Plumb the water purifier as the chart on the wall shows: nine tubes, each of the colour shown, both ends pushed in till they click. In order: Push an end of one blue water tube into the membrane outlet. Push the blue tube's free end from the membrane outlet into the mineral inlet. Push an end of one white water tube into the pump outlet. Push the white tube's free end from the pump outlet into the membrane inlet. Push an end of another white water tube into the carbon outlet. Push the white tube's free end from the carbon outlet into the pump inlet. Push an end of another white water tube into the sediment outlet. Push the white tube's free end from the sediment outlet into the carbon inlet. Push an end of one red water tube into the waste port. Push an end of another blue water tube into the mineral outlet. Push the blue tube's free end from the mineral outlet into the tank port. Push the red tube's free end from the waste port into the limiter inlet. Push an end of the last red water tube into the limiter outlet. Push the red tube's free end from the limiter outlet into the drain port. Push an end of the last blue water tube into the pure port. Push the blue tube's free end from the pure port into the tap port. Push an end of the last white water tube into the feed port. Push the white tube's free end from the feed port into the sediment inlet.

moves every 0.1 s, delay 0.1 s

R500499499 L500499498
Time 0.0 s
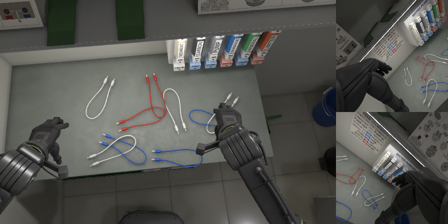C572 R531686302500600500503500600081t513490603i518589604m503590605r489590602l476588586e567670219 L427680290500600500497500400081t513510603i518411604m503410605r489410602l476412586e381667213

Lm500501500
Li498500500m500516499r500509501l500502501
R500500498 L500500499i497500500m500537488r500536496l502520506
Li496500500m501548468r502554473l505545497
Li497500500m502537463r502546457l506552474
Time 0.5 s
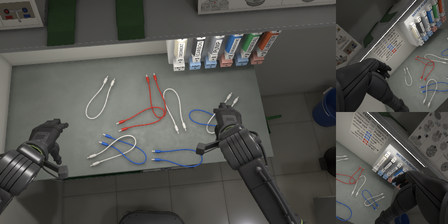C572 R531686302500600500503500600081t513490603i518589604m503590605r489590602l476588586e567670219 L427680290500600500497500400074t513510603i516411604m503437600r489432602l477423590e381667213

Li498500500m502517472r502522461l504535460
Lr501504479
Lm500502494l500501486
Lm500500496r500500498l501500498
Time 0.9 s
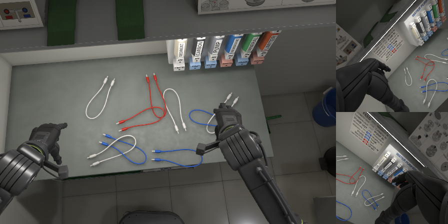C572 R531686302500600500503500600081t513490603i518589604m503590605r489590602l476588586e567670219 L427680290500600500497500400061t513511603i513411604m505463566r492467559l482468552e381667213

Rm500499500 Lr500500497l500499498
Ri498500500m500484499r500491501l500498501 Lr500500498l501500498
Ri496500500m500463488r500464495l502480506 Lr500500498
Ri496500500m501452468r502446473l505455497 Ll500500499
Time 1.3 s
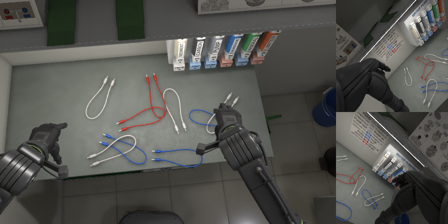C572 R531686302500600500503500600081t513490603i517589604m503581605r489585603l476586587e567670219 L427680290500600500497500400061t513511603i513411604m505463563r492467557l482468551e381667213

Ri497500500m502463463r502455456l506448474
Rm502483472l504465460
hold
Rm500498494l500499486
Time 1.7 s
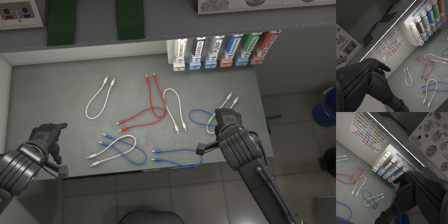C572 R531686302500600500503500600061t513489603i513589604m505537567r491533560l482532555e567670219 L427680290500600500497500400061t513511603i513411604m505463563r492467556l482467550e381667213

Rm500500496r500500498l501500498
R500497499r500500498l501500498 L500497498
R500491499e500491501 L500491498e500491501
R500482499m500500499r500500498e500482501 L500482499e500482501
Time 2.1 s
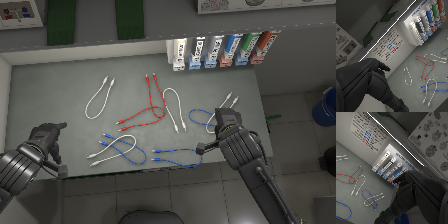C572 R531686302500600500503500600061t513489603i513589604m505537563r491533558l483532552e567670219 L427680290500600500497500400061t513511603i513411604m505463563r492467556l482467550e381667213

R500473498e499474501 L500473499e501474501
R500467498l500501499e497472501 L500468498e503472501
R500467498r500501499e497473501 L500468498e503473501
R500472498e499474501 L500472498e501474501
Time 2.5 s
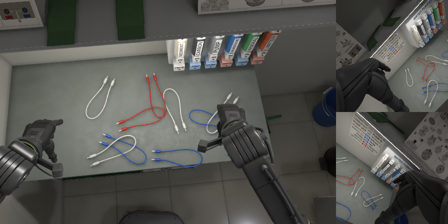C572 R531676302500600500503500600061t513489603i513589604m505537562r491533557l482533550e567663219 L427670290500600500497500400061t513511603i513411604m505463563r492467556l482467550e382659214

R499474499e500475501 L499474499e500474501
R499475499e500474501 L499475499e499474501
R500475499e500474501 L500475499e499474501
R500479498e503475499 L500479498e498475500
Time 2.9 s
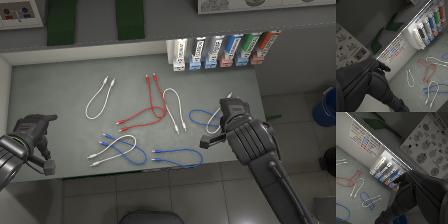C572 R531667302500600500503500600061t513489603i513589604m505537562r492534556l482533550e567654219 L427661290500600500497500400061t513511603i513411604m505463563r492467556l482467550e382650214

R500487498e503483500 L500487498e498483500
hold
hold
hold
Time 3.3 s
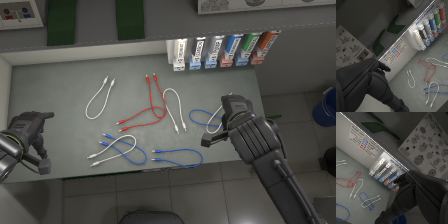C572 R531663302500600500503500600061t513489603i513589604m505537562r492534556l482533550e568647219 L427657289500600500497500400061t513511603i513411604m505463563r492467556l482467550e381644213

R502499499503499499500t500502500i500499500 Lt500498501i500502501
R506498499508498498500t500507501i500494501 Lt500493501i500507501
R514498499517496496500t500510499i499489496 Lt500490499i499511496
R522498500526494494500t500512494i500484489 Lt500488494i500511493
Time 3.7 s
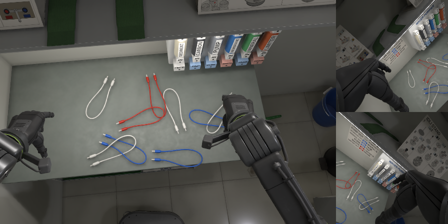C572 R533663303501600505502495600055t513494604i513585605m505537562r492534556l482533550e569648218 L427657290500600500497500400055t513508604i513416605m505463563r492467556l482467550e381644213

R531498501535491492500t500514487i500487487 Li500512487
R536498502541489490500t500511488i501490490 Li500511490
R539499503545488489500t500510491i501490496 Li501510494
R538501504546488488500t501509496i501490499 Lt498505491i501510498
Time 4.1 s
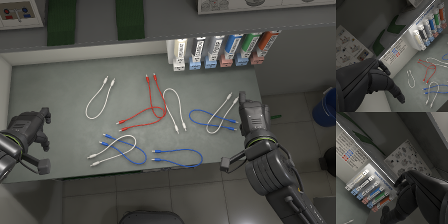C572 R546662305509585552486449585028t513511592i513566591m505537562r492534556l482533550e586662205 L427657289500600500497500400032t514493605i513433592m505463563r492467556l482467550e381644213

R535504504545488487500t501511499i501489500 Lt499500487i502510499
R530509505543488484500t501511500i500495500 Lt500492491i501505500
R521518505539490478500i500496500 Lt501489494i501505500
R511529505534493472500t500502499i501493497m500500499r500500499 Lt501490497i500503500
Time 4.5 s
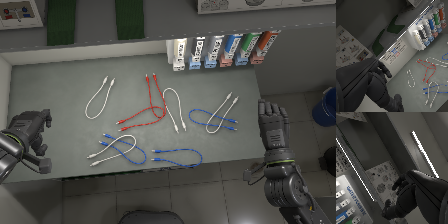C572 R556663308510550586467420551013t514521591i514557591m505537562r492534556l482533550e599685203 L427657290500600500497500400025t513490592i515442592m505463563r492467556l482467550e381644214

R499541505529496465500t499494500i500498500m500500501 Lt501492499i500503500
R491549505525499459500t500498500m500500501 Lt501493500i500501500
R486554504522500456500t500504499i500496500m500500501 Lt500495498i501508496m500500498r500499498l500500499
R485556504521501455500t502517493i503485492m500500497r500500498l500500498 Lt500501500i500501500m500500499r500500499l501500500
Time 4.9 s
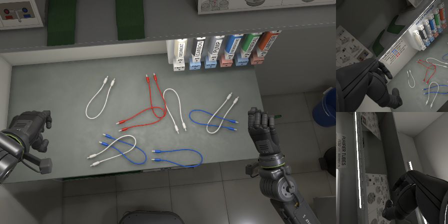C572 R556676311519512598432430521013t514520591i515554591m505537563r492534555l482533550e602712205 L427657290500600500497500400014t514480591i515445592m505463563r492467556l482467550e381644213

R485557505521501455500t501502500i500501500m500500499r500500501l500499500 Lt500498500
R485556506521501455500r500500501 Lt500496499i500502500
R483553504523501456500m500500502r500500501l500500501 Lt502484494i503513493m500500498r500499498l500500498
R480549501525501458500m500500501 Lt500498500i499498500m500500501r500499500l499500500
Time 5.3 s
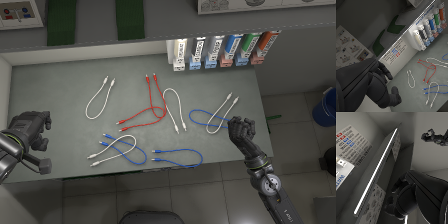C572 R551694313517476596404472510006t515526590i515553591m505537562r492534556l482532550e599731206 L427657290500600500497500400008t514477590i515448591m505463562r492467555l483467550e381644213

R475542497528500460500 Li498494502r500500501
R470535494530498463500 Li497491504l500500501
R466529491533497464500
R463525489534496465500
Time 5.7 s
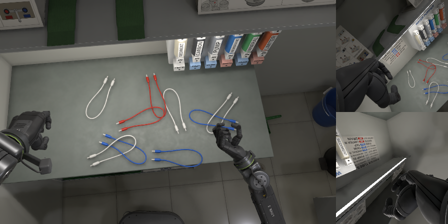C572 R540709311493438578403522508009t515524590i515555591m505537562r492534556l482533550e586756208 L427657290500600500497500400008t514475590i515446591m505463563r492466556l482467550e381644213

R462522488536495466500
R462521487536494466500
R462520487536494466500
R463519486535494466500
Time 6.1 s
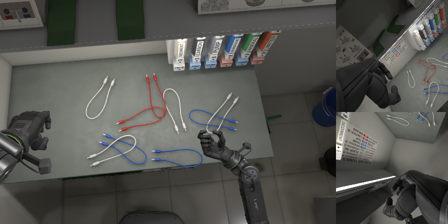C572 R528716307463421550416551518010t515524590i515555591m505537562r492534556l482533550e577766212 L427657290500600500497500400009t514476590i515446591m505463563r492466556l482467550e381644213

R463519484535493466500
R463518481534492465500
R462517477533490464500
R461516474532489463500
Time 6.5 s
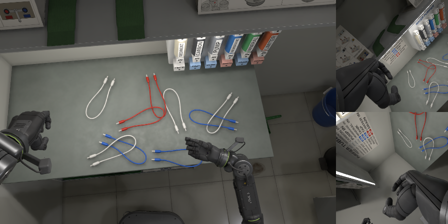C572 R511724299425435509443571540010t515524590i515555591m505537562r492534556l482533550e574767218 L427657290500600500497500400009t514476590i515446591m505463563r492466556l482467550e381644213

R461515472531489463500
R462515472531489464500
R465513474528490467500
R469511478524491471500e504486520
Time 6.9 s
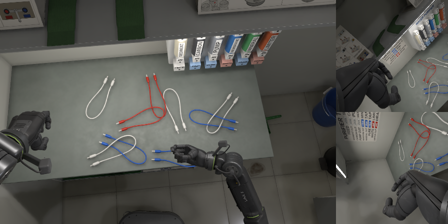C572 R499730290406470483465573559010t515524590i515555591m505537562r492534556l482533550e577762223 L427657290500600500497500400009t514476590i515446591m505463563r492466556l482467550e381644213

R477508483517494479500
R486504489511496486500
R493502494
hold
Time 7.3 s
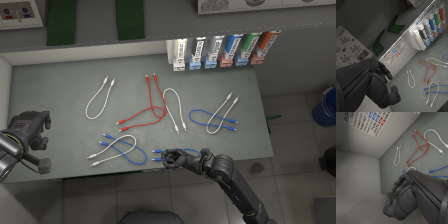C572 R491733285404498473478567571010t515524590i515555591m505537562r492534556l482533550e579758228 L427657290500600500497500400009t514476590i515446591m505463563r492466556l482467550e381644213

hold
hold
hold
hold
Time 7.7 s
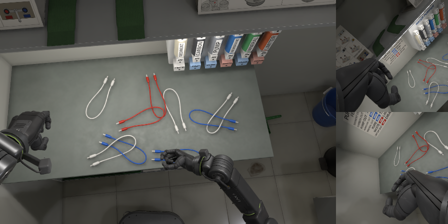C572 R491734285404499472479567571010t515524590i515555591m505537562r492534556l482533550e579758229 L427657290500600500497500400009t514476590i515446591m505463563r492466556l482467550e381644213

R500499498501500500500
R499499497 L499499497
hold
hold
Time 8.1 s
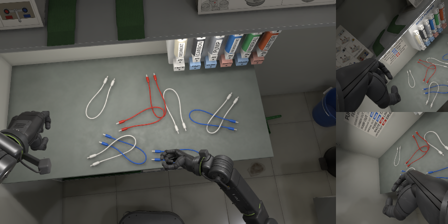C572 R491734284404499472479567572010t515524590i515555591m505537562r492534556l482533550e579758229 L427657290500600500497500400009t514476590i515446591m505463563r492466556l482467550e381644213

R500499499
R500499499
hold
hold
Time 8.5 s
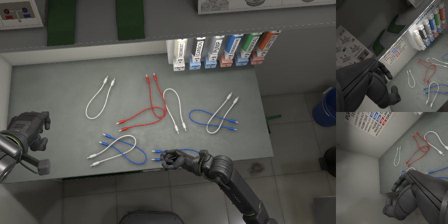C572 R491733284404499472479567572010t515524590i515555591m505537562r492534556l482533550e579758229 L427657289500600500497500400009t514476590i515446591m505463563r492466556l482467550e381644213

B501496500
B502490501
B504482503
B506475504
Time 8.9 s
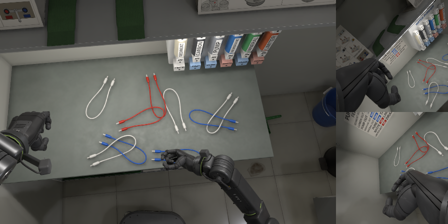C572 R493733285404500472479567572010t515524590i515555591m505537562r492534556l482533550e582758230 L429657290501600500498500400009t514476590i515446591m505463563r492466556l482467550e385644214

B507468504
B509461505
B510455506
B511450507
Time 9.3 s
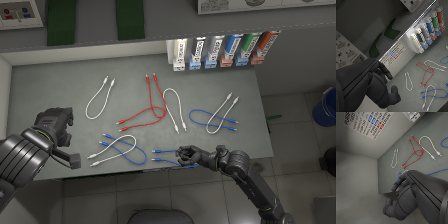C572 R506733288404499471478567571010t515524590i515555591m505537562r492534556l482533550e593758233 L442657292500600500499500400009t514476590i515446591m505463563r492466556l482467550e396644215

B512446508
L502499498 B514441508
B515438508
B515435509
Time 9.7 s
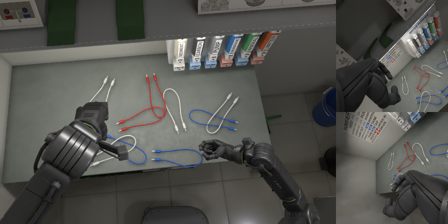C572 R527733293405499468476567571010t515524590i515555591m505537562r492534556l482533550e615758240 L463657296500600500501500400009t514476590i515446591m505463563r492466556l482467550e418644218

B515433509
B515432509
B516432509
B516433510
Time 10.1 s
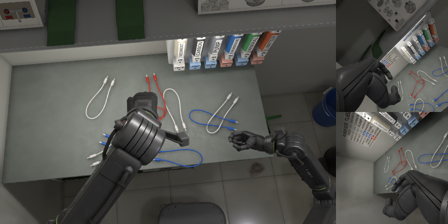C572 R557733302406499466474566570010t515524590i515555591m505537562r492534556l482533550e649758253 L493657302500600500504500400009t514476590i515446591m505463563r492466556l482467550e452644223

B515434509
B514437509
B514440508
B513443508
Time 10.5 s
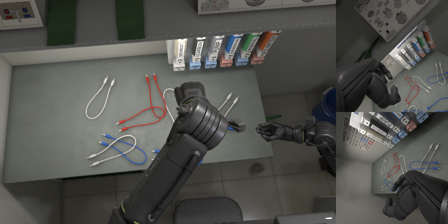C572 R582733310407499463472567569010t515524590i515555591m505537562r492534556l482533550e674758263 L518657309500600500507500400009t514476590i515446591m505463563r492466556l482467550e479644228

B512448507
B511453507
B510459506
B508465505
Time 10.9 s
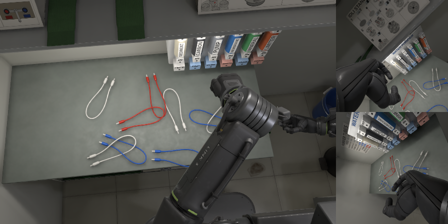C572 R598733316408499461471566569010t515524590i515555591m505537562r492534556l482533550e689758269 L534657313500600500509500400009t514476590i515446591m505463563r492466556l482467550e494644232

B506472503
B504479502
B503486502
hold
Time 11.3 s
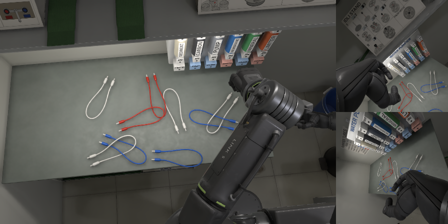C572 R608733319408499460470567568010t515524590i515555591m505537562r492534556l482533550e701758274 L544657316500600500510500400009t514476590i515446591m505463563r492466556l482467550e506644234

B506499500
B518500500
B531500500
B541500500
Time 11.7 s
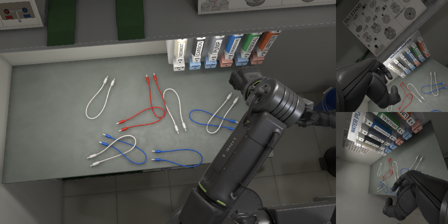C572 R607733322408500460470566569010t515524590i515555591m505537562r492534556l482533550e702758278 L543656318500600501510501400009t514476590i515446591m505463563r492466556l482467550e508644238

B544500499
B542500499
B533500500
B519500500
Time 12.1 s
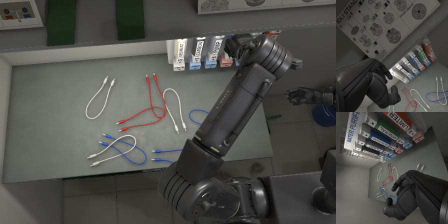C572 R606734345408499460470567568010t515524590i515555591m505537562r492534556l482533550e700758299 L542658343500600499510499400009t514476590i515446591m505463563r492466556l482467550e506644259

hold
hold
hold
hold
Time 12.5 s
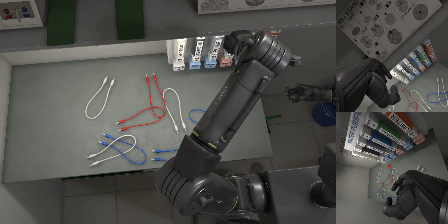C572 R606733343408499460470566569010t515524590i515555591m505537562r492534556l482533550e701757300 L542656340500600500509500400009t514476590i515446591m505463563r492466556l482467550e505644259

hold
hold
hold
hold
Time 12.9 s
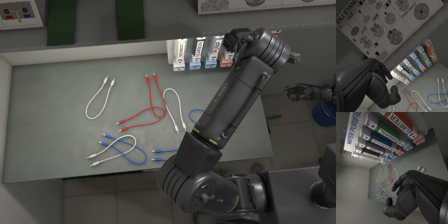C572 R606734345408499460470567568010t515524590i515555591m505537562r492534556l482533550e700758300 L542657343500600499510499400009t514476590i515446591m505463563r492466556l482467550e506644260

hold
hold
hold
hold
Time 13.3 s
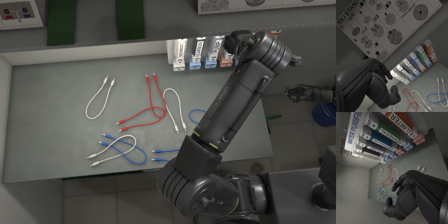C572 R606733344408499461470566569010t515524590i515555591m505537562r492534556l482533550e700758300 L542657341500600500510500400009t514476590i515446591m505463563r492466556l482467550e506644260

R499503500497500502500
R498506499493501504500
R495514499485502508500
R492522500477504512500
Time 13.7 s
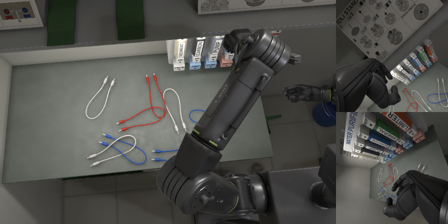C572 R605735345408494461468569565010t515524590i515555591m505537562r492534556l482533550e700758299 L542657342500600500510500400009t514476590i515446591m505463563r492466556l482467550e506644260

R489531501467505517500
R487537502461506521500
R486540502458506523500
R486541502457506523500
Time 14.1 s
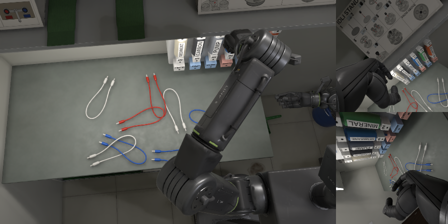C572 R601746346412457479452582532010t515524590i515555591m505537562r492534556l482533550e693770289 L542657342500600500510500400009t514476590i515446591m505463563r492466556l482467550e506644260

R486540501456507523500
R486539501456507522500
R487538502456508521500
R489538503455508520500
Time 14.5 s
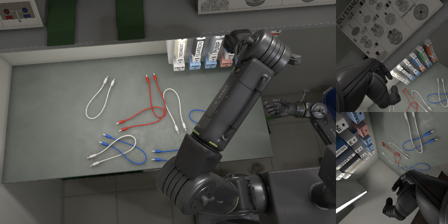C572 R597757348426434510433575499010t515524590i515555591m505537562r492534556l482533550e685777280 L542657341500600500510500400009t514476590i515446591m505463563r492466556l482467550e506644260

R490537504455509519500
R491536504455509519500
R491534504455509519500
R491533504455509519500
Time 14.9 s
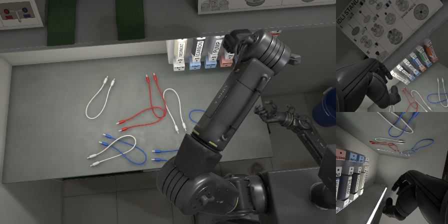C572 R594770352446436554416548473010t515524590i515555591m505537562r492534556l482533550e676782269 L542657341500600500510500400009t514476590i515446591m505463563r492466556l482467550e506644260

R492532505455510518500
R492532506454510517500
R492530507454511516500
R493528508454512515500
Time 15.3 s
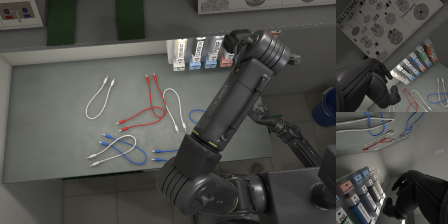C572 R592785355468471590405505468010t515524590i515555591m505537562r492534556l482533550e669784262 L542657341500600500510500400009t514476590i515446591m505463563r492466556l482467550e506644260

R493527509454512513500
R494526510453512512500
R494526511453513511500
R495527512452513510500
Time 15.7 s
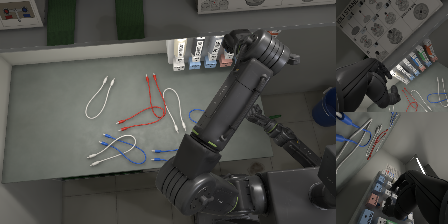C572 R589794359481514597403479485010t515524590i515555591m505537562r492534556l482533550e672783267 L542657341500600500510500400009t514476590i515446591m505463563r492466556l482467550e506644260

R494528513453514509500
R492529514452514507500
R489529515452515505500
R487530517452515504500
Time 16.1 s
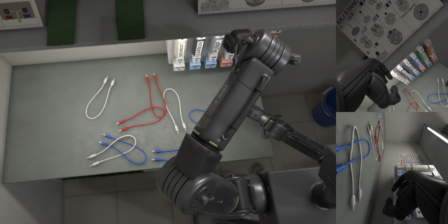C572 R587806364492564577407468517010t515524590i515555591m505537562r492534556l482533550e676779285 L542657342500600500510500400009t514476590i515446591m505463563r492466556l482467550e506644260

R486530518452516503500
R486530518453515502500
R487527516457514502500
R489523514463512502500 L501499498
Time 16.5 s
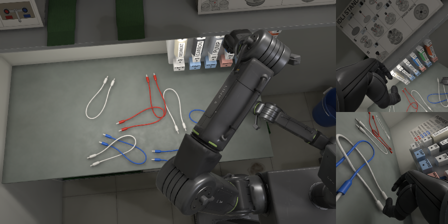C572 R583818369500595530414484549010t515524590i515555591m505537562r492534556l482533550e667775302 L542657341500600500510500400009t514476590i515446591m505463563r492466556l482467550e506644260

R492516510473509502500
R495510505483506502500
R498504502492503501500
hold
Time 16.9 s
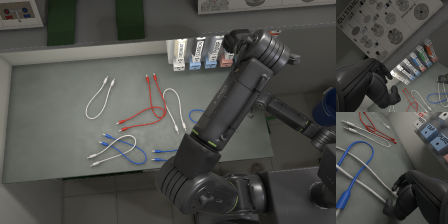C572 R580824372499600500420499560010t515524590i515555591m505537562r492534556l482533550e657771311 L541657341500600500510500400009t514476590i515446591m505463563r492466556l482467550e506644260

hold
R501500499
hold
hold
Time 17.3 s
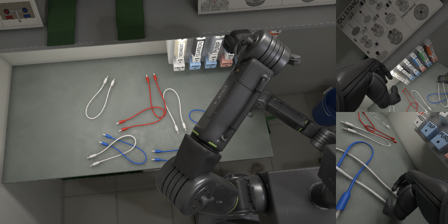C572 R580825372499600498420500560010t515524590i515555591m505537562r492534556l482533550e656771312 L542657341500600500510500400009t514476590i515446591m505463563r492466556l482467550e506644260

hold
hold
R502499499
hold
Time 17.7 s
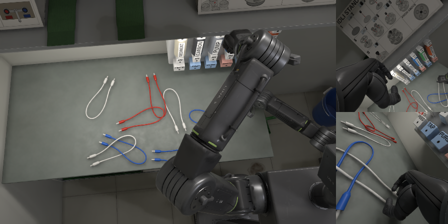C572 R580825372499600498420500560010t515524590i515555591m505537562r492534556l482533550e656771312 L542657341500600500510500400009t514476590i515446591m505463563r492466556l482467550e506644260

hold
hold
L500502498502502502500
L497507499503506505500
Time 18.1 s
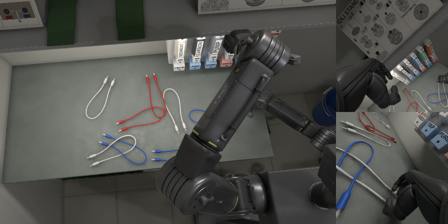C572 R580825372499600498420500560010t515524590i515555591m505537562r492534556l482533550e657771312 L542657341500600500509500400009t514476590i515446591m505463563r492466556l482467550e506644260

L490516501507513510500
L482526505511521514500
L473537509515528519500
L467544511517533523500
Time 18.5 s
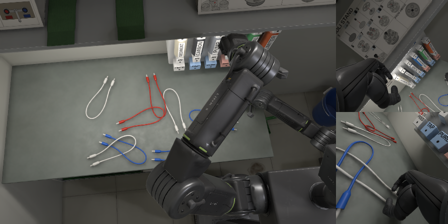C572 R580825372499600498420500560010t515524590i515555591m505537562r492534556l482533550e657771312 L537663343488599511491510401009t514476590i515446591m505463563r492466556l482467550e500647258

L465549512519536526500
L465550511520537527500
L465550511520538527500
L465550511520537527500
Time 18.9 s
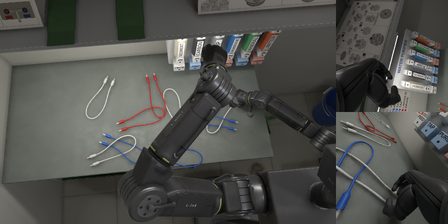C572 R580825372499600499420500560010t515524590i515555591m505537562r492534556l482533550e657771312 L524680349471586541446521418009t514476590i515446591m505463563r492466556l482467550e482666256

L466552512519536528500
L470555512519533529500
L479559512520527532500
L489562511521520535500
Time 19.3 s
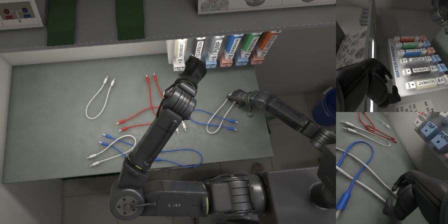C572 R580825372499600499420500560010t515524590i515555591m505537562r492534556l482533550e657771312 L512698355471562573412513454009t514476590i515446591m505463563r492466556l482467550e470698255

L500566509522514538500e505570491
L506569508523509540500
L509571507524507540500
L510570507525506540500
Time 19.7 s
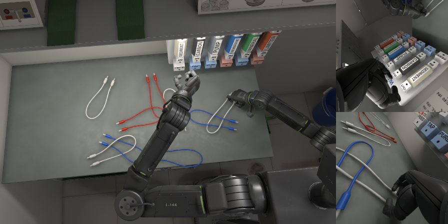C572 R580825372499600498420500560010t515524590i515555591m505537562r492534556l482533550e657771312 L511723360464519591408477469009t514476590i515446591m505463563r492466556l482467550e472729251

L511568504525507540500
L513563501525509540500
L517556492523513540500
L521548484522516540500
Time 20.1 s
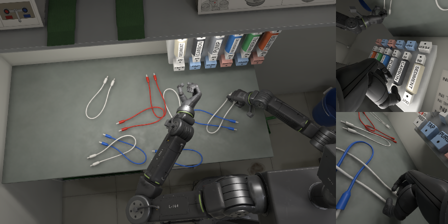C572 R580825372499600498420500560010t515524590i515555591m505537562r492534556l482533550e657771312 L515744361476475594423446466009t514476590i515446591m505463563r492466556l482467550e480747244

L523540476521520541500
L524534472520522541500
L524531471519523541500
L524529471519523540500
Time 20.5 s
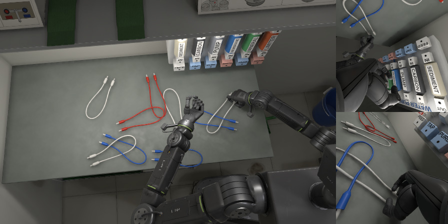C572 R580825371499600498420500560010t515524590i515555591m505537562r492534556l482533550e657771312 L523755353512451587444425465009t514476590i515446591m505463563r492466556l482467550e482748238

L525528471519523540500
L525527471519523540500e493487501
L526527471518523540500e491485505
L526526472519524540500
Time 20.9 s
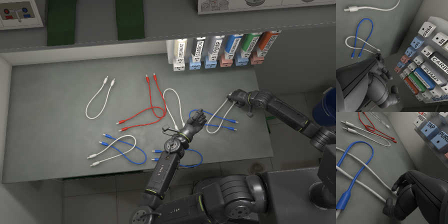C572 R580825372499600499420500560010t515524590i515555591m505537562r492534556l482533550e657771312 L534767341563452561477413456009t514476590i515446591m505463563r492466556l482467550e480743236

L526527476519524540500
L525529482520524539500
L524532491522523539500
L523535500523524538500
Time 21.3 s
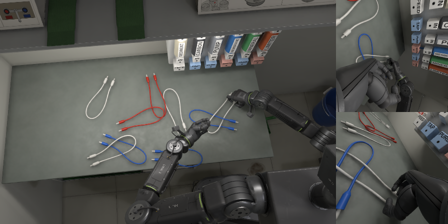C572 R580825371499600499420500560010t515524590i515555591m505537562r492534556l482533550e657771312 L543777334591475533499419441009t514476590i515446591m505463563r492466556l482467550e478740239

L522538507524524537500
L522540512524524537500
L522542513524524537500
L523542514524524537500
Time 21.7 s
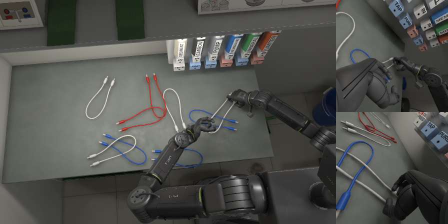C572 R580825372499600499420500560010t515524590i515555591m505537562r492534556l482533550e657771312 L551792335599512503510443418009t514476590i515446591m505463563r492466556l482467550e478744251

L523542513524525537500
L524541513524525537500
L524541512525524537500
L525541512525523536500
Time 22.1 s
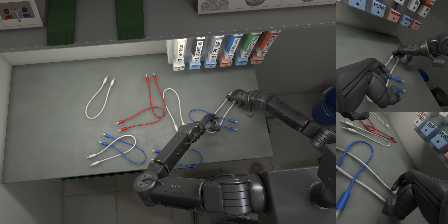C572 R580825372499600499420500560010t515524590i515555591m505537562r492534556l482533550e657771312 L558808339583555485501473404009t514476590i515446591m505463563r492466556l482467550e482752263

L523538510523521533500
L520533508519519529500
L514524506514514522500
L510515504509509514500
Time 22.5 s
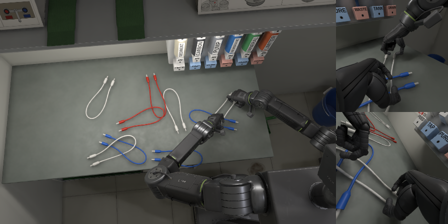C572 R580825372499600499420500560010t515524590i515555591m505537562r492534556l482533550e657771312 L565822343552584486481496402009t514476590i515446591m505463563r492466556l482467550e491761270

L505507501505504507500
hold
hold
hold
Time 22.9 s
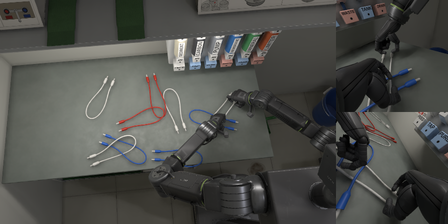C572 R580825372499600498420500560010t515524590i515555591m505537562r492534556l482533550e657771312 L566825344544589489476500403009t514476590i515446591m505463563r492466556l482467550e494764272

hold
hold
L502499500
hold
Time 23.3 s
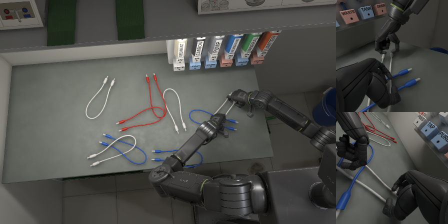C572 R580825372499600498420500560010t515524590i515555591m505537562r492534556l482533550e657771312 L566825344544589489476500403009t514476590i515446591m505463563r492466556l482467550e494764272

hold
L501500499
hold
hold
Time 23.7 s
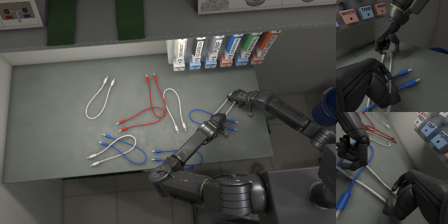C572 R580825372499600498420500560010t515524590i515555591m505537562r492534556l482533550e657771312 L567825344544589489476500403009t514476590i515446591m505463563r492466556l482467550e495764272

R500502499 L502502499
R500506500 L503505498
R499513500 L506511497500501500500
R498518500 L508516497
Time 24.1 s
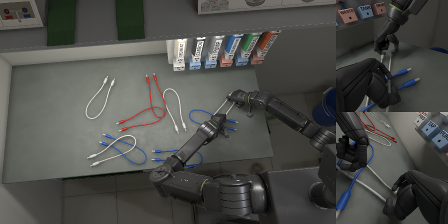C572 R580826372499600498420500560010t515524590i515555591m505537562r492534556l482533550e656771312 L567826344544589489476500403009t514476590i515446591m505463563r492466556l482467550e495765272

R498519499 L510518497500501500500
R499517498 L509516497
R500514498 L508513497
R501512499 L506511497
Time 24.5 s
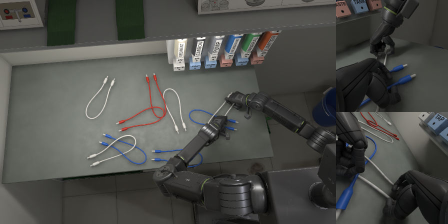C572 R579833372499600498420500560010t515524590i515555591m505537562r492534556l482533550e653771311 L570832343544589489475500403009t514476590i515446591m505463563r492466556l482467550e498767272

R501508499 L505507498
R500505499 L503505499
R500502499
Ri500500501
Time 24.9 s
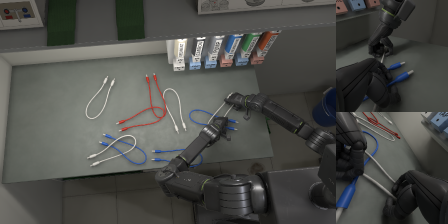C572 R579835372499600499420500560009t515524590i515555591m505537562r492534556l482533550e652772311 L571835343544589489475500403009t514476590i515446591m505463563r492467555l482467550e500769272

Rt500501500
R501501499499500500500
Rt500505500i500496501 Lt500495500i500505500
hold
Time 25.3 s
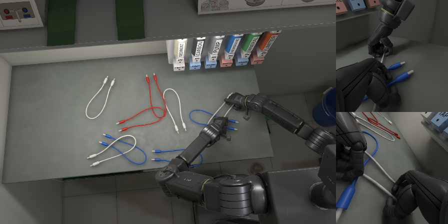C572 R579835372499600498420500560009t515524590i515554591m505537562r492534556l482533550e652772311 L571835343544589489475500403009t514476590i515446591m505463563r492467555l482467550e500769272

Ri501496500
Ri501495500 Li500505500
Rt500501500 Lt500499500i500505500
Rt500501500i500496501 Li501505500
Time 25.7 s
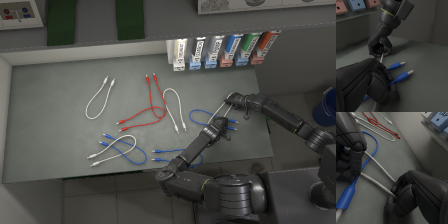C572 R579835372499600498420500560002t515528590i516549591m505537562r492534556l482533550e651772311 L571835343544589489475500403001t514471590i515452592m505463563r492467555l482467550e500769272

Rt500503501i500496501 Lt500497500i501505500
Rt500503500i500496500 Lt500496500i501505499
Rt500504500i500496500 Li501505499
Rt500505500i501495500 Lt500500499i500501499
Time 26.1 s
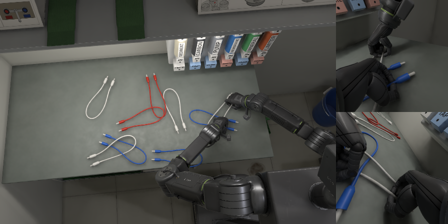C572 R579835372499600498420500560000t515530591i516546592m505536562r492534556l482533550e651772311 L571835343544589489475500403000t514470591i516455593m505463563r492467555l482467550e500769272

Lt501493496i501508495m500500499r500499500l500500499
Rt501504498i501496498 Lt502486492i503514490m500500497r500500498l500500498
Rt501512493i502489493m500500498r500500498l500500499 Lt503481488i504518486r500500498l501500498
Rt502518488i503483487m500500497l501500498 Lm500500497r500500498l501499498
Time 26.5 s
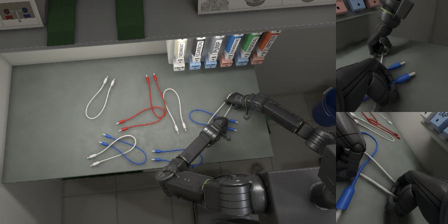C572 R579835372498600498420500560000t515531591i516546592m505537562r492534555l482533549e651772311 L571835343544589489475500403000t515470590i516456592m505463560r492466553l482467548e500769273

Rt503519487i504482487r500500497 L501499498m500500497r500500498l501499498
Rt503519488m500500497l501500498 L501497498r500500498
Rm500500497r500500498l500500498 L501490498m500500497r500500498l500500498
Rr500500498 L501480499t502486492i503514490r500500498l500500498
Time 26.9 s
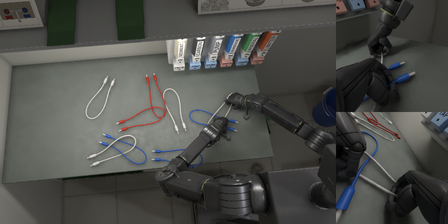C572 R579835372499600498420500560000t515531590i516545591m505537558r492534553l482533547e651772311 L571834342544589489475500403000t515470590i516456592m506463557r492466551l483466546e500769272

Rm500500497r500500498l500500498 L501467499t501491496i502510494m500500497r500500498
Rr500500498 L501456500i502509495r500500498l500500498e488491498
Rm500500498r500500498l500501498 L501455500t501490495i502510494m500500498r500500498e488491499
Rm500500498r500500498 L501463499t502488494i503512492m500499498r500499498l500499499e491492500
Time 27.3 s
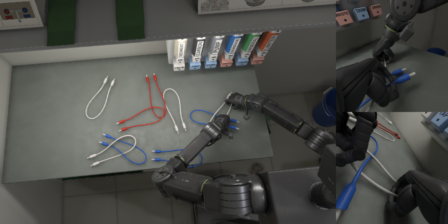C572 R579835372499600498420500560000t515531590i516545591m506537555r492533550l482533545e651772311 L571823343544589489475500403000t515470590i516456592m506463555r492466549l482466544e497767271

Rr500501498l500501498 L501477499t502486493i503513491l500499499
Rm500501498 L501488499t502484491i503515489
Rr500501499l500501499 Lt502483490i504516488r499499499l500499499
Rr500501499 Lt502481488i504518486
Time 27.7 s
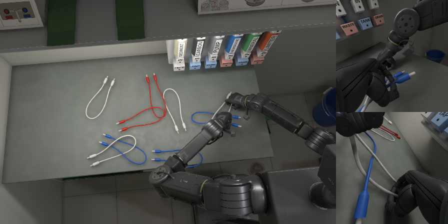C572 R579835372499600498420500560000t515531590i516545591m506537553r492534548l482534543e652772311 L571815342544589489475500403000t515470590i516455592m506462553r492465548l482465543e495765271

hold
Lr500499500
Rr499501499 L501499499
L500496499499499499500
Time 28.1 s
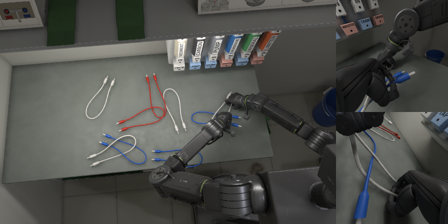C572 R579835372499600498420500560000t515531590i516545591m506538553r492535547l482535543e652772311 L571815342544589489475500403000t515470590i516455592m506462553r491464547l482465543e495764271

L499491499497498498500
L497483499494495495500
Rr500501500 L496475500491493492500
L494467500489490490500t503482489
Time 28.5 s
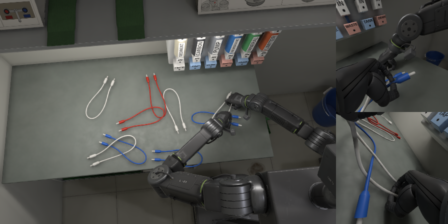C572 R579835372499600498420500560000t515531590i516545591m506538553r491536547l482535543e652772311 L571812342548587486479496402000t515470590i516455592m506462553r492464547l482465543e494763271

L493462499487488489500
L492459498486487488500
L492459498485487487500
L492459498485488487500
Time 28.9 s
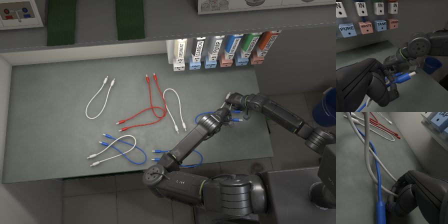C572 R579835372499600498420500560000t515532590i516545591m506538553r491536547l482535543e652772311 L568798342561577481491483402000t515470590i516455592m506462553r492464547l482465543e489759271

L493459498485488487500
Ri504483489 L493459498485487487500
L492459498486487487500
L492459497486487488500
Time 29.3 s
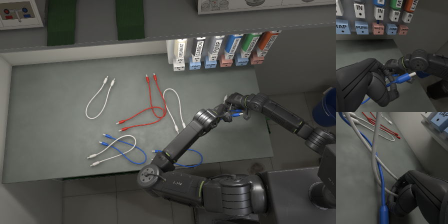C572 R579835372499600498420500560000t515532590i516545591m506538553r491536547l482535543e652772311 L566784342575562479503466406000t515470590i516455592m506462553r492464547l482465543e485754271

L492459497486488488500
L493459497485488487500
L493459498485487487500
L493459497485487487500
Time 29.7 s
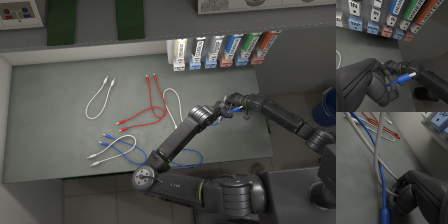C572 R579835372499600498420500560000t515532590i516545591m506538553r491536547l482535543e652772311 L563769341587547482510449415000t515470590i516455592m506462553r492464547l482465543e481748270

L493458497486487487500
L493459497486488487500e493487497
L494459497485488487500
L494459497485487487500
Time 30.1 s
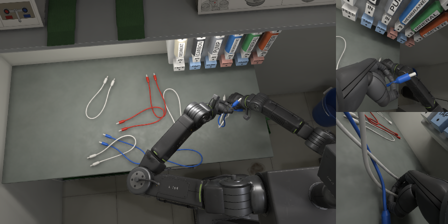C572 R579835372499600498420500560000t515532590i516545591m506538553r491536547l482535543e652772311 L560754341595530490513433427000t515470590i516455592m506462553r492464547l482465543e477742269

L494459496485487488500
L494459496486487488500
L493459496486488487500
L493459496486488487500
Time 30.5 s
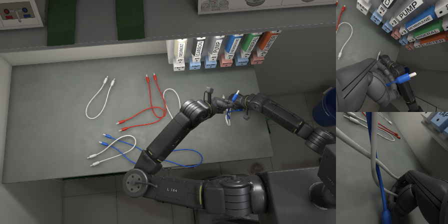C572 R579835372498600498420500560000t515531590i516545591m506538553r491536547l482535543e652772311 L558739340599515502513419443000t515470590i516455592m506462553r492464547l482465543e475736267

L491462495485488487500
L487466495485488487500
L482472494485489486500
L476477493485490486500e493478474
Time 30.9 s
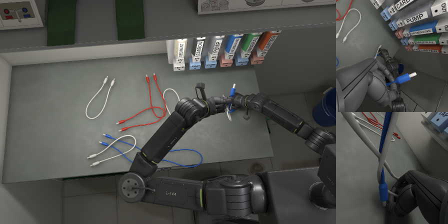C572 R579835372498600498420500560000t515531590i516545591m506538553r491536547l482535543e652772311 L553725339599499517505407463000t515470590i516455592m506462553r492464547l482465543e471726263

L473482492485491486500e498493476
L471484491485491486500
L470485491484491485500
L469486490484491485500
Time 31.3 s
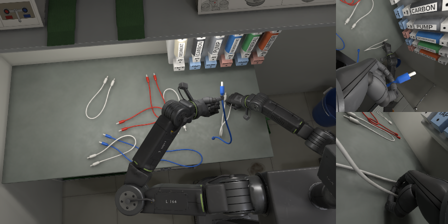C572 R579835372499600498420500560000t515531590i516545591m506538553r491536547l482535543e652772311 L544719337595488528494403478000t515470590i516455592m506462553r492464547l482465543e471725256

L470487491485491486500
L473488491487492488500
L479490493489493490500
L486493495492496493500e502504493
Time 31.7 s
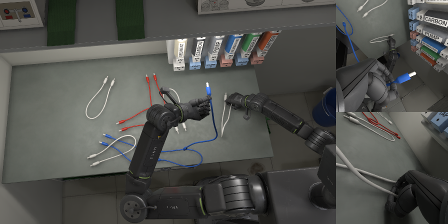C572 R579835372499600498420500560000t515531590i516545591m506538553r491536547l482535543e652772311 L533714335589479540480402495000t515470590i516455592m506462553r492464547l482465543e473735251

L493496497495497496500e500498495
Le499496497
L500499499
hold
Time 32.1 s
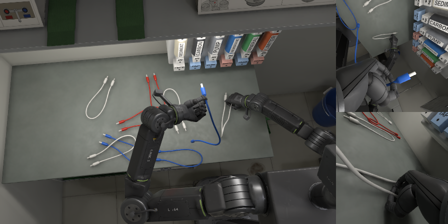C572 R579835372499600498420500560000t515532590i516545591m506538553r491536547l482535543e652772311 L530713334586478545475403500000t515470590i516455592m506462553r492464547l482465543e474735249

hold
hold
hold
hold
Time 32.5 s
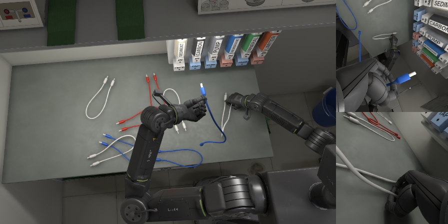C572 R579835372499600498420500560000t515531590i516545591m506538553r491536547l482535543e652772311 L530713334586477545475403500000t515470590i516455592m506462553r492464547l482465543e474735249

hold
hold
hold
hold
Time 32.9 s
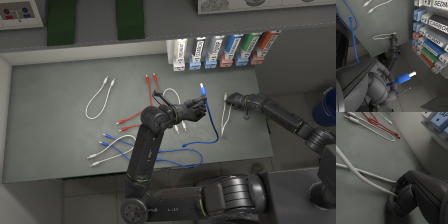C572 R579835372499600498420500560000t515531590i516545591m506538553r491536547l482535543e652772311 L530713334586477545475403500000t515470590i516455592m506462553r492464547l482465543e474735249

Rt502513492i503488492m500500502r500499501l500500501
Rt500503498i500499498m500499506r500498505l500500503
Rt500494500i499508500m500500507r500499505l501497505
Rt500492501i499510501m500499507r500499504l501498505
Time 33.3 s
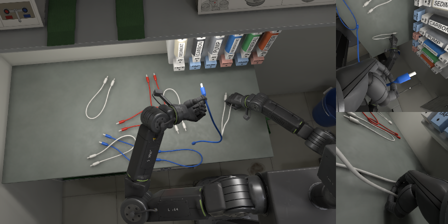C572 R579836372499600498420500560000t515531589i516547590m506537558r491535551l482534546e652772311 L530713334586477545475403500000t515470590i516455592m506462553r492464547l482465543e474735249

Rt500491502i499510502
Ri499508502r500500502l500500503
Rt500495501i499506501m500500501
Ri499505502r500500502
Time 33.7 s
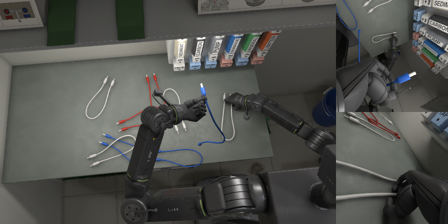C572 R579835372499600498420500560009t515524590i515555591m506536562r491534553l482533549e652772311 L530713334586477545475403500000t515470590i516455592m506462553r492464547l482465543e474735249

R501497499t500501500i500499500
R502492499t500510497i501491497m500500498r500500499l501500498
R504479499499500502500t501517493i502485493m500500497r500500498
R506464498498501504500t502517492i503485492
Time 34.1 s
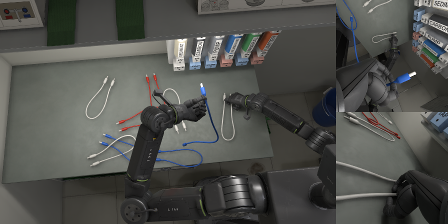C572 R579834372499600498420501560004t515527589i515552590m506536561r491534554l482533549e652772311 L530713335586477545475403500000t515470590i516455592m506462553r492464547l482465543e474735249

R513453494495503509500t500494502i499506503m500500502r500500501l500500501 L506500499501501499500
R520447491491505514500m500500502 L511502501502501498500
R527447486486506520500 L522507505503502495500
R532448484483507524500m500500501r500500501 L534512508505503493500
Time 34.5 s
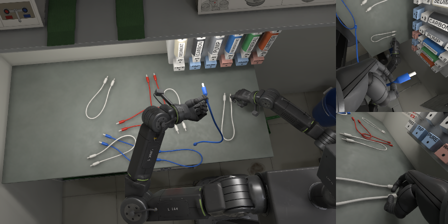C572 R583818369487599491423495564004t515527589i515553591m506536561r491534554l482533550e661771310 L532714335586475544473404498000t515470590i516455592m506462553r492464547l482465543e474736250

R535450482481508526500t500498501 L547517512507505490500
R534450482480509526500 L555520515508505488500
R530451482478510524500r500499501 L558522518508505487500
R526453483476511523500 L557522520507504489500
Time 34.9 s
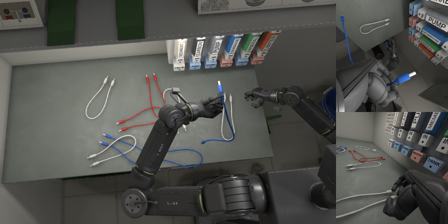C572 R593800363457586474433488573008t515525590i515555591m506536562r491534555l482533550e677771304 L547719340585461536461408493000t515470590i516455592m506462553r492464547l482465543e474737254

R522454484474511521500 L550518525505501494500
R519454485472511520500 L540512531501498499500
R516453485471511518500 L527506538497493506500
R514452485471512516500 L516501544494489511500
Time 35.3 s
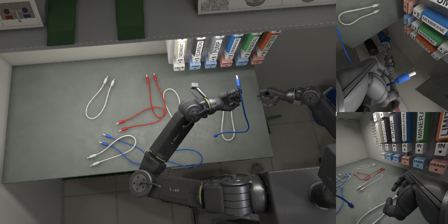C572 R600781356431559457447500585009t515524590i515555591m506536562r491533556l482533550e687770296 L565725351582455535456411489000t515470590i516455592m506462553r492464547l482465543e480746272

R512450485470512513500 L509498547492487515500
R510448485469512510500 L506496549491486516500
R508446485468511508500 L505497551491489516500
R507445485468511506500 L506498552492493514500
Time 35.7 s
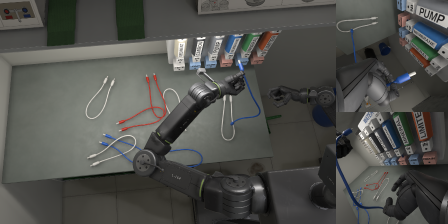C572 R603765352419535452457521588009t515524590i515555591m506536562r491533556l482533550e692768294 L567725366582470548471405491000t515470590i516455592m506462553r492464547l482465543e482742284

R506444485468511505500 L506500549494499510500
R506445485468511505500 L506502543496504507500
R505449486471510504500 L505503531498506504500
R504456487475508504500 L503502520500505502500
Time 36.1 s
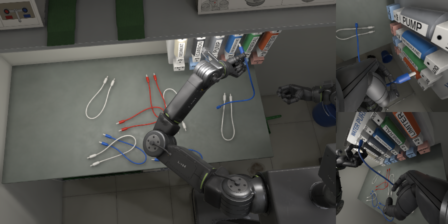C572 R605746347411512455467551579009t515524590i515555591m506536562r491533556l482533550e697763296 L570726383585483549482402497000t515470590i516455592m506462553r492464547l482465543e490739300

R503468490482506503500 L502501509500503501500
R502480493488503502500 Lt502485492i503515490
R501490496494501501500 Lt501490495i502510493m500500499r500500499
Lt501491496i502509494
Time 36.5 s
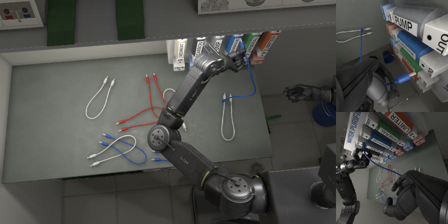C572 R606735344408500460470566569009t515524590i515555591m506536562r491533556l482533550e700759299 L571727386587484546483401498000t515470590i516455592m506462553r492464547l482465543e494738305

R500498499
hold
hold
Lm500500501
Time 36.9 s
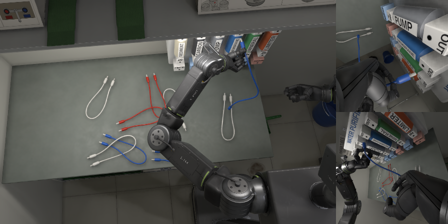C572 R606734344408499460470567568009t515524590i515555591m506536562r491533556l482533550e700758300 L571727387587484546483401498000t515470591i516455592m506462552r492464546l482465542e494738305

hold
L499499499
hold
L499499499
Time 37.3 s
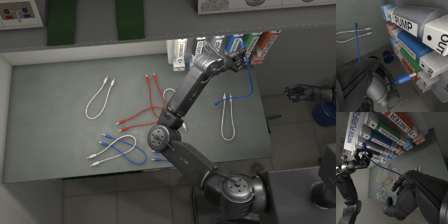C572 R606734344408499460470567568009t515524590i515555591m506536562r491533556l482533550e700758300 L570727387587484546483401498000t515470591i516455592m506462553r492464546l482465542e494738305

hold
hold
L499500500499501499500
L499500502497503499500
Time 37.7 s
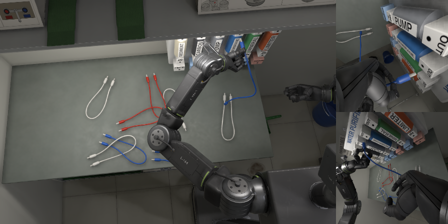C572 R606734344408499460470567568009t515524590i515555591m506536562r491533556l482533550e700758300 L570727387587484546483401498000t515470591i516455592m506462553r492464546l482465542e494738305

L498500506493505499500
L498500510491506499500
L498500509491506499500
L499500506493505499500
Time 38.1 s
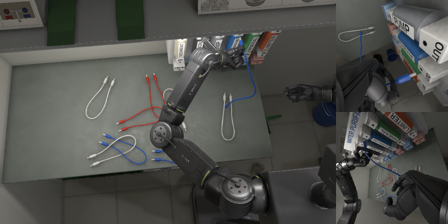C572 R606734344408499460470567568009t515524590i515555591m506536562r491533556l482533550e700758300 L570727389590487542482402507000t515470591i516455592m506462553r492464546l482465542e496737308

hold
hold
L500499499
hold
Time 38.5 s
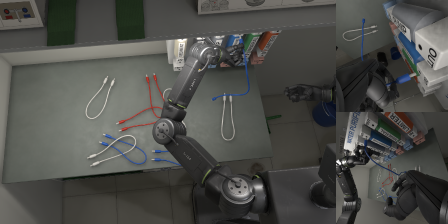C572 R606734344408499460470567568009t515524590i515555591m506536562r491533556l482533550e700758300 L569727390591488540482402512000t515470591i516455592m506462553r492464546l482465542e499736311

hold
hold
hold
L500499499
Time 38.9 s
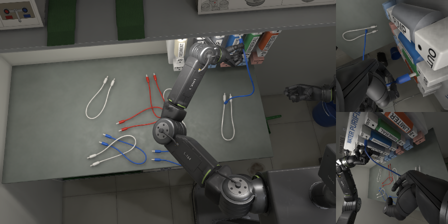C572 R606734344408499460470567568009t515524590i515555591m506536562r491533556l482533550e700758300 L569727391591488540482402512000t515470591i516455592m506462553r492464546l482465542e499736311

L500499501
L500500503e501494504
L500500504e500492504
L499500504
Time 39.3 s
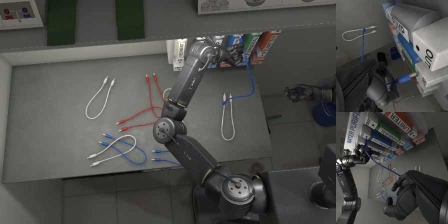C572 R606734344408499460470567568009t515524590i515555591m506536562r491533556l482533550e700758300 L569727392591488540482402512000t515470591i516455592m506462553r492464546l482465542e499736311

L499499504
L499499504
L499499504
L499499505
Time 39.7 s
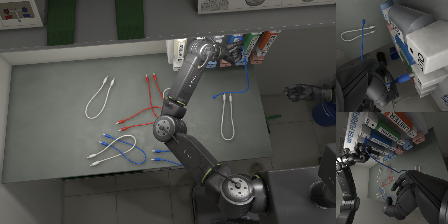C572 R606734344408499460470567568009t515524590i515555591m506536562r491533556l482533550e700758300 L569727394591488540482402512000t515470591i516455592m506462553r492464546l482465542e499734312

L499499506t501490495i502510493
L499500506t502488494i503512492
Lt502486492i503514490
L500500499t502485491i503515489
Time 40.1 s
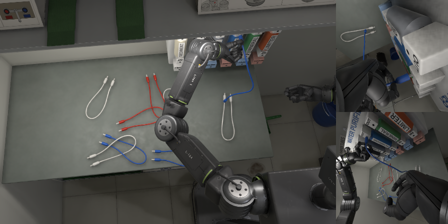C572 R606734344408499460470567568009t515524590i515555591m506536562r491533556l482533550e699758300 L569727395591488540482402512000t515469590i516455592m506462553r492464546l482465542e501733314

hold
hold
hold
hold
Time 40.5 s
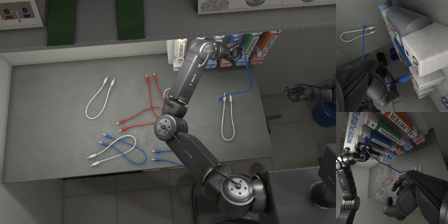C572 R606734345408499460470567568009t515524590i515555591m506536562r491533556l482533550e699758300 L569727395591488540482402512000t515469590i516455592m506462553r492464546l482465542e500733313

hold
L500499499501497501500t501489495i502512493m500500499
L500499500503494501500t501491496i502510494
L500499502504491502500
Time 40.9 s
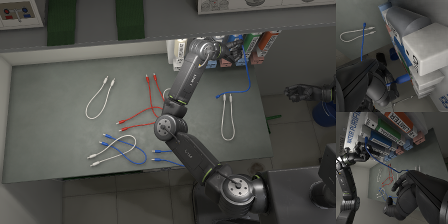C572 R606734344408499460470567568009t515524590i515555591m506536562r491533556l482533550e700758300 L569727395590488541482402511000t515470590i516455592m506462552r492464546l482465542e500733313

L499500504504491501500
L499500506503494501500t501490495i502511493m500500501
L499500507t502488494i503512492
L499500509t502487492i503514490
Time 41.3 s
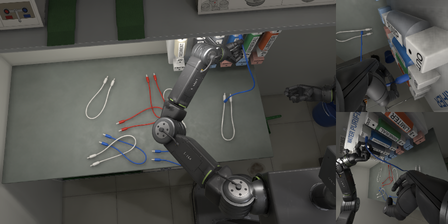C572 R606734344408499460469566568009t515524590i515555591m506536562r491533556l482533550e700758300 L569727396587488549483402505000t514470591i516455592m506462552r492464546l482465542e498734311

L498500510t502485491i503515489
L498500510t503483490i504517488
L498501510t503482489i504518487
hold
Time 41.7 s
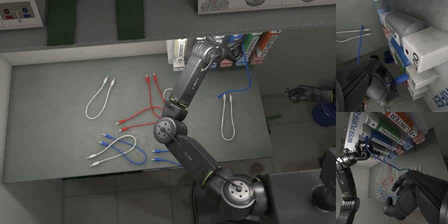C572 R606734343408499460469566568009t515524590i515555591m506536562r491533556l482533550e699758300 L569727397586488549483402505000t514469590i516455592m506462553r492464546l482465542e499734312

hold
hold
L498501511
L498501510
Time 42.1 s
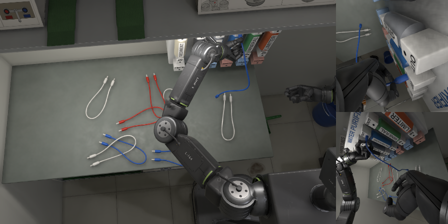C572 R606734344408499460470566568009t515524590i515555591m506536562r491533556l482533550e699758300 L569727398586488549483402505000t514469590i516455592m506462553r492464546l482465542e500734313

L498500511
hold
hold
hold
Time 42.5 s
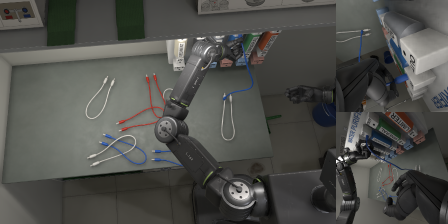C572 R606733343408499460469566568009t515524590i515555591m506536562r491533556l482533550e699758300 L569727398586488549483402505000t514469590i516455592m506462553r492464546l482465542e500733313

hold
hold
hold
hold
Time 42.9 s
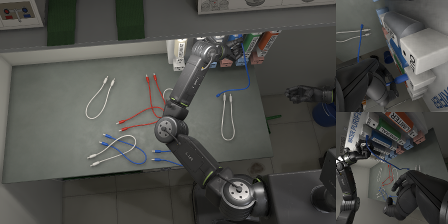C572 R606733343408499460469566568009t515524590i515555591m506536562r491533556l482533550e699758300 L569727398586488549483402505000t514469590i516455592m506462553r492464546l482465542e500733313

hold
hold
hold
hold
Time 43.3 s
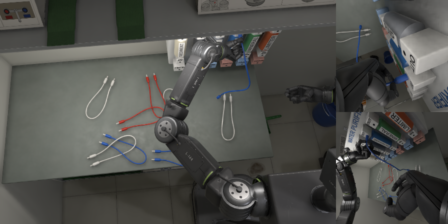C572 R606733343408499460469566568009t515524590i515555591m506536562r491533556l482533550e699758300 L569727398586488549483402505000t514469590i516455592m506462553r492464546l482465542e500733313

hold
hold
hold
hold
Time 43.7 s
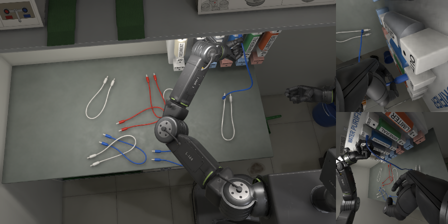C572 R606733343408499460469566568009t515524590i515555591m506536562r491533556l482533550e699758300 L569727398586488549483402505000t514469590i516455592m506462553r492464546l482465542e500733313

hold
hold
hold
hold
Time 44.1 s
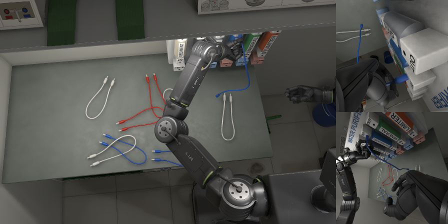C572 R606733343408499460469566568009t515524590i515555591m506536562r491533556l482533550e699758300 L569727398586488549483402505000t514469590i516455592m506462553r492464546l482465542e500733313

hold
hold
hold
hold
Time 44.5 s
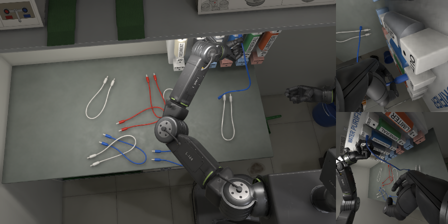C572 R606733343408499460469566568009t515524590i515555591m506536562r491533556l482533550e699758300 L569727398586488549483402505000t514469590i516455592m506462553r492464546l482465542e500733313

hold
hold
hold
hold
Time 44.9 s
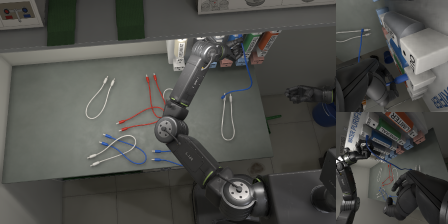C572 R606733343408499460469566568009t515524590i515555591m506536562r491533556l482533550e699758300 L569727398586488549483402505000t514468590i516455592m506462553r492464546l482465542e500733313

hold
hold
hold
hold
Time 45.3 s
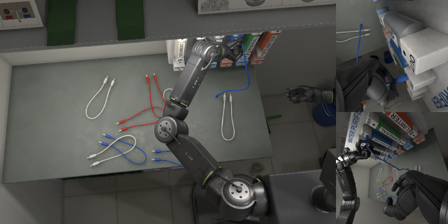C572 R606733343408499460469566568009t515524590i515555591m506536562r491533556l482533550e699758300 L569727398586488549483402505000t514468590i516455592m506462553r492464546l482465542e500733313

hold
hold
hold
hold
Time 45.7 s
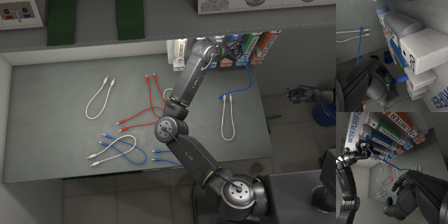C572 R606733343408499460469566568009t515524590i515555591m506536562r491533556l482533550e699758300 L569727398586488549483402505000t514468590i516455592m506462553r492464546l482465542e500733313

hold
hold
hold
hold
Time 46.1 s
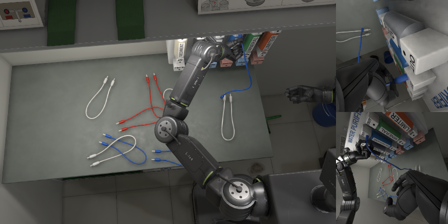C572 R606733343408499460469566568009t515524590i515555591m506536562r491533556l482533550e699758300 L569727398586488549483402505000t514468590i516455592m506462553r492464546l482465542e500733313

hold
hold
hold
hold
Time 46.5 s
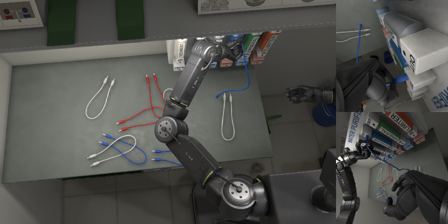C572 R606733343408499460469566568009t515524590i515555591m506536562r491533556l482533550e699758300 L569727398586488549483402505000t514468590i516455592m506462553r492464546l482465542e500733313

hold
hold
hold
L498501510
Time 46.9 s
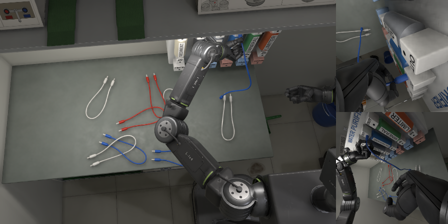C572 R606733343408499460469566568009t515524590i515555591m506536562r491533556l482533550e699758300 L569727398586488549483402505000t514468590i516454592m506462553r492464546l482465542e500733313

L498501505
L499501500
L500501495
L500500491i504518487
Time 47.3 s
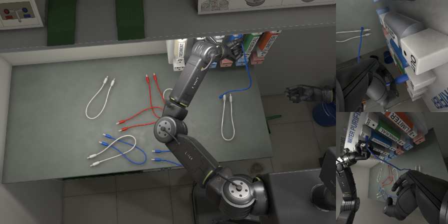C572 R606734344408499460469566568009t515524590i515555591m506536562r491533556l482533550e699758300 L569727397586488549483402505000t514469590i516455592m506462553r492464546l482465542e499734312

L500500492t502489493i503512491m500501502r500501501l500500501
Lt501500498i500498497m500502506r500501503l500501503
L501499494500500500500t500509500i499488499m500501506r500502507l501502506
Lt500510502i498486500r500501505l500502504
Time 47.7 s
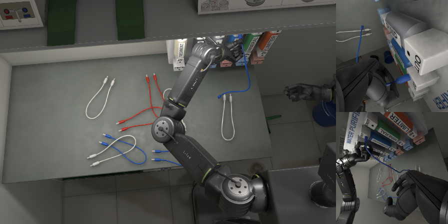C572 R606734345408499460470567568009t515524590i515555591m506536562r491533556l482533550e699758300 L569728397586488549483402505000t515470590i516454591m506464556r492465548l482465544e498734311

Lt499511502i498488501m500500502
L499499498t499505500i499495500m500500504r500500502l500500501
Lt500501499i500499500l501500501
Li500501500
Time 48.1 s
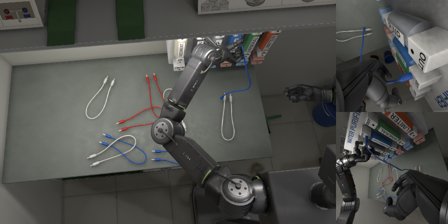C572 R606734344408499460470567568009t515524590i515555591m506536562r491533556l482533550e700758300 L569727395586488549483402505015t514480591i514441591m506464562r492466553l482467548e497734310

L498499497r500500502l500500501
L495499492l500500501
L490500484l500500501
L486502476t500498500i500502500l500500501
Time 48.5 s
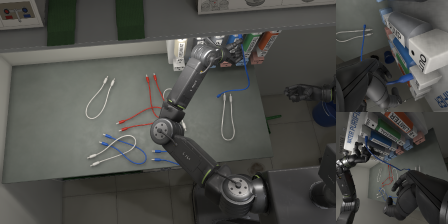C572 R606734344408499460469567568009t515524590i515555591m506536562r491533556l482533550e700758300 L568727394586488549483402505014t514479590i514442591m506463563r492466555l482467549e497734310

L485506465498499499500
L485510457496498498500t500492498i501508497m500500498r500500498l500500499
L486520454491495495500t500499500i500501500m499500500r500501500l501500500
L485530456485492493500t501493498i501507498m500500498r500500499l501500499
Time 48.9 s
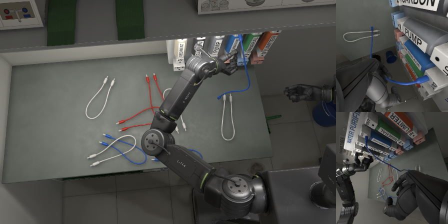C572 R606734344408499460469567568009t515524590i515555591m506536562r491533556l482533550e700758300 L562730383585488552482402508008t514475590i515447590m506463562r492466555l482467549e489735301

L484541461479488490500t500502501i499498502m500500501r500500501l500500501
L483549466475486489500t500498499i500504499m500500499
L487554471473486488500t500503501i500497501m500500501l500500501
L494555477472486488500t500502501i500498501
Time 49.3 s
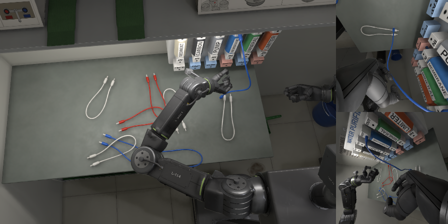C572 R606734344408499460470567568009t515524590i515555591m506536562r491533556l482533550e700758300 L556745370575493566468409528005t514474589i515448591m505464561r492466555l482467550e480737285

L507555485472488489500
L518555492471490491500
L527556498471491491500
L530556502471491491500
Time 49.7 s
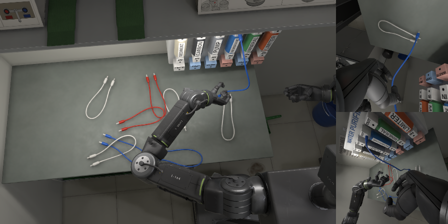C572 R606734344408499460470567568009t515524590i515555591m506536562r491533556l482533550e699758300 L558765366565509576452428550009t514476590i515446592m505464562r492466555l482467550e480741280

L528554503472490490500
L522552503473489488500
L513549502476487485500
L504546502478484483500
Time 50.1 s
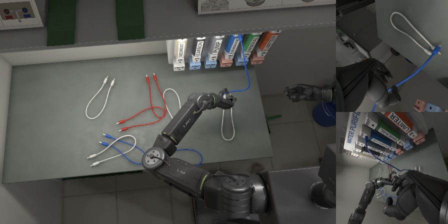C572 R606734344408499460470567568009t515524590i515555591m506536562r491533556l482533550e700758300 L568787367557528577434459564009t514476590i515446592m505464562r492466555l482467550e490753286

L497543502479481481500
L493541502480480481500
L492537502482481482500
L492531502485484484500
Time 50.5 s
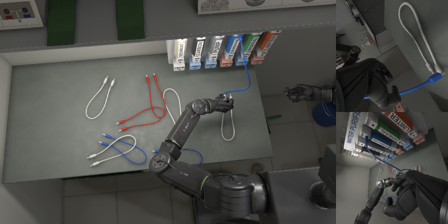C572 R606734344408499460470567568009t515524590i515555591m506536562r491533556l482533550e700758300 L566800369548536580417488555009t514476590i515446592m505464562r492466555l482467550e495760283

L494522501490488489500
L496514500494492493500
L498506499497496497500
L499502499
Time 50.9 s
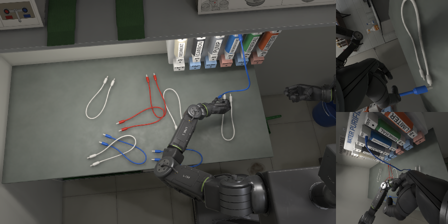C572 R606734344408499460470567568009t515524590i515555591m506536562r491533556l482533550e699758300 L564808369541540582410506543009t514476590i515446592m505464562r492466555l482467550e500766279

hold
hold
hold
hold
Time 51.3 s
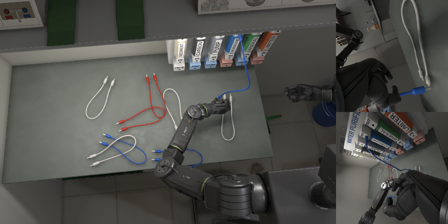C572 R606734344408499460470567568009t515524590i515555591m506536562r491533556l482533550e699758300 L564808369541540582410506543009t514476590i515446592m505464562r492466555l482467550e500766279

L499500499502500501500
L498501499504500502500
L496504500508499504500
L494507500512499506500
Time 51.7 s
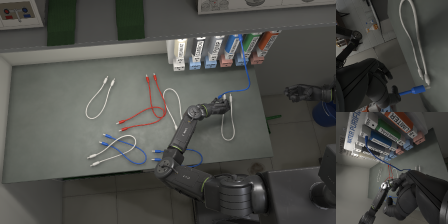C572 R606734344408499460470567568009t515524590i515555591m506536562r491533556l482533550e699758300 L563809370540538583410502543009t514476590i515446592m505464562r492466555l482467550e500766279

L493509500515499507500
L492509500516499507500
L494507499512499506500
L496505499508499504500
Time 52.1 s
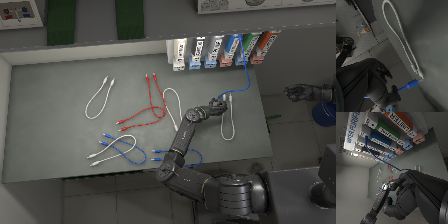C572 R606734344408499460470567568009t515524590i515555591m506536562r491533556l482533550e699758300 L561811370537526589409488541009t514476590i515446592m505464562r492466555l482467550e502769275

L498502499504499503500
hold
hold
hold
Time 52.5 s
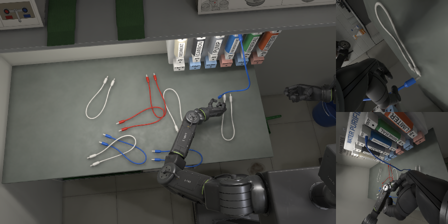C572 R606734344408499460470567568009t515524590i515555591m506536562r491533556l482533550e699758300 L560812370535523591409484539009t514476590i515446592m505464562r492466555l482467550e502770274

L501501503501500498500t500503500i499497500
L503503508503501497500
L506505515504501495500
L507506520505501495500
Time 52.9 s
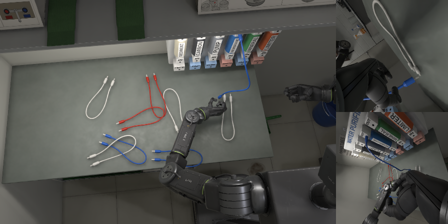C572 R606734344408499460470567568009t515524590i515555591m506536562r491533556l482533550e699758300 L561813372537521591409486540012t514478590i514443592m505464562r492466555l482467550e504771275

L508505520504500496500
L507504516502500497500
L505501511
L503500506
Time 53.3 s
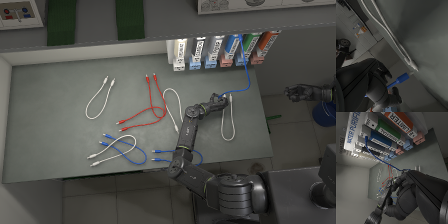C572 R606734345408499460470567568009t515524590i515555591m506536562r491533556l482533550e699758300 L563815379538515591409489540013t514479590i514443592m505464562r492466555l482467550e512774281

hold
hold
hold
Lt500497500i500503500
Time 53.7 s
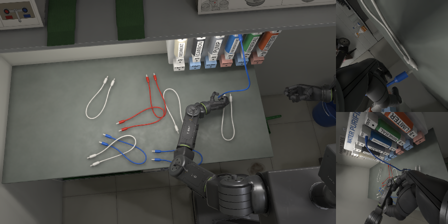C572 R606734344408499460470567568009t515524590i515555591m506536562r491533556l482533550e700758300 L564815380538515591409489540013t514479590i514443592m505464562r492466555l482467550e513774283

Lt500495500i501505500
L500500499i501505500
Li501506500
Lt500498500i500506500
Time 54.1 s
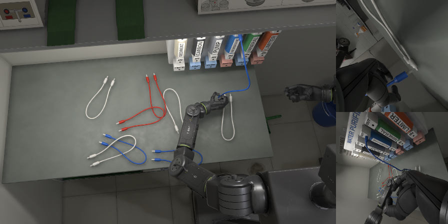C572 R606734344408499460470567568009t515524590i515555591m506536562r491533556l482533550e699758300 L564815380538515591409489540006t514475591i515447592m505464562r492466555l482467550e513774283

Li500506500
Lt500498500i501506500
Lt500498500i501506499
Lt500497500i501506499
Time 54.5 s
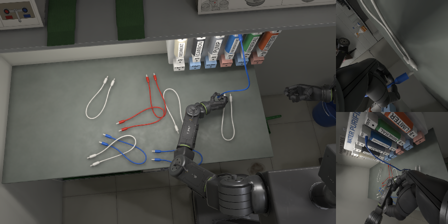C572 R606734344408499460470567568009t515524590i515555591m506536562r491533556l482533550e699758300 L564815380538515591409489540001t514472591i516454592m505464562r492466555l482467550e513774283

Lt500496500i501505499
Lt500495500i501505498
Lt500494499i501505497
Lt500495497
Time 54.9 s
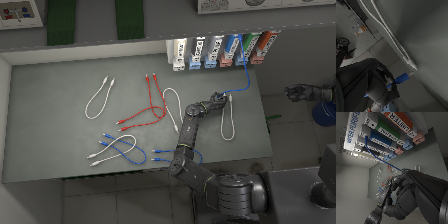C572 R606734344408499460470567568009t515524590i515555591m506536562r491533556l482533550e699758300 L564815380538515591409489540000t515471592i516456593m505464562r492466555l482467550e513774283

Lt501488493i502512491m500500498r500500498l500500498
Lt502482488i503518485m500500497
Lt502480487i504519484r500500497l501500498
Lm500500497l501500498
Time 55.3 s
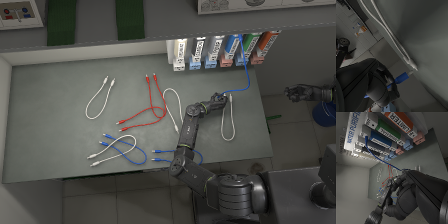C572 R606734344408499460470567568009t515524590i515555591m506536562r491533556l482533550e699758300 L564815380538515591409489540000t515470591i516456593m505463560r492466554l482467548e513774283

L500497499m500500497r500500498
L500493499r500500498l500500498
L500485496m500500497r500500498l500500498
L500479492r500500498
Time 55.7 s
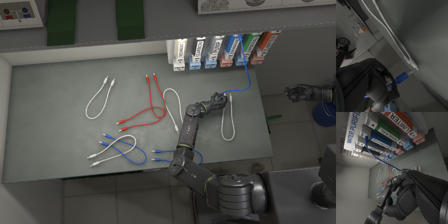C572 R606734344408499460470567568009t515524590i515555591m506536562r491533556l482533550e699758300 L564813380538516591409489540000t515470591i516456593m506463556r492466551l482467546e512773282

L501478489m500500498r500500498l500500498
L501481488m500500498r500500498
L501488491l500499498
Lm500499498r500499498
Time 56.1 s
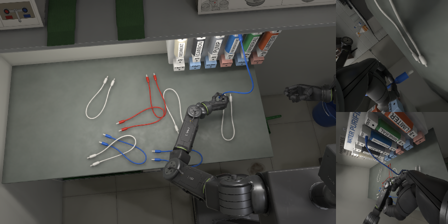C572 R606734344408499460470567568009t515524590i515555591m506536562r491533556l482533550e699758300 L564806376538516591409489540000t515470591i516456593m506463554r492466549l482467544e507771279

hold
Ll500499499
Lr499499499
hold
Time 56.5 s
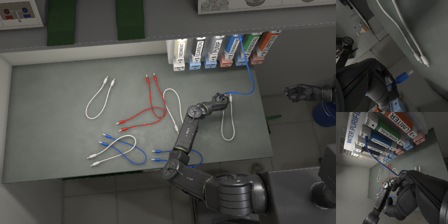C572 R606734344408499460470567568009t515524590i515555591m506536562r491533556l482533550e699758300 L564806376538516591409489540000t515470591i516456593m506462553r492466547l482465543e507771278

L501497499501501501500r499499500
L502495500503501502500r500499500
L506490500505502505500
L509486500508503508500
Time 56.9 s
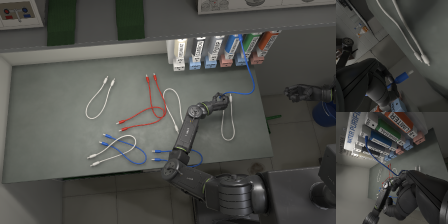C572 R606734344408499460470567568009t515524590i515555591m506536562r491533556l482533550e699758300 L565805376539514591410486541000t515470591i516456593m506462553r491464547l482465542e506771279

L513480501511504512500
L515477501514506514500
L517474501515506515500
L517474501515507516500
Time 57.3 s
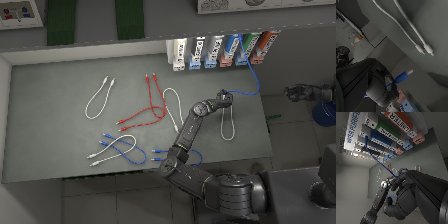C572 R606734344408499460470567568009t515524590i515555591m506536562r491533556l482533550e699758300 L569798377542507591415469542000t515470591i516456593m506462553r492464547l482465542e504769280

L516474500516507516500
L515475500516507516500
L513477498516507515500
L512478498516507515500
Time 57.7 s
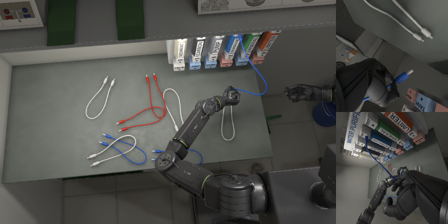C572 R606734344408499460470567568009t515524590i515555591m506536562r491533556l482533550e699758300 L575789377548499588426445540000t515470591i516456593m506462553r492464547l482465542e500764285

L511479497516507515500
L511479497516507515500
L511480498516507515500
L510481499516507515500
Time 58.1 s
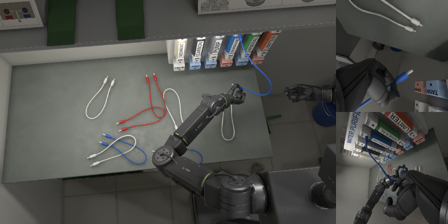C572 R606734344408499460470567568009t515524590i515555591m506536562r491533556l482533550e699758300 L579782376556492582441426533000t515470591i516456593m506462553r492464547l482465542e497759289

L509483500516508515500
L508485500516508515500
L507486502517508514500
L506487502517508514500
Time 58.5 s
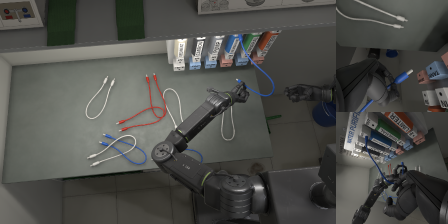C572 R606734344408499460470567568009t515524590i515555591m506536562r491533556l482533550e699758300 L583776377566487574459411521000t515470591i516456593m506462553r492464547l482465542e496756292

L506488503517508513500
L506488504517508513500
L506489509515510512500
L506492515513511510500
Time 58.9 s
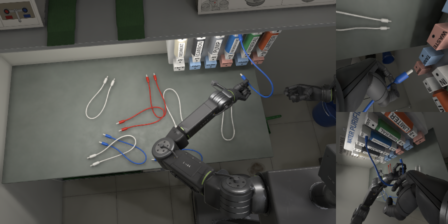C572 R606734344408499460470567568009t515524590i515555591m506536562r491533556l482533550e700758300 L586772378576484563477403503000t515470591i516456593m506462553r492464547l482465542e497753296

L506497522509512507500
L506500526506513504500
L504502523503511502500
L503501516502508501500
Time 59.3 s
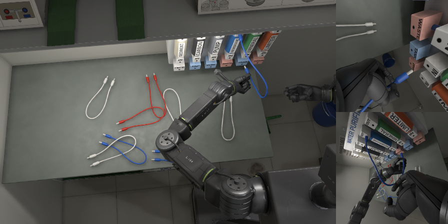C572 R606734344408499460470567568009t515524590i515555591m506536562r491533556l482533550e700758300 L588771385585484551483402498000t515470591i516456593m506462553r492464547l482465542e500751302

L502500508
hold
hold
hold
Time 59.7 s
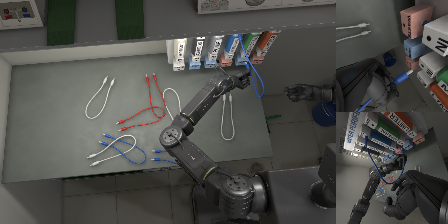C572 R606734344408499460470567568009t515524590i515555591m506536562r491533556l482533550e700758300 L589772388587484546483401498000t515470591i516456593m506462553r492464547l482465542e504751305

hold
L499500501500501500500
L498500503501503500500
L498501508502507500500
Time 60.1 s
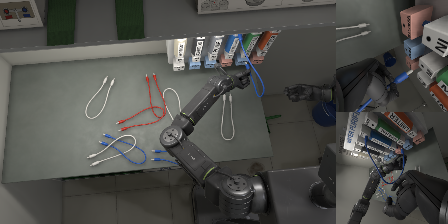C572 R606734344408499460470567568009t515524590i515555591m506536562r491533556l482533550e700758300 L588772389588484545483401498000t515470591i516456593m506462553r492464547l482465542e505751306

L497501511503509501500
L498501511503509500500
L498500508503506500500
L499500503502504500500
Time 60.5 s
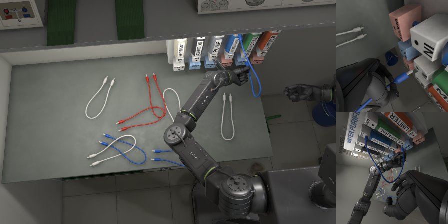C572 R606734344408499460470567568009t515524590i515555591m506536562r491533556l482533550e700758300 L588772392592483536483401497000t515470591i516456593m506462553r492464547l482465542e508752308

hold
L500499499
hold
hold
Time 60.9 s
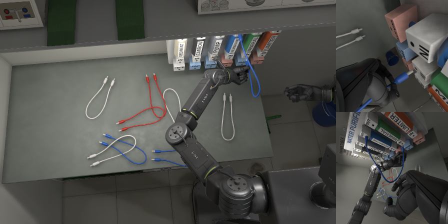C572 R606734344408499460470567568009t515524590i515555591m506536562r491533556l482533550e700758300 L588772393593483533483402496000t515470591i516456593m506462553r492464547l482465542e510752309

hold
hold
L499499500
L499499502
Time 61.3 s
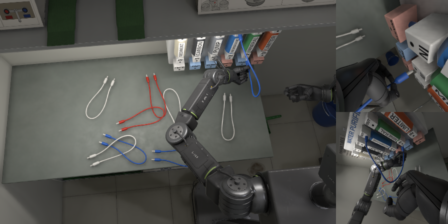C572 R606734344408499460470567568009t515524590i515555591m506536562r491533556l482533550e700758300 L588773393593483534483401496000t515470591i516456593m506462553r492464547l482465542e510752309

L499499503
L500499503
L499499504
L499499504
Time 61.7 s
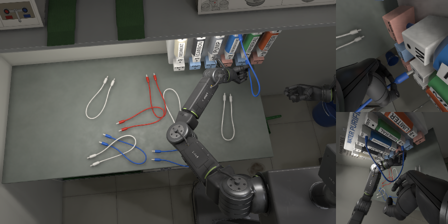C572 R606734344408499460470567568009t515524590i515555591m506536562r491533556l482533550e700758300 L588773394593483533483402496000t515470591i516456593m506462553r492464547l482465542e511752310

L499499505
L499500505
L499500505
L499499506
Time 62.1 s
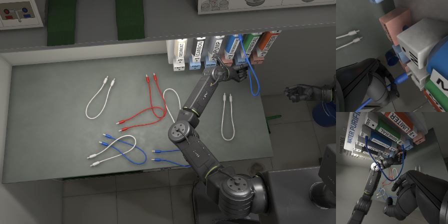C572 R606734344408499460470567568009t515524590i515555591m506536562r491533556l482533550e700758300 L587773396593483533483402496000t515470591i516456593m506462553r492464547l482465542e512751311

L498499506
L500500499
L499500498
hold
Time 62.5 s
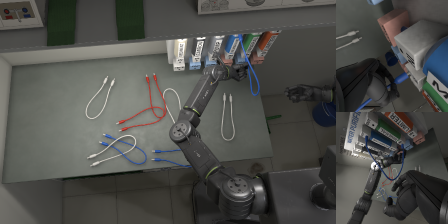C572 R606734344408499460470567568009t515524590i515555591m506536562r491533556l482533550e699758300 L587773397593483534483401496000t515470591i516456593m506462553r492464547l482465542e513751312

hold
hold
hold
L500499499499497500500t502483489i504517486
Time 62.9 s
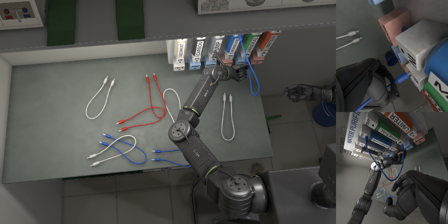C572 R606734344408499460470567568009t515524590i515555591m506536562r491533556l482533550e700758300 L587773397593483534483401496000t515470591i516456593m506462553r492464547l482465542e512751311

L500499500498493500500t501488493i503513490r500499499
L500499501497489500500t501491495i502511493
L500498502497486499500
L500498503498489499500t501489494i502511492
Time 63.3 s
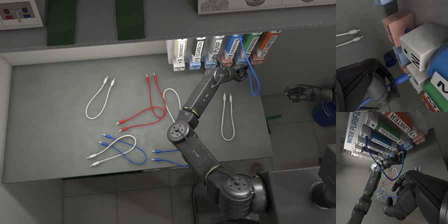C572 R606734344408499460469567568009t515524590i515555591m506536562r491533556l482533550e700758300 L587773397589484542484401497000t515471591i516456593m506462553r492463546l482465542e511751311

L499499505499493499500t501487493i502513490
L499499507t502486492i503515489
L499499509t502484491i503516488
L498499510t502482489i504517486
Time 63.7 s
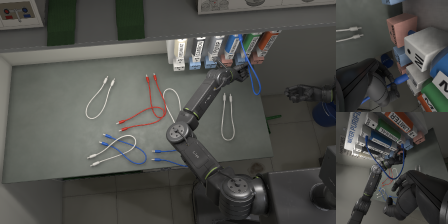C572 R606734344408499460469566568009t515524590i515555591m506536562r491533556l482533550e699758300 L588772398586484549483401497000t515471591i516456593m506462553r492463546l482465542e510751310

L497500511t502481488i504519485
L497500512
L497500514
L496500514
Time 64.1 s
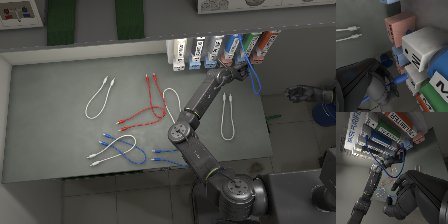C572 R606733343408499460469566568009t515524590i515555591m506536562r491533556l482533550e699758300 L587772399585484550483401497000t515470590i516456592m506462553r492463546l482465542e511751311

L497499512
hold
hold
hold
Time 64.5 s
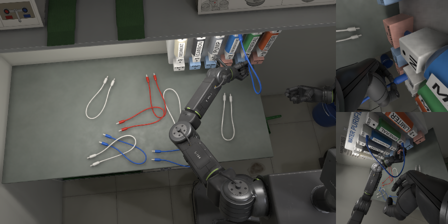C572 R607733343408499460469566568009t515524590i515555591m506536562r491533556l482533550e699758300 L587772400586484549483401497000t515470590i516456592m506462553r492463546l482465542e512750312

L497500506
L498500501
L498500496
L499500492i504518485r500500501
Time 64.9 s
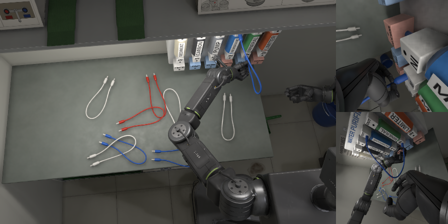C572 R607734344408499460469566568009t515524590i515555591m506536562r491533556l482533550e699758300 L587772400585484550483401497000t515470590i516456592m506462553r492463546l482465542e512750311

Lt502487492i503512490m500500502r500501502l500500501
L500499494t500499498i500498497m500500505r500501503l501501504
Lt499508501i498487499m500501509r500502507l501503505
Lt499509500i498485499r500501504l501502506
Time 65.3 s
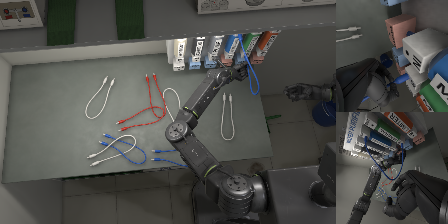C572 R606734345408499460470567568009t515524590i515555591m506536562r491533556l482533550e699758300 L587773399585484550483401497000t515471590i516455592m506463556r492464549l482466544e509750310

L500499496500500500500t498510500
Lt499505500i499495500r500500502
Lt500501500l500500501
Li500501500l500500501
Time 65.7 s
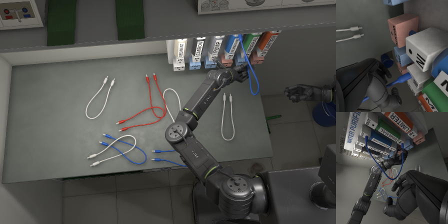C572 R606734344408499460470567568009t515524590i515555591m506536562r491533556l482533550e700758300 L587773398585484550483401497015t514480590i514441591m506463562r492465553l482467549e509751310

L497499497r500500501
L495499493
L490501485m500500501r500501501
L486502476t500498500i500502500
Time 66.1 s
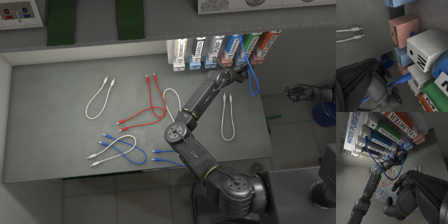C572 R606734344408499460469567568009t515524590i515555591m506536562r491533556l482533550e700758300 L586773397585484550483401497014t514479590i514442591m506463562r492466554l482468550e508751309

L485503463500501501500
L486503452501501502500t501492497i501508497m500500498r500500499l500499498
L488505444502503503500t500499500i500501500m499500500r500500501l500499500
L489506440503505505500t501493498i501507498m500500499r500500499l500500499
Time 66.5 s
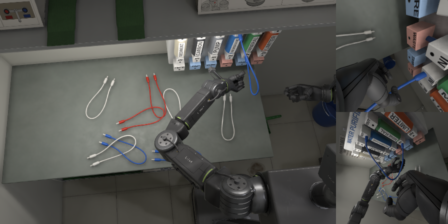C572 R606734344408499460469567568009t515524590i515555591m506536562r491533556l482533550e700758300 L581774382586485549485401496006t515474589i515447590m505463561r492466555l482467549e496750298

L490507438503506507500t500502502i500498502m500500501r500500501l500500501
L491506437504506508500t500498499i500503499m500500499r500500499
L495504436504505507500t500503501i500496501m500500501r500500501
L499500435503503505500
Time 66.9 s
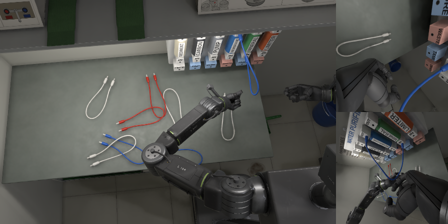C572 R606734344408499460469567568009t515524590i515555591m506536562r491533556l482533550e700758300 L577777363589491544493400493005t515474590i515448590m505464562r492466555l482467550e488748289

L505495436501499500500
L508491437499496495500
L508491443497495491500i499500501
L506493450496496490500
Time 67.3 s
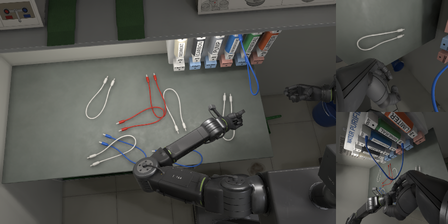C572 R606734344408499460469567568009t515524590i515555591m506536562r491533556l482533550e699758300 L578775341588490546492401492009t515476590i515445591m505464563r492466556l482467550e481746275

L503496464496497492500
L501498476497498495500
L500499488498499497500
hold
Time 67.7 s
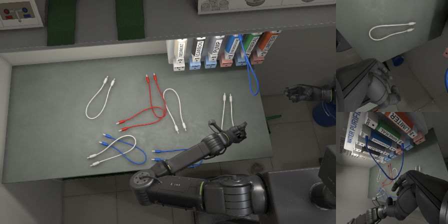C572 R606734344408499460470567568009t515524590i515555591m506536562r491533556l482533550e699758300 L579774329585484550484401497009t515476590i514445592m505464563r492466556l482467550e478745264

hold
hold
hold
hold
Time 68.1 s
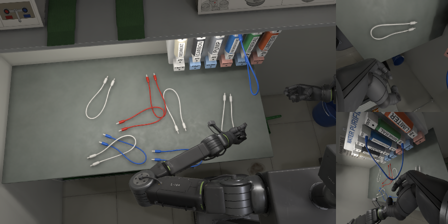C572 R606734344408499460470567568009t515524590i515555591m506536562r491533556l482533550e699758300 L579774329585484550483401497009t515476590i514445592m505464563r492466556l482467550e478745264

B500496500
B500485500
B500469500
B500456500
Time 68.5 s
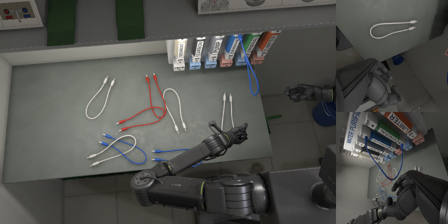C572 R608734345408500460470567568009t515524590i515555591m506536562r491533556l482533550e702758300 L581774329585484550483402497009t515476590i514445592m505464563r492466556l482467550e481745264

B500450500
B500451500
B501459500
B501473500
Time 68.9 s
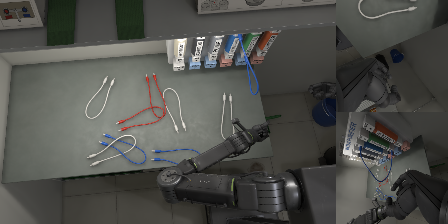C572 R632734347408499460469567568009t515524590i515555591m506536562r491533556l482533550e722758302 L605773331585485550484401497009t515476590i514445592m505464563r492466556l482467550e501745266

B500489500
hold
hold
hold
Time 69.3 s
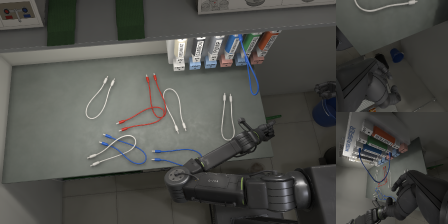C572 R634734347409500460470567568009t515524590i515555591m506536562r491533556l482533550e728758303 L607774332585484550483401497009t515476590i514445592m505464563r492466556l482467550e507744267

hold
hold
hold
hold
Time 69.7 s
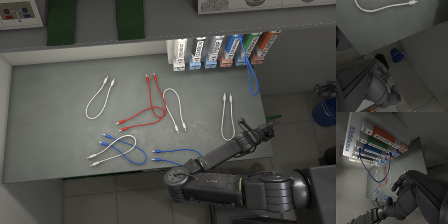C572 R635734347408499460469567568009t515524590i515555591m506536562r491533556l482533550e728758303 L608774332585484550483401497009t515476590i514445592m505464563r492466556l482467550e507745267

hold
L497502501501501501500
L496506506501502502500
L492515515502503505500
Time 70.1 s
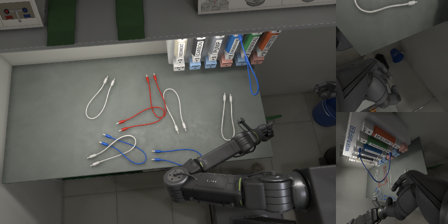C572 R635734347408499460470567568009t515524590i515555591m506536562r491533556l482533550e728758303 L607774332586484549484401497009t515476590i514445592m505464563r492466556l482467550e507745267

L487523523504505507500
L480533532505507510500
L476538538506508512500
L472541540506509515500
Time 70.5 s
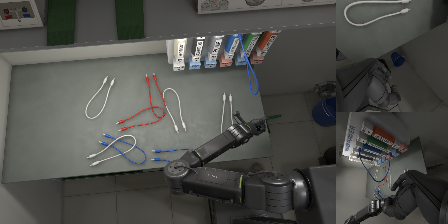C572 R635734347408499460470567568009t515524590i515555591m506536562r491533556l482533550e728758303 L603783341590490543492401493009t515476590i514445592m505464563r492466556l482467550e507743273

L469541538505509517500
L464540533502507520500
L459537526499505523500
L454534520496503527500
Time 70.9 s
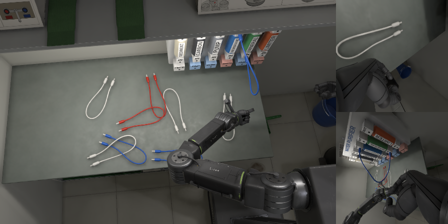C572 R635734347408499460470567568009t515524590i515555591m506536562r491533556l482533550e728758303 L592798354594507534511401488009t515476590i514445592m505464563r492466556l482467550e509743282

L453532516495501530500
L459529515495499533500
L467526515497498535500
L477522517500497536500
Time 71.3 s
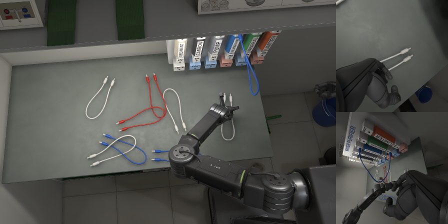C572 R635734347408499460470567568009t515524590i515555591m506536562r491533556l482533550e728758303 L575812361584545530549413493009t515476590i514445592m505464563r492466556l482467550e511741288

L485520518502496536500
L491518519504496536500
L494518519505496535500
L496515518505496532500
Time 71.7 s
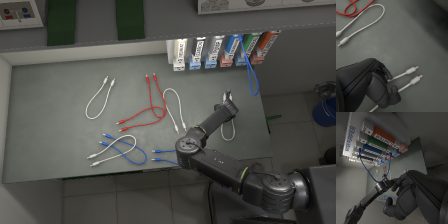C572 R635734347408499460470567568009t515524590i515555591m506536562r491533556l482533550e728758303 L569820367557574535581442493009t515476590i514445592m505464563r492466556l482467550e519746297

L498513515505497528500e529509529
L499509510504498521500e523503525
L500505506503499514500e516499519
hold
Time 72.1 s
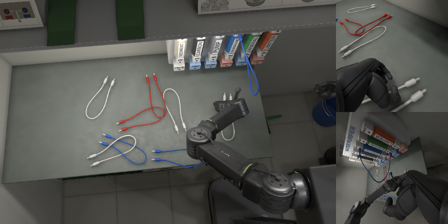C572 R635734347408499460470567568009t515524590i515555591m506536562r491533556l482533550e728758303 L568825372535585539593465493009t515476590i514445592m505464563r492466556l482467550e526748304

L500500500
hold
hold
L501502500
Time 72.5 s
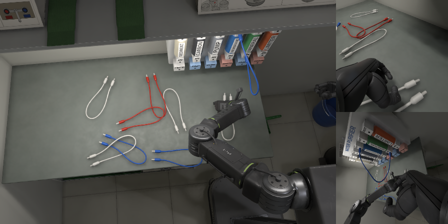C572 R635734347408499460470567568009t515524590i515555591m506536562r491533556l482533550e728758302 L567825372532586540595468493009t515476590i514445592m505464563r492466556l482467550e528748306

L503505501e506499507
L505511503499500500500e510498511
L506515506e514501512
L507517507
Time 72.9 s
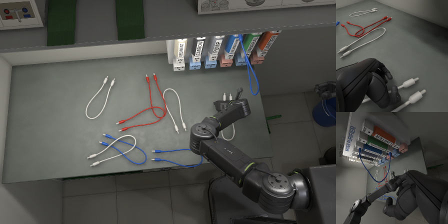C572 R635734347408499460470567568009t515524590i515555591m506536562r491533556l482533550e728758302 L568827373532586540595468493009t515476590i514445592m505464563r492466556l482467550e529747308

L506516506
L505513504
L504510503
L502507502
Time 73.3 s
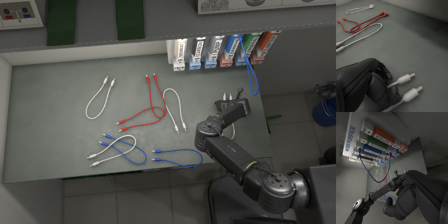C572 R635734347408499460470567568009t515524590i515555591m506536562r491533556l482533550e728758302 L570833376532586539595468493009t515476590i514445592m505464563r492466556l482467550e534750310

L502504502
L502504501
Lt500498500i500502500
Lt500495500i501504500
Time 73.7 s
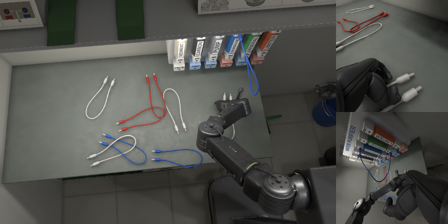C572 R635734347408499460469567568009t515524590i515555591m506536562r491533556l482533550e728758303 L571834376531586540595469493008t515476590i515446591m505464563r492466556l482467550e536751311

hold
Li500504501
Li500503501
Li500503501
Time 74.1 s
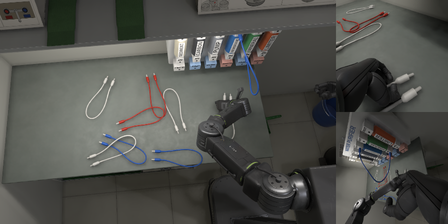C572 R635734347408499460469567568009t515524590i515555591m506536562r491533556l482533550e728758303 L571834376531587540595469493002t515471590i515449591m505464563r492466556l482467550e536751311

Lt500498500i500504500
Lt500497500i500504500
Lt500496500i500504500
Li501504501
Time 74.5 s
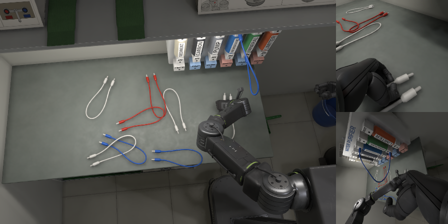C572 R635734347408499460470567568009t515524590i515555591m506536562r491533556l482533550e728758303 L571834377531586540595469493000t515469590i516454591m505464563r492466556l482467550e536751311

Lt500496500
Lt500496500i501504500
Lt500499499i500501500
Lt501492495i501508495m500500499r500500499l500500499
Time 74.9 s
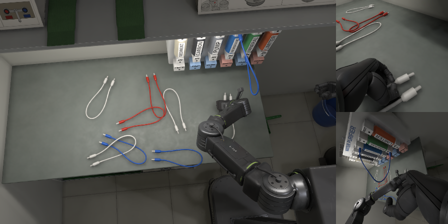C572 R635734347408499460470567568009t515524590i515555591m506536562r491533556l482533550e728758303 L571834376531586540595469493000t515469592i516455593m505464563r492466556l482467550e536751311

Lt501485490i502514490m500500497r500500497l500500498
Lt502480486i503518486l501500498
Lm500500497l501500498
L500499499m500500497r500500498l501499498
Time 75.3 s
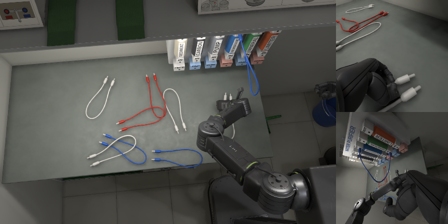C572 R635734347408499460470567568009t515524590i515555591m506536562r491533556l482533550e728758303 L571834377531586540595469493000t515469591i516456592m505463560r492466553l482467548e536751311

L501495498r500500498l500500498
L501487495m500500497r500500498l500500498
L501479492t502482488i503516488r500500498l500500498e489487502
L501478489t501486492i502512492m500500497r500500498e488482504
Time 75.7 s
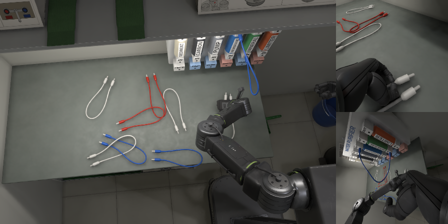C572 R635734347408499460469567568009t515524590i515555591m506536562r491533556l482533550e728758302 L571832376532586539595469493000t515469591i516455592m505463557r492467551l482467546e535750311

L501481489r500500498l500500498e490481506
L500488492t502484490i503514490m500500498r500499498e495487505
Lt502483489i503515489m500499498l500499498
hold
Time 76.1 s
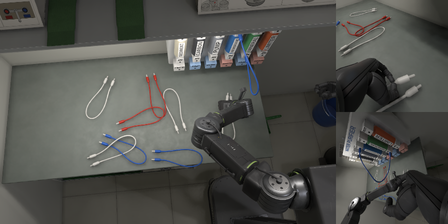C572 R635734347408499460469567568009t515524590i515555591m506536562r491533556l482533550e728758303 L572826373532586540595468493000t515468592i516455592m506463554r492466549l482466544e531744312

Lt501488493i502510493r499499499
Lt501490494i502509494l500499499
L500499498
L500498496499500499500r500499499
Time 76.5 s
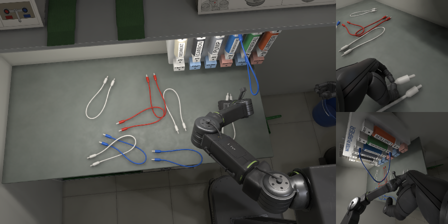C572 R635734347408499460469567568009t515524590i515555591m506536562r491533556l482533550e728758302 L571826373532586539595468493000t515469592i516455592m505462553r491465547l482465542e531744312

L500497492498500498500
L501494483496500494500
L502490472494500490500r500499500
L501486460491500486500t501489494i502510494l500500501
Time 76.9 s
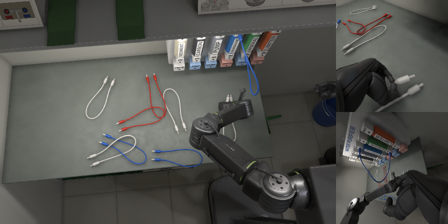C572 R635734347408499460469567568009t515524590i515555591m506536562r491533556l482533550e728758302 L572824368537586536593463495000t515469592i516455592m505462553r492464547l482465542e527742310

L502483452489501483500t502487492i503511492
L502481447488501481500t502485491i503513491
L503480445487501479500t502483489i503515489
L502477448487501479500t503482488i504516488
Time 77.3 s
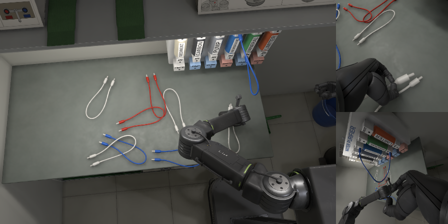C572 R635734347408499460469567568009t515524590i515555591m506536562r491533556l482533550e728758302 L573819353552581526584446499000t515468592i516455592m505462553r492464547l481465543e518738302

L502473452489500479500t503480486i504517486
L500465462491500478500
L498456473494500477500
L496446485498499477500
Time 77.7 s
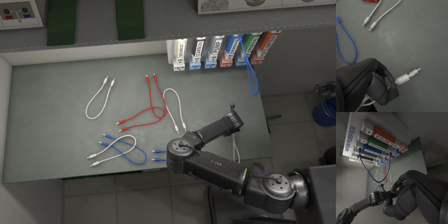C572 R635734347408499460469567568009t515524590i515555591m506536562r491533556l482533550e728758303 L573808337571569516568427508000t515468592i516455592m505462553r492464547l481465543e508732289

L496439493500498477500
L495435498501498476500
L495433500501498476500
L495432501502498476500
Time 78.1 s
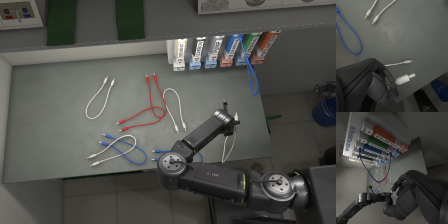C572 R635734347408499460469567568009t515524590i515555591m506536562r491533556l482533550e728758303 L572787335586547518546412510000t515468592i516455592m505462553r492464547l481465543e501721276

L495432500502498476500
L495432500502498475500
L495433500502498475500
L496432501503498475500
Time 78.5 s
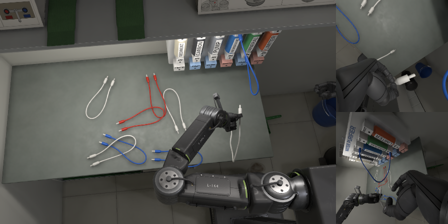C572 R635734347408499460469567568009t515524590i515555591m506536562r491533556l482533550e728758303 L571763335595521521520402509000t515468592i516455592m505462553r492464547l481465543e498714264

L495433501503498476500
L493436503503497478500
L489440507503495481500
L481450515503491486500
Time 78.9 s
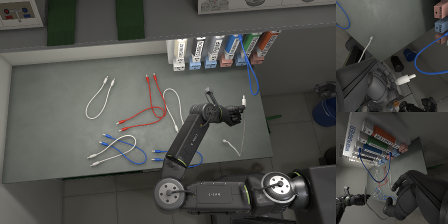C572 R635734347408499460469567568009t515524590i515555591m506536562r491533556l482533550e728758303 L569740336597495525493401507000t515468592i516455592m505462553r492464547l481465543e498709256

L473460524503488492500
L468472535502485498500
L467481544502483502500
L472489553501483503500
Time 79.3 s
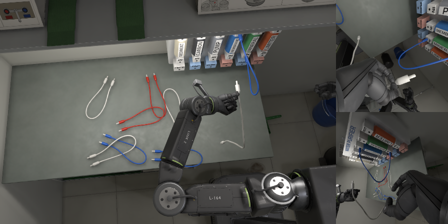C572 R635734347408499460470567568009t515524590i515555591m506536562r491533556l482533550e728758303 L558726348591487540485401502000t515468592i516455592m505462553r492464547l481465543e498708256

L478495559501484503500
Re500500500 L485499563501488502500e503508548
L491502563501493502500
L496503558501499502500
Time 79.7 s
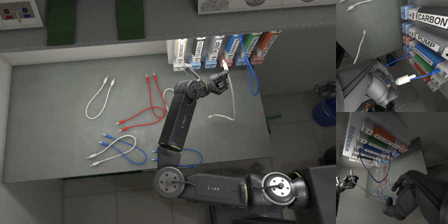C572 R635734347408499460470567568009t515524590i515555591m506536562r491533556l482533550e728758303 L551725367584488552487401499000t515468592i516455592m505462553r492464547l481465543e498711266

L500505550500504501500
L503504536500506501500
L504503523500505500500
L503502511501503500500
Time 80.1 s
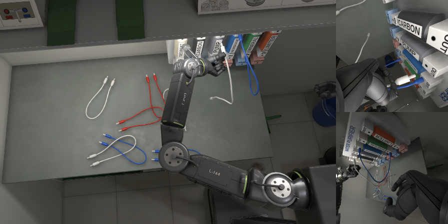C572 R635734347408499460470567568009t515524590i515555591m506536562r491533556l482533550e728758303 L551727383587489548488401499000t515468592i516455592m505462553r492464547l481465543e502713284

Lt502483489i503515489
Lt501488493i502511493m500499499r500500499l500500499
Lt501490494i502509494
hold
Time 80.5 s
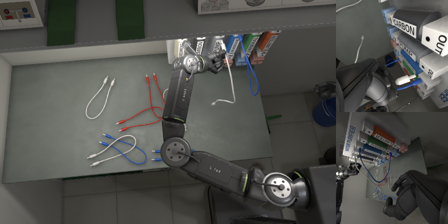C572 R635734347408499460470567568009t515524590i515555591m506536562r491533556l482533550e728758302 L551727385588489546488401499000t515468592i516455592m505462552r492464547l481465543e504714288

hold
Lm500501501l501500501
hold
L502499499
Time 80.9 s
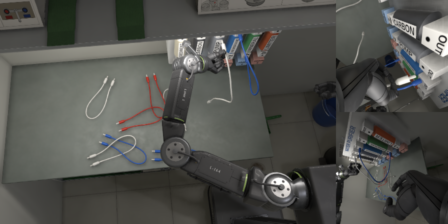C572 R635734347408499460470567568009t515524590i515555591m506536562r491533556l482533550e728758302 L552727385588489546488401499000t515468592i516455592m506462552r492464546l482465543e504714288

hold
hold
hold
L500499501497501500500
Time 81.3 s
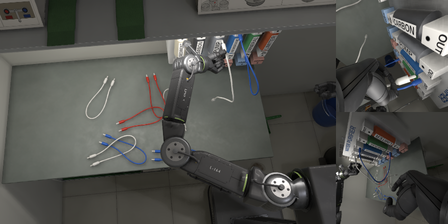C572 R635734347408499460470567568009t515524590i515555591m506536562r491533556l482533550e728758302 L552727385588489546488401499000t515468592i516455592m506462553r492464546l482465543e504714288

L499499503495502500500
L498499507490504499500
L497499510487506499500
L498499510488506499500
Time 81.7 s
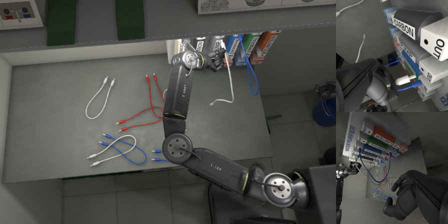C572 R635734347408499460470567568009t515524590i515555591m506536562r491533556l482533550e728758302 L551727387589492544487401507000t515468592i516455592m506462553r492464546l482465543e505714291

L499499507491504499500
L500498503495502500500
hold
L501499498499500500500
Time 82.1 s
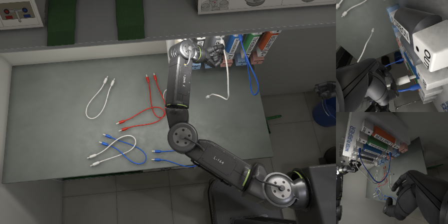C572 R635734347408499460470567568009t515524590i515555591m506536562r491533556l482533550e728758302 L550727390591496541487402518000t515468592i516455592m506462553r492464546l482465543e509713299

L501499498
hold
hold
L500500501
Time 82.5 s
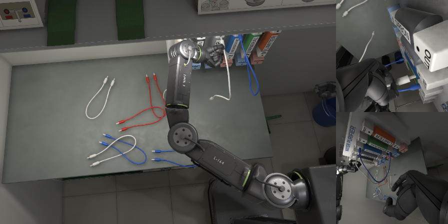C572 R635734347408499460470567568009t515524590i515555591m506536562r491533556l482533550e728758302 L550727389591495541487403518000t515468592i516455592m506462553r492464546l482465543e509713300

L500500502
L500500503
L500500504
L500499504
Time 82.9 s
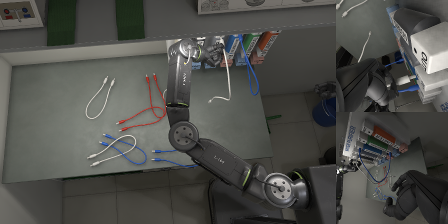C572 R635734347408499460470567568009t515524590i515555591m506536562r491533556l482533550e728758302 L550728391591495541487403518000t515468592i516455592m506462553r492464546l482465543e510713301

L500499504
L500499505
L500499505
L500499506t501489493i502510493e506496508
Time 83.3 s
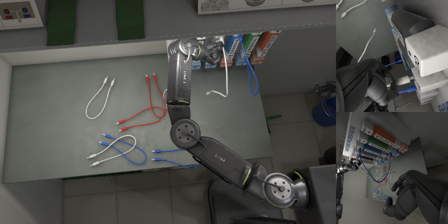C572 R635734347408499460470567568009t515524590i515555591m506536562r491533556l482533550e728758302 L550728392591495540487403518000t515468592i516455592m506462553r492464546l482465543e512713303

L500499507t502487492i503512492e506495509
L501500500t502485490i503514490e501502502
Lt502484489i503515489e499503499
hold
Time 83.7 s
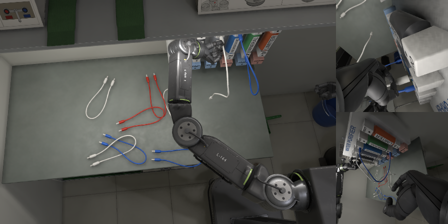C572 R635734347408499460470567568009t515524590i515555591m506536562r491533556l482533550e728758303 L550728393591495541487403518000t515468591i516455592m506462553r492464546l482465543e513712304

hold
hold
hold
Lt502485491i503514491
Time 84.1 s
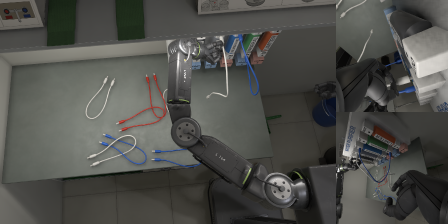C572 R635734347408499460470567568009t515524590i515555591m506536562r491533556l482533550e728758302 L550728393591495541487403518000t515468591i516455592m506462553r492464546l482465543e512712303

L501499498501498500500t501490494i502509494m500499499
L501499499504496501500
L501499501506493502500
L501498502507492502500
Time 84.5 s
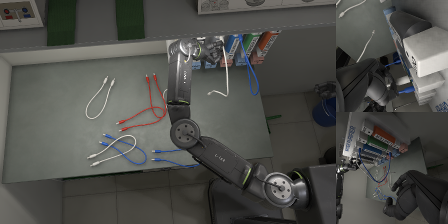C572 R635734347408499460470567568009t515524590i515555591m506536562r491533556l482533550e728758302 L550728394590495544487402514000t515468591i516455592m506462552r492464546l482465543e510713301

L501499504505493502500m500501501
L500499507503496501500t501489494i502510494
L500500509t502487492i503512492
L499500510t502485491i503514491
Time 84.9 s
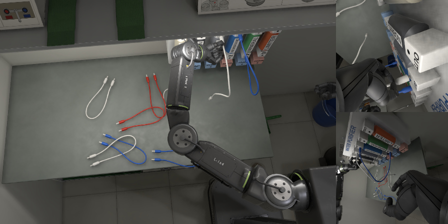C572 R635734347408499460470566568009t515524590i515555591m506536562r491533556l482533550e728758303 L550727394587494549488401509000t514468591i516455592m506462553r492464546l482465543e509713299

L500500511t502484490i503515490
L499501513t503482488i504517488
L499502514t503481487i504518487
L499502515
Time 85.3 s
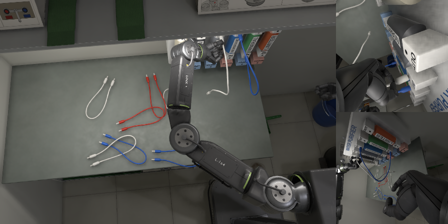C572 R635733346409500460469566568009t515524590i515555591m506536562r491533556l482533550e728758303 L549727395587494549488401508000t514468591i516454592m506463553r492464546l482465543e511713301

L500502514
hold
hold
hold
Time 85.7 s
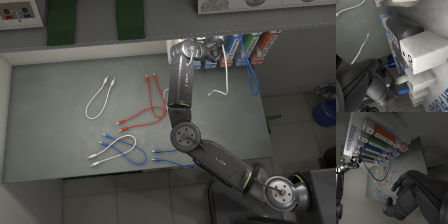C572 R635733345408500460469566568009t515524590i515555591m506536562r491533556l482533550e728758303 L549727396587494549488401509000t514467591i516454592m506463553r492464546l482465543e511713302

hold
L501501512
hold
hold
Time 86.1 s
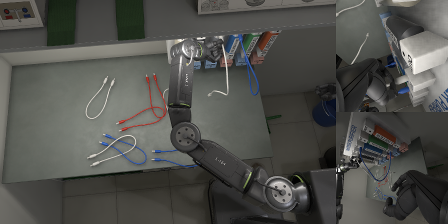C572 R635733346408500460470566568009t515524590i515555591m506536562r491533556l482533550e728758303 L549727396587494549488401509000t514467591i515454592m506463553r492464546l482465543e511713302

hold
hold
hold
hold
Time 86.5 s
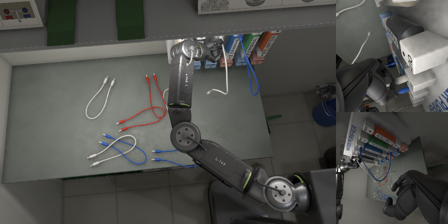C572 R635733346408500460470566568009t515524590i515555591m506536562r491533556l482533550e728758303 L549727396587494549488401509000t514467591i515454592m506463553r492464546l482465543e511713302

hold
hold
hold
hold
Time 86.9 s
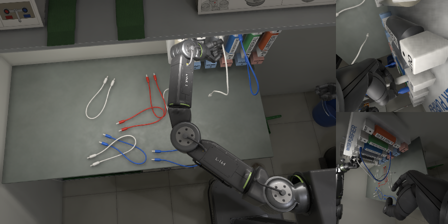C572 R635733346408500460470566568009t515524590i515555591m506536562r491533556l482533550e728758303 L549727396587494549488401509000t514467591i515454592m506463553r492464546l482465543e511713302

hold
hold
hold
hold
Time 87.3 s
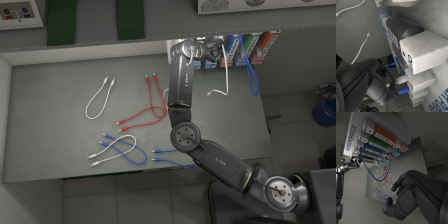C572 R635733346408500460470566568009t515524590i515555591m506536562r491533556l482533550e728758303 L549727396587494549488401509000t514467591i515454592m506463553r492464546l482465543e511713302

hold
hold
hold
hold
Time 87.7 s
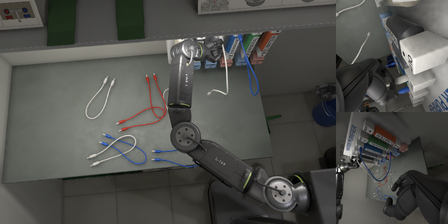C572 R635733346408500460470566568009t515524590i515555591m506536562r491533556l482533550e728758303 L549727396587494549488401509000t514467591i515454592m506463553r492464546l482465543e511713302

hold
hold
hold
hold
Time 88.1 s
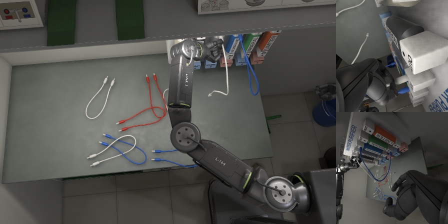C572 R635733346408500460470566568009t515524590i515555591m506536562r491533556l482533550e728758303 L549727396587494549488401509000t514467591i515454592m506463553r492464546l482465543e511713302

hold
hold
hold
hold
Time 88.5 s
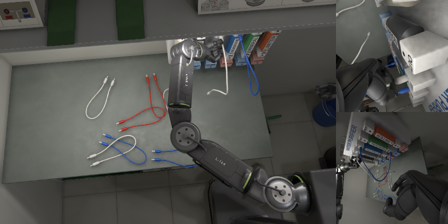C572 R635733346408500460470566568009t515524590i515555591m506536562r491533556l482533550e728758303 L549727396587494549488401509000t514467591i515454592m506463553r492464546l482465543e511713302

L502501507
L502501502
L503501497
L503501493r500500501
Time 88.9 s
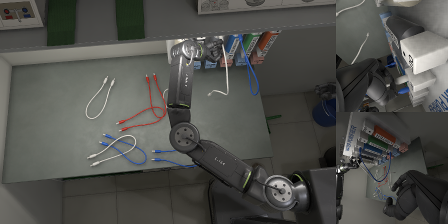C572 R635734347408499460470566568009t515524590i515555591m506536562r491533556l482533550e728758303 L549727396587494549488401508000t514467591i516454592m506463553r492464546l482465543e511713301

L503500492t503488491i503512491m500500502l500501501
Lt501501497i500498497m500501506r500503504l500501502
Lt500510499i499489499m500501507r500501505l501502506
Lt500512501i498486500m500500505r500502507
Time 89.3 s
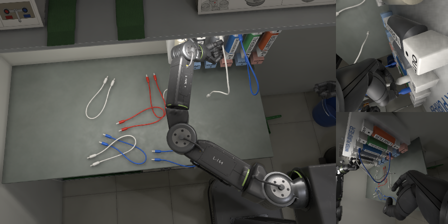C572 R635734348408499460470567568009t515524590i515555591m506536562r491533556l482533550e728758303 L550728395587494549488401509000t515469590i516454591m506463556r492465549l482466544e509713299

Lt499512502m500500502l500501504
Lt500505500i499495500m500500503r500501504l500501502
Ll500500501
Lt500499499i500501500r500500501
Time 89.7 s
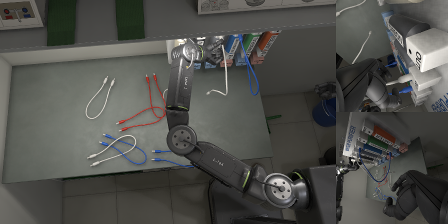C572 R635734347408499460470567568009t515524590i515555591m506536562r491533556l482533550e728758302 L550727394587494549488401509015t514480591i514441591m506464561r492467555l482467549e509713298

L499499497t500499500
L496499492
L491500484
L487501476t500498500i500503500
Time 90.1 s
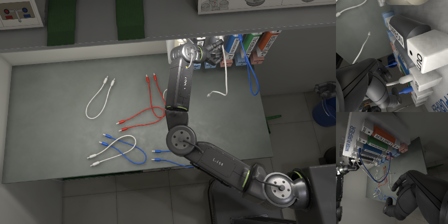C572 R635734347408499460470567568009t515524590i515555591m506536562r491533556l482533550e728758302 L549728392587494549488401509014t514479590i514442591m506464562r492467556l482467550e507713296

L485505466499499498500t500498499i500502499
L485510460497498496500t500492497i501508497m500500498r500500498l500500499
L485522461494495491500t500499500i500501500m499500500r500499500l500500501
L485534467490492486500t501494498i501507498m500500499r500500499l500500499
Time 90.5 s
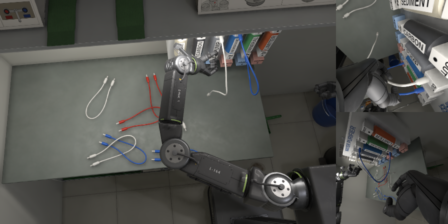C572 R635734347408499460470567568009t515524590i515555591m506536562r491533556l482533550e728758302 L544730382586492551485402510007t514475589i515447590m506464561r492466555l482467549e503714287

L484547475486490481500t500502502i499497502m500500501r500500501l500500501
L484555483483488478500
L487560491480486478500
L493561497478485478500
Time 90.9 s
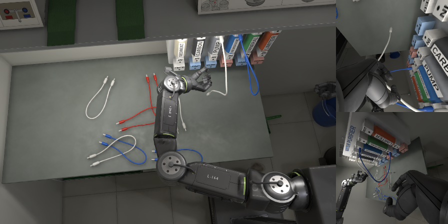C572 R635734347408499460470567568009t515524590i515555591m506536562r491533556l482533550e728758303 L538746374575484564461411523008t514475590i515446591m505464562r492466555l482467550e500717277

L501559503477484479500e506520510
L508558508476484480500e508520517
L512557510475484481500e510522518
L514557508475484481500
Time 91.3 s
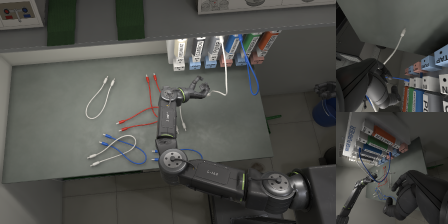C572 R635734347408499460470567568009t515524590i515555591m506536562r491533556l482533550e728759303 L537770377555489582432436537009t514476591i514445592m505464562r492466556l482467550e503726281

L514557502476484479500
L514556495478484478500
L514555488480484476500
L514553484482484476500
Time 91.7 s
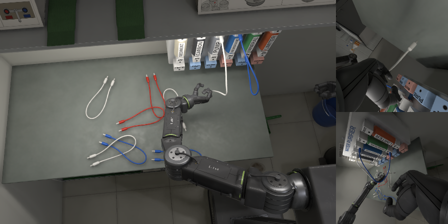C572 R635734347408499460470567568009t515524590i515555591m506536562r491533556l482533550e728759303 L541790377537501593412467536009t514476591i514445592m505464562r492466556l482467550e507737284

L513548483484485477500
L511541484486488481500
L508530488490491486500
L506518492494494491500
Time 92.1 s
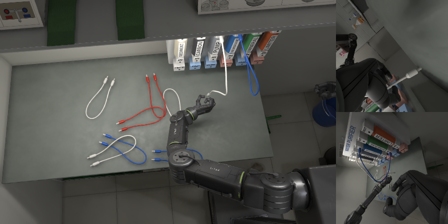C572 R635734347408499460470567568009t515524590i515555591m506536562r491533556l482533550e728759303 L545805372525510596404494526009t514476591i514445592m505464562r492466556l482467550e510745282

L503509496497497496500
hold
hold
L500499499500500500500
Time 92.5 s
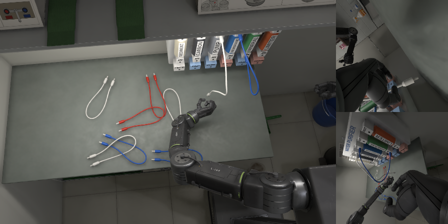C572 R635734347408499460470567568009t515524590i515555591m506536562r491533556l482533550e728759303 L545808371522513597402500522009t514476591i514445592m505464562r492466556l482467550e512748282

hold
L501499500t500503500i500498500
L502499503501500501500i500497500
L504499507503500503500i500498500
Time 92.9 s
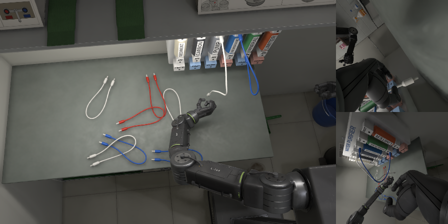C572 R635734347408499460470567568009t515524590i515555591m506536562r491533556l482533550e728759303 L545808371522513597402500522011t514477591i514444592m505464562r492466556l482467550e512748282

L507500513504500505500
L509501518505500507500
L508501519504500505500
L506500517503500503500
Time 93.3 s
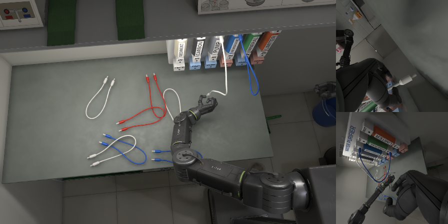C572 R635734347408499460470567568009t515524590i515555591m506536562r491533556l482533550e728759303 L547809376521509597403493522013t514479591i514442592m505464562r492466556l482467550e514750284

L504500512
L503500507
hold
hold
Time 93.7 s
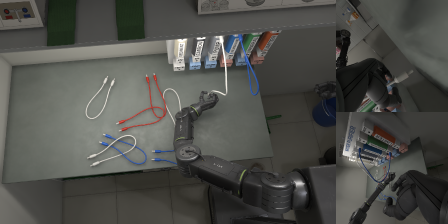C572 R635734347408499460470567568009t515524590i515555591m506536562r491533556l482533550e728759303 L549809381521508597403492522013t514479591i514442592m505464562r492466556l482467550e517751288

hold
Lt500495500i500505500
L500499499
Li500505500
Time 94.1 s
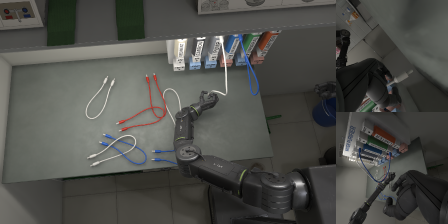C572 R635734347408499460470567568009t515524590i515555591m506536562r491533556l482533550e728759303 L549809381521508597403492522010t514477591i514445592m505464562r492466556l482467550e517751288

Li501505500
Li501505500
Lt501499500i501505500
Lt500498500i500505500
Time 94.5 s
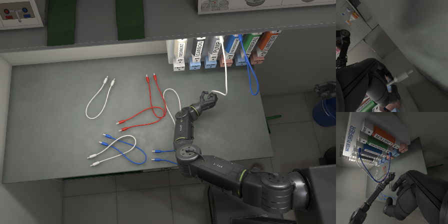C572 R635734347408499460470567568009t515524590i515555591m506536562r491533556l482533550e728759303 L549809381521508597403492522003t514474591i516451592m505464562r492466556l482467550e517751288

Lt500497500i500505500
Lt500496500i501505500
Lt500496500i501505499
Lt500495499i501506498
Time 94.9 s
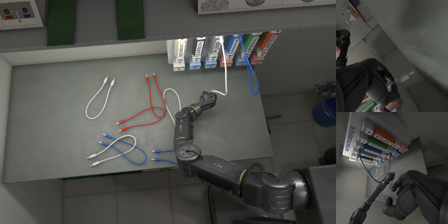C572 R635734347408499460470567568009t515524590i515555591m506536562r491533556l482533550e728759303 L549809381521508597403492522000t515472591i516455593m505464562r492466556l482467550e517751288

Lt500494499
Lt501495497i501505496
Lt501488493i502512492m500500498r500500498l500500498
Lt502481488i504518486m500500497
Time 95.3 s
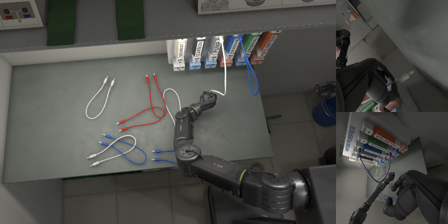C572 R635734347408499460470567568009t515524590i515555591m506536562r491533556l482533550e728759303 L549809381521508597403492522000t515471591i516455593m505464562r492466555l482467550e517751288

Lt503480487i504519485r500500497l501500498
L501498499m500500497l501500498
L501495499m500500497r500500498
L501489497r500500498l500500498
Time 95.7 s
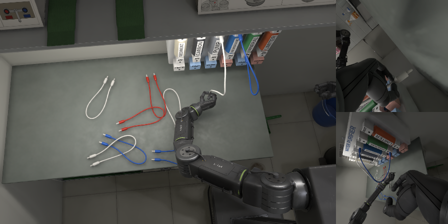C572 R635734347408499460470567568009t515524590i515555591m506536562r491533556l482533550e728759303 L549809381521508597403492522000t515470591i516456592m506464558r492466553l483467548e517751288

L501482494m500500497r500500498l500500498
L501478490r500500498
L501479489m500500498r500500498l500500498e486483490
L501484490m500500498r500500498
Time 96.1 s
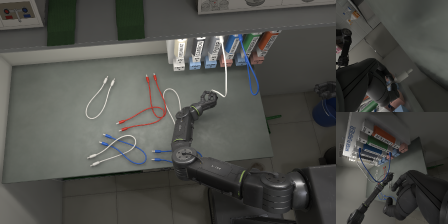C572 R635734347408499460470567568009t515524590i515555591m506536562r491533556l482533550e728759303 L549803379521508597403491522000t515470591i516456592m506463555r492467550l482467546e514748285

Lm500499498r500499498l500499498
hold
hold
Lr499499499l500499499
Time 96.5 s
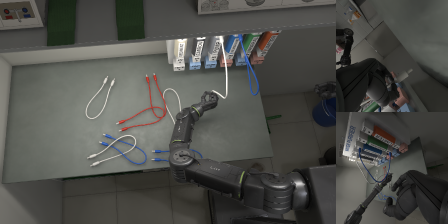C572 R635734347408499460470567568009t515524590i515555591m506536562r491533556l482533550e728758303 L549800377521508597403492522000t515470591i516456592m506463553r492466548l482466543e511745283

hold
L501498498501501501500
L502496498501501502500r500499499
L503491497504502504500
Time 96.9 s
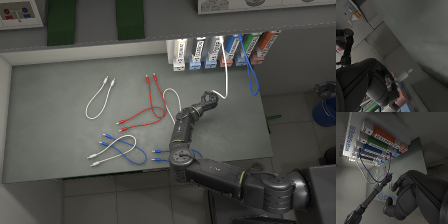C572 R635734347408499460470567568009t515524590i515555591m506536562r491533556l482533550e728758303 L549800377522508597403491522000t515470591i516456592m506462553r491465547l482465543e511744283

L505485496506504507500
L508478494510507511500r500499500
L510473492512508514500
L511470492514509515500
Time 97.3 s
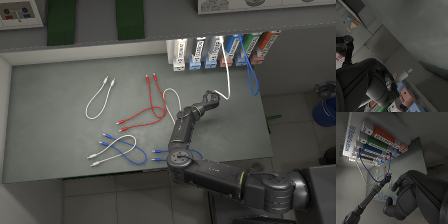C572 R635734347408499460470567568009t515524590i515555591m506536562r491533556l482533550e728758303 L551795376526502596406480526000t515470591i516456592m506462553r492464547l482465543e509742282

L511470491514510516500
L511471492514510516500
L509474494514510516500
L508479495515510516500
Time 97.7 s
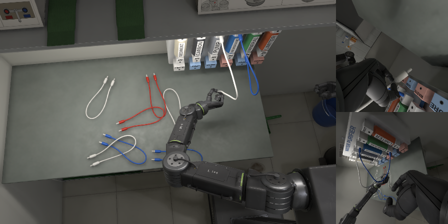C572 R635734347408499460470567568009t515524590i515555591m506536562r491533556l482533550e728758303 L555784373537492592415458531000t515470591i516456592m506462553r492464547l482465543e505736279

L506484497515510517500
L505487497515509517500
L505489498514509517500
L505489498514509517500
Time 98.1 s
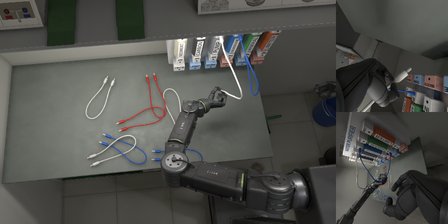C572 R635734347408499460470567568009t515524590i515555591m506536562r491533556l482533550e728758303 L558778372552484584431434530000t515470591i516456592m506462553r492464547l482465543e503731278

L504489499514509517500
L505489500514508517500
L507490502514508517500
L510491504515508517500
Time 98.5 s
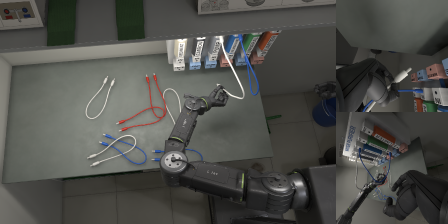C572 R635734347408499460470567568009t515524590i515555591m506536562r491533556l482533550e728758303 L559775372562482576447419524000t515470591i516456592m506462553r492464547l482465543e503729278

L512492506516507516500
L513492507516506516500
L514492508516506516500
L514492511515507515500
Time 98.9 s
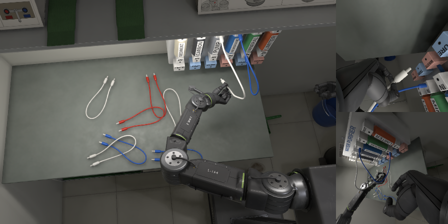C572 R635734347408499460470567568009t515524590i515555591m506536562r491533556l482533550e728758303 L563772374572482567466407511000t515470591i516456592m506462553r492464547l482465543e503728280

L513494516514509513500
L512498522511511510500e511503527
L510501528507512507500e515506532
L508502527504511504500
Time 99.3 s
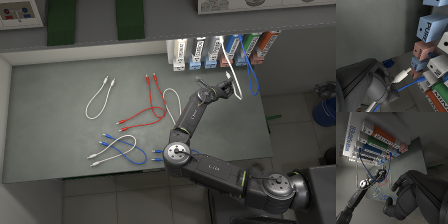C572 R635734347408499460470567568009t515524590i515555591m506536562r491533556l482533550e728758303 L568771379582483555481402499000t515470591i516456592m506462553r492464547l482465543e505728286

L505502521502509502500
L503500512
hold
L501499500
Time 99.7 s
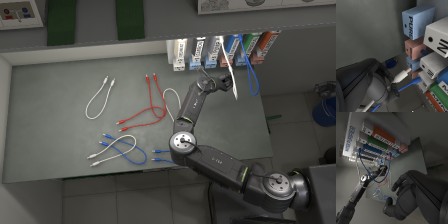C572 R635734347408499460470567568009t515524590i515555591m506536562r491533556l482533550e728758303 L570772387587484546483401498000t515470591i516456592m506462553r492464547l482465543e510731295

hold
hold
hold
hold
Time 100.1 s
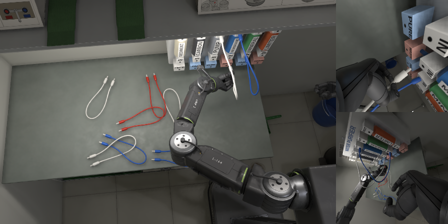C572 R635734347408499460470567568009t515524590i515555591m506536562r491533556l482533550e728758302 L570772387587484547483401498000t515470591i516456592m506462553r492464547l482465543e511731295

L500500501502501500500
L500500503504503501500
L500501508509505501500
L500501511512506502500
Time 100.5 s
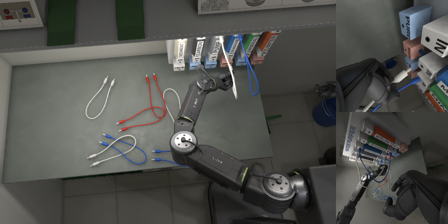C572 R635734347408499460470567568009t515524590i515555591m506536562r491533556l482533550e728758303 L570772388589483543483402494000t515470591i516456592m506462553r492464547l482465543e512732297

L500501512511505501500
L500501508508504501500
L500500504505502501500
hold
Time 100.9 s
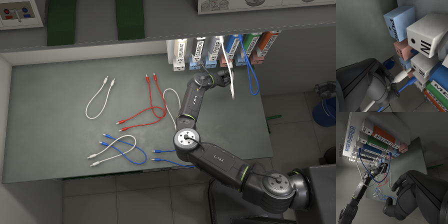C572 R635734347408499460470567568009t515524590i515555591m506536562r491533556l482533550e728758303 L570773391591479536484402485000t515470591i516456592m506462553r492464547l482465543e514735299

L500499499501500500500
hold
hold
hold
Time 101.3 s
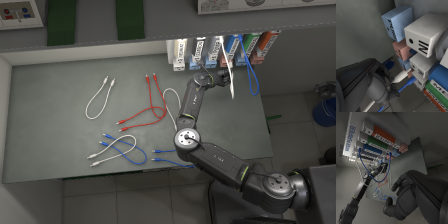C572 R635734347408499460470567568009t515524590i515555591m506536562r491533556l482533550e728758302 L570772391591479536484403484000t515470591i516456592m506462553r492464547l482465543e515736300

L500499501
L500498502
L500498503
L500498503
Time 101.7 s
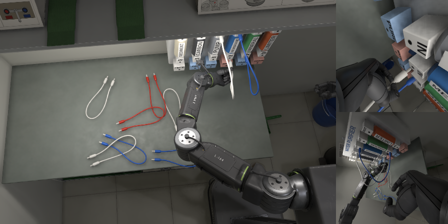C572 R635734347408499460470567568009t515524590i515555591m506536562r491533556l482533550e728758302 L570772392591479536484403484000t515470591i516456592m506462553r492464547l482465543e515736300

L500499504
L500499505
L500499505
L500499505
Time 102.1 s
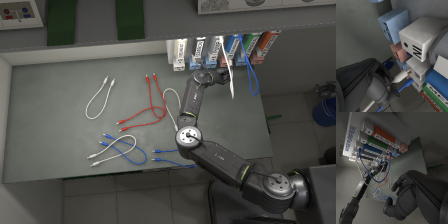C572 R635734347408499460470567568009t515524590i515555591m506536562r491533556l482533550e728758302 L570772394591479536484403484000t515470591i516456592m506462553r492464547l482465543e517736302

L500499506
L500499506t502482489i504517487
L500499506t502481488i504518486
L500500499
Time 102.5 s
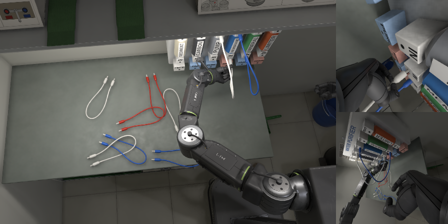C572 R635734347408499460470567568009t515524590i515555591m506536562r491533556l482533550e728758303 L569772395591479536484403484000t515470591i516456592m506462553r492464547l482465543e518736303

hold
hold
hold
hold
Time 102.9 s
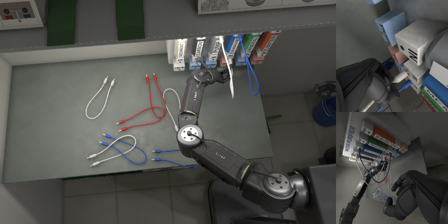C572 R635734348408499460470567568009t515524590i515555591m506536562r491533556l482533550e728758303 L569772395591479536484403484000t515470591i516456592m506462553r492464547l482465543e517736303

hold
L501499499498497499500t501484491i503515489m500500499
L501498500496494499500t502484491
L501498501493491498500
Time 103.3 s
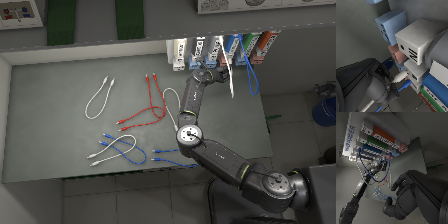C572 R635734347408499460470567568009t515524590i515555591m506536562r491533556l482533550e728758302 L570772395590479538484403485000t515470591i516456592m506462553r492464547l482465543e517736303

L500498503493490498500t502483490i504516488
L500499505494492499500t501487493i502512492r500500499
L500499507i503513492
L500499509t501485492i503515490
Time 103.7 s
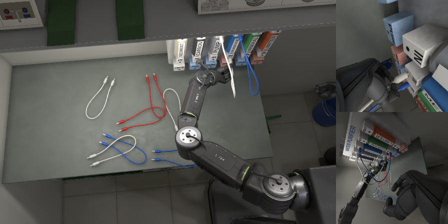C572 R635734347408499460470567568009t515524590i515555591m506536562r491533556l482533550e728758303 L569772396585481548483402491000t515470591i516456592m506462552r492464547l482465543e516735301

L499499510t502483490i504516488
L499499512t502481489i504517487
L498499513t502481488i504518486
L498499513
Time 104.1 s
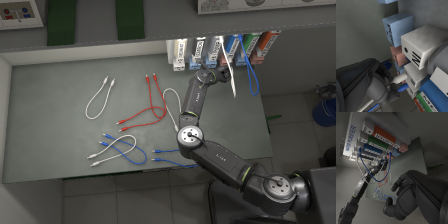C572 R635734346408499460469566568009t515524590i515555591m506536562r491533556l482533550e728758303 L569772397585481549484402491000t515470590i516456592m506463552r492464546l482465543e517735303

L498499514i504518487
hold
hold
hold
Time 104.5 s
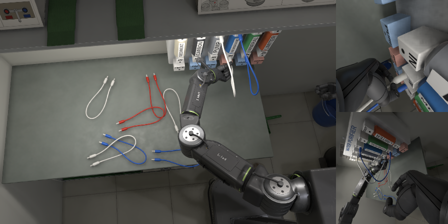C572 R635733346408499460469566568009t515524590i515555591m506536562r491533556l482533550e728758303 L570772398585481549484402491000t515470590i516456591m506463552r492464546l482465543e518735304

hold
L499499505
L499499499
L500499495
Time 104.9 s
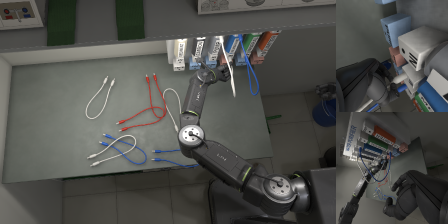C572 R635734346408499460469566568009t515524590i515555591m506536562r491533556l482533550e728758303 L570772398585481549484402491000t515470590i516456592m506463552r492464546l482465543e518735304

L501499492m500500501r500500501
L501499492t501487493i502511492m500500503l500500501
Lt500499498i500498498m500500506r500501503l500501503
Lt499508500i498488499m500500507r500503506l501502506
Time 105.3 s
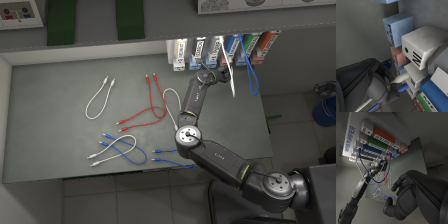C572 R635734348408499460470567568009t515524590i515555591m506536562r491533556l482533550e728758303 L570772397585481549483402491000t515470590i516455592m506463555r492464548l482465543e515734301

L501498495t499510501i498486500r500502507l500501504
Lt498510500m500500505
Lt499505500i499495500m500501503l500500501
Lt500501500i500499500r500500502l500500501
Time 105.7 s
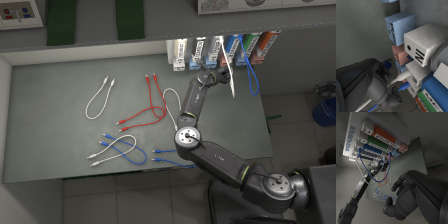C572 R635734347408499460470567568009t515524590i515555591m506536562r491533556l482533550e728758302 L570772396585481549484402491014t514480591i514442592m506463561r492466554l482466548e515734301

L500500500t500499500r500500501l501501502
L498500497l500500501
L495500493l500500501
L491501485l500500501
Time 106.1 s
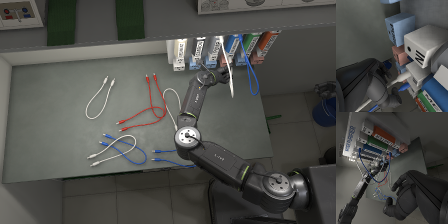C572 R635734347408499460470567568009t515524590i515555591m506536562r491533556l482533550e728758303 L569772396585481549484402491014t514479590i514442591m506464562r492466555l482467549e515734301

L487503476t500498500i500503500
L486503463497500499500i500502499
L486502453493499498500t501492497i501508497m500500498r500500498l500500499
L486499445483499497500t500499500i500501500m499500500r499500500l501500500
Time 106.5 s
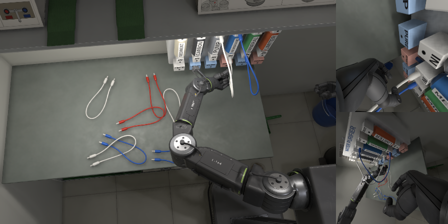C572 R635734347408499460470567568009t515524590i515555591m506536562r491533556l482533550e728758302 L564773385585482550483402494010t514477590i515445590m506464562r492466555l482467550e509732291

L486497442473498495500t501494498i501507498m500500499r500500499l500500499
L485495442463497494500t500502502i500498502m500500501r500500501l500500501
L484494442456496493500t500498499i500504499l500500499
L485496445453494494500t500503501i500497501l500500501
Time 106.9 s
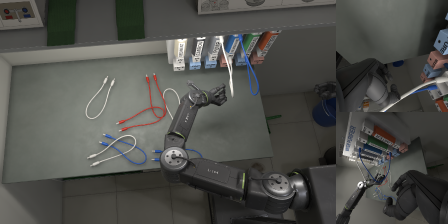C572 R635734347408499460470567568009t515524590i515555591m506536562r491533556l482533550e728758303 L558773365582498558476408530006t515474590i515448591m505464562r492466555l482467550e502723278

L488499448452492495500i500498501
L495506455453488499500
L502513462454484503500
L509519469456480507500
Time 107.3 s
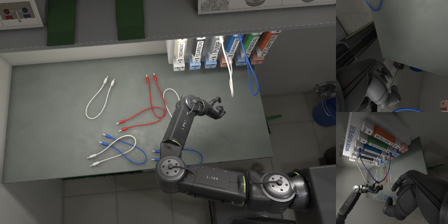C572 R635734347408499460470567568009t515524590i515555591m506536562r491533556l482533550e728758303 L555774351575525561468433567008t515476590i515446592m505464562r492466555l482467550e500719273

L514521475458476509500e500496505
L515517479462471509500
L514512482465467508500
L513508484468463506500
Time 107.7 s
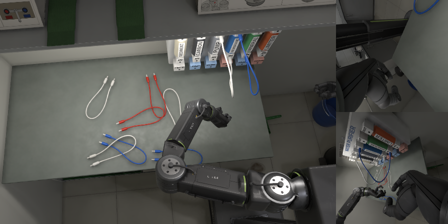C572 R635734347408499460470567568009t515524590i515555591m506536562r491533556l482533550e728758303 L559783342548566558446470578009t515476590i515446592m505464562r492466555l482467550e499717273

L512505486469460505500
L511503486470459505500
L511502487471459505500
L512503488470461504500
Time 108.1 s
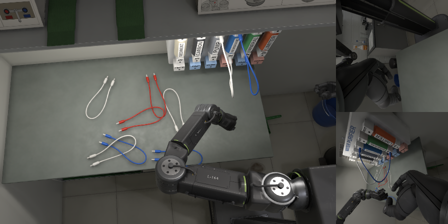C572 R635734347408499460470567568009t515524590i515555591m506536562r491533556l482533550e728758303 L561785337516587546415489551009t515476590i515446592m505464562r492466555l482467550e499716273

L515504488468462503500
L517505487465465501500
L520506486463467499500
L522507485461469497500e508504527
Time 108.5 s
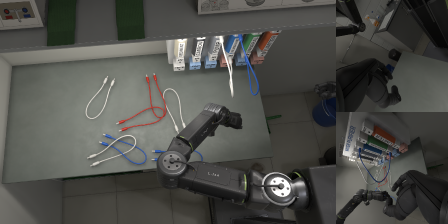C572 R635734347408499460470567568009t515524590i515555591m506536562r491533556l482533550e728758303 L565787332501599516402498517009t515476590i515446592m505464562r492466555l482467550e500717276

L523508485460470496500
L522507486463473495500
L519507488468477496500
L513505491477484497500
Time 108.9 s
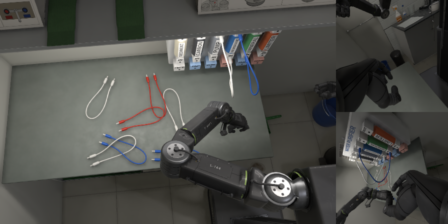C572 R635734347408499460470567568009t515524590i515555591m506536562r491533556l482533550e728758303 L573790326508595471402502482009t515476590i515446592m505464562r492466555l482467550e503719284

L508503493486490498500
L504501496493495499500
hold
hold
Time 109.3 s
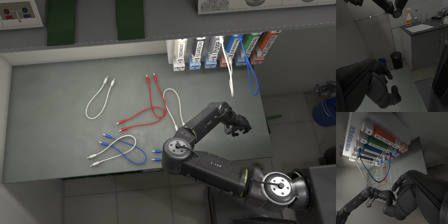C572 R635734347408499460470567568009t515524590i515555591m506536562r491533556l482533550e728758303 L576791323514589456405500470009t515476590i515446592m505464562r492466555l482467550e504721287

hold
B500503500
B500510500
B500522500
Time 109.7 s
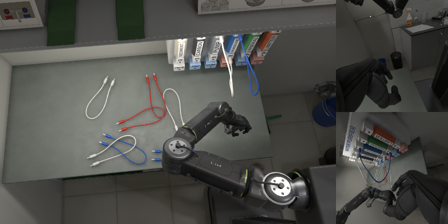C572 R635734347408499460469567568009t515524590i515555591m506536562r491533556l482533550e728758303 L576791323514589456405500470009t515476590i515446592m505464562r492466555l482467550e504721287

B500534500
B500544500
B499551500
B499557500
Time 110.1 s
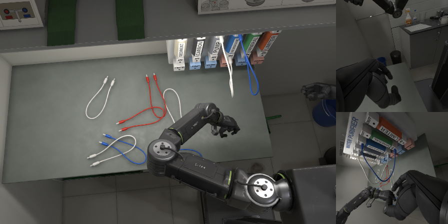C572 R616734345408499460470567568009t515524590i515555591m506536562r491533556l482533550e709758301 L557791322514589456405500470009t515476590i515446592m505464562r492466555l482467550e485721285

B500561501
B500562501
B500560500
L500500499 B499557500
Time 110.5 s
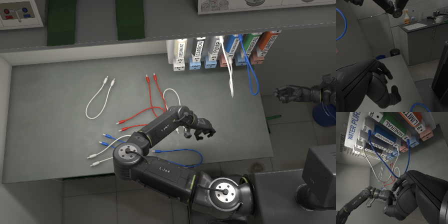C572 R590734343409499460470567568009t515524590i515555591m506536562r491533556l482533550e684758298 L531791319514589456405500469009t515476590i515446592m505464562r492466555l482467550e459721283

B499551500
B500543500
B500534500
B500523500
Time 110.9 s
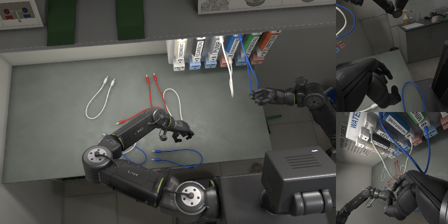C572 R572734341409500460470567568009t515524590i515555591m506536562r491533556l482533550e668758296 L513791317515589456405500469009t515476590i515446592m505464562r492466555l482467550e444721281

B500511500
hold
hold
hold
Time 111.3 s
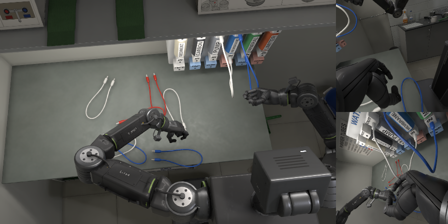C572 R569734341409499460469567568009t515524590i515555591m506536562r491533556l482533550e662758296 L510791317514589456405500469009t515476590i515446592m505464562r492466555l482467550e438721281

hold
hold
hold
hold
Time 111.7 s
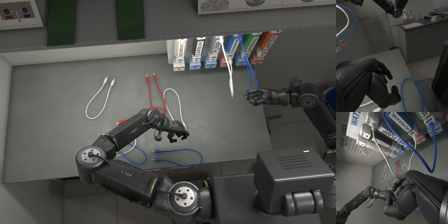C572 R568734340409499460469567568009t515524590i515555591m506536562r491533556l482533550e662758296 L509791316514589456405500469009t515476590i515446592m505464562r492466555l482467550e438721280

hold
L502502503
L501506509500500501500
L500515522500500502500
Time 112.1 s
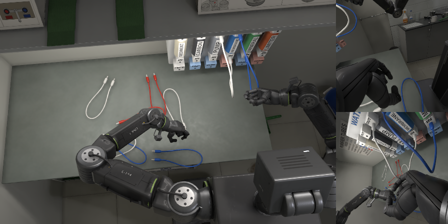C572 R568734340409499460469567568009t515524590i515555591m506536562r491533556l482533550e662758296 L510792317514589456405500469009t515476590i515446592m505464562r492466555l482467550e438721281

L500523534500501502500
L498532546
L496538552
L493545552502500500500
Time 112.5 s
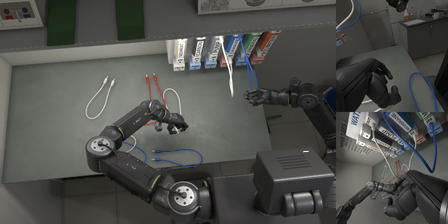C572 R568734341409499460470567568009t515524590i515555591m506536562r491533556l482533550e662758296 L509800330512589455404498470009t515476590i515446592m505464562r492466555l482467550e443725290

L492548548503499499500
L492548541504499500500
L493545533504498500500
L495534522504498501500
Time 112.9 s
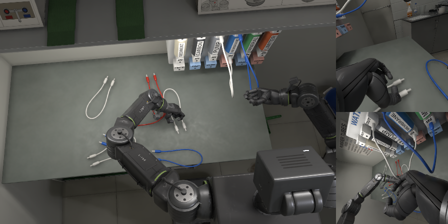C572 R568734341409499460470567568009t515524590i515555591m506536562r491533556l482533550e662758296 L507817346514589457405500470009t515476590i515446592m505464562r492466555l482467550e456737301

L497523513
L498511506
hold
hold
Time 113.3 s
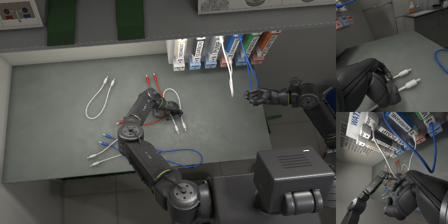C572 R568734341409499460469567568009t515524590i515555591m506536562r491533556l482533550e662758296 L506825351514590459405500468009t515476590i515446592m505464562r492466555l482467550e464743305

hold
hold
hold
L499500499
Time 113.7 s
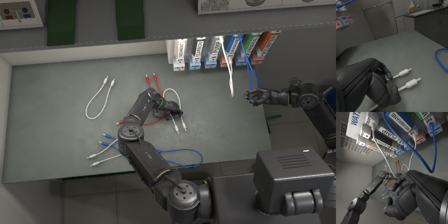C572 R568734341409499460469567568009t515524590i515555591m506536562r491533556l482533550e662758296 L506825352514590460405500468009t515476590i515446592m505464562r492466555l482467550e464744305

L499500500
hold
hold
hold
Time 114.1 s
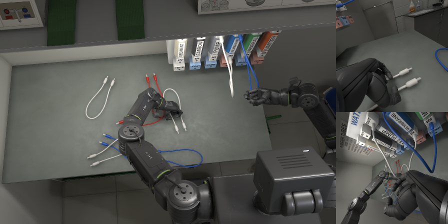C572 R568734341409499460469567568009t515524590i515555591m506536562r491533556l482533550e662758296 L505825352514591460405500468009t515476590i515446592m505464562r492466555l482467550e465744305

L500501497
L501504495501499500500
L501510492
L502515489502498501500
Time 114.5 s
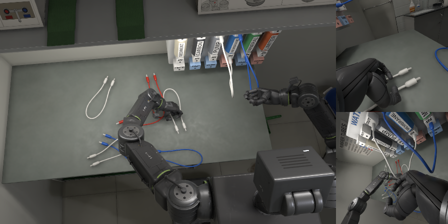C572 R568734341409499460469567568009t515524590i515555591m506536562r491533556l482533550e662758296 L505826351514591460405500468009t515476590i515446592m505464562r492466555l482467550e464744305

L502517489
L503517489501498501500
L503514492
L502511493
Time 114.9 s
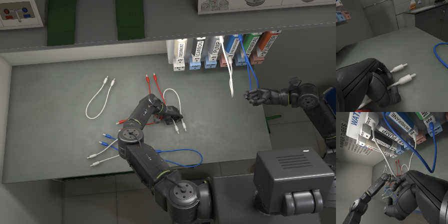C572 R568734341409499460469567568009t515524590i515555591m506536562r491533556l482533550e662758296 L506832348514591462406500466009t515476590i515446592m505464562r492466555l482467550e464747303

L502508495
hold
L500502498
hold
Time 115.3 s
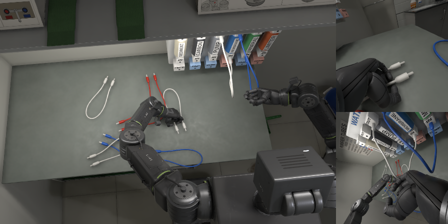C572 R568734341409499460469567568009t515524590i515555591m506536562r491533556l482533550e662758296 L507835347514591462406500466009t515476590i515446592m505464562r492466555l482467550e465748302

hold
hold
Lt500495500i500505500
hold
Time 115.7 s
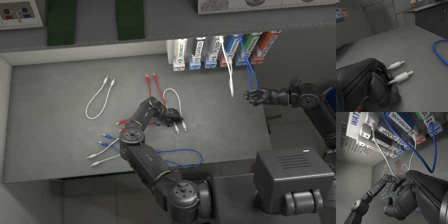C572 R568734341409499460469567568009t515524590i515555591m506536562r491533556l482533550e662758296 L507835346514591462406500466008t515475590i515446592m505464562r492466555l482467550e465749302

Li500505500
Li501505500
Li501505500
Lt500499500i501505500
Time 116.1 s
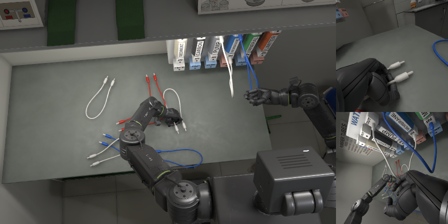C572 R568734341409499460469567568009t515524590i515555591m506536562r491533556l482533550e662758296 L507835346514591462406500466001t515471590i515452592m506464562r492466555l482467550e465749302

Lt500497500i501505499
Lt500496500i501505499
Lt500495500i501505498
Lt500499499i500502498
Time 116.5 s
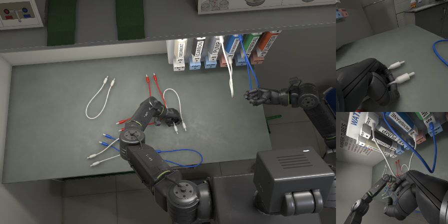C572 R568734341409499460469567568009t515524590i515555591m506536562r491533556l482533550e662758296 L507835346514591462406500466000t515471591i516455593m506464562r492466555l482467550e465749302

Lt501492496i501508495m500500499r500500499l501500499
Lt501489494i502512492m500500497r500500497l501500498
L501498499t501488494
L501495499m500500497l501500498
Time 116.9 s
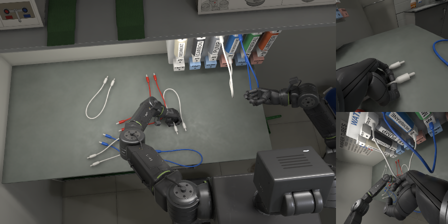C572 R568734341409499460469567568009t515524590i515555591m506536562r491533556l482533550e662758296 L507835346514591462406500466000t515470591i516455592m506464560r492466553l482467549e465749302

L500490497i502512492m500500497r500500498l501500498
L500482494t501488494r500500498
L501478491t501487493i503513491m500500497r500500498l500500498
L501478489r500500498l500500498
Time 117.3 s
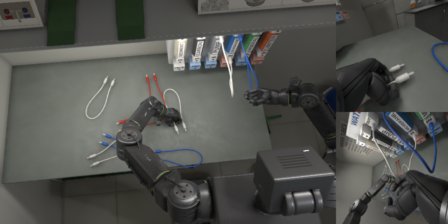C572 R568734341409499460469567568009t515524590i515555591m506536562r491533556l482533550e662758296 L507831346513591462406499466000t515470591i516455592m506464557r492467552l483467547e462747302

L501484489t502486492i503515490m500500497r500500498
L501491493t502484490i504516488r500500498l500500498
Lt502483489i504517487m500499498r500499498
Ll500499499
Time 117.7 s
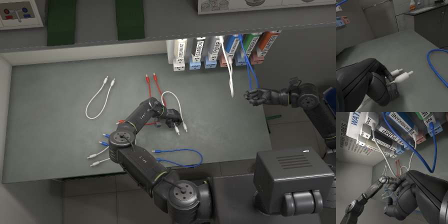C572 R568734340409499460469567568009t515524590i515555591m506536562r491533556l482533550e662758296 L507826342514591462406500466000t515469590i516455592m506464554r492467549l482467545e457742299

Lm500499499l500499499
Lt502482489r500499499
L500499498500501500500i504518487l500499499
L500497497501503500500
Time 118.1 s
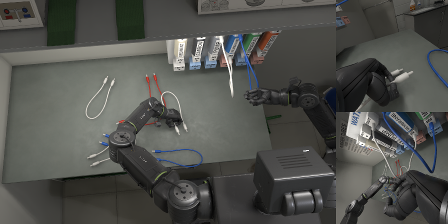C572 R568734341409499460469567568009t515524590i515555591m506536562r491533556l482533550e662758296 L507826343514591462406500466000t515469590i516455592m506462553r492465548l482466543e457742299

L501495493501507500500r499499499
L501491489502512501500i504518486
L502487484503517502500
L502484480504522503500r500499500
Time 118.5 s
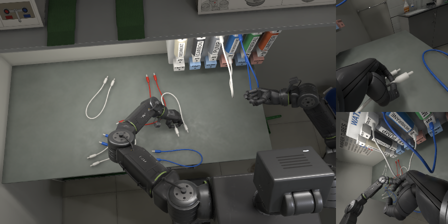C572 R568734341409499460469567568009t515524590i515555591m506536562r491533556l482533550e662758296 L507824340508592462403499478000t515469590i516455592m506462553r491464547l482465543e456740299

L503482477504525503500
L503481476505526503500
L503481475504527503500
L502481475504527503500
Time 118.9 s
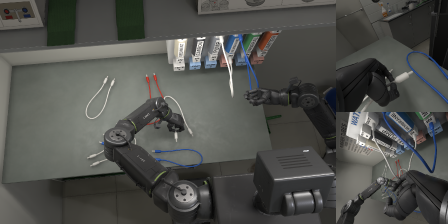C572 R568734341409499460469567568009t515524590i515555591m506536562r491533556l482533550e662758296 L507818332494595468400496508000t515469590i516455592m506462553r492464547l482465543e453735300

L502480476504527503500
L502479477505527503500
L503475481507526503500e496480504
L503470487510524502500
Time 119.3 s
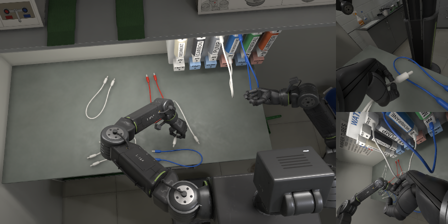C572 R568734341409499460469567568009t515524590i515555591m506536562r491533556l482533550e662758296 L508812325483596477407492536000t515469590i516455592m506462553r492464547l482465543e452731300

L503464493513522502500
L503459499515521501500
L503455503517521501500
L503454506518520501500
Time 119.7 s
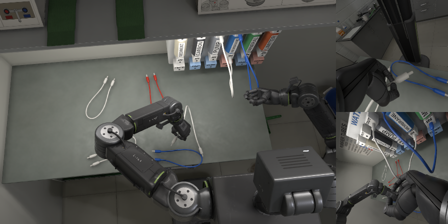C572 R568734341409499460469567568009t515524590i515555591m506536562r491533556l482533550e662759296 L508799324477597498420482557000t515469590i516455592m506462553r492464547l482465543e449722300

L503453507518520501500
L503453507518520501500
L502454507518520501500e494475494
Re498500501 L502454507519520500500e494471492
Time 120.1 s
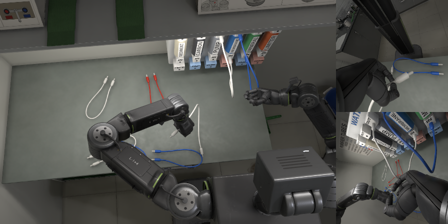C572 R568734341409499460469567568009t515524590i515555591m506536562r491533556l482533550e662758296 L510781328480594529438465570000t515469590i516455592m506462553r492464547l482465543e446712297

L502454507519520500500e496469492
L502454506519520500500e495473489
L501454507518520501500e495475488
L501455507518520501500e495474486
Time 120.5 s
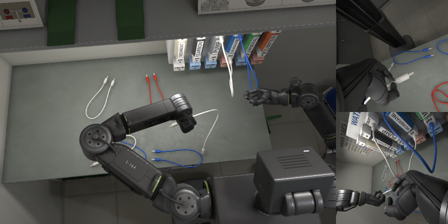C572 R568734341409499460469567568009t515524590i515555591m506536562r491533556l482533550e662759296 L510764332490584553456448573000t515469590i516455592m506462553r492464547l482465543e443702293

L501455508519520501500e494477484
L501455508519520500500e495482483
L501455508519519500500
L502455508519520500500
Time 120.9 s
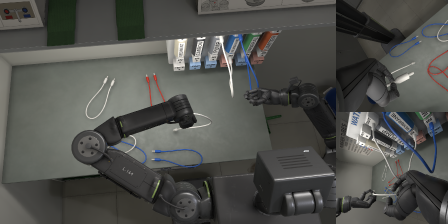C572 R568734341409499460469567568009t515524590i515555591m506536562r491533556l482533550e662759296 L511750335503572569472434569000t515469590i516455592m506462553r492464547l482465543e442696288

L504457508518520499500
L508460509518520498500
L514464510517520496500
L521469510516520493500
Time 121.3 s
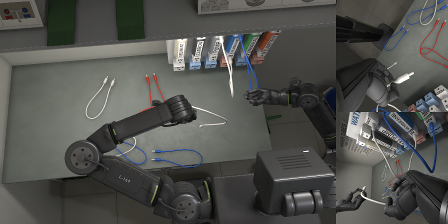C572 R568734340409499460469567568009t515524590i515555591m506536562r491533556l482533550e662759296 L514735339522555580486420559000t515469590i516455592m506462553r492464547l482465543e439694282

L526475511515520491500
L529479513515521490500
L527483517516520490500
L522488523517519491500
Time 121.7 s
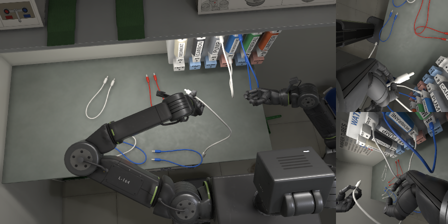C572 R568734341409499460469567568009t515524590i515555591m506536562r491533556l482533550e662759296 L523726343547537580490412546000t515469590i516455592m506462553r492464547l482465543e439694282

L515494530519517492500
L509500536521516493500
L505504540523514494500
L502506542524514494500
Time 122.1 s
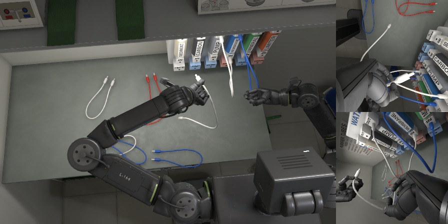C572 R568734341409499460469567568009t515524590i515555591m506536562r491533556l482533550e662759296 L530723354566514574489404527000t515469590i516455592m506462553r492464547l482465543e440697285

L502507544523514494500
L502508547520515495500
L503509548516515496500
L504508546512515496500
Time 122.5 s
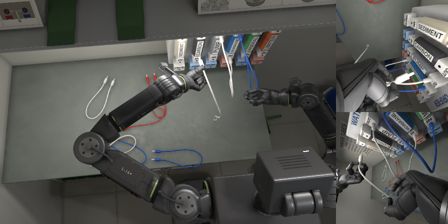C572 R568734340409499460470567568009t515524590i515555591m506536562r491533556l482533550e662759296 L531724370579491561485401504000t515469590i516455592m506462553r492464547l482465543e441704289

L504507538507513497500
L503505526504510498500
L502503514
L501501505
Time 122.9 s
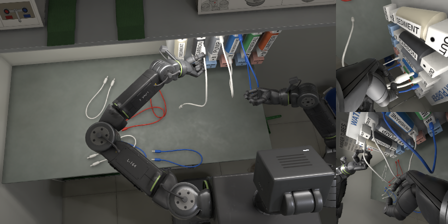C572 R568734341409499460470567568009t515524590i515555591m506536562r491533556l482533550e662759296 L533726382587484547482402498000t515469590i516455592m506462553r492464547l482465543e447712299

L501500500500501500500
L500500499
hold
hold
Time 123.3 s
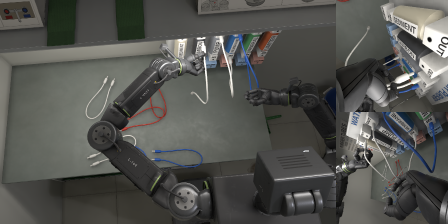C572 R568734340409499460469567568009t515524590i515555591m506536562r491533556l482533550e662759296 L533727383587483546482402498000t515469590i516455592m506462553r492464547l482465543e448714300

L500499501500499500500
L500499503499498500500
L500500507499496500500
L500501510498495500500
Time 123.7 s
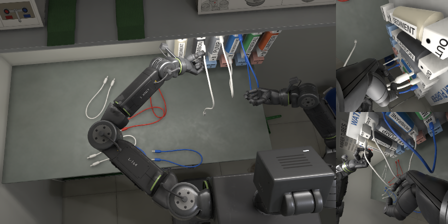C572 R568734341409499460469567568009t515524590i515555591m506536562r491533556l482533550e662759296 L533727384587484547482402498000t515469590i516455592m506462553r492464547l482465543e448713300

L500501510498495500500
L500500507
L500500503499498500500
hold
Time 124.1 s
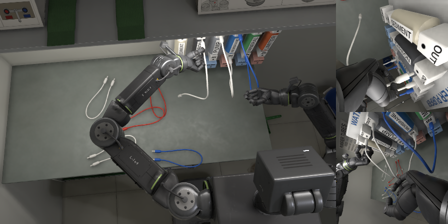C572 R568734341409499460469567568009t515524590i515555591m506536562r491533556l482533550e662759296 L533727388584485552482402499000t515469590i516455592m506462553r492464547l482465543e450713302

L500499499
hold
hold
hold
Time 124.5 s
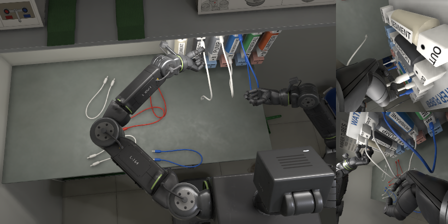C572 R568734341409499460469567568009t515524590i515555591m506536562r491533556l482533550e662759296 L533727388584485552482402500000t515469590i516455592m506462553r492464547l482465543e450713302

hold
L501499498
hold
hold
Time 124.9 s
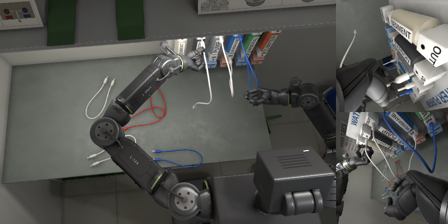C572 R568734341409499460469567568009t515524590i515555591m506536562r491533556l482533550e662759296 L533727388584485552482402500000t515469590i516455592m506462553r492464547l482465543e450713302

hold
L500499499
L500499500
L500498502
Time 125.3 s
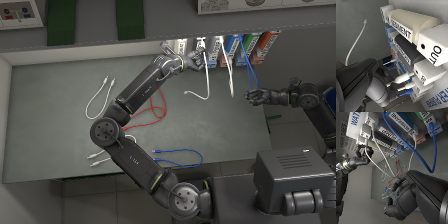C572 R568734341409499460469567568009t515524590i515555591m506536562r491533556l482533550e662759296 L533727388584485552482402500000t515469590i516455592m506462553r492464547l482465543e450712302

L500498503e503496504
L500499503e504497505
L500499504
L500499504
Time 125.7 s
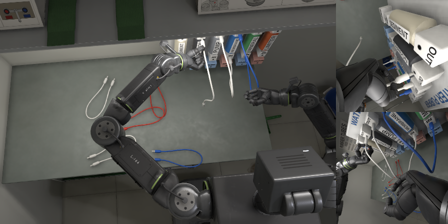C572 R568734341409499460469567568009t515524590i515555591m506536562r491533556l482533550e662759296 L533727389584485552482402500000t515469590i516455592m506462553r492464547l482465543e451712303

L499499505
L498500505
L498500505
L499500505
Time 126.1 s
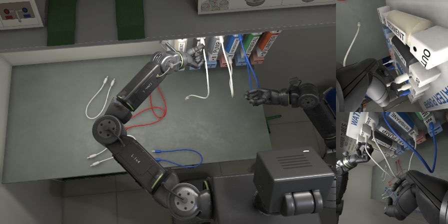C572 R568734340409499460469567568009t515524590i515555591m506536562r491533556l482533550e662759296 L532727391584485552482402500000t515469590i516455592m506462553r492464547l482465543e452712304

L499500505
L500500500
hold
L500500500
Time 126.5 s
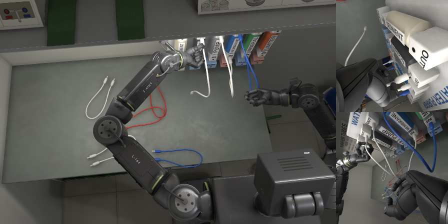C572 R568734340409499460469567568009t515524590i515555591m506536562r491533556l482533550e662759296 L532727391584485552482402500000t515469590i516455592m506462553r492464547l482465543e452712305

hold
hold
hold
L500499502501501500500
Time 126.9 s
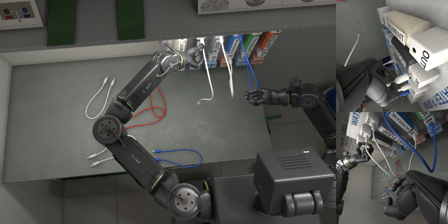C572 R568734340409499460469567568009t515524590i515555591m506536562r491533556l482533550e662759296 L532727391584485552482402500000t515469590i516455592m506462553r492464547l482465543e452712305

L500499503501503500500
L499499506501503500500
L499499508501502500500
L499499510501501500500
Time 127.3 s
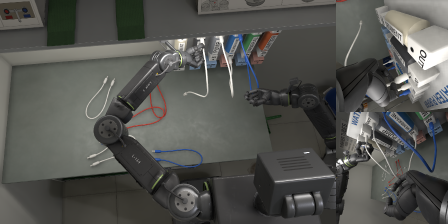C572 R568734340409499460469567568009t515524590i515555591m506536562r491533556l482533550e662759296 L532727392585484550483402499000t515469590i516455592m506462553r492464547l482465543e453713306

L499500509
L499500509
L498501511
L498501513
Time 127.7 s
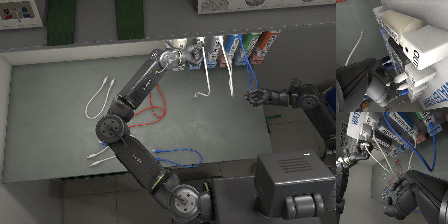C572 R569734339409499460469566568009t515524590i515555591m506536562r491533556l482533550e661759296 L533727393586484549483402499000t515469590i516455592m506462553r492464547l482465543e454714307

L497501515
L497501515i504518487
L497501515
hold
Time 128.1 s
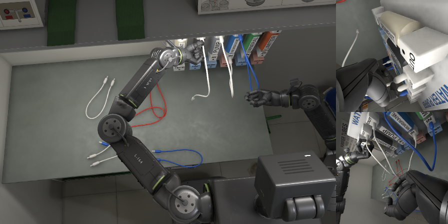C572 R569733339409499460469566568009t515524590i515555591m506536562r491533556l482533550e661759296 L532727394586484549483402499000t515469590i516455592m506462553r492464547l482465543e455714308

L498500512
hold
hold
hold
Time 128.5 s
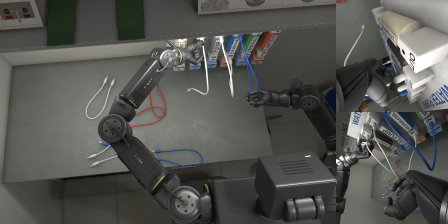C572 R569733339409499460469566568009t515524590i515555591m506536562r491533556l482533550e661759296 L532727394586484549483402499000t515469590i516455592m506462553r492464547l482465543e455714308

hold
hold
hold
hold
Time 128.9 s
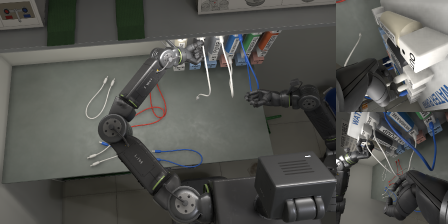C572 R569733339409499460469566568009t515524590i515555591m506536562r491533556l482533550e661759296 L532727394586484549483402499000t515469590i516455592m506462553r492464547l482465543e455714308

hold
hold
hold
hold
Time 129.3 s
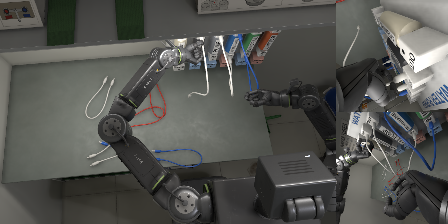C572 R569733339409499460469566568009t515524590i515555591m506536562r491533556l482533550e661759296 L532727394586484549483402499000t515469590i516455592m506462553r492464547l482465543e455714308

hold
hold
hold
hold
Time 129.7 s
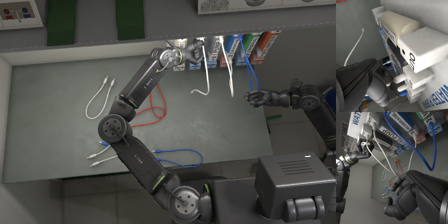C572 R569733339409499460469566568009t515524590i515555591m506536562r491533556l482533550e661759296 L532727394586484549483402499000t515469590i516455592m506462553r492464547l482465543e455714308

hold
hold
hold
hold
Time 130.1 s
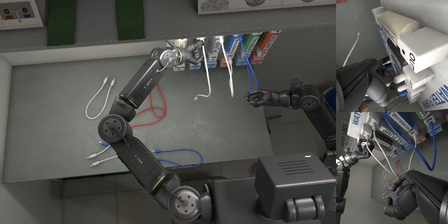C572 R569733339409499460469566568009t515524590i515555591m506536562r491533556l482533550e661759296 L532727394586484549483402499000t515469590i516455592m506462553r492464547l482465543e455714308

hold
hold
hold
hold
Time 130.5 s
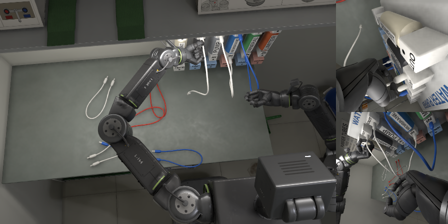C572 R569733339409499460469566568009t515524590i515555591m506536562r491533556l482533550e661759296 L532727394586484549483402499000t515469590i516455592m506462553r492464547l482465543e455714308

hold
hold
hold
hold
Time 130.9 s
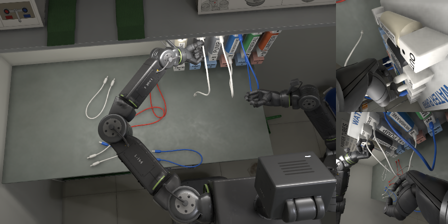C572 R569733339409499460469566568009t515524590i515555591m506536562r491533556l482533550e661759296 L532727394586484549483402499000t515469590i516455592m506462553r492464547l482465543e455714308

hold
hold
hold
hold
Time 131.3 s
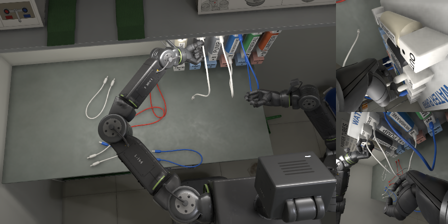C572 R569733339409499460469566568009t515524590i515555591m506536562r491533556l482533550e661759296 L532727394586484549483402499000t515469590i516455592m506462553r492464547l482465543e455714308

hold
hold
hold
hold
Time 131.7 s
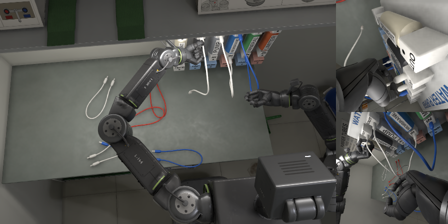C572 R569733339409499460469566568009t515524590i515555591m506536562r491533556l482533550e661759296 L532727394586484549483402499000t515469590i516455592m506462553r492464547l482465543e455714308

hold
hold
hold
hold
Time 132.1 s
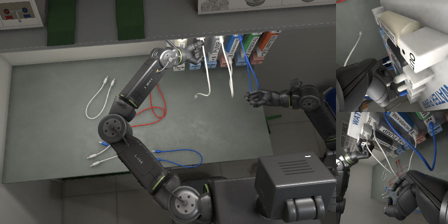C572 R569733339409499460469566568009t515524590i515555591m506536562r491533556l482533550e661759296 L532727394586484549483402499000t515469590i516455592m506462553r492464547l482465543e455714308

hold
hold
hold
hold
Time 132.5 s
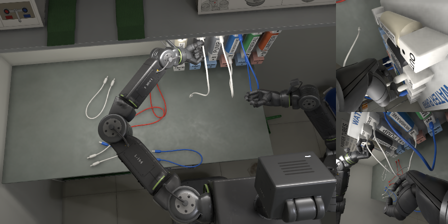C572 R569733339409499460469566568009t515524590i515555591m506536562r491533556l482533550e661759296 L532727394586484549483402499000t515469590i516455592m506462553r492464547l482465543e455714308

hold
hold
hold
hold
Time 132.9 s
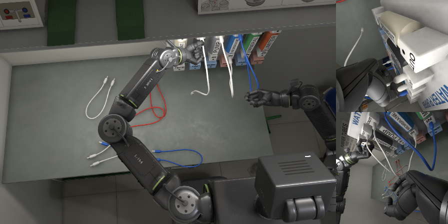C572 R569733339409499460469566568009t515524590i515555591m506536562r491533556l482533550e661759296 L532727394586484549483402499000t515469590i516455592m506462553r492464547l482465543e455714308

hold
hold
hold
L498500507
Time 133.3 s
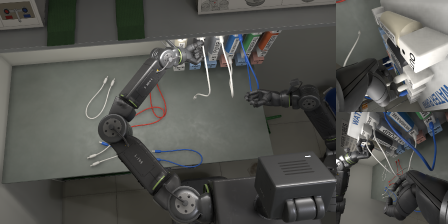C572 R569733339409499460469566568009t515524590i515555591m506536562r491533556l482533550e661759296 L532727394586484549483402499000t515469590i516455592m506462553r492464547l482465543e455714308

L499500502
L499500497
L500500493i504518487
Lt501489494i502511492m500500502r500501501l500500501
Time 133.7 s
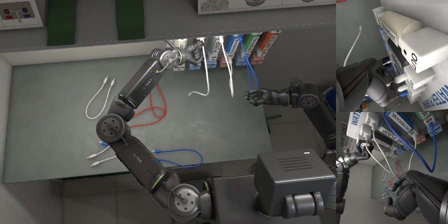C572 R568734340409499460469567568009t515524590i515555591m506536562r491533556l482533550e661759296 L532727394585484550482402499000t515469590i516455592m506462553r492464547l482465543e454714307

L501499495t500500498i500498497m500500505r500503503l500501502
Lt499509501i498488499m500502507r500502507l501502506
Lt499511502i498487500m500501507l500501504
Lt499511502i498488501r500500505
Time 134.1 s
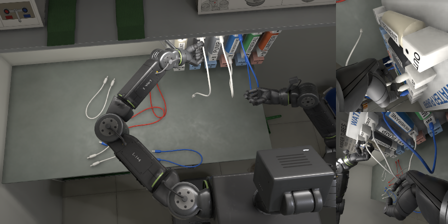C572 R568734341409499460469567568009t515524590i515555591m506536562r491533556l482533550e662759296 L532727393586484549482402499004t515473590i515449591m506464558r492466552l482467547e453714306

Lt499504500i499495501m500499503r500500502l500500501
Li500499500r500500502l501501502
L500500498t500499499i500501500r500500501
L498500496l500500502
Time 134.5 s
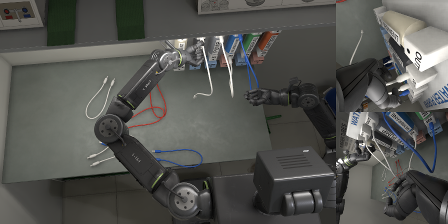C572 R568734341409499460469567568009t515524590i515555591m506536562r491533556l482533550e662759296 L532727393586484549482402499015t514480591i514441592m506463562r492466555l482467549e453714306

L495500492
L490501485
L487502477t500498500i500503500
L484506467498499499500i500503499l501500499
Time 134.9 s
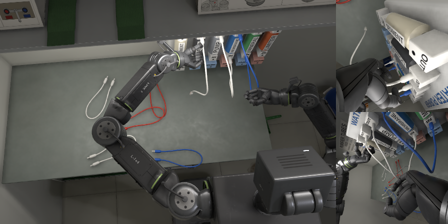C572 R568734341409499460469567568009t515524590i515555591m506536562r491533556l482533550e662759296 L530728390586484549483402499014t514479590i514442592m506463562r492466556l482467550e451714304

L483511460496497497500t500492498i501508497m500500498r500500498l501500498
L480521461491493494500t500498500i500501500m500501500r500500499l501500500
L477532468485489491500t501494498i501506498m500500499r500500499l500500499
L473542478479485488500t500502501i499497502m500500501r500500501l500500501
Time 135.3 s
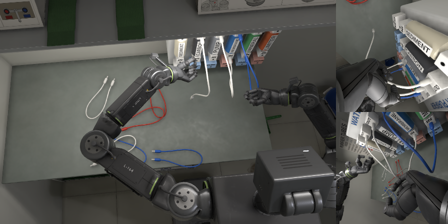C572 R568734340409499460469567568009t515524590i515555591m506536562r491533556l482533550e662759296 L523733378582484555478403504006t514474590i515447590m506463562r492466554l483467549e443715293

L473550485476483486500
L479555490474483485500
L488558493474485484500i500499500e500516495
L502560497475488482500
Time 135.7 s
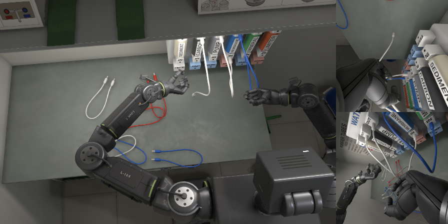C572 R568734341409499460469567568009t515524590i515555591m506536562r491533556l482533550e662759296 L514750373567490574459412525009t514476590i514445592m506463562r492466555l482467550e439719284

L513562499476490481500
L522564501477492481500
L525564501478492481500
L526564499479491480500
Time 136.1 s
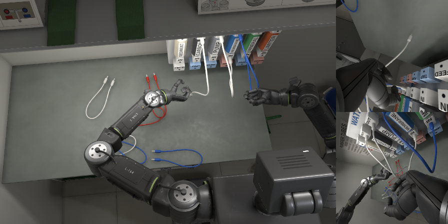C572 R568734341409499460470567568009t515524590i515555591m506536562r491533556l482533550e662759296 L518773374556500583438434542009t514476590i515445591m506463562r492466555l482467550e442729287

L525563496481488479500
L522561493484483478500
L519559490487479477500
L516554489490477479500
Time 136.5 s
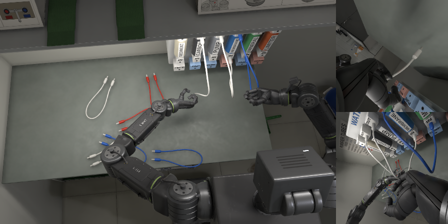C572 R568734341409499460470567568009t515524590i515555591m506536562r491533556l482533550e662759296 L526795373544506590417463543009t514476590i515445591m506463562r492466555l482467550e452748287

L513547489492479482500
L508534491495483487500
L505521494497489492500
L502510496
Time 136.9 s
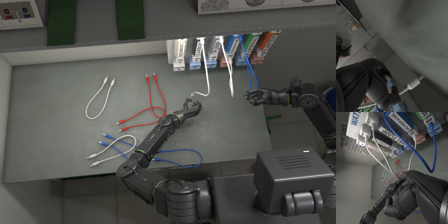C572 R569734340409499460469567568009t515524590i515555591m506536562r491533556l482533550e662759296 L530811370522509597404486523009t514476590i515445591m506463562r492466555l482467550e465769275

hold
L500500499500499500500
hold
hold
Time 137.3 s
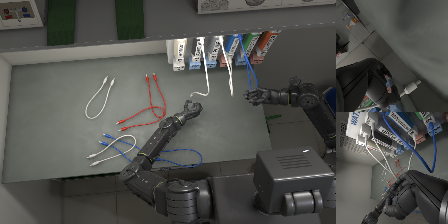C572 R568734341409499460469567568009t515524590i515555591m506536562r491533556l482533550e662759296 L530812370520509597403487521009t514476590i515445591m506463562r492466555l482467550e466770274

L498498501499500499500t500503500i499497500
L496497504498500498500
L493496510496499496500
L492495516495499495500i500499500
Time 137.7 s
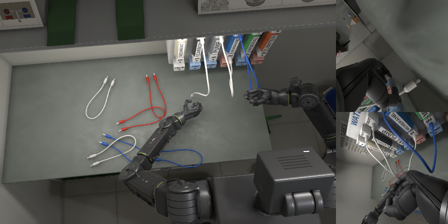C572 R568734340409499460469567568009t515524590i515555591m506536562r491533556l482533550e662759296 L529812371520510597403489521013t514478590i514443591m506463562r492466555l482467550e466770275

L494497518496499496500
L498498518497500497500
L501500516
L502500513
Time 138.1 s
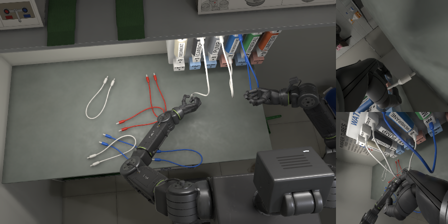C572 R568734341409499460469567568009t515524590i515555591m506536562r491533556l482533550e662759296 L528811377520514597402495521013t514479590i514442591m506463562r492466555l482467550e467768280

L502501508
L501500504
L500500501
hold
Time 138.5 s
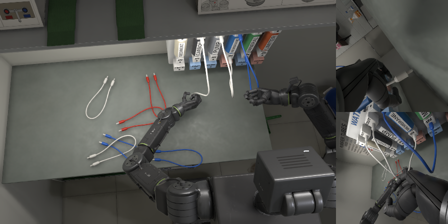C572 R568734341409499460469567568009t515524590i515555591m506536562r491533556l482533550e662759296 L528812380520514597402495521013t514479590i514442591m506463562r492466555l482467550e469768283

hold
Lt500495500i500505500
hold
Li501505500
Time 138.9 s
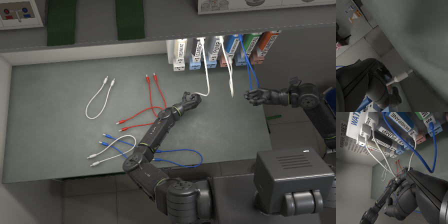C572 R568734341409499460469567568009t515524590i515555591m506536562r491533556l482533550e662759296 L528812381520514597402495521011t514477590i514444592m506463562r492466555l482467550e469768283

Li501505500
Li500505500
Lt500499500i500505500
Lt500498500i500505500
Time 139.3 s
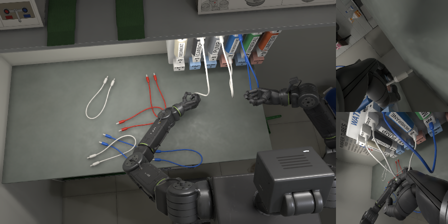C572 R568734341409499460469567568009t515524590i515555591m506536562r491533556l482533550e662759296 L528812381520514597402495521004t514474590i515451592m506463562r492466555l482467550e469768283

Lt501497500i501505500
Lt501496500i501505500
Lt500496500i501505499
Lt500495500i501505499
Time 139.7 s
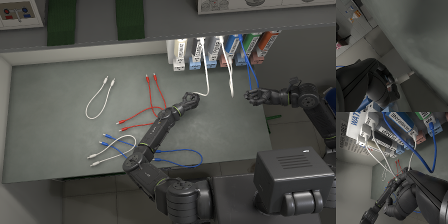C572 R568734341409499460469567568009t515524590i515555591m506536562r491533556l482533550e662759296 L528812381520514597402495521000t515472591i516455592m506463562r492466555l482467550e469768283

Lt500495499i501505498
Lt500496498
Lt501488493i502511492m500500498r500500498l500500498
Lt502482488i503517486m500500497
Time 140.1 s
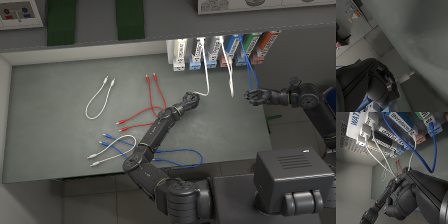C572 R568734341409499460469567568009t515524590i515555591m506536562r491533556l482533550e662759296 L528812381520514597402495521000t515471592i517456593m506463562r492466555l482467550e469768283

Lt503480487i504519485r500500497l501500498
L500498499m500500497l501500498
L500496499r500500498
L500490497m500500497r500500498l500500498
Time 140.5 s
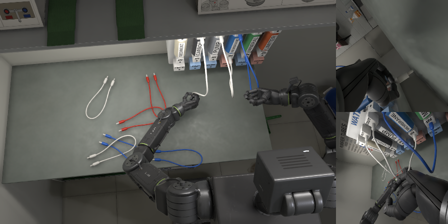C572 R568734341409499460469567568009t515524590i515555591m506536562r491533556l482533550e662759296 L528811381520514597402495521000t515470591i516456593m506463559r492466553l483467547e469768283

L501482494r500500498l500500498
L501478491m500500497r500500498
L501479489r500500498l500500498
L500484490m500500498r500500498
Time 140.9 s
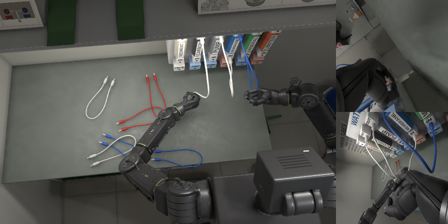C572 R568734341409499460469567568009t515524590i515555591m506536562r491533556l482533550e662759296 L529806379520515597402495521000t515470591i516456593m506463556r492467550l482467545e466766282

Lm500500498r500499498l500499498
hold
Lm500499498
Lr500499499l500499499
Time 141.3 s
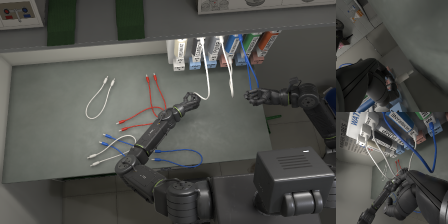C572 R568734341409499460469567568009t515524590i515555591m506536562r491533556l482533550e662759296 L529803377520514597402495521000t515470591i516456593m506463553r492466548l482466543e463764281

hold
L500498497501500501500
L499496494502501501500r499499499l500499500
L496492488504503503500
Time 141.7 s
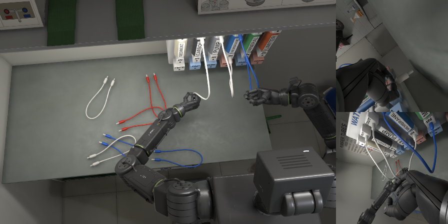C572 R568734341409499460469567568009t515524590i515555591m506536562r491533556l482533550e662759296 L529803376520514597402494521000t515470591i516456593m506462552r492465547l482465543e462764280

L493486480507506506500
L490480471510509508500r500499500
L487475463513511510500
L485471458515512511500
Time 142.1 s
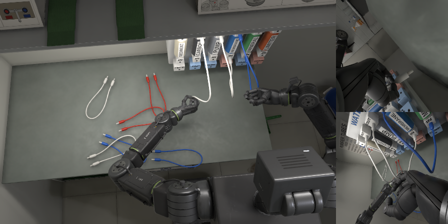C572 R568734341409499460469567568009t515524590i515555591m506536562r491533556l482533550e662759296 L526798369527507596405485527000t515470591i516456593m506462552r491464547l482465543e457762277

L484469456516513512500
L485469456516514513500
L485469456516514513500
L487470460516514513500
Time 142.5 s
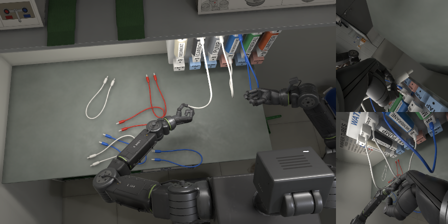C572 R568734340409499460469567568009t515524590i515555591m506536562r491533556l482533550e662759296 L521787354541495591414466537000t515470591i516456593m506462552r492464547l482465543e446752267

L490471466516513513500
L496473478516513514500
L502475492515512514500
L507478504514512515500
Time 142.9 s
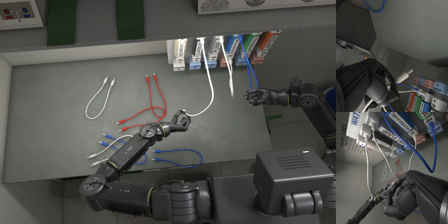C572 R568734340409499460469567568009t515524590i515555591m506536562r491533556l482533550e662759296 L518777344556486582427445541000t515470591i516456593m506462552r492464547l482465543e439741260

L511479511514511516500
L513480515514511516500
L514480516514511516500e501488527
L516482518514510516500
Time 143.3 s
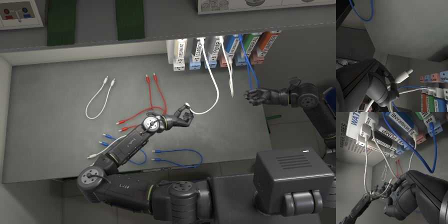C572 R568734341409499460469567568009t515524590i515555591m506536562r491533556l482533550e662759296 L522770347569485571444426539000t515470591i516456593m506462552r492464547l482465543e437736266

L519485520515509516500
L524491525516506516500
L530497530517503515500
L535503535518500514500
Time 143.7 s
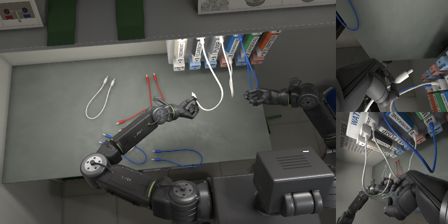C572 R568734340409499460470567568009t515524590i515555591m506536562r491533556l482533550e662759296 L531766356579487560466410526000t515470591i516456593m506462552r492464547l482465543e441733281

L539507539519498514500
L540510541519499512500
L538510543517501510500
L531511543513504508500
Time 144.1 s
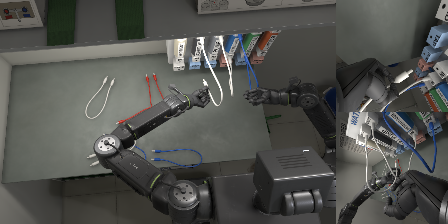C572 R568734341409499460469567568009t515524590i515555591m506536562r491533556l482533550e662759296 L543768369580486558478403507000t515470591i516456593m506462552r492464547l482465543e448735293

L522510541509507506500
L514508534505509504500
L507505524502508501500
L503502514
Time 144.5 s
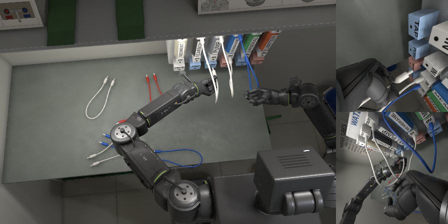C572 R569734341409499460469567568009t515524590i515555591m506536562r491533556l482533550e662759296 L552772383587486548485401498000t515470591i516456593m506462552r492464547l482465543e462739306

L501501505500502499500
hold
hold
hold
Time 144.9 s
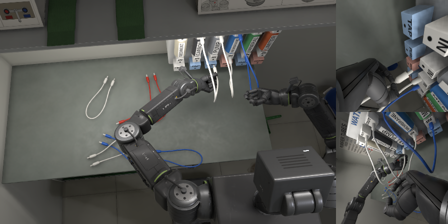C572 R568734340409499460469567568009t515524590i515555591m506536562r491533556l482533550e662759296 L552772385587485546484401498000t515470591i516456593m506462552r492464547l482465543e464741306

L499500501501500500500
L499500503502500501500
L498500507504501501500
L498500510506502501500
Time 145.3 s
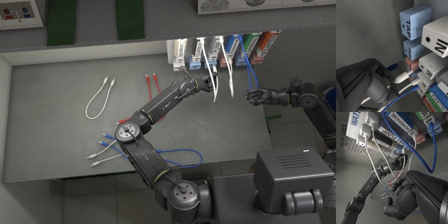C572 R568734341409499460469567568009t515524590i515555591m506536562r491533556l482533550e662759296 L552772386588485546484401497000t515470591i516456593m506462552r492464547l482465543e464741306

L498501510506502500500
L498501508505502500500
hold
hold
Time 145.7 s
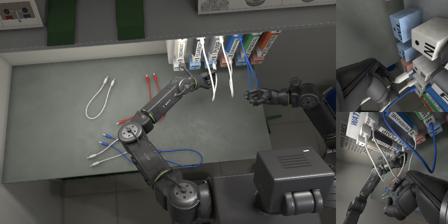C572 R568734341409499460469567568009t515524590i515555591m506536562r491533556l482533550e662759296 L551773389589482542485402491000t515470591i516456593m506462552r492464547l482465543e466744307

hold
hold
L499498500
L499498502
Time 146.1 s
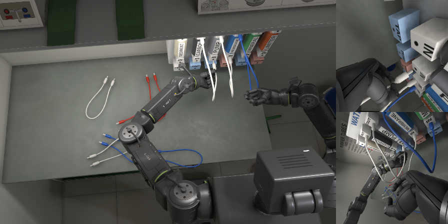C572 R568734341409499460469567568009t515524590i515555591m506536562r491533556l482533550e662759296 L551773389589482542485402491000t515470591i516456593m506462552r492464547l482465543e467744307

L500498504
L500499504
L500499503
L499499504
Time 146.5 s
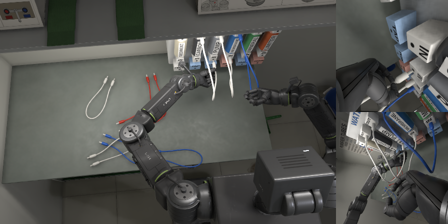C572 R568734341409499460469567568009t515524590i515555591m506536562r491533556l482533550e662759296 L551772391589482542485402491000t515470591i516456593m506462552r492464547l482465543e468744307

L499499504
L499499505
L499499505
L499499506
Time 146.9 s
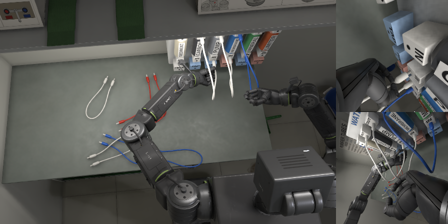C572 R568734340409499460469567568009t515524590i515555591m506536562r491533556l482533550e662759296 L551772393589482542485402491000t515470591i516456593m506462552r492464547l482465543e469745308

L499499506
hold
L500500498
hold
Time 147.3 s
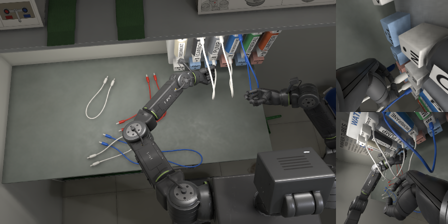C572 R569734340409499460469567568009t515524590i515555591m506536562r491533556l482533550e662759296 L551772394589482542485402491000t515470591i516456593m506462552r492464547l482465543e470745309

hold
hold
hold
hold
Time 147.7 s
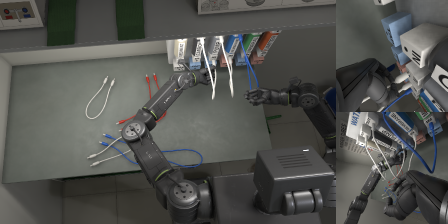C572 R568734341409499460469567568009t515524590i515555591m506536562r491533556l482533550e662759296 L551772394589482542485402491000t515470591i516456593m506462552r492464547l482465543e470745309

L500499499498498500500t502483490i504516488
L500498500497496500500i504517487
L499498502496494499500t502482489
L499499504497494499500
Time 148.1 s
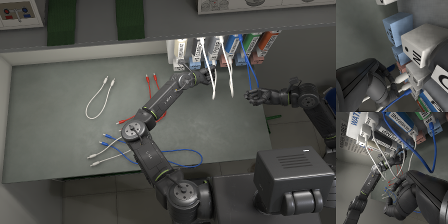C572 R568734341409499460469567568009t515524590i515555591m506536562r491533556l482533550e662759296 L551772394588483545485401492000t515470591i516456593m506462552r492464547l482465543e469744309

L499499506t502481488i504518485
L499499507499498500500t503481488
L498500509
L498500510
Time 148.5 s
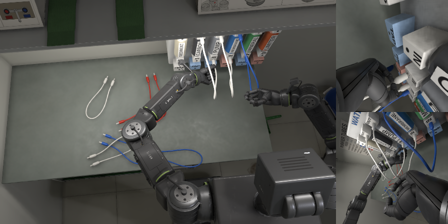C572 R569734340409499460469566568009t515524590i515555591m506536562r491533556l482533550e662759296 L551772395586484549484401494000t515470591i516456592m506462552r492464547l482465543e470743310

L497500511
L497500512
L498500511
L497499510
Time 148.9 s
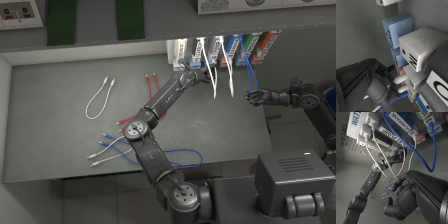C572 R569734340409499460469566568009t515524590i515555591m506536562r491533556l482533550e661759296 L551772396586484549485401495000t515470590i516456592m506462552r492464547l482465543e471743311

L497499511
hold
hold
hold
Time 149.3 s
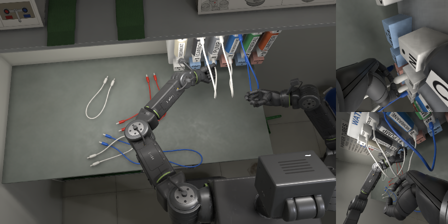C572 R569733339409499460469566568009t515524590i515555591m506536562r491533556l482533550e661759296 L551772396586484549485401495000t515470590i516456592m506462552r492464547l482465543e472743311

L497499505
L498499500
L499499495
L499499492i504518486
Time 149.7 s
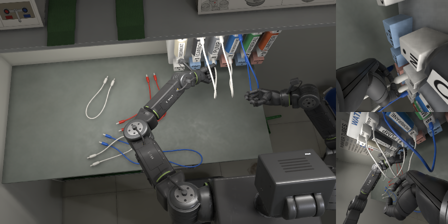C572 R569734340409499460469566568009t515524590i515555591m506536562r491533556l482533550e661759296 L551772396585484550485401494000t515470590i516456592m506462552r492464547l482465543e471743310

L500499492t501487493i502511491m500501503r500500501l500500501
L500499493t500499498i500498497m499501505r500502503l501502504
Lt499508500i498488499m499501508r500501505l501503505
Lt499510500i498486499m499499506r500501504l501502505
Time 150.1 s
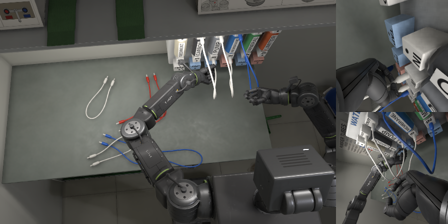C572 R568734341409499460469567568009t515524590i515555591m506536562r491533556l482533550e662759296 L551772395585484550484401494000t515470590i516454591m505463556r492465549l482466545e469742310

Lt499511500i498488501m500500502
Lt499505500i499495500m500500502r500500502l500500502
Lt500501500m500501502
Li500501500r500500502l500500501
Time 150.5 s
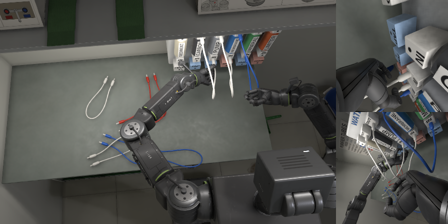C572 R568734340409499460469567568009t515524590i515555591m506536562r491533556l482533550e662759296 L551772394585484549485401494015t514480590i514441591m505463561r492465553l482467549e468742309

L498500496l500500501
L495500492
L490501484r500501501
L486501477t500498500i500502500r500501501
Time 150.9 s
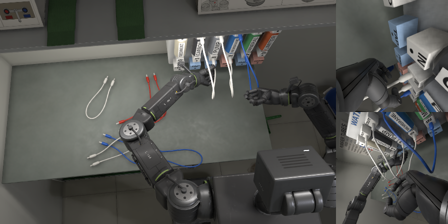C572 R569734341409499460469567568009t515524590i515555591m506536562r491533556l482533550e662759296 L550773393585484550484401494014t514479590i514442591m505464562r492465554l482467550e467742309

L482501467499501502500
L479498460498501505500t500492497i501508497m500500499r500500499l500500499
L471493460495503511500t500499500i500501500m500500501r500500501l501500500
L463488465493505517500t501493498i501507498m500500499r500500499l500500499
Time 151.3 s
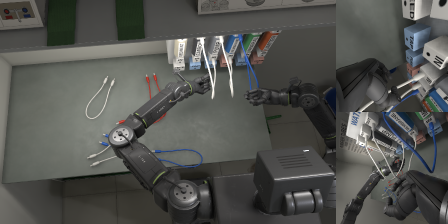C572 R568734341409499460469567568009t515524590i515555591m506536562r491533556l482533550e662759296 L542773380587490549490401497006t514474589i515447590m505464561r492466555l482467550e455737301

L453484474490507524500t500502502i499498502m500500501r500500501l500500501
L446481480488508529500t500498499i500504499m500499500r500500499l500500499
L443479482487509531500t500503501i500497501m500500501r500500501l500500501
L442478481489508530500i500498501
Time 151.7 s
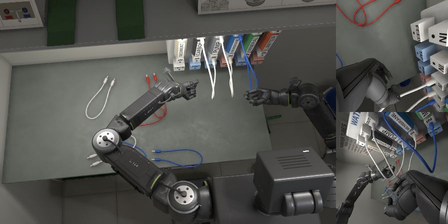C572 R568734341409499460469567568009t515524590i515555591m506536562r491533556l482533550e662759296 L524768372588523541521403509005t514474589i515448591m505464562r492466555l482467549e447724296

L443478476493507527500m500500501
L444478471499505524500e480473472
L446479465504504520500e478477462
L447480461508504518500
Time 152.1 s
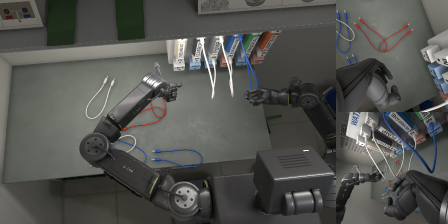C572 R568734341409499460469567568009t515524590i515555591m506536562r491533556l482533550e662759296 L507763364581548534547412511009t515476590i515445592m505464562r492466556l482467550e442716291

L448481459511504516500
L448481458512504515500
L448481458512503515500
L449481458512503515500
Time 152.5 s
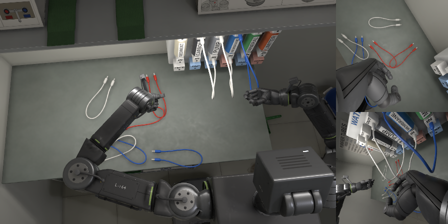C572 R568734340409499460469567568009t515524590i515555591m506536562r491533556l482533550e662759296 L488757351573557538563422498009t515476590i515445592m505464563r492466556l482467550e434711271

L449481458512503515500
L449481458511504515500
L449483458510504517500
L449485458509505519500e513498434
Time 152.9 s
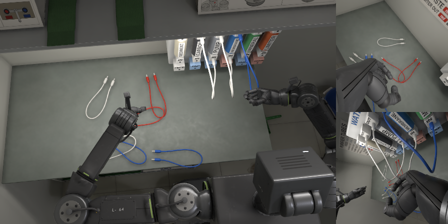C572 R568734340409499460469567568009t515524590i515555591m506536562r491533556l482533550e662759296 L467750335562564545577438483009t515476590i515445592m505464563r492466556l482467550e432708240

L449489459507505523500
L449493459504506526500
L450497459502507530500
L451499460500508532500
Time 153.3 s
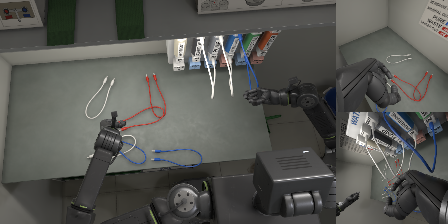C572 R568734340409499460469567568009t515524590i515555591m506536562r491533556l482533550e662759296 L450747323547575546588460474009t515476590i515445592m505464563r492466556l482467550e437708224

L456500463499507531500e523496461
L462500468499506527500e521499469
L472500477500504519500e516500478
L483500485500503512500
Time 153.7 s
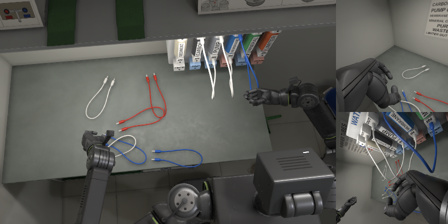C572 R568734340409499460469567568009t515524590i515555591m506536562r491533556l482533550e661758296 L433748310520588543594495466009t515476590i515445592m505464563r492466556l482467550e446706207

L492500492500501506500
hold
L500500499
hold
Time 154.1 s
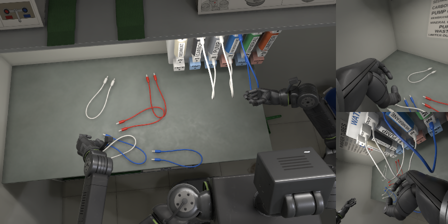C572 R568734340409499460469567568009t515524590i515555591m506536562r491533556l482533550e661758296 L430748308516589543594500465009t515476590i515445592m505464563r492466556l482467550e448706205

hold
hold
hold
R501501499 L501500499
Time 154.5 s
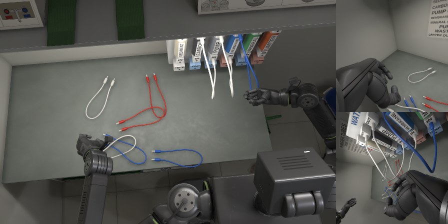C572 R568734341409499460469567568009t515524590i515555591m506536562r491533556l482533550e661758296 L430748308516589543594500465009t515476590i515445592m505464563r492466556l482467550e448706205

R501505499e500505500 L501505499e500505500
R501511499e500512500 L501511499e500512500
R501518499e500520500 L501518499e500520500
R501525499e500524499 L501524499e500524500
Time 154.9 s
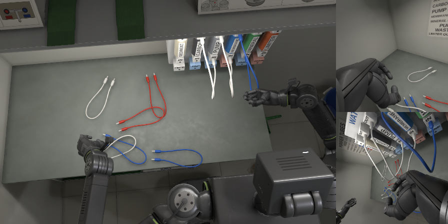C572 R568737341409499460470567568009t515524590i515555591m506536562r491533556l482533550e661761295 L430752308516589543594500465009t515476590i515445592m505464563r492466556l482467550e448709205

R501531499e500527497 L501530499e500525500
R501530499e500527498 L501529499e500525500
R501528499e500527499 L501528499e500526500
R501526499e500526500 L501526499e500527500
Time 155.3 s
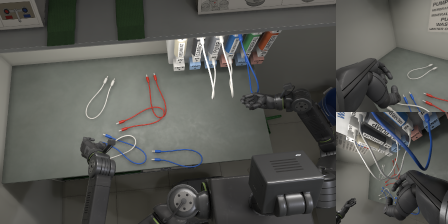C572 R568747341409499460469567568009t515524590i515555591m506536562r491533556l482533550e662769295 L430761308516589543594500465009t515476590i515445592m505464563r492466556l482467550e448716205

R501524499e500525501 L501524499e500526500
R501524499e500525500 L501524499e500526500
R501525498e500525500 L501525499e500525500
R500526498e500526500 L501526499e500526500
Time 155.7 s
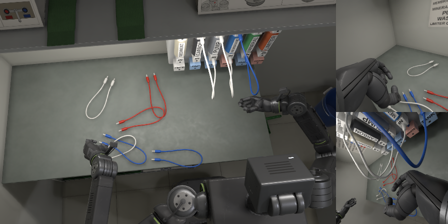C572 R568756341409499460469567568009t515524590i515555591m506536562r491533556l482533550e662778295 L430770308516589543594500465009t515476590i515445592m505464563r492466556l482467550e448725205

R500525499e500526500 L500525499e500526500
R501524499e500525501 L500524499e500525500
R501525499e500526500 L501524499e500525500
R501525499e500526500 L501525499e500526500
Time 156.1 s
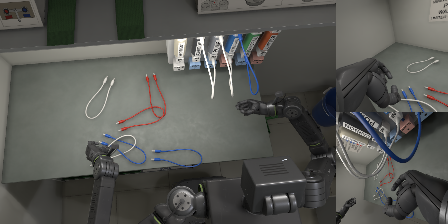C572 R568766340409499460469567568009t515524590i515555591m506536562r491533556l482533550e662789295 L430780308516589543594500465009t515476590i515445592m505464563r492466556l482467550e448736205

R501525499e500526500 L501525499e500526500
R501524499e500525501 L501524499e500526500
R501523499e500525502 L501522499e500526500
R501518499e500523504 L501518499e500525499
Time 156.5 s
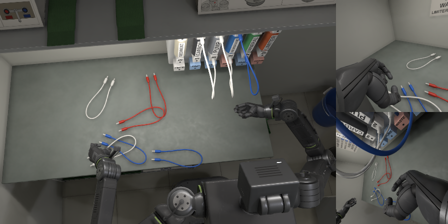C572 R568775340409499460469567568009t515524590i515555591m506536562r491533556l482533550e662798295 L430789308516589543594500465009t515476590i515445592m505464563r492466556l482467550e448745205

R501512499e500517503 L501512499e500518500
hold
hold
hold
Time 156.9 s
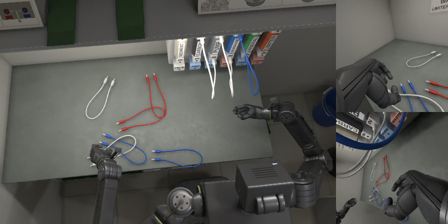C572 R568778340409499460469567568009t515524590i515555591m506536562r491533556l482533550e662802296 L430792308516589543594500465009t515476590i515445592m505464563r492466556l482467550e448750205

L500501503499500500500
L499502510498500500500
L497504523495500500500
L495506536492500499500
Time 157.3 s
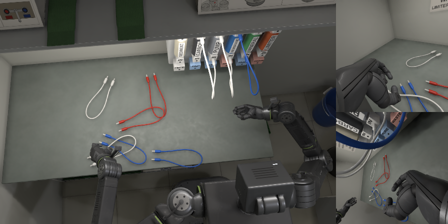C572 R568778340409499460469567568009t515524590i515555591m506536562r491533556l482533550e662802296 L430793310516589542594499465009t515476590i515445592m505464563r492466556l482467550e446750207

L494509549490500499500
L493513558490500500500
L494517563492500500500
L495520564495500501500
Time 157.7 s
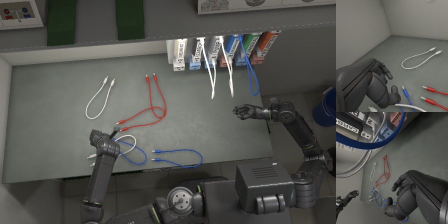C572 R568778340408499460470567568009t515524590i515555591m506536562r491533556l482533550e662802296 L428796327517594531594494465009t515476590i515445592m505464563r492466556l482467550e436749226

L496522563
L496523562
L496524561
L496525561502500501500e504511562
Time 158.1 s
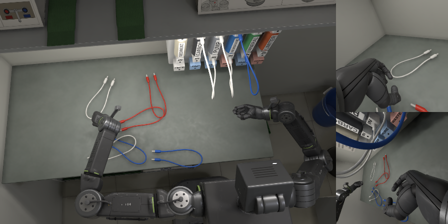C572 R568778340408499460470567568009t515524590i515555591m506536562r491533556l482533550e662802296 L426805349517595527593493465009t515476590i515445592m505464563r492466556l482467550e431753251

L495526561504500501500
L493527560507500501500
L493529558510500501500
L492530555512499501500
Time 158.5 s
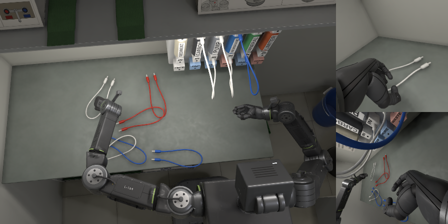C572 R568778340408499460470567568009t515524590i515555591m506536562r491533556l482533550e662802295 L424814371517593531593494465009t515476590i515445592m505464563r492466556l482467550e434757272

L493527550512499501500
L493523543511499500500
L495516531508499500500
L497510519506499500500
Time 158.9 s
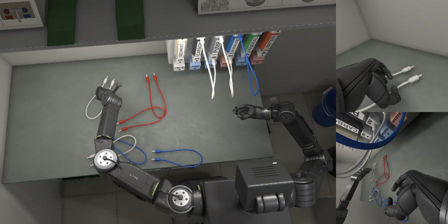C572 R568778341408499460470567568009t515524590i515555591m506536562r491533556l482533550e662802295 L422824390518588543594498465009t515476590i515445592m505464563r492466556l482467550e442765290

L498504508
hold
L500499500501500501500
hold
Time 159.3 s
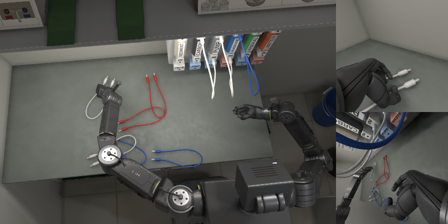C572 R568778340409499460469567568009t515524590i515555591m506536562r491533556l482533550e662802295 L421825393517587546594499465009t515476590i515445592m505464563r492466556l482467550e444766291

hold
L501503500
L502507502
L503514506500499500500
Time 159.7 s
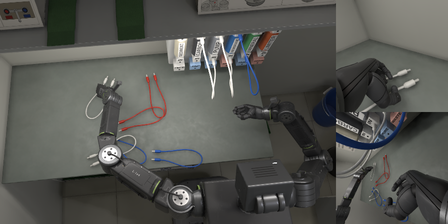C572 R568778340409499460469567568009t515524590i515555591m506536562r491533556l482533550e662802295 L421826393517587546594500465009t515476590i515445592m505464563r492466556l482467550e444767292

L504519508
L505519509
L504516507
L503511505
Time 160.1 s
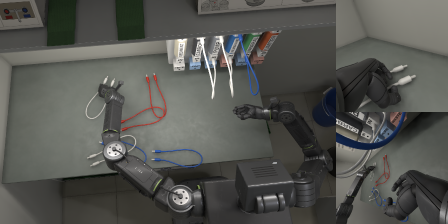C572 R568778341409499460470567568009t515524590i515555591m506536562r491533556l482533550e662802295 L423833396517587546594500466009t515476590i515445592m505464563r492466556l482467550e447770296

L502506503
hold
hold
hold
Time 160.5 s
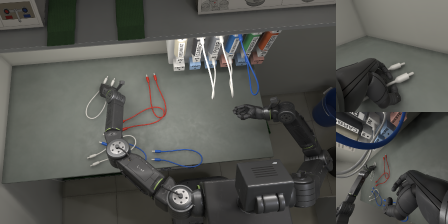C572 R568778340409499460469567568009t515524590i515555591m506536562r491533556l482533550e662802295 L423835397517587546594500466009t515476590i515445592m505464563r492466556l482467550e450772298

Lt500498501i500503500
Lt500495501i500505500
Lt500496500i500505500
L501500499t500497500i501505500
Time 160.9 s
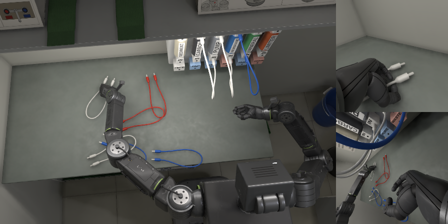C572 R568778340409499460469567568009t515524590i515555591m506536562r491533556l482533550e662802295 L423835397517587546594500466003t515472591i515449592m505464563r492466556l482467550e450772298

Li501506500
Lt500499500
Lt500498500i501505499
Lt500496500i501505499
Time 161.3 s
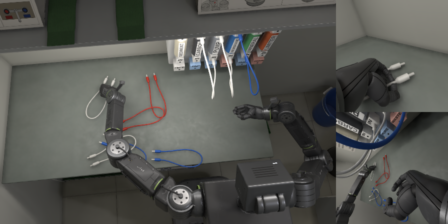C572 R568778340409499460469567568009t515524590i515555591m506536562r491533556l482533550e662802295 L423835397517587546594500466000t515471591i516454592m505464563r492466556l482467550e450772298

Li501505499
Lt499496500i500505498
Lt500496498i500505497m500500499r500500499l501500499
Lt501488494i502512492m500500498r500500498l501500498
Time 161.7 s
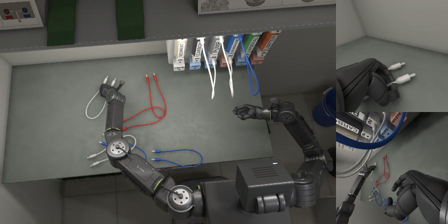C572 R568778340409499460469567568009t515524590i515555591m506536562r491533556l482533550e662802295 L423835397517587546594500466000t515470591i516455593m505464562r492466556l482467550e450772298

Lt502482489i504517487m500500497
Lt502481488i504518486m500500497r500500497l501500498
Lm500500497l501500498
L501497499m500500497r500500498
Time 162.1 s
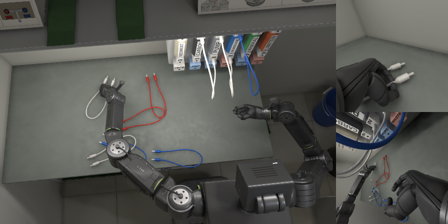C572 R568778340409499460469567568009t515524590i515555591m506536562r491533556l482533550e662802295 L423835397517587546594500466000t515469590i516455592m505463559r492466553l483467548e450772298

L501493499r500500498l500500498
L500484499m500500497r500500498l500500498
L500473499t501486492i503514490r500500498
L501461499t501491495i502510493m500500498r500500498l500500498
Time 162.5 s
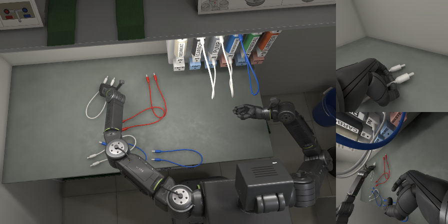C572 R568778341409499460469567568009t515524590i515555591m506536562r491533556l482533550e662802295 L423832397516587546594500466000t515469590i516455592m505463556r492466551l483467546e449771298

L501454498i502510494m500500498r500500498
L501458499r500499498l500499498
L501468499m500499498
L501482499
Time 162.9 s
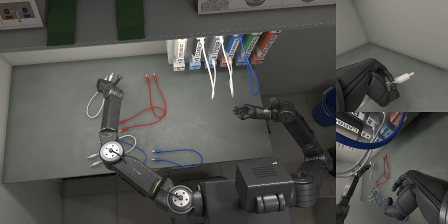C572 R568778340409499460469567568009t515524590i515555591m506536562r491533556l482533550e662802295 L423818397516587546594500466000t515470591i516455592m505463554r492466548l482467544e445765295

Lr499499499l500499499
hold
hold
Lr500499499l500499500
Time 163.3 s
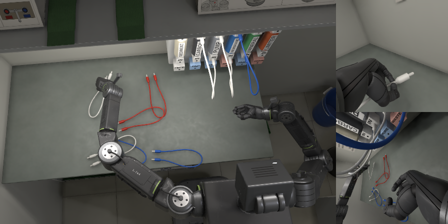C572 R568778340409499460469567568009t515524590i515555591m506536562r491533556l482533550e662802295 L423815397517587546594500466000t515470591i516455592m505462553r491465547l482465543e445763294

hold
hold
hold
L502498500
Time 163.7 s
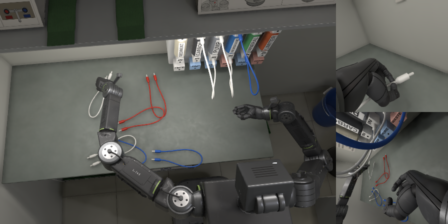C572 R568778340409499460469567568009t515524590i515555591m506536562r491533556l482533550e662802295 L423815397517587546594500466000t515470591i516455592m505462553r492464547l482465543e445763294

hold
L501498499
hold
hold
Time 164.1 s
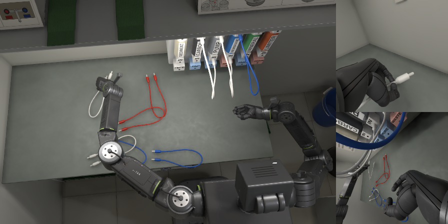C572 R568778340409499460469567568009t515524590i515555591m506536562r491533556l482533550e662802295 L423815397517587546594500466000t515470591i516455592m505462553r492464547l482465543e445763294

R500499499 L501498499
R500495499e499495501 L501494499e501493503
R501488499e499489501 L501487499e501486503
R501480499e499481501 L501480499e501479502
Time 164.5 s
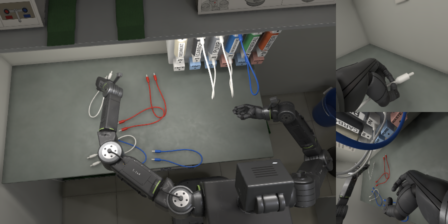C572 R568776341409499460469567568009t515524590i515555591m506536562r491533556l482533550e662800296 L423813398517587546594500466000t515470591i516455592m505462553r492464547l482465543e445761294

R501474499e499476502 L501474498e501476502
R501468499e499472504 L501468499e501473501
R501470499e499472503 L501468499e501473502
R501471499e500473502 L501470499e501473502
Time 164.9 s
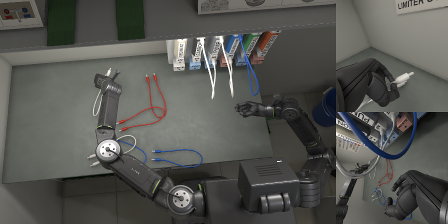C572 R568766341409499460469567568009t515524590i515555591m506536562r491533556l482533550e662791296 L423804397517587546594500466000t515470591i516455592m505462553r492464547l482465543e444752294

R501474499e499475500 L501473499e501475502
R501473499e499474501 L501472499e501474502
R501474499e499474500 L500474499e501475502
R501473498e500473501 L501472499e501474502
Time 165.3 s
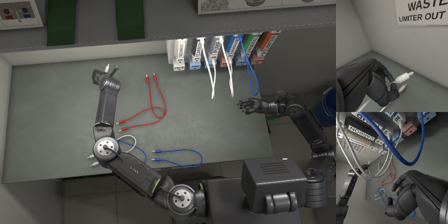C572 R568758341409499460469567568009t515524590i515555591m506536562r491533556l482533550e662785296 L423795397517587546594500466000t515470591i516455592m505462553r492464547l482465543e444745294

R501475498e499475500 L501474499e501475502
R500475499e499475501 L501474499e501475502
R501475499e499475500 L501475498e501476502
R501473499e499474501 L501473499e501475502
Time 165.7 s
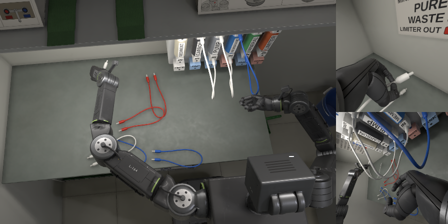C572 R568749340409499460469567568009t515524590i515555591m506536562r491533556l482533550e662776296 L423787397517587546594500466000t515470591i516455592m505462553r492464547l482465543e444736294

R501474499e499474500 L501473499e501475502
R501473499e499474501 L501472499e501474502
R501475499e499475500 L501474498e501475502
R501479499e499476498 L501478498e502476502
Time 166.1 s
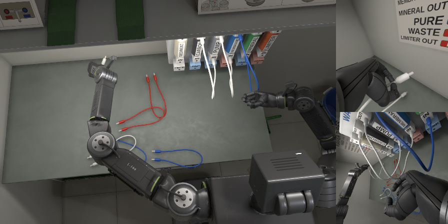C572 R568740341409499460469567568009t515524590i515555591m506536562r491533556l482533550e662766296 L423777398517587546594500466000t515470591i516455592m505462553r492464547l482465543e444727294

R501486499e499482497 L501485499e502482503
L501492499
hold
R500498499 L501498499500499500500
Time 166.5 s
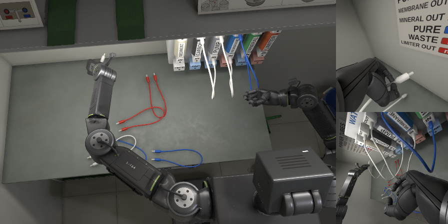C572 R568736341409499460470567568009t515524590i515555591m506536562r491533556l482533550e662760295 L423773397517587546594500466000t515470591i516455592m505462553r492464547l482465543e445720294

hold
hold
R501499498
L501497497
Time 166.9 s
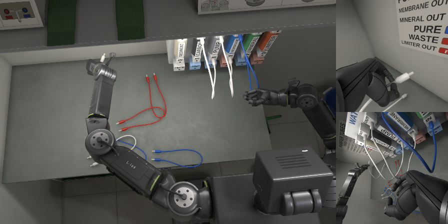C572 R568735341409499460470567568009t515524590i515555591m506536562r491533556l482533550e662760295 L423773398516587547594500467000t515470591i516455592m505462553r492464547l482465543e445720295

L502496494501500499500
L505492489501500496500
L509485480502500491500
L514477470502499487500
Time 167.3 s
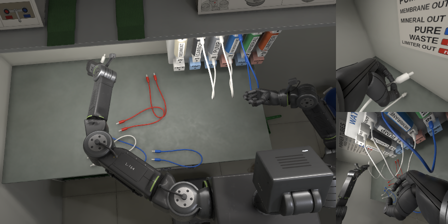C572 R568736341409499460469567568009t515524590i515555591m506536562r491533556l482533550e662760295 L424771396518586547594498467000t515470591i516455592m505462553r492464547l482465543e444719293

L518470459503499482500t501489495i503511493
L522465452504499479500t501488493i503512491
L523464449504499477500t501486492i503514490
L525463448504499477500t502484491i504515489
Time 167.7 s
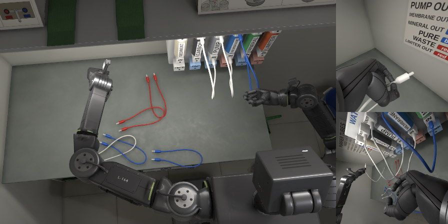C572 R568735340409499460469567568009t515524590i515555591m506536562r491533556l482533550e662760295 L431761382535578551593480468000t515470590i516455592m505462553r492464547l482465543e436715278

L525463448504499477500t502483489i504517487
L525463448504499476500t502482488i504518486
L525463448504499476500
L526463448504500476500t502482489
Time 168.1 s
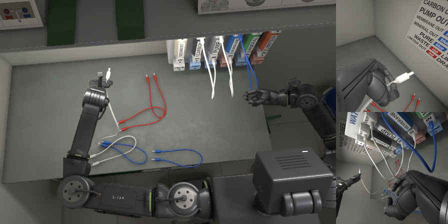C572 R568735341409499460469567568009t515524590i515555591m506536562r491533556l482533550e662760295 L440747362555561556583454469000t515470590i516456592m505462553r492464547l482465543e431710254

L528465450503500477500
L531467455502500477500
L538472464499501478500
L546477475496502479500e502501484
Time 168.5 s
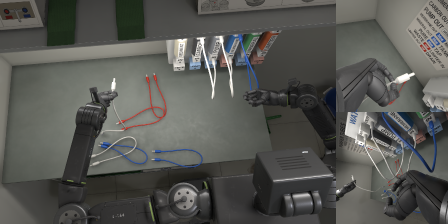C572 R568735340409499460469567568009t515524590i515555591m506536562r491533556l482533550e661760295 L451735347569543559568434468000t515470590i516455592m505462553r492464547l482465543e433707238

L556483486492503481500e499504502
L562488494490504482500
L565490499488504482500
L567491500488504482500
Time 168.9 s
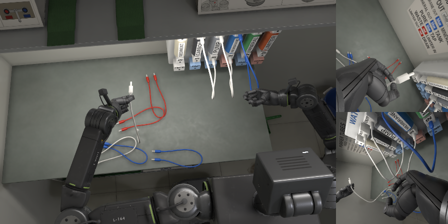C572 R568735341409499460469567568009t515524590i515555591m506536562r491533556l482533550e661760296 L468731343578534553553420473000t515470590i516455592m505462553r492464547l482465543e433708238

L568491500487505483500
L568492500488505483500
L566492502488504483500
L562493507489502483500
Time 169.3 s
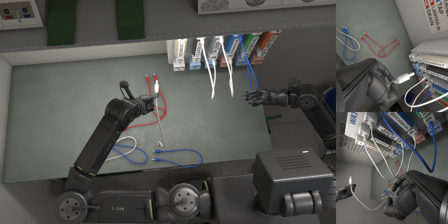C572 R568735340409499460469567568009t515524590i515555591m506536562r491533556l482533550e661760296 L491728343586524545535408484000t515470590i516455592m505462553r492464547l482465543e431708250

L553494516490500483500
L542496528493496483500
L528498542495492483500
L518499552497489484500e510505544
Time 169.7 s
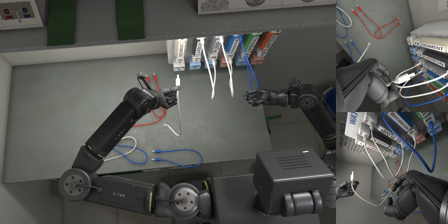C572 R568735341409499460470567568009t515524590i515555591m506536562r491533556l482533550e661760295 L509725350589512544516401495000t515470590i516456592m505462553r492464547l482465543e433709266

L511501558498490486500e514505546
L508503558499494489500e516505545
L507504553499500492500
L506505544499504495500
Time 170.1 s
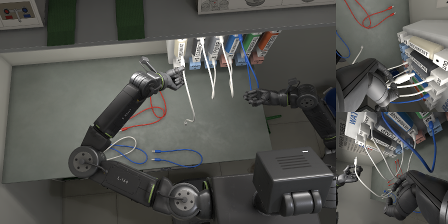C572 R568736341409499460470567568009t515524590i515555591m506536562r491533556l482533550e662760296 L514726372586498551499400499000t515470590i516456592m505462553r492464547l482465543e439712285

L504503530500505498500
L502502517501504500500
L501500507501502500500i504517487
Lt501487493i503513491r500499500
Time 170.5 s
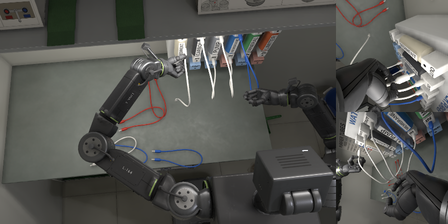C572 R568736341409499460469567568009t515524590i515555591m506536562r491533556l482533550e662760296 L515727380588497547497400499000t515470590i516456592m505462553r492464547l482465543e442714292

Lt501491496i502509494
hold
hold
Li502510494
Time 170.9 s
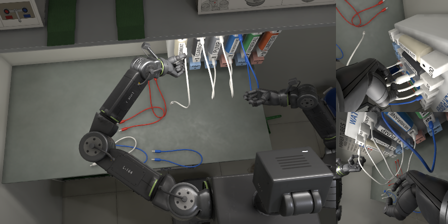C572 R568735340409499460469567568009t515524590i515555591m506536562r491533556l482533550e662760296 L515727380588497547497400499000t515470591i516455592m505462553r492463547l482465543e443714292

L500500499
hold
L499500499
hold
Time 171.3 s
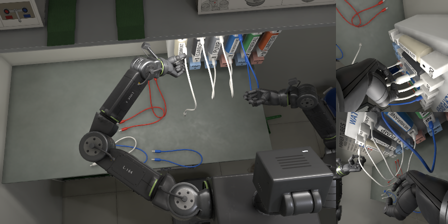C572 R568735341409499460469567568009t515524590i515555591m506536562r491533556l482533550e662760296 L515727381588497547497400499000t515470591i516455592m505462553r492463547l482465543e443714292

hold
hold
L500499500499500500500
L500499503497499500500
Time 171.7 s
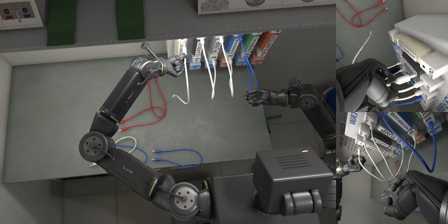C572 R568735341409499460469567568009t515524590i515555591m506536562r491533556l482533550e662760296 L515727381588497547497400499000t515470591i516455592m505462553r492463547l482465543e443714292

L500499507495497500500
L500499511493496500500
L500500510494496500500
L500499508495496499500
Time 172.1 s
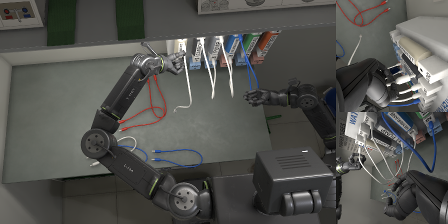C572 R568735341409499460469567568009t515524590i515555591m506536562r491533556l482533550e662760296 L514727384587500550496400506000t515470591i516455592m505462553r492463547l482465543e445713296

L500500503
hold
hold
hold
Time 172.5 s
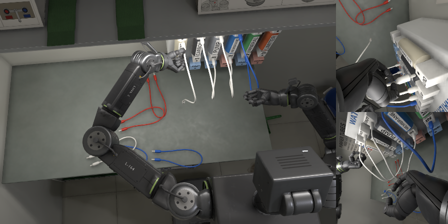C572 R568735341409499460469567568009t515524590i515555591m506536562r491533556l482533550e662760296 L514728386585501552495400509000t515470591i516455592m505462553r492463547l482465543e445713296

hold
L500499500
L500499501
L500500503
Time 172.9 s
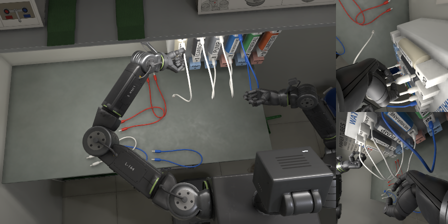C572 R568735341409499460469567568009t515524590i515555591m506536562r491533556l482533550e662760296 L514728386585501552495400509000t515470591i516455592m505462553r492463547l482465543e445713296

L501500503
L501500503
L500499504
L499499505
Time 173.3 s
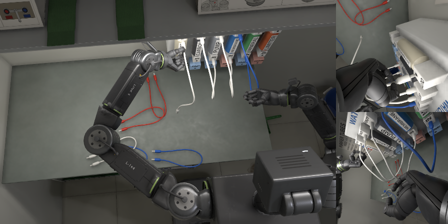C572 R568735341409499460469567568009t515524590i515555591m506536562r491533556l482533550e662760296 L514728388585501552495400509000t515470591i516455592m505462553r492463547l482465543e446713298

L499498505
L499498505
L499498505
L500499506t501489494i502511492
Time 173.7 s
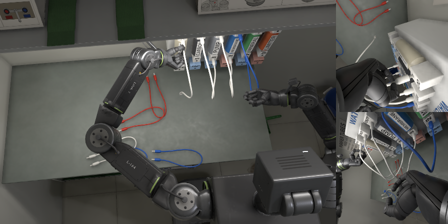C572 R568735340409499460469567568009t515524590i515555591m506536562r491533556l482533550e662760296 L514727389586501552495400509000t515470591i516455592m505462553r492463547l482465543e447713299

Lt501487493i502513491
L500500500t502485491i503515489
hold
hold
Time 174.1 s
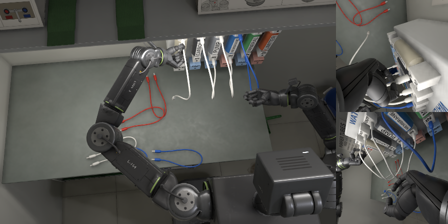C572 R568735341409499460469567568009t515524590i515555591m506536562r491533556l482533550e661760296 L514728390585501552495400509000t515470590i516455592m505462553r492463547l482465543e448713300

hold
hold
L501499498
Lt501488494i503512492
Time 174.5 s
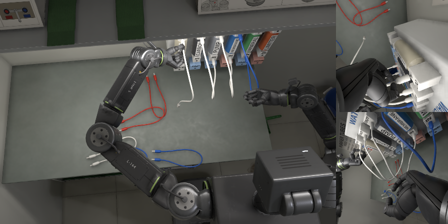C572 R568735341409499460469567568009t515524590i515555591m506536562r491533556l482533550e662760296 L514728390585501552495400509000t515470590i516455592m505462553r492463547l482465543e447713299

L501500499501501500500t501491496i502510495
L500500501503502501500
L500500503504503501500i502510494
L500499505
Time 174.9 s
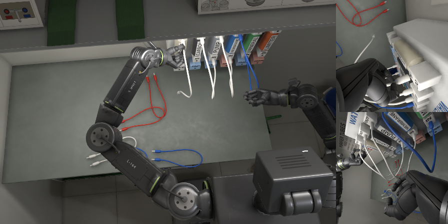C572 R568735340409499460469567568009t515524590i515555591m506536562r491533556l482533550e662760296 L514728390586500551496400507000t515470591i516455593m505462553r492463547l482465543e448713299

L500499506502501500500t501489494i503511492
L500499508t501487493i502513491
L499500509t501485492i503515490
L499500510t502484491i504516489
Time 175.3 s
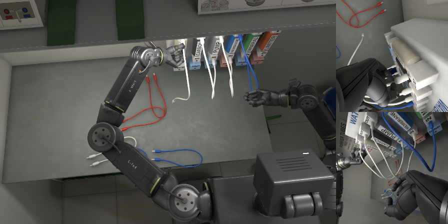C572 R568735340409499460469566568009t515524590i515555591m506536562r491533556l482533550e661760296 L514727391587499549496400504000t515470590i516455592m505462553r492463547l482465543e449714301

L499500511t502482489i504517487
L498501512i504518487
L498501513
hold
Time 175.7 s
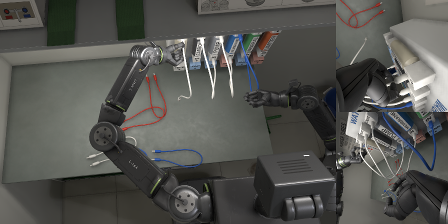C572 R568735340409499460469566568009t515524590i515555591m506536562r491533556l482533550e661760296 L514727392587499549496400504000t515469590i516455592m505462553r492463547l482465543e450714302

L498501510
L498501510
hold
hold
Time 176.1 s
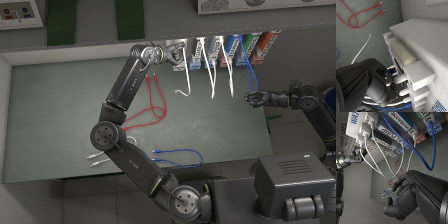C572 R569735339409499460469566568009t515524590i515555591m506536562r491533556l482533550e661760296 L514727392587499549496400504000t515469590i516455592m505462553r492463547l482465543e450714303

hold
hold
hold
hold
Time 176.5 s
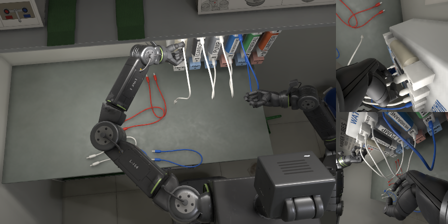C572 R569735339409499460469566568009t515524590i515555591m506536562r491533556l482533550e661760296 L514727392587499549496400504000t515469590i516455592m505462553r492463547l482465543e450714303

hold
hold
hold
hold
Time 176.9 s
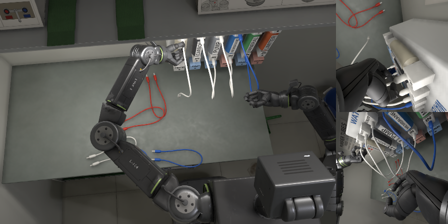C572 R569735339409499460469566568009t515524590i515555591m506536562r491533556l482533550e661760296 L514727392587499549496400504000t515469590i516455592m505462553r492463547l482465543e450714303

hold
hold
hold
hold
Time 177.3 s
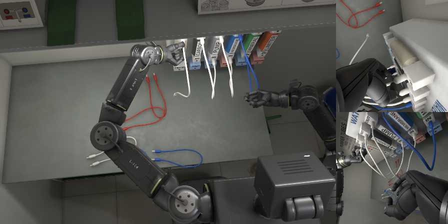C572 R569735339409499460469566568009t515524590i515555591m506536562r491533556l482533550e661760296 L514727392587499549496400504000t515469590i516455592m505462553r492463547l482465543e450714303

hold
hold
hold
hold
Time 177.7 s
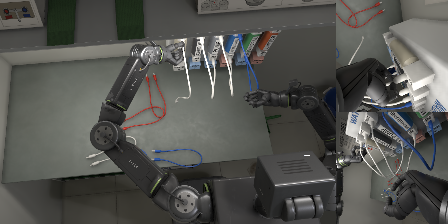C572 R569735339409499460469566568009t515524590i515555591m506536562r491533556l482533550e661760296 L514727392587499549496400504000t515469590i516455592m505462553r492463547l482465543e450714303

hold
hold
hold
hold
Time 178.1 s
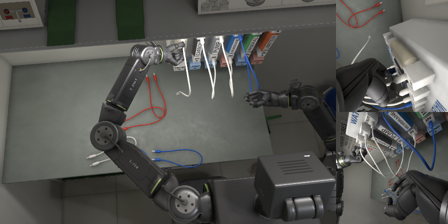C572 R569735339409499460469566568009t515524590i515555591m506536562r491533556l482533550e661760296 L514727392587499549496400504000t515469590i516455592m505462553r492463547l482465543e450714303

hold
hold
hold
hold
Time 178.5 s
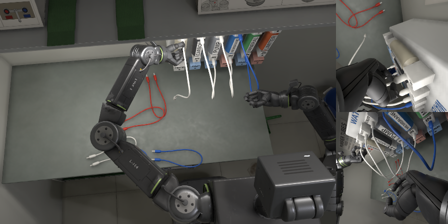C572 R569735339409499460469566568009t515524590i515555591m506536562r491533556l482533550e661760296 L514727392587499549496400504000t515469590i516455592m505462553r492463547l482465543e450714303

hold
hold
hold
hold
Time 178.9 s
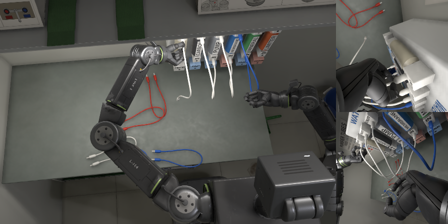C572 R569735339409499460469566568009t515524590i515555591m506536562r491533556l482533550e661760296 L514727392587499549496400504000t515469590i516455592m505462553r492463547l482465543e450714303

hold
hold
hold
hold
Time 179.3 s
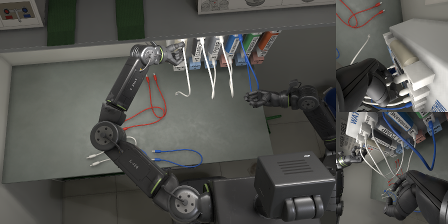C572 R569735339409499460469566568009t515524590i515555591m506536562r491533556l482533550e661760296 L514727392587499549496400504000t515469590i516455592m505462553r492463547l482465543e450714303

hold
hold
hold
hold
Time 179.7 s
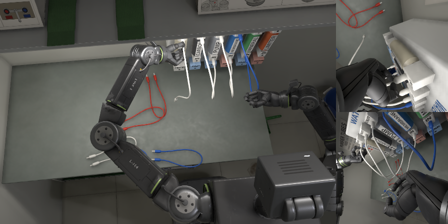C572 R569735339409499460469566568009t515524590i515555591m506536562r491533556l482533550e661760296 L514727392587499549496400504000t515469590i516455592m505462553r492463547l482465543e450714303

hold
hold
hold
hold
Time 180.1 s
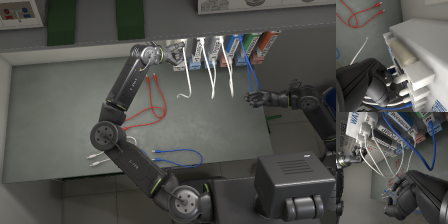C572 R569735339409499460469566568009t515524590i515555591m506536562r491533556l482533550e661760296 L514727392587499549496400504000t515469590i516455592m505462553r492463547l482465543e450714303

hold
hold
hold
hold
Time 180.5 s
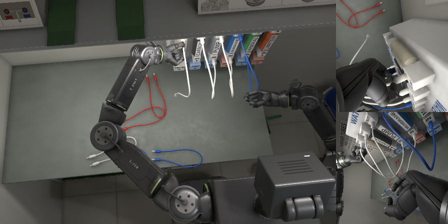C572 R569735339409499460469566568009t515524590i515555591m506536562r491533556l482533550e661760296 L514727392587499549496400504000t515469590i516455592m505462553r492463547l482465543e450714303

hold
hold
hold
L499501505
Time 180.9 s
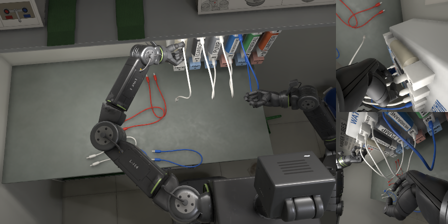C572 R569735339409499460469566568009t515524590i515555591m506536562r491533556l482533550e661760296 L514727392587499549496400504000t515469590i516455592m505462553r492463547l482465543e450714303

L499501500
L500501495
L500501491
L501500491t501488493i502511491m500500502r500501501l500500501
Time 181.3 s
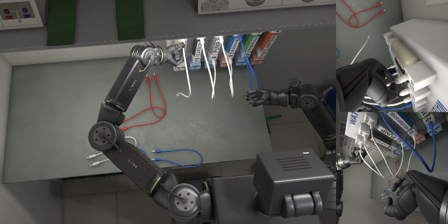C572 R568736341409499460469567568009t515524590i515555591m506536562r491533556l482533550e661760296 L514728392587499550496400504000t515469590i516455592m505462553r492463547l482465543e448714301

L501499493500501500500t500500498i500498497m500500504r500502505l500501503
Lt499509501i498488499m500500507l501503505
Lt499510501i498487500m500500505l501502505
Lt499510501i498488501m500500504
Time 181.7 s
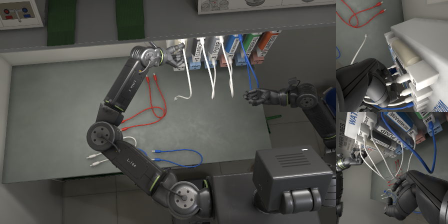C572 R568736341409499460469567568009t515524590i515555591m506536562r491533556l482533550e662760296 L514728391587499549496400504004t515473590i515449591m505463558r492465551l482467546e448714300

Lt499504500i499495501r500500502l500500503
Lt500501500i500499500m500501503
L500500499
L498500496r500500502
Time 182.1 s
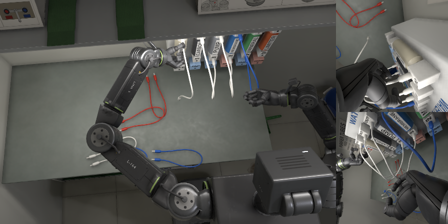C572 R568735341409499460469567568009t515524590i515555591m506536562r491533556l482533550e662760296 L514728390587499549496400504014t514480591i514442592m505463561r492466553l482467550e448714299

L495499492
L490499485
L486500477t500497500i500503500r500501501
L485504467499498499500t500497499i500503499
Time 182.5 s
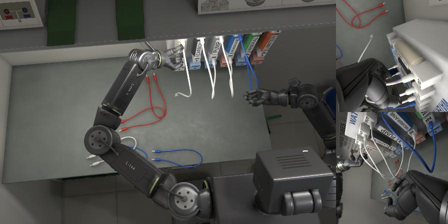C572 R568735341409499460469567568009t515524590i515555591m506536562r491533556l482533550e662760296 L512728387587499549496400504014t514479591i514442592m505464562r492466555l482467550e446714297

L485509460497496497500t500491497i501508497m500500498r500500498l500500498
L485519460493492495500t500499500i500501500m500499500r500500499l501500500
L483531466489488492500t500494498i501506498m500500499r500500499l500500499
L481543475485483488500t500503502i499498502m500500501r500500501l500500501
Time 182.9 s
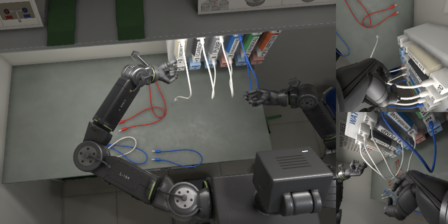C572 R568735340409499460469567568009t515524590i515555591m506536562r491533556l482533550e662760296 L505734374582498557490401511006t514474590i515447590m505463562r492466554l482467549e437716282

L480552482481480486500t500502501r500500501
L482557486479480485500
L487559488477481484500
L495561490475484483500e502514500
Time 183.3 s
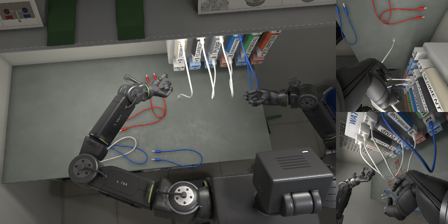C572 R568735341409499460469567568009t515524590i515555591m506536562r491533556l482533550e662760296 L498750369568500573472408527008t514476591i515446592m505464562r492466555l482467550e435718275

L502562492474487481500e505518507
L508563494475489480500e509525514
L512563495477489479500e511530513
L514561494481487478500e512535509
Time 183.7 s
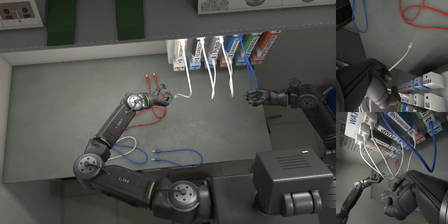C572 R568735341409499460470567568009t515524590i515555591m506536562r491533556l482533550e662760296 L499775367556511582444432547009t514476591i514445592m505464562r492466555l482467550e437727277

L515559493485483477500
L515556492489479477500
L515554492491476478500
L513549492493477481500
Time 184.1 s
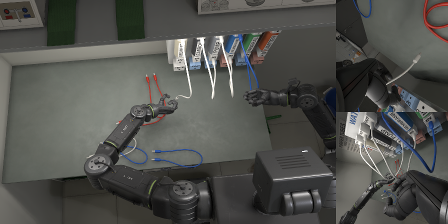C572 R568735341409499460470567568009t515524590i515555591m506536562r491533556l482533550e662760296 L503793366542512590421456543009t514476591i514445592m505464562r492466555l482467550e441738277

L511542493494479484500
L508530494496484489500
L505518496498490493500
L502508498
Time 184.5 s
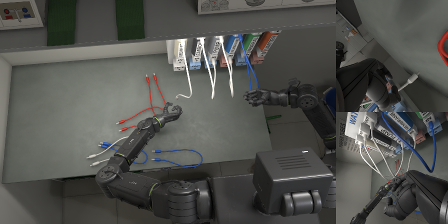C572 R568735340409499460469567568009t515524590i515555591m506536562r491533556l482533550e662760296 L506808364521513597406475524009t514476591i514445592m505464562r492466555l482467550e449756270

L500503499500498499500
hold
L501499499
hold
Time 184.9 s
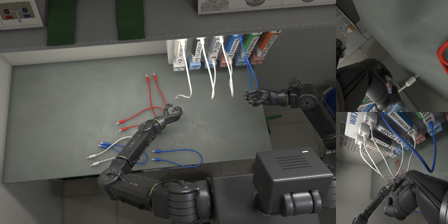C572 R568735341409499460469567568009t515524590i515555591m506536562r491533556l482533550e662760296 L506809364520513597405476522009t514476591i514445592m505464562r492466555l482467550e449757269

L501499500500500499500t500502500i500497500
L501499503499500498500t500503500
L503500507497499496500
L506501515494499493500
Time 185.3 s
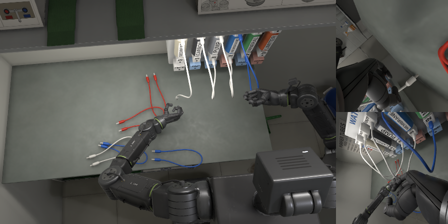C572 R568735340409499460469567568009t515524590i515555591m506536562r491533556l482533550e662760296 L506809365520513597405478522012t514478591i514443592m505464562r492466555l482467550e450757269

L508503522492499490500
L507503526492499490500
L507503525494499493500
L505503520
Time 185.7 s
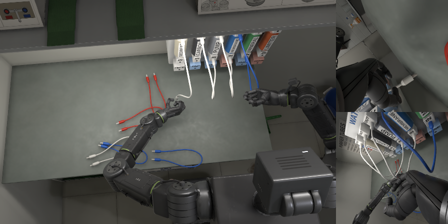C572 R568735341409499460470567568009t515524590i515555591m506536562r491533556l482533550e662760296 L509810372521519596403490523013t514479591i514443592m505464562r492466555l482467550e453758276

L504502515
L503501510
L502501506
hold
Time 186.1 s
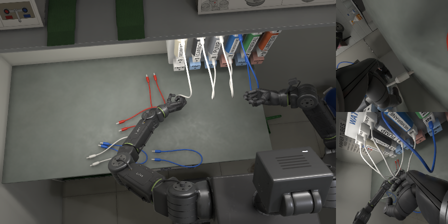C572 R568735341409499460469567568009t515524590i515555591m506536562r491533556l482533550e662760296 L510811378521521596403492523013t514479591i514443592m505464562r492466555l482467550e457759282

hold
hold
Lt500497500i500503500
L500499499t500495500i500505500
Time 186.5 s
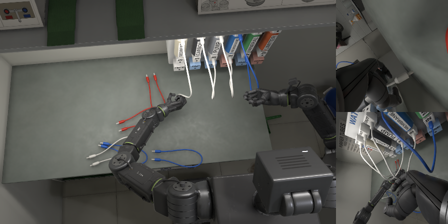C572 R568735341409499460469567568009t515524590i515555591m506536562r491533556l482533550e662760296 L510812378520521596403492522012t514478591i514443592m505464562r492466555l482467550e457759283

Li500505500
Li500505500
Li501505500
Lt500499500i501505500
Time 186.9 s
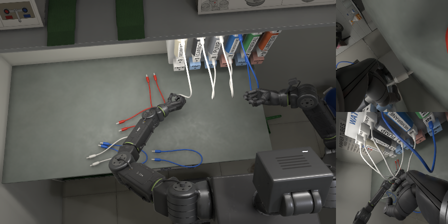C572 R568735341409499460469567568009t515524590i515555591m506536562r491533556l482533550e662760296 L510811378520521596403492522005t514474591i515448592m505464562r492466555l482467550e457759283

Lt500498500i501506500
Lt500497500i500506500
Lt500496500i500505499
Lt500496500i501505499
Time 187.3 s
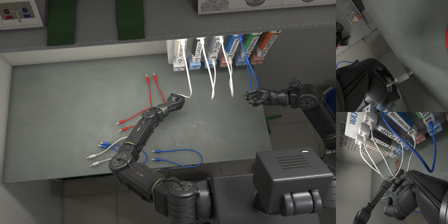C572 R568735341409499460469567568009t515524590i515555591m506536562r491533556l482533550e662760296 L510811378520521596403492522000t514472591i516455592m505464562r492466555l482467550e457759283

Lt500495499i501506498
Lt500495499
Lt501495498i501505497
Lt501488493i502511492m500500498r500500498l500500498
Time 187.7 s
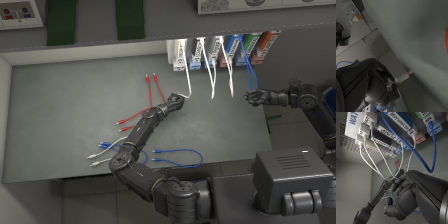C572 R568735341409499460469567568009t515524590i515555591m506536562r491533556l482533550e662760296 L510811378520521596403492522000t514471592i516455593m505464562r492466555l482467550e457759283

Lt502481488i504517486m500500497l501500498
Lt503480487i504519485r500500497
Lm500500497l501499498
L500497499i504518486m500500497r500500498
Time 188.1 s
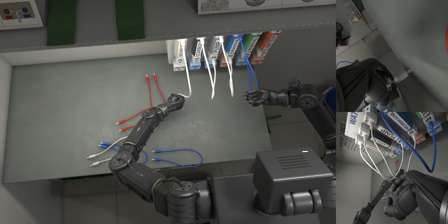C572 R568735341409499460469567568009t515524590i515555591m506536562r491533556l482533550e662760296 L510811378520521596403492522000t515470591i516456592m505464559r492466553l483467548e457759283

L501493499r500500498l500500498
L501485495m500500497r500500498l500500498
L501479492r500500498
L501478489m500500498r500500498l500500498
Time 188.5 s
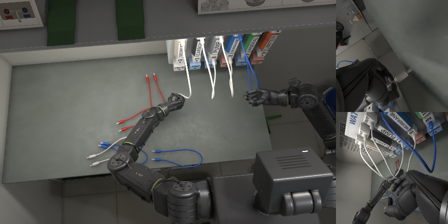C572 R568735341409499460469567568009t515524590i515555591m506536562r491533556l482533550e662760296 L510809378520521596403492522000t515470591i516456592m505463556r492466551l482467546e456758282

L501481489m500500498r500500498
L501488492m500499498r500499498l500499498
hold
hold
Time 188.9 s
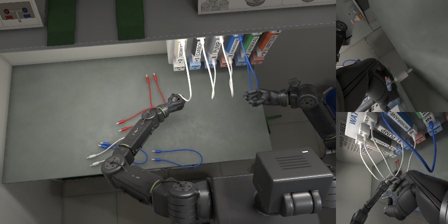C572 R568735340409499460469567568009t515524590i515555591m506536562r491533556l482533550e662760296 L511803375520521596403492522000t515470591i516456592m505463553r492466548l482466543e452755279

Lr500499499l500499499
hold
L500499498
L499498496501501500500r499499499
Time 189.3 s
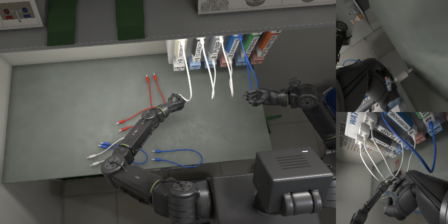C572 R568735341409499460469567568009t515524590i515555591m506536562r491533556l482533550e662760296 L511803375520521596403492522000t515470591i516456592m505462553r492465547l482465543e452755279

L498496493503501501500
L496492487506503504500
L494488480509505506500
L492483471512508509500
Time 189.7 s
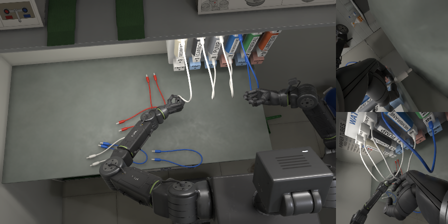C572 R568735341409499460469567568009t515524590i515555591m506536562r491533556l482533550e662760296 L510801372522517596404489524000t515470591i516456592m505462553r491464547l482465543e450754277

L490480466515510510500
L489478462517511511500
L488478462518511511500
L488477462518511512500
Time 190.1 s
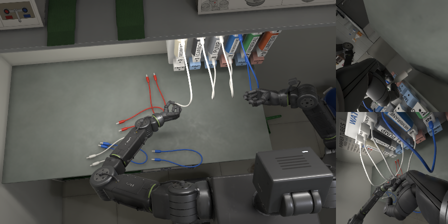C572 R568735340409499460469567568009t515524590i515555591m506536562r491533556l482533550e662760296 L506794360532504595409472531000t515470591i516456592m505462553r491464547l482465542e444750268

L489478465517511512500
L493479470516512513500
L497481476515512514500
L501484484514512515500
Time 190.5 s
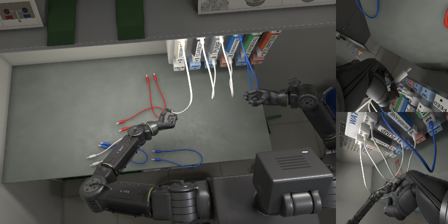C572 R568735340409499460469567568009t515524590i515555591m506536562r491533556l482533550e661760296 L503785348546490588421450536000t515470591i516456592m505462553r491464547l482465542e437740258

L504486490513511515500
L506487494513511516500
L507488496513511516500
L508488497512511517500
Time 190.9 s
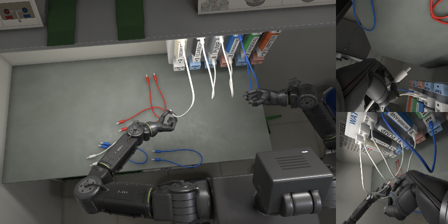C572 R568735341409499460469567568009t515524590i515555591m506536562r491533556l482533550e661760296 L505781345558486580435433536000t515470591i516456592m505462553r491464547l482465542e436735258

L509488499512511517500t502482489i504517487
L513488504513510517500t502487493i503513491m500499499
L517488512514509516500t501490495i502510494
L524487524516507515500
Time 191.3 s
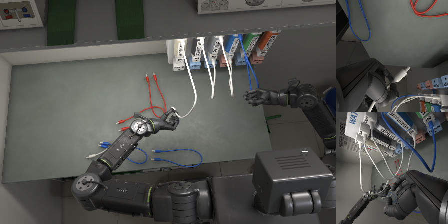C572 R568735340409499460469567568009t515524590i515555591m506536562r491533556l482533550e661760296 L509777345571488570455416531000t515470591i516456592m505462553r491464547l482465542e435732261

L530487536517504514500e510509537
L536487545519503513500t501489494i502511493e515510547
L539488550519502512500t501487493i502512492m500501500
L538490552518504511500t502485492i503514490
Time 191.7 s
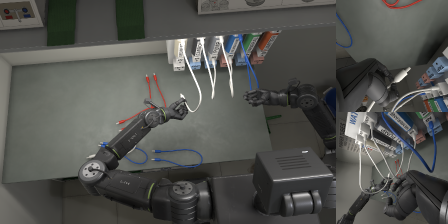C572 R568735341409499460470567568009t515524590i515555591m506536562r491533556l482533550e661760296 L521773360577485562473404512000t515470591i516456592m505462552r491464547l482465542e440736276

L533492553516506509500t502484491i503515489
L526497549511508507500t502482489i503517487
L518500544507510504500t502480488i504518486
L511502532503509502500
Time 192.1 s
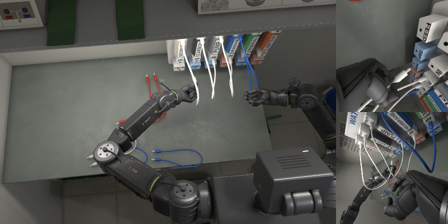C572 R568735341409499460469567568009t515524590i515555591m506536562r491533556l482533550e662760296 L531771376583484553481402499000t515470591i516456592m505462552r491464547l482465542e447740289

L505502520502507501500
L502501509
hold
Lt502484491i503515489
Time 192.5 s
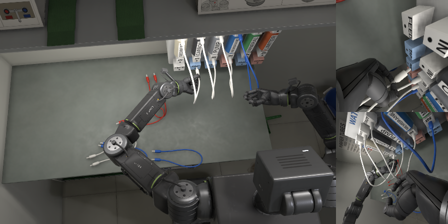C572 R568735341409499460469567568009t515524590i515555591m506536562r491533556l482533550e662760295 L533772383587484546483402498000t515470591i516456592m505462552r491464547l482465542e455743296

Lt501489494i502511493
Lt501490495i502510494
hold
L500500500501500500500
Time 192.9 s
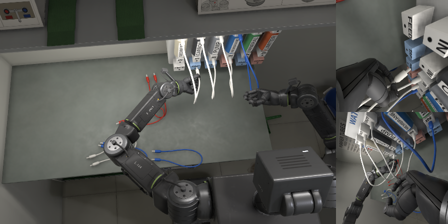C572 R568735341409499460469567568009t515524590i515555591m506536562r491533556l482533550e662760295 L533772383587484546483402498000t515470591i516456592m505462552r491464547l482465542e455744296

L500500502503500500500
L500501506508500501500
L500501511512500501500
L500501512514501501500
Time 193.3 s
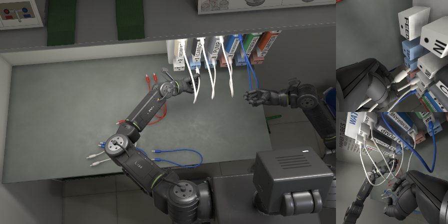C572 R568735341409499460469567568009t515524590i515555591m506536562r491533556l482533550e662760295 L533772384587482545483402493000t515470591i516456592m505462552r491464547l482465542e456745297

L500500510511500501500
L500500505507500501500i502511493
Li502510494
hold
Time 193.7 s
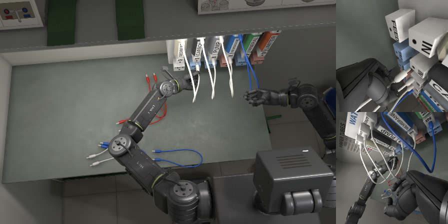C572 R568735341409499460469567568009t515524590i515555591m506536562r491533556l482533550e662760295 L533772388588477542484403481000t515470591i516456592m505462552r491464547l482465542e459748297

hold
L500499500
L500499501
L500498503
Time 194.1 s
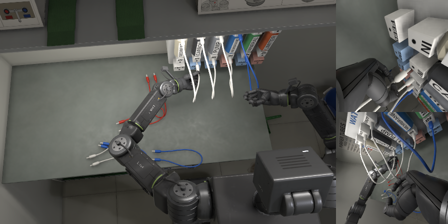C572 R568735341409499460469567568009t515524590i515555591m506536562r491533556l482533550e662760295 L533772388588477542484403480000t515470591i516456592m505462552r491464547l482465542e459748297

L500498504501500500500
L500498504
L500499504
L500499504
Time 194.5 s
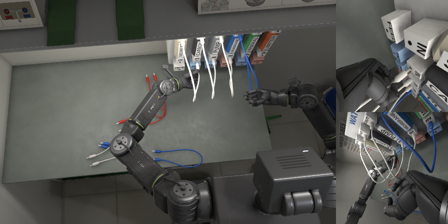C572 R568735341409499460469567568009t515524590i515555591m506536562r491533556l482533550e662760295 L533772390588477542484403480000t515470591i516456592m505462552r491464547l482465542e460748298

L500500505
L500500505
L499500506
L499500506t501488494i502512493
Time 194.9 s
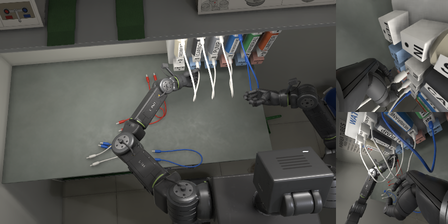C572 R568735340409499460469567568009t515524590i515555591m506536562r491533556l482533550e662760295 L533772391588477542484403480000t515470591i516456592m505462552r491464547l482465542e461749299

L499499506t501486493i502513491
L500500499t502484491i503515489
L500500497
hold
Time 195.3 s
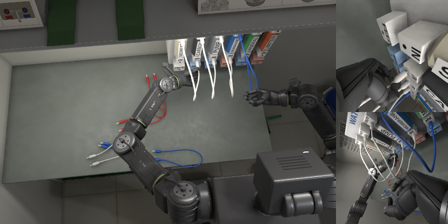C572 R568735341409499460469567568009t515524590i515555591m506536562r491533556l482533550e661760296 L533772392588477542484403480000t515470591i516456592m505462552r491464547l482465542e462749300

hold
hold
Lt502484491
L500498499499500500500t501488494i502512493m500499500
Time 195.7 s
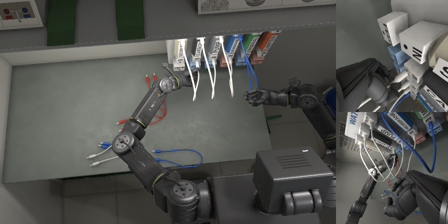C572 R568735341409499460469567568009t515524590i515555591m506536562r491533556l482533550e662760295 L533772392588477542484403480000t515470591i516456592m505462552r491464547l482465542e461749299

L500498499496498499500i502511493
L500498501494496499500t501490495i502510494
L500498502492495498500
L499498505493496498500
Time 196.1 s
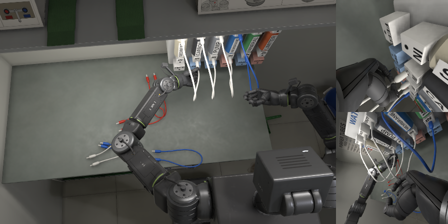C572 R568735340409499460469567568009t515524590i515555591m506536562r491533556l482533550e662760295 L533772392586478545484403484000t515470591i516456592m505462552r491464547l482465542e461748300

L499498506495498499500t501488494i502511493
L498499508t501486493i503513491
L498499509t502484492i503515490
L498499511t502483490i503516488
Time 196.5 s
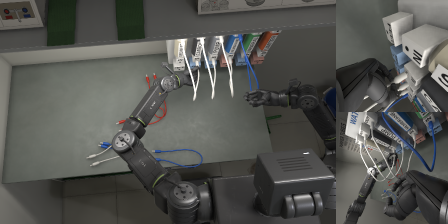C572 R568735340409499460469566568009t515524590i515555591m506536562r491533556l482533550e662760296 L533772393585480548483402489000t515470590i516456592m505462552r491464547l482465542e461746301

L498499512t502481489i504517487
L498499513i504518487
L498499513m500501500
L498500513
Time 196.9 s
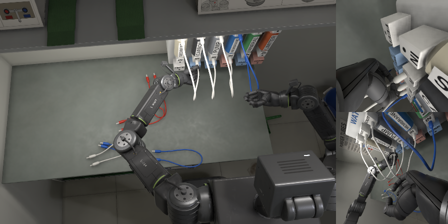C572 R569735339409499460469566568009t515524590i515555591m506536562r491533556l482533550e661760296 L533772394585480549483402489000t515470590i516456591m505462552r491464547l482465542e463747302

hold
hold
hold
hold
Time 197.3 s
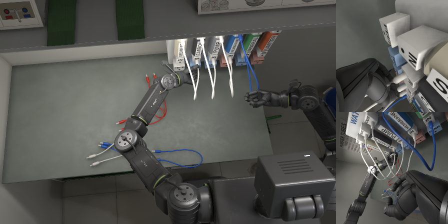C572 R569735339409499460469566568009t515524590i515555591m506536562r491533556l482533550e661760296 L533772395585480549483402489000t515470590i516456591m506462552r491464547l482465542e464747303

L498499504
L499499499
L499499495
L500499492
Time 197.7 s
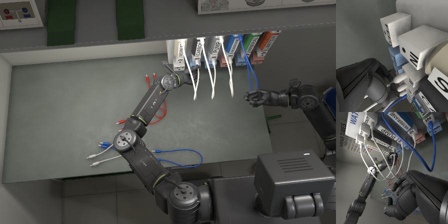C572 R569735340409499460469567568009t515524590i515555591m506536562r491533556l482533550e661760296 L533772394585480549483402489000t515470590i516456591m506462552r491464547l482465542e463747302

L500498492t501487493i502511492m500500503r500500501l500500501
L501498493t500499498i500497498m500500506r500501503l501502505
Lt499508500i498488499m500500507r500502507l500501505
Lt499510501i498486500r500501505l501502506
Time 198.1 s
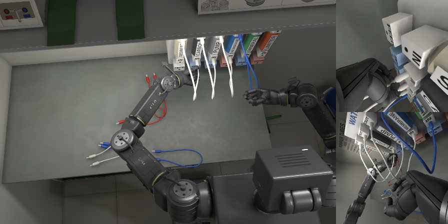C572 R568736341409499460469567568009t515524590i515555591m506536562r491533556l482533550e662760296 L533772393585480549483402490001t515471590i516452591m506463557r491465550l482466546e460746301

Lt499511501i498488501m500500505
Lt499504500i499495500m500501504r500500502
Lt500501500r500500503
Lt500499500i500501500
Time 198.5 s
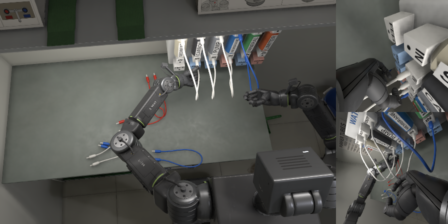C572 R568735340409499460469567568009t515524590i515555591m506536562r491533556l482533550e662760295 L533772392585480549483402489015t514480590i514441591m506463562r491466553l482467549e460746300

L498500497r500500502
L495500492
L490501485
L486503476t500498500i500503500
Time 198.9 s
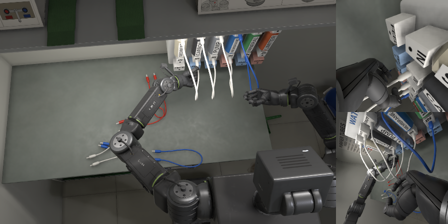C572 R568735341409499460469567568009t515524590i515555591m506536562r491533556l482533550e662760295 L532772391585480549483402489014t514479591i514442591m506464563r491466556l482467550e460746300

L485503464501501500500t500498499i500502499m500500499
L486503452502504499500t501492497i501508497m500500498r500500498l500500499
L486502444504508498500t500498500i500501500m499500500r500501500l500500501
L485501440506513497500t501494498i501506498m500500499r500500499l500500499
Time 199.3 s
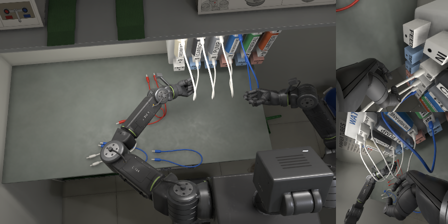C572 R568735341409499460469567568009t515524590i515555591m506536562r491533556l482533550e662760295 L526774376586478545482402488006t514474589i515447590m505464561r491466555l482467549e450746287

L484500438508518496500t500502502i500498502m500500501r500500501l500500501
L484499438511522495500t500502501
L489494441513523496500i499497502
L497488446516523498500
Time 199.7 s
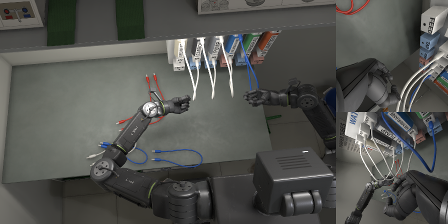C572 R568735340409499460469567568009t515524590i515555591m506536562r491533556l482533550e662760296 L521774357592472526476404484008t514475590i515446591m505464562r491466556l482467550e445747275

L511478453519522502500
L523468461522520506500
L531458470525516509500
L533450477527513510500
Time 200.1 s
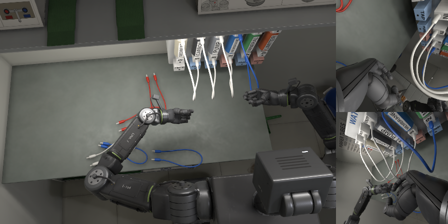C572 R568735341409499460469567568009t515524590i515555591m506536562r491533556l482533550e662760296 L526764339596475493474410466009t514476590i514445592m505464562r491466556l482467550e441743268

L529444486528509510500e494480512
L524440493528506510500
L517442498526503508500
L513448501523501507500
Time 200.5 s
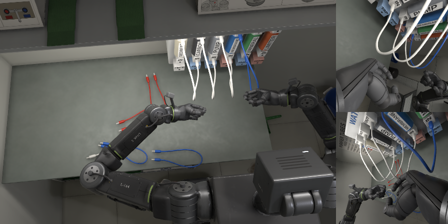C572 R568735341409499460469567568009t515524590i515555591m506536562r491533556l482533550e662760296 L535747335597489480479421443009t514476590i514445592m505464562r491466556l482467550e439738271

L508462501517500504500
L505475501511500502500
L502487500505500501500
L501494499
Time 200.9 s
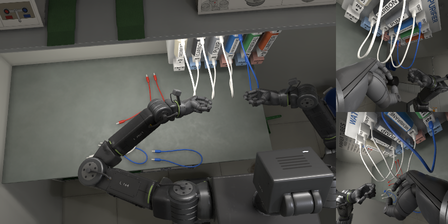C572 R568735341409499460469567568009t515524590i515555591m506536562r491533556l482533550e662760296 L537735336598499478483433428009t514476590i514445592m505464562r491466556l482467550e439733275

hold
hold
hold
Le503507501
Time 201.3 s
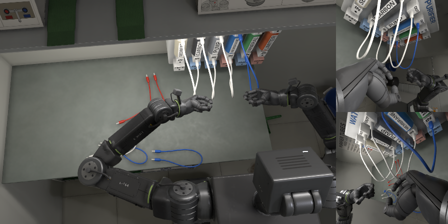C572 R568735341409499460469567568009t515524590i515555591m506536562r491533556l482533550e662760296 L538734336598499478483433428009t514476590i514445592m505464562r491466556l482467550e439733275

L501500499e507520500
Le513533500
Le519542500
Le525547500
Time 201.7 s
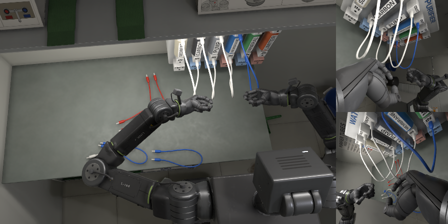C572 R568735341409499460469567568009t515524590i515555591m506536562r491533556l482533550e662760296 L538734336598499478483433428009t514476590i514445592m505464562r491466556l482467550e442742275

Le531550501
Le538552503
Le542549504
Le533535504
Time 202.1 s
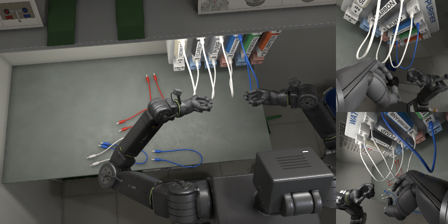C572 R568735341409499460469567568009t515524590i515555591m506536562r491533556l482533550e662760296 L538734336598499478483433428009t514476590i514445592m505464562r491466556l482467550e450755275

hold
hold
L500499498
hold
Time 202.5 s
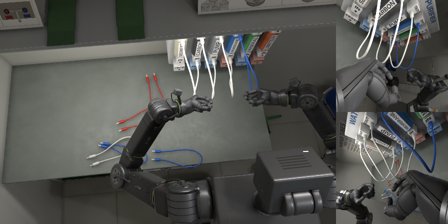C572 R568735341409499460469567568009t515524590i515555591m506536562r491533556l482533550e662760296 L538734336598499478483433428009t514476590i514445592m505464562r491466556l482467550e458764276

hold
B500501500
B500507500
B500515500
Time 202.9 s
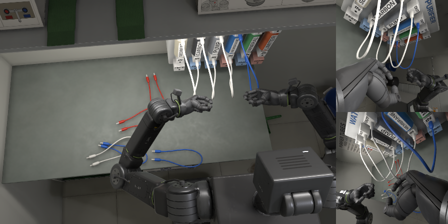C572 R568735341409499460469567568009t515524590i515555591m506536562r491533556l482533550e661760296 L538734336598499478483433428009t514476590i514445592m505464562r491466556l482467550e458764276

B500525500
B500534500
B500543500
B499549500
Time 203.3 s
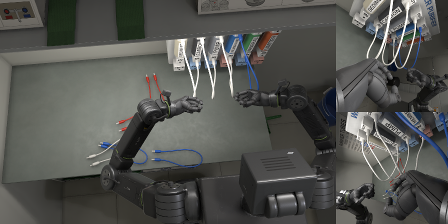C572 R554735339409499460469567568009t515524590i515555591m506536562r491533556l482533550e647760295 L524734335598499478483433428009t514476590i514445592m505464562r491466556l482467550e444764274

B499555500
B500560500
B500564500
B500567500
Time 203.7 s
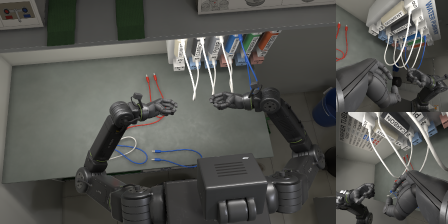C572 R533735337409499460469567568009t515524590i515555591m506536562r491533556l482533550e629760292 L502734332598499478483433428009t514476590i514445592m505464562r491466556l482467550e426764273

B500568500
B500568500
B499566500
B499564500
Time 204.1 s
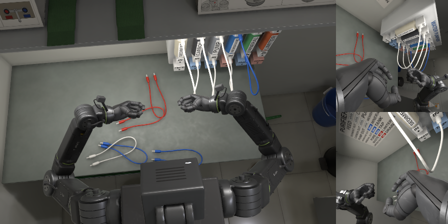C572 R500735334409499460470567568009t515524590i515555591m506536562r491533556l482533550e593760289 L469734329598499478483433428009t514476590i514445592m505464562r491466556l482467550e390764269

B500560500
B500555500
B500548500
B500541500
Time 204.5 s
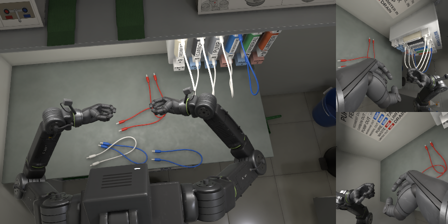C572 R478735331409500460470567568009t515524590i515555591m506536562r491533556l482533550e575760287 L447734327598499478483433428009t514476590i514445592m505464562r491466556l482467550e371764267

B500533500
B500525500
B500515500
B500506500
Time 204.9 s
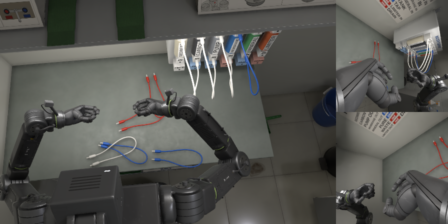C572 R465735330409499460470567568009t515524590i515555591m506536562r491533556l482533550e560760285 L435734326598499478483433428009t514476590i514445592m505464562r491466556l482467550e357764266

hold
hold
R500504499502500499500
R497509499504499498500
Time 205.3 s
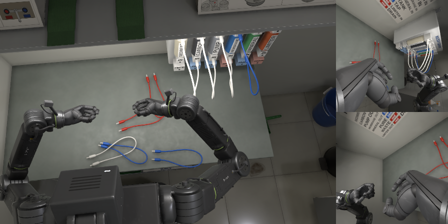C572 R466736330409499460469567568009t515524590i515555591m506536562r491533556l482533550e558760285 L435734326598499478483433428009t514476590i514445592m505464562r491466556l482467550e355764266

R494521501508499495500
R493533503512499492500
R492546505517498489500
R491555506520497487500
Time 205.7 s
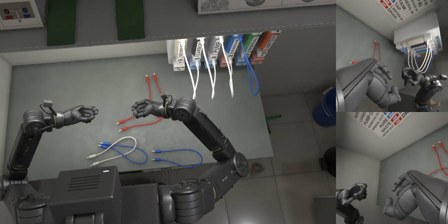C572 R464744331409510459473561574009t515524590i515555591m506536562r491533556l482533550e558761284 L434734326598499478483433428009t514476590i514445592m505464562r491466556l482467550e355764266

R490561507522497485500
R490563507523496483500
R490563508522496481500
R489562508521495480500
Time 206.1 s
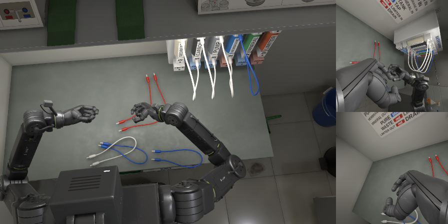C572 R460766334415536461478544587009t515524590i515555591m506536562r491533556l482533550e556764282 L435734326598499478483433428009t514476590i514445592m505464562r491466556l482467550e355764266

R489562509521495479500
R490563509521494479500
R491563509521494480500
R491563509520493481500
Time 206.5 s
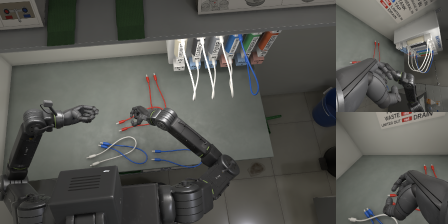C572 R457789338430564468481526595009t515524590i515555591m506536562r491533556l482533550e551768282 L435734326598499478483433428009t514476590i514445592m505464562r491466556l482467550e355764266

R491563509520491482500
R492562510519490483500
R493556509517491485500
R495548507514492488500
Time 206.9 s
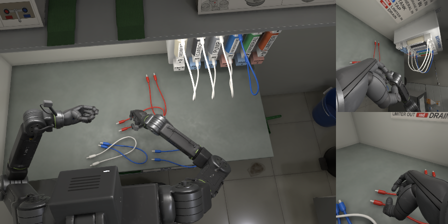C572 R455812342449583478474509596009t515524590i515555591m506536562r491533556l482533550e544773282 L434734326598499478483433428009t514476590i514445592m505464562r491466556l482467550e355764266

R496535505511495491500
R498522503507497494500
R499510501
hold
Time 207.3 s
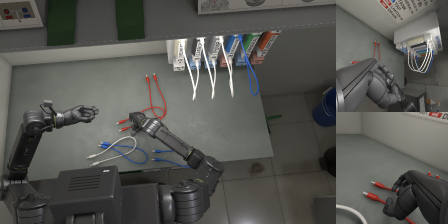C572 R453824344460590486468501595009t515524590i515555591m506536562r491533556l482533550e538775282 L434734326598499478483433428009t514476590i514445592m505464562r491466556l482467550e355764266

R501500500501500500500
hold
hold
R499502498
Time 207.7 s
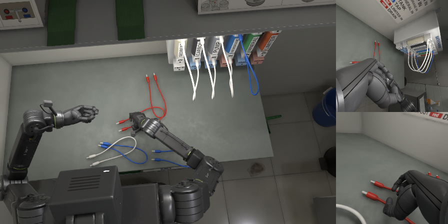C572 R454825344460591487468500595009t515524590i515555591m506536562r491533556l482533550e538775282 L434734326598499478483433428009t514476590i514445592m505464562r491466556l482467550e355764266

R497505497500499500500
R495511496
R492516495499498500500
R491518495
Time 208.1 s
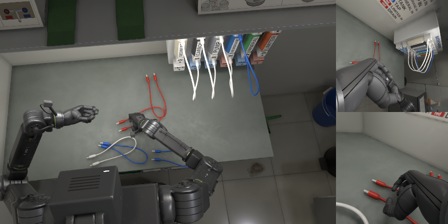C572 R452828343460591486467500594009t515524590i515555591m506536562r491533556l482533550e536776282 L434734326598499478483433428009t514476590i514445592m505464562r491466556l482467550e355764266

R492517495500499501500
R494514496
R495511496
R497508497
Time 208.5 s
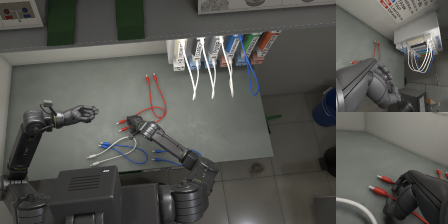C572 R449833342459590485466500594009t515524590i515555591m506536562r491533556l482533550e533777281 L434734326598499478483433428009t514476590i514445592m505464562r491466556l482467550e355764266

R498505498
hold
hold
Rt500502500i500498500
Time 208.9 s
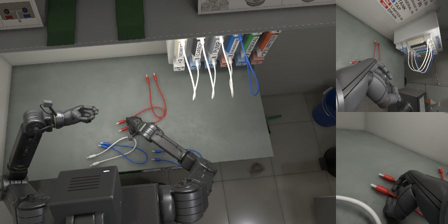C572 R449835342459590485466500594009t515524590i515555591m506536562r491533556l482533550e532778281 L434734326598499478483433428009t514476590i514445592m505464562r491466556l482467550e355764266

Rt499505500i500496500
Ri500496500
Rt500503500i501496500
Ri501495500
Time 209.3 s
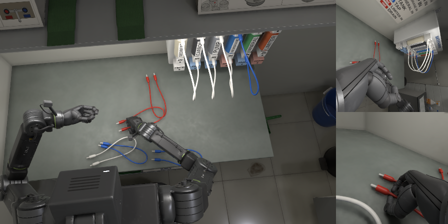C572 R449835342459590485466500594003t515528590i515551591m506536562r491533556l482533550e532778281 L434734326598499478483433428009t514476590i514445592m505464562r491466556l482467550e355764266

Rt500501500
Rt500496500i500495500
Ri500496500
Ri500496500
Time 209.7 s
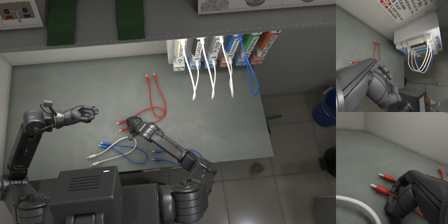C572 R449835342459590485466500594001t515528590i516546592m506536562r491533556l482533550e532778281 L434734326598499478483433428009t514476590i514445592m505464562r491466556l482467550e355764266

Ri501496500
Ri501496499
Ri501496499
Rt500503499i500497498
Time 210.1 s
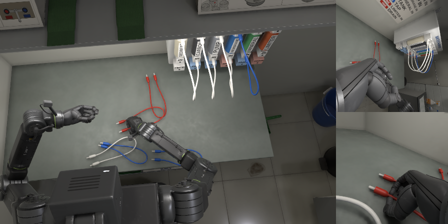C572 R449835342459590485466500594002t515525590i516542592m506536562r491533556l482533550e532778281 L434734326598499478483433428009t514476590i514445592m505464562r491466556l482467550e355764266

Rt500508497i501493495m500500498r500500498l500500498
Rt500510497i501492495m500500497l501500498
R501497499i502492495r500500497
R501493499t501509497i502491494m500500497l501500498
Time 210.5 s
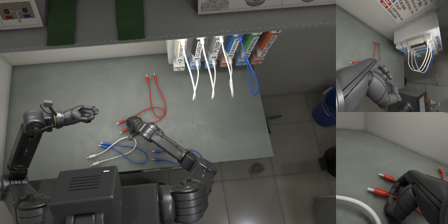C572 R449835342459590485466500594000t515527590i517542591m506536560r492533554l482533548e532778281 L434734326598499478483433428009t514476590i514445592m505464562r491466556l482467550e355764266

R501484499t501510496m500500497r500500498
R500474499i502490493r500500498l500500498
R500462500t501511496m500500497r500500498l500500498
R501455500t501511495r500500498e512491510
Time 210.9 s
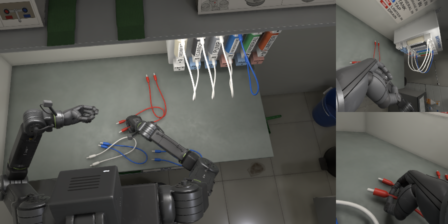C572 R449829342459590486466500594000t515527590i516542592m506536557r492533552l482533546e533778281 L434734326598499478483433428009t514476590i514445592m505464562r491466556l482467550e355764266

R501459499500499500500t501513494i503488491m500500497r500500498l500500498e510491511
R500469499t501515493i503486489r500500498
R500482499t502516491i504485487m500501498r500501498l500501498
Rt502518490i504483486
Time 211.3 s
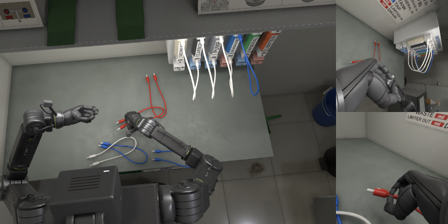C572 R449816342460590485465500594000t515528590i516542592m506536554r492533549l482533544e537775283 L434734326598499478483433428009t514476590i514445592m505464562r491466556l482467550e355764266

Rt502519489i504482485
Rr500501499l500501499
hold
hold
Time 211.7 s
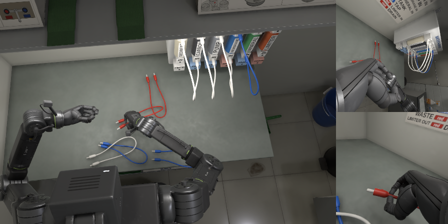C572 R449815342460590485465500594000t515528590i516542592m506537553r492534548l482534543e537775284 L434734326598499478483433428009t514476590i514445592m505464562r491466556l482467550e355764266

Rr500501499
hold
R500500499
Rr499501500
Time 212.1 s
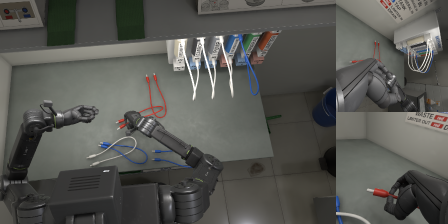C572 R449815342460590485465500594000t515528590i516542592m506537553r492535547l482535542e537775284 L434734326598499478483433428009t514476590i514445592m505464562r491466556l482467550e355764266

hold
hold
R501496500499501501500
R502492500498501503500
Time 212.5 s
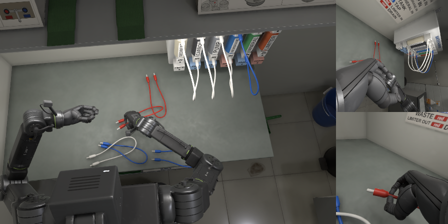C572 R449815342460590485465500594000t515528590i516542592m506537553r491536547l482535542e537775284 L434734326598499478483433428009t514476590i514445592m505464562r491466556l482467550e355764266

R503483502496502506500
R505474503493503510500
R507465505491504514500
R508459506489504517500
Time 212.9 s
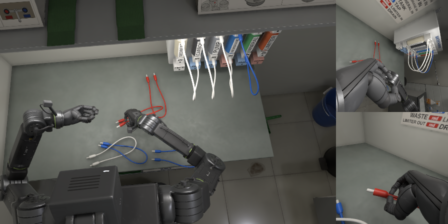C572 R449809343452586481468503595000t515528590i516542592m506537553r491536547l482535542e539774284 L434734326598499478483433428009t514476590i514445592m505464562r491466556l482467550e355764266

R509455506488504519500
R509453506487505520500
R509454506487505520500
R508454506487505520500
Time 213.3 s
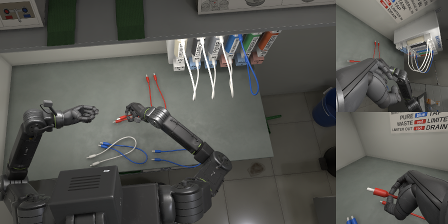C572 R452791345431567473472511596000t515528590i516542592m506537553r491536547l482535542e545770286 L435734326598499478483433428009t514476590i514445592m505464562r491466556l482467550e355764266

R508454506488505520500
R508454506488505520500
R508454505488505519500
R508455505487505519500
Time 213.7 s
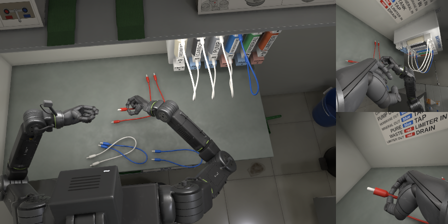C572 R454776347417547469475517595000t515528590i516542592m506537553r491536547l482535542e548768286 L435734326598499478483433428009t514476590i514445592m505464562r491466556l482467550e355764266

R507455505487505520500
R507455505487505520500
R507454505487505520500
R507454505488505520500
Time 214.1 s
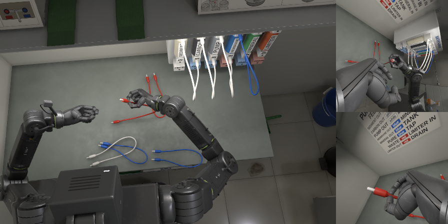C572 R456760350407521469475526593000t515528590i516542592m506537553r491536547l482535542e549767285 L435734326598499478483433428009t514476590i514445592m505464562r491466556l482467550e355764266

R506455504488505520500
R506455504488505519500
R507457503487505518500
R509460501486505517500
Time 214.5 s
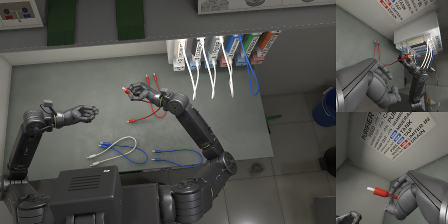C572 R458743352404495474474534590000t515528590i516542592m506537553r491536547l482535542e549768286 L435734326598499478483433428009t514476590i514445592m505464562r491466556l482467550e355764266

R512468497484504514500
R516476493482504510500
R520484489479503506500
R523489486478503504500
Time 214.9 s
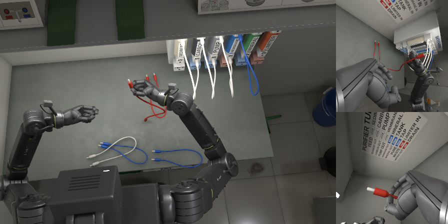C572 R464731351405474484472550582000t515528590i516542592m506537553r491536547l482535542e552766284 L434734326598499478483433428009t514476590i514445592m505464562r491466556l482467550e355764266

R524493485477502503500e527485487
R524494484477502502500e528483486
R525494484477501502500
R525494484477501502500
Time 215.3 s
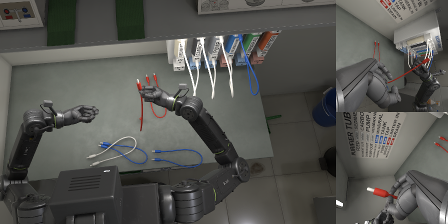C572 R471729347405468494473568568000t515528590i516542592m506537553r491536547l482535542e559762280 L435734326598499478483433428009t514476590i514445592m505464562r491466556l482467550e355764266

R524494484477501502500
R524494483477502502500
R524493483477502502500
R524493483477501502500
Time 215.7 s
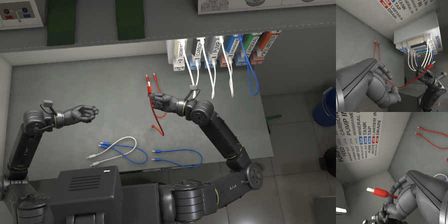C572 R480727342406466505472584547000t515528590i516542592m506537553r491536547l482535542e568756274 L435734326598499478483433428009t514476590i514445592m505464562r491466556l482467550e355764266

R524493484477501502500
R524493484477501502500
R524493484477501501500
R523493484477501501500
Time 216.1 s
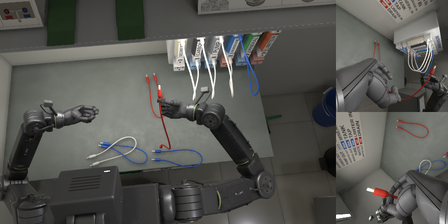C572 R489725337407466517470593522000t515528590i516542592m506537553r491536547l482535542e575748267 L435734326598499478483433428009t514476590i514445592m505464562r491466556l482467550e355764266

R521493485479501502500
R518494488482501502500
R514495491487501501500
R509497494492501501500
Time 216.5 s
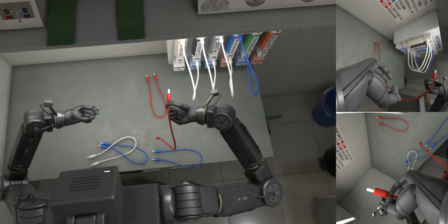C572 R496723332408470527469595498000t515528590i516542592m506537553r491536547l482535542e579743261 L435734326598499478483433428009t514476590i514445592m505464562r491466556l482467550e355763266

hold
hold
hold
hold
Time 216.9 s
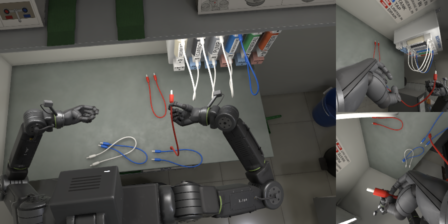C572 R497723331409471528468595495000t515528590i516542592m506537553r491536547l482535542e579743260 L435734326598499478483433428009t514476590i514445592m505464562r491466556l482467550e355763266

hold
R499499498
hold
hold
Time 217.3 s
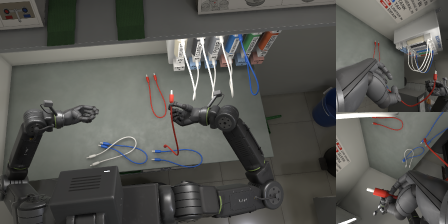C572 R497723331409470528468595495000t515528590i516542592m506537553r491536547l482535542e579743260 L435734326598499478483433428009t514476590i514445592m505464562r491466556l482467550e355763266

hold
hold
hold
hold
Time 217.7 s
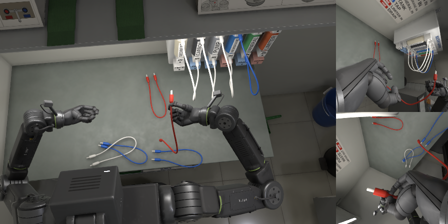C572 R497723331409470528468595495000t515528590i516542592m506537553r491536547l482535542e579743260 L435734326598499478483433428009t514476590i514445592m505464562r491466556l482467550e355763266

hold
hold
hold
hold
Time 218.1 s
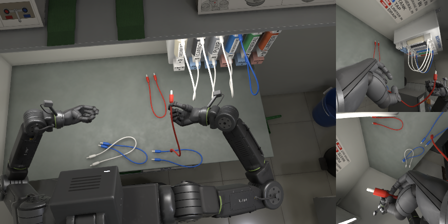C572 R497723331409470528468595495000t515528590i516542592m506537553r491536547l482535542e579743260 L435734326598499478483433428009t514476590i514445592m505464562r491466556l482467550e355763266

hold
hold
hold
hold
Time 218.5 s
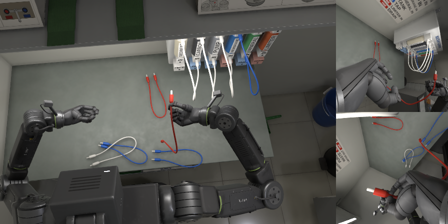C572 R497723331409470528468595495000t515528590i516542592m506537553r491536547l482535542e579743260 L435734326598499478483433428009t514476590i514445592m505464562r491466556l482467550e355763266

hold
hold
hold
hold
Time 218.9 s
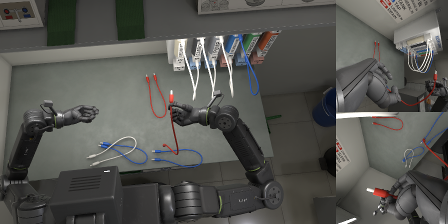C572 R497723331409470528468595495000t515528590i516542592m506537553r491536547l482535542e579743260 L435734326598499478483433428009t514476590i514445592m505464562r491466556l482467550e355763266

hold
hold
hold
hold
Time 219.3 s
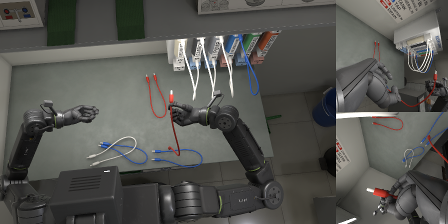C572 R497723331409470528468595495000t515528590i516542592m506537553r491536547l482535542e579743260 L435734326598499478483433428009t514476590i514445592m505464562r491466556l482467550e355763266

hold
hold
hold
hold
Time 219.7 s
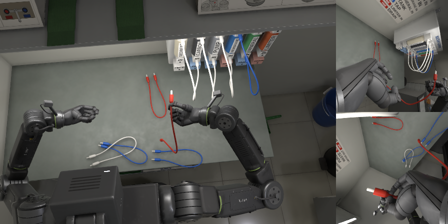C572 R497723331409470528468595495000t515528590i516542592m506537553r491536547l482535542e579743260 L435734326598499478483433428009t514476590i514445592m505464562r491466556l482467550e355763266

hold
hold
hold
hold
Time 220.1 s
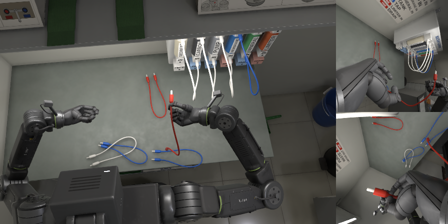C572 R497723331409470528468595495000t515528590i516542592m506537553r491536547l482535542e579743260 L435734326598499478483433428009t514476590i514445592m505464562r491466556l482467550e355763266

hold
hold
hold
hold
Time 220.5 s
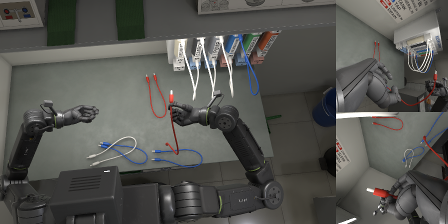C572 R497723331409470528468595495000t515528590i516542592m506537553r491536547l482535542e579743260 L435734326598499478483433428009t514476590i514445592m505464562r491466556l482467550e355763266

hold
hold
hold
hold
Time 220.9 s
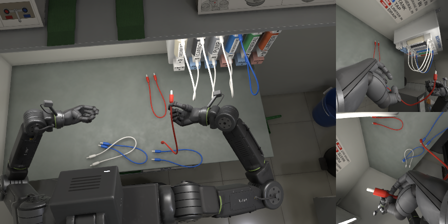C572 R497723331409470528468595495000t515528590i516542592m506537553r491536547l482535542e579743260 L435734326598499478483433428009t514476590i514445592m505464562r491466556l482467550e355763266

B500499500
B500491500
B500477500
B500463500
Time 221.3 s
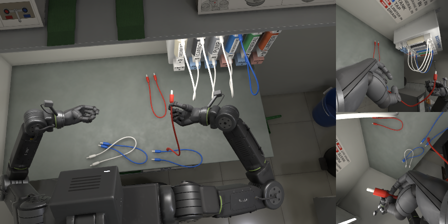C572 R498722331409471528468595495000t515528590i516542592m506537553r491536547l482535542e580743260 L436734326598499478483433428009t514476590i514445592m505464562r491466556l482467550e356763266

B500453500
B500446500
B500444500
B500447500
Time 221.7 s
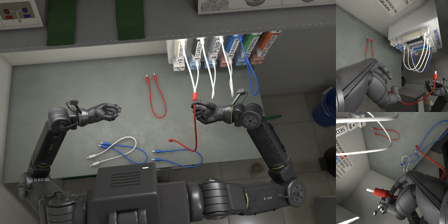C572 R524723334409470528468594495000t515528590i516542592m506537553r491536547l482535542e605743263 L461734328598499478483433428009t514476590i514445592m505464562r491466556l482467550e381764268

B500455500
B500466500
B500479500
B500490500
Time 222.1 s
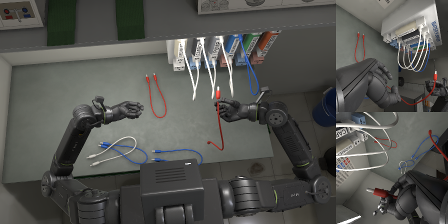C572 R539723335409470528468594495000t515528590i516542592m506537553r491536547l482535542e618743264 L476734330598500478484433428009t514476590i514445592m505464562r491466556l482467550e394763269

B500490500
B500479500
B500465499
B500453499
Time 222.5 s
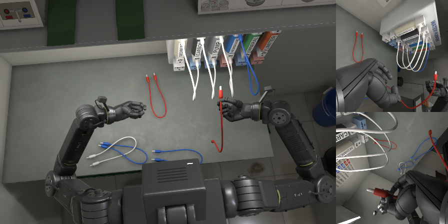C572 R541722335408471528469595495000t515528590i516542592m506537553r491536547l482535542e624743265 L479734330598498478483433428009t514476590i514445592m505464562r491466556l482467550e401763270

B500446499
B500444499
B500447499
B500453499
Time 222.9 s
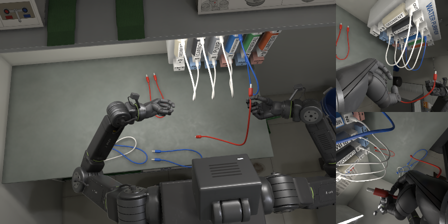C572 R569723338409470529467594495000t515528590i516542592m506537553r491536547l482535542e646744266 L506734333597500478483433428009t514476590i514445592m505464562r491466556l482467550e422764273

B500463499
B500475500
B500489500
hold
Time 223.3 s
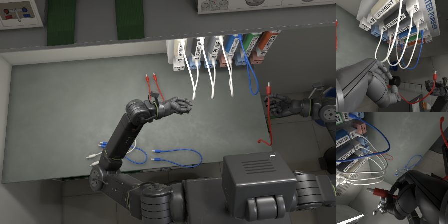C572 R583723339409470529468594495000t515528590i516542592m506537553r491536547l482535542e663743268 L520734334597500478483433428009t514476590i514445592m505464562r491466556l482467550e439763274

hold
hold
hold
hold
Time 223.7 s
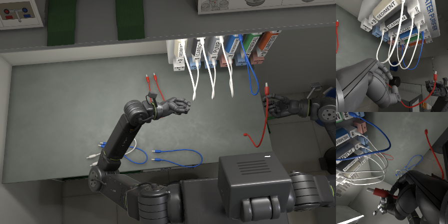C572 R580722339409471529468595495000t515528590i516542592m506537553r491536547l482535542e663743268 L518734334597499478483433428009t514476590i514445592m505464562r491466556l482467550e439763274

hold
hold
hold
hold
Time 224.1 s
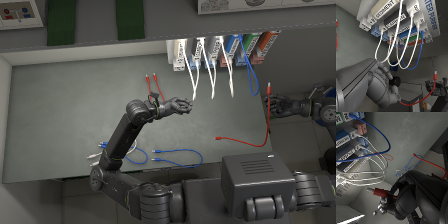C572 R582723339409470529468595495000t515528590i516542592m506537553r491536547l482535542e663743267 L519734334597499478483433428009t514476590i514445592m505464562r491466556l482467550e439763274

hold
hold
R496501498500499501500
R490502497499497501500
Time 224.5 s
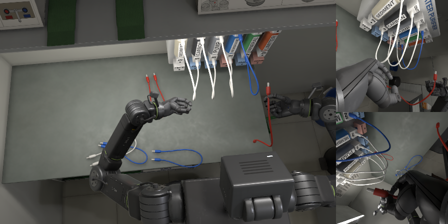C572 R582723339409470529468595495000t515528590i516542592m506537553r491536547l482535542e663743267 L519734334597499478483433428009t514476590i514445592m505464562r491466556l482467550e439763274

R478505495499494503500
R466508494498490505500
R454513492497487507500
R447516491496485508500e478523535
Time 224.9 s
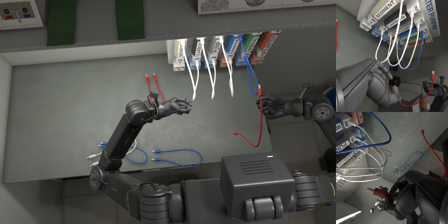C572 R573725338408467522464593491000t515528590i516542592m506537553r491536547l482535542e662743271 L519734334597499478483433428009t514476590i514445592m505464562r491466556l482467550e439763274

R449521490496486508500
R457526490496490506500
R476535490496497503500
R495543491495504501500
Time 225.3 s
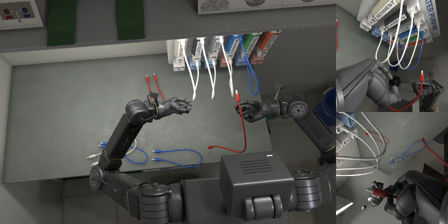C572 R557732335409459510458589481000t515528590i516542592m506537553r491536547l482535542e655752281 L519734334597499478483433428009t514476590i514445592m505464562r491466556l482467550e439763274

R512551492495510499500
R522555494495514497500
R527557495496517496500
R527557498496517495500
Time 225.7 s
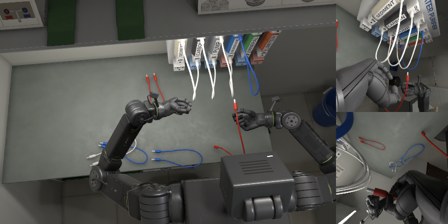C572 R561750333411461523456588481000t515528590i516542592m506537553r491536547l482535542e655755270 L519734333597499478483433428009t514476590i514445592m505464562r491466556l482467550e439763274

R524553505497515494500
R519548515499513493500
R513540530501509491500
R507533543503506490500
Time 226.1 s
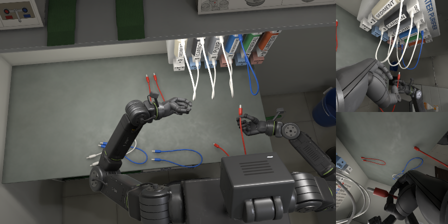C572 R569769336414467539459590486000t515528590i516542592m506537553r491536547l482535542e656755258 L519734333597499478483433428009t514476590i514445592m505464562r491466556l482467550e439763274

R502527553505504488500
R500524558506503488500
R499522560506502487500
R498521560506501487500
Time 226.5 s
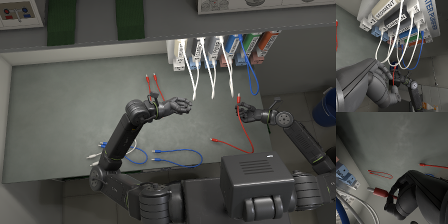C572 R570779355412476542471595493000t515528590i516542592m506537553r491536547l482535542e651761269 L519734334597499478483433428009t514476590i514445592m505464562r491466556l482467550e439763274

R496520559505499488500
R493518558504496490500
R491514551503493493500
R489510543502491496500
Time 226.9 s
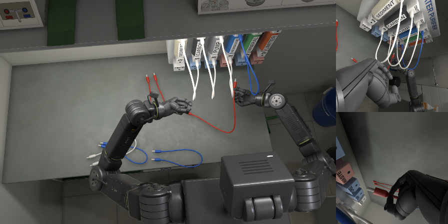C572 R569787376409485538483599499000t515528590i516542592m506537553r491536547l482535542e641765286 L519734334597499478483433428009t514476590i514445592m505464562r491466556l482467550e439763274

R491505529501492498500
R493502518500494499500
hold
hold
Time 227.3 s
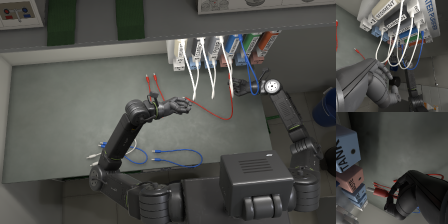C572 R566790386405487529486599498000t515528590i516542592m506537553r491536547l482535542e631764299 L519734334597499478483433428009t514476590i514445592m505464562r491466556l482467550e439763274

hold
R500499499
hold
hold
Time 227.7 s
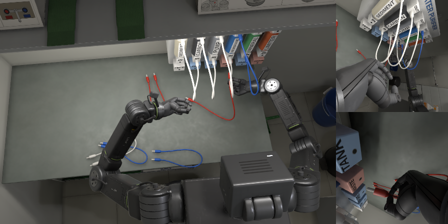C572 R566790386405487528486599498000t515528590i516542592m506537553r491536547l482535542e630764300 L519734334597499478483433428009t514476590i514445592m505464562r491466556l482467550e439763274

hold
hold
R501499499
hold
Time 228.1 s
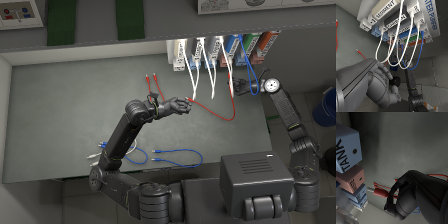C572 R566790386405487529486599498000t515528590i516542592m506537553r491536547l482535542e630764300 L519734334597499478483433428009t514476590i514445592m505464562r491466556l482467550e439763274

hold
hold
R500499501498499499500
R499499503495499499500
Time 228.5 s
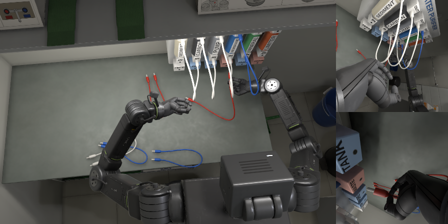C572 R566790386405487529486599498000t515528590i516542592m506537553r491536547l482535542e630764300 L519734334597499478483433428009t514476590i514445592m505464562r491466556l482467550e439763274

R498499507490499499500
R498499510486499499500
R498500510486499498500
R498499507490499498500
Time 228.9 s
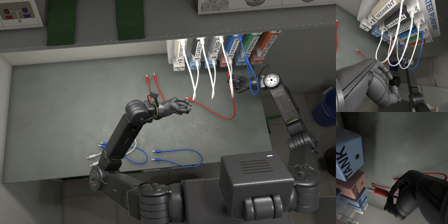C572 R566790389405492529487598486000t515528590i516542592m506537553r491536547l482535542e628762305 L519734334597499478483433428009t514476590i514445592m505464562r491466556l482467550e439763274

R499499503494500499500
hold
hold
hold
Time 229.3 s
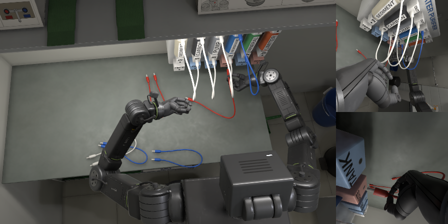C572 R565790391404495529488597479000t515528590i516542592m506537553r491536547l482535542e626760309 L519734334597499478483433428009t514476590i514445592m505464562r491466556l482467550e439763274

hold
R500500499499497499500
R500500499498494499500
R500500499497492500500e494489514
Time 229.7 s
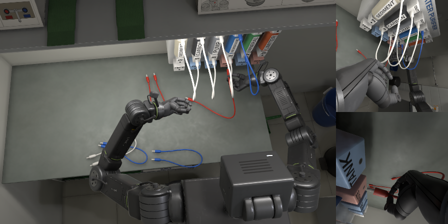C572 R565790391404495527489597478000t515528590i516542592m506537553r491536547l482535542e625760309 L519734334597499478483433428009t514476590i514445592m505464562r491466556l482467550e439763274

R500499499498493500500
R501499499498495500500
hold
hold
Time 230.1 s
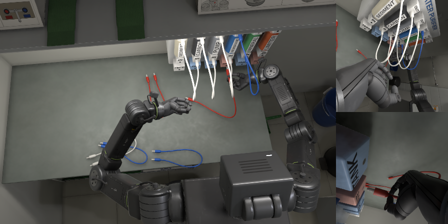C572 R565790391402496520491596474000t515528590i516542592m506537553r491536547l482535542e624757313 L519734334597499478483433428009t514476590i514445592m505464562r491466556l482467550e439764274

hold
hold
R499500500
R498500502e498494505
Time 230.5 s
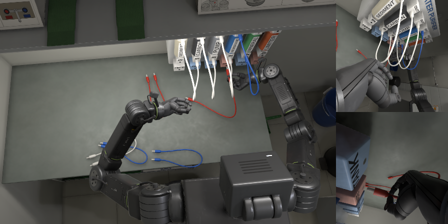C572 R565790390402496519491596474000t515528590i516542592m506537553r491536547l482535542e624756314 L519734334597499478483433428009t514476590i514445592m505464562r491466556l482467550e439764274

R498500503e497493506
R499499503e498492507
R500499504e496493507
R500499505e495492508
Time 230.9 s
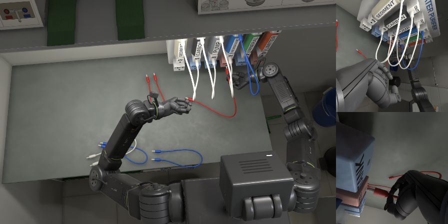C572 R565790392402496519491596474000t515528590i516542592m506537553r491536547l482535542e623755315 L519734334597499478483433428009t514476590i514445592m505464562r491466556l482467550e439763274

R500499505e495493508
R500498506e493492509
R500499508
R501500500
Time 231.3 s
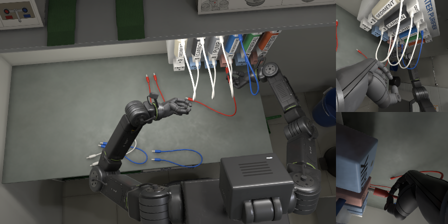C572 R564790393402495522490596475000t515528590i516542592m506537553r491536547l482535542e623753317 L519734333597499478483433428009t514476590i514445592m505464562r491466556l482467550e439764274

R502500498499497499500
R502500497
hold
hold
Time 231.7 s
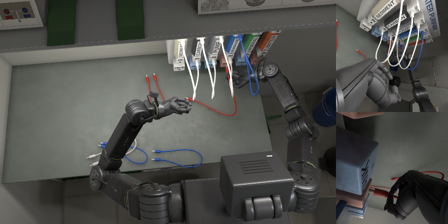C572 R565791394403496522490596476000t515528590i516542592m506537553r491536547l482535542e624753316 L519734334597499478483433428009t514476590i514445592m505464562r491466556l482467550e439764274

R499498498
R499498499500498500500
R499498499502500499500
R499498500505502500500
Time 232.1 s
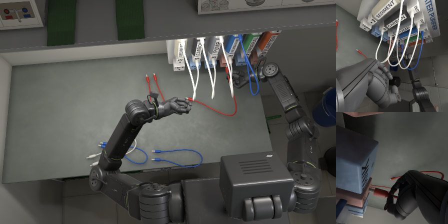C572 R565790394403496522490597476000t515528590i516542592m506537553r491536547l482535542e624753316 L519734334597499478483433428009t514476590i514445592m505464562r491466556l482467550e439764274

R499497502508505500500
R499497504508506500500
R499498505506505500500
R499499507
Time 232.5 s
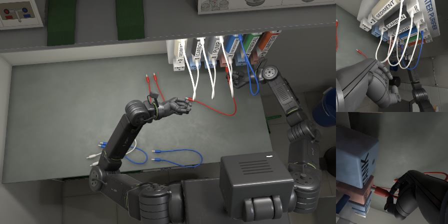C572 R564790394404494527490598484000t515528590i516542592m506537553r491536547l482535542e626755313 L519734333597499478483433428009t514476590i514445592m505464562r491466556l482467550e439764274

R499499508
R499499509
R499498509
R499498510
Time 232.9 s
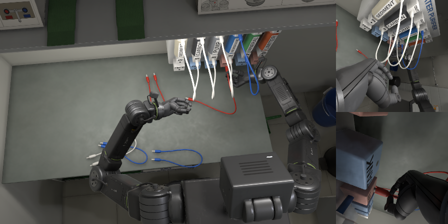C572 R564790396404494528489598486000t515528590i516542592m506537553r491536547l482535542e625755314 L519734333597499478483433428009t514476590i514445592m505464562r491466556l482467550e439764274

R499499511
R498499512
R498499513
hold
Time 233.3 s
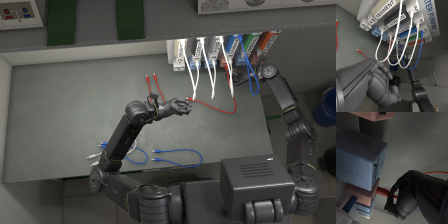C572 R564790397404494528489598486000t515528590i516542592m506537553r491536547l482535542e623754316 L519734333597499478483433428009t514476590i514445592m505464562r491466556l482467550e439764274

R499498510
hold
hold
hold
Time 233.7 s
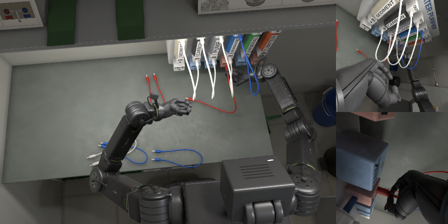C572 R564790398404494528490598486000t515529590i516543592m506537553r491536547l482535542e622754316 L519733332597499478483433428009t514476590i514445592m505464562r491466556l482467550e439764274

R500499505
R500499500
R501499495
R501498491t502518490
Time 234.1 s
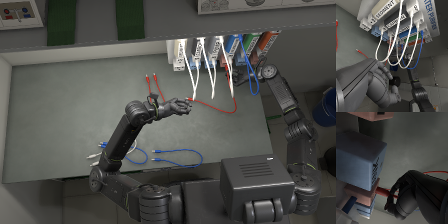C572 R564790397404494529489598486000t515529590i516542592m506537553r491536547l482535542e623754315 L519734333597499478483433428009t514476590i514445592m505464562r491466556l482467550e439764274

Rt501513494i502489491m500500502r500500501l500500501
Rt500501499i500503498m500499506r501497503l501499504
R500498494t499493501i498514500m500499507r501498507l501498505
Rt499491502i497516500m499500505l501498506
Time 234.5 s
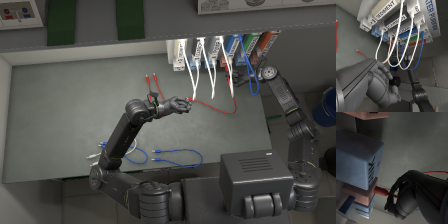C572 R564790396404494529489598486000t515529590i516545591m506537557r492534549l482534544e626755313 L519734334597499478483433428009t514476590i514445592m505464562r491466556l482467550e439764274

Rt499491501i497514500m499500505r500500505
Rt500496500i499505500r499500504l500500503
Rt500500499m500500502
hold
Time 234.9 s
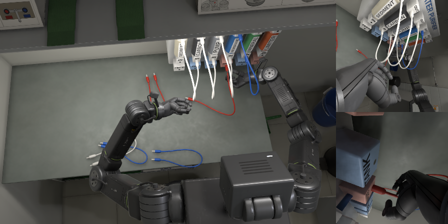C572 R565790395404494528489598486015t514520591i514559591m505536562r492534555l482532550e627755313 L519734333597499478483433428009t514476590i514445592m505464562r491466556l482467550e439763274

R502499497i500499500
R506499494
R513499488
R519500481t500502500i500497500
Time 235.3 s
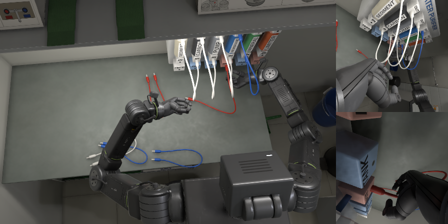C572 R566790394404494528489598486014t514521590i514558592m505537562r491534556l482533550e627755312 L519734334597499478483433428009t514476590i514445592m505464562r491466556l482467550e439764274

R523501468i500497499r500500499
R524501457500501501500t501508498i501492497m500500498r500500497l500500498
R523501449500501502500t500501500i500499500m501500500r500500499l500500499
R522501444500502504500t501506498i501493498m500500499r500500498l500500499
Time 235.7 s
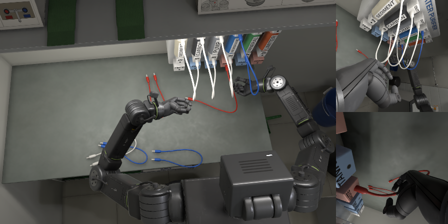C572 R573790383405494529489598486007t514525590i515553590m505537561r491534555l482533549e637756303 L519734334597499478483433428009t514476590i514445592m505464562r491466556l482467550e439764274

R521501442501502505500t500498501i500502502m500500501r500500501l500500501
R520501440501502505500
R520499439501501504500
R519498438500500503500
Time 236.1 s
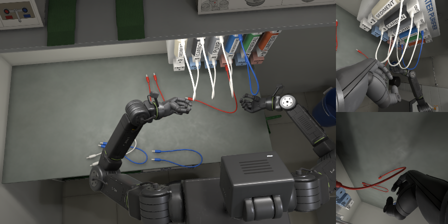C572 R580791363406489532484598487007t514525590i515554592m505536562r491533555l482533550e651755285 L519734334597499478483433428009t514476590i514445592m505464562r491466556l482467550e439764274

R517497438500498501500
R515497439500497498500
R512497445500497496500
R509497453500497495500e520456486
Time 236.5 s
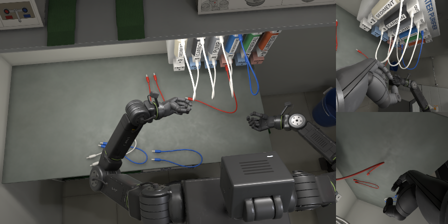C572 R587790340406490531485598487009t514524590i515554592m505536562r491534556l482533550e664740268 L519734334597499478483433428009t514476590i514445592m505464562r491466556l482467550e439764274

R505498466500497496500e513466494
R503499478e507478499
R501499489500498499500
hold
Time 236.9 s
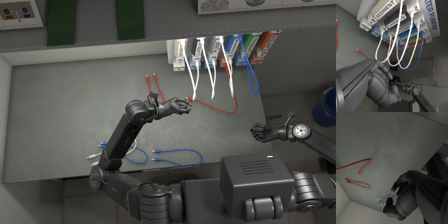C572 R588790331405493529489598486009t514524590i515554592m505536562r491534556l482533550e668731266 L519734334597499478483433428009t514476590i514445592m505464562r491466556l482467550e439764274

hold
hold
hold
B500505500
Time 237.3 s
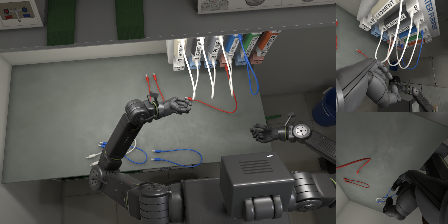C572 R588790330404494528489598486009t514524590i515554592m505536562r491534556l482533550e668730266 L519734334597499478483433428009t514476590i514445592m505464562r491466556l482467550e439764274

B500515500
B500527500
B499537499
B499546499
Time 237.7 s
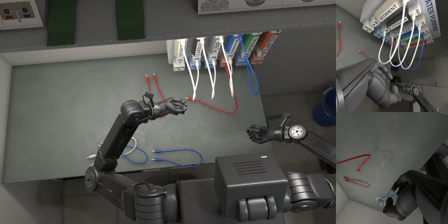C572 R582790330404493528489598486009t514524590i515554592m505536562r491534556l482533550e662730266 L513734333597500478483433428009t514476590i514445592m505464562r491466556l482467550e433764273

R497499498 B499554500
B500560500
B500564499
B499567499
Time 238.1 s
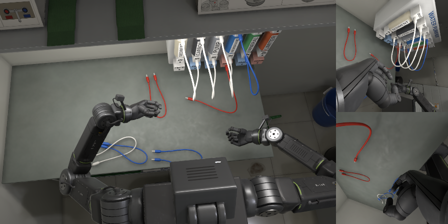C572 R554790327404494528489598486009t514524590i515554592m505536562r491534556l482533550e633730263 L485734330597499477483433428009t514476590i514445592m505464562r491466556l482467550e405764271

B499568500
B499567500
B500564499
B499560499
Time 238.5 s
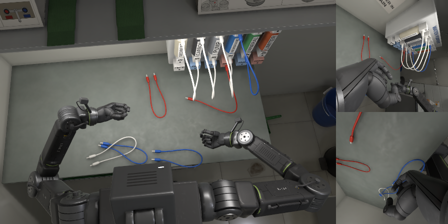C572 R529790324404494528489598486009t514524590i515554592m505536562r491534556l482533550e612730260 L459734328597499477483433428009t514476590i514445592m505464562r491466556l482467550e383764269

B499553500
B499546500
B500537500
B500527500
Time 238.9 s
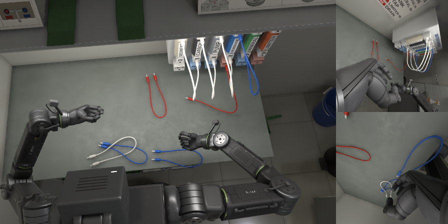C572 R507790322404494529490598486009t514524590i515554592m505536562r491534556l482533550e589730258 L437734326597499477482433428009t514476590i514445592m505464562r491466556l482467550e360764267

B500516500
hold
hold
hold
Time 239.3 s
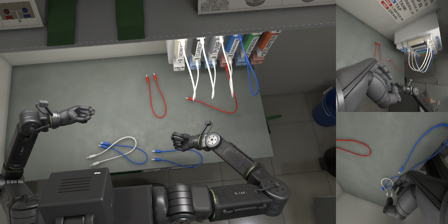C572 R501790321404494529489598486009t514524590i515554592m505536562r491534556l482533550e581730257 L431734325597499477482433428009t514476590i514445592m505464562r491466556l482467550e352764266

hold
hold
hold
hold
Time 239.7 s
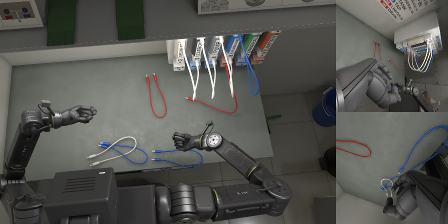C572 R502790321404494529489598486009t514524590i515554592m505536562r491534556l482533550e581730257 L432734325597499477483433428009t514476590i514445592m505464562r491466556l482467550e352764266

hold
hold
R500501498502499499500
R499502498504497498500
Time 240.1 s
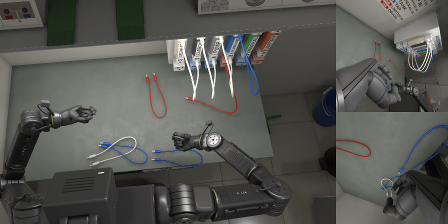C572 R502790321404494529489598486009t514524590i515554592m505536562r491534556l482533550e581730257 L432734325597499477483433428009t514476590i514445592m505464562r491466556l482467550e352764266

R498506497509493495500
R498510496514489492500
R498514494520485489500
R498516494524482487500
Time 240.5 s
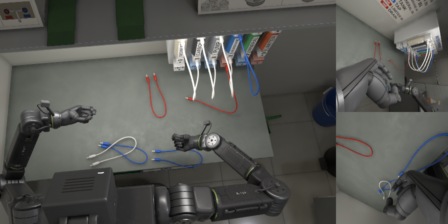C572 R501792320402497519497600497009t514524590i515554592m505536562r491534556l482533550e580732257 L432734325597499477483433428009t514476590i514445592m505464562r491466556l482467550e352764266

R497517493526481486500
R497517493526481485500
R497517491526482484500
R498516490527483484500
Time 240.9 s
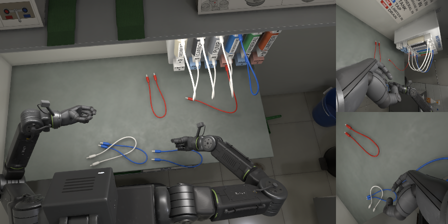C572 R500799317401512498511595528009t514524590i515554592m505536562r491534556l482533550e579735257 L432734325597499477483433428009t514476590i514445592m505464562r491466556l482467550e352764266

R499515489528484484500
R499515488529485483500
R500514488529486483500
R499514487528486483500
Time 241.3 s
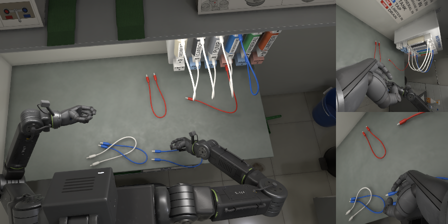C572 R500806314407535487520577561009t514524590i515554592m505536562r491534556l482533550e579735257 L432734325597499477483433428009t514476590i514445592m505464562r491466556l482467550e352764266

R498515486528486482500
R496516486527486480500
R494518486526486478500
R492519486524487476500
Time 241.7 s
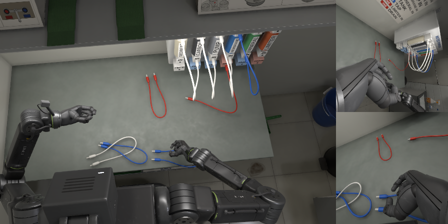C572 R500812309420558487521548585009t514524590i515554592m505536562r491534556l482533550e578739251 L432734325597499477483433428009t514476590i514445592m505464562r491466556l482467550e352764266

R490521486523487475500
R489521485522488475500
R490519486520489477500
R491517488517490480500
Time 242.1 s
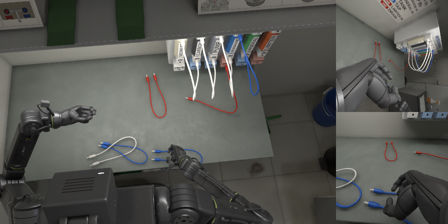C572 R497821304445584497515514598009t514524590i515554592m505536562r491534556l482533550e568754234 L432734325597499477483433428009t514476590i514445592m505464562r491466556l482467550e352764266

R494512491512493485500
R496508494508495491500
hold
R499502498502499498500
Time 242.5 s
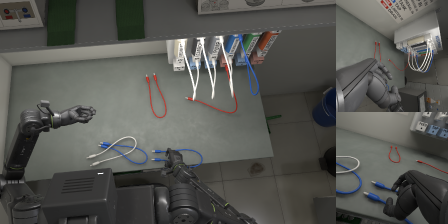C572 R495825302457590503509501600009t514524590i515554592m505536562r491534556l482533550e563758229 L432734325597499477482433428009t514476590i514445592m505464562r491466556l482467550e352764266

hold
hold
R500499499
hold
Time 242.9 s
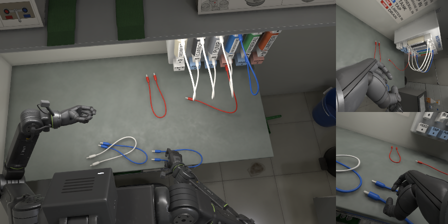C572 R495825302458591504509500600009t514524590i515554592m505536562r491534556l482533550e562758228 L432734325597499477483433428009t514476590i514445592m505464562r491466556l482467550e352764266

R499502499
R498505499500499501500
R495511499500498502500
R493516499500497503500
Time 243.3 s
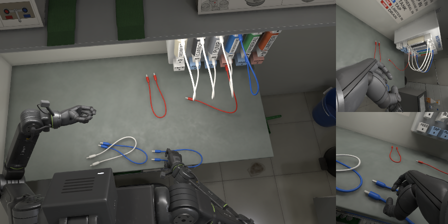C572 R494827302457590503508500600009t514524590i515554592m505536562r491534556l482533550e562759229 L432734325597499477483433428009t514476590i514445592m505464562r491466556l482467550e352764266

R492519499
R493517500501498502500
R494514499
R495511499
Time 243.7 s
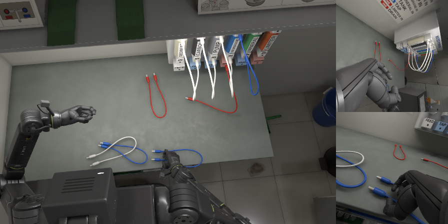C572 R492832302455589503506500600009t514524590i515554592m505536562r491534556l482533550e559762229 L432734325597499477483433428009t514476590i514445592m505464562r491466556l482467550e352764266

R496508499
hold
R499502499
hold
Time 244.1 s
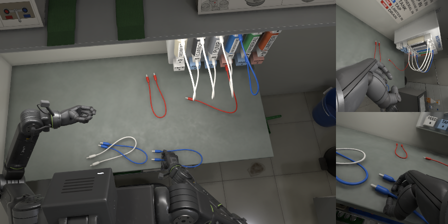C572 R491835302455589503505500600009t514524590i515554592m505536562r491534556l482533550e557764229 L432734325597499477483433428009t514476590i514445592m505464562r491466556l482467550e352764266

hold
Rt500503500i500497500
Rt500505500i500495500
Ri500495500
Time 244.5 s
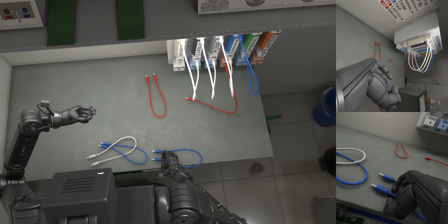C572 R491835302455589503505500600007t514525590i515553592m505536562r491534556l482533550e557764229 L432734325597499477483433428009t514476590i514445592m505464562r491466556l482467550e352764266

Ri500495500
Ri501495500
Ri501495500
Rt500502500i501495499
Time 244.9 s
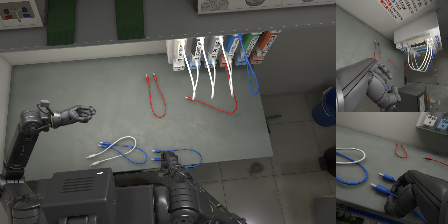C572 R491835302455589503505500600000t515529590i516547592m505536562r491534556l482533550e557764229 L432734325597499477483433428009t514476590i514445592m505464562r491466556l482467550e352764266

Rt500503500i501495499
Rt500504500i501495499
Rt500505500i501494498
Rt500503498i500496497
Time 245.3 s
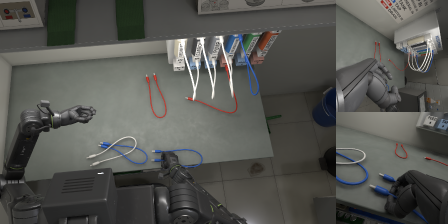C572 R491835302455589503505500600000t515530591i516545593m505536562r491534556l482533550e557764229 L432734325597499477483433428009t514476590i514445592m505464562r491466556l482467550e352764266

Rt501510495i501490493m500500498r500501498l501500498
Rt502516490i503484488m500500497r500500497
Rt503519488i504482486
Rt502517490i503483488m500500497r500500498l501500498
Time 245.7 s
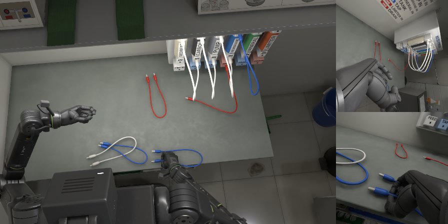C572 R491835302455589503505500600000t515530590i516545592m505537560r491534554l482533548e557764229 L432734325597499477483433428009t514476590i514445592m505464562r491466556l482467550e352764266

R500497499t502514492i503486490m500500497r500500498
R500494499r500500498l501500498
R500486496t501512493i502487491m500500497r500500498l500500498
R501480492t501509496i502490494r500500498
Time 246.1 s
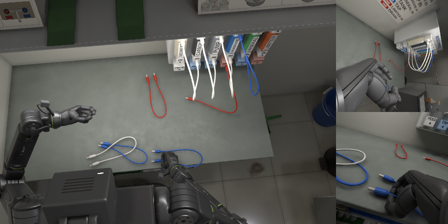C572 R491834302455589503505500600000t515530590i516545592m505537557r491533551l483533546e557764229 L432734325597499477483433428009t514476590i514445592m505464562r491466556l482467550e352764266

R501478489m500500498r500500498l500500498
R501481489m500500498r500501498
R500488492r500501498l500501498
Rm500501498
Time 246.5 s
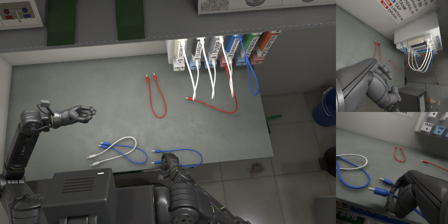C572 R491827299455589503505500600000t515530591i516545593m505537554r492534549l482533544e560760226 L432734325597499477482433428009t514476590i514445592m505464562r491466556l482467550e352764266

Rr500501499
Rr500501499l500501499
hold
Rr500501499
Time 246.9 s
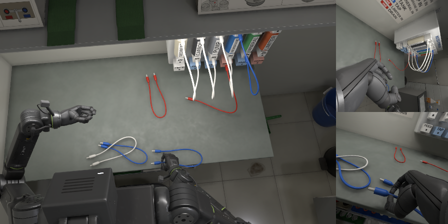C572 R491826298455589503505500600000t515530591i516545593m505538553r492535548l482534543e560759226 L432734325597499477482433428009t514476590i514445592m505464562r491466556l482467550e352764266

Rl500501500
R500498499499500501500
R500496500498501502500
R500490503496502504500
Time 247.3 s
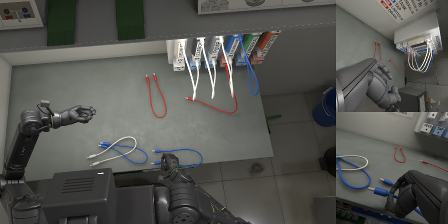C572 R491826298454589502505500600000t515530591i516545593m505538553r492536547l481535543e560759226 L432734325597499477483433428009t514476590i514445592m505464562r491466556l482467550e352764266

R500483505493503506500
R499475508489504509500
R498469510486505512500
R497465511484506513500t501511494i502489492
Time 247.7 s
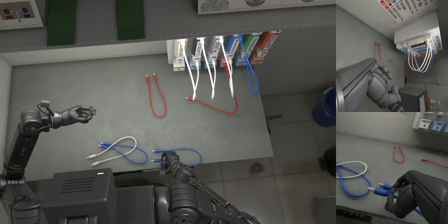C572 R490820300447585496509510599000t515530591i516545593m505538553r492536547l481535543e564757230 L432734325597499477483433428009t514476590i514445592m505464562r491466556l482467550e352764266

R497463511483507514500t502513493i503487491
R497462511482507514500t502515491i503485489e521476535
R497462511482506515500t502516490i503484488
R497462511483506515500t502518489i504483487
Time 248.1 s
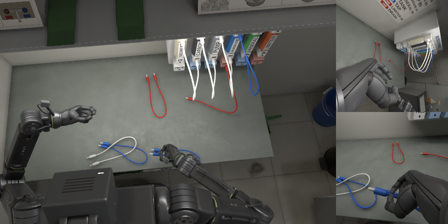C572 R489807304433572485514532594000t515530591i516545592m505538553r492536547l481535543e572750241 L432734325597499477483433428009t514476590i514445592m505464562r491466556l482467550e352764266

R497463511483507514500t502519488i504482486
R497463511483507514500
R497463511482507514500
R497463511483506515500
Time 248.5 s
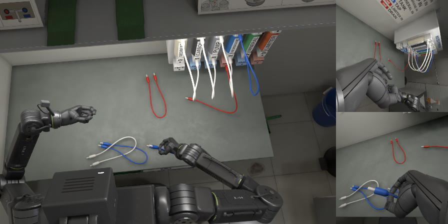C572 R488793308420556477513553584000t515531590i516545592m505538553r492536547l481535543e577742251 L432734325597499477483433428009t514476590i514445592m505464562r491466556l482467550e352764266

R497463510483507515500
R497463510483507515500
R496463510482507515500
R496463510482506515500
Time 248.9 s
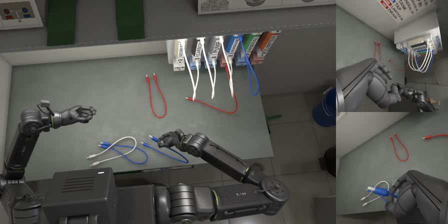C572 R487780312410535475509571570000t515531590i516545592m505538553r492536547l481535543e580734257 L432734325597499477483433428009t514476590i514445592m505464562r491466556l482467550e352764266

R496463509483506515500
R496463509483506515500
R496463509483507515500
R496463509482507514500
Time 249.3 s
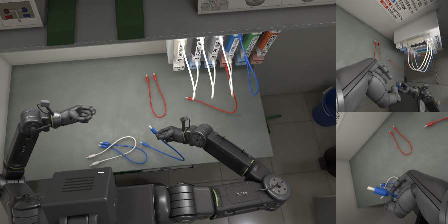C572 R485766316404514477500585553000t515531590i516545592m505538553r492536547l481535543e580730260 L432734325597499477483433428009t514476590i514445592m505464562r491466556l482467550e352764266

R496463509483507514500
R496463509483507515500
R495463509483507515500
R495464508482507515500
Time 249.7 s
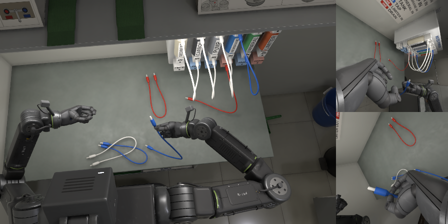C572 R484753320401493485488593534000t515531590i516545592m505538553r492536547l481535543e580731261 L432734325597499477483433428009t514476590i514445592m505464562r491466556l482467550e352764266

R496463508483507514500
R499464509483507513500
R504464509483508512500
R511465510483510510500
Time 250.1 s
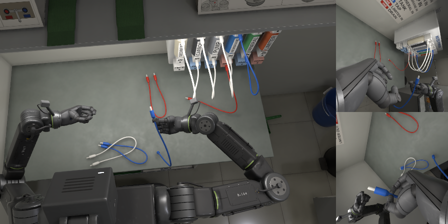C572 R483740324403475497474595516000t515531590i516545592m505538553r492536547l481535543e580732263 L432734325597499477483433428009t514476590i514445592m505464562r491466556l482467550e352764266

R519466511483512507500e505486491
R524468511484513505500
R525472510485512503500
R521478507488510502500
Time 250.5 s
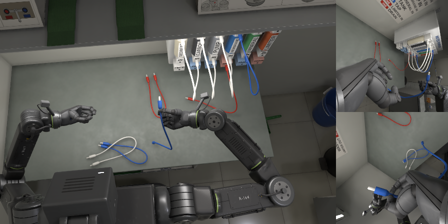C572 R490728329407468517468595501000t515531590i516545592m505538553r492536547l481535543e581728260 L432734325597499477482433428009t514476590i514445592m505464562r491466556l482467550e352764266

R514484505492507501500
R507491502496504501500
hold
hold
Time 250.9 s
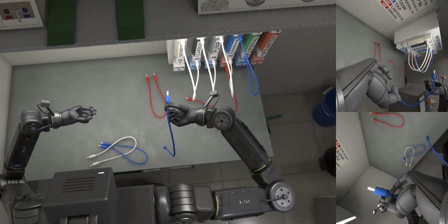C572 R495723331409469527466594494000t515531590i516545592m505538553r492536547l481535543e581728257 L432734325597499477483433428009t514476590i514445592m505464562r491466556l482467550e352764266

hold
hold
hold
hold
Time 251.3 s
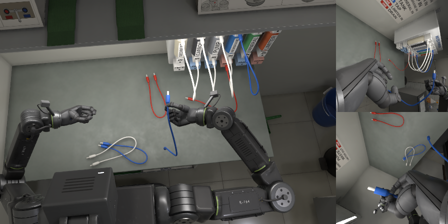C572 R495723331409469528466594494000t515531590i516545592m505538553r492536547l481535543e581728257 L432734325597499477483433428009t514476590i514445592m505464562r491466556l482467550e352764266

hold
hold
B500498500
B500489500
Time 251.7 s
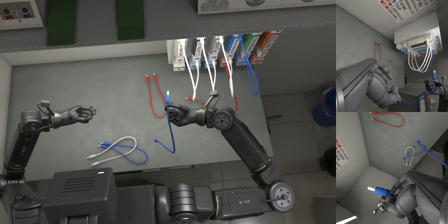C572 R495723331409469527466594494000t515531590i516545592m505538553r492536547l481535543e582728257 L432734325597499477482433428009t514476590i514445592m505464562r491466556l482467550e352764266

B500477500
B501464500
R508501499 B501454500
B501446500
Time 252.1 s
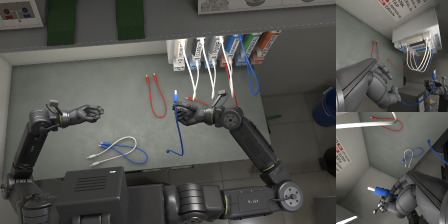C572 R504723332409469527466594495000t515531590i516545592m505538553r492536547l481535543e590729258 L442734326597499477482433428009t514476590i514445592m505464562r491466556l482467550e361764267

Rt502515491i503485489 B500443500
Rt501510495i502489493r500501499 B501442500
Rt501509495i502490494 B501445500
B501450500
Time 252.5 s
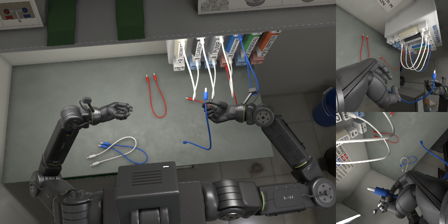C572 R533723335409468527466594495000t515530591i516545592m505538553r492536547l481535543e619729261 L471734329597499477483433428009t514476590i514445592m505464562r491466556l482467550e390764270

B500459500
B500469500
B500482500
B500492500
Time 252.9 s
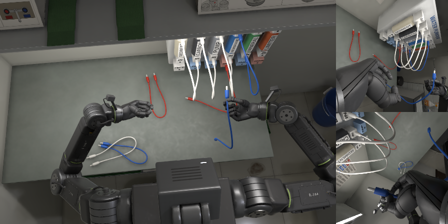C572 R547723336409468527466594494000t515530591i516545592m505538553r492537546l481535543e632728262 L485734330597500477483433428009t514476590i514445592m505464562r491466556l482467550e402764271

B500491500
B500480500
B501466500
B501455500
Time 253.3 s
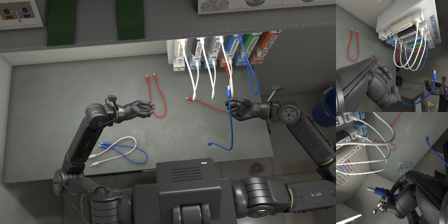C572 R549723336409469527467594495000t515530591i516545592m505538553r492537546l481535543e637728263 L487734331597498477482433428009t514476590i514445592m505464562r491466556l482467550e408764271

B501447500
B501443500
B501443500
B500445500
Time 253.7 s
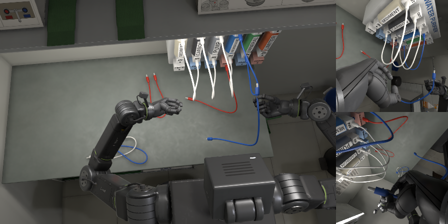C572 R576723339409468528465594495000t515530591i516545592m505538553r492537546l481535543e658729265 L513734333597500477483433428009t514476590i514445592m505464562r491466556l482467550e429764274

B500450500
B501457500
B501468500
B500480500
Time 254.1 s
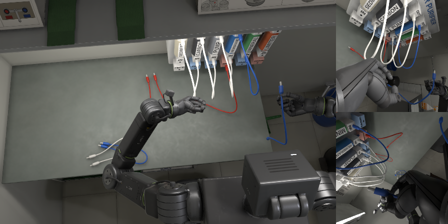C572 R596723341409468527466594495000t515530591i516544592m505538553r492537546l481535543e680728267 L533734335597500477483433428009t514476590i514445592m505464562r491466556l482467550e451764276

hold
hold
hold
hold
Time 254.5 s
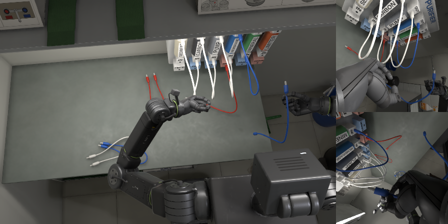C572 R597723341409469527466594494000t515530591i516545592m505538553r492537546l481535543e685728268 L535734335597499477482433428009t514476590i514445592m505464562r491466556l482467550e455763276

hold
hold
hold
hold
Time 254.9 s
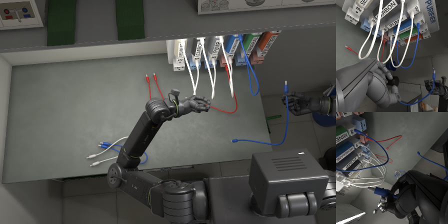C572 R598723341409468528466594494000t515530591i516545592m505538553r492537546l481535543e685729267 L536734335597499477483433428009t514476590i514445592m505464562r491466556l482467550e456764276

hold
R500500500501499500500
R504501503503498501500
R510502508506496503500
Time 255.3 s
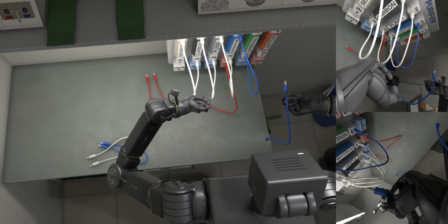C572 R598723342409468526466594495000t515530591i516544592m505538553r492537546l481535543e685729267 L536734335597499477483433428009t514476590i514445592m505464562r491466556l482467550e456764276

R516503514509494504500
R521505520512492505500e496509513
R523506525513491505500e491520520
R519505531511494503500e489520526
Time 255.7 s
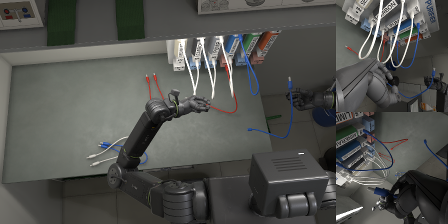C572 R604724347409462516461592502000t515530591i516545592m505538553r492537546l481535543e684731270 L536734335597499477483433428009t514476590i514445592m505464562r491466556l482467550e456764276

R512503536507498500500i502490493e489515530
R503500541501505496500t501512494i502488492
R496498545496511492500t502514492i503486490
R491496548492515489500t502516491i503485489
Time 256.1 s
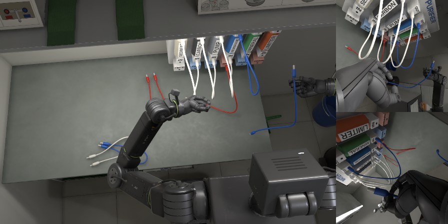C572 R608726362408462514463593508000t515530591i516545592m505538553r492537546l481535543e680736283 L536734335597499477483433428009t514476590i514445592m505464562r491466556l482467550e456764276

R488495550491517488500t502517489i503483487
R484495548491516489500t502519488i504482486
R479496545492513490500
R469498536493508491500e476496542
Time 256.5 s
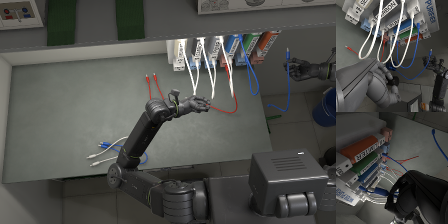C572 R604725378408475530475597504000t515531590i516544592m505538553r492537546l481535543e676735293 L536734335597499477483433428009t514476590i514445592m505464562r491466556l482467550e456764276

R461500526495502493500
R456502516497497496500
R457502508499495498500
R467502503500495499500
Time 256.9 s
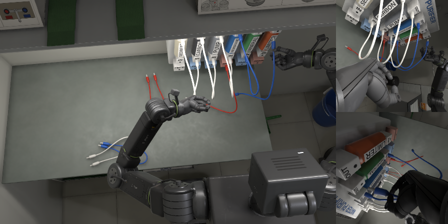C572 R591726387407484532483598499000t515531590i516545592m505538553r492537546l481535543e667734307 L536734335597499477483433428009t514476590i514445592m505464562r491466556l482467550e456764276

R479501500500496500500t502517490i504484488
R490500499t501512493i502488492
Rt501509495i502490494
hold
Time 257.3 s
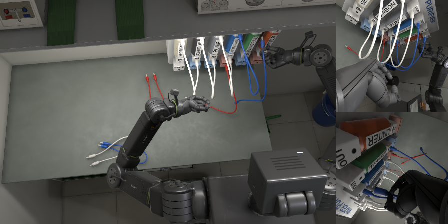C572 R584727388405484528483599498000t515530591i516545592m505538553r492537546l481535543e661736312 L536734335597499477483433428009t514476590i514445592m505464562r491466556l482467550e456764276

hold
hold
hold
hold
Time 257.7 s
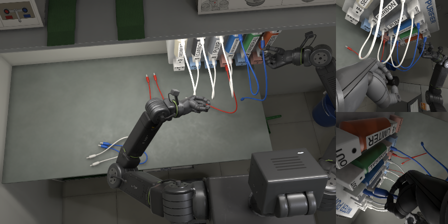C572 R584727388405484528483598498000t515530591i516544592m505538553r492537546l481535543e661736312 L536734335597499477483433428009t514476590i514445592m505464562r491466556l482467550e456764276

hold
R501499499
hold
hold
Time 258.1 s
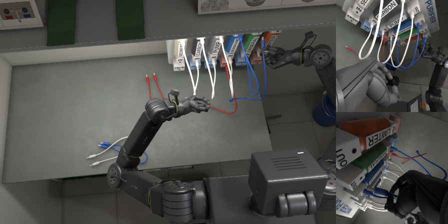C572 R584727388405484528483598498000t515530591i516544592m505538553r492537546l481535543e661736312 L536734335597499477483433428009t514476590i514445592m505464562r491466556l482467550e456764276

hold
R499499499499499501500
R499499500497498504500
R500499502493496508500
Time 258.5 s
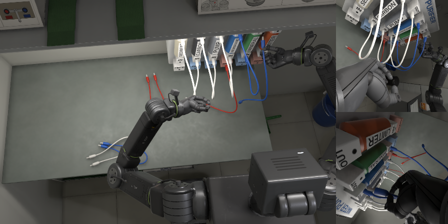C572 R584727388405483528482598498000t515530591i516544592m505538553r492537546l481535543e661736312 L536734335597499477483433428009t514476590i514445592m505464562r491466556l482467550e456764276

R500500505490495511500
R500500506488493514500
R499501506487493515500e485505510
R499500506487493515500e487500510
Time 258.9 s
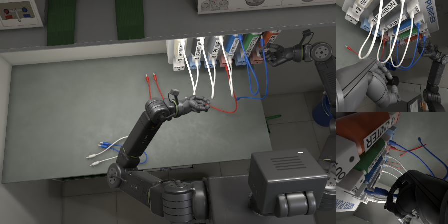C572 R584727390407474524469594484000t515530591i516544592m505538553r492537546l481535543e658738315 L536734335597499477483433428009t514476590i514445592m505464562r491466556l482467550e456764276

R499500505488493514500e489497510
R500499504491495511500e491497509
R500499502494497508500e494497507
hold
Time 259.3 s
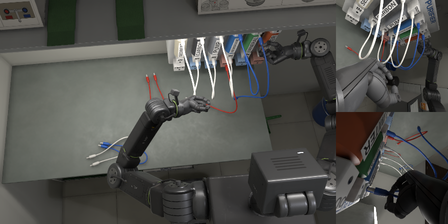C572 R584726392410462521457585470000t515530591i516544592m505538553r492537546l481535543e654738318 L536734335597499477483433428009t514476590i514445592m505464562r491466556l482467550e456764276

R500499499499499502500
hold
hold
hold
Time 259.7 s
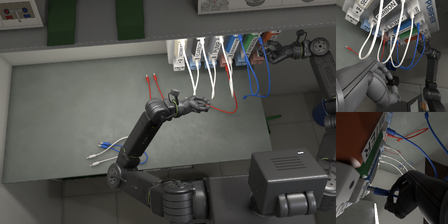C572 R584726392411460521455583468000t515530591i516544592m505538553r492537546l481535543e654737318 L536734335597499477483433428009t514476590i514445592m505464562r491466556l482467550e456764276

R500499499
R500500501
R500500503
R500500503
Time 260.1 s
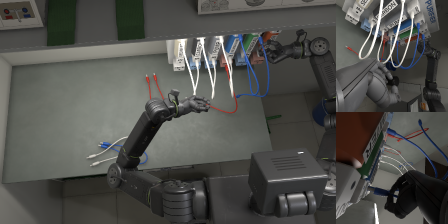C572 R584726393411460521455583468000t515530591i516544592m505538553r492537546l481535543e653737319 L536734335597499477483433428009t514476590i514445592m505464562r491466556l482467550e456764276

R499500504
R499499504
R498499504
R498499504
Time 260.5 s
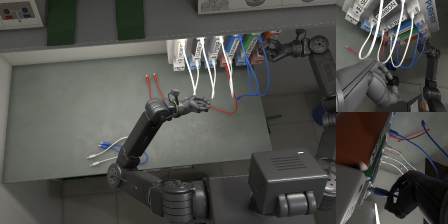C572 R584727395411460521455583468000t515530591i516544592m505538553r492537546l481535543e652737320 L536734335597499477483433428009t514476590i514445592m505464562r491466556l482467550e456764276

R496499504
R497499505
R497500506t501511494i502489493
R500500500t501513493i502487491
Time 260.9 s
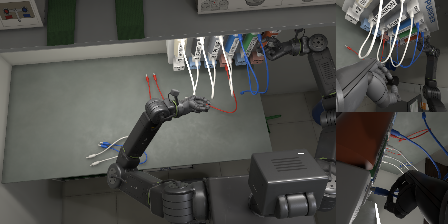C572 R583726396411460521455583468000t515530591i516545592m505538553r492537546l481535543e650736321 L536734335597499477483433428009t514476590i514445592m505464562r491466556l482467550e456764276

R500500499t502515492i503486490
hold
hold
hold
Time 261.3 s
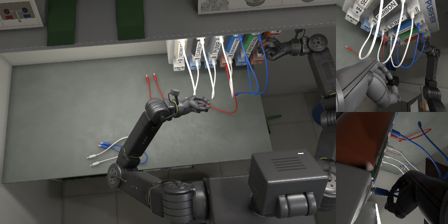C572 R583726396411460521455583468000t515530591i516545592m505538553r492537546l481535543e650737321 L536734335597499477483433428009t514476590i514445592m505464562r491466556l482467550e456764276

hold
Rt502515491i504485489
R499500500500502499500t502517490i504483488
R499501501501505499500t502519488i504482486
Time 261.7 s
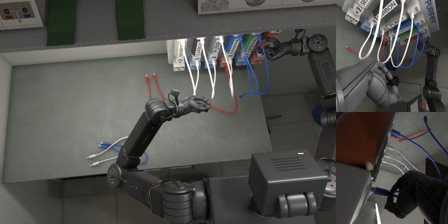C572 R583726396411460521455583468000t515530591i516545592m505538553r492537546l481535543e650737321 L536734335597499477483433428009t514476590i514445592m505464562r491466556l482467550e456764276

R499501502503508499500
R499500503506511499500
R499500505506511499500
R499500506504508500500
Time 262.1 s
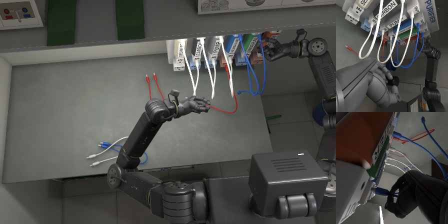C572 R583726396413460528453585476000t515531590i516545592m505538553r492537546l481535543e652738319 L536734335597499477483433428009t514476590i514445592m505464562r491466556l482467550e456764276

R499500508502504500500
R499500508
R499500509
R499500511
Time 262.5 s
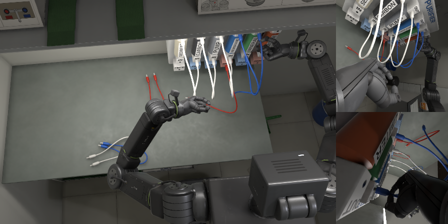C572 R583726398414459531452586481000t515531590i516545592m505538553r492537546l481535543e653739318 L536734335597499477483433428009t514476590i514445592m505464562r491466556l482467550e456764276

R499500512
R499501514
R499501514
R498502513
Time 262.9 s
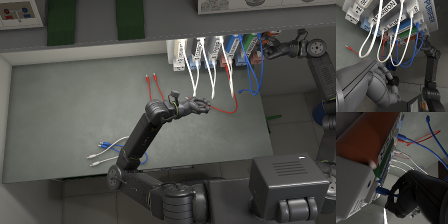C572 R583726399414459531452586481000t515531590i516545592m505538553r492537546l481535543e652738319 L536733334597499477483433428009t514476590i514445592m505464562r491466556l482467550e456764276

R499502511t503518489
hold
hold
hold
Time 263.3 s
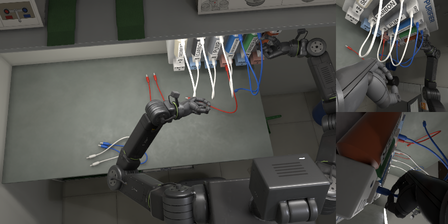C572 R583726400414459531452586481000t515531590i516545592m505538553r492537546l481535543e651738320 L536733334597499477483433428009t514476590i514445592m505464562r491466556l482467550e456764276

Ri504482487
hold
hold
hold
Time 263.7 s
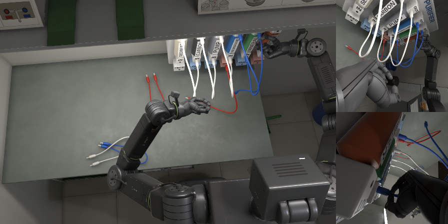C572 R583726400414459531452586481000t515531590i516545592m505538553r492537546l481535543e651738320 L536733334597499477483433428009t514476590i514445592m505464562r491466556l482467550e456764276

hold
hold
hold
hold
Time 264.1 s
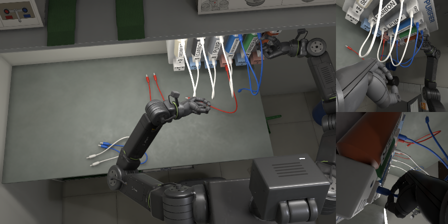C572 R583726400414459531452586481000t515531590i516545592m505538553r492537546l481535543e651738320 L536733334597499477483433428009t514476590i514445592m505464562r491466556l482467550e456764276

hold
hold
hold
hold
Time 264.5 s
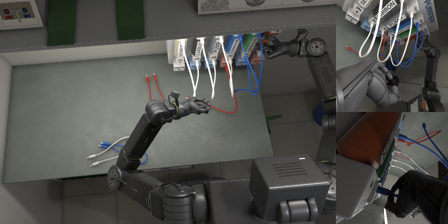C572 R583726400414459531452586481000t515531590i516545592m505538553r492537546l481535543e651738320 L536733334597499477483433428009t514476590i514445592m505464562r491466556l482467550e456764276

hold
hold
hold
hold
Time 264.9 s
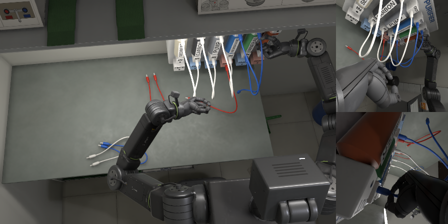C572 R583726400414459531452586481000t515531590i516545592m505538553r492537546l481535543e651738320 L536733334597499477483433428009t514476590i514445592m505464562r491466556l482467550e456764276

hold
hold
hold
hold
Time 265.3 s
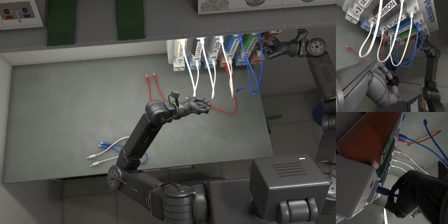C572 R583726400414459531452586481000t515531590i516545592m505538553r492537546l481535543e651738320 L536733334597499477483433428009t514476590i514445592m505464562r491466556l482467550e456764276

hold
hold
hold
hold
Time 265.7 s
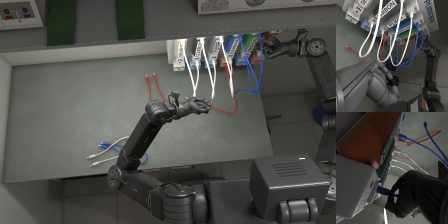C572 R583726400414459531452586481000t515531590i516545592m505538553r492537546l481535543e651738320 L536733334597499477483433428009t514476590i514445592m505464562r491466556l482467550e456764276

hold
hold
hold
hold
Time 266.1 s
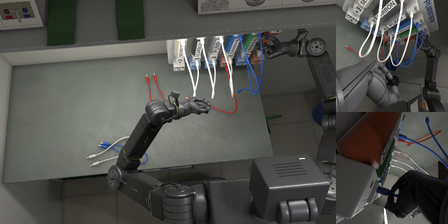C572 R583726400414459531452586481000t515531590i516545592m505538553r492537546l481535543e651738320 L536733334597499477483433428009t514476590i514445592m505464562r491466556l482467550e456764276

hold
hold
hold
hold
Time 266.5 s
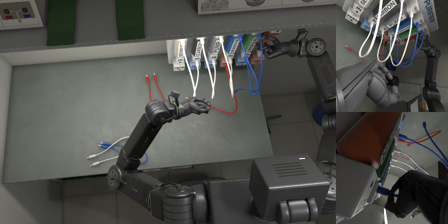C572 R583726400414459531452586481000t515531590i516545592m505538553r492537546l481535543e651738320 L536733334597499477483433428009t514476590i514445592m505464562r491466556l482467550e456764276

hold
hold
hold
hold
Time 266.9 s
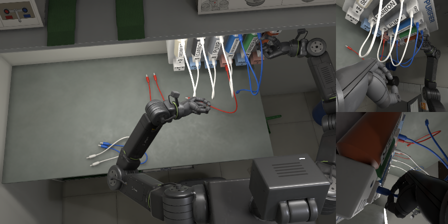C572 R583726400414459531452586481000t515531590i516545592m505538553r492537546l481535543e651738320 L536733334597499477483433428009t514476590i514445592m505464562r491466556l482467550e456764276

hold
hold
hold
hold
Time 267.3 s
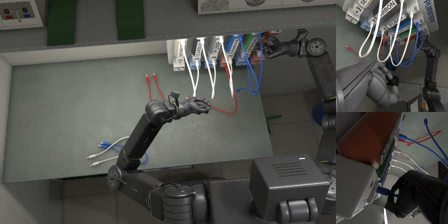C572 R583726400414459531452586481000t515531590i516545592m505538553r492537546l481535543e651738320 L536733334597499477483433428009t514476590i514445592m505464562r491466556l482467550e456764276

hold
hold
R499503507
R500503502
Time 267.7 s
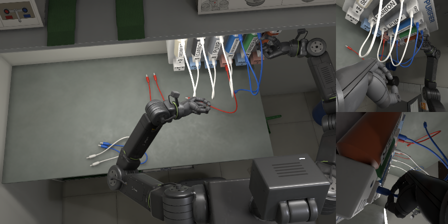C572 R583726400414459531452586481000t515531590i516545592m505538553r492537546l481535543e651738320 L536733334597499477483433428009t514476590i514445592m505464562r491466556l482467550e456764276

R500502496
R500502493r500500501
R500501493t502512493i503489492m500500502r500499502l501499502
Rt500500499i500502498m500500505r500499503l500499503
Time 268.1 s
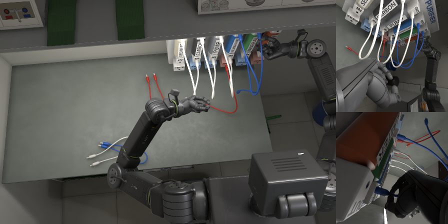C572 R583727399414460532452586481000t515531590i516545592m505538553r492536547l482535543e654739318 L536734336597499477483433428009t514476590i514445592m505464562r491466556l482467550e456764276

Rt500491501i499512500m500499508r500498507l501498506
Rt499490501i498514500m500499505r500499505l500499503
Rt499490500i498512500m500500502
Rt499495500i499505500m500500503r499500504l500500501
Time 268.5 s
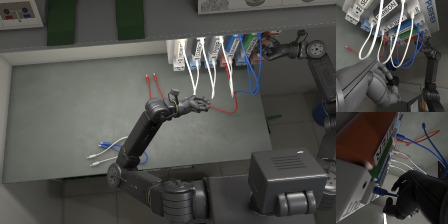C572 R583727398414460532452586481011t514523591i514556591m505536559r492534553l482533547e654739317 L536734335597499477483433428009t514476590i514445592m505464562r491466556l482467550e456764276

Rt500499500i500501500r499500504
R500500498i500499500r500500504
R502501496r500499504l500500501
R505502493l500500501
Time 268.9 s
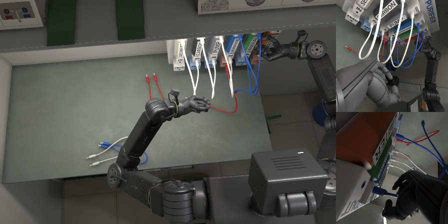C572 R583727398414459532452586481014t514520591i514558591m505537562r491534557l482533548e654739317 L536734335597499477483433428009t514476590i514445592m505464562r491466556l482467550e456764276

R511504487r500499501
R516506480t500502500i500498501r500500499l501499501
R521509471502501498500t500502499i500498500r500500497
R522510464506501495500t501508497i501492497m500500498r500500497l501500499
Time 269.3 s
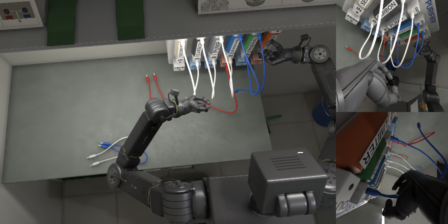C572 R588729392414460532453586481012t514522591i514557592m505537562r491533557l482533550e660740311 L536734335597499477482433428009t514476590i514445592m505464562r491466556l482467550e456764276

R522513463513500489500t500501499i500498499m499500500l500500501
R522516468521500483500t501507498i501493497m500500499r500500498l500500499
R522521475528500477500t500498502i500502502m500500501r500501500l500500501
R522524481533501472500t500502500i500497500r500501499e525482472
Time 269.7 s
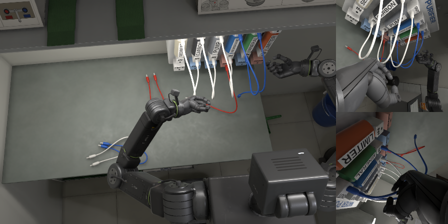C572 R595734381409467527465594497005t515527589i515552590m505536561r491533555l482533549e669739302 L536734335597499477483433428009t514476590i514445592m505464562r491466556l482467550e456764276

R521526485536500470500t500497501i499504502m500500501r500501500
R520527486537499469500
R517527488537495469500
R513527491536492469500
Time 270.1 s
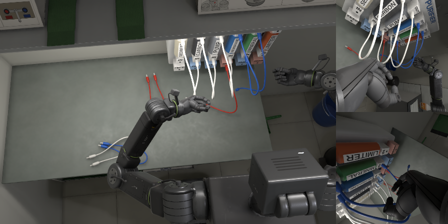C572 R602744376402493518500593538008t515525590i515554591m505536562r492534555l482533550e677733292 L536734335597499477482433428009t514476590i514445592m505464562r491466556l482467550e456763276

R508527494535488469500
R504528495534486469500
R503529496533485468500
R502528495533484468500
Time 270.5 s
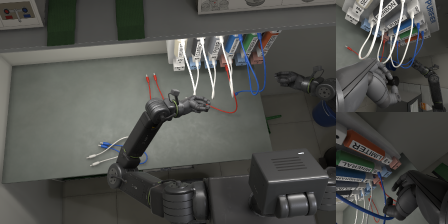C572 R605757373405529507523559577009t515524590i514555592m505536562r492534555l482533550e680731287 L536734335597499477483433428009t514476590i514445592m505464562r491466556l482467550e456763276

R502528495534484468500
R501529494534484468500
R501529495534484469500
R500528495534484469500
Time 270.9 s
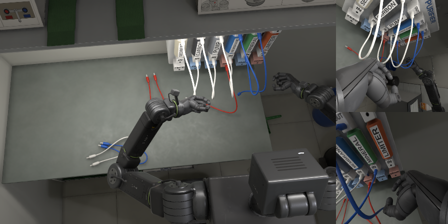C572 R606767372419558507522519596009t515524590i514555592m505536562r492534555l482533550e680731285 L536734335597499477483433428009t514476590i514445592m505464562r491466556l482467550e456763276

R499526497535484471500
R497524498536484472500
R496521501538483474500
R495519502539482476500
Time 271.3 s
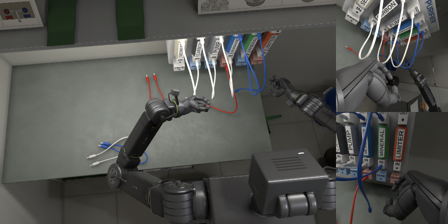C572 R606778372443578525497467595009t515524590i514555592m505536562r492534555l482533550e679738282 L536734335597499477483433428009t514476590i514445592m505464562r491466556l482467550e456763276

R494518503539481477500
R494518504539481477500
R494518504539482477500
R494519504539482477500
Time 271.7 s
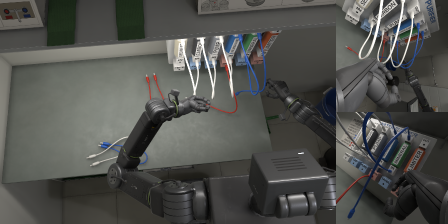C572 R605783375455576547468437571009t515524590i514555592m505536562r492534555l482533550e675747279 L536734335597499477483433428009t514476590i514445592m505464562r491466556l482467550e456763276

R493520503539482477500
R492521502538481476500
R489523500537482474500
R487525498536483472500
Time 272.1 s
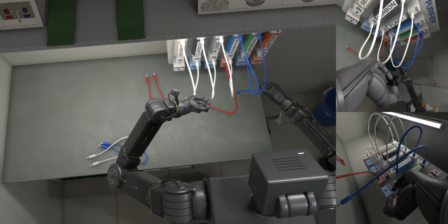C572 R603790377462560570436428527009t515524590i514555592m505536562r492534555l482533550e667759277 L536734335597499477483433428009t514476590i514445592m505464562r491466556l482467550e456763276

R483528496535483470500
R482530494534484469500
R481530493533485468500
R482529493532485469500
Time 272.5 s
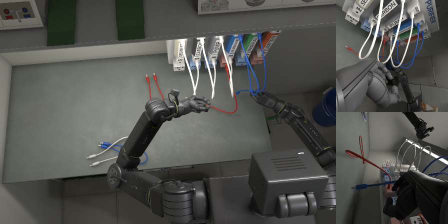C572 R597799376464540584413454485009t515524590i514555592m505536562r492534555l482533550e660766278 L536734335597499477483433428009t514476590i514445592m505464562r491466556l482467550e456763276

R483527493529487471500
R486523495525488475500
R490516496518492482500
R493510497512495488500
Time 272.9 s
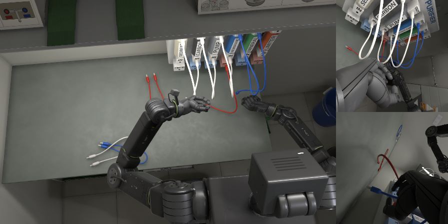C572 R591808375461521590408497461009t515524590i514555592m505536562r492534555l482533550e654770281 L536734335597499477483433428009t514476590i514445592m505464562r491466556l482467550e456763276

R497505498
hold
hold
R500499499500499500500
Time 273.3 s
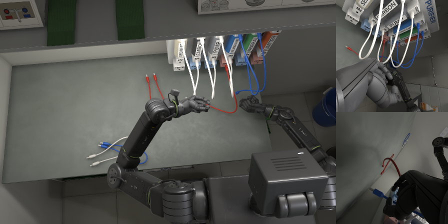C572 R590810374460519590409504459009t515524590i514555592m505536562r492534555l482533550e653770281 L536734335597499477483433428009t514476590i514445592m505464562r491466556l482467550e456763276

hold
hold
hold
R498499501501500501500t500497500i500503500
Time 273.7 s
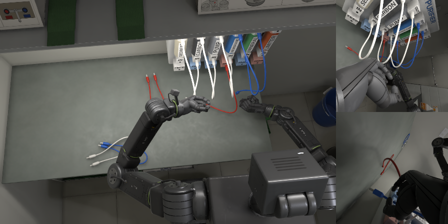C572 R590810374459519589409504458009t515524590i514555592m505536562r492534555l482533550e653770281 L536734335597499477483433428009t514476590i514445592m505464562r491466556l482467550e456763276

R494499503502501502500
R488499508503501503500
R484499512504500504500
R484500515504500503500
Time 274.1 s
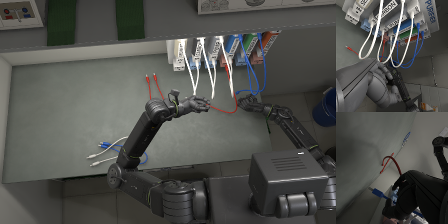C572 R588810376460516590409503459013t515522590i514558592m505536562r492534555l482533550e651772282 L536734335597499477483433428009t514476590i514445592m505464562r491466556l482467550e456763276

R486501516503500502500
R490501514
R493501511
R496500508
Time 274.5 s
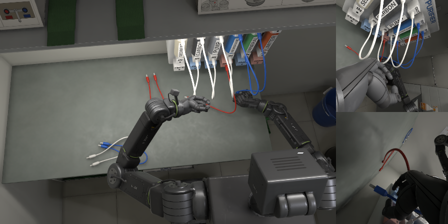C572 R583810382459511591409502459013t515522590i514558592m505536562r492534555l482533550e644774287 L535734335597499477483433428009t514476590i514445592m505464562r491466556l482467550e456763276

hold
R499499502
hold
hold
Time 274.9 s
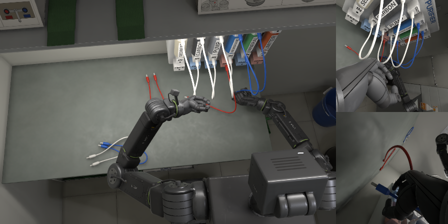C572 R582810384459512591409502459013t515522590i514558592m505536562r492534555l482533550e643774289 L536734335597499477483433428009t514476590i514445592m505464562r491466556l482467550e456763276

hold
Rt500504500i500495500
hold
Ri501495500
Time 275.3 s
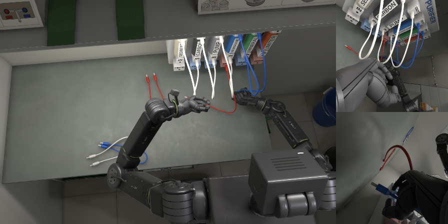C572 R582810384459512591409502459011t515523590i514556592m505536562r492534555l482533550e642774289 L536734335597499477483433428009t514476590i514445592m505464562r491466556l482467550e456763276

Rt500502500i501495500
Rt500502500i501495500
Ri500495500
Rt500502500i500495500
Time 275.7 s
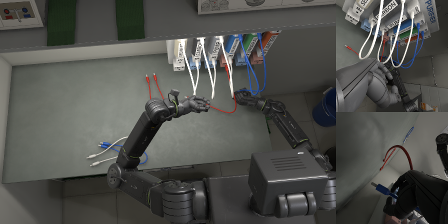C572 R582810384459512591409502459004t515526590i515550592m505536562r492534555l482533550e642774289 L536734335597499477483433428009t514476590i514445592m505464562r491466556l482467550e456763276

Rt500503500i500495500
Ri501495500
Rt500504500i501495499
Rt500504500i501495499
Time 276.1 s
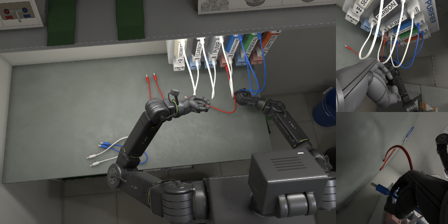C572 R582810384459512591409502459000t515528591i516545592m505536562r492534555l482533550e642774289 L536734335597499477483433428009t514476590i514445592m505464562r491466556l482467550e456763276

Rt500505500i501495498
Rt500501499i500498498
Rt501508495i502491494m500500499r500500499l500500499
Rt502515491i503485489m500500497r500500497l500500498
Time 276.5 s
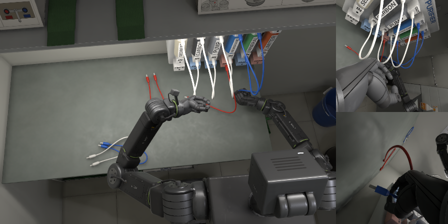C572 R582810384459512591409502459000t515529591i516545592m505536562r492534555l482533550e642774289 L536734335597499477483433428009t514476590i514445592m505464562r491466556l482467550e456763276

Rt502519488i504482485
R500498499t502517490i504484488m500500497l501500498
R500496499t501512494i503488492m500500497r500500498l501501498
R501490497t501509497i502491495r500500498
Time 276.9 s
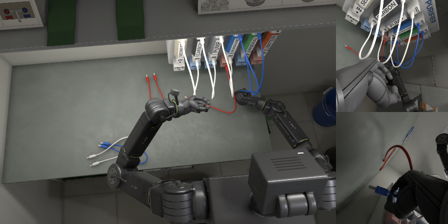C572 R582810384459512591409502459000t515530590i516544592m505536559r492534552l482533548e642774289 L536734335597499477483433428009t514476590i514445592m505464562r491466556l482467550e456763276

R501482494m500500497r500500498l500500498
R501478490r500500498l500500498
R501479489t501509496i502490494m500500497r500500498
R501484490t501510495i502489493r500500498l500500498
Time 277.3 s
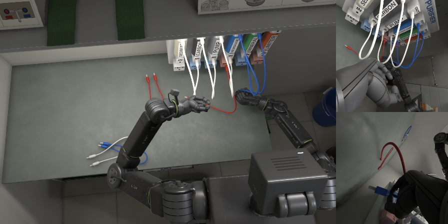C572 R583803382459512591409502459000t515530590i516544592m506537555r492534550l482534545e648772287 L536734335597499477482433428009t514476590i514445592m505464562r491466556l482467550e456763276

Ri502490494r500501498
R500496497m500501499l500501498
Rm500501499
Rr500501499
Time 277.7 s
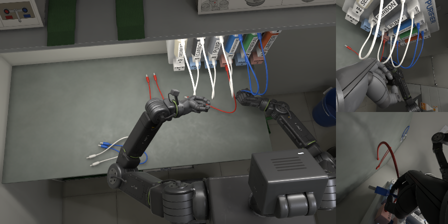C572 R583801380459512591409502459000t515530590i516544592m505537554r492535548l482534543e650771286 L536734335597499477483433428009t514476590i514445592m505464562r491466556l482467550e456763276

hold
hold
R501499499501499499500
R501500499503498495500
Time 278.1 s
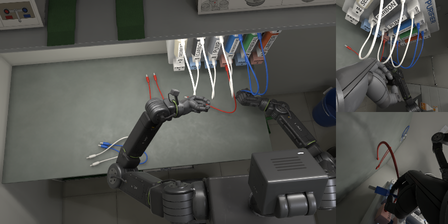C572 R583801380459512591409502459000t515530590i516544592m505538553r492536547l482535543e650771286 L536734335597499477483433428009t514476590i514445592m505464562r491466556l482467550e456763276

R502500500505496491500
R502499500508495488500
R503499501510494485500
R504499501511493482500
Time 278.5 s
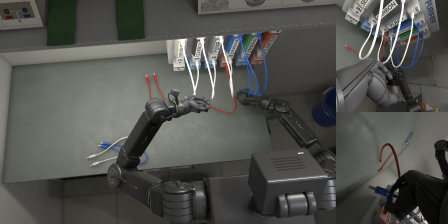C572 R583801381456510589413517455000t515530590i516544592m505538553r492536547l482535543e652769288 L536734335597499477483433428009t514476590i514445592m505464562r491466556l482467550e456763276

R504499501511492481500e509488511
R504499501512492481500
R504499501512492481500
R503498501512492481500
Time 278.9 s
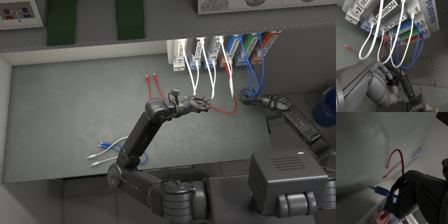C572 R584801381450509586422540451000t515530590i516544592m505538553r492536547l482535543e655765290 L536734335597499477483433428009t514476590i514445592m505464562r491466556l482467550e456763276

R503497500512491481500
R503495500513491482500
R502492499514491483500
R502491499514490484500
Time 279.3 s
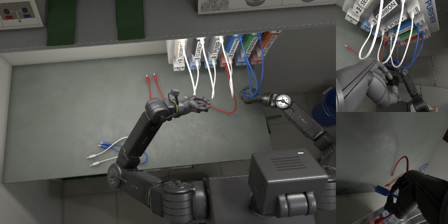C572 R585800381442507581442566453000t515530590i516544592m505538553r492536547l482535543e659759295 L536734335597499477483433428009t514476590i514445592m505464562r491466556l482467550e456763276

R501490499514490484500
R501490499514490485500
R501489499515490485500
R502490498515489485500
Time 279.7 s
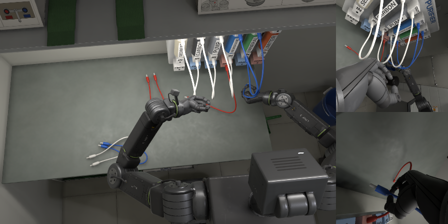C572 R585797381435506576459581458000t515530590i516544592m505538553r492536547l482535543e661756296 L536734335597499477483433428009t514476590i514445592m505464562r491466556l482467550e456763276

R502489498515488485500t501511495i502489493
R503491498514487486500
R503490498514487487500
R504490497514486487500t501512494i503488492
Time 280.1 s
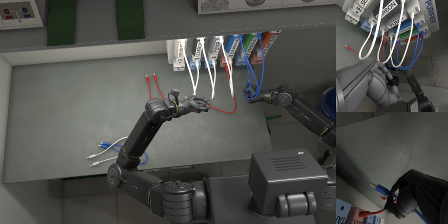C572 R586794380426506567480593469000t515530590i516544592m506538553r492536547l482535543e663752298 L536734335597499477483433428009t514476590i514445592m505464562r491466556l482467550e456763276

R505490497514486487500
R505490497514486487500
R504491497513486488500t501513494
R502491501513485489500t501513493i503487491
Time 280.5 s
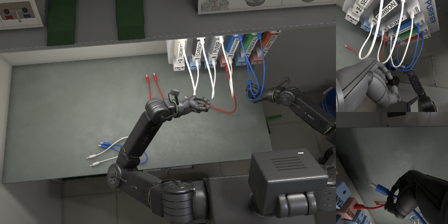C572 R587791379416508554499599483000t515530590i516544592m506538553r492536547l482535543e665749298 L536734335597499477483433428009t514476590i514445592m505464562r491466556l482467550e456763276

R499493506512484490500
R496497514510483492500t501514493
R493500521506484494500i503486491
R492502523503487497500t501514492i503486490
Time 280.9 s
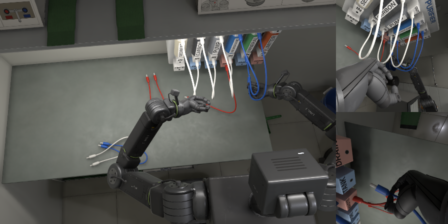C572 R586789383408513536513599499000t515530590i516544592m506538553r492536547l482535543e662748303 L536734335597499477483433428009t514476590i514445592m505464562r491466556l482467550e456763276

R492502518502491499500t502515491i504485489
R495501511501495500500t502517491i504484488
Rt502518489i504482486
R500499500500499499500
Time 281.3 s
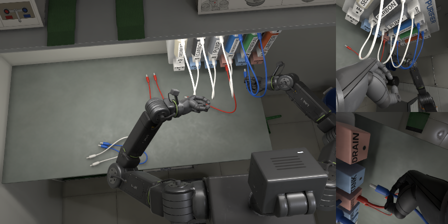C572 R584790388405513528514599501000t515530590i516544592m506538553r492536547l482535543e657749308 L536734336597499477483433428009t514476590i514445592m505464562r491466556l482467550e456763276

Rt502517491i504484488r499501499
Rt501512494i503488492m500501499l500501500
Rt500509496i502490494
R499500501
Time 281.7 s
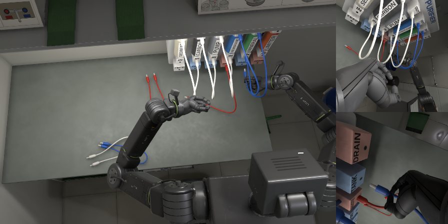C572 R584790388405514528515599501000t515530590i516544592m506538553r491536547l482535543e657749308 L536734335597499477483433428009t514476590i514445592m505464562r491466556l482467550e456763276

R499499502499499500500
R499500506497498500500
R498500510494496500500t501510495
R498500511493495499500i502489493
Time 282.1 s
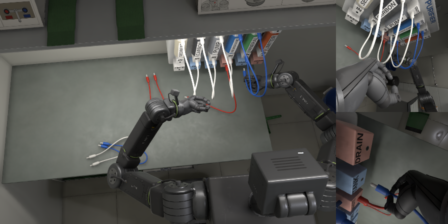C572 R584790390404515525515599498000t515530590i516544592m506538552r491536547l481536543e654749311 L536734335597499477483433428009t514476590i514445592m505464562r491466556l482467550e456763276

R498500509494496499500t501512494i503488492
R499499505496497499500t501513493i503487491
Rt501515492i503485490
hold
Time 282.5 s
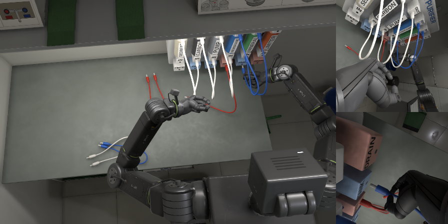C572 R584790393403517520515599493000t515530590i516544592m506538552r491536547l481536543e650748315 L536734336597499477483433428009t514476590i514445592m505464562r491466556l482467550e456763276

Ri504485489
Rt502516491
hold
R500500500t501511495i503488493
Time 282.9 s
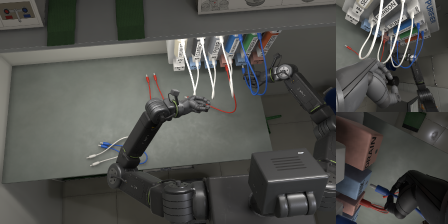C572 R584790393403517520516599493000t515530590i516544592m506538552r491536547l481536543e650748315 L536734335597499477483433428009t514476590i514445592m505464562r491466556l482467550e456763276

R500500502t500509496i502491494
R500500503
R499500504
R499499504i502490494
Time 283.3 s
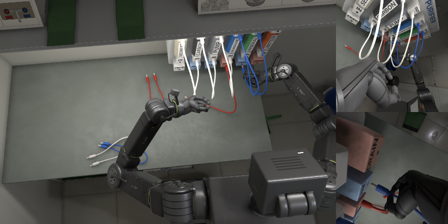C572 R584791394403517520516599493000t515530590i516544592m506538552r491536547l481536543e649748316 L536734335597499477483433428009t514476590i514445592m505464562r491466556l482467550e456763276

R499499504t501510496
R499499505t501510495i502489493
R498500505t501511495
R498500506t501512494i502488492
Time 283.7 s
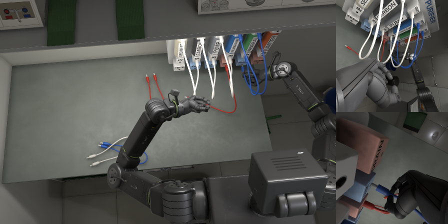C572 R583791395403517519516599493000t515530590i516545592m506538552r491536547l481536543e647748317 L536734335597499477483433428009t514476590i514445592m505464562r491466556l482467550e456763276

R500500499t501514493i502486491
Ri503485490
hold
hold
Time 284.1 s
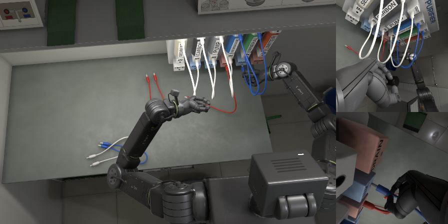C572 R583791395403517520516599493000t515530590i516544592m506538552r491536547l481536543e647748317 L536734335597499477483433428009t514476590i514445592m505464562r491466556l482467550e456763276

hold
hold
R500499497t502516491i504484489
R500499494t502518490i504483487
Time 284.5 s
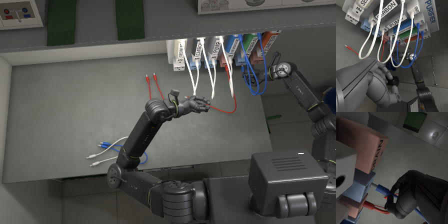C572 R583791395403517520516599493000t515530590i516544592m506538552r491536547l481536543e647748317 L536734335597499477483433428009t514476590i514445592m505464562r491466556l482467550e456763276

R501500492t502518489i504482486
R501499491t501514492i503486490
R501499493t500509496i502490494
hold
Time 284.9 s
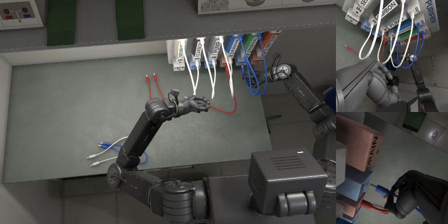C572 R583791393403517520516599493000t515530590i516544592m506538552r491536547l481536543e649748316 L536734335597499477483433428009t514476590i514445592m505464562r491466556l482467550e456763276

hold
Ri502490494
hold
hold
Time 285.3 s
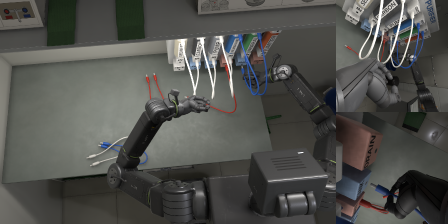C572 R583791393403517520516599493000t515530590i516544592m506538552r491536547l481536543e649748315 L536734335597499477483433428009t514476590i514445592m505464562r491466556l482467550e456763276

R500499498501501500500
R501498498502501500500
R501498499503502501500
R501498499503502501500
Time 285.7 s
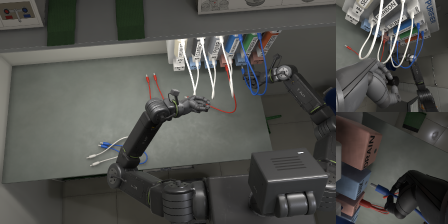C572 R583791392404516521515599495000t515530590i516544592m506538552r491536547l481536543e650748314 L536734335597499477483433428009t514476590i514445592m505464562r491466556l482467550e456763276

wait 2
R500499499501500500500
hold
R500499499
hold
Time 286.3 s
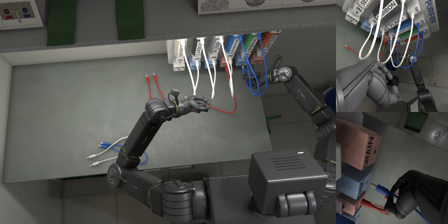C572 R584791393404515523515599496000t515530590i516544592m506538552r491536547l481536543e651749314 L536734335597499477483433428009t514476590i514445592m505464562r491466556l482467550e456763276

R499498501
R499498503
R499498504
R499498504
R499499504
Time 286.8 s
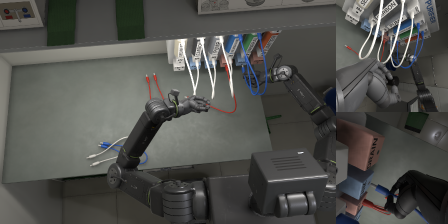C572 R583790394404515522515599496000t515530590i516544592m506538552r491536547l481536543e650749314 L536734335597499477483433428009t514476590i514445592m505464562r491466556l482467550e456763276

R499499504
R500500505
R500499505
R500499505
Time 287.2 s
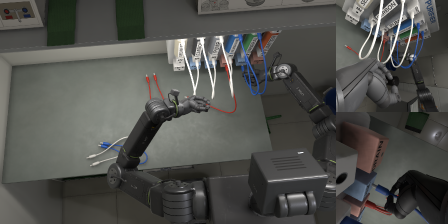C572 R583790396404515522515599496000t515530590i516545592m506538552r491536547l481536543e648748316 L536734335597499477483433428009t514476590i514445592m505464562r491466556l482467550e456763276

R499499506t501510495i502489493
Rt501512494i503488492
R500500499t501514493i503486491
Rt501515492i503485490
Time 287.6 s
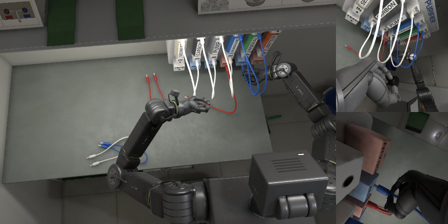C572 R583790397404515522515599496000t515530590i516545592m506538552r491536547l481536543e647748317 L536734335597499477483433428009t514476590i514445592m505464562r491466556l482467550e456763276

hold
hold
hold
hold
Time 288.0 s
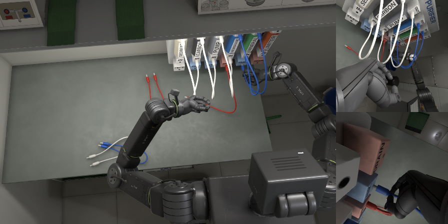C572 R583790396404515523515599496000t515530590i516544592m506538552r491536547l481536543e648748316 L536734335597499477483433428009t514476590i514445592m505464562r491466556l482467550e456763276

R500498498t502516491i504484488
R500499496t502518490i504483487
R501499492t502518489i504482486
R501499490
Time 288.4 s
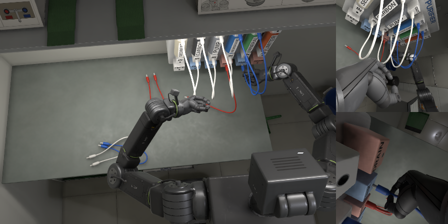C572 R583790396404515523515599496000t515530590i516544592m506538552r491536547l481536543e648748316 L536734335597499477483433428009t514476590i514445592m505464562r491466556l482467550e456763276

R501499490t501514492i503485490
R501499491t501509496i502490494
hold
hold
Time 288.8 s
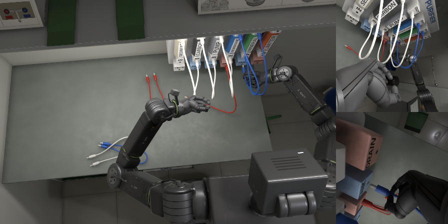C572 R583790393404515523515599496000t515530590i516544592m506538552r491536547l481536543e651749314 L536734335597499477483433428009t514476590i514445592m505464562r491466556l482467550e456763276

Ri502490494
hold
hold
R500499499499498500500
R500499499497496500500
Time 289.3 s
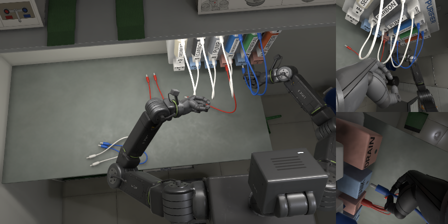C572 R584790393404515523515599496000t515530590i516544592m506538552r491536547l481536543e651749314 L536734335597499477483433428009t514476590i514445592m505464562r491466556l482467550e456763276

R500499500495494499500
R500500500495494499500
hold
R500499499498498500500
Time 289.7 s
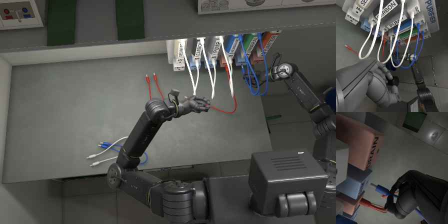C572 R584790393403517515516598492000t515530590i516544592m506538552r491536547l481536543e648747317 L536734335597499477483433428009t514476590i514445592m505464562r491466556l482467550e456763276

R500499498
hold
hold
hold
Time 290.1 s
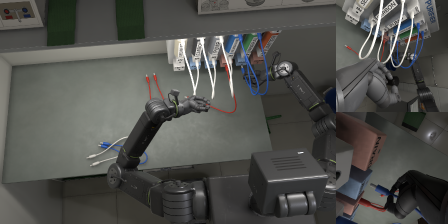C572 R584790393403517514516598491000t515530590i516544592m506538552r491536547l481536543e647747317 L536734335597499477483433428009t514476590i514445592m505464562r491466556l482467550e456763276

R500500501
R500500502
R500500503
R500499503
R500499504
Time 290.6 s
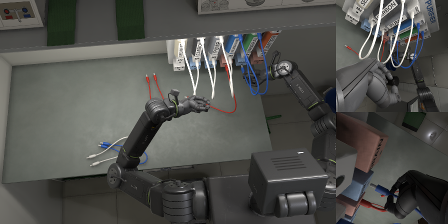C572 R584791394402517514516598491000t515530590i516544592m506538552r491536547l481536543e647747318 L536734335597499477483433428009t514476590i514445592m505464562r491466556l482467550e456763276

R499499505
R499499505
R499499505
R500499499t501512494i502488492m500499501
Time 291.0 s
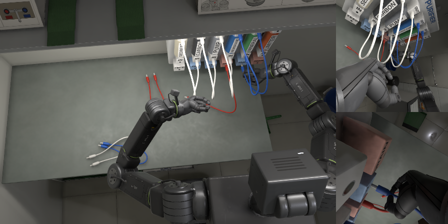C572 R583790395402517514516598491000t515530590i516545592m506538552r491536547l481536543e645747319 L536734335597499477483433428009t514476590i514445592m505464562r491466556l482467550e456763276

Rt501513494i503487492
hold
hold
hold
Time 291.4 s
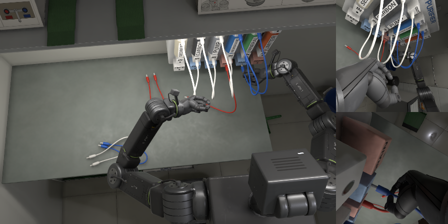C572 R583791395403517514516598491000t515530590i516545592m506537553r491536547l481536543e645747319 L536734335597499477482433428009t514476590i514445592m505464562r491466556l482467550e456763276

hold
R500499497t501514493i503486491
R500499494t502515492i504485489
R501499492t502517490i504483487
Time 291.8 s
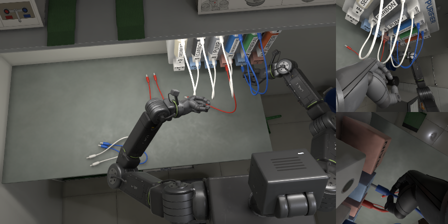C572 R583790395403517514516598491000t515530590i516545592m506537553r491536547l481536543e645747319 L536734335597499477483433428009t514476590i514445592m505464562r491466556l482467550e456763276

R501499491t501513493i503487491m500501499
Rt501509496i502490494
hold
hold
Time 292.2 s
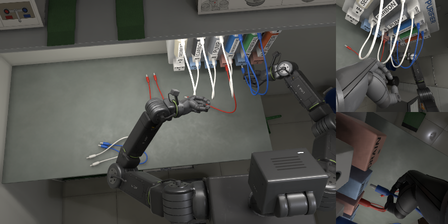C572 R584790393403517514516598491000t515530590i516545592m506538552r491536547l481536543e648747317 L536734335597499477483433428009t514476590i514445592m505464562r491466556l482467550e456763276

hold
R500500499502501500500
R500500498503503500500
R499501498506507500500
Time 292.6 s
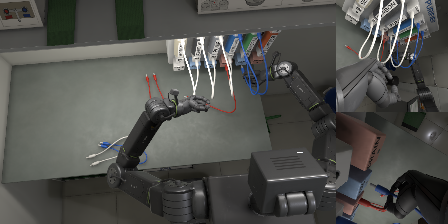C572 R584790393403517515516598492000t515530590i516545592m506538552r491536547l481536543e648747317 L536734335597499477483433428009t514476590i514445592m505464562r491466556l482467550e456763276

R498500497508510501500
R499500498508510501500
R499500497505507502500
R500499498503504501500
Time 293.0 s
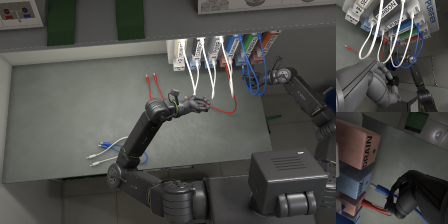C572 R583791393405515526515599498000t515530590i516545592m506538552r491536547l481536543e652749313 L536734335597499477483433428009t514476590i514445592m505464562r491466556l482467550e456763276

hold
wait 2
R500499499
R499499501
R499499503
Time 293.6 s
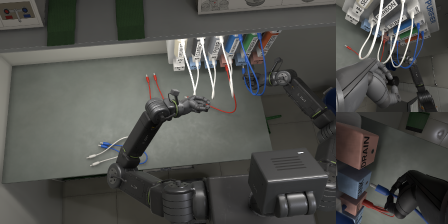C572 R583791393405514529514599499000t515530590i516545592m506538552r491536547l481536543e653749311 L536734335597499477483433428009t514476590i514445592m505464562r491466556l482467550e456763276

R499499504
R499499504
R499499505
R500499505
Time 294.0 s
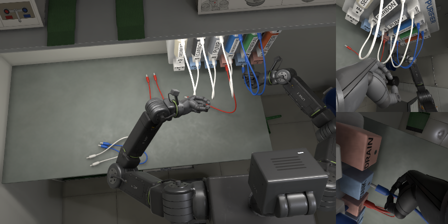C572 R583791394405514529514599499000t515530590i516545592m506538552r491536547l481536543e652749313 L536734335597499477483433428009t514476590i514445592m505464562r491466556l482467550e456763276

R501498505
R502498505
R501498507t501511495i502488493m500499501
R500500499t501513493i502487491
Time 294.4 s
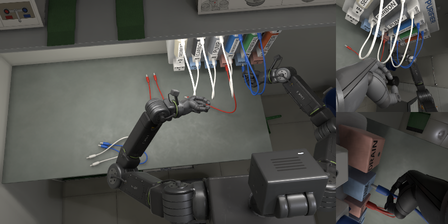C572 R583790395405514529514599499000t515530590i516545592m506538552r491536547l481536543e650749314 L536734335597499477483433428009t514476590i514445592m505464562r491466556l482467550e456763276

R500500499t501514493i503486491
R500500499
hold
hold
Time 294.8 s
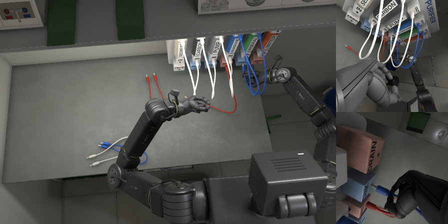C572 R583791395405514529514599499000t515530590i516545592m506537553r491536547l481536543e650749314 L536734335597499477483433428009t514476590i514445592m505464562r491466556l482467550e456763276

hold
R501498497t502515492i504485489
R501498495t502517491i504483488
R502499492t502518489i504482486
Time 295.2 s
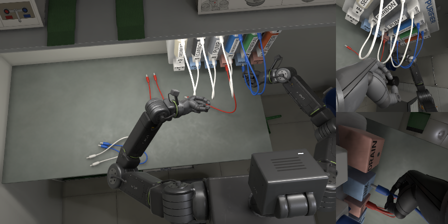C572 R583790395405514529514599499000t515530590i516545592m506537553r491536547l481536543e651749313 L536734335597499477483433428009t514476590i514445592m505464562r491466556l482467550e456763276

R501499491t501514492i503485490m500501499
R501499492t501509496i502490494
hold
hold
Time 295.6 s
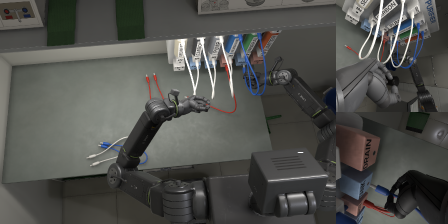C572 R584790393405514529514599499000t515530590i516545592m506538552r491536547l481536543e653749312 L536734335597499477483433428009t514476590i514445592m505464562r491466556l482467550e456763276

hold
R500500500499498500500
R500499500497496499500
R499499500496494499500
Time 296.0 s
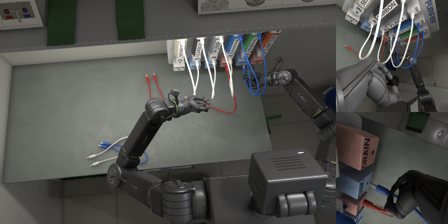C572 R584790393405514528514599499000t515530590i516545592m506538552r491536547l481536543e653749312 L536734335597499477483433428009t514476590i514445592m505464562r491466556l482467550e456763276

R499499499496494499500
R499500499497495500500
hold
hold
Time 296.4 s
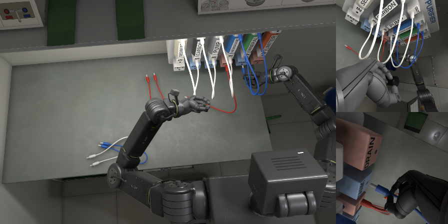C572 R584791393404516521515599496000t515530590i516545592m506538552r491536547l481536543e650748314 L536734335597499477483433428009t514476590i514445592m505464562r491466556l482467550e456763276

hold
hold
R499499500
R499499501
R499499503
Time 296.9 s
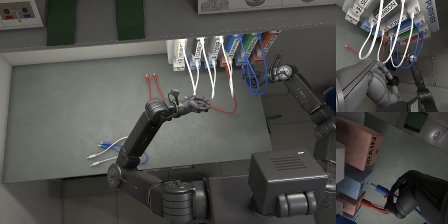C572 R583790393403516520515599495000t515530590i516545592m506538552r491536547l481536543e650748315 L536734335597499477483433428009t514476590i514445592m505464562r491466556l482467550e456763276

R500499503
R500499504
R500498505
R499498505
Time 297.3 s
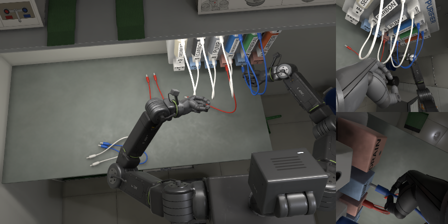C572 R583790395403516520515599495000t515530590i516545592m506538552r491536547l481536543e648748316 L536734335597499477483433428009t514476590i514445592m505464562r491466556l482467550e456763276

R499499505
R499499505
R500499506t501510495i502489493m500499501
R500499505t501512494i502487492
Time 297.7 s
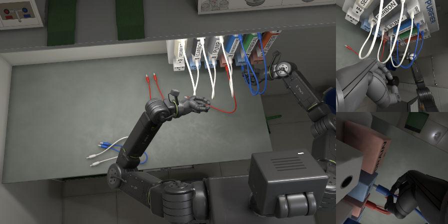C572 R583790396403516520515599495000t515530590i516545592m506538552r491536547l481536543e647748317 L536734335597499477483433428009t514476590i514445592m505464562r491466556l482467550e456763276

R500500499t501514493i503486491
Rt501514492i503485490
hold
hold
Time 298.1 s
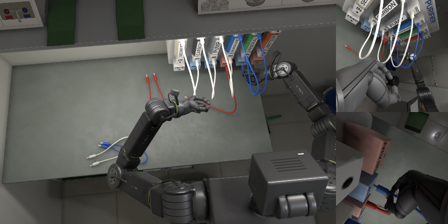C572 R583790396403516521515599495000t515530590i516545592m506537553r491536547l481536543e646748317 L536734335597499477483433428009t514476590i514445592m505464562r491466556l482467550e456763276

hold
hold
R500499498t502516491i504484488
R500499496t502518490i504483487
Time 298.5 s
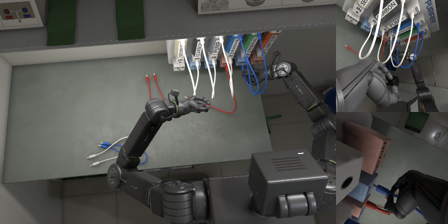C572 R583790396403516521515599495000t515530590i516544592m506537553r491536547l481536543e647748317 L536734335597499477483433428009t514476590i514445592m505464562r491466556l482467550e456763276

R501499492t502518489i504482486
R502499490
R501499489t501514492i503485490m500501499
R501499491t501509496i502490494
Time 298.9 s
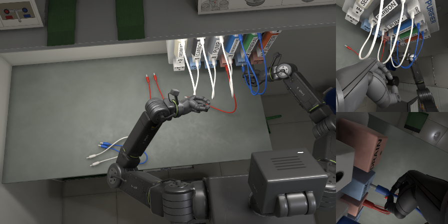C572 R583790394403516521515599495000t515530590i516544592m506537553r491536547l481536543e649748316 L536734335597499477483433428009t514476590i514445592m505464562r491466556l482467550e456763276

hold
hold
Ri502490494
hold
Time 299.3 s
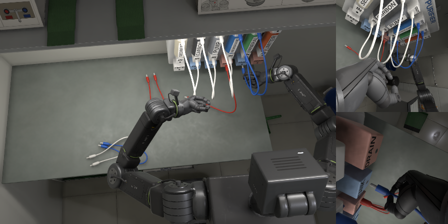C572 R583790393403516521515599495000t515530590i516544592m506538552r491536547l481536543e650748314 L536734335597499477483433428009t514476590i514445592m505464562r491466556l482467550e456763276

hold
R500499499498499500500m500500501
R499499499496497499500
R499499499494496499500
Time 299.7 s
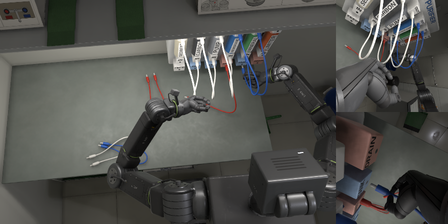C572 R583790393403516520515599494000t515530590i516544592m506538552r491536547l481536543e650748315 L536734335597499477483433428009t514476590i514445592m505464562r491466556l482467550e456763276

R499499499494496499500
hold
R499499499498499500500
R500499499499500500500
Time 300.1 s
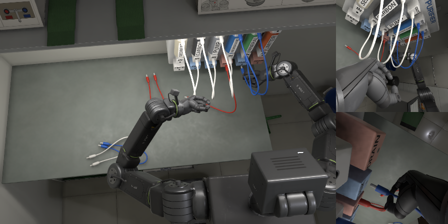C572 R583790392403518515516598488000t515530590i516544592m506538553r491536547l481536543e647747317 L536734335597499477483433428009t514476590i514445592m505464562r491466556l482467550e456763276

hold
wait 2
R500500501
R500500503
R500500504
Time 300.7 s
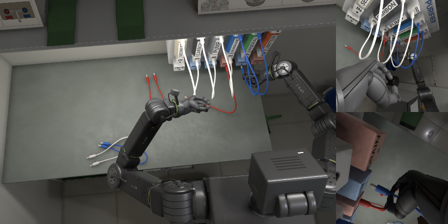C572 R583790393403518515516598488000t515530590i516544592m506538553r491536547l481536543e646747318 L536734335597499477483433428009t514476590i514445592m505464562r491466556l482467550e456763276

R500499504
R499499504
R499499504
R500499504
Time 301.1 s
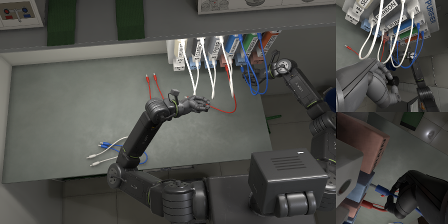C572 R583791395403518514516598488000t515530590i516544592m506538553r491536547l481536543e645747319 L536734335597499477483433428009t514476590i514445592m505464562r491466556l482467550e456763276

R502498505t501511495i502489493
R500500499500500500500t501513494i503487492
hold
hold
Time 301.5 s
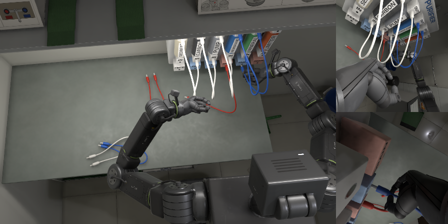C572 R583790395403518515516598488000t515530590i516545592m506538553r491536547l481536543e644746320 L536734335597499477483433428009t514476590i514445592m505464562r491466556l482467550e456763276

Ri503487491
R500498499
hold
R500499499t501514492i503485490
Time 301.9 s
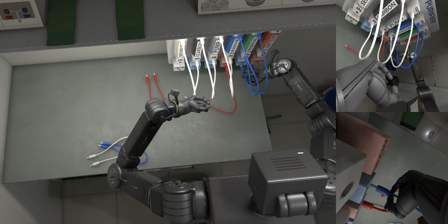C572 R583791395403518514516598487000t515530590i516545592m506538553r491536547l481536543e644747319 L536734335597499477483433428009t514476590i514445592m505464562r491466556l482467550e456763276

R500499497t502516491i504484488
R501499494t502518490i504482487
R501499492t502518489i504482486
R501500491t501514493i503486491
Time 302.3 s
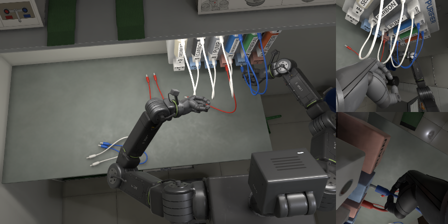C572 R583791394403518514516598487000t515530590i516544592m506538553r491536547l481536543e645747319 L536734335597499477483433428009t514476590i514445592m505464562r491466556l482467550e456763276

Rt501509496i502490494m500500499
hold
hold
R500499499
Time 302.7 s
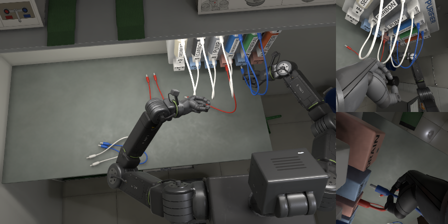C572 R583791392403518514516598487000t515530590i516545592m506538552r491536547l481536543e647747318 L536734335597499477483433428009t514476590i514445592m505464562r491466556l482467550e456763276

hold
R500498499501501500500m500500501
R501498499503502500500
R501498499504503501500
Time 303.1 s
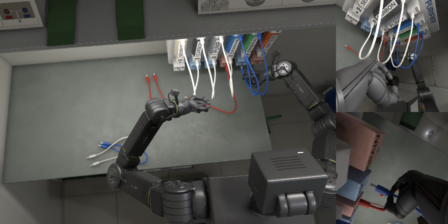C572 R583790392403518515516598488000t515530590i516545592m506538553r491536547l481536543e647747317 L536734335597499477483433428009t514476590i514445592m505464562r491466556l482467550e456763276

R502498499505503501500
hold
R501499499502502500500
R500499499501501500500
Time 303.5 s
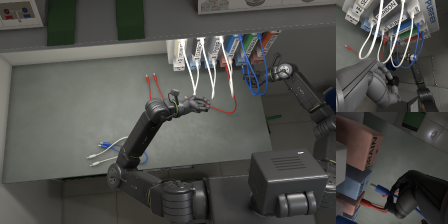C572 R584790393403517519515598492000t515530590i516545592m506538553r491536547l481536543e649748316 L536734335597499477483433428009t514476590i514445592m505464562r491466556l482467550e456763276

hold
hold
R500499500
R500500501
R499500503
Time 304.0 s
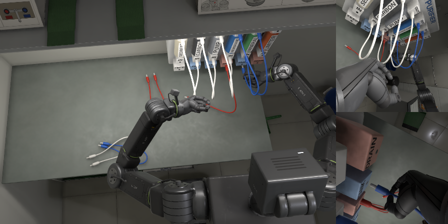C572 R584790393403517519515599492000t515530590i516545592m506538553r491536547l481536543e649748315 L536734335597499477483433428009t514476590i514445592m505464562r491466556l482467550e456763276

R499499504
R499499504
R499499504
R499500504
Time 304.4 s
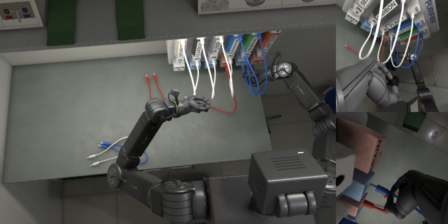C572 R583790395403517519515599492000t515530590i516545592m506538553r491536547l481536543e647748317 L536734335597499477483433428009t514476590i514445592m505464562r491466556l482467550e456763276

R498501505
R498501505
R498500506
R499499506t501511495i502488493
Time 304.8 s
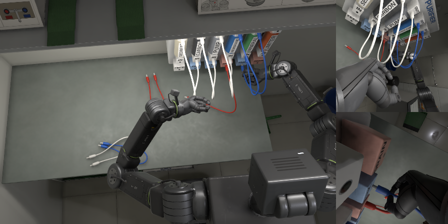C572 R583791396403517519515599492000t515530590i516545592m506538553r491536547l481536543e646748318 L536734335597499477483433428009t514476590i514445592m505464562r491466556l482467550e456763276

R500499499t501514493i503486491
hold
hold
hold
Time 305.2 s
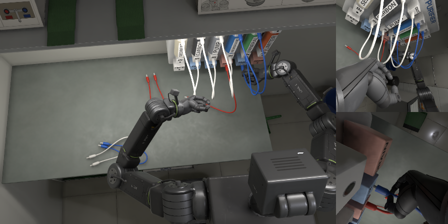C572 R583791397403517520515599492000t515530590i516545592m506538553r491536547l481536543e646748318 L536734336597499477483433428009t514476590i514445592m505464562r491466556l482467550e456763276

hold
hold
R500499499502503500500t501512494i503488492
R499499500504506500500t501513493i503486491
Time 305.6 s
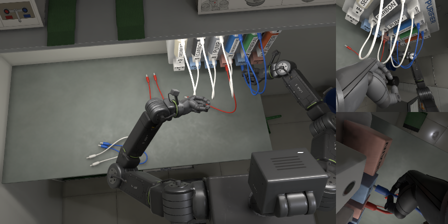C572 R583791397403517520515599492000t515530590i516545592m506538553r491536547l481536543e646748318 L536734335597499477483433428009t514476590i514445592m505464562r491466556l482467550e456763276

R500499502505509500500i503487491
R500499503505509500500t501509496i502490494m500500499
R499499506504506500500
R498499507t501511495i503488493
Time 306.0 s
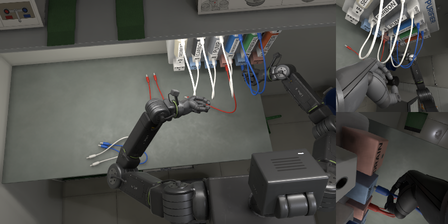C572 R583791397406515530515599496000t515530590i516545592m506538552r491536547l481536543e648748316 L536734335597499477483433428009t514476590i514445592m505464562r491466556l482467550e456763276

R499500509t501513493i503486491
R499499510t501514492i503485489m500500501
R499499511t502516491i504484488
R499499513t502517490i504482487
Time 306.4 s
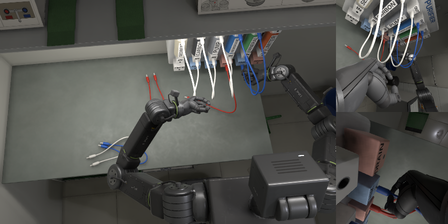C572 R582791398406515531515599497000t515530590i516545592m506538552r491536547l481536543e647749316 L536734334597499477482433428009t514476590i514445592m505464562r491466556l482467550e456763276

R499499513t502518490
R499499513
hold
hold
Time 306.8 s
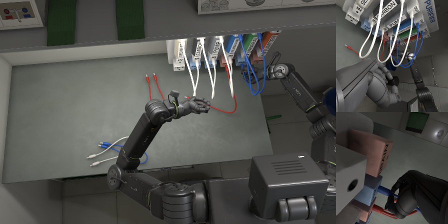C572 R582791400406515531515599497000t514531589i516545592m506538553r491536547l481536543e645749318 L536733334597499477482433428009t514476590i514445592m505464562r491466556l482467550e456763276

hold
hold
R500500505
R501500499
R501500495
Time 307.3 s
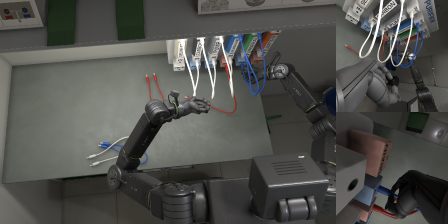C572 R582791400406515531515599497000t514531589i516545592m506538553r491536547l481536543e646749317 L536734334597499477483433428009t514476590i514445592m505464562r491466556l482467550e456763276

R502500491
Rt502511494i503489492m500499502r500500501l501499502
R501499493t501500499i500502498m500500505r501498505
R500499494t500491501i499512500m500500506r500499505l501498506
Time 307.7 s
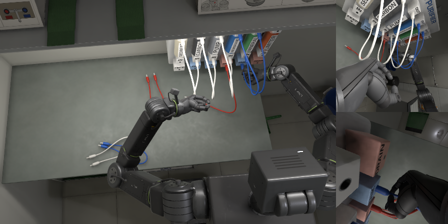C572 R583791399406515531515599497000t514530590i516545592m506538554r491536547l482535543e649749316 L536734336597499477483433428009t514476590i514445592m505464562r491466556l482467550e456763276

Rt500490501i498514500m500499507r500498507l500499503
Rt499490501i499512501
Rt499496500i499505500m500499504l500500501
Ri500501500
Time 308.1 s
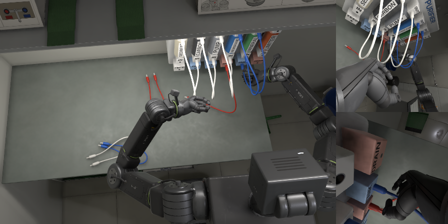C572 R583791397406515531515599497015t514520590i514559592m506537561r491534555l482534547e649749315 L536734335597499477483433428009t514476590i514445592m505464562r491466556l482467550e456763276

R500500499t500501500i500499500m499500502r500500501
R503499497l500500501
R506498493l500500501
R512497487
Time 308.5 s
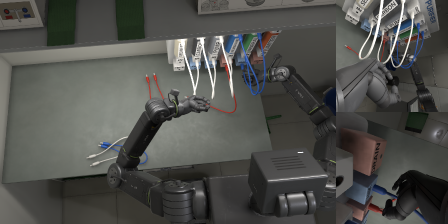C572 R583791397406515531515599497014t514521590i514558592m505536563r491534555l482534548e650749315 L536734335597499477482433428009t514476590i514445592m505464562r491466556l482467550e456763276

R517496480t500502500i500497500m500500499l501499501
R520497471498501502500i500497499
R519499463495502505500t501508498i501492497m501500498r500500498l501500499
R512501463488504510500t500501500i500499500m501500500r501500500l500500501
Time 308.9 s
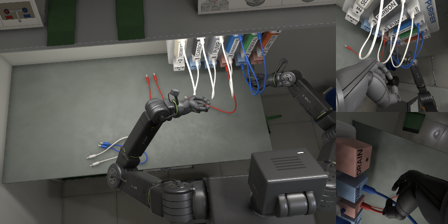C572 R589790390406515532514599496011t514522590i514556591m505536562r491534556l482533549e656748310 L536734335597499477482433428009t514476590i514445592m505464562r491466556l482467550e456763276

R505504466481506516500t501506498i501493498m500500499r500500499l500500499
R497508473474509522500t500498501i500502502m500500501r500500501l500500501
R493510478469511526500
R490511481466512528500
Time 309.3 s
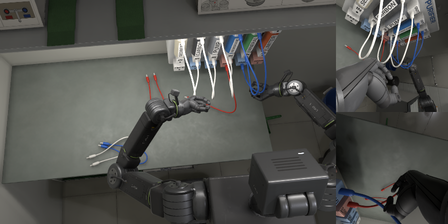C572 R590792378408502539488594468007t515525590i515553591m505536562r492534555l482533549e662751301 L536734335597499477483433428009t514476590i514445592m505464562r491466556l482467550e456763276

R490511481465512529500
R489510480465512529500
R489510479464513528500
R487508477464514524500
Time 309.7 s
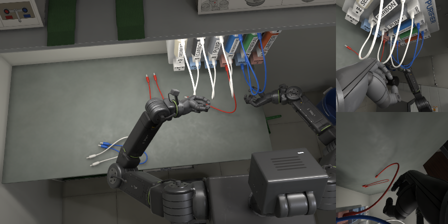C572 R586795372417491555453562438009t515524590i515554592m505536563r492534556l482533550e659758296 L536734335597499477483433428009t514476590i514445592m505464562r491466556l482467550e456763276

R485507474463516519500
R481505470461517512500
R479504466459517506500
R477503464457517501500
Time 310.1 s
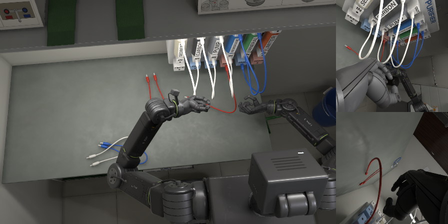C572 R582798365429503570433525431009t515524590i515554592m505536563r492534556l482533550e660761290 L536734335597499477482433428009t514476590i514445592m505464562r491466556l482467550e456763276

R476502463456517499500
R475501464456517498500
R474502465456517499500
R471503470457519501500
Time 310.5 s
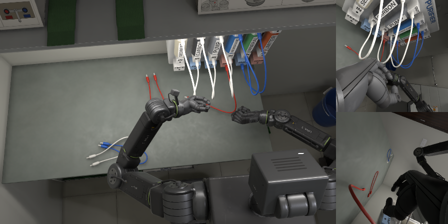C572 R572801351446547570417487445009t515524590i515554592m505536563r492534556l482533550e667753291 L536734335597499477482433428009t514476590i514445592m505464562r491466556l482467550e456764276

R466504476459522503500
R459506484462526506500
R454509491464529508500
R449511496466532509500e459513534
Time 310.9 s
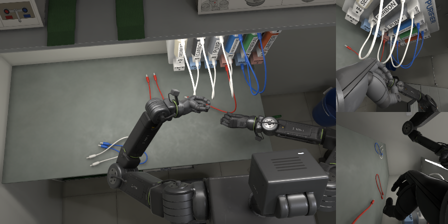C572 R561803345459571557409466478009t515524590i515554592m505536563r492534556l482533550e664747301 L536734335597499477483433428009t514476590i514445592m505464562r491466556l482467550e456763276

R447512499468533509500e453524524
R446512499469534509500e448531516
R447511500469535509500
R449512502469536510500
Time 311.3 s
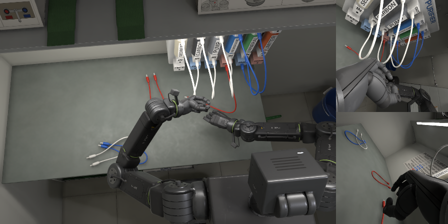C572 R541808345470588537417457536009t515524590i515554592m505536563r492534556l482533550e644756312 L536734335597499477483433428009t514476590i514445592m505464562r491466556l482467550e456763276

R453513505470536511500
R464514514472537512500
R478515523475538513500e458526487
R496518535477540514500
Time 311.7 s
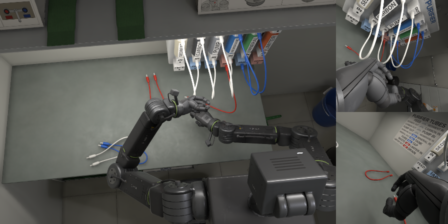C572 R528813347470593520444466575009t515524590i515554592m505536563r492534556l482533550e630765311 L535734335597499477482433428009t514476590i514445592m505464562r491466556l482467550e456763276

R509519544480541515500
R519521550482542515500
R523521551484541515500e476510489
R523520547485538514500e475506494
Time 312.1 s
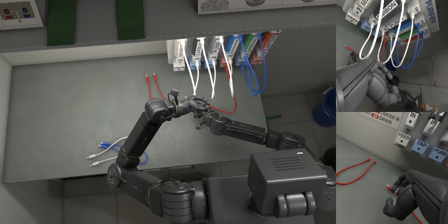C572 R530820365460591513498485599009t515524590i515554592m505536563r492534556l482533550e618772306 L535734335597499477483433428009t514476590i514445592m505464562r491466556l482467550e456763276

R520517540487533512500e476502498
R515513528491524508500e481501500
R510508518495516505500
R507504508
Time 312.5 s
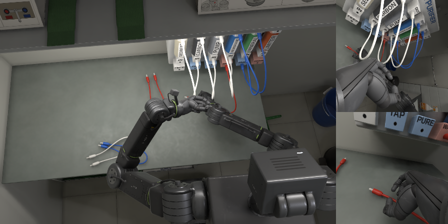C572 R535824376454588515528498596009t515524590i515554592m505536563r492534556l482533550e612773306 L535734335597499477482433428009t514476590i514445592m505464562r491466556l482467550e456763276

R504502503
R503501500500501500500
hold
hold
R501499499
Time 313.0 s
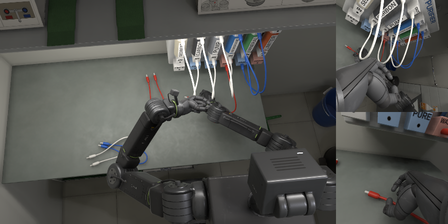C572 R536825377454587516533500594009t515524590i515554592m505536563r492534556l482533550e610773306 L535734335597499477482433428009t514476590i514445592m505464562r491466556l482467550e456763276

hold
R499501500499500499500
R497504501499501497500
R493508503497501493500
R489513504496502489500
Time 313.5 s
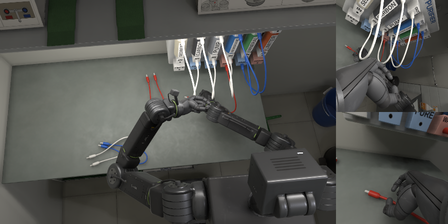C572 R535827378457589515534500594009t515524590i515554592m505536563r492534556l482533550e607772306 L535734335597499477483433428009t514476590i514445592m505464562r491466556l482467550e456763276

R488515504496502489500
R490515503497502492500e470489507
R494512502e480491506
R498508500e489493506
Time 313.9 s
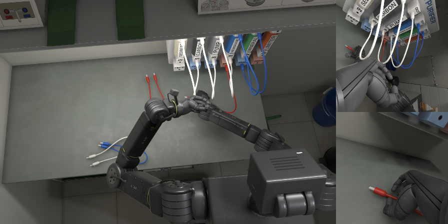C572 R532832379467594512536500593009t515524590i515554592m505536563r492534556l482533550e598769308 L535734335597499477482433428009t514476590i514445592m505464562r491466556l482467550e456763276

R500504500e494495504
R501502499e497497503
hold
hold
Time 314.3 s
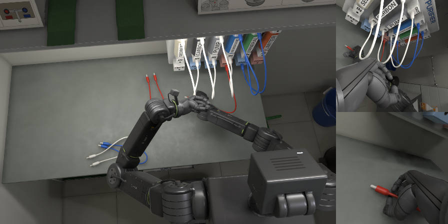C572 R531834379467594512536501593009t515524590i515554592m505536563r492534556l482533550e596768310 L535734335597499477482433428009t514476590i514445592m505464562r491466556l482467550e456763276

hold
Rt500503500i500497500
Rt500505500i500495500
Ri500495500
Ri501494500
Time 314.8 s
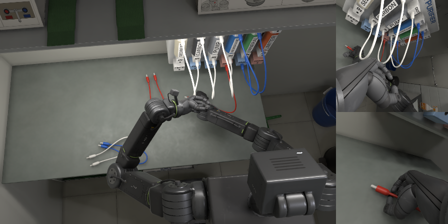C572 R531834379467594512536501593004t515527590i515551592m505536563r492534556l482533550e595768310 L535734335597499477482433428009t514476590i514445592m505464562r491466556l482467550e456764276

Ri501494500
Rt500501500i501494499
Rt500502500i501495499
Rt500504500i501494498
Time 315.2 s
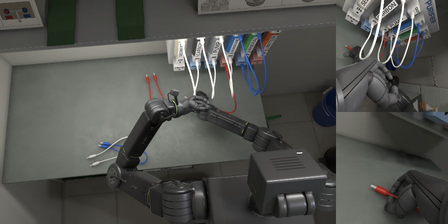C572 R531834379467594512536501593000t515529591i516546592m506536563r492534556l482533550e596768310 L535734335597499477482433428009t514476590i514445592m505464562r491466556l482467550e456764276

Rt500505500
Ri500497498
Rt500507496i501492495m500500499r500500499
Rt501513492i502486490m500500497r500500497l500500498
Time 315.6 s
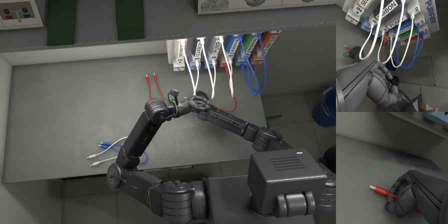C572 R531834379467594512536501593000t515530592i516545593m506536563r492534556l482533550e596768310 L535734335597499477482433428009t514476590i514445592m505464562r491466556l482467550e456764276

R501498499t501512493i503487491l501500498
R501496499t501509495i502490493m500500497
R501493499m500500497r500500498l501500498e504497505
R501486496r500500498e510496507
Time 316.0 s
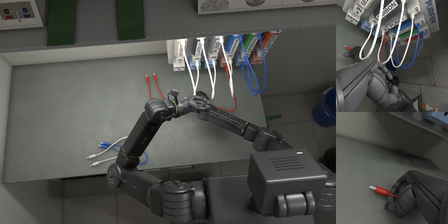C572 R531833379467594512536501593000t515530591i516545593m506536559r492534553l483533548e596768310 L535734335597499477482433428009t514476590i514445592m505464562r491466556l482467550e456764276

R502480492t501510495i502489493m500500497r500500498l500500498e515497507
R502478489r500500498l500500498e516499504
R502481489t501512493i502488491m500500497r500500498
R502488492t501514492i502486490r500500498l500500498
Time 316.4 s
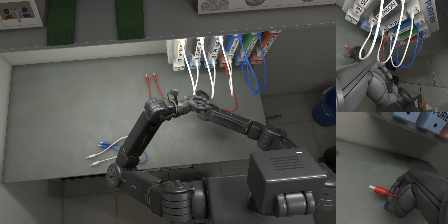C572 R531826377467594512536500593000t515530591i516545593m506536556r492533550l482533545e602767312 L535734335597499477482433428009t514476590i514445592m505464562r491466556l482467550e456763276

Rt502515491i503485489m500500498r500501498l500501498
R501498498m500501498
hold
Rt502516491i504484489r500501499l500501499
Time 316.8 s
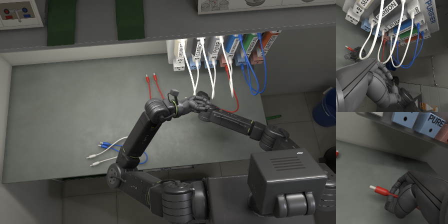C572 R531825376467594512536501593000t515530591i516544592m506537553r492535548l482535543e602767312 L535734335597499477482433428009t514476590i514445592m505464562r491466556l482467550e456763276

Ri504484488
Rt502516490
R502499499t502517490r499501499
R502499500
Ri504483487
Rt502518489
Rr500501500
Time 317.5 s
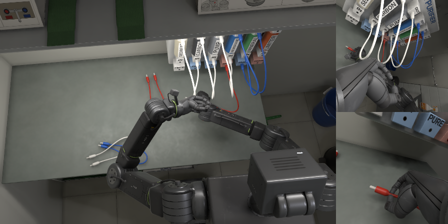C572 R532825376467594512536501593000t515530591i516544592m506537553r491536547l482535543e603767312 L535734335597499477482433428009t514476590i514445592m505464562r491466556l482467550e456763276

Ri504482486
Rt502518488
R503499497500500501500
R507498495500500502500
R515495490498501506500
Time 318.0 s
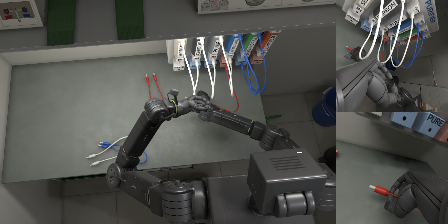C572 R532825376467594512536501593000t515531590i516544592m506537553r491536547l482535543e603767312 L535734335597499477482433428009t514476590i514445592m505464562r491466556l482467550e456763276

R526492483497502510500
R538490475495502515500
R547487468493502518500e570507479
R553485464492503521500e577501474
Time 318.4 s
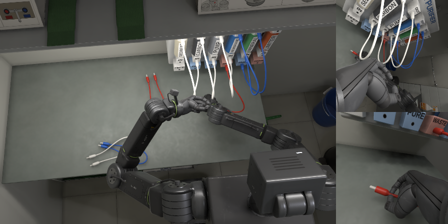C572 R541822369455589509537509592000t515531590i516545592m506537553r491536547l482535543e615770309 L535734335597499477482433428009t514476590i514445592m505464562r491466556l482467550e456764276

R556484462492503522500e578495469
R556484461492503523500e576489464
R556485461492503523500e573482461
R554485464491504523500e566475462
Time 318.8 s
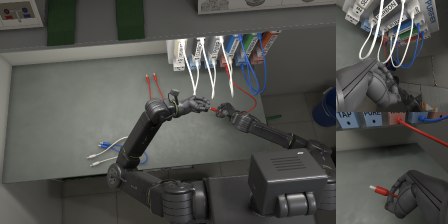C572 R559817356434575504536527589000t515531591i516545592m506537553r491536547l482535543e642770298 L535734335597499477482433428009t514476590i514445592m505464562r491466556l482467550e456764276

R551485469491505522500e559470466
R546485478490506520500
R540485489488508519500
R535485499487509517500
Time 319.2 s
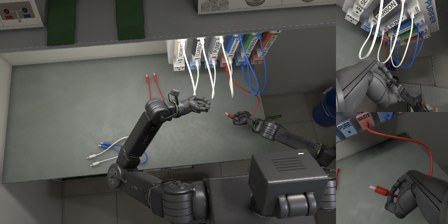C572 R577810346416554502532548582000t515531591i516544592m506537553r491536547l482535543e666758284 L536734335597499477483433428009t514476590i514445592m505464562r491466556l482467550e456764276

R531485505486511516500
R529485509486511515500
R528485510485512515500
R528485510485511515500
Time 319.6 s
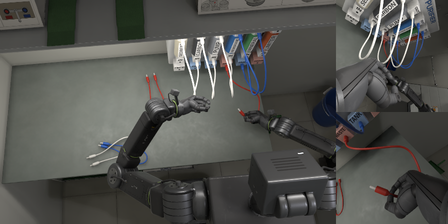C572 R586805348408540505532564570000t515531591i516544592m506537553r491536547l482535543e672750283 L536734335597499477482433428009t514476590i514445592m505464562r491466556l482467550e456764276

R527485510485511515500
R527485510485511515500
R527485510486512515500
R527484512486512515500
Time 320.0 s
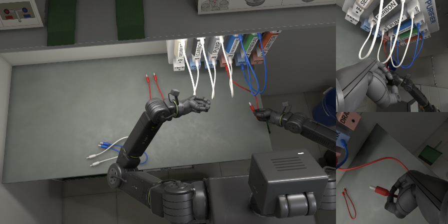C572 R596800352404524512527581552000t515531591i516544592m506537553r491536547l482535543e677741283 L536734335597499477483433428009t514476590i514445592m505464562r491466556l482467550e456764276

R525482513485512514500
R520476519484512512500
R515469526483513510500
R509462534483513508500
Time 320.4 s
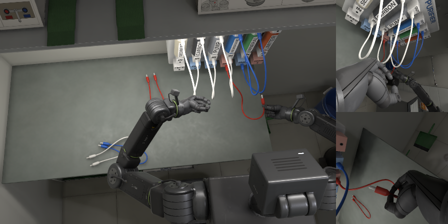C572 R605791360404511525518593530000t515531590i516545592m506537553r491536547l482535543e680734283 L536734335597499477483433428009t514476590i514445592m505464562r491466556l482467550e456764276

R505457540483513506500
R501456544483511504500
R498460547485508503500e484502534
R495470546488503502500
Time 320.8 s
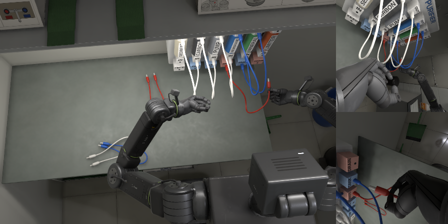C572 R606778373407511535515598511000t515531590i516545592m506537553r491536547l482535543e678733288 L536734335597499477483433428009t514476590i514445592m505464562r491466556l482467550e456764276

R491481543492497501500
R490491534496493500500
R491497524498493500500
R494500513
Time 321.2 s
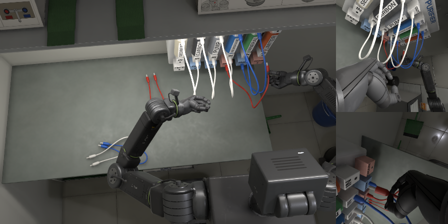C572 R604772387406513530514599502000t515531590i516544592m506537553r491536547l482535543e670736301 L536734336597499477483433428009t514476590i514445592m505464562r491466556l482467550e456764276

R497500505500498500500
hold
hold
hold
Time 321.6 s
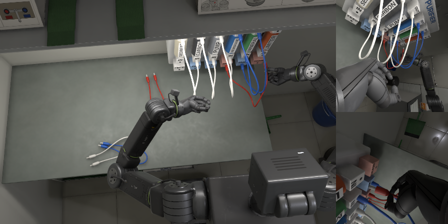C572 R603772390405513528513599502000t515531590i516544592m506537553r491536547l482535543e667737305 L536734335597499477483433428009t514476590i514445592m505464562r491466556l482467550e456764276

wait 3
R499499498
hold
R499499498
hold
hold
R499499501498500500500
R499499503496500499500
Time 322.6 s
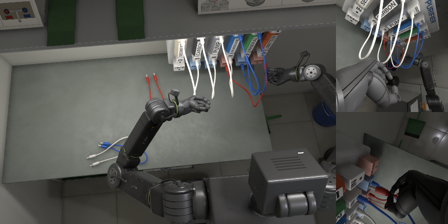C572 R603772390405513528514599502000t515531590i516544592m506537553r491536547l482535543e667737305 L536734335597499477483433428009t514476590i514445592m505464562r491466556l482467550e456764276

R499499508492500499500
R498500511489500498500t502517490i504483488
R498499511489500499500t501512493i503487491r500500499
R498499508491500499500t501509496i502490494
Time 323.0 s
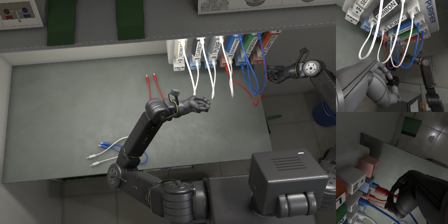C572 R602773392405516527514599494000t515531591i516544592m506537553r491536547l482535543e664737309 L536734335597499477483433428009t514476590i514445592m505464562r491466556l482467550e456764276

hold
Rt501509495
hold
hold
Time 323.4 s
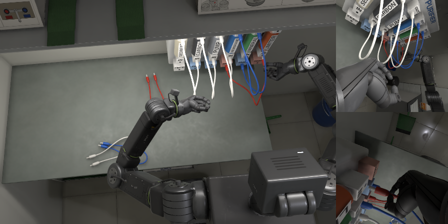C572 R602773395405518525515598486000t515530591i516544593m506537553r491536547l482535542e660737313 L536734335597499477483433428009t514476590i514445592m505464562r491466556l482467550e456764276

hold
hold
R500500502
R500500504
R500500504
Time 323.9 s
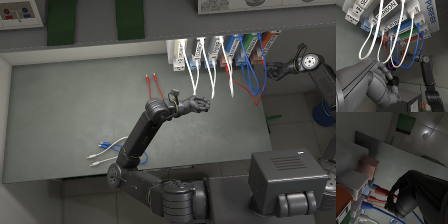C572 R602773395405518525515598486000t515530591i516544593m506537553r491536547l482535542e660737314 L536734335597499477483433428009t514476590i514445592m505464562r491466556l482467550e456764276

R500499504
R499499504
R499499504
R499499505
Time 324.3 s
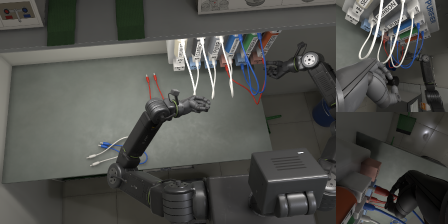C572 R602773397405518525515598486000t515530591i516544593m506537553r491536547l482535542e658737315 L536734335597499477483433428009t514476590i514445592m505464562r491466556l482467550e456764276

R498499505
R498499505
R498499506t501511494i503488492
R499500506t501513493i503487491
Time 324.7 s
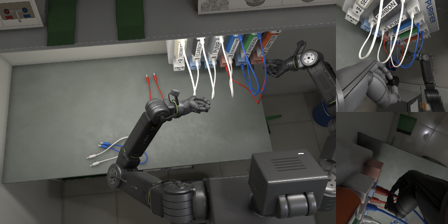C572 R602773398405518525515598486000t515530591i516544592m506537553r491536547l482535542e657737316 L536734335597499477483433428009t514476590i514445592m505464562r491466556l482467550e456764276

R500500499t502515491i504485489
hold
hold
hold
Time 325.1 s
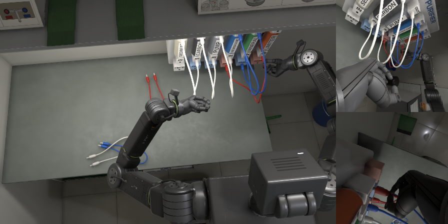C572 R602773399405518525515598486000t515530591i516544592m506537553r491536547l482535542e656737316 L536734336597499477483433428009t514476590i514445592m505464562r491466556l482467550e456764276

hold
R500499498
Rt501514492i503486490
R500499499503502500500t502515491i504485489
R500499501505503500500t501511495i503489493
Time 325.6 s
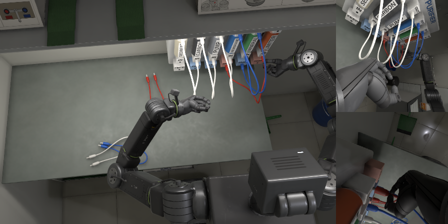C572 R602773399405518525515598486000t515530591i516544592m506537553r491536547l482535542e657737316 L536734335597499477483433428009t514476590i514445592m505464562r491466556l482467550e456764276

R499499502507504500500t500509496i502490494
R499499504506503500500
R499499506504502500500t501510495
R499499508t501512493i503487491
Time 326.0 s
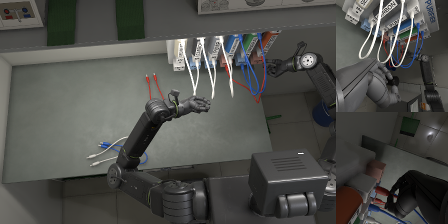C572 R602773399406517530515599492000t515530591i516545592m506537553r491536547l482535542e658738314 L536734335597499477483433428009t514476590i514445592m505464562r491466556l482467550e456764276

R499500509501501500500t501514492i503486490
R498500510t502516491i504484489
R498500512t502517490i504483488
R498500513t503519488i505482486
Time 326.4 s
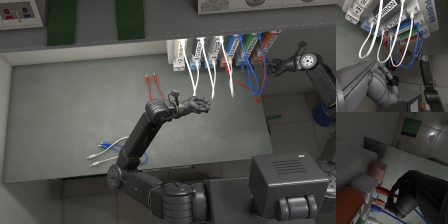C572 R602773400406516531515599493000t515531590i516545592m506537553r491536547l482535542e657738315 L536734334597499477482433428009t514476590i514445592m505464562r491466556l482467550e456764276

R498500513
hold
R500500511
hold
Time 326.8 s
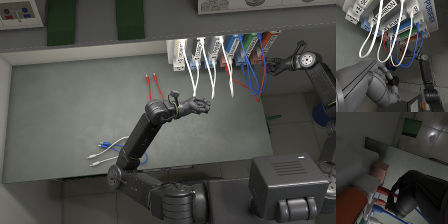C572 R601773401406516532515599493000t515531590i516545592m506537553r491536547l482535542e656738317 L536733334597499477482433428009t514476590i514445592m505464562r491466556l482467550e456764276

hold
R500500510
R500500506
R501500501
R501500496
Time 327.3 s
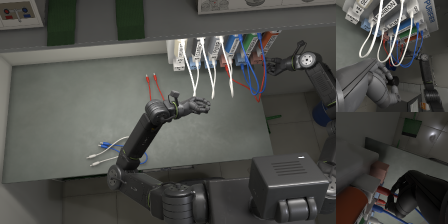C572 R601773401407516532515599493000t515531590i516545592m506537553r491536547l482535542e656738316 L536734334597499477483433428009t514476590i514445592m505464562r491466556l482467550e456764276

R502500492t502518488i504482486
R501500492t502512492i503488491m500500502r500500501l500500501
Rt500500498i500502497m500499506r500498505l500499503
Rt499491500i498512499m500500507r500499506l501498506
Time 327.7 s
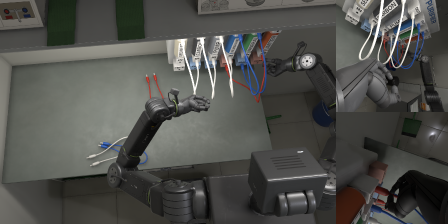C572 R601773400407516532515599493000t515531590i516545592m506537555r491536548l482535543e659738314 L536734336597499477483433428009t514476590i514445592m505464562r491466556l482467550e456764276

Rt499490501i498514500m500500505r500498507l500499504
Rt499489501i499512501
Rt500495500i500505500m500500503l500500501
Rt500499500i500501500l500500501
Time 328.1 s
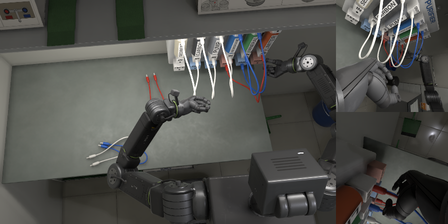C572 R602773399406516532515599493016t514520591i514559591m506537560r492534555l481533548e659738313 L536734335597499477483433428009t514476590i514445592m505464562r491466556l482467550e456764276

R500499499i500499500r500500501
R502498497t500501500l500500501
R506498493
R512497487l501500501
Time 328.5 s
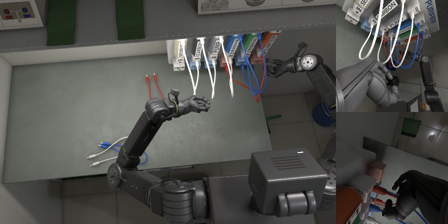C572 R602773399406516532515599493014t514521591i514558591m506537562r492534555l481533549e660738313 L536734336597499477482433428009t514476590i514445592m505464562r491466556l482467550e456764276

R518496480t500502500i500497500
R522495467t500502499i500498499
R522495454t501508497i501492497m500500498r500500498l500500499
R521493443500499499500t500501500i500499500m499500500r500500499l500499501
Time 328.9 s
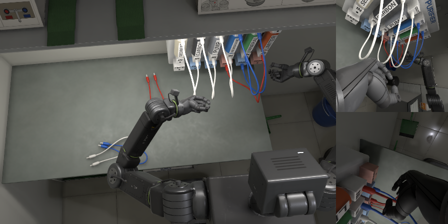C572 R608772391407516532515599493012t514522590i514556591m506537562r492534556l482533549e666737307 L536734335597499477482433428009t514476590i514445592m505464562r491466556l482467550e456764276

R519491437500499498500t501506498i501494498m500500499r500500499l500500499
R517489433500499497500t500498502i500502502m500500501r500500501l500500501
R516488432500500497500
R516487431500500497500i499503502
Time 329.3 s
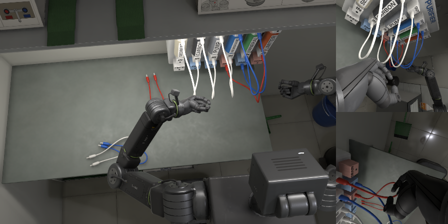C572 R615769370407519532517598494006t515526590i515552590m505537561r492534555l482533549e679729290 L536734335597499477482433428009t514476590i514445592m505464562r491466556l482467550e456764276

R516488431499499497500
R516491434499499498500
R516496440e504446459
R514504451499499502500e501462466
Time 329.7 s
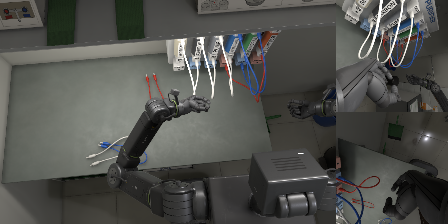C572 R621765344408522533521598493009t515524591i515554592m506537562r492534555l482533550e687704268 L536734335597499477482433428009t514476590i514445592m505464562r491466556l482467550e456764276

R511510462500499504500
R506512475500499505500
R502511485500499505500
hold
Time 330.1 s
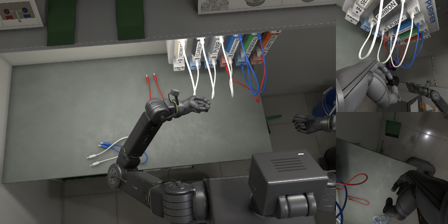C572 R624769334407517532516599494009t515524591i515554592m506537562r492534555l482533550e686698262 L536734335597499477483433428009t514476590i514445592m505464562r491466556l482467550e456764276

R499503496
hold
hold
hold
hold
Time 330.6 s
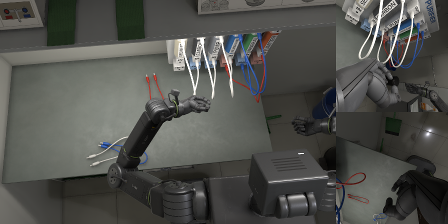C572 R624770333407516532514599493009t515524591i515554592m506537562r492534555l482533550e686699262 L536734335597499477483433428009t514476590i514445592m505464562r491466556l482467550e456764276

B500505500
B500513500
B500522500
R495498498 B499531500
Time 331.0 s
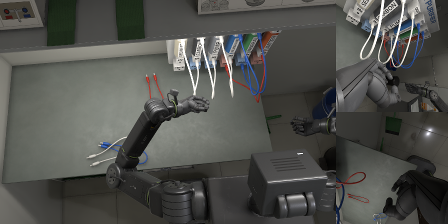C572 R621770333406515532514599493009t515524591i515554592m506537562r492534555l482533550e684699262 L534734335597500477483433428009t514476590i514445592m505464562r491466556l482467550e453764276

B499540500
B499548500
B499554500
B499560500
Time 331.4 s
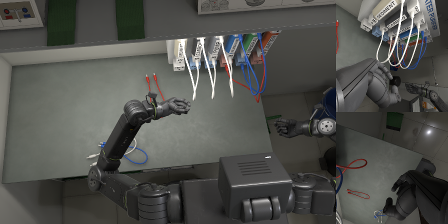C572 R603770331406516532514599493009t515524591i515554592m506537562r492534555l482533550e668698260 L515734333597499477483433428009t514476590i514445592m505464562r491466556l482467550e437764274

B499564501
B499568501
B499570500
B499571500
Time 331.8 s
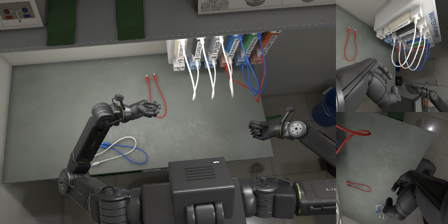C572 R575770328406516532514599493009t515524591i515554592m506537562r492534555l482533550e641699258 L487734330597499477483433428009t514476590i514445592m505464562r491466556l482467550e410764271

B499570500
B499568500
B499565500
B498561501
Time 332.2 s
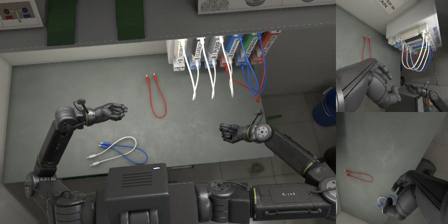C572 R545770325406516532515599493009t515524591i515554592m506537562r492534555l482533550e612699255 L457734327597499477483433428009t514476590i514445592m505464562r491466556l482467550e381764269

B498556501
B499550500
B500543500
B500534500
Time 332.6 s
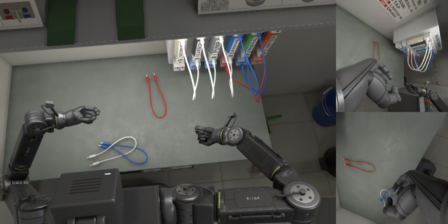C572 R522769323406516532515599493009t515524591i515554592m506537562r492534555l482533550e587699252 L433734324597499477483433428009t514476590i514445592m505464562r491466556l482467550e357764266

B499525500
B499516500
B500507500
hold
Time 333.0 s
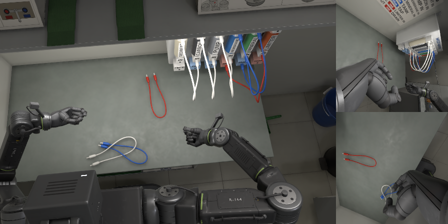C572 R512769322406516531515599493009t515524591i515554592m506537562r492534555l482533550e576699251 L424734324597499477483433428009t514476590i514445592m505464562r491466556l482467550e345764265

hold
hold
hold
hold
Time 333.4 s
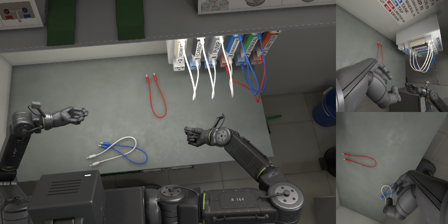C572 R513770322406516531514599493009t515524591i515554592m506537562r492534555l482533550e576699251 L425734324597499477483433428009t514476590i514445592m505464562r491466556l482467550e345764265

hold
hold
hold
hold
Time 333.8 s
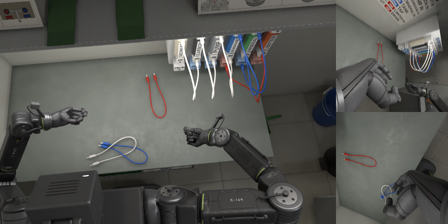C572 R513770322406516531515599493009t515524591i515554592m506537562r492534555l482533550e575699251 L425734324597499477483433428009t514476590i514445592m505464562r491466556l482467550e345764265

R499503499e500504500 L499503499e500504500
R499510499e500512500 L499511498e500511500
R499520499e500520501 L499520498e500520500
R500528499e500527502 L499528499e500526498
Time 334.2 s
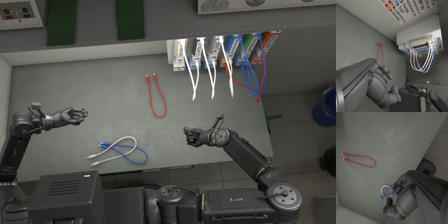C572 R513772322406516531515599493009t515524591i515554592m506537562r492534555l482533550e576700251 L425736324597499477483433428009t514476590i514445592m505464562r491466556l482467550e345765264

R500532499e500530502 L500532499e501528497
R500529499e500528501 L500529499e501527498
R500526499e500526501 L500526498e501526499
R499523498e500524500 L499523498e500524501
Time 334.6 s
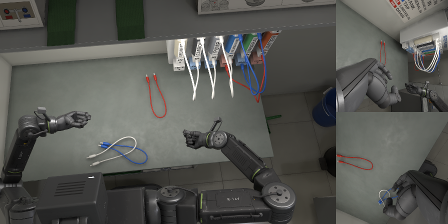C572 R513783322406516531514599493009t515524591i515554592m506537562r492534555l482533550e576710252 L425747324597499477483433428009t514476590i514445592m505464562r491466556l482467550e345774264

R499523499e500525500 L499524499e500525501
R499521499e500524499 L499521499e500524503
R500514499e500519498 L499515499e500520505
hold
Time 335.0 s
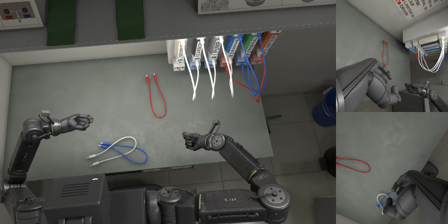C572 R513791322406516531514599493009t515524591i515554592m506537562r492534555l482533550e576718252 L425755324597499477483433428009t514476590i514445592m505464562r491466556l482467550e345783264

hold
hold
hold
hold
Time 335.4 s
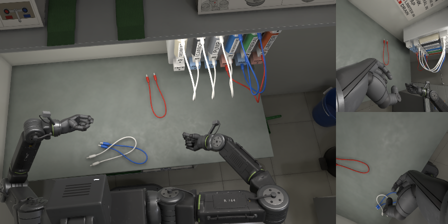C572 R513791322406516531514599493009t515524591i515554592m506537562r492534555l482533550e575720251 L425756324597499477483433428009t514476590i514445592m505464562r491466556l482467550e345786265

R497503502501499501500
R493506506501498502500
R487514514502496503500
R481521523503494505500
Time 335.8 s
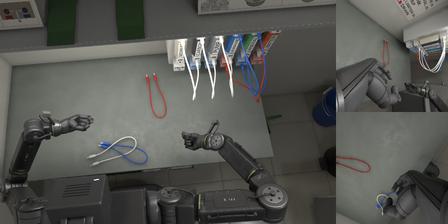C572 R511793323406514530513599494009t515524591i515554592m506537562r492534555l482533550e576722252 L425756324597499477483433428009t514476590i514445592m505464562r491466556l482467550e345786265

R473529533505493506500
R468532540506492506500
R465531544507494501500
R464527547508497495500
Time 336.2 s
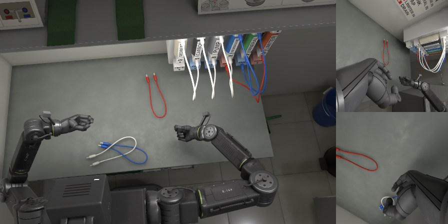C572 R502803335403506522506600501009t515524591i515554592m506537562r492534555l482533550e575738264 L425756324597499477483433428009t514476590i514445592m505464562r491466556l482467550e345786265

R464520550509502487500
R464513553510507480500
R465508555511510474500
R466506556511511471500
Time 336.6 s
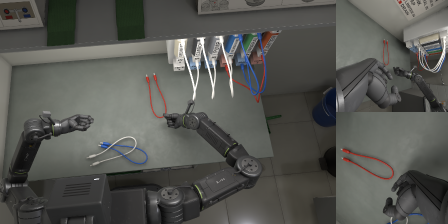C572 R490810353405519524522597510009t515524591i515554592m506537562r492534556l482533550e568753279 L425756324597499477483433428009t514476590i514445592m505464562r491466556l482467550e345786265

R470507556511510470500e459514553
R475508554510508468500e453511553
R482510551509505466500e449508550
R487512548507503465500e445505547
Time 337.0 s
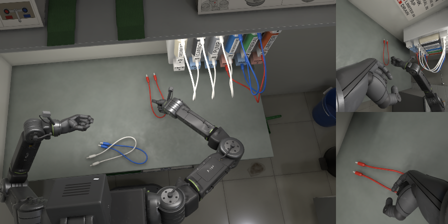C572 R481815372420548536556581517009t515524591i515554592m506537562r492534556l482533550e555758296 L425756324597499477483433428009t514476590i514445592m505464562r491466556l482467550e345786265

R490515545505501464500e441503543
R492516543504500464500e437502539
R493515539504500467500e437501533
R495512533504500471500
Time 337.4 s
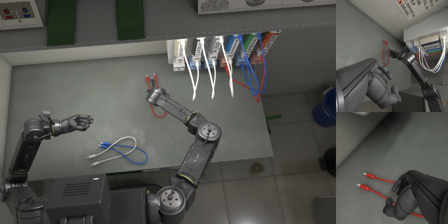C572 R478822388445574539584551521009t515524591i515554592m506537562r492534556l482533550e536760312 L424756324597499477483433428009t514476590i514445592m505464562r491466556l482467550e345786264

R497508524503500479500
R499504515502500486500
hold
hold
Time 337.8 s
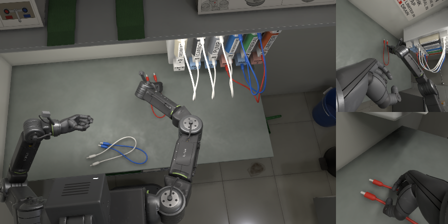C572 R477825397464584540593529522009t515524591i515554592m506537562r492534556l482533550e519760319 L424756324597499477483433428009t514476590i514445592m505464562r491466556l482467550e345786264

R501499500
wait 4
R501500499
hold
hold
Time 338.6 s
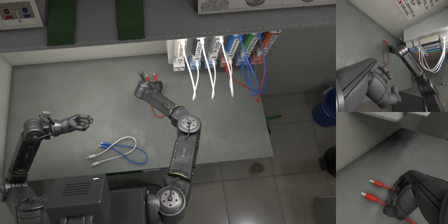C572 R477825397465584541593528522009t515524591i515554592m506537562r492534556l482533550e518760319 L424756324597499477483433428009t514476590i514445592m505464562r491466556l482467550e345786264

R501499499
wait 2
R499501500
R497504502
R493509505499500499500
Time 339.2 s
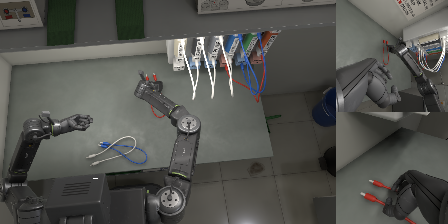C572 R477826397465584541593528522009t515524591i515554592m506537562r492534556l482533550e518760319 L424756324597499477483433428009t514476590i514445592m505464562r491466556l482467550e345786264

R490513508498500499500
R489515509
R490515508
R493513506
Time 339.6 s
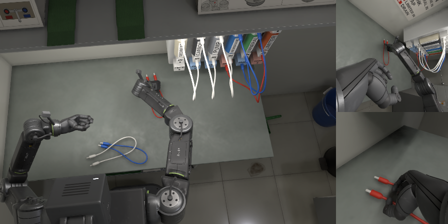C572 R474830400466586539594527522009t515524591i515554592m506537562r492534556l482533550e510762320 L424756324597499477483433428009t514476590i514445592m505464562r491466556l482467550e345786264

R495510504500500500500
R498507502
R498504501
hold
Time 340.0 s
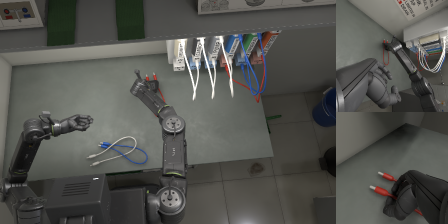C572 R472834402466586539594527522009t515524591i515554592m506537562r492534556l482533550e503764320 L424756324597499477483433428009t514476590i514445592m505464562r491466556l482467550e345786264

Ri500501500
hold
hold
Rt500505500i501496501
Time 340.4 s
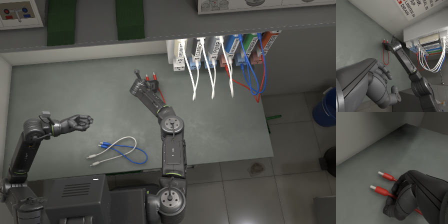C572 R472834402466586539594527521010t515524591i515555591m506537562r492534556l482533550e502764320 L424756324597499477483433428009t514476590i514445592m505464562r491466556l482467550e345786265

hold
Ri500495500
R500501499i500495500
Ri500495500
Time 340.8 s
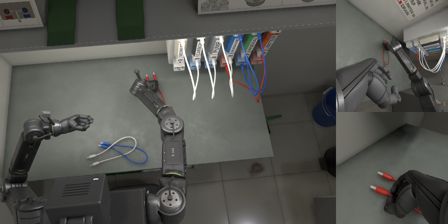C572 R472834403466586539594527522003t515528591i515551592m506537562r492534556l482533550e502764320 L424756324597499477483433428009t514476590i514445592m505464562r491466556l482467550e345786265

Rt500501500i501495500
Rt500503500i501495500
Rt500504500i501495500
Rt500504499i500495499
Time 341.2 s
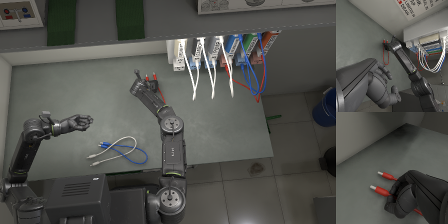C572 R472834403466586539594527522000t515530591i516546592m506537562r492534556l482533550e502764320 L424756324597499477483433428009t514476590i514445592m505464562r491466556l482467550e345786265

Rt500505499i501495498
Rt500504497i500496497
Rt501511493i502489492m500500498r500500498l501500499
Rt502518488i503484487m500500497l501500498
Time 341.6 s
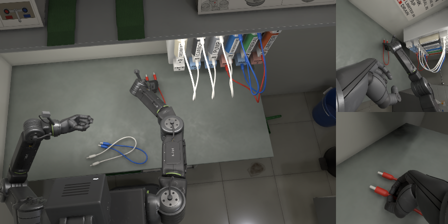C572 R472834402466586539594527522000t515530591i516545593m506537562r492534555l482533550e502764320 L424756324597499477483433428009t514476590i514445592m505464562r491466556l482467550e345786264

Rt503520487i504482486r500500497
R501498499t502518489i503484488m500500497l501500498
R501496499t501513493i502488492r500500498l500500498
R501489499t501510495i502491494m500500497r500500498
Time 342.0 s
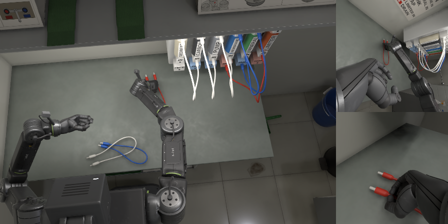C572 R472834402466586539594527522000t515530591i516544592m506537558r492534553l483533547e502764320 L424756324597499477483433428009t514476590i514445592m505464562r491466556l482467550e345786264

R501479498r500500498l500500498
R501467498m500500497r500500498
R500456499r500500498l500501498e517478507
R500456499t501512494i502489493m500500498r500500498
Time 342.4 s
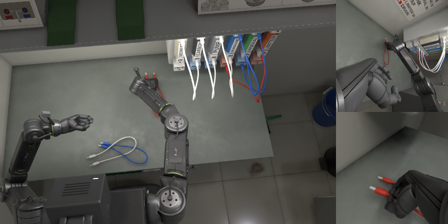C572 R472825402466586539594527522000t515530591i516545592m506537555r492533550l482533545e507760321 L424756324597499477483433428009t514476590i514445592m505464562r491466556l482467550e345786264

R500463499t502514492i503487491m500500498r500501498l500501498
R501476499t502515491i503486490m500501498
Rt502514492r500501499
R501495499t501510495i502490494r500501499l500501499
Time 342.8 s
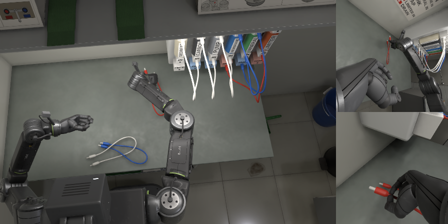C572 R472815402466586539594527522000t515530591i516545592m506538553r492534548l482534543e511755322 L424756324597499477483433428009t514476590i514445592m505464562r491466556l482467550e345786264

hold
hold
Rr499501499
R501498499 L501498499
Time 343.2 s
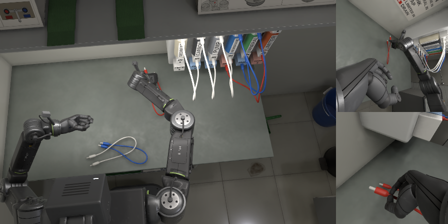C572 R472815402466586539594527522000t515530591i516545592m506538552r492535547l482535543e511755322 L424756324597499477483433428009t514476590i514445592m505464562r491466556l482467550e345786264

R500493499e497493500 L501493499e500493501
R500485499r500501500e497485500 L501485499e500485501
R500475498e498477501 L501476499e500477501
R501469498e499473501 L501469498e500473504
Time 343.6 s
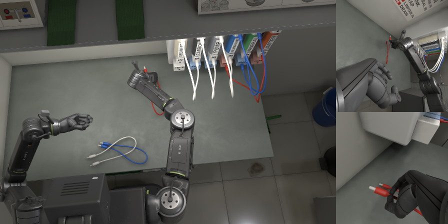C572 R472811403466586539594527522000t515530591i516545592m506538552r491536547l482535543e511753322 L424753324597499477483433428009t514476590i514445592m505464562r491466556l482467550e345784265

R501468498e499472501 L501468498e500472504
R501470499e498473501 L500471499e500473503
R501473499e497475500 L500474499e500474501
R501474499e497475500 L500475499e501475500
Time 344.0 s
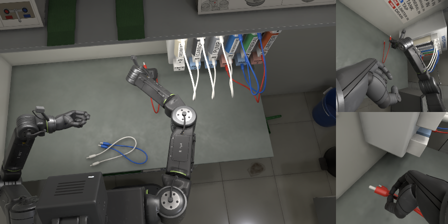C572 R472801402466586539594527522000t515530591i516545592m506538552r491536547l482535543e512743323 L424742324597499477483433428009t514476590i514445592m505464562r491466556l482467550e344774266

R500475499e497475500 L501475499e501475500
R500478499e496476500 L501478499e502476498
R500486498e495483500 L501486499e501483497
hold
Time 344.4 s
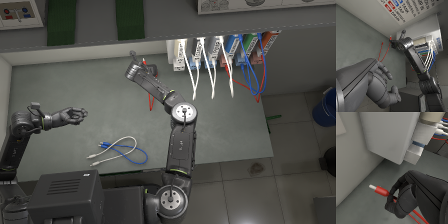C572 R472793403466586539594527522000t515530591i516545592m506538552r491536547l482535543e511734323 L424734324597499477483433428009t514476590i514445592m505464562r491466556l482467550e344765265

hold
R501499499
hold
hold
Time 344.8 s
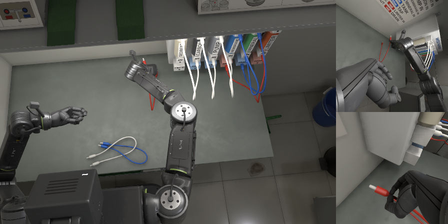C572 R472792402466586539594527522000t515530591i516545592m506538552r491536547l482535543e511732322 L424733324597499477483433428009t514476590i514445592m505464562r491466556l482467550e345763264

R502495496500500501500
R502491491499500504500
R504483482498500508500
R506474473497500513500e541484494
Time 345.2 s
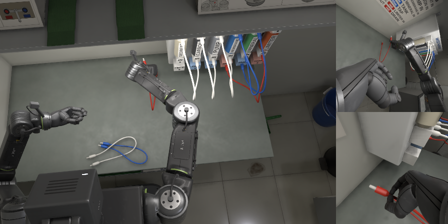C572 R472791401464585538593530521000t515530591i516545592m506538552r491536547l482535543e513732322 L424733324597499477483433428009t514476590i514445592m505464562r491466556l482467550e345763264

R508464464497499518500t501511494i502489493e553473491 L501499498
R509459456495499522500t502513493i503488492e558472485
R510456452494500524500t502515491i503486490e558479478
R510455451494500524500t502516490i503485489e556484472
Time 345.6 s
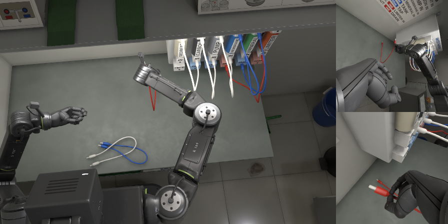C572 R474777386444575535583553520000t515530591i516545592m506538552r491536547l482535543e535723317 L424733324597499477483433428009t514476590i514445592m505464562r491466556l482467550e345763264

R509455451494499524500t502518488i504483487
R508455451494499524500t503519487i504482486
R508455451494499524500
R508455451495499524500
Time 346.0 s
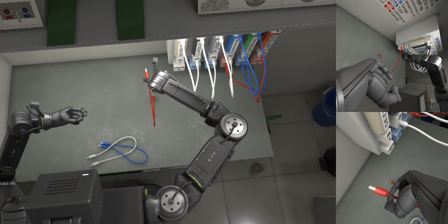C572 R476761370425558531564575516000t515531591i516544592m506538552r491536547l482535543e552719305 L424733324597499477483433428009t514476590i514445592m505464562r491466556l482467550e345763264

R508455451495499525500
R508455451495499525500
R508455451494499525500
R508456451494499524500
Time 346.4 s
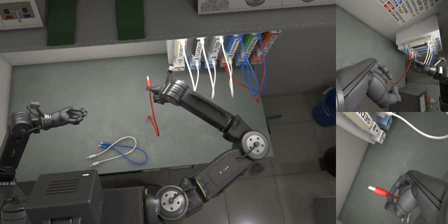C572 R478747355412539529543589512000t515531591i516544592m506538552r491536547l482535543e562717294 L425733324597499477483433428009t514476590i514445592m505464562r491466556l482467550e345763264

R511457452494499524500
R513458454494500523500
R516462458494500522500
R517468464494500519500
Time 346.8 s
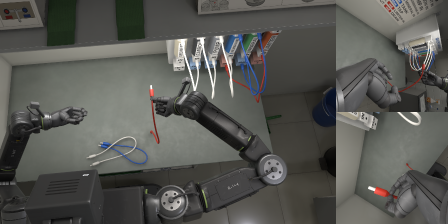C572 R482732339405515527517598506000t515531591i516544592m506538552r491536547l482535543e572712276 L425733324597499477483433428009t514476590i514445592m505464562r491466556l482467550e345763264

R514476474495499514500
R510484484497499509500
R504492492498499505500
hold
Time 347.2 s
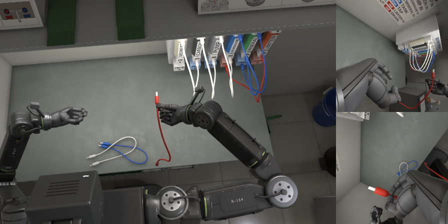C572 R487723330404501527502600501000t515531591i516544592m506538552r491536547l482535543e575708261 L425733324597499477483433428009t514476590i514445592m505464562r491466556l482467550e345763265

hold
R500499499
hold
B500499500
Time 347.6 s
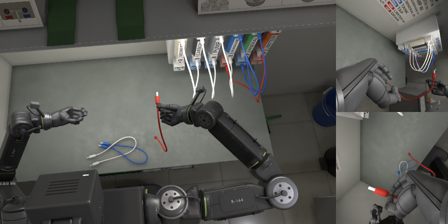C572 R487723330404500526500600500000t515531591i516544592m506538552r491536547l482535543e576707260 L425733324597499477483433428009t514476590i514445592m505464562r491466556l482467550e345763265

B500493500
B500481500
B500467500
B501455500
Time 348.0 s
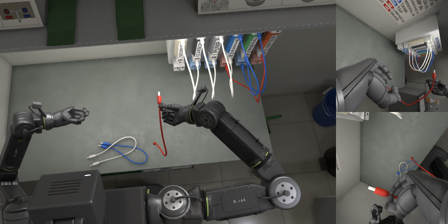C572 R490723330404501526501600500000t515531591i516544592m506538552r491536547l482535543e579707260 L428733324597499477482433428009t514476590i514445592m505464562r491466556l482467550e348763265

Rt502515491i503486490 B501448500
Rt501510494i502490493r500500499 B500444500
Rt501510495i502490494 B500444500
B500448500
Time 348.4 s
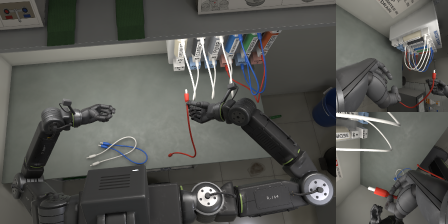C572 R515723333404500526500600500000t515530591i516545592m506538552r491536547l482535543e600707262 L453733327597499477483433428009t514476590i514445592m505464562r491466556l482467550e369763267

B501457500
B500468499
B500481499
B500491500
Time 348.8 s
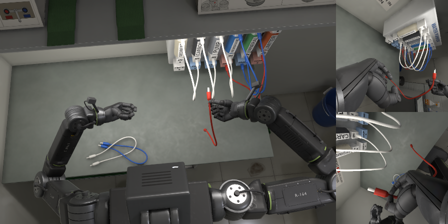C572 R532723334404500526500600500000t515530591i516544593m506538552r491536546l482535542e619707264 L470733328597500477483433428009t514476590i514445592m505464562r491466556l482467550e388763269

B501490500
B500478500
B500464500
B500453500
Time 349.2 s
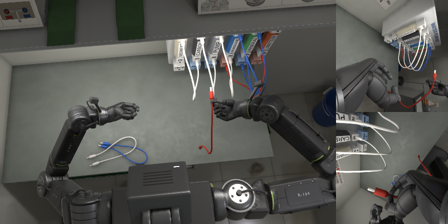C572 R535723335404501527501600500000t515530591i516545593m506538552r491536546l482535542e625707265 L473734329597498477482433428009t514476590i514445592m505464562r491466556l482467550e394763269

B501446500
B501444500
B500446500
B500452499
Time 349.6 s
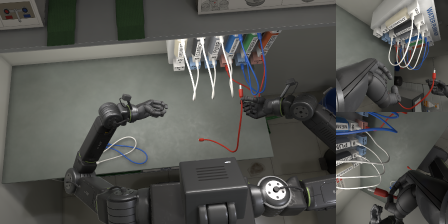C572 R562723337404500527500600500000t515530591i516544593m506538552r491536546l482535542e646707266 L500733331597500477483433428009t514476590i514445592m505464562r491466556l482467550e416763272

B500461499
B500473500
B500486500
B500492500
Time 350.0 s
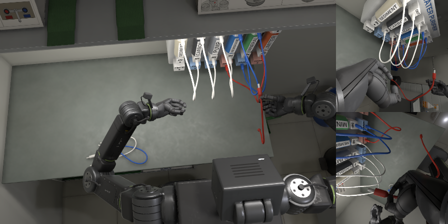C572 R577723338404500527500600500000t515530591i516544593m506538552r491536546l482535542e664707268 L515733332597500477483433428009t514476590i514445592m505464562r491466556l482467550e432763273

B500486500
B501472500
B501459500
B500450500
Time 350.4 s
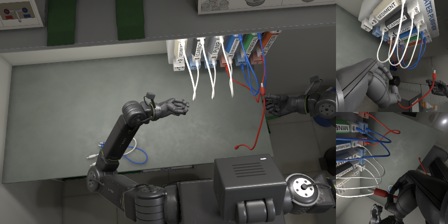C572 R581723339404501527501600500000t515530591i516545593m506538552r491536546l482535542e670707269 L518733333597498477482433428009t514476590i514445592m505464562r491466556l482467550e439763274

B500445500
B501445500
B501449500
B500458500
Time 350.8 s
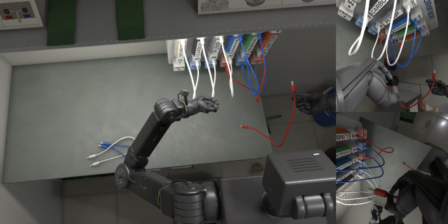C572 R608723341404500527500600500000t515530591i516544593m506538552r491536546l482535542e693707271 L546733335597500477483433428009t514476590i514445592m505464562r491466556l482467550e462763276

B500469500
B500482500
hold
hold
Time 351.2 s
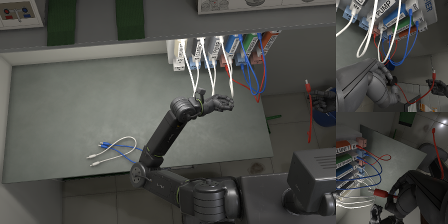C572 R619723342404500527500600500000t515530591i516544593m506538552r491536546l482535542e707707272 L557733336597499477483433428009t514476590i514445592m505464562r491466556l482467550e475763277

hold
hold
hold
hold
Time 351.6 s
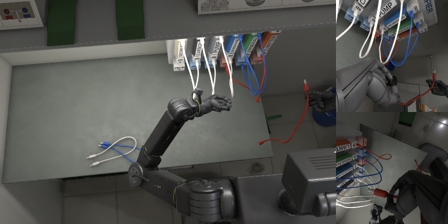C572 R617723342404500527500600500000t515530591i516545593m506538552r491536546l482535542e707707272 L555733336597499477482433428009t514476590i514445592m505464562r491466556l482467550e476763277

hold
hold
hold
hold
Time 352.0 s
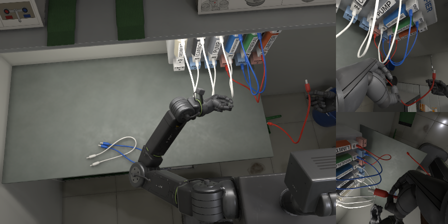C572 R618723342404500527500600500000t515530591i516545593m506538552r491536546l482535542e707707272 L556733336597499477483433428009t514476590i514445592m505464562r491466556l482467550e476763277

hold
hold
hold
R498499502
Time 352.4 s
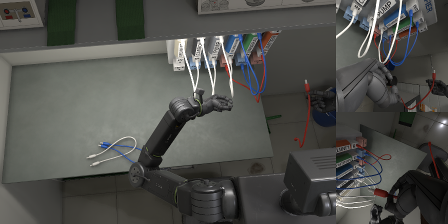C572 R618723342404500527500600500000t515530591i516545593m506538552r491536546l482535542e707707272 L556733336597499477483433428009t514476590i514445592m505464562r491466556l482467550e476763277

R496500507500501500500
R492500518500502502500
R488501530500503503500
R485502543500505505500
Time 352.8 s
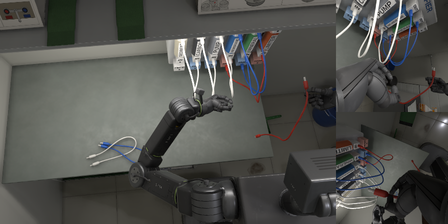C572 R617723346404499528499600500000t515530591i516545593m506538552r491536546l482535542e706708275 L556733336597499477483433428009t514476590i514445592m505464562r491466556l482467550e476763277

R483503551499506506500t501512493i502489492
R482503556499508508500t502514492i503487491
R481503558500508509500t502516490i503485489
R481504557500505508500t502517489i503484488
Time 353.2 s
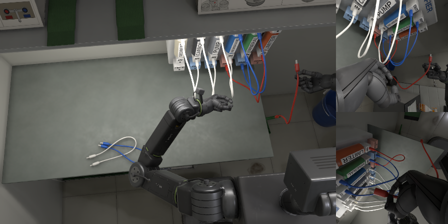C572 R610724368407491535490599499000t515530591i516544593m506538552r491536546l482535542e700715294 L556733336597499477483433428009t514476590i514445592m505464562r491466556l482467550e476763277

R481505555500501507500t503519488i504483487
R483506548500496505500t503520487i504482486e471513541
R485505540500494503500
R489503527500494501500
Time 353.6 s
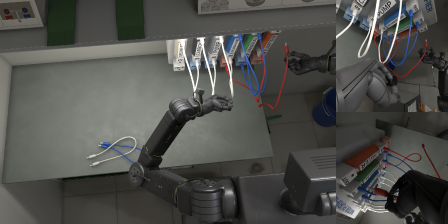C572 R605726384407484533483599499000t515531591i516545592m506538552r491536546l482535542e693720306 L556733336597499477483433428009t514476590i514445592m505464562r491466556l482467550e476763277

R493501516500495500500
R496500506t502518489i504484488
Rt502513493i503488492
Rt501510495i502490494
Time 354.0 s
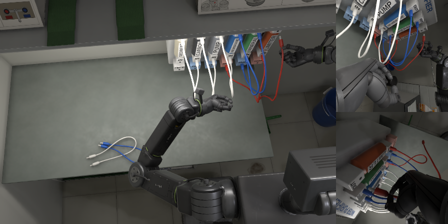C572 R603727390405484528483598498000t515531591i516545592m506538552r491536546l482535542e687721313 L556733336597499477483433428009t514476590i514445592m505464562r491466556l482467550e476763277

hold
hold
Rt501510494
R500499499
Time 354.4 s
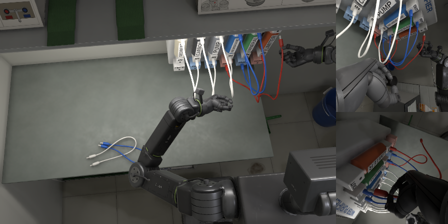C572 R603727390405484528483599498000t515530591i516545593m506538552r491536546l482535542e686722313 L556733336597499477483433428009t514476590i514445592m505464562r491466556l482467550e476763277

hold
hold
hold
hold
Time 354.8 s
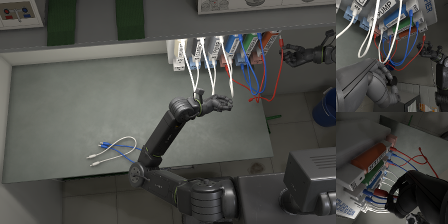C572 R603727390405484528483599498000t515530591i516545593m506538552r491536546l482535542e686721313 L556733336597499477483433428009t514476590i514445592m505464562r491466556l482467550e476763277

hold
hold
hold
hold
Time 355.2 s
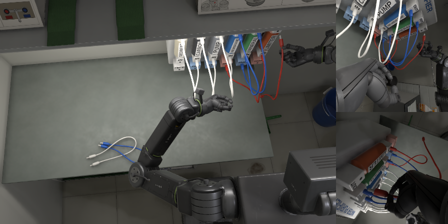C572 R603727390405484528483599498000t515530591i516545593m506538552r491536546l482535542e686721313 L556733336597499477483433428009t514476590i514445592m505464562r491466556l482467550e476763277

R500499501498500500500
R500500503495501500500
R500500507489501499500
R499500510485502498500
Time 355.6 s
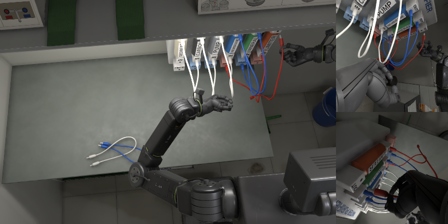C572 R603727391406485529483598494000t515530591i516545593m506538552r491536546l482535542e686721314 L556733336597499477483433428009t514476590i514445592m505464562r491466556l482467550e476763277

R499499510486501498500
R499499507489501499500
R500499503
hold
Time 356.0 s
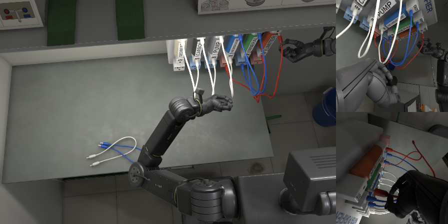C572 R603727394406491532484597479000t515530591i516545593m506538552r491536546l482535542e682720318 L556733336597499477483433428009t514476590i514445592m505464562r491466556l482467550e476763277

hold
hold
hold
hold
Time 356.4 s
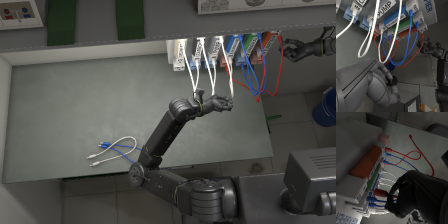C572 R603727395406492533484596478000t515530591i516545593m506538552r491536546l482535542e681720319 L556733336597499477483433428009t514476590i514445592m505464562r491466556l482467550e476763277

R499499501
R499500502
R499500503
R499500503
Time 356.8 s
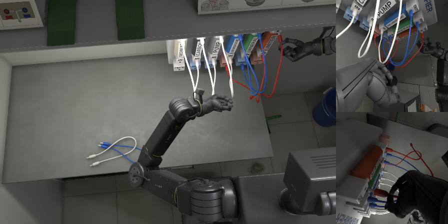C572 R603727395406492533484596478000t515530591i516545593m506538552r491536546l482535542e681720319 L556733336597499477483433428009t514476590i514445592m505464562r491466556l482467550e476763277

R499499504
R499499504
R499499505
R499499505
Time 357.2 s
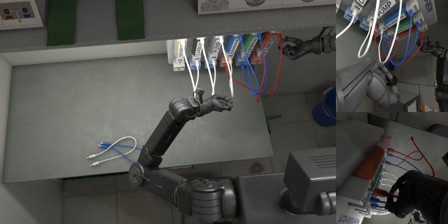C572 R602728397406492532484596478000t515530591i516545593m506538552r491536546l482535542e680720320 L556733336597499477483433428009t514476590i514445592m505464562r491466556l482467550e476763277

R499499505
R499499506t501512493i502489492
R499500506t502514492i503487491
R499500500t502516490i503485489
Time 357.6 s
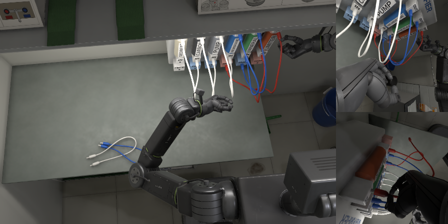C572 R602727399406492532484596479000t515530591i516545593m506538552r491536546l482535542e678720321 L556733336597499477483433428009t514476590i514445592m505464562r491466556l482467550e476763277

R500500497
hold
hold
hold
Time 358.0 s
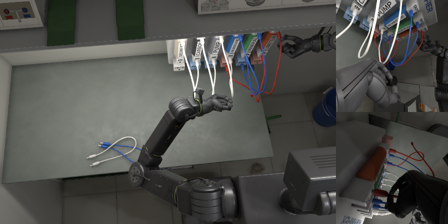C572 R602728399406492533484596478000t515530591i516545593m506538552r491536546l482535542e678720321 L556733336597499477482433428009t514476590i514445592m505464562r491466556l482467550e476763277

hold
R499499499503500500500t502517489i503484488
R499499500507500501500t503519488i504483487
R499499503508500501500t502518488
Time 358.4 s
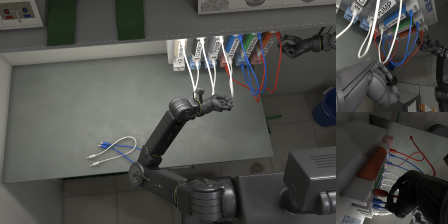C572 R602728399406491532484597480000t515531591i516545593m506538552r491536546l482535542e678720321 L556733336597499477483433428009t514476590i514445592m505464562r491466556l482467550e476763277

R499499505507500501500t501513492i502487491
R499499507t501510495i502490494
R499500509t501512493i502488492
R499500511501500500500t502514492i503487491
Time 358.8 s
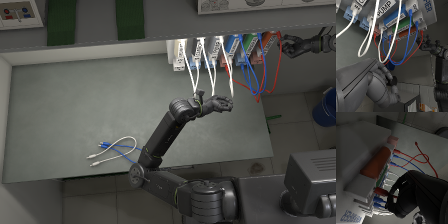C572 R602727399406488531483598488000t515531591i516545593m506538552r491536546l482535542e678721321 L556733335597499477483433428009t514476590i514445592m505464562r491466556l482467550e476763277

R498500512t502515491i503485490
R498501513t502517489i503484488
R498501512t503518488i504482487
Rt503519488i504482486
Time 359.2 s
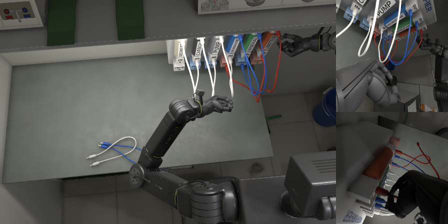C572 R602727401406488531483598488000t514531591i516545592m506538552r491536546l482535542e676721322 L556733335597499477483433428009t514476590i514445592m505464562r491466556l482467550e476763277

hold
hold
hold
hold
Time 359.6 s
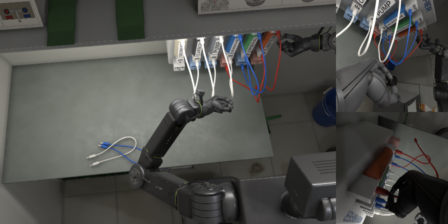C572 R602727401406488531483598488000t514532590i516545592m506538552r491536546l482535542e676721323 L556733335597499477483433428009t514476590i514445592m505464562r491466556l482467550e476763277

hold
hold
hold
hold
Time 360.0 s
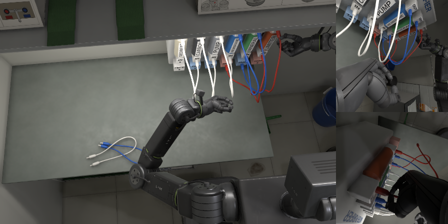C572 R602727401406488531483598488000t514532590i516545592m506538552r491536546l482535542e676721323 L556733335597499477483433428009t514476590i514445592m505464562r491466556l482467550e476763277

hold
hold
hold
hold
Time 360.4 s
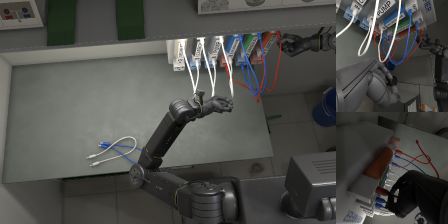C572 R602727401406488531483598488000t514532590i516545592m506538552r491536546l482535542e676721323 L556733335597499477483433428009t514476590i514445592m505464562r491466556l482467550e476763277

hold
hold
hold
hold
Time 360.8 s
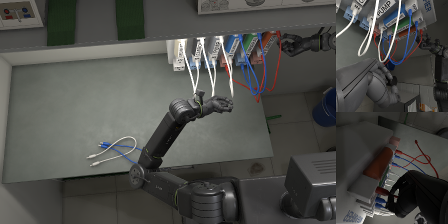C572 R602727401406488531483598488000t514532590i516545592m506538552r491536546l482535542e676721323 L556733335597499477483433428009t514476590i514445592m505464562r491466556l482467550e476763277

hold
hold
hold
hold
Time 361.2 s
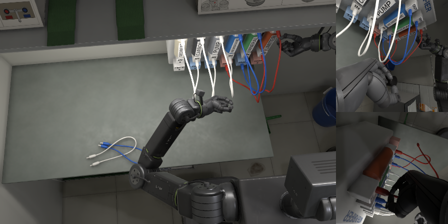C572 R602727401406488531483598488000t514532590i516545592m506538552r491536546l482535542e676721323 L556733335597499477483433428009t514476590i514445592m505464562r491466556l482467550e476763277

hold
hold
hold
hold
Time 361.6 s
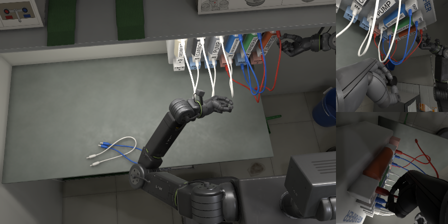C572 R602727401406488531483598488000t514532590i516545592m506538552r491536546l482535542e676721323 L556733335597499477483433428009t514476590i514445592m505464562r491466556l482467550e476763277

hold
hold
hold
hold
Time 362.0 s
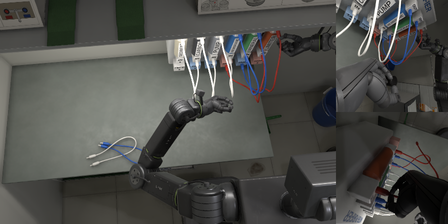C572 R602727401406488531483598488000t514532590i516545592m506538552r491536546l482535542e676721323 L556733335597499477483433428009t514476590i514445592m505464562r491466556l482467550e476763277

hold
hold
hold
hold
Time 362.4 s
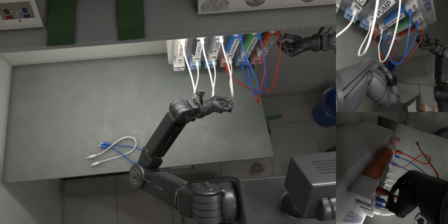C572 R602727401406488531483598488000t514532590i516545592m506538552r491536546l482535542e676721323 L556733335597499477483433428009t514476590i514445592m505464562r491466556l482467550e476763277

hold
hold
hold
hold
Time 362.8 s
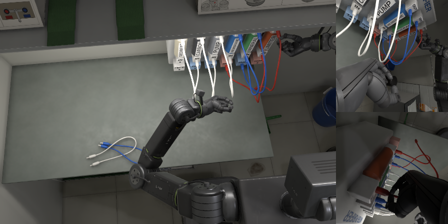C572 R602727401406488531483598488000t514532590i516545592m506538552r491536546l482535542e676721323 L556733335597499477483433428009t514476590i514445592m505464562r491466556l482467550e476763277

hold
hold
hold
hold
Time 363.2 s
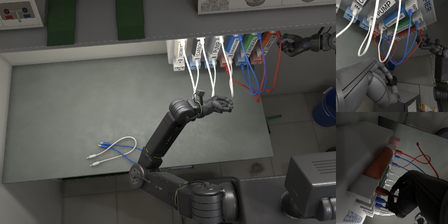C572 R602727401406488531483598488000t514532590i516545592m506538552r491536546l482535542e676721323 L556733335597499477483433428009t514476590i514445592m505464562r491466556l482467550e476763277

hold
hold
hold
hold
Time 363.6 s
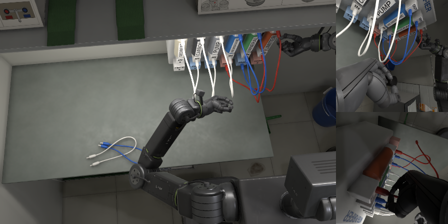C572 R602727401406488531483598488000t514532590i516545592m506538552r491536546l482535542e676721323 L556733335597499477483433428009t514476590i514445592m505464562r491466556l482467550e476763277

hold
hold
hold
hold
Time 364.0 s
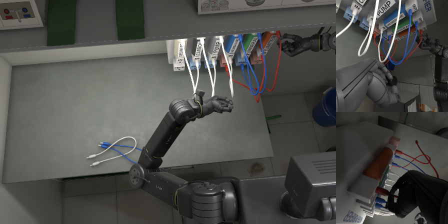C572 R602727401406488531483598488000t514532590i516545592m506538552r491536546l482535542e676721323 L556733335597499477483433428009t514476590i514445592m505464562r491466556l482467550e476763277

hold
hold
hold
R499500505
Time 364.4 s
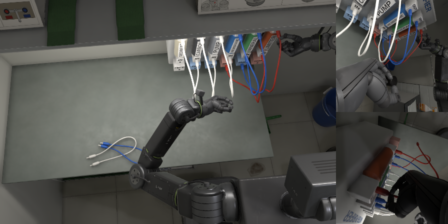C572 R602727401406488531483598488000t514532590i516545592m506538552r491536546l482535542e676721323 L556733335597499477483433428009t514476590i514445592m505464562r491466556l482467550e476763277

R500500500
R500500496
R500500492t503518488r500500501
Rt502512492i503488491m500499502l500500501
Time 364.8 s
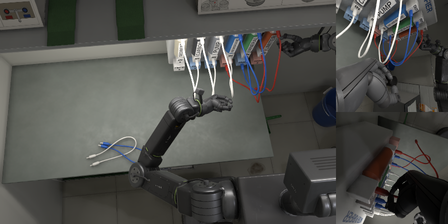C572 R602727401406488531483598488000t514531591i516545592m506538552r491536546l482535542e678721322 L556733336597499477483433428009t514476590i514445592m505464562r491466556l482467550e476763277

R500499492t501500498i500502497m500498506r500499503l501498505
Rt500491500i499512499m500499506r500498507
Rt500489501i499514500m500500507r500499505l501498506
Rt499489501i498512501
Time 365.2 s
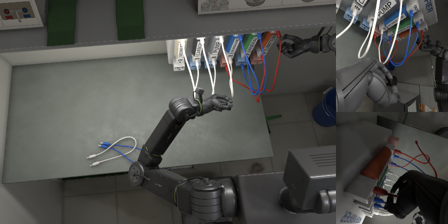C572 R602728399406488531483598488004t515527590i515551590m506536558r492534551l482533547e679721320 L556733336597499477483433428009t514476590i514445592m505464562r491466556l482467550e475763277

Rt499495500i499504501m500500504r500500502l500499502
Rt500499499l500500501
R500500500i500499500
R503500497t500501500r500500501
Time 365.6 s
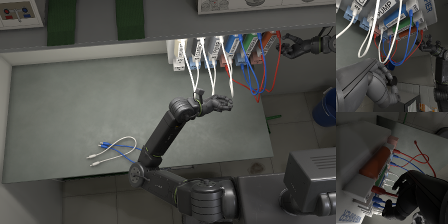C572 R602727399406488531483598488015t514520590i514558592m506537562r492534554l482533550e679721320 L556733336597499477483433428009t514476590i514445592m505464562r491466556l482467550e476763277

R507499493
R513500487
R518501480t500502500i500497500r500499501
R522505471503500499500t500502499i500498499
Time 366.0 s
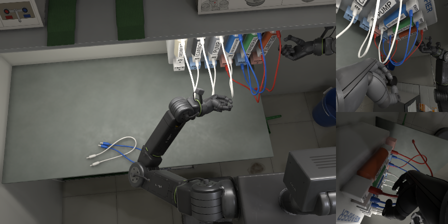C572 R605728396406488531483598488014t514521591i514558591m506537563r492534555l482533550e681722318 L556733336597499477482433428009t514476590i514445592m505464562r491466556l482467550e476763277

R523508465507499496500t500508497i501492497m500500498r500500499l500500499
R523516465515497492500t500501500i500499500m499500500r500501500l501500500
R523524471523496488500t501506498i501493498m500500498r500500499l500500499
R524533479532495483500t500498502i499503502m500500501r500500501l500500501
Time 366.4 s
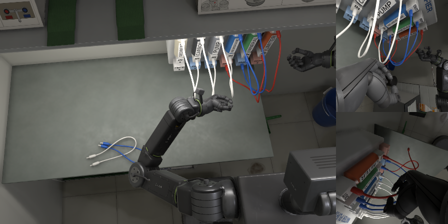C572 R613732386405490529489599499007t514525589i515553590m505536562r492534555l482533550e691722308 L556733336597499477482433428009t514476590i514445592m505464562r491466556l482467550e476763277

R524539486538495480500
R523541490542494477500
R520541491543493476500
R514538493542490475500e508501483
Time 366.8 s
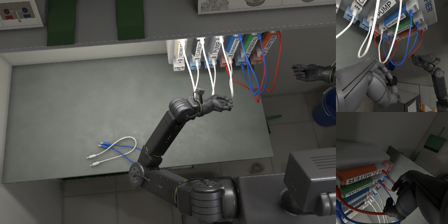C572 R622748380402505520514586549009t514524591i514555592m506537562r492534556l482533550e699723294 L556733336597499477483433428009t514476590i514445592m505464562r491466556l482467550e476763277

R506535494540488474500e504501491
R498531497538487473500
R493529499537486471500
R489528500536485470500
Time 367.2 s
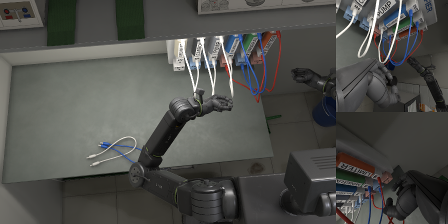C572 R623759379404526514526552581009t514524591i514555592m506537562r492534556l482533550e700723291 L556733336597499477483433428009t514476590i514445592m505464562r491466556l482467550e476763277

R487527499536485470500
R487527498536485470500
R487526498536484470500
R490525497537484471500
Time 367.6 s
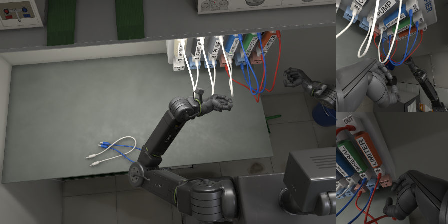C572 R619770379417553514519504598009t514524591i514555592m506537562r492534556l482533550e698729293 L556733336597499477483433428009t514476590i514445592m505464562r491466556l482467550e476763277

R493523495537483471500
R498519492537482472500
R503515490537481473500
R507512488537480474500
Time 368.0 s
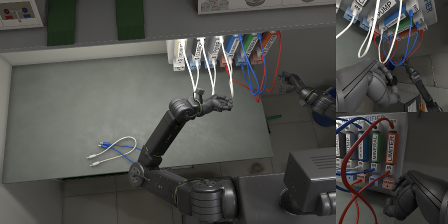C572 R618778378435571526491459591009t514524591i514555592m506537562r492534556l482533550e696738291 L556733336597499477483433428009t514476590i514445592m505464562r491466556l482467550e476763277

R509511487537479475500
R510511486537479475500
R510512486537479475500
R508513487537479474500
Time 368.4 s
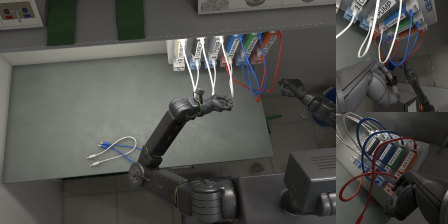C572 R622783374450573547450432553009t514524591i514555592m506537562r492534556l482533550e695746282 L556733336597499477483433428009t514476590i514445592m505464562r491466556l482467550e476763277

R505515489537480474500
R499520492537481474500
R491525496538482474500
R484531500538484474500
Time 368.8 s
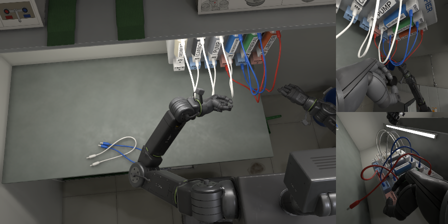C572 R623788372458564565424436513009t514524591i514555592m506537562r492534556l482533550e693751279 L556733336597499477483433428009t514476590i514445592m505464562r491466556l482467550e476763277

R479535503539485474500
R476537505539485474500
R476537506539486475500
R477533505535487477500
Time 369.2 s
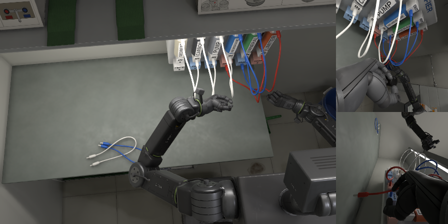C572 R616799374461541582409467473009t514524591i514555592m506537562r492534556l482533550e684762280 L556733336597499477483433428009t514476590i514445592m505464562r491466556l482467550e476763277

R481529504530489480500
R486521503522492485500
R492513502514495490500
R496506500507498495500
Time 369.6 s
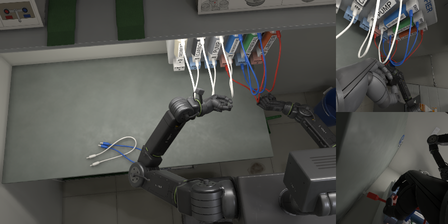C572 R610808376457521588410500456009t514524591i514555592m506537562r492534556l482533550e673770283 L556733336597499477483433428009t514476590i514445592m505464562r491466556l482467550e476763277

hold
hold
hold
R499499502500500500500t500497500i500502500
R497499505501500499500
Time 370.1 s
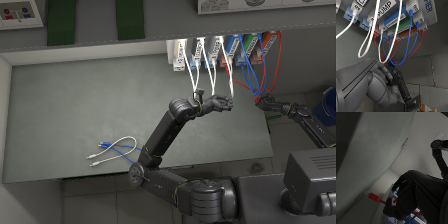C572 R609810376457519588411505455009t514524591i514555592m506537562r492534556l482533550e672771284 L556733336597499477483433428009t514476590i514445592m505464562r491466556l482467550e476763277

R494500512501500498500i500502500
R491501518502500497500
R490501520
R490501519502500498500
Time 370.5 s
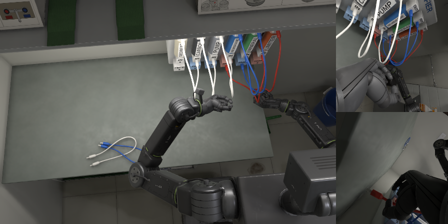C572 R607810381457518588411507455013t514521591i514557592m506537562r492534556l482533550e670771287 L556733336597499477483433428009t514476590i514445592m505464562r491466556l482467550e476763277

R493501515
R494501511
R496501507
R497500504
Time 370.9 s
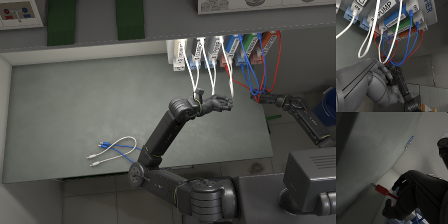C572 R604810386457518589411509455013t514521591i514557592m506537562r492534556l482533550e665771293 L556733336597499477483433428009t514476590i514445592m505464562r491466556l482467550e476763277

hold
hold
hold
Rt500505500i500495500
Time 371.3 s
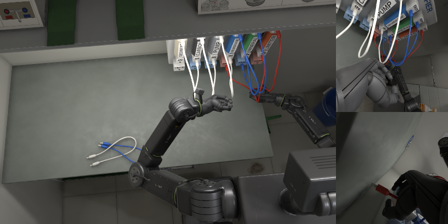C572 R604811387457518589411509455013t514521591i514557592m506537562r492534556l482533550e664771294 L556733336597499477483433428009t514476590i514445592m505464562r491466556l482467550e476763277

hold
Ri500495500
Ri501495500
Ri501495500
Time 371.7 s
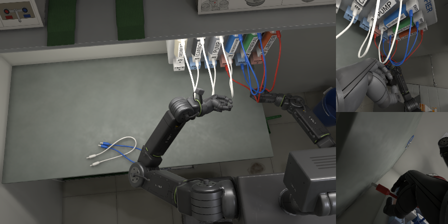C572 R604811387457518589411509455006t514526591i515552592m506537562r492534556l482533550e664771294 L556733336597499477482433428009t514476590i514445592m505464562r491466556l482467550e476763277

Rt501501500i501495500
Rt500502500i500495500
Rt500503500i500495500
Rt500504499i501495499
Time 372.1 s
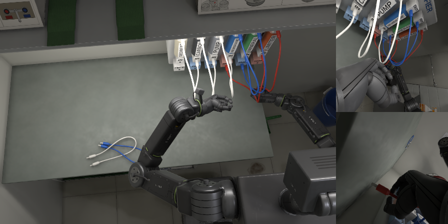C572 R604811387457518589411509455002t515527591i515547592m506537562r492534556l482533550e664771294 L556733336597499477482433428009t514476590i514445592m505464562r491466556l482467550e476763277

Rt500504500i501495499
Rt500505499i501495498
hold
Rt501505497i501495496l500500499
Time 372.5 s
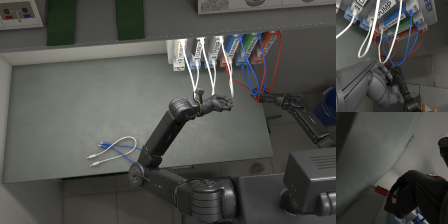C572 R604811387457518589411509455000t515529592i516545593m506537562r492534556l482533550e664771294 L556733336597499477482433428009t514476590i514445592m505464562r491466556l482467550e476763277

Rt501512493i502488492m500500498r500500498l500500498
Rt503518489i504483487m500500497l501500498
Rt502517490r500500497l501500498
R500498499t501512493i502488492m500500497l501501498
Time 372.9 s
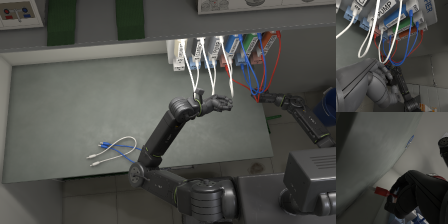C572 R604811387457518589411509455000t515530591i516544592m506537560r492534554l482533549e664771294 L556733336597499477482433428009t514476590i514445592m505464562r491466556l482467550e476763277

R500495499t501509496i502491495m500500497r500500498
R500490497r500500498l500500498
R501482494m500500497r500500498l500500498
R501478491r500500498
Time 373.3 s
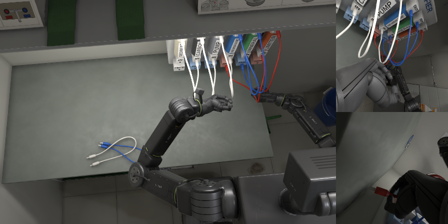C572 R604808387457518589411509455000t515529591i516544592m506537557r492534551l482533546e666770293 L556733336597499477482433428009t514476590i514445592m505464562r491466556l482467550e476763277

R502479489i502491494m500500497r500500498l500500498
R501484490r500500498
Rm500500498r500500498l500501498
Rm500501498r500501498
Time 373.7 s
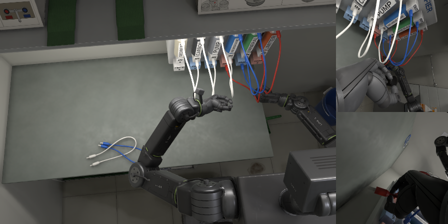C572 R604802384457518589411509455000t515529591i516544592m506537554r492534549l482533544e671768291 L556733336597499477482433428009t514476590i514445592m505464562r491466556l482467550e476763277

hold
Rl500501499
Rr499501499
hold
R501499498501499499500
R503499498503497496500r500501500
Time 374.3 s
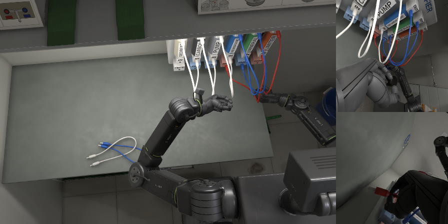C572 R604802384457518589411509455000t515529591i516544592m506538552r491535547l482535543e671768291 L556733336597499477482433428009t514476590i514445592m505464562r491466556l482467550e476763277

R505500498506495493500
R508500498509493490500
R510501497512491487500
R512500497514490486500
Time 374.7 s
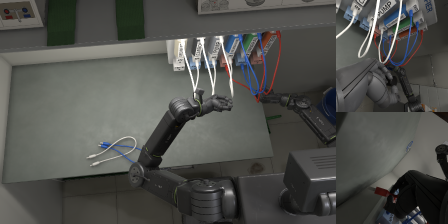C572 R606802383453515587415520451000t515529591i516544592m506538552r491536547l482535543e673767291 L556733336597499477482433428009t514476590i514445592m505464562r491466556l482467550e476763277

R512500497515490485500
R512500496515490485500
R511500496514490484500
R509498497514489484500
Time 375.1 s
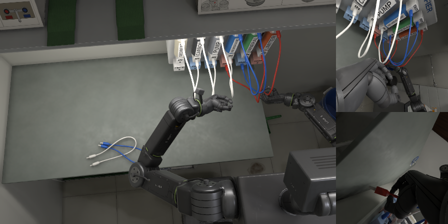C572 R610802382445509583428544447000t515529591i516544592m506538552r492536547l482535543e676764292 L556733336597499477483433428009t514476590i514445592m505464562r491466556l482467550e476763277

R506496498515489484500
R503493499515490485500
R500492499515490485500
R498490500516490486500
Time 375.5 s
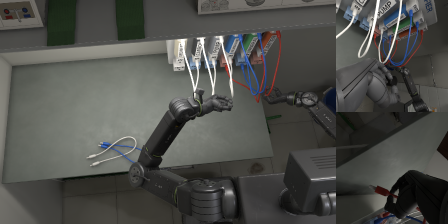C572 R612801381436507577445566448000t515529591i516544592m506538552r492536547l482535543e679760293 L556733336597499477483433428009t514476590i514445592m505464562r491466556l482467550e476763277

R498490500516490485500
R497489500516490486500
R497489500516490486500
R497489499516489487500
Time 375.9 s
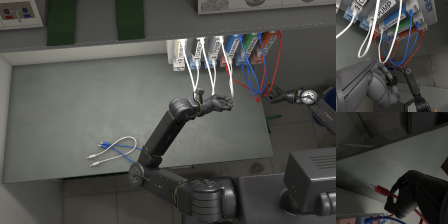C572 R611798381428505569464583457000t515529591i516544592m506538552r492536547l482535543e681757295 L556733336597499477482433428009t514476590i514445592m505464562r491466556l482467550e476763277

R497488499517488488500
R496488498517488489500
R496487498518488489500t501510495i502490494
R496488498518488489500
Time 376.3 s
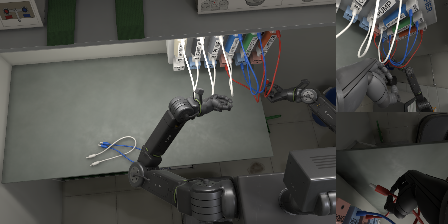C572 R609794381420503559482594471000t515529591i516544592m506538552r492536547l482535543e682754297 L556733336597499477482433428009t514476590i514445592m505464562r491466556l482467550e476763277

R495488498517487490500t501511494
R494489501516487491500i502489493
R492490507515486492500
R491494514512485493500t501512494
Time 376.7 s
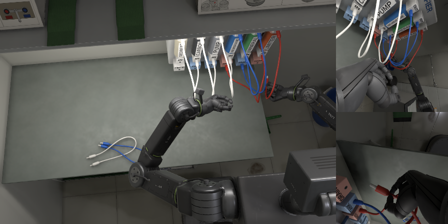C572 R607790381412502547497599490000t515529591i516544592m506538552r492536547l482535543e683753298 L556733336597499477483433428009t514476590i514445592m505464562r491466556l482467550e476763277

R489498521508485495500i502488492
R489501523505487498500
R491502519502491499500t502514492i503486491
R494501512501494500500t502516491i503485489
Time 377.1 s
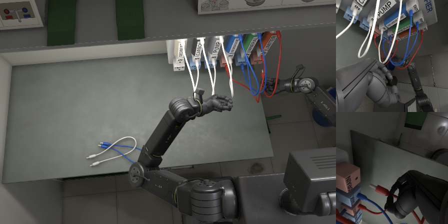C572 R603790388405503530503600500000t515530591i516544592m506538552r492536547l482535543e675754306 L556733336597499477483433428009t514476590i514445592m505464562r491466556l482467550e476763277

Rt502518490i504484488
Rt502519488i504483486
Rt501515492i503486490
Rt501510495i502490494r500501499
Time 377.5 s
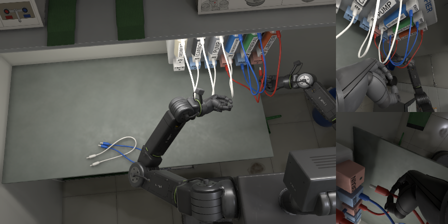C572 R602790390404503527503600500000t515530590i516544592m506538552r492536547l482535543e673754308 L556733336597499477483433428009t514476590i514445592m505464562r491466556l482467550e476763277

Rt501509496i502491495
R499499500
R499499502499499500500
R499500505496498499500t501510495i502490494
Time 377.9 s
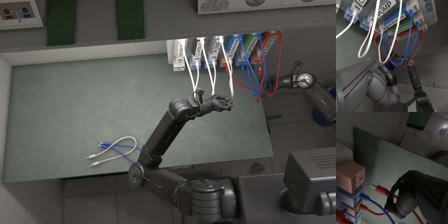C572 R602790390404503527503600500000t515529591i516544592m506538552r492537546l482535542e673754308 L556733336597499477483433428009t514476590i514445592m505464562r491466556l482467550e476763277

R499501510493497499500
R499501512492496499500i502490493
R498500510494496499500t501512494i502489493
R498499506496497499500t501514493i502487491
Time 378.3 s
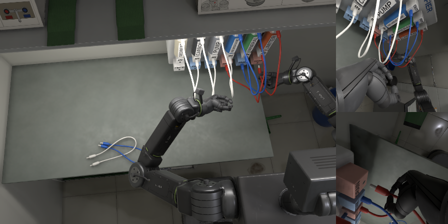C572 R602790394403506523504600492000t515529591i516544592m506538552r492537546l482535542e669753313 L556733336597499477483433428009t514476590i514445592m505464562r491466556l482467550e476763277

Rt502515492i503486490
R500499499499500500500t501514492i502487491
Rt501509495i502491494
hold
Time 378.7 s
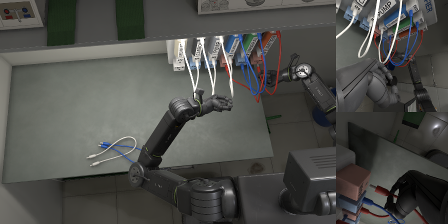C572 R602790395403507521505599490000t515530591i516544592m506538552r492537546l482535542e666752316 L556733336597499477482433428009t514476590i514445592m505464562r491466556l482467550e476763277

hold
hold
R500500501t501510495
R500500503i502490494
R500499504t501511495
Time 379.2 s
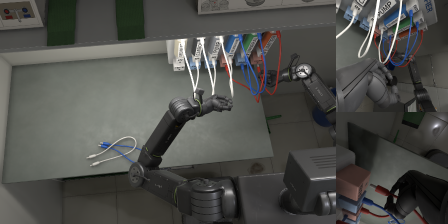C572 R602790395403507521505599490000t515529590i516544592m506538552r492537546l482535542e666752316 L556733336597499477482433428009t514476590i514445592m505464562r491466556l482467550e476763277

R500499504
R499499504i502489493
R499499504
R499499505
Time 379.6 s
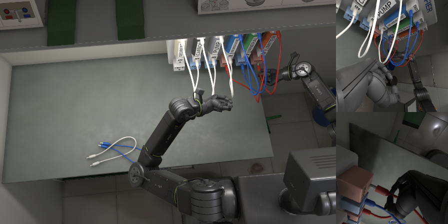C572 R602790397403507521505599490000t515529590i516544592m506538552r492537546l482535542e664751317 L556733336597499477483433428009t514476590i514445592m505464562r491466556l482467550e476763277

R500499506t501510495i502490494
R500500499t501512494i502488493
Rt502514492i503487491r500499500
R500500499
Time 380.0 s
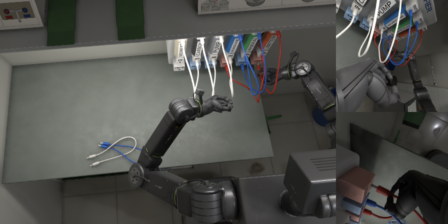C572 R601790397403507521505599490000t515529590i516544592m506538552r492537546l482535542e663751318 L556733335597499477482433428009t514476590i514445592m505464562r491466556l482467550e476763277

R501499500
Rt501514493
hold
Rt501515492i503486491
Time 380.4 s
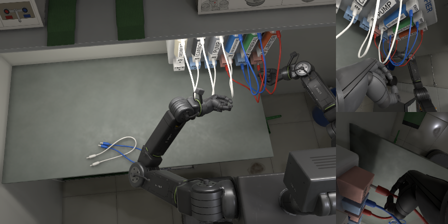C572 R602790397403507521505599490000t515530590i516544592m506538552r492536547l482535542e664751317 L556733336597499477482433428009t514476590i514445592m505464562r491466556l482467550e476763277

Ri503486490
Rt502517490i504484488
R501499499500499500500t502519489i504483487
R501498497499497500500
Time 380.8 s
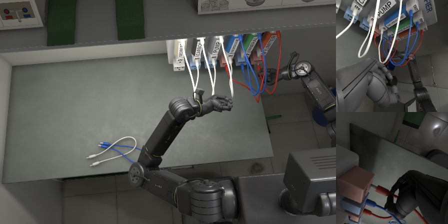C572 R602791397403507521505599490000t515530590i516544592m506538552r492536547l482535542e664751317 L556733336597499477482433428009t514476590i514445592m505464562r491466556l482467550e476763277

R501498495498495500500
R501498493498494500500t502517491i504484489
R501498493498495500500t501512494i503488493r500501500
Rt501509496i502491495
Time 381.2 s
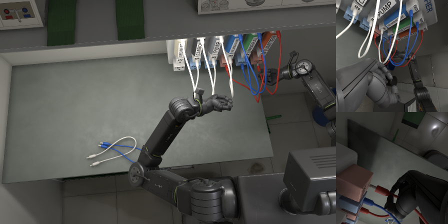C572 R602790396402507516505599488000t515530590i516544592m506538552r492536547l482535542e663751318 L556733336597499477482433428009t514476590i514445592m505464562r491466556l482467550e476763277

R501499497
hold
hold
hold
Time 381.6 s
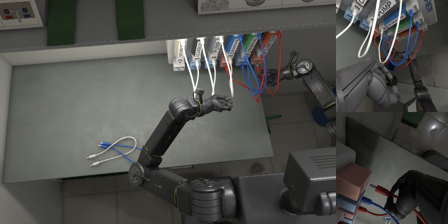C572 R602790395401508514506599487000t515529591i516544592m506538552r492537547l482535542e663750318 L556733336597499477483433428009t514476590i514445592m505464562r491466556l482467550e476763277

R501499500
R502498501
R502498502
R501499503
R500499503
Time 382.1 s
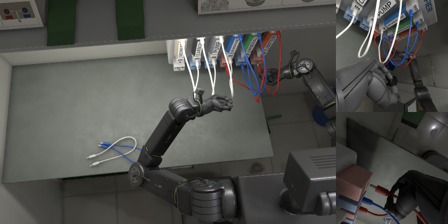C572 R603790396401508514506599487000t515529591i516544592m506538552r492537547l482535542e663750319 L556733336597499477482433428009t514476590i514445592m505464562r491466556l482467550e476763277

R499499504
R498499504
R497500504
R497501504
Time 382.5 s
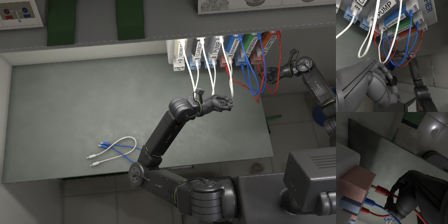C572 R602790397401507514506599487000t515529591i516544592m506538552r492537547l482535542e661749320 L556733336597499477483433428009t514476590i514445592m505464562r491466556l482467550e476763277

R497501505t501510495
R498500506t501512494i502489493
R500500499t501514492i503487491
R500499498t501515492i503486490
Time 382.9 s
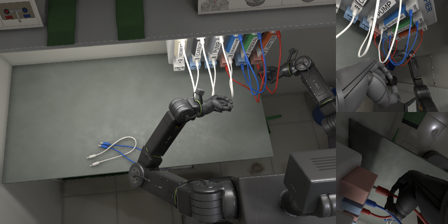C572 R602790399401507514506599487000t515530590i516544592m506538552r492537547l482535542e658749322 L556733336597499477482433428009t514476590i514445592m505464562r491466556l482467550e476763277

hold
hold
hold
hold
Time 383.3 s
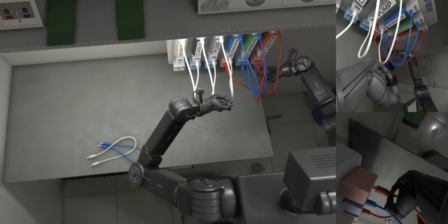C572 R602791398401508514506599487000t515530590i516544592m506538552r492537547l482535542e659749321 L556733336597499477482433428009t514476590i514445592m505464562r491466556l482467550e476763277

R500499499502504499500t501513493i502487492
R500499500504507499500i503487491
R500499501506512499500t501509496i502491495
R499499502506513500500
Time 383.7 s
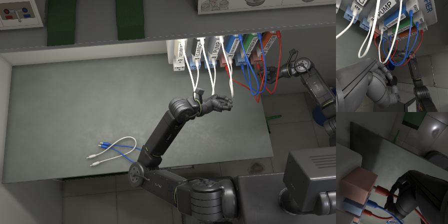C572 R601791399402508519506599489000t515530590i516544592m506538552r492537547l482535542e661750320 L556733336597499477482433428009t514476590i514445592m505464562r491466556l482467550e476763277

R499499504505511500500
R499499506t501511494i502489493
R499499507t501513493i503487491
R499499509t501515492i503486490
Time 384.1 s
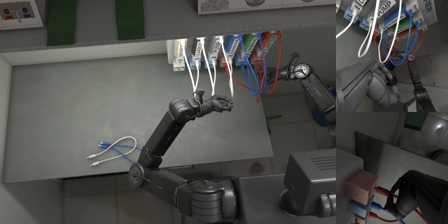C572 R601790400405507531506600494000t515530590i516544592m506538552r492537547l482535542e665752316 L556733336597499477482433428009t514476590i514445592m505464562r491466556l482467550e476763277

R499499510t502516491i503484489
R498499511t502518490i504483488
R499499512t502519489i504482487
R499500512
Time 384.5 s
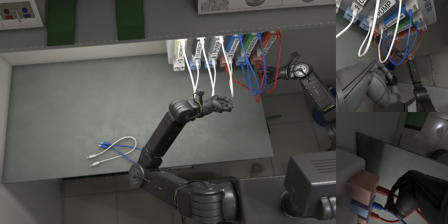C572 R601790401405507531505600494000t515530590i516544592m506538552r492537547l482535542e663752317 L556733335597499477482433428009t514476590i514445592m505464562r491466556l482467550e476763277

hold
Rt503518489
hold
hold
R501499504
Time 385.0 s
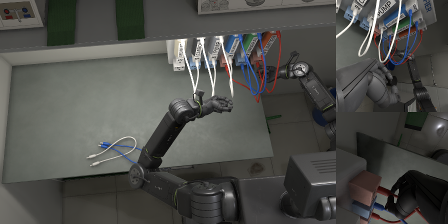C572 R601790402405507531506600494000t514530590i516544592m506538552r492537547l482535542e662751318 L556733335597499477482433428009t514476590i514445592m505464562r491466556l482467550e476763277

R501499499
R502499495
R502499492i504483487
R501499492t502512493i503489492m500500502r500499501l500500501
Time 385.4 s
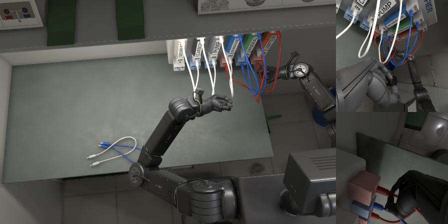C572 R601790401405507531506600494000t514530590i516544592m506538552r492537547l482535542e665752317 L555733337597499477482433428009t514476590i514445592m505464562r491466556l482467550e476763277

Rt500500499i500503498m500499505r500498505l501498504
Rt500492501i499512500m500499509r500497506l501498506
Rt500490501i498514500r500498507
Rt499490501i498512501l500499503
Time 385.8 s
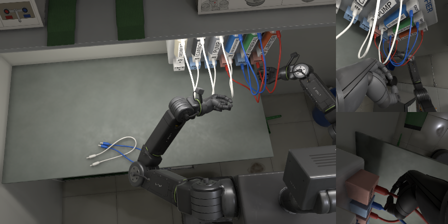C572 R601790400405507531506600494004t515527590i515550591m506536559r492534552l482533547e665752316 L556733336597499477483433428009t514476590i514445592m505464562r491466556l482467550e476763277

Rt499496500i499505500m499500502r500500502
R500500500t500499500i500501500r500500501l500500502
Rt500501500
R503499497l500500501
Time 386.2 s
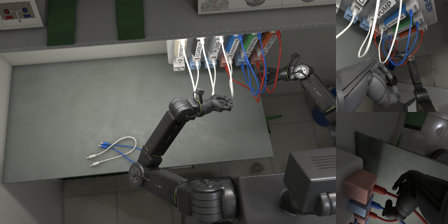C572 R601790399405507531505600494014t514520591i514558591m505536562r492534555l482533550e666752316 L556733336597499477482433428009t514476590i514445592m505464562r491466556l482467550e476763277

R507498493
R513498487
R518498480t500502500i500497500
R522496468501499500500t500503499i500497499
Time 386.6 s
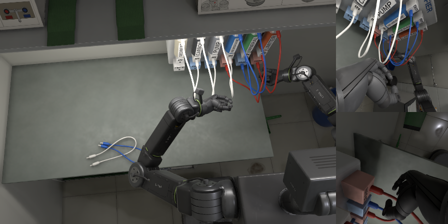C572 R604790397405507531506600494014t514521591i514558591m505536562r492533555l482533550e668752314 L556733336597499477482433428009t514476590i514445592m505464562r491466556l482467550e476763277

R524494457503497501500t501508497i502492497m500500498r500501498l500500498
R523489450507493502500t500501500i500499500m501500500r500500501l501500500
R523483447511489504500t501506498i501493498m500500499r500500499l500500499
R523477447515484505500t500497502i499502502m500500502r500500501l500500501
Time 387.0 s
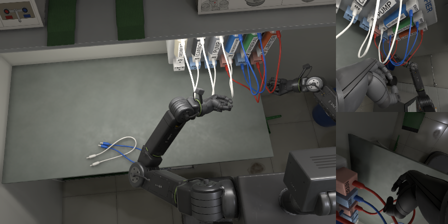C572 R613787380404504526504600501006t515526590i515553590m505536561r492534555l482533549e684750299 L556733336597499477482433428009t514476590i514445592m505464562r491466556l482467550e476763277

R522473448517481506500t500502499i500497499m500500501
R517469451518481505500t499497501i499504501
R509465455519482505500i500502501
R495461462518484503500t500498501
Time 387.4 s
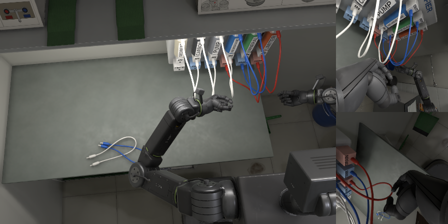C572 R619778364400496508498598519006t514526590i515553591m505536562r492534555l482533550e693745289 L556733336597499477482433428009t514476590i514445592m505464562r491466556l482467550e476763277

R481457470518485502500
R468454477517487500500
R460452481516489499500
R457451482516490500500
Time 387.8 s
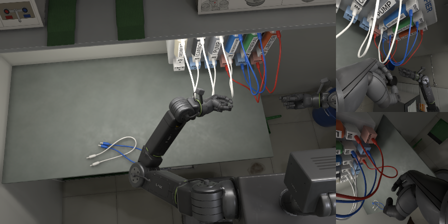C572 R612763354401495490492592538008t514524591i515555592m505536562r492534555l482533550e698739284 L556733336597499477482433428009t514476590i514445592m505464562r491466556l482467550e476763277

R457451480517489501500
R458452478520487503500
R460454475521486504500
R464459475520486505500
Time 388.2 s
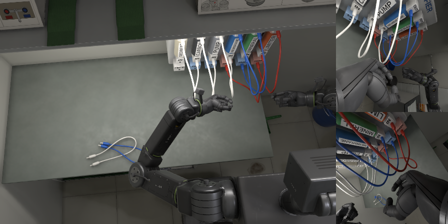C572 R597747347403498476485582556008t514524591i515555592m505536562r492534555l482533550e696739289 L556733336597499477482433428009t514476590i514445592m505464562r491466556l482467550e476763277

R470465478517488505500
R478474483512491504500
R486483489508494503500
R493492494
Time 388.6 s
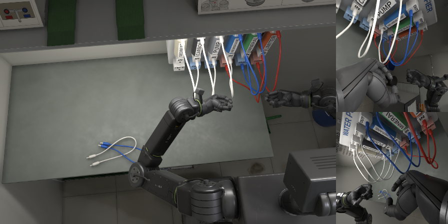C572 R587735340407500463473569567008t514524591i515555592m505536562r492534555l482533550e692742295 L556733336597499477482433428009t514476590i514445592m505464562r491466556l482467550e476763277

hold
R500499498
hold
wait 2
B500505500
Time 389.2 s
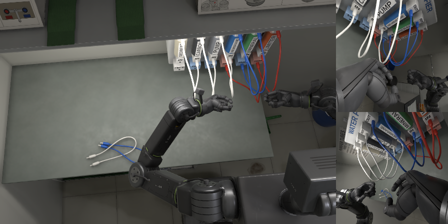C572 R586734339408500461471567568008t514524591i515555592m505536562r492534555l482533550e691742296 L556733336597499477483433428009t514476590i514445592m505464562r491466556l482467550e476763277

B500513500
B500522500
B499531500
B499539500
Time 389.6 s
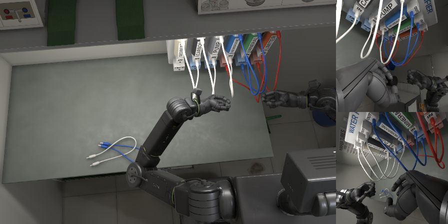C572 R583734339408499461471567568008t514524591i515555592m505536562r492534555l482533550e686742296 L552733336597500477483433428009t514476590i514445592m505464562r491466556l482467550e471763277

B499547500
B499553500
B499558500
B499562500
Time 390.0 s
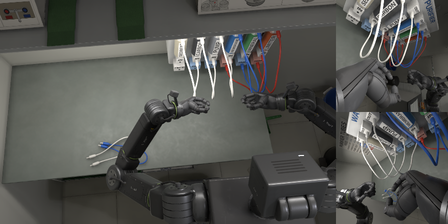C572 R562734336408500461471567568008t514524591i515555592m505536562r492534555l482533550e667742294 L532733334597499477483433428009t514476590i514445592m505464562r491466556l482467550e452763274

B499566500
B499568500
B499568500
B499567500
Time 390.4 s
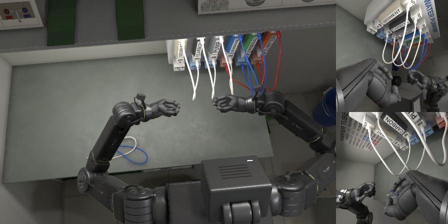C572 R531734333408500461471567568008t514524591i515555592m505536562r492534555l482533550e632742290 L501733331597499477483433428009t514476590i514445592m505464562r491466556l482467550e417763271

B499566501
B499563501
B499558500
B499552500
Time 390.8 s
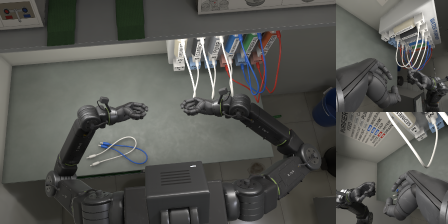C572 R503734330408500461471567568008t514524591i515555592m505536562r492534555l482533550e606742288 L473733328597499477483433428009t514476590i514445592m505464562r491466556l482467550e390763268

B499546500
B499539500
B499530500
B500521500
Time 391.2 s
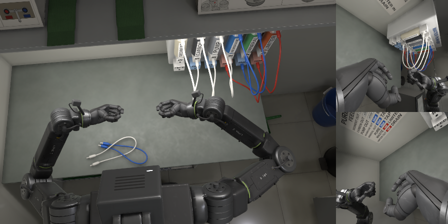C572 R486734329408500461471567568008t514524591i515555592m505536562r492534555l482533550e592742286 L455733326597499477482433428009t514476590i514445592m505464562r491466556l482467550e376763267

B500512500
hold
hold
hold
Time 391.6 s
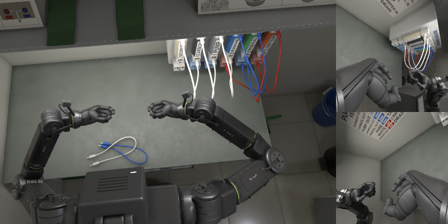C572 R480734328408500461471567568008t514524591i515555592m505536562r492534555l482533550e586742285 L449733325597499477482433428009t514476590i514445592m505464562r491466556l482467550e370763266

hold
hold
hold
hold
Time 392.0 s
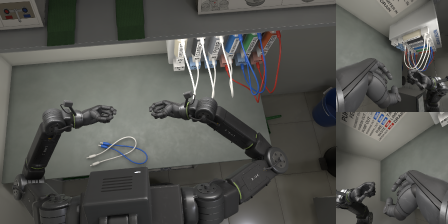C572 R481734328408500461471567568008t514524591i515555592m505536562r492534555l482533550e586742285 L450733325597499477483433428009t514476590i514445592m505464562r491466556l482467550e370763266

hold
hold
L499502499498499498500e497499497
L497505499494498495500e493497491
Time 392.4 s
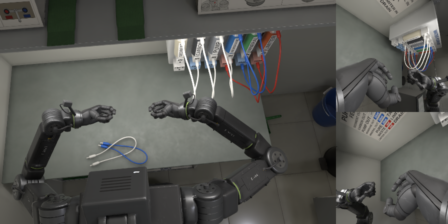C572 R481734328408500461471567568008t514524591i515555592m505536562r492534555l482533550e586742285 L450733325597499477483433428009t514476590i514445592m505464562r491466556l482467550e370763266

L493511499487495490500e491499481
L489517498479492485500
L486523498472488479500
L485527498466486475500
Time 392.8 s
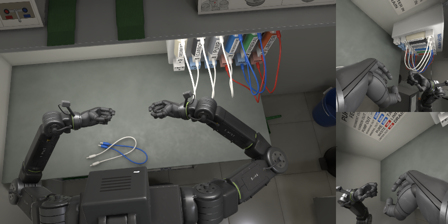C572 R481734328408500461471567568008t514524591i515555592m505536562r492534555l482533550e586742285 L448736326598487483479426437009t514476590i514445592m505464562r491466556l482467550e368763261

L484529498463485472500
L484529498462485472500
L484529497462485472500
L484529497462484472500
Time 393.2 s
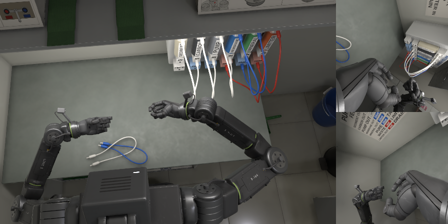C572 R481734328408500461471567568008t514524591i515555592m505536562r492534555l482533550e586742285 L443745326589456513461414467009t514476590i514445592m505464562r491466556l482467550e370768245

L485528496463483472500
L485527495463483472500
L485527494463482473500
L485526494462482473500
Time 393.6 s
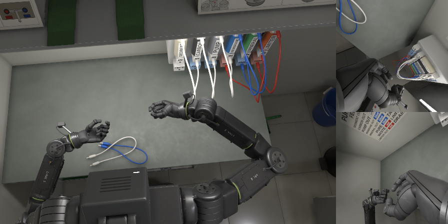C572 R481734328408500461471567568008t514524591i515555592m505536562r492534555l482533550e586742286 L436754327565444552437423496009t514476590i514445592m505464562r491466556l482467550e375771230

L485526495462482474500
L485525495462482473500
L484525495463482473500
L482525494464482472500
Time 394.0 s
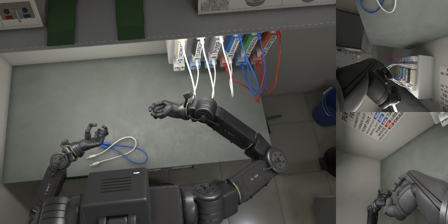C572 R481734328408500461471567568008t514524591i515555592m505536562r492534555l482533550e585742286 L430764327533461586415448510009t514476590i514445592m505464562r491466556l482467550e375768219

L478526492466482470500
L474528490468481467500
L470529488471480465500
L466531487472479464500
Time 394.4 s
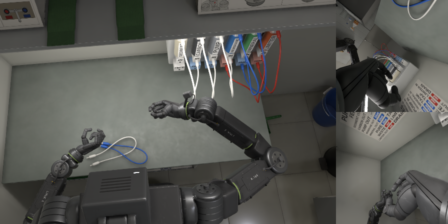C572 R480734328408500461471567568008t514524591i515555592m505536562r492534555l482533550e585742286 L420776325501500600400491501009t514476590i514445592m505464562r491466556l482467550e373762211

L464531486474479464500
L463531486474479463500
L462531486474478463500
L463531486474478464500
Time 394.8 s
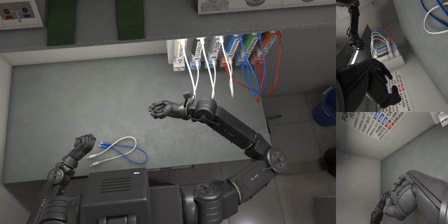C572 R481734328408500461471567568008t514524591i515555592m505536562r492534555l482533550e585742286 L409787321486531594406526477009t514476590i514445592m505464562r491466556l482467550e376760205

L469531487475477465500
L475531487475475467500
L486530487474472469500
L494530487474470471500
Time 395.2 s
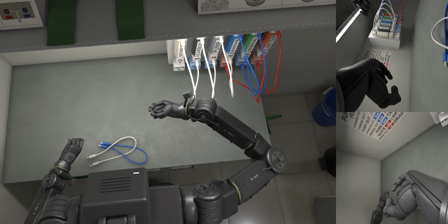C572 R480734328408500461471567568008t514524591i515555592m505536562r492534555l482533550e585742286 L397799316484565574434549442009t514476590i514445592m505464562r491466556l482467550e374756202

L500530487473469472500e492500510
L503530487473468473500e495505513
L504530487473468474500e497508515
L504530487473468474500e502513515
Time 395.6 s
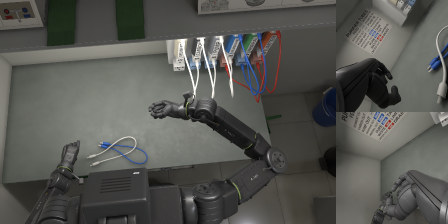C572 R480734328408500461471567568008t514524591i515555592m505536562r492534555l482533550e585742286 L396812310491592539485537408009t514476590i514445592m505464562r491466556l482467550e371757206

L503527488475471476500
L503523489479476480500
L502517492485483486500
L501511495490489491500
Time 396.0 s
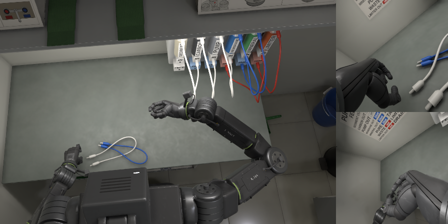C572 R480734328408500461471567568008t514524591i515555592m505536562r492534555l482533550e585742286 L397821306508599513520511403009t514476590i514445592m505464562r491466556l482467550e372760209

L501505497495494495500
hold
hold
hold
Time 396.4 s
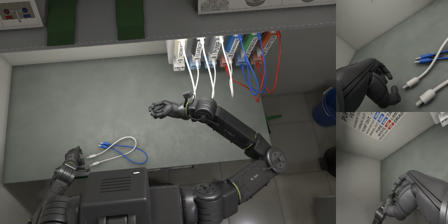C572 R480734328408500461471567568008t514524591i515555592m505536562r492534555l482533550e585742286 L398824304515599505531500405009t514476590i514445592m505464562r491466556l482467550e373762211

L502501500
L506503501500500501500
L514507503499500502500
L521510504
L526513506499499503500
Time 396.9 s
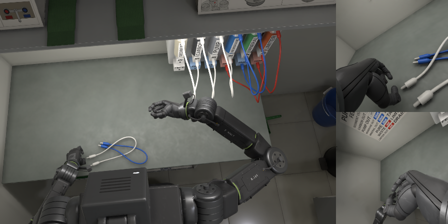C572 R480734328408500461471567568008t514524591i515555592m505536562r492534555l482533550e585742286 L400825305514599505531500405009t514476590i514445592m505464562r491466556l482467550e375764211

L527514506
L524514506499500503500
L520513504500500502500
L513513502
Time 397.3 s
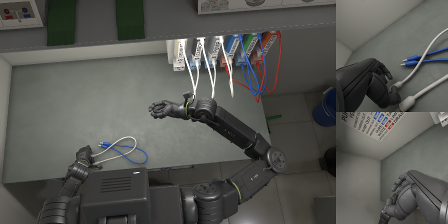C572 R481734328408500461471567568008t514524591i515555592m505536562r492534555l482533550e585742286 L409830307511599504532500405009t514476590i514445592m505464562r491466556l482467550e384772214

L507512501
L503510500
L500508499
hold
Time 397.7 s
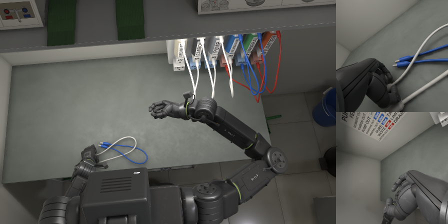C572 R481734328408500461471567568008t514524591i515555592m505536562r492534555l482533550e585742286 L412834308510599503532500405008t514475590i514445592m505464562r491466556l482467550e388774215

L499501499
hold
hold
Lt500497500i500503500
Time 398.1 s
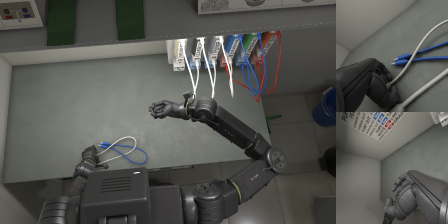C572 R481734328408500461471567568008t514524591i515555592m505536562r492534555l482533550e585742286 L412835308510599504532500405009t514476590i515446592m505464562r491466556l482467550e389775215

Lt500495500i501505500
hold
Li501505500
Li500505500
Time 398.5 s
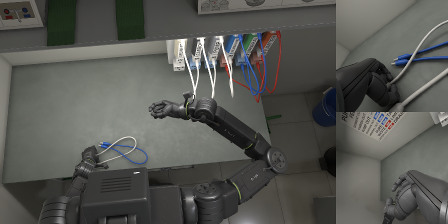C572 R481734328408500461471567568008t514524591i515555592m505536562r492534555l482533550e585742286 L412835308510599504532500405002t514472590i515450592m505464562r491466556l482467550e389775215

Lt500499500i500505500
Lt500498500i500505500
Lt500496500i501505499
Li501505499
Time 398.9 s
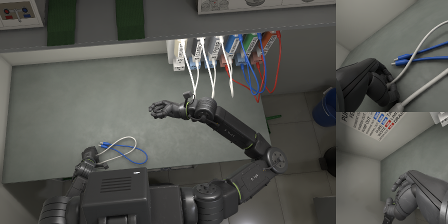C572 R481734328408500461471567568008t514524591i515555592m505536562r492534555l482533550e585742286 L412835308510599504532500405000t515471591i515454592m505464562r491466556l482467550e389775215

Lt500495500i501505499
Lt501496498i501504498
Lt501489494i502511493m500500498r500500498l500500498
Lt502483489i503517487m500500497l501500498
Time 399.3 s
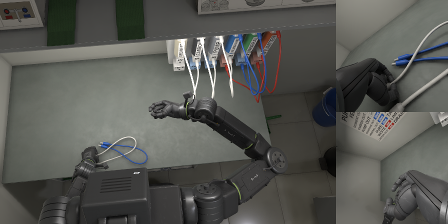C572 R481734328408500461471567568008t514524591i515555592m505536562r492534555l482533550e585742286 L412835308510599504532500405000t515470591i516455593m505464562r491466556l482467550e389775215

Lt503481488i504518486r500500497
L500500499m500500497l501499498
L500498499t502483490i503516488m500500497r500500498
L500494499t502488493i503512492r500500498l500500498
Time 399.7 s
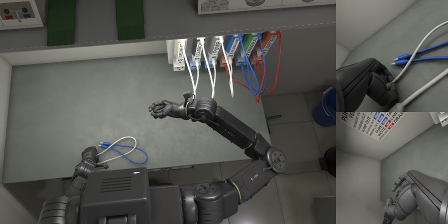C572 R481734328408500461471567568008t514524591i515555592m505536562r492534555l482533550e585742286 L412835308510599504532500405000t515469590i516455592m505464559r492466553l482467548e389775215

L500484499t501491496i502510495m500500497r500500498l500500498
L500474499r500500498e489494500
L500462499m500500497r500500498l500500498
L500455499r500500498
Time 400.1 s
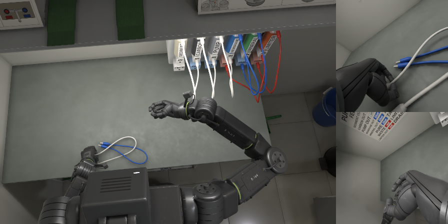C572 R481734328408500461471567568008t514524591i515555592m505536562r492534555l482533550e585742286 L412831308510599504532500405000t515470591i516455592m506464556r492466551l482467546e387774215

L500459499t501489494i502511493m500499498r500499498l500499498
L500469499t502488493i503512492r500499498
L500483499t502486491i503514490
Lt502484491i503515489r500499499l500499499
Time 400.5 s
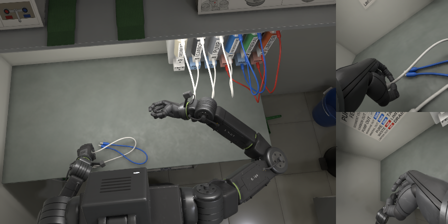C572 R481734328408500461471567568008t514524591i515555592m505536562r492534555l482533550e585742286 L412817308510599504532500405000t515470591i516455593m506463553r492466548l482466544e383771215

L500498500t502483489i504517487
Lt503481488i504518486
Lt503483490i504516488r500499499
Lt502488493i503512492m500499499l500500499
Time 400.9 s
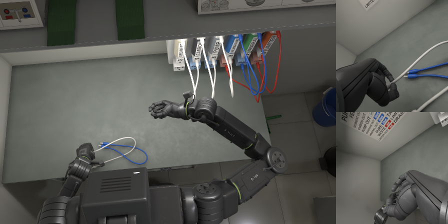C572 R481734328408500461471567568008t514524591i515555592m505536562r492534555l482533550e585742286 L412815308510599504532500405000t515469590i516455592m506463553r492465547l482465543e383771215

L500496501500502501500t501491495i502510494
L501491504501504501500
L503479511503508503500
L505467518505513505500l500500501
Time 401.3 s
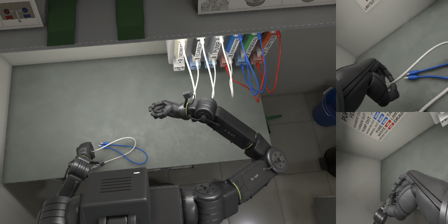C572 R481734328408500461471567568008t514524591i515555592m505536562r492534555l482533550e585742286 L412813309509600504529501404000t515470591i516455592m506462552r492464547l481465542e382771216

L506454527507518507500
L507445532508522508500
L508440535509525508500t501489495
L509438535509526509500t501487493i502512492
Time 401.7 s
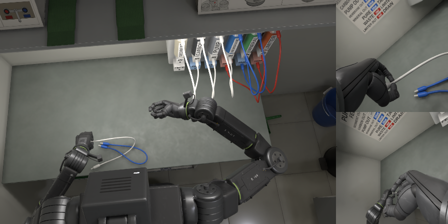C572 R481734328408500461471567568008t514524591i515555592m505536562r492534555l482533550e585742286 L415798319502599511507510401000t515470591i516455592m506462552r492464547l481465543e376770226

L509438535510526509500t502486492i503513491
L509437535510525509500t502484491i503515490l501500500e475477556
L508437535510525509500t502483490i503516488e472466557
L508437535510525509500t503481488i504518486e475462556
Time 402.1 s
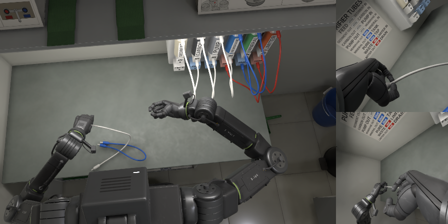C572 R480734328408500461471567568008t514524591i515555592m505536562r492534555l482533550e586742286 L418776332496597522475521405000t515470591i516455592m506462552r492464547l481465543e367765245

L508438536509525508500e478456553
L508438535509525508500e486460549
L506439534509525508500
L502442531509526509500
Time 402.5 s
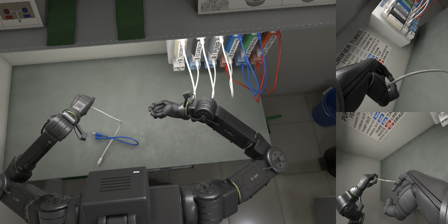C572 R480734328408500461471567568008t514524591i515555592m505536562r492534555l482533550e586742285 L421752347494593535442526423000t515469590i516455592m506462552r492464547l482465543e359748268

L494450523509525511500
L483461513509524512500
L469474501508523515500
L458484491507523517500
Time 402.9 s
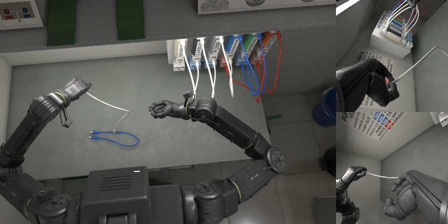C572 R481734328408500461471567568008t514524591i515555592m505536562r492534555l482533550e586742285 L418738353493589545421523443000t515469590i516455592m506462552r492464547l482465543e358741274

L451490485507523518500
L448493483507522518500
L448494483507522519500
L448495483506522519500
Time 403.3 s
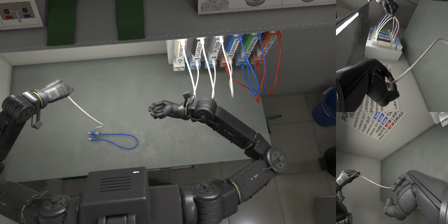C572 R480734328408500461471567568008t514524591i515555592m505536562r492534555l482533550e586742285 L401734349489582556405508469000t515469590i516455592m506462552r492464547l482465543e350731264

L450497483506521519500
L453500484506520518500
L463511487505518515500
L475523490503514511500
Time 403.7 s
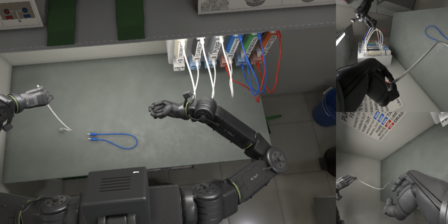C572 R480734328408500461471567568008t514524591i515555592m505536562r492534555l482533550e586742285 L383733345487575565401489493000t515469590i516455592m506462552r492464547l482465543e345722252

L491540495501509506500t503483490i504516488
L503554500500505502500t502487493i503512492
L513564502499503498500t501490495i502510494
L517568503499501496500t501489494i502511493
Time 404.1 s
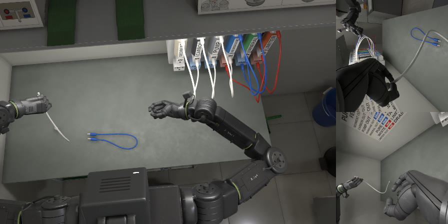C572 R480734328408500461471567568008t514524591i515555592m505536562r492534555l482533550e586742286 L380748344490573568402482504000t515470590i516455592m506462552r492464547l482465543e344719247

L519569503499501496500t502487493i503513492
L520569503498501496500t502485491i503514490
L520569504497503497500t502483490i503516489
L521568504495505497500t502482489i504517487
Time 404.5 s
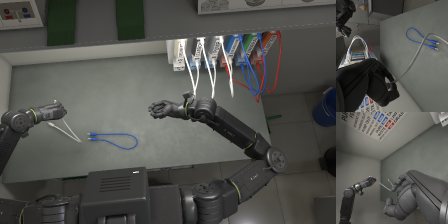C572 R480734328408500461471567568008t514524591i515555592m505536562r492534555l482533550e586742286 L387776346495575566401488507000t515469590i516455592m506462552r492464547l482465543e348736249

L523567505493508498500t502481488
L525566506490511498500
L526566507488513498500
L526566507487515498500
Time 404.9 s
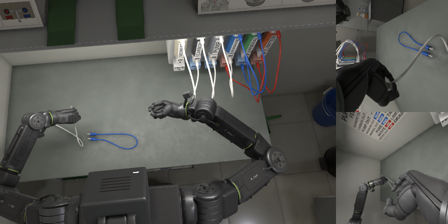C572 R480734328408500461471567568008t514524591i515555592m505536562r492534555l482533550e586742286 L394797348504580559402492517000t515469590i516455592m506462552r492464547l482465543e355748255

L525565506487515499500i504518487
L524565505488514499500
L521560505490512500500
L516552504493509500500
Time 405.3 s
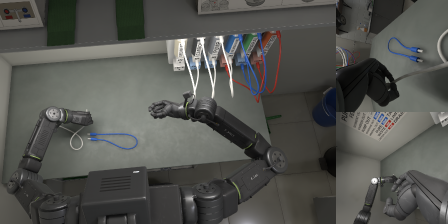C572 R480734328408500461471567568008t514524591i515555592m505536562r492534555l482533550e586742286 L403820350515588545406498535000t515469590i516455592m506462552r492464547l482465543e368760268

L510538502495505500500
L505525499
L502512498
L500505498500500501500t502485491i503514490
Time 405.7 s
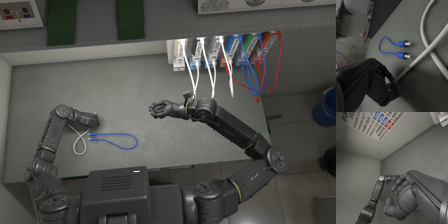C572 R481734328408500461471567568008t514524591i515555592m505536562r492534555l482533550e586742285 L407834350518591538409501541000t515469590i516455592m506462552r492464547l482465543e379764278

Lt501490495i502510494
Lt501489494i502511493
Lt501487493i502512492
Lt502486492i503513491
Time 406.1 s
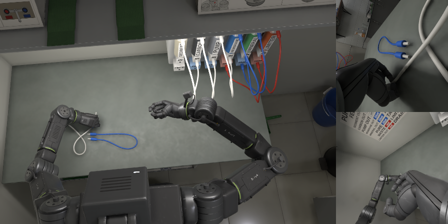C572 R481734328408500461471567568008t514524591i515555592m505536562r492534555l482533550e586742285 L407834350517591538409500542000t515469590i516456592m506462552r492464547l482465543e380764278

Lt501489494i502510493m500501502r500500501l500500501
Lt500498498i500500498m500502506r500503503l501501503
Lt500505500i499491500m500502509r500502505l500501504
Lt500507501i499490500r500502507l501502506
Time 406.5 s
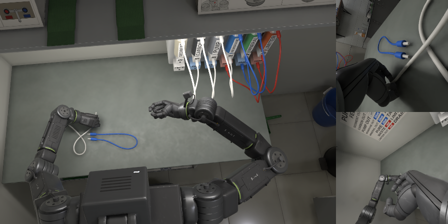C572 R481734328408500461471567568008t514524591i515555592m505536562r492534555l482533550e586742285 L407834350517591538409500541000t515469589i516455591m506463556r492466549l482465544e380764278

Lt499508501i498490500
Lt499504501i499495500m500499502
Lt500501500i500499500l500500501
Lr500500501
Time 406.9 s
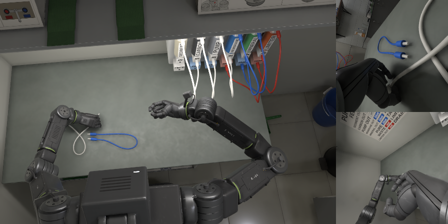C572 R481734328408500461471567568008t514524591i515555592m505536562r492534555l482533550e586742285 L407834350517591538409500541010t514477591i514444591m506463562r492467555l483467550e380764278

L499497498
L499494497
L498485495
L498475494
L497464494e476485490
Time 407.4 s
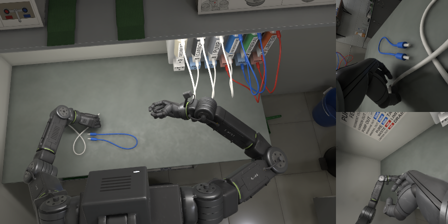C572 R481734328408500461471567568008t514524591i515555592m505536562r492534555l482533550e586742285 L407833350517591538409500541010t515476590i515445591m506463562r492467555l482467550e378764277

L498456496e473479493
L499460497e478481496
L500469499e486487498
L501482499
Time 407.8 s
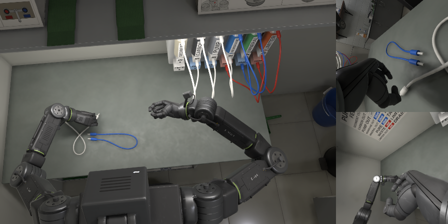C572 R480734328408500461471567568008t514524591i515555592m505536562r492534555l482533550e586742285 L406818348517591538409499541010t515476590i515445591m506463562r492467555l482467550e368757273

hold
hold
hold
L499499499499498499500
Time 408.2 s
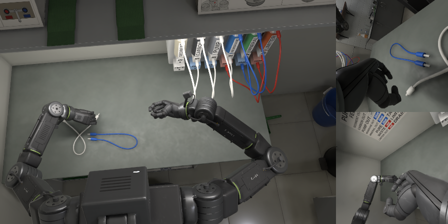C572 R480734328408500461471567568008t514524591i515555592m505536562r492534555l482533550e586742285 L406815348517591538409500541010t515476590i515445591m506463562r492467555l482467550e368757273

L499498499498495499500
L498497499496489497500
L497495498494483496500
L495493498492477494500
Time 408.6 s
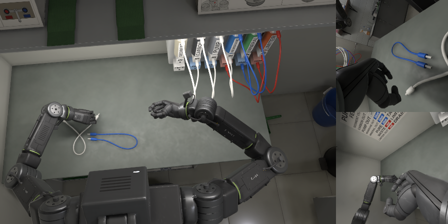C572 R480734328408500461471567568008t514524591i515555592m505536562r492534555l482533550e586742285 L406814348516592537406503534010t515476590i515445591m506463562r492467555l482467550e367757272

L495492498490472494500
L495492498489469494500
L496493498488468494500
L498495497488468495500
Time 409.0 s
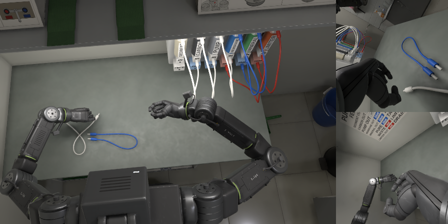C572 R480734328408500461471567568008t514524591i515555592m505536562r492534555l482533550e586742285 L404812348511595529401512500010t515476590i515445591m506463562r492467555l482467550e364756267

L500496497488468496500
L502497496487468497500
L503497496487468497500
L503498495487467498500
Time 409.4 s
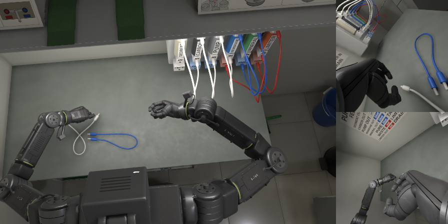C572 R480734328408500461471567568008t514524591i515555592m505536562r492534555l482533550e586742285 L403811347506598518409513460010t515476590i515445591m506463562r492467555l482467550e361755262

L502500494488467498500
L500505491490467497500
L497509489492466497500
L494514486494465497500
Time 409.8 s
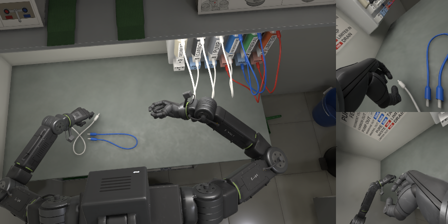C572 R480734328408500461471567568008t514524591i515555592m505536562r492534555l482533550e586742285 L403812344504600506432507427010t515476590i515445591m506463562r492467555l482467550e359753259

L492517483495465498500
L490519482497465498500
L490520481497466499500
L491518483497469499500
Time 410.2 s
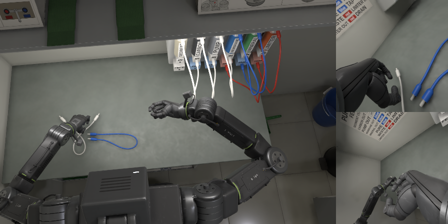C572 R480734328408500461471567568008t514524591i515555592m505536562r492534555l482533550e586742285 L400819338505600501473503404010t515476590i515445591m506463562r492467555l482467550e361758249

L492516485498473499500
L494511489498480499500
L496507493499487500500
L498503496
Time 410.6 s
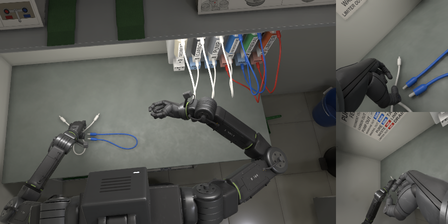C572 R481734328408500461471567568008t514524591i515555592m505536562r492534555l482533550e586742286 L398823334507600500498500400010t515476590i515445591m506463562r492467555l482467550e365763243

hold
hold
hold
L503505501500501500500
L505510503500502500500
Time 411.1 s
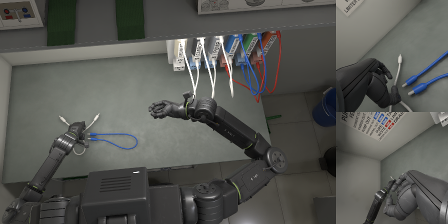C572 R480734328408500461471567568008t514524591i515555592m505536562r492534555l482533550e586742286 L397824333506600500501500400010t515476590i515445591m506463562r492467555l482467550e366765242

L506516504500503500500
L506519504500503500500
L505518502
L503516501
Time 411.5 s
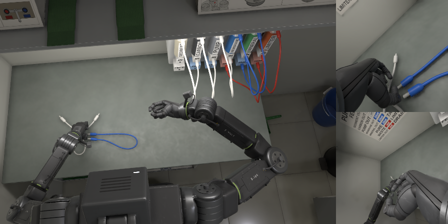C572 R480734328408500461471567568008t514524591i515555592m505536562r492534555l482533550e586742286 L400830335506600500498500400010t515476590i515445591m506463562r492467555l482467550e369767244

L501513500
L500511500
L500507502
L501504505
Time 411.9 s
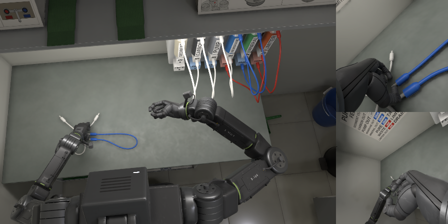C572 R480734328408500461471567568008t514524591i515555592m505536562r492534555l482533550e586742286 L400834336506600500498500400009t515476590i515445591m506463562r492467555l482467550e371769245

L502501510
L503500514
L503500517
L503498517i499499501
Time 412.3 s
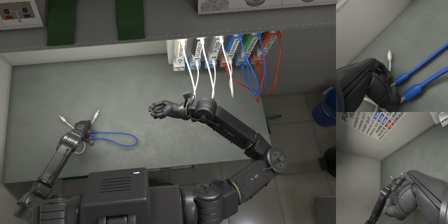C572 R481734328408500461471567568008t514524591i515555592m505536562r492534555l482533550e586742286 L401835340506600500498500400009t515476590i515446591m506463562r492467555l482467550e373770249

L503492513
L502486508
L501483504
L500484501
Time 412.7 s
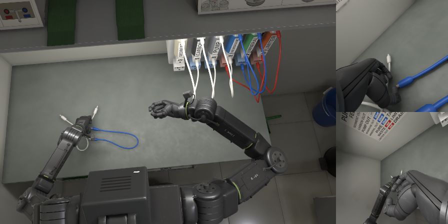C572 R481734328408500461471567568008t514524591i515555592m505536562r492534555l482533550e586742286 L402832344506600500498500400010t515476590i514445592m506463562r492467555l482467550e374770252

L501489499500501500500
hold
L500498499
hold
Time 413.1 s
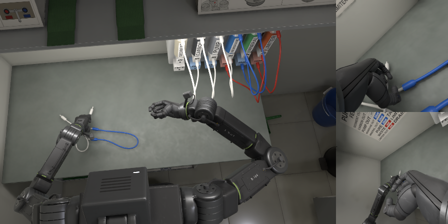C572 R481734328408500461471567568008t514524591i515555592m505536562r492534555l482533550e586742285 L402829344506600500497500400010t515476590i514445592m506463562r492467555l482467550e372769252

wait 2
L499495499501502501500
L497489500501504501500
L494478500502509503500
L491470499502513504500
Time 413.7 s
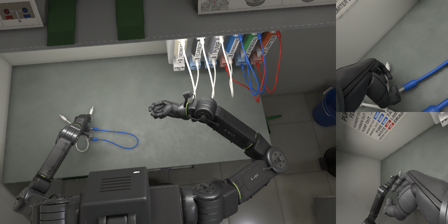C572 R481734328408500461471567568008t514524591i515555592m505536562r492534555l482533550e586742285 L401827344505600500495500400010t515476590i514445592m506463562r492467555l482467550e371768252

L491470496502516508500
L494479494501516511500
L501497492501511513500
L506513491501506514500
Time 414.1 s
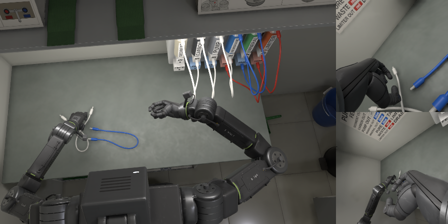C572 R480734328408500461471567568008t514524591i515555592m505536562r492534555l482533550e586742285 L398818344497600502478502402010t515476590i514445592m506463562r492467555l482467550e364761252

L508518493502502511500
L507516495502500508500
L504509497
hold
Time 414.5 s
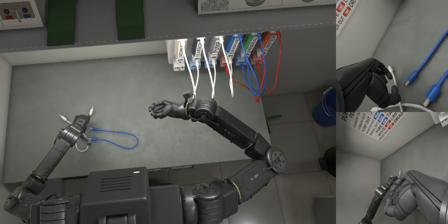C572 R481734328408500461471567568008t514524591i515555592m505536562r492534555l482533550e586742286 L400823341483599504473500404010t515476590i514445592m506463562r492467555l482467550e367764252

hold
hold
L503501499501499500500
L507503498
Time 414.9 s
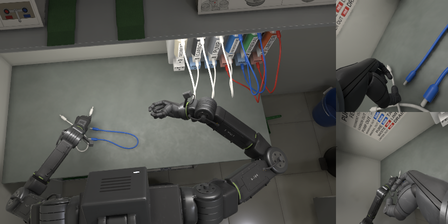C572 R480734328408500461471567568008t514524591i515555592m505536562r492534555l482533550e586742286 L400824341482598505473500404010t515476590i514445592m506463562r492467555l482467550e368765251

L514507497500497500500
L520510496500496500500
L524512496500495499500
L525513496500495499500
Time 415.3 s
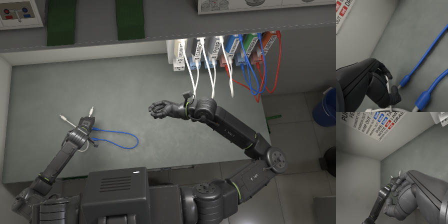C572 R480734328408500461471567568008t514524591i515555592m505536562r492534555l482533550e586742286 L406827340482598504477500403010t515476590i514445592m506463562r492467555l482467550e373770251

L522514496500496499500
L517514496500497500500
L509514497500498500500
L504512498e505503502
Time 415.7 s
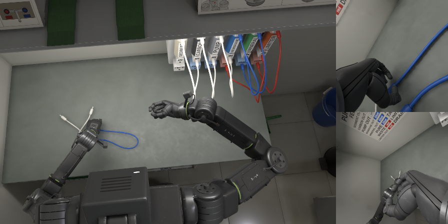C572 R481734328408500461471567568008t514524591i515555592m505536562r492534555l482533550e586742286 L412832339483598504481500402010t515476590i514445592m506463562r492467555l482467550e378774250

L500509499
L499505500
hold
hold
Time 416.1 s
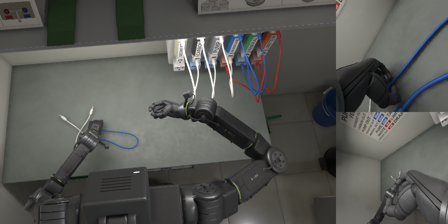C572 R481734328408500461471567568008t514524591i515555592m505536562r492534555l482533550e586742286 L413835339483598503482500402010t515476590i514445592m506463562r492467555l482467550e380774251

hold
Lt500495500i501505500
hold
Li501505500
Li501505500
L500500499i500505500
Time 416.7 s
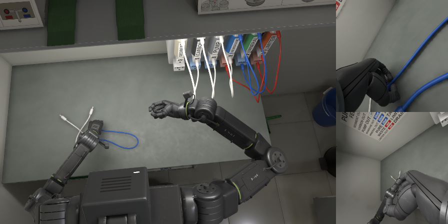C572 R481734328408500461471567568008t514524591i515555592m505536562r492534555l482533550e586742286 L413835339483598503482500402003t515472590i515450592m506463562r492467555l482467550e380774251

Lt500499500i500505500
Lt500498500i500505500
Lt500496500i501505500
Li501505499
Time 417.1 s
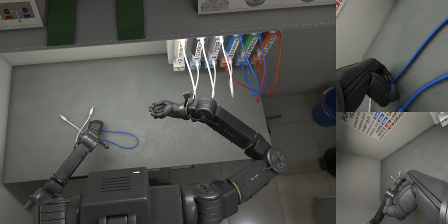C572 R481734328408500461471567568008t514524591i515555592m505536562r492534555l482533550e586742286 L413835339483598504482500402000t515471591i516454592m506463562r492467555l482467550e380774251

Lt500495500i501505499
Lt500496497i501505497
Lt501489493i502511492m500500498r500500498l500500498
Lt502482488i503517487m500500497
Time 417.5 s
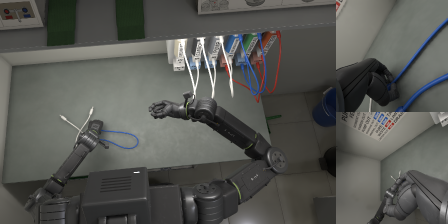C572 R481734328408500461471567568008t514524591i515555592m505536562r492534555l482533550e586742286 L413835339483598504482500402000t515470591i516455593m506463562r492467555l482467550e380774251

Lt503481488i504518486r500500497
L500499499t502483490i503516489m500500497l501500498
L500497499t502482489i503517488m500500497r500500498
L500490499t502486493i503513492r500500498l501500498
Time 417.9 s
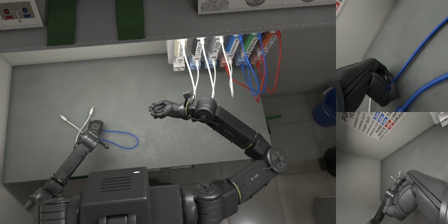C572 R481734328408500461471567568008t514524591i515555592m505536562r492534555l482533550e586742286 L413835339483598503482500402000t515470590i516455592m506463558r492467552l483467547e380774251

L500480499t501491496i502509495m500500497r500500498l500500498
L500467499r500500498
L499456499m500500498r500500498l500500498
L499455499t501489495i502510494m500500498r500500498
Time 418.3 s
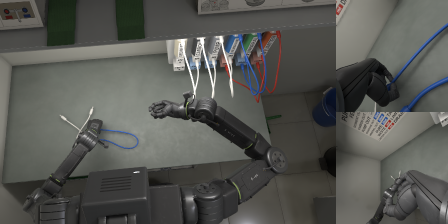C572 R481734328408500461471567568008t514524591i515555592m505536562r492534555l482533550e586742286 L413829339483598504482500402000t515470591i516455592m506463556r492467550l483467545e378773251

L500464499t501488493i503512492m500500498r500499498
L500476499t501486492i503514491m500499498l500499499
L500488499t502484491i503515490
Lt502483489i504516488r499499499
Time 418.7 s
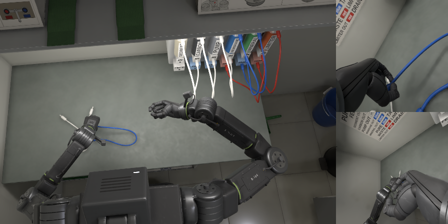C572 R481734328408500461471567568008t514524591i515555592m505536562r492534555l482533550e586742285 L413816339483598504482500402000t515470591i516455592m506463553r492466548l482467544e374770252

Lt502481488i504518487l500499499
Lr499499499
Lr500499499
L500498499500501500500
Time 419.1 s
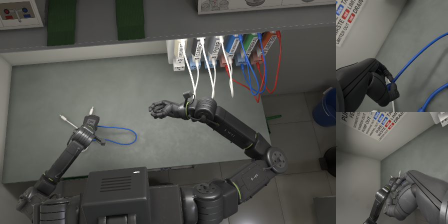C572 R481734328408500461471567568008t514524591i515555592m505536562r492534555l482533550e586742286 L413815339483598504482500402000t515470590i516455592m506462553r491465547l482465543e374770252

L500494499501503499500r500499500
L501485498502506499500
L501473497503512498500
L502460497504517497500
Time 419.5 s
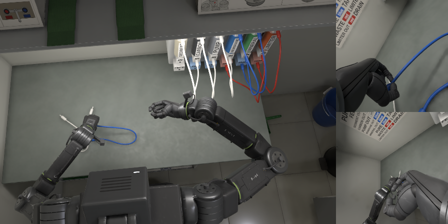C572 R481734328408500461471567568008t514524591i515555592m505536562r492534555l482533550e586742286 L413813339483598505479501402000t515470590i516455592m506462553r492464547l482465543e372769252

L502449496505522495500t502483490i504516489
L503442496505525495500t502481488i504518487
L503438496506527495500
L503437496506528495500
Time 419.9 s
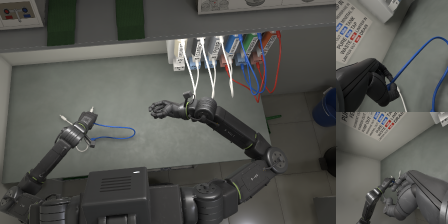C572 R480734328408500461471567568008t514524591i515555592m505536562r492534555l482533550e586742285 L414795338491599514453509412000t515470590i516455592m506462553r492464547l482465543e359756253

L503436496506528494500
L503437496506528494500
L503437496506528494500
L503437496506528494500
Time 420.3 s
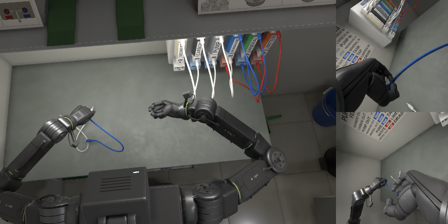C572 R480734328408500461471567568008t514524591i515555592m505536562r492534555l482533550e586742285 L415773337503597523428518433000t515470590i516455592m506462553r492464547l482465543e351740255

L504437494506528494500
L507440490506528493500
L512444482505528493500
L518452475505527493500
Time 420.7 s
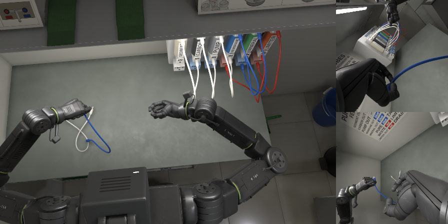C572 R480734328408500461471567568008t514524591i515555592m505536562r492534555l482533550e586742285 L417752335518595526412527462000t515470590i516455592m506462553r492464547l482465543e349734257

L523463470504526494500
L526480471503523496500
L526503479502519499500
L524525490501513503500
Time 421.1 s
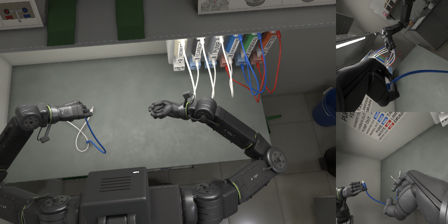C572 R480734328408500461471567568008t514524591i515555592m505536562r492534555l482533550e586742285 L424741327530593524406533487000t515470590i516455592m506462553r492464547l482465543e350735260

L522545501500509506500
L520557508500505508500
L519563512500504509500
L519564513501503509500
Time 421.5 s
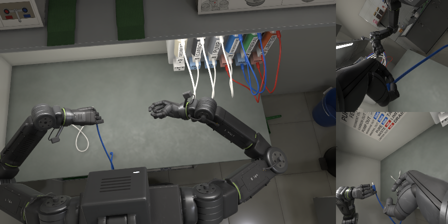C572 R480734328408500461471567568008t514524591i515555592m505536562r492534555l482533550e586742286 L432754326528594520404528500000t515470590i516455592m506462553r492464547l482465543e354742265

L520564513501503509500
L521564513502503509500
L523563514502503508500
L524563515502503507500
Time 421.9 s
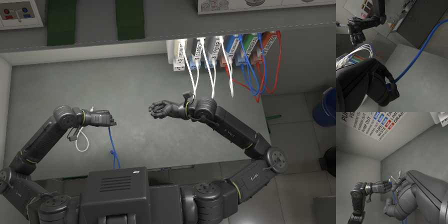C572 R480734328408500461471567568008t514524591i515555592m505536562r492534555l482533550e586742285 L439777331518596520402518504000t515470590i516455592m506462553r492464547l482465543e362752269

L525562515502504507500
L525562516502504506500
L526561516503504506500
L526562516503504506500
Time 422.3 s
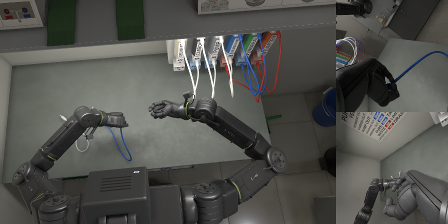C572 R481734328408500461471567568008t514524591i515555592m505536562r492534555l482533550e586742285 L447799336512597521401510510000t515470590i516455592m506462553r492464547l482465543e373761274

L525562515503504506500
L522559514502503505500
L517554511502503504500
L512544507
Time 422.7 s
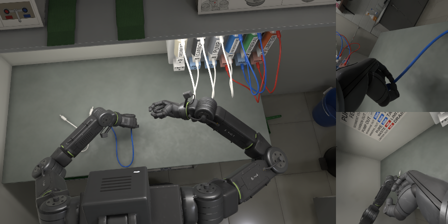C572 R481734328408500461471567568008t514524591i515555592m505536562r492534555l482533550e586742285 L456821342506597523401503515000t515470590i516455592m506462553r492464547l482465543e387768280

L506531503501501502500
L502517501
L500507500
Lt501485491i503514490
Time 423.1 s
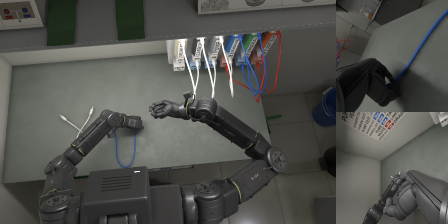C572 R481734328408500461471567568008t514524591i515555592m505536562r492534555l482533550e586742285 L459834344504597524401500517000t515470590i516456592m506462553r492464547l482465543e395771282

Lt501490495i502510494m500500499r500499499
Lt501491496i502509495
hold
hold
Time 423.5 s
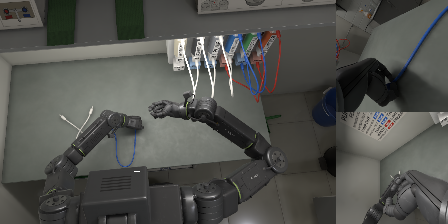C572 R481734328408500461471567568008t514524591i515555592m505536562r492534555l482533550e586742285 L459835344504597524401500517000t515470591i516456592m506462552r492464547l482465543e395771282

Lm500500501
L499499500
hold
hold
L499500499
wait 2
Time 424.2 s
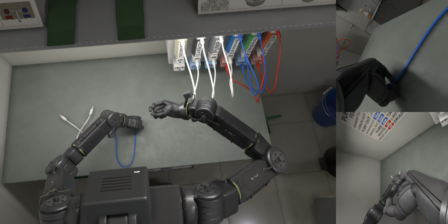C572 R481734328408500461471567568008t514524591i515555592m505536562r492534555l482533550e586742285 L459834344504597524401500517000t515470591i516456592m506462553r492463546l482465542e395771282

Lt501492496i502508495r500500501
Lt500497498i500501498m500501504r500500503l500500502
Lt499503499i499493499m500502506r500501505l501502506
Lt500506500i499490499m500501505r500502507l500501505
Lt500507500i499490500m499500506l500501503
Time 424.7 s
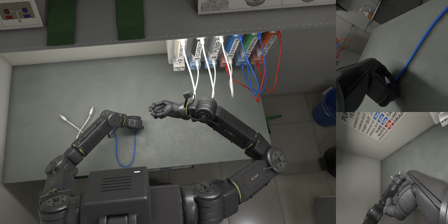C572 R481734328408500461471567568008t514524591i515555592m505536562r492534555l482533550e586742285 L459835344504597524401500517000t515470590i516454592m506463556r492464549l482466545e395771282

Lt500505501i499494501m499500505r500502503l500500501
Lt500502500i500498500r500500502l500500501
Lr500500501
L499498499i500501500r500500501l500500501
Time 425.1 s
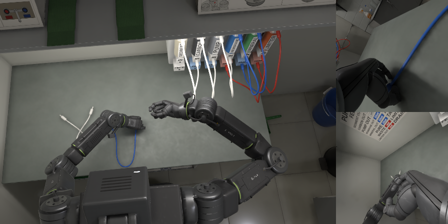C572 R481734328408500461471567568008t514524591i515555592m505536562r492534555l482533550e586742285 L459835344504597524401500517010t515477590i515444592m505464562r492466555l482467548e395771282

L499495498l500500501
L499488497
L499478496
L499468496l501501501
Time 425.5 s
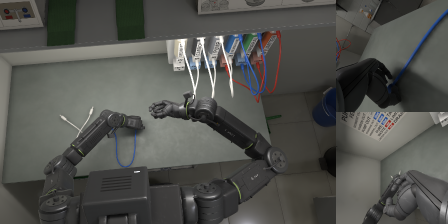C572 R481734328408500461471567568008t514524591i515555592m505536562r492534555l482533550e586742285 L459832344504597524401500517009t515477590i515445592m505464562r492466555l482467549e394771281

L499458497
L499457498
L500465498
L500477498
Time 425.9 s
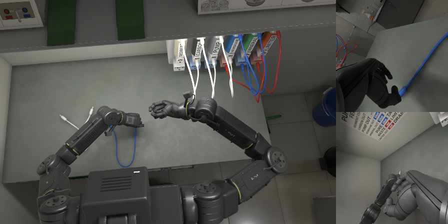C572 R481734328408500461471567568008t514524591i515555592m505536562r492534555l482533550e586742285 L459817343504597524401500517009t515477590i515445592m505464562r492466555l482468550e388767282

hold
hold
hold
hold
L496498498499497499500
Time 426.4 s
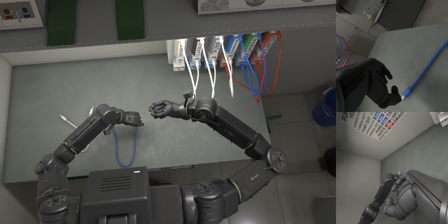C572 R481734328408500461471567568008t514524591i515555592m505536562r492534555l482533550e586742285 L459815343504597524401500517009t515476590i515445592m505464562r492466555l482468550e388767282

L491496496497493499500
L480493491493486498500
L469490487489478497500
L456487482485470496500
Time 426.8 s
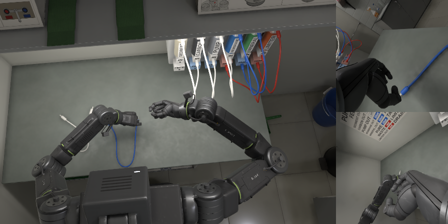C572 R481734328408500461471567568008t514524591i515555592m505536562r492534555l482533550e586742285 L453813341503598517400503502009t515476590i515445592m505464562r492466555l482468550e383766278

L448485479482463495500
L443485477480459495500
L442486476480458495500
L443489475481457496500
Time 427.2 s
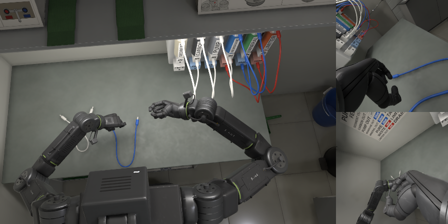C572 R481734328408500461471567568008t514524591i515555592m505536562r492534555l482533550e586742285 L437808334505600499408504462009t515477590i515445592m505464562r492466555l482468550e372764268

L445493475483456497500
L447496474484455498500
L448498474485455498500
L448499474486455498500
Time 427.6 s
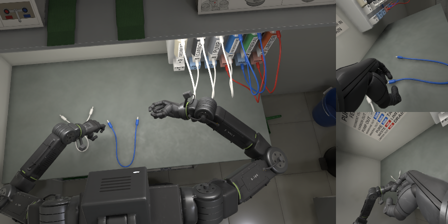C572 R480734328408500461471567568008t514524591i515555592m505536562r492534555l482533550e586742285 L418806325513598483440495420009t515477590i515445592m505464562r492466555l482468550e360756253

L448499476488454499500
L447496479490454500500
L446493482492453500500
L445489486495453501500
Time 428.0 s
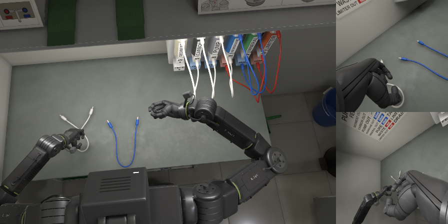C572 R480734328408500461471567568008t514524591i515555592m505536562r492534555l482533550e586742286 L399805317525595481491482402009t515477590i515445592m505464562r492466555l482468550e352745240

L445486489497453503500
L445484491499453504500
L445484491501453504500e504497473
L444485487504453504500
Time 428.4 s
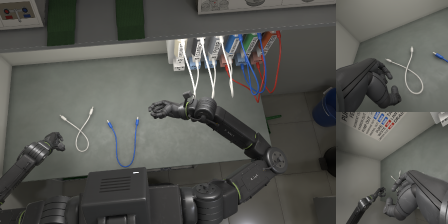C572 R480734328408500461471567568008t514524591i515555592m505536562r492534555l482533550e586742286 L380800315531595493545479413009t515477590i515445592m505464562r492466555l482468550e347731232

L443486480508454504500
L442487473512455504500
L443488469515457505500e537533449
L449490469515461505500e537530458
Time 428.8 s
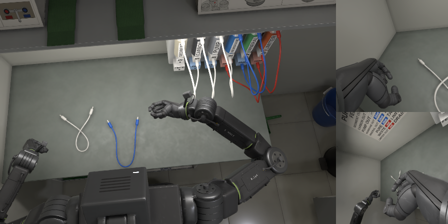C572 R480734328408500461471567568008t514524591i515555592m505536562r492534555l482533550e586742286 L361795310525595519584489447009t515476590i515445592m505464562r492466555l482468550e354739217

L457492472513466505500e533525469
L470495480510476504500
L481497487506484503500
L490499493
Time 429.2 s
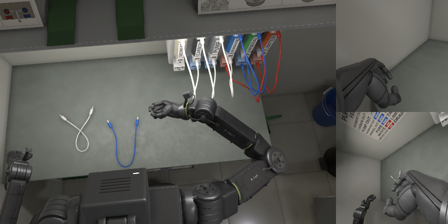C572 R480734328408500461471567568008t514524591i515555592m505536562r492534555l482533550e585742286 L345792302508591541598499482009t515477590i515445592m505464562r492466555l482468550e366748204

L496500496501496501500
hold
hold
hold
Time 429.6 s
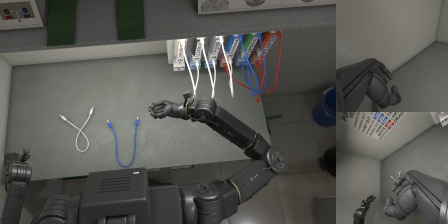C572 R480734328408500461471567568008t514524591i515555592m505536562r492534555l482533550e585742286 L344792301506591542599500486009t515477590i515445592m505464562r492466555l482468550e367749203

hold
hold
L501499499
L502499499
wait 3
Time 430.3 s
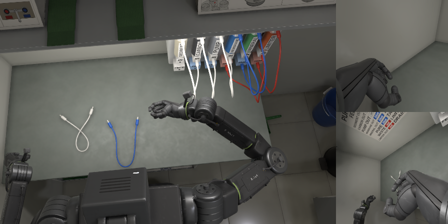C572 R480734328408500461471567568008t514524591i515555592m505536562r492534555l482533550e585742286 L344792301506591542599500485009t515477590i515445592m505464562r492466555l482468550e367750203

hold
B500496500
B500488500
B500479500
B500470500
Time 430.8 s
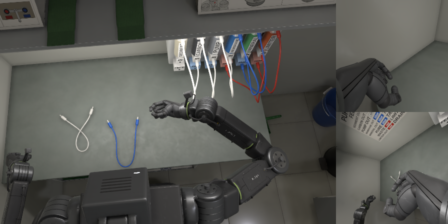C572 R482734328408500461471567568008t514524591i515555592m505536562r492534555l482533550e587742286 L346793301507591542599499485009t515477590i515445592m505464562r492466555l482468550e369750203

B501462500
B501455500
B501449500
B500444500
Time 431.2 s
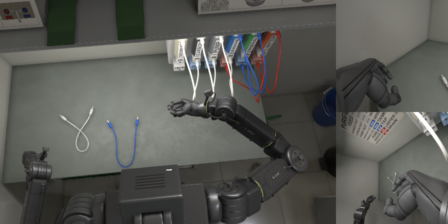C572 R500734330408500461471567568008t514524591i515555592m505536562r492534555l482533550e603742287 L364792303506591542599500485009t515477590i515445592m505464562r492466555l482468550e384750205

B500439500
B500435500
B501432500
B501430500
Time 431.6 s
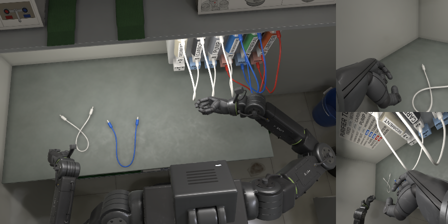C572 R526734332408500461471567568008t514524591i515555592m505536562r492534555l482533550e628742290 L390792305506591542599500485009t515477590i515445592m505464562r492466555l482468550e410750207

B501429500
B501430501
B501433501
B500436500
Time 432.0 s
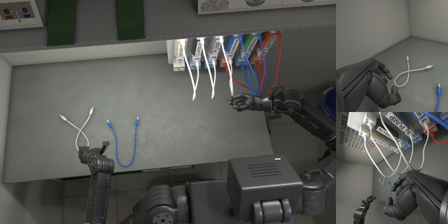C572 R560734336408500461471567568008t514524591i515555592m505536562r492534555l482533550e665742294 L424792309506591542599500486009t515477590i515445592m505464562r492466555l482468550e447750211

B500439499
B501444500
B501450500
B500457500
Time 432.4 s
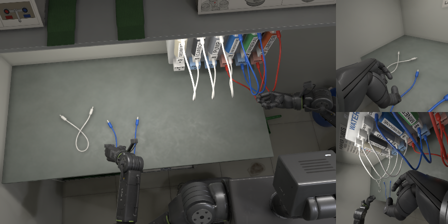C572 R582734338408500461471567568008t514524591i515555592m505536562r492534555l482533550e684742295 L446792311506591542599500486009t515477590i515445592m505464562r492466555l482468550e466750213

B500464500
B500472500
B500480500
B500489500
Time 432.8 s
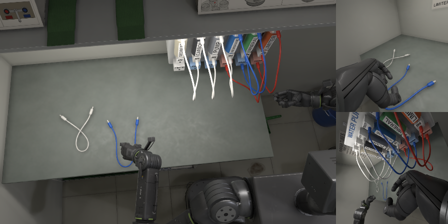C572 R597734339408500461471567568008t514524591i515555592m505536562r492534555l482533550e700742297 L461792312506591542599500486009t515477590i515445592m505464562r492466555l482468550e482750214

hold
hold
hold
hold
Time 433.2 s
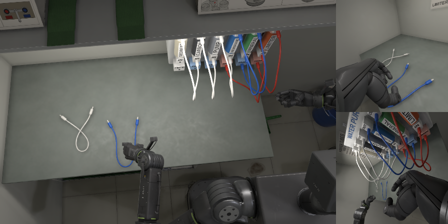C572 R597734339408500461471567568008t514524591i515555592m505536562r492534555l482533550e703742297 L462792312506591542599500486009t515477590i515445592m505464562r492466555l482468550e484750214

hold
hold
hold
hold
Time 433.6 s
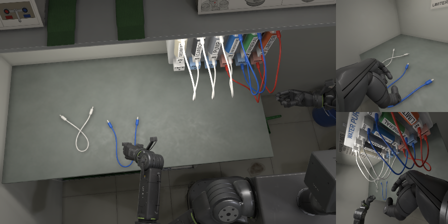C572 R598734339408500461471567568008t514524591i515555592m505536562r492534555l482533550e703742297 L462792312506591542599500486009t515477590i515445592m505464562r492466555l482468550e484750214

hold
L500502502
L499506506
L498514515499501500500
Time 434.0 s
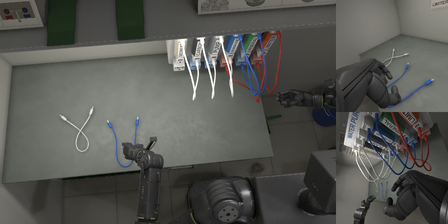C572 R597734339408500461471567568008t514524591i515555592m505536562r492534555l482533550e703742297 L462793313506591542599500486009t515477590i515445592m505464562r492466555l482468550e484750215

L496523524
L494533534498502499500
L493540540e492518544
L493545541499500500500e498523546
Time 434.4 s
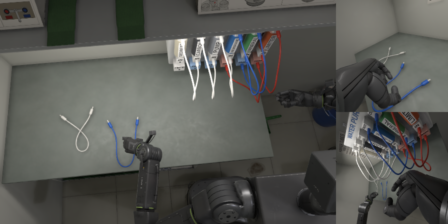C572 R598734339408500461471567568008t514524591i515555592m505536562r492534555l482533550e703742297 L460802322507591540599499484009t515477590i515445592m505464562r492466555l482468550e482754223

L495547539e506527545
L496545533500499501500e512527539
L498540526500499501500e514524533
L499529517e512517524
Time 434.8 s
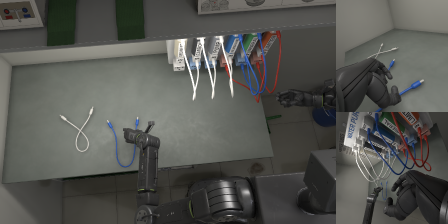C572 R597734339408500461471567568008t514524591i515555592m505536562r492534555l482533550e703742297 L458818335507592539599499485009t515477590i515445592m505464562r492466555l482468550e483762238

L500519510e509511515
L500509504e505505508
Le503503503
L500500500
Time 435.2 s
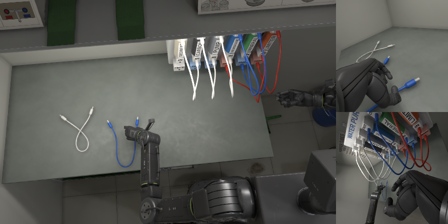C572 R598734339408500461471567568008t514524591i515555592m505536562r492534555l482533550e703742297 L458824339506592539599500485009t515477590i515445592m505464562r492466555l482468550e486767245

hold
hold
L501502500501499500500
L501505501501498500500
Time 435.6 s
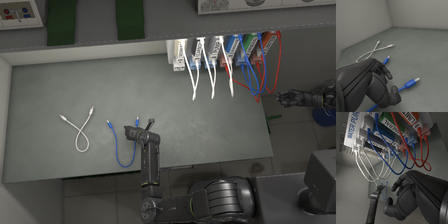C572 R598734339408500461471567568008t514524591i515555592m505536562r492534555l482533550e703742297 L458825339506592539599500486009t515477590i515445592m505464562r492466555l482468550e487767245

L503511503502497500500
L503517505502496500500
L503519507502496501500
L503518507
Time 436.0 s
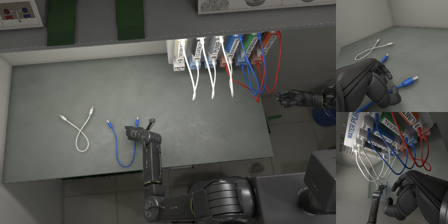C572 R598734339408500461471567568008t514524591i515555592m505536562r492534555l482533550e703742297 L458829341505591541599500489009t515477590i515445592m505464562r492466555l482468550e489769247

L502514505501498500500
L501511504
L501507502
L501504502
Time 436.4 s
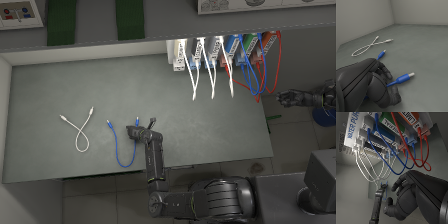C572 R598734339408500461471567568008t514524591i515555592m505536562r492534555l482533550e703742297 L459834343504591542600500491009t515477590i515445592m505464562r492466555l482468550e493773250

hold
hold
L500500499
Lt500498500i500503500
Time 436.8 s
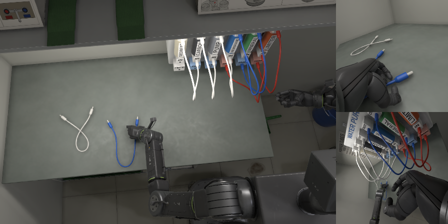C572 R598734339408500461471567568008t514524591i515555592m505536562r492534555l482533550e703742297 L459835344504591542600500491009t515477590i515445592m505464562r492466555l482468550e494773251

Lt500495500i501505500
Li501505500
Li501505500
Li500505500
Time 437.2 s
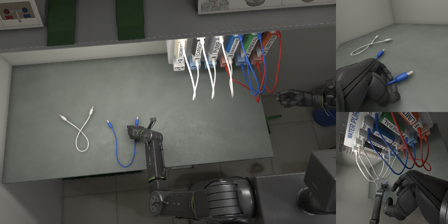C572 R598734339408500461471567568008t514524591i515555592m505536562r492534555l482533550e703742297 L459835344504591542600500491003t515472590i515450592m505464562r492466555l482468550e494773252

Lt500499500i500505500
Lt500499500i501505500
Lt500497500i501505499
Lt500496500i501505499
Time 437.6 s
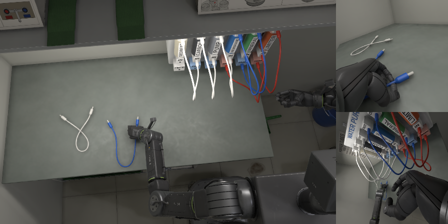C572 R598734339408500461471567568008t514524591i515555592m505536562r492534555l482533550e703742297 L459835344504590542600500491000t515471590i516454592m505464562r492466555l482468550e494773251

Li500505498
Lt500498500i500501499
Lt500494497i501507496m500500499r500500499l500499499
Lt501491495i502510494m500500497r500500497l500500498
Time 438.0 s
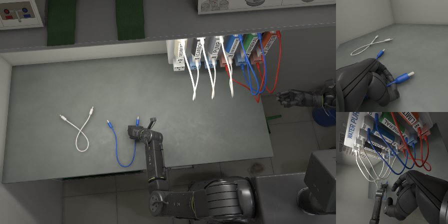C572 R598734339408500461471567568008t514524591i515555592m505536562r492534555l482533550e703742297 L459835344504590542600500491000t515470591i516454593m505464562r492466555l482468550e494773251

hold
Lm500500497l501500498
L500497499m500500497r500500498l501500498e497497500
L500493499r500500498e495496499
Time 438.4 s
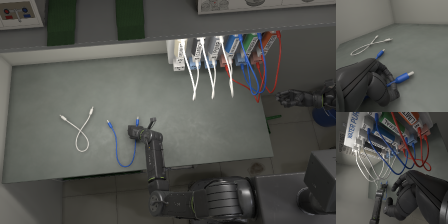C572 R598734339408500461471567568008t514524591i515555592m505536562r492534555l482533550e703742297 L459835344504591542600500491000t515470591i516455592m505464559r492466553l483467548e494773251

L500484499m500500497r500500498l500500498e493495496
L501474499i502510494r500500498l500500498e491493494
L501462499t501490495m500500497r500500498e487490492
L501454499i502510493r500500498l500500498e485487492
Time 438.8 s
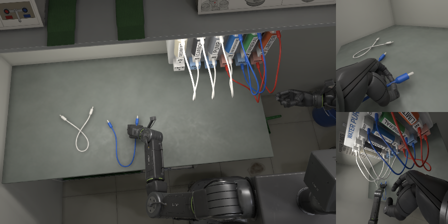C572 R598734339408500461471567568008t514524591i515555592m505536562r492534555l482533550e703742297 L459829343504591542600500492000t515470591i516455592m505464556r492466550l483467545e492771250

L500458499t501488494i503512492m500500498r500499498e486489493
L500469500t501486492i503514490m500499498l500499499e490491496
L500483500t502485491i504515489
Lt502483490i504516488r499499499
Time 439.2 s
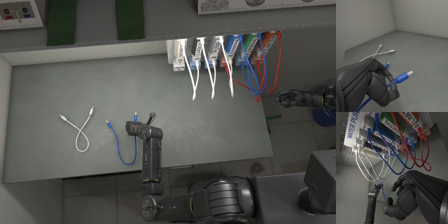C572 R598734339408500461471567568008t514524591i515555592m505536562r492534555l482533550e703742297 L459816344503590542600500492000t515470590i516455592m505463553r492466548l482467544e487768247

Lt502482489i504518487l500499499
hold
Lr500499499
Ll500499500
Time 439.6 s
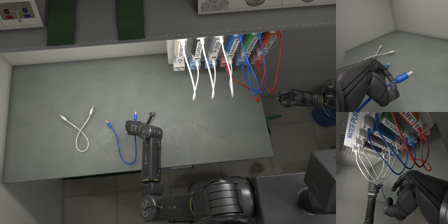C572 R598734339408500461471567568008t514524591i515555592m505536562r492534555l482533550e703742297 L459815344504590542600500491000t515470590i516456592m505463553r491465547l482466543e486767247

L501496499
L503492499502501498500
L505481498504503495500
L508469498507506491500i504518486
L512455498510509488500
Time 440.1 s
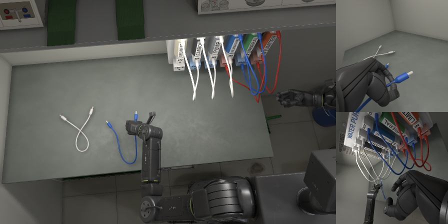C572 R598734339408500461471567568008t514524591i515555592m505536562r492534555l482533550e703742297 L460813344506590544600498490000t515470590i516456592m505463553r492464547l482465543e486766246

L516444498513511484500e481475477
L518437498514512482500
L519433498515512481500
L520432499515513480500
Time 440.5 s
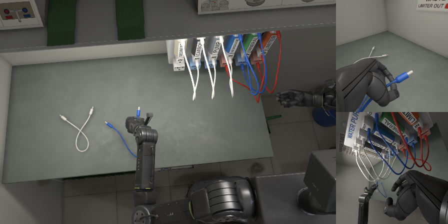C572 R597734339408500461471567568008t514524591i515555592m505536562r492534555l482533550e703742297 L465795343526580554596483478000t515470590i516456592m505463553r492464547l482465543e480759238

L520432499515513480500
L520432499515513480500
L519433499516513480500
L519433499516513480500e496494499
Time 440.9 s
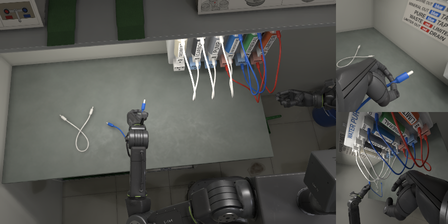C572 R598734339408500461471567568008t514524591i515555592m505536562r492534555l482533550e703742297 L472771343552561560585467460000t515470590i516456592m505463553r492464547l482465543e477753233

L520433499516513480500
L522436499515513480500
L526440499513514480500
L534450499509515480500
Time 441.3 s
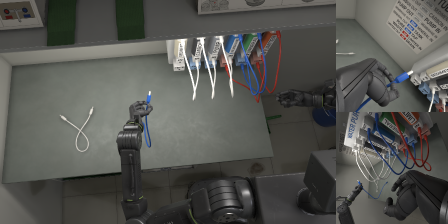C572 R597734339408500461471567568008t514524591i515555592m505536562r492534555l482533550e703742297 L481745343575532558566456439000t515470590i516456592m505463553r492464547l482465543e475752235

L544462498505515480500
L554476498500516480500
L563487497496517480500
L569493497493518481500
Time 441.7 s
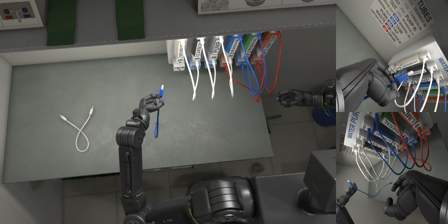C572 R597734339408500461471567568008t514524591i515555592m505536562r492534555l482533550e703742297 L494733343587512547546448428000t515470590i516456592m505463553r492464547l482465543e475752238

L571496497492519481500e494495517
L572497496491519481500
L572498496491519481500
L572498496491519481500
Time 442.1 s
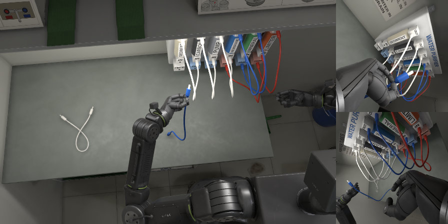C572 R597734339408500461471567568008t514524591i515555592m505536562r492534555l482533550e703742297 L522730341597492524512433427000t515470590i516456592m505463553r492464547l482465543e473751246

L573498497491519481500
L573498497491518481500
L573498497492518482500e521526544
L570501496491517482500
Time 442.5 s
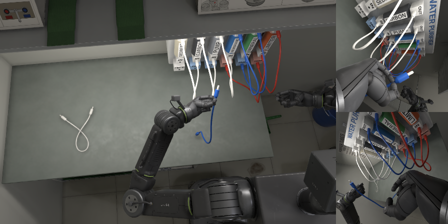C572 R597734339408500461471567568008t514524591i515555592m505536562r492534555l482533550e703742297 L547728339595471504480426435000t515470590i516456592m505463553r492464547l482465543e476755259

L565505495490516482500
L551517493488512484500
L532531491485507486500
L510548490482501489500
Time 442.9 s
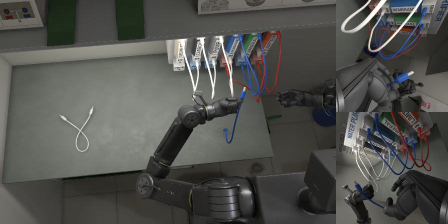C572 R598734339408500461471567568008t514524591i515555592m505536562r492534555l482533550e703742297 L566729337588453493456426448000t515470590i516456592m505463553r492464547l482465543e484764267

L492561488479496491500
L480569488477492493500
L475571490476491495500
L476566500478490498500
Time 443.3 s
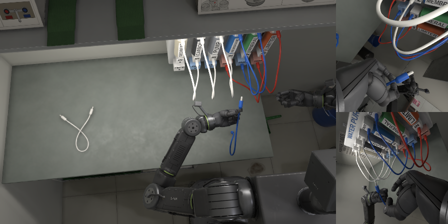C572 R598734339408500461471567568008t514524591i515555592m505536562r492534555l482533550e703742297 L566748335581442508448422466000t515470590i516456592m505463553r492464547l482465543e489770254

L478559513480490503500
L480549530482489508500
L481539545484488514500
L483532556485488518500
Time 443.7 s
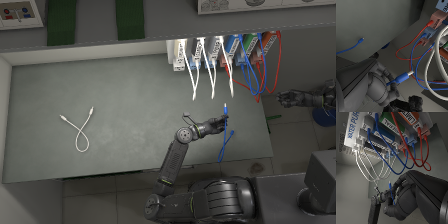C572 R598734339408500461471567568008t514524591i515555592m505536562r492534555l482533550e703742297 L558770339579448532452415480000t515470590i516456592m505463553r492464547l482465543e489770248

L484528562486488521500
L486525565488490521500
L488523566489493520500
L492519562491498516500
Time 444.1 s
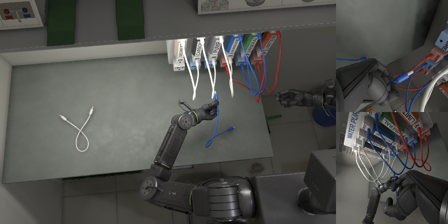C572 R598734339408500461471567568008t514524591i515555592m505536562r492534555l482533550e703742297 L552783363583476550477403491000t515470590i516456592m505463553r492464547l482465543e487766270

L496515555494503512500
L500510542496506507500
L502505528498506504500
L503502515499504502500
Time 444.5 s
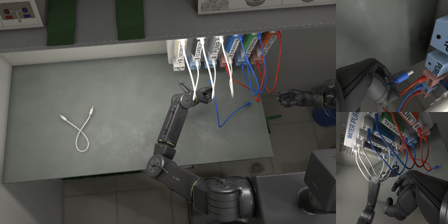C572 R598734339408500461471567568008t514524591i515555592m505536562r492534555l482533550e703742297 L551789382587490548489401499000t515470590i516456592m505463553r492464547l482465543e495764287

L502499506500502501500
hold
L500499499
hold
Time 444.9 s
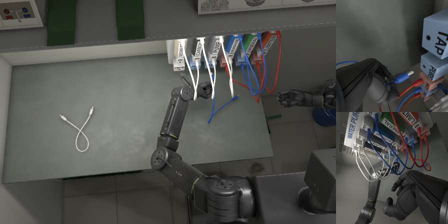C572 R598734339408500461471567568008t514524591i515555592m505536562r492534555l482533550e703742297 L552790384588491546490400499000t515470590i516456592m505463553r492464547l482465543e496764289

hold
hold
hold
hold
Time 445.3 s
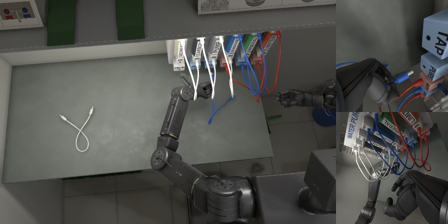C572 R598734339408500461471567568008t514524591i515555592m505536562r492534555l482533550e703742297 L552790384588491546490400499000t515470590i516456592m505463553r492464547l482465543e496764289

hold
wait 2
L500499501501500500500
L500499503
L499499508502500500500
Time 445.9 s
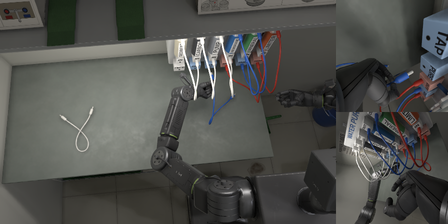C572 R598734339408500461471567568008t514524591i515555592m505536562r492534555l482533550e703742297 L552790385588491546490400499000t515470590i516456592m505463553r492464547l482465543e496764289

L499500512503500500500
L499500512503500500500
L499499509
hold
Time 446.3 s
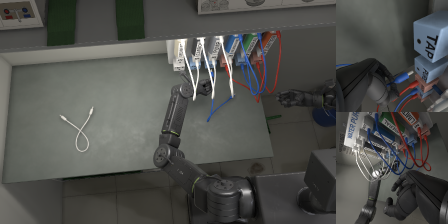C572 R598734339408500461471567568008t514524591i515555592m505536562r492534555l482533550e703742297 L551790389589489545490401496000t515470590i516456592m505463553r492464547l482465543e499763293

L499499501501499500500
hold
hold
hold
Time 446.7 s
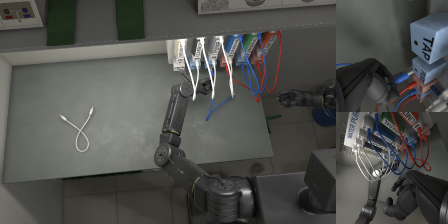C572 R598734339408500461471567568008t514524591i515555592m505536562r492534555l482533550e703742297 L551790389588489546490401495000t515470590i516456592m505463553r492464547l482465543e499763293

hold
hold
L500499498
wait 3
L499499499
L499499501
L500499503
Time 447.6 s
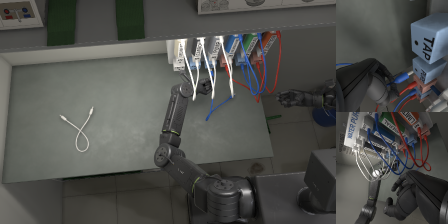C572 R598734339408500461471567568008t514524591i515555592m505536562r492534555l482533550e703742297 L551790389588489546490401495000t515470590i516456592m505463553r492464547l482465543e499763293

L500499504
L500499504
L500499504
L500499505
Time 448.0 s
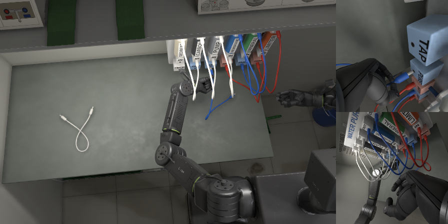C572 R598734339408500461471567568008t514524591i515555592m505536562r492534555l482533550e703742297 L551790391588489546490401495000t515470590i516456592m505463553r492464547l482465543e500763294

L499499505
L499499505
L498499505
L498499506
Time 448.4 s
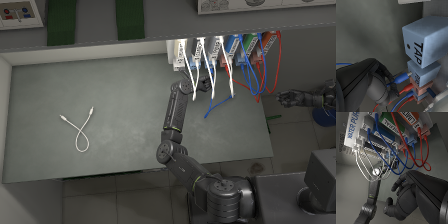C572 R598734339408500461471567568008t514524591i515555592m505536562r492534555l482533550e703742297 L551790393588489546490401495000t515469590i516456592m505463553r492464547l482465543e501762296

hold
L500500499
hold
hold
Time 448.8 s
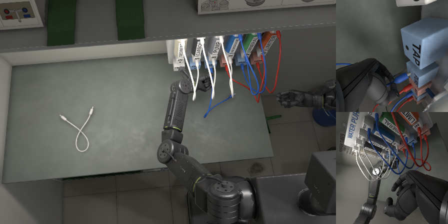C572 R598734339408500461471567568008t514524591i515555592m505536562r492534555l482533550e703742297 L551790393588489546490401495000t515469590i516456592m505463553r492464547l482465543e502762297

L500499500
hold
hold
L500499501499499500500
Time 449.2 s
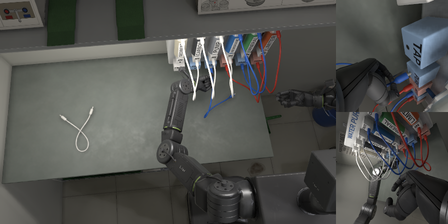C572 R598734339408500461471567568008t514524591i515555592m505536562r492534555l482533550e703742297 L551790393588489546490401495000t515469590i516456592m505463553r492464547l482465543e501762296

L500499503499498500500
L499498504498497500500
L499498506
L499499508499498500500
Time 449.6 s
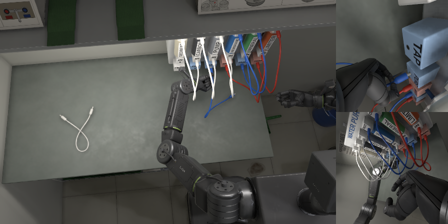C572 R598734339408500461471567568008t514524591i515555592m505536562r492534555l482533550e703742297 L551790394587490548490401496000t515469590i516456592m505463553r492464547l482465543e502762297

L499500510
L498500509
L498498510
L498498511
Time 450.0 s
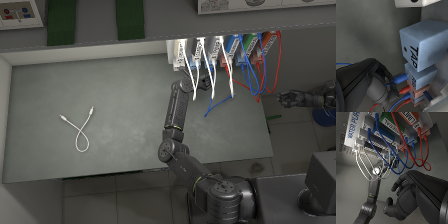C572 R598734338408500461471567568008t514524591i515555592m505536562r492534555l482533550e703742297 L551790395587490549490401497000t515469590i516455592m505463553r492464547l482465543e503762298

L498499513
L498500514
L498500514
hold
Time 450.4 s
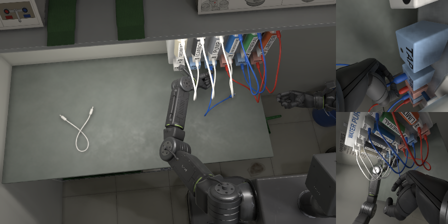C572 R598734338408500461471567569008t514524591i515555592m505536562r492534555l482533550e703742297 L551790396587490549490401497000t515470590i516455592m505463553r492464547l482465543e504761300

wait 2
L497499510
hold
L497499509i504518487
L497499506
L498499501
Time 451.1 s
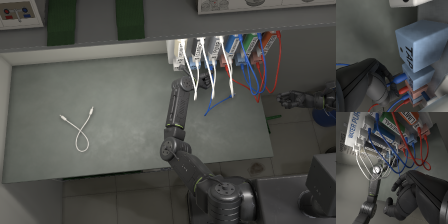C572 R598734338408500461471567569008t514524591i515555592m505536562r492534555l482533550e703742297 L551790396586490549491400497000t515469590i516455592m505463553r492464547l482465543e504761300

L498499497
L499499493i504517487
Lt501488493i502511491m500500502r500500501l500500501
L500498495t500500498i500498497m500501506r500501503l500501503
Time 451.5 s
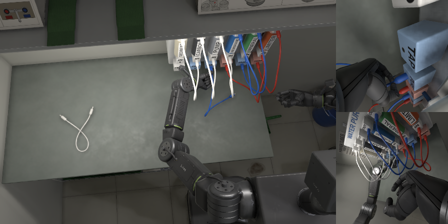C572 R598734340408500461471567568008t514524591i515555592m505536562r492534555l482533550e703742297 L551790395586490550491400497000t515469590i516456592m505463553r492464547l482465543e502762297

Lt499508500i498488499m500500505r500502507l501503505
Lt499511501i498487500m500501507r500501504l501502505
Lt499510501i498488500m500500505l500501504
Lt499505501i499495501r500500502l500500503
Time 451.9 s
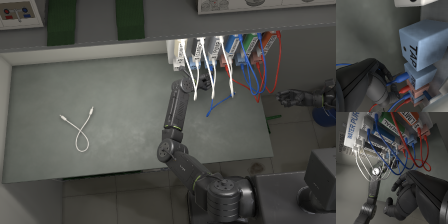C572 R598734339408500461471567568008t514524591i515555592m505536562r492534555l482533550e703742297 L551790395586490549491400497007t515475590i515446591m505463558r492466552l482467548e502762297

Lt500501500i500499500
L500500499
L498500496t500499500i500501500r500500502
L495500492
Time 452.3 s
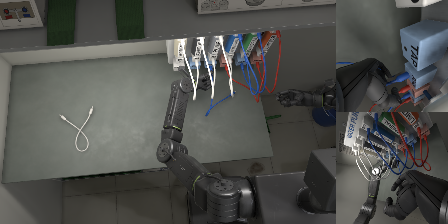C572 R598734339408500461471567568008t514524591i515555592m505536562r492534555l482533550e703742297 L551790395586490549491401497014t514480591i514441591m505464562r492466554l482467550e502762297

L490500484
L486501476t500498500i500503500
L486503464501501501500t500498499i500502499l500500499
L489505454502502503500t501492497i502508497m500500498r500500498l500500498
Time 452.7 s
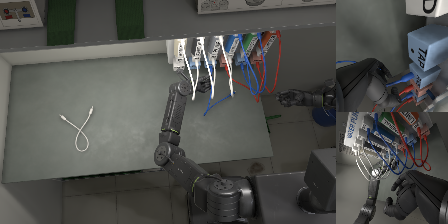C572 R598734339408500461471567568008t514524591i515555592m505536562r492534555l482533550e703742297 L547790389586490549491400497012t514478591i514443592m505464562r492466556l482467550e496764289

L495509446504504507500t500499500i500501500m500500501r500501500l500500499
L501514443506506511500t501494498i501507498m500500499r500500499l500500499
L506519441508509516500t500502502i499498502m500500501r500500501l500500501
L509523441510510519500e477491462
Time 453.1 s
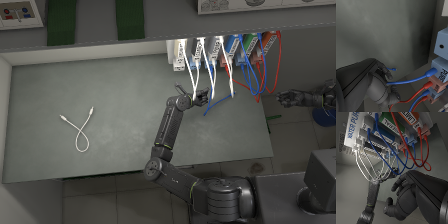C572 R598734339408500461471567568008t514524591i515555592m505536562r492534555l482533550e703742297 L545793373588495546498400493006t514474589i515447591m505464562r492467555l482467549e489764277

L510525440511511521500
L508525440512512521500
L504523440513513522500
L501522442515513523500
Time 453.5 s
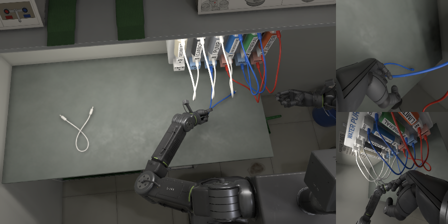C572 R598734339408500461471567568008t514524591i515555592m505536562r492534555l482533550e703742297 L548804350593514534523405477009t515476591i514445592m505464562r492466555l482467550e480760261

L500520452516514524500
L501518467516515525500
L507516492516515526500
L514514516515514528500
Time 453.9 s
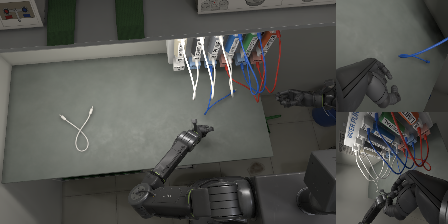C572 R598734339408500461471567568008t514524591i515555592m505536562r492534555l482533550e703742297 L548811335591533525541419457009t515476591i514445592m505464562r492466556l482467550e477758253

L522513539514512529500
L527512551513512530500
L530511558512512531500
L531510559512512531500e548521557
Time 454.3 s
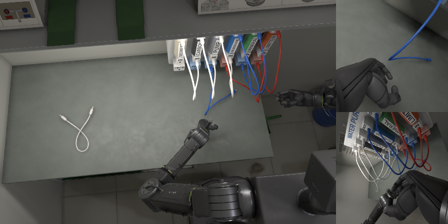C572 R598734339408500461471567568008t514524591i515555592m505536562r492534555l482533550e703742297 L554817344579558519555445437009t515476591i514445592m505464562r492466556l482467550e487767261

L531510559513511531500e549514557
L530510557513511530500
L528509552512510527500
L524508544510509523500
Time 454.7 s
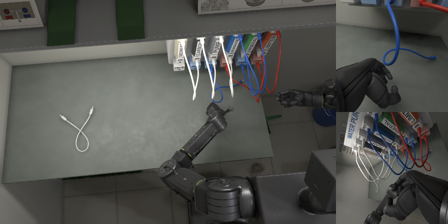C572 R598734339408500461471567568008t514524591i515555592m505536562r492534555l482533550e703742297 L564822365556580519559477423009t515476591i514445592m505464562r492466556l482467550e504774280

L517506532507506517500
L510504520505504511500i500500499
L504501509503502506500
hold
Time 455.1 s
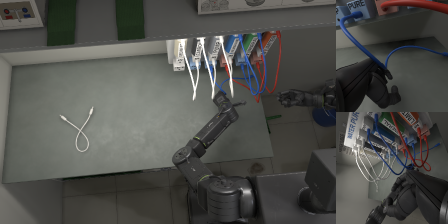C572 R598734339408500461471567568008t514524591i515555592m505536562r492534555l482533550e703742297 L570825378538589523555498416009t515476591i514445592m505464562r492466556l482467550e517773291

Li500499500
hold
hold
L500500499
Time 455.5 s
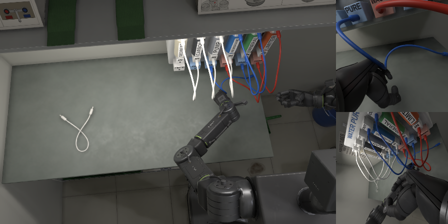C572 R598734339408500461471567568008t514524591i515555592m505536562r492534555l482533550e703742297 L571825379537590524554501416009t515476591i515445591m505464562r492466556l482467550e518773292

hold
L500499497i500500501
L500499494
L500499488
L501499481
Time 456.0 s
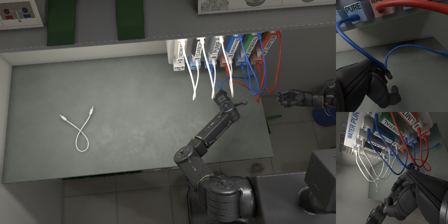C572 R598734339408500461471567568008t514524591i515555592m505536562r492534555l482533550e703742297 L571825378537590524554501416009t515476591i515445592m505464562r492466556l482467550e518773291

L502498475e490504487
L503498470e489504485
L503497467
L503498466
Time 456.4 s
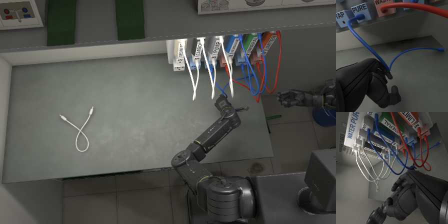C572 R598734339408500461471567568008t514524591i515555592m505536562r492534555l482533550e703742297 L572824371537590525554501416009t515476591i515445592m505464562r492466556l482467550e515775287

L503498466
L503498467
L503499470
L503499474
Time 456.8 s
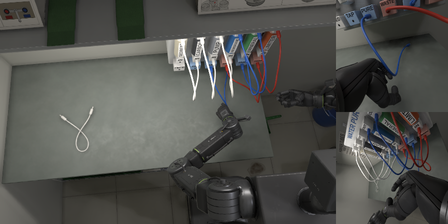C572 R598734339408500461471567568008t514524591i515555592m505536562r492534555l482533550e703742297 L573824359537590524554501416009t515476591i515445592m505464562r492466556l482467550e511777280

L502499481e495501492
L501499488
L500499494
hold
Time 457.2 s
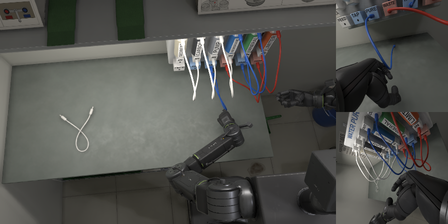C572 R598734339408500461471567568008t514524591i515555592m505536562r492534555l482533550e703742297 L573823352537590524554501416009t515476591i515445592m505464562r492466556l482467550e509778275

hold
hold
L500499497500501501500t499506500i499495500
L500498495501503502500t499511500i499490500
L501496491503506505500i499490499
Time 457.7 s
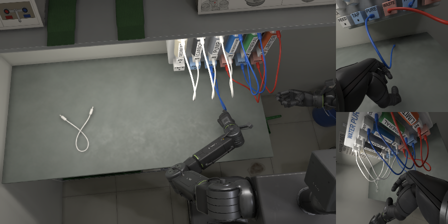C572 R598734339408500461471567568008t514524591i515555592m505536562r492534555l482533550e703742297 L574823351536590524554501416013t514479591i514442592m505464562r492466556l482467550e509778275

L501494487505510507500
L502493484507514510500
L501492484508516512500
L499492488508518514500
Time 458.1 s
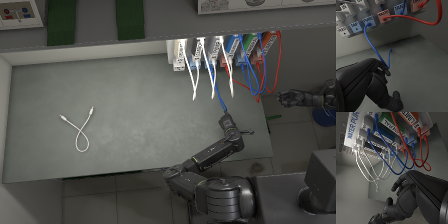C572 R598734339408500461471567568008t514524591i515555592m505536562r492534555l482533550e703742297 L574821347531592526542511410025t514487591i513434591m505464562r492466556l482467550e507777274

L497492494508518514500
L496492499508518514500
L495492503509518514500e484487510
L494492504509518513500
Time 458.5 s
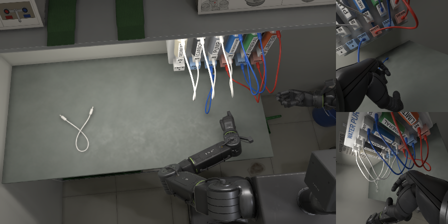C572 R598734339408500461471567568008t514524591i515555592m505536562r492534555l482533550e703742297 L573819346521593529519526405025t514487591i513434591m505464562r492466556l482467550e502775274

L494492505509518513500
L494493504508518513500
L494493504508518514500
L493492505508518514500
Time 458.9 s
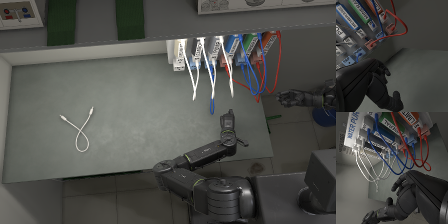C572 R598734339408500461471567568008t514524591i515555592m505536562r492534555l482533550e703742297 L571816348513593536493537407025t514487591i513434591m505464562r492466556l482467550e496770278

L494493504509518514500
L493493504509518514500
L494493504509518513500
L493492504508518513500e486482510
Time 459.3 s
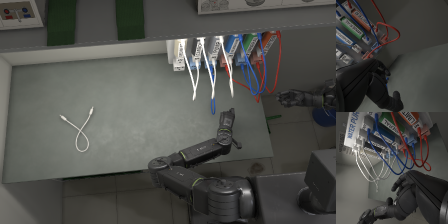C572 R598734339408500461471567568008t514524591i515555592m505536562r492534555l482533550e703742297 L568814350505589545463543418025t514487591i513434591m505464562r492466556l482467550e491764280

L493492504508518514500e486482511
L493493504508518514500e487482510
L493493505508518514500e488483509
L494493505509518513500e489483508
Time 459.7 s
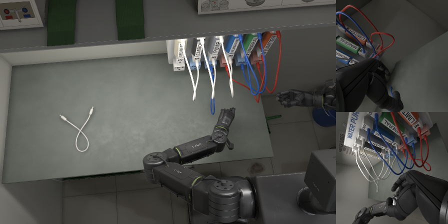C572 R598734339408500461471567568008t514524591i515555592m505536562r492534555l482533550e703742297 L566811352501586552442543431025t514487591i513434591m505464562r492466556l482467550e487759283

L493493504509518514500
L493493504508518514500
L493493504508518514500
L494494504507516512500
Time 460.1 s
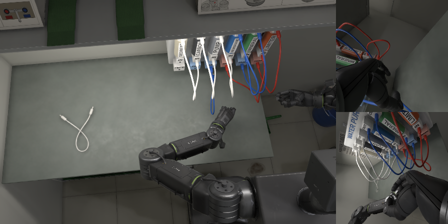C572 R598734339408500461471567568008t514524591i515555592m505536562r492534555l482533550e703742297 L563808354500579562420536453025t514487591i513434591m505464562r492466556l482467550e482752287

L494495503506514510500
L496496502505510507500
L497497501503507505500
hold
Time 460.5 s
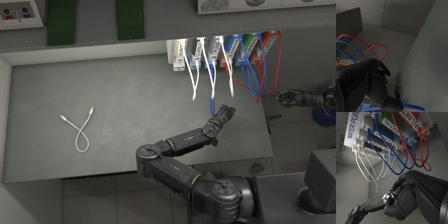C572 R598734339408500461471567568008t514524591i515555592m505536562r492534555l482533550e703742297 L562807356501575567411530467025t514487591i513434591m505464562r492466556l482467550e481748288

hold
hold
L497500499t500497499i500503500
L493500499500499499500t500495499i500505500
L485500499500498498500
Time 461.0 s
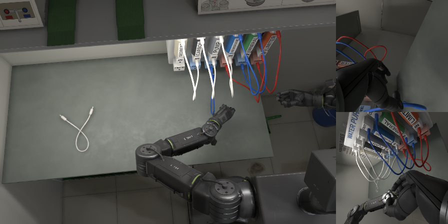C572 R598734339408500461471567568008t514524591i515555592m505536562r492534555l482533550e703742297 L561807356501574567410530468025t514487591i513434591m505464562r492466556l482467550e480748288

L479501500500496497500i501504499r500500499
L477504502500496497500t500502500i500501500r499500500
L480507504501497497500t500501500i500502500r499500500
L488510507t500493499i501509498m500500498r500500498l501500498
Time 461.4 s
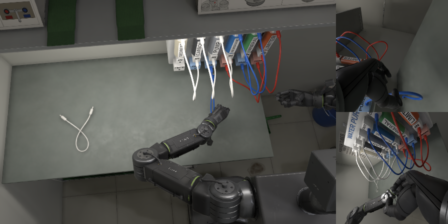C572 R598734339408500461471567568008t514524591i515555592m505536562r492534555l482533550e703742297 L555807356500575567412532465018t514482590i514440591m505464562r492466555l482467550e478748284

L494512510t500499500i500500501m500500501r501500500l501500500
L498512511500499500500m500500501
L500511510t501501501i500501502r500500501l500500501
L500509507t501497500i501505500
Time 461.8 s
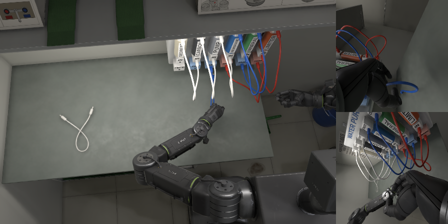C572 R598734339408500461471567568008t514524591i515555592m505536562r492534555l482533550e703742297 L552812360501574567413534464017t514481590i514441592m505464562r492466555l482467550e480752282

L500506505
Lt500495500i500506500
Li500505500
Lt500497500i500505500
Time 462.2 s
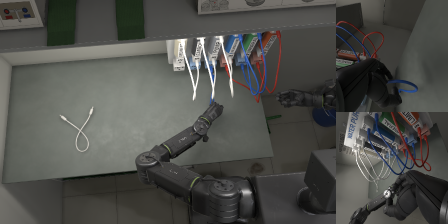C572 R598734339408500461471567568008t514524591i515555592m505536562r492534555l482533550e703742297 L552814362501574567413534463010t514478590i515447592m505464563r492466555l482467550e481753282

Lt500497500i501506500
Lt500497500i501505500
Lt500497500i501505499
Lt500497500i501505499
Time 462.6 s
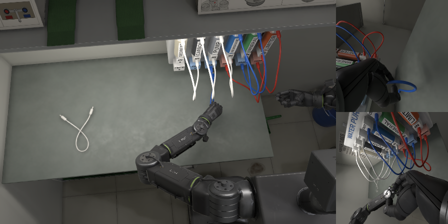C572 R598734339408500461471567568008t514524591i515555592m505536562r492534555l482533550e703742297 L552814362501574567413534463003t514474590i516453592m505464563r492466555l482467550e481753282

Lt500496500i500505499
Lt500496500
Lt500495500i500505499
Lt500499499i500501499
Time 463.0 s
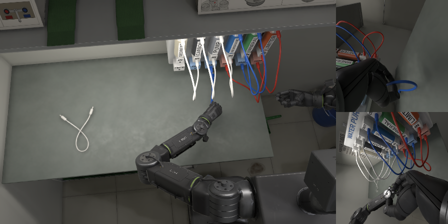C572 R598734339408500461471567568008t514524591i515555592m505536562r492534555l482533550e703742297 L552814362501574567413534463000t515472591i516456592m505464563r492466555l482467550e481753282

Lt501491495i502508494m500500499r500500499l500500499
Lt502484491i504515489m500500497r500500497l500500498
Lt503480487i505518485l501500498
Lt502480488i504518486m500500497l501500498
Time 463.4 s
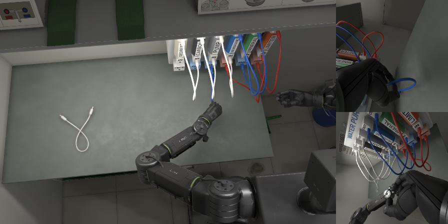C572 R598734339408500461471567568008t514524591i515555592m505536562r492534555l482533550e703742297 L552814362500574567413534463000t515471590i516456592m505464561r492466554l482467549e481753282

Lm500500497r500500498l501499498
Lt502481489i504518487r500500498
L500500497m500500497r500500498l500500498
L500500495r500500498l500500498
L499501493m500500497r500500498
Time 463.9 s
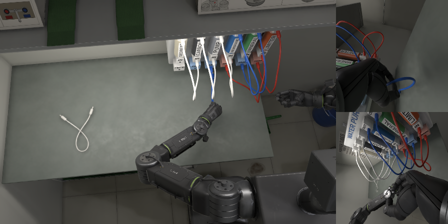C572 R598734339408500461471567568008t514524591i515555592m505536562r492534555l482533550e703742297 L552814362500574567413534463000t515470590i516456591m505463557r492466551l482466546e481753282

L499501492r500500498l500500498
L499502491m500500498r500499498l500499498e498499497
L499502491m500499498
L500499500
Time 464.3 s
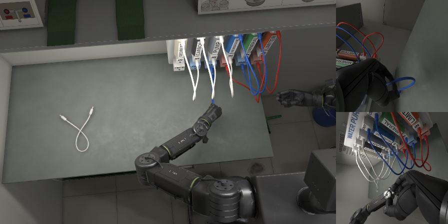C572 R598734339408500461471567568008t514524591i515555592m505536562r492534555l482533550e703742297 L552814360500574567413534463000t515470590i516456592m505463554r492466549l482466544e480753281

L501499501r500499499l500499499
L502499500
hold
Lr499499500
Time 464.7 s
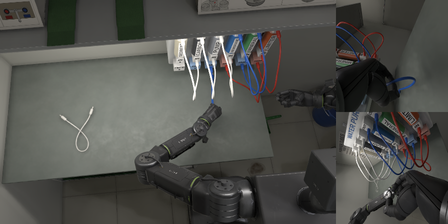C572 R598734339408500461471567568008t514524591i515555592m505536562r492534555l482533550e703742297 L552814361500574567413534463000t515470590i516456592m505462553r492465547l482465543e480753282

hold
hold
L500501496
L500502493
L500502491
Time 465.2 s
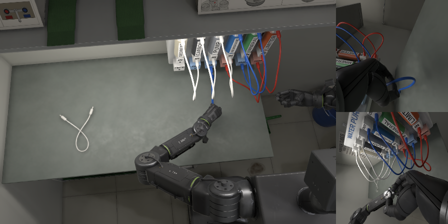C572 R598734339408500461471567568008t514524591i515555592m505536562r492534555l482533550e703742297 L552814361500574567413534463000t515470590i516456592m505462553r491464547l482465542e480753282

L500502490
L500499499
L501500500
hold
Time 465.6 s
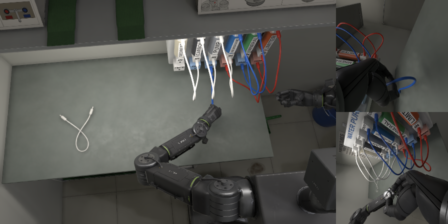C572 R598734340408500461471567568008t514524591i515555592m505536562r492534555l482533550e703742297 L551814360500574567413534463000t515470590i516456592m505462553r491464547l482465542e480753281

L501500498
hold
hold
L501500498t502482489i504518486
Lt501489493i502510492m500500502r500500501l500500501
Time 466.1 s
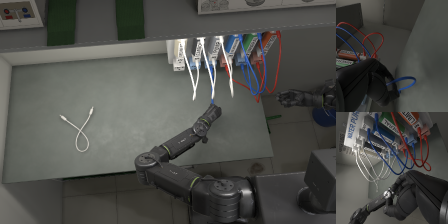C572 R598734339408500461471567568008t514524591i515555592m505536562r492534555l482533550e703742297 L551814361500574567413534463000t515470590i516456592m505462553r491464547l482465542e480753281

L501499498t499503499i499494498m500501506r501502503l501502504
Lt498513501i497482500r500502507l501503505
L502499499503501502500t498517502i497480500m500500505l500501504
L504498500505501504500m500500502l500500502
L506498500507501506500t500506500i499494500m500500504r500500502l500500501
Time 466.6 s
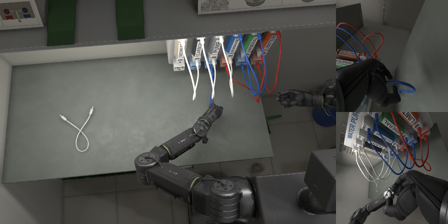C572 R598734339408500461471567568008t514524591i515555592m505536562r492534555l482533550e703742297 L552814360500574567413533464014t514479591i514442592m505463559r491466553l482467547e480753281

L507497500507501507500t500501499i500499500r500500502l501501502
L507497500507501507500i500501500
L507498500506501507500i500501500
L505500502505501505500
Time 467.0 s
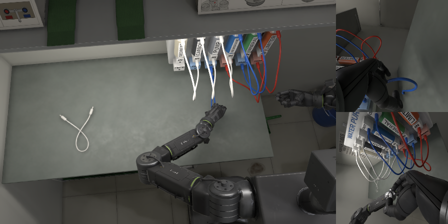C572 R598734339408500461471567568008t514524591i515555592m505536562r492534555l482533550e703742297 L554813361495567574410529468023t513485591i513436591m505463562r491466556l482468549e482754283

L503503504l500499501
L500505506
L499505506
hold
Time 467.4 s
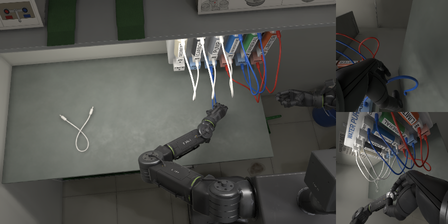C572 R598734339408500461471567568008t514524591i515555592m505536562r492534555l482533550e703742297 L555814362493565576409527469022t513485590i513436591m505463562r491466556l482467550e483755284

hold
L500500499
L500500499
hold
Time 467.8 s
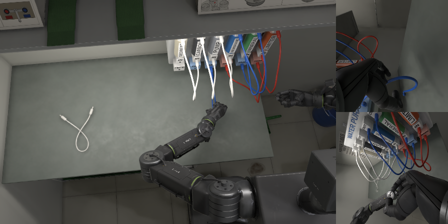C572 R598734339408500461471567568008t514524591i515555592m505536562r492534555l482533550e703742297 L555815364494565576409527469022t513485590i513436591m505463563r491466556l482467550e484756284

hold
L500498497499499499500
L500496495499498499500
L501493490499495497500
L502490485498493495500t500498500i500503500
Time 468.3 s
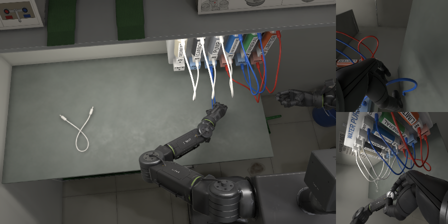C572 R598734339408500461471567568008t514524591i515555592m505536562r492534555l482533550e703742297 L555814362493565575410528467022t513485590i513436591m505463563r491466556l482467550e483755283

L504487480497490492500t501496500i501505500
L505486479496487491500t501496500e496500493
L507488481496485490500i500501500e501504494
L510491485496484489500t500496499i500504499m500500499r500500499l500500499e506509496
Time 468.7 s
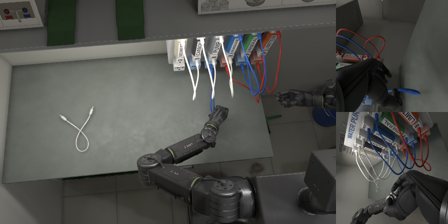C572 R598734339408500461471567568008t514524591i515555592m505536562r492534555l482533550e703742297 L556810356490569572417534455017t514482590i514441591m505463563r491466556l482467550e482755281

L513493489495483487500t500501500i500501500m499500500l500501500
L514495492495482487500t500498499i501504499m500500499
L514495493495482487500t500500501i500499501m500500501
L514496494495481487500l501500500
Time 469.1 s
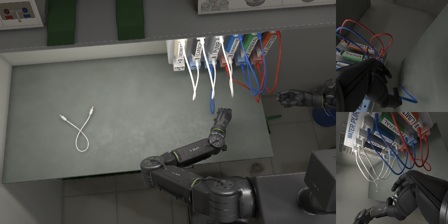C572 R598734339408500461471567568008t514524591i515555592m505536562r492534555l482533550e703742297 L560808352486575564434542437014t514480590i515443591m505463562r491466555l482468550e485759279

L514496494495481487500
L514496495495481487500t500501500
L513498496495482487500
L512501500496482486500m500500499e524517501
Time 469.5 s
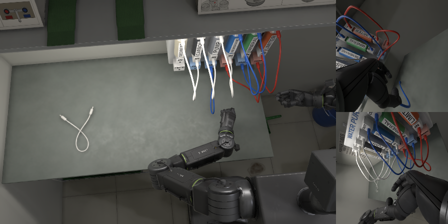C572 R598734339408500461471567568008t514524591i515555592m505536562r492534555l482533550e703742297 L565807351485581556457546422014t514480591i514442592m505463563r491466555l482468550e492766278

L511506507498482486500
L511512513499482486500
L510516519500481486500
L510519523500481486500
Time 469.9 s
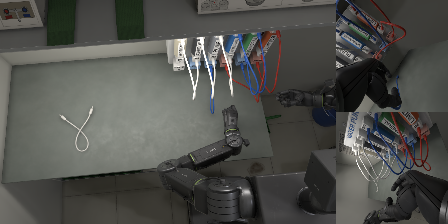C572 R598734339408500461471567568008t514524591i515555592m505536562r492534555l482533550e703742297 L569810353488586550483548414015t514480591i514442592m505463562r491466555l482468550e501772278

L509520525500481486500
L509521525501482486500
L509521525501482486500
L509521525501482486500e538506512
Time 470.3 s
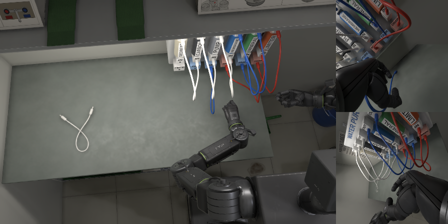C572 R598734339408500461471567568008t514524591i515555592m505536562r492534555l482533550e703742297 L573818362491587548512549413015t514480591i514442592m505463562r491466555l482468550e514778280

L507518523501484487500
L506515519501486489500
L504510514501490492500
L503507508500494495500
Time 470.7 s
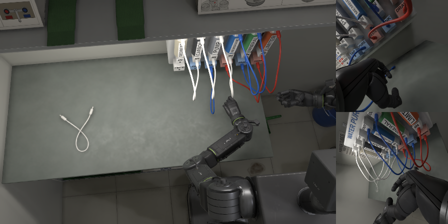C572 R598734339408500461471567568008t514524591i515555592m505536562r492534555l482533550e703742297 L576824370496588547535546418015t514480591i514442592m505463562r491466555l482468550e526780283

L501503504500497497500
hold
hold
hold
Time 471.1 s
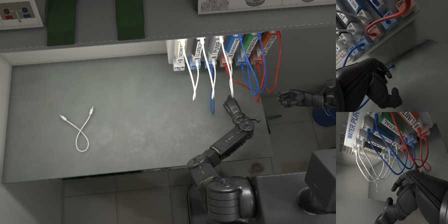C572 R598734339408500461471567568008t514524591i515555592m505536562r492534555l482533550e703742297 L576826372497588547540544420015t514480591i514442592m505463562r491466555l482468550e530780285

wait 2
L497499502501499499500
L493500507502498498500
L488500516505495495500
L484500523506492492500
L480500526506490490500
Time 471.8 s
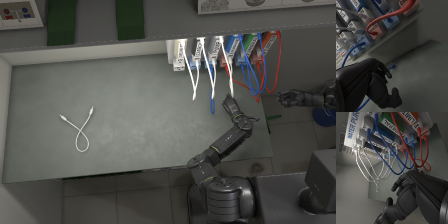C572 R598734339408500461471567568008t514524591i515555592m505536562r492534555l482533550e703742297 L575826375498587549543545422015t514480591i514442592m505463562r491466555l482468550e531779285

L478499524505488490500
L476499519503487490500
L475499515501486490500
L475499512499486489500
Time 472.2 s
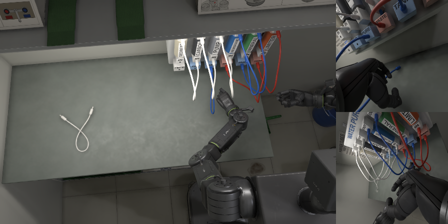C572 R598734339408500461471567568008t514524591i515555592m505536562r492534555l482533550e703742297 L567826384501584554560542433015t514480591i514442592m505463562r491466555l482468550e533778289

L475499511499486490500
L475499511498486490500e501493511
L477499511499487491500
L481498508499489493500
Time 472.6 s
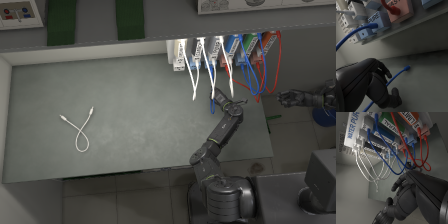C572 R598734339408500461471567568008t514524591i515555592m505536562r492534555l482533550e703742297 L558826389503585553576533443015t514480591i514442592m505463562r491466555l482468550e534776292

L487499505499492495500
hold
L497499500
hold
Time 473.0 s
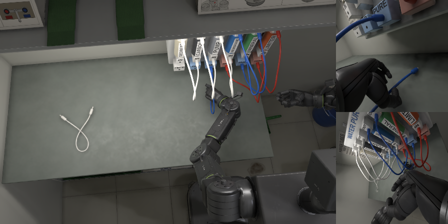C572 R598734339408500461471567568008t514524591i515555592m505536562r492534555l482533550e703742297 L554826391503585552582527450015t514480591i514442592m505463562r491466555l482468550e534775294

hold
L499501499
L499503500
L500507500
L500510500t500497500i500503500
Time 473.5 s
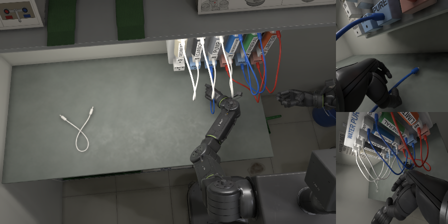C572 R598734339408500461471567568008t514524591i515555592m505536562r492534555l482533550e703742297 L554827391503585552582528450015t514480591i514442592m505463562r491466555l482468550e535775294

L499510500t501495500i501505500
L499507500
Li500505500
Lt500498500i500505500
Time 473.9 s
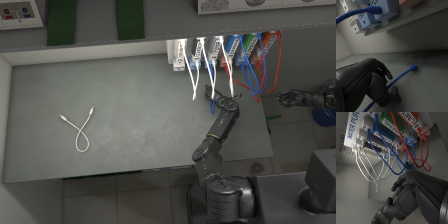C572 R598734339408500461471567568008t514524591i515555592m505536562r492534555l482533550e703742297 L554830392503585552582528450009t514476591i515446592m505463562r491466555l482468550e536774295

Li500505500
Lt500498500i501505500
Lt500497500i501505500
Lt500497500i501505500
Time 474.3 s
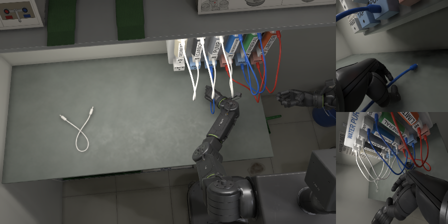C572 R598734339408500461471567568008t514524591i515555592m505536562r492534555l482533550e703742297 L554830392503585552582528450004t515474591i515451592m505464562r491466555l482468550e536774295

Lt500496500i501505500
Lt500496500i500506499
L500498498t500495500i500506498
L501497497500501500500t500495499
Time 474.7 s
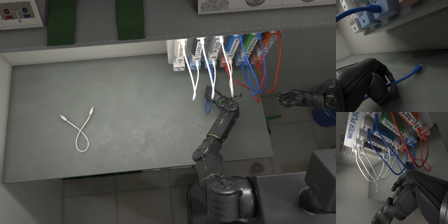C572 R598734339408500461471567568008t514524591i515555592m505536562r492534555l482533550e703742297 L554830392503585552582528450000t514471591i516456593m505464562r491466555l482468550e536774295

L502495495499504499500t501495497i501506496
L504494493498508499500t502488493i503512491m500500498r500500498l500500498
L506494492497513499500t503482488i504518485m500500497
L508494491496517499500t503480488i505519485r500500497l501500498
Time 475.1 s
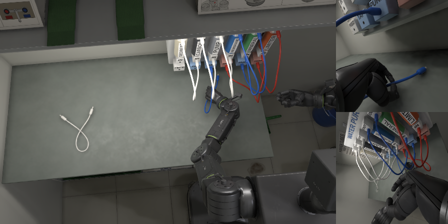C572 R598734339408500461471567568008t514524591i515555592m505536562r492534555l482533550e703742297 L556829390507586550579526445000t514470591i516456593m505464561r491466554l482468549e533776292

L508495490496520500500t503481488m500500497l501500498
L508495490495522499500r500500498
L508497488495522499500m500500497r500500498l500500498
L509498486495522499500r500500498l500500498e471496496
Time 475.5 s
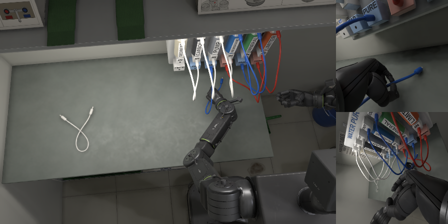C572 R598734339408500461471567568008t514524591i515555592m505536562r492534555l482533550e703742297 L559827387516588544566523429000t514470590i516456592m505463558r492466552l483468547e526776289

L510499483495522499500m500500497r500500498
L510500480495523498500r500500498l500499498
L510502477494523498500m500500498r500499498
L510502475494522498500m500499498
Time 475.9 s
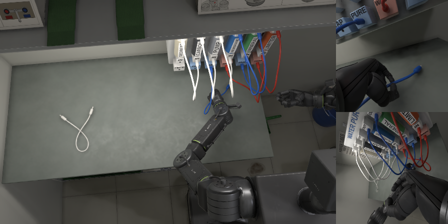C572 R598734339408500461471567568008t514524591i515555592m505536562r492534555l482533550e703742297 L563827381529591531542517411000t514470590i516456592m505463555r492467549l482467545e514775287

L511503474494522498500l500499499
L511503474494522498500r500499499
L511503475494522498500l500499499
L510503476494522498500
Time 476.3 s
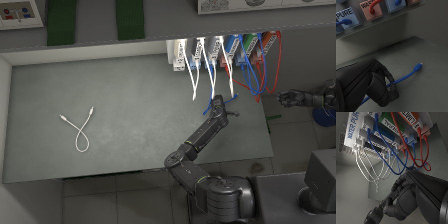C572 R598734339408500461471567568008t514524591i515555592m505536562r492534555l482533550e703742297 L567828372536592517520510403000t514470590i516456592m505462553r492466548l482466544e507772287

L510504476494521498500r500499499l500499499
L509505478494519498500e485481514
L509506481495516498500e490484514
L507508486497512499500e495489512
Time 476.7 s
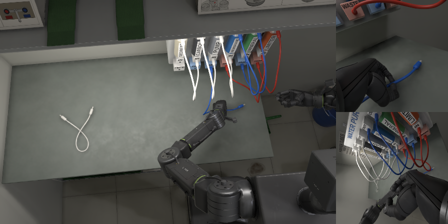C572 R598734339408500461471567568008t514524591i515555592m505536562r492534555l482533550e703742297 L571830364540592501496504400000t514470590i516456592m505462553r492464547l482465543e501767289

L505507490498507499500
L502505494499504499500
L501502497
hold
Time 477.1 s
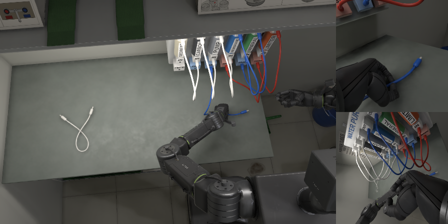C572 R598734339408500461471567568008t514524591i515555592m505536562r492534555l482533550e703742297 L573833360541591494485501401000t514470590i516456592m505462553r492464547l482465543e500764292

hold
hold
Lt503483490i504516487l500500501
Lt501492495i501506494m500502503r500500503l501501503
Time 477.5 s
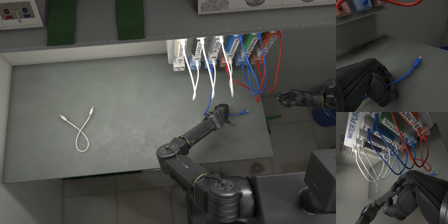C572 R598734339408500461471567568008t514524591i515555592m505536562r492534555l482533550e703742297 L573833359541591494484501401000t514470590i516456592m505462553r492464547l482465543e500764292

Lt500502499i499494498m500500505r500502507l501502505
Lt500506500i499489499m500501506l501502506
Lt500507501i499489500r500501503l500501502
Lt500506501m500500502r500500502l500500501
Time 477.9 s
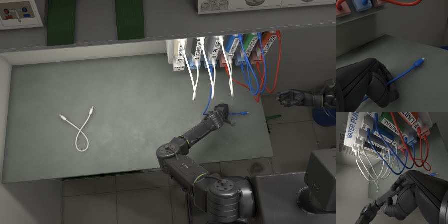C572 R598734339408500461471567568008t514524591i515555592m505536562r492534555l482533550e703742297 L573833359541591494484501401004t514473590i515449591m505463558r492466553l482467548e500764292

Lt500502501i500498501m500500504r500500502l500500502
Ll500500501
Ll500500501
Ll500500501
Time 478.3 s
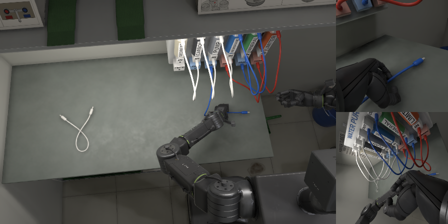C572 R598734339408500461471567568008t514524591i515555592m505536562r492534555l482533550e703742297 L573833359541591494484501401009t514476591i515445592m505464562r492466555l482467549e500764292

L501500498500499500500
L503500498500497500500
L507500497500493500500
L512501497500488500500
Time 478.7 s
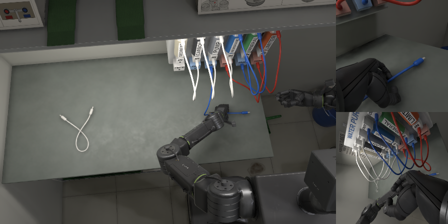C572 R598734339408500461471567568008t514524591i515555592m505536562r492534555l482533550e703742297 L574833359541591494486500401009t514476591i515445592m505464562r492466555l482467550e500765292

L516502496500484501500
L518502497500481501500
L517501498500480501500
L516500499500480500500
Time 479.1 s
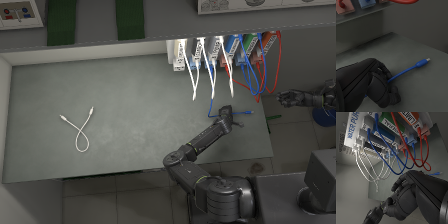C572 R598734339408500461471567568008t514524591i515555592m505536562r492534555l482533550e703742297 L579834359541591502505500400009t514476591i515445592m505464563r492466555l482467550e507772286

L514499500500480500500
L514499500500480500500
L512499500500483501500
L509499500500487501500e520506498
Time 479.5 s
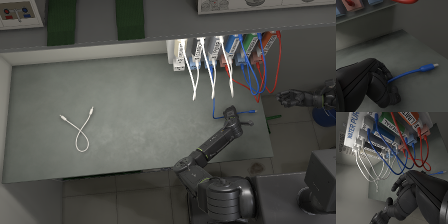C572 R598734339408500461471567568008t514524591i515555592m505536562r492534555l482533550e703742297 L584834359539591511528499404009t514476591i515445592m505464563r492466555l482467550e517778282

L505499499
L502499499501497500500
hold
hold
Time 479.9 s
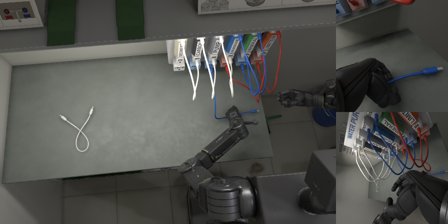C572 R598734339408500461471567568008t514524591i515555592m505536562r492534555l482533550e703742297 L586834359538592514537500407009t514476591i515445592m505464563r492466555l482467550e522780281

hold
hold
L499496499
L499493500
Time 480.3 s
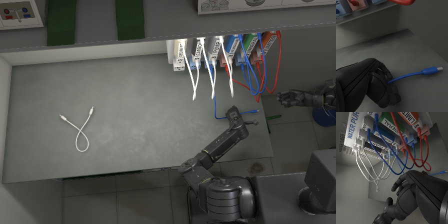C572 R598734339408500461471567568008t514524591i515555592m505536562r492534555l482533550e703742297 L586833359538591515537500407009t514476591i515445592m505464563r492466555l482467550e522780281

L501487500500501500500
L504484501500503501500
L512484503499508502500
L520489506499512502500
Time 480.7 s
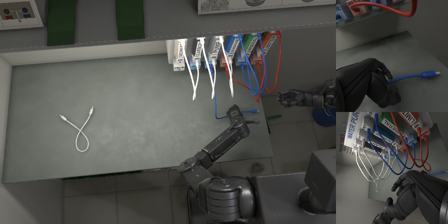C572 R598734339408500461471567568008t514524591i515555592m505536562r492534555l482533550e703742297 L588829360537592513533500406009t514476591i515445592m505464563r492466555l482467550e522779282

L526493507499513502500
L527496507500512502500
L522498504500508502500
L515499502
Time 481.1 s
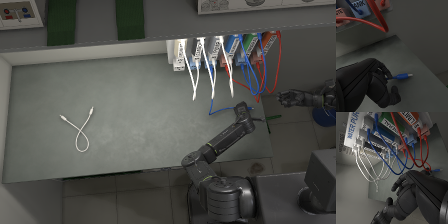C572 R598734339408500461471567568008t514524591i515555592m505536562r492534555l482533550e703742297 L596827362536593508521500402009t514476591i515445592m505464563r492466555l482467550e525778287

hold
hold
L500500499
hold
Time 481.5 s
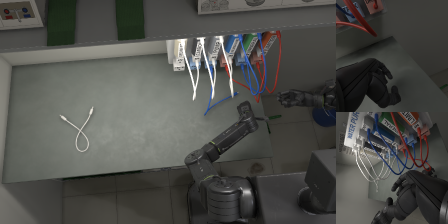C572 R598734339408500461471567568008t514524591i515555592m505536562r492534555l482533550e703742297 L599827362536593507519500402009t514476591i515445592m505464563r492466555l482467550e528777289

hold
hold
hold
L495498502500499499500e497497503
L489497506501496499500e495497503
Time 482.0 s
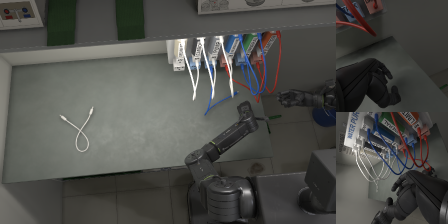C572 R598734339408500461471567568008t514524591i515555592m505536562r492534555l482533550e703742297 L599827362536593507519500402009t514476591i515445592m505464563r492466555l482467550e528777289

L480494513501492499500
L472492519502489499500
L467491523502487499500
L466493525502486500500
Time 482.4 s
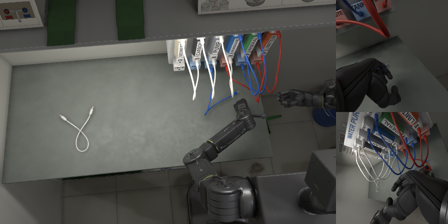C572 R598734339408500461471567568008t514524591i515555592m505536562r492534555l482533550e703742297 L594826367536593510526501403009t514476591i515445592m505464563r492466555l482467550e526776290

L470497525502487502500
L475501524502488503500
L480503524501489505500
L483504522501489505500
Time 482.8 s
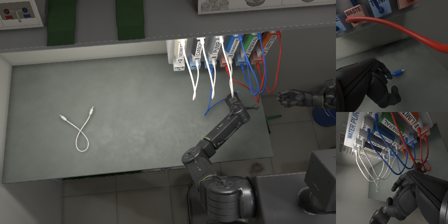C572 R598734339408500461471567568008t514524591i515555592m505536562r492534555l482533550e703742297 L582825377532593519542503409009t514476591i515445592m505464563r492466555l482467550e527775292

L487504518501492505500
L491503512500494503500
L494501506500497502500
hold
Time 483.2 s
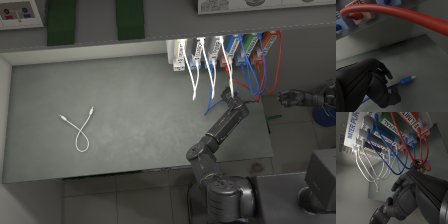C572 R598734339408500461471567568008t514524591i515555592m505536562r492534555l482533550e703742297 L578827384525594521550506414009t514476591i515445592m505464563r492466555l482467550e531774296

hold
hold
hold
L501501499499499501500
L502503499497497501500
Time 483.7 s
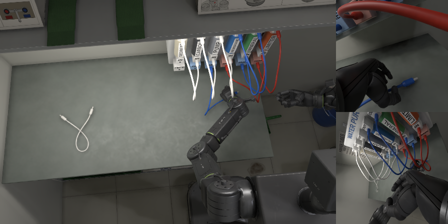C572 R598734339408500461471567568008t514524591i515555592m505536562r492534555l482533550e703742297 L577827384525594522551506414009t514476591i515445592m505464563r492466555l482467550e531774296

L504506500494495502500
L505509501492493503500
L505511501493494503500
L504511501
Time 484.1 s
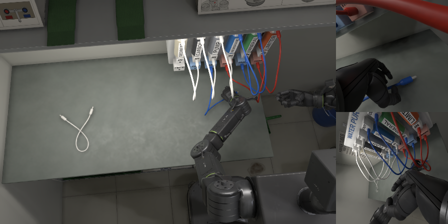C572 R598734339408500461471567568008t514524591i515555592m505536562r492534555l482533550e703742297 L579829384521596516556502417009t514476591i515445592m505464563r492466555l482467550e538772299

L502509500
L501505500
L500502499500500500500
hold
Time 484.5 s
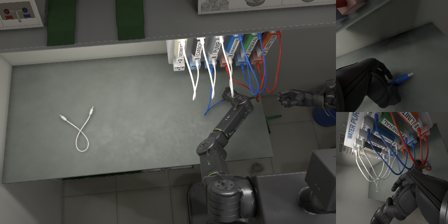C572 R598734339408500461471567568008t514524591i515555592m505536562r492534555l482533550e703742297 L580832385519597514558501418009t514476591i515445592m505464563r492466555l482467550e540771299

hold
Lt500498500i500503500
Lt500495500i500505500
Li500505500
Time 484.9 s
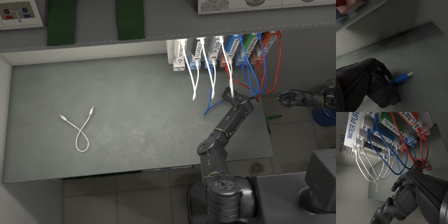C572 R598734339408500461471567568008t514524591i515555592m505536562r492534555l482533550e703742297 L580833385519597514558500418007t514475591i515447592m505464563r492466555l482467550e541771300

Li500506500
Li501506500
Li501506500
Lt500498499i501506499
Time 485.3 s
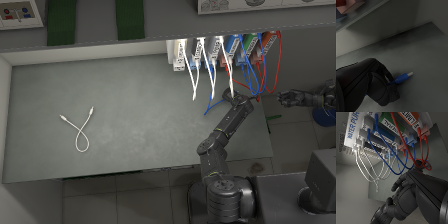C572 R598734339408500461471567568008t514524591i515555592m505536562r492534555l482533550e703742297 L580833385519597514558500418000t514471591i516454592m505464563r492466555l482467550e540771300

Lt500496500i501506499
Li501506498
Lt500495499
Lt501492495i502508494m500500499r500500499l500500499
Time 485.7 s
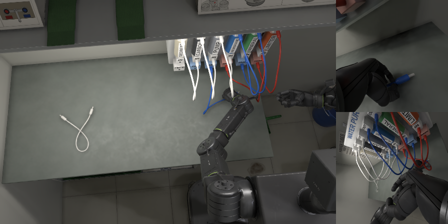C572 R598734339408500461471567568008t514524591i515555592m505536562r492534555l482533550e703742297 L580833385519597514558500418000t515471592i516455593m505464563r492466555l482467550e540771300

Lt502485491i503514489m500500497r500500497l500500498
L499499499t503480486i505519484l501500498
L499498498t503480487m500500497l501500498
L499496497m500500497r500500498l501499498e496498502
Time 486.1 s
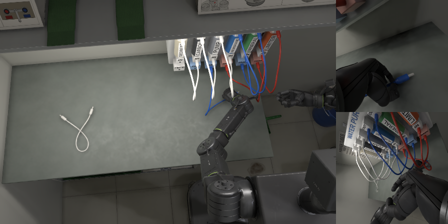C572 R598734339408500461471567568008t514524591i515555592m505536562r492534555l482533550e703742297 L580833385519597514558500418000t515470591i516456592m506464560r492466553l482467548e540771300

L498493493i504518486r500500498
L497489488m500500497r500500498l500500498
L497488482r500500498l500500498
L495488478m500500497r500500498
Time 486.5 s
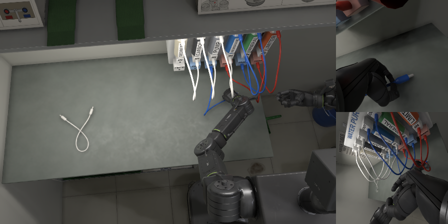C572 R598734339408500461471567568008t514524591i515555592m505536562r492534555l482533550e703742297 L579830381519597514558501418000t515470591i516456592m506463556r492466551l482466546e536772298

L496491480r500500498l500500498
L496494484m500500498r500499498
Lm500499498l500499498
hold
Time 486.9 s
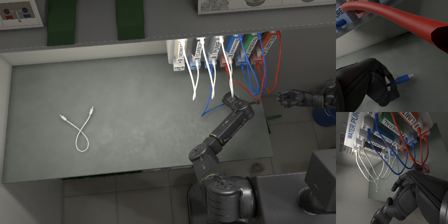C572 R598734339408500461471567568008t514524591i515555592m505536562r492534555l482533550e703742297 L578827376519597514558501418000t515470591i516456592m506463554r492466548l482466544e533774294

Lr499499499
L500499499
hold
Lr500499499
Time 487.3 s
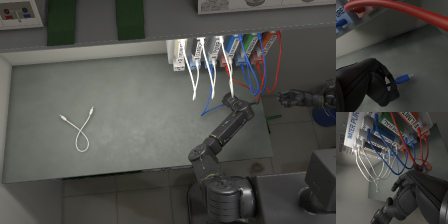C572 R598734339408500461471567568008t514524591i515555592m505536562r492534555l482533550e703742297 L578827376519597514558500418000t515470591i516456592m506462553r491465547l482465543e532775294

hold
L499499498500500499500
L498498496500500497500
L496497492500500493500
L495495488500500488500
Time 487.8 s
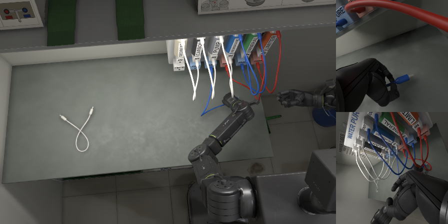C572 R598734339408500461471567568008t514524591i515555592m505536562r492534555l482533550e703742297 L578827375520597514558500418000t515470591i516456592m506462553r492464547l482465543e532775293

L493494483500499483500
L492494479500499480500
L491493477500499478500e469507474
L491493477501499477500e468505473
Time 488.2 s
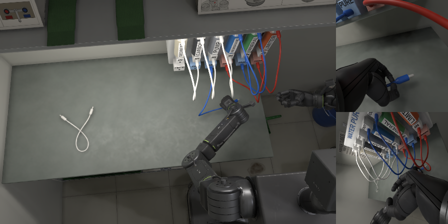C572 R598734339408500461471567568008t514524591i515555592m505536562r492534555l482533550e703742297 L577825370537592514557489419000t515470591i516456592m506462553r492464547l482465543e524777287

L491492477501499477500e470503472
L491493477500500476500
L492493476500500476500
L492493476500500476500
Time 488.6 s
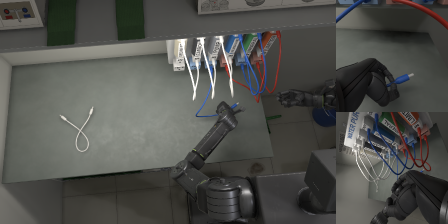C572 R598734339408500461471567568008t514524591i515555592m505536562r492534555l482533550e703742297 L575822363560578515553474419000t515470591i516456592m506462553r492464547l482465543e514779277

L492493476501499477500
L492494476500499477500
L491492476499499477500
L489490477498499477500
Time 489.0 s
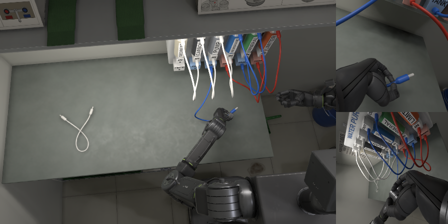C572 R598734339408500461471567568008t514524591i515555592m505536562r492534555l482533550e703742297 L573820355580558515544460420000t515470591i516456592m506462553r492464547l482465543e505778267

L485483477495498478500e466482485
L480477477492498480500
L474470477489498482500
L471466478486498483500
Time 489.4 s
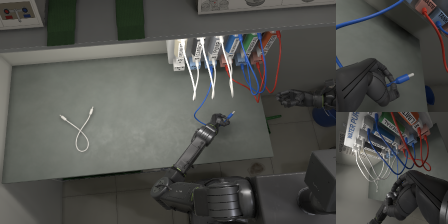C572 R598734339408500461471567568008t514524591i515555592m505536562r492534555l482533550e703742297 L567812346593534514533444424000t515470591i516456592m506462553r492464547l482465543e490770259

L469463478484498483500
L469462478484498483500
L467464481484497483500
L466468486484497483500
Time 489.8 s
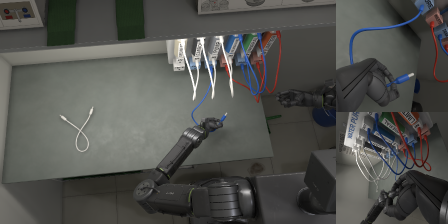C572 R598734339408500461471567568008t514524591i515555592m505536562r492534555l482533550e703742297 L558801339597520513523427435000t515470591i516456592m506462553r492464547l482465543e479760257

L464474494484495483500
L462480504485494484500
L460487512485492484500
L460491518485491484500
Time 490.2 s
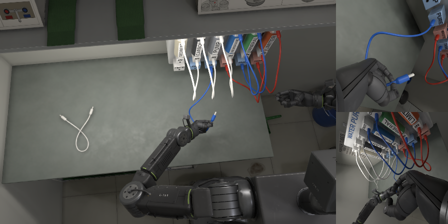C572 R598734339408500461471567568008t514524591i515555592m505536562r492534555l482533550e703742297 L545791337599504516511413452000t515470591i516456592m506462553r492464547l482465543e470747255

L463493523485490485500
L469494527486489488500
L479495532486487491500
L489497537485485495500
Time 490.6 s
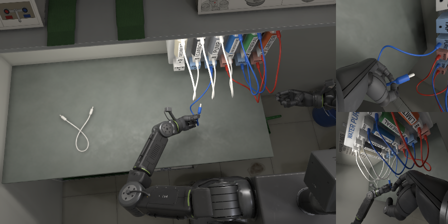C572 R597734339408500461471567568008t514524591i515555592m505536562r492534555l482533550e703742297 L532788345596491528500405469000t515470591i516456592m506462553r492464547l482465543e470747256

L498498543484484498500
L504499546484484500500
L507500548486487501500
L508501549488491501500
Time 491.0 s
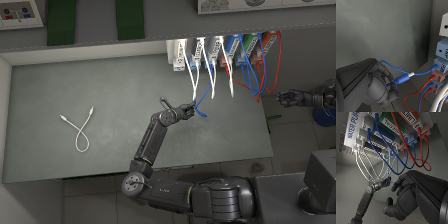C572 R597734339408500461471567568008t514524591i515555592m505536562r492534555l482533550e703742297 L529788360588493546499401487000t515470591i516456592m506462553r492464547l482465543e472749266

L507502547491497501500
L506503542494503501500
L505503531497506501500
L504502520499506501500
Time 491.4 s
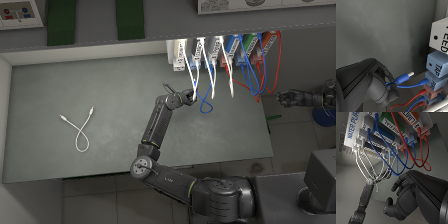C572 R598734339408500461471567568008t514524591i515555592m505536562r492534555l482533550e703742297 L532789377586500551500400499000t515470591i516456592m506462553r492464547l482465543e480752281

L503501510
L501500503
hold
hold
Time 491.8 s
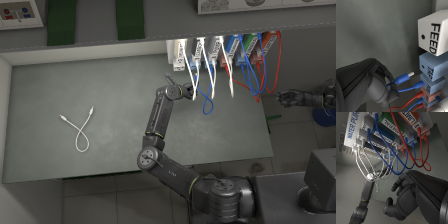C572 R598734339408500461471567568008t514524591i515555592m505536562r492534555l482533550e703742297 L533790383588501547501400500000t515470591i516456592m506462553r492464547l482465543e484753288

hold
L500500501
L500500503
L499500507500499500500
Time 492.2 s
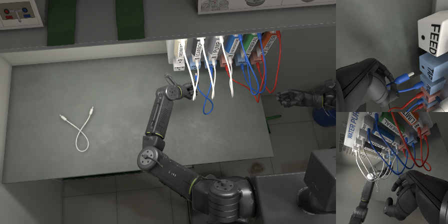C572 R598734339408500461471567568008t514524591i515555592m505536562r492534555l482533550e703742297 L533790383588501547501400500000t515470591i516456592m506462553r492464547l482465543e484753288

L499500510499498500500
L499500510
L500499508500498500500
L500500504500499500500
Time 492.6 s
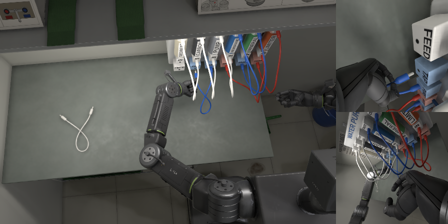C572 R598734339408500461471567568008t514524591i515555592m505536562r492534555l482533550e703742297 L532790387587502549501400501000t515470591i516456592m506462553r492464547l482465543e487754291

L500499501
hold
hold
L500499500
L500499502
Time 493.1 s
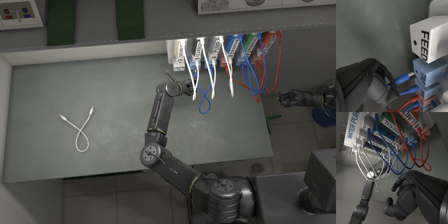C572 R598734339408500461471567568008t514524591i515555592m505536562r492534555l482533550e703742297 L532790388587501549501400501000t515470591i516456592m506462553r492464547l482465543e487754291

L500499503
L500498503
L499499504
L499499504
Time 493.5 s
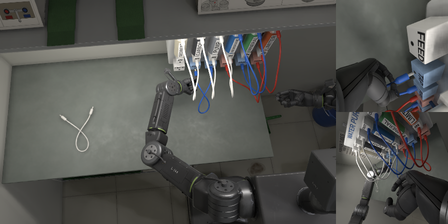C572 R598734339408500461471567568008t514524591i515555592m505536562r492534555l482533550e703742297 L532790389587501549501400501000t515470591i516456592m506462553r492464547l482465543e488753292

L499500505
L500499505
L500499506
L500499506
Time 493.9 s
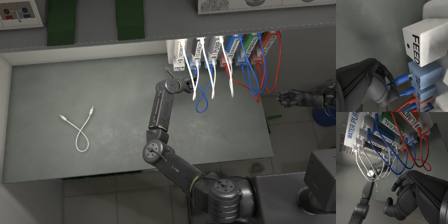C572 R598734339408500461471567568008t514524591i515555592m505536562r492534555l482533550e703742297 L532790391587501549501400501000t515470591i516456592m506462553r492464547l482465543e489753294

L500499506
L500500500
hold
hold
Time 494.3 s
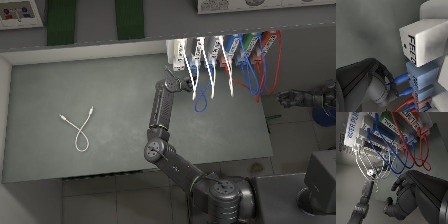C572 R598734339408500461471567568008t514524591i515555592m505536562r492534555l482533550e703742297 L532790392587501549501400501000t515470591i516456592m506462553r492464547l482465543e490753296

hold
hold
hold
Lt502483489i504517487
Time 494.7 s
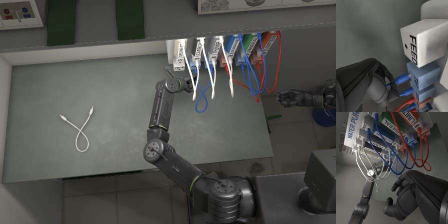C572 R598734339408500461471567568008t514524591i515555592m505536562r492534555l482533550e703742297 L532790392587501549501400501000t515470591i516456592m506462553r492464547l482465543e490753295

L500499501t501487493i503513491m500499499
L500499503t501491495i502510493
L500499505501499500500i502510494
L500499506t501488494i503512492
L500499507t501486493i503513491
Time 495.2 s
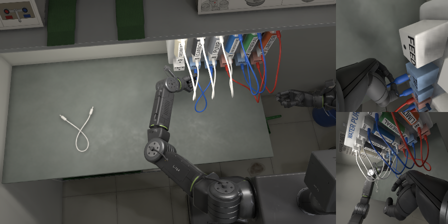C572 R598734339408500461471567568008t514524591i515555592m505536562r492534555l482533550e703742297 L532790392587501549501400501000t515470591i516456592m506462552r492464547l482465543e490753296

L499499508500500500500t501485492i503515490m500501501
L499499510t502483490i504516488
L499499511t502481489i504518487
L499499512t503481488i505518486
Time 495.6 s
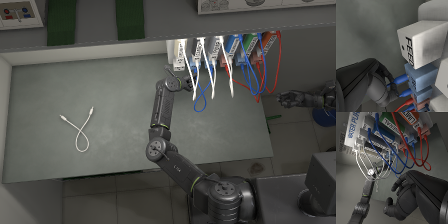C572 R598734338408500461471567568008t514524591i515555592m505536562r492534555l482533550e703742297 L532790393587501549501400501000t515470590i516456592m506462553r492464547l482465543e492753297

L499499512
L499500510
hold
L498500509i504518486
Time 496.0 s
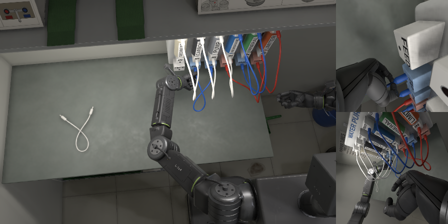C572 R598734338408500461471567569008t514524591i515555592m505536562r492534555l482533550e703742297 L532790394587501549501400501000t515470590i516456592m506463553r492464547l482465543e493753299

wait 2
L499500505
L499500500
L500500496
L500500492
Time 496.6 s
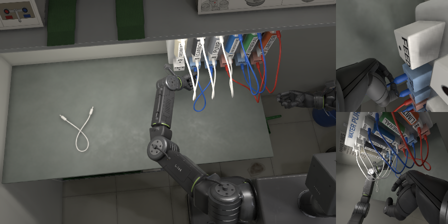C572 R598734338408500461471567568008t514524591i515555592m505536562r492534555l482533550e703742297 L532790394587501550501400501000t515470590i516456592m506463553r492464547l482465543e493753298

Lt501487492i502511491m500500502r500501501l500500501
L501499494t500499498i500498497m500501506r500502505l500501502
Lt499508501i498488499m500501507l501502506
Lt499510502i498486500m500500505r500501504l500501504
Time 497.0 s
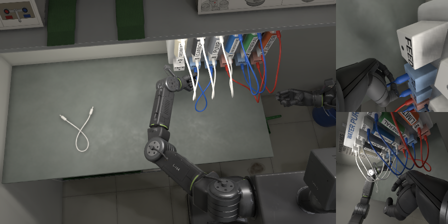C572 R598734340408500461471567568008t514524591i515555592m505536562r492534555l482533550e703742297 L532790393587501550501400501000t515470590i516455592m506463555r492465548l482465544e491753296

Lt499511501i498488501m499500505
Lt499505500i499495501r500500502l500500501
Lt500501499m500500502l501501502
L500499499r500500502
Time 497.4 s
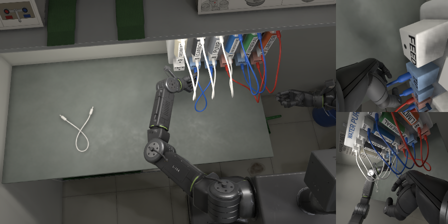C572 R598734339408500461471567568008t514524591i515555592m505536562r492534555l482533550e703742297 L532790392587501550501400501015t514480591i514442591m505464562r492466552l482467548e490754295

L498499496i500501500r500500502
L495499492t500499500l500500501
L490499485
L486499477t500497500i500503500r500500501
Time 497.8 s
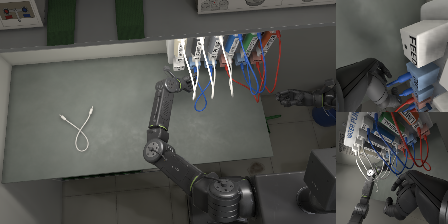C572 R598734339408500461471567568008t514524591i515555592m505536562r492534555l482533550e703742297 L532790391587501549501400501014t514480591i514442592m505463562r492466555l482468550e489754294

L484500465501498499500t500498499i500503499
L484502456502495498500t501492497i502508496m500500498r500500499l500499499
L484506451503489496500t500499500i500502500m499500500r499500500l500499500
L484509451504484494500t500494498i501507498m500500499r500500499l500500499
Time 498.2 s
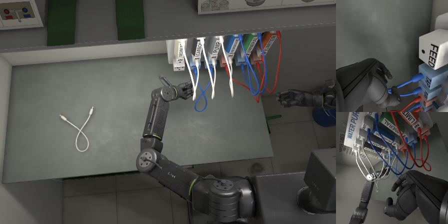C572 R598734339408500461471567568008t514524591i515555592m505536562r492534555l482533550e703742297 L526791381585500552500400500009t514476590i515446591m506463562r492466555l482467550e482754283

L484511453506479492500t500502501i499497502m500500501r500500501l500500501e479494440
L483511454507477491500t500502501e484493443
L487507453506483491500
L492500450505491493500
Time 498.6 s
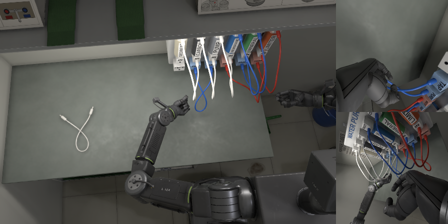C572 R598734339408500461471567568008t514524591i515555592m505536562r492534555l482533550e703742297 L519794364569489572492401492008t515475590i515446591m505463562r492466556l482467550e473751258

L500491447503504495500
L506484445501513498500
L511483443499519502500
L512486443497521506500
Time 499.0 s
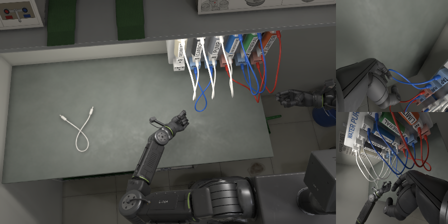C572 R598734339408500461471567568008t514524591i515555592m505536562r492534555l482533550e703742297 L518792348569483571487401490009t515476590i515445592m505463562r492466556l482467550e470747247

L512492447495519509500
L510498454494516511500
L508501466495511510500
L505502477496507507500
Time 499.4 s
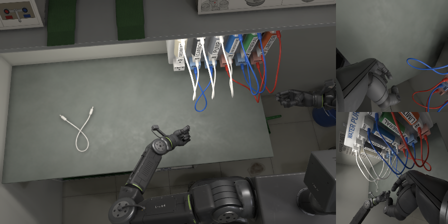C572 R597734339408500461471567568008t514524591i515555592m505536562r492534555l482533550e703742297 L522789329583494555495400497009t515476590i515445592m505463562r492466556l482467550e464731241

L503501488
hold
hold
hold
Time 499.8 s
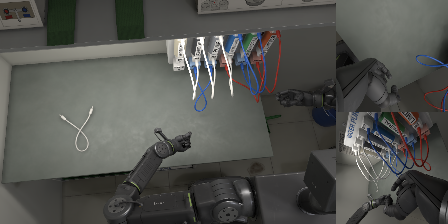C572 R598734339408500461471567568008t514524591i515555592m505536562r492534555l482533550e703742297 L524790323587501550501400501009t515476590i515445592m505463562r492466556l482467550e462724243

B500501500
B500508500
B500520500
B499534500
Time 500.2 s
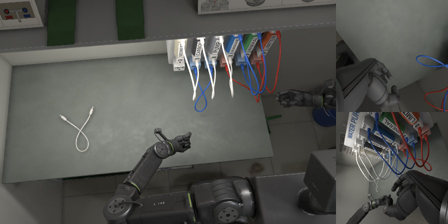C572 R596734339408499461471567568008t514524591i515555592m505536562r492534555l482533550e699742297 L522790323587502550501400501009t515476590i515445592m505463562r492466556l482467550e459724243

B499546500
B499553500
B500555500
B500552500
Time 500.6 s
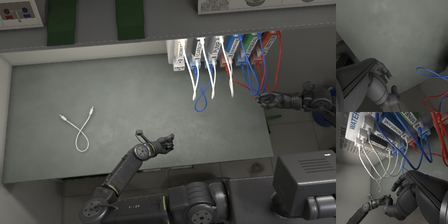C572 R575734337408500461471567568008t514524591i515555592m505536562r492534555l482533550e684743295 L501790321587501550500400501009t515476590i515445592m505463562r492466556l482467550e444725241

B499544500
B499532500
B500519500
hold
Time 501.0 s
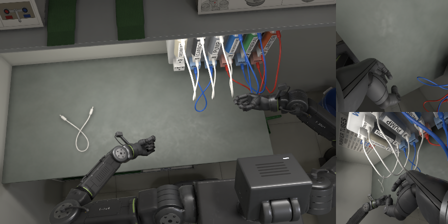C572 R558734335408500461471567568008t514524591i515555592m505536562r492534555l482533550e665742293 L484790319587501550500400501009t515476590i515445592m505463562r492466556l482467550e425724239

hold
hold
hold
hold
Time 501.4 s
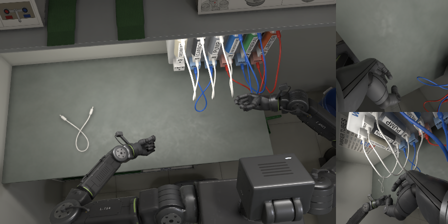C572 R559734336408499461471567568008t514524591i515555592m505536562r492534555l482533550e664742293 L485790319587501550501400501009t515476590i515445592m505463562r492466556l482467550e423724239

hold
hold
hold
hold
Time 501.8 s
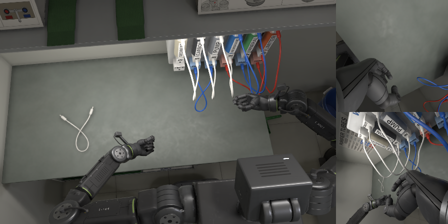C572 R558734335408500461471567568008t514524591i515555592m505536562r492534555l482533550e663742293 L484790319587501550501400501009t515476590i515445592m505463562r492466556l482467550e423724239

L498501500501501502500
L492503502501501503500
L481508507503503507500
L471513511505505511500
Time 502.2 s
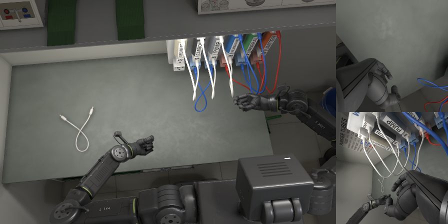C572 R558734335408500461471567568008t514524591i515555592m505536562r492534555l482533550e663742293 L482791320587503549504400499009t515476590i515445592m505463562r492466556l482467550e423725239

L460518516507507516500
L452522520508508520500
L447523522508508522500
L445523522508508524500
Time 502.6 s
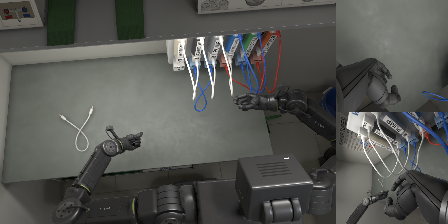C572 R558734335408500461471567568008t514524591i515555592m505536562r492534555l482533550e663742293 L468798326589515542521403490009t515476590i515445592m505463562r492466556l482467550e424728241

L444520520508507526500
L443517518508506529500
L442514516509504531500
L441512515509503533500
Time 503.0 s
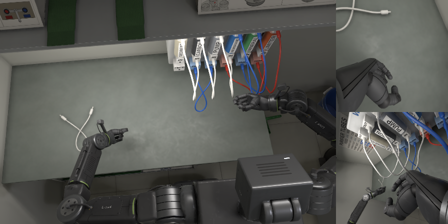C572 R558734335408500461471567568008t514524591i515555592m505536562r492534555l482533550e663742293 L449806333585539537548415478009t515476590i515445592m505463562r492466556l482467550e425734244

L441511516508502534500
L442512517507501535500
L444516519504499535500
L446518522502498535500
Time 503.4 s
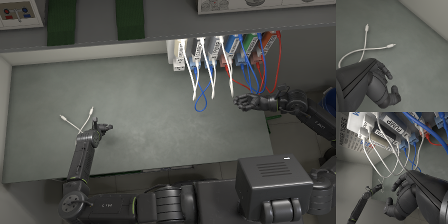C572 R558734335408500461471567568008t514524591i515555592m505536562r492534555l482533550e663742293 L427811339565565540576443469009t515476590i515445592m505463562r492466556l482467550e425735247

L449521524500496535500
L451522525499496534500
L457521523499495531500
L464518519499496527500
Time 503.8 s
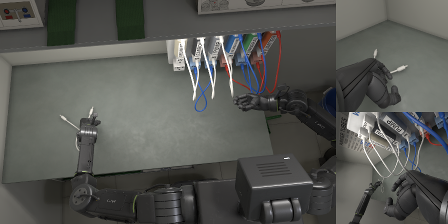C572 R558734335408500461471567568008t514524591i515555592m505536562r492534555l482533550e663742293 L406821349529586541594481472009t515476590i515445592m505463562r492466556l482467550e432749256

L475513514500497520500
L485508508500498513500
L493504504
L498501501500499503500
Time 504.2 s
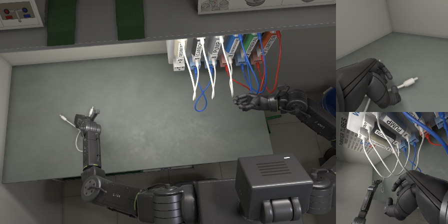C572 R558734335408500461471567568008t514524591i515555592m505536562r492534555l482533550e663742293 L399825353513590541597498474009t515476590i515445592m505463562r492466556l482467550e437754262

hold
L500499499
hold
hold
L501503501499499501500
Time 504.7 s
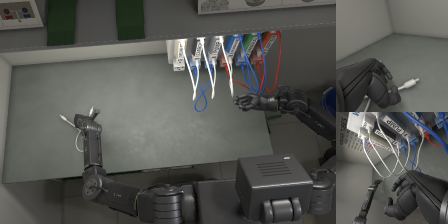C572 R558734335408500461471567568008t514524591i515555592m505536562r492534555l482533550e663742293 L398825353511590541597500475009t515476590i515445592m505463562r492466556l482467550e438755263

L502507503497498501500
L503514506494496502500
L504518508492495502500
L504519508493496502500
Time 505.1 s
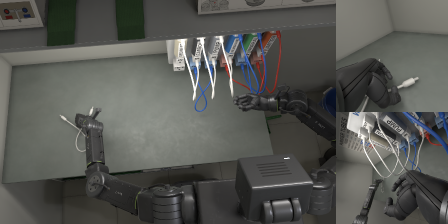C572 R558734335408500461471567568008t514524591i515555592m505536562r492534555l482533550e663742293 L398828355508592537597500478009t515476590i515445592m505463562r492466556l482467550e440757266

L504515506
L502510503
L502506501
L501503500
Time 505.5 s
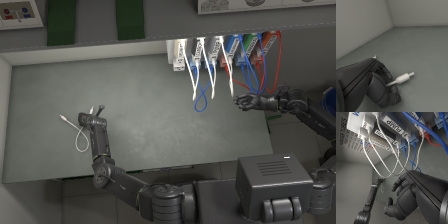C572 R558734335408500461471567568008t514524591i515555592m505536562r492534555l482533550e663742293 L399834357506594533598500480009t515476590i515445592m505463562r492466556l482467550e445760274

hold
hold
hold
Lt500497500i500503500
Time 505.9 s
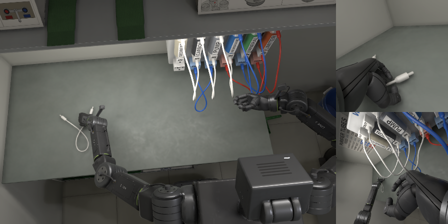C572 R558734335408500461471567568008t514524591i515555592m505536562r492534555l482533550e663742293 L400834357506594533598500480009t515476590i515445592m505463562r492466556l482467550e446760275

Lt500495500i501505500
hold
Li501505500
Li500505500
Lt500499500i500505500
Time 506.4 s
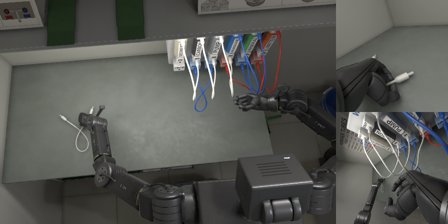C572 R558734335408500461471567568008t514524591i515555592m505536562r492534555l482533550e663742293 L400834357506594533598500480002t515472590i515450592m505463562r492466556l482467550e446760275

Lt500498500i500505500
Lt500497500i501505499
Lt500496500i501505499
Lt500495499i501506498
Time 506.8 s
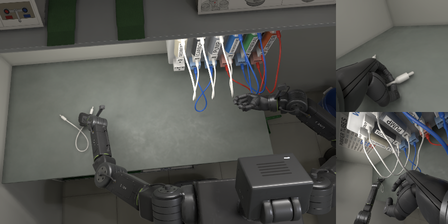C572 R558734335408500461471567568008t514524591i515555592m505536562r492534555l482533550e663742293 L400834357506594533598500480000t515471591i516454592m505463562r492466556l482467550e446760275

Lt500499499i500502499
Lt501491495i502509494m500500499r500500499l500500499
Lt502484490i504515489m500500497r500500497l501500498
Lt502480487i504518485
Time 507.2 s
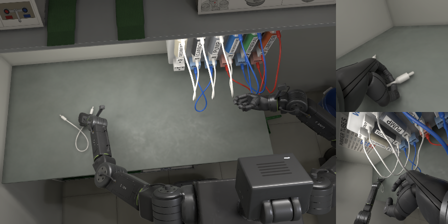C572 R558734335408500461471567568008t514524591i515555592m505536562r492534555l482533550e663742293 L400834357506594533598500480000t515471591i516455593m505463562r492466556l482467550e446760275

L500498499i504518486m500500497l501500498
L500496499t502481488m500500497r500500498l501500498
L500493499r500500498
L501484499m500500497r500500498l500500498
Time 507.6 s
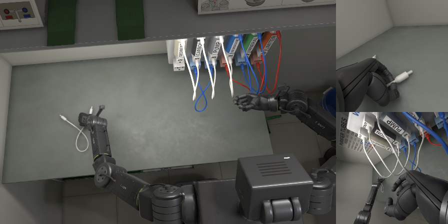C572 R558734335408500461471567568008t514524591i515555592m505536562r492534555l482533550e663742293 L399834357506594533598500480000t515469590i516456592m506463558r492466552l483467547e445760274

L501474499r500500498l500500498
L500461499m500500498r500500498
L501454499m500500498r500500498l500500498e479481484
L501458498r500500498
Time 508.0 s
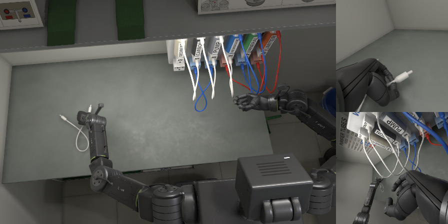C572 R558734335408500461471567568008t514524591i515555592m505536562r492534555l482533550e663742293 L399826357506594533598501481000t515469590i516455592m506463555r492466550l482467546e442758270

L501469498m500499498r500499498l500499498
L501483499
hold
Lr500499499l500499499
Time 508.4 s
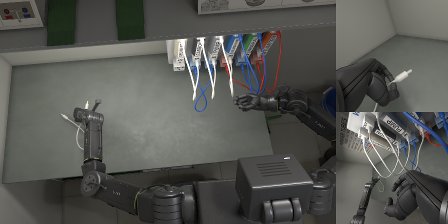C572 R558734335408500461471567568008t514524591i515555592m505536562r492534555l482533550e663742293 L400815357506594533598501480000t515469590i516455592m506462553r492466548l482466544e436752266

L500498499
hold
Lr499499500
L501499499
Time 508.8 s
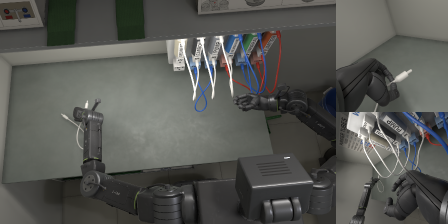C572 R558734335408500461471567568008t514524591i515555592m505536562r492534555l482533550e663742293 L399814357506594533598500480000t515469590i516455592m506462553r491464547l482465543e436752266

hold
L503496499500500499500
L504492498500500497500
L509482497501500493500
L514473497503500488500
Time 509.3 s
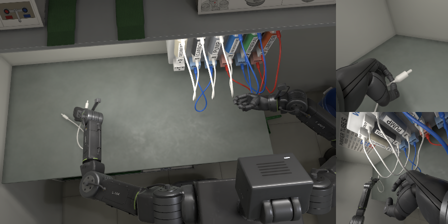C572 R558734335408500461471567568008t514524591i515555592m505536562r492534555l482533550e663742293 L400813357508594533598498480000t515469590i516455592m506462553r491464547l482465543e436752266

L519462496504501484500
L523455495505501480500
L526450494505501478500
L527448494505501477500
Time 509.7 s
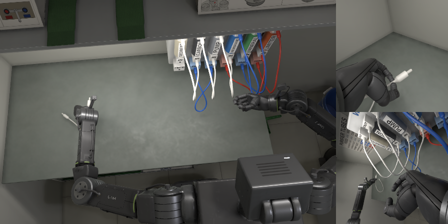C572 R558734335408500461471567568008t514524591i515555592m505536562r492534555l482533550e663742293 L408798356529588538595478480000t515469590i516455592m506462553r491464547l482465543e430744259

L528448494505502477500e485469485
L528448495506502476500e487471486
L528448495506501476500
L527447495506501476500
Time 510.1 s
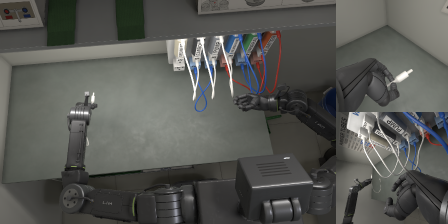C572 R558734335408500461471567568008t514524591i515555592m505536562r492534555l482533550e663742293 L417782354549576543587457477000t515469590i516456592m506462553r491464547l482465543e426736255

L528448494505502476500
L528448494505502476500
L528448494505502477500
L528448494506501477500
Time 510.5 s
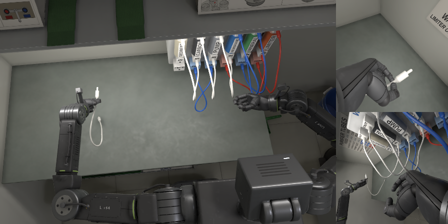C572 R558734335408500461471567568008t514524591i515555592m505536562r492534555l482533550e663743293 L427764353568557546572436473000t515469590i516456592m506462553r491464547l482465543e423728251

L528449494506501477500
L529450494506501476500
L531452494505502477500
L535455493505503478500e502506499
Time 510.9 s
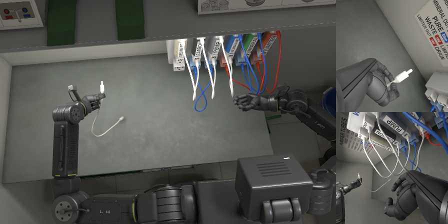C572 R558734335408500461471567568008t514524591i515555592m505536562r492534555l482533550e663743293 L437746351581533548552421468000t515469590i516456592m506462553r491464547l482465543e423728248

L542462492503505480500e500498498
L549469491502507482500e499496499
L556476491500509484500
L561481490499510485500
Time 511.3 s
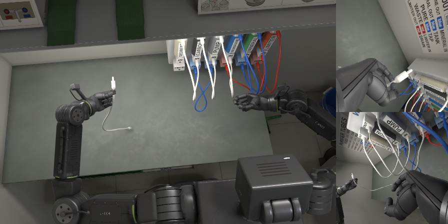C572 R558734335408500461471567568008t514524591i515555592m505536562r492534555l482533550e663742293 L452733349589512544530412463000t515469590i516456592m506462553r491464547l482465543e423729247

L564483490499511486500
L565484489499511487500
L565484489499511487500
L565485489499511487500
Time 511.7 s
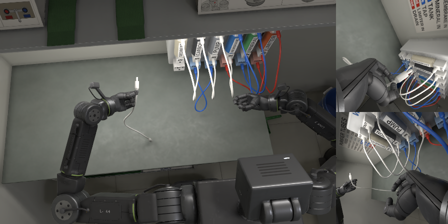C572 R558734335408500461471567568008t514524591i515555592m505536562r492534555l482533550e663742293 L475726345595498532511408462000t515469590i516456592m506462553r491464547l482465543e423728249

L565485489499512487500
L565485490499512487500
L565485490499512487500
L565485490499511487500
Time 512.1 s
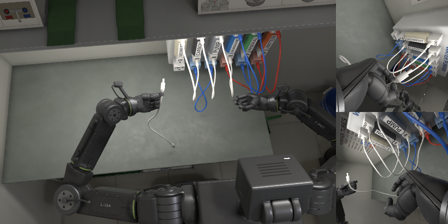C572 R558734335408500461471567568008t514524591i515555592m505536562r492534555l482533550e663742293 L497721341597483520492407463000t515469590i516456592m506462553r491464547l482465543e424729256

L566485490499511487500
L565485490499511487500
L560486491499510488500
L552488491499509490500
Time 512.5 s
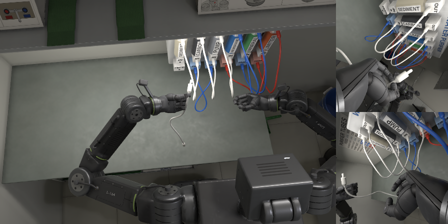C572 R558734335408500461471567568008t514524591i515555592m505536562r492534555l482533550e663742293 L519715338595469507473410467000t515469590i516456592m506462553r491464547l482465543e430739270

L539491493500506493500
L525494495500504495500
L513497497
hold
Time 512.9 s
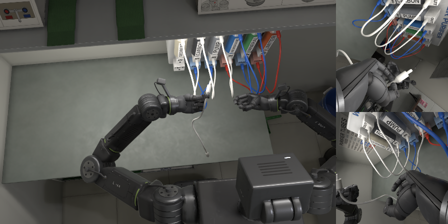C572 R558734335408500461471567568008t514524591i515555592m505536562r492534555l482533550e663742293 L532712336592461501463412470000t515469590i516456592m506462553r491464547l482465543e437745280

hold
hold
hold
hold
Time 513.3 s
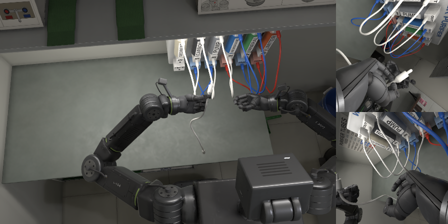C572 R558734335408500461471567568008t514524591i515555592m505536562r492534555l482533550e663742293 L533712335592460501462412470000t515469590i516456592m506462553r491464547l482465543e437745281

hold
hold
hold
hold
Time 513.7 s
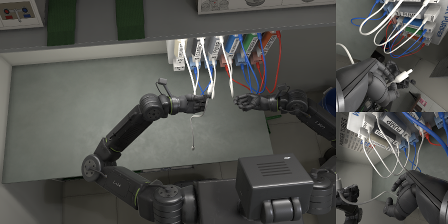C572 R558734335408500461471567568008t514524591i515555592m505536562r492534555l482533550e663742293 L533712336592460501462412470000t515469590i516456592m506462553r491464547l482465543e437745281

hold
hold
hold
hold
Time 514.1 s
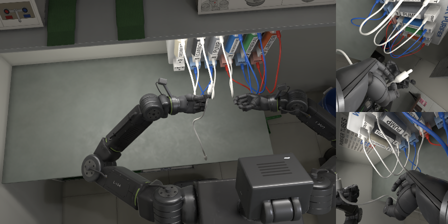C572 R558734335408500461471567568008t514524591i515555592m505536562r492534555l482533550e663742293 L533712336592460501462412470000t515469590i516456592m506462553r491464547l482465543e437745281

hold
hold
hold
hold
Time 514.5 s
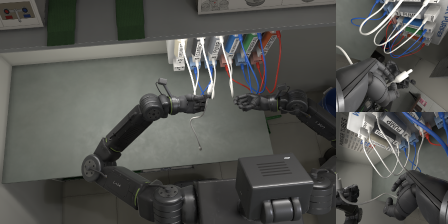C572 R558734335408500461471567568008t514524591i515555592m505536562r492534555l482533550e663742293 L533712336592460501462412470000t515469590i516456592m506462553r491464547l482465543e437745281

hold
hold
hold
hold
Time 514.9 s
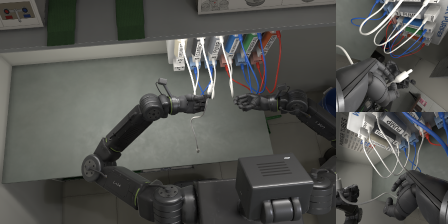C572 R558734335408500461471567568008t514524591i515555592m505536562r492534555l482533550e663742293 L533712336592460501462412470000t515469590i516456592m506462553r491464547l482465543e437745281

hold
hold
hold
hold
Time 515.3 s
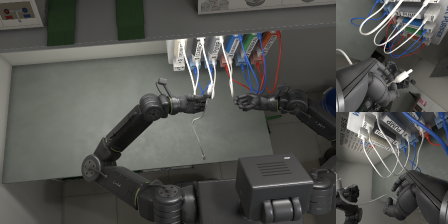C572 R558734335408500461471567568008t514524591i515555592m505536562r492534555l482533550e663742293 L533712336592460501462412470000t515469590i516456592m506462553r491464547l482465543e437745281

hold
hold
hold
hold
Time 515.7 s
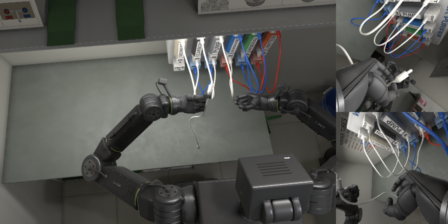C572 R558734335408500461471567568008t514524591i515555592m505536562r492534555l482533550e663742293 L533712336592460501462412470000t515469590i516456592m506462553r491464547l482465543e437745281

hold
hold
hold
hold
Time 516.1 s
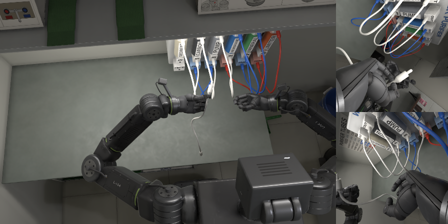C572 R558734335408500461471567568008t514524591i515555592m505536562r492534555l482533550e663742293 L533712336592460501462412470000t515469590i516456592m506462553r491464547l482465543e437745281

hold
hold
hold
hold
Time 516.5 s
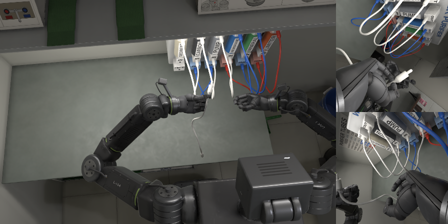C572 R558734335408500461471567568008t514524591i515555592m505536562r492534555l482533550e663742293 L533712336592460501462412470000t515469590i516456592m506462553r491464547l482465543e437745281

hold
hold
hold
hold
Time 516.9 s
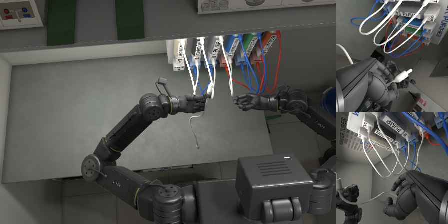C572 R558734335408500461471567568008t514524591i515555592m505536562r492534555l482533550e663742293 L533712336592460501462412470000t515469590i516456592m506462553r491464547l482465543e437745281

hold
hold
hold
hold
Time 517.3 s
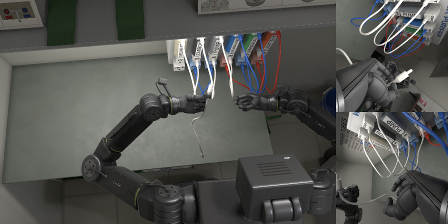C572 R558734335408500461471567568008t514524591i515555592m505536562r492534555l482533550e663742293 L533712336592460501462412470000t515469590i516456592m506462553r491464547l482465543e437745281

hold
hold
hold
hold
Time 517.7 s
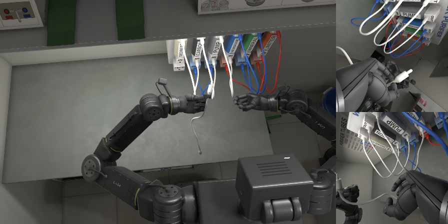C572 R558734335408500461471567568008t514524591i515555592m505536562r492534555l482533550e663742293 L533712336592460501462412470000t515469590i516456592m506462553r491464547l482465543e437745281

hold
hold
hold
hold
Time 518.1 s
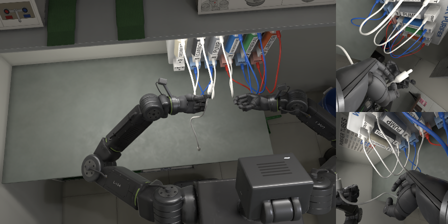C572 R558734335408500461471567568008t514524591i515555592m505536562r492534555l482533550e663742293 L533712336592460501462412470000t515469590i516456592m506462553r491464547l482465543e437745281

hold
hold
hold
hold
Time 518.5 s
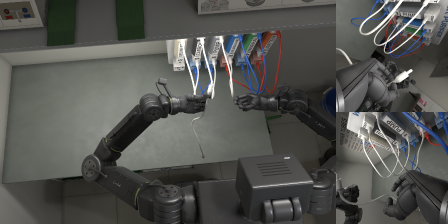C572 R558734335408500461471567568008t514524591i515555592m505536562r492534555l482533550e663742293 L533712336592460501462412470000t515469590i516456592m506462553r491464547l482465543e437745281

hold
hold
hold
hold
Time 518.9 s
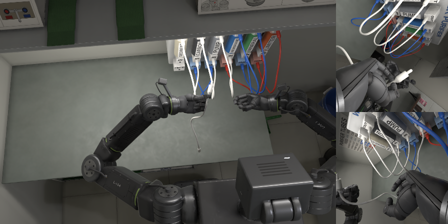C572 R558734335408500461471567568008t514524591i515555592m505536562r492534555l482533550e663742293 L533712336592460501462412470000t515469590i516456592m506462553r491464547l482465543e437745281

hold
hold
hold
hold
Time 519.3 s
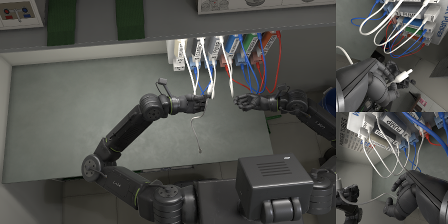C572 R558734335408500461471567568008t514524591i515555592m505536562r492534555l482533550e663742293 L533712336592460501462412470000t515469590i516456592m506462553r491464547l482465543e437745281

hold
hold
hold
hold
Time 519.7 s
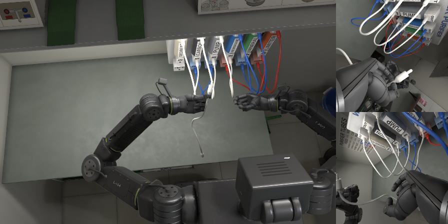C572 R558734335408500461471567568008t514524591i515555592m505536562r492534555l482533550e663742293 L533712336592460501462412470000t515469590i516456592m506462553r491464547l482465543e437745281

hold
hold
hold
hold
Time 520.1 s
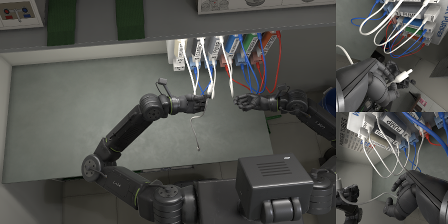C572 R558734335408500461471567568008t514524591i515555592m505536562r492534555l482533550e663742293 L533712336592460501462412470000t515469590i516456592m506462553r491464547l482465543e437745281

hold
hold
hold
hold
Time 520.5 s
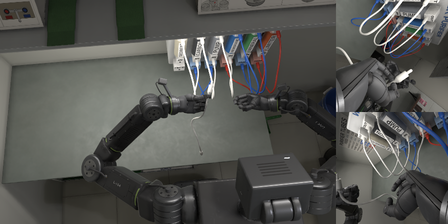C572 R558734335408500461471567568008t514524591i515555592m505536562r492534555l482533550e663742293 L533712336592460501462412470000t515469590i516456592m506462553r491464547l482465543e437745281

hold
hold
hold
hold
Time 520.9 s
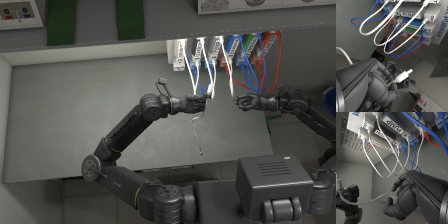C572 R558734335408500461471567568008t514524591i515555592m505536562r492534555l482533550e663742293 L533712336592460501462412470000t515469590i516456592m506462553r491464547l482465543e437745281

hold
hold
hold
hold
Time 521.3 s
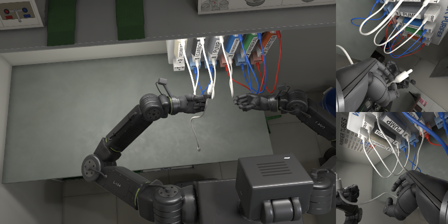C572 R558734335408500461471567568008t514524591i515555592m505536562r492534555l482533550e663742293 L533712336592460501462412470000t515469590i516456592m506462553r491464547l482465543e437745281

hold
hold
hold
hold
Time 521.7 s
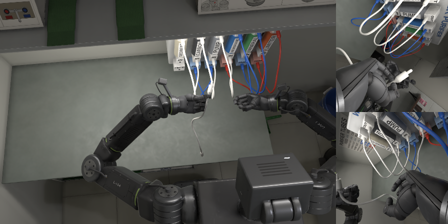C572 R558734335408500461471567568008t514524591i515555592m505536562r492534555l482533550e663742293 L533712336592460501462412470000t515469590i516456592m506462553r491464547l482465543e437745281

hold
hold
hold
hold
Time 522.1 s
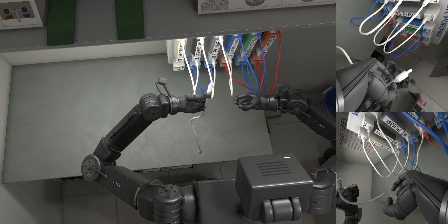C572 R558734335408500461471567568008t514524591i515555592m505536562r492534555l482533550e663742293 L533712336592460501462412470000t515469590i516456592m506462553r491464547l482465543e437745281

hold
hold
L497503499500499500500
L493508499499498500500
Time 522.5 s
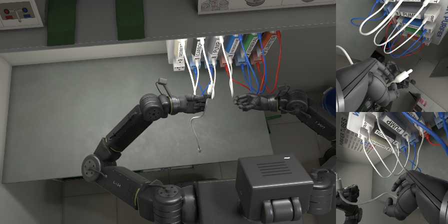C572 R558734335408500461471567568008t514524591i515555592m505536562r492534555l482533550e663742293 L533712336592460501462412470000t515469590i516456592m506462553r491464547l482465543e437745281

L484519500498496499500
L476530501498494499500
L469542502497491499500
L466550503497488499500
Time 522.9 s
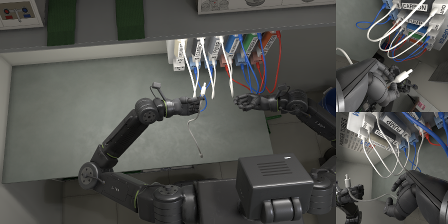C572 R558734335408500461471567568008t514524591i515555592m505536562r492534555l482533550e663742293 L527720337591459506463412470000t515469590i516456592m506462553r491464547l482465543e435746274

L467557504496486499500
L471560505496485499500
L476563507495484500500e505513465
L480564508495484501500e508516472
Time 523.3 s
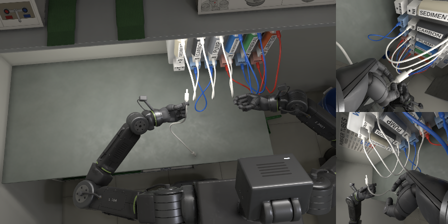C572 R558734335408500461471567568008t514524591i515555592m505536562r492534555l482533550e663742293 L514742340588459525468411468000t515469590i516456592m506462553r491464547l482465543e432750255

L484563512494484502500e509515483
L488560517492486504500
L494555527489488506500
L499550535486490509500
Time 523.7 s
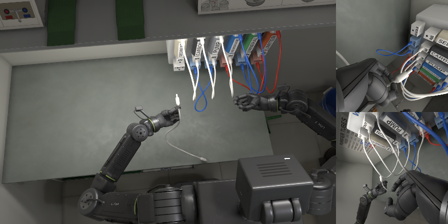C572 R558734335408500461471567568008t514524591i515555592m505536562r492534555l482533550e663742293 L510762345583463541475408470000t515469590i516456592m506462553r491464547l482465543e435754251

L503546543483492511500
L506543547482494512500
L507539551482497512500
L508535551485500511500
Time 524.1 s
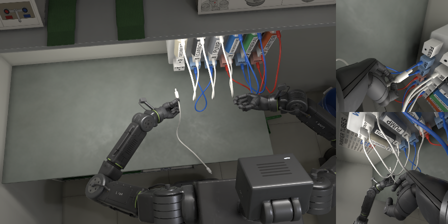C572 R558734335408500461471567568008t514524591i515555592m505536562r492534555l482533550e663742293 L511779360583482554488402486000t515469590i516455592m506462553r491464547l482465543e439758263

L507527549489504509500
L507519543493507506500
L506510531496508503500
L504504519498506501500
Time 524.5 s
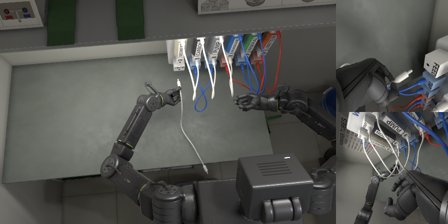C572 R558734336408500461471567568008t514524591i515555592m505536562r492534555l482533550e663742293 L514789378587497549497400499000t515469590i516455592m506462553r491464547l482465543e452761284

L502501509
hold
L500499500500500501500
hold
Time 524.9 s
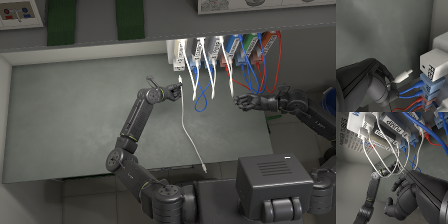C572 R558734335408500461471567568008t514524591i515555592m505536562r492534555l482533550e663742293 L515790381588498547498400500000t515469590i516455592m506462553r491464547l482465543e454761287

hold
hold
L499499501501500500500
L499499503503501500500
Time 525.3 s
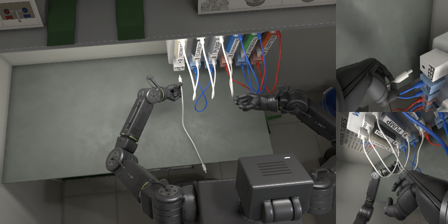C572 R558734335408500461471567568008t514524591i515555592m505536562r492534555l482533550e663742293 L515790381588498547498400500000t515469590i516455592m506462553r491464547l482465543e454761287

L499500507506501500500
L499500510508501501500
L500500510508501501500
L500500508506500501500
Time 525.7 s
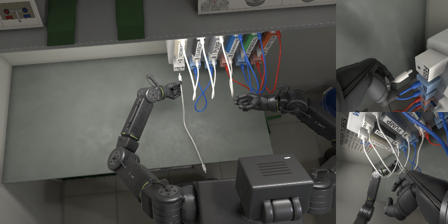C572 R558734335408500461471567568008t514524591i515555592m505536562r492534555l482533550e663742293 L514790384589495545499400492000t515469590i516455592m506462553r491464547l482465543e457761289

hold
L500499501502500500500
hold
hold
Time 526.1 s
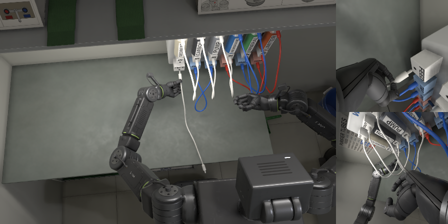C572 R558734335408500461471567568008t514524591i515555592m505536562r492534555l482533550e663742293 L514790386589494545499401489000t515469590i516455592m506462553r491464547l482465543e457762289

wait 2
L500499501
L499499503
L499499505
L499499505
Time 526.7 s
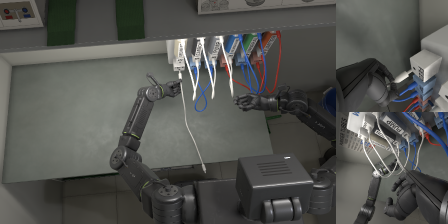C572 R558734335408500461471567568008t514524591i515555592m505536562r492534555l482533550e663742293 L514790386589494545499401488000t515469590i516455592m506462553r491464547l482465543e458762290

L499499504
L499499504
L500500505
L501499506
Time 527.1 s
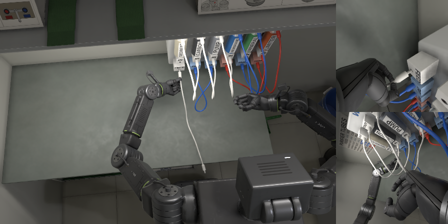C572 R558734335408500461471567568008t514524591i515555592m505536562r492534555l482533550e663742293 L514790388589494545499401488000t515469590i516455592m506462553r491464547l482465543e459761291

L500499506
L499499506
L500500500
L500500499
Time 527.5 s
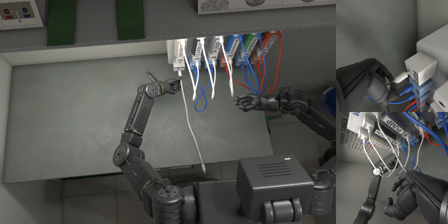C572 R558734335408500461471567568008t514524591i515555592m505536562r492534555l482533550e663742293 L514790389589494545499401488000t515469590i516455592m506462553r491464547l482465543e461761293

hold
hold
hold
hold
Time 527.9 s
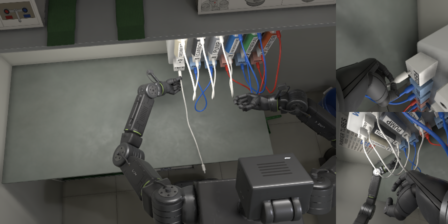C572 R558734335408500461471567568008t514524591i515555592m505536562r492534555l482533550e663742293 L514790389589494545499401489000t515469590i516455592m506462553r491464547l482465543e460761292

L499498501498499500500
L499497502496497499500
L499497504495496499500
L499497506496496499500
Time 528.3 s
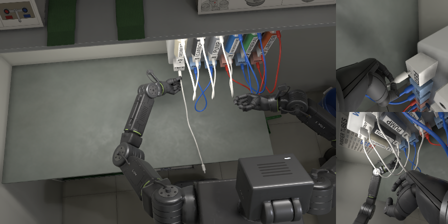C572 R558734335408500461471567568008t514524591i515555592m505536562r492534555l482533550e663742293 L514790389589495546499400491000t515469590i516455592m506462553r491464547l482465543e460761293

L499498508
L499499509
L499500509
L498499510
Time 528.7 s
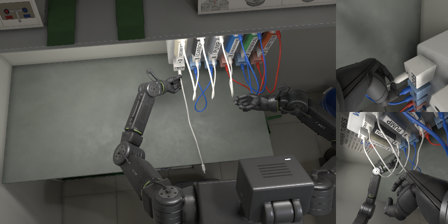C572 R558734335408500461471567568008t514524591i515555592m505536562r492534555l482533550e663743293 L514790391587496549498400494000t515469590i516455592m506462553r491464547l482465543e461760294

L498498511
L498499513t502482489
L498499513i504518487
L498500513
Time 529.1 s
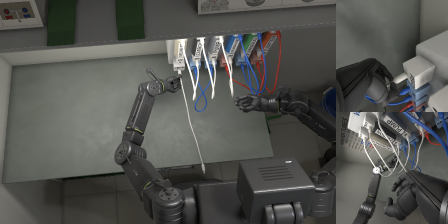C572 R558734334408500461471567569008t514524591i515555592m505536562r492534555l482533550e663743293 L514790392587496550498400494000t515469590i516455592m506462553r491464547l482465543e463760296

L498499510
hold
hold
hold
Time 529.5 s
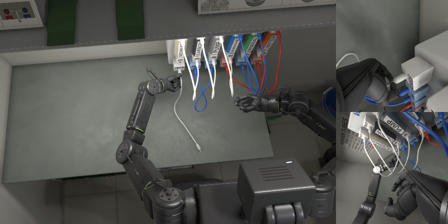C572 R559734334408500461471567569008t514524591i515555592m505536562r492534555l482533550e663743293 L514790393587496550499400494000t515469590i516455592m506462553r491464547l482465543e463760296

L498499505
L499499501
L499499496
L500499493
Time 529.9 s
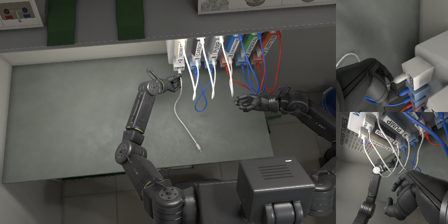C572 R559734335408500461471567568008t514524591i515555592m505536562r492534555l482533550e663743293 L514790392587496550498400494000t515469590i516455592m506462553r491464547l482465543e462760296

L500498493t501488493i502511492m500500502r500500501l500500501
Lt500500498i500498498m500500505r501503503l501501504
Lt499509500i498488499m500502507r501503506l501503505
Lt499511501i498487500m500501507r500501507l501502506
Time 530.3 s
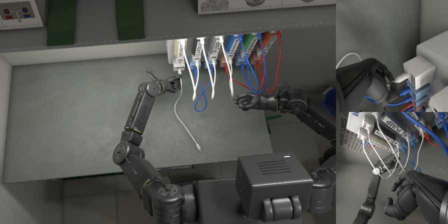C572 R558734336408500461471567568008t514524591i515555592m505536562r492534555l482533550e663742293 L514790391587496549498400494001t515471589i516452591m506463557r492467550l482466546e460761294

Lt499510501i498487500
Lt499504501i499495501m500500503r499499504
Li500499500
L500500499t500499500
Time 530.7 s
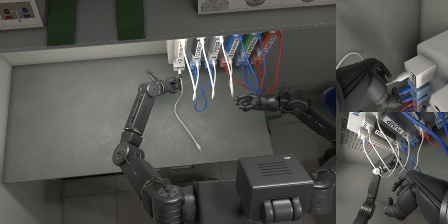C572 R558734335408500461471567568008t514524591i515555592m505536562r492534555l482533550e663742293 L514790391587496549498400494014t514480591i514441592m506464562r491466556l482467550e460761293

L498500496i500501500r500500501
L495500492r501500500
L490500485r500500499
L486500477t500498500i500503500r500500499
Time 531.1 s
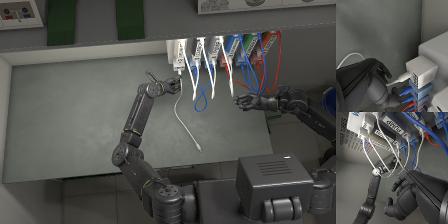C572 R558734335408500461471567568008t514524591i515555592m505536562r492534555l482533550e663742293 L513790389587496549498400494013t514479591i514442592m506464562r492466556l482467550e459761291

L485501464502502500500t500498499i500503499r500500499
L487503453504505501500t501492497i502508497m500500498r500500498l500500499
L490507445509509502500t500499500i500501500m500499500r500500499l500500501
L493510441514514503500t501494498i501506498m500500499r500500499l500500499
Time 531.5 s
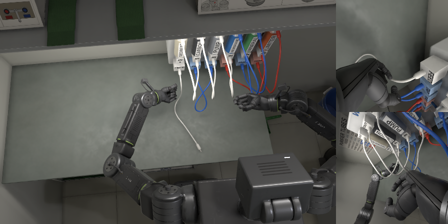C572 R558734335408500461471567568008t514524591i515555592m505536562r492534555l482533550e663742293 L508791377588495547499400492006t515475589i515447590m506464561r492466555l482467549e452762283

L495514440520519504500t500502502i499498502m500500501r500500501l500500501
L496517440523523505500t500502501
L496519440525525506500
L497519440526526506500
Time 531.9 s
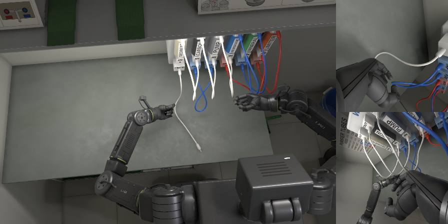C572 R558734335408500461471567568008t514524591i515555592m505536562r492534555l482533550e663742293 L506796356597492525500405469007t515475590i515446592m506464562r492466555l482467550e446764267

L498519440526526506500i500499500
L498518442526526505500
L500517448527526506500
L504515457527525506500e501502485
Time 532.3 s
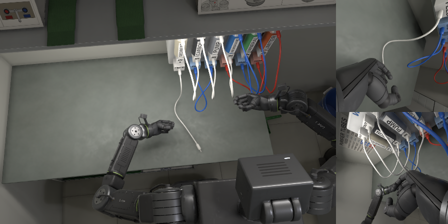C572 R558734335408500461471567568008t514524591i515555592m505536562r492534555l482533550e663742293 L505803334600496492492419442009t515476590i515445592m506464562r492466556l482467550e444765254

L510512472528523507500
L514510485529522507500
L518507496530521507500
L521507501530521507500
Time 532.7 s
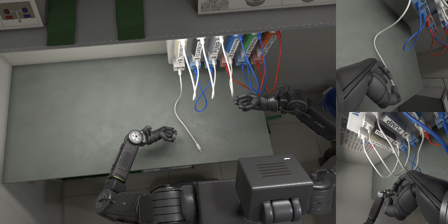C572 R558734335408500461471567568008t514524591i515555592m505536562r492534555l482533550e663743293 L508808324593511466479441422009t515476590i515445592m506464562r492466556l482467550e446766250

L522506504530520508500
L522506504529521508500
L521507504528521509500
L520509503527522510500
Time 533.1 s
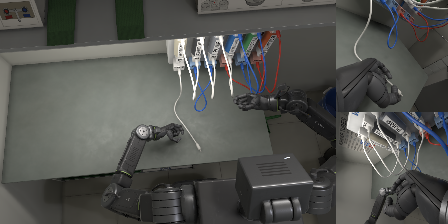C572 R558734335408500461471567568008t514524591i515555592m505536562r492534555l482533550e663743293 L516811325579537451459472413009t515476590i515445592m506464562r492466556l482467550e452771257

L519511503526523511500
L518512502525524512500
L517512502524524512500
L517513501524524513500
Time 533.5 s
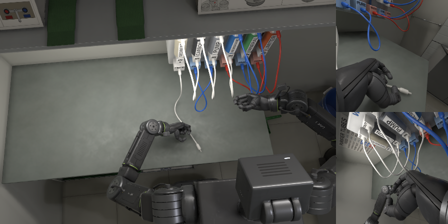C572 R558734335408500461471567568008t514524591i515555592m505536562r492534555l482533550e663743293 L522816326560559447440489420009t515476590i515445592m506464562r492466556l482467550e455772262

L517513501524524513500
L517513500523524513500
L515512500521522512500
L513510499518519510500
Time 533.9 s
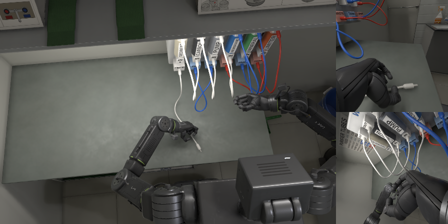C572 R558734335408500461471567568008t514524591i515555592m505536562r492534555l482533550e663743293 L527821327535581453421499439009t515476590i515445592m506464562r492466556l482467550e458773269

L510507499513514507500
L506504499509509505500
hold
L501500499
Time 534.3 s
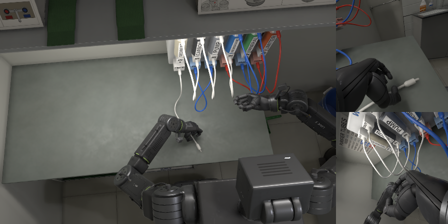C572 R558734335408500461471567568008t514524591i515555592m505536562r492534555l482533550e663743293 L530824327520590462412500453009t515476590i515445592m506464562r492466556l482467550e461773272

L500500499
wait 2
L501503497501499501500
L503508495503499501500
L505515492505499502500
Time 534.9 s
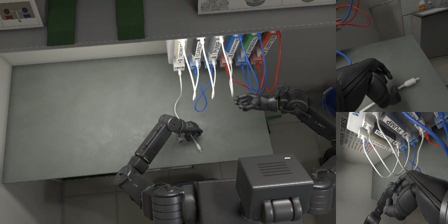C572 R558734335408500461471567568008t514524591i515555592m505536562r492534555l482533550e663743293 L530825327520591463412500453009t515476590i515445592m506464562r492466556l482467550e461773272

L506519490507499503500
L506520490506499503500
L504517492
L502512494
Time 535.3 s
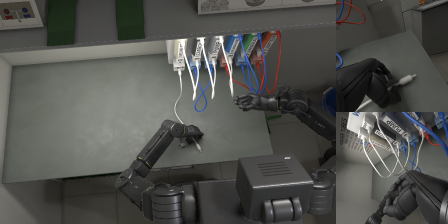C572 R558734335408500461471567568008t514524591i515555592m505536562r492534555l482533550e663743293 L532831324517593469412500452009t515476590i515445592m506464562r492466556l482467550e462775269

L501508496
hold
hold
hold
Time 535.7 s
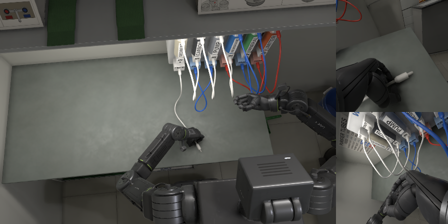C572 R558734335408500461471567568008t514524591i515555592m505536562r492534555l482533550e663743293 L532834323517594470412500452009t515476590i515445592m506464562r492466556l482467550e463776268

Lt500495500i501505500
hold
Li500505500
Li500505500
Li500505500
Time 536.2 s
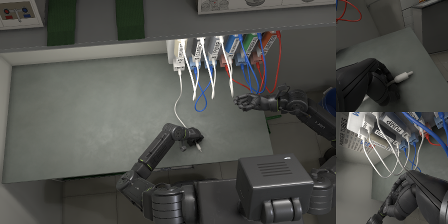C572 R558734335408500461471567568008t514524591i515555592m505536562r492534555l482533550e663743293 L532834323517594470412500452002t515472590i515450592m506464562r492466556l482467550e463776268

Lt500499500i501505500
Lt500497500i501505500
Lt500496500i501505499
Lt500495499i501506498
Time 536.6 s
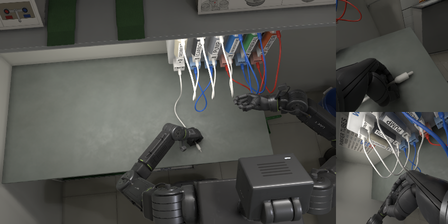C572 R558734335408500461471567568008t514524591i515555592m505536562r492534555l482533550e663743293 L532834323517594470412500452000t515471591i516454593m506464562r492466556l482467550e463776268

Lt500499499i500502499
Lt501492495i502509494m500500499r500500499l500500499
Lt502485491i503515489m500500497r500500497l501500498
Lt503480487i505518485
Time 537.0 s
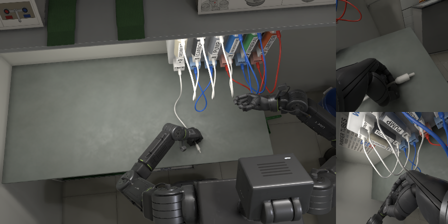C572 R558734335408500461471567568008t514524591i515555592m505536562r492534555l482533550e663743293 L532834323517594470412500452000t515470591i516455592m506464562r492466555l482467550e463776268

Li504518486m500500497l501500498
L500498499m500500497r500500498l501500498
L500496499t502481489r500500498
L500490497m500500497r500500498l500500498
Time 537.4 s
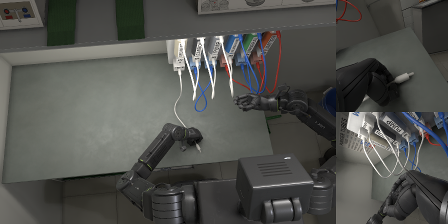C572 R558734335408500461471567568008t514524591i515555592m505536562r492534555l482533550e663743293 L532834323517594470412500452000t515470590i516456592m506464558r492466553l483467548e463776268

L500482494r500500498l500500498
L500479491m500500497r500500498l500500498
L501479489r500500498l500500498
L501485490r500499498l500499498
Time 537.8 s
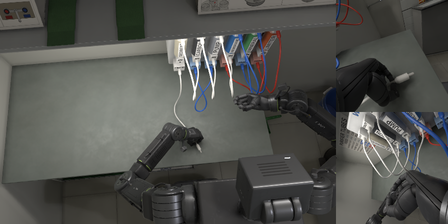C572 R558734335408500461471567568008t514524591i515555592m505536562r492534555l482533550e663743293 L533829322517594470412500452000t515470590i516456592m506464555r492467550l483467545e461775267

Lm500499499
hold
Lm500499499r500499499l500499499
L499499499
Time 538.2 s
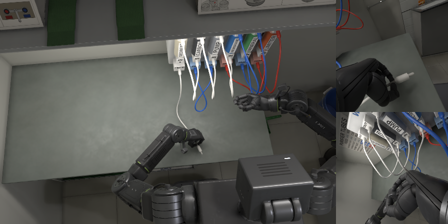C572 R558734335408500461471567568008t514524591i515555592m505536562r492534555l482533550e663743293 L533826319517594470412500452000t515470590i516456592m506463553r492466548l482466544e459774265

hold
L498499499500499500500r499499499l500499500
L497498499499498499500
L493495499497497496500
L487490498494495493500
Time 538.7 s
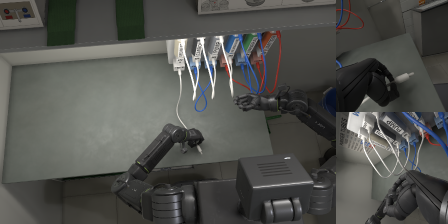C572 R558734335408500461471567568008t514524591i515555592m505536562r492534555l482533550e663743293 L532825319517594470413500451000t515470590i516456592m506462553r491464547l482465543e458774265

L481486498491492490500r500499500
L477482497489489487500
L473480497487488485500
L472479497487487485500
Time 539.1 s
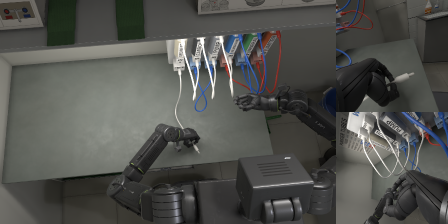C572 R558734335408500461471567568008t514524591i515555592m505536562r492534555l482533550e663743293 L527821319530588463418504444000t515470590i516456592m506462553r491464547l482465543e454772262

L472480497486487485500
L473481497486487484500
L475483498485488485500
L480486498485488485500
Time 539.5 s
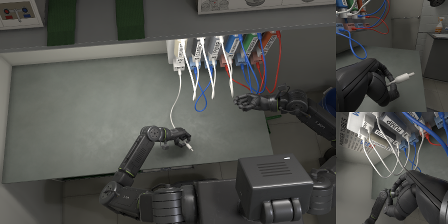C572 R558734335408500461471567568008t514524591i515555592m505536562r492534555l482533550e663743293 L517813318554572456430508429000t515470590i516456592m506462553r491464547l482465543e448768255

L485491499484488487500
L491495500484487487500
L495498500483487488500
L498500500482488489500
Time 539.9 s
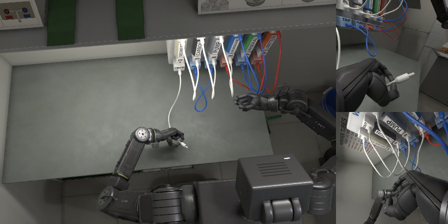C572 R558734335408500461471567568008t514524591i515555592m505536562r492534555l482533550e663743293 L513809318569555453441504419000t515470590i516456592m506462553r491464547l482465543e447768252

L499501500482488489500
L499501500482488489500
L499501500482488489500
L499501500482488489500
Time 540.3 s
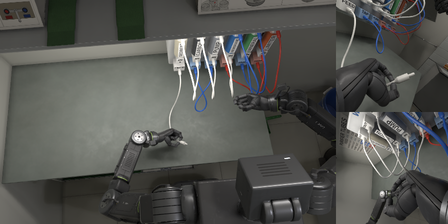C572 R558734335408500461471567568008t514524591i515555592m505536562r492534555l482533550e663743293 L513809318582535454454493412000t515470590i516456592m506462553r491464547l482465543e449769250

L499500501483487489500
L499500501482487489500
L498498504482487490500
L498496508481488491500e498498497
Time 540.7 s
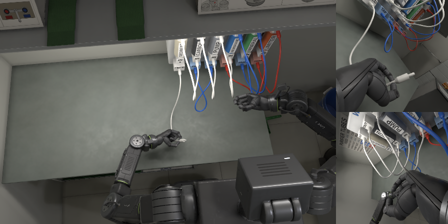C572 R558734335408500461471567568008t514524591i515555592m505536562r492534555l482533550e663743293 L512808319592514462466479409000t515470590i516456592m506462553r491464547l482465543e451771247

L497493513481488492500
L496490516481488493500
L495489518480487493500
L495488519480487494500
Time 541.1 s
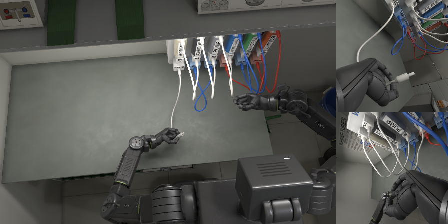C572 R558734335408500461471567568008t514524591i515555592m505536562r492534555l482533550e663743293 L512806324597497475476460412000t515469590i516456592m506462553r491464547l482465543e450770246

L495488520480487494500
L496487520480488494500
L495488520480488494500
L496487520480488494500
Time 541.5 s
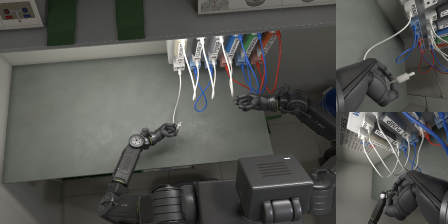C572 R558734335408500461471567568008t514524591i515555592m505536562r492534555l482533550e663743293 L510801331599486492485441421000t515469590i516456592m506462553r491464547l482465543e447768248

L496487520480487494500
L497484521480487493500
L498482522480488493500
L500478525480489493500
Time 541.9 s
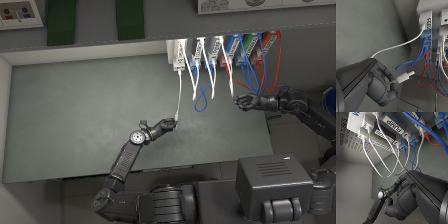C572 R558734335408500461471567568008t514524591i515555592m505536562r492534555l482533550e663743293 L509797340597479511491424436000t515469590i516456592m506462553r491464547l482465543e443764251

L502474527480489494500
L504472529479489494500e482471533
L504470530479489493500e484469536
L504469530479489493500
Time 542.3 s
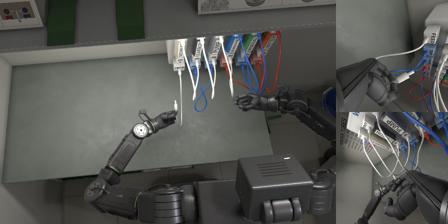C572 R558734335408500461471567568008t514524591i515555592m505536562r492534555l482533550e663743293 L509788350593477529492411455000t515469590i516456592m506462553r491464547l482465543e438757260

L505469530479489493500
L505469530479489493500
L506471532480491493500
L506475535482495494500
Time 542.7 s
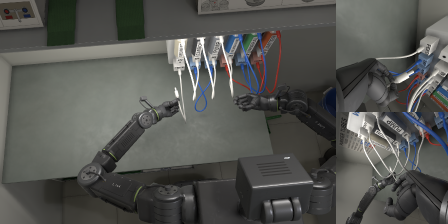C572 R558734335408500461471567568008t514524591i515555592m505536562r492534555l482533550e663742293 L511778361586479547489403477000t515469590i516456592m506462553r491464547l482465543e434746272

L506483537486500496500
L505491538490505498500
L505496532495507499500
L504499523498507499500
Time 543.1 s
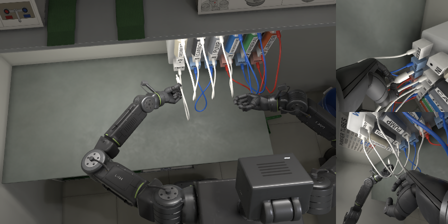C572 R558734335408500461471567568008t514524591i515555592m505536562r492534555l482533550e663742293 L513772374584484552484401495000t515469590i516456592m506462553r491464547l482465543e438744284

L503500512
L501500504500502500500
hold
L500499499
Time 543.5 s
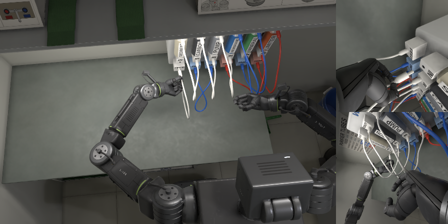C572 R558734335408500461471567568008t514524591i515555592m505536562r492534555l482533550e663742293 L514772381587484547483402498000t515469590i516456592m506462553r491464547l482465543e443746290

hold
hold
L500499499
hold
L500499499
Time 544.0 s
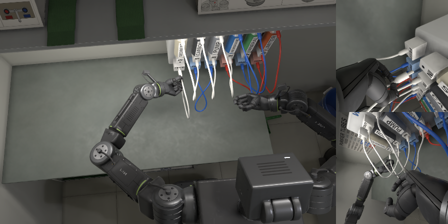C572 R558734335408500461471567568008t514524591i515555592m505536562r492534555l482533550e663742293 L514772381587484547483401498000t515469590i516456592m506462553r491464547l482465543e443746290

L500499501500501500500
L500500504499503500500
L500500510499506500500
L501500512499508500500
L501500511499507500500
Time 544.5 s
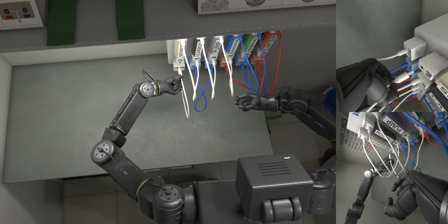C572 R558734335408500461471567568008t514524591i515555592m505536562r492534555l482533550e663742293 L514772382588484544483401499000t515469590i516456592m506462553r491464547l482465543e445746292

L501499507499505500500
hold
hold
hold
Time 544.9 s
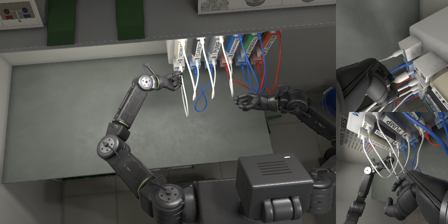C572 R558734336408500461471567568008t514524591i515555592m505536562r492534555l482533550e663742293 L515772386591485538483402502000t515469590i516456592m506462553r491464547l482465543e449746296

hold
L500500499
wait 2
L500499500
L500500502
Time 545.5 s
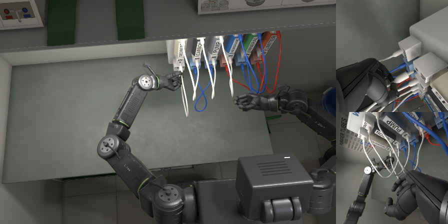C572 R558734335408500461471567568008t514524591i515555592m505536562r492534555l482533550e663742293 L515772386591485538483401502000t515469590i516456592m506462553r491464547l482465543e449746297

L500500504
L500500504
L500499504
L500499504
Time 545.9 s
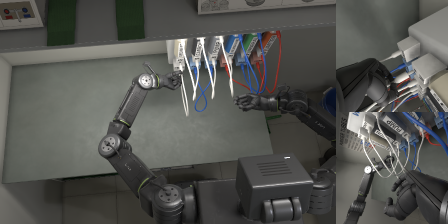C572 R558734335408500461471567568008t514524591i515555592m505536562r492534555l482533550e663742293 L515772387591485538483402502000t515469590i516456592m506462553r491464547l482465543e450746298

L500499504
L499499505
L499499505
L499499506
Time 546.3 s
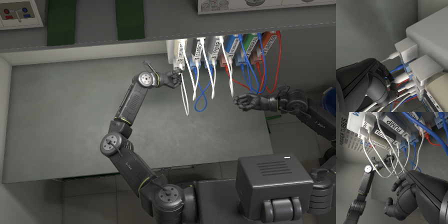C572 R558734335408500461471567568008t514524591i515555592m505536562r492534555l482533550e663742293 L515772389591485538483402502000t515469590i516456592m506462553r491464547l482465543e452746299

L499500506500500500500
L500500500
hold
L500500497
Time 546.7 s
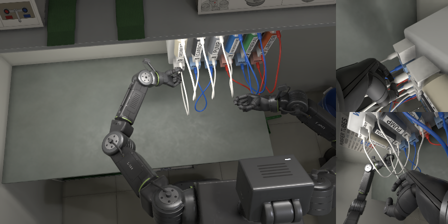C572 R558734335408500461471567568008t514524591i515555592m505536562r492534555l482533550e663742293 L514772390591485538483402502000t515469590i516456592m506462553r491464547l482465543e453746300

hold
hold
hold
Lt502483490i503516488
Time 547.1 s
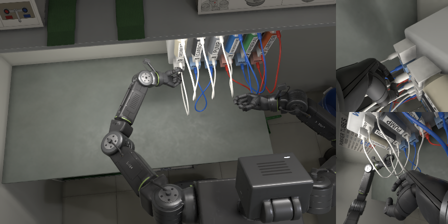C572 R558734335408500461471567568008t514524591i515555592m505536562r492534555l482533550e663742293 L514772390591485538483402502000t515469590i516456592m506462553r491464547l482465543e452746300

L500499499500497500500t502484491i503516489
L500499500500494500500t502484490
L499499501500490500500t502483490i503516488
L499498503500489500500
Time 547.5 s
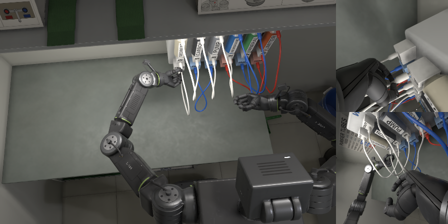C572 R558734335408500461471567568008t514524591i515555592m505536562r492534555l482533550e663742293 L514772390590485541483401501000t515469590i516456592m506462553r491464547l482465543e452746299

L499498505i503517488
L499498507500496500500t503482489i504518487
L499499508
L499499510
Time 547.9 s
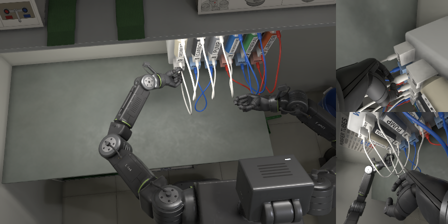C572 R558734335408500461471567568008t514524591i515555592m505536562r492534555l482533550e663742293 L514772391586485549483401500000t515469590i516456592m506462553r491464547l482465543e451746298

L498499511
L498499512
L498499512
hold
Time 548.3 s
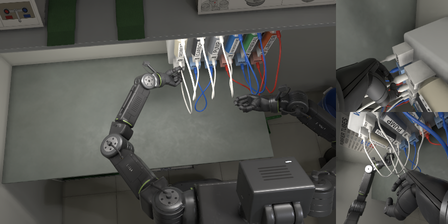C572 R558734334408500461471567568008t514524591i515555592m505536562r492534555l482533550e663743293 L514772392586485549483401500000t515469590i516456592m506462553r491464547l482465543e452746299

L498499509
hold
hold
hold
L499500504
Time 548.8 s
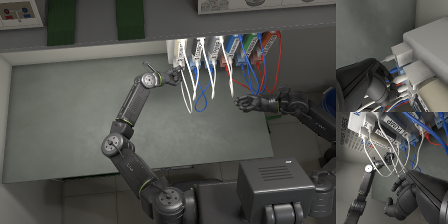C572 R558734334408500461471567569008t514524591i515555592m505536562r492534555l482533550e663743293 L514772393586485549483401500000t515469590i516455591m506462553r491464547l482465543e453746300

L499500499500500500500
L500500495
L500500492i504517488
L501499492t502488493i503511492m500500502r500501501l500500501
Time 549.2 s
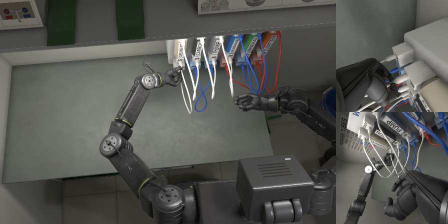C572 R558734336408500461471567568008t514524591i515555592m505536562r492534555l482533550e663743293 L514772392586485550483401500000t515469590i516456592m506462553r491464547l482465543e451746298

Lt500500498i500497498m500500504r500501503l501502503
Lt500509501i499488499m500502507r500502504l500501504
Lt499510502i498486500m499501507r500502507l500501503
Lt499510501i499488501r500501505
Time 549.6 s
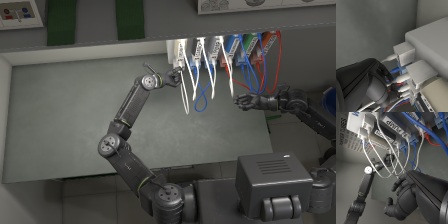C572 R558734336408500461471567568008t514524591i515555592m505536562r492534555l482533550e664742293 L514772391586485549483401500008t515476591i515447591m506464559r491466552l482466546e450746297

Lt499504500i499495501m500499503r500500504l500500501
Li500499500l500500501
L499500500i500501500m500500501r500500501l500500501
L498500497t500499500l500500501
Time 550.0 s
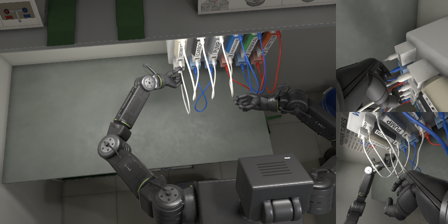C572 R558734335408500461471567568008t514524591i515555592m505536562r492534555l482533550e663742293 L514772390586485549483401500015t514480591i514441592m505463562r491466555l481466548e450746297

L495500492l500500501
L490500484
L486501476l501501502
L484498465498500501500
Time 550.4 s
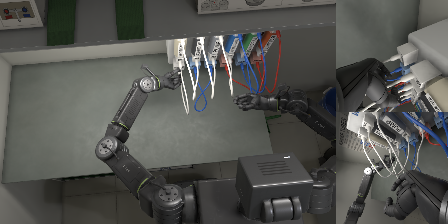C572 R558734335408500461471567568008t514524591i515555592m505536562r492534555l482533550e663742293 L512773387586485549483401500013t514479591i514442591m505464562r491466556l481466549e448746295

L483494455496499502500
L481483449492497504500
L479473447488496506500
L475467446489495509500
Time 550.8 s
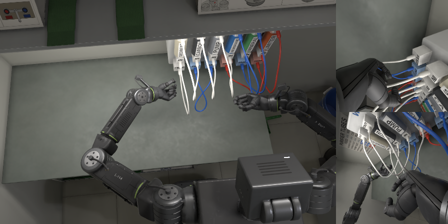C572 R558734335408500461471567568008t514524591i515555592m505536562r492534555l482533550e663742293 L506770373585491552486401506013t514479591i514442591m505464562r491466556l482467550e437742284

L472467445493495510500
L469473443503495511500
L470480440511496510500
L476489437515498507500
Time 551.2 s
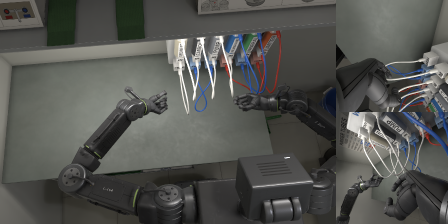C572 R558734335408500461471567568008t514524591i515555592m505536562r492534555l482533550e663742293 L494759352580504559499400508013t514479591i514442591m505464562r491466556l482467550e423723262

L484496436515501503500
L499506438509504497500
L511514441504507492500
L520519448499509488500
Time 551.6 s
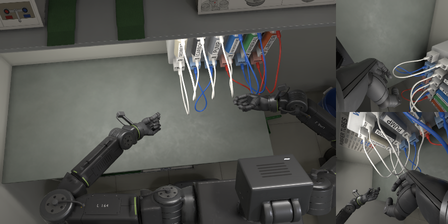C572 R558734335408500461471567568008t514524591i515555592m505536562r492534555l482533550e663742293 L491759332582497558499400495013t514479591i514442591m505464562r491466556l482467550e421710247

L522520455497509487500
L518515467497507489500
L512509478498505492500
L506504488
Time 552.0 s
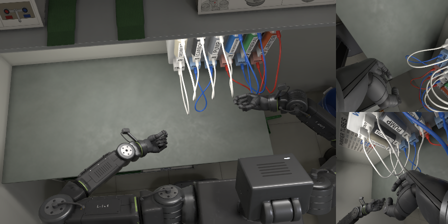C572 R558734335408500461471567568008t514524591i515555592m505536562r492534555l482533550e663743293 L497765318585487551485401499013t514479591i514442591m505464562r491466556l482467550e421707243

hold
hold
hold
hold
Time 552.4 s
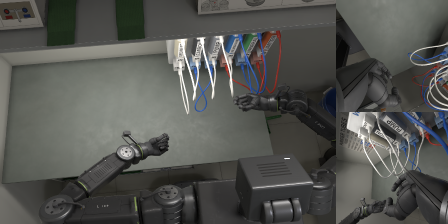C572 R558734335408500461471567568008t514524591i515555592m505536562r492534555l482533550e663742293 L498766316586485549483402500013t514479591i514442591m505464562r491466556l482467550e421708242

hold
hold
hold
hold
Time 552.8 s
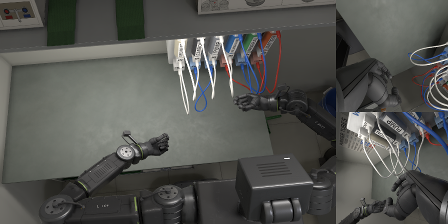C572 R558734335408500461471567568008t514524591i515555592m505536562r492534555l482533550e663742293 L498766316586485549483402500013t514479591i514442591m505464562r491466556l482467550e421708242

hold
hold
hold
hold
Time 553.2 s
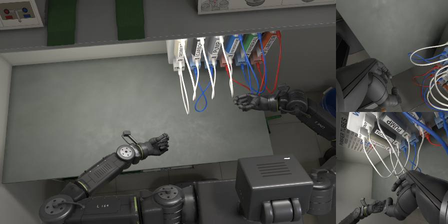C572 R558734335408500461471567568008t514524591i515555592m505536562r492534555l482533550e663742293 L498766316586485549483402500013t514479591i514442591m505464562r491466556l482467550e421708242

done
